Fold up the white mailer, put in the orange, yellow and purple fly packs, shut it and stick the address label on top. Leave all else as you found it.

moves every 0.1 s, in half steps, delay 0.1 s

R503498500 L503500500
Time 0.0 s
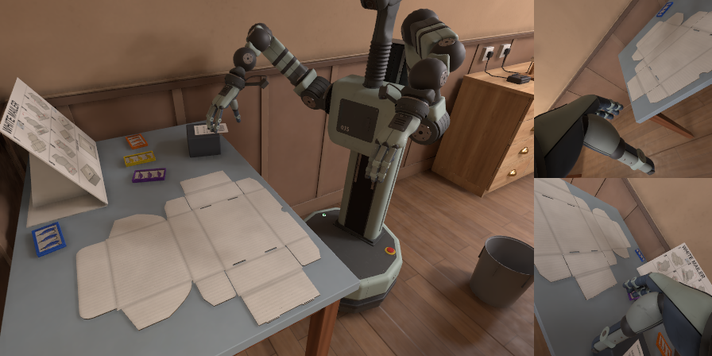C534 R472601477499600499431499428081t513490603i518589604m503590605r489590602e498552560 L564589393500600500569500572081t513510603i518411604m503411605r489410602e604532476

R503494500 L503496500
R503486500e499488498 L503486500e499488498
R501474502e499474498 L503474500e497474497
R501464502e499464498 L503464500e497462497
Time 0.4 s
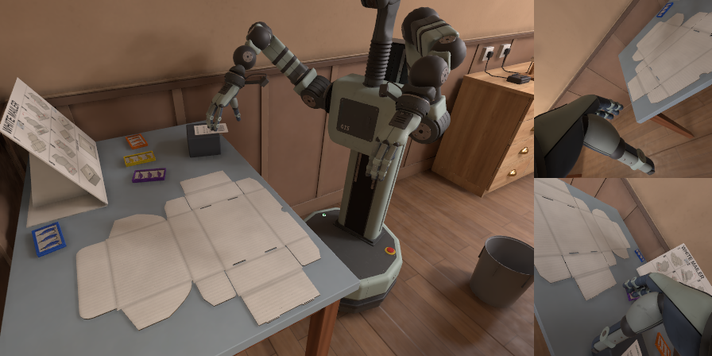C534 R472599476500600499431499428081t513490603i518589604m503590605r489590602e498551560 L564587393500600500569500572081t513510603i518411604m503411605r489410602e604531476

R503454500e500458497 L501456502e500460497
R503444500e505454496 L501446502e503458497
R503450500e502456496 L503450500e502460499
R503460500e499462498 L503458500e500460497
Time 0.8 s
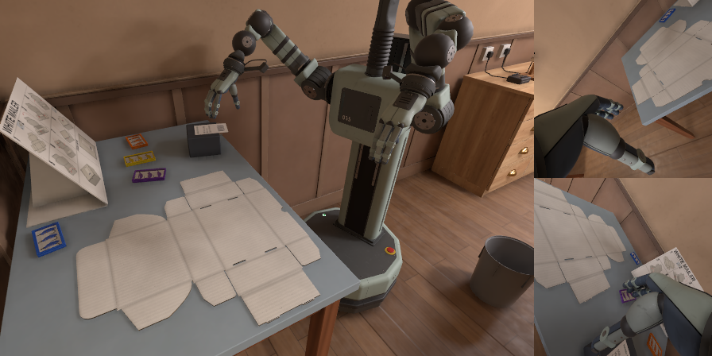C534 R472588477500600499431499428081t513490603i518589604m503590605r489590602e499542560 L564576393500600500569500572081t513510603i518411604m503411605r489410602e604522476

R503460500e499460498 L503460500e497460497
R503458500e499460498 L503460500e497460497
R503458500e499460498 L503458500e499460498
R503458500e499460498 L503458500e500460497
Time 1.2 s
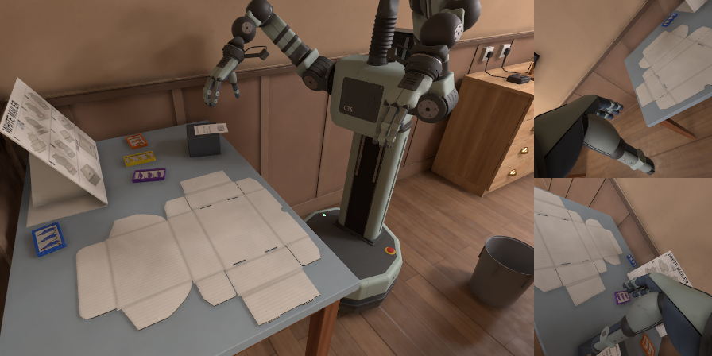C534 R472579476500600499431499428081t513490603i518589604m503590605r489590602e499533560 L564567393500600500569500572081t513510603i518411604m503411605r489410602e605513476

R503462500e499462498 L504462502e499462498
R503462500e499462498 L504462502e497462497
R501460502e499460498 L503460500e497462497
R501458502e499460498 L501460502e499460496
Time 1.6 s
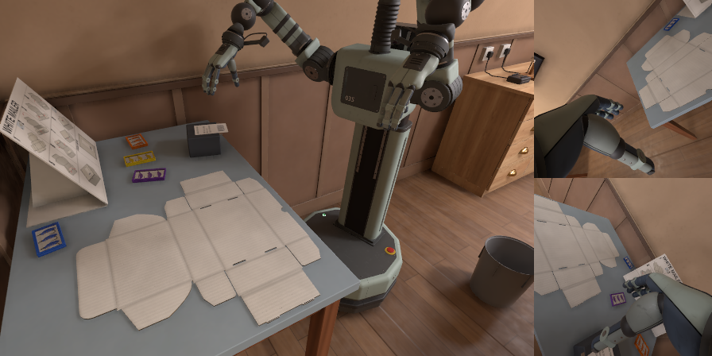C534 R472571476500600499431499428081t513490603i518589604m503590605r489590602e499524560 L564558393500600500569500572081t513510603i518411604m503411605r489410602e605504476

R503456500e499458498 L501458502e500460497
R504458502e499460498 L503458500e497460497
R504462502e499462498 L503462500e496460495
R503472500e496464498 L503472500e495462497
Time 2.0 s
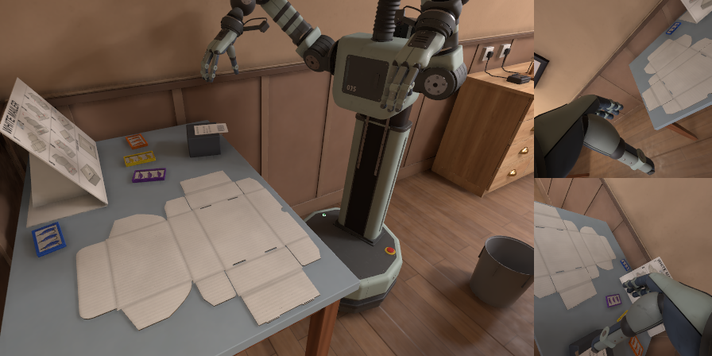C534 R472561477500600499431499428081t513490603i518589604m503590605r489590602e499515560 L564549393500600500569500572081t513510603i518411604m503411605r489410602e605495476

R503484500e496478498 L503484500e495476497
hold
hold
hold
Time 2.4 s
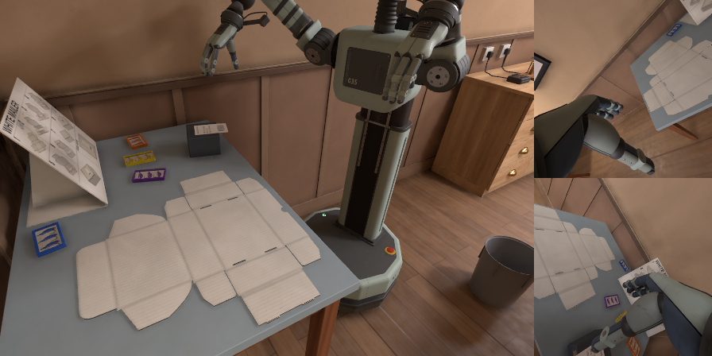C534 R472559477500600499431499428081t513490603i518589604m503590605r489590602e498510560 L564547393500600500569500572081t513510603i518411604m503411605r489410602e604489475

hold
R503496500
B500501499
B501506494
B503515487
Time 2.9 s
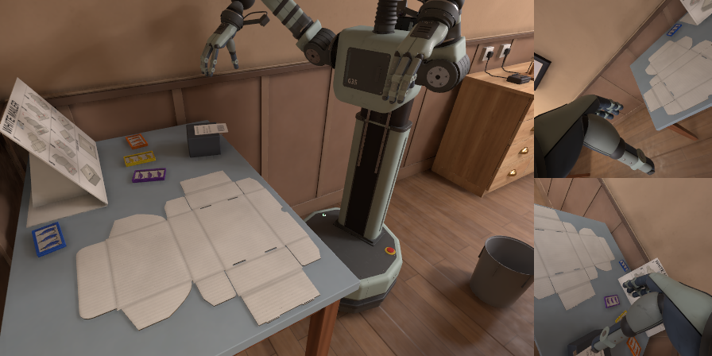C534 R472559477500600499431499428081t513490603i518589604m503590605r489590602e498510560 L564547393500600500569500572081t513510603i518411604m503411605r489410602e604490475

B505524479
B507532471
B508539465
B510545459
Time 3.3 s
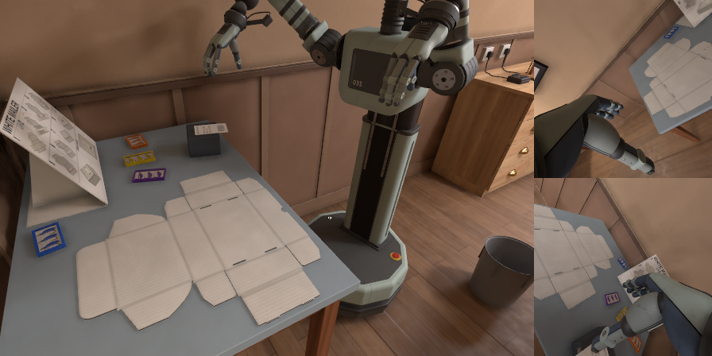C534 R475559477500600499426499432081t513490603i518589604m503590605r489590602e506510558 L561546388500600500573500568081t513510603i518411604m503411605r489410602e607490467

B512551453
B514557448
B514561444
B515563442
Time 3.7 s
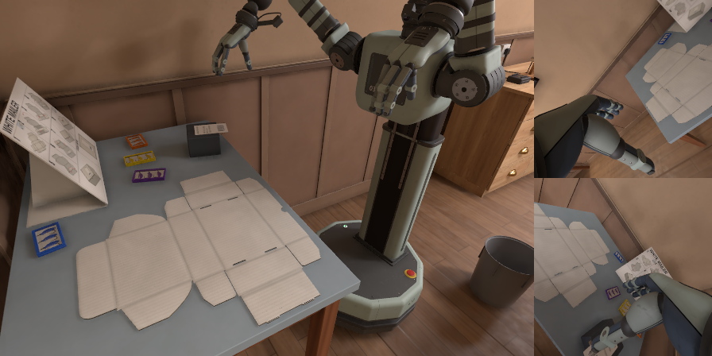C534 R480559476499600499419499442081t513490603i518589604m503590605r489590602e524510552 L556546378500600500581500559081t513510603i518411604m503411605r489410602e610490448

B516565440
B516566440
B516567439
B516565441
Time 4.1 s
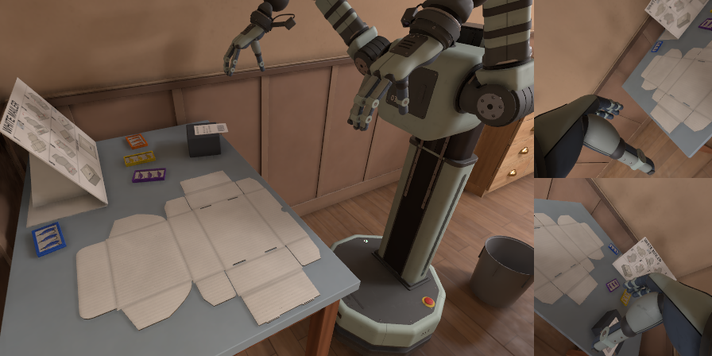C534 R489559474499600499409499459081t513490603i518589604m503590605r489590602e545510541 L543546362500600500591500541081t513510603i518411604m503411605r489410602e611490423

B515563442
B514559446
B513555450
B511548456
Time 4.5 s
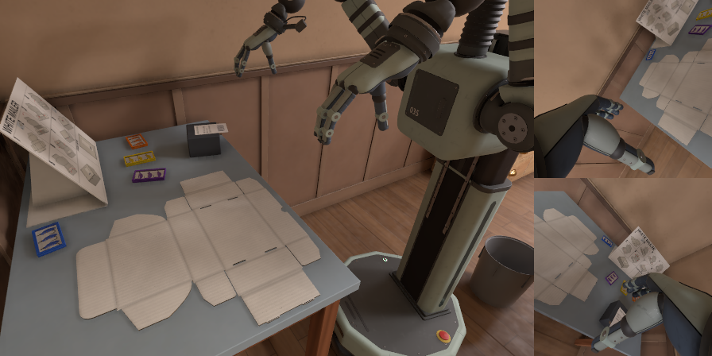C534 R497559470499600500403499476081t513490603i518589604m503590605r489590602e564510526 L529547350500600500597500524081t513510603i518411604m503411605r489410602e607490398

B510544460
B508537466
B506528474
B504520482
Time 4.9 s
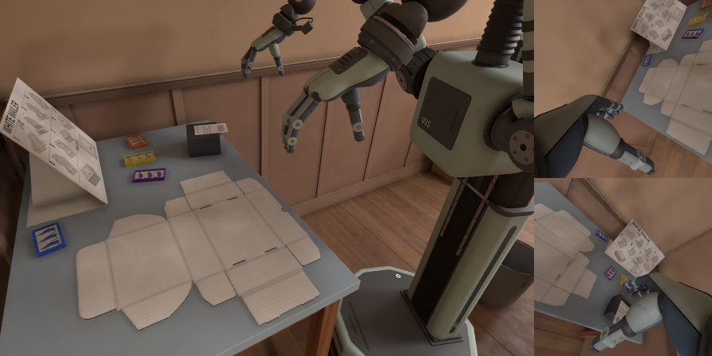C534 R501559467499600500401499487081t513490603i518589604m503590605r489590602e575510514 L520547344500600500599500513081t513510603i518411604m503411605r489410602e602490382

B502512489
hold
hold
hold
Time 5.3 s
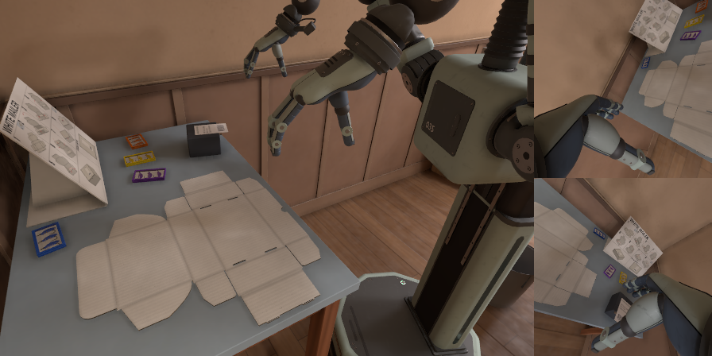C534 R502559465499600500400499492081t513490603i518589604m503590605r489590602e578510511 L516547342500600500600500508081t513510603i518411604m503411605r489410602e600490377

hold
hold
hold
Lt508496501i500497499m500499500
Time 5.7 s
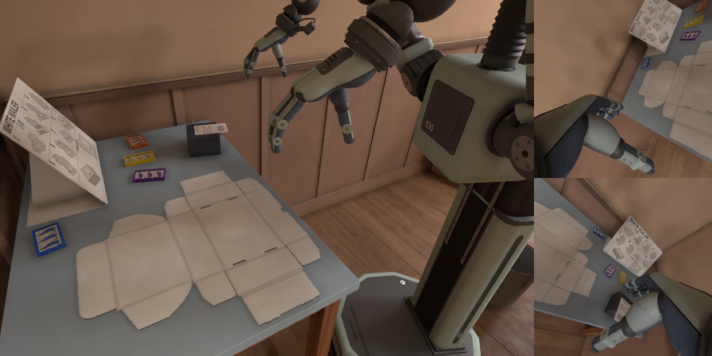C534 R502559466499600500400499492081t513490603i518589604m503590605r489590602e578510511 L516546343500600500600500508081t513510603i518411604m503411605r489410602e600490377

Lt533475500i501490495m500490498r500496499
Lt549450488i503477486m500482496r498486494
Lt539430470i504473480m500468485r497481490
Lt504427461r497479487
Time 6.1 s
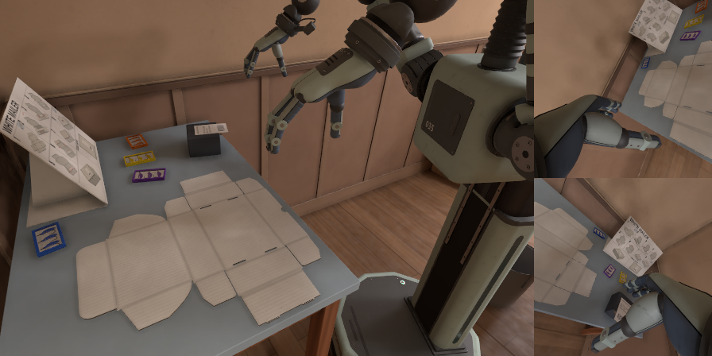C534 R502559466499600500400499492081t513490603i518589604m503590605r489590602e578510511 L516547342500600500600500508080t535497605i518405602m503404604r489407601e600490377

Lt485449470i502491491m500485490r498487491
Lt486476485i501496496m500492492r499491492
Lt491493497i499502502m500498498
Lt496506505i494522515m500523514r500509507
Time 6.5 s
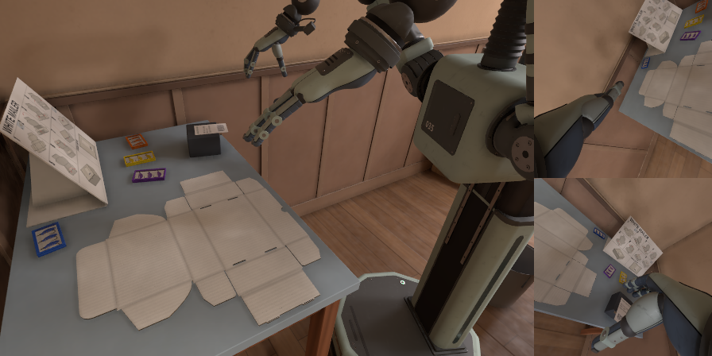C534 R502559466499600500400499492081t513490603i518589604m503590605r489590602e578510511 L516547342500600500600500508026t555418565i522384587m503375590r486385588e600490377

Lt492518510i492551522m500567512r502546516
Lt484530509i495566514m501584480r505577495
Lt475537499i499553503m502559461r505568461
Lt478530495i501530496m501523467r501536456
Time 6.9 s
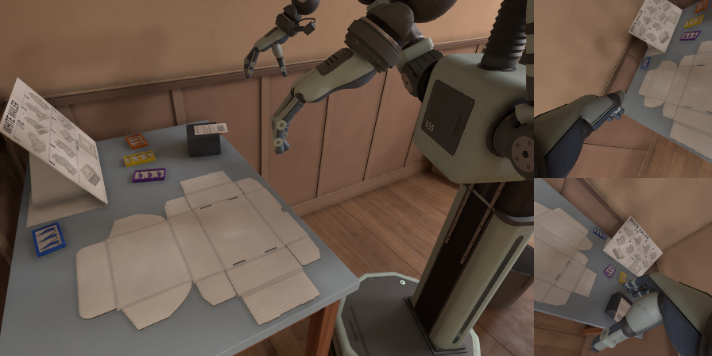C534 R502559466499600500400499492081t513490603i518589604m503590605r489590602e578510511 L516547342500600500600500508000t541432574i514430608m504441598r490431600e600490377

Lt486518495i500510498m501504488r500506476
Li500504499m501501494r501500493
Lt498503498r501500497
Rt508504502i500503499m500501500 Lt499501499i500502500m500500497
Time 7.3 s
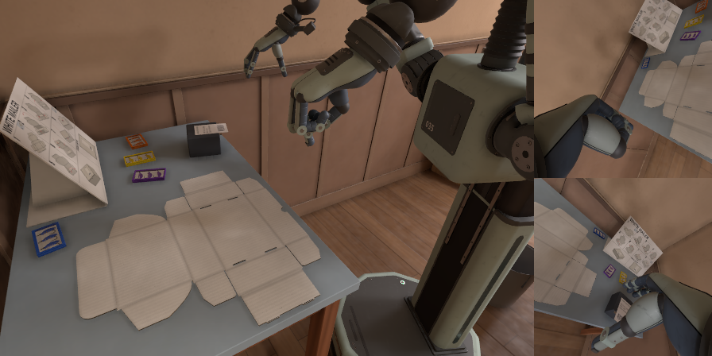C534 R502559466499600500400499492081t513490603i518589604m503590605r489590602e578510511 L516546342500600500600500508000t520461569i514458605m505463565r491466558e600490377

Rt534525500i501510495m500509498r500504499 Lt499501499
Rt549551488i503523486m500520495r499513495 Lt499501499
Rt539570470i504527480m500531486r497520490 Lt499501500
Rt504573461m500528484r497521486
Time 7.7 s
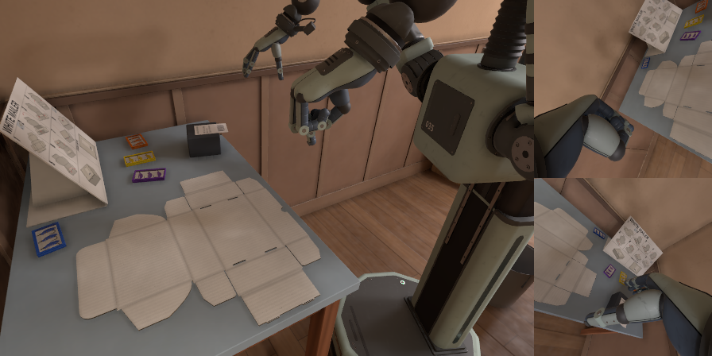C534 R502559466499600500400499492074t546512603i519599600m503600604r489595601e578510511 L516546342500600500600500508000t519463568i515460604m505463562r492466556e600490377

Rt485551470i502509491m500514490r497514489 Lt499500500
Rt486523486i501504495m501507493
Rt490506498i499498502m500501499
Rt495493506i494478515m500480512r500489508
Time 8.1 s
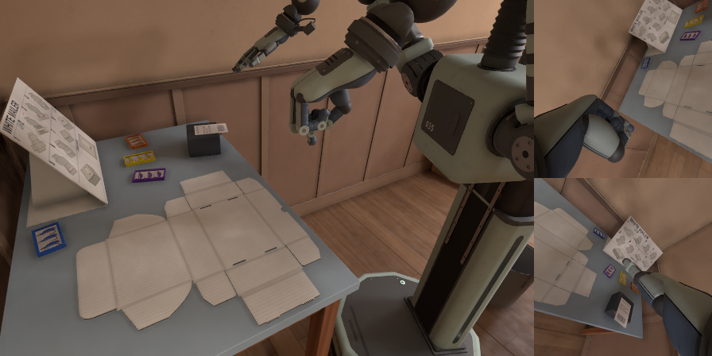C534 R502559466499600500400499492026t555582564i522616587m503625590r486615588e578510511 L516546342500600500600500508000t518463568i515461604m505463562r492466556e600490377

Rt491481510i492450521m500434514r503451514
Rt484469508i495436513m501416482r505423490
Rt475463499i499450502m502439462r505435463
Rt479471495m501475466r502468460
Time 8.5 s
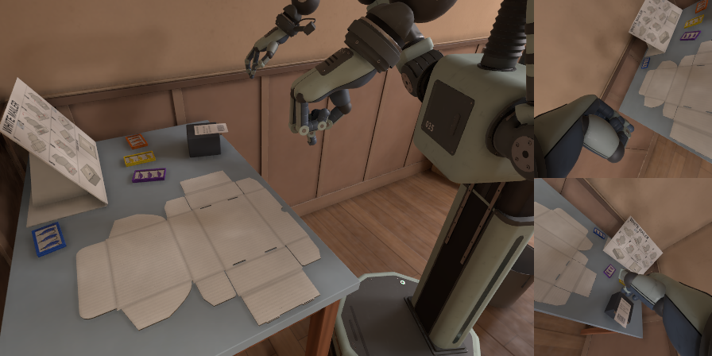C534 R502559466499600500400499492000t541567574i514568608m504561600r490565599e578510511 L516547342500600500600500508000t518463568i515461604m505463562r492466556e600490377

Rt485482495
Rt494493497i500497499m500498494
Rr500500495
R483520488500498503500t499499499 L493528498500504503500
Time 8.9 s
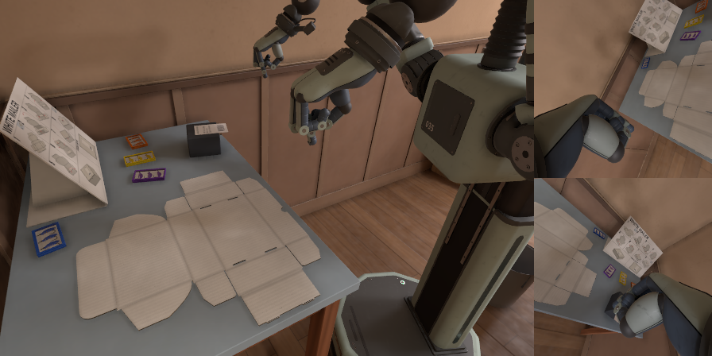C534 R502559466499600500400499492000t520538569i515542605m505536565r491533559e578510511 L516546342500600500600500508000t518463568i515461604m505463562r492466556e600490377

R456550474499496508500t498499499m500500499 L478568498501508507500
R438568465499496511500 L466592496502512509500
R433572461497494512500 L465598495502512512500
R436570462498494514500 L468596495502512512500
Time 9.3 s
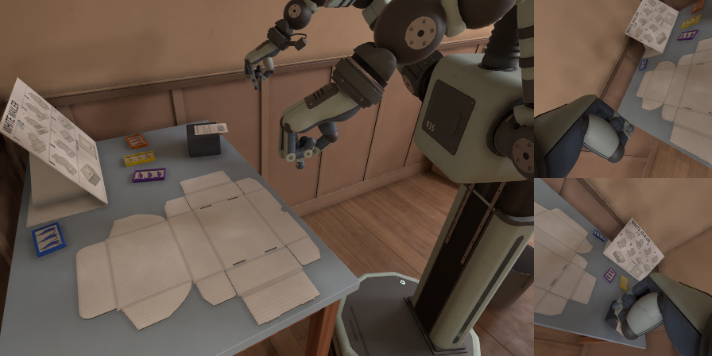C534 R494568461494600499401494490000t518537567i515540605m505536563r491534556e571513508 L511559342496600501600504502000t518463568i515461604m505463562r492466556e593491375

R440568464498494514500 L473594498502512512500
R440570464497494515500 L473594498502512512500
R438568465497494515500 L471594495500512510500
R436570464497494512500 L468596498500512510500
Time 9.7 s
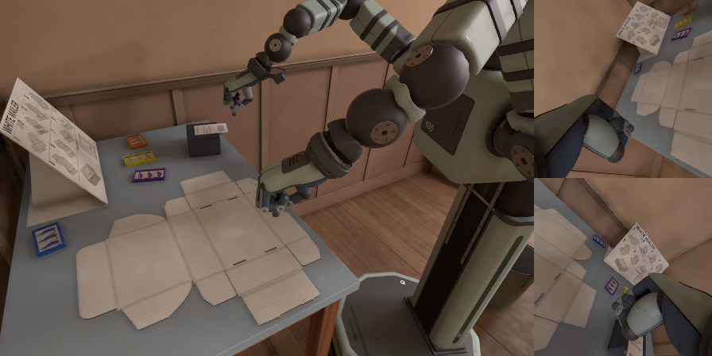C534 R479583453485599497402485486000t518537567i515540605m505536563r491534556e560520503 L504580342488599502599512493000t518463568i515461604m505463562r492466556e580497369

R434570463497494512500 L468596498502512512500e427560461
R437570463498494514500 L469594497502512512500
R440568464498494514500 L471592495502512512500
R438568465498494514500 L470592498502512512500
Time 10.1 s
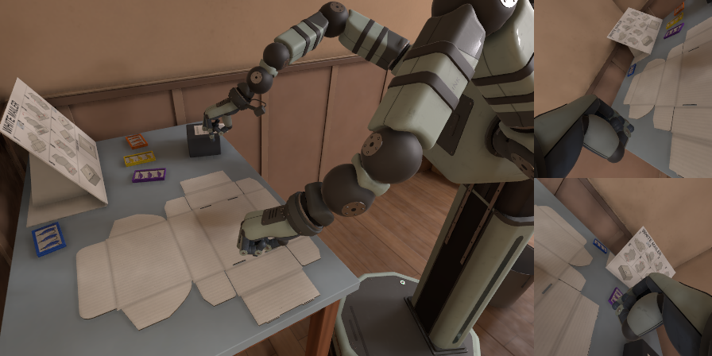C534 R465597446478597495404477483000t518537567i515540605m505536563r491534556e549531494 L497599341482598504597519485000t518463568i515461604m505463562r492466556e565509360

R437568463497494515500e460580450 L470594498500510510500
R437568463496494514500 L476586499501508507500
R437570466497494512500 L486576498501506507500
R451568470499494511500 L496562501
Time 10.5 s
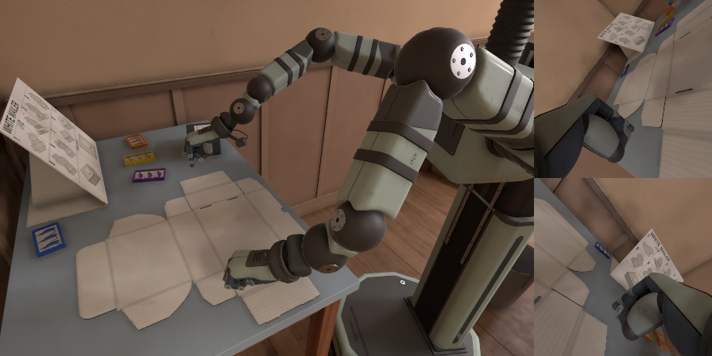C534 R449615437468594492408467479000t518537567i515540605m505536563r491534556e540547483 L489623341475597507594526477000t518463568i515461604m505463562r492466556e554526351

R468564479499496508500 L501550502
R484558490499498506500 L503538500500500500500
R497550497 L503530500
R503540500 L501518502
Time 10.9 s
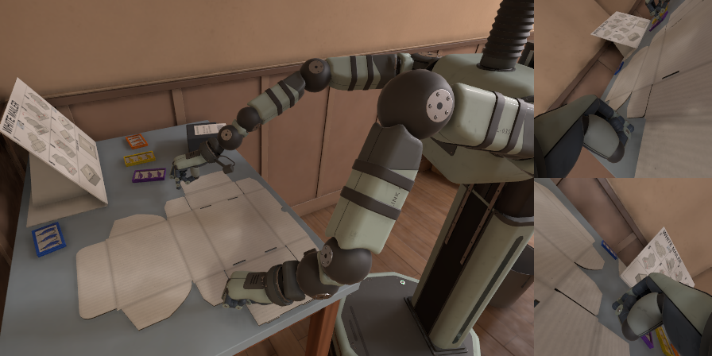C534 R440630433463592491411462476000t518537567i515540605m505536563r491534556e538563471 L488635341473596507593528476000t518463568i515461604m505463562r492466556e550537347

R504532502
R503520500 L504506502
L501506502i500498501
hold
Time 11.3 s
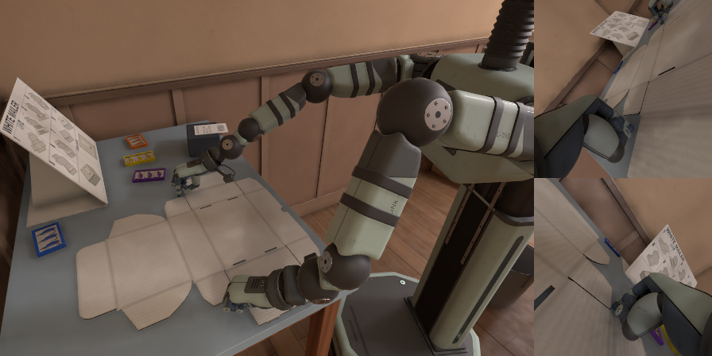C534 R440635433461592490411460477000t518537567i515540604m505536563r491534556e538569469 L488637341473596507593528476000t518463568i514460605m505463562r492466556e550539347

hold
R513516497500498497500 L503506510500504497500
R522512495500494497500 L505506519500508497500
R527508492500492497500 L506506526499510496500
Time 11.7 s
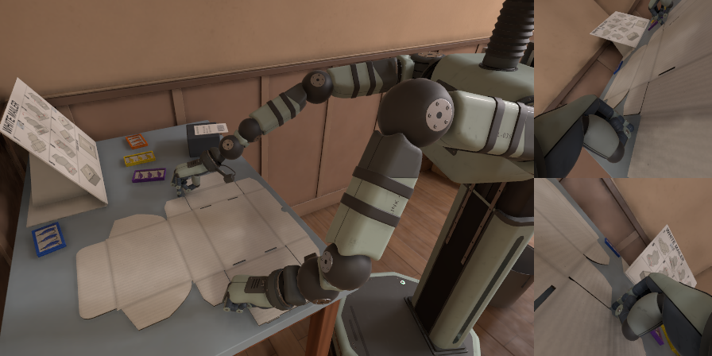C534 R440635433461592490411460477000t518537567i514542605m505536563r491534556e538569469 L488636341473596508593528475000t518463568i515460605m505463562r492466556e550539347

R532504492500492497500i500497499 L509506524499510496500
R552504501503488495500i501494498 L512506508
R571504512504484492500i501493498e509462562 L515506493499500498500i500501500
R584504512504480489500i501491497e511464565 L517506486499498498500
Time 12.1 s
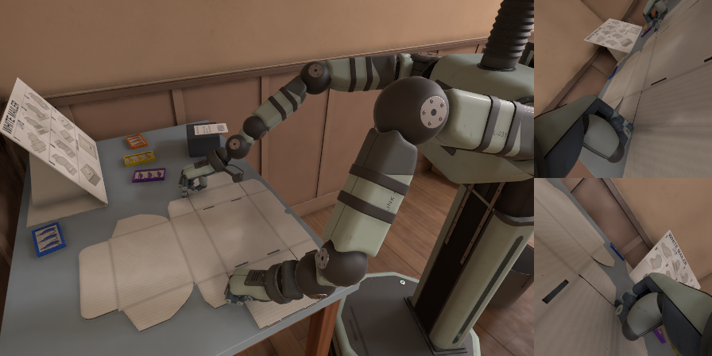C534 R445635431462592488413461472000t518537567i513547606m505536563r491534556e538563476 L489636345474596509591527470000t518463568i514458605m505463562r492466556e550538348

R586504511504476486500i502491497 L516504487500498497500i500502499
R586506511504472486500i502491497 L514504489500498497500
R587508510506468488500i502491497 L514504489
R589508508506466488500i501491497 L514504492i499500500
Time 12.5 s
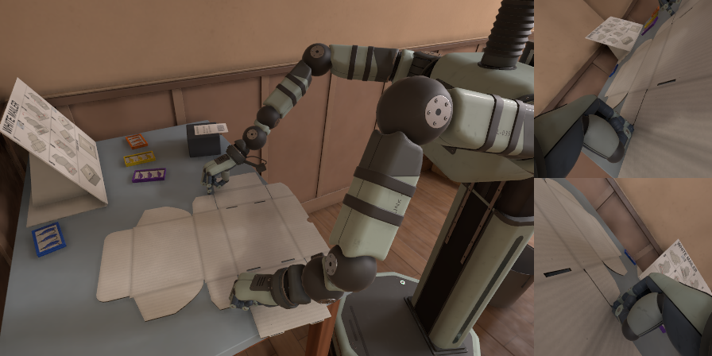C534 R464635435471595485417468455000t518537567i514543605m505536563r491534556e541554490 L492637342475596508592527471000t518463567i515461604m505463562r492466556e550538347

R585508506507468489500i501494498 L512502493i499500500
R557508503504480492500i500496498 L511502494i499499500
R526508500 Li500499500
Ri500497499
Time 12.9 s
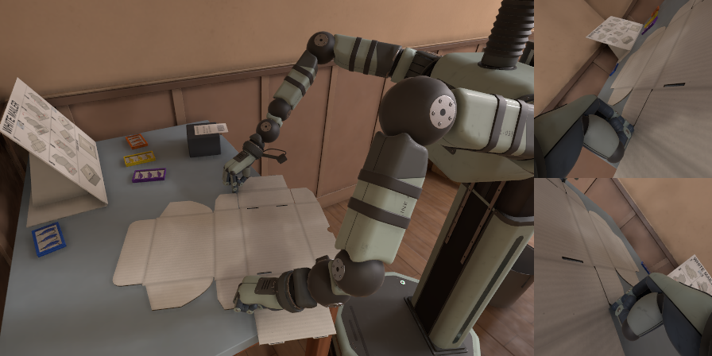C534 R479635436479596484426474438000t518537567i515538604m505536563r491534556e545549497 L494636340475596508592526471000t518463567i515461604m505463562r492466556e550538345

L503502500i499498501
R506504501i500498499 L502498499
R499482506 L498478494
R495454507502498499500 L494452489
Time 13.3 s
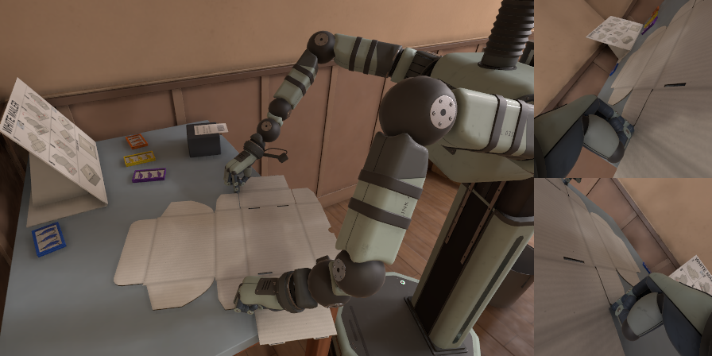C534 R479635436480597483426474438000t518537567i515538604m505536563r491534556e545548497 L494636340475597508592526471000t518463567i515461604m505463562r492466556e550538345

R510426500500496500500i500501500 L498426504499504498500i500499500e516450523
R537420491500492500500i500501500 L503416529496512495500
R567446487498480501500 L492436557492528491500
R590484487498470501500e525486534 L477468580490542488500i500499501
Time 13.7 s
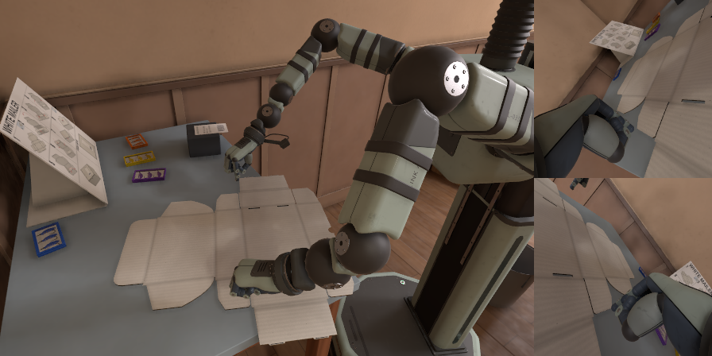C534 R482622436481597483428475435000t518537568i515537603m505536563r491534556e549539500 L493623341477597508591524467000t518463567i515461604m505463562r492466556e554527350

R594508486497466500500e520504535 L464492590487550484500
R596516485497464500500e517508530 L461500593488554482500
R600518484498462501500e513510523 L463502594488554482500
R603516484498462501500e512512521 L469502586489548486500
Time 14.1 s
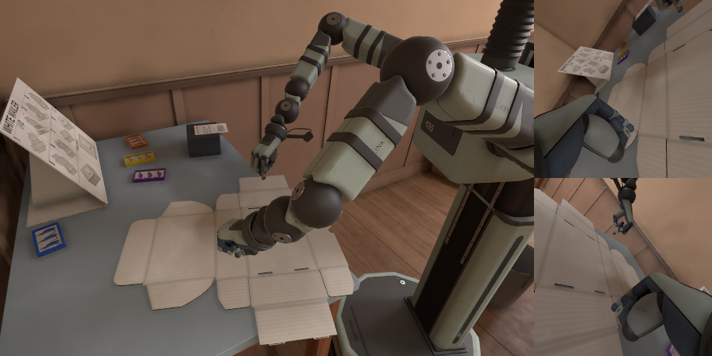C534 R502621433486596478446473420000t518537568i515537603m505536563r491534556e554538508 L486619361491599505575510435000t518463567i515460604m505463562r492466556e552529358

R603516484499464498500e508512517 L484500554494530492500
R600516484499464498500e503508507 L497498515
R600518484497464500500 L502498499500500500500
R600516484497464500500
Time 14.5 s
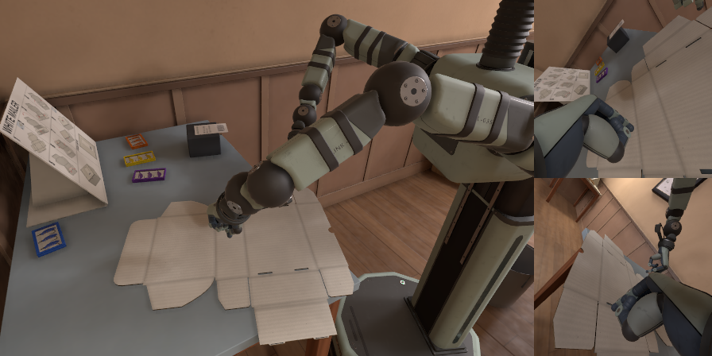C534 R524625429492596474471473408000t518537568i515537603m505536563r491534556e557539512 L482620373500600501558501419000t518463567i515460604m505463562r492466556e549537360

R598516485498464501500
R591516486498468501500
R557510491499480498500
R519502495
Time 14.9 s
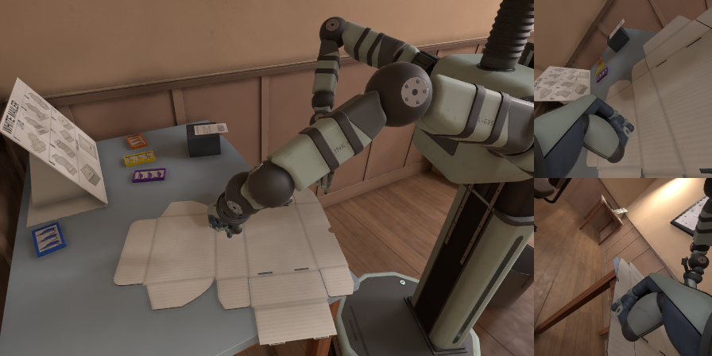C534 R543629426498596471494471404000t518537568i515537603m505536563r491534556e556541512 L482619373500600501558501419000t518463567i515460604m505463562r492466556e549537360

R503500497500498500500
hold
hold
hold
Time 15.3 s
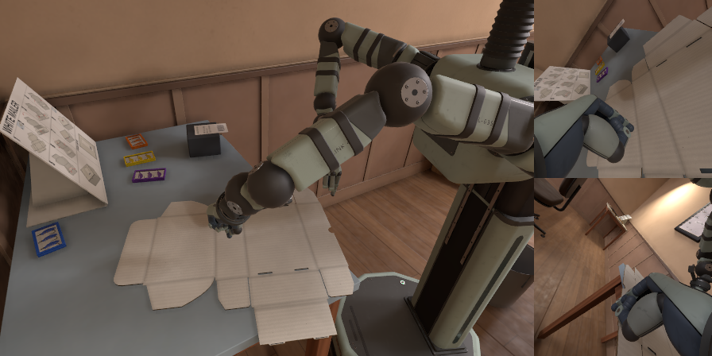C534 R548630425500596471500471404000t518537568i515537603m505536563r491534556e555542511 L481619372500600501558501419000t518463567i515460604m505463562r492466556e549537360

hold
L504498499
R503498500
L504498499
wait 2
Ri500502501
Rt505505503i498518505m500500505r500500501
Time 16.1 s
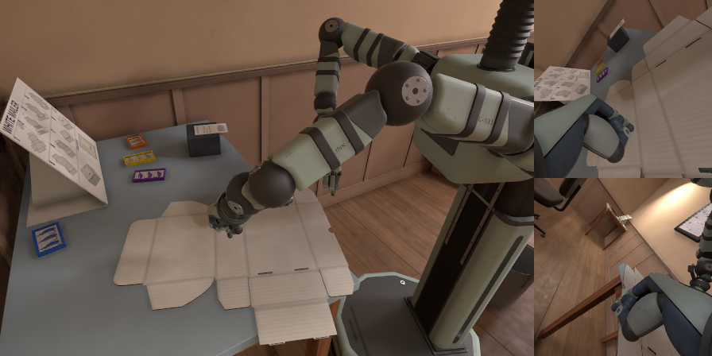C534 R548630425500596471499471404000t518537568i515537603m505536563r491534556e555541511 L482619372500600501558501419000t518463567i515460604m505463562r492466556e549536360

Rt517518507i497545502m499509526r500499513
Rt525530505i501567488m498545542r498521540
Rt524536497i507563476m499582523r495565539
Rt514535486i508543474m500581494r494582514
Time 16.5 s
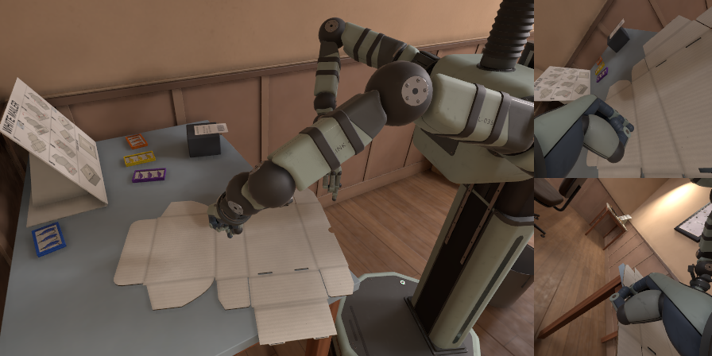C534 R548630425500596471499471404000t534552576i513578607m504547592r491534574e555541511 L482619372500600501558501419000t518463567i515460604m505463562r492466556e549536360

Ri507519485r496563489
Rr499527485
Rt496503499i502503497m500505495r500509492
Ri501500499r500506494 Li500499500
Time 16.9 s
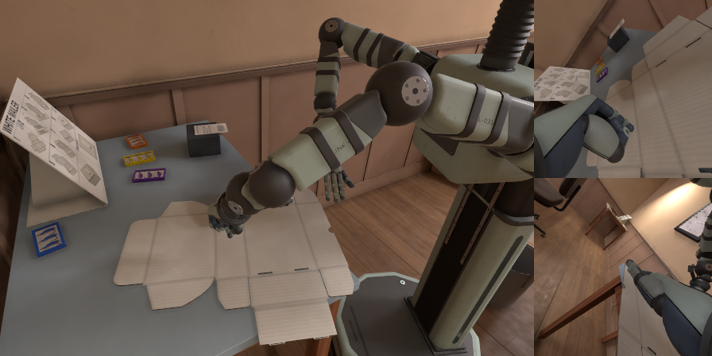C534 R548630425500596471499471404024t549586562i522618585m504627588r485616588e555541511 L482619372500600501558501419000t518463567i515460604m505463562r492466556e549536360

Ri500500499 Lt499500507i499492502m500500504r500500501
Rt499500500i500502497 Lt498506523i499476504m499498517r499502511
Lt496526535i501462502m498479536r498490534
Rr500500499 Lt496545527i502464498m498459536r497463544
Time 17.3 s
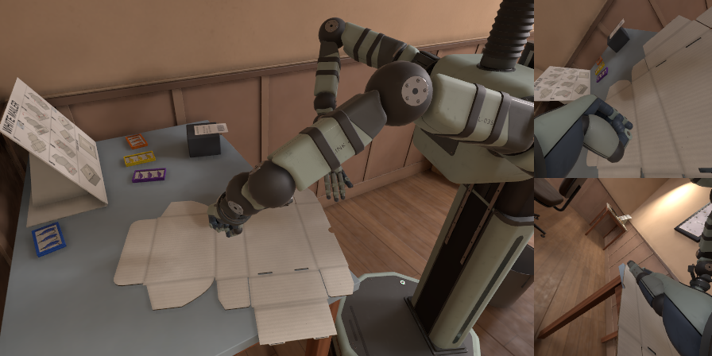C534 R548630425500596471499471404024t547587563i522619583m504629586r485622582e555541511 L482619372500600501558501419000t517463577i514450607m505464569r492467559e549536360

Rr500499500 Lt497540513i504476497m499452523r498449533
Lt499523501i503487497m500467507r500459512
Lt499509498m500484500r501478501
Rr500501500 Lr500488498
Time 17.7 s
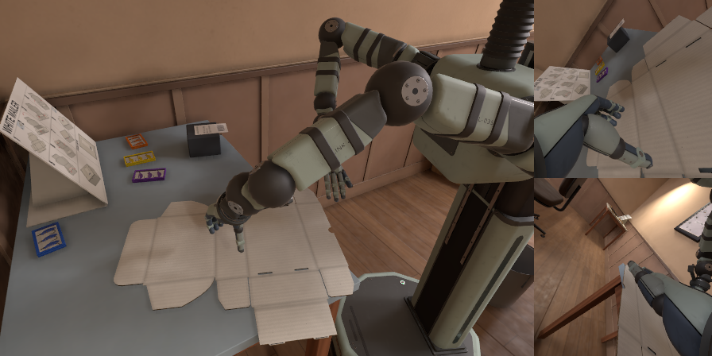C534 R548630425500596471499471404025t546587563i522620581m504629586r485621582e555541511 L482619372500600501558501419075t513505605i517416606m503420606r489427604e549536360

hold
Lt500501500m500499500
Rr500500499
Rr500501498
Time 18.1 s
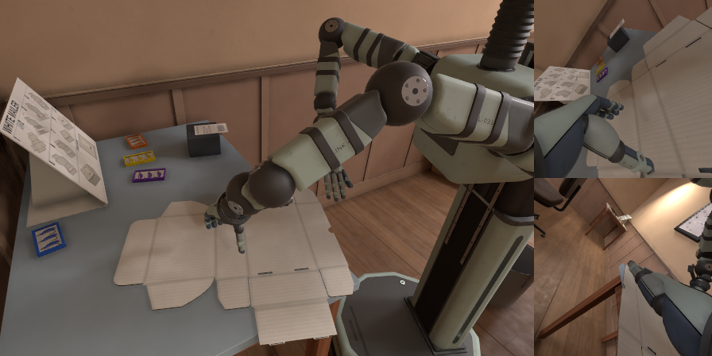C534 R548630425500596471499471404025t547587563i522620581m504629586r485622582e555541511 L482619372500600501558501419081t512510603i518412605m503411605r489410602e549536360

hold
R516520500500506500500r500501499 L503518500
R535552502500512500500 L503548500
R539570504500516500500r500501498 L501560502
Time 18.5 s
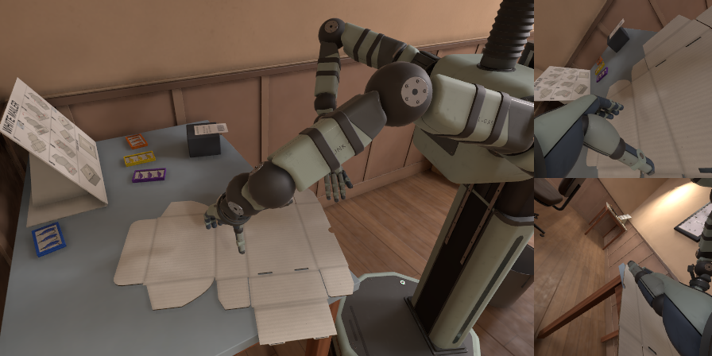C534 R548630425499596471499471404025t547587563i522620581m504629586r485621583e555543512 L482620372499600501558501419081t512510603i518412605m503410605r489410602e549537360

R530572502501518502500r500502498 L501548502
R520572499501518502500 L502538499
R516572497500518500500r500501498 L503536497
R498552494500518500500r500501498 L504528499
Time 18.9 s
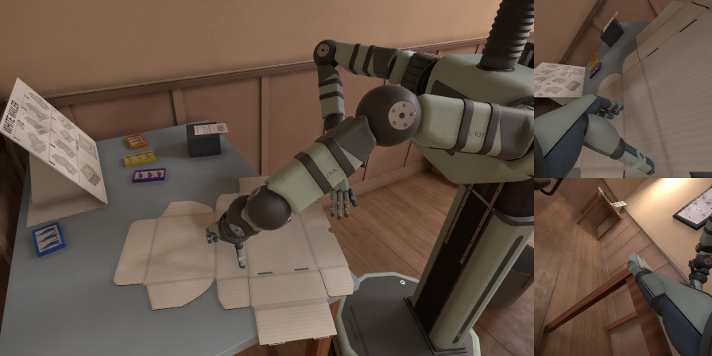C534 R555647426496596472485471405025t547587563i522620581m504629586r485622582e553559511 L482632373500600501558501419081t512510603i518412605m503410605r489410602e547545359

R474522490498516501500
R461502490498516501500r500502498
R458496490500516500500 L503502500
R476470489501512502500e500482503
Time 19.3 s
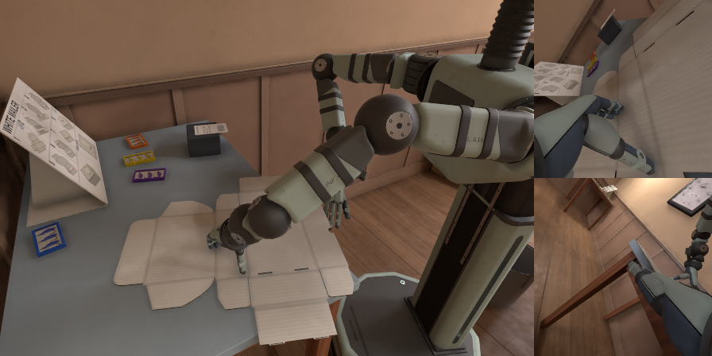C534 R551654424492596472473471408025t547587563i522620581m504629586r486621583e551567509 L482636373499600501558501419081t512510603i518412605m503411605r489410602e547548358

R501432489
R511406491500502500500r499501499
R508402491
R492400491 Lm501499501
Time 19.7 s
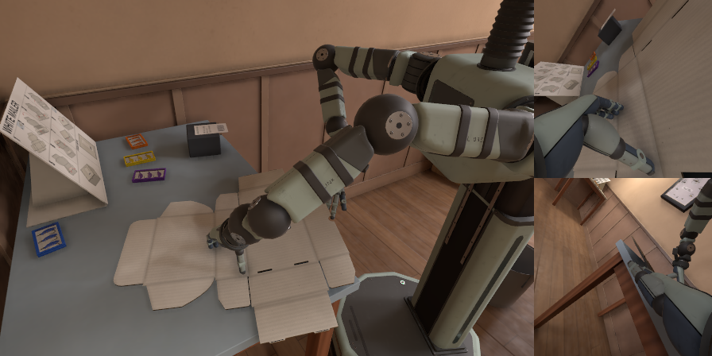C534 R549642423490596472468471410025t547587563i522620581m504629586r485622581e553558511 L482635373499600501558501419081t512511603i518412605m503411605r489410602e547548358

R477404490
R463408489 Lt501499500
R454414488
R443420489r500500498e522434490
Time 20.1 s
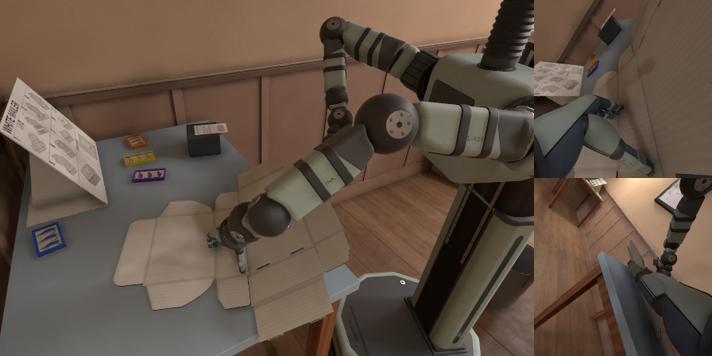C534 R544621421490596472468471410025t547587563i522620581m504629586r485622582e557539512 L482635373499600501558501419081t512512603i518412605m504410606r489410602e547548358

R434424489e520448489 Lt501498501
R450446492r499501498 L504506499m500500499
R478476495r499501497
Rr499502496 Lt501498501
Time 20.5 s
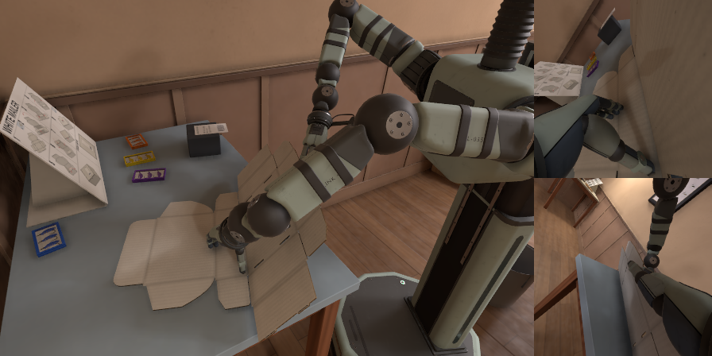C534 R532606419490596473468471410025t547587563i522620581m504629586r486619585e561527510 L482635373499600500558501419081t512511603i518412605m504410606r489410602e547548358

Rr499503495
Rr498504493
R520516502r498505492
R546540507r498506491
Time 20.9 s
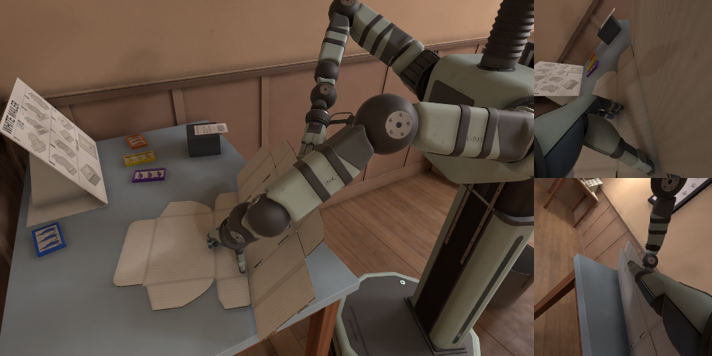C534 R532605419490596473468471410025t547587563i522620581m504629586r486619586e561526509 L482635373499600500558501419081t512511603i518412605m504410605r489410602e547548358

R560560508r498506490 Lt501498501
R560570508r499506490 Lm500501501
R552574507r499505489 Lm500502501
R543578506r499505490
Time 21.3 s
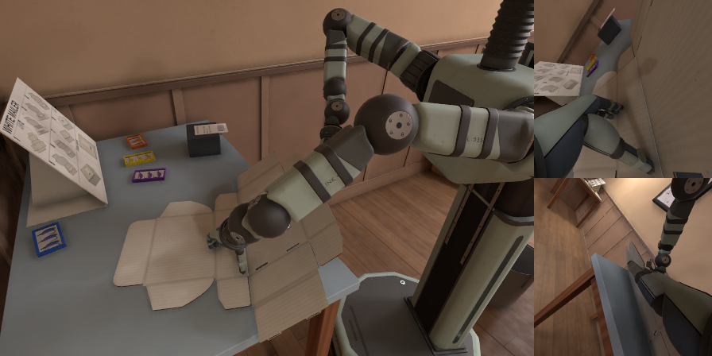C534 R544620421490596473468471410025t547587563i522620581m504629586r484624579e558535512 L482636373499600501558501419081t513510603i518412605m504409605r489410602e547548358

R540564509500494500500r499504491 L504476499502498499500
R538536513500486500500r500501497 L505434496503498497500
R540516514500480500500r501499502 L503414488512488490500t500501500
R540510514500478500500r501496508 L507424474524470478500m500499500
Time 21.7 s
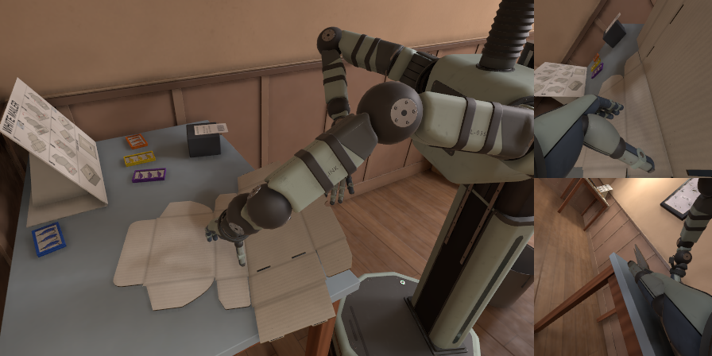C534 R551631422492596472473471408025t547587563i522620581m504629586r484628570e555548513 L482629372500600502559502419081t513509604i518412605m504411606r489410602e548543358

R532500511500476500500r501495509 L507448464533460471500
R520484509500476500500r501495508 L504468461537458470500
R509470508500476500500 L504480461537458470500
R502460506502478499500 L507480464536460471500
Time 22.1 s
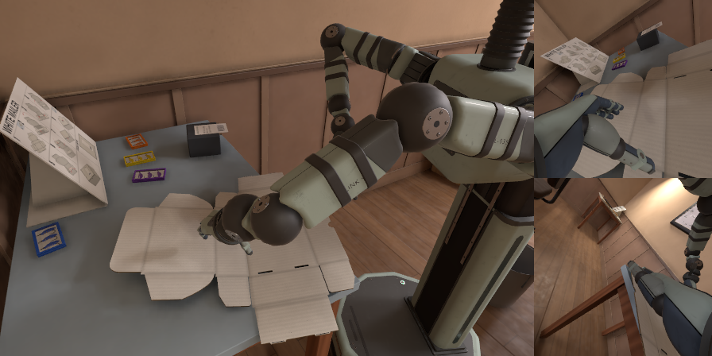C534 R558630425497596471492471405025t547587563i522620581m504629586r485622580e558546516 L483616366517594530582504442081t513510603i518412605m504410606r489410602e550540346

R497456505502480499500e515458503 L508480463537458470500
R494456502500482500500e514462502 L508480463537458470500
R489460496500484503500e507464492 L510482464536458468500
R484462490502488506500e501464482 L508482465536458468500
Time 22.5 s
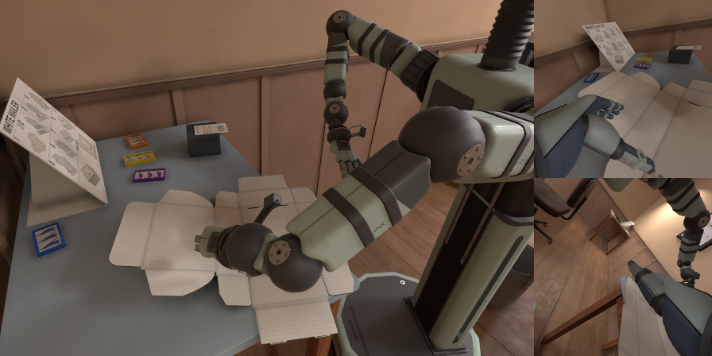C534 R557622426501596471505471404025t547587563i522620581m504629586r485622582e561537516 L484612359522579558595497467081t513510603i518412605m504410606r489410602e553542332

R482468481506494511500e494468477 L508482465536458471500
R480476475506500513500 L511482466536458471500
R479480471507504515500 L512482467537458470500
R476484470508506517500 L512482467537458470500
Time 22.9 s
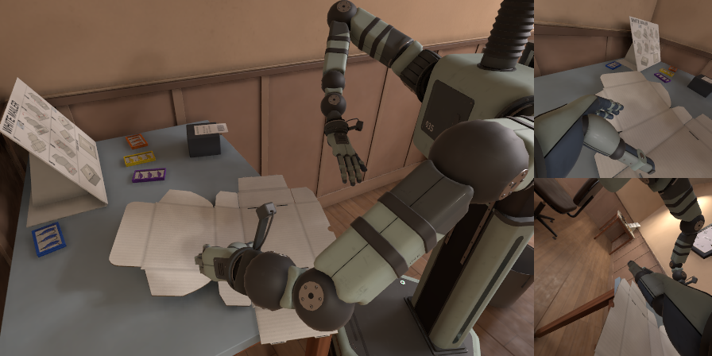C534 R553615423496597474512475404025t547587563i522620581m504629586r485622582e561530512 L485608352515554583598479496081t513510603i518412605m504410606r489410602e558542322

R476486470507506518500 L512482467535458470500
R478486469505506516500 L513482469535458470500
R478484469505508516500 L512482470535458470500
R476484470507508518500 L510482471535458470500
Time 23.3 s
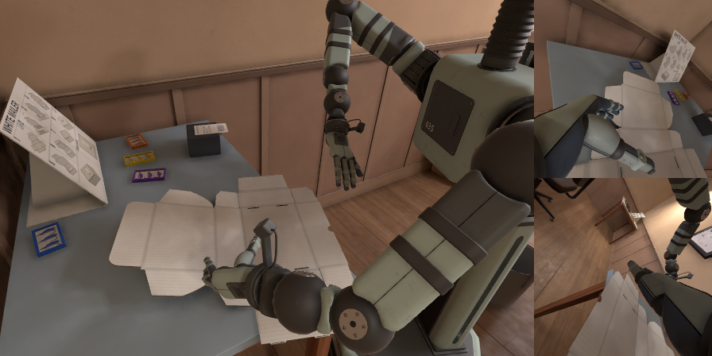C534 R546611415481596481509482402025t547587563i522620581m504629586r485622582e558524503 L487603344492525597585452519081t513510603i518412605m504410606r489410602e565539314

R476486470507506518500 L506484472533458468500
R476486470505506516500 L497488474531460465500e517484492
R475486469505506516500 L485492478529462459500
R476486470508506517500 L473498483523462456500
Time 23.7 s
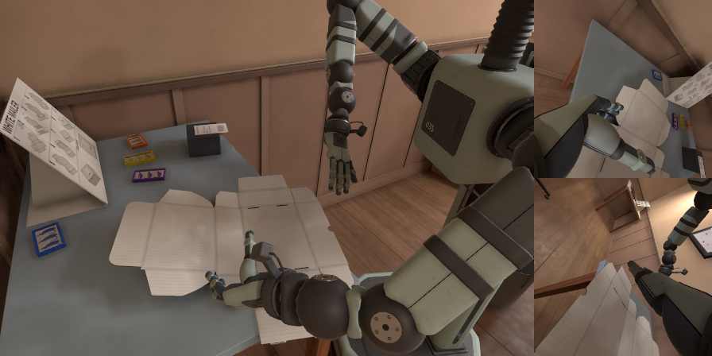C534 R540608408468594487506488401025t547587563i522620581m504629586r485622582e556518493 L486600338465506594561426528081t513510603i518412605m504410606r489410602e571535310

R476484470507508518500 L456506487517466451500
R476486470505508516500 L441514491513472446500
R476488473507506515500 L433520493511474443500
R477486472507506515500 L432520495507476445500
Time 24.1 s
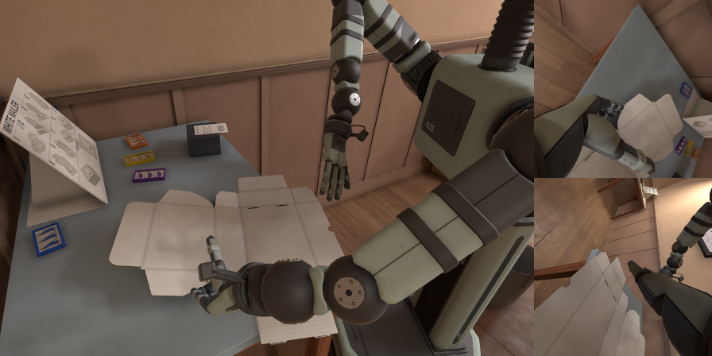C534 R534605401457590494502494400025t547587563i522620581m504629586r485622582e556513481 L474602334447512584521406527081t513510603i518412605m504410606r489410602e568535314

R482488478506504513500 L448514499506480459500
L477504500504488479500
R503496500500500503500 L498496501
R505498503
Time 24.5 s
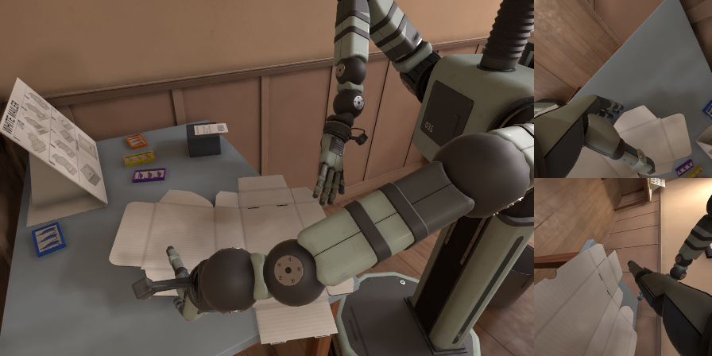C534 R530603398450587498500497400025t547587563i522620581m504629586r485622582e557509472 L464606333442523578493403524081t513510603i518412605m504410606r489410602e559545320

hold
hold
hold
R501500504 L501500504
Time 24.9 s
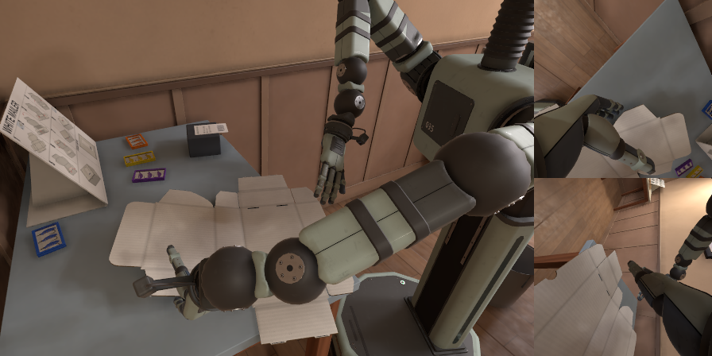C534 R531603398450587497500497400025t547587563i522620581m504629586r485622582e557509472 L465605333442523578494403524081t513510603i518412605m504410606r489410602e559545320

R501500504
R501500504 L504498505
hold
hold
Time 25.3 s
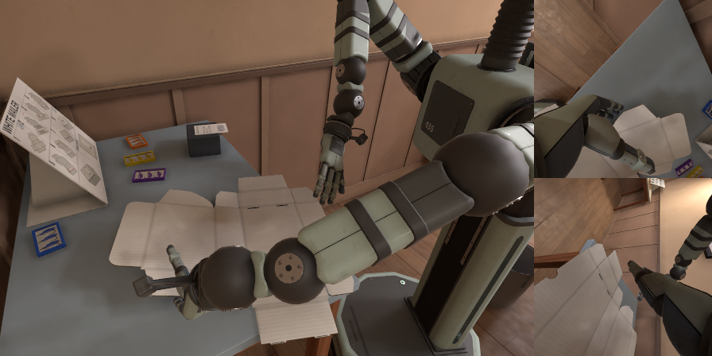C534 R530603398450586497500497400025t547587563i522620581m504629586r485622582e557510473 L464606333442523578494403524081t513510603i518412605m504410606r489410602e559545321

hold
Rt508495503i499497504m500498502
Rt519475516i498491510m500490509r501496504
Rt513450531i497478518m500477516r502490510
Rt486430538i497477517m500473515r503478516
Rt455427526i497479512m500475510r503474516
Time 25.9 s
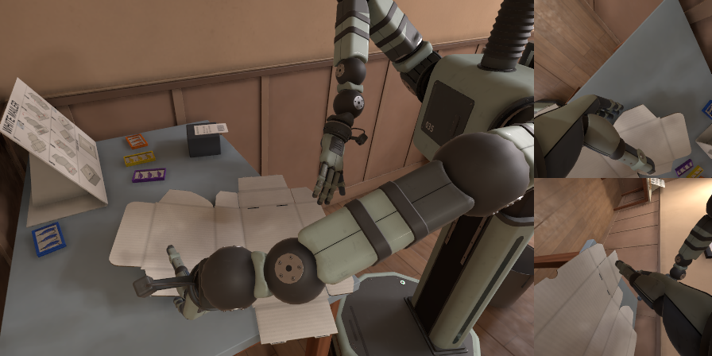C534 R530603398450587497500497400037t563565578i520611592m504618595r486617586e557510473 L464606333442523578494403524081t513510603i518412605m504410606r489410602e559545321

Rt454450511m500485504
Rt473474500m500490502r501489504
Rt491488497i500498501m500495500
Rt494495498
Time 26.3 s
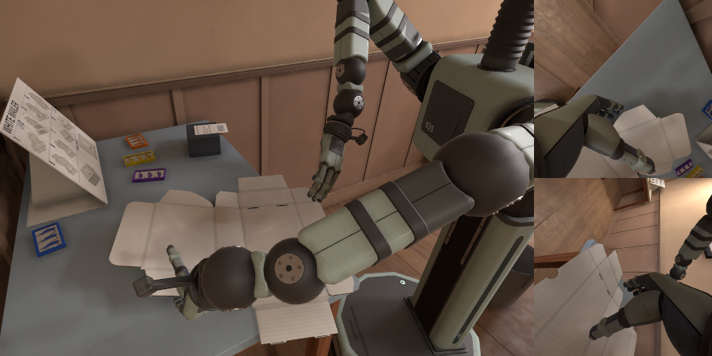C534 R530603398450587497500497400081t519494605i518590604m504592605r489592602e557510473 L464606333442523578494403524081t513510603i518412605m504410606r489410602e559545321

hold
Rt496499500
R501500502500502500500
R490522500501510507500 L502502506
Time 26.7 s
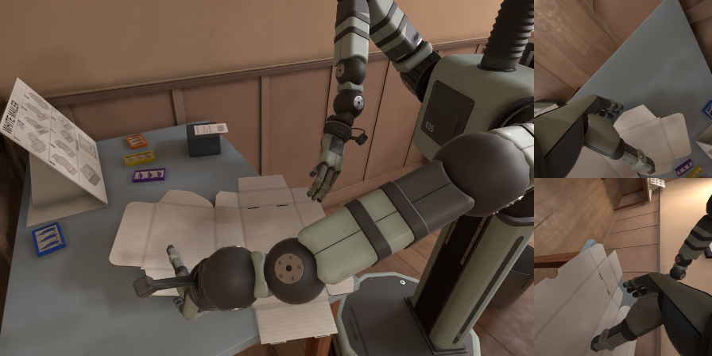C534 R530603398450587497500497400081t513489603i518589604m504589605r489590602e557510473 L464606333442523578494403524081t513510603i518412605m504410606r489410602e559545321

R475552497501518517500 L501508507
R468570495502522522500 L501512507
R468574495502522524500 L501512507
R478568495501518520500 L502510509
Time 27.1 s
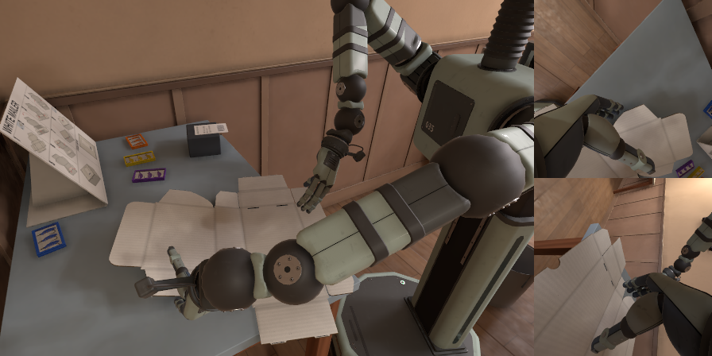C534 R525613398442581505488497401081t512489603i518589604m504590605r489590602e552516462 L464608334442523578494403524081t513510603i518412605m504410606r489410602e558546321

R488564497500512513500e471566451 L500510510
R493556501501506507500e474560474 L502510512
R498552504 L502510512
R501548502 L500510510
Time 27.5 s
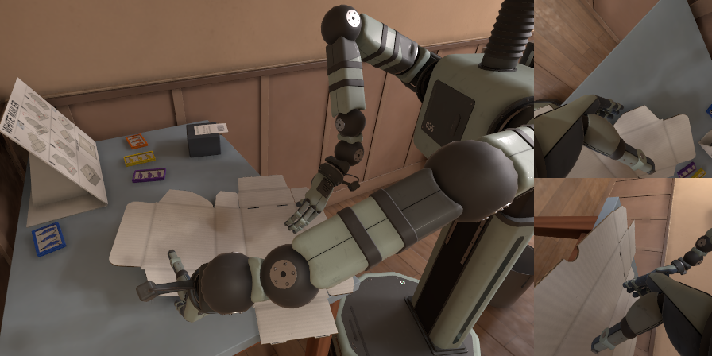C534 R521627397434575511479496402081t512489603i518589604m504590605r489590602e546529450 L464610335442523578494403524081t513510603i518412605m504410606r489410602e557548322

R503546500 L501510507
R503530500 L503508503
R504516505500500500500 L503502503
Rt506501501i503499501
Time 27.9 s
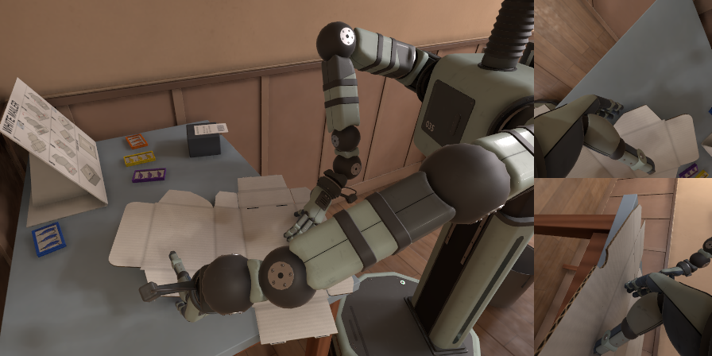C534 R521635396434574511479495402081t509489603i515590604m504590605r489590602e544536447 L463613337442523578494403524081t513510603i518412605m504410606r489410602e557550322

Rt508501501i505499501
Rt509501501i506498501
Rt510501501
Rt511502501i507498501 L500510503
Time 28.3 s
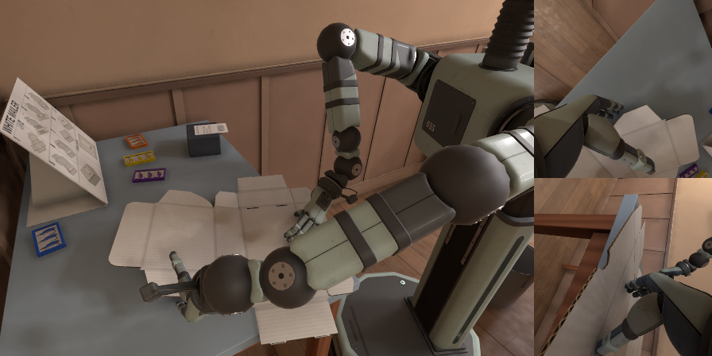C534 R521635397433573511479495402081t507489602i514590603m503590605r489590602e544536447 L464613337442523578494403524081t513510603i518412605m504410606r489410602e557550323

Rt512502501i506498501 L497536505
Rt513502501i506497501 L494550515500498500500
L492542537
Rt514503502i507496502 L491522559500498503500
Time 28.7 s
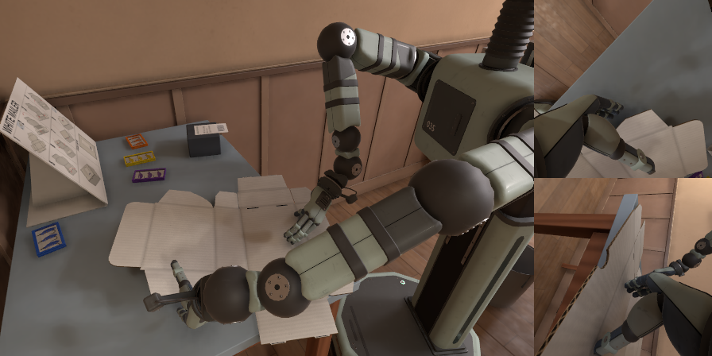C534 R521635397433573511479495402081t508488602i515590603m504590605r489590602e544536447 L463621339441523578494403524081t513510603i518412605m504410606r489410602e555555324

Rt514504502 L494502569501500507500
Rt515504502i507496502 L501484566503504516500
Rt515504501i507496501 L514470553505508529500
Rt515504501i508496501 L529462536506512539500
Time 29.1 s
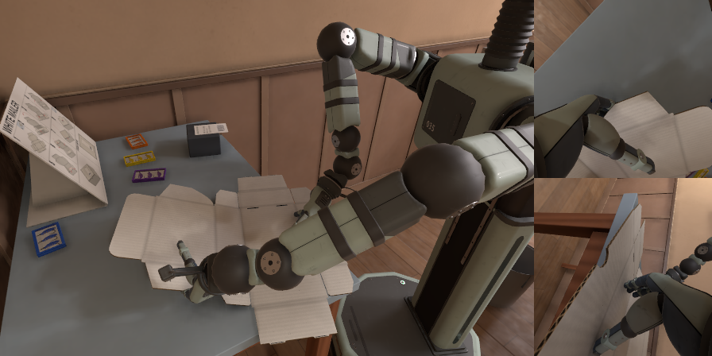C534 R520635397433573511479495402081t510489603i516590604m504590605r489590602e544536447 L462621351440518578500403523081t513510603i518411604m504410606r489410602e554552327

R505516503t516505501 L542460520501516543500
Ri508497501 L550462514495518542500
L554468513486520540500i499500500
Rt516507502 L556472512478518540500
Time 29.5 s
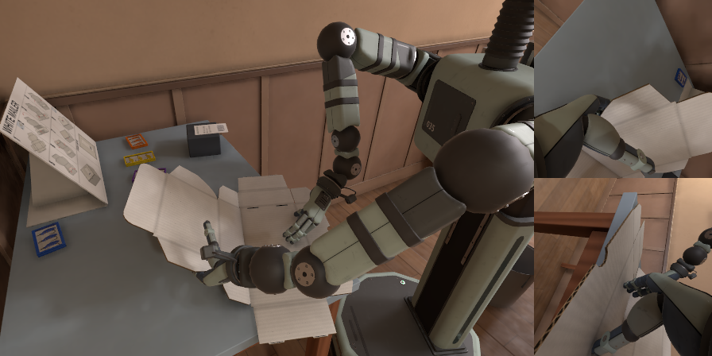C534 R520635396433573511479495402081t511487602i517588604m504590605r489590602e544536447 L470612356447500585533408521081t513510603i518411604m504410606r489410602e559544321

Rt517508502 L554474513478516540500
Rt518509502 L554476513480516542500
L556478509479514545500
Rt517510502i508497501 L559480506482514545500
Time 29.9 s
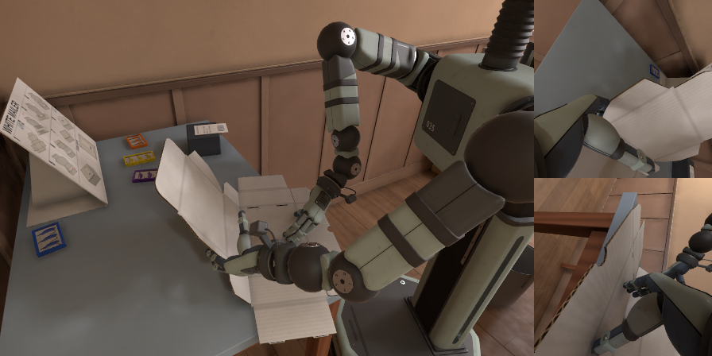C534 R520635396432573511479495402081t511487602i517589604m504590605r489590602e544536447 L482607359458500591562427528081t513510603i518410604m504410606r489409602e564537317

Rt516510502 L562482504484518544500i500502501
Rt516511502i508497501 L565490504485520542500r500501500
Rt515510502 L571498505487522544500
L576506506488522543500r501503501
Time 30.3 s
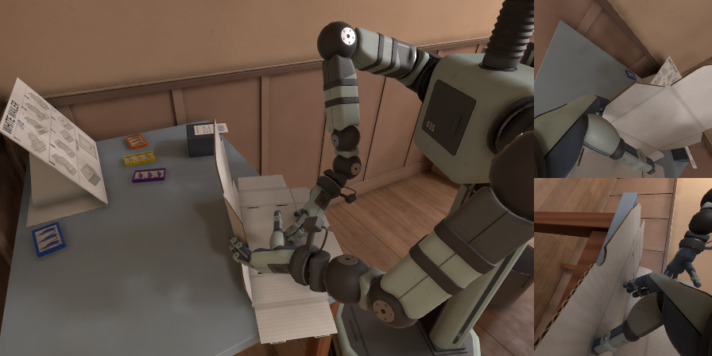C534 R520635397432573511479495402081t511488602i518589604m504590605r489590602e544536447 L496603360470499595586455526081t513510603i517410604m504410606r489408601e568539311

Rt513509502 L584520509491514540500e522558464
Rt512509502 L591534514493508539500r501504502e536574456
Rt511509502 L589550516493504536500r500506502e543592455
Rt510508502 L572550514494500531500i500499500e541590467
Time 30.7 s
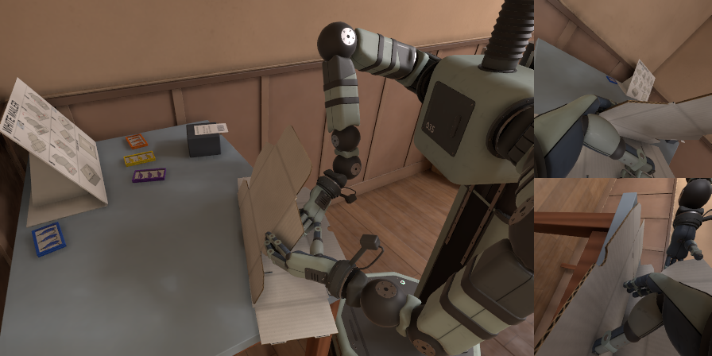C534 R520635397432573510479494402081t510488602i518589604m504590605r489590602e544536448 L517609362481499598598489518081t513510603i517412604m504410606r490407601e573552303

Rt508508502 L538528506r500507502
Rt509507501 L511510504498502504500
Rt506507501 Lr499505501
Ri507496501
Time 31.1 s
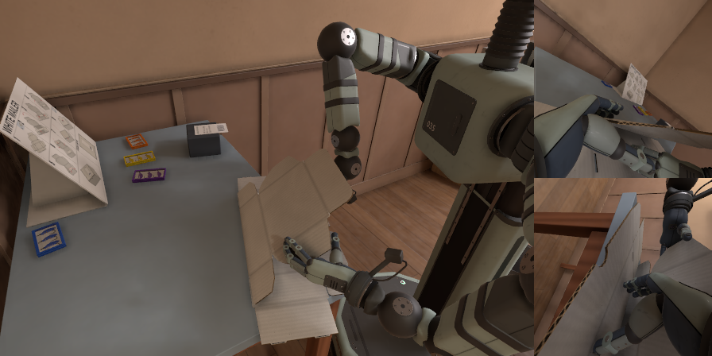C534 R520635397433573510479494403081t510488602i518589604m504590605r489590602e544536447 L525614363481500598598500519081t513510603i517412605m504410606r490410602e578563299

Rt507506501
Rt507504501
L494494499502500496500
L472476494503500488500r499503501e516472487
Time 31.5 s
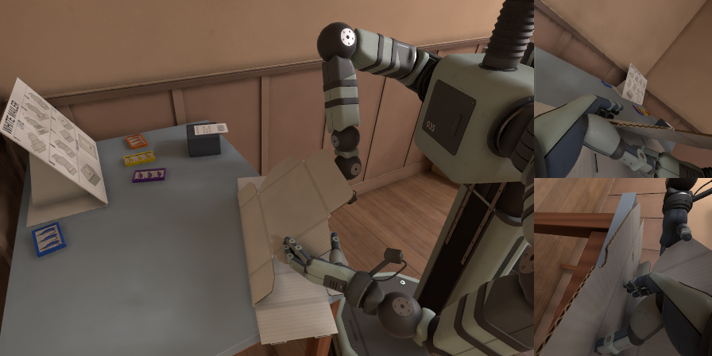C534 R520635396433573510478493403081t509490602i517589604m504590605r489590602e544536447 L524614363482500598598500518081t513510603i517412605m504410606r490411602e578563299

L452460488504500479500e524454486
L442458485504500476500
L436464484504498473500r499500500
L433474487505494468500r500499500
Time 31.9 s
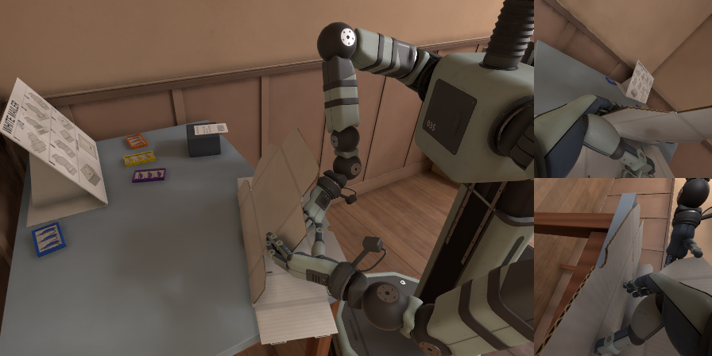C534 R520635396433573510479493403081t509489601i517588604m504590605r489590602e544536447 L514606360482499598597485518081t513510603i517412605m504410606r489413603e581555297

L430482489505490465500r500498500
Ri508497500 L430490492508484463500
L431496494512480460500r500499500
Ri508497500 L440504492511480463500r500499499
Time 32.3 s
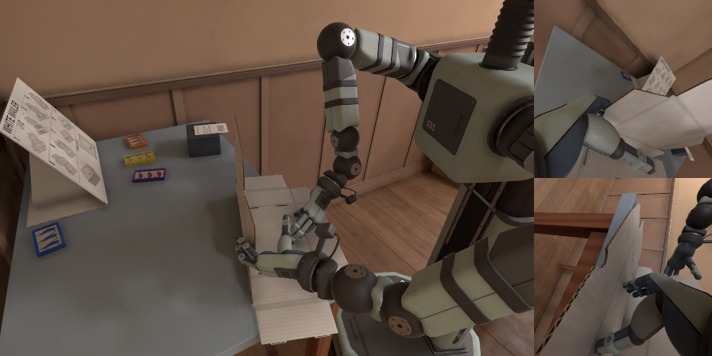C534 R520635396433573510479493403081t509489601i517588604m504590605r489590602e544536447 L498603358472499596587458525081t513510603i517412605m504410606r489411603e578547300

Ri508498500 L455506482509484470500
Ri509499500 L476504458507490479500
L491500438504496489500
Ri509499499 L501502428502498493500
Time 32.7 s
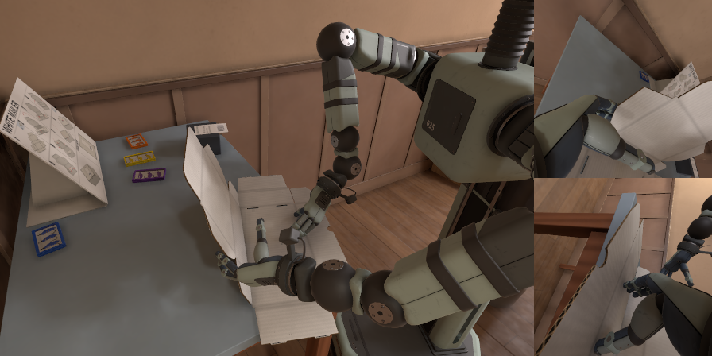C534 R520635396433573510479493403081t509489601i517589604m504590605r489590602e544536447 L489604351463500593575440529081t513510603i517412605m504410606r489410602e576544303

R503504507i509500499 L506500434496504501500
R499468511505500493500i509500499 L517494458484522518500
R490442523505500493500i508500499 L527490483474538531500
R469450551502500493500t500499501i499503499e509450569 L531490501469544535500
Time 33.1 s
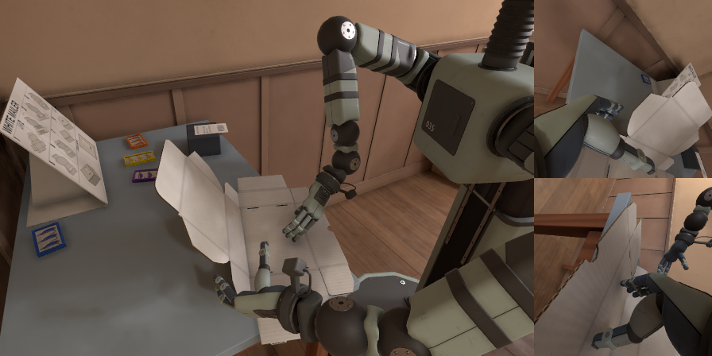C534 R520632397434575511479495402081t514492602i524587605m504590605r489590602e544533449 L491604339470503595579444527081t513510603i517412605m504410606r489410602e580545299

R455476575500500487500t497497501i495503499 L532492511468544536500
R447492584499500486500i494503499 L526498520469544535500
R442496585499500486500t501498500i495502499 L522502524469544535500
R447496584499502483500t500499500 L521508527469544535500
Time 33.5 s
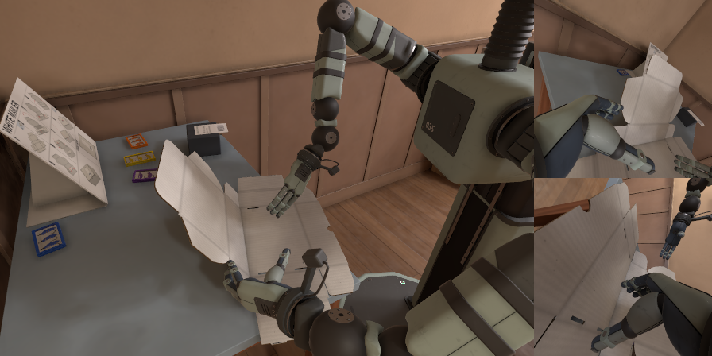C534 R509626414441580511478498402081t513490603i520587605m504590605r489590602e546525466 L498604341503525597597476504081t513510603i517412605m504410606r489410602e577547301

R449492584499502480500 L521508532470544537500
R450490588500502477500t499500500 L520510541470544537500
R452490590499502473500e512504560 L516510546469544535500
R453488589498502466500 L513512551469544535500
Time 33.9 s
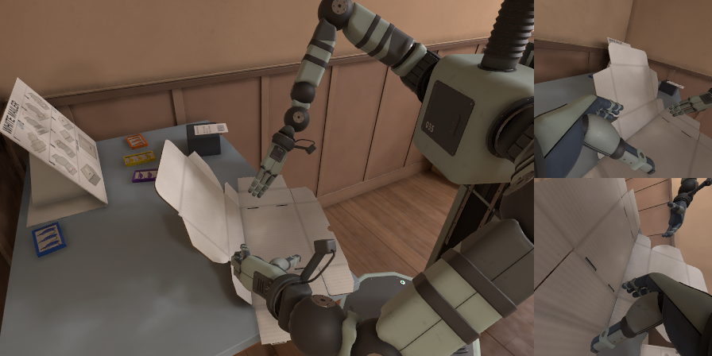C534 R498625432455589512477501403081t513489603i518587605m504590605r489590602e548523481 L503607348523550584596500473081t513510603i517412605m504410606r489410602e571546306

R452490587499502457500 L511514552469544535500
R443498579498502453500 L511516552469542535500
R435510570499502454500 L510518554471542534500
R433520557500502464500 L507518553472540533500
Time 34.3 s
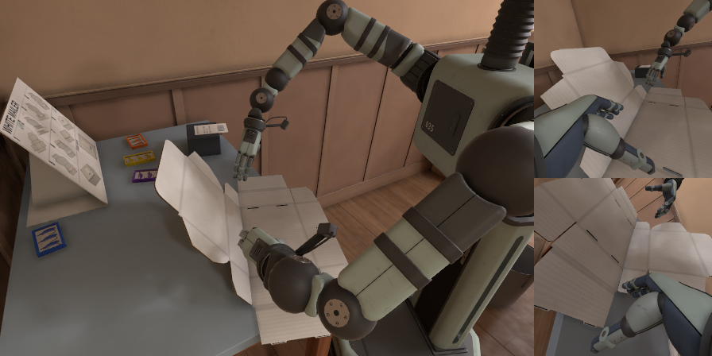C534 R486624450486598511476507403081t513489603i518587605m504590605r489590602e549527489 L505611358530574559580514441081t513510603i517412605m504410606r489410602e563541316

R435522544500502474500 L506516549474538531500
R460514527500500487500 L507516551472538533500
R488504510500500497500 L507518556471542534500
L505520557469544535500
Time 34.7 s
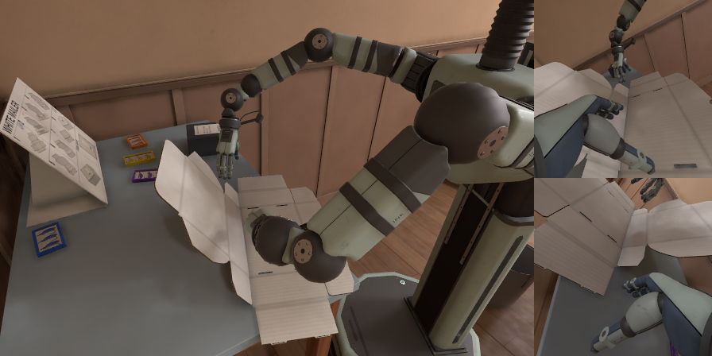C534 R476628458503599510477511403081t513489603i518587605m504590605r489590602e542545487 L506616369524591533554516417081t513510603i517412605m504410606r489410602e556535331

L503522554469542535500
L502528550472540533500
L500536541474534528500
L500546526484522518500
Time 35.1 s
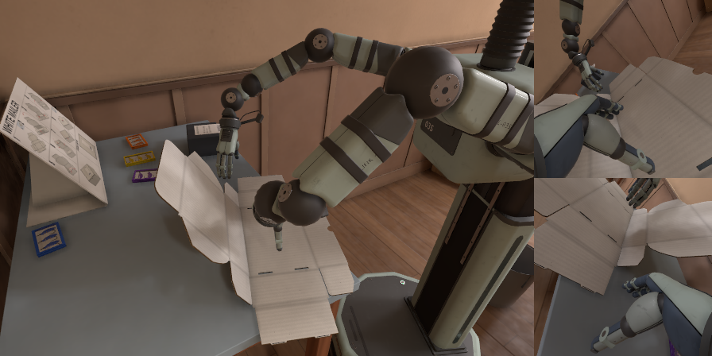C534 R476628459502599510477511403081t513489603i518587605m504590605r489590602e542545486 L505623380505600507522505403081t513510603i517412605m504410606r489410602e553530350

L502552512493510508500
L502554499
L502552496
L502534499
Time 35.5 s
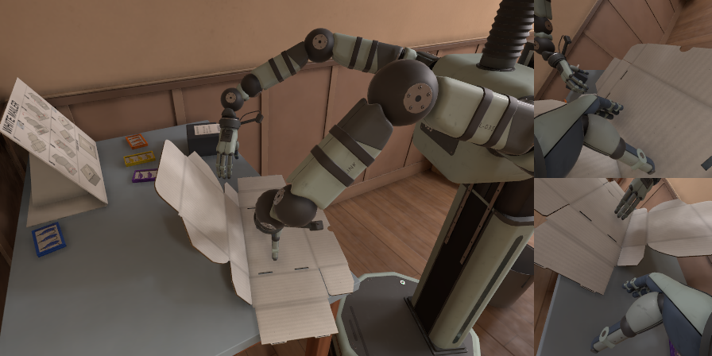C534 R476628459502599510477511403081t513489603i518587605m504590605r489590602e542545486 L505633382500600501515501401081t513510603i517412605m504410606r489410602e550535357

L503514500
Lt499500500m500502501
Lm500502501
hold
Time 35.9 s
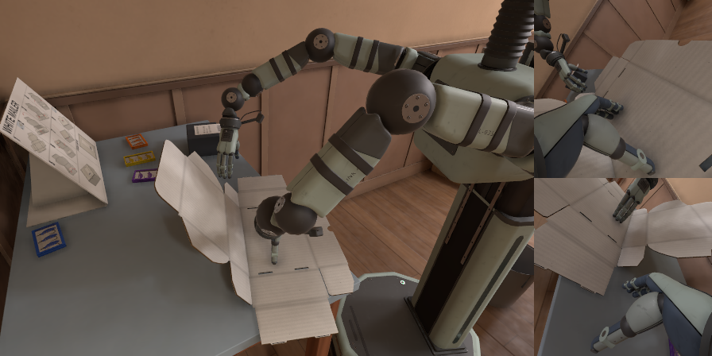C534 R476628459502599510477511403081t513489603i518587605m504590605r489590602e542545486 L505636382499600502515502401081t513511603i517412605m504409605r489410602e549538356

hold
R502498499 Lm499502501
R503498497
hold
Lm499502502
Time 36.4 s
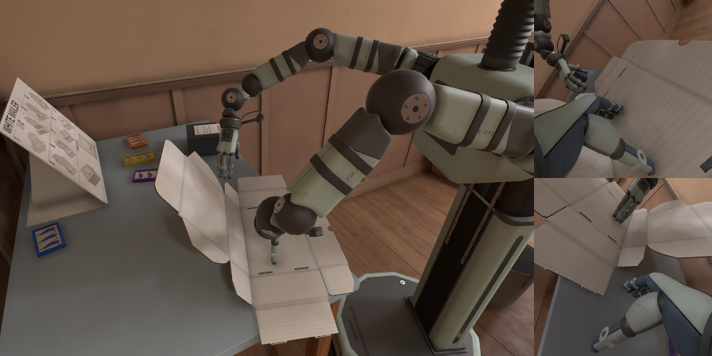C534 R476628458502599510477511403081t513489603i518587605m504590605r489590602e542545486 L504636382499600502515503401081t513511603i517412605m504410604r489410602e549538356

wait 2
Rt502501501i500504499 Lt500498501
Rt521515502i501507497m500505500r500502500 Lm499503502
Rt544539494i502521489m500514497r499509497
Rt547563478i504525484m500525492r498516493
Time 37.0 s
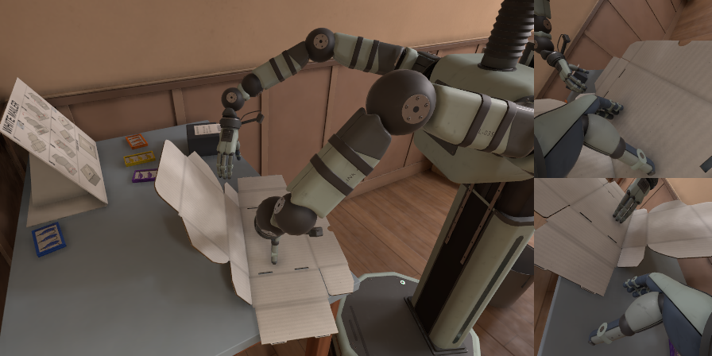C534 R476628458502599510477511403081t526497605i518592603m504593605r489591602e542545486 L505636382499600503514503401081t513511603i517412605m503410605r489410602e549538356

Rt522574463i504522484m500531484r497522487 Lt499498501
Rt490563464i502512489m500520487r497519487
Rt480537478 Lm499503501
Rt486514492i500504496m500505494r499508492
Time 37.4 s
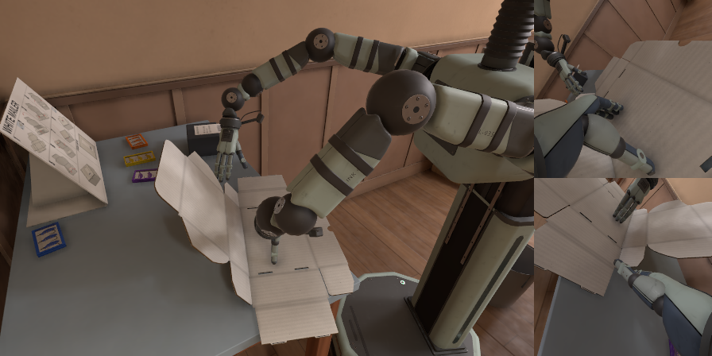C534 R476628458502599510477511403035t563572571i522616587m503623591r486613590e542545486 L505636382499600503514503401081t513511603i517412605m503410605r489410602e549538356

Rt492504499m500504496
R498508488i500500499m500503497
R490532465i500501499
R491540451i501502497
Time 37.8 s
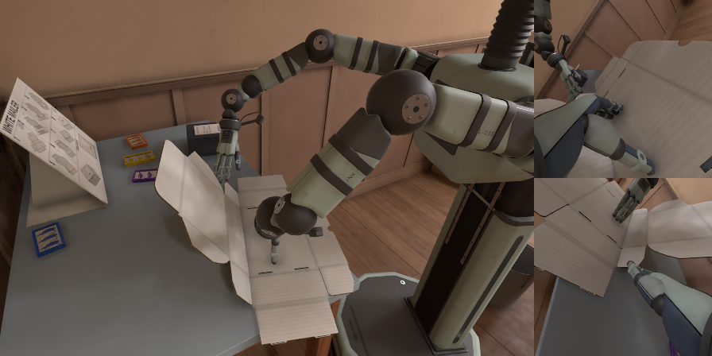C534 R475629456502599510477510403024t547587563i522618585m503628586r485621582e541546486 L505636382499600503514503401081t512511603i517412605m503410605r489410602e549538356

R509516457 L503512497t500497501
R532484472500502500500t500501499
R556466486
R568462486i501503496
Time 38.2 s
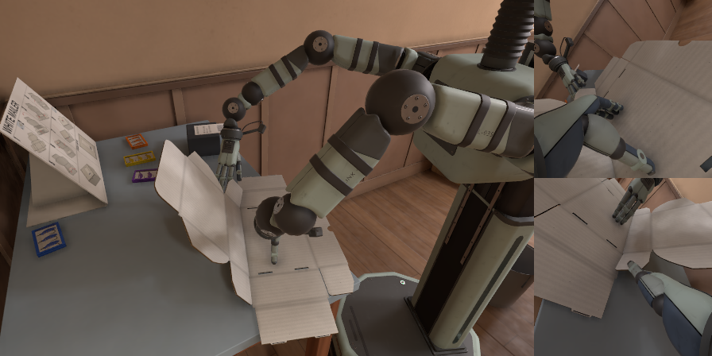C534 R479631449503599510476511403023t547587563i522618585m503628586r485621582e540546482 L504636382499600503514503401081t513511603i517412605m504410605r489410602e549538356

R570470475i501503495
R566480457i501503495e518454503 Lm500504502
R560492444i501503494
R548502436i502503494
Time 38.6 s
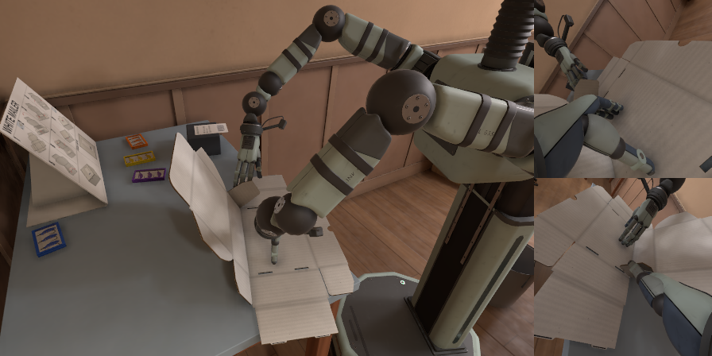C534 R492626443502599511476511403023t546588562i521618584m503628586r485621582e545531485 L505636382499600503514503401081t512511603i517412605m503410605r489410602e549538356

R532512428i501502497m501500501
R514522428i500500501
R490534433m501501499
R477532446
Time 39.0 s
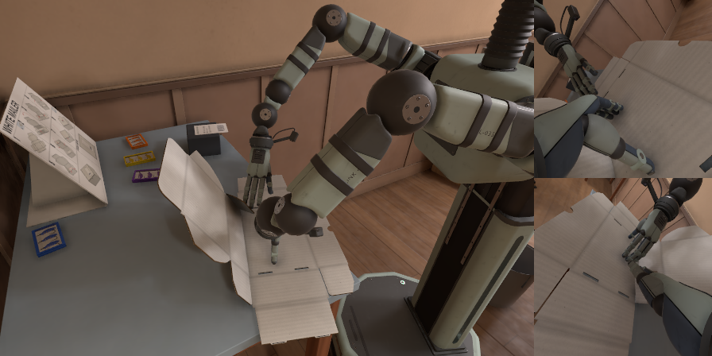C534 R499629426502599511476511403024t546588562i523621580m504628587r485621582e544530478 L505636382499600503514503401081t512511603i517412605m503410605r489410602e549538356

R486518473
Lm499505501
hold
R504492515
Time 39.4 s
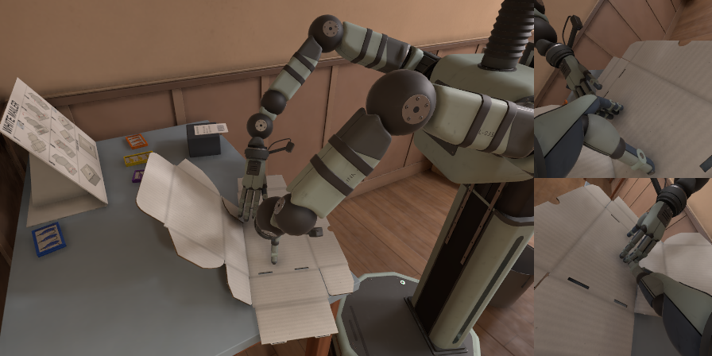C534 R496632421503599510477511403024t546588562i523620582m504629586r486621582e542535472 L505636382499600503514503401081t513511603i517412605m503410605r489410602e549538356

R513472546
R514458571r499500500
R492468583
R479474583
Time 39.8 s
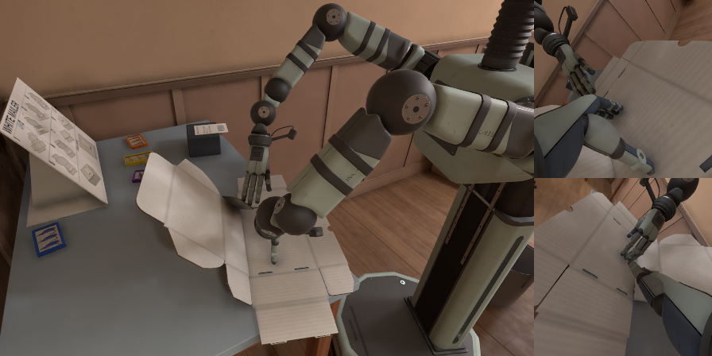C534 R498626432502599510477510403024t546588562i523620582m504629586r485621582e545529479 L505636382499600503514503401081t512511603i517412605m503410605r489410602e549538356

R490466574
R516454559
R548448541497500500500e544456552 Lt500497501
R572456519491500502500
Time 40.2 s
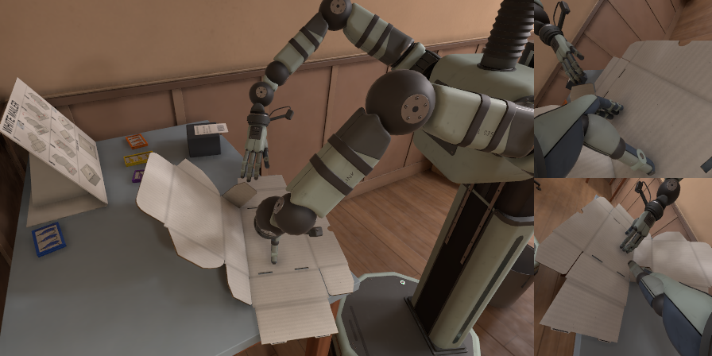C534 R497620446502599510477510403024t546588562i522620582m504629586r485621582e550524488 L504636382499600503514503401081t513511603i517412605m503410605r489410602e549538356

R585482491484498503500
R591508470478496505500 Lm500505502
R591518463475496504500
R594518461475496504500 Lt501497501
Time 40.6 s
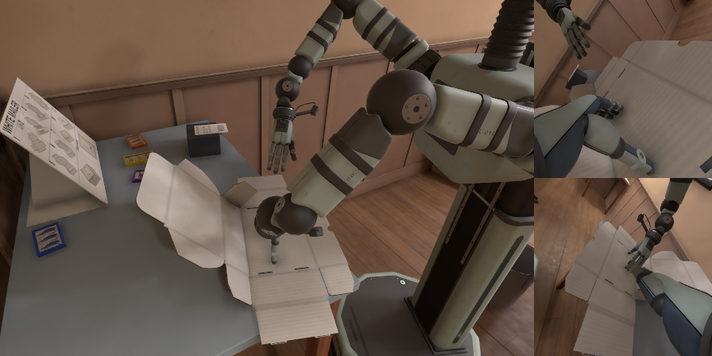C534 R515615445499600499478499402024t546588562i522620582m504629586r485621582e559518500 L505636382499600503514503401081t512511603i517412605m503410605r489410602e549539356

R591518460477498503500
R593522459477498503500
R588530460478496505500
R581544463483496504500
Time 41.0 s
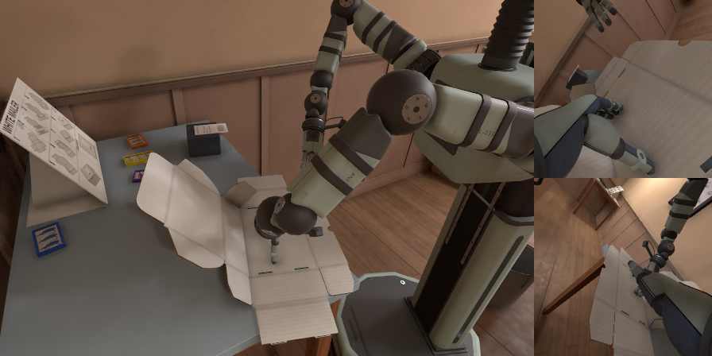C534 R538620435496598479481478404024t546588562i522620582m504629586r485621582e561524508 L505636382499600503514503401081t513511603i517412605m503410605r489410602e549539356

R569562468488498502500
R554576472
R544584478
R529588485 Lm500506502
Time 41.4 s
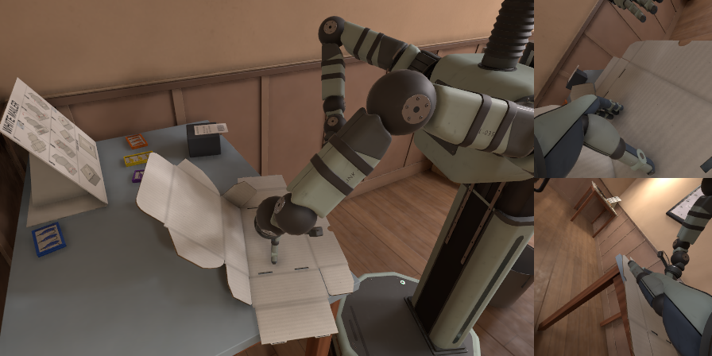C534 R551632428495596472483471406024t546588562i522620582m504629586r485621582e554540509 L505636382499600503514503401081t513511603i517412605m503410605r489410602e549539356

R515586493
R497570497
R476536496
R459508494
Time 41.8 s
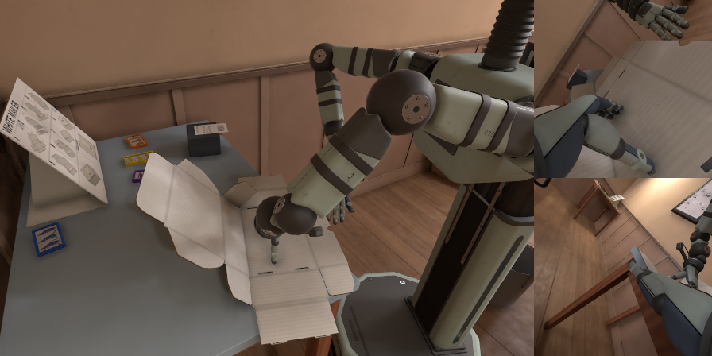C534 R554651426495596472483472406024t546588562i522620582m504629586r485621582e548558505 L504636382498600503514503401081t513511603i517412605m504410605r489410602e549538356

R453496492 Lm499505501
R467486491500504500500r499500500 Lt500497501
R502462490504508499500
R524440488510514497500e508450507
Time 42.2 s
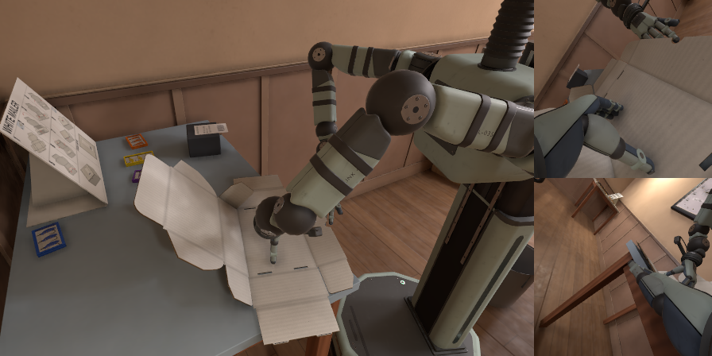C534 R546650425494596473481472406024t546588562i522620582m504629586r486620583e547557502 L504636382498600503515503401081t513510603i517412605m501411605r489410602e549539356

R519428485516520495500e505426493 Lm503504502
R498424481519526495500r498502498
R480430478522530492500
R472440474522534490500r496504496 Lm504504502
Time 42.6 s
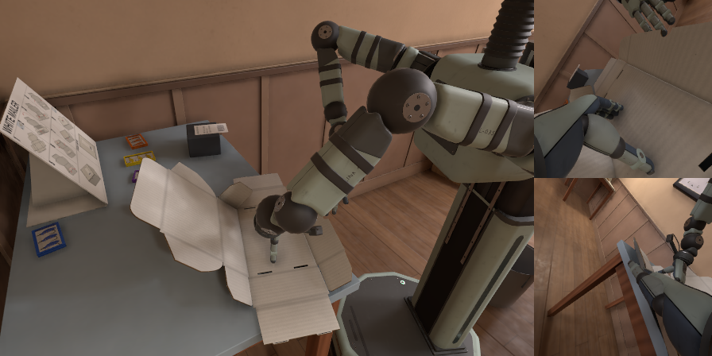C534 R549636423495599486465485407024t546588562i522620582m504629586r487618586e548542500 L504635382498600503515503401081t512510603i517412605m501411605r489410602e549538356

R467450472524540488500r496505495
R466462471524544488500
R460472473523544487500 Lm504505501
R453488476520542487500r495505494
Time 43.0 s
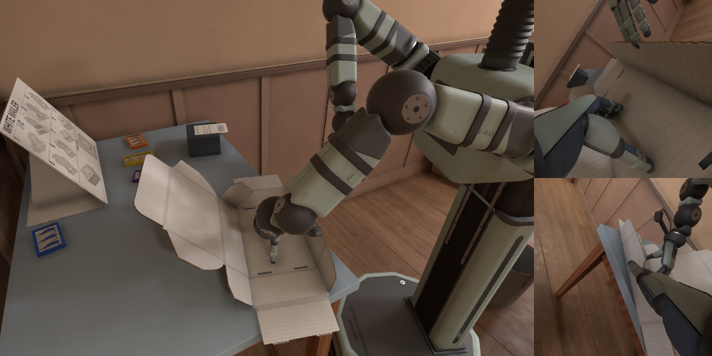C534 R544627418502600501443502418024t546588562i522620582m504629586r488619586e550519476 L504636382498600503515503401081t513509604i517412605m502410605r489410602e549538356

R442508485517534489500r494505493 Lt501499500
R444520494511524491500r493505493 Lm504505501
R466514499r493504494 Lt501500500
Rm497501499 Lt501499500
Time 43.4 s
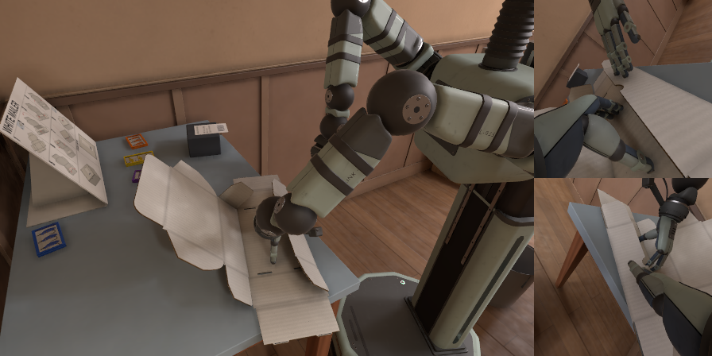C534 R533628414513599511426517435024t546588562i522620582m509628586r484623581e552516460 L504636382498600502515503401081t512510603i517412605m504410605r489410602e549538356

Rm494501499r497503495 Lm503505502
Rm493502499
Rm492502498 Lt502498501
Rm491502498r498502496
R499500506502502499500r499502496
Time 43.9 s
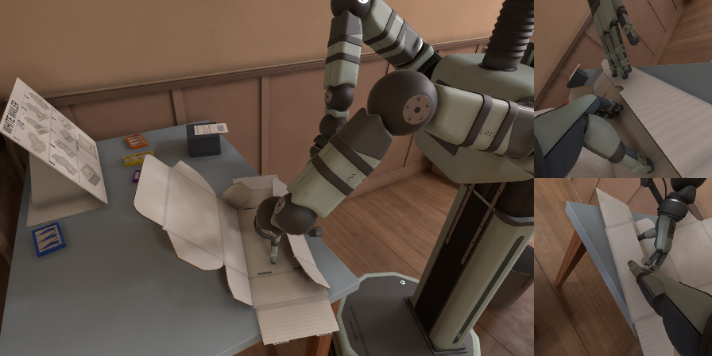C534 R533628414512599511426516435024t546588562i522620582m509628587r483623580e552516460 L504636382498600503515503401081t512510603i517412605m504410605r489410602e549539356

R520488509500496503500m492502497
R541480513495486507500m492502497r500502496 Lm502505502
R548492518488474510500m494501498r501501497
R544508523482464512500m501500500r502501497 Lm501505501
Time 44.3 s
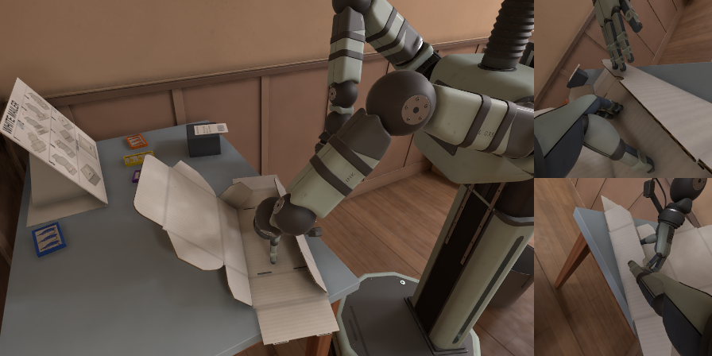C534 R538626415509599509430513430025t546588562i522620582m501629585r482623580e553513463 L504636382498600503515503401081t513509604i517412605m505410605r489410602e549538356

R535520528480460513500m504499502r502501497
R528524534480462513500r501501496 Lm501505501
R518508557488472507500r501502497
R508486573501482502500r500499500
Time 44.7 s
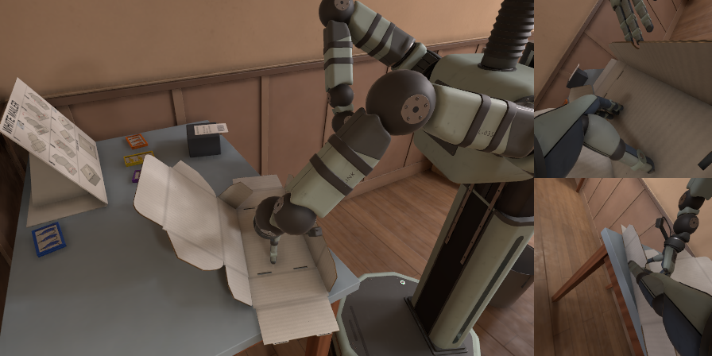C534 R545629421498600496451495413025t546588562i522620582m503629585r485623580e549525485 L504636382498600503515503401081t513510603i517412605m504411605r489410602e549538356

R500470567519482495500r500498503
R493464555535480490500
R488462546544482488500
R487464538546482487500 Lt501497500m501503501
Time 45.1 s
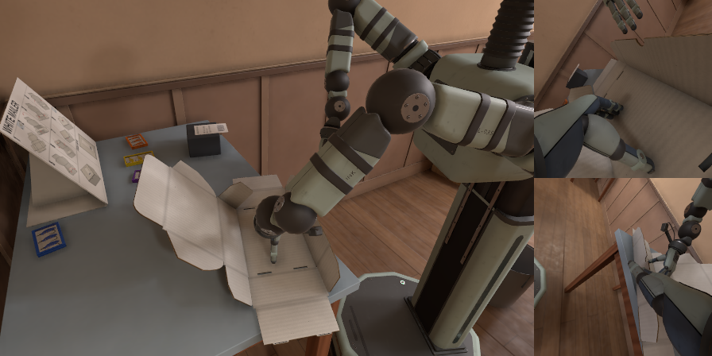C534 R545624436500600507465507407024t546588562i522620582m503629586r485622581e558515494 L504636382498600502515503401081t513510603i517412605m504411605r489410602e549538356

R489464537546480487500
R487464538544480488500e524460434 Lm501503502
R489464537544480488500e520470435
R492470535540482489500 Lt502497501
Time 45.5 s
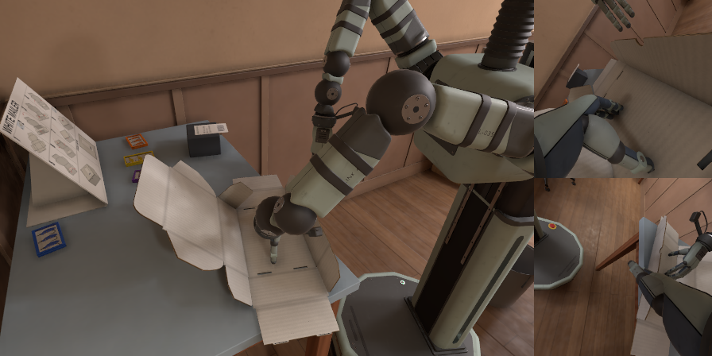C534 R543616446506591540481541411024t546588562i522620582m503629586r485622582e565502479 L504636382498600502515503401081t513509603i517412605m504410605r489410602e549538356

R495482519523490494500 Lt502496501
hold
Lm501504501
Lt501497500
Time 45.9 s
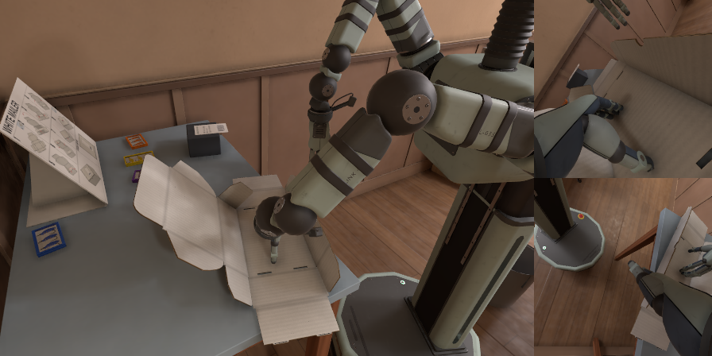C534 R542611451506582557491558419024t546588562i522620582m503629586r485622582e568499471 L504636382498600503515503401081t513508603i517412605m503410606r489410602e549538356

hold
hold
R500502500
hold
R501502502
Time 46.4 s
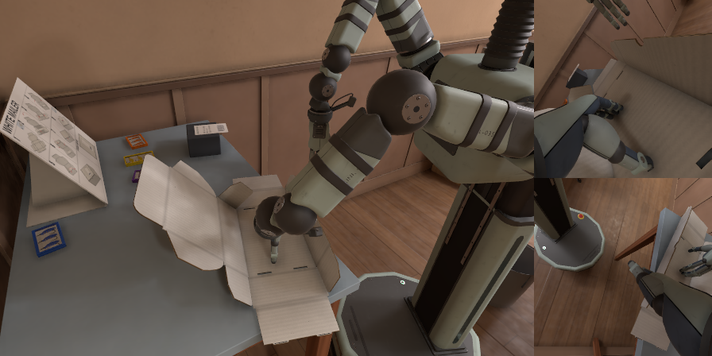C534 R542612451507582557490558419024t546588562i522620582m503629586r485622582e568499471 L504636382498600502515503401081t513508603i517412605m503410605r489410602e549538356

Lm501505501
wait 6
Lm501505502
hold
hold
R491530505500496500500
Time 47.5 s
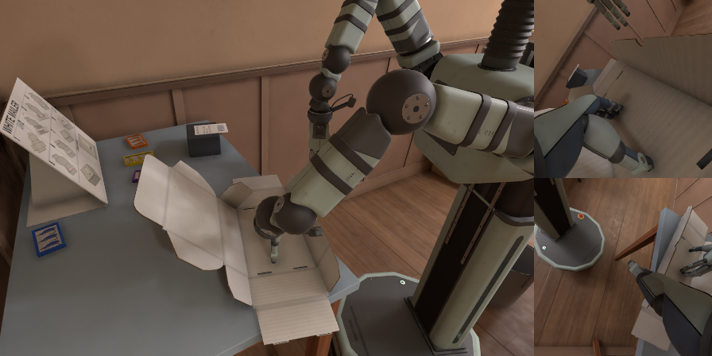C534 R542612451506582557490558419024t546588562i522620582m503629586r485622582e567500471 L504636382498600502515503401081t513508603i517412605m503410605r489410602e549538356

R478556510500494500500 Lt500497501
R457540517500494500500
R440510518500496500500
R432490501
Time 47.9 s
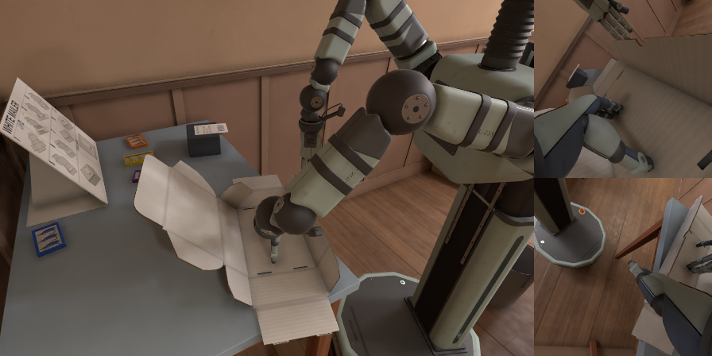C534 R534619454505582557494558419024t546588562i522620582m503629586r485622582e561505470 L504636382499600502515503401081t513508603i517412605m503411605r489410602e549538356

R430482479
R429484462
R433492449
R444502440
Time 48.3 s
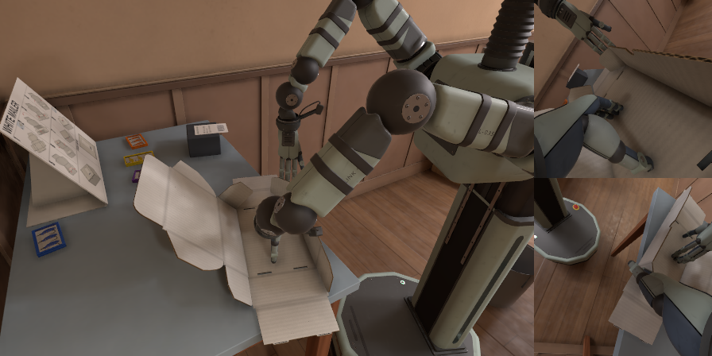C534 R519617448505582557494558419024t546588562i522620582m503629586r486621583e557509466 L504636382498600502515503401081t513508603i517412605m503411605r489410602e549538356

R459512436m500499500
R491516435m500499500 Lm501504501
R526520436m500501499
R554524452i501502497
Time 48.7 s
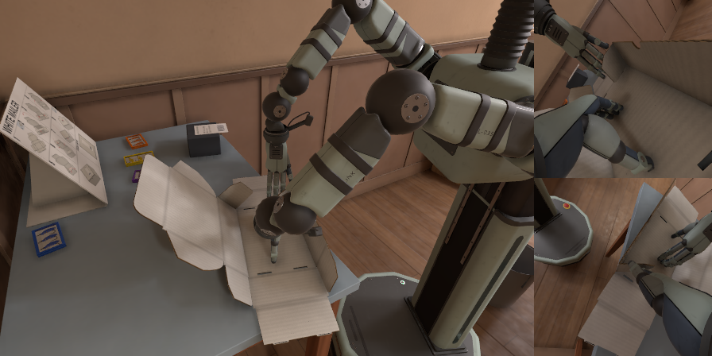C534 R513619435505582557494558419023t546588562i522619583m504627587r485621582e552516457 L504636382499600502515503401081t513508603i517412605m503411605r489410602e549538356

R564524472i501502498
R547516488
hold
Ri503500500
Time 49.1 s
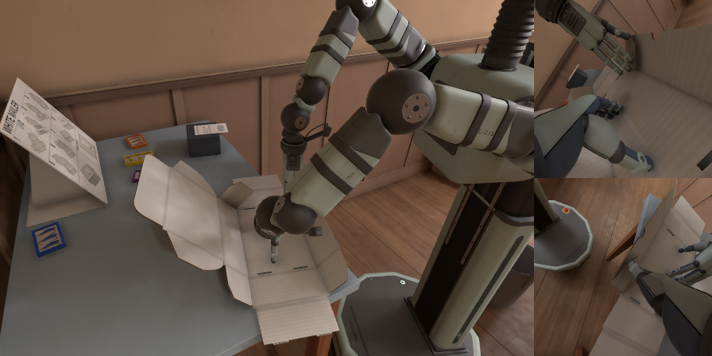C534 R523623429504582557493557418025t547587562i520621581m504629586r485621582e553515453 L504636382498600502515502401081t513508603i517412605m503411605r489410602e549538356

R497500503i503499501 Lm501503502
R468488511i504499501
R439474526i503499500
R447470553i502500499
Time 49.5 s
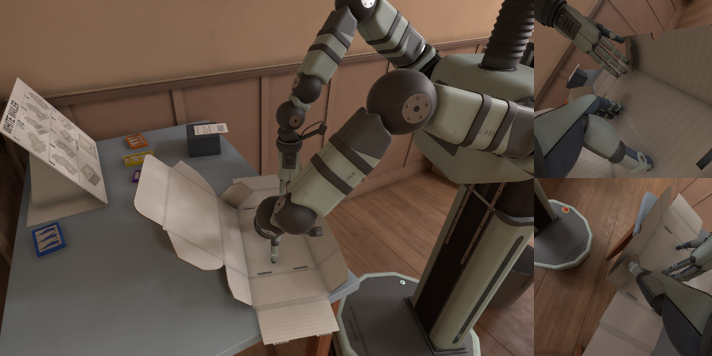C534 R518621430504582557494557418025t547587562i523620582m504629586r485621582e553515453 L504636382498600502515503401081t513507603i517412605m503410606r489410602e549538356

R474470572i500501499e502486544
R503462574i499501499 Lm501504501
R517452566i498500500
R513436551
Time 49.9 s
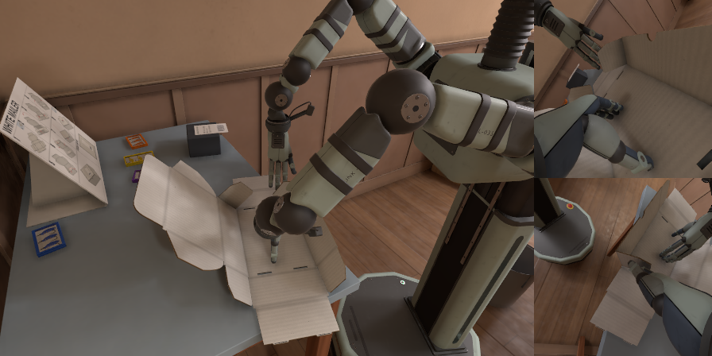C534 R514613445504582557494557418025t547587562i524621581m504629586r485621582e555511462 L504636382499600502515503401081t513508603i517412605m503410605r489410602e549538356

R498428532497498500500 L507506499
R485456481483492498500 L512468498
R479492432469488497500 L515424496t500499501
R477508411462486497500 L514408476497496500500t500503500m500499499
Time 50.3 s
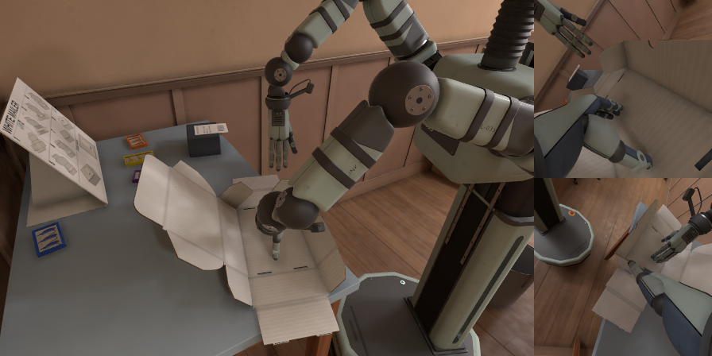C534 R512603445503587549498550413025t547587562i522620581m504629586r485621582e561505469 L505631382499600502515502401081t513506604i517412605m504413606r489410602e550536357

R477510408460484498500 L518424449496490498500t500504500m499497499
R478510405460484498500 L513456420496484498500t500504500
R478510405459484500500 L508488401496480498500
R476512406458484498500 L506502395495480497500
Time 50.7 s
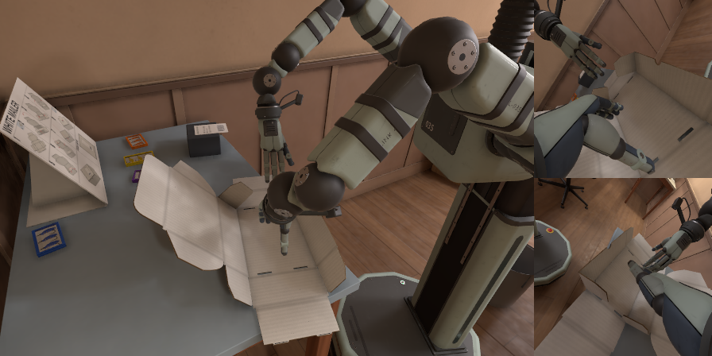C534 R507605424500598522509522403025t547587562i522620581m504629586r485622582e553514472 L508618369500600499524499403081t513510603i517412605m503411606r489410602e556522353

R477512414462484497500 L506502393495480497500
R487506452476490499500 L507502397496480498500
R499502483 L509502396496480498500
R504498499 L508502398493480498500
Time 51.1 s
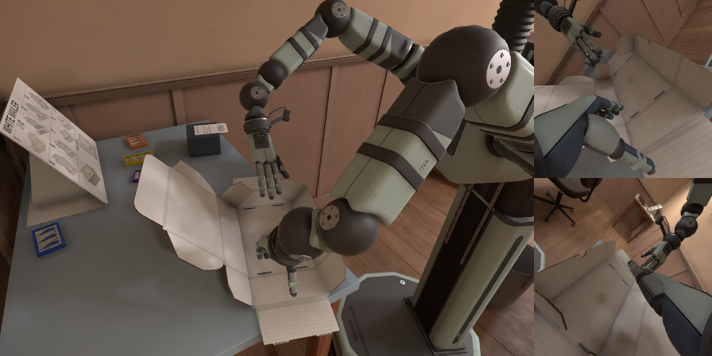C534 R502607409501600500519499402025t547587562i522620581m504629586r485622582e545526472 L509619345503600496539495408081t513511603i517412605m503411605r489410602e558522342

L506504398493480498500
L492516404496482498500
L472530414496486498500
L449550443497492500500
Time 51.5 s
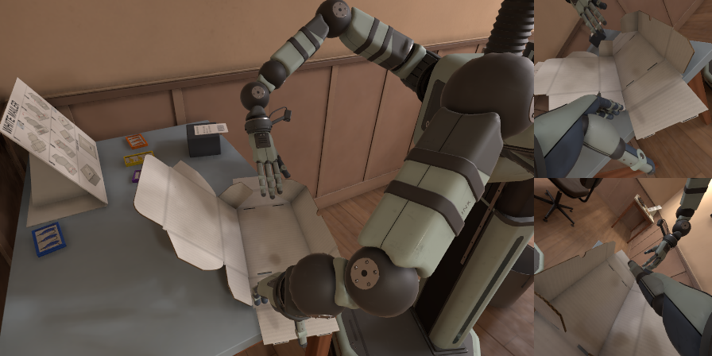C534 R503607409500600499519499402025t547587562i522620581m504629586r485622582e545526473 L508621323505600493551491415081t513511603i517412605m503411605r489410602e561527329

L438558470497496500500
L460538491498498501500
L488510502
hold
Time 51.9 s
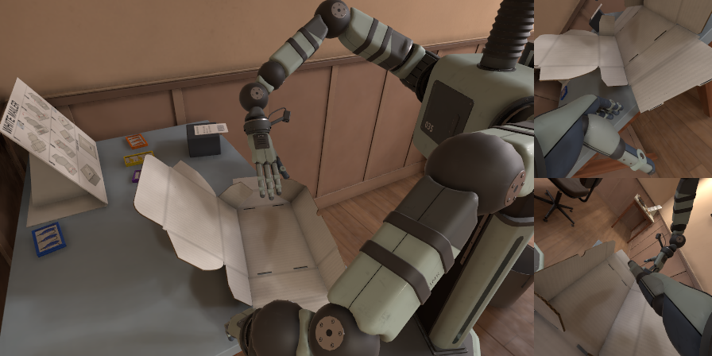C534 R502607408501600499519499402025t547587562i522620581m504629586r485622582e545526473 L498631316506599492554490416081t513511603i517412605m503411605r489410602e558545321

hold
hold
hold
Rt503498501i500499502
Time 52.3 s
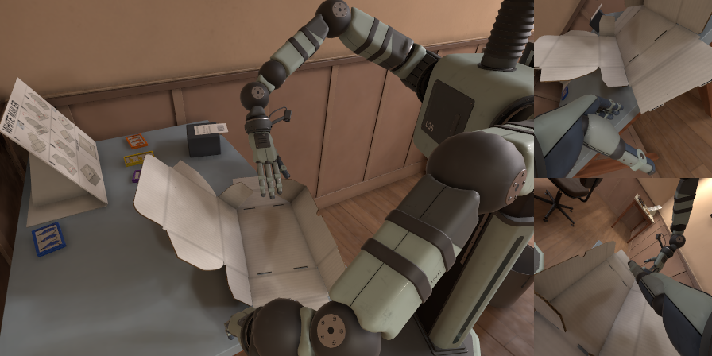C534 R503607409500600499519499402025t547587562i522620581m504629586r485622582e545526473 L498631316506599492554490416081t513511603i517412605m503411605r489410602e558545321

Rt516484510i498492509m500494505r501498502
Rt518460525i497482516m500484512r502491509
Rt499436537i496475518m500472516r503482514
Rt463424533i497477514m500472513r503480514
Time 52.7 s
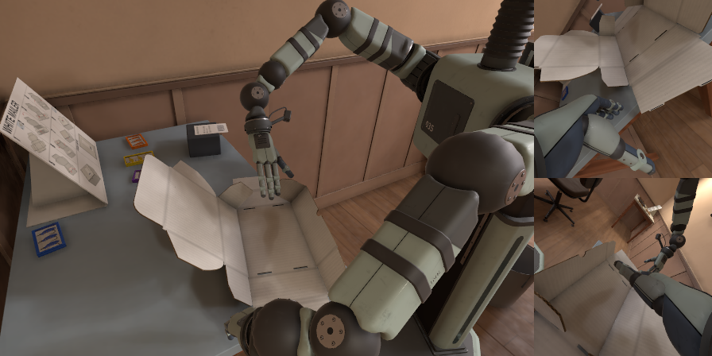C534 R503607409500600499519499402032t561572572i521612590m504622592r486618585e545526473 L498631316506599492554490416081t513511603i517412605m503411605r489410602e558545321

Rt454440518m500480508r503478511
Rm500488502r502486506
Rt485483497r501492503
Rt491493498m500497500
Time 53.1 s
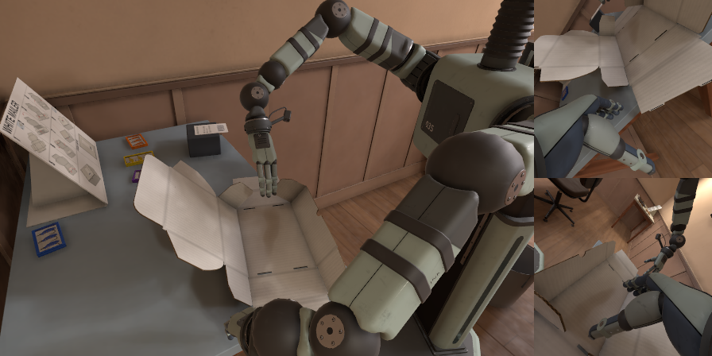C534 R503607409500600499519499402081t520494605i518590604m504591605r490592601e545526473 L498631316506599492554490416081t513511603i517412605m503411605r489410602e558545321

Lt504497501i501497499m500499500
Lt528480501i501493497m500493499r500497499
Rt498500500 Lt547455491i503480489m500480494r499490496
Rt499500500 Lt544433474i504474483m500473489r498483492
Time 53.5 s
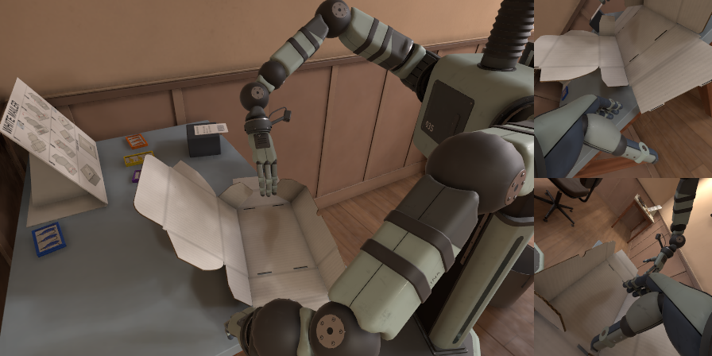C534 R503607409500600499519499402081t513490603i518589604m504590605r490590602e545526473 L498631316506599492554490416081t531500605i518408603m503406605r489408601e558545321

Lt513426461i504476481m500471483r497475485
Lt488445468m500484490r497483488
Li501494494m500492493r498491492
Lt487488493i500497496m500495495r499494493
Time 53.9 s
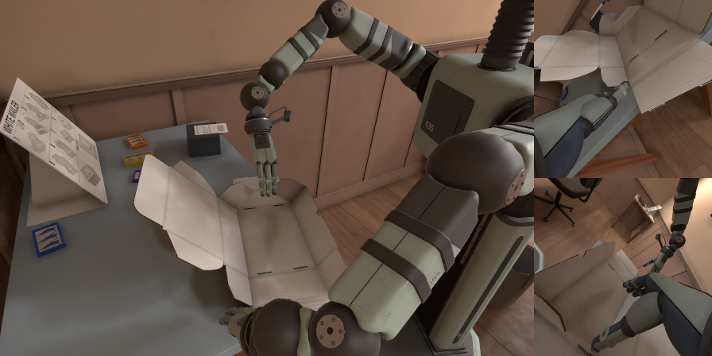C534 R503607409500600499519499402081t513490603i518589604m504590605r490590602e545526473 L498631316506599492554490416029t557421567i522383586m503375590r486384587e558545321

Li500497497r500495495
R502518490 L503500503t496497499i500497497r500497497
R502550470 L498506504r500499499
R501572463 L495510507i501498497
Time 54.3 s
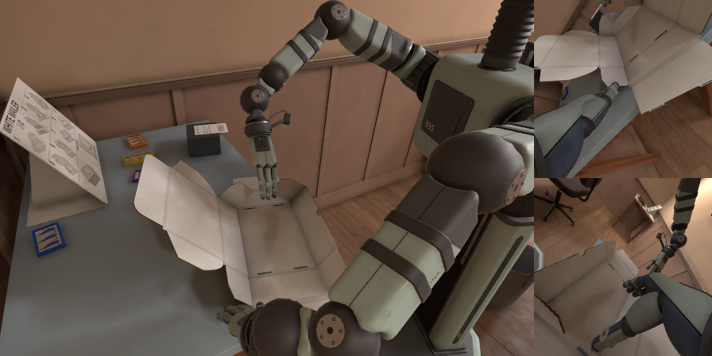C534 R503609408500600499519499402081t513490603i518589604m504590605r490590602e545527472 L498631316506599492554490416025t548413563i522381583m503371585r485379582e558545321

R500574472 L494512505
R500568484 L495512507i500500499
R503562495 L496510508t501500500
R504556502 L498508510i500500501
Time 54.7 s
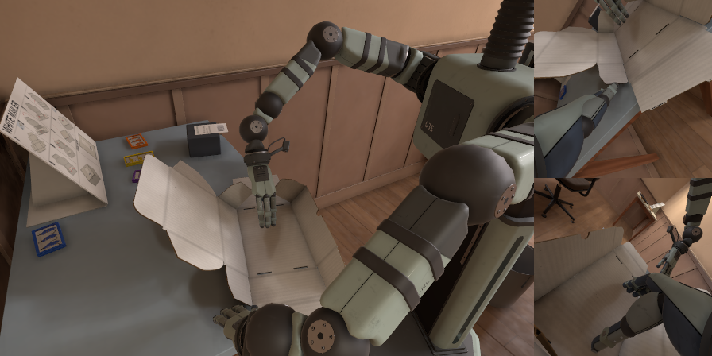C534 R502625401501600500519499402081t513490603i518589604m504590605r490590602e540538465 L496634317506599492554490416025t547413563i523379581m503371585r485379582e558549321

R503556503 L496510508
R503546503 L492510522t501500500
L486506550t499500500i500500499
R505520506 L498492555
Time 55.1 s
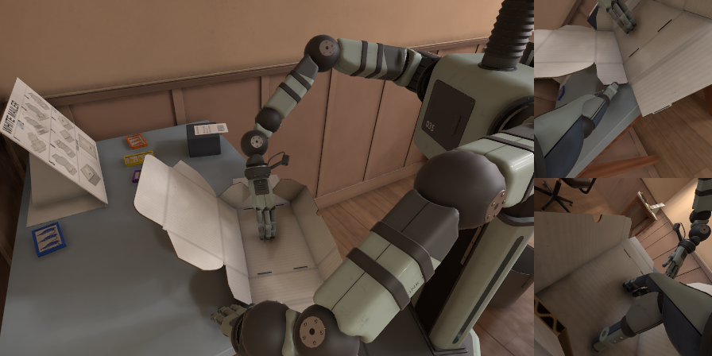C534 R502634401500600498519498402081t513489603i518589604m504590604r490590602e539546463 L494636319506600492554490416026t548413563i523379581m503371585r485379582e556552322

Rm499499501 L527468530t499500500i500499498
Rm499499502 L545454518t499499500i500499499
Rm498499502 L551454526t499499500
L547462542i501498498
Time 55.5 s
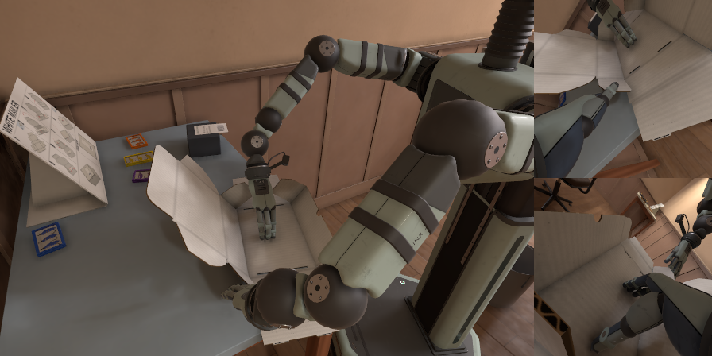C534 R502634401499600497519497402081t513489603i518589604m504590604r490590602e539546463 L500630328505600492554490416025t547413563i522381583m503371585r485379582e555539329

Rm498499502 L542472556t501500500i501499498
L536484564t499500500i501499498
R504520505m498499502 L527494568i502498497
Rt501501500 L514504571t498499500i502498496
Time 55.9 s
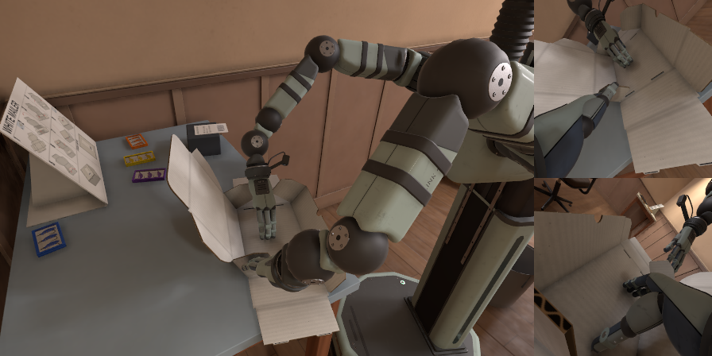C534 R502634401500600497519497402081t512489603i518589604m504590605r490590602e539546464 L508625338505599491554490416024t548413562i521381584m503371585r485379582e557526339

Rm498499502 L494516569t499500500m502499499
L476530560t502501500
Rt501502501m498498502 L465542546t501500500i500497497
L470536529r500500501
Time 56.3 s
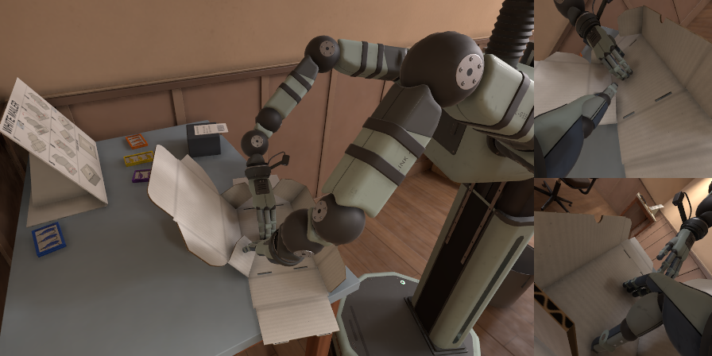C534 R502634401499600496519496402081t512489603i518589604m504591605r490590602e539546464 L507628353505599491554490416024t546413562i523381583m504371585r485379582e555525348

Rm498498502 L484518513
hold
hold
Rm498498502 L510484484i500501500r500500499
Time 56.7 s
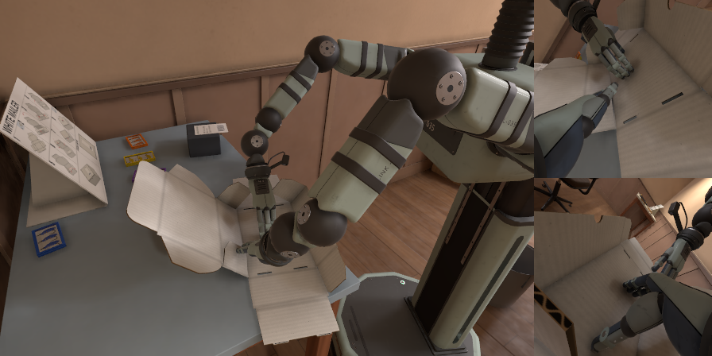C534 R502634401500600496519496402081t513489603i518589604m504590605r490590602e539546464 L503633357505599492554490416026t547413562i523378580m504371585r485378582e552530350

L527458457
L529452431i500501501r499500500
Rm497497502 L511468414r499497497
L505476414
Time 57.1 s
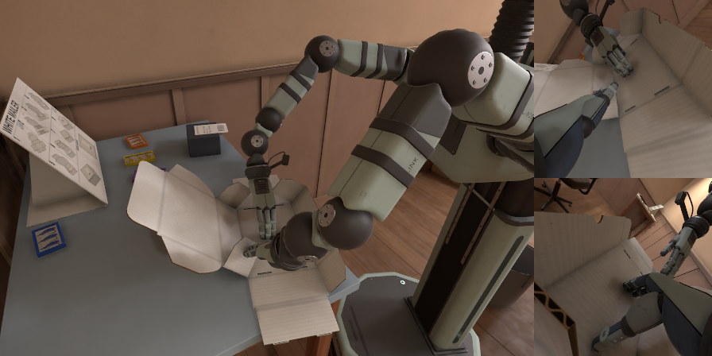C534 R502634401499600496519496402081t512490603i518589604m503590605r490590602e539546464 L508625346505600491554490416025t547413562i523379581m504371585r485380584e556524346

L521466430r500498497
L546452452499500498500r500500499
L570448475495502497500r500501501
L583454498489504493500
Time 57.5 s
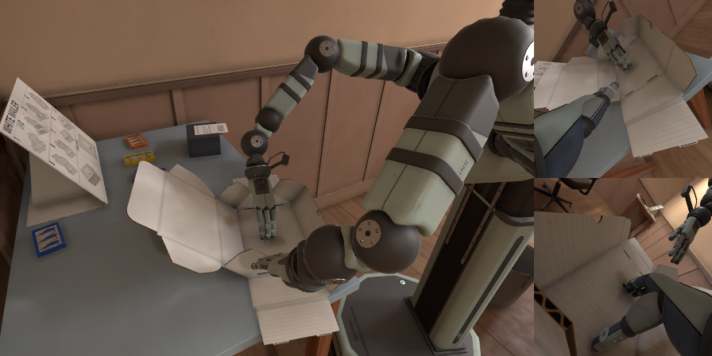C534 R502634401500600496519496402081t513489603i518589604m504590606r490590602e539546464 L515617333506599491553489416025t547413562i523380582m504371585r485378581e561520337

Rm497497501 L590474520480506488500
L595492532472506484500
L595498539469506481500
L594498540469508481500
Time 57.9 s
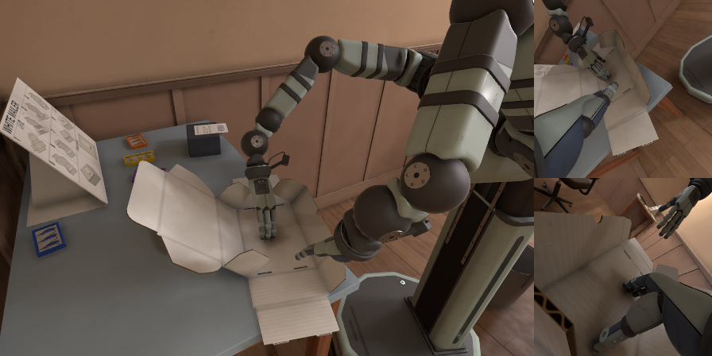C534 R502634401500600496519496402081t513489603i518589604m503590605r490590602e539546464 L533612336512597477549474417025t547413562i523380582m504371585r485378582e567507352

Rt501503501 L595500539469508481500e542472594
L590512536472508484500e544474562
L574528528476506486500e523490538
L551548518484504490500e493506508
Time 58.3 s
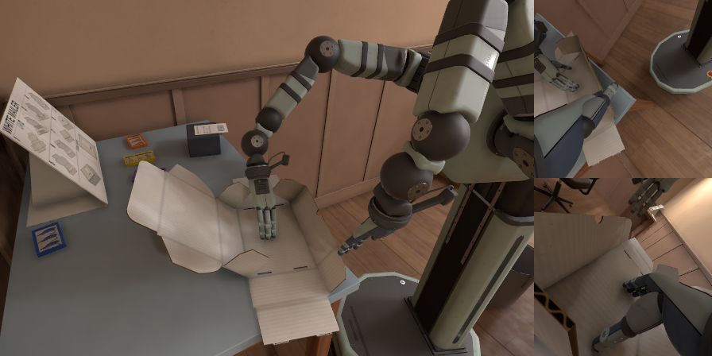C534 R502634401500600496519497402081t512490603i518589604m503590605r490590602e539546463 L556613344522585453538448424025t547413562i523380582m504371585r485378582e575501373

L521564507493502495500e465522469
Rm498496502 L492550491e462522453
L469512471
Rm498496502 L453482471
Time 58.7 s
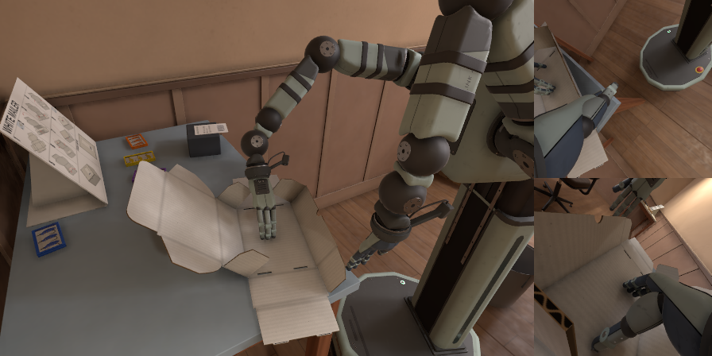C534 R502634401500600496520497402081t513489603i518589604m503590605r490590602e539546463 L559623344525582448535443426025t547413562i523380582m504371585r485378582e571504369

L441466484
L430464499
L425472512
Rt501503501 L425484524
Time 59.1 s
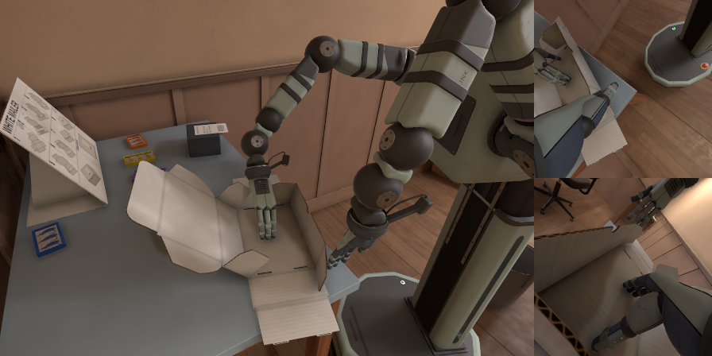C534 R502634401499600496519496402081t513489603i518589604m503590605r490590602e539546464 L548617341525582448535443426025t547413562i523380582m504371585r486379583e571503366

L428496535r499498498
Rm498496502 L445508547
Rt502504501 L470520562m498498498e487516513
Rm498496502 L499528572i500497497e495508509
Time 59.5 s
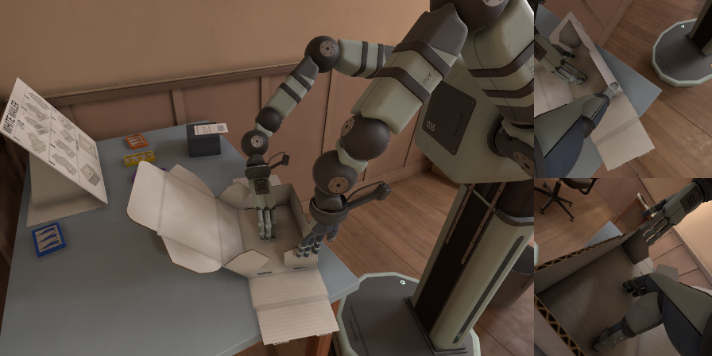C534 R502634401500600496519497402081t513489603i518589604m504590605r490590602e539546464 L532616349525582448536442427021t547413562i521386588m504372587r485378581e568507369

L527536563i501496496r500501500e498504507
L534530542i501496496e498502501
Rt501505501 L518514516i501497496e497502497
L507504502
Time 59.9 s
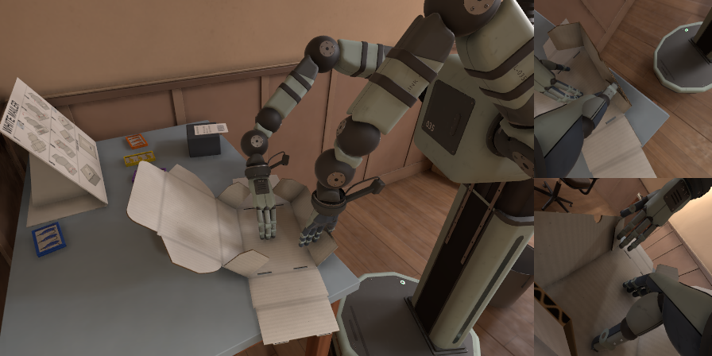C534 R502634401499600496519497402081t513490603i518589604m504590605r490590602e539546463 L537622361525582448536443426025t547413562i521379581m503371586r485379582e567508370

L502502499i502501501
Rt501506502m498495502 L491492489i503501501
L472474468i503498496
Rt502506502m498494502 L470466450
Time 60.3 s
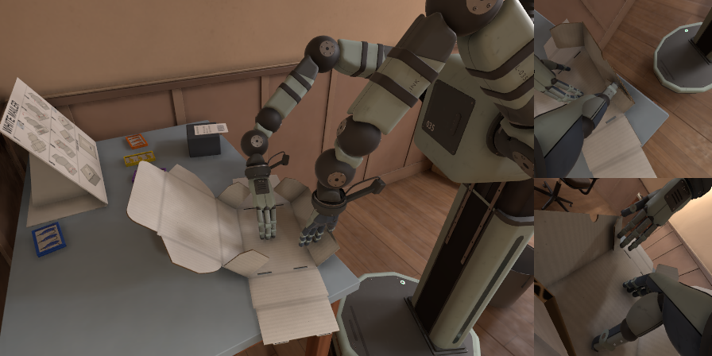C534 R502634401499600496519497402081t513490603i518589604m503591605r490590602e539546463 L535621360525582449536443426024t547413562i523381584m503371586r485379581e567507369

Rt502506501 L486468437i501499498
Rt502507501 L510476436i500500499
L536486446i499500500
R504506505t501506501 L542480453i499500500
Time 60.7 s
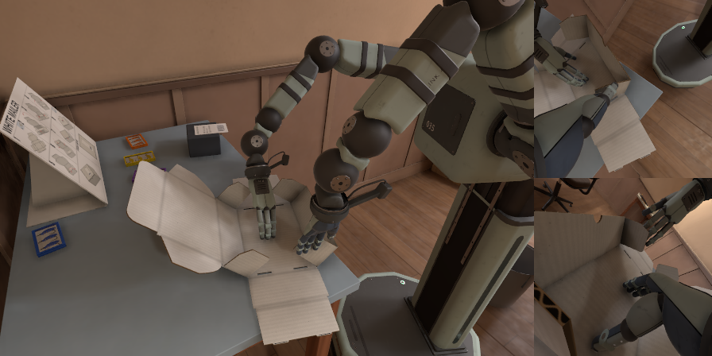C534 R502634401499600496519497402081t513490603i518589604m504591605r490590602e539546464 L534615347525582449536443426024t547413562i523382584m503371586r485379581e570505363

R504478502t501505501m497493502e504482505 L524460460e530476496
R503450500t501501499 L511448466e531476501
R501430502t499496500m500499500 L511442468i500500499
R504442502t499495499m502504498 L511454476
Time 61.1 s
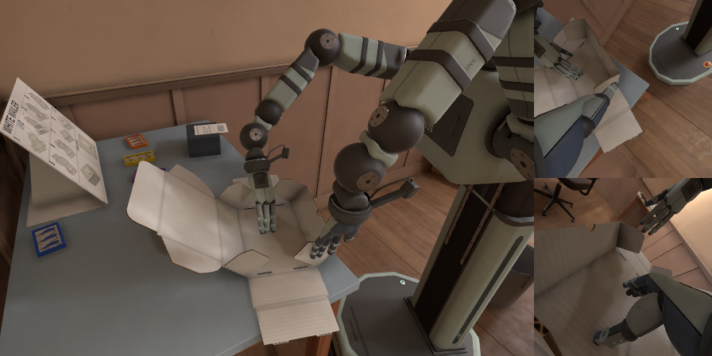C534 R502628401500600499519499402080t514495604i518589604m501585607r490590602e539542465 L539606338525582449535443426023t547413562i522383585m503371586r485379581e576499361

R506472501t499496500 L507478489
Li500497496
Rm501502500 Li500495494
hold
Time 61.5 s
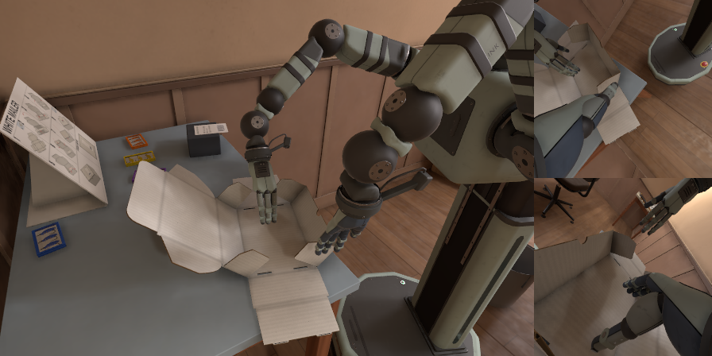C534 R502622401500600499519499402081t513489603i518589604m503589605r490590602e541537466 L540602336525582449535443426023t547413562i522384587m503371586r485379581e580496360

hold
R504498502
R504496502
R504496502 L503500500
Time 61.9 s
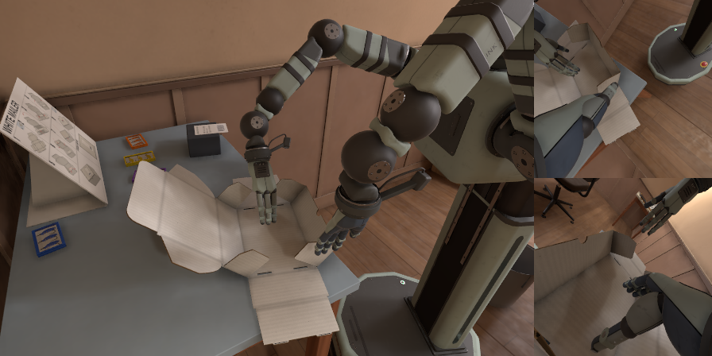C534 R502622401500600499519499402081t513489603i518589604m504590605r490590602e541537466 L540602336525582448535443426024t547413562i522382585m503371586r485379581e580496360

hold
hold
R493464508500500503500t500506502i500498501m500498500r500498500 L501500530511516514500
R484430518499500508500t500509501i500495501m500494500r500495500 L501500558524534530500
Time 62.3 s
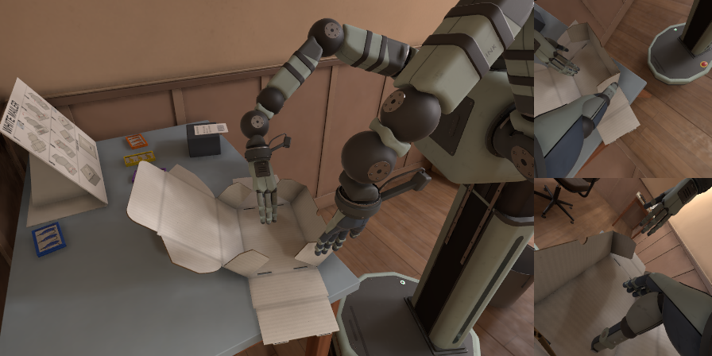C534 R503622401500600499519499402081t513489603i518589604m504590605r490590602e541536466 L540602336525582448535443426024t547413562i522382584m503371586r485379581e580496360

R469434535498500517500t500512501i500492501m500491500r500492500 L502498570528540534500
R454456552496500524500t500512500i500491500m500490500r500490500 L502500570528540534500
R442468559496500527500t500510500i500490500m500490500r500489500 L498502568528540534500
R443474556497500525500t500510500i500490500m500489500r500489500 L497504567526538533500
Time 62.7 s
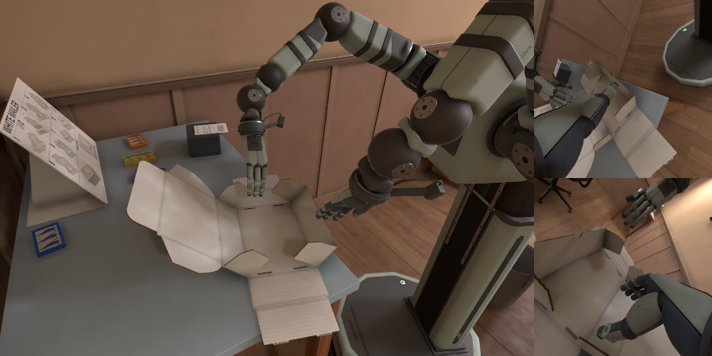C534 R495609408488599498519500402066t513502605i518580605m504581605r490582602e544528471 L539602350491593463523466409024t547413562i522382584m503371586r485379581e586493355

R465484533498500517500t500510500i500490500m500489500r500489500 L499504565526538533500
R492494512t500505500i500489500m500489500r500489500 L499504560525536531500
Rt500503500i500495500m500495500r500495500 L500502536516522520500
Rt500502500i500495500m500495500r500495500 L502500512506508508500
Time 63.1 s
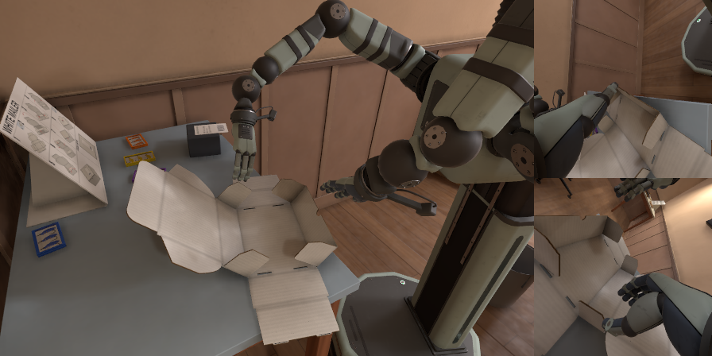C534 R487605416476597496519501402040t513513605i518566605m504566606r490566602e546527475 L537603366459591491499489401024t547413562i522382584m503371586r485379581e586495345

Rt500503500i500496500m500496500
Rt500501500i500498500m500499500
Rt500512498i500493499m500496499
Rt501521495i500488498m500493498 Lt509506503i500501501m500502502r500500501
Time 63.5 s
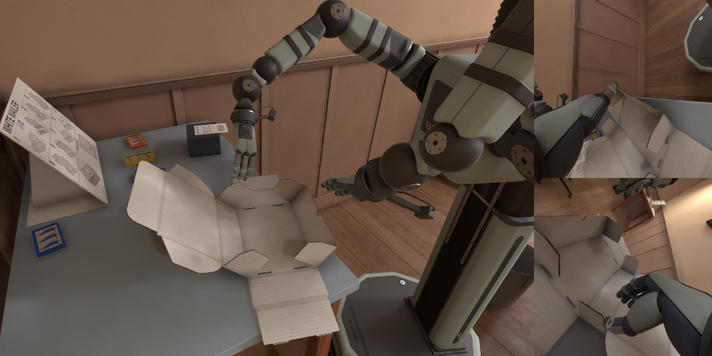C534 R487605416476597496519501402034t513515605i518562605m504562606r490563602e546527475 L536603367458590492498491400024t547413562i522382584m503371586r485379581e585496343

Rt502524493i500487497m500492498 Lt519527517i498511510m500508508r501504505
Lt512553532i497519515m500521515r502515513
Rt501507497 Lt483572538i497520514m500532516r503519515
Rt500501500 Lt451573525i498517509m500530510r503523514
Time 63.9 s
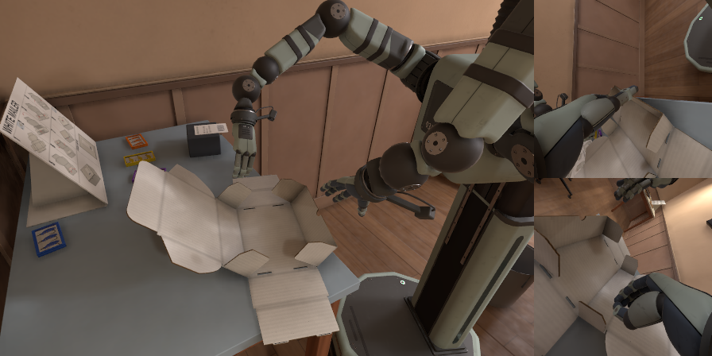C534 R487605416476597496519501402001t515539599i518549603m504555604r490563602e546527475 L536603367458590492498491400037t564437579i520393595m503381595r486384588e585496343

Lt457545511i499511505m500518504r502516508
Lt471525499r501512504
hold
Lt494506498
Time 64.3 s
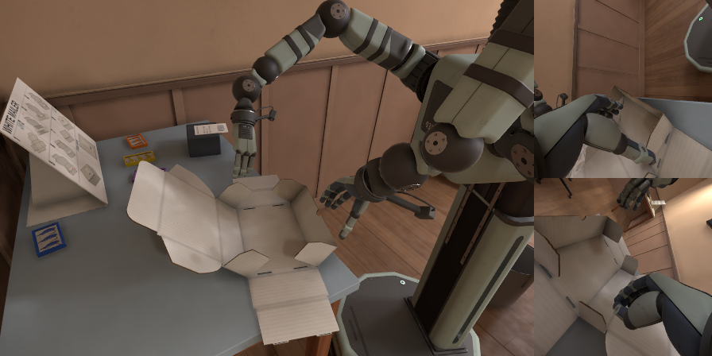C534 R487605416476597496519501402000t515539599i518549603m504554603r490563602e546527475 L536603367458590492498491400081t516507605i518411604m503410605r489409601e585496343

Rt498481506i500510503m500505502r500497500
Rt498478506i500512503m500507502r500499500
Rt499482504
Ri500505500
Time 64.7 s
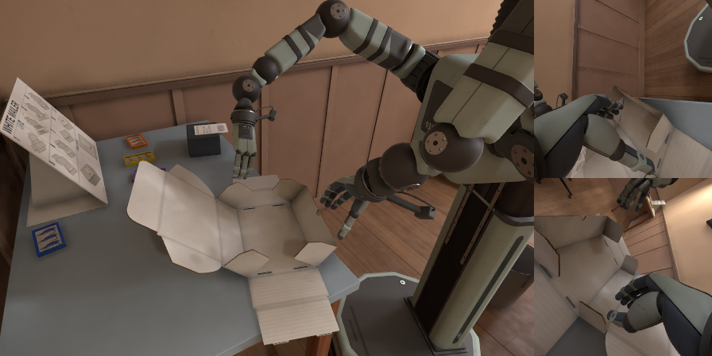C534 R487605416476597496519501402024t513522605i518559605m504560605r490561602e546527475 L536603367458590492498491400081t513510603i518411604m503410605r489410602e585496343

hold
hold
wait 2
R503524500 L482534497502500496500t500494501i500505501m500502500r500502500
R500548500 L461566493502500493500t500491501i500508501m500505500r500506500
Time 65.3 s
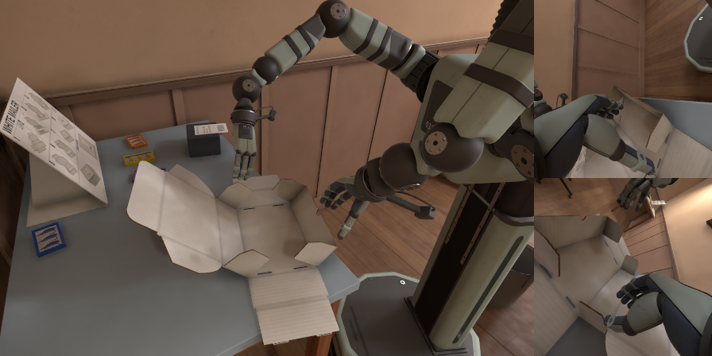C534 R487605416476597496519501402031t513518605i518562605m504561605r490562602e546527475 L536603367458590492498491400081t512511603i518411604m504410605r489410602e585496343

R493554498 L461568493501500494500t500489501i500510501m500508500r500509500
R492544499 L473552496500500497500t500489500i500510500m500510500r500510500
R497536500498500501500 L483544498t500489500i500510500m500511500r500510500
R499530498 L488540497t500489500i500511500m500511500r500511500
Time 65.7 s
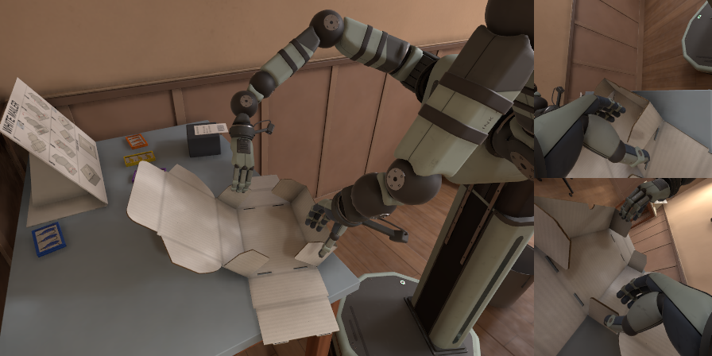C534 R485616416477597496518501402031t513518605i518562605m504561605r490562602e542533474 L529617366462592493498492400065t513498604i518422605m504419605r489419602e571507340

R500518500 L493524498t500489500i500511500m500511500r500511500
R500506500 L497508500t500494500i500505500m500511500r500511500
Lt500496500i500505500m500505500r500505500
Lt500497500i500504500m500505500r500505500
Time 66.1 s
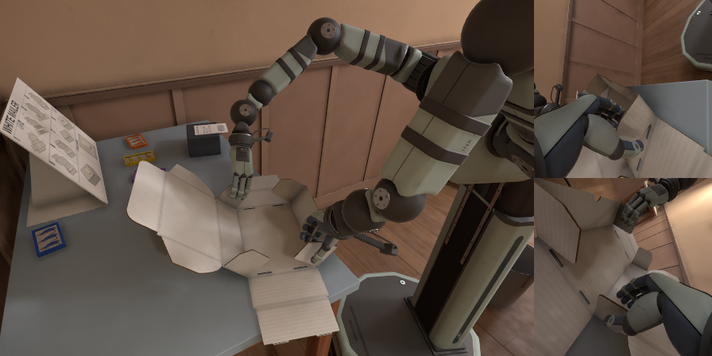C534 R485621416476597496519500402031t513518605i518562605m504561605r490562602e541537473 L527623365462592493498492400042t513487604i518434605m504431605r489431602e567512339

Lt500499500i500502500m500501500
Lt501489498i499506499m500504499
L500498500t500499500i500501500m500502500
R498500501 Lt500493499i500505499m500503500
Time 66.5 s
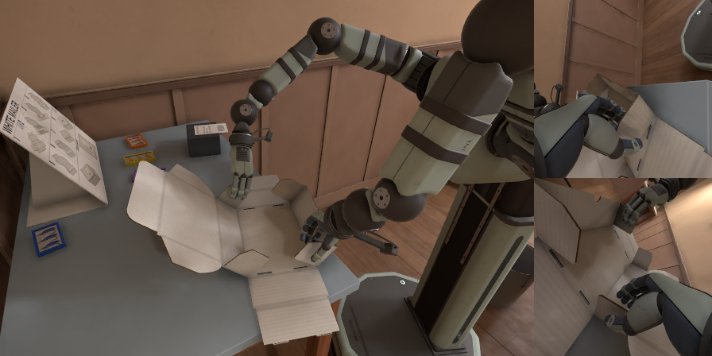C534 R485621416476597496518500402031t513518605i518562605m504561605r490562602e541537473 L527623365462592493498492400032t513482604i518439605m504437605r489438602e567512339

L500498500t499504501i500498501m500500501
R503498500 Li500498500
hold
Li500499500
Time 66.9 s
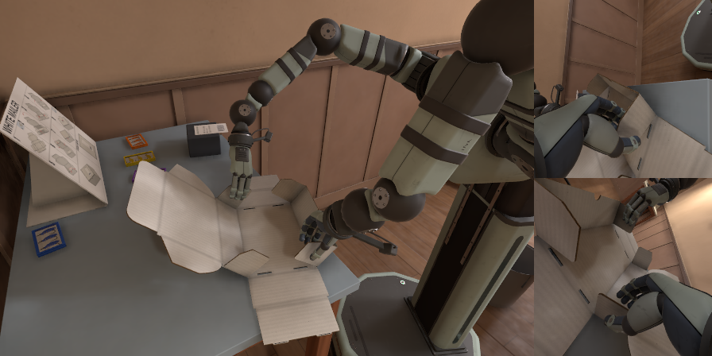C534 R484621416476597496518500402031t513518605i518562605m504561605r490562602e541537473 L526623365462592493498492400030t512481604i518440605m504438605r489438602e567512339

Rt500506500i500497500m500496500r500497500 Lt500496500i500504500m500504500r500503500
Rt500507500i500496500m500495500r500495500 Lt500494500m500506500r500504500
Rt500507500i500496500m500495500 Li500505500r500504500
Rt500506500i500496500m500495500r500495500 Lt500495500i500504500m500506500r500504500
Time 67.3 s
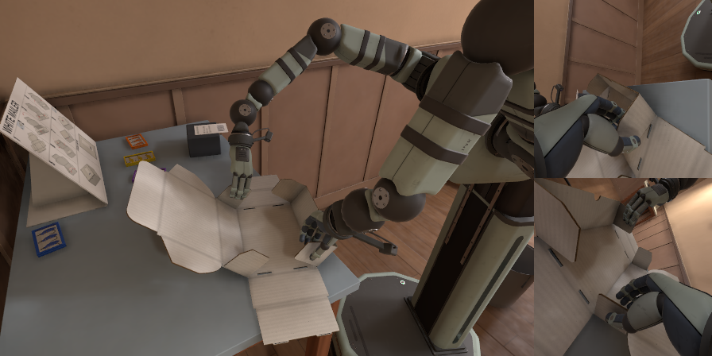C534 R484621416476597496518500402023t513523605i518559605m504557605r490558602e541537473 L526623365462592493498492400024t512479605i518443605m504443606r489441602e567512339

Rt500505500i500496500m500495500r500495500 Lt500496500i500504500m500506500r500504500
Rt500505500i500496500m500495500r500495500 Lt500496500i500505500m500506500r500504500
Rt500506500i500496500m500495500r500495500 Lt500495500i500505500m500506500r500504500
Rt500506500i500496500m500495500r500495500 Lt500495500i500505500m500506500r500504500
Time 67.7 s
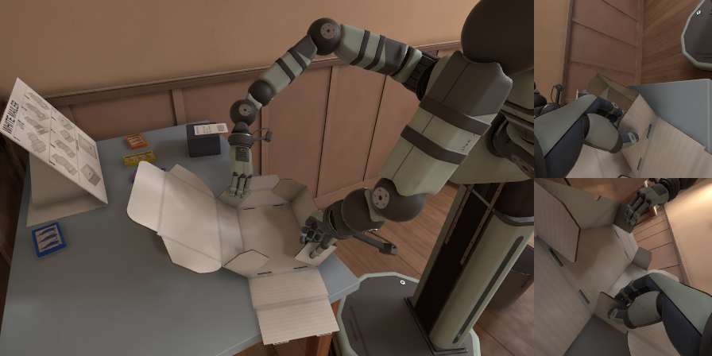C534 R484621416476597496518500402013t513528605i518554605m504552605r490553602e541537473 L526623365462592493498492400014t512474605i518447605m504449606r489445602e567512339

Rt500506499i500495500m500495499r500495500 Lt500495500i500505500m500506500r500504500
Rt500506499i500495500m500495500r500495500 Lt500495500i500505500m500506499r500504500
Ri500495500m500495500r500495500 Lt500495500i500505500r500504500
Rt499500500i500495500m499500500r500495500 Lt500498500i500502500m500501500r500505500
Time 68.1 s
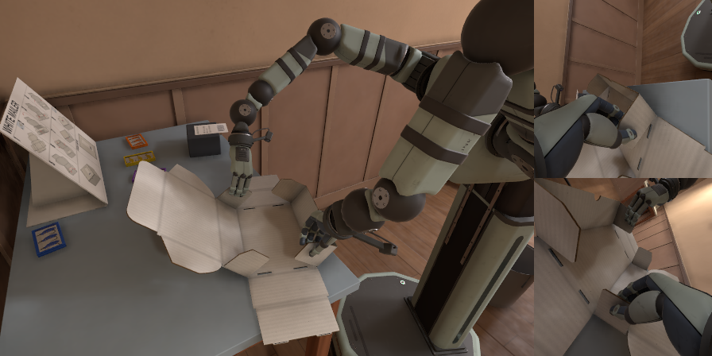C534 R484621416476597496518500402001t513534605i518548605m504546606r490546603e541537473 L526623365462592493498492400001t512469605i518453606m504457605r489451602e567512339

Ri500495500r500500499 Lt501488495i499507497m500503498r500507500
Rt500508498i500497499m500497499r500498499 Lt503477489i499513494m500506497r500508500
Rt502521492i499492496m501493497r500497499 Lt504470483i499517491m500509495
Rt504530485i499487493m501490496r500497499 Lt503473485
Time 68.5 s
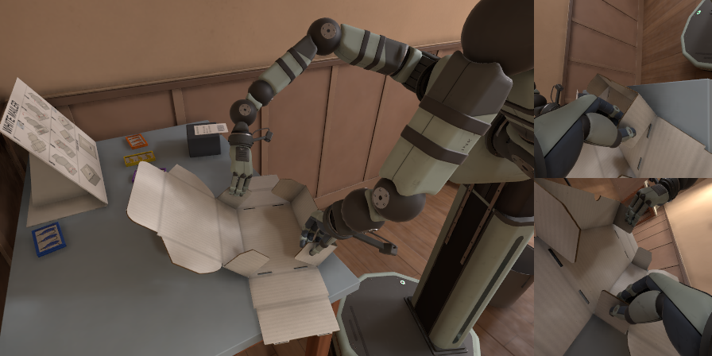C534 R484621416476597496518500402000t513533605i518545606m503545606r490545602e541537473 L526623365462592493498492400000t513466604i518454606m503457605r489459602e567512339

Rt504532482i499484492m501490495r501495498 Lt503473485i499518491m502510495r500502500
Rt504531483m500489495r501494497 Lr501505498
R507500502499500506500m500489494 L498500501501500494500
R517504505497500515500t504530483 L490502500502500486500
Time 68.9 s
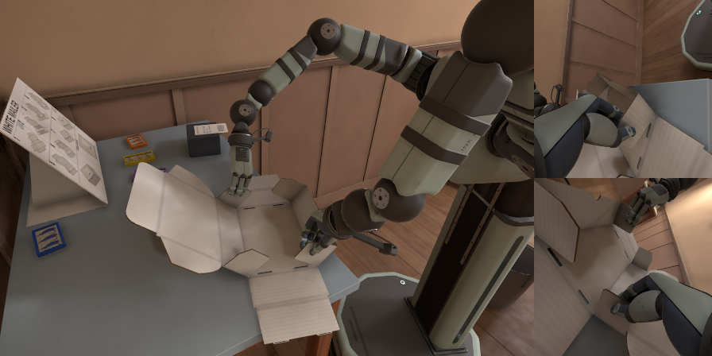C534 R484621416476597496519500402000t512536605i515545605m503545606r489545602e541537473 L526623365462592493498492400000t514465604i517454605m504458605r489462602e567512339

R523506507494502525500r501495498e508482527 L484506500502500478500
R526510507494502528500e508486529 L483510501504500473500
R525512506494500525500 L483512501506500472500
R525514506494500525500 L483516501505500471500
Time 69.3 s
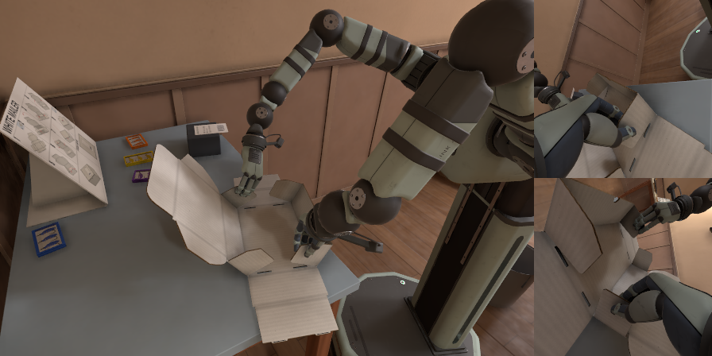C534 R488622416461592493518500402000t512536604i515545605m504545606r490544602e543533477 L523624365476597495496494400000t514466604i517455605m504458605r489462602e564515339

R525518506494500525500 L487518503504500473500
R526520507494500525500 L491518502506500475500
R526522507496500527500 L494516502504500479500
R525522506494500525500 L497514503502500483500t501472485
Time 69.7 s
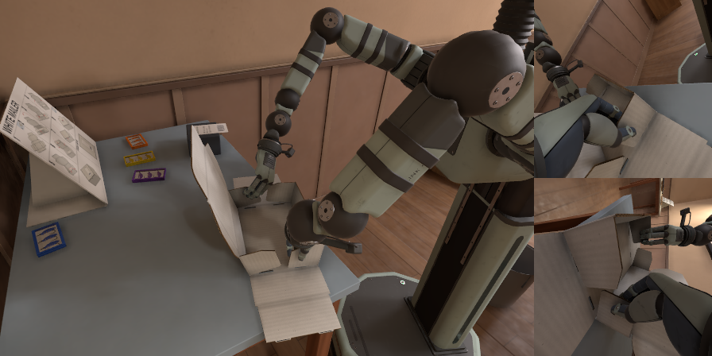C534 R493624417441580489519500402000t512536605i515545605m504545605r490544602e544532481 L520627365498600500496500400000t514466604i517455605m504458605r489462602e559523337

R522524505494500525500 L501510502501500489500
R519524505494500525500i501483492r500497499
R517520505496500524500
R512512503496500524500
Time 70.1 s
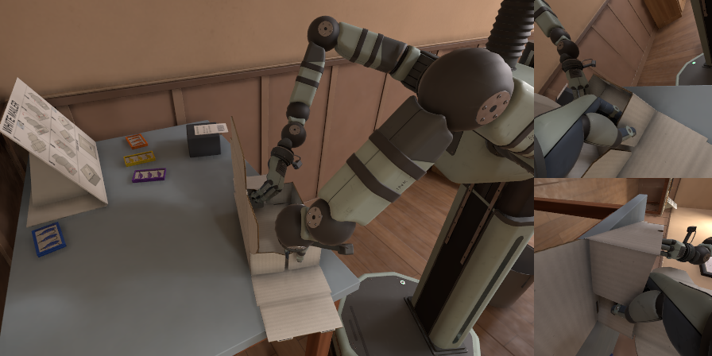C534 R496628418427567486518500402000t512536605i516546605m504544605r490544602e543537485 L519628366505600501496501400000t513466604i517455605m504458605r489462602e557527336

R509508498495500522500i498484492r501496498
R507506497495500522500
R507504497497498518500
R504502499499498508500
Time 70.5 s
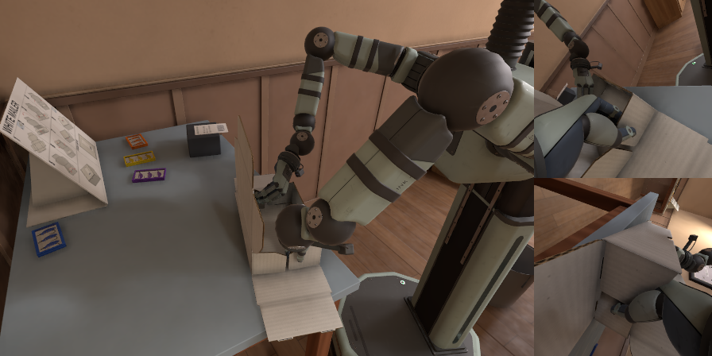C534 R497628417416551485518500402000t513536604i516546605m504545605r490544602e542544486 L520628366505600501496501400000t513466604i517455605m504458605r489462602e557527336

Ri501482491
hold
hold
R503502500497500512500 L503498503t500485494i500509496m500505497r501502499
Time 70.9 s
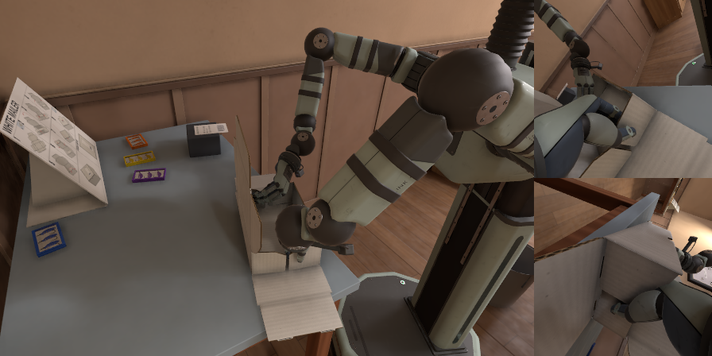C534 R497628417415551485518500402000t513536604i517546605m504545606r490544602e542545486 L520628366505600501496501400000t514466604i517455605m504458605r489462602e557527336

R500500500495500519500t504529484i499483492 L504496505t500499500i500501500m500501500r500501500
R501502502497500515500 L502496506t500501500i500499500m500499500r500499500
L499496506
L501496504t500499499i500499500m500499500r500498500
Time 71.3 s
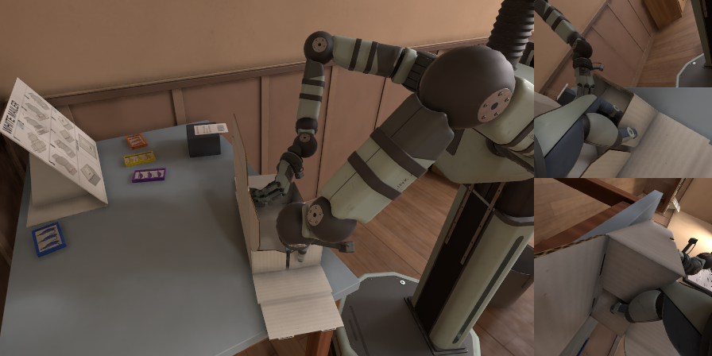C534 R497627417412544484518500402000t514536605i519546605m504545606r490544602e541547487 L520628366505600501496501400000t514468605i517454605m505457606r489462602e557527337

L501494502t500500499i500498500m500498500r500498500
L501492502t500503499i500495500m500495500r500495500
L501488502t499508500i500491500m500490500r499486501
L504468499t499512500i500489500m499487500r500484501
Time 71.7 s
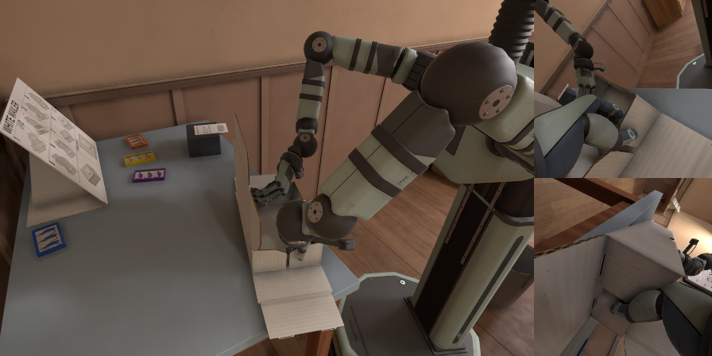C534 R497627417412544484518500402000t514536605i519546605m504545606r490544602e541547487 L520626367504600501496501400007t514471604i517450605m505453605r489457602e558526337

L508446494501500502500t499512500i500488500m499487500r500484500
L512442483508494504500t500511500i500488500m499488500r501486499
L515452467518488506500t500509500i500490500m500489500
L515482445532480511500i500495500m500493500r500493500
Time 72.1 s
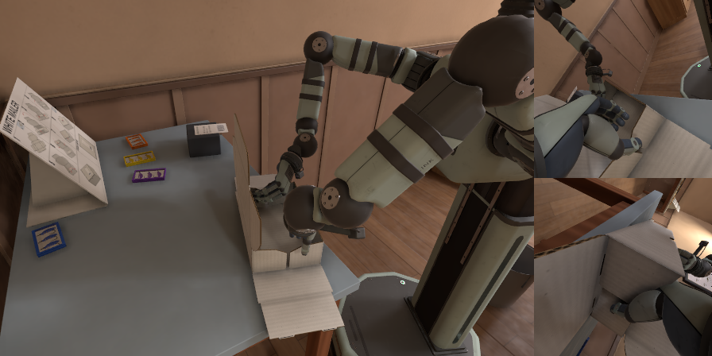C534 R497627418412544484518500402000t514536605i519546605m504545606r490544602e541547487 L521617365503600503497503400033t513483604i517437605m504439606r489439602e563519334

L516510428540474514500r500496500
L519522421544470516500
L519522421545470518500
L520524423547470516500
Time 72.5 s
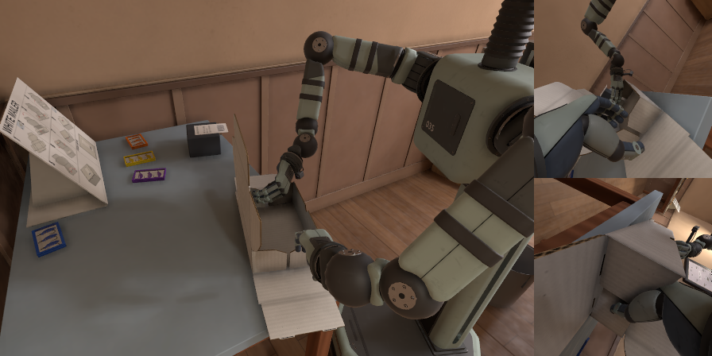C534 R497627417412544484517500402000t514536605i519546605m504545606r490544602e541547487 L524617349487593534516536408044t513489604i517432605m504432606r489432602e573527313

Ri497484492m500488493 L518524427545470518500
L516522436538474516500
L515520445533476512500
L512516452530478512500
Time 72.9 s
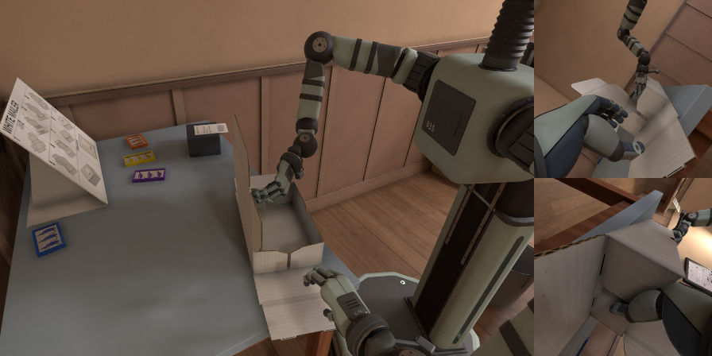C534 R497627417412544484517500402000t515536605i522545605m506545606r490544602e541547487 L527622334467576556528565429044t513489604i517432605m504432606r489432602e587550294

Rt501530484i495485493m498487492r500496498 L511514463523484510500
L509512473518488506500
L507512479515490506500
Rt504529484i501482491m501489493r501495498 L507512479515490506500
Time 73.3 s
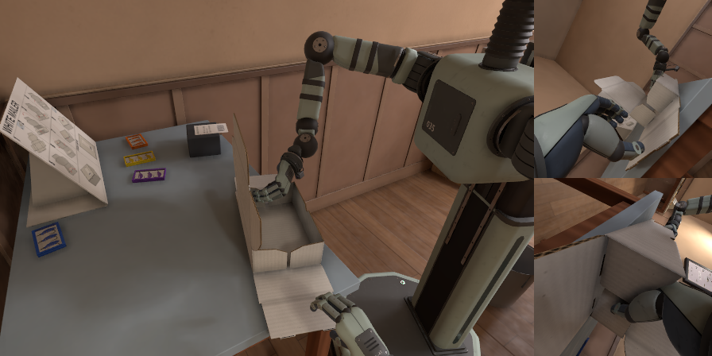C534 R497627417412544484518500402000t512536604i514546605m502545606r489544602e541547487 L529625326455563563531577445044t513489604i517432605m504432606r489432602e595567291

L506512482515490506500
L506514482515490506500
Ri498484492m503491495 L506522485512492506500
L506532488508494504500
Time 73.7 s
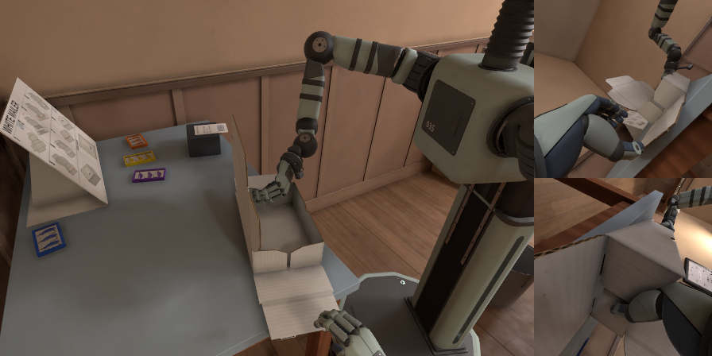C534 R497627417412544484518500402000t514536605i519546605m501544605r489544602e541547487 L530628321448554566531584456044t513489604i517432605m504432606r489432602e598580293

L502536493508494504500
Rt502529484m501489494 L502536493508494504500
L504536492508494504500e515582547
L503552495506494501500e510578554
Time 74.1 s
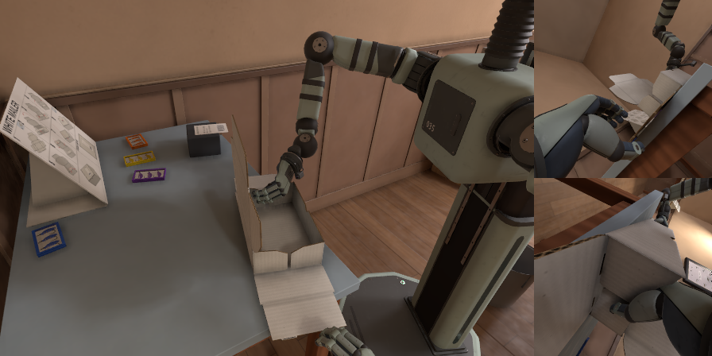C534 R497627417412544484517500402000t514536605i521545605m502544605r490544602e541547487 L530636319444548568530588462044t513489604i517432605m504432606r489432602e602597299

L502568499e501570558
L500566503
L501536504
L500508503
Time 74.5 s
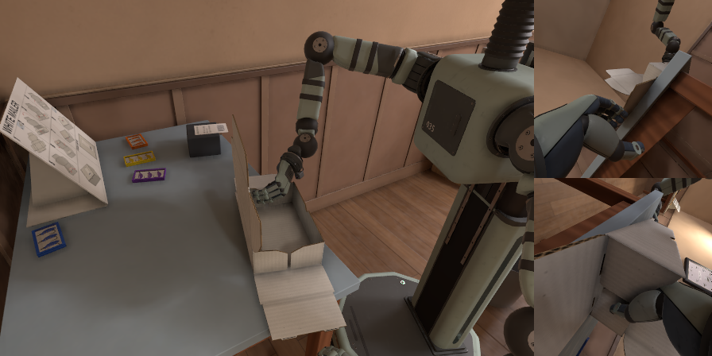C534 R497627417412544484517500402000t514535605i521545605m501544605r490544602e541547487 L531649319443547568531588465044t513489604i517432605m504432606r489432602e603612311

hold
hold
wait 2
L500496503
hold
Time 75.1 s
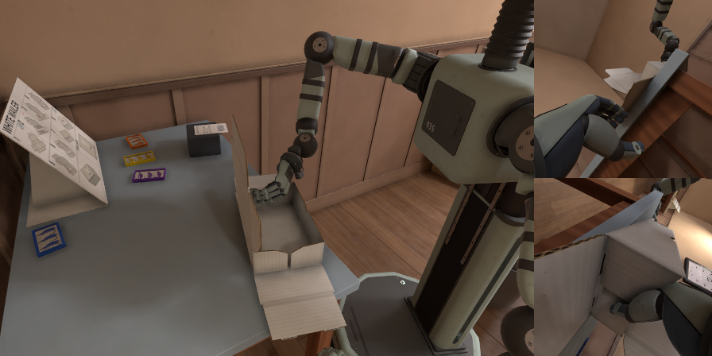C534 R497627417412544484517500402000t514535605i521545605m501544605r490544602e541547487 L530650318443547567531588464044t513489604i517432605m504432606r489432602e603612312

Rt501530484i496483492m503489494 L500498503
hold
hold
L498498507
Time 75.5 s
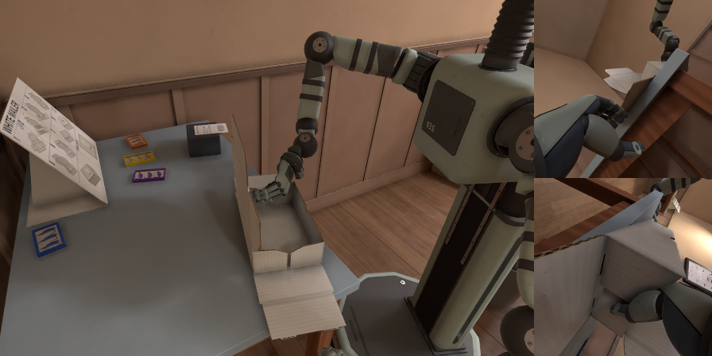C534 R497627417412544484518500402000t513536605i517546605m501544605r489544602e541547487 L530649319443547567531588464044t513489604i517432605m504432606r489432602e602612312

R498506501497498512500 L490496529e499494493
R498504501495498517500 L480494552501498502500e499482480
R497506503496500514500t502529484i501483492m503488493 L476494560e496470473
R497508503498500510500 L477490557e491462469
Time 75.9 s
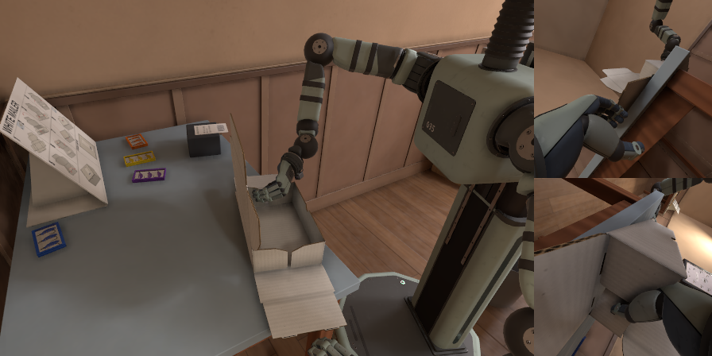C534 R497626417410541483518500402000t513536605i516546605m501544606r489544603e541549487 L528649325442547567531589465044t513489604i517432605m504432606r489432602e602610310

L482464532496500498500
L488436504493500495500
L492422496490502490500
L493420503484506487500
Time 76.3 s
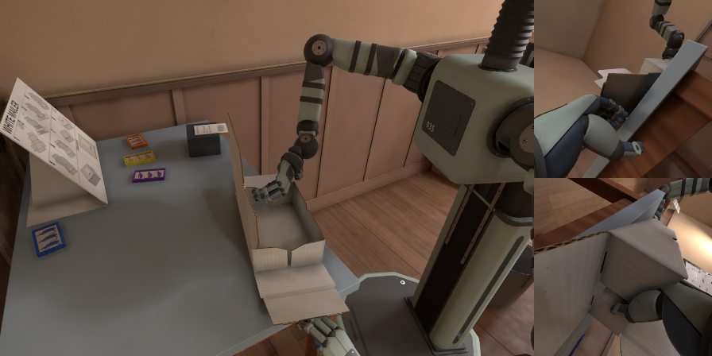C534 R497626417410540484518500402000t513535605i517545605m507545606r490544603e541549487 L523642332443549566532587463044t513489604i517432605m504433606r489432602e601596299

L493422516479510483500
L491426527478514482500m499499499
L492436535482522487500
Rm497487492 L489448537485532491500
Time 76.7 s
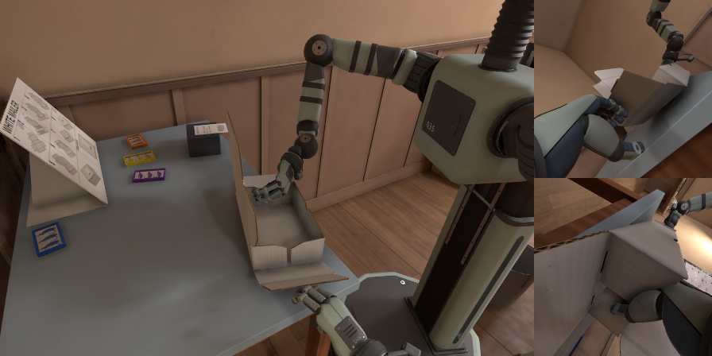C534 R497626417410539483518500402000t513535605i517545605m507544606r490544602e541549488 L521626334454564561539577449044t513489604i517432605m503433605r489432602e605572289

L485458542491540495500m500499500
L483466549495540497500e449494513
L482470561496532498500e450496514
L484476569497522500500
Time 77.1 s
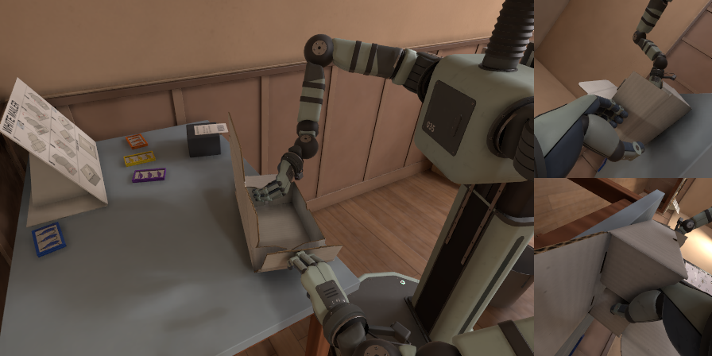C534 R497626417410540483518500402000t513535605i516545605m505544605r490544602e541549487 L520617342471570565528571436044t513489604i517432605m503433605r489432602e598567290

L484488572500518500500m501499501
L484502569503516500500
L483512562508512501500
L484514554511508501500
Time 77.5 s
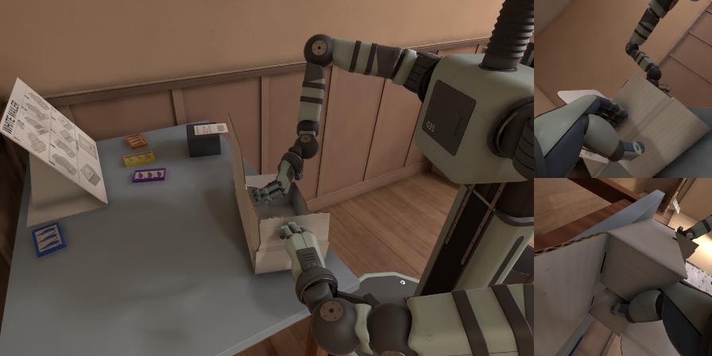C534 R497626417410539484518500402000t513535605i516545605m505544605r489544603e541549487 L516614358484571569516571431044t513489604i517433605m503432605r489432602e588567294

L490510536
L498504517503500500500
Lm500496501
hold
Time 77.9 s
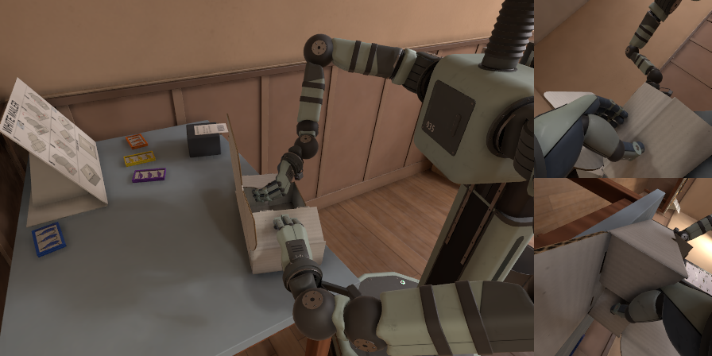C534 R497626417410540484518500402000t513535605i516545605m505544605r489544603e541549487 L514616365486566573513575435043t513489604i517433605m504435605r489432602e583571297

Lm500496501
L501502504497500500500
R501510502499498506500 L498502510482500497500m500496501
R501510502500498503500 L495502517467500493500
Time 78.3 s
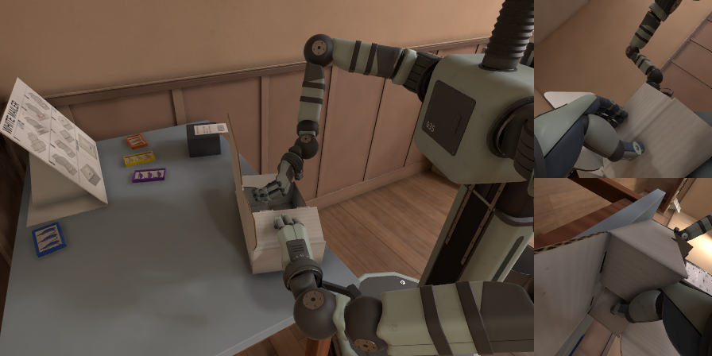C534 R497626417410540484517500402000t513535605i516545605m505544605r489544603e541549487 L514616365486567573513575435044t513489604i517433605m504433605r489432602e583571297

R501510502498498501500 L497504518458500493500
R501510502498498501500 L498508514457500491500e480450511
R503510503498498501500 L500512513457500491500
R504510502498498501500 L500516513457500491500m499500501
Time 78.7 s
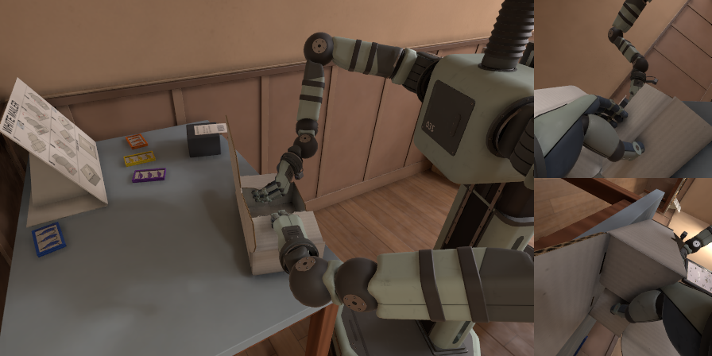C534 R496626417411542485517501402000t513535605i516545605m505544605r489544603e541548487 L513617367489583555516556419045t513489604i517433605m504431605r489432602e579560298

R504510502500498500500 L499516511457500491500
R504510502500498500500 L500516513457500491500
R504508502497498500500 L500518513458500493500
R504508502499498498500 L499518508461500493500m501500500
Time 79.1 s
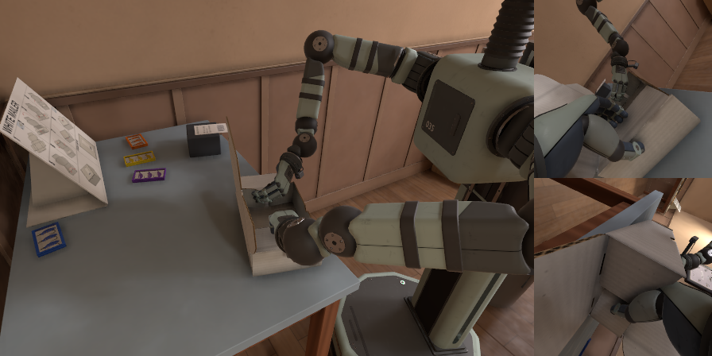C534 R497627417412546485517501402000t513535605i516545605m505544605r490544602e541546486 L513621369496597523519523404045t513489604i517433605m503431606r489432602e573550304

L501512504473500496500m501501500
L501504502
R503508500 Lt500499500
Lm500502500
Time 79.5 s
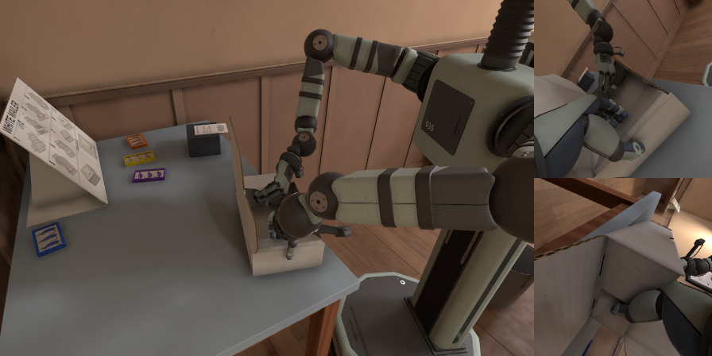C534 R497627417413548485518501402000t513535605i516545605m505544605r490544602e541546486 L512624369499600504519504402045t513490604i517433605m503431605r489432602e568544309

hold
L501502502t500498500i500502500m500501500r500502500
L502506499499500498500t500495500i500505500r500505500
L499514496t500499500i501500500r500505500
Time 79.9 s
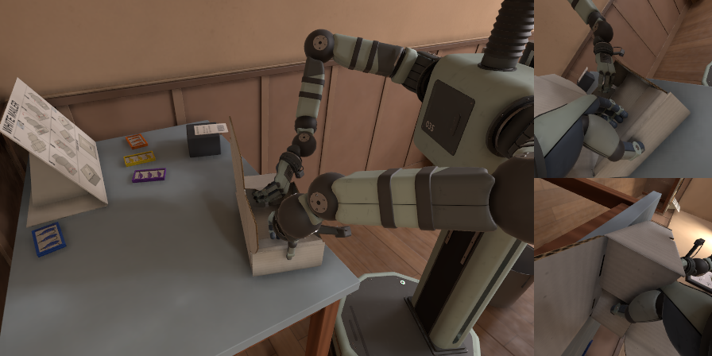C534 R497627417413548485518500402000t513535605i516545605m505544605r490544602e541546486 L512624369499600504519504402044t513489604i517433605m503431605r489433602e568544309

L498516494t500493500i500503500m500503500
L498516494497500500500
L499514496494500499500t500493499i500504500m500503499
L500512497494500499500t500495499i500505500m500504499r500501500
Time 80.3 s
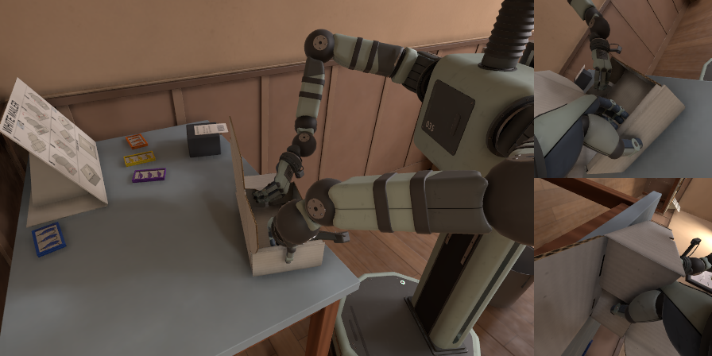C534 R497627417413548485518501402000t513535605i516545605m505544605r490544602e541546486 L512627368500600502519502402037t513484604i518435605m503433606r490437602e567545310

L500510497494500499500t500495499
L502510499494500499500i500504500m500503500
L500508500494498499500t500496500i500504500m500502500r500501500
L500508500494498499500t500495499i500504499m500502500
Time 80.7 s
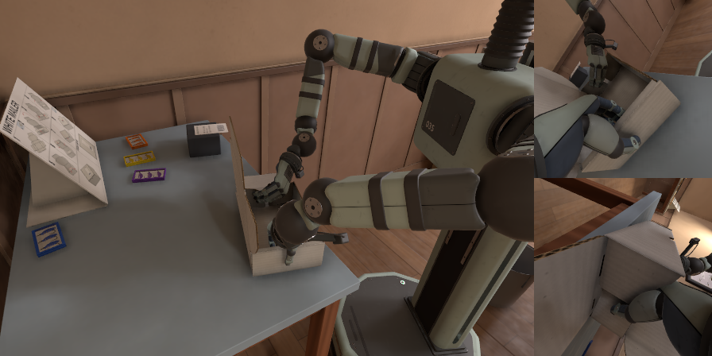C534 R497627417413548485518501402000t513535605i516545605m505544605r490544602e541546486 L512629367501600498519498402029t513480604i518439605m503437605r490438602e566545311

L502508499494500499500t500494499i499505499m500503500r500501500
Lt500492499m500503500r500501500
L502502499497500500500t501492499i500504500m500503500r500501500
L502502499497500500500t501491498i500505499m500503499r500502500
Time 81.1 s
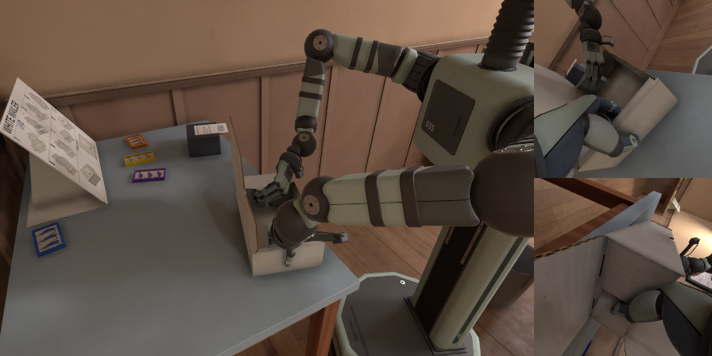C534 R497627417413548485518501402000t513535605i516545605m505544605r490544602e541546486 L512630366501600494519494402022t513476603i517442604m503441605r490439602e565545312

L500504500497500500500t501491498i500507499m500503500
L500504500t501490498i500507499m500503500r500502500
L502500499512500503500t501489498i500507499m500503500r500502500
L502498499527502504500t501488496i500507498m500503499e522534467
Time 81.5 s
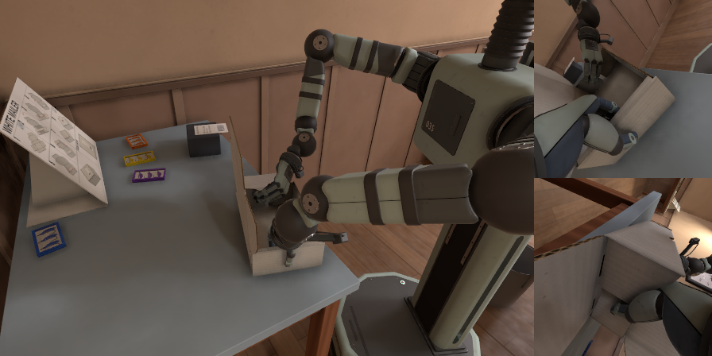C534 R497627417413548485518501402000t513535605i516545605m505544605r490544602e541546486 L513630365502600494519493402015t513473603i518446604m503444604r490441602e565544313

L502496496533502507500t501486496i499508498m500504499r500502500
L500496497535500508500t502487495i499509497r500502500
L500494500535500508500t502487495i499509497m500503499r500502499
L500494500532500508500t502486495i500508497m500503499r500503499
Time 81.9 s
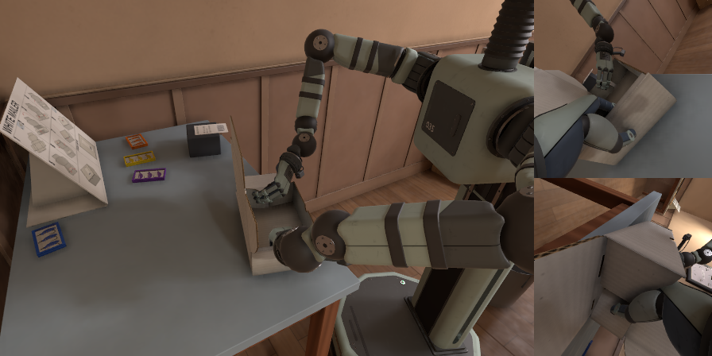C534 R497627417413548485518501402000t513535605i516545605m504544605r490544602e541546486 L513630365497598517519517403007t513468602i517450604m503448603r490443602e571551305

L501494502519500505500i500508497
Lt502486495i500510497m500503500
Lt502485494i500511496m500504499r500501500
Lt502483493i499513495m500505498r500501500
L499496506t502482492i499513495m500506498r500501500
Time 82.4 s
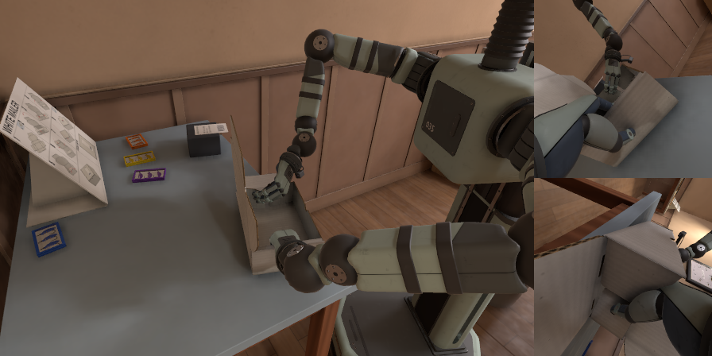C534 R497627417413548485518501402000t513535605i516545605m504544605r490543602e541546487 L513630364495596528519529406005t513467602i518450604m503449604r490446601e574556302

Rt502523489i500486494m500490494r501497499 Lt503481492i499514495r500501500
R501506502t501508497i500496498m500497498r500499500 L499498508489500499500t503483493i500512495
R501504502t500499500i501500500m499500500r500501500 L498500510478500498500t502485494i500511495m501505498
R503502503i501501500m499501500 L499500511473502496500t502487495i500510496m501504498
R501500502i500501500m500501500r500501500 L500500510473502496500t502487496i500509497
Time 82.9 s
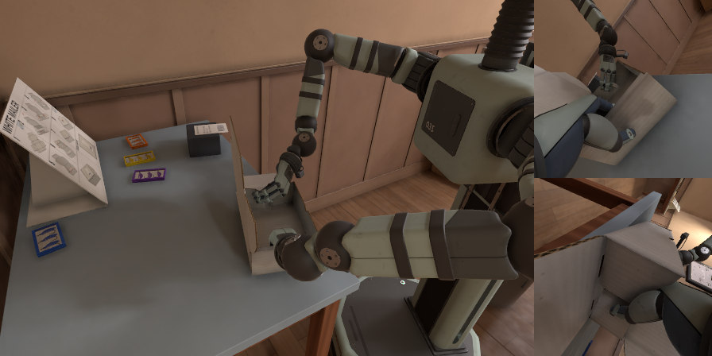C534 R497627417414548485518501402000t513533605i516547605m504545606r490544602e542546487 L513630365497598517519518403004t512468603i517451604m503450604r490447601e572553304

R501498502t500500499i500501500m500501500r500501500 L501502507482500497500t502488496i500508497m500503499
R503490500t500498500i500503500m500503500r500503500 Li500507497m500502499
R514458504t500493499i500507499m500507499r500507500e512472518
R527424504500500500500t500489499i501509500m500509500r500507499 Lt501488495
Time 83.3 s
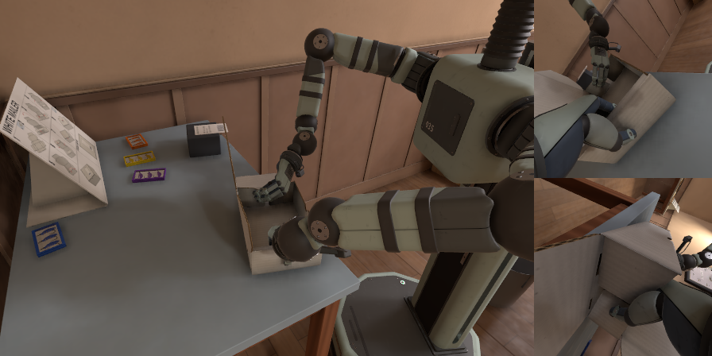C534 R498625418413547484518501402004t513531605i516549605m504548606r490547602e542545487 L512630365499600507519507402005t513468603i518451604m503451603r490447601e569549307

R537416488502504486500t500489499i501511500m499510500r500511500
R543426468506508472500t500489500i501511500m499511500r500511500
R546450445510512458500t500490501i501511500m499511500r500512500 Lt501489496i500506498
R542474431514516450500t500489500i501511500m500511500r500512500 Lt501490496
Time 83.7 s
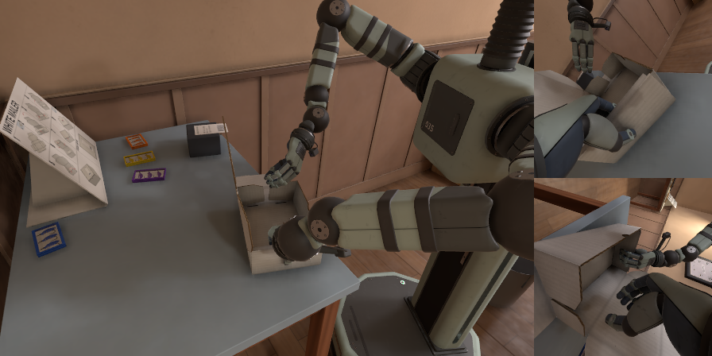C534 R506609413420559489515501401030t513518604i517562605m504561605r490559602e549526486 L512630365499600507519507402005t513468603i518451604m503450603r490447601e569549308

R540484425515520445500t500491500i500509500m500509500r500510500
R538488426515522445500i500504500m500505500 Li499507498m500503499
R536490427513520446500r500503500
R538490426512518444500e501506438
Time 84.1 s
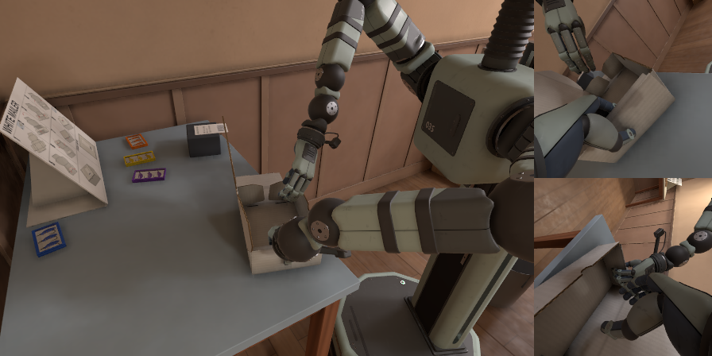C534 R516607397450586506503508400050t512509604i517572605m504571605r490571602e556510464 L512630365499600507519507402005t513468603i518451604m503450603r490447601e569549308

R538490426511518447500e492520445
R538496426511518447500
R532520438511514456500
R526540456507510467500
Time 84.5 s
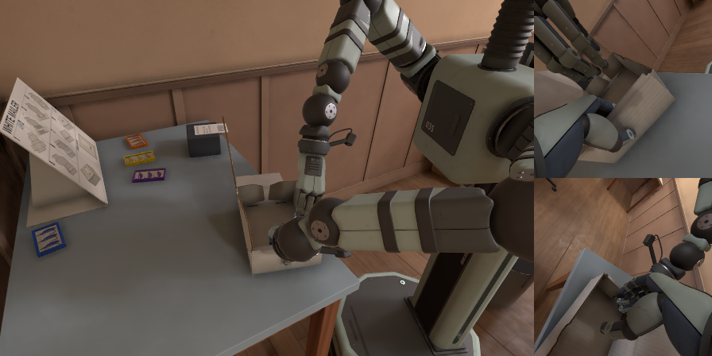C534 R525606381489598518494518402051t512508604i517571605m504571605r490571602e555513451 L512630365499600507519507402005t513468603i517451605m503450603r490447601e569549308

R515530477503506482500
R505508496501502494500
hold
hold
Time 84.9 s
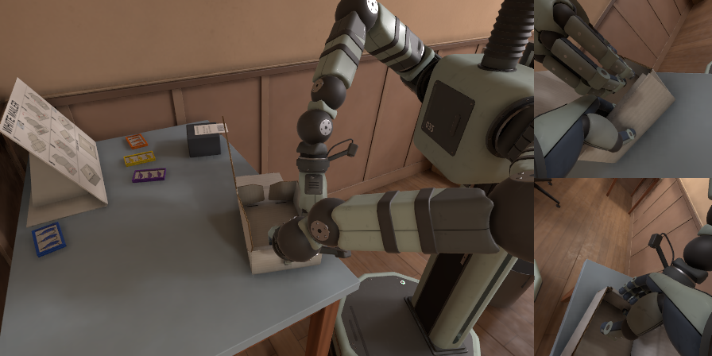C534 R528612376502598521493521403051t512508604i517571605m504571605r490571602e552520444 L512630365499600507519507402005t513468603i517451605m503450603r490447601e569549308

R501500502 Lt501491497i500508497m500504498
hold
R501500502
R500502503
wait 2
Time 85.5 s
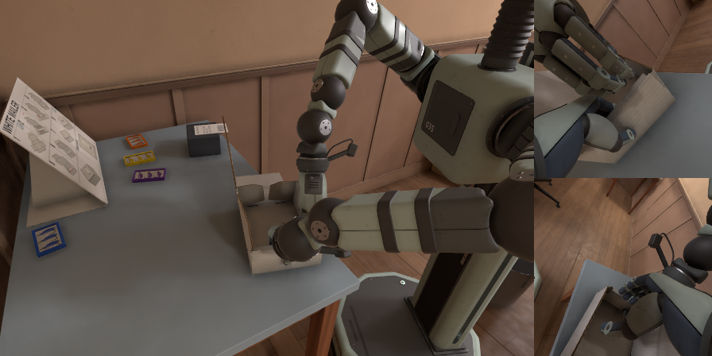C534 R527612376501598521493521402051t512508604i518571605m504571605r490571602e552520444 L512630365499600507519507402005t513468603i518451604m503450603r490447601e569549308

hold
R500508500500502500500 Lt501487496i499509497m501505498
R497518500 Lt501487495
R497520500500502500500 L501502502492500499500t501486495
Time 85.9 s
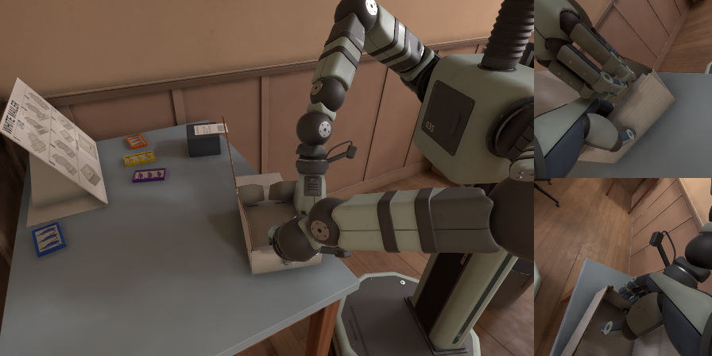C534 R527613376502598521493521403051t512508604i518571605m504571605r490571602e552521444 L512630365499600507519507402005t513468603i518451604m503450603r490447601e569549308

R500516503 L501502502482500497500i500510496m500506498
R499524506 L501502504478500495500
R499530506m500504500 L500502503478500495500t502487495
R499536508i500504501 L500502503479500496500
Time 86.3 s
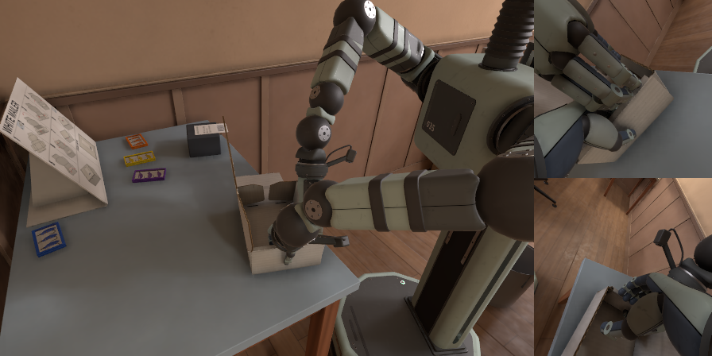C534 R527615375501598518492519402047t512508604i518568604m504567605r490571602e551523444 L513630365501600494519494402005t512468603i518451604m504451603r490447601e566546311

R500540510m499507501 L501502502482498497500
R502540512i500508502m499509502 L500502500488498497500
Ri499510502m499510502
Ri499511502m499511502
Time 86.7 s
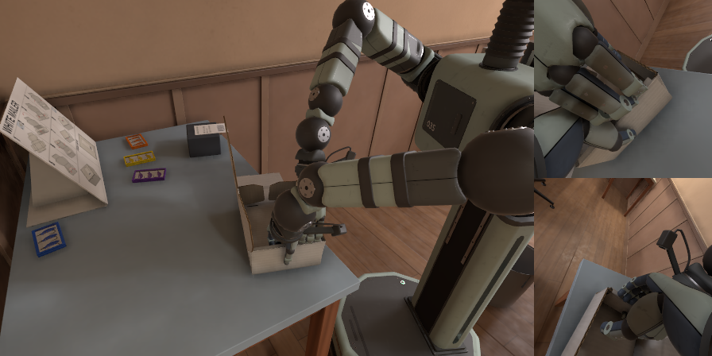C534 R527615375501599516492516402045t512508604i518565604m504566604r490571602e550524444 L513630366503599483519483403005t512468604i518451604m504451603r490447601e562542316

Ri499513502m499512502
R501534514t500502500i500506502m500506502r500498500 Lt502489496i500507498m500504498
R502512519t500503500i500504501m500503501r500497500 L502500499t501496499i500502499m500501499
R503484523i500504501m500502501 L502496499t500501500i500499500m500499500
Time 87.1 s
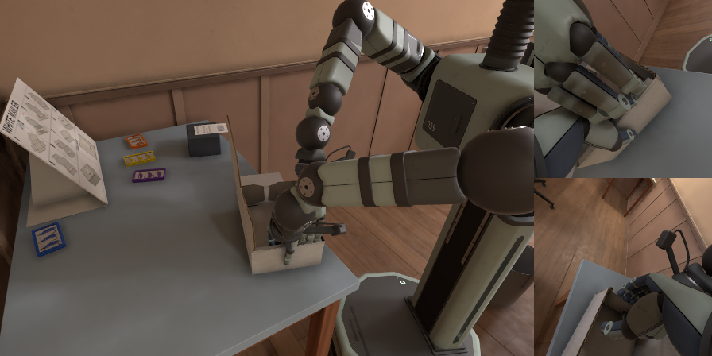C534 R527615375501599516492516402046t513509604i518567605m503568605r490570602e550524444 L512630366503599483519483403005t512469604i518451605m503451603r490447601e562542317

R507460528507502499500 Lr500499500
R512444537500502503500i500498500m500499500 L504490502t500501500i500499500m500499500r500498500e502502496
R514462571488502504500m500498500 L505462503i500499500m500499500r500498500e506490495
R514488601479502506500i500498499 L504436505t500502500i500497500m500497500r500496500
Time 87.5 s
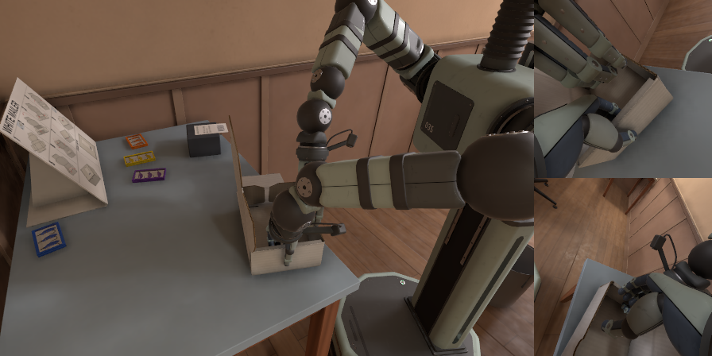C534 R528607382501598518491518402046t513510604i518569606m503569605r490569602e553517450 L512629365503599483519483403009t512471604i518449605m503449603r490446601e563542316

R507502615474504506500 L501424507500498500500t500509500i500493500m500493501r500493501
R500504615468506505500e498518648 L502428509500492500500t500512500i500490500m500489501r500490501
R490500613462506507500e509538662 L502450519501472502500t500513500i500488500m500487501r500489501
R481498610458508508500e523558663 L502476532505450503500t500513501i500488501m500487501r500488500
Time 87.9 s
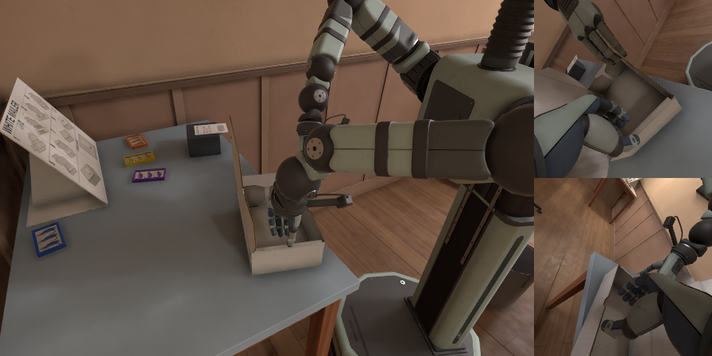C534 R528607406496600495487495401045t513511604i518568605m503568605r490569602e553515479 L512613366503599484525483405027t512480604i518441605m503440604r490437602e567534315

R470498606452510510500 L503494539507440505500t500510501i500490501m500490501r500490500
R460502604446510510500 L501504540507436505500t500507500m500495500r500494500
R457512603445508511500 L501508540507436505500r500499500
R459524602448510511500 L503510539507438505500r500501500
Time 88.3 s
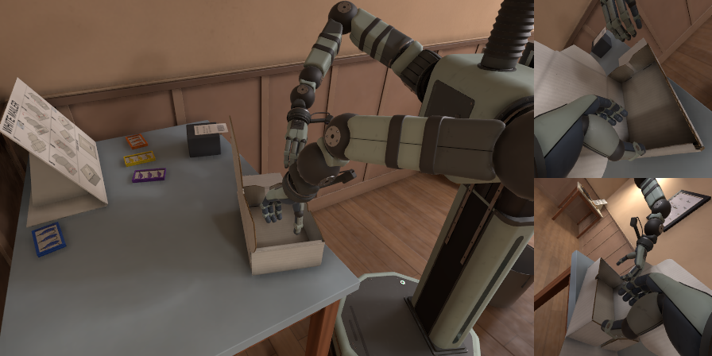C534 R520607428488590459482458411045t513511604i518568605m503568605r490569602e562531513 L513612375506599490565489425050t512492605i518429606m503429605r490426602e568535313

R467536603450510512500 L503512539507438505500r500502500e472502533
R478544600455508511500 L502516537507440505500e465504543
R489548591462506507500 L503528529505450503500e464510544
R495548583469506507500 L503540520504462502500e466518540
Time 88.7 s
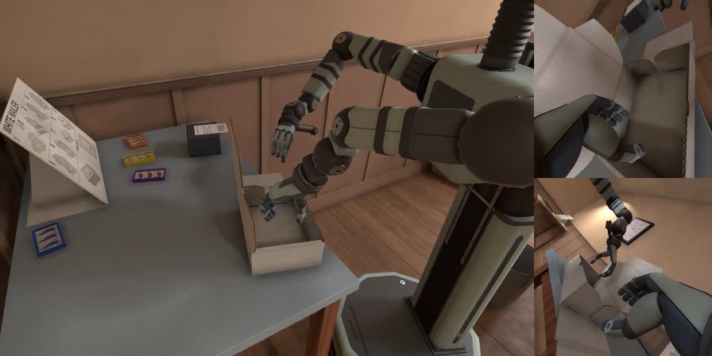C534 R513614450477569431482427434045t513511604i518568605m503568605r490568602e570554527 L513616384505600497592494461051t512493604i518429606m503429605r490428602e563535319

R500546574474506506500 L502546512501478502500
R504542563478504505500 L503548503501492502500
R507538556481502505500 L503546497
R508542542485502504500 L502540496
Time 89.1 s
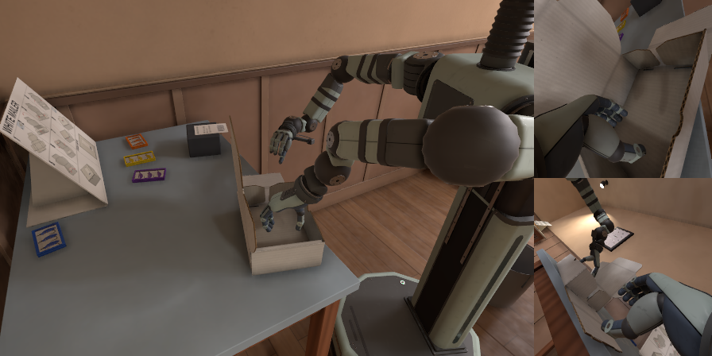C534 R513624466472554420483416449045t513511604i518568605m503568605r490568602e572572527 L513626386504600499597496474051t512493604i518429606m503429605r490428602e557539325

R509548521491502502500 L502534499500500500500
R506550508496500501500 L502532499
R504548505496500501500 L502532499
R504554502e528592452 L502524499
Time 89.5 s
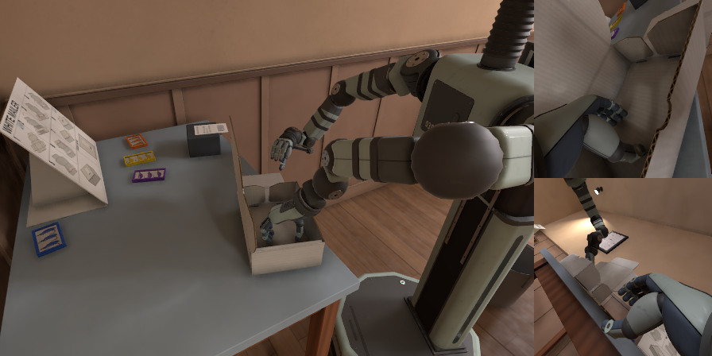C534 R514633472471548418484412454045t513511604i518568605m503568605r490568602e573591521 L513633386504600499597495474051t512493604i518429606m503429605r490428602e556545326

R504562499e530584451
R502562496e522566451
R500552497 Li500499500
R500526497 Lm500501501
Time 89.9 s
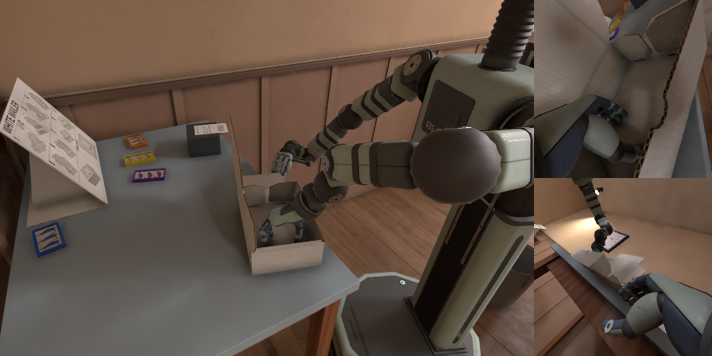C534 R515647472471547417484412456045t513511604i518568605m503568605r490568602e579609510 L512635386503600500597497474051t512493604i518430605m503429605r490428602e555546326

Li500498500
Lm500500501
R500498500
Li500497500
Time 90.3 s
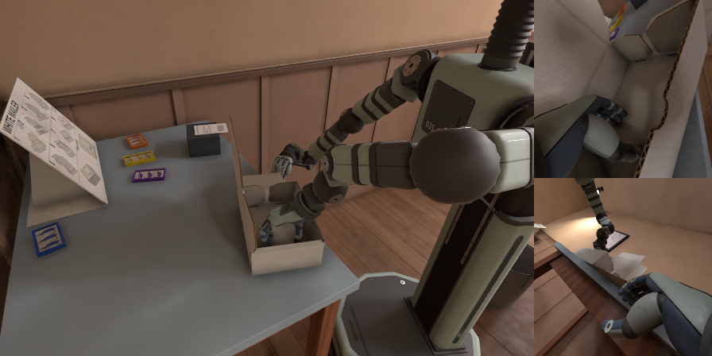C534 R515650472470547417484412456045t513511604i518568605m503568605r490568602e580612508 L512635386503600500597497474050t512493604i517430605m503429605r490428602e555546326

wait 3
R499496496 Li500496500
hold
R500496497
hold
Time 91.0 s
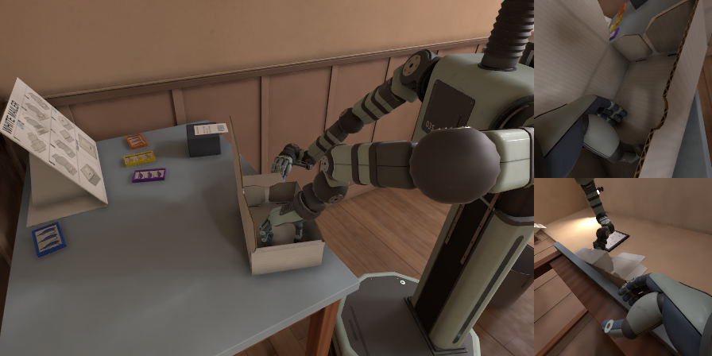C534 R514649471470547417484412455045t513511604i518568605m503568605r490568602e579612507 L512635386503600500597497474051t512493604i517429605m503429605r490428602e555546326

R502498499
R502498496 Li501497500
R500498477e495494504
R497496451e487480513
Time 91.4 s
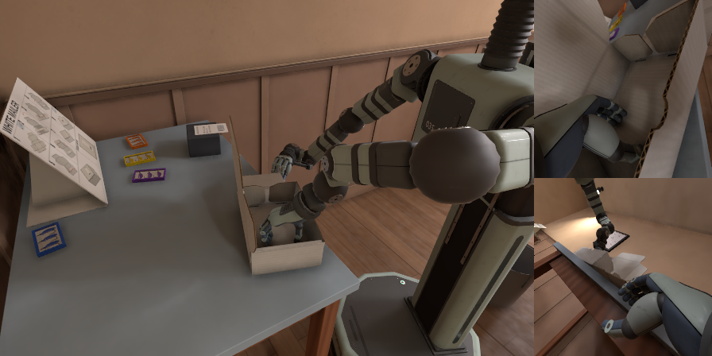C534 R514649471470547417484412455045t513511604i518568605m503568605r490568602e579611508 L512635386503600500597497474051t512493604i518428605m503429605r490428602e555546326

R500496439e482472519 Li500499500
R500494439e479470519 Lm500499502
R496472460
R491444489506500498500
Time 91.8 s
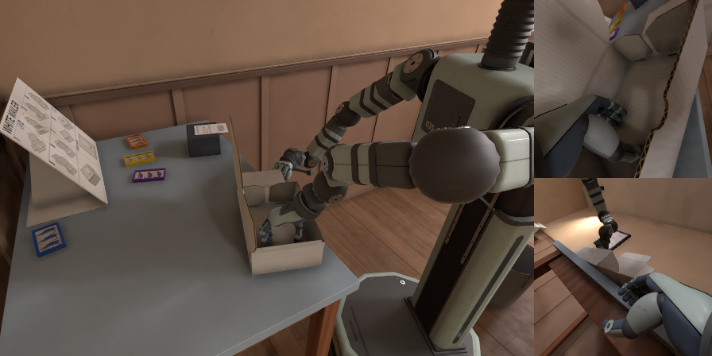C534 R514649459470547417484412456044t513511604i518568605m503567605r490568602e576606511 L512635386503600499597497474052t512493604i518427605m503429605r490428602e555546326

R487432500512500496500 Li500501500
R482432494515496496500 Li500502500
R479432483519492495500 Lm501498501
R477432478522492492500
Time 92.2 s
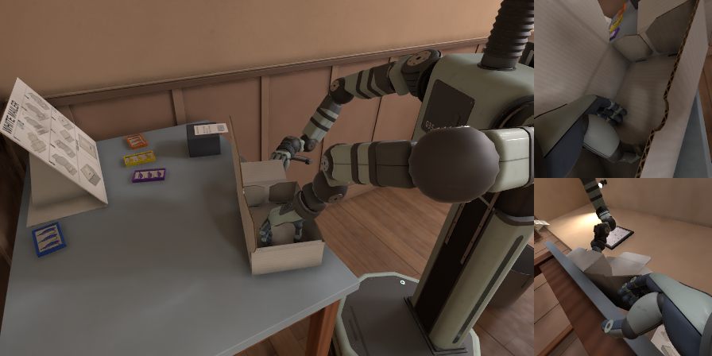C534 R510636458472554420482416449044t513511604i518568605m503567605r490568602e570587521 L512635386503600499597497474051t512493604i518428605m503430605r490428602e555546326

R477436472522490492500m500501499 Lm501497501
R480440465523484494500e484432503
R480450462517474496500m500502499e471458483
R480462459509462498500m500502500
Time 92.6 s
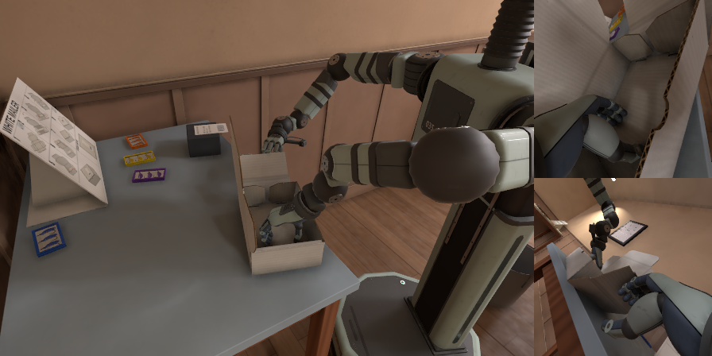C534 R506623452482568429483426434044t513511604i518568605m503567605r490568602e566568524 L512635386503600499597497474051t512493604i518429605m504429605r490428602e555546326

R481470451504462499500 Lm500498501
R485472443504468499500 Li499501500
R491476438503476500500m500501501
R497482433501482502500 Lm500497502
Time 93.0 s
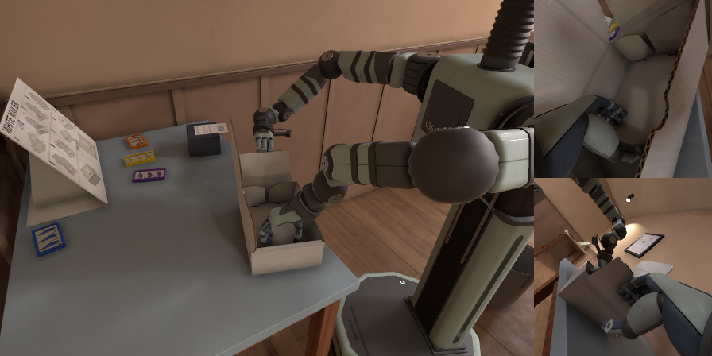C534 R503616442501571430501430429044t513511604i518568605m503568604r490568602e556566515 L512635386503600499597497474051t512493604i518429605m504430605r490428602e555546326

R506494434500486500500m500501501
R508504437497488500500
R506510441492490499500 Lm500497501
R505514445489492499500i500500501
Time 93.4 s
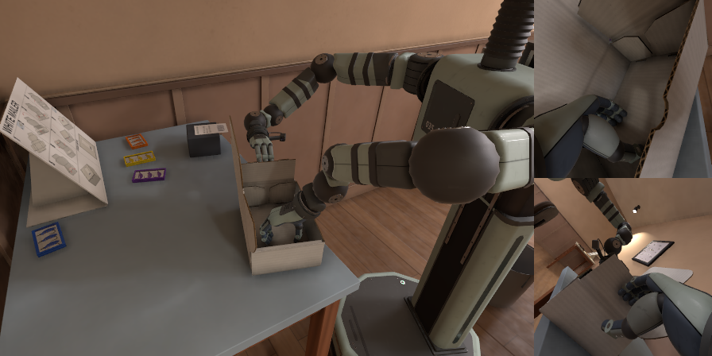C534 R503614428510571430509429430044t513511604i518567605m503568605r490568602e549567506 L512635386503600499597497474051t512493604i517429605m503429605r490428602e555546326

R503510462492496499500i500502501 Li501499500m500496501
R503506482
hold
hold
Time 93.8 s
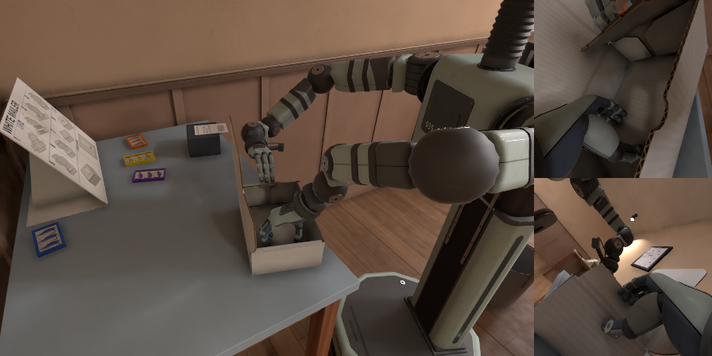C534 R503616421513567426512425434044t513511604i518568606m504567605r490568602e547573501 L512635386503600499597497474051t512493604i517429605m503429605r490428602e555546326

Rt500501500m500502501
Ri500499500m500502501
R504502492514500502500 Lm500496502
R504502486532500505500
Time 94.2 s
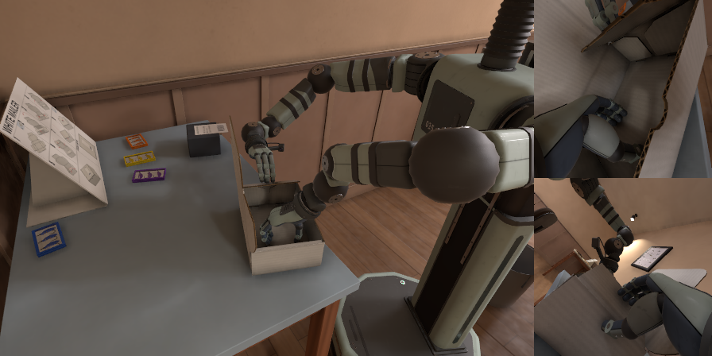C534 R503616420513567427512426434045t512511604i518568606m503568605r490568602e547573501 L512635386503600499597497474051t512493604i518429605m503429605r490428602e555546326

R503506485542500507500
R504508486543500509500
R504512486545500508500t500502500m500501500
R503518488543500506500
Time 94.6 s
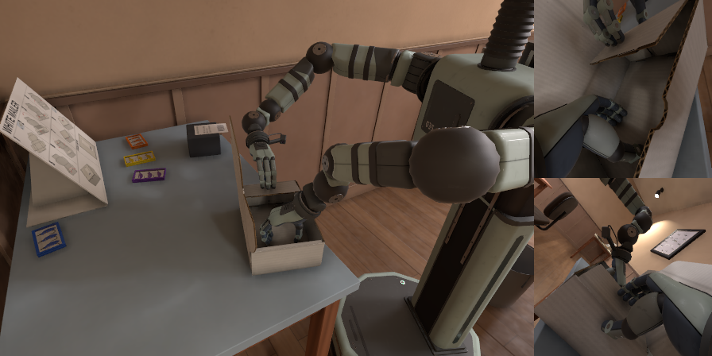C534 R504617418508586450515450415045t512510604i518567606m503568606r490568602e544556497 L512635386503600499597497474051t512493604i518429605m503429605r490428602e555546326

R504520489543500506500 Lm501496501
R504520489545500508500t501503500e494448451
R502518490543500509500e495452443
R502518493542500507500i500501499e496458434
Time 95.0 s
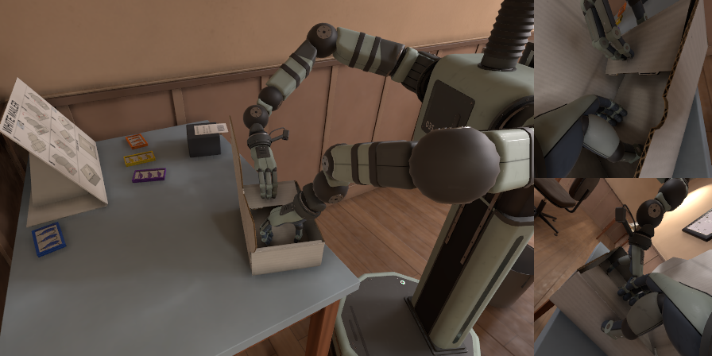C534 R504622417503598480517480403046t513510604i518567606m503569605r490568602e543542488 L512635386503600499597497474051t512493604i518429605m504429605r490428602e555546326

R502514496529500505500m500499500
Rt500504501
Lm500496502
Rt500503500r500499500
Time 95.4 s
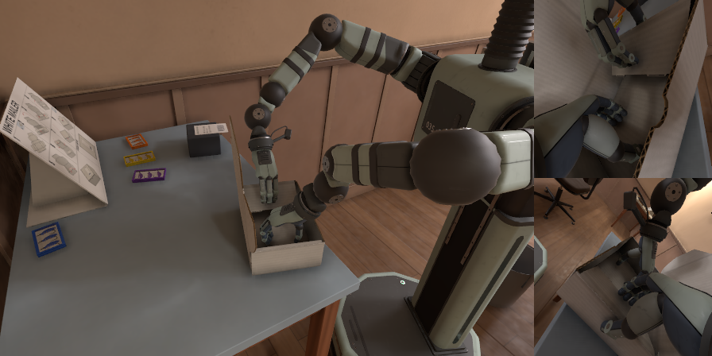C534 R504623417500600496517496402046t513509605i518568605m503569605r490568602e542536479 L512635386503600500597497474052t512493604i518429605m504428605r490428602e555546326

Rt500507499i500497500m500498500r500496500 Lm499496502
R500510503t500508499i500495500r500494500
R498516504503500500500
R498518507m500497499
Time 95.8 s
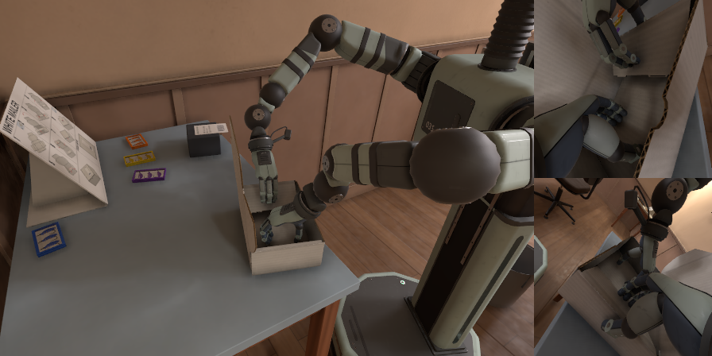C534 R504624417500600497517496402044t513511605i518566605m504569605r490565602e542536479 L512635386503600500597497474051t512493604i518429605m503429605r490428602e555546326

R496518508503500500500t500507499i499496500m500497499
R497518505504500499500i499496500m500497500r500499500
R498514504506500501500t500505499i500496500r500498500
R498512504507502502500t500505500i500496500m500498501r500499500 Lm500496501
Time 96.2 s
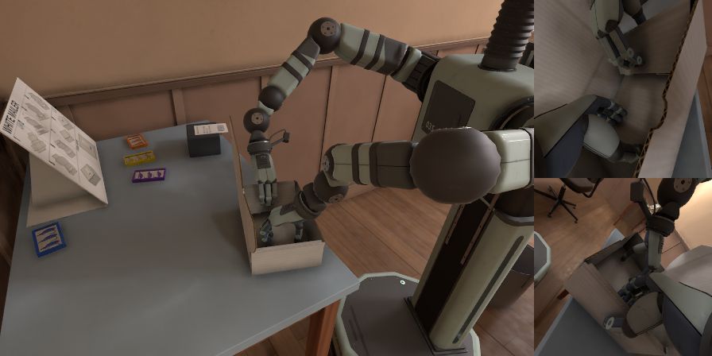C534 R503627418501600499518499402036t513515604i518564605m504565604r490563602e542537477 L512635386503600500597497474051t512493604i518429605m503429606r490428602e555546326

R498512504507502502500t500507500i500495500m500497500r500499500
R499512506507500502500t500508499i500495499m500497499r500499500
R501512504507500502500t500510498i500494499m500496499
R500510503506500501500t500510498i500494499m500496499r500498500
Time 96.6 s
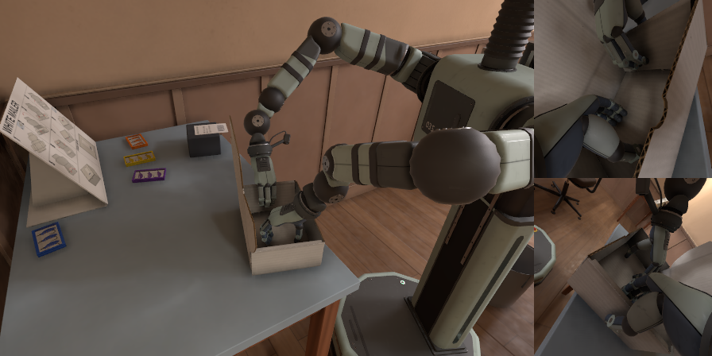C534 R503629419499600504518504402028t513520604i518559604m504562604r490561602e541537475 L512635386503600500597497474051t512493604i518429605m503429605r490428602e555546326

R500508503t500510498m500497500
R500508503503500500500t501511498i499495500m500497500r500498500 Lm500497501
Rt501512497i499494499r500498500
R501508504504500502500t501513497i499492499m500497500
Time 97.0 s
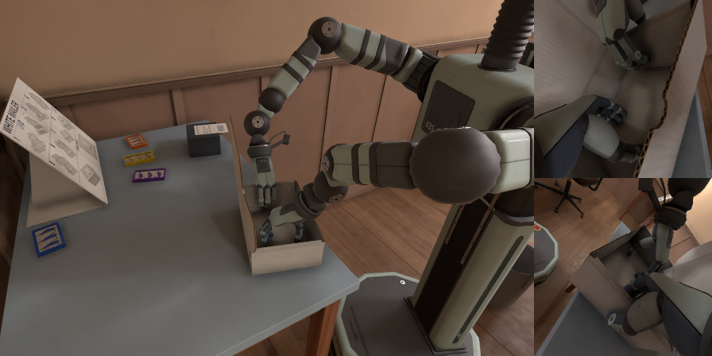C534 R503630419499600506518506402023t513522603i518556604m504558604r490559602e541537474 L512635386503600499597497474052t512493604i518429605m503428605r490428602e555546326

Rt501515496i500491498m500497499r500498499
R499508506493502498500t501515496i500490498m500496499r500498499
R499506508478502495500t501517495i500489497m500496499
R499504511469500494500t501518495m500495499
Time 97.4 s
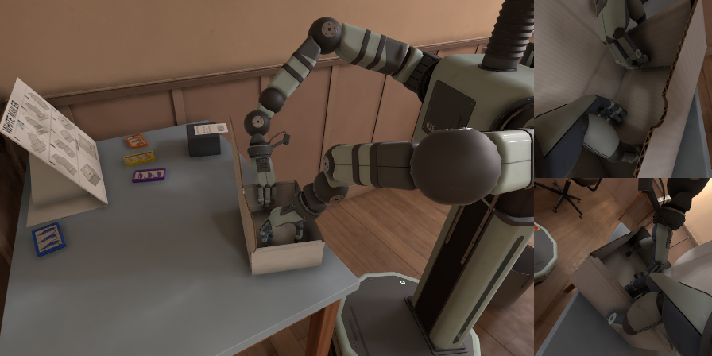C534 R503629420499600503517503402021t513523604i518556605m504557604r490557601e541537475 L513635386503600500597497474052t512493604i518429605m504428605r490428602e555546326

R500504510467500493500t501519494i499488496r500499500
R501502507465500495500t501518494i499486496m500494498
R499500506467500493500t502519494i499485495m500493497r500498500
R501500504476500496500 Li499500500m500497502
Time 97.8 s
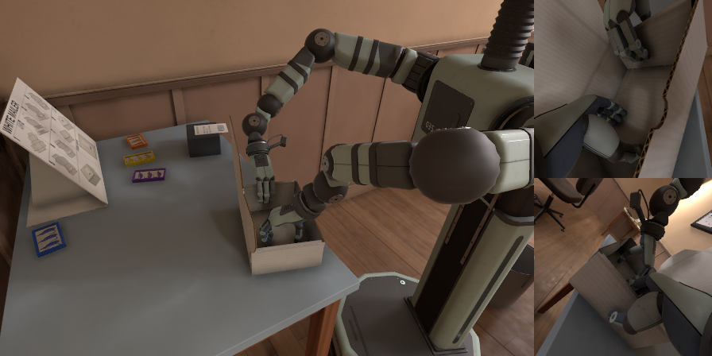C534 R503629421504598478517478404018t513526603i517556605m503557605r490557602e541545486 L512635386503600499597497474051t512493604i518429605m503429605r490428602e555546326

R501502502t502519493i500484494m500492497r500497499
hold
Rt502520493i499482494r500496499
Rt502521492i499482493m501492497 Li501500500
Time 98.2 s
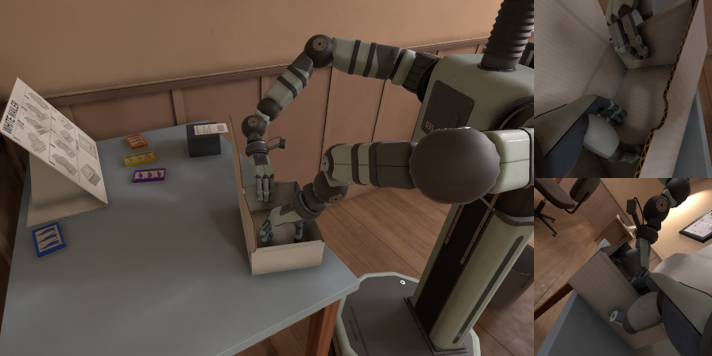C534 R503629421505596472517472406017t513527603i518556605m503556605r490556602e542550489 L512635386503600500597497474051t512493604i517429605m503429605r490428602e555546326

hold
hold
R502502493514500502500t502521492r500497499
R504504489535500505500
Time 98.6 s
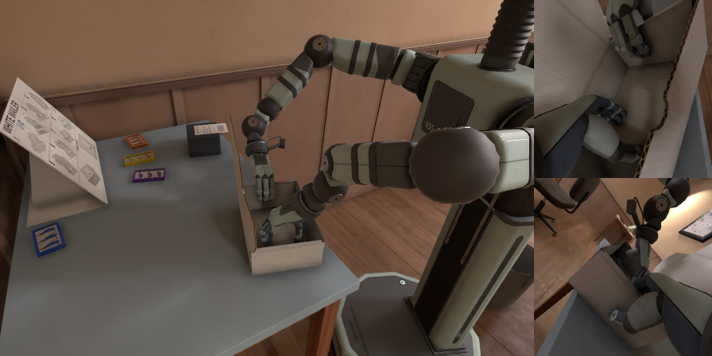C534 R502629421505596473517473405013t513528602i518553604m504554604r489554601e542550489 L512635386503600499597497474051t512493604i518429605m503429605r490428602e555546326

R503506488547500508500
R503508488552500510500 Lm501496501
R502508493t502523490i499487495m500497499
R501504502497500500500
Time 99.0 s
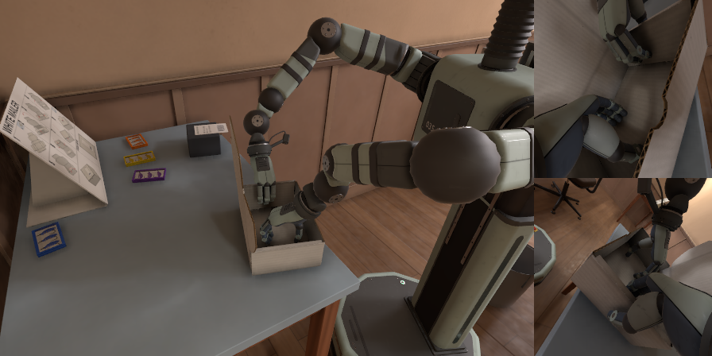C534 R503629420499600503518503402013t513526604i518550603m504551602r489552600e541537476 L512635386503600499597497474051t512493604i518429605m503429605r490428602e555546326

R499502506478500495500t503526489i499490496m500499500
R499500506472500494500
R501498504472500494500
R503496503471500495500t502523491i499487496m500497499
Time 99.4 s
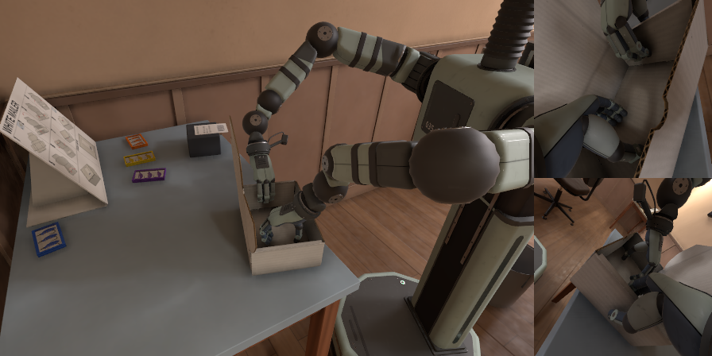C534 R503629421502600490517490402012t513527603i518551604m504552603r489553601e541540480 L512635386503600499597497475051t512493604i518429605m504429605r490428602e555546326

R501494502471500495500
R501494502471500495500 Li499499500
R501492502471500495500t503521491i500487494m500496498r501498500
R500490500471500495500t503520492i500487494
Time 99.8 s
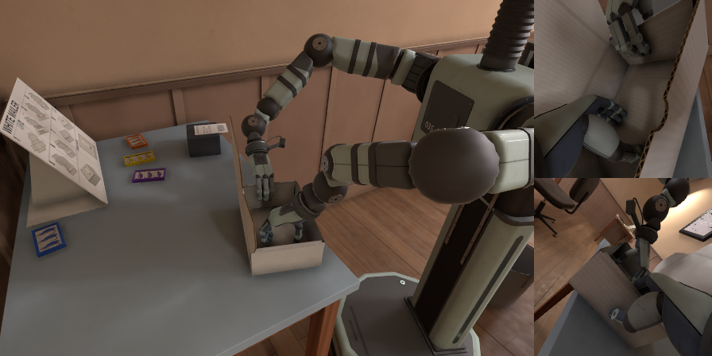C534 R503629421505596473517472405011t513529603i517551604m504552603r489553601e542549489 L512635386503600499597497475051t512493604i518429605m503429605r490428602e555546326

R500490497478500498500t503522491i499483493m500492498r500497499
Ri499486495m500495500r500499500
Rr500499500 Lm500495502
Rt503523490m500497499
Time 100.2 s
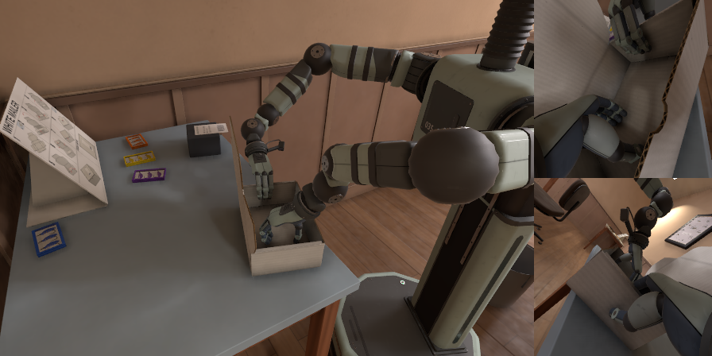C534 R502628421507591459515459410006t513529603i517547604m504548603r490551601e542556493 L512635386503600499597497475051t512493604i517429605m503429605r490428602e555546326

Rt502522491i499488495 L506508498
R502494496504500502500t502519493i499491496m500499499 L506478498
R502496496515500503500t501516494i499492496 L506436498i501500500e512464493
R505502496521500504500t501513495m500499499 L505406503499504498500
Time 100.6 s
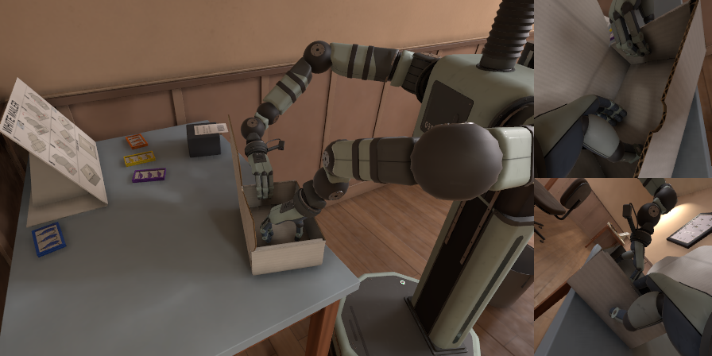C534 R502628421507592461516461409005t513530603i518548604m504549603r490550601e542554492 L513633386503600499597496474053t512493604i517429605m503427606r490428602e556545326

R506504498522500505500t501510497i499492497 L508400514497512497500m500503499
R504506499522500505500t501511497i499490497m500496499 L512422534496528495500m500504498
R502506499524500504500t501511497i499491497e496478473 L515448557494546492500
R502508499524500504500r500501501 L517468569492556491500
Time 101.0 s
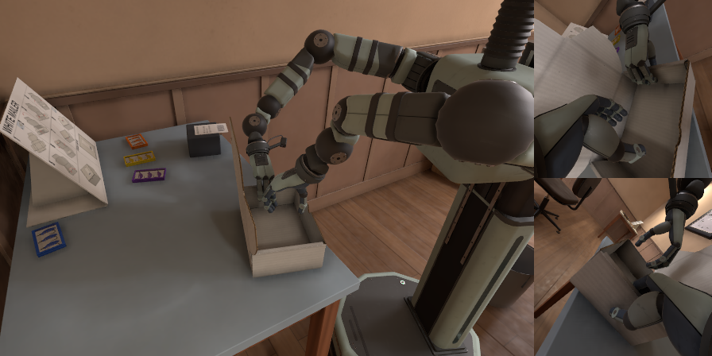C534 R503629421503597477517477404006t513531603i517548604m504549603r490551601e541546487 L514614389505600497593494464052t512493604i518429605m503427606r490428602e559533326

R500510500524500504500i500491497m500496499 L516476572492560491500
R500510500517500502500 L518478570494558492500
Rr500499500 L518480570494558492500e482496551
Rt500512496 L516500564494552492500
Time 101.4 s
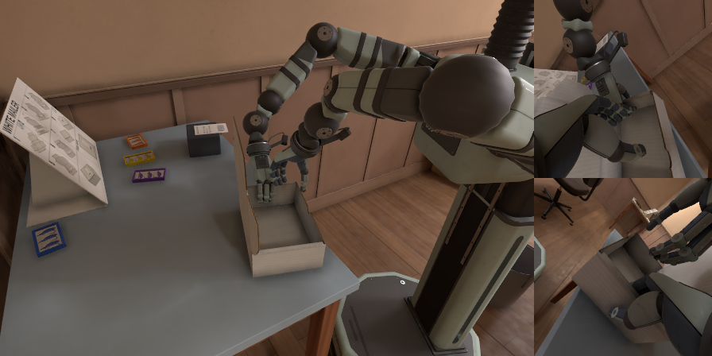C534 R503629420501600493518492402005t513530604i518547604m504548603r490552602e541541481 L518607406509599487564485425051t512493604i518429605m503429605r490428602e557529335

R501510504 L513528551495542494500
L509528531496526495500
L503512510499510498500
hold
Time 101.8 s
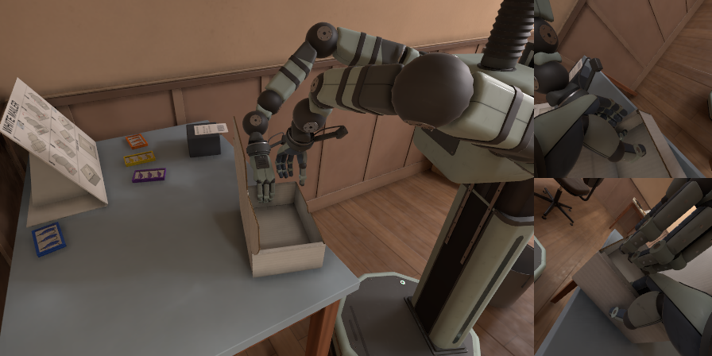C534 R503629420501600492518492402005t513531604i518548604m504548603r490550602e541541481 L521611416509598481541479411051t512493604i518429605m503429605r490428602e553531345

hold
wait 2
L502500499
L502502499
L502502499
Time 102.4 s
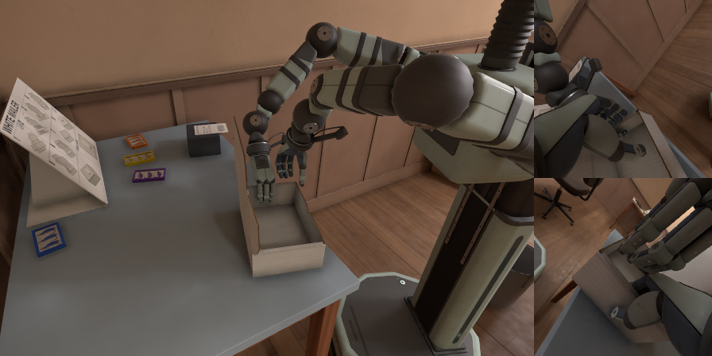C534 R503629420501600492518492402005t513531604i518548604m504548603r490550602e541541481 L520611415509598481541479411051t512493604i518429605m503429605r490428602e553531345

hold
Rt500511496i499492497m500496498r500499500
hold
Rt500507498i500495498m500497499 L502492499t500502500i500498500m500498500r500498500
Rt500502500i500499500m500499500r500501500 L505468493t500506500i500494500m500494500r500494500
R501506502t500499500i501500500m500501500 L507446489t500509500i500491500m500491500r500491500
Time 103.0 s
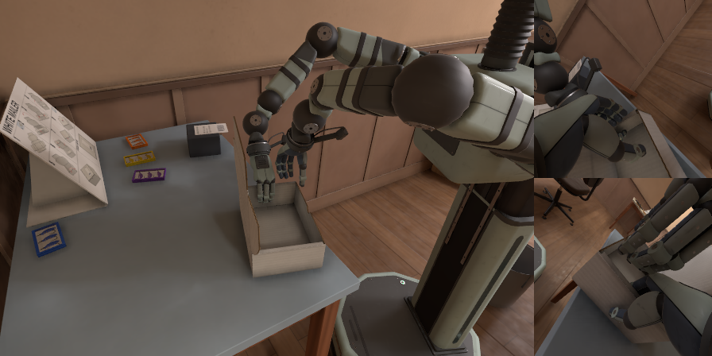C534 R503629420501600492518492402005t513530604i518548604m503548603r490550602e541541481 L521611415509598481541479411052t512493604i518428605m503428605r490428602e553531345

Ri500501500r500502500 L509440485500498500500t500510500i500491500m500490500r500490500
R503502503t500499500m500501500r500502500 L513446472501494502500i500494500
Rt500499500i500501500m500501500r500502500 L518462442505488503500e529490433
R503484500503500500500t500496500i500504500m500504500r500504500 L521478414507482505500e537504406
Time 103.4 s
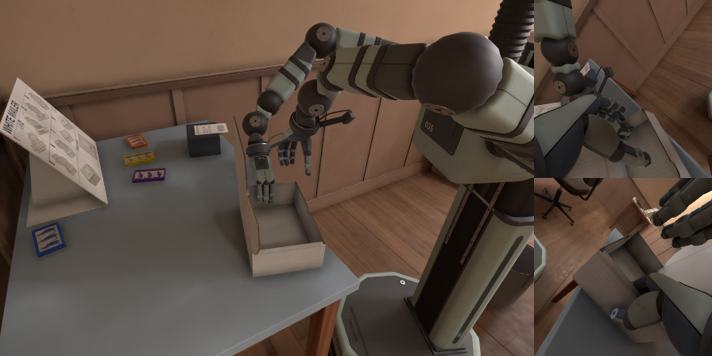C534 R502630420501600493518493402008t513529604i518549605m503550603r490551602e541541481 L522601413509598482542480412072t512503605i518418605m503419605r490418602e558524340

R506444498t500492500i500509500m500509501r500508500 L522490400508478507500
R509408498504500502500t500489500i500512500m500512501r500510500 L523494397508478507500
R510396500504500502500t499488500i500512500m500513501r500510501 L524494402509478505500
R508408501504500499500t499488501i500512501m500512501r500512500 L522494403509478505500
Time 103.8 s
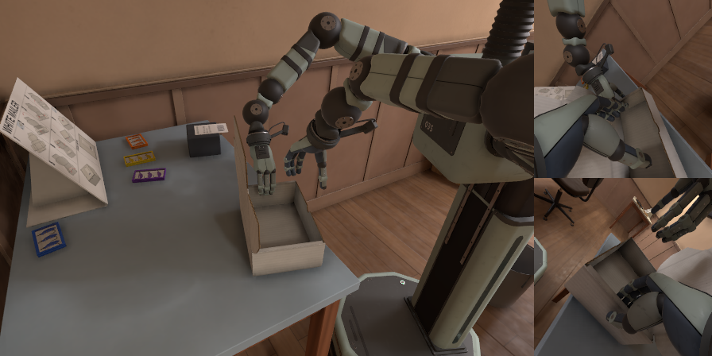C534 R503619421501600495517495402024t513522604i518558605m503558604r490559602e544532482 L526596391506599489557488419075t512505604i518417605m503417605r490416602e569525319

R506448501t500488500i500511500m500512500r500512500 L521496401508478507500
Rt500488500i499511500m500511500r500512500 L520496400508478507500
Rt500488500i499511500m500511500r500511500 L520494400508476507500e587554430
Rt500488500i500510500m500511500r500510500 L519496415507480505500
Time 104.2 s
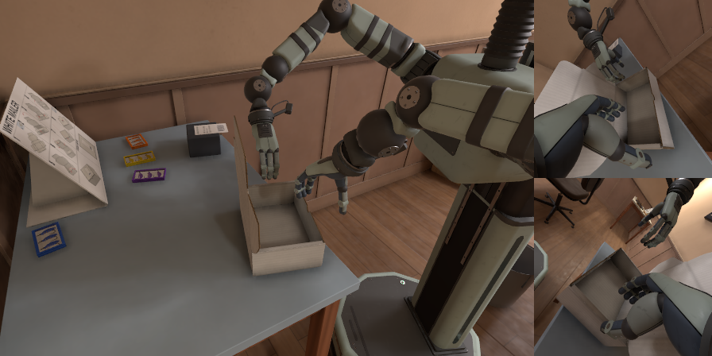C534 R504607421501600497517497402054t513507605i518573605m503574605r490574602e548525483 L530595369502600497570496429075t512505604i518417605m503417605r490416602e587532300

Ri500507500m500507500 L513498456503490503500
Rm500503500
L500498503
hold
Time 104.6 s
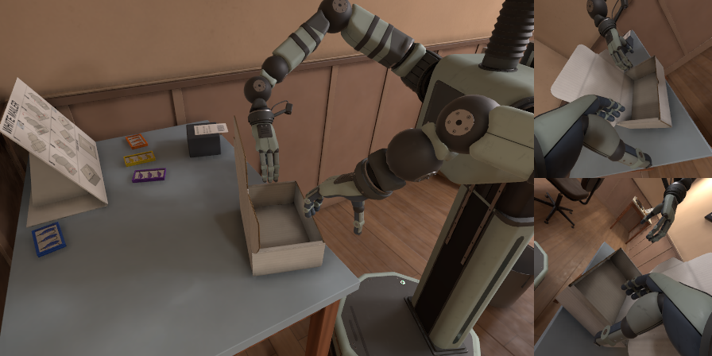C534 R504607420501600497518497402076t512495605i518583605m503584605r490584602e548525483 L533595358499600501577501436075t512505604i518417605m503417605r490416602e597539292

hold
hold
R504498502 L504498502
hold
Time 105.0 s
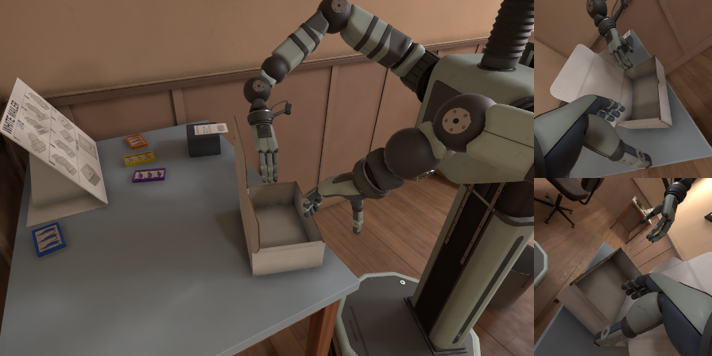C534 R504607421501600497518497402076t513495605i518584605m503584605r490584602e548525483 L533595358500600500577500436075t512505604i518417605m503417605r490416602e597539292

hold
L501498502
hold
R504498502
R506498533501510502500
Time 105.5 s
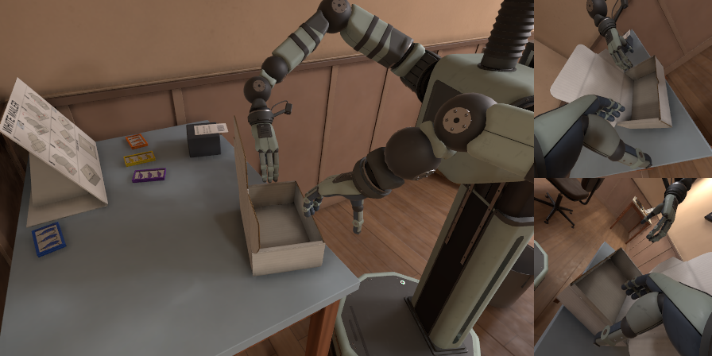C534 R504607421501600497518497402076t513495605i518584605m503584605r490584602e548525483 L533595358500600500577500436075t512505604i518417605m503417605r490416602e597539292

R508496581501528502500
R511494606500538500500
R510494612500538500500e546490583
R511496609502538499500e550494578
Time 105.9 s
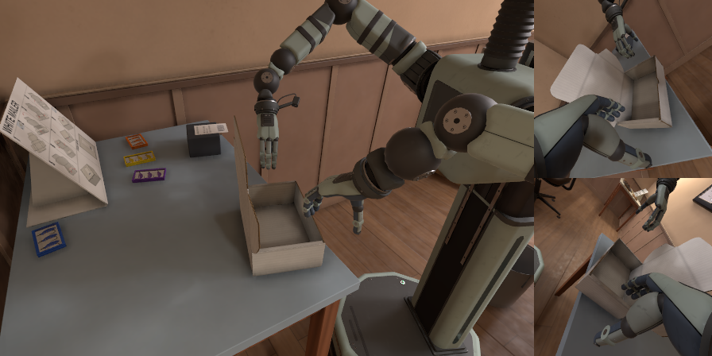C534 R506606438500600497496497400076t513495605i518583605m503584605r490584602e554521494 L533594358500600500577500436075t512505604i518417605m503417605r490416602e597539292

R511496606502538499500e552496568
R509496608503538500500e557498565
R508494606503538500500 L503498500
R509494608502538499500
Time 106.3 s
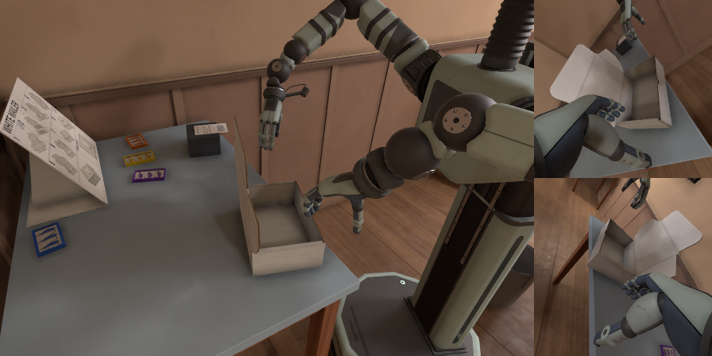C534 R507605462499600498468498405076t513495605i518583605m503584605r490584602e567520511 L533595358500600500577500436075t512505604i518417605m503417605r490416602e597539292

R511494609502538499500
R511496609504538499500
R510496605504538499500
R506496572502526499500
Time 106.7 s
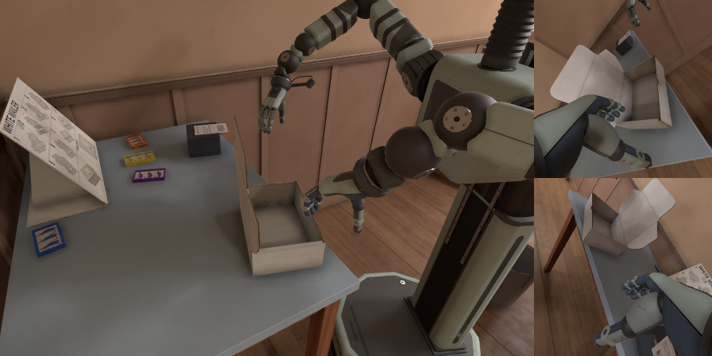C534 R509605483500600499445499417076t513495605i518583605m503584605r490584602e580521522 L533594358500600500577500436075t512505604i518417605m503417605r490416602e597539292

R504498527
hold
hold
hold
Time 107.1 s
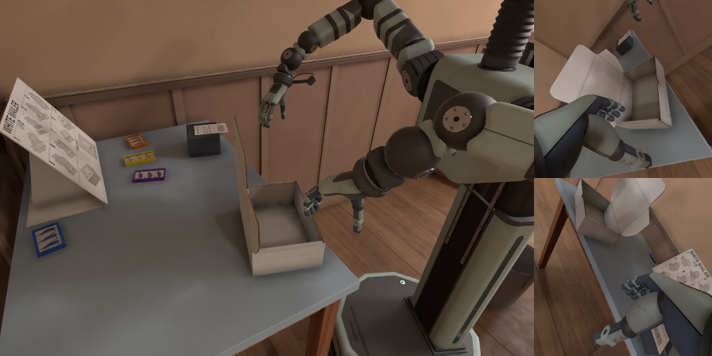C534 R510605493500600500435500424076t513495605i518583605m503584605r490584602e585522525 L533594358500600500577500436075t512505604i518417605m503417605r490416602e597539293

hold
B500499501
B501494508
B503487518
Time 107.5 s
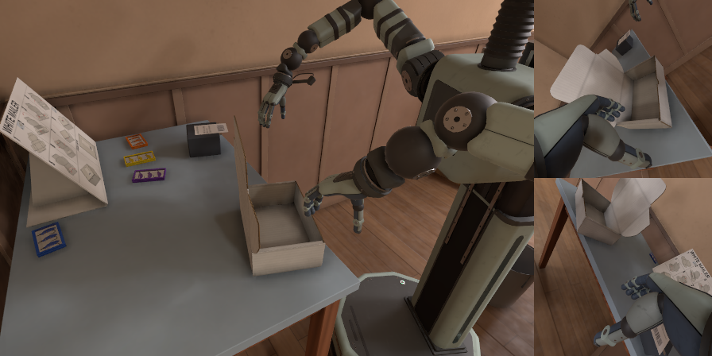C534 R510604492500600500436500423076t513495605i518583605m503584605r490584602e585522525 L533594358500600500577500436075t512505604i518417605m503417605r490416602e597539293

B505478530
B507470540
B508463550
B510458558
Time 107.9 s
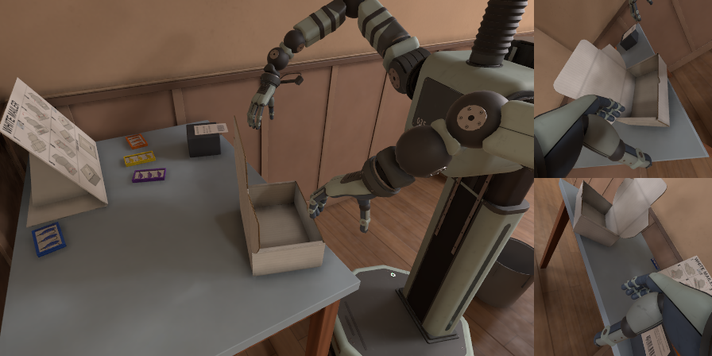C534 R501604490500600500442500418076t513495605i518583605m503584605r490584602e572522529 L535594358500600500582500443075t512505604i518417605m503417605r490416602e605539299

B512453566
B513450570
B514447574
B514445576
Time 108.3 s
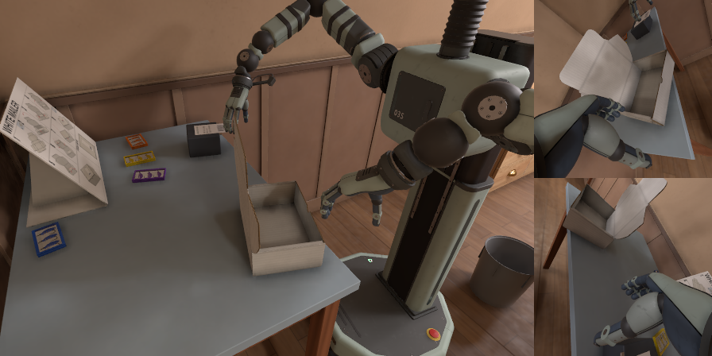C534 R481604483500600500460500409076t513495605i518583605m503584605r490584602e544522534 L541594360500600500592500460075t512505604i518417605m503417605r490416602e621539315

B514444577
B514446575
B513450571
B512453566
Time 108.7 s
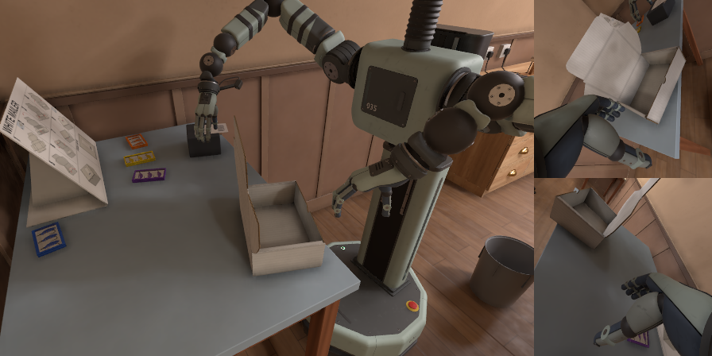C534 R458605467500600500485500401076t513495605i518583605m503584605r490584602e509521533 L547594364500600500599500485075t512505604i518417605m503417605r490416602e635539338

B511458558
R504496499 B509464550
B507471541
B505478531
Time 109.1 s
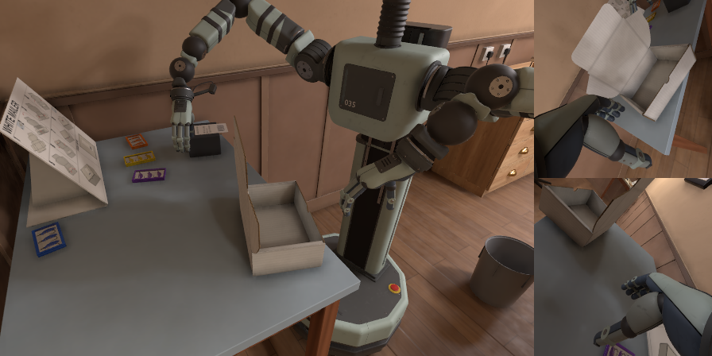C534 R445605453500600500502500400076t513495605i518583605m503584605r490584602e483521527 L551594367500600500600500502075t512505604i518417605m503417605r490416602e642539358

B503486520
B501494508
hold
hold
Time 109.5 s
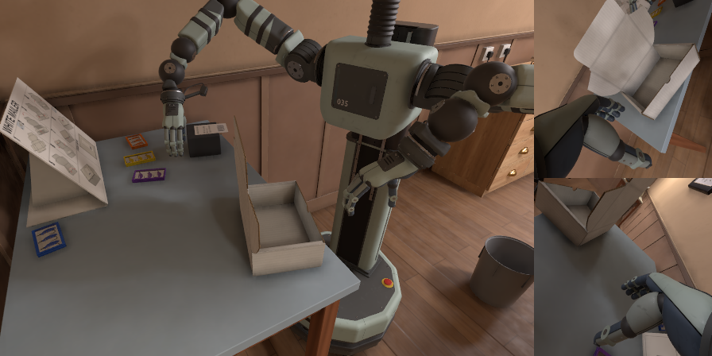C534 R442604449500600500507500400076t513495605i518583605m503584605r490584602e474521523 L552594368500600500600500508075t512505604i518417605m503417605r490416602e644539366

hold
hold
R464526513498496501500
R426550523500492503500
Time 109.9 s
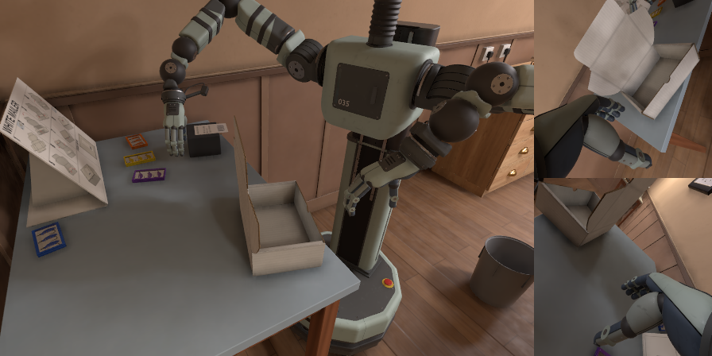C534 R441605449500600500507500400076t513495605i518583605m503584605r490584602e474521524 L552594368500600500600500507075t512505604i518417605m503417605r490416602e644539366

R414560528500492503500
R414560528498492504500
R416558526498492504500
R423554526500494503500
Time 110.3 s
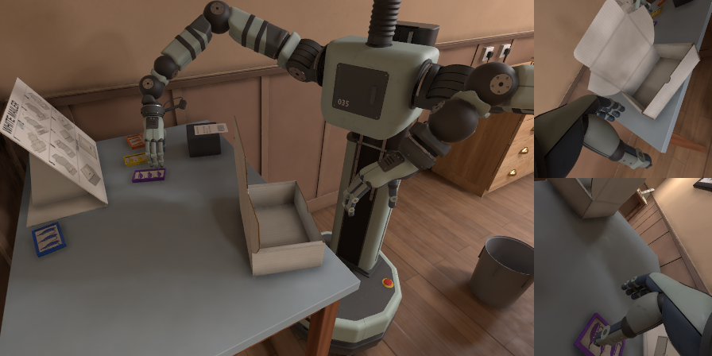C534 R422618455498600499514500401076t513495605i518583605m503584605r490584602e467531517 L552594368500600500600500507075t512505604i518417605m503417605r490416602e644539366

R454532516500496503500
R487510506
R501498502
hold
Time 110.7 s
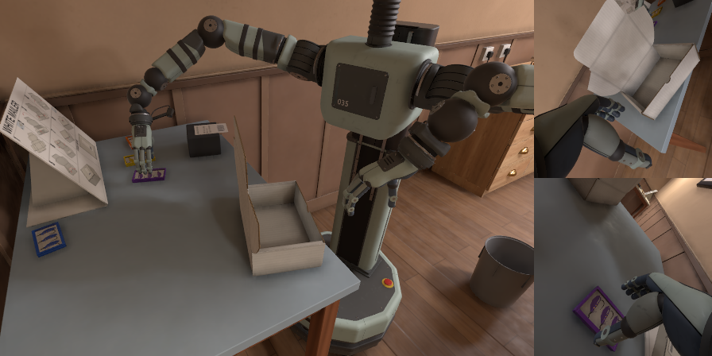C534 R413625457497600499516500401076t513495605i518583605m503584605r490584602e463541512 L552594368500600500600500507075t512505604i518417605m503417605r490416602e644539366

hold
hold
hold
R502498499
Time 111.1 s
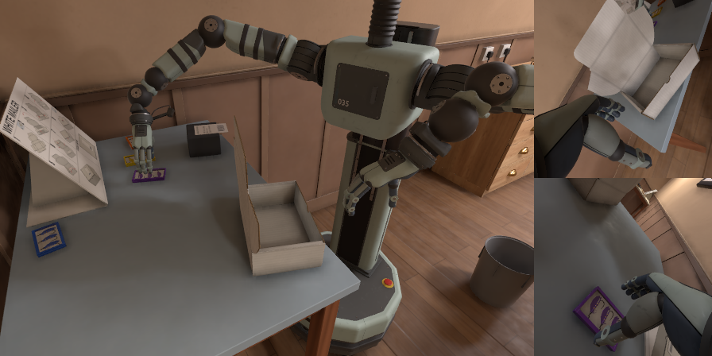C534 R413625457497600499516500401076t513495605i518583605m503584605r490584602e463541512 L552594368500600500600500507075t512505604i518417605m503417605r490416602e644539366

hold
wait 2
R503526503500502500500
R499552506500504500500
R498552504
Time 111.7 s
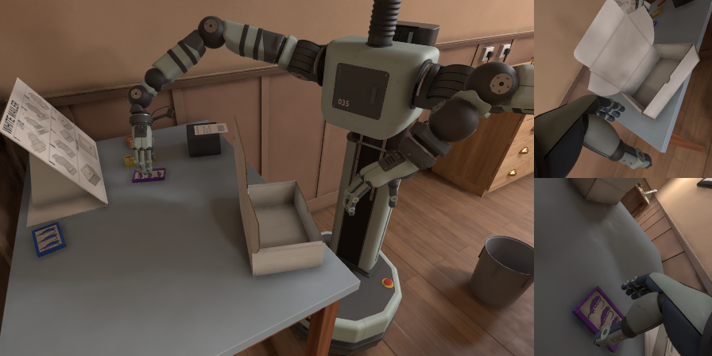C534 R413625457497600499516500401076t513495605i518583605m503584605r490584602e462542511 L552594368500600500600500507075t512505604i518417605m503417605r490416602e644539366

R501538502
R501518502
R503506503
hold
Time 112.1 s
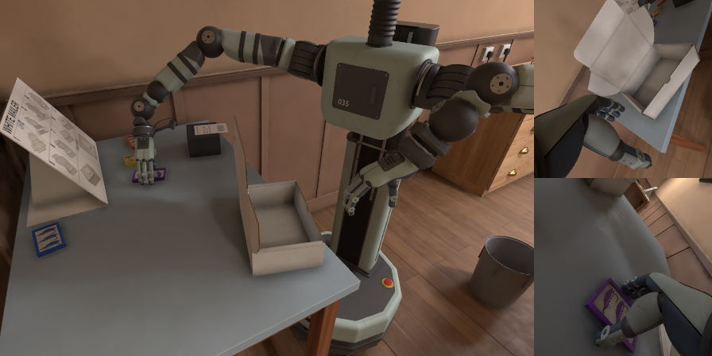C534 R413635457497600499514499401076t513495605i518583605m503583605r490584602e461548510 L552594368500600500600500507075t512505604i518417605m503417605r490416602e644539366

hold
R503504503t500502500i500499500m500497501r500498500
R503504503503502500500t500505500i500495500m500494501r500495500
hold
Rt500505500i500496500r500495500
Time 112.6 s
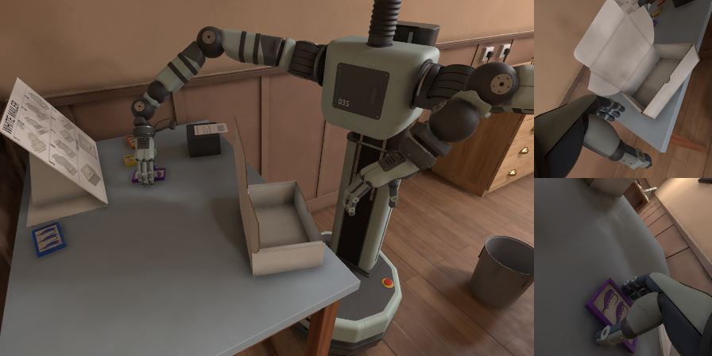C534 R413635457496600498514499401072t513497605i517582605m503582605r490582602e461548510 L552594368500600500600500507075t512505604i518417605m503417605r490416602e644539366

R502504506t500504500i500495500m500495500r500495500
R502504506t500505500m500495500r500495500
Rt500505500i500495500m500495500r500495500
Rt500505500i500495500m500495500r500495500
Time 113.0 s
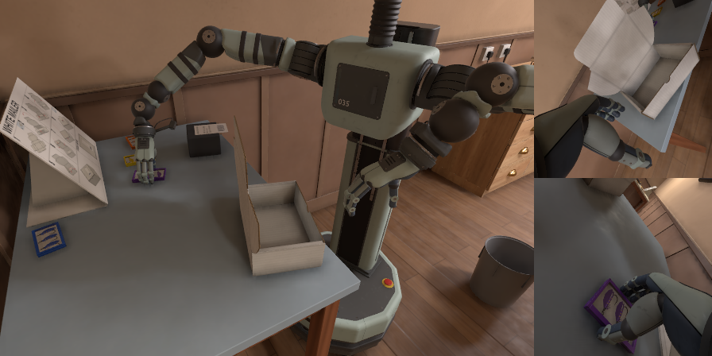C534 R413635457496600498514499401065t512501605i517577605m503579605r490576602e461548510 L552594368500600500600500507075t512505604i518417605m503417605r490416602e644539366

Rt500505500i500495500m500495500r500495500
Rt500502500i500494500m500495500r500499500
Rt501500500i500494500m500495500r500501500
Ri500494500m500495500
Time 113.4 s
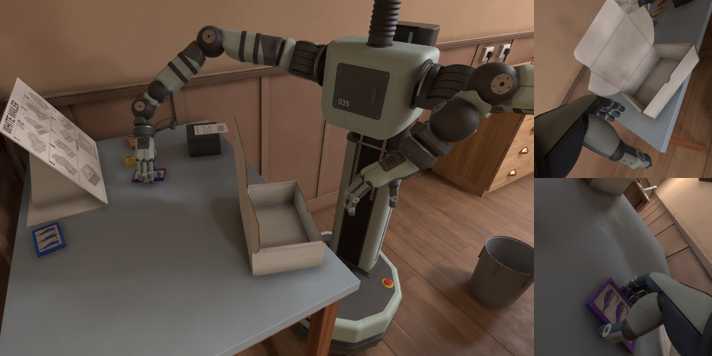C534 R413635457496600499514499401058t513504604i517575605m503574605r490572602e461548510 L552594368500600500600500507075t512505604i518417605m503417605r490416602e644539366

Ri500494500m500500501
R502500506t500501500i500494500m500501500
R502480506
R503456503t500506500i500499500m500497500
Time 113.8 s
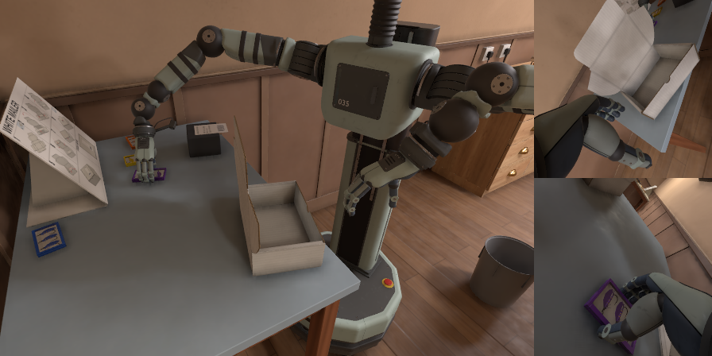C534 R413634458497600499513500401056t513502604i517570605m503572605r490573602e461548510 L552594368500600500600500507075t512505604i518417605m503417605r490416602e644539366

R501440502t500511500i500497500r500499500
R503442500t500515500i500494500m500496500r500498500
R503462500t500513500
Ri500491500m500495500
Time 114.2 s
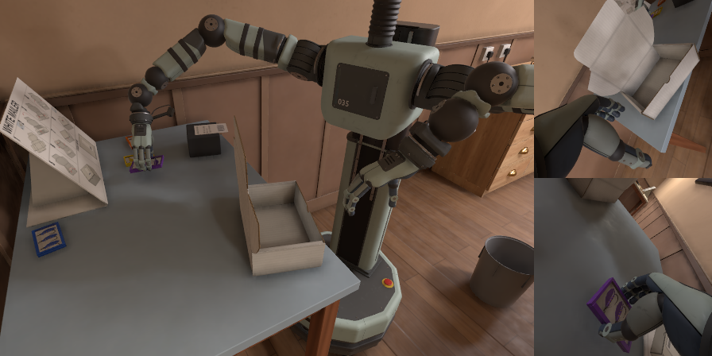C534 R413623458496600499514500401054t513505604i517571605m503572605r490571602e463540512 L552594368500600500600500507075t512505604i518417605m503417605r490416602e644539366

Rr500498500
Rm500495499
hold
Re499510508
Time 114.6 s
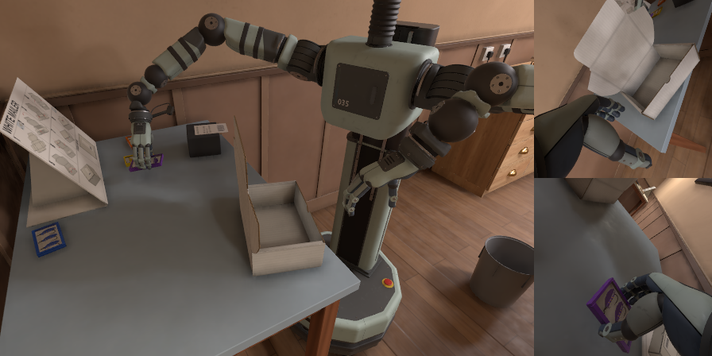C534 R413623458497600500514500401054t513505604i518570605m503571606r490570602e463539512 L552594368500600500600500507075t512505604i518417605m503417605r490416602e644539366

Re497520515
R503498500t501513499r500498500
Re498518510
Re497524512
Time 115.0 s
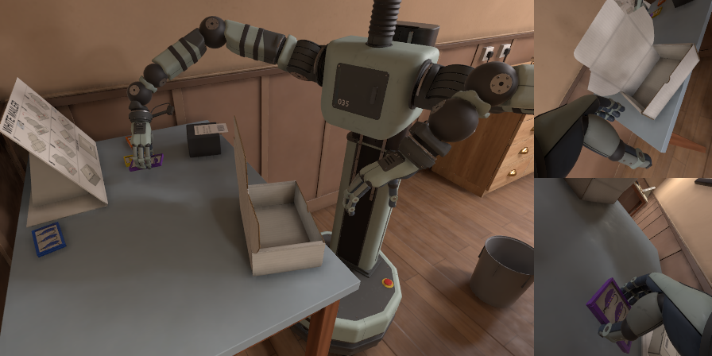C534 R413623458497600500514500401053t513504604i518570605m503571605r490570602e463542515 L552594368500600500600500507075t512505604i518417605m503417605r490416602e644539366

hold
R503498500e497520503
Re497524505
Re497522503
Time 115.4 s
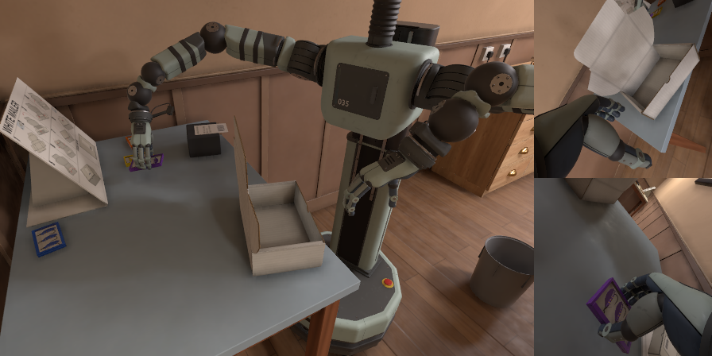C534 R413623458497600500514500401053t513504604i518570605m503571605r490569602e462546517 L552594368500600500600500507075t512505604i518417605m503417605r490416602e644539366

R516484500
R545450502e513492541
R569420503
R581410502
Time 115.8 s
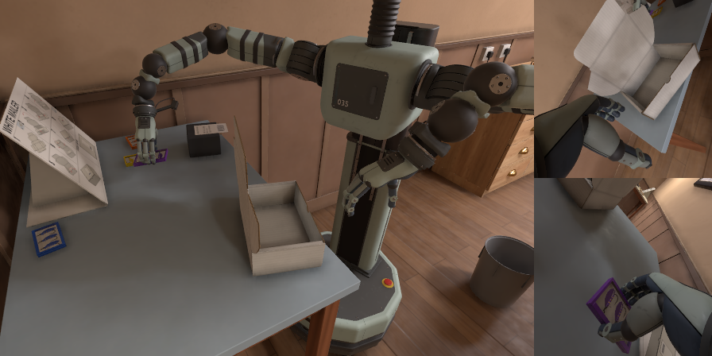C534 R419616458496600500513500401053t513504604i518570605m503571605r490569602e464548523 L552594368500600500600500507075t512505604i518417605m503417605r490416602e644539366

R583410498
R582414493
R581418489500498497500
R581418486
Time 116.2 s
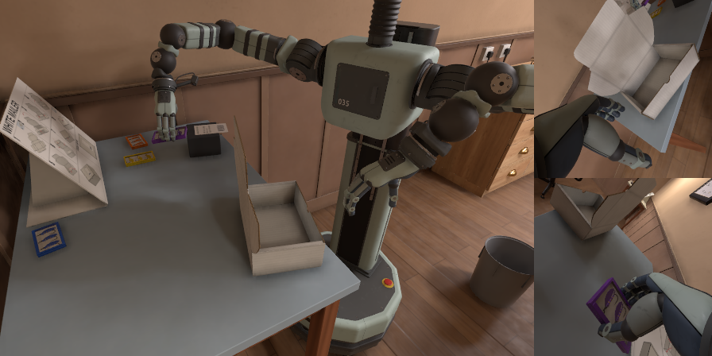C534 R436597457496600499514500401053t514504604i518570605m503571605r490569602e469546535 L552594368500600500600500507075t512505604i518417605m503417605r490416602e644539366

R586416482
R588418478
R585424475e501472489
R586426470e501464482
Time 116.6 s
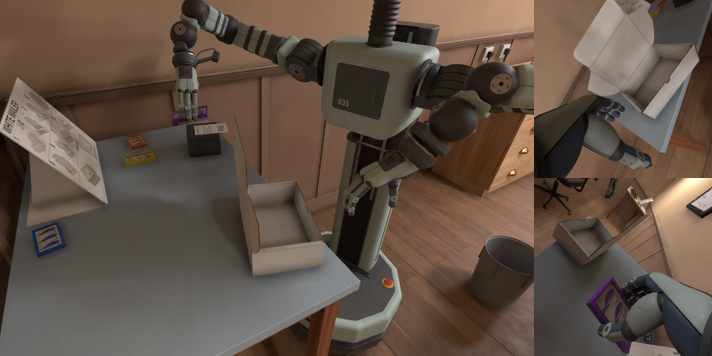C534 R455579453496600499514500401053t514504604i518570605m503571605r490569602e471543537 L552594368500600500600500507075t512505604i518417605m503417605r490416602e644539366

R588432463e501454476
R587436456500498500500
R588444450
R589452444
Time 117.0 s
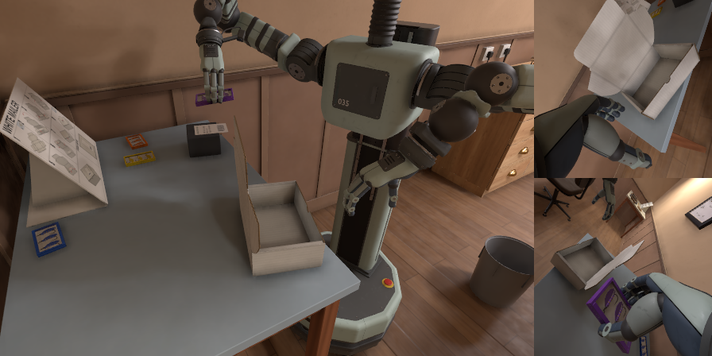C534 R471566445496600500515500401053t514504604i518570605m503571605r490569602e472533532 L552594368500600500600500507075t512505604i518417605m503417605r490416602e644539366

R588462437
R585478430
R583496421499498498500
R574518420
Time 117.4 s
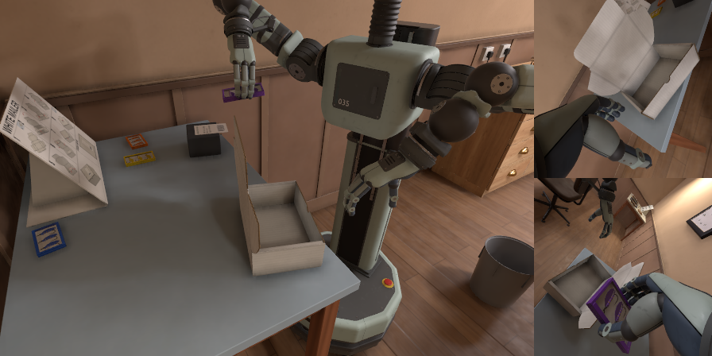C534 R492558429496600500515500401053t514504604i518570605m503571605r490569602e474519520 L552594368500600500600500507075t512505604i518417605m503417605r490416602e644539366

R564540420
R552564427
R538584439
R524596453500498500500
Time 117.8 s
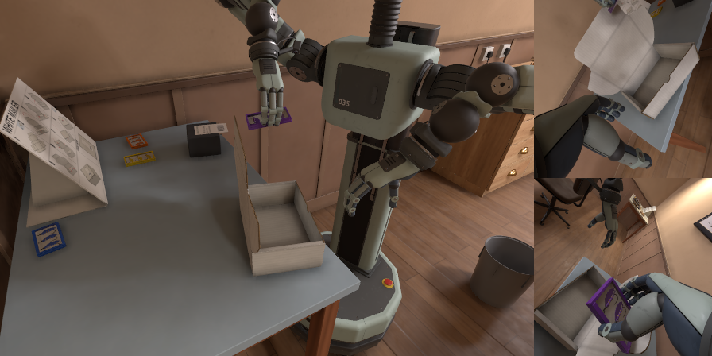C534 R506569411497600500516500401053t514504604i518570605m503571605r490569602e476512501 L552594368500600500600500507075t512505604i518417605m503417605r490416602e644539366

R514604466
R504610479
R498614491497500500500e472562453
R494616499
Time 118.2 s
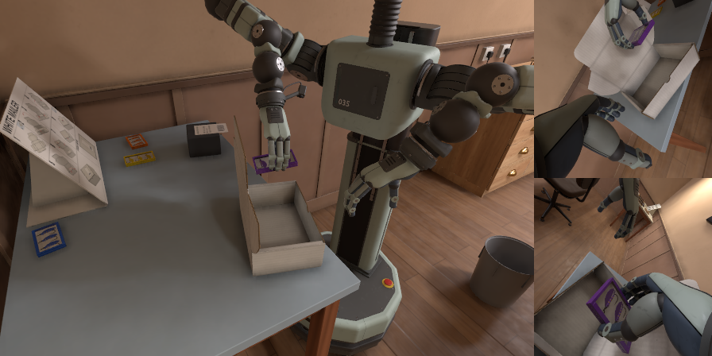C534 R509593404497600500517501402053t514504604i518570605m503571605r490569602e474518485 L552594368500600500600500507075t512505604i518417605m503417605r490416602e644539366

R491612505
R493610508
R498602507
R499592506e485570478
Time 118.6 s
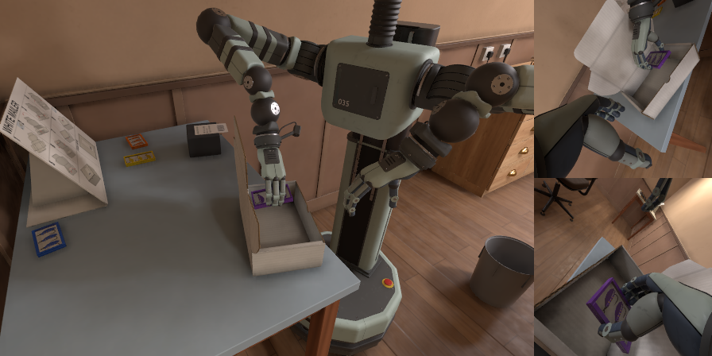C534 R507615404497600500517500401053t514504604i518570605m503571605r490569602e468532478 L552594368500600500600500507075t512505604i518417605m503417605r490416602e644539366

R500578503
R500558503
R500536503
R500516503
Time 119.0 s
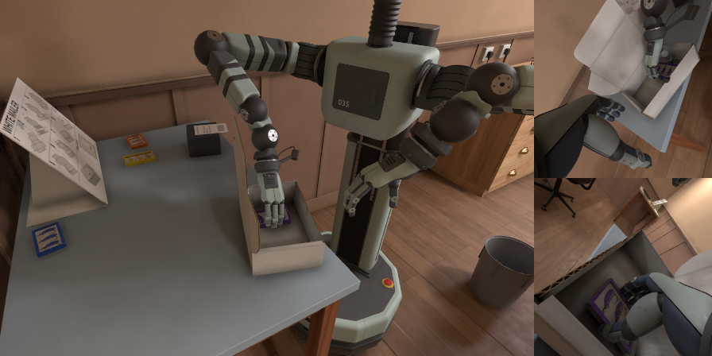C534 R507633404497600500517500401053t514504604i518570605m503570605r490570602e466545474 L552594368500600500600500507075t512505604i518417605m503417605r490416602e644539366

hold
hold
R500500500500500500500
Rt499514500i499494499m500497500
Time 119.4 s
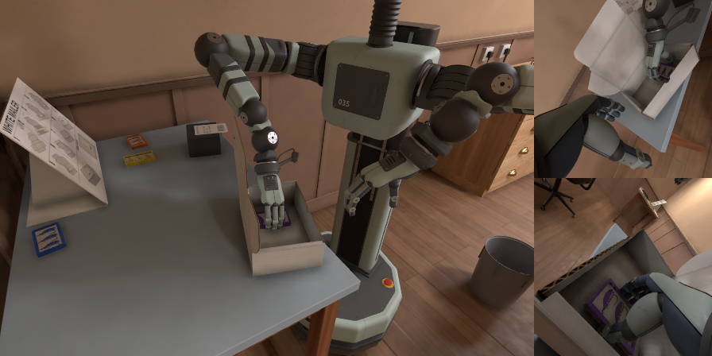C534 R507634404497600499517499401053t514504604i517569605m503570605r490570602e466546474 L552594368500600500600500507075t512505604i518417605m503417605r490416602e644539366

hold
hold
R500498503500500500500
hold
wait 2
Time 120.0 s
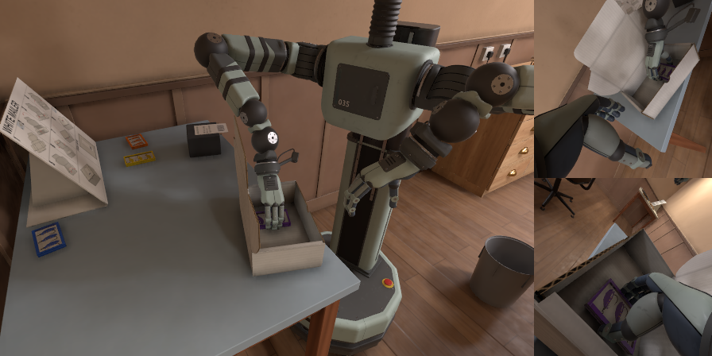C534 R507634404497600498517499401054t513504604i517570605m503570605r490570602e466546474 L552594368500600500600500507075t512505604i518417605m503417605r490416602e644539366

hold
R501500502t500508500i500496500m500498500r500499500
Rt500501500i500499500m500499500r500499500
Rt500499500i500501500m500501500r500501500
hold
Rt500499500i500501500m500502500r500502500
Ri500502500m500502500r500502500
Rt500496500i500505500m500505500r500505500
Rt500494500i500510500m500509500r500510500
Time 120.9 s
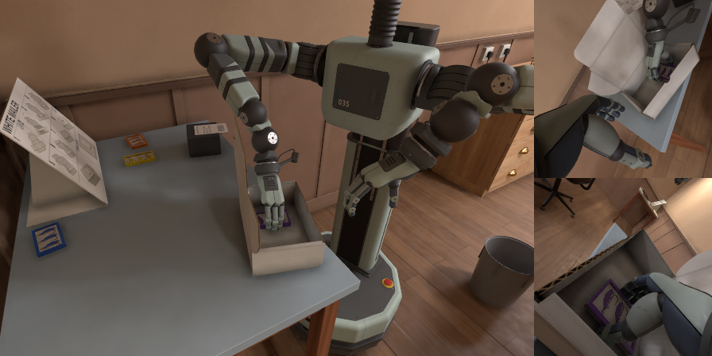C534 R507634404497600498517499401058t513501604i517572605m503572605r490572602e466546474 L552594368500600500600500507075t512505604i518417605m503417605r490416602e644539366

Rt500493500i501510500m500511500r500510500
Rt500496500m500510500r500507500
Rt499499500m500507500
Rm500502500
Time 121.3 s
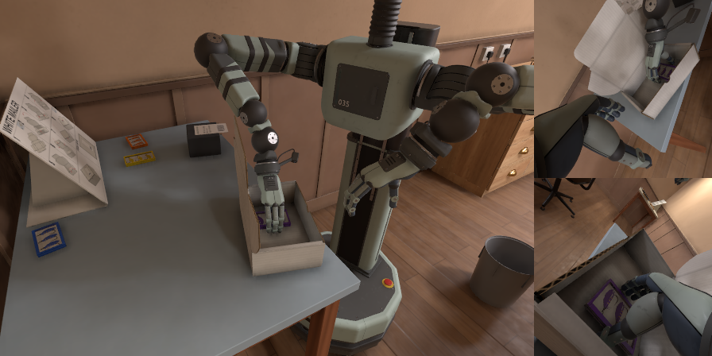C534 R507634404497600499517499401076t513494604i517583605m503583605r490582602e466546474 L552594368500600500600500507075t512505604i518417605m503417605r490416602e644539366

R500478503m500499500
R501438504501498502500t500501500m500498500
R501408504501504502500
R500402503502518499500
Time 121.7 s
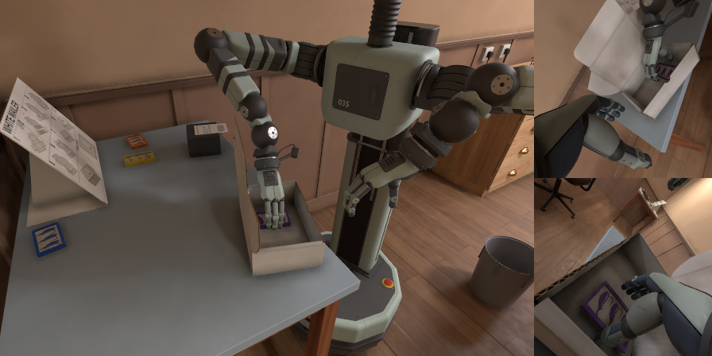C534 R507630404497600499517499402077t512495604i518583605m503585605r489583602e466542475 L552595368500600500600500507075t512505604i518417605m503417605r490416602e644539366

R498422501502536499500
R500460500501556502500e538452462
R501482502501572502500
R501486504500576500500
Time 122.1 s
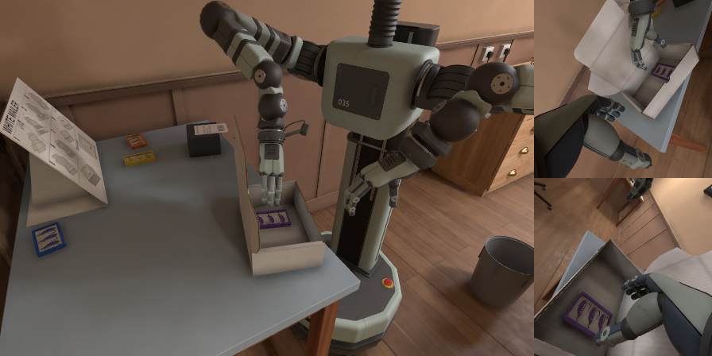C534 R507612404497600501491500400076t513495604i518583605m503584605r490583602e472527473 L552594368500600500600500507075t512505604i518417605m503417605r490416602e644539366

R502480512500576503500
R504474517500578503500
R503466523498580501500e603442456
R500462528500580500500e615432480
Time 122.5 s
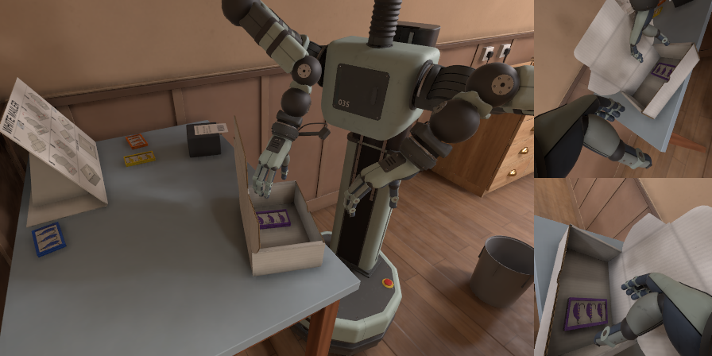C534 R507609406497600502445500417076t513495604i518583605m503584605r490583602e490516458 L552595368500600500600500507075t512505604i518417605m503417605r490416602e644539366

R498460535500578500500e603440497
R495454542500578500500e586452508
R492452550501576502500e558464515
R487450557501576502500e539470523
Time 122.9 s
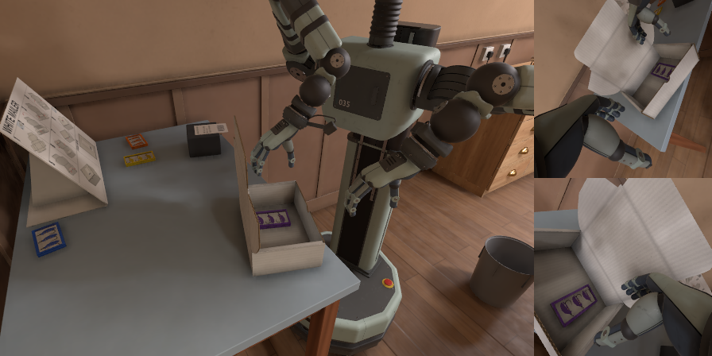C534 R507600412499600503407500463076t513495604i518583605m503584605r490583602e512503457 L553594368500600500600500507075t512505604i518417605m503417605r490416602e644539366

R477448564500576500500e525470534
R463448576500576500500e505474542
R449454584502574499500e495474548
R430464592500570497500e479480550
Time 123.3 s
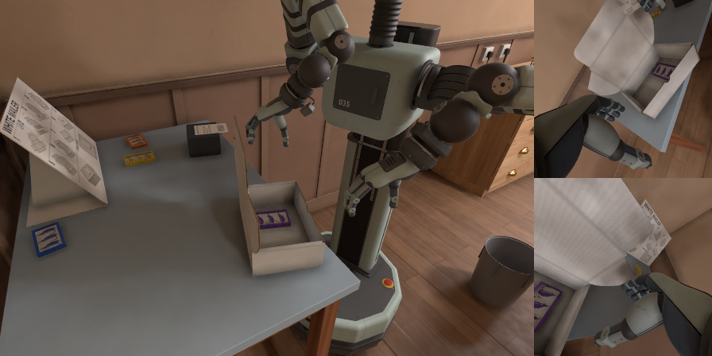C534 R502588427500600503404499527076t513495604i518583605m503584605r490583602e517496465 L552595368500600500600500507075t512505604i518417605m503417605r490416602e644539366

R416476593500562500500e462488548
R406492588502550499500e464496539
R399508579502540499500e461504528
R394518569501532502500e447514520
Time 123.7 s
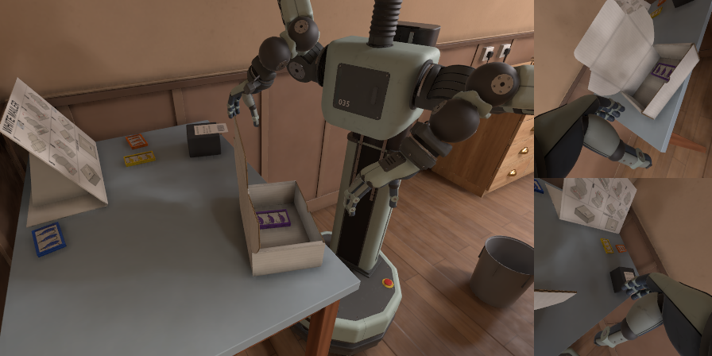C534 R484583447503600502427500568076t513495604i518583605m503584605r490583602e511493476 L552594368500600500600500507075t512505604i518417605m503417605r490416602e644539366

R392528564501526502500
R388536559501520502500
R389544553500516503500
R388548549498512501500
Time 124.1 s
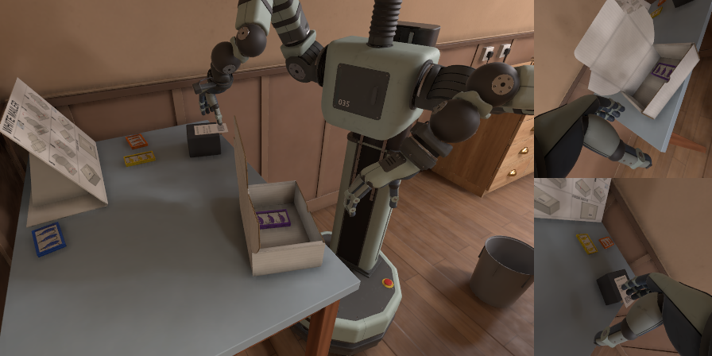C534 R464587459504600502442500581076t513495604i518583605m503584605r490583602e498498480 L552594368500600500600500507075t512505604i518417605m503417605r490416602e644539366

R389552543498508501500
R389556540501506502500
R389558538501506502500
R390560532500504503500
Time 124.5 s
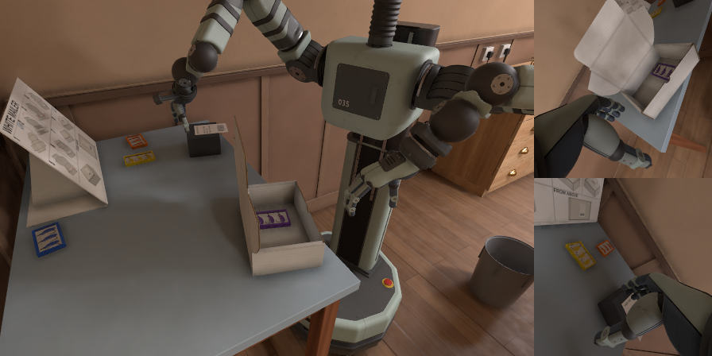C534 R439598469504600501450501587076t513495604i518583605m503584605r490583602e484508479 L552594368500600500600500507075t512505604i518417605m503417605r490416602e644539366

R390564529500502503500
R392564528498502501500
R392566525
R397566521
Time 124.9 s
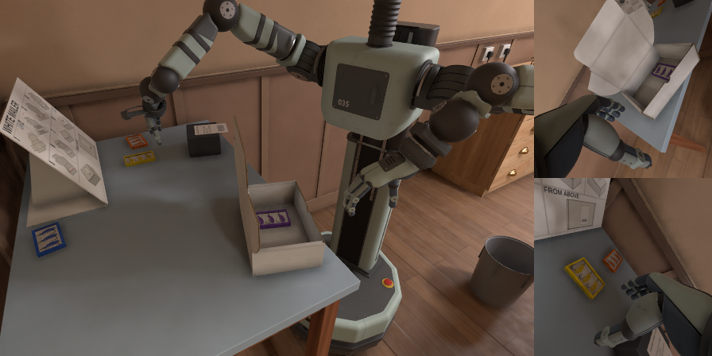C534 R415611477504600502454500589076t513495604i518583605m503584605r490583602e472526475 L552594368500600500600500507075t512505604i518417605m503417605r490416602e644539366

R414556518
R457530507
R490508500
hold
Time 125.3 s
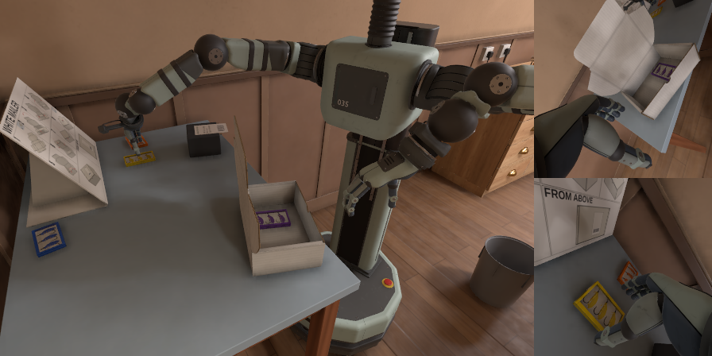C534 R394625481504600501454500589076t513495604i518583605m503584605r490583602e466547471 L552594368500600500600500507075t512505604i518417605m503417605r490416602e644539366

hold
hold
hold
R501502502
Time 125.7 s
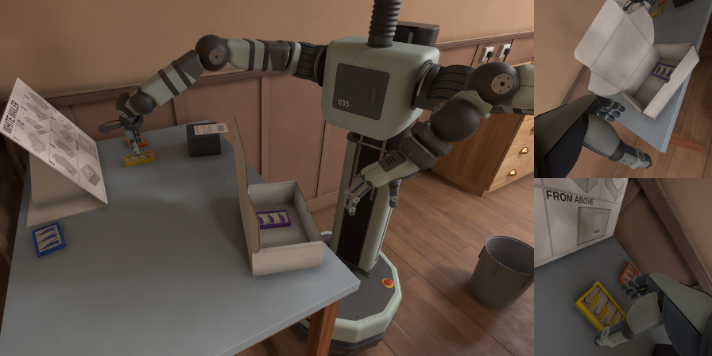C534 R394624481503600501454500589076t513495604i518583605m503584605r490583602e466547471 L552594368500600500600500507075t512505604i518417605m503417605r490416602e644539366

hold
hold
R494526502501502502500
R487552503501504502500
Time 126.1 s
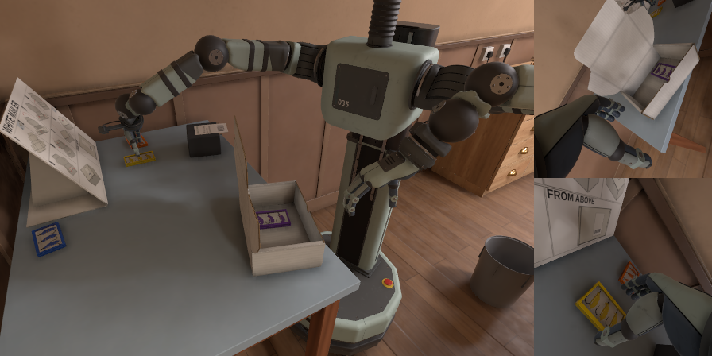C534 R394625481503600501454500589076t513495604i518583605m503584605r490583602e466548471 L552594368500600500600500507075t512505604i518417605m503417605r490416602e644539366

R490554503
R497538503
R503518503
hold
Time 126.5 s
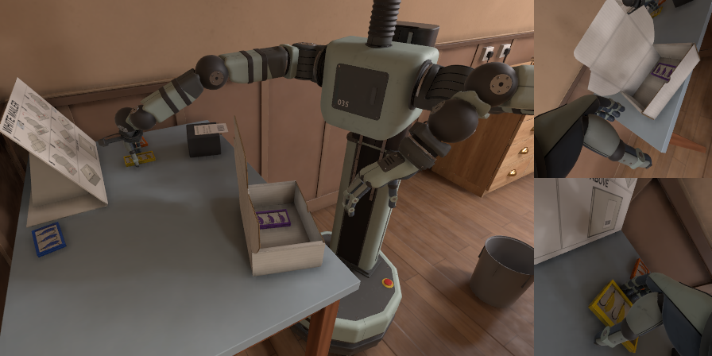C534 R392635481503600502456500590076t513495604i518583605m503584605r490583602e466560470 L552594368500600500600500507075t512505604i518417605m503417605r490416602e644539366

R504504502499500498500
hold
hold
Rt500503500i500497500m500497500r500499500
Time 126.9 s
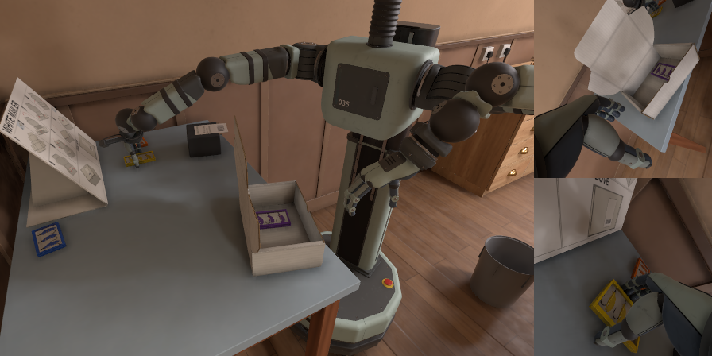C534 R392635482503600502456499590076t513495604i518583605m503584605r490583602e466561470 L552594368500600500600500507075t512505604i518417605m503417605r490416602e644539366

Rt500506500i500494500m500494500r500496500
R504506502t500506500i500494500
Rt500507501i500494501m500494501r500496500
Rt500508501i500493501m500494501r500496500
Ri500494500r500496500
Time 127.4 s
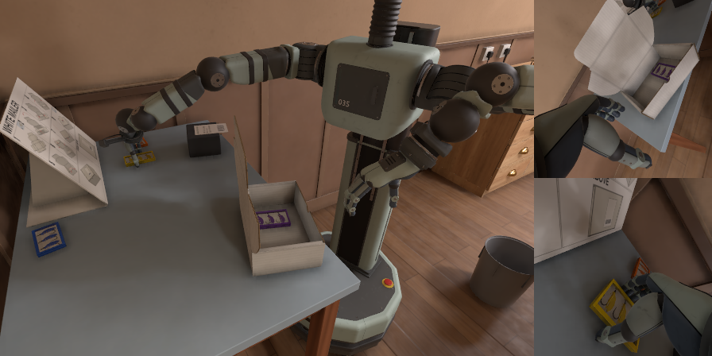C534 R392635482503600502456500590068t513498604i518579605m503580605r490579602e466561470 L552594368500600500600500507075t512505604i518417605m503417605r490416602e644539366

Rm500495500r500496500
Rt500505500i500495500m500495500r500496500
Ri500494500m500495500r500495500
Rt500505500m500495500r500495500
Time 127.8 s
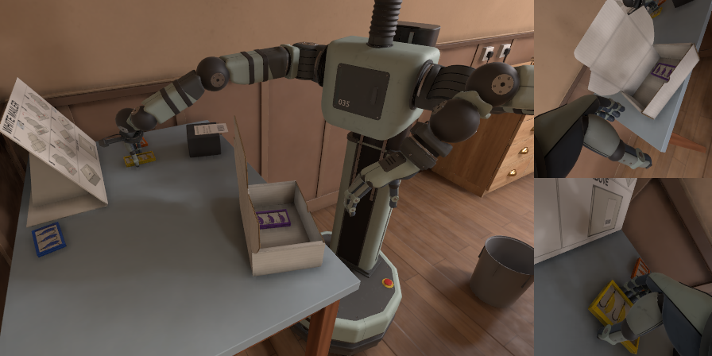C534 R392635481503600502456500590061t512501605i518574605m503575605r490574602e466561470 L552594368500600500600500507075t512505604i518417605m503417605r490416602e644539366

Rt500505500i500494500m500495500r500495500
Rt500501500i500494500m500495500r500500499
Rm500495500r500501500
Rm500501500
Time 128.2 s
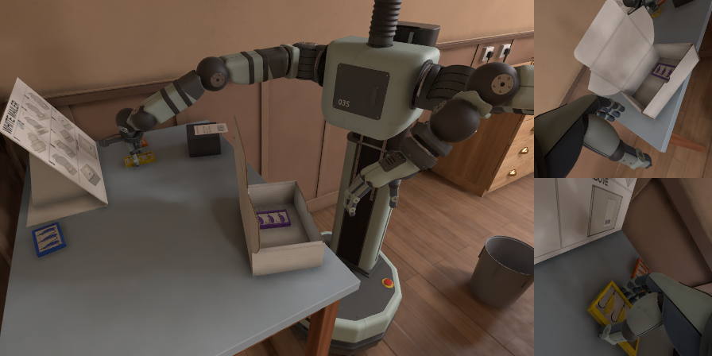C534 R392635482502600502456500590056t512502604i517572605m503571605r490570602e466561470 L552594368500600500600500507075t512505604i518417605m503417605r490416602e644539366

Ri500494500m500501500
hold
Ri500498500
Rt500506500i500497500m500499500
Rt501511500i500495500m500497500r500499500
Rt501514500i500492500m500496500
Rr500498500
Rt501513500i500490499m500494499
hold
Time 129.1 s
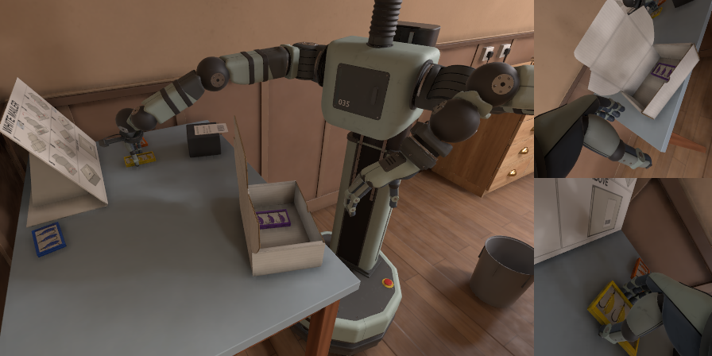C534 R392635482502600502456499590054t512504604i517571605m503571605r490571602e466561470 L552594368500600500600500507075t512505604i518417605m503417605r490416602e644539366

hold
Ri500492500
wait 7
R504504502
R504482502
R503458503
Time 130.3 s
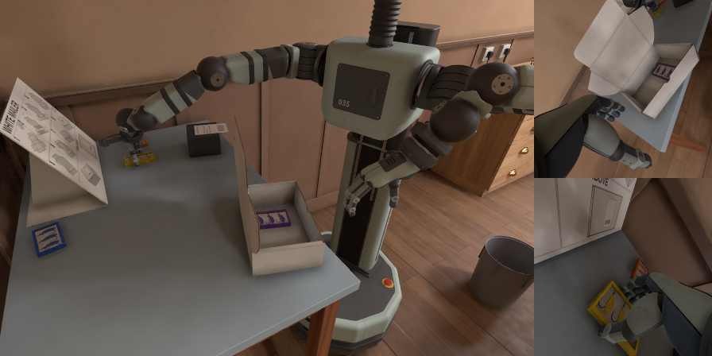C534 R392635482502600502456499590054t513504604i518570605m503570605r490571602e466561470 L552594368500600500600500507075t512505604i518417605m503417605r490416602e644539366

R503442503
R504440502t499513500m501496500
R504462502
hold
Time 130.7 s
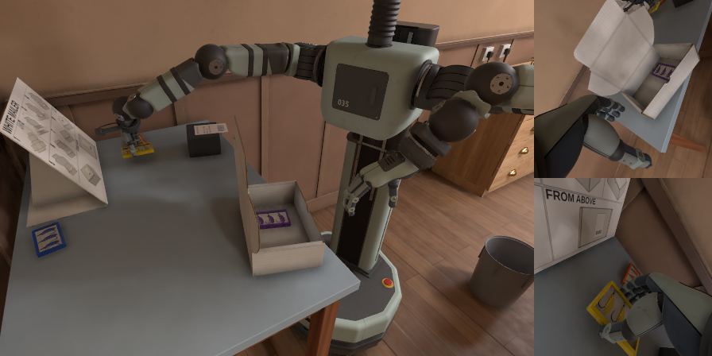C534 R392626482503600501456500590053t513504604i518570605m503570605r490571602e466552471 L552594368500600500600500507075t512505604i518417605m503417605r490416602e644539366

hold
hold
hold
hold
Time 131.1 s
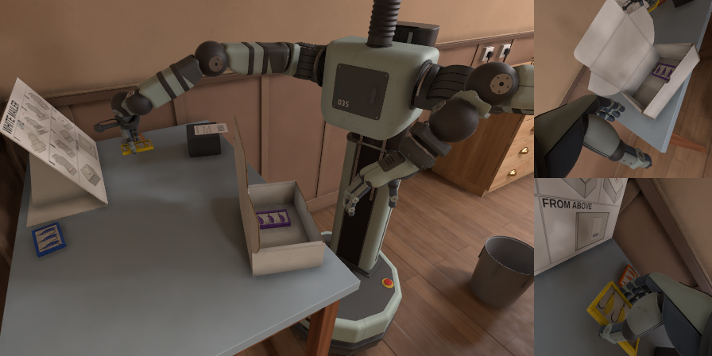C534 R392623482503600502456500590054t512503604i518569605m504570605r490571602e466551471 L552594368500600500600500507075t512505604i518417605m503417605r490416602e644539366

R504496502
R504496502
hold
R504498502
hold
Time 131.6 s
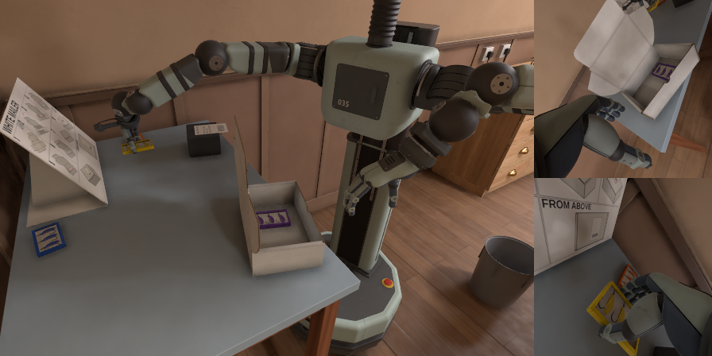C534 R392623482503600502456500590054t512503604i518569605m504570605r490571602e466550471 L552594368500600500600500507075t512505604i518417605m503417605r490416602e644539366

hold
R521482491500478500500t501514500
R542466476500452500500e508392545
R559452465500438500500e514384566
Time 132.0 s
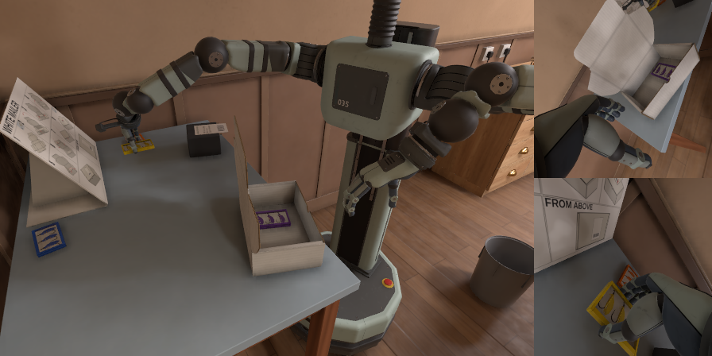C534 R392623482503600502454500589054t512504604i518569605m504570605r490571602e467545472 L552594368500600500600500507075t512505604i518417605m503417605r490416602e644539366

R567442459500432500500e527392566
R575436453499428498500
R581436451499428498500e543414563
R582434449499430498500e543428566
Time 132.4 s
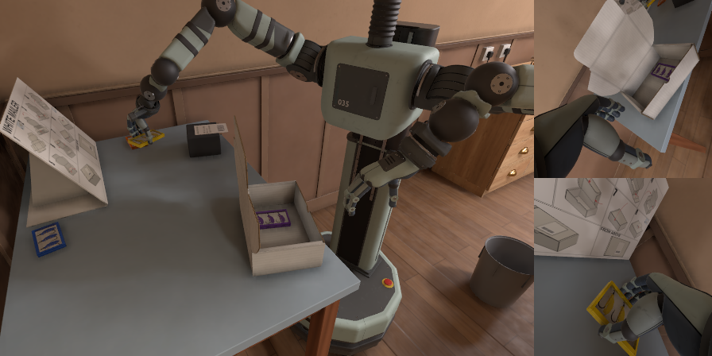C534 R407610471501600503414500550053t512504604i518570605m504570605r490571602e473519487 L552594368500600500600500507075t512505604i518417605m503417605r490416602e644539366

R582432449500434497500e547438562
R584432451500438497500
R585432450499440498500
R584432448499442498500
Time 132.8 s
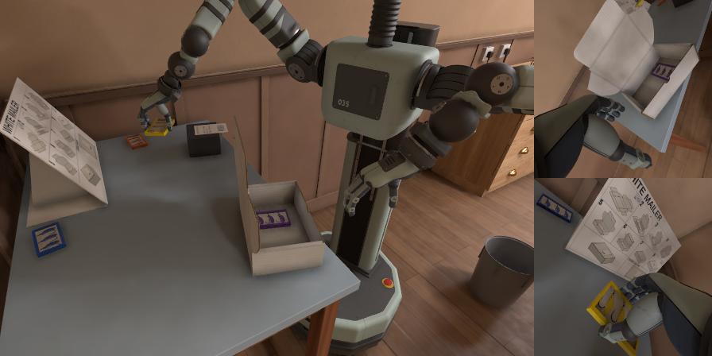C534 R425595460500600504400500501053t512504604i518570605m504570605r490571602e483505501 L552594368500600500600500507075t512505604i518417605m503417605r490416602e644539366

R584432448499444498500
R582438449500448497500e508502558
R582440452502450499500e470536565
R578442453499452498500e468538546
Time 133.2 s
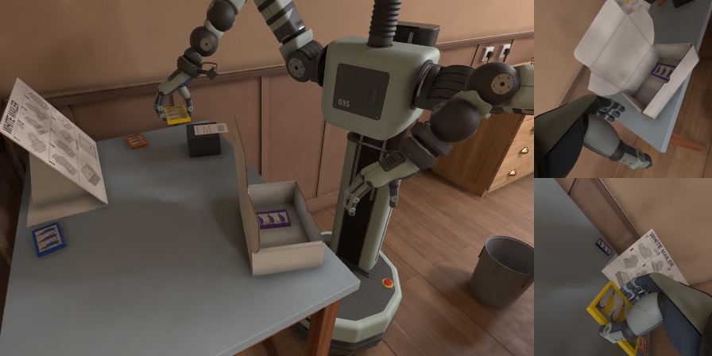C534 R444580448499600503409500459053t512504604i518570605m504570605r490571602e491500513 L552594368500600500600500507075t512505604i518417605m503417605r490416602e644539366

R581442453499452498500e485518523
R588440447500452500500e488510504
R593442443500452500500e480514488
R591448445500452497500e474516474
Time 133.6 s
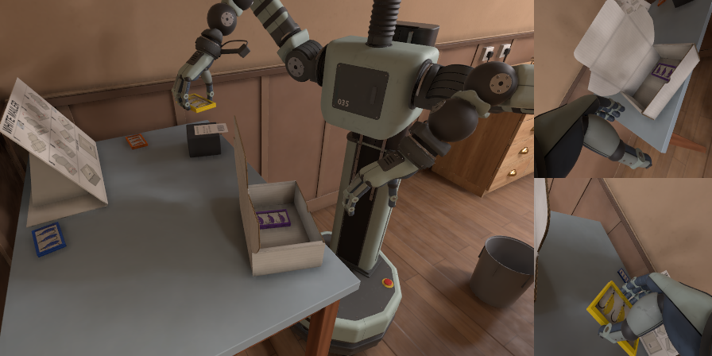C534 R462567437497600502430499429053t512504604i518570605m504570605r490571602e487505519 L552594368500600500600500507075t512505604i518417605m503417605r490416602e644539366

R591452445500454497500e474512462
R596456444499454498500e487502454
R597464442499452498500e504488453
R599478441499452498500e511482450
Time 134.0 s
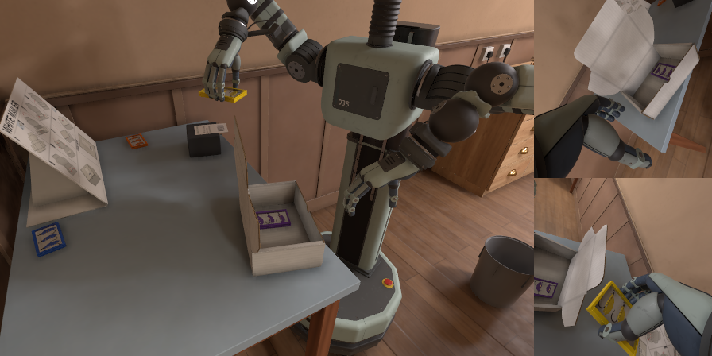C534 R482557424497600502459500409053t512504604i518570605m504570605r490571602e483507512 L552594368500600500600500507075t512505604i518417605m503417605r490416602e644539366

R598498440499454498500e508486443
R590524443499456498500e501496438
R572560452499460498500e490510436
R554588462497466500500e485520440
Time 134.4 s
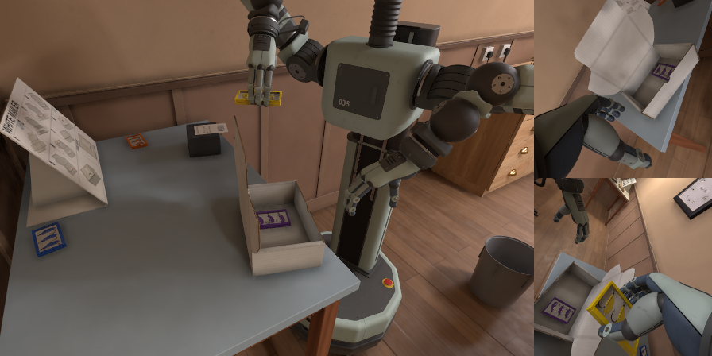C534 R503556411497600501494500400053t512504604i518570605m504570605r490571602e485504500 L552594368500600500600500507075t512505604i518417605m503417605r490416602e644539366

R534604475497476500500t502513499m499495499
R516614487499484498500
R500618497499490498500
R491616502500494500500
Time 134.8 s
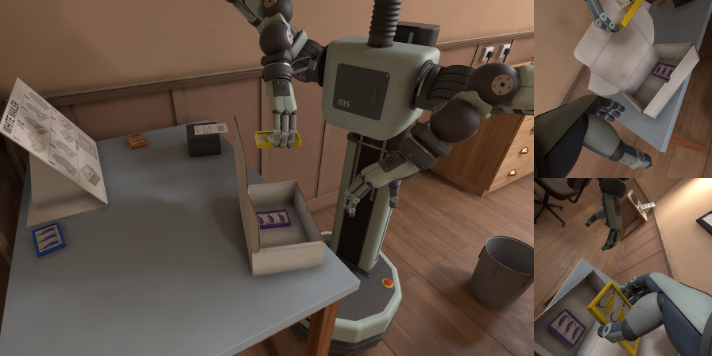C534 R512578404497600500514500401053t514504604i518570605m503570605r490570602e480509488 L552594368500600500600500507075t512505604i518417605m503417605r490416602e644539366

R487618506500496500500t499513500m500496499r501499500
R483614508
R483612508e465574472
R488606507e469578471
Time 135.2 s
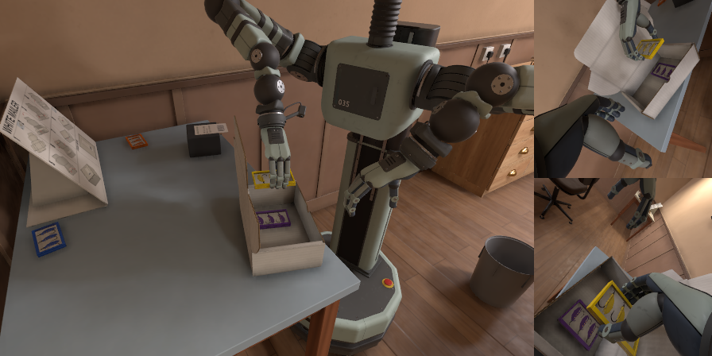C534 R509605404497600500517500401053t513504604i518570605m503570605r490570602e473521480 L552594368500600500600500507075t512505604i518417605m503417605r490416602e644539366

R495598507
R500582503498498501500
R501562502
R500540503
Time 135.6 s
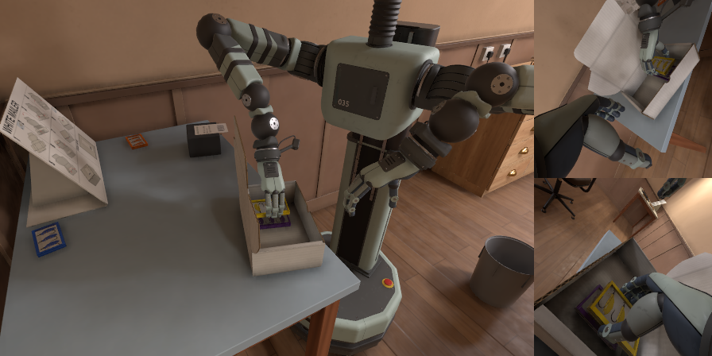C534 R507626405497600500518500402053t513503604i518569605m503570605r490570602e468537473 L552594368500600500600500507075t512505604i518417605m503417605r490416602e644539366

R501518504
hold
hold
hold
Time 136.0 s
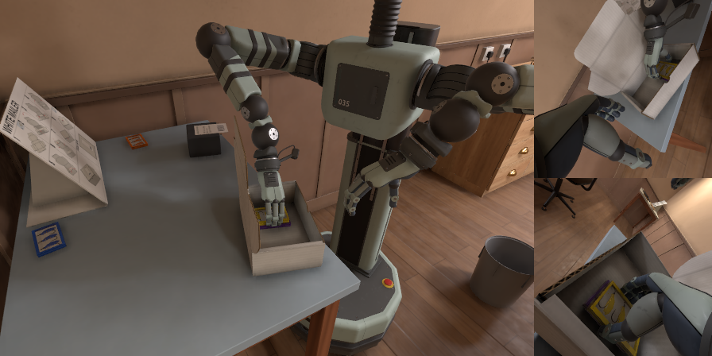C534 R507631404496600499518499402053t513503604i518569605m503569605r490570602e468540472 L552594368500600500600500507075t512505604i518417605m503417605r490416602e644539366

R498500501500500500500
hold
R501500502
hold
R500498503
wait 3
R501500502t499512500i500494500m501497500r499499500
Rt500505500i500497500m500499500
Rt500499500i500501500m499500500r501500500
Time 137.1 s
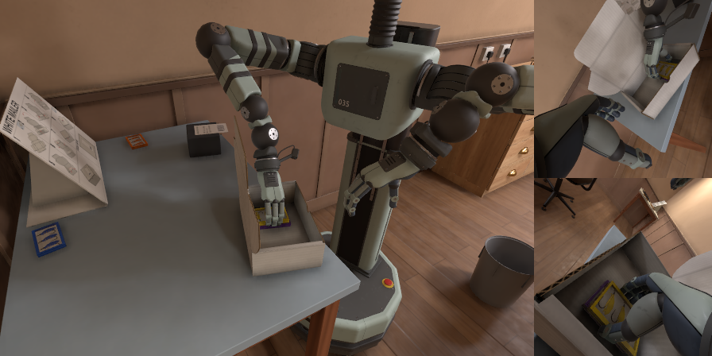C534 R507631404496600499518499402054t513503604i518569605m503570605r490570602e468540472 L552594368500600500600500507075t512505604i518417605m503417605r490416602e644539366

Rm500501500r501501500
Ri500501500m500501500r501502500
Rt500499500i500501500m500501500r500502500
Rt500498500i500502500m500503500r500503500
Rt500495500i500507500m500507500r500507500
Rt500493500i500511500m500510500r499510500
Ri500510500m500509500r499509500
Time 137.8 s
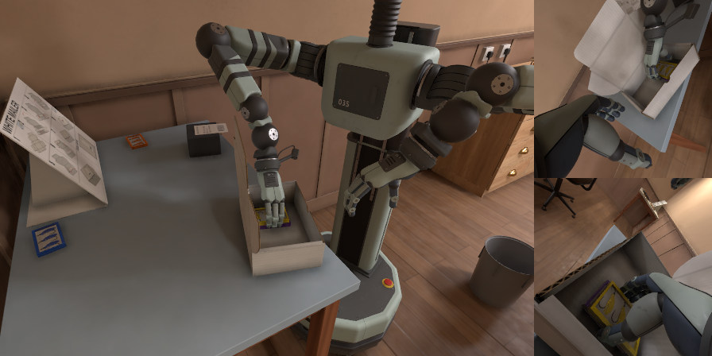C534 R507631404496600499518500402065t512498604i518576605m503576605r491576603e468540472 L552594368500600500600500507075t512505604i518417605m503417605r490416602e644539366

Rt500498500
Rt500501500m501503500
R500496503
R500464503
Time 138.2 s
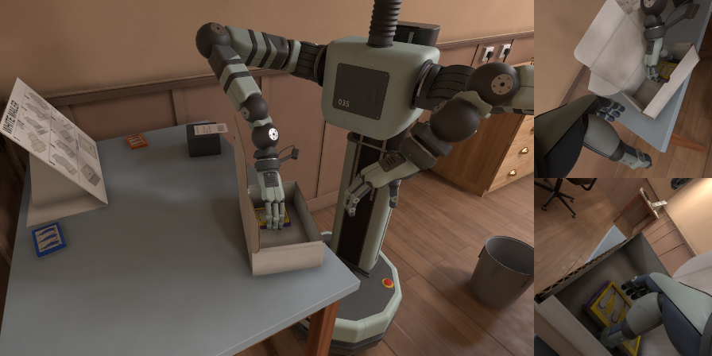C534 R507631404496600499518500402076t512495604i518584605m503583605r490583603e468540472 L552594368500600500600500507075t512505604i518417605m503417605r490416602e644539366

R500420503502500499500
R504394505
R506386508
R509380511500502500500e522430547
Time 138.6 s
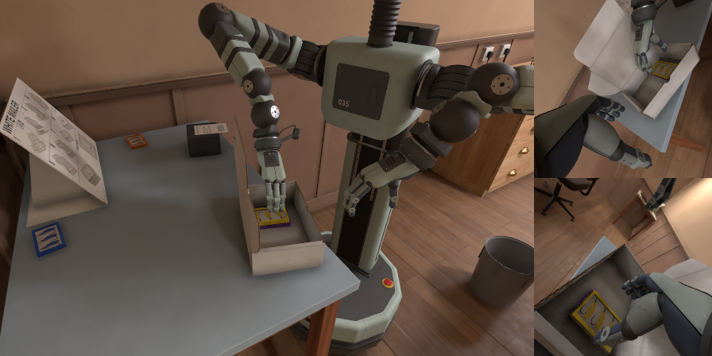C534 R507617404497600499518500402076t512495604i518584605m504584605r490583603e470529477 L552594368500600500600500507075t512505604i518417605m503417605r490416602e644539366

R510376515e526436551
R505374522500504500500e528440560
R498374530e527448568
R486378540500506500500e523462579
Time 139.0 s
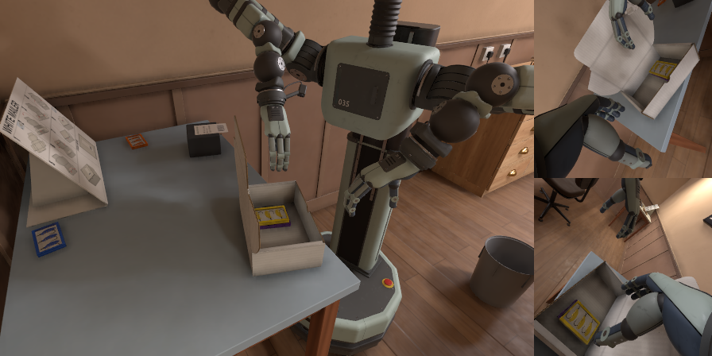C534 R509590408497600499516500401076t512495604i518584605m504584605r490583603e476514489 L552594368500600500600500507075t512505604i518417605m503417605r490416602e644539366

R470386552500510500500e518478586
R450408566500512500500
R430432576502514499500e496520591
R415462583503516500500e478548582
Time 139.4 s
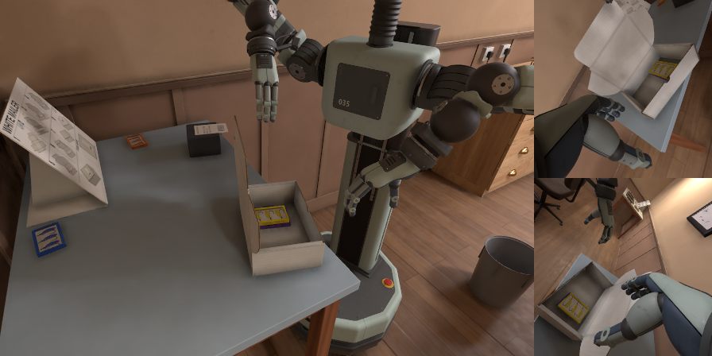C534 R503565419496600499509499400076t512495604i518584605m504584605r490583603e479509509 L552594368500600500600500507075t512505604i518417605m503417605r490416602e644539366

R405486584501518502500e471568572
R403510583500520500500e477572567
R401526582501520502500e484572564
R403536578501518502500
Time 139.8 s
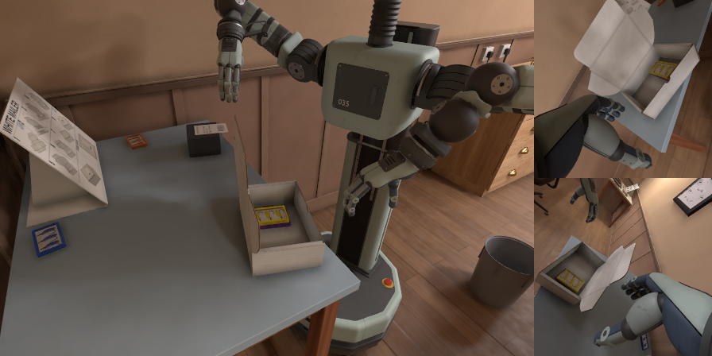C534 R480562439497600499494499400076t512495604i518584605m504584605r490583603e474523527 L552594368500600500600500507075t512505604i518417605m503417605r490416602e644539366

R406544575501520502500
R405550574501520502500
R405554574501520502500
R405558571501522502500
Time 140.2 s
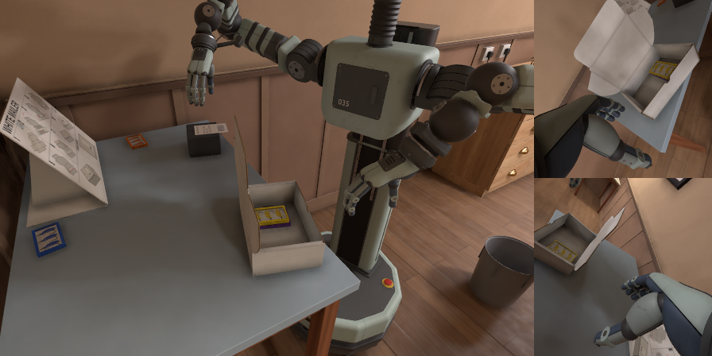C534 R459572456498600499479499402076t512495604i518584605m504584605r490583603e473540539 L552594368500600500600500507075t512505604i518417605m503417605r490416602e644539366

R409558568503522503500
R436544551504516502500
R466524528
R482512512503504503500
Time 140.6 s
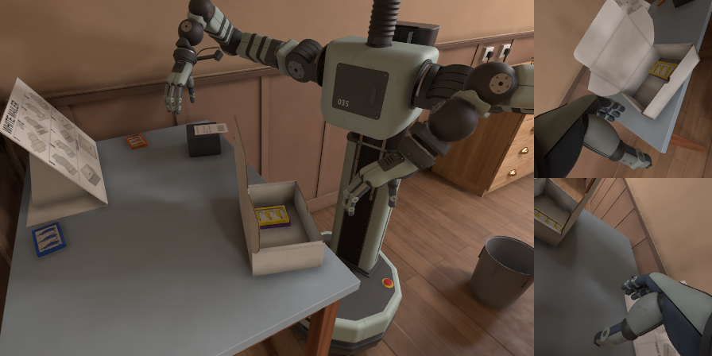C534 R443582468498600501466500406076t512495604i518584605m504584605r490583603e474554544 L552594368500600500600500507075t512505604i518417605m503417605r490416602e644539366

R486510508500506503500
R486510508
R486510511500504500500
R487510516
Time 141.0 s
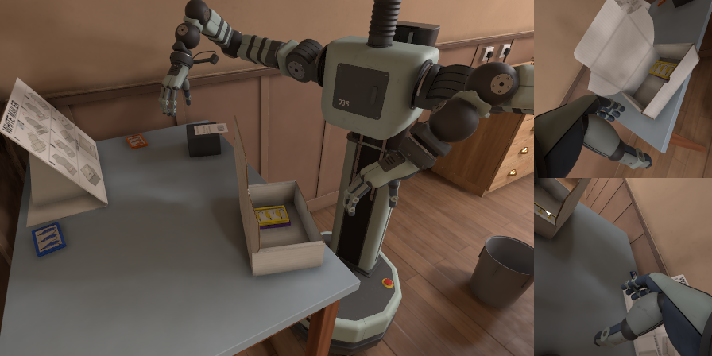C534 R439584470497600501464499407076t512495604i518584605m504584605r490583603e474556545 L552594368500600500600500507075t512505604i518417605m503417605r490416602e644539366

R487510516501504502500
R488510514501504502500
R487510513500504500500
R487510513500504500500
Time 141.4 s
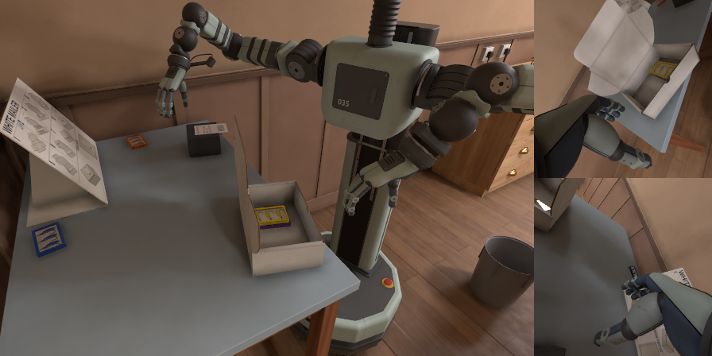C534 R436587473497600501461500408076t512495604i518584605m504584605r490583603e475558546 L552594368500600500600500507075t512505604i518417605m503417605r490416602e644539366

R477516519500506500500e505502506 Le497500500
R447536540500514500500
R421556561501522502500
R413562567500526503500
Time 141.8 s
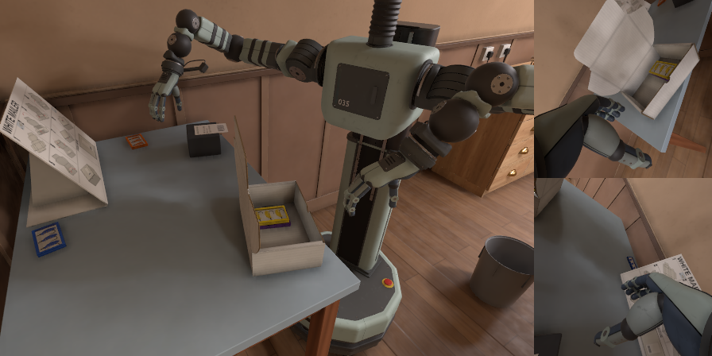C534 R426594480498600502453500412076t512495604i518584605m504584605r490583603e476560547 L552594368500600500600500507075t512505604i518417605m503417605r490416602e644539366

R413564567498526501500
R413564567501528502500
R413564564501530502500
R412562566501532502500
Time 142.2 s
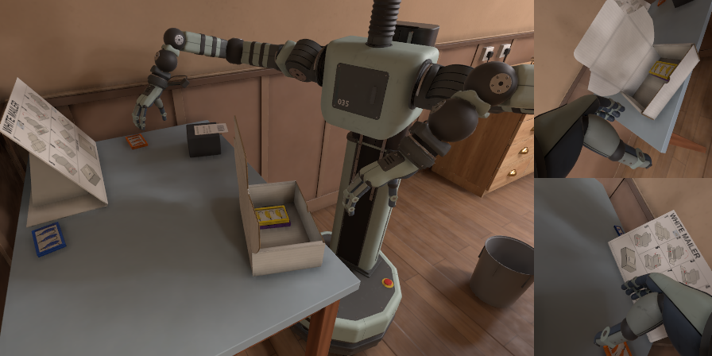C534 R409606493498600502438500421076t512495604i518584605m504584605r490583603e477563548 L552594368500600500600500507075t512505604i518417605m503417605r490416602e644539366

R410562570501534502500
R410560570500536503500
R422550563500532503500
R459524533501518504500
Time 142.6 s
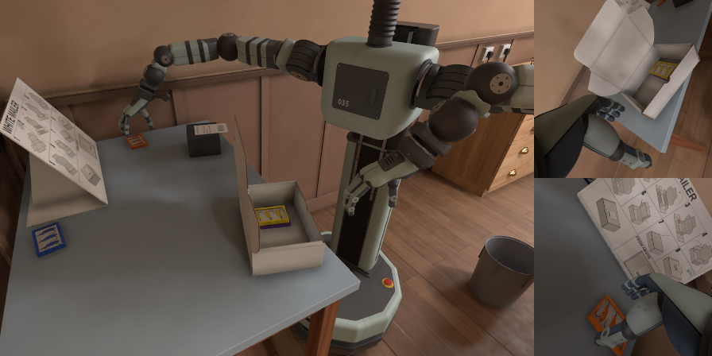C534 R387623510499600503419501442076t512495604i518584605m504584605r490583603e472558541 L552594368500600500600500507075t512505604i518417605m503417605r490416602e644539366

R489504506
hold
R504496499500500500500
hold
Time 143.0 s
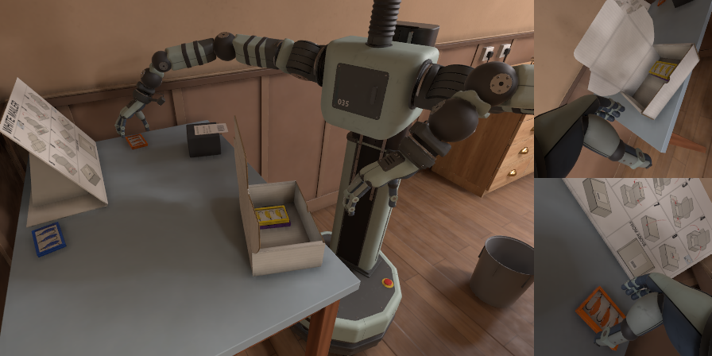C534 R384625512498600503416500446076t512495604i518584605m504584605r490583603e469557537 L552594368500600500600500507075t512505604i518417605m503417605r490416602e644539366

hold
hold
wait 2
R503496497
hold
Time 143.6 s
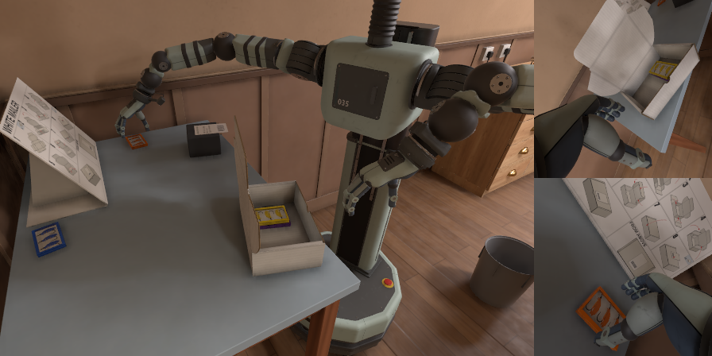C534 R384625512498600503416500446076t512495604i518584605m504584605r490583603e469556537 L552594368500600500600500507075t512505604i518417605m503417605r490416602e644539366

hold
hold
R501524504
R498550507
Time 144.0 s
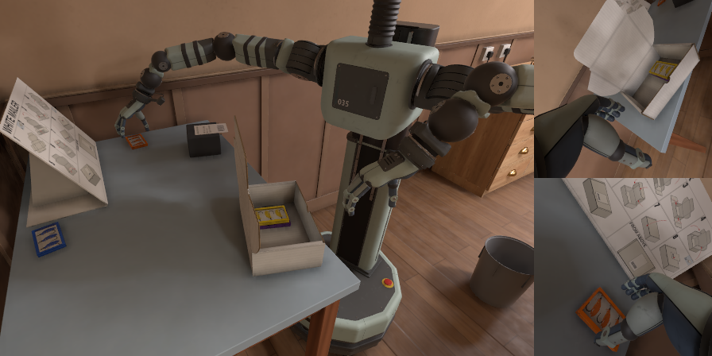C534 R383625512498600503416500446076t512495604i518584605m504584605r490583603e469556537 L552594368500600500600500507075t512505604i518417605m503417605r490416602e644539366

R498552504
R501538502
R503518500
hold
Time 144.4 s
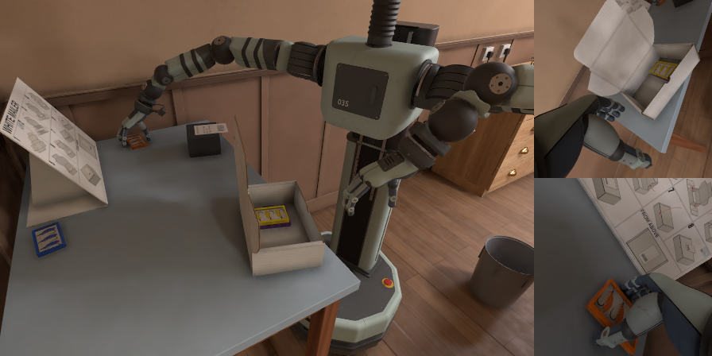C534 R382635513498600503416500446075t512495604i518584605m504583604r490583603e467559534 L552594368500600500600500507075t512505604i518417605m503417605r490416602e644539366

hold
Rm500500501
Rt500503500i500498500m500497501
Rt500507500i500495500m500494501r500496500
R504502502
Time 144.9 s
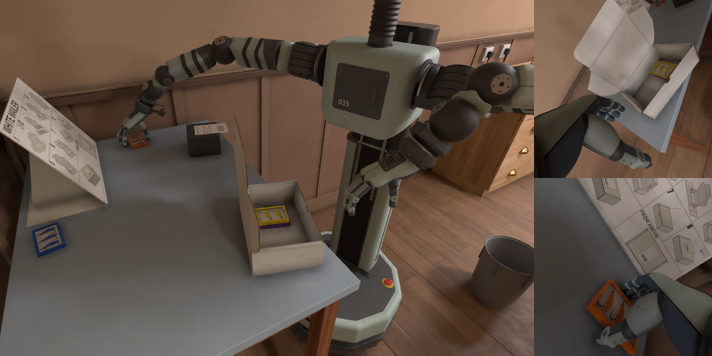C534 R382635512497600502416499446073t513497604i518582605m503582605r490583603e467559534 L552594368500600500600500507075t512505604i518417605m503417605r490416602e644539366

Rt500506500i500495500
Rt500507500i500495500m500495500r500496500
Rt500507500i500495500m500495500
Rt500507500i500495500m500495500r500496500
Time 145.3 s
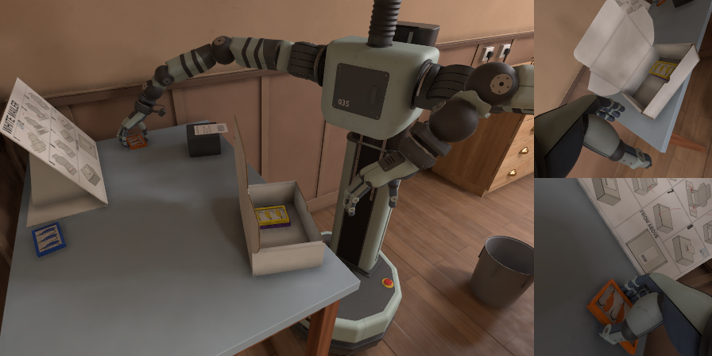C534 R382635512497600502416499446061t512504604i518577605m503579605r490578603e467559534 L552594368500600500600500507075t512505604i518417605m503417605r490416602e644539366

Rt500506500i500495500m500495500r500496500
Rt500506500i500494500m500495500r500496500
Rt500501500i500499500m500495500r500496500
Rt500503500i500498500m500500501r500501500
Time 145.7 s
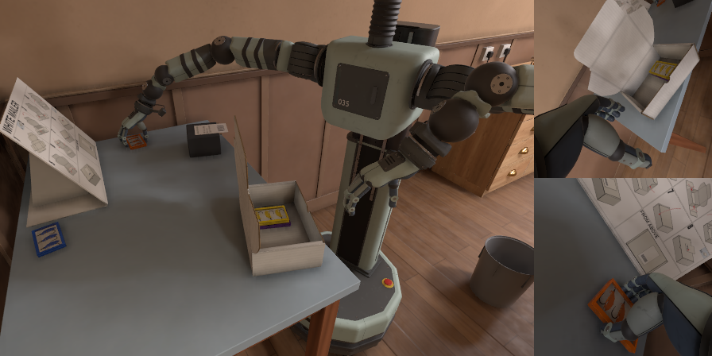C534 R382635512498600502416499446055t512507604i517575605m503575605r490574603e467559534 L552594368500600500600500507075t512505604i518417605m503417605r490416602e644539366

Rt501508500i500495500m500499500r500500499
Rt501513499i500493500m500498500
Rt501513499m500497500r500499500
Rt500513499i500492500m500496500r500498500
Rm500495500
hold
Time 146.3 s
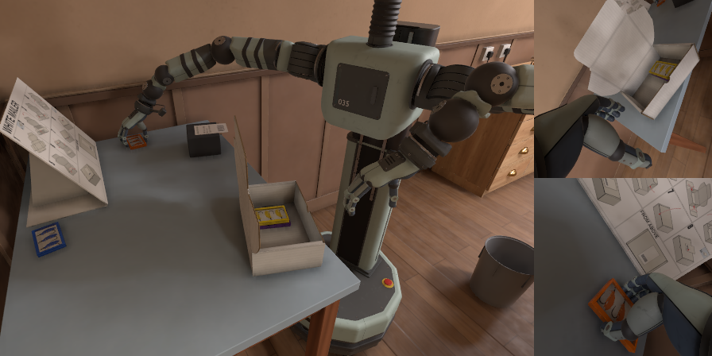C534 R382635512498600503416499446054t513508604i517574605m503575605r490574602e467559534 L552594368500600500600500507075t512505604i518417605m503417605r490416602e644539366

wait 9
R505500503
R505478503
R503454503
R503438500
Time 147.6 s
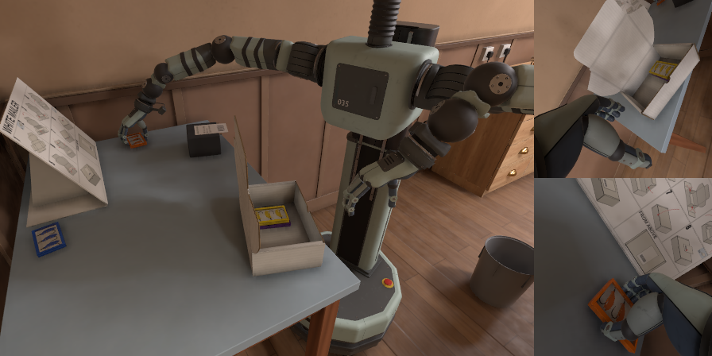C534 R383632513498600503416500446054t513508604i518574605m503574605r490574602e468558535 L552594368500600500600500507075t512505604i518417605m503417605r490416602e644539366

R504440499
R504464499
R503488500
hold
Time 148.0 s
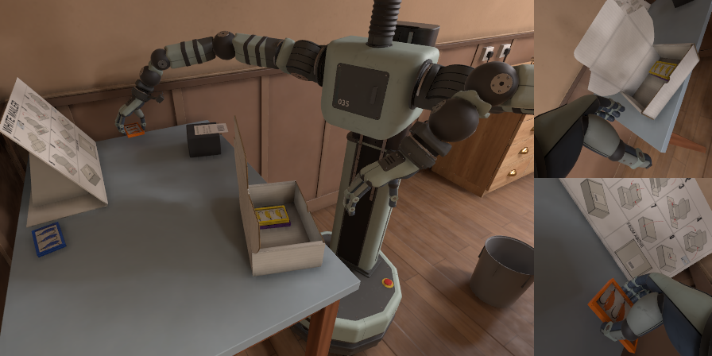C534 R383623513498600503416500446054t513508604i518574605m503574605r490574602e469556537 L552594368500600500600500507075t512505604i518417605m503417605r490416602e644539366

hold
R532472469500476500500
R561446436500456500500
R575434424498456501500
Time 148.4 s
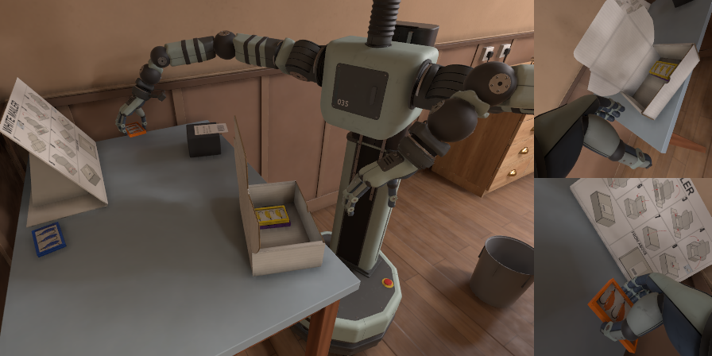C534 R387619508498600503423500436054t513508604i518574605m503574605r490574602e470555538 L552594368500600500600500507075t512505604i518417605m503417605r490416602e644539366

R577436430500462500500
R577436433499466498500
R577436433499470498500
R577438433502474499500
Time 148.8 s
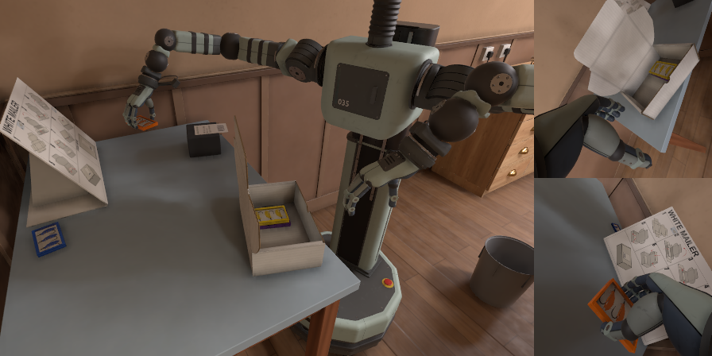C534 R401607494497600502441499419054t513508604i518574605m503574605r490574602e473557544 L552594368500600500600500507075t512505604i518417605m503417605r490416602e644539366

R579436432502476499500
R580436433499478498500
R580438436499480498500
R581438435499480498500
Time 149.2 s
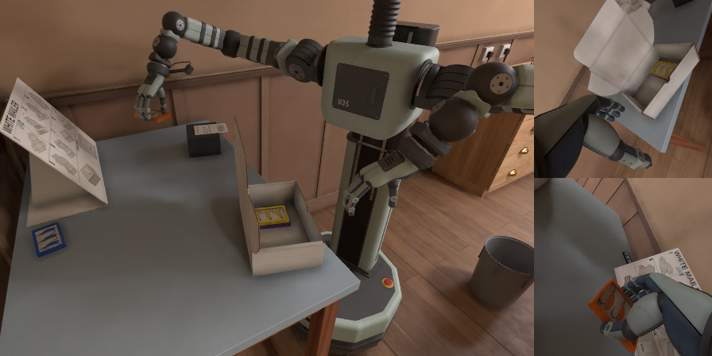C534 R419592478496600502459500409054t513508604i518574605m503574605r490574602e474556544 L552594368500600500600500507075t512505604i518417605m503417605r490416602e644539366

R583440434499480498500
R581442435499482498500
R581442435500482500500
R581446435500482500500
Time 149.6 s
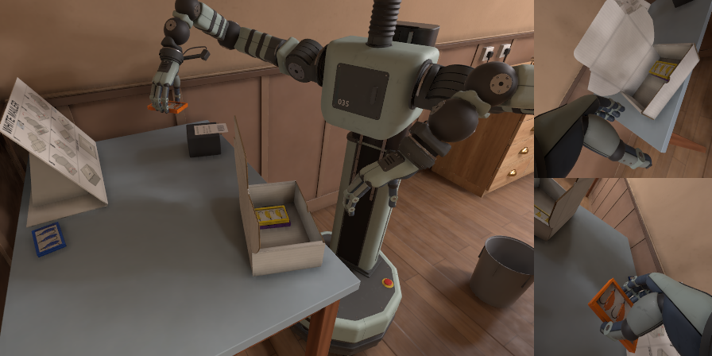C534 R437579463496600501472500404054t513508604i518574605m503574605r490574602e472548541 L552594368500600500600500507075t512505604i518417605m503417605r490416602e644539366

R584446435499484498500
R582450436499484498500
R584450435500484500500
R584454432500486500500e500444452
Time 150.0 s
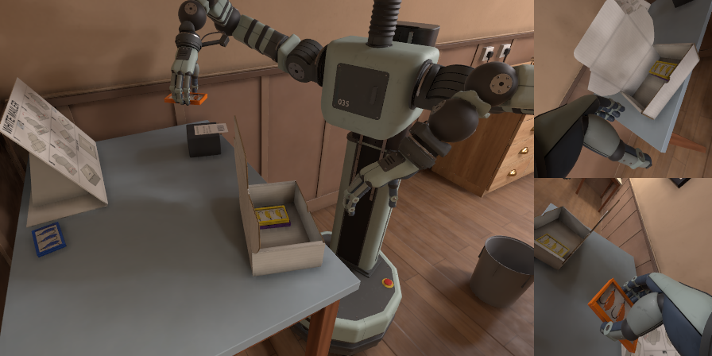C534 R455568448496600501485500401054t513508604i518574605m503574605r490574602e472536535 L552594368500600500600500507075t512505604i518417605m503417605r490416602e644539366

R586458431499486498500e500450449
R587462433499484498500
R587466433500484500500
R589474431500486500500
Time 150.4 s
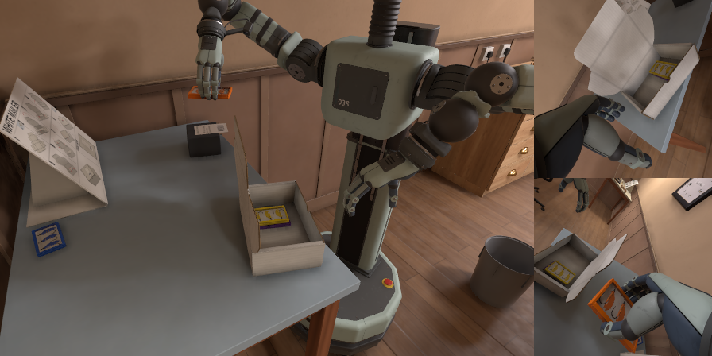C534 R474559433496600501496500400054t513508604i518574605m503574605r490574602e473524524 L552594368500600500600500507075t512505604i518417605m503417605r490416602e644539366

R590482430499486498500
R590496430499486498500
R589512431499488498500e510476423
R581534435497488500500
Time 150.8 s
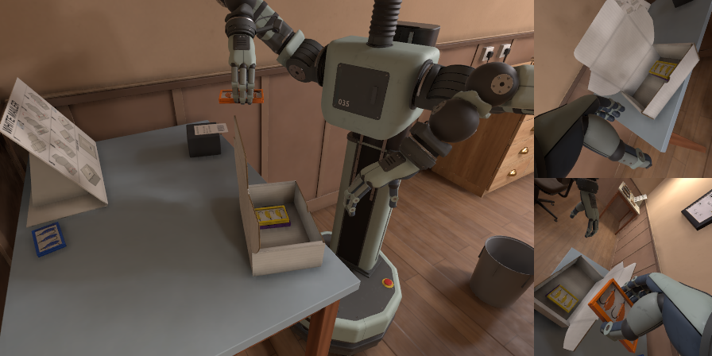C534 R494557417496600501507501400054t513508604i518574605m503574605r490574602e476513509 L552594368500600500600500507075t512505604i518417605m503417605r490416602e644539366

R570558444498488501500t499513499
R556582458500490500500
R540600470499492498500
R520608484
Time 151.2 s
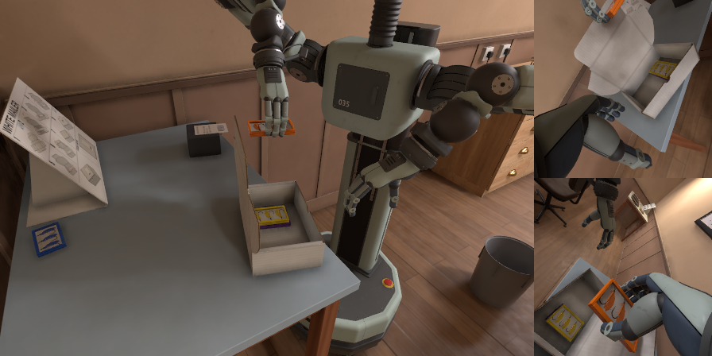C534 R508572405496600500515501401054t512508604i518574605m503574605r490574602e477512492 L552594368500600500600500507075t512505604i518417605m503417605r490416602e644539366

R506614495497498500500e472552456
R497614503498498501500e468562464
R493614508500498500500
R490614510
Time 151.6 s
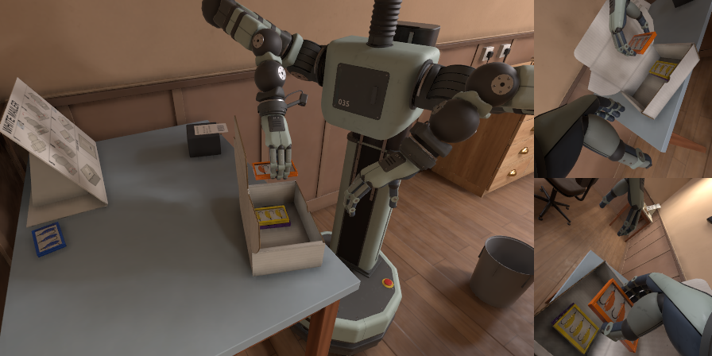C534 R509594403496600500517500401054t512508604i518574605m503574605r490574602e472522482 L552594368500600500600500507075t512505604i518417605m503417605r490416602e644539366

R488608510
R492600509
R497586505
R500564503e490552485
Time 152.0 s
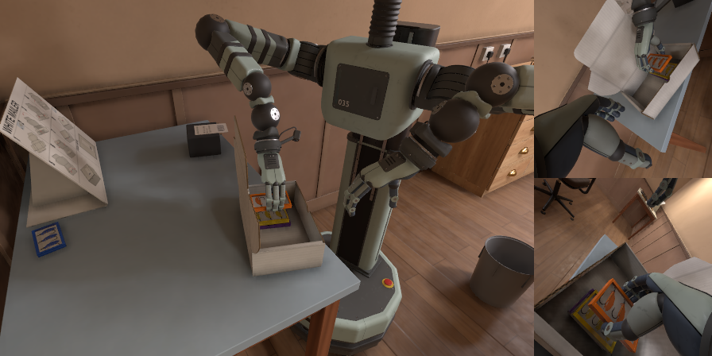C534 R507620404497600500517500401054t512508604i518574605m503574605r490574602e467536477 L552594368500600500600500507075t512505604i518417605m503417605r490416602e644539366

R501542502
R501520502
Rt501513499r500498501
hold
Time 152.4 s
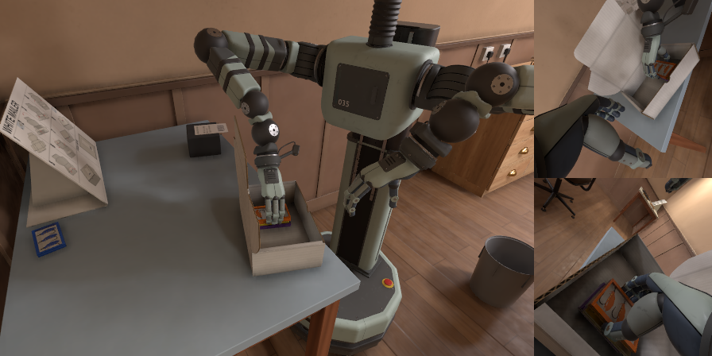C534 R507628404497600500517500401054t512508604i518574605m503574605r490574602e466544475 L552594368500600500600500507075t512505604i518417605m503417605r490416602e644539366

R500500503500498500500
hold
R500500503500500500500
Rt501510500i500494501m500497500r500499500
Rt500503500i500498500m500499500r500499500
Rt500499500i500501500m500501500r500501500
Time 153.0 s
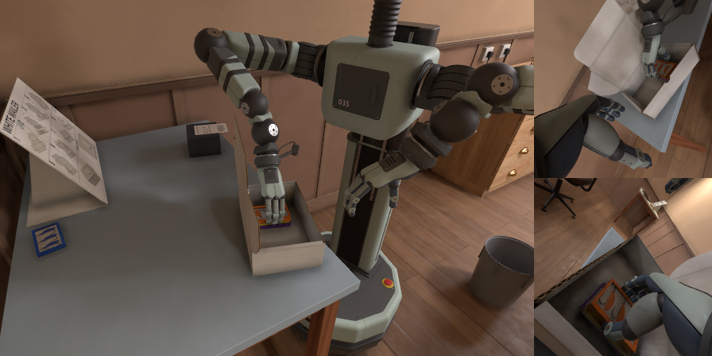C534 R507628404496600499518500402056t512506604i518575605m503575605r490574603e466544475 L552594368500600500600500507075t512505604i518417605m503417605r490416602e644539366

hold
Ri500501500m500501500r500501500
Rt500499500i500501500m500501500r500502500
Rt500497500i500503500m500503500r500504500
Rt500492500i500506500m500506500r500507500
Rt500491500i500506500m500507500r500508500
Ri500503500r500505499
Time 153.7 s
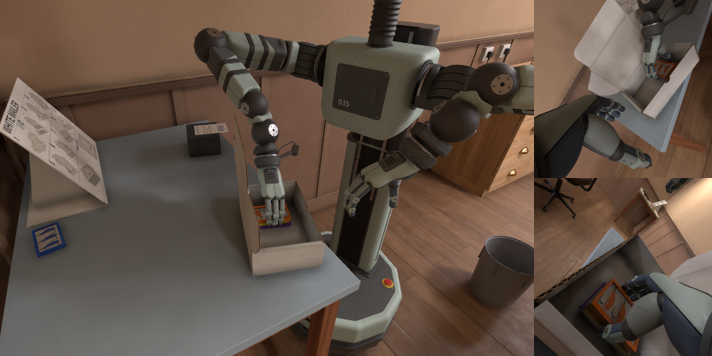C534 R507629404496600500518500402066t512501604i518580605m503580605r490581603e466544475 L552594368500600500600500507075t512505604i518417605m503417605r490416602e644539366

Rt501498500m500501500r500501499
Rr500498500
R501492502
R501458502r500499500
R500422503
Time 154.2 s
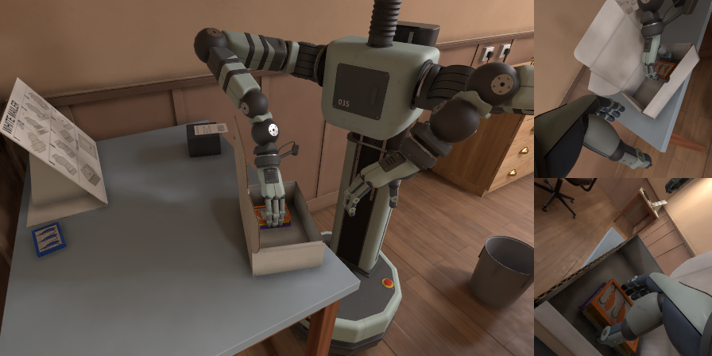C534 R507628404496600499518500402073t513497604i518582605m503582605r490582602e466543475 L552594368500600500600500507075t512505604i518417605m503417605r490416602e644539366

R494404502
R488404502e509448534
R483406501500502500500e507454538
R480406503e510456538
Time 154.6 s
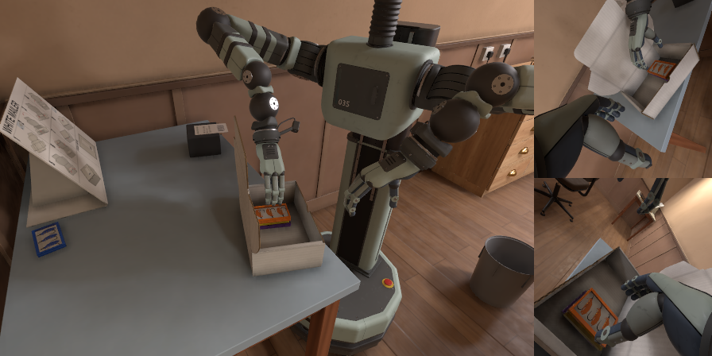C534 R506609404496600499518500402072t513497604i518582605m503582605r490582602e468531481 L552594368500600500600500507075t512505604i518417605m503417605r490416602e644539366

R485404507500504497500
R493406513
R496406521500504500500
R496406527500504500500
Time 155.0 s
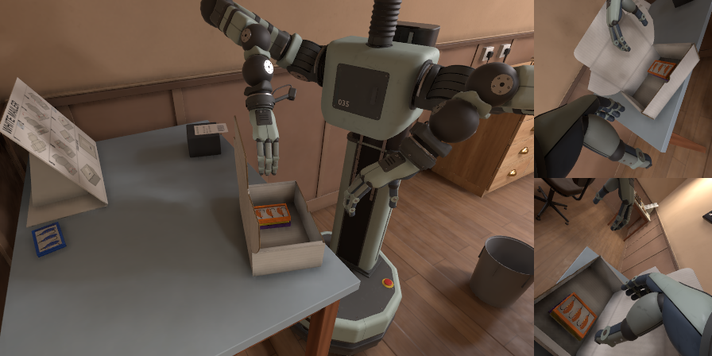C534 R503589406498600499516500401072t513497604i518582605m503582605r490582602e471522490 L552594368500600500600500507075t512505604i518417605m503417605r490416602e644539366

R489412534502506499500
R481416541500506497500e510484551
R468422546500506497500e504494556
R456430551500506497500e504500556
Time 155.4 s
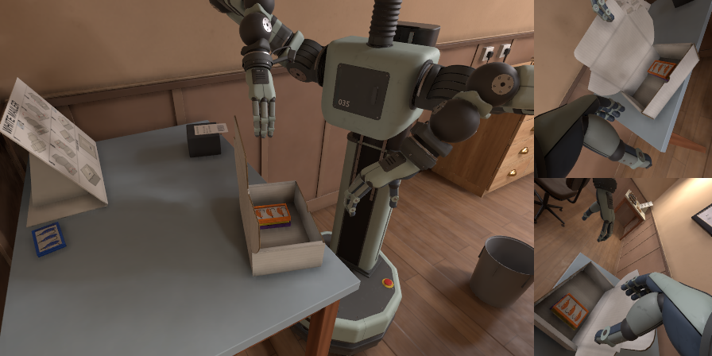C534 R500569413498600499511500401072t513497604i518582605m503582605r490582602e474515501 L552594368500600500600500507075t512505604i518417605m503417605r490416602e644539366

R446442551502506499500
R445452549502506499500
R465470530
R490490510
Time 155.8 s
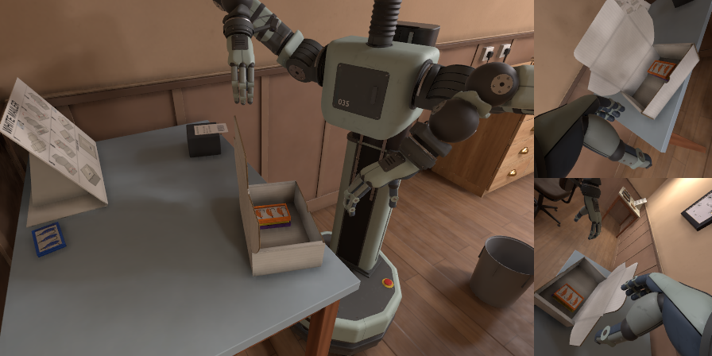C534 R489556423500600500507500400072t513497604i518582605m503582605r490582602e475516514 L552594368500600500600500507075t512505604i518417605m503417605r490416602e644539366

hold
hold
R501500502
hold
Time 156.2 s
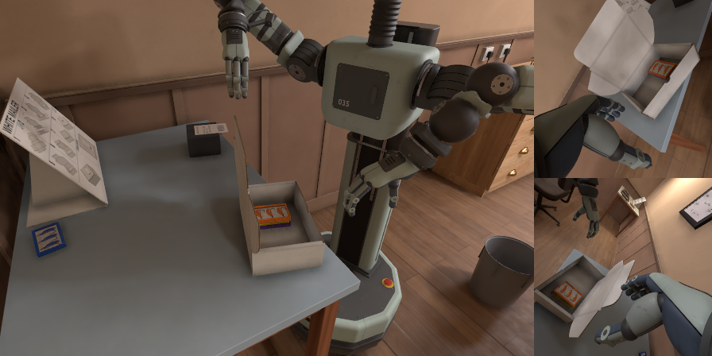C534 R488555424500600500506500400072t513497604i518582605m503582605r490582602e475516515 L552594368500600500600500507075t512505604i518417605m503417605r490416602e644539366

R498500504
R498502504
hold
hold
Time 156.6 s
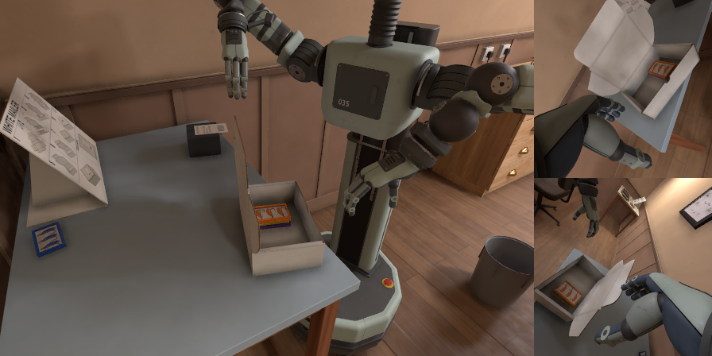C534 R488555425500600500506500400072t513497604i518582605m503582605r490582602e475516515 L552594368500600500600500507075t512505604i518417605m503417605r490416602e644539366

hold
B499503496
B498511486
R503498503 B498522473
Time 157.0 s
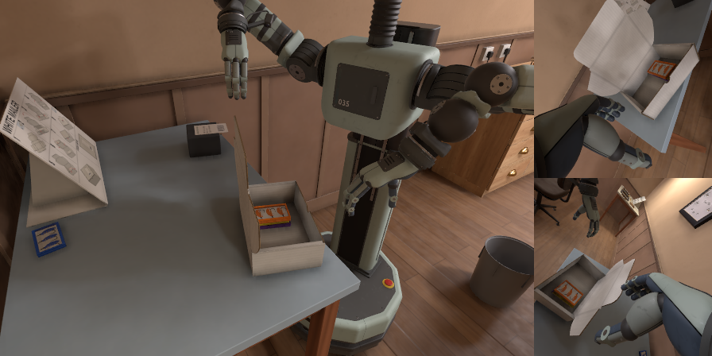C534 R487555425500600500506500400072t513497604i518582605m503582605r490582602e475516515 L552594368500600500600500507075t512505604i518417605m503417605r490416602e644539365

B497532462
B496541451
B495549441
B495554435
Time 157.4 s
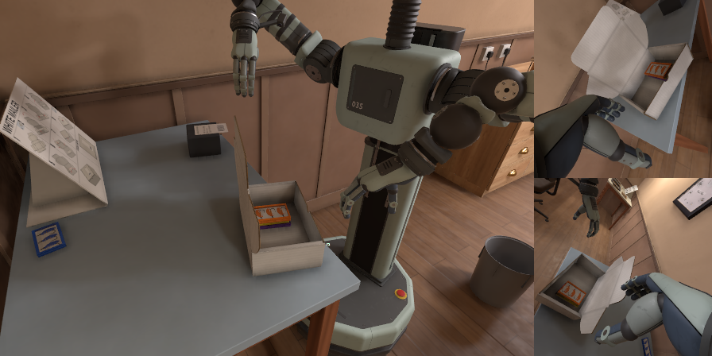C534 R494555429500600500492500400072t513497604i518582605m503582605r490582602e491516519 L550594364500600500600500493075t512505604i518417605m503417605r490416602e642539351

B495558430
B495561426
B495562425
B496561426
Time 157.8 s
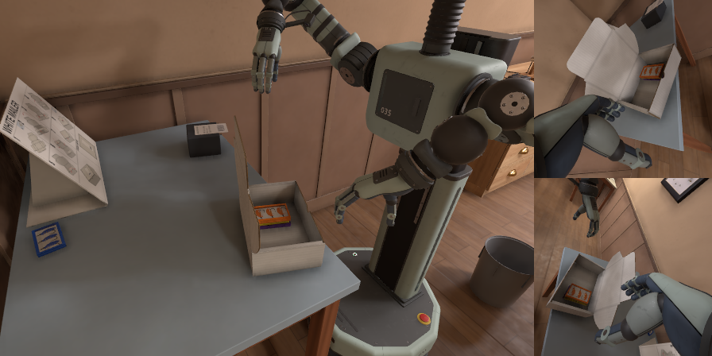C534 R506555434500600500471500404072t513497604i518582605m503582605r490582602e521516522 L546594358500600500596500472075t512505604i518417605m503417605r490416602e633539326

B496557430
B496553436
B496547443
B496539452
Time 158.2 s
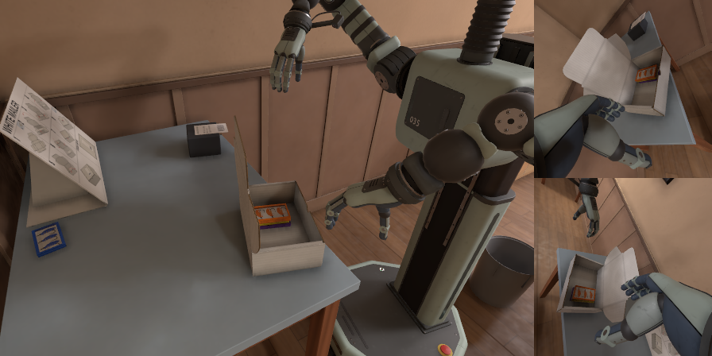C534 R518555435500600500452500413072t513497604i518582605m503582605r490582602e552516519 L541594352500600500588500452075t512505604i518417605m503417605r490416602e619539303

B496530463
B497521475
B499511487
hold
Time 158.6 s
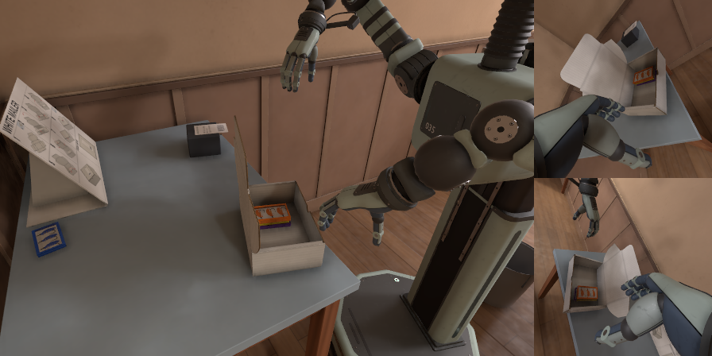C534 R524555435500600500443500418072t513497604i518582605m503582605r490582602e569516514 L539594350500600500583500444075t512505604i518417605m503417605r490416602e609539292

hold
hold
hold
hold
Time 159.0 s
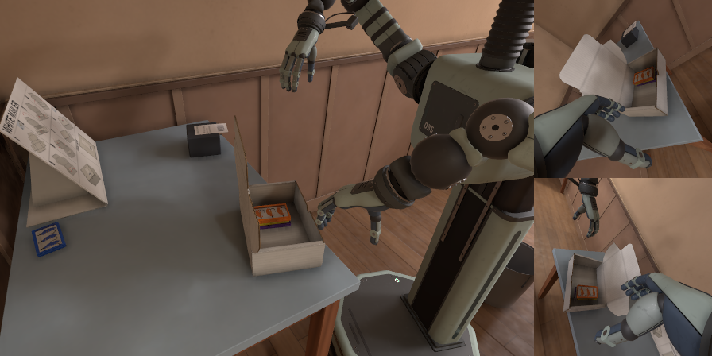C534 R523555436500600500443500418072t513497604i518582605m503582605r490582602e570516514 L538594351500600500583500444075t512505604i518417605m503417605r490416602e608539291

hold
hold
hold
hold
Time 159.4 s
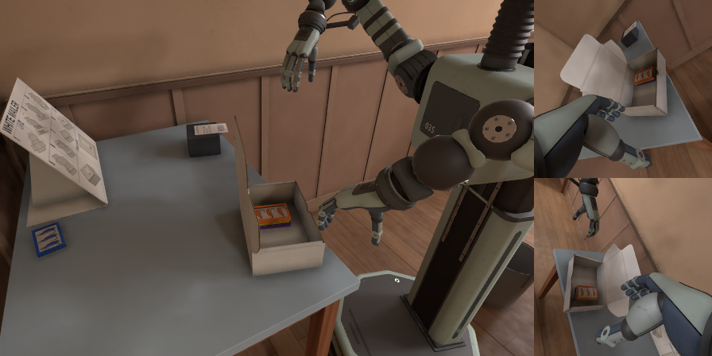C534 R523555435500600500443500418072t513497604i518582605m503582605r490582602e570516513 L538594350500600500583500444075t512505604i518417605m503417605r490416602e609539291

R500500500496502498500t500501500i500499500 L498502507500498500500m500501500
R483506498480512491500t500505500i500495500m500496500r500496500 L477518539499488498500t500496500i500504500m500504500r500503500
R462516497461524483500t500508500i500492500m500493500r500493500 L456536573499478498500t500492500i500508500m500508500r500507500
R450522502452530479500t500510500i500490500m500490500r500490500 L443546592499474498500t500490500i500510500m500510500r500510500
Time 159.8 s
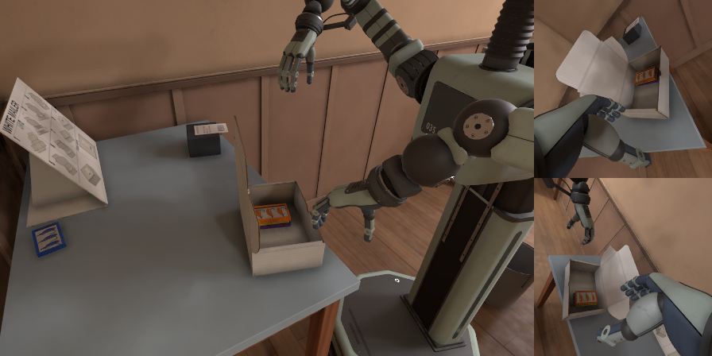C534 R521556434505599489438494422066t513500604i518579605m503580605r490580602e569519515 L535597355500600500586499449070t512502605i518420605m503419605r490418602e604537293

R452522500450530479500t500511500i500490500m500489500r500489500 L443546595500472497500t500496500i500505500m500505500r500505500
R456520497451530480500t500505500i500494500m500493500r500495500 L446544592500472497500t500496500i500504500m500505500r500505500e381488595
R461520493451530480500t500504500i500495500m500495500r500495500 L449544590499472498500t500497500m500501500r500504500e389502604
R460520491451530480500i500499500m500499500 L451550586499474498500t501491500i499505500m500502500
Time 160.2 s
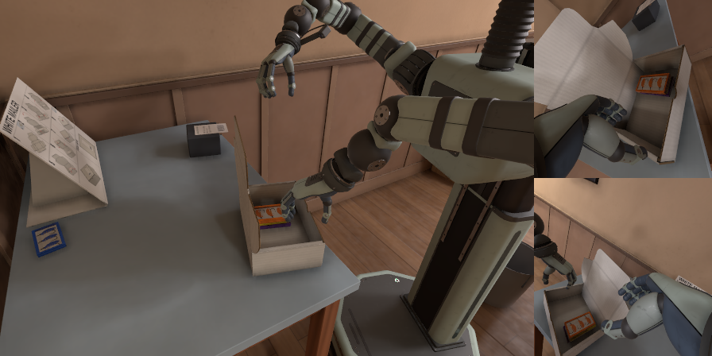C534 R510560432513587452420481444046t513510604i518568605m503569605r490569602e567532522 L522608376503600499595497468055t512495605i518427605m503428605r490426602e578531311

R458522493451530480500t500506500i500497500m500499500r500497500 L453554579500476500500t500499500i500501500
R458522493452530479500t500501500i500499500m500498500 L469556551500484500500t500497500i500503500m500502500
R460522488452530479500t500502500i500498500 L486558521500492500500t500502500i500499500m500501500
R460522486451530480500t499499500i500499500 L497558503
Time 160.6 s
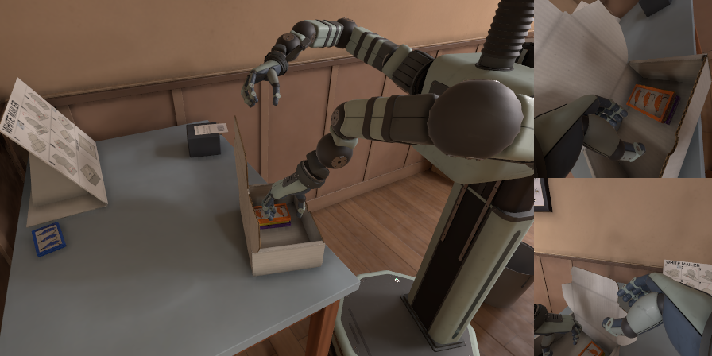C534 R500565430511560421407479471040t513514604i518566605m503567605r490566602e567543526 L513620390505600499598495482048t513491605i518431605m503429605r490428602e561535332

R463522486451530480500i500500501 L503558497
R461524490450530479500i500501500 L503560497e487546503
R460524488451530478500 L502556499e488548502
R462524487452530479500 L502534499e494526502
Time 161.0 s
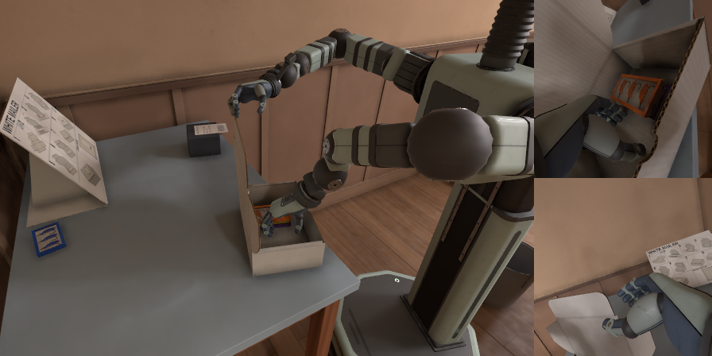C534 R490569427497525403401490500040t512513604i517566606m503566605r490566602e564551526 L513634390505600499598495483050t513492605i518429605m503429605r490429602e557544334

R466522486455528482500 Le498508501
R478514492471518490500 Lm500499501
Li501497501m500499501
hold
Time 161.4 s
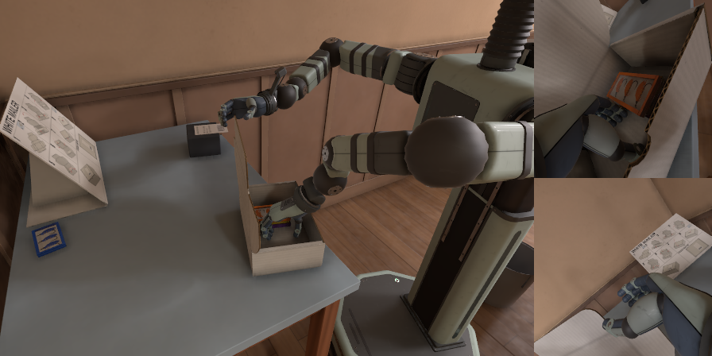C534 R483572425483500401402503517040t512513604i518566605m503566605r490566602e558557522 L512635391503600500599497483049t513492605i517431605m503430605r490429602e557546334

R502498499500500500500 Li501496500m500498501
Li501496500
R501498494t500502500i500498500m500498500r500498500 Li501495500m500498501
R504498479t500505500i500495500m500495500r500495500
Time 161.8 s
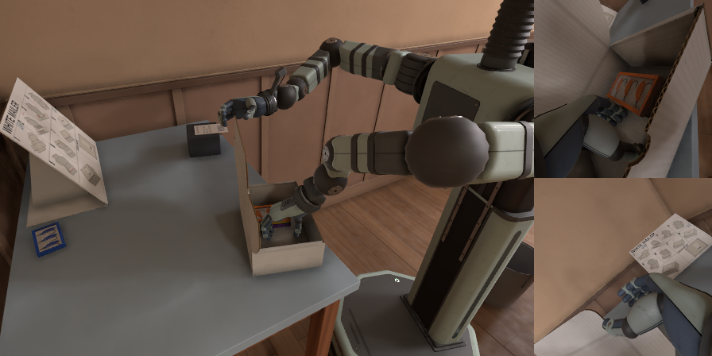C534 R483572425483500402402503517040t512513604i518566605m503566605r490566602e558558521 L513635391502600500599498483049t513492605i517431605m503430605r490429602e557546334

R506498462m500495500r500495500 Lm500497501
R506500457t500504500i500495500m500495500r500495500 Li501494500
R506500457t500504500i500495500m500495500r500495500
R506500457503500500500t500504500i500495500m500495500r500495500
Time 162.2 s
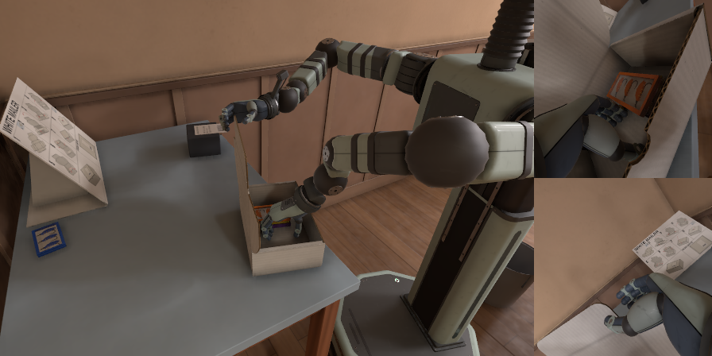C534 R484572418483500401402503517029t512518604i517560605m503560605r490560602e554557518 L513635391502600500599498483050t513492605i518430605m503429605r490429602e557546334

R507500461t500504500i500495500m500495500r500495500 Li501494500
R506498475t500504500i500495500m500495500r500495500
Rt500504500i500495500m500495500r500495500 Lm501497501
Rt500504500i500495500m500495500r500495500
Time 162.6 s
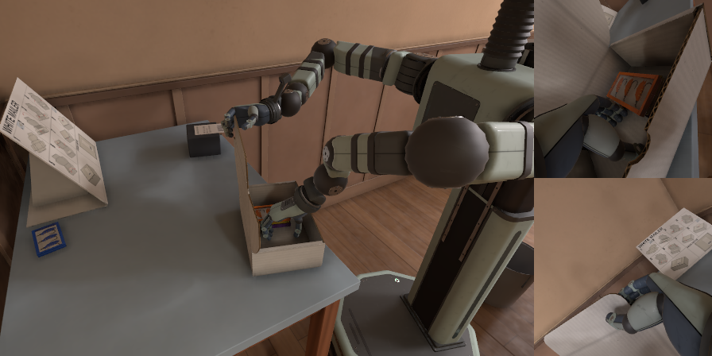C534 R485572411483501401402503517018t513523605i517554605m503553605r490554602e550557514 L513635391502600500599498483050t513492605i518429605m503429605r490429602e557546334

Rt500505500i500495500m500495500r500495500
Rt500505500i500495500m500495500r500495500
Rt500505500i500495500m500495500r500495500 Li500495500m500496501
Rt500505500i500495500m500494500r500494500
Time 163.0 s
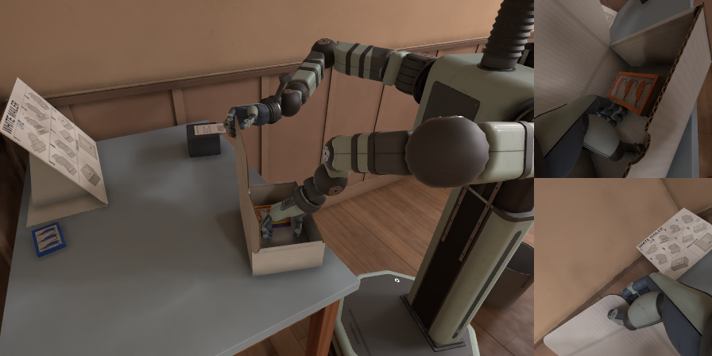C534 R485572411483501401402503517007t513528605i517548605m503547606r490548602e550557513 L513635391502600500599498483050t513492605i518429605m504429605r490429602e557546334

R502500499499500506500t500505500i500495500e499514498
R507502499505500532500t500502499i500498499m500499499r500499499
R516504500510500561500t501512496i500494497m501497498r500497499 Li500495500
R521504501513500574500t502522490i499487493m501495496r500497498
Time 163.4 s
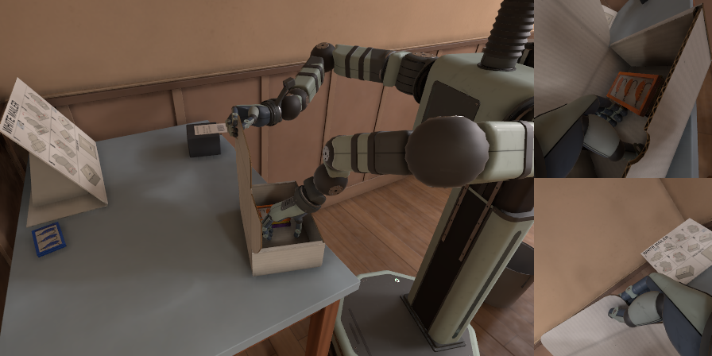C534 R486572412483501401403486517002t513529605i518545606m503543605r489544602e550560513 L513635391502600500599498483051t513492605i518429605m503429605r490429602e557546334

R521506501513500577500t502529485i499485491m501493496r501497498
R521510501513500577500t501528486i498486492m500495497r501497499 Li500495500
R522516502513500577500t500525488i499483492m500494498r500499500
R521522504513500577500t498522489i499481491m500494497
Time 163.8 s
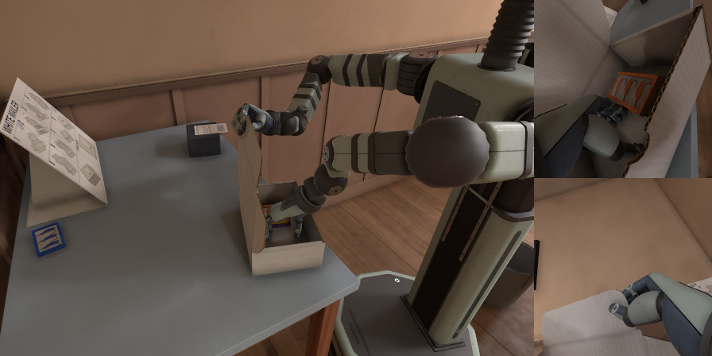C534 R491573412483501402426434512000t518535603i519546606m504540603r490540601e547568509 L513635391502600500599498483051t513492605i518428605m503429605r490429602e557546334

R518526501513500577500t495522489i497480490m500496498r500499500e487542464
R516532500513500577500t493521490i498479490e491546466 Li499496500
R512538498516500577500t491520490i499481492e495556465
R505544496516500577500t489517491m501497498e502564465 Li499497500
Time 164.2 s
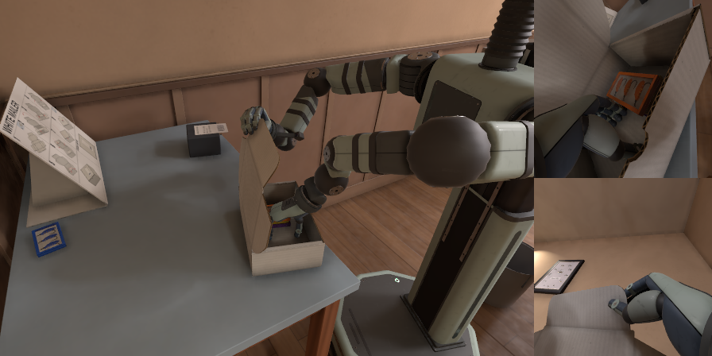C534 R495576413483500401476403504000t522539602i517547606m503539603r490539601e544576502 L513635391502600500599498483052t513492605i518427606m503428605r490429602e557546334

R499546496515500573500t488515492i499477489m501495497r500499500e505566458 Li500498500
R496546495515500573500i498475487m501492495e502558452 Li500498499m501498502
R493544495516500574500t489514492i499474487m501489494e499552442 Li500498499m501498502
R489542493516498574500e497542436
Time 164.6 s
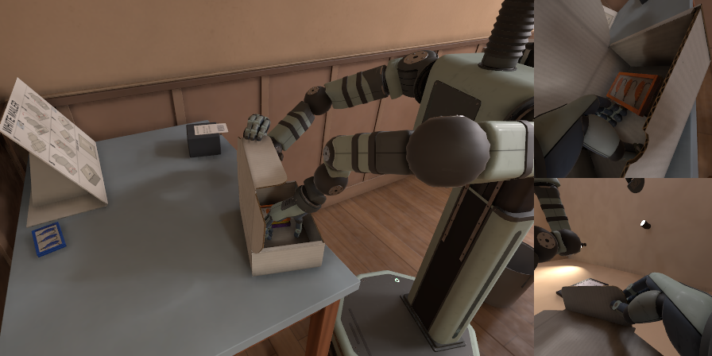C534 R495583413482499402534406494000t518538603i518547606m502543605r490541602e544589494 L513635391502600500599498483052t513492605i517427605m503429605r490429602e557546334

R487536493515498573500t490518490i498478490m503488493r501496498 Li500502501
R485534494516498574500t491520489i499481490 Li500503501
R483530495515500567500
R490522498513498541500t492523488i499483491m501489494
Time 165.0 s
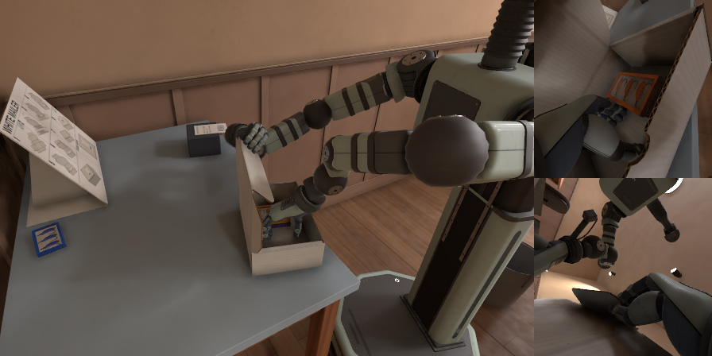C534 R492588412482499402579440486000t514533604i517544605m503543605r490541602e542594479 L513635391502600500599498483051t513492605i517428606m504429605r490429602e556546334

hold
R498510501504500499500t495524488i499485493m500490495
R500508500502500493500 Li500502500m500496501
R500502500501500469500
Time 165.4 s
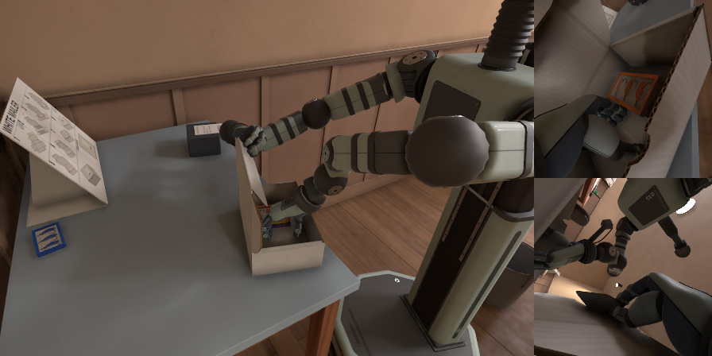C534 R491589412483499402586451485000t512532604i518543605m507543605r490541602e541592475 L513635391502600500599498483051t513492605i517428606m504429605r490429602e556546334

R501494502496502441500i498487494m497491495 Li501502499
R500490500495502430500
R496486498495502427500
R488484497497504426500t498524488m499490494r501494497
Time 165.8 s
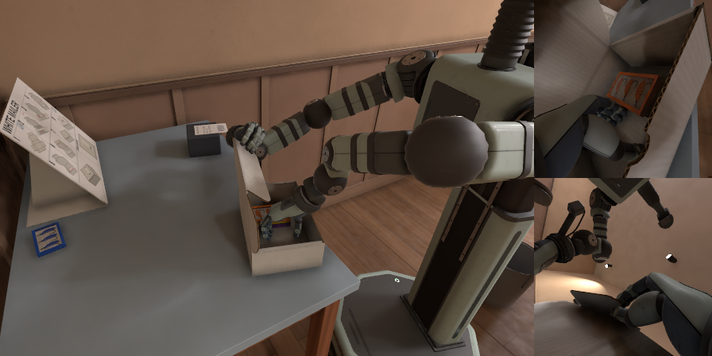C534 R491588412483502402564424487000t511532604i517543605m506543605r490542602e543594480 L512635391502600500599498483050t513492605i518430605m504429605r490429602e557546334

R479484496497504426500 Li499499501
R475486494497504426500
R473486496497504426500m497491495r501492496 Lm500496502
R468488495498506427500
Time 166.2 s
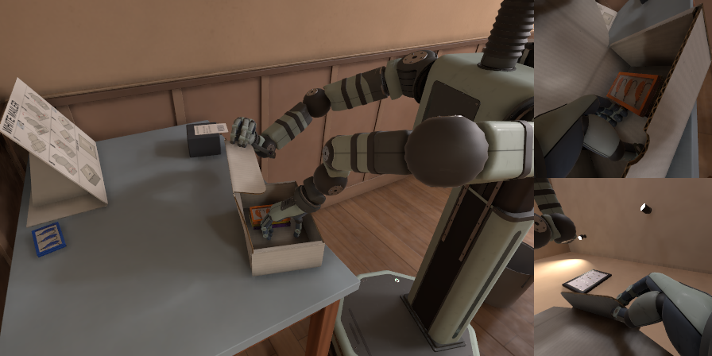C534 R487583411484509402509401490000t511532604i517541605m507543605r489543603e544589491 L513635391502600500599498483050t513492605i518430605m503429605r490429602e557546334

R461492493499508429500 Li500499500
R458494493500508426500t500524488i500489494m502490494r503490495
R457498494501508425500
R450504492502508426500 Li500498500
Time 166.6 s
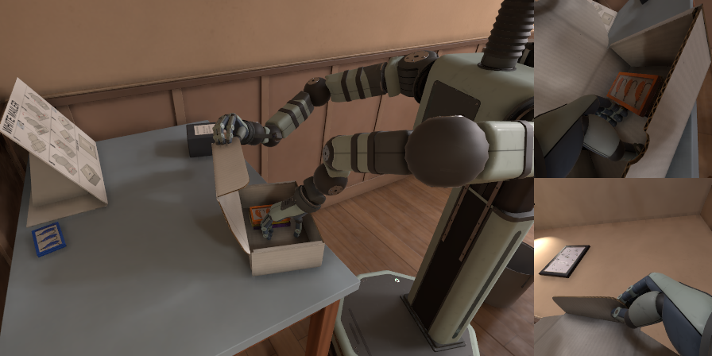C534 R480581410486514402463407492000t510532604i516541604m501543605r488544603e545583499 L513635391502600500599498483050t513492605i518430606m503429605r490429602e557546334

R447512491503508431500
R465512495504506453500
R492508499502504483500
R524502504498502510500e510516510
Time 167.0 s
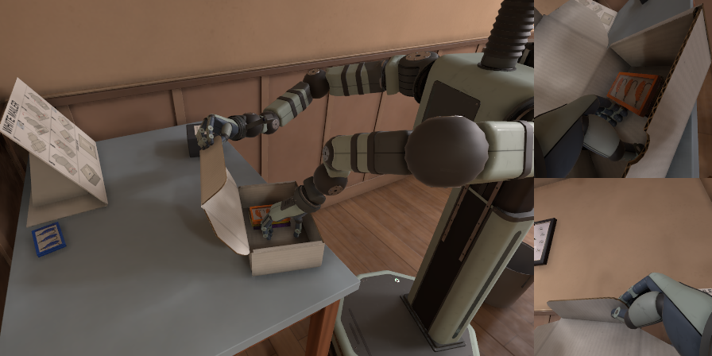C534 R471581408490520403426433494000t510532604i514541604m501543605r489544603e544577501 L513635391502600500599498483051t513492605i518429605m503429605r490429602e557546334

R547496508494502528500t502524489i502489495r502489494
R558494512495502535500
R561498512494500538500
R563502511493500539500
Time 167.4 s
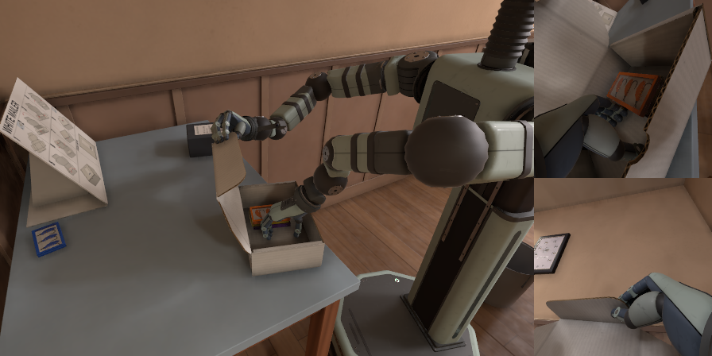C534 R481578410485513402444417498000t510532604i515541604m501543605r490544603e546580504 L513635391502600500599498483051t513492605i518429605m503429605r490429602e557546334

R557504511492500537500 Lm500496502
R536504507496500524500 Li499499499m500495501
R512504503
hold
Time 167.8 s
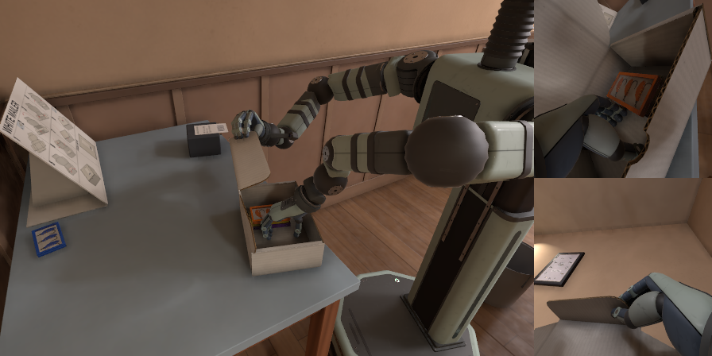C534 R490578412483505402464407501000t510532604i515542604m501543605r490543603e548584505 L513635391502600500599498483051t513492605i517428605m503429605r490429602e557546334

Li500500501
Rt501518493i502491496m503491495r500493497 Li501501501
Rt500506498i501497499m501497499r500497499
Rt499500500i499500500m499500500r501500500
Rt499500500i498501500m497501500r501501500 Lm499496502
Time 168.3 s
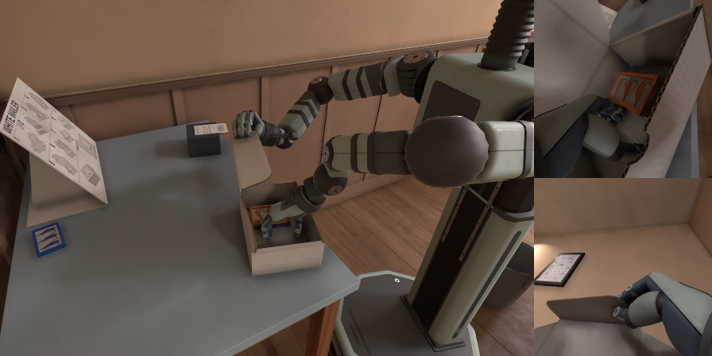C534 R490578412483505402464407501000t511531604i517542604m505543605r489544603e549584505 L513635391502600500599498483051t513492605i517428605m504429605r490429602e557546334

Rt499500499
Rt500499499i499501499m499501499r500501499
Rt500497500i499503500m499502499r500503500 Li501501500
Rt500493500i499508500m499508500r500506499
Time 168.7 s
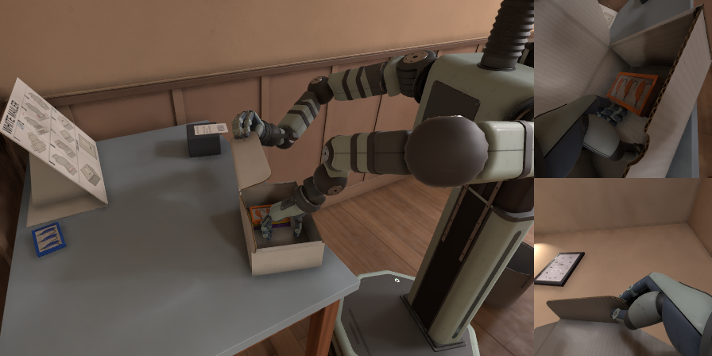C534 R490578412483506402463407501002t510530604i515544605m501545605r490546603e549584505 L513635391502600500599498483051t513492605i517429605m503429605r490429602e557546334

Rt501491500i501512500m500512499r500510499 Li501501500m500495502
Rt502489500i502513500m501513500r500510500
Rt502489501i502513501m501510501r500511500 Li500501500
Rt501489501i502512501m500510501r500512500
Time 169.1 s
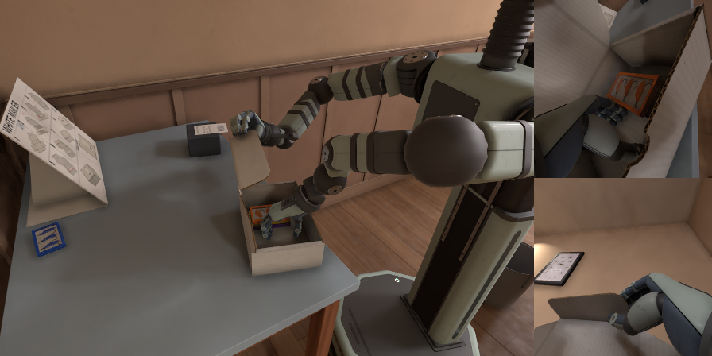C534 R490579412483506402463407501022t511521604i515555604m501556604r490555602e549584505 L512635391502600500599498483050t513492605i518429605m503429605r490429602e557546334

Rt501489500i501511500m501511500r500510500 Lm500494502
Ri501508500r500509500
Rt500497500
Rt500499500m501502500
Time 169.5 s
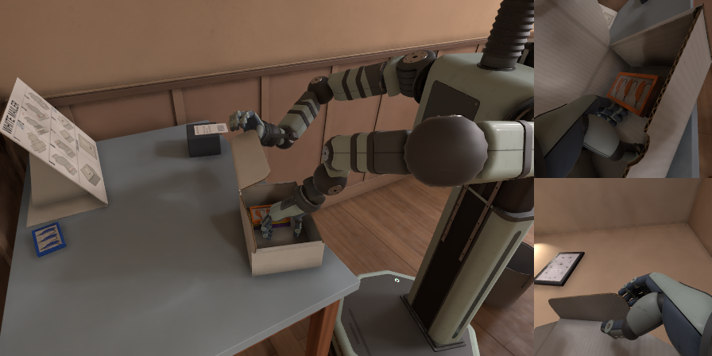C534 R490579412483506402463407501048t513508604i517569605m502569605r490568603e549584505 L512635391502600500599498483050t513492605i518429605m503429605r490429602e557546334

Li499500500
hold
R500500503 Li500499500
R493500533
R488500568
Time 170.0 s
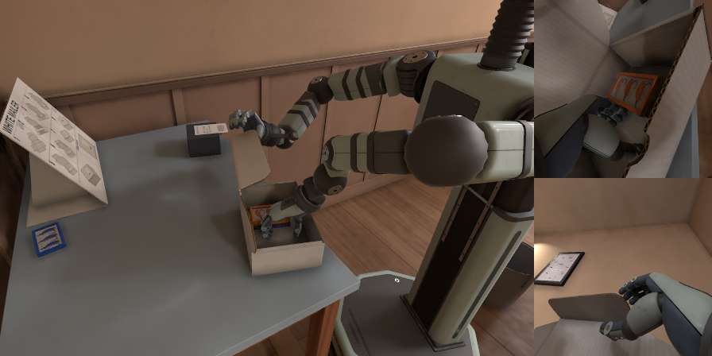C534 R490578412483506402463407501051t513507604i517571605m503571605r490571602e549584505 L512635391502600500599498483050t513492605i517429605m503429605r490429602e557546334

R487500582
R485500581499500498500 Lm500494501
R481506579497502493500e524508524
R478514572493506482500
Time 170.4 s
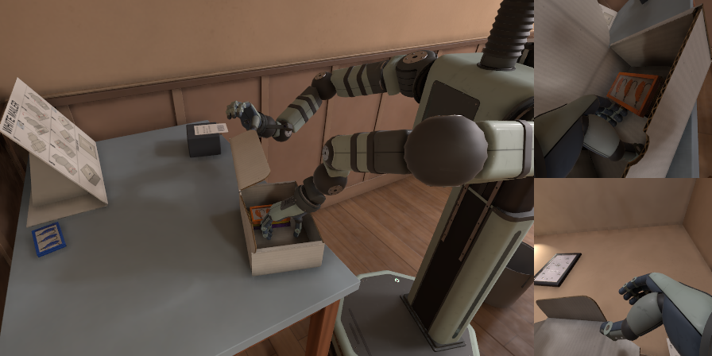C534 R488579427483506402463407501051t513507604i517571605m503571605r490571602e553582512 L513635391502600499599498483051t513492605i518429605m503429605r490429602e557546334

R475528546487512464500 Lm500494502
R472540520481518451500
R472546507479520445500
R473546504479520442500
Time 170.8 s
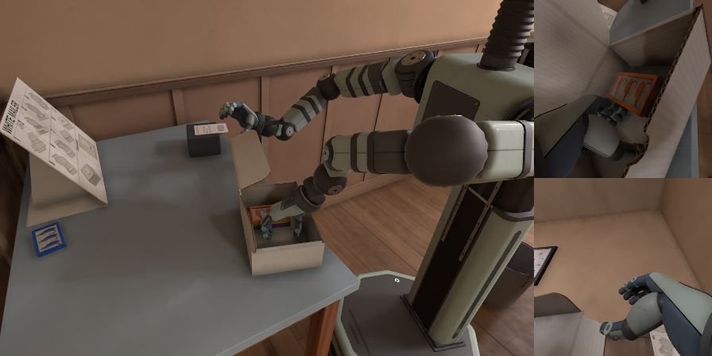C534 R481584440476501403442420514051t513507604i517571605m503571605r490571602e558584516 L513635391502600499599498483051t513492605i518429605m503429605r490429602e557546334

R473544504478520443500 Li499501500
R471544503478520443500
R471546503479520442500
R473544504481520444500e501500502 Lm500493502
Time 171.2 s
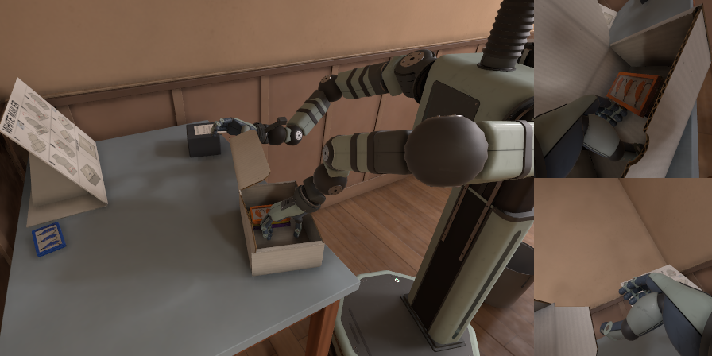C534 R474594442461498408417456536051t513507604i517571605m503571605r490571602e560586517 L513635391502600500599498483051t513492605i517429605m503429605r490429602e557546334

R473542504481520444500
R474540503480518447500
R483522501488512466500 L505512496
R494508499 Li501500500
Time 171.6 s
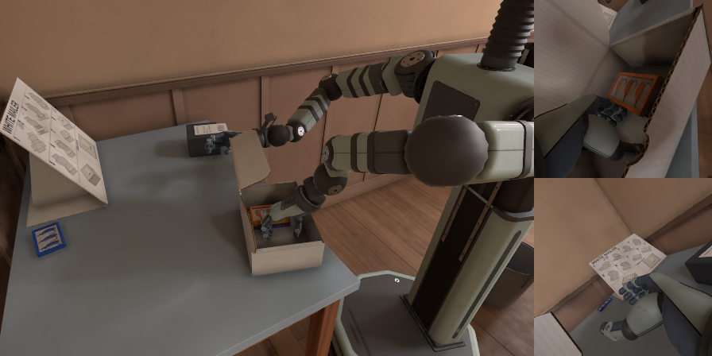C534 R468604443449503414414500551051t513507604i517571605m503571605r490571602e559585517 L513635391502600499599498483051t513492605i517429605m503429605r490429602e557546334

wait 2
Lm501493502
hold
R502498496
R499498493
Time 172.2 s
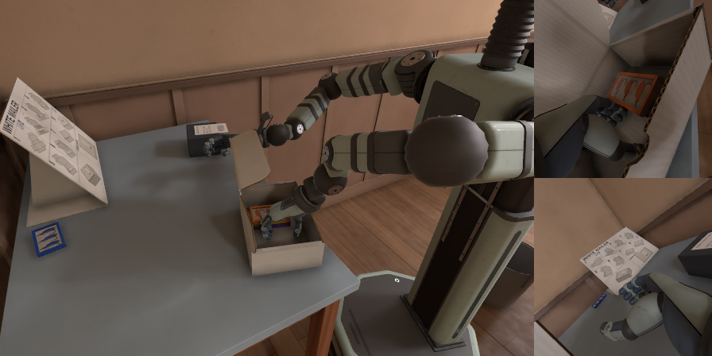C534 R467605443447505415415505553051t513507604i517571605m503571605r490571602e559584517 L513635391502600499599498483051t513492605i518429605m503429605r490429602e557546334

hold
Lm500493501
hold
hold
R504502473501500494500
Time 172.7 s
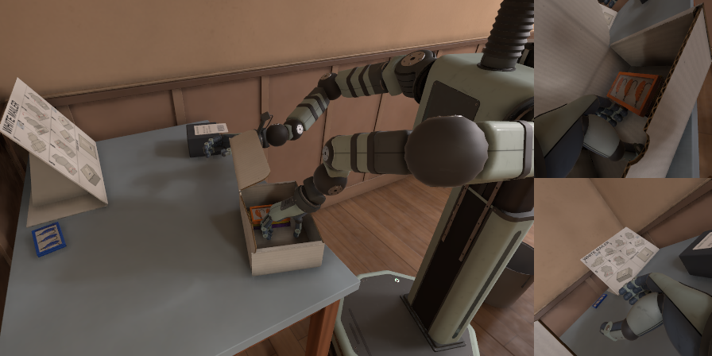C534 R467605443447505415415505553051t513507604i517571605m503571605r490571602e559584517 L513635391502600499599498483051t513492605i518429605m504429605r490429602e557546334

R510502448501500492500 Li499500500
R518500449e489516480 Lm500493502
R527498466
R532496482499500511500
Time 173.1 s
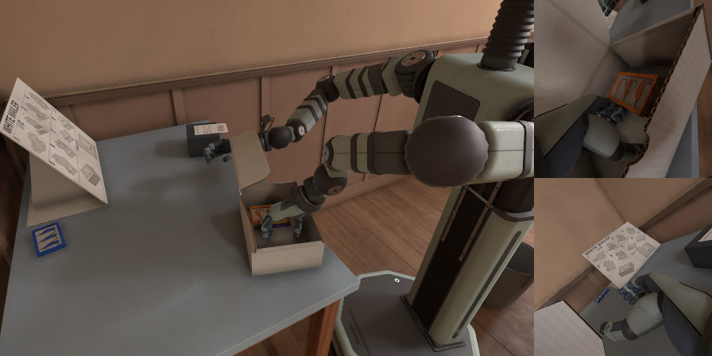C534 R469605435447507415416508553051t513507604i517571605m503571605r490571602e557586514 L513635391502600500599498483051t513492605i518429605m503429605r490429602e557546334

R537492491498500522500
R539494492496502524500
R539496492496504521500 Lm500492502
R540500489497500515500t501497500 Li500499500
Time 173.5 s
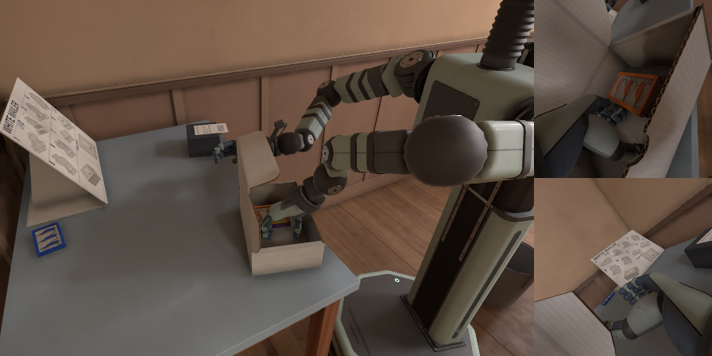C534 R476604433446499416416498554049t512510604i517571605m503571605r490571602e558590513 L512635391502600499599498483050t513492605i517429605m503429605r490429602e557546334

R537500486498494510500
R532502482500484503500t501496500
R525500480503474497500
R517500476504466492500t500496500
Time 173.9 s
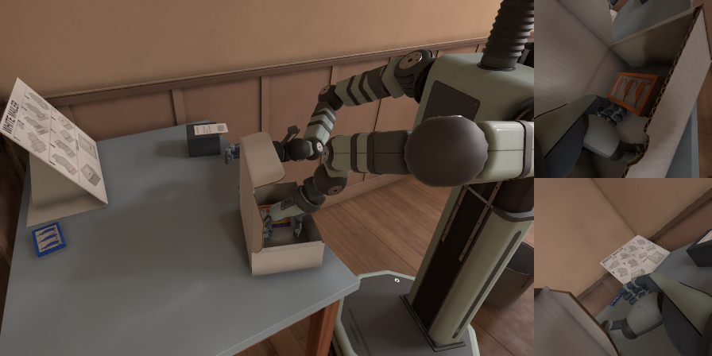C534 R483604430449494414414493551049t513509605i517571605m503571605r490571602e560592513 L513635391502600500599498483051t513492605i517429605m503429605r490429602e557546334

R509498470503458488500t500495500 Li501499501
R502498468503456485500t500494500 Lm501492502
R497498464503456482500t501493500e486472501 Li501499500
R494498461502460483500t501492500
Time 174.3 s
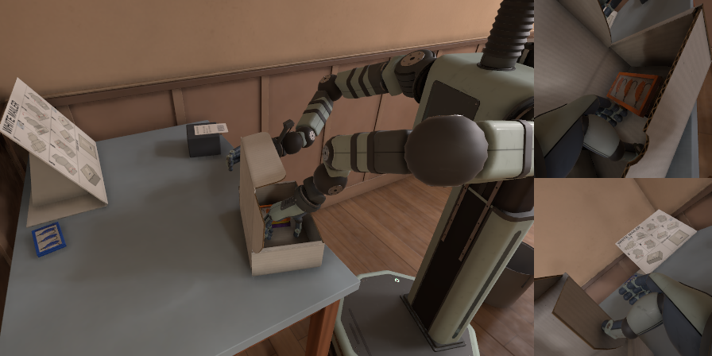C534 R486604424478499402402500522048t512510604i517571605m503571605r490571602e559584516 L513635391502600499599498483051t513492605i517429606m503429605r490429602e557546334

R492498461502462486500
R490500462500464490500t500496500
R491500463501466494500 Li500501500
R496500475500480497500t499500500
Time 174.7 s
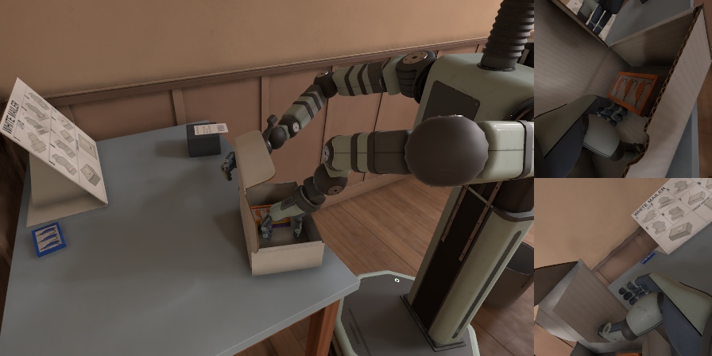C534 R485604416508500400401510492055t513504605i517571605m503571605r490571602e554581513 L513635391502600499599498483051t513492605i518428605m504429605r490429602e557546334

Lm500492502
Rt499502500
Li499501500
R500500497t500499500i500498500m500498500r500498500
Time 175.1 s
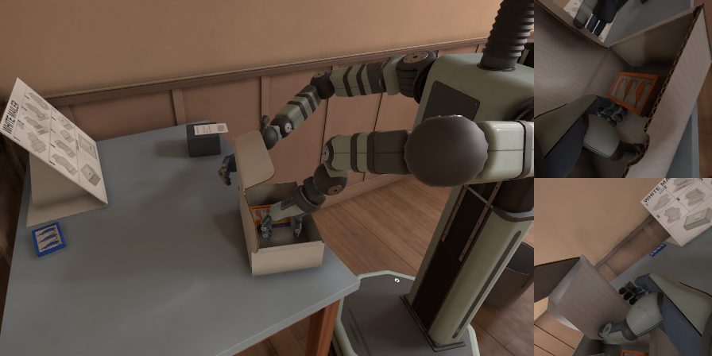C534 R485604413517500401402511483055t513504604i517571605m503571605r490571602e551581510 L513635391502600499599498483051t513492605i518429605m504429605r490429602e557546334

R501500494t500499500i500495500m500495500r500495500
R498502491
R500502490i500495500m500495500r500495500
R500500490t500501500i500495500m500495500r500495500 Li501500500
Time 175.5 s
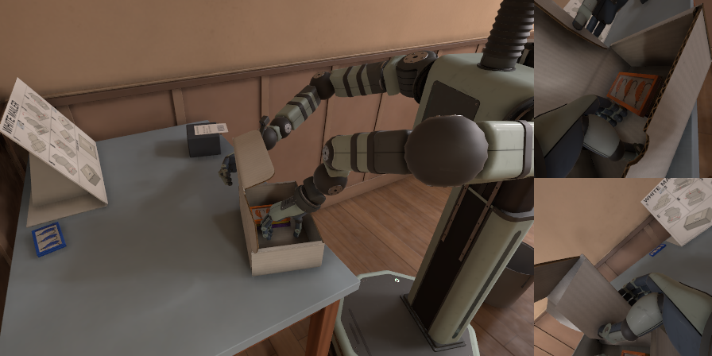C534 R485604412517500401402511483051t513503604i517567605m503566605r490567602e551581509 L513635391502600499599498483051t513492605i517429605m503429605r490429602e557546334

R501500492i500495500m500495500r500495500 Lm500491501
R499502493i500495500m500495500r500494500
R500502490i500495500m500495500r500494500 Li500499500
R500502490i500495500m500495500r500494500
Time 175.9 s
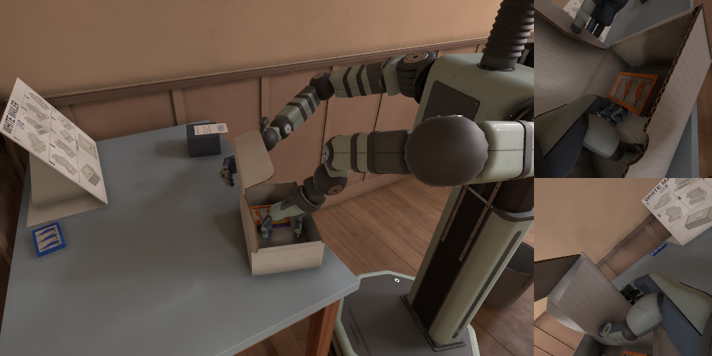C534 R485605411517500401402511483044t513504604i517561605m503560605r490560603e550581509 L513635391502600499599498483051t513492605i518429605m503429605r490429602e557546334

R498500491t499500500i500495500m500495500r500494500
R499500493i500495500m500495500r500494500
R499502493i500495500m500495500r500494500 Lm500492502
R499502493i500495500m500495500r500494500
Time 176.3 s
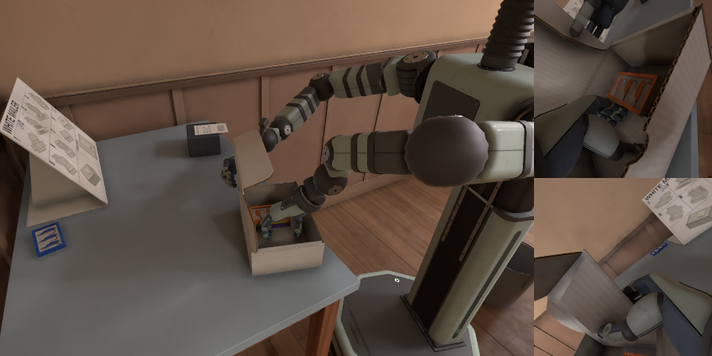C534 R485605410517500401402511483038t513503604i517554605m503554605r490552603e550582508 L513635391502600500599498483051t513492605i518429605m503428605r490429602e557546334

R500502490i500495500m500495500r500494500
R500500490i500495500m500495500r500494499
R498500491i500494500m500495500r500494499
R499500493i500494500m500495500r500499500
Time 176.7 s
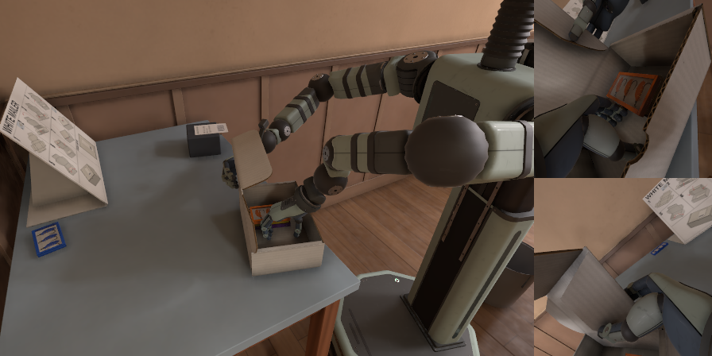C534 R484605409517500401402511483033t513503604i517548606m503548605r490546602e549582507 L513635391502600500599498483051t513492605i518429605m503428605r490429602e557546334

R502500493i500494500m500495500 Lm500492502
Rt500511500i500496498m500499499r500499499 Li499500500
Rt501523498i499491495m500497497r500497499
Rt502533494i499487492m500494496r500496498
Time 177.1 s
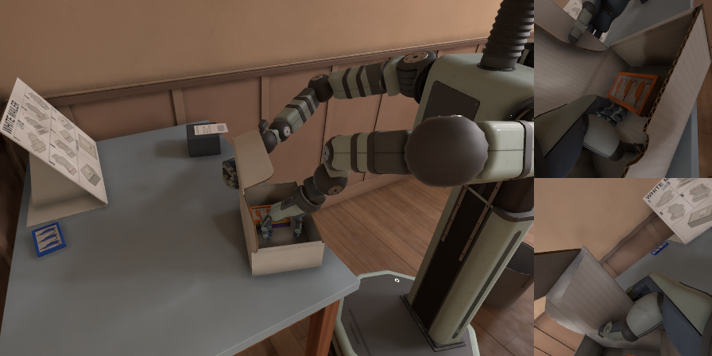C534 R484605408517500401402511483024t513506604i517542605m503544605r490544602e549582506 L513635391502600500599498483051t513492605i518429605m503429605r490429602e557546334

Rt502529493i499486491m501493496r501496498 Lm500492502
Rt502524492i499485492m501490497r501494497
Ri498483491m501490497r501495498
Rt502522493i497482491m501489497
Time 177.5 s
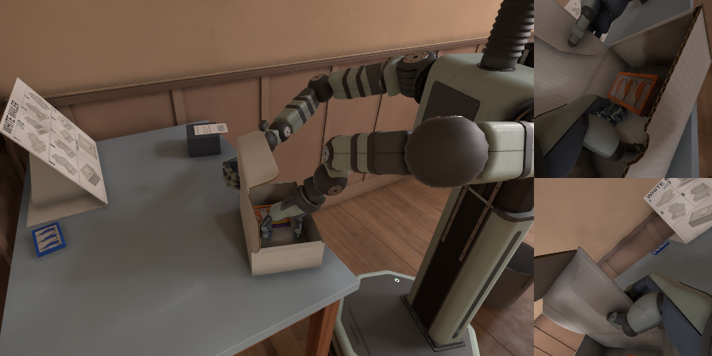C534 R484605407517500401402511483004t513523603i517538603m504540603r490542601e549582506 L513635391502600500599498483051t513492605i517429605m503429605r490429602e557546334

Rt501517495i498487494m501492497r500497499 L505504496i501500500
R503500500t501507498i499497498m501498498r500500499 L509468498
R506500501t500501499i500502500m501502499r500501500 L513428497
Rt500501499i500504501r500502500 L514402492m500503499
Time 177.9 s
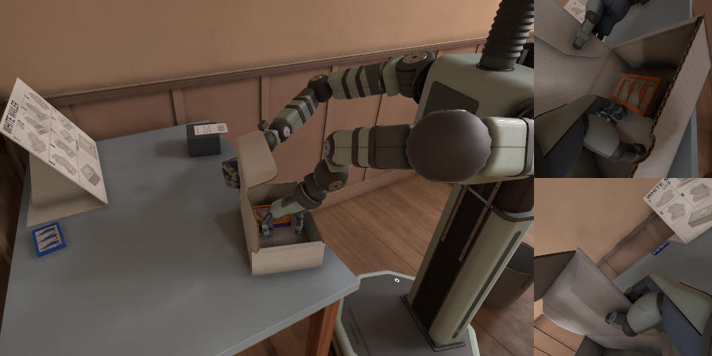C534 R484605408517500401402511483004t513521604i517537604m503538604r490540600e549582506 L513633391504600499598496483054t513492605i518429605m503423607r490429602e557544334

Ri500502500m500502500r500502501 L517404479500500500500m500507498e532446469
R505500503t500500499i500501499m500502500r500502500 L517432448504496502500
R504500505t500499500i500503500m500503500r500504500 L516464415511494504500
R504500502t500495501i501512501m500511501r500509500 L514478399518490506500
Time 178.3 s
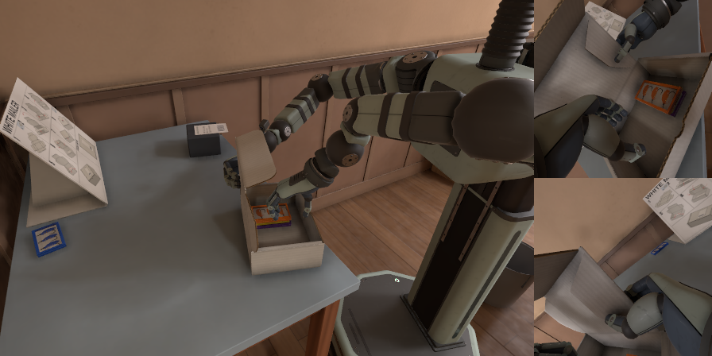C534 R485605409517500401402511483011t513518603i517542604m504542604r490543601e549582507 L516613383503600502599498485051t513492605i518429605m503428605r490429602e564533326

R505498503t499492501i500519500m500517500r500517501 L510482394523486507500m500501500
R505498506t499488501i500520500m500517500r500513501 L501482396532480511500
R505498509t499485499i500516500m500515500r500513501 L494486400540474514500e609566405
R504498517t499484499i500512501m500513501r500511501 L486490409547470516500
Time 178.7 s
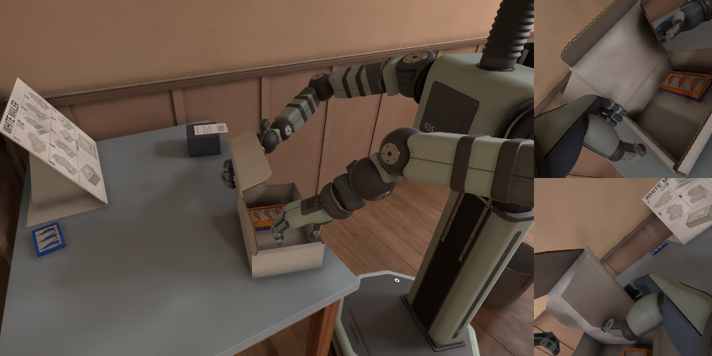C534 R485605410517500401402511483040t513508604i518562605m504560605r490559602e550582508 L517609361494597522600506498051t513492605i518429605m503429605r490429602e584538302

R501498527t500487499r500511500 L477492421551468518500
R501498533t500498500 L472494436552466520500
R499500534t500504501 L469498448551468518500
R500500536t500507501 L465500454551468518500
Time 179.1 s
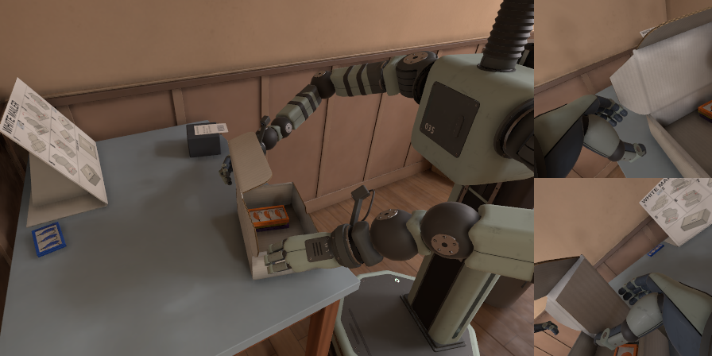C534 R485605415517500401402511483062t512496604i518571605m504571606r490571602e552581511 L511607345472580553595515527051t513492605i518429605m503429605r490429602e604552290

R502498534t500505501 L462500459551466518500
R509496534t500504500 L457500465552466520500
R518494535t500504500 L456500471552466520500
R529494533 L454500478552468520500
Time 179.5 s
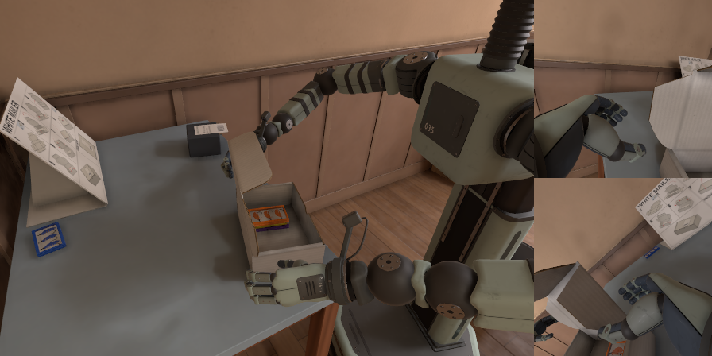C534 R486605423517500401402511484056t512503605i518571605m504571606r490571602e555579515 L501607337448551568583511555051t513492605i518429605m503429605r490429602e606559289

R539492530t500503500 L451498480552468520500
R543490527t500503500 L449498484549466520500
R546490522e534492529 L452500488546468519500
R565498501501498502500e533496525 L472500494530480512500
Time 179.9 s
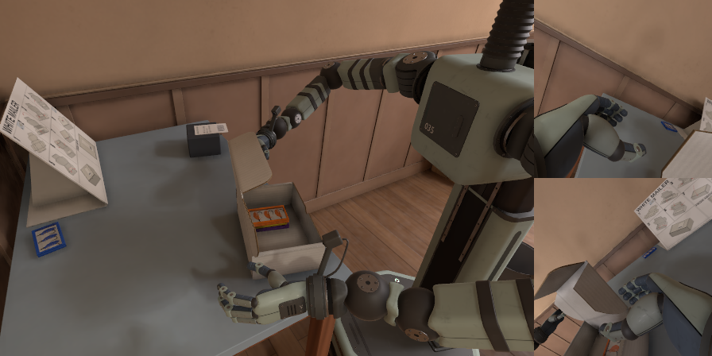C534 R494603429517500401402511484052t513506605i518571605m504571606r490571602e561576522 L489606332426516565565496576051t513492605i518429605m503429605r490429602e597567292

R585504475505498503500t500501500e526496520 L493498498e491516508
R593506456512496506500e517498512 L502496499
R584510445520494509500
R560514431534490514500
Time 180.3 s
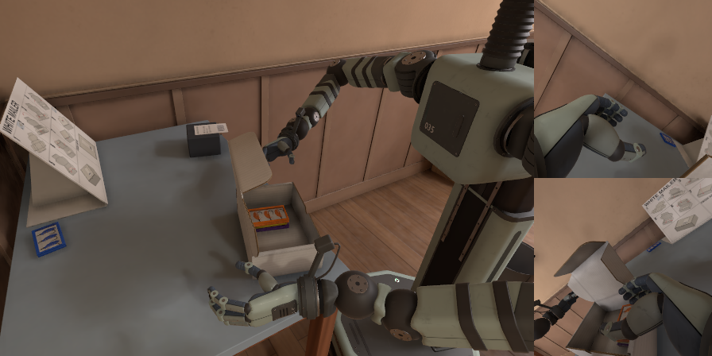C534 R510604424518506402402510483051t513507605i518571605m504571606r490571602e568575527 L486606332422507562561492579051t513492605i518429605m503429605r490429602e593571295

R539516420545486518500
R514514425553484521500
R497512433557484523500
R487508442560484524500
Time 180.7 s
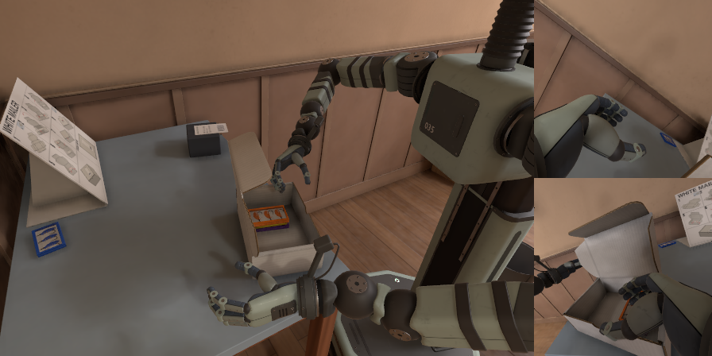C534 R519609407524544413403503475051t513507605i518571605m504571606r490571602e559573521 L486606332422508562561492579051t513492605i518429605m503429605r490429602e593571295

R484506448560484524500
R485506456560484524500e428448407
R487506459560484524500
R490504462557484523500
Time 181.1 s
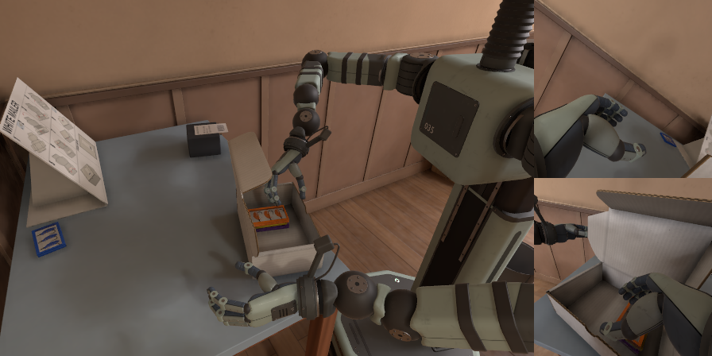C534 R515612398522577440406500465051t513507605i518571605m504571606r490571602e542563503 L486606332422508562561492579051t513492605i518429605m503429605r490429602e593571295

R494504467558484525500
R499506470560484524500
R503510475556486522500
R503532485538490516500e496488406
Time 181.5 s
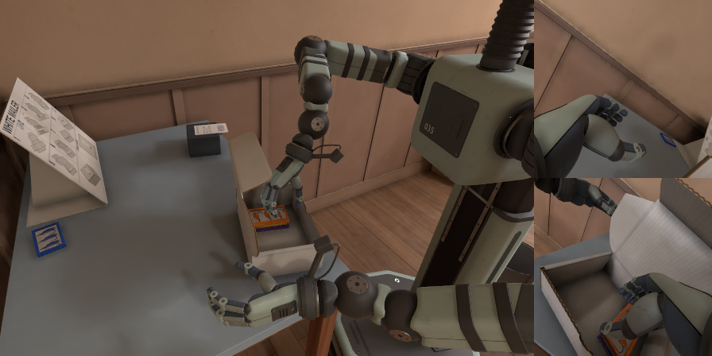C534 R513615390509599487412502453051t513507605i518571605m504571606r490571602e534548476 L486606332422508562561492579051t513492605i518429605m503429605r490429602e593571295

R502554493520494509500e496522447
R501564502508498504500e494540474
R503564503
R504564502
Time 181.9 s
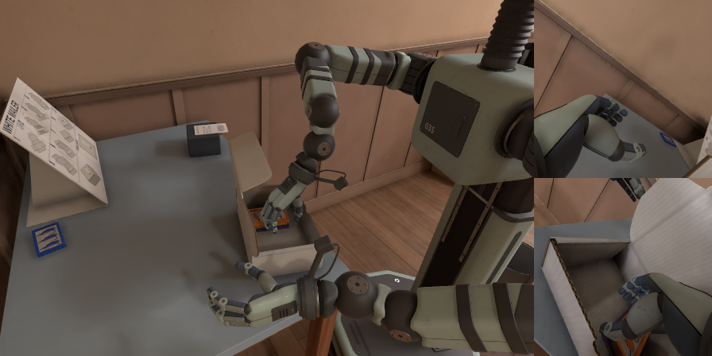C534 R513626389504600502413504451051t513507605i518571605m504571606r490571602e533550462 L486606332422508562561492579051t513492605i518429605m503429605r490429602e593571295

R504558502
R501536502
hold
Ri501503501m500502501
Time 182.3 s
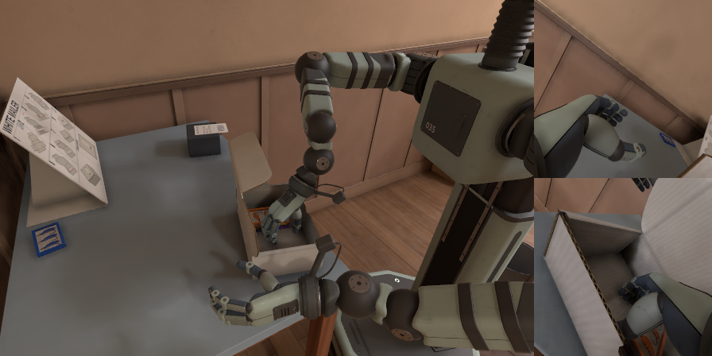C534 R513633388502600501413502451049t513507605i517569605m503569605r490571602e532555461 L486606332422508562561492579051t513492605i518429605m503429605r490429602e593571295

Rm500503501
R505522506i501505501
Rm500505501
Ri501506500 L498500501
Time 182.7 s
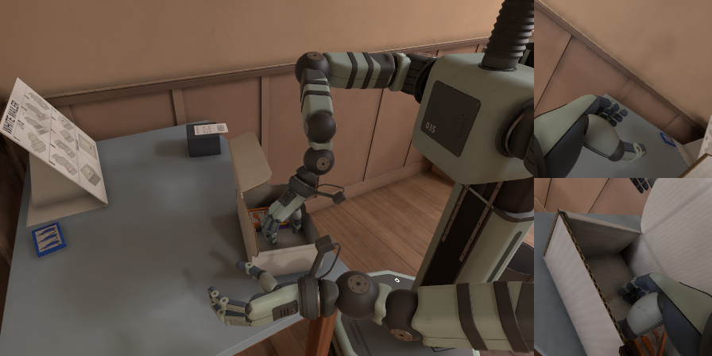C534 R512633388501600500413501451049t513507605i517568605m503569605r490571602e532556461 L486606332422508562561492579051t513492605i518429605m503429605r490429602e593571295

Ri501506500m500505501 L496500501
Ri501507500m500505501
Rm500505501
Rm500506501
Ri501508501
L498500514501498502500
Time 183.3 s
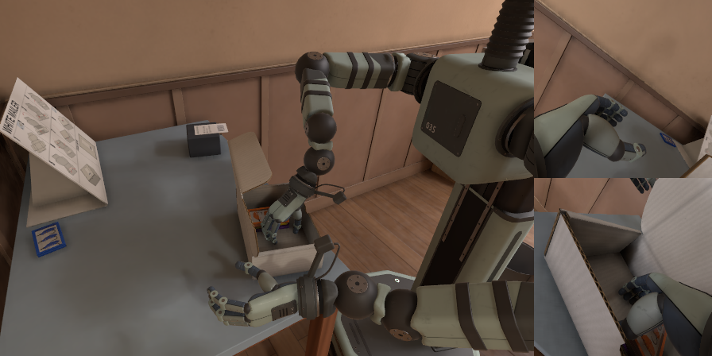C534 R513634389501600500413501451050t513507605i517569605m503570605r490571602e532556461 L486606332422508562561492579051t513492605i518429605m503429605r490429602e592571295

R504522505m500506502 L500498538499494506500
Ri502508500 L509496549498494510500
Ri502509500 L520496538497496512500
L527496524497498515500
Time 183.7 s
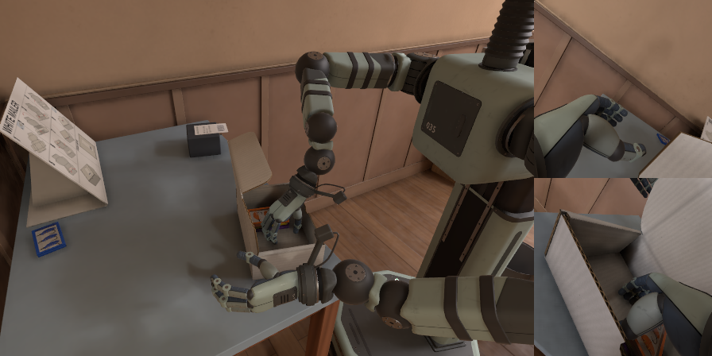C534 R513633389501600500413501451051t513507605i517569605m504572605r490571602e532556461 L487605338420505559559495581051t513492605i518429605m503429605r490429602e589574297

L532496518495500522500
Ri502510500 L533498519496500524500t500501500
L532502523497496518500
L530504527499502511500t499503500
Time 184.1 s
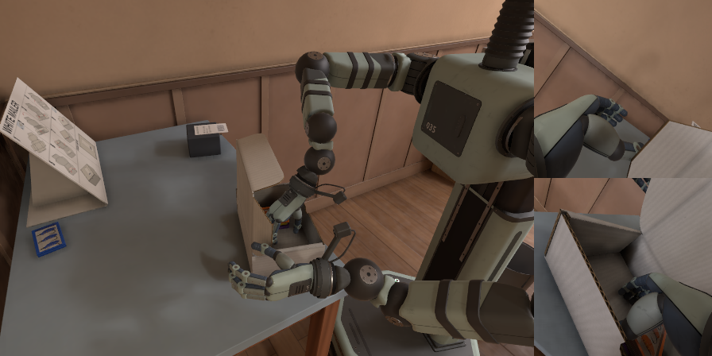C534 R513633389501600500413501451051t513507605i517569605m504572605r490571602e532556461 L494604343419495559558506581049t513491605i518429605m503429605r490429602e588579299

Ri502511500m499504502 L527506527498514504500
L517502527497528497500t499503499
Ri502511499 L504500530498540491500t500504499
L492498532499546486500
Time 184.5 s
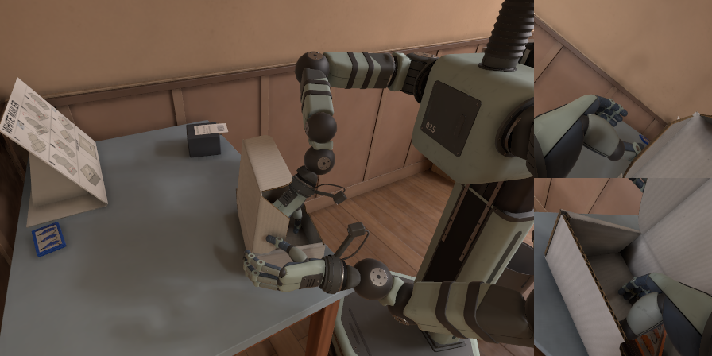C534 R513633389501600500413501451051t513507605i518570606m503572605r490571602e532556461 L499604349425493566566509575049t512491605i518429605m503429605r490429602e589580299

Ri502510499 L486498534501546482500t501506500
Ri501504500m500505502 L482498535502544480500e498468494
Ri500501500 L479498538503542482500t502507500
Ri499499500m500506502 L476498537502540486500t502507500
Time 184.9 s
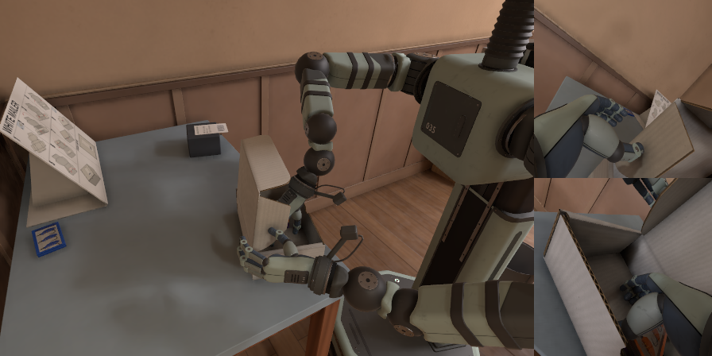C534 R512634388500600500413501451054t513507605i519578605m503570604r490571602e532556461 L498604356452500588588499548049t511490604i518429605m503429605r490429602e590572296

Ri499497500 L473498537502540490500
Ri499496500 L478500528502530496500
Ri499495501m501506503 L488500514500514500500t500501501
Ri498493501m501507503 L498500507t500500501
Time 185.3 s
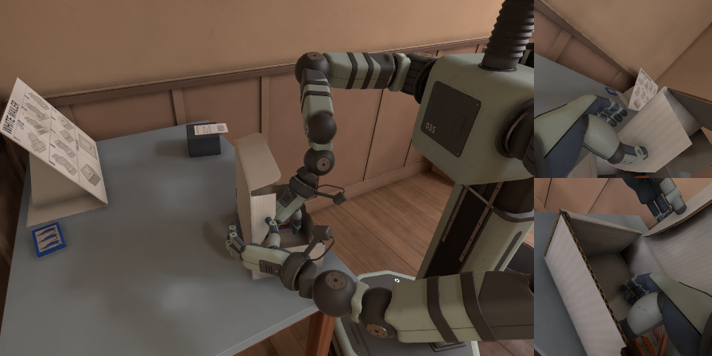C534 R512634388501600500413501451054t513507605i519578605m503570604r490571602e532556461 L494604363478500598597492522055t513496604i518429605m503429605r490429602e584570300

Rt500504500i498496501m501502502 Lt500498501
Rt500508500i498493501m501500501 Lt500497500
Rt501512499i499490500m501498500 L498500504t500501500i500504500m500503500r500503500
Rt500497500i499492500m501502501 L497500505i500505500m500505500r500505500
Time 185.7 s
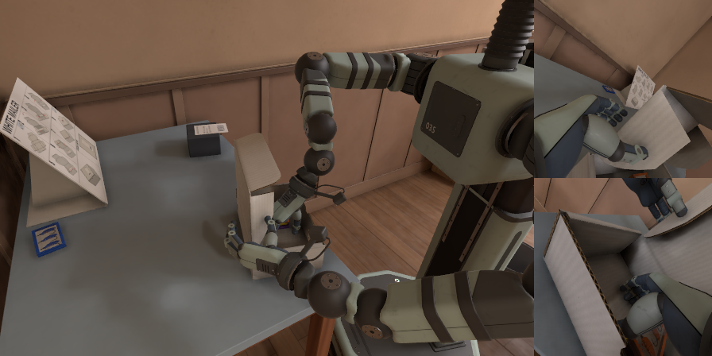C534 R512634388500600500413500451050t513511605i519578605m503569605r490571602e532556461 L494604364480500598598492520054t513496605i518429605m503429605r490429602e583570300

Rt500493500i499492500m501503501 L495500507i500505500m500505500r500505500
Rt500491500i498491500 L496500508i500505500m500505500r500505500
Rt500492500i498490500m501505502 L496502508i500505500m500505500r500505500
Rt500497500i498488500 L496502508i500505500m500505500r500505500
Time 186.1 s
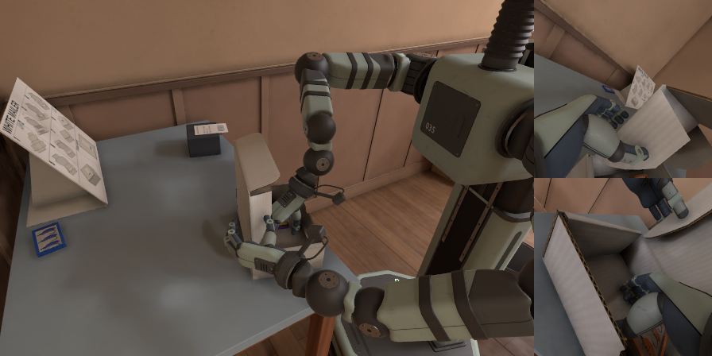C534 R512634388501600500413501451050t513510604i519577605m503568604r490571602e532556461 L493604364480500598598492520051t513497605i518434605m503434605r490433602e582570301

Rt500501500i498488500m501506502 L496500508i500505500m500505500r500505500
Ri499487500 L496500508i500505500m500505500r500505500
Ri499487500m501507502 L496502508i500505500m500505500r500505500
Ri499486500 L496502508i500505500m500505500r500505500
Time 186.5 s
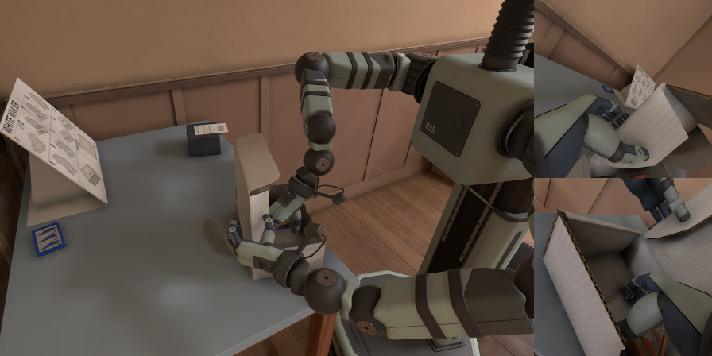C534 R512634388501600500413500451053t513507604i518575605m503569604r490571602e532556461 L492605365480500598598492520045t513498605i518441605m504441605r490441602e581570301

Ri499486500m501508502 L498502507i500505500m500505500r500505500
Ri499486500 L498502507i500505500m500505500r500505500
Ri499486500m501508502 L496502508i500505500m500505500r500505500
Rm500509502 L496500508t499499500i500506500m500505500r500506500
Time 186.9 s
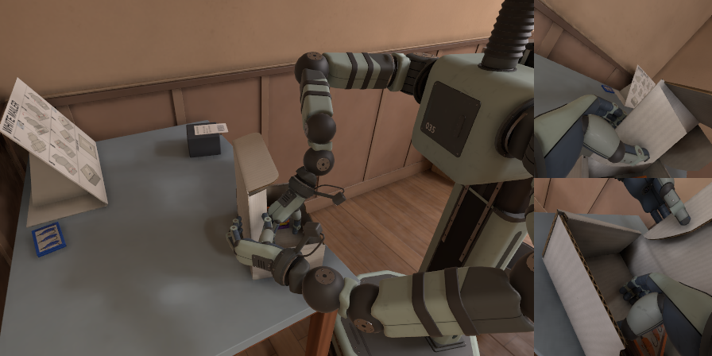C534 R512634388500600500413500451051t513507604i517573605m504569605r490571602e532556461 L492605366480500598598492520039t513499605i518447605m504447605r490447602e581570302

Ri500487500 L496500508i500506500m500505500r500506500
Rm500509502 L496502508i500506500m500505500r500506500
L496502508i500506500m500505500r500506500
Rm500509502 Lt499498500i500503500m500501500
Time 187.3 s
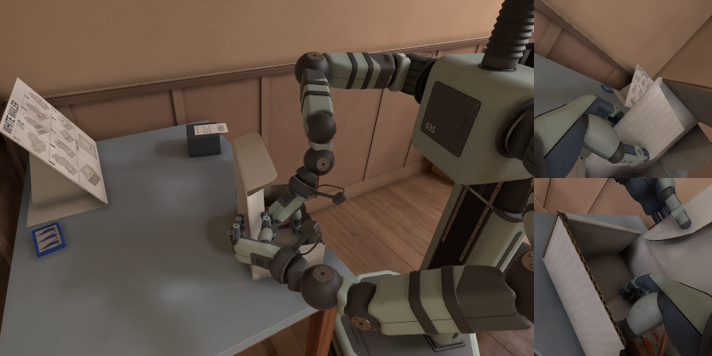C534 R512633388500600500413500451050t513507604i517570605m504570605r490571602e532556461 L491605367480500598598492520033t513499604i518454606m504453605r490454603e580571303

Lt500490500i499504498m500501499r500504499
Ri501491499
Lt500489500i499505498m500503499
Ri501492499 Lt500488500i500507498m500506500
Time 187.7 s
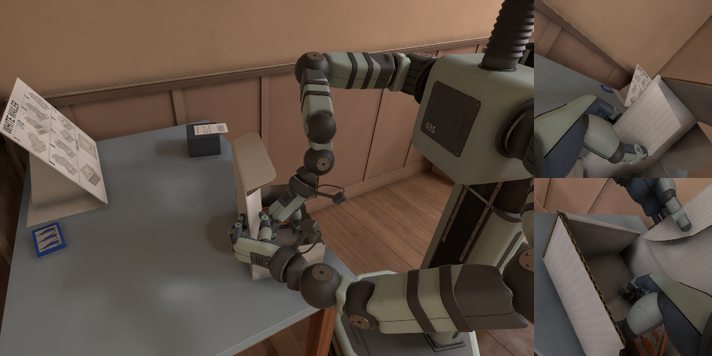C534 R512633388500600500413500451050t513507604i517569606m504571605r490571602e532556461 L491605368480500598598492520025t513495604i517458605m504456605r489458602e580571303

Ri500496500m499509502 Lt500488499i500509497m500506499r501503499
Ri500500501 Lt500487499i499510496m500507499
Ri500502501 Lt500486498m500506498r501503499
Ri500504500m499508502 Lt501486498i499507496m501506498r500501500
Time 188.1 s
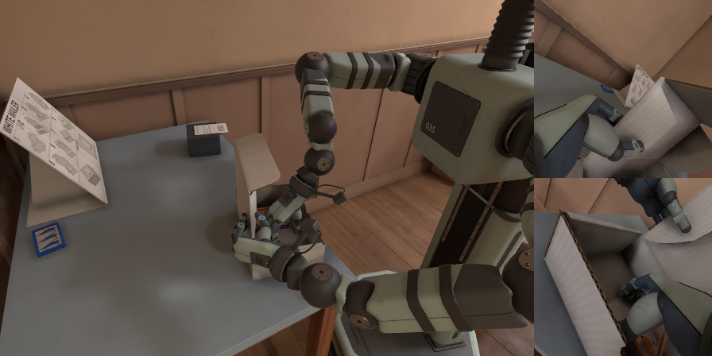C534 R513633388501600500413501451047t513507604i518562605m504572605r490571602e532556461 L491605368479500598598492521012t513486604i518463604m503461605r490460602e579571303

Ri500506500 Lt501488498i499507497
Ri501507500m499507502 Lt501488498m501505498
R498500501500500500500i501508501 Lt501486497m500505497
Ri501508501 Li498507496m500506496r500501499
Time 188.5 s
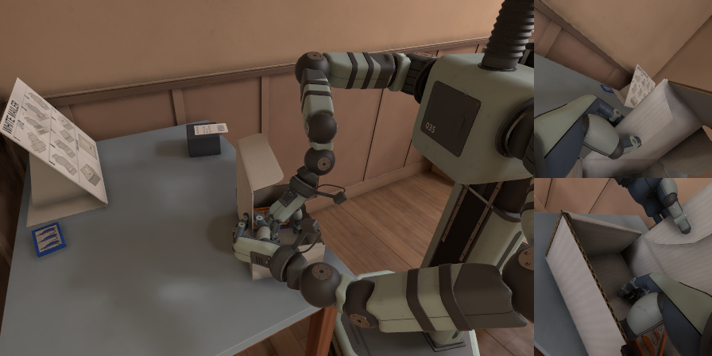C534 R513634388501600500413501450048t513507604i517564605m504573605r490571602e532556461 L491605368479500598598492521005t513481604i518465603m504464605r490461602e579571303

Ri500504500m499504501 Lt501485496i498508496
R504502502i499501500m499501501 Lt501483496m500506496
Ri499499500m500500501 Lt502482495i498509495
Rm500499500
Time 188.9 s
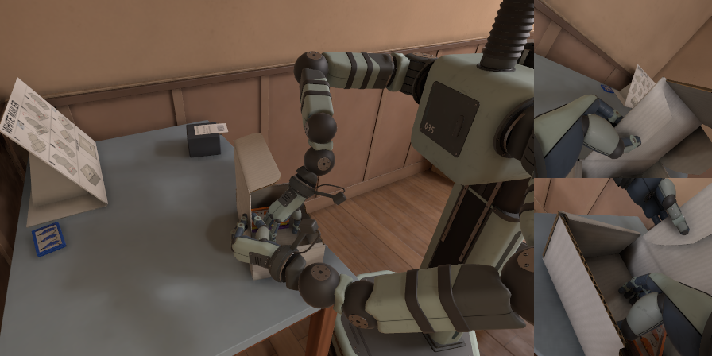C534 R512633388500600500413500450054t513507604i518572606m503576606r490571602e532555461 L490605368479500598598492521004t513481604i517465603m503464604r490462601e580571303

Rm500498500 Lt502480494i499510494m502507495
R501498502500500500500m500497500 Lt502479493m502508495r500501499
Rm500496500 Lt502478493i498511494
Rm501496499 Lt502477492
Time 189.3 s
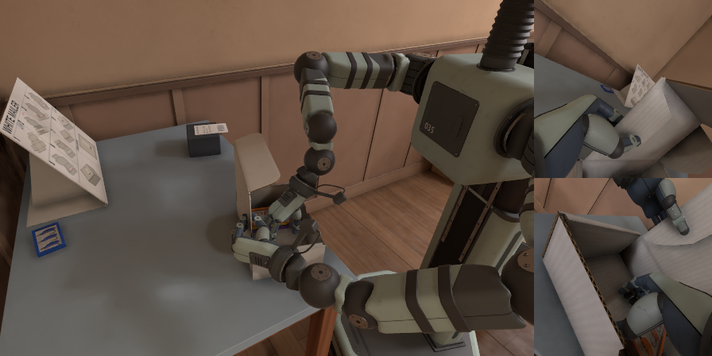C534 R512633388500600500413500450053t513507604i517571606m503575606r490571602e532555461 L490605368479500598598492521003t513480604i517465603m503464604r490462601e580571303

Lt502476492i498513493m502509494
Rt500497500i500503500m500502499r500503500 Lt501482495i499509495m502507496
Rt500495500i500505500m500505500r500506500 L504500502t500495499i500503499m500502499
Rm500505500 L507500502t500501500i500499500m500499500r500499500
Lm500499500
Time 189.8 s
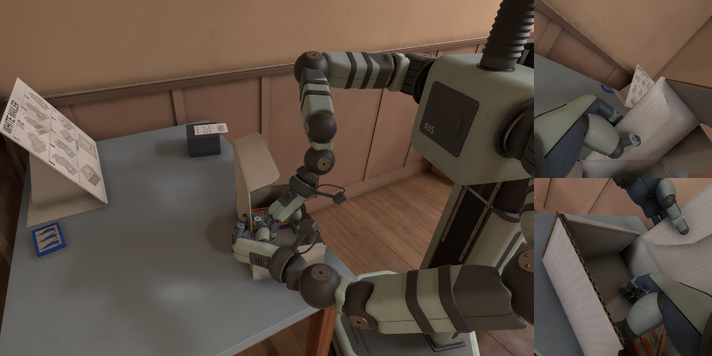C534 R512633388500600500413500450056t513505604i517574606m503574605r490574602e532555461 L490605368479500598598492521004t513480604i517464603m503463605r490462600e580571303

Li500499501r500499500
L504500499t500500499i500498501m500499500r500498500
R503492503502500496500 L509498495t500502500i500495501m500496500r500496500
R511466507504500492500 L509498492t500504500i500489500m499490500r500493500
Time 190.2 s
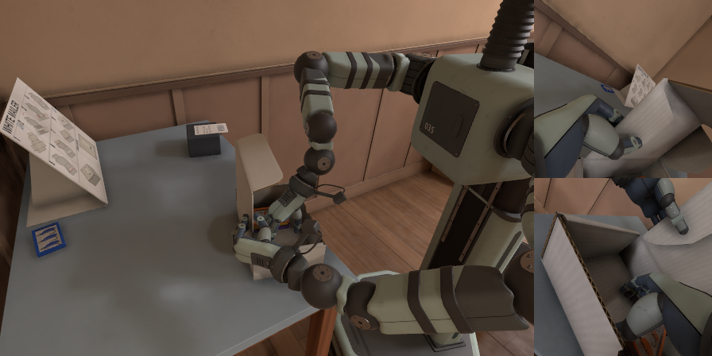C534 R512633388500600500413500450061t513503604i517576606m503576605r490577602e532555461 L491605368479500598598492521009t513483604i518462604m503461605r490460601e580571302

R518436509 L510498490t500505500i500480499m500485499r500485501
R518414509502500499500 L514498476500500500500t499507500i500475497m501482500r500482502
R519402508502500499500e511442507 L517496461t499510499i500479499m501484500r500487501
R522398505e518428503 L518496455t499512499i500487501m501486500r500488500
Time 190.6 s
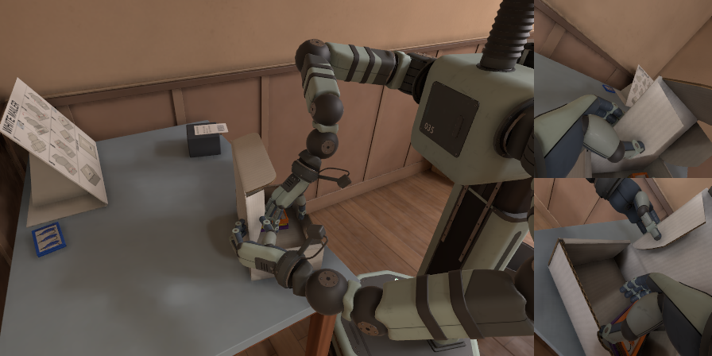C534 R514623389503600502413504450061t513503604i517576606m503576605r490577602e533546462 L493606365479500598598492521028t513489604i517448604m502449605r490449601e583570300

R525398503503502497500e527412499 L516498453t500509500i500492502m500488500r500489500
R524400498e535408492 L511498447t500503501r500490500
R519400492502502496500e539418492 L502502442497500500500t500498501
R510398487e545422489 L483516450489506499500t500496500
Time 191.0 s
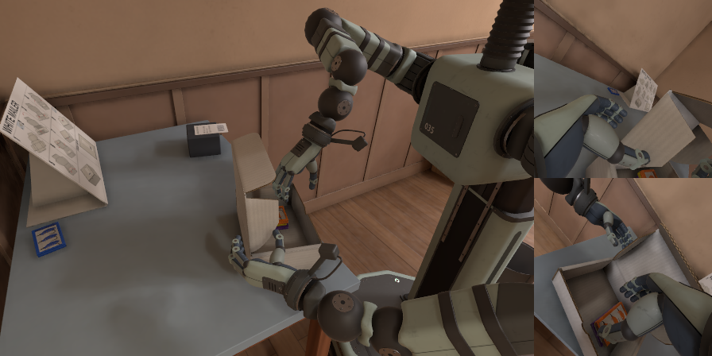C534 R520599389505600503413505451061t513503604i517576606m503577605r490577602e539528462 L496605353479500598598492521059t512501604i517429605m503430605r490431602e588569297

R501400482502502496500e550426483 L464532468479510499500t500496500
R483404475502502496500e546440471 L450546499470514501500t500497500
R463418470502502496500 L448556524466518499500t500497500
R440440466502502496500 L454552542470514498500t500497500
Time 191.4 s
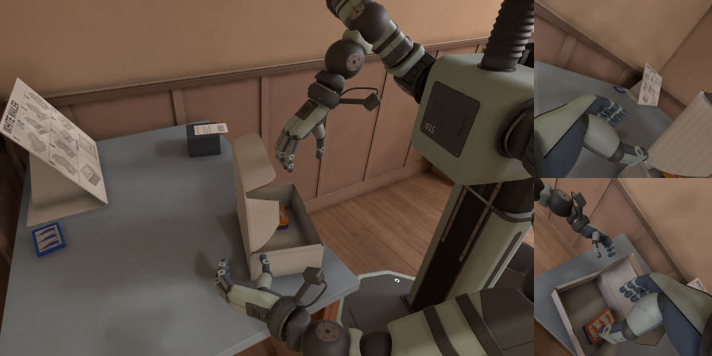C534 R520577385508600504412509453061t513503604i517576606m503577605r490577602e550512458 L489612346486514598599494515056t512497604i517428605m503429605r490429602e582571302

R421468466 L464538552480508501500t500497500
R411492469502502499500 L478524559488504502500t500497500
R406512473502502499500 L487516564494502499500
R406528478500502497500 L491512566
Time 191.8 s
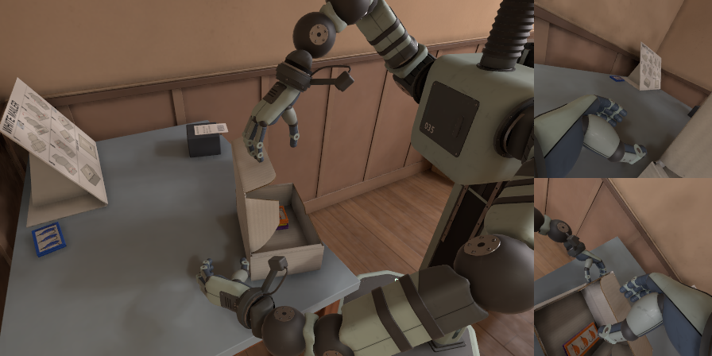C534 R503569377511599506412513454061t513503604i517576606m503577605r490577602e552513444 L481622356495530595600496507052t513494604i517428605m503429605r490429602e571574312

R416532485 L494508559
R453518492 L498504535
hold
hold
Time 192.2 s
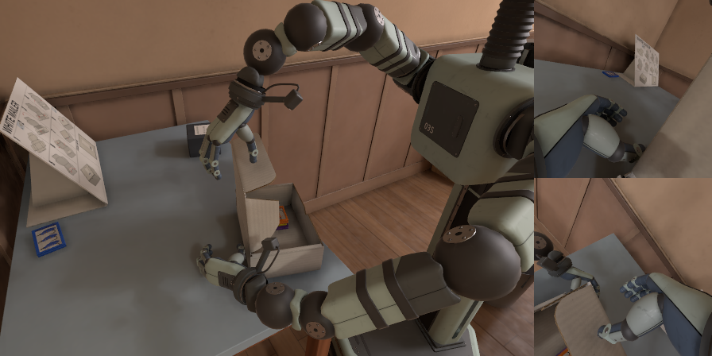C534 R487575373514599507412515455061t513503604i517576606m503577605r490577602e552525428 L479625367495530595600495506051t513493604i517428605m503429605r490429602e567575316

hold
hold
hold
R502502506
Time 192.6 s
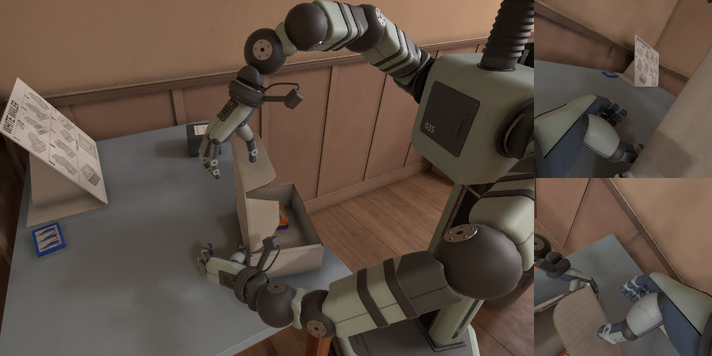C534 R486574373513599506412514455061t513503604i517576606m503577605r490577602e552525428 L480625367495531595600495507051t513493604i517428605m503429605r490429602e567575316

R505500509 L505498503
hold
R505500506
hold
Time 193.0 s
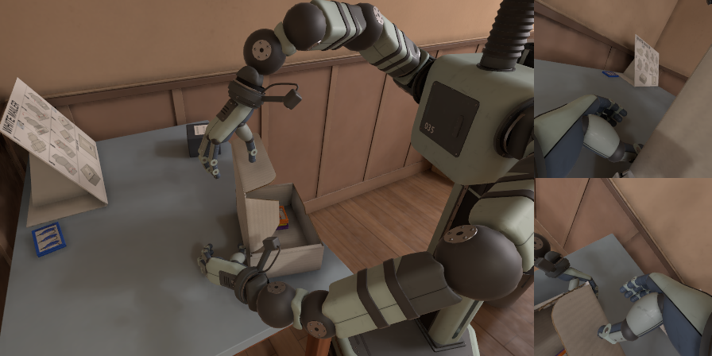C534 R486574374513599506412514455061t513503604i517576606m503577605r490577602e552525429 L480625367495531595600495507051t513493604i517428605m503429605r490429602e568575316

L501498502
R505502503
R518512506500502500500 L510498502
R533522509 L515498503500502500500
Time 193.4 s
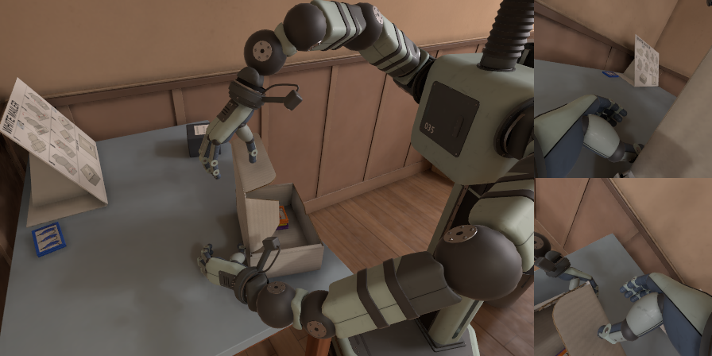C534 R486575374513599506412514455061t513503604i517576606m503577605r490577602e551524430 L480625367495531595600495507051t513493604i517428605m503429605r490429602e567575316

R543524512
R546522512 L505496503
R543522512
R543524512
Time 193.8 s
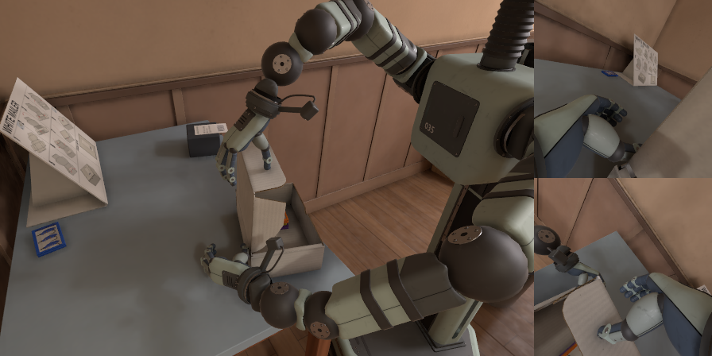C534 R493579375513599506411514456061t513502604i517576606m503577605r490577602e549521439 L481625367496530595600495506051t513492604i517428605m503429605r490429602e568574315

R543528512
R540532512
R539534510
R537534508498500501500
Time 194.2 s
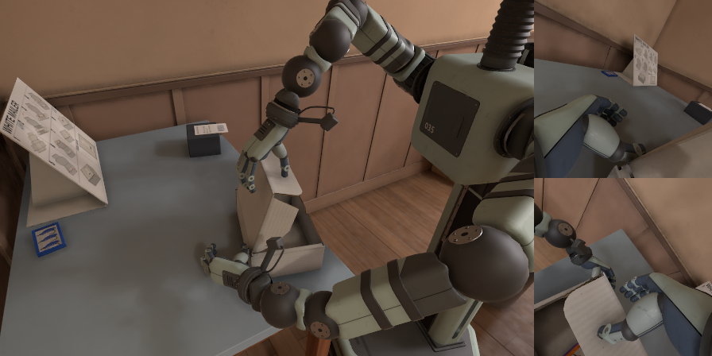C534 R503586377512599506411514456061t513503604i517576606m503577605r490577602e547520445 L482625367496530595600495506051t513492604i517428605m503429605r490429602e568574315

R535536508496500508500t499499501
R532540511494500512500
R532542511491500518500
R532544511489500524500t500504500m500499500r500497500
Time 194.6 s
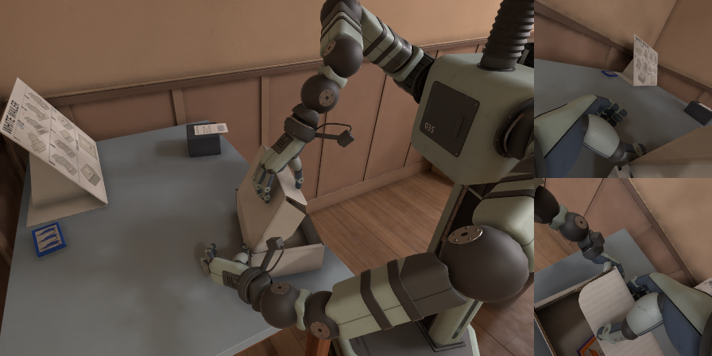C534 R509593378508600505411510456063t513501605i517577606m503577605r490577602e545521449 L481625367496530595600495506051t513492604i517428605m503429605r490429602e568574315

R527544512487500528500t500509500i500497500m500498500r500495500
R523544510485500530500
R515530506489500519500t500506500i500496501
hold
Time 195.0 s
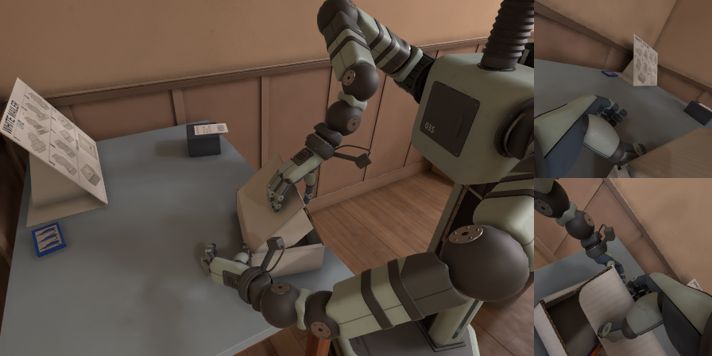C534 R515602379487599494411485456060t513504605i517577605m503575605r490573602e543523450 L482625367496530595600495506051t513492604i517428605m503429605r490429602e568574315

Lt500501500
Ri500497500m500499500
R500506503500500500500t499504500
R507518505498500510500e494518492
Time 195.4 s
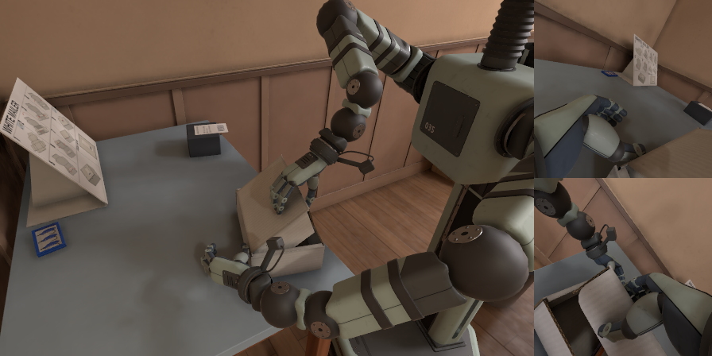C534 R516603379483598491412481456059t513504605i517577606m503575605r490572602e543524450 L482625367496530595600495506051t513492604i517428605m503429605r490429602e568574315

R513532507492502519500t499503500i500498500
R515538509487502526500t500501500i500499500m500501500
R516536507487500526500
R521530501496500511500t499500500i500500501
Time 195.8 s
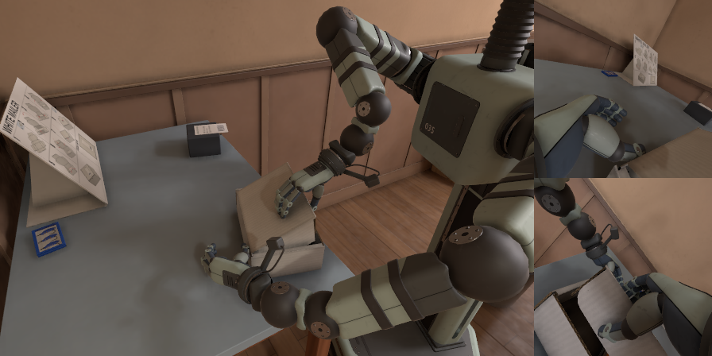C534 R518609380469594484416465459060t513503605i518577605m503575605r490572602e542528445 L482625367496530595600495506051t513492604i517428605m503429605r490429602e568574315

R523524497505500493500t499500500
R520520497512500477500i500498500
R517518499518500468500t500505500i500495500m500497500
R514522502518500465500t501506500r500504500
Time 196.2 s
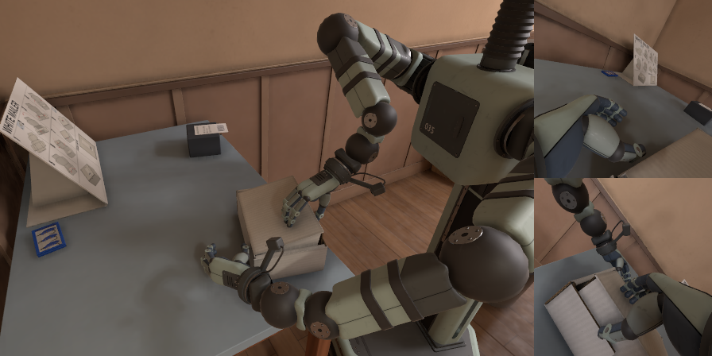C534 R523614379476596488413473457061t512503605i517577606m503577605r490572602e543531441 L481625367496530595600495506051t513493604i517428605m503429605r490429602e568574315

R510524502515500467500t501508500i500496500m500497500
R504516502509500480500i500496500m500495500r500497500
Ri500496500m500495500r500493500
Rt500503500i501497500
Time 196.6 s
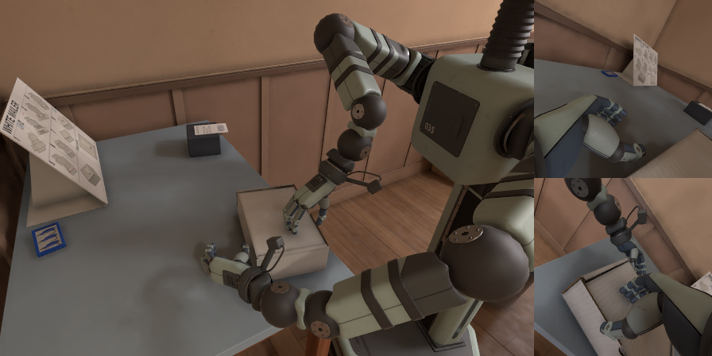C534 R524617380494600497410493456055t513508605i517574605m503576605r490573602e541531444 L482625367496531595600495506051t513493604i517428605m503429605r490429602e568574315

Rt500501500
R504504505t500503500 L500498497t500498500i500502500m500501500r500502500
R504480505t500508499i500494500m500494500 L494490474t500495500i500506500m500505500r500505500
R501452507502498496500t501509499i500493500m500493500e502478524 L492478448m500508500r500505500
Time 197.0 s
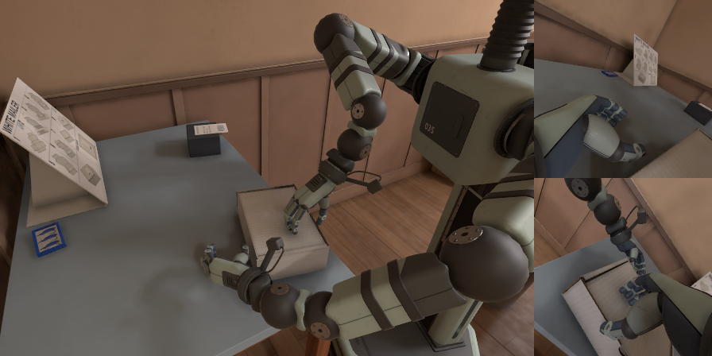C534 R525617380494600497410493456054t513508605i517574605m503575605r490568602e541531444 L481625367496530595600495506051t513492604i517429605m503429605r490429602e568574315

R491438527500486497500t501510499i500493500m500493500r500497500 L496464437t500495500i500505500m500505500r500505500
R483442552499472496500t500510499i500492500m500493500r500494500 L503452436t500496500i500505500m500504500r500505500
R481460559499472496500t499499501i500498500m500499501r500498500 L508452455t500496500i500505500m500504500r500505500
R490482536499484498500t499499501i500497500m500498501r500496500 L507472479t500496500
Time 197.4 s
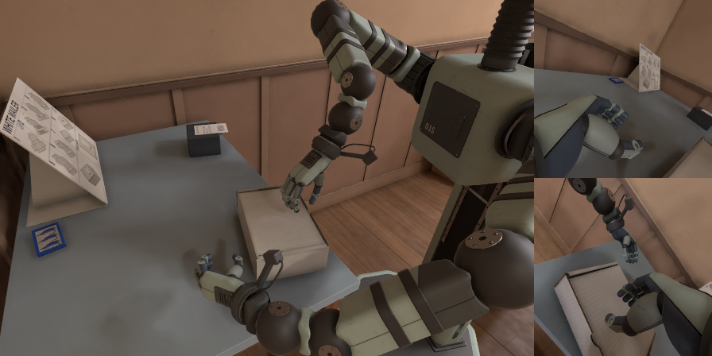C534 R522605387497600497417496444031t513521604i517563605m503565605r490565602e541525458 L480617352496530595600495506037t513486604i517437605m503436605r490436602e570572312

Rt500501501i500495500m500495500r500495500 Lt500495499m500501500
R500500497 Lt500501500i500499500
Rt500503500i500495500m500494500r500495500 Lt500499500i501500500
Ri500499500m500497500 Lt500492499i500504500m500502500
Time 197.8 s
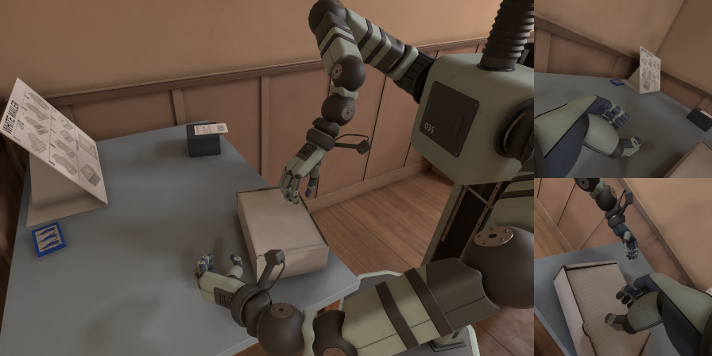C534 R521604389498600497420496441026t513521605i517559605m503561605r490560602e540525465 L480615350496530595600495506032t513483604i517439605m503439605r490439602e572570310

Rt501512497i500493498m500497499 Lt500500501i500499500m500499500
R495492522499490498500t500501500i500499500m500498500e503496529 L508482494t500501500i500499500m500500501
R475476574499464496500t500497500e522478608 L518438462
R458460621498440491500t499495501e545476659 L530402438
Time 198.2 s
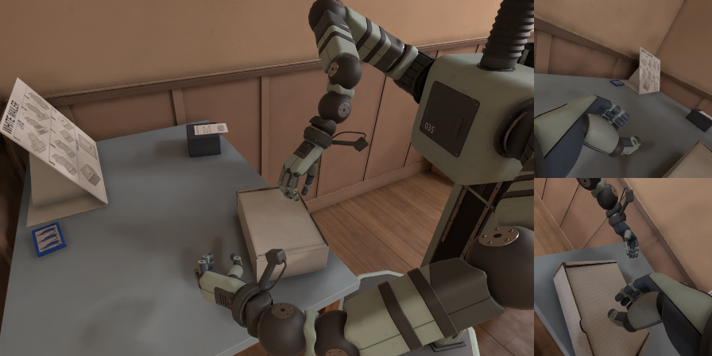C534 R520603393499600497424498435018t513526604i517555605m503557605r490557602e541524468 L481612349496530595600495506030t513481604i518439605m503438605r490439602e572569309

R460456627495436491500e548498643 L526422456
R464462608497444493500e534516601 Lm500500499
R474478564499464496500 L502498499
R489494522
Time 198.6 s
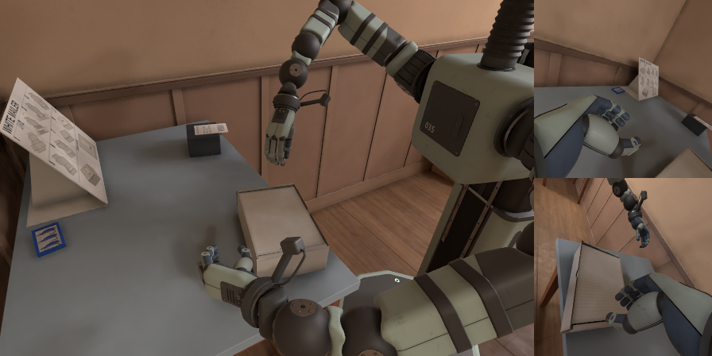C534 R512596416505600497455499411022t513522604i517556605m503557605r490557602e550523497 L485599341496531595600495506031t513482604i518439605m503439606r490439602e578559303

L502500496
hold
L505496503498500501500
hold
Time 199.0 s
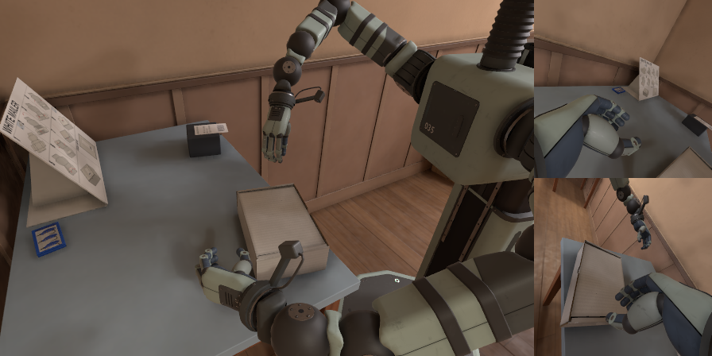C534 R511595418506600497460500408022t513522604i517556605m503557605r490557602e551523500 L485599340496530595600495506031t513482604i518439605m503439605r490439602e578559303

L501498502
R500498500
hold
hold
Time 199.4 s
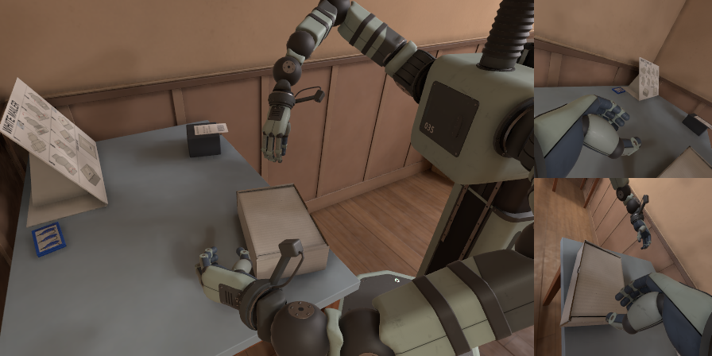C534 R511595418506600497460500408022t513522604i517556605m503557605r490557602e551523499 L485599340496531595600495506031t513482604i518439605m503439605r490439602e578559303

hold
R489504553493514511500t500497500i500503500m500502500r500502500
R474508605485528520500t500495500i500505500m500504500r500504500
R472510628482534522500t500496500i500504500
R470510626483534524500
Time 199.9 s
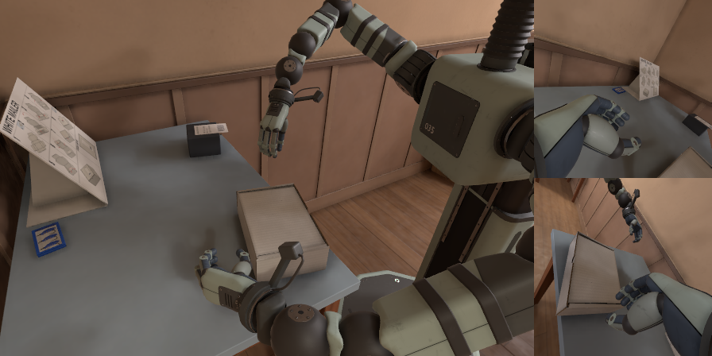C534 R507596429498600492451492413026t512520604i517559605m503559605r490559602e557527510 L485600340496531595600495506031t513482604i518439605m503439605r490439602e578559303

R468510620485534523500
R468510620485534523500
R470510616486532524500
R470512619486534524500
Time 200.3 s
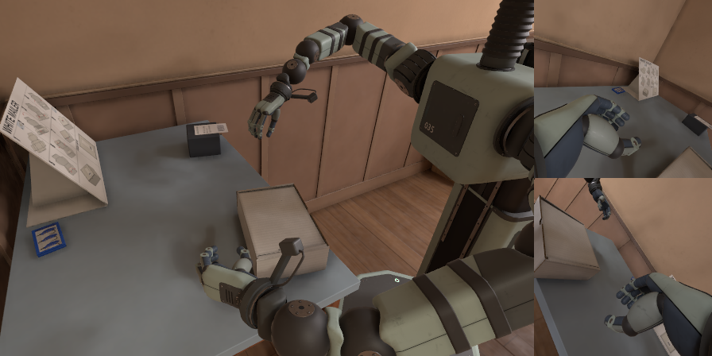C534 R500597453480597483435474429030t512518604i517561605m503561605r490561602e575544531 L485599341496531595600495506031t513482604i518439605m503439605r490439602e578559303

R470512619483534524500
R470512619483534524500e570590513
R470512619485534523500
R470512619485534523500
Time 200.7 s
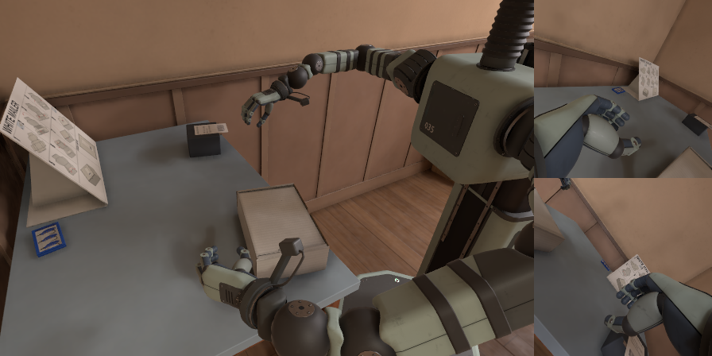C534 R493600479459588479426454451030t512518604i517561605m503561605r490561602e593567538 L485599341496531595600495506031t513482604i518439605m503439605r490439602e578559303

R469510617486534524500
R471510608486532521500
R484506567491520515500
R498500520
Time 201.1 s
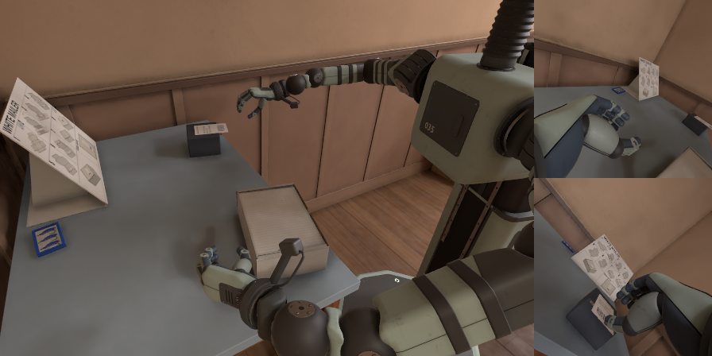C534 R484603508437576483427435480030t512518604i517561605m503561605r490561602e601577537 L485599341496531595600495506031t513482604i518439605m503439605r490439602e578559303

hold
hold
hold
R502498499
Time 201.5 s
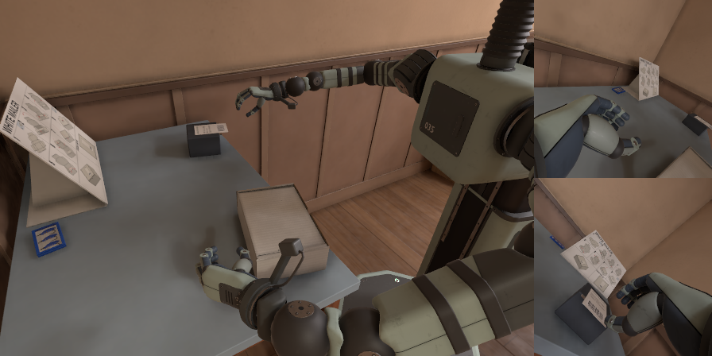C534 R483603511435574484428433482030t512518604i517561605m503561605r490561602e602578537 L485599341496531595600495506031t513482604i518439605m503439605r490439602e578559303

hold
Re494480505
Re491466508
Re489466506
Re491470505
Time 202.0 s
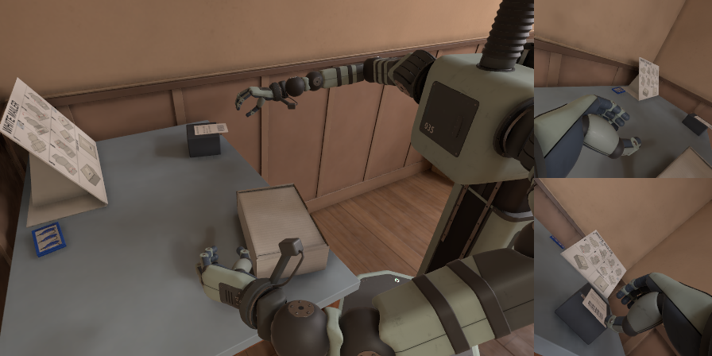C534 R483603511435574484428433482030t512518604i517561605m503561605r490561602e601574538 L485599341496531595600495506031t513482604i518439605m503439605r490439602e578559303

Re490474503
Re493476503
R497506500498502504500
R486528496496502514500
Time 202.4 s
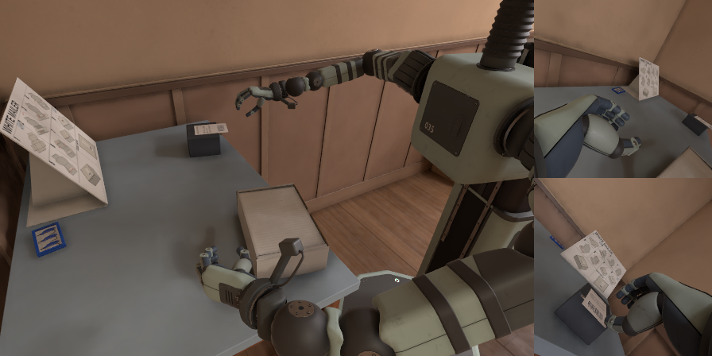C534 R483603511435574484428433482030t512518604i517561605m503561605r490561602e600569539 L485599341496531595600495506031t513482604i518439605m503439605r490439602e578559303

R478542498496502521500
R472550500496502524500e381460470
R466548496496502527500e359486449
R464540488494500525500e376522441
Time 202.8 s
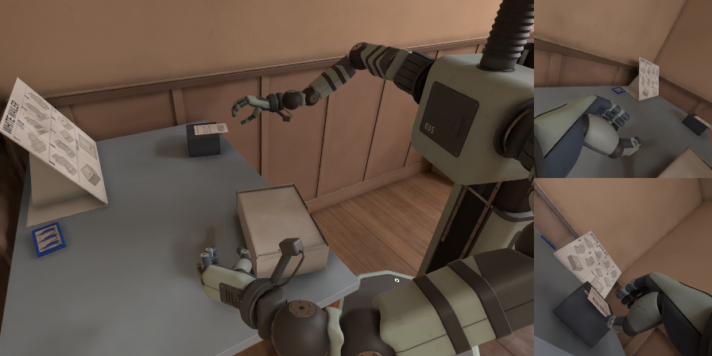C534 R478611511426565483437424486030t512518604i517561605m503561605r490561602e584563536 L485599341496531595600495506031t513482604i518439605m503439605r490439602e578559303

R468524482495498517500
R470508485498500510500
R470502491
R474502493498500504500
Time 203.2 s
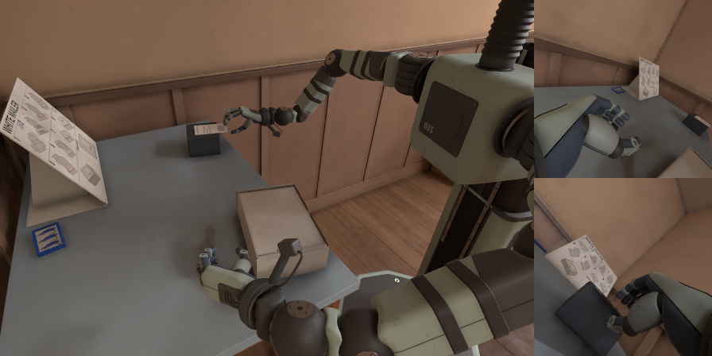C534 R470618508418554481447416488030t512518604i517561605m503561605r490561602e565568526 L484600341496531595600495506031t513482604i518439605m503439605r490439602e578559303

R486502496
hold
hold
hold
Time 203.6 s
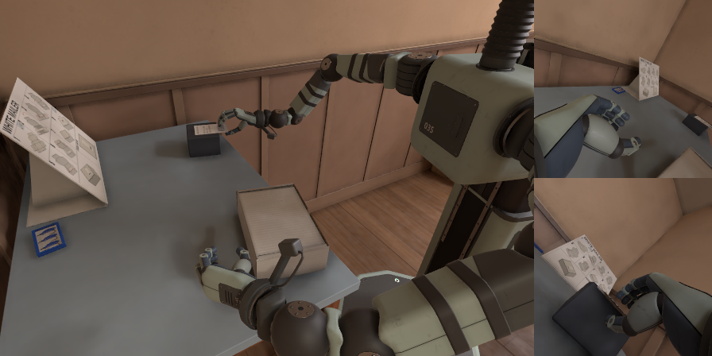C534 R466619507417553480448415488030t512518604i517561605m503561605r490561602e561570523 L485599341496531595600495506031t513482604i518439605m503439605r490439602e578559303

hold
hold
R503496497
hold
hold
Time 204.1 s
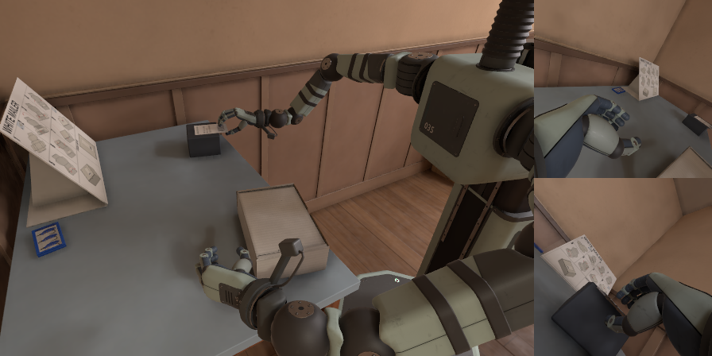C534 R466618507417553480449415488030t512518604i517561605m503561605r490561602e561570524 L485599341496531595600495506031t513482604i518439605m503439605r490439602e578559303

hold
Rt500503500i500497500m500497500r500497500
Rt500506500i500495500m500495500r500495500
Ri500495500m500495500
Rt500505500i500494500m500495500r500495500
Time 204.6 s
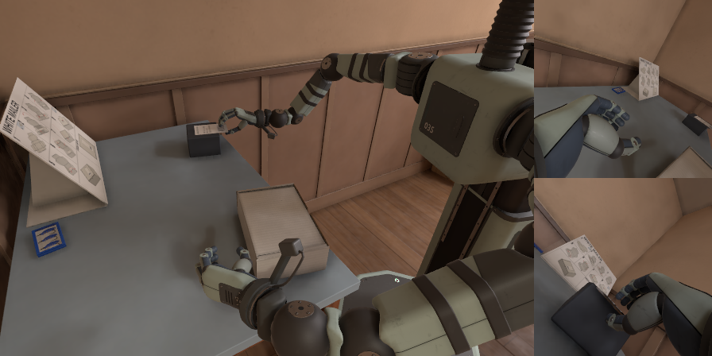C534 R466618507417553481449415488023t512522604i517558605m503557605r490558602e562570524 L485599341496531595600495506031t513482604i518439605m503439605r490439602e578559303

Rt500504500i500494500m500495500r500495500
Rt500504500i500494500m500495500r500495500
Rt500504500i500494500m500494500r500495500
Rt500504500i500494500m500494500r500495500
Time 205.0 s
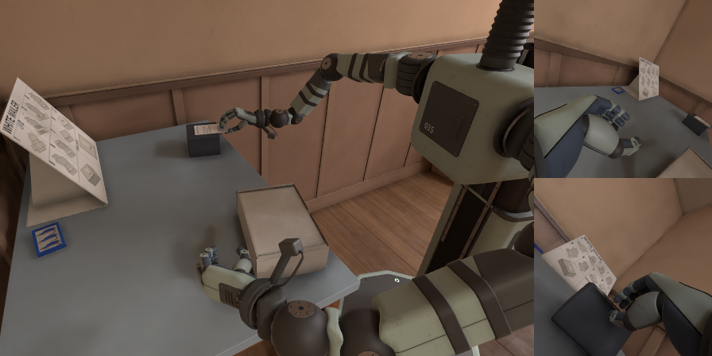C534 R466618507417553480449415488012t513527605i517551606m503551606r490552602e562570524 L485599341496531595600495506031t513482604i518439605m503439605r490439602e578559303

Rt500504500i500494500m500494500r500495500
Rt500505500i500494500m500494500r500495500
Rt500505500i500499499m500499499r500495500
Rt500501500i500496499m500498499r500495500
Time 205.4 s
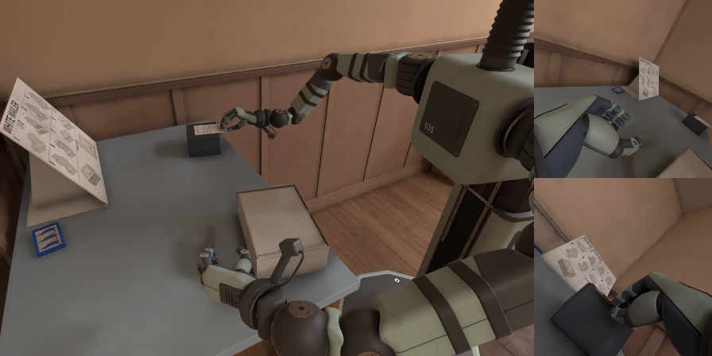C534 R466618507417553480449415489003t513530605i518546606m503546607r490545602e562570524 L485599341496531595600495506031t513482604i518439605m503439605r490439602e578559303

Rt501506498i500494498m501496498r500493500
Rt501510496i499491497m501495498r500498499
Rt501512495i499491497r500497498
Rr501496498
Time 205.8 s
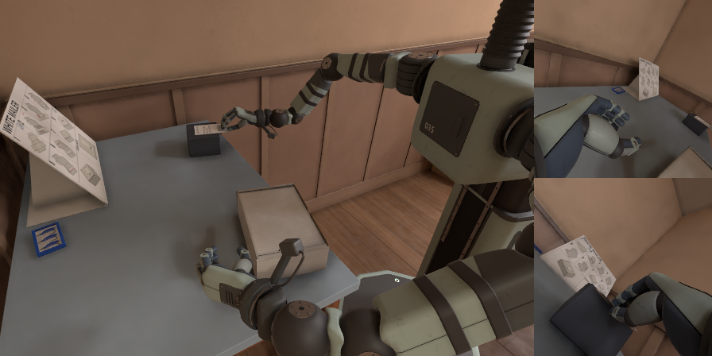C534 R466617507417552481449415488000t513532604i517544606m504545606r489543603e562570524 L485599341496531595600495506031t513482604i518439605m503439605r490439602e578559303

R503500500m500496498r501497499
R506490501t501509497
R508482501
R512476503
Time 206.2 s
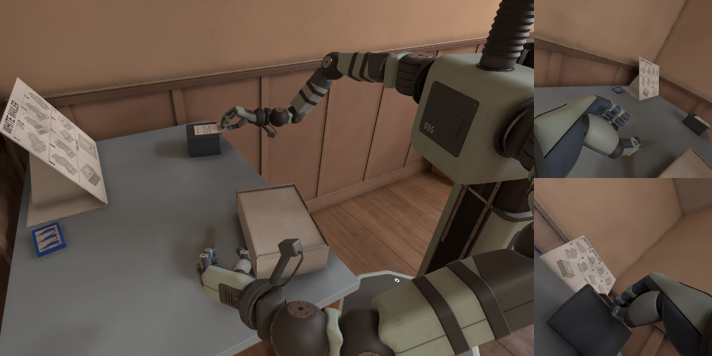C534 R466616507417552480449415488000t513533604i517543606m504544605r490543603e562569524 L484600341496531595600495506031t513482604i518439605m503439605r490439602e578559303

R518474503
R518472503
R517470505502502499500
R521464507503502495500
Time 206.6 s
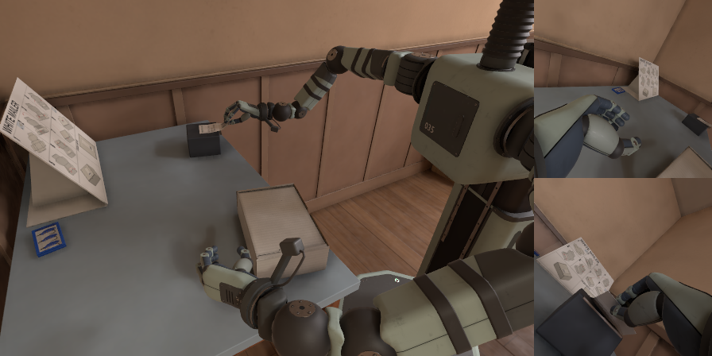C534 R469612508417553481449415489000t513534604i517543606m504543604r490541602e566565528 L485599341496531595600496506031t513482604i518439605m503439605r490439602e578559303

R529454507502500490500t501509497m500499500r500498499
R535444508501500489500
R535434505501500489500
R535426502502498486500e608550523
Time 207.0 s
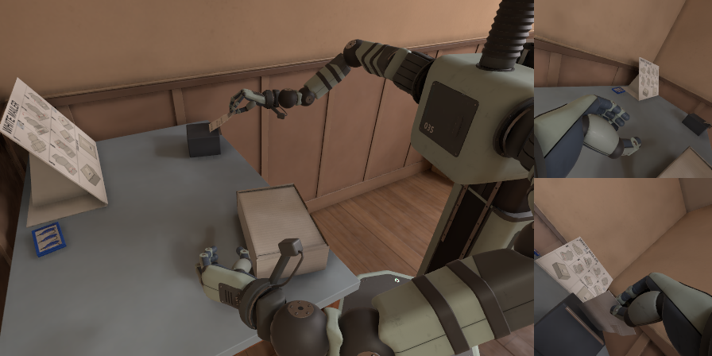C534 R475601510421559483442419488000t513534604i517543606m503543605r490541602e582561536 L485599341496531595600495506031t513482604i518439605m503439605r490439602e578559303

R530434502503498488500e570540508
R518466503e530516502
hold
R500500500
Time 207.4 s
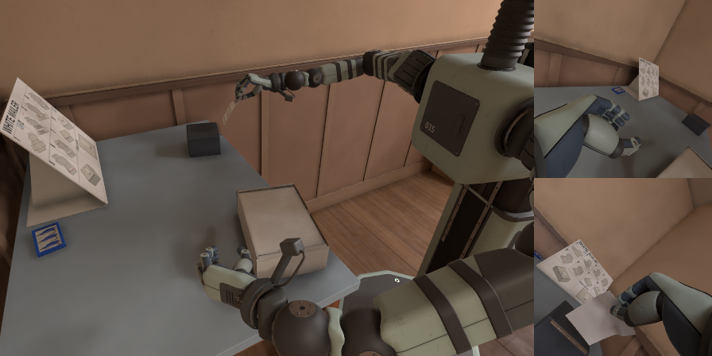C534 R480590510425564483438423486000t513534604i517543606m503543605r490541602e599570538 L485599341496531595600495506031t513482604i518439605m503439605r490439602e578559303

hold
B498502499
B489508493
B477517486
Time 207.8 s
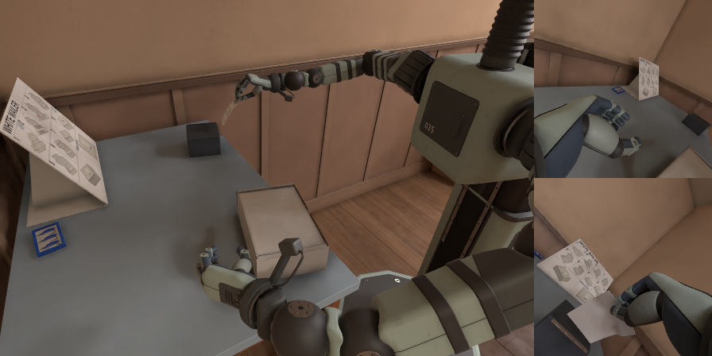C534 R480591511425564483437423486000t513534604i517543606m503543605r490541602e600569538 L485599341496531595600495506031t513482604i518439605m503439605r490439602e579559303

B467526479
B463529477
B464528478
B472522483
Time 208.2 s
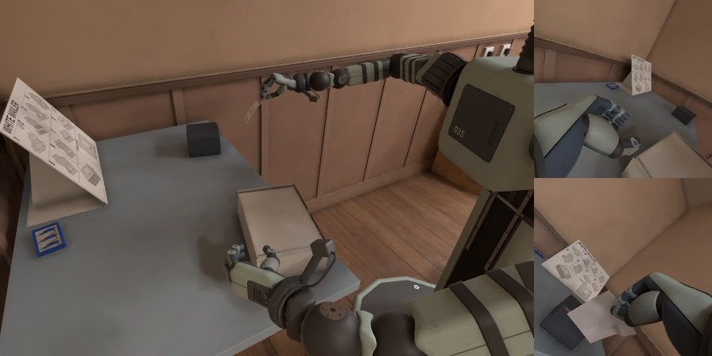C534 R504590511424564488437423490000t513534604i517543606m503543605r490541602e622570532 L498599341502531595600496499031t513482604i518439605m503439605r490439602e587559298

Rt500508497i500492497m500500501r500497498 B484512490
hold
hold
Rm500497498
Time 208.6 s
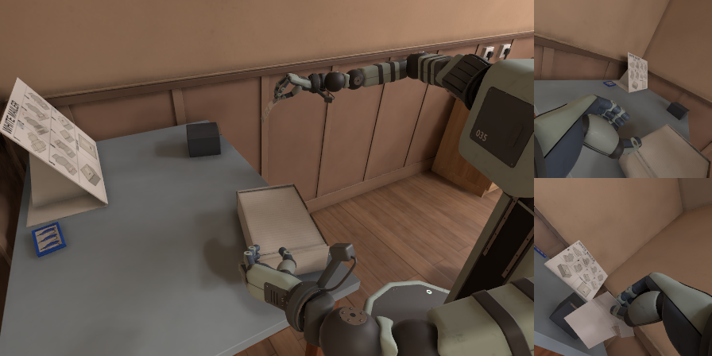C534 R513590510424564490437423492000t513534604i519543606m503543606r489540601e634569528 L502599341504531595600496497031t513482604i518439605m503439605r490439602e591560295

hold
hold
hold
R502498499
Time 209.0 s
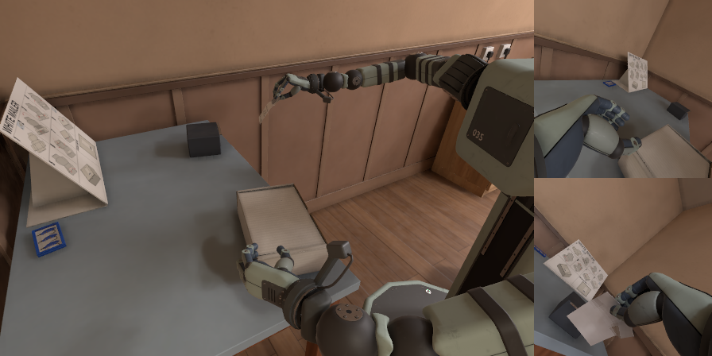C534 R512590511424564490437423492000t513534604i519543606m503542605r489539601e634569528 L502599341504531595600496497031t513482604i518439605m503439605r490439602e591559295

hold
hold
hold
R494496454500498500500 L507496515485508507500t500497500i500503500m500503500r500503500
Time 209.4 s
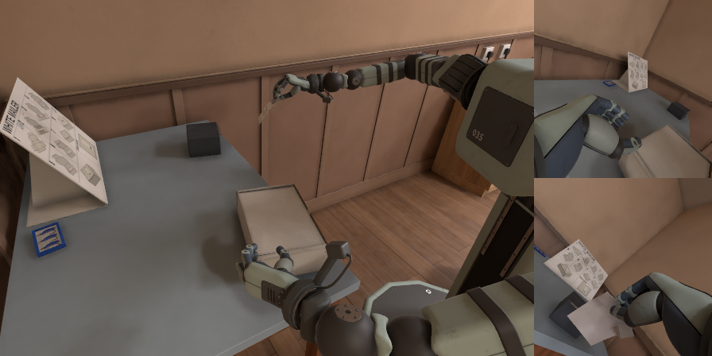C534 R512590511424564490436423492000t513534604i519543606m503542605r489539601e634569528 L501599342505531595600495497031t513482604i518439605m503439605r490439602e591559295

R483494409503496500500t499507498i498493497m500499500r501499500 L508496532470518514500t500496500i500504500m500504500r500504500
R481494393503496500500m500499499 L506496539464520516500t500499500i500502500m500502500
R485494394502496499500 L506498539464520516500t500496500i500502500
R489490394503496500500 L510496541464520516500t500500501i500501500m500501500
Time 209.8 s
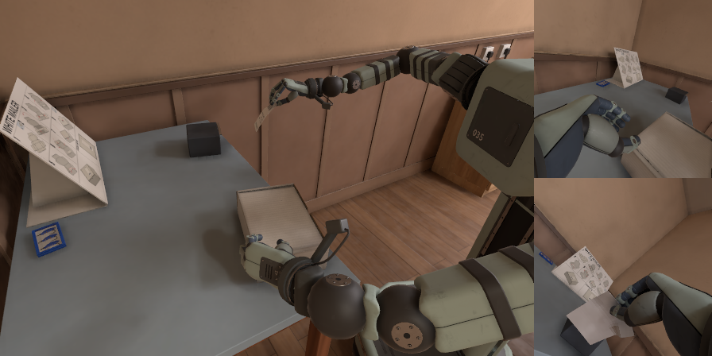C534 R508590493424564489436424489000t513533604i518543605m503542605r490540602e626564528 L503600348511551585599503485025t513479604i518442605m503442605r490442602e589552298

R492488391503494500500t499506498r500499499 L510496541463520514500t500499500m501500500
R495486391503494500500 L508496539463520517500t500495499i500503500m500502500
R498486392503494500500m500499500 L510496541463520517500t500499499i500499500m500499500
R499486393503494500500 L511498540463520514500t500496499i500501500m500501500
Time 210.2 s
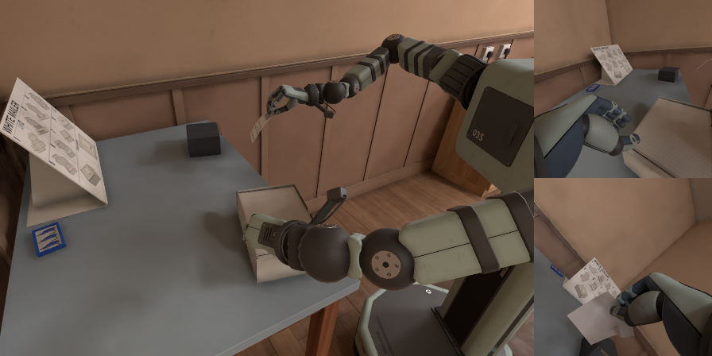C534 R506587469425565487437424485000t513533604i518543605m503542605r490540601e610555525 L504600356515574565594508468020t513476604i518444605m503443605r490443602e585541305

R500486392503496500500 L510498541463520514500t500502500i500499500
R505488391503496500500 L510498541464520516500t500502501
R506490393503494497500e429476447 L510498541464520516500
R508492391504494499500 L511498542464520516500
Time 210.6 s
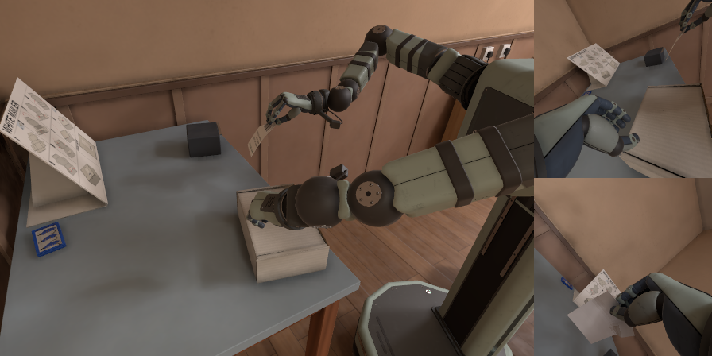C534 R506585445426565486437425481000t513533604i518543605m503543605r490540601e593547515 L506601365514591540587508452021t513477604i518443605m503443605r490443602e583529316

R510496392503494500500 L511498542464520516500
R510500392503494500500 L511498540464520516500
R510504392503494500500 L510500538466520515500
R509510396503494500500 L508500522481512508500
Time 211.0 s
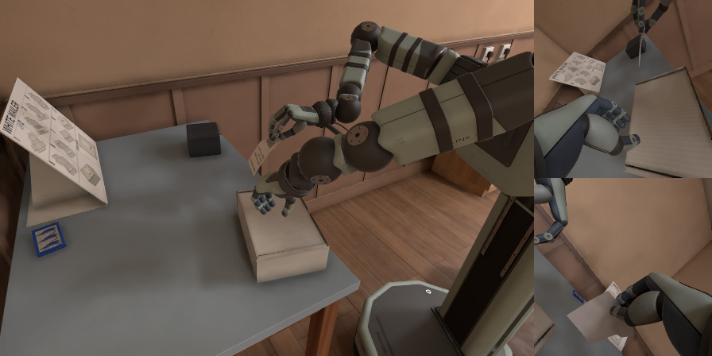C534 R507585421427566484438425476000t513533604i518543605m503543605r490540601e578543501 L507601373506599511578502437022t513478605i518443605m504443605r490443602e583519330

R507514394e447520422 L505498509494504502500
R508520391503496500500
R507524400504494499500
R504516441502496499500
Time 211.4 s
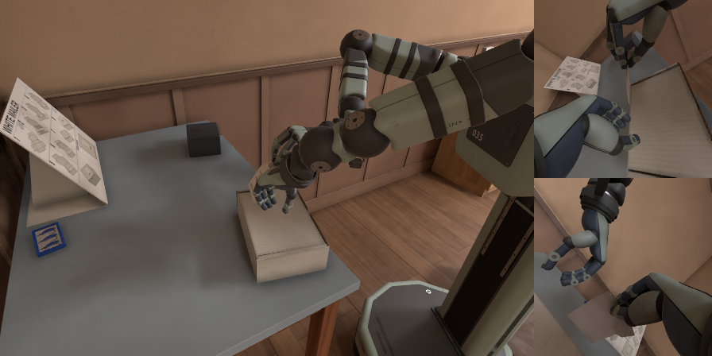C534 R508589398427567482439426473000t513533604i518543605m503543605r490540601e567545483 L508601375504600505575500434022t513478605i518443605m504443605r490443602e583517336

L503498500
R504498502
hold
Rr500499500
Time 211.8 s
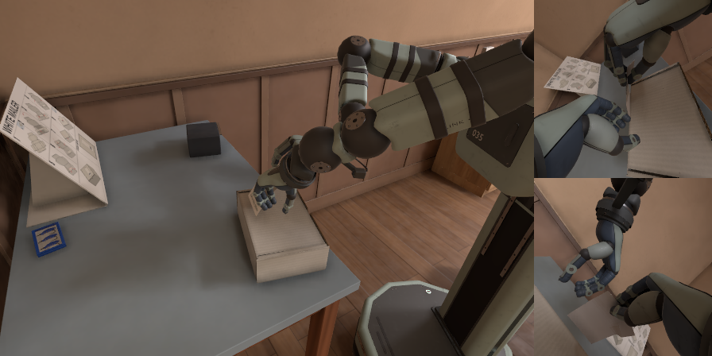C534 R509590393428567482438426472000t513533604i518543605m503543605r490540601e564548477 L508601375504600506575500434022t513478605i518443605m504443605r490443602e583517336

hold
L503500497
hold
hold
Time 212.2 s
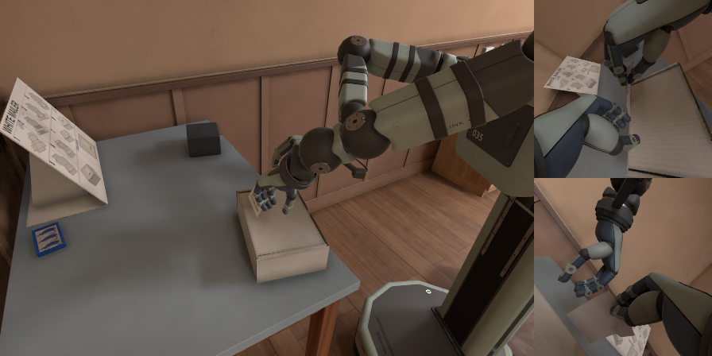C534 R509590393428567482438426472000t513533604i518542605m503543605r490541602e564548477 L508601375505600506575500434022t513478605i518443605m504443605r490443602e583517336

hold
R500514500
R496530498
R493536498
R499536498500500503500
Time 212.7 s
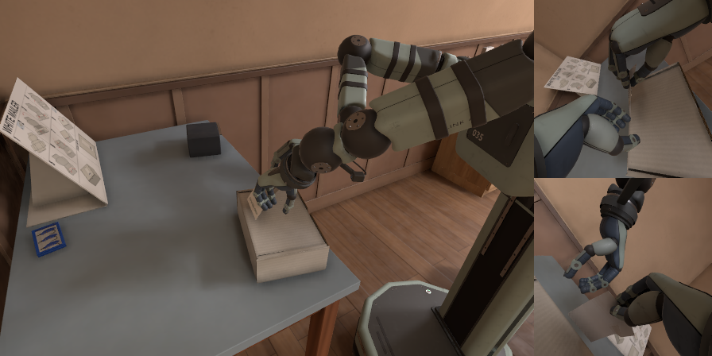C534 R508594393428567482438426472000t513533604i518542605m503543605r490541602e563547474 L508601375504600506575500434022t513478605i518443605m504443605r490443602e583517336

R517536502499500506500
R532538505498500510500t498507497i500495498m501500499
R537540508497500512500t498506498i500496499
R533538509497502515500 L502500506
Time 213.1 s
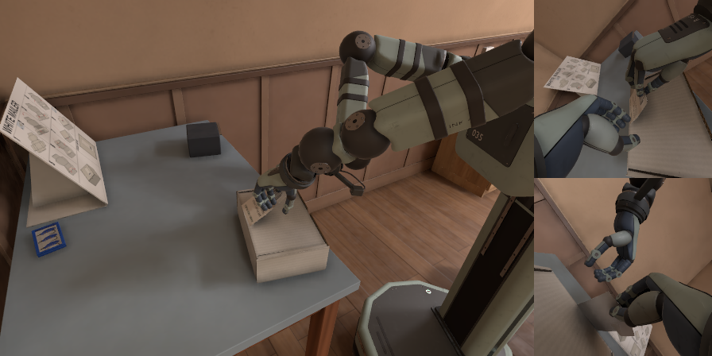C534 R509601393426565481440425473000t513532604i518542605m503542605r490540602e562541460 L508601375505600506575500434022t513478605i518443605m504443605r490443602e583517336

R522528508497502512500t499507498m500499500 L497514541
R516522507498500510500t499508497i499495498 L491530579
R513522510496502508500t500508497 L490540590
R513520507498502510500t500509497i499495498m500498499 L493548575
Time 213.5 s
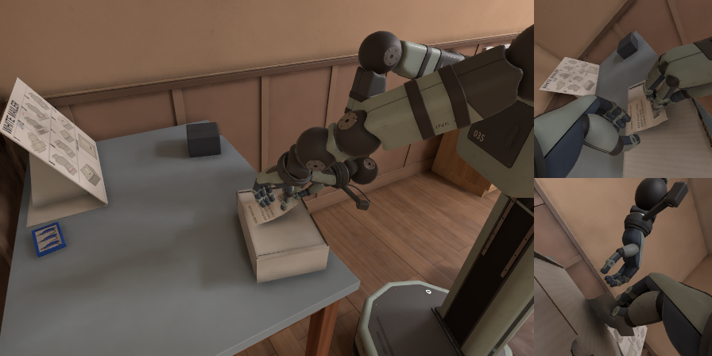C534 R515609394420557480449418474000t512532604i518542605m504543605r490540602e566539432 L507605383505600506575500434022t513478605i518443605m504443605r490443602e580520341

R514520504499500508500 L497556541
R513518500499500508500 L502554512
R509510498 L502534499
hold
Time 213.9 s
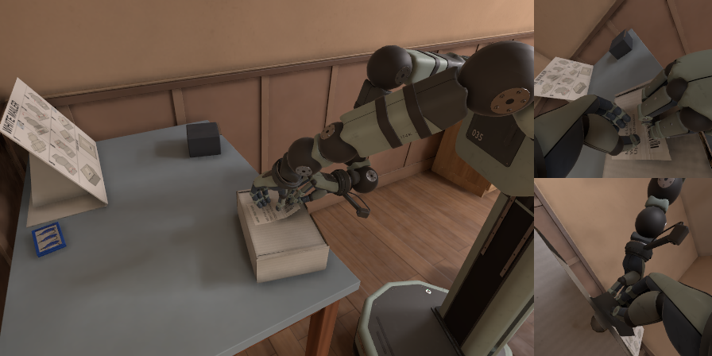C534 R517613395417551479454415476000t512533604i517542605m504542604r490540602e569544422 L506616393505600506575500434022t513478605i518443605m504443605r490443602e575528348

hold
Lm500500501
hold
hold
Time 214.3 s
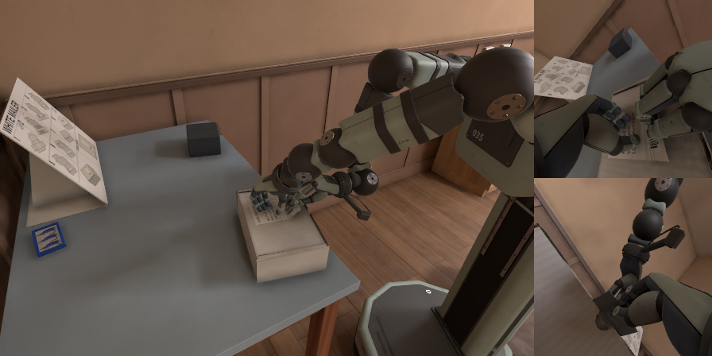C534 R518614395416550479455414476000t512532604i517542605m504542604r490540602e569545421 L505618393505600506575500434022t513478605i518443605m504444605r490443602e575529348

Rt500505499i500497499m500499500 L503508500
R503496500t501500500i500499500m500500501r500499500e496498508 L502514499m500499500
Rt500499500i500501500m500501500r500501500e494496512 L492514496
R501496502 L481514492m499498501
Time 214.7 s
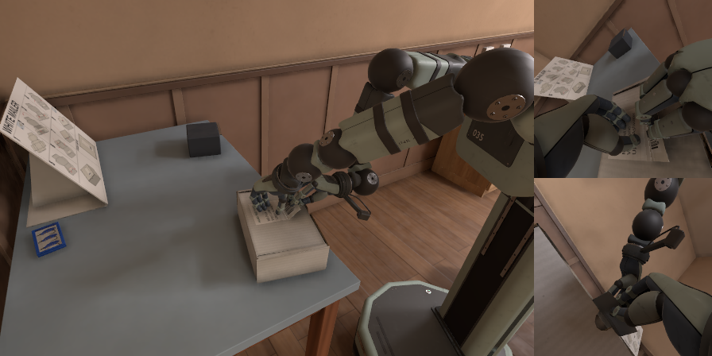C534 R518614395416550479455414476000t512531605i517542605m504542605r490540602e569545422 L505618393504600506575501434022t513478605i518443605m504445605r490443602e575530348

R500496500t500501499i500503500m500502499r500502500e498494510 L473512491m499497501
R500494500t500501499i500504501m500502500r500502500e498492510 L474512490t496498499
Rt500497499i500508500m500506500r500506500e498492510 L496512495m500496502
R501494502t500493499i500511500m500510501r500511501 L520512499t495497499m500495502
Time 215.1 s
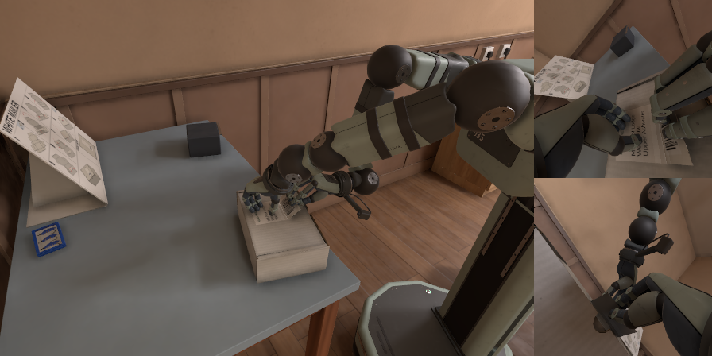C534 R518613395416550479454414476001t512528605i517541605m504544604r490542602e569543424 L500618392504600506575501434023t515480605i518443605m503446604r490443602e573534349

R501494502t500492499i500512500r500508500e498494510 L534512504t497498500m500496502
Rr500508500e496496511 L539512507t501496500i500503500m500500501
Rt500497499m500502500 L528512506t502494499i500504499m501502500
Rt500499500 Lt502495499i500504499
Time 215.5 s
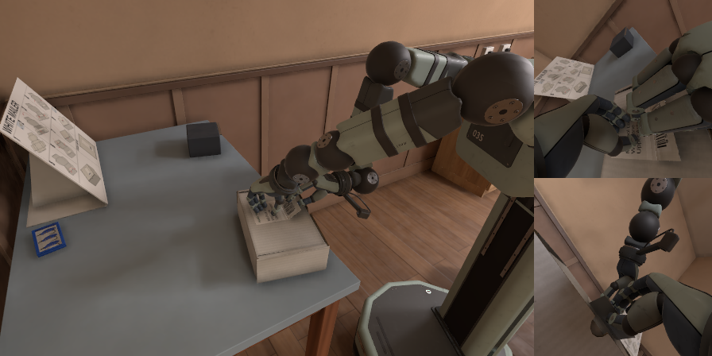C534 R517612395416550479455414476019t513521604i517552605m504553605r490551602e568542425 L503618393503600506575502434020t511476604i518443605m503443604r490443602e574530348

Lt502498500
Rt500501500m500501500 L507510502t501500500i500500501m500500501
Rt500501500 Lt501502500i500499500
Rt500502501 Li500498500m500499501
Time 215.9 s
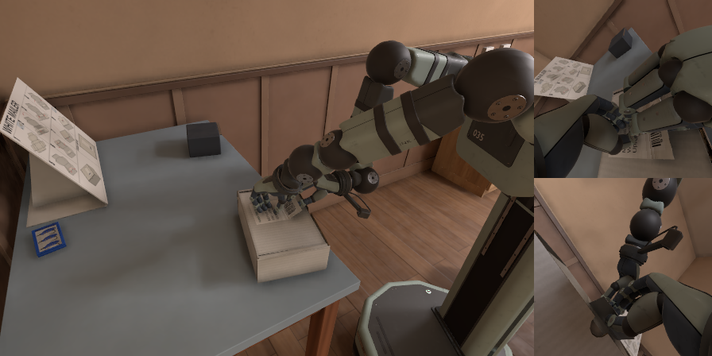C534 R517612395416550479455414476022t513519604i517555606m504554605r490555602e568542425 L505618393503600506575501434014t512472603i518447605m504445604r490443602e575530348

Lt501503501
Rt499502501 Li500498501
hold
R500500503 Lr500505500
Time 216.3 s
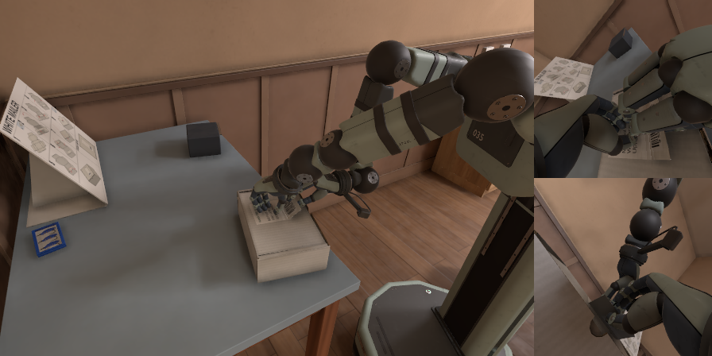C534 R518612395416550479454414476021t513522604i517555606m504555605r490555602e568542425 L505618393503600506575501434015t512473603i518445604m504446604r490443602e575530348

Lr500501500
Lt501503501r500499500
R507498502
R518496506t499498500e502494499 Lt501504501
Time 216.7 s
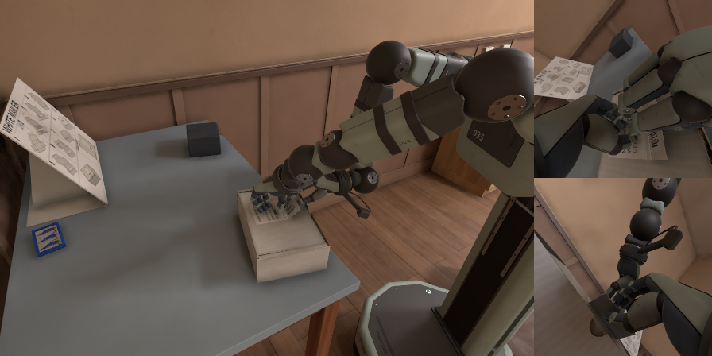C534 R517612395416550479454414476019t513523605i517555606m504555605r490555602e568542425 L505618393503600506575501434015t512473603i518445605m504445604r490444602e575530348

R527494509e504486499
R532492508t500501499e504488499
R532492508e504488499 Li500499500
R532494508t500502499e501490504
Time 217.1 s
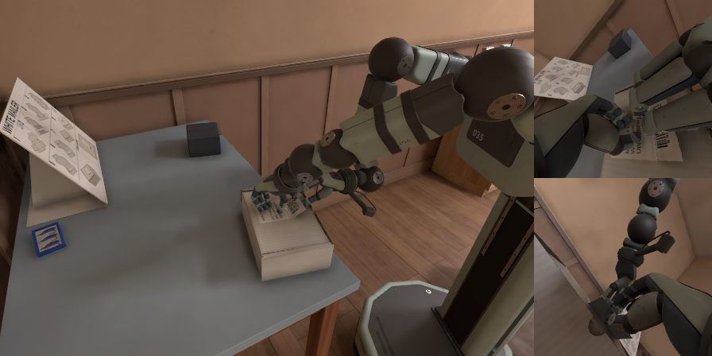C534 R521612396416550479455414476023t513519605i517555606m504555605r490555602e569539424 L506618394504600506575501434019t516477604i518445605m504446604r490443602e575529348

R536502510t500502500e498498507
R546516512499502498500t500502500e492512509
R543532509498504488500e482524525
R524544501497506477500e474526544
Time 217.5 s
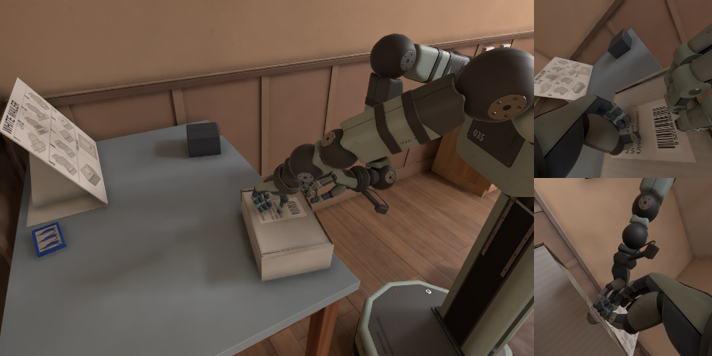C534 R529611398416550479455414476019t513523604i517555606m504555605r490555602e569539425 L506618394504600506575501434019t516476604i518445605m504445604r490443602e575530348

R506550495496508470500
R499554493498508466500
R499542493499506473500 L502504496
R499530496499502483500i501500500m500492500 L500494497499500498500
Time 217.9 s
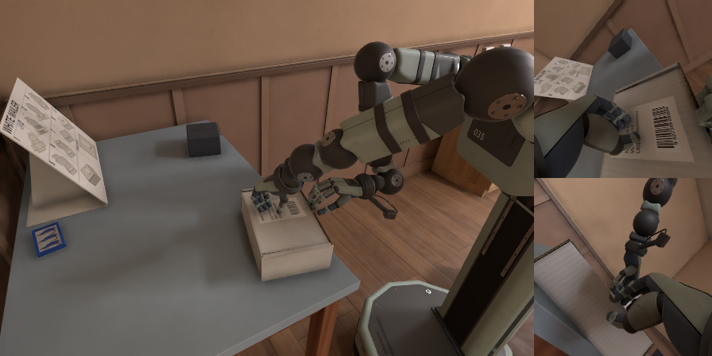C534 R534622398427566483437425482022t513524604i517555606m503561606r490555602e563545437 L506618394504600506575501434019t514476604i518444605m504445604r490443602e575530348

Rm500485499 L496482498
Ri500497499m500482499 L493472498t499501500i500499500m500499501
Ri500497499m501480498 L485478504
Rm501478498 L470488517t500501500
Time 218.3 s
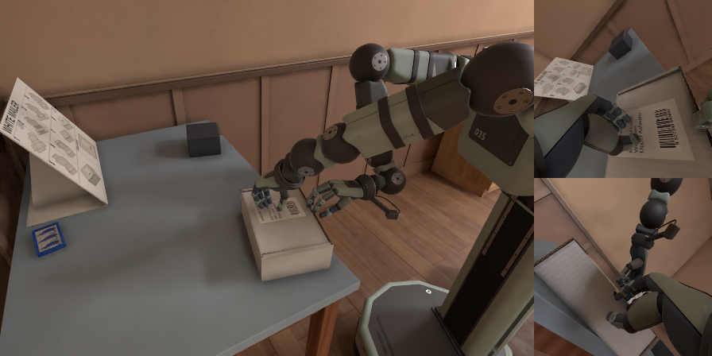C534 R534623398429569483433427484025t513524604i518556606m502568606r490555602e562546440 L506614393504600505575500434021t513477604i518444605m504444605r490443602e575528348

R494524499i500497499m502476497 L469506519
Ri500499499m502474496 L482520509
Ri500501500m501474496 L491526502
Rm501472495 L493528498
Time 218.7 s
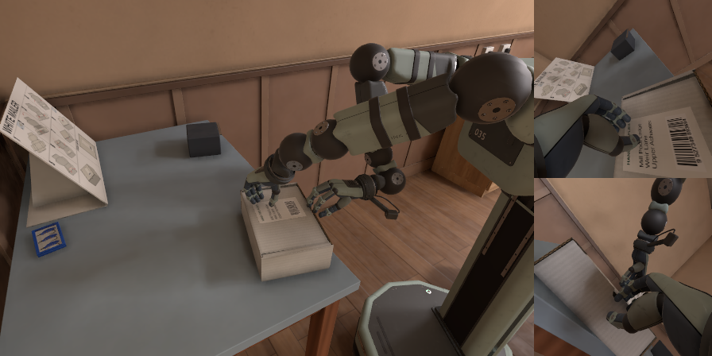C534 R534622398429568483434427484023t513524604i518553605m504566606r490555602e562546440 L501615396505600505575500434022t513478604i518443605m504443606r490443602e573533351

Rm501470493 L506522501500504500500
Rm501469492 L529512505500514500500
Rm499469491 L546512509500522497500
Rm498469491 L550510508500524497500
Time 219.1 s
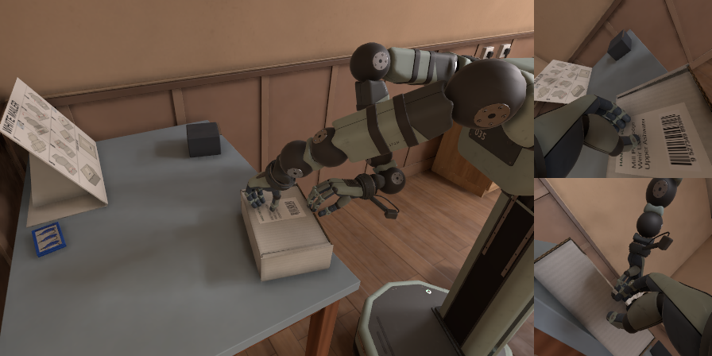C534 R534622398428568483434426484022t513524604i518554605m506563607r490555602e562546440 L503618397503600505572501431022t513478604i518443605m504444604r490443602e573533351

L550510508500524497500m500498501
Ri500501501m497469490 L549508507499524498500
L546508509499524498500e507488492
Rm504469489 L546508512499524496500m500498501e505490491
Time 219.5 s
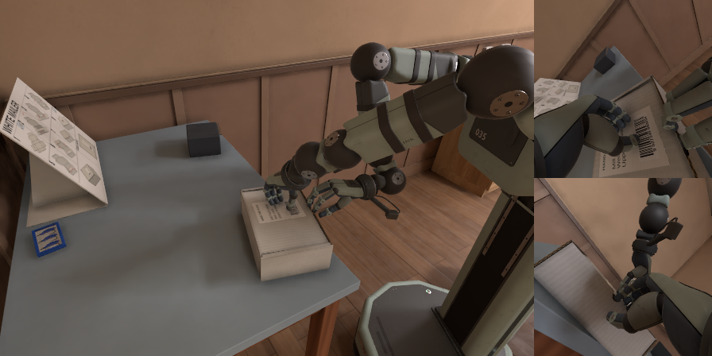C534 R534622397428568483434426484022t513524604i518555605m500562607r490555602e562546440 L514618399504600505559501419022t513478604i518443605m503444604r490443602e575529350

L535496508499516496500m500498502
Rm500469488 L514474502500502497500
Rm499469488 L487462490500488500500m500500501
L466472476500480500500m500501499
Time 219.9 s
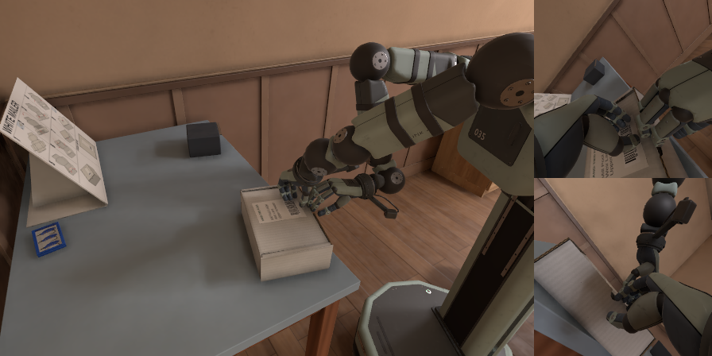C534 R534622398428567483434426484022t513524604i518555606m504562607r490555602e562546440 L521616401505600504551501414023t513478604i518443605m503442606r490443602e577525348

R500532500 L451490468502476499500
L444502463500472497500m500501499
L443506461499472498500
Rm502469488 L445506460500474500500
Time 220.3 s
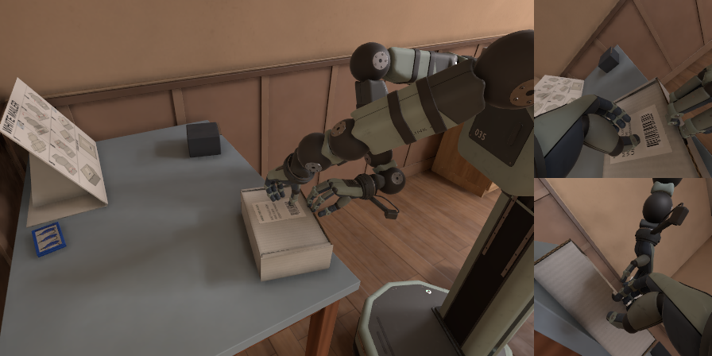C534 R534622397428568483434426484022t513524604i518555606m502561606r490555602e562546440 L512612394505600505565500424022t513478604i518443605m503443605r490443602e577525346

L455510469500480500500
L479520486
Rm501469487 L492528496
L494528499
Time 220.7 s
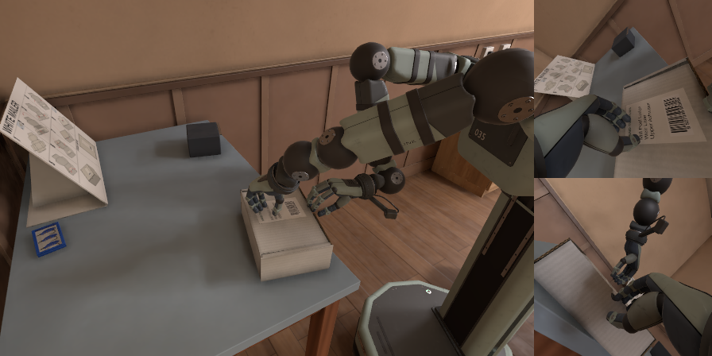C534 R533622398428568484434426484022t513524604i518555606m504561606r490555602e562546441 L503615388505600505575500434022t513478604i518443605m503443605r490443602e574530345

Rr500500501 L508522504500504500500
L529512507500514500500
L547510511500520500500
Rr500501500 L553510511499524498500
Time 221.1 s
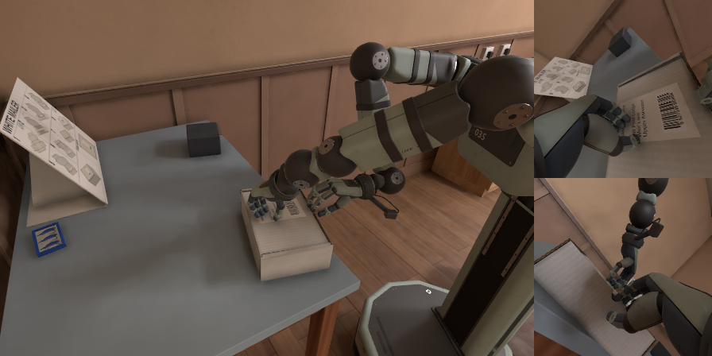C534 R533622397428568483434426484021t513524604i518554606m503561606r490554602e562546441 L505618388504600505572501431022t513478604i518443605m503444604r490443602e574531345

Rr500502500 L550510511499524498500m500498502
L547508511500524497500
L549508510500524497500
L547508511500524497500m500497502
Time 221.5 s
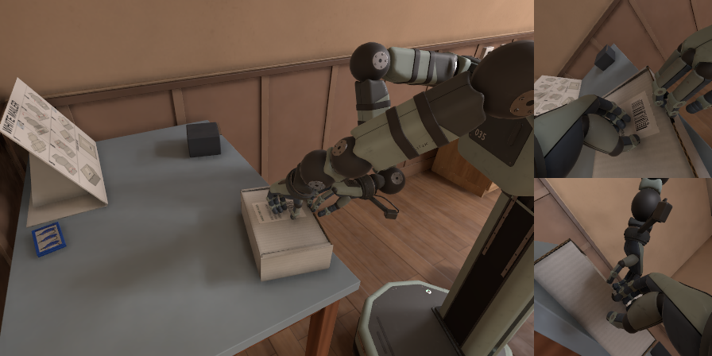C534 R533622397428568483434426484021t513524604i518555606m503561606r490554602e562546441 L516618391504600504559501419022t513478604i518443605m503444605r490443602e576527344

Rr499502501 L537508508500518497500
hold
L506508501
L503508500497502497500
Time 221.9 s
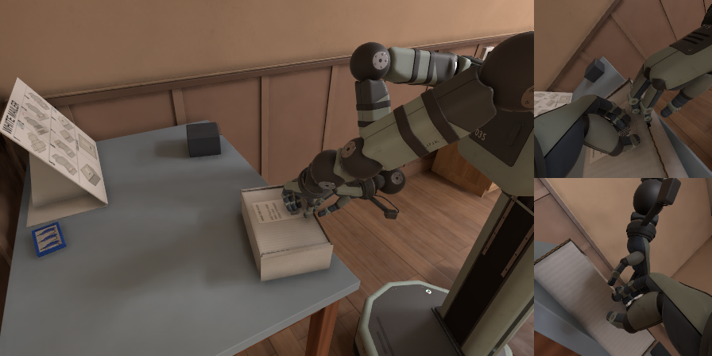C534 R533622397428568483434426484021t513524604i518555606m503561606r489554602e562546441 L523618392505600504549502413022t513478604i518443605m503444605r490443602e577524344

Rr500503501
hold
hold
Re492522525
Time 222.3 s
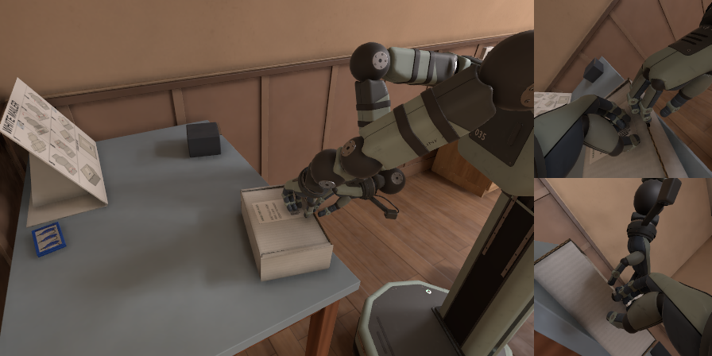C534 R534622397428568483434426484021t513524604i518555606m503561606r489554602e562546441 L523618392505600504549501413022t513478604i518443605m503443605r490443602e577524344

Rr500503500e489528537
Re490530539
Re492530535 Lm501497502
R503534500r500503501e494532528
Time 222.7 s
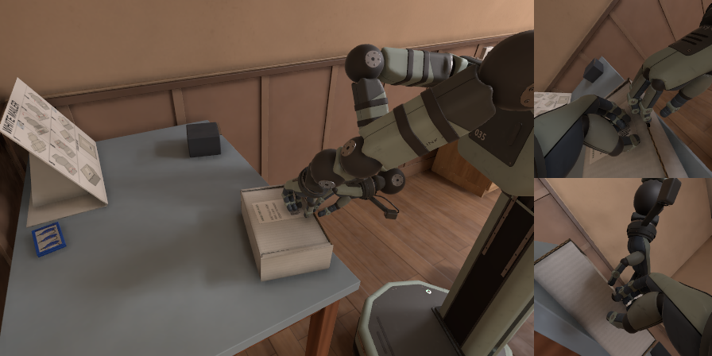C534 R533622397428567483435426484021t513524604i518555606m503561606r489555602e561548446 L523618392505600504549501413022t513478604i518443605m503444605r490443602e577524344

Re496536527
Rr500503501e496536524
Re495540522
Re498540517
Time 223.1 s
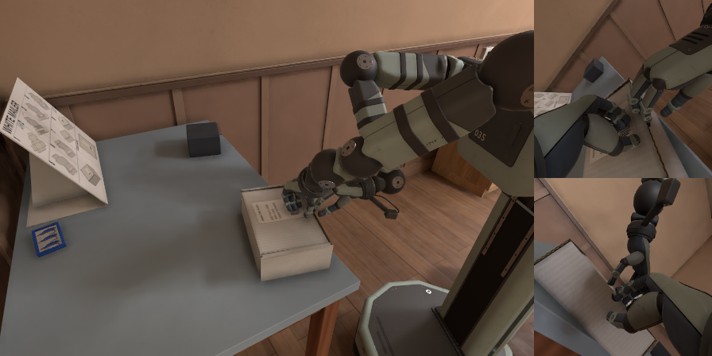C534 R533621397428567483435426484021t513524604i518555606m503561606r490555602e560553453 L523618392505600504549501413022t513478604i518443605m504444605r490443602e577524344

Re500540513
Rt500498500i500502499m502471488r500505501e500542510 L503506500t500501500i500499500m500495501r500499500
R522524508t500495500i500505499m502475489r500509501 L503476497t500505500i500496500m500491501r500496500
R548506521501496489500t500492500i500509500m502478490r500510501 L506434495500498497500t500508500i500492500m500487501r500492500
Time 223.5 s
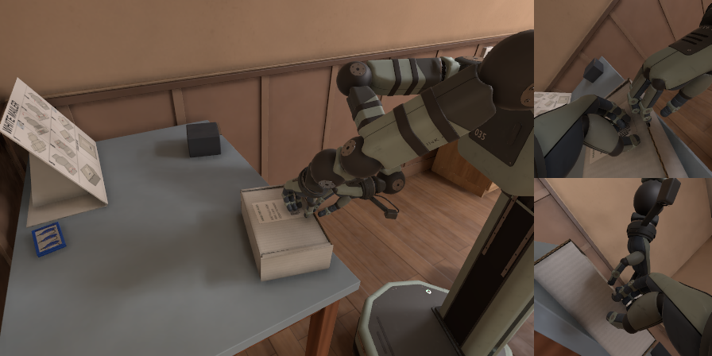C534 R534621398428567483435426484022t513523604i518556605m503560606r490556602e560561458 L523618392506600503548500413024t513478604i518443605m504442606r490442602e577524344

R540486537503492488500t500490500i500510500m500483492r500515500e506486552 L510418471500490500500t500510500i500490500m500490499r500490500
R510462551502488490500t500489500i500512500m497490494r499522500e506430546 L521430437500480500500t500511500i500489500m500492499r500489500
R492446557501484492500t500488500i500511500m500507502r500512499e511378520 L525444413500472500500t500511500i500489500m500493499r500489500
R485448558501484492500t500488500i500511500m499524507r500508500e517344461 L525452406500470500500t500512500i500489500m500492500r500489500
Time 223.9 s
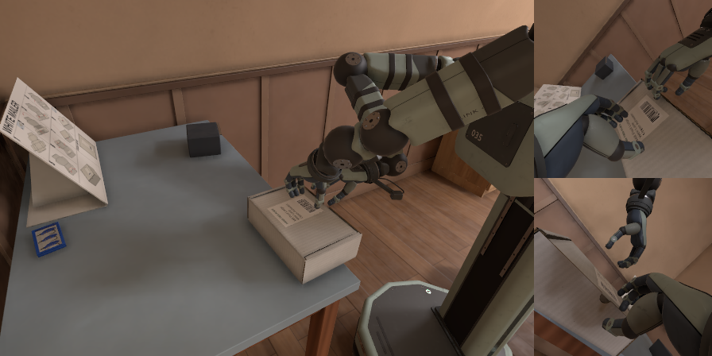C534 R539616407434572479431431478033t513511604i518568605m505546598r489574602e561557469 L525602383505600504558500418048t513490604i518430605m504429605r490430602e586512339

R481454553502488493500t500488500i500511500m499529505r500506501e530346397 L521462417500474500500t500510500i500491500m500492500r500490500
R480460549503492495500t500492500m498525503 L516468431500478500500r500494500
R481464546503494497500m499515501 L514474438500480500500
R485470533502496499500 L511482456500486500500i500499500e524492473
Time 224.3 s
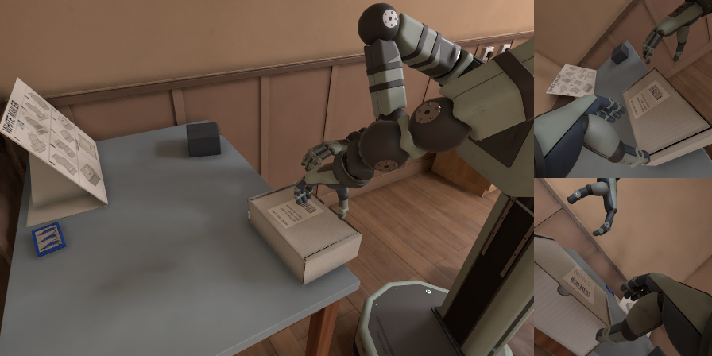C534 R536608417440576474430435471065t512499604i518580605m504574605r489580603e568526450 L529595367504600505571501430068t512501604i518420605m504421605r490419602e597504329

R493484513 L506492482
hold
R500502503
L501500504
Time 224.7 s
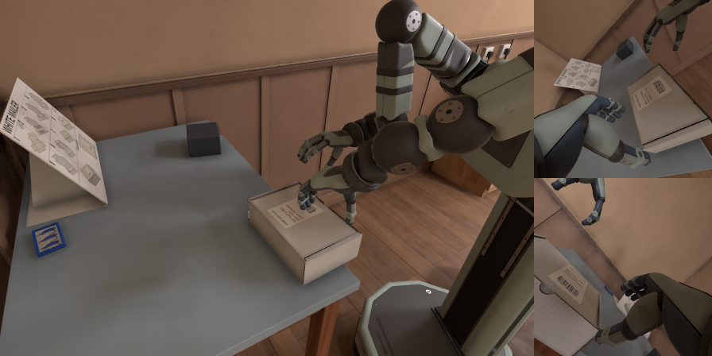C534 R533604421441577473430436469070t512498604i518581605m503580606r489581603e573523435 L530592361504600506576501434070t512502604i518419605m504420605r490419602e601502325

hold
hold
R506502498 L504498502
R506502498
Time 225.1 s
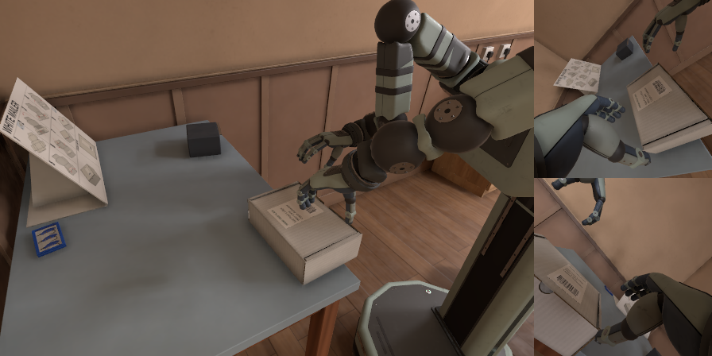C534 R533604421441576474430436469070t512498604i518581605m503580606r489581603e573523435 L530592361504600506575501434070t512502604i518419605m504420605r490419602e601502325

hold
R506500501 L501500502
hold
R507504499t500502500i500497500m500499500 L498500504500498500500t500498500i500502500m500502500r500501500
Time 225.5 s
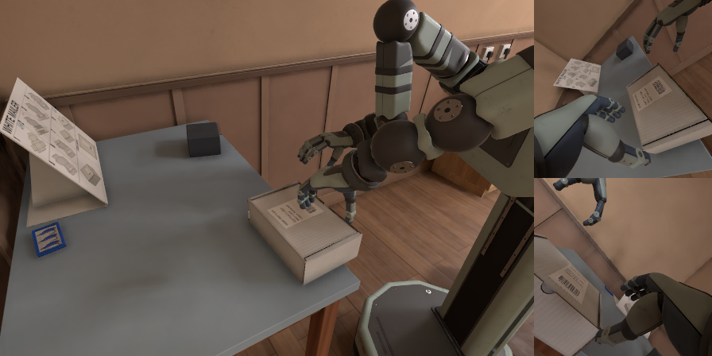C534 R534605421441577474430436469070t512498604i518581605m503580606r489581603e572523436 L530592361504600505575500434070t512502604i518419605m504420605r490419602e601502326

R523522487500494503500t500505500i500494500m500495500r500496500 L479508522500490500500t500495500i500505500m500505500r500505500
R541540475497490505500t500508500i500491500m500492500r500493500 L459518541500480500500t500491500i500508500m500508500r500508500
R544548472496488508500t500510500i500490500m500490500r500490500 L449522551500476500500t500490500i500510500m500510500r500510500
R544548472496488508500t500511500i500489500m500489500r500489500 L449522551500478500500t500489500i500511500m500511500r500511500
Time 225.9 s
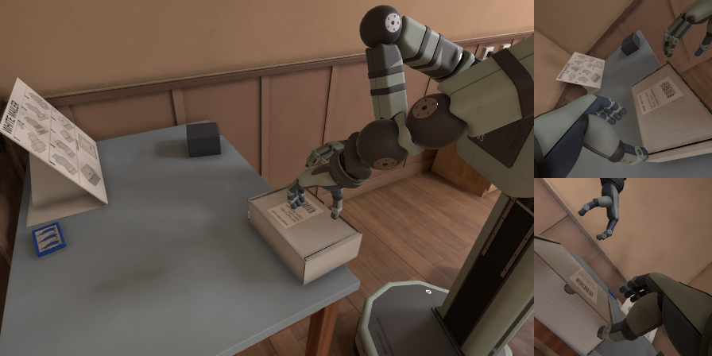C534 R539610417440574470434433467057t513504605i518573605m503574606r490576603e568527446 L524595367504600506582500442057t513495605i518426605m504426605r490425602e597504330

R539548469495490507500t500510500i500495500m500495500r500490500 L460520540500484500500t500489500i500511500m500511500r500511500
R531548465497494505500t500504500i500495500m500495500r500496499 L471518528500490500500t500489500i500511500m500511500r500511500
R519550467498496501500t500503500m500496500r500497499 L478516523501494502500t500491500i500505500m500505500r500505500
R509548470t500501500m500498500r500498500 L480516523500494503500t500497500i500505500m500505500r500505500
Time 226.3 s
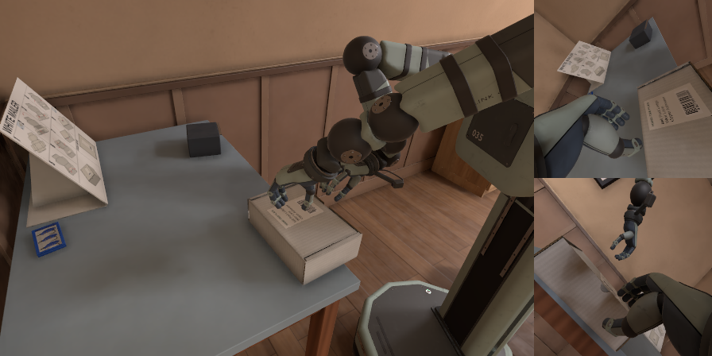C534 R545619411438571465439429465040t513513605i518565605m503567606r490566602e562544450 L516599375504600506587500451033t513484605i518438605m504438605r490437602e589509338

R496536473500498500500t500507499i499496499m500498499 L480516523t500497500
R486524476t500501500i499500500m500499500 L480518523500496500500t500497499i500503499m500502499r500503500
R478510479i500501500 L480518523500496500500t500499500i500501500m500501500
R475502482 L480518523500496500500t500499500
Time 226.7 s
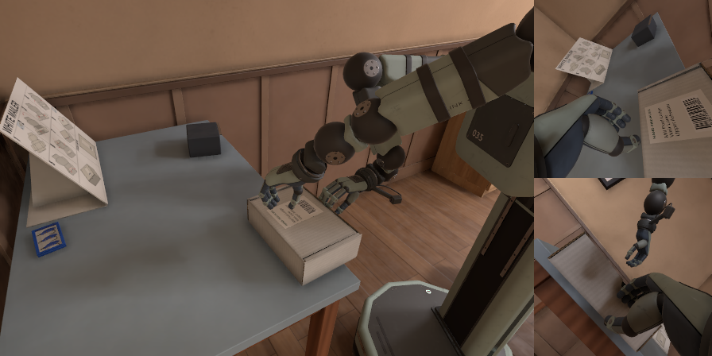C534 R543628404439571464439429464033t513517604i517562605m503563605r490564602e561551443 L510604381503600506589500455022t513478604i518443605m504443605r490442602e585513343

R475498484t500499500 L480518523500496500500
R473498483 L480518523500496500500
R473498483 L482516525
R475498484 L482516522501496502500
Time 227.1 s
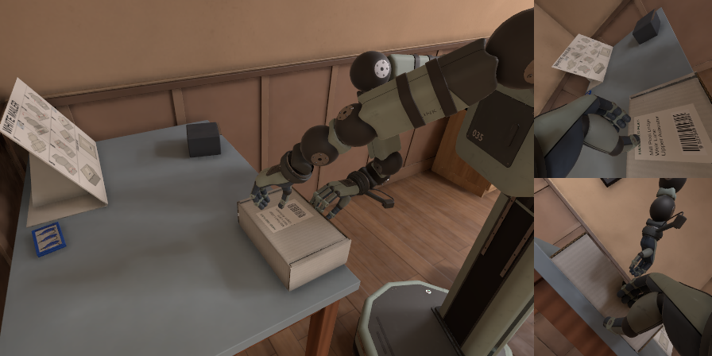C534 R537628400439571464439429464035t513515604i518563605m503563605r490564602e563549435 L505608386503600506590500457022t513478604i518443605m504443605r490443602e581518348

R485496491 L490510513
Rm500501499
L501498502498500501500
Rm500501500 L503498500
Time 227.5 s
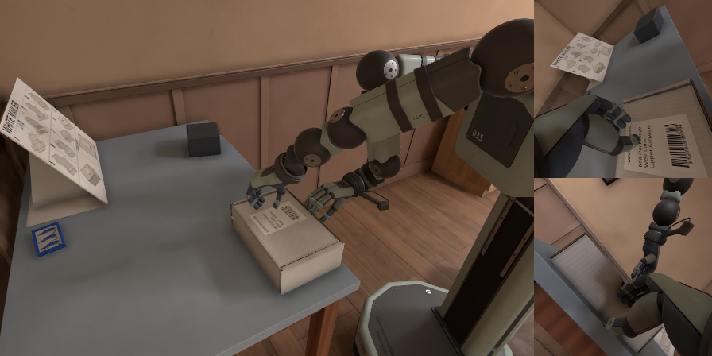C534 R534628398439571464439429464035t513515604i518563605m503563605r490564602e565547429 L503610388503600507591500459022t513478604i518443605m504443605r490443602e579522350

L503498500
R503500500
hold
R501500502
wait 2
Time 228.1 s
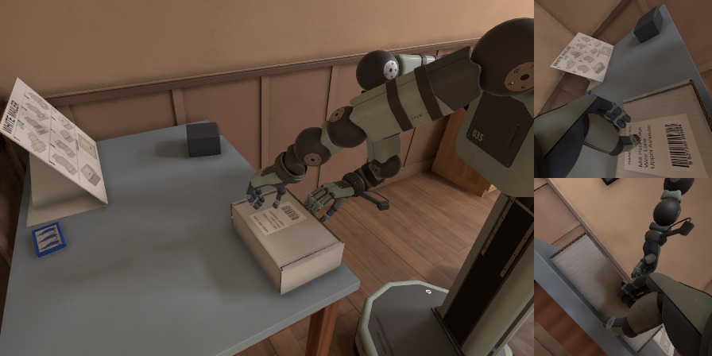C534 R534628398439571464439429464035t513515604i518563605m504563605r490564602e565547429 L503610388503600506591500459022t513478604i518443605m504443605r490443602e579522351

R503500500
hold
L500506500500502500500
L500518500500504500500
L499528498500504500500
L499530498
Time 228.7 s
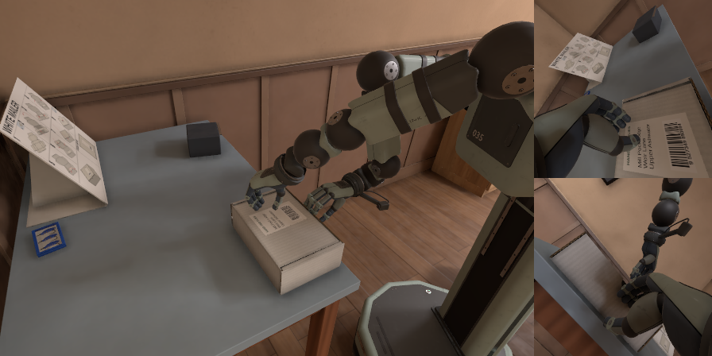C534 R534628399439571464439429464035t513515604i518563605m504563605r490564602e565548429 L503612388503600506590500457022t513478604i518443605m504443605r490443602e578523350

L500526500
L500526500
L509518505500506500500
L531512513500514500500
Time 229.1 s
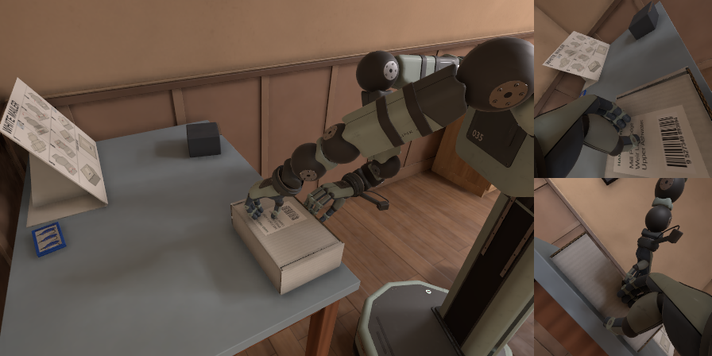C534 R534628399439571464439429464035t513515604i518563605m504563605r490564602e565548429 L502618388502600506590501456021t513478604i518443605m504445605r490443602e576527351

L549510522500520497500
L554510526500524497500t500501500m500498501
L551510526500524497500
L548510525500524497500m499497502
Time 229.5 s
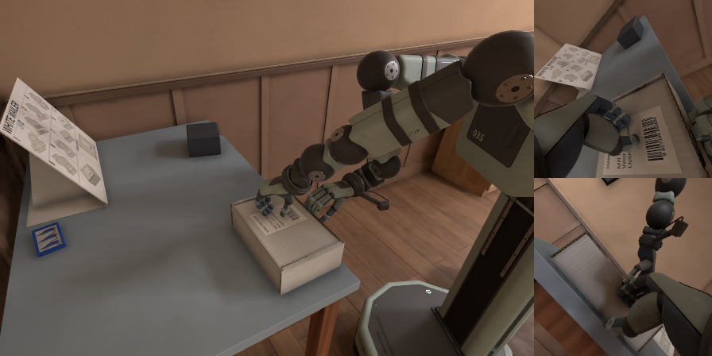C534 R534628398439571464439429464035t513515604i518563605m503563605r490564602e565548429 L509618392502600506583501445021t512477604i518443605m504445604r490443602e577525350

L548508525499524498500
L550508524499524498500
L538496518500516497500m500497502
L518474506499502496500
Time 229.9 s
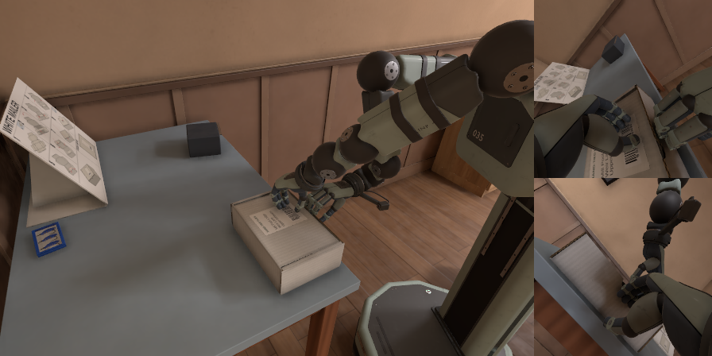C534 R534628398439571464439429464035t513515604i518563605m503563605r490564602e565548429 L517618397503600505574501433022t512478604i518443605m503444605r490443602e579522351

L494462489500490497500m501498501
L476468470500480500500m501501499
L467486455500474500500
L462496449500474500500m500502499
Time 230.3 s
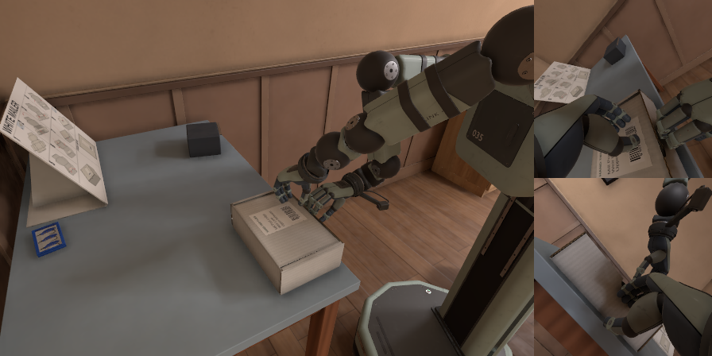C534 R534628399439571464439429464035t513515604i518563605m504563605r490564602e565548429 L518613395504600505576500436023t512478604i518443605m503442606r490443602e581518350

L460502447500474500500
L460504447500472500500
L470510460500478500500
L485518481
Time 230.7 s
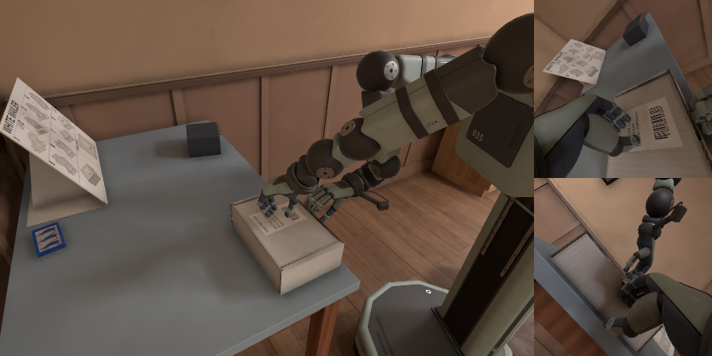C534 R534628399439571464439429464035t513515604i518563605m504563605r490564602e565548429 L510613385504600506587500450022t512478604i518443605m503443605r490443602e580520346

L496524495
L500526500
L512520506500506500500
L533512515500514500500m500499501
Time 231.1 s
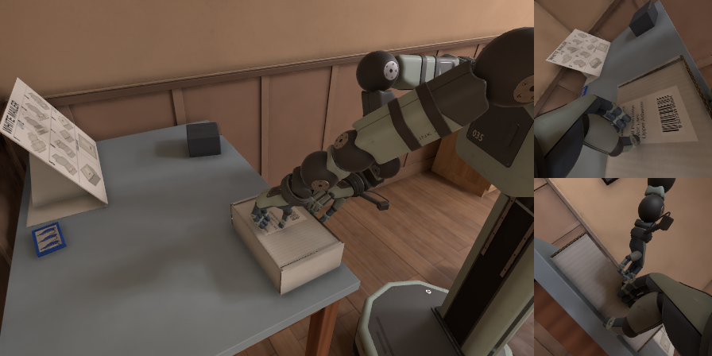C534 R534628399439571464439429464035t513515604i518563605m504563605r490564602e565548429 L506618381503600507590500456022t512478604i518443605m503444604r490443602e578524346

L547512524499520498500
L553510527499524498500m500498502
L553510527500524497500
L550510524500524497500m500497502
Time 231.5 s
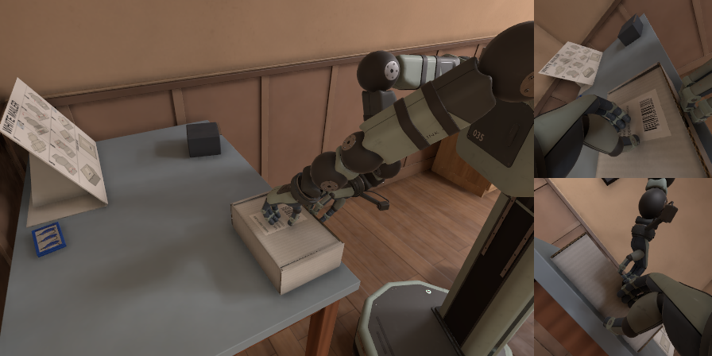C534 R534628398439571464439429464035t513515604i518563605m504563605r490564602e565548429 L513618385502600506583501445021t512478604i518443605m503445604r490443602e579521346

L550508524500524497500
L550508524499524496500
L539508520499520496500m500496502
L524508511
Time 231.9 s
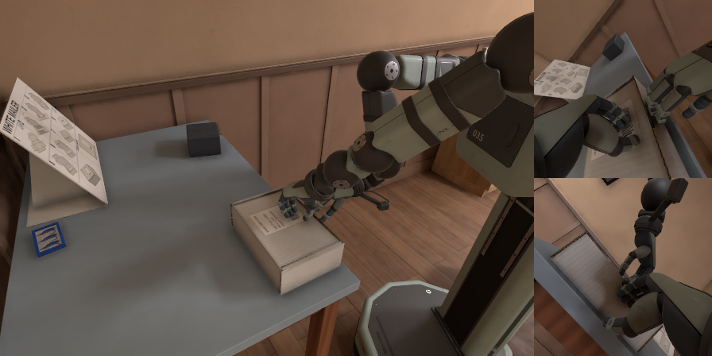C534 R534628398439571464439429464035t513515604i518563605m503563605r490564602e565548429 L522618389503600505573501432022t512478604i518443605m503444604r490443602e580519346

Lm501496502
hold
Lm501496503
R518496509t500496500i500504500m500504500r500504500 L511508504499502498500t500504500i500496500m501492502r500496500
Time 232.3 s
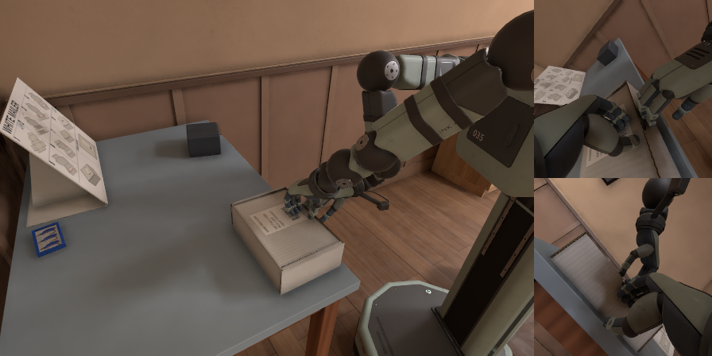C534 R534628399439571464439429464035t513515604i518563605m503563605r490564602e565548429 L524618391504600505570501429022t512478604i518443605m503444605r490443602e581519346

R543490525t500493500i500507500m500509500r500507500 L519508508t500507500i500493500m500487502r500493500
R546476538500498500500t500490500i500510500m500510500r500510500e481496566 L520484509t500510500i500490500m500483502r500490500
R523462545502496499500t500489500i500511500m500510500r500511500 L512440503t500511500i500489500m501480501r500489500
R499454547502492496500t500489500i500511500m500510500r500511500 L512416477502492499500t501512500i500489500m500486499r500489500e542448472
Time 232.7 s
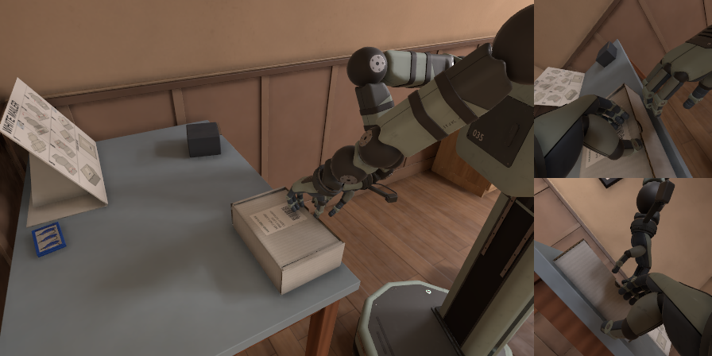C534 R541625404440571464439430463052t512507605i518572605m503572605r490572602e562548440 L527615392504600505570500428041t512486604i518435606m504430607r490434602e582517347

R483450542502490496500 L528426442502482499500t500512500i500489500m500493499r500489500e553446457
R471446541505490496500 L537440419500474500500t500511500i500490500m499496500r500490500e561448454
R467446542505492496500 L541452413500470500500e562452456
R465446543503492497500e527490445 L542456415500470500500m500499500
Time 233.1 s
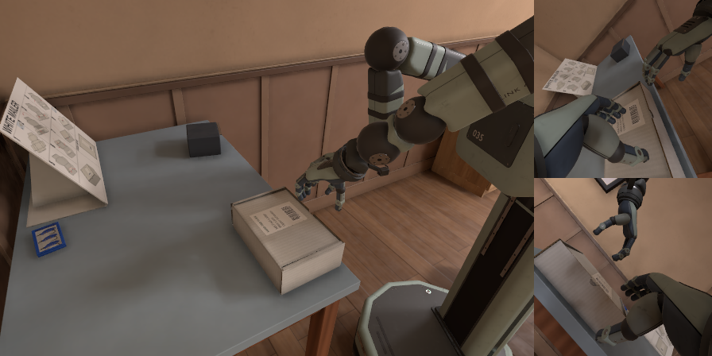C534 R536614414445574461440433457070t512498604i518581605m503581605r489581602e568536430 L532600378504600506580501440068t512500605i518421606m504420606r489421603e594504339

R465446543502490496500e511500478 L542456415499470498500
R475460533502492496500e500502497 L533466435499478498500
R491482518 L517484471500490500500
hold
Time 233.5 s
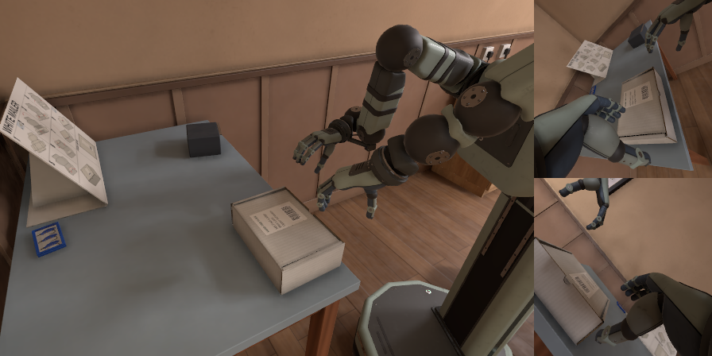C534 R530605422450577460441436451070t512498604i518581605m503581605r489581602e572534423 L540592363503600507590501455071t512503604i518419606m504419606r489419603e608496331

hold
hold
hold
hold
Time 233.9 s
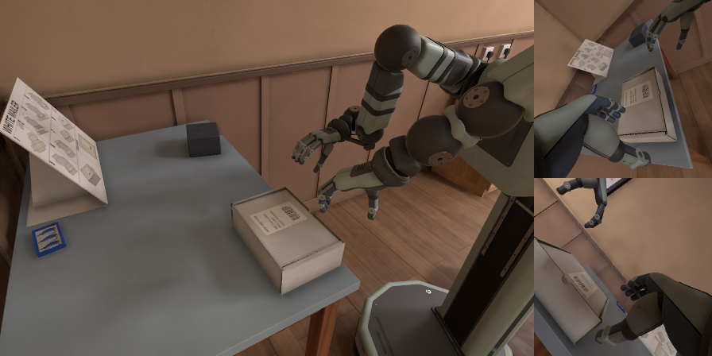C534 R530605422450577460441436452070t512498604i518581605m503581605r489581602e571534424 L540592362503600507590500456071t512502604i518419606m504419606r489419603e609496330

hold
R501498502
hold
hold
hold
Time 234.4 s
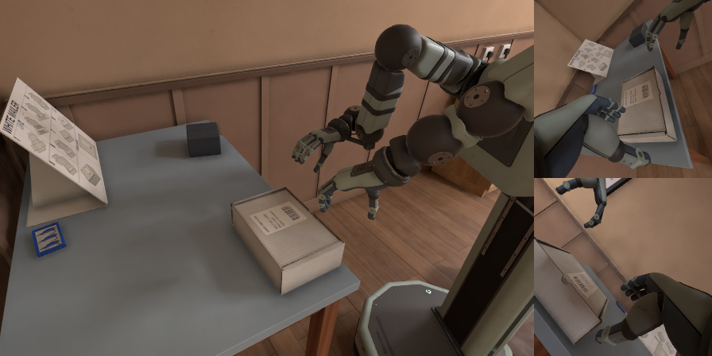C534 R530605422450577460440436452070t512498604i518581605m503581605r489581602e571534424 L540592362503600507590500456071t512502604i518419606m504419606r489419603e609495330

hold
hold
hold
hold
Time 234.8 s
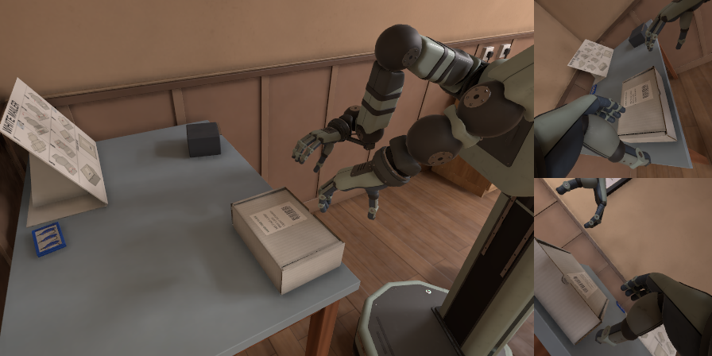C534 R530604422450577460441436452070t512498604i518581605m503581605r489581602e571534424 L540592362503600507590500456071t512502604i518419606m504419606r489419603e609495330

hold
hold
hold
hold
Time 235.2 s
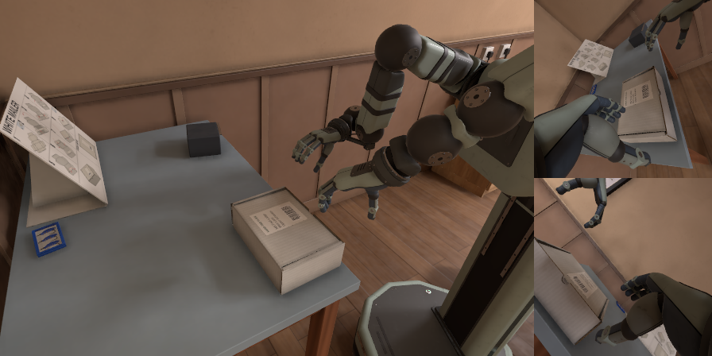C534 R530604422450577460441436452070t512498604i518581605m503581605r489581602e571534424 L540592362503600507590500456071t512502604i518419606m504419606r489419603e609495330

done
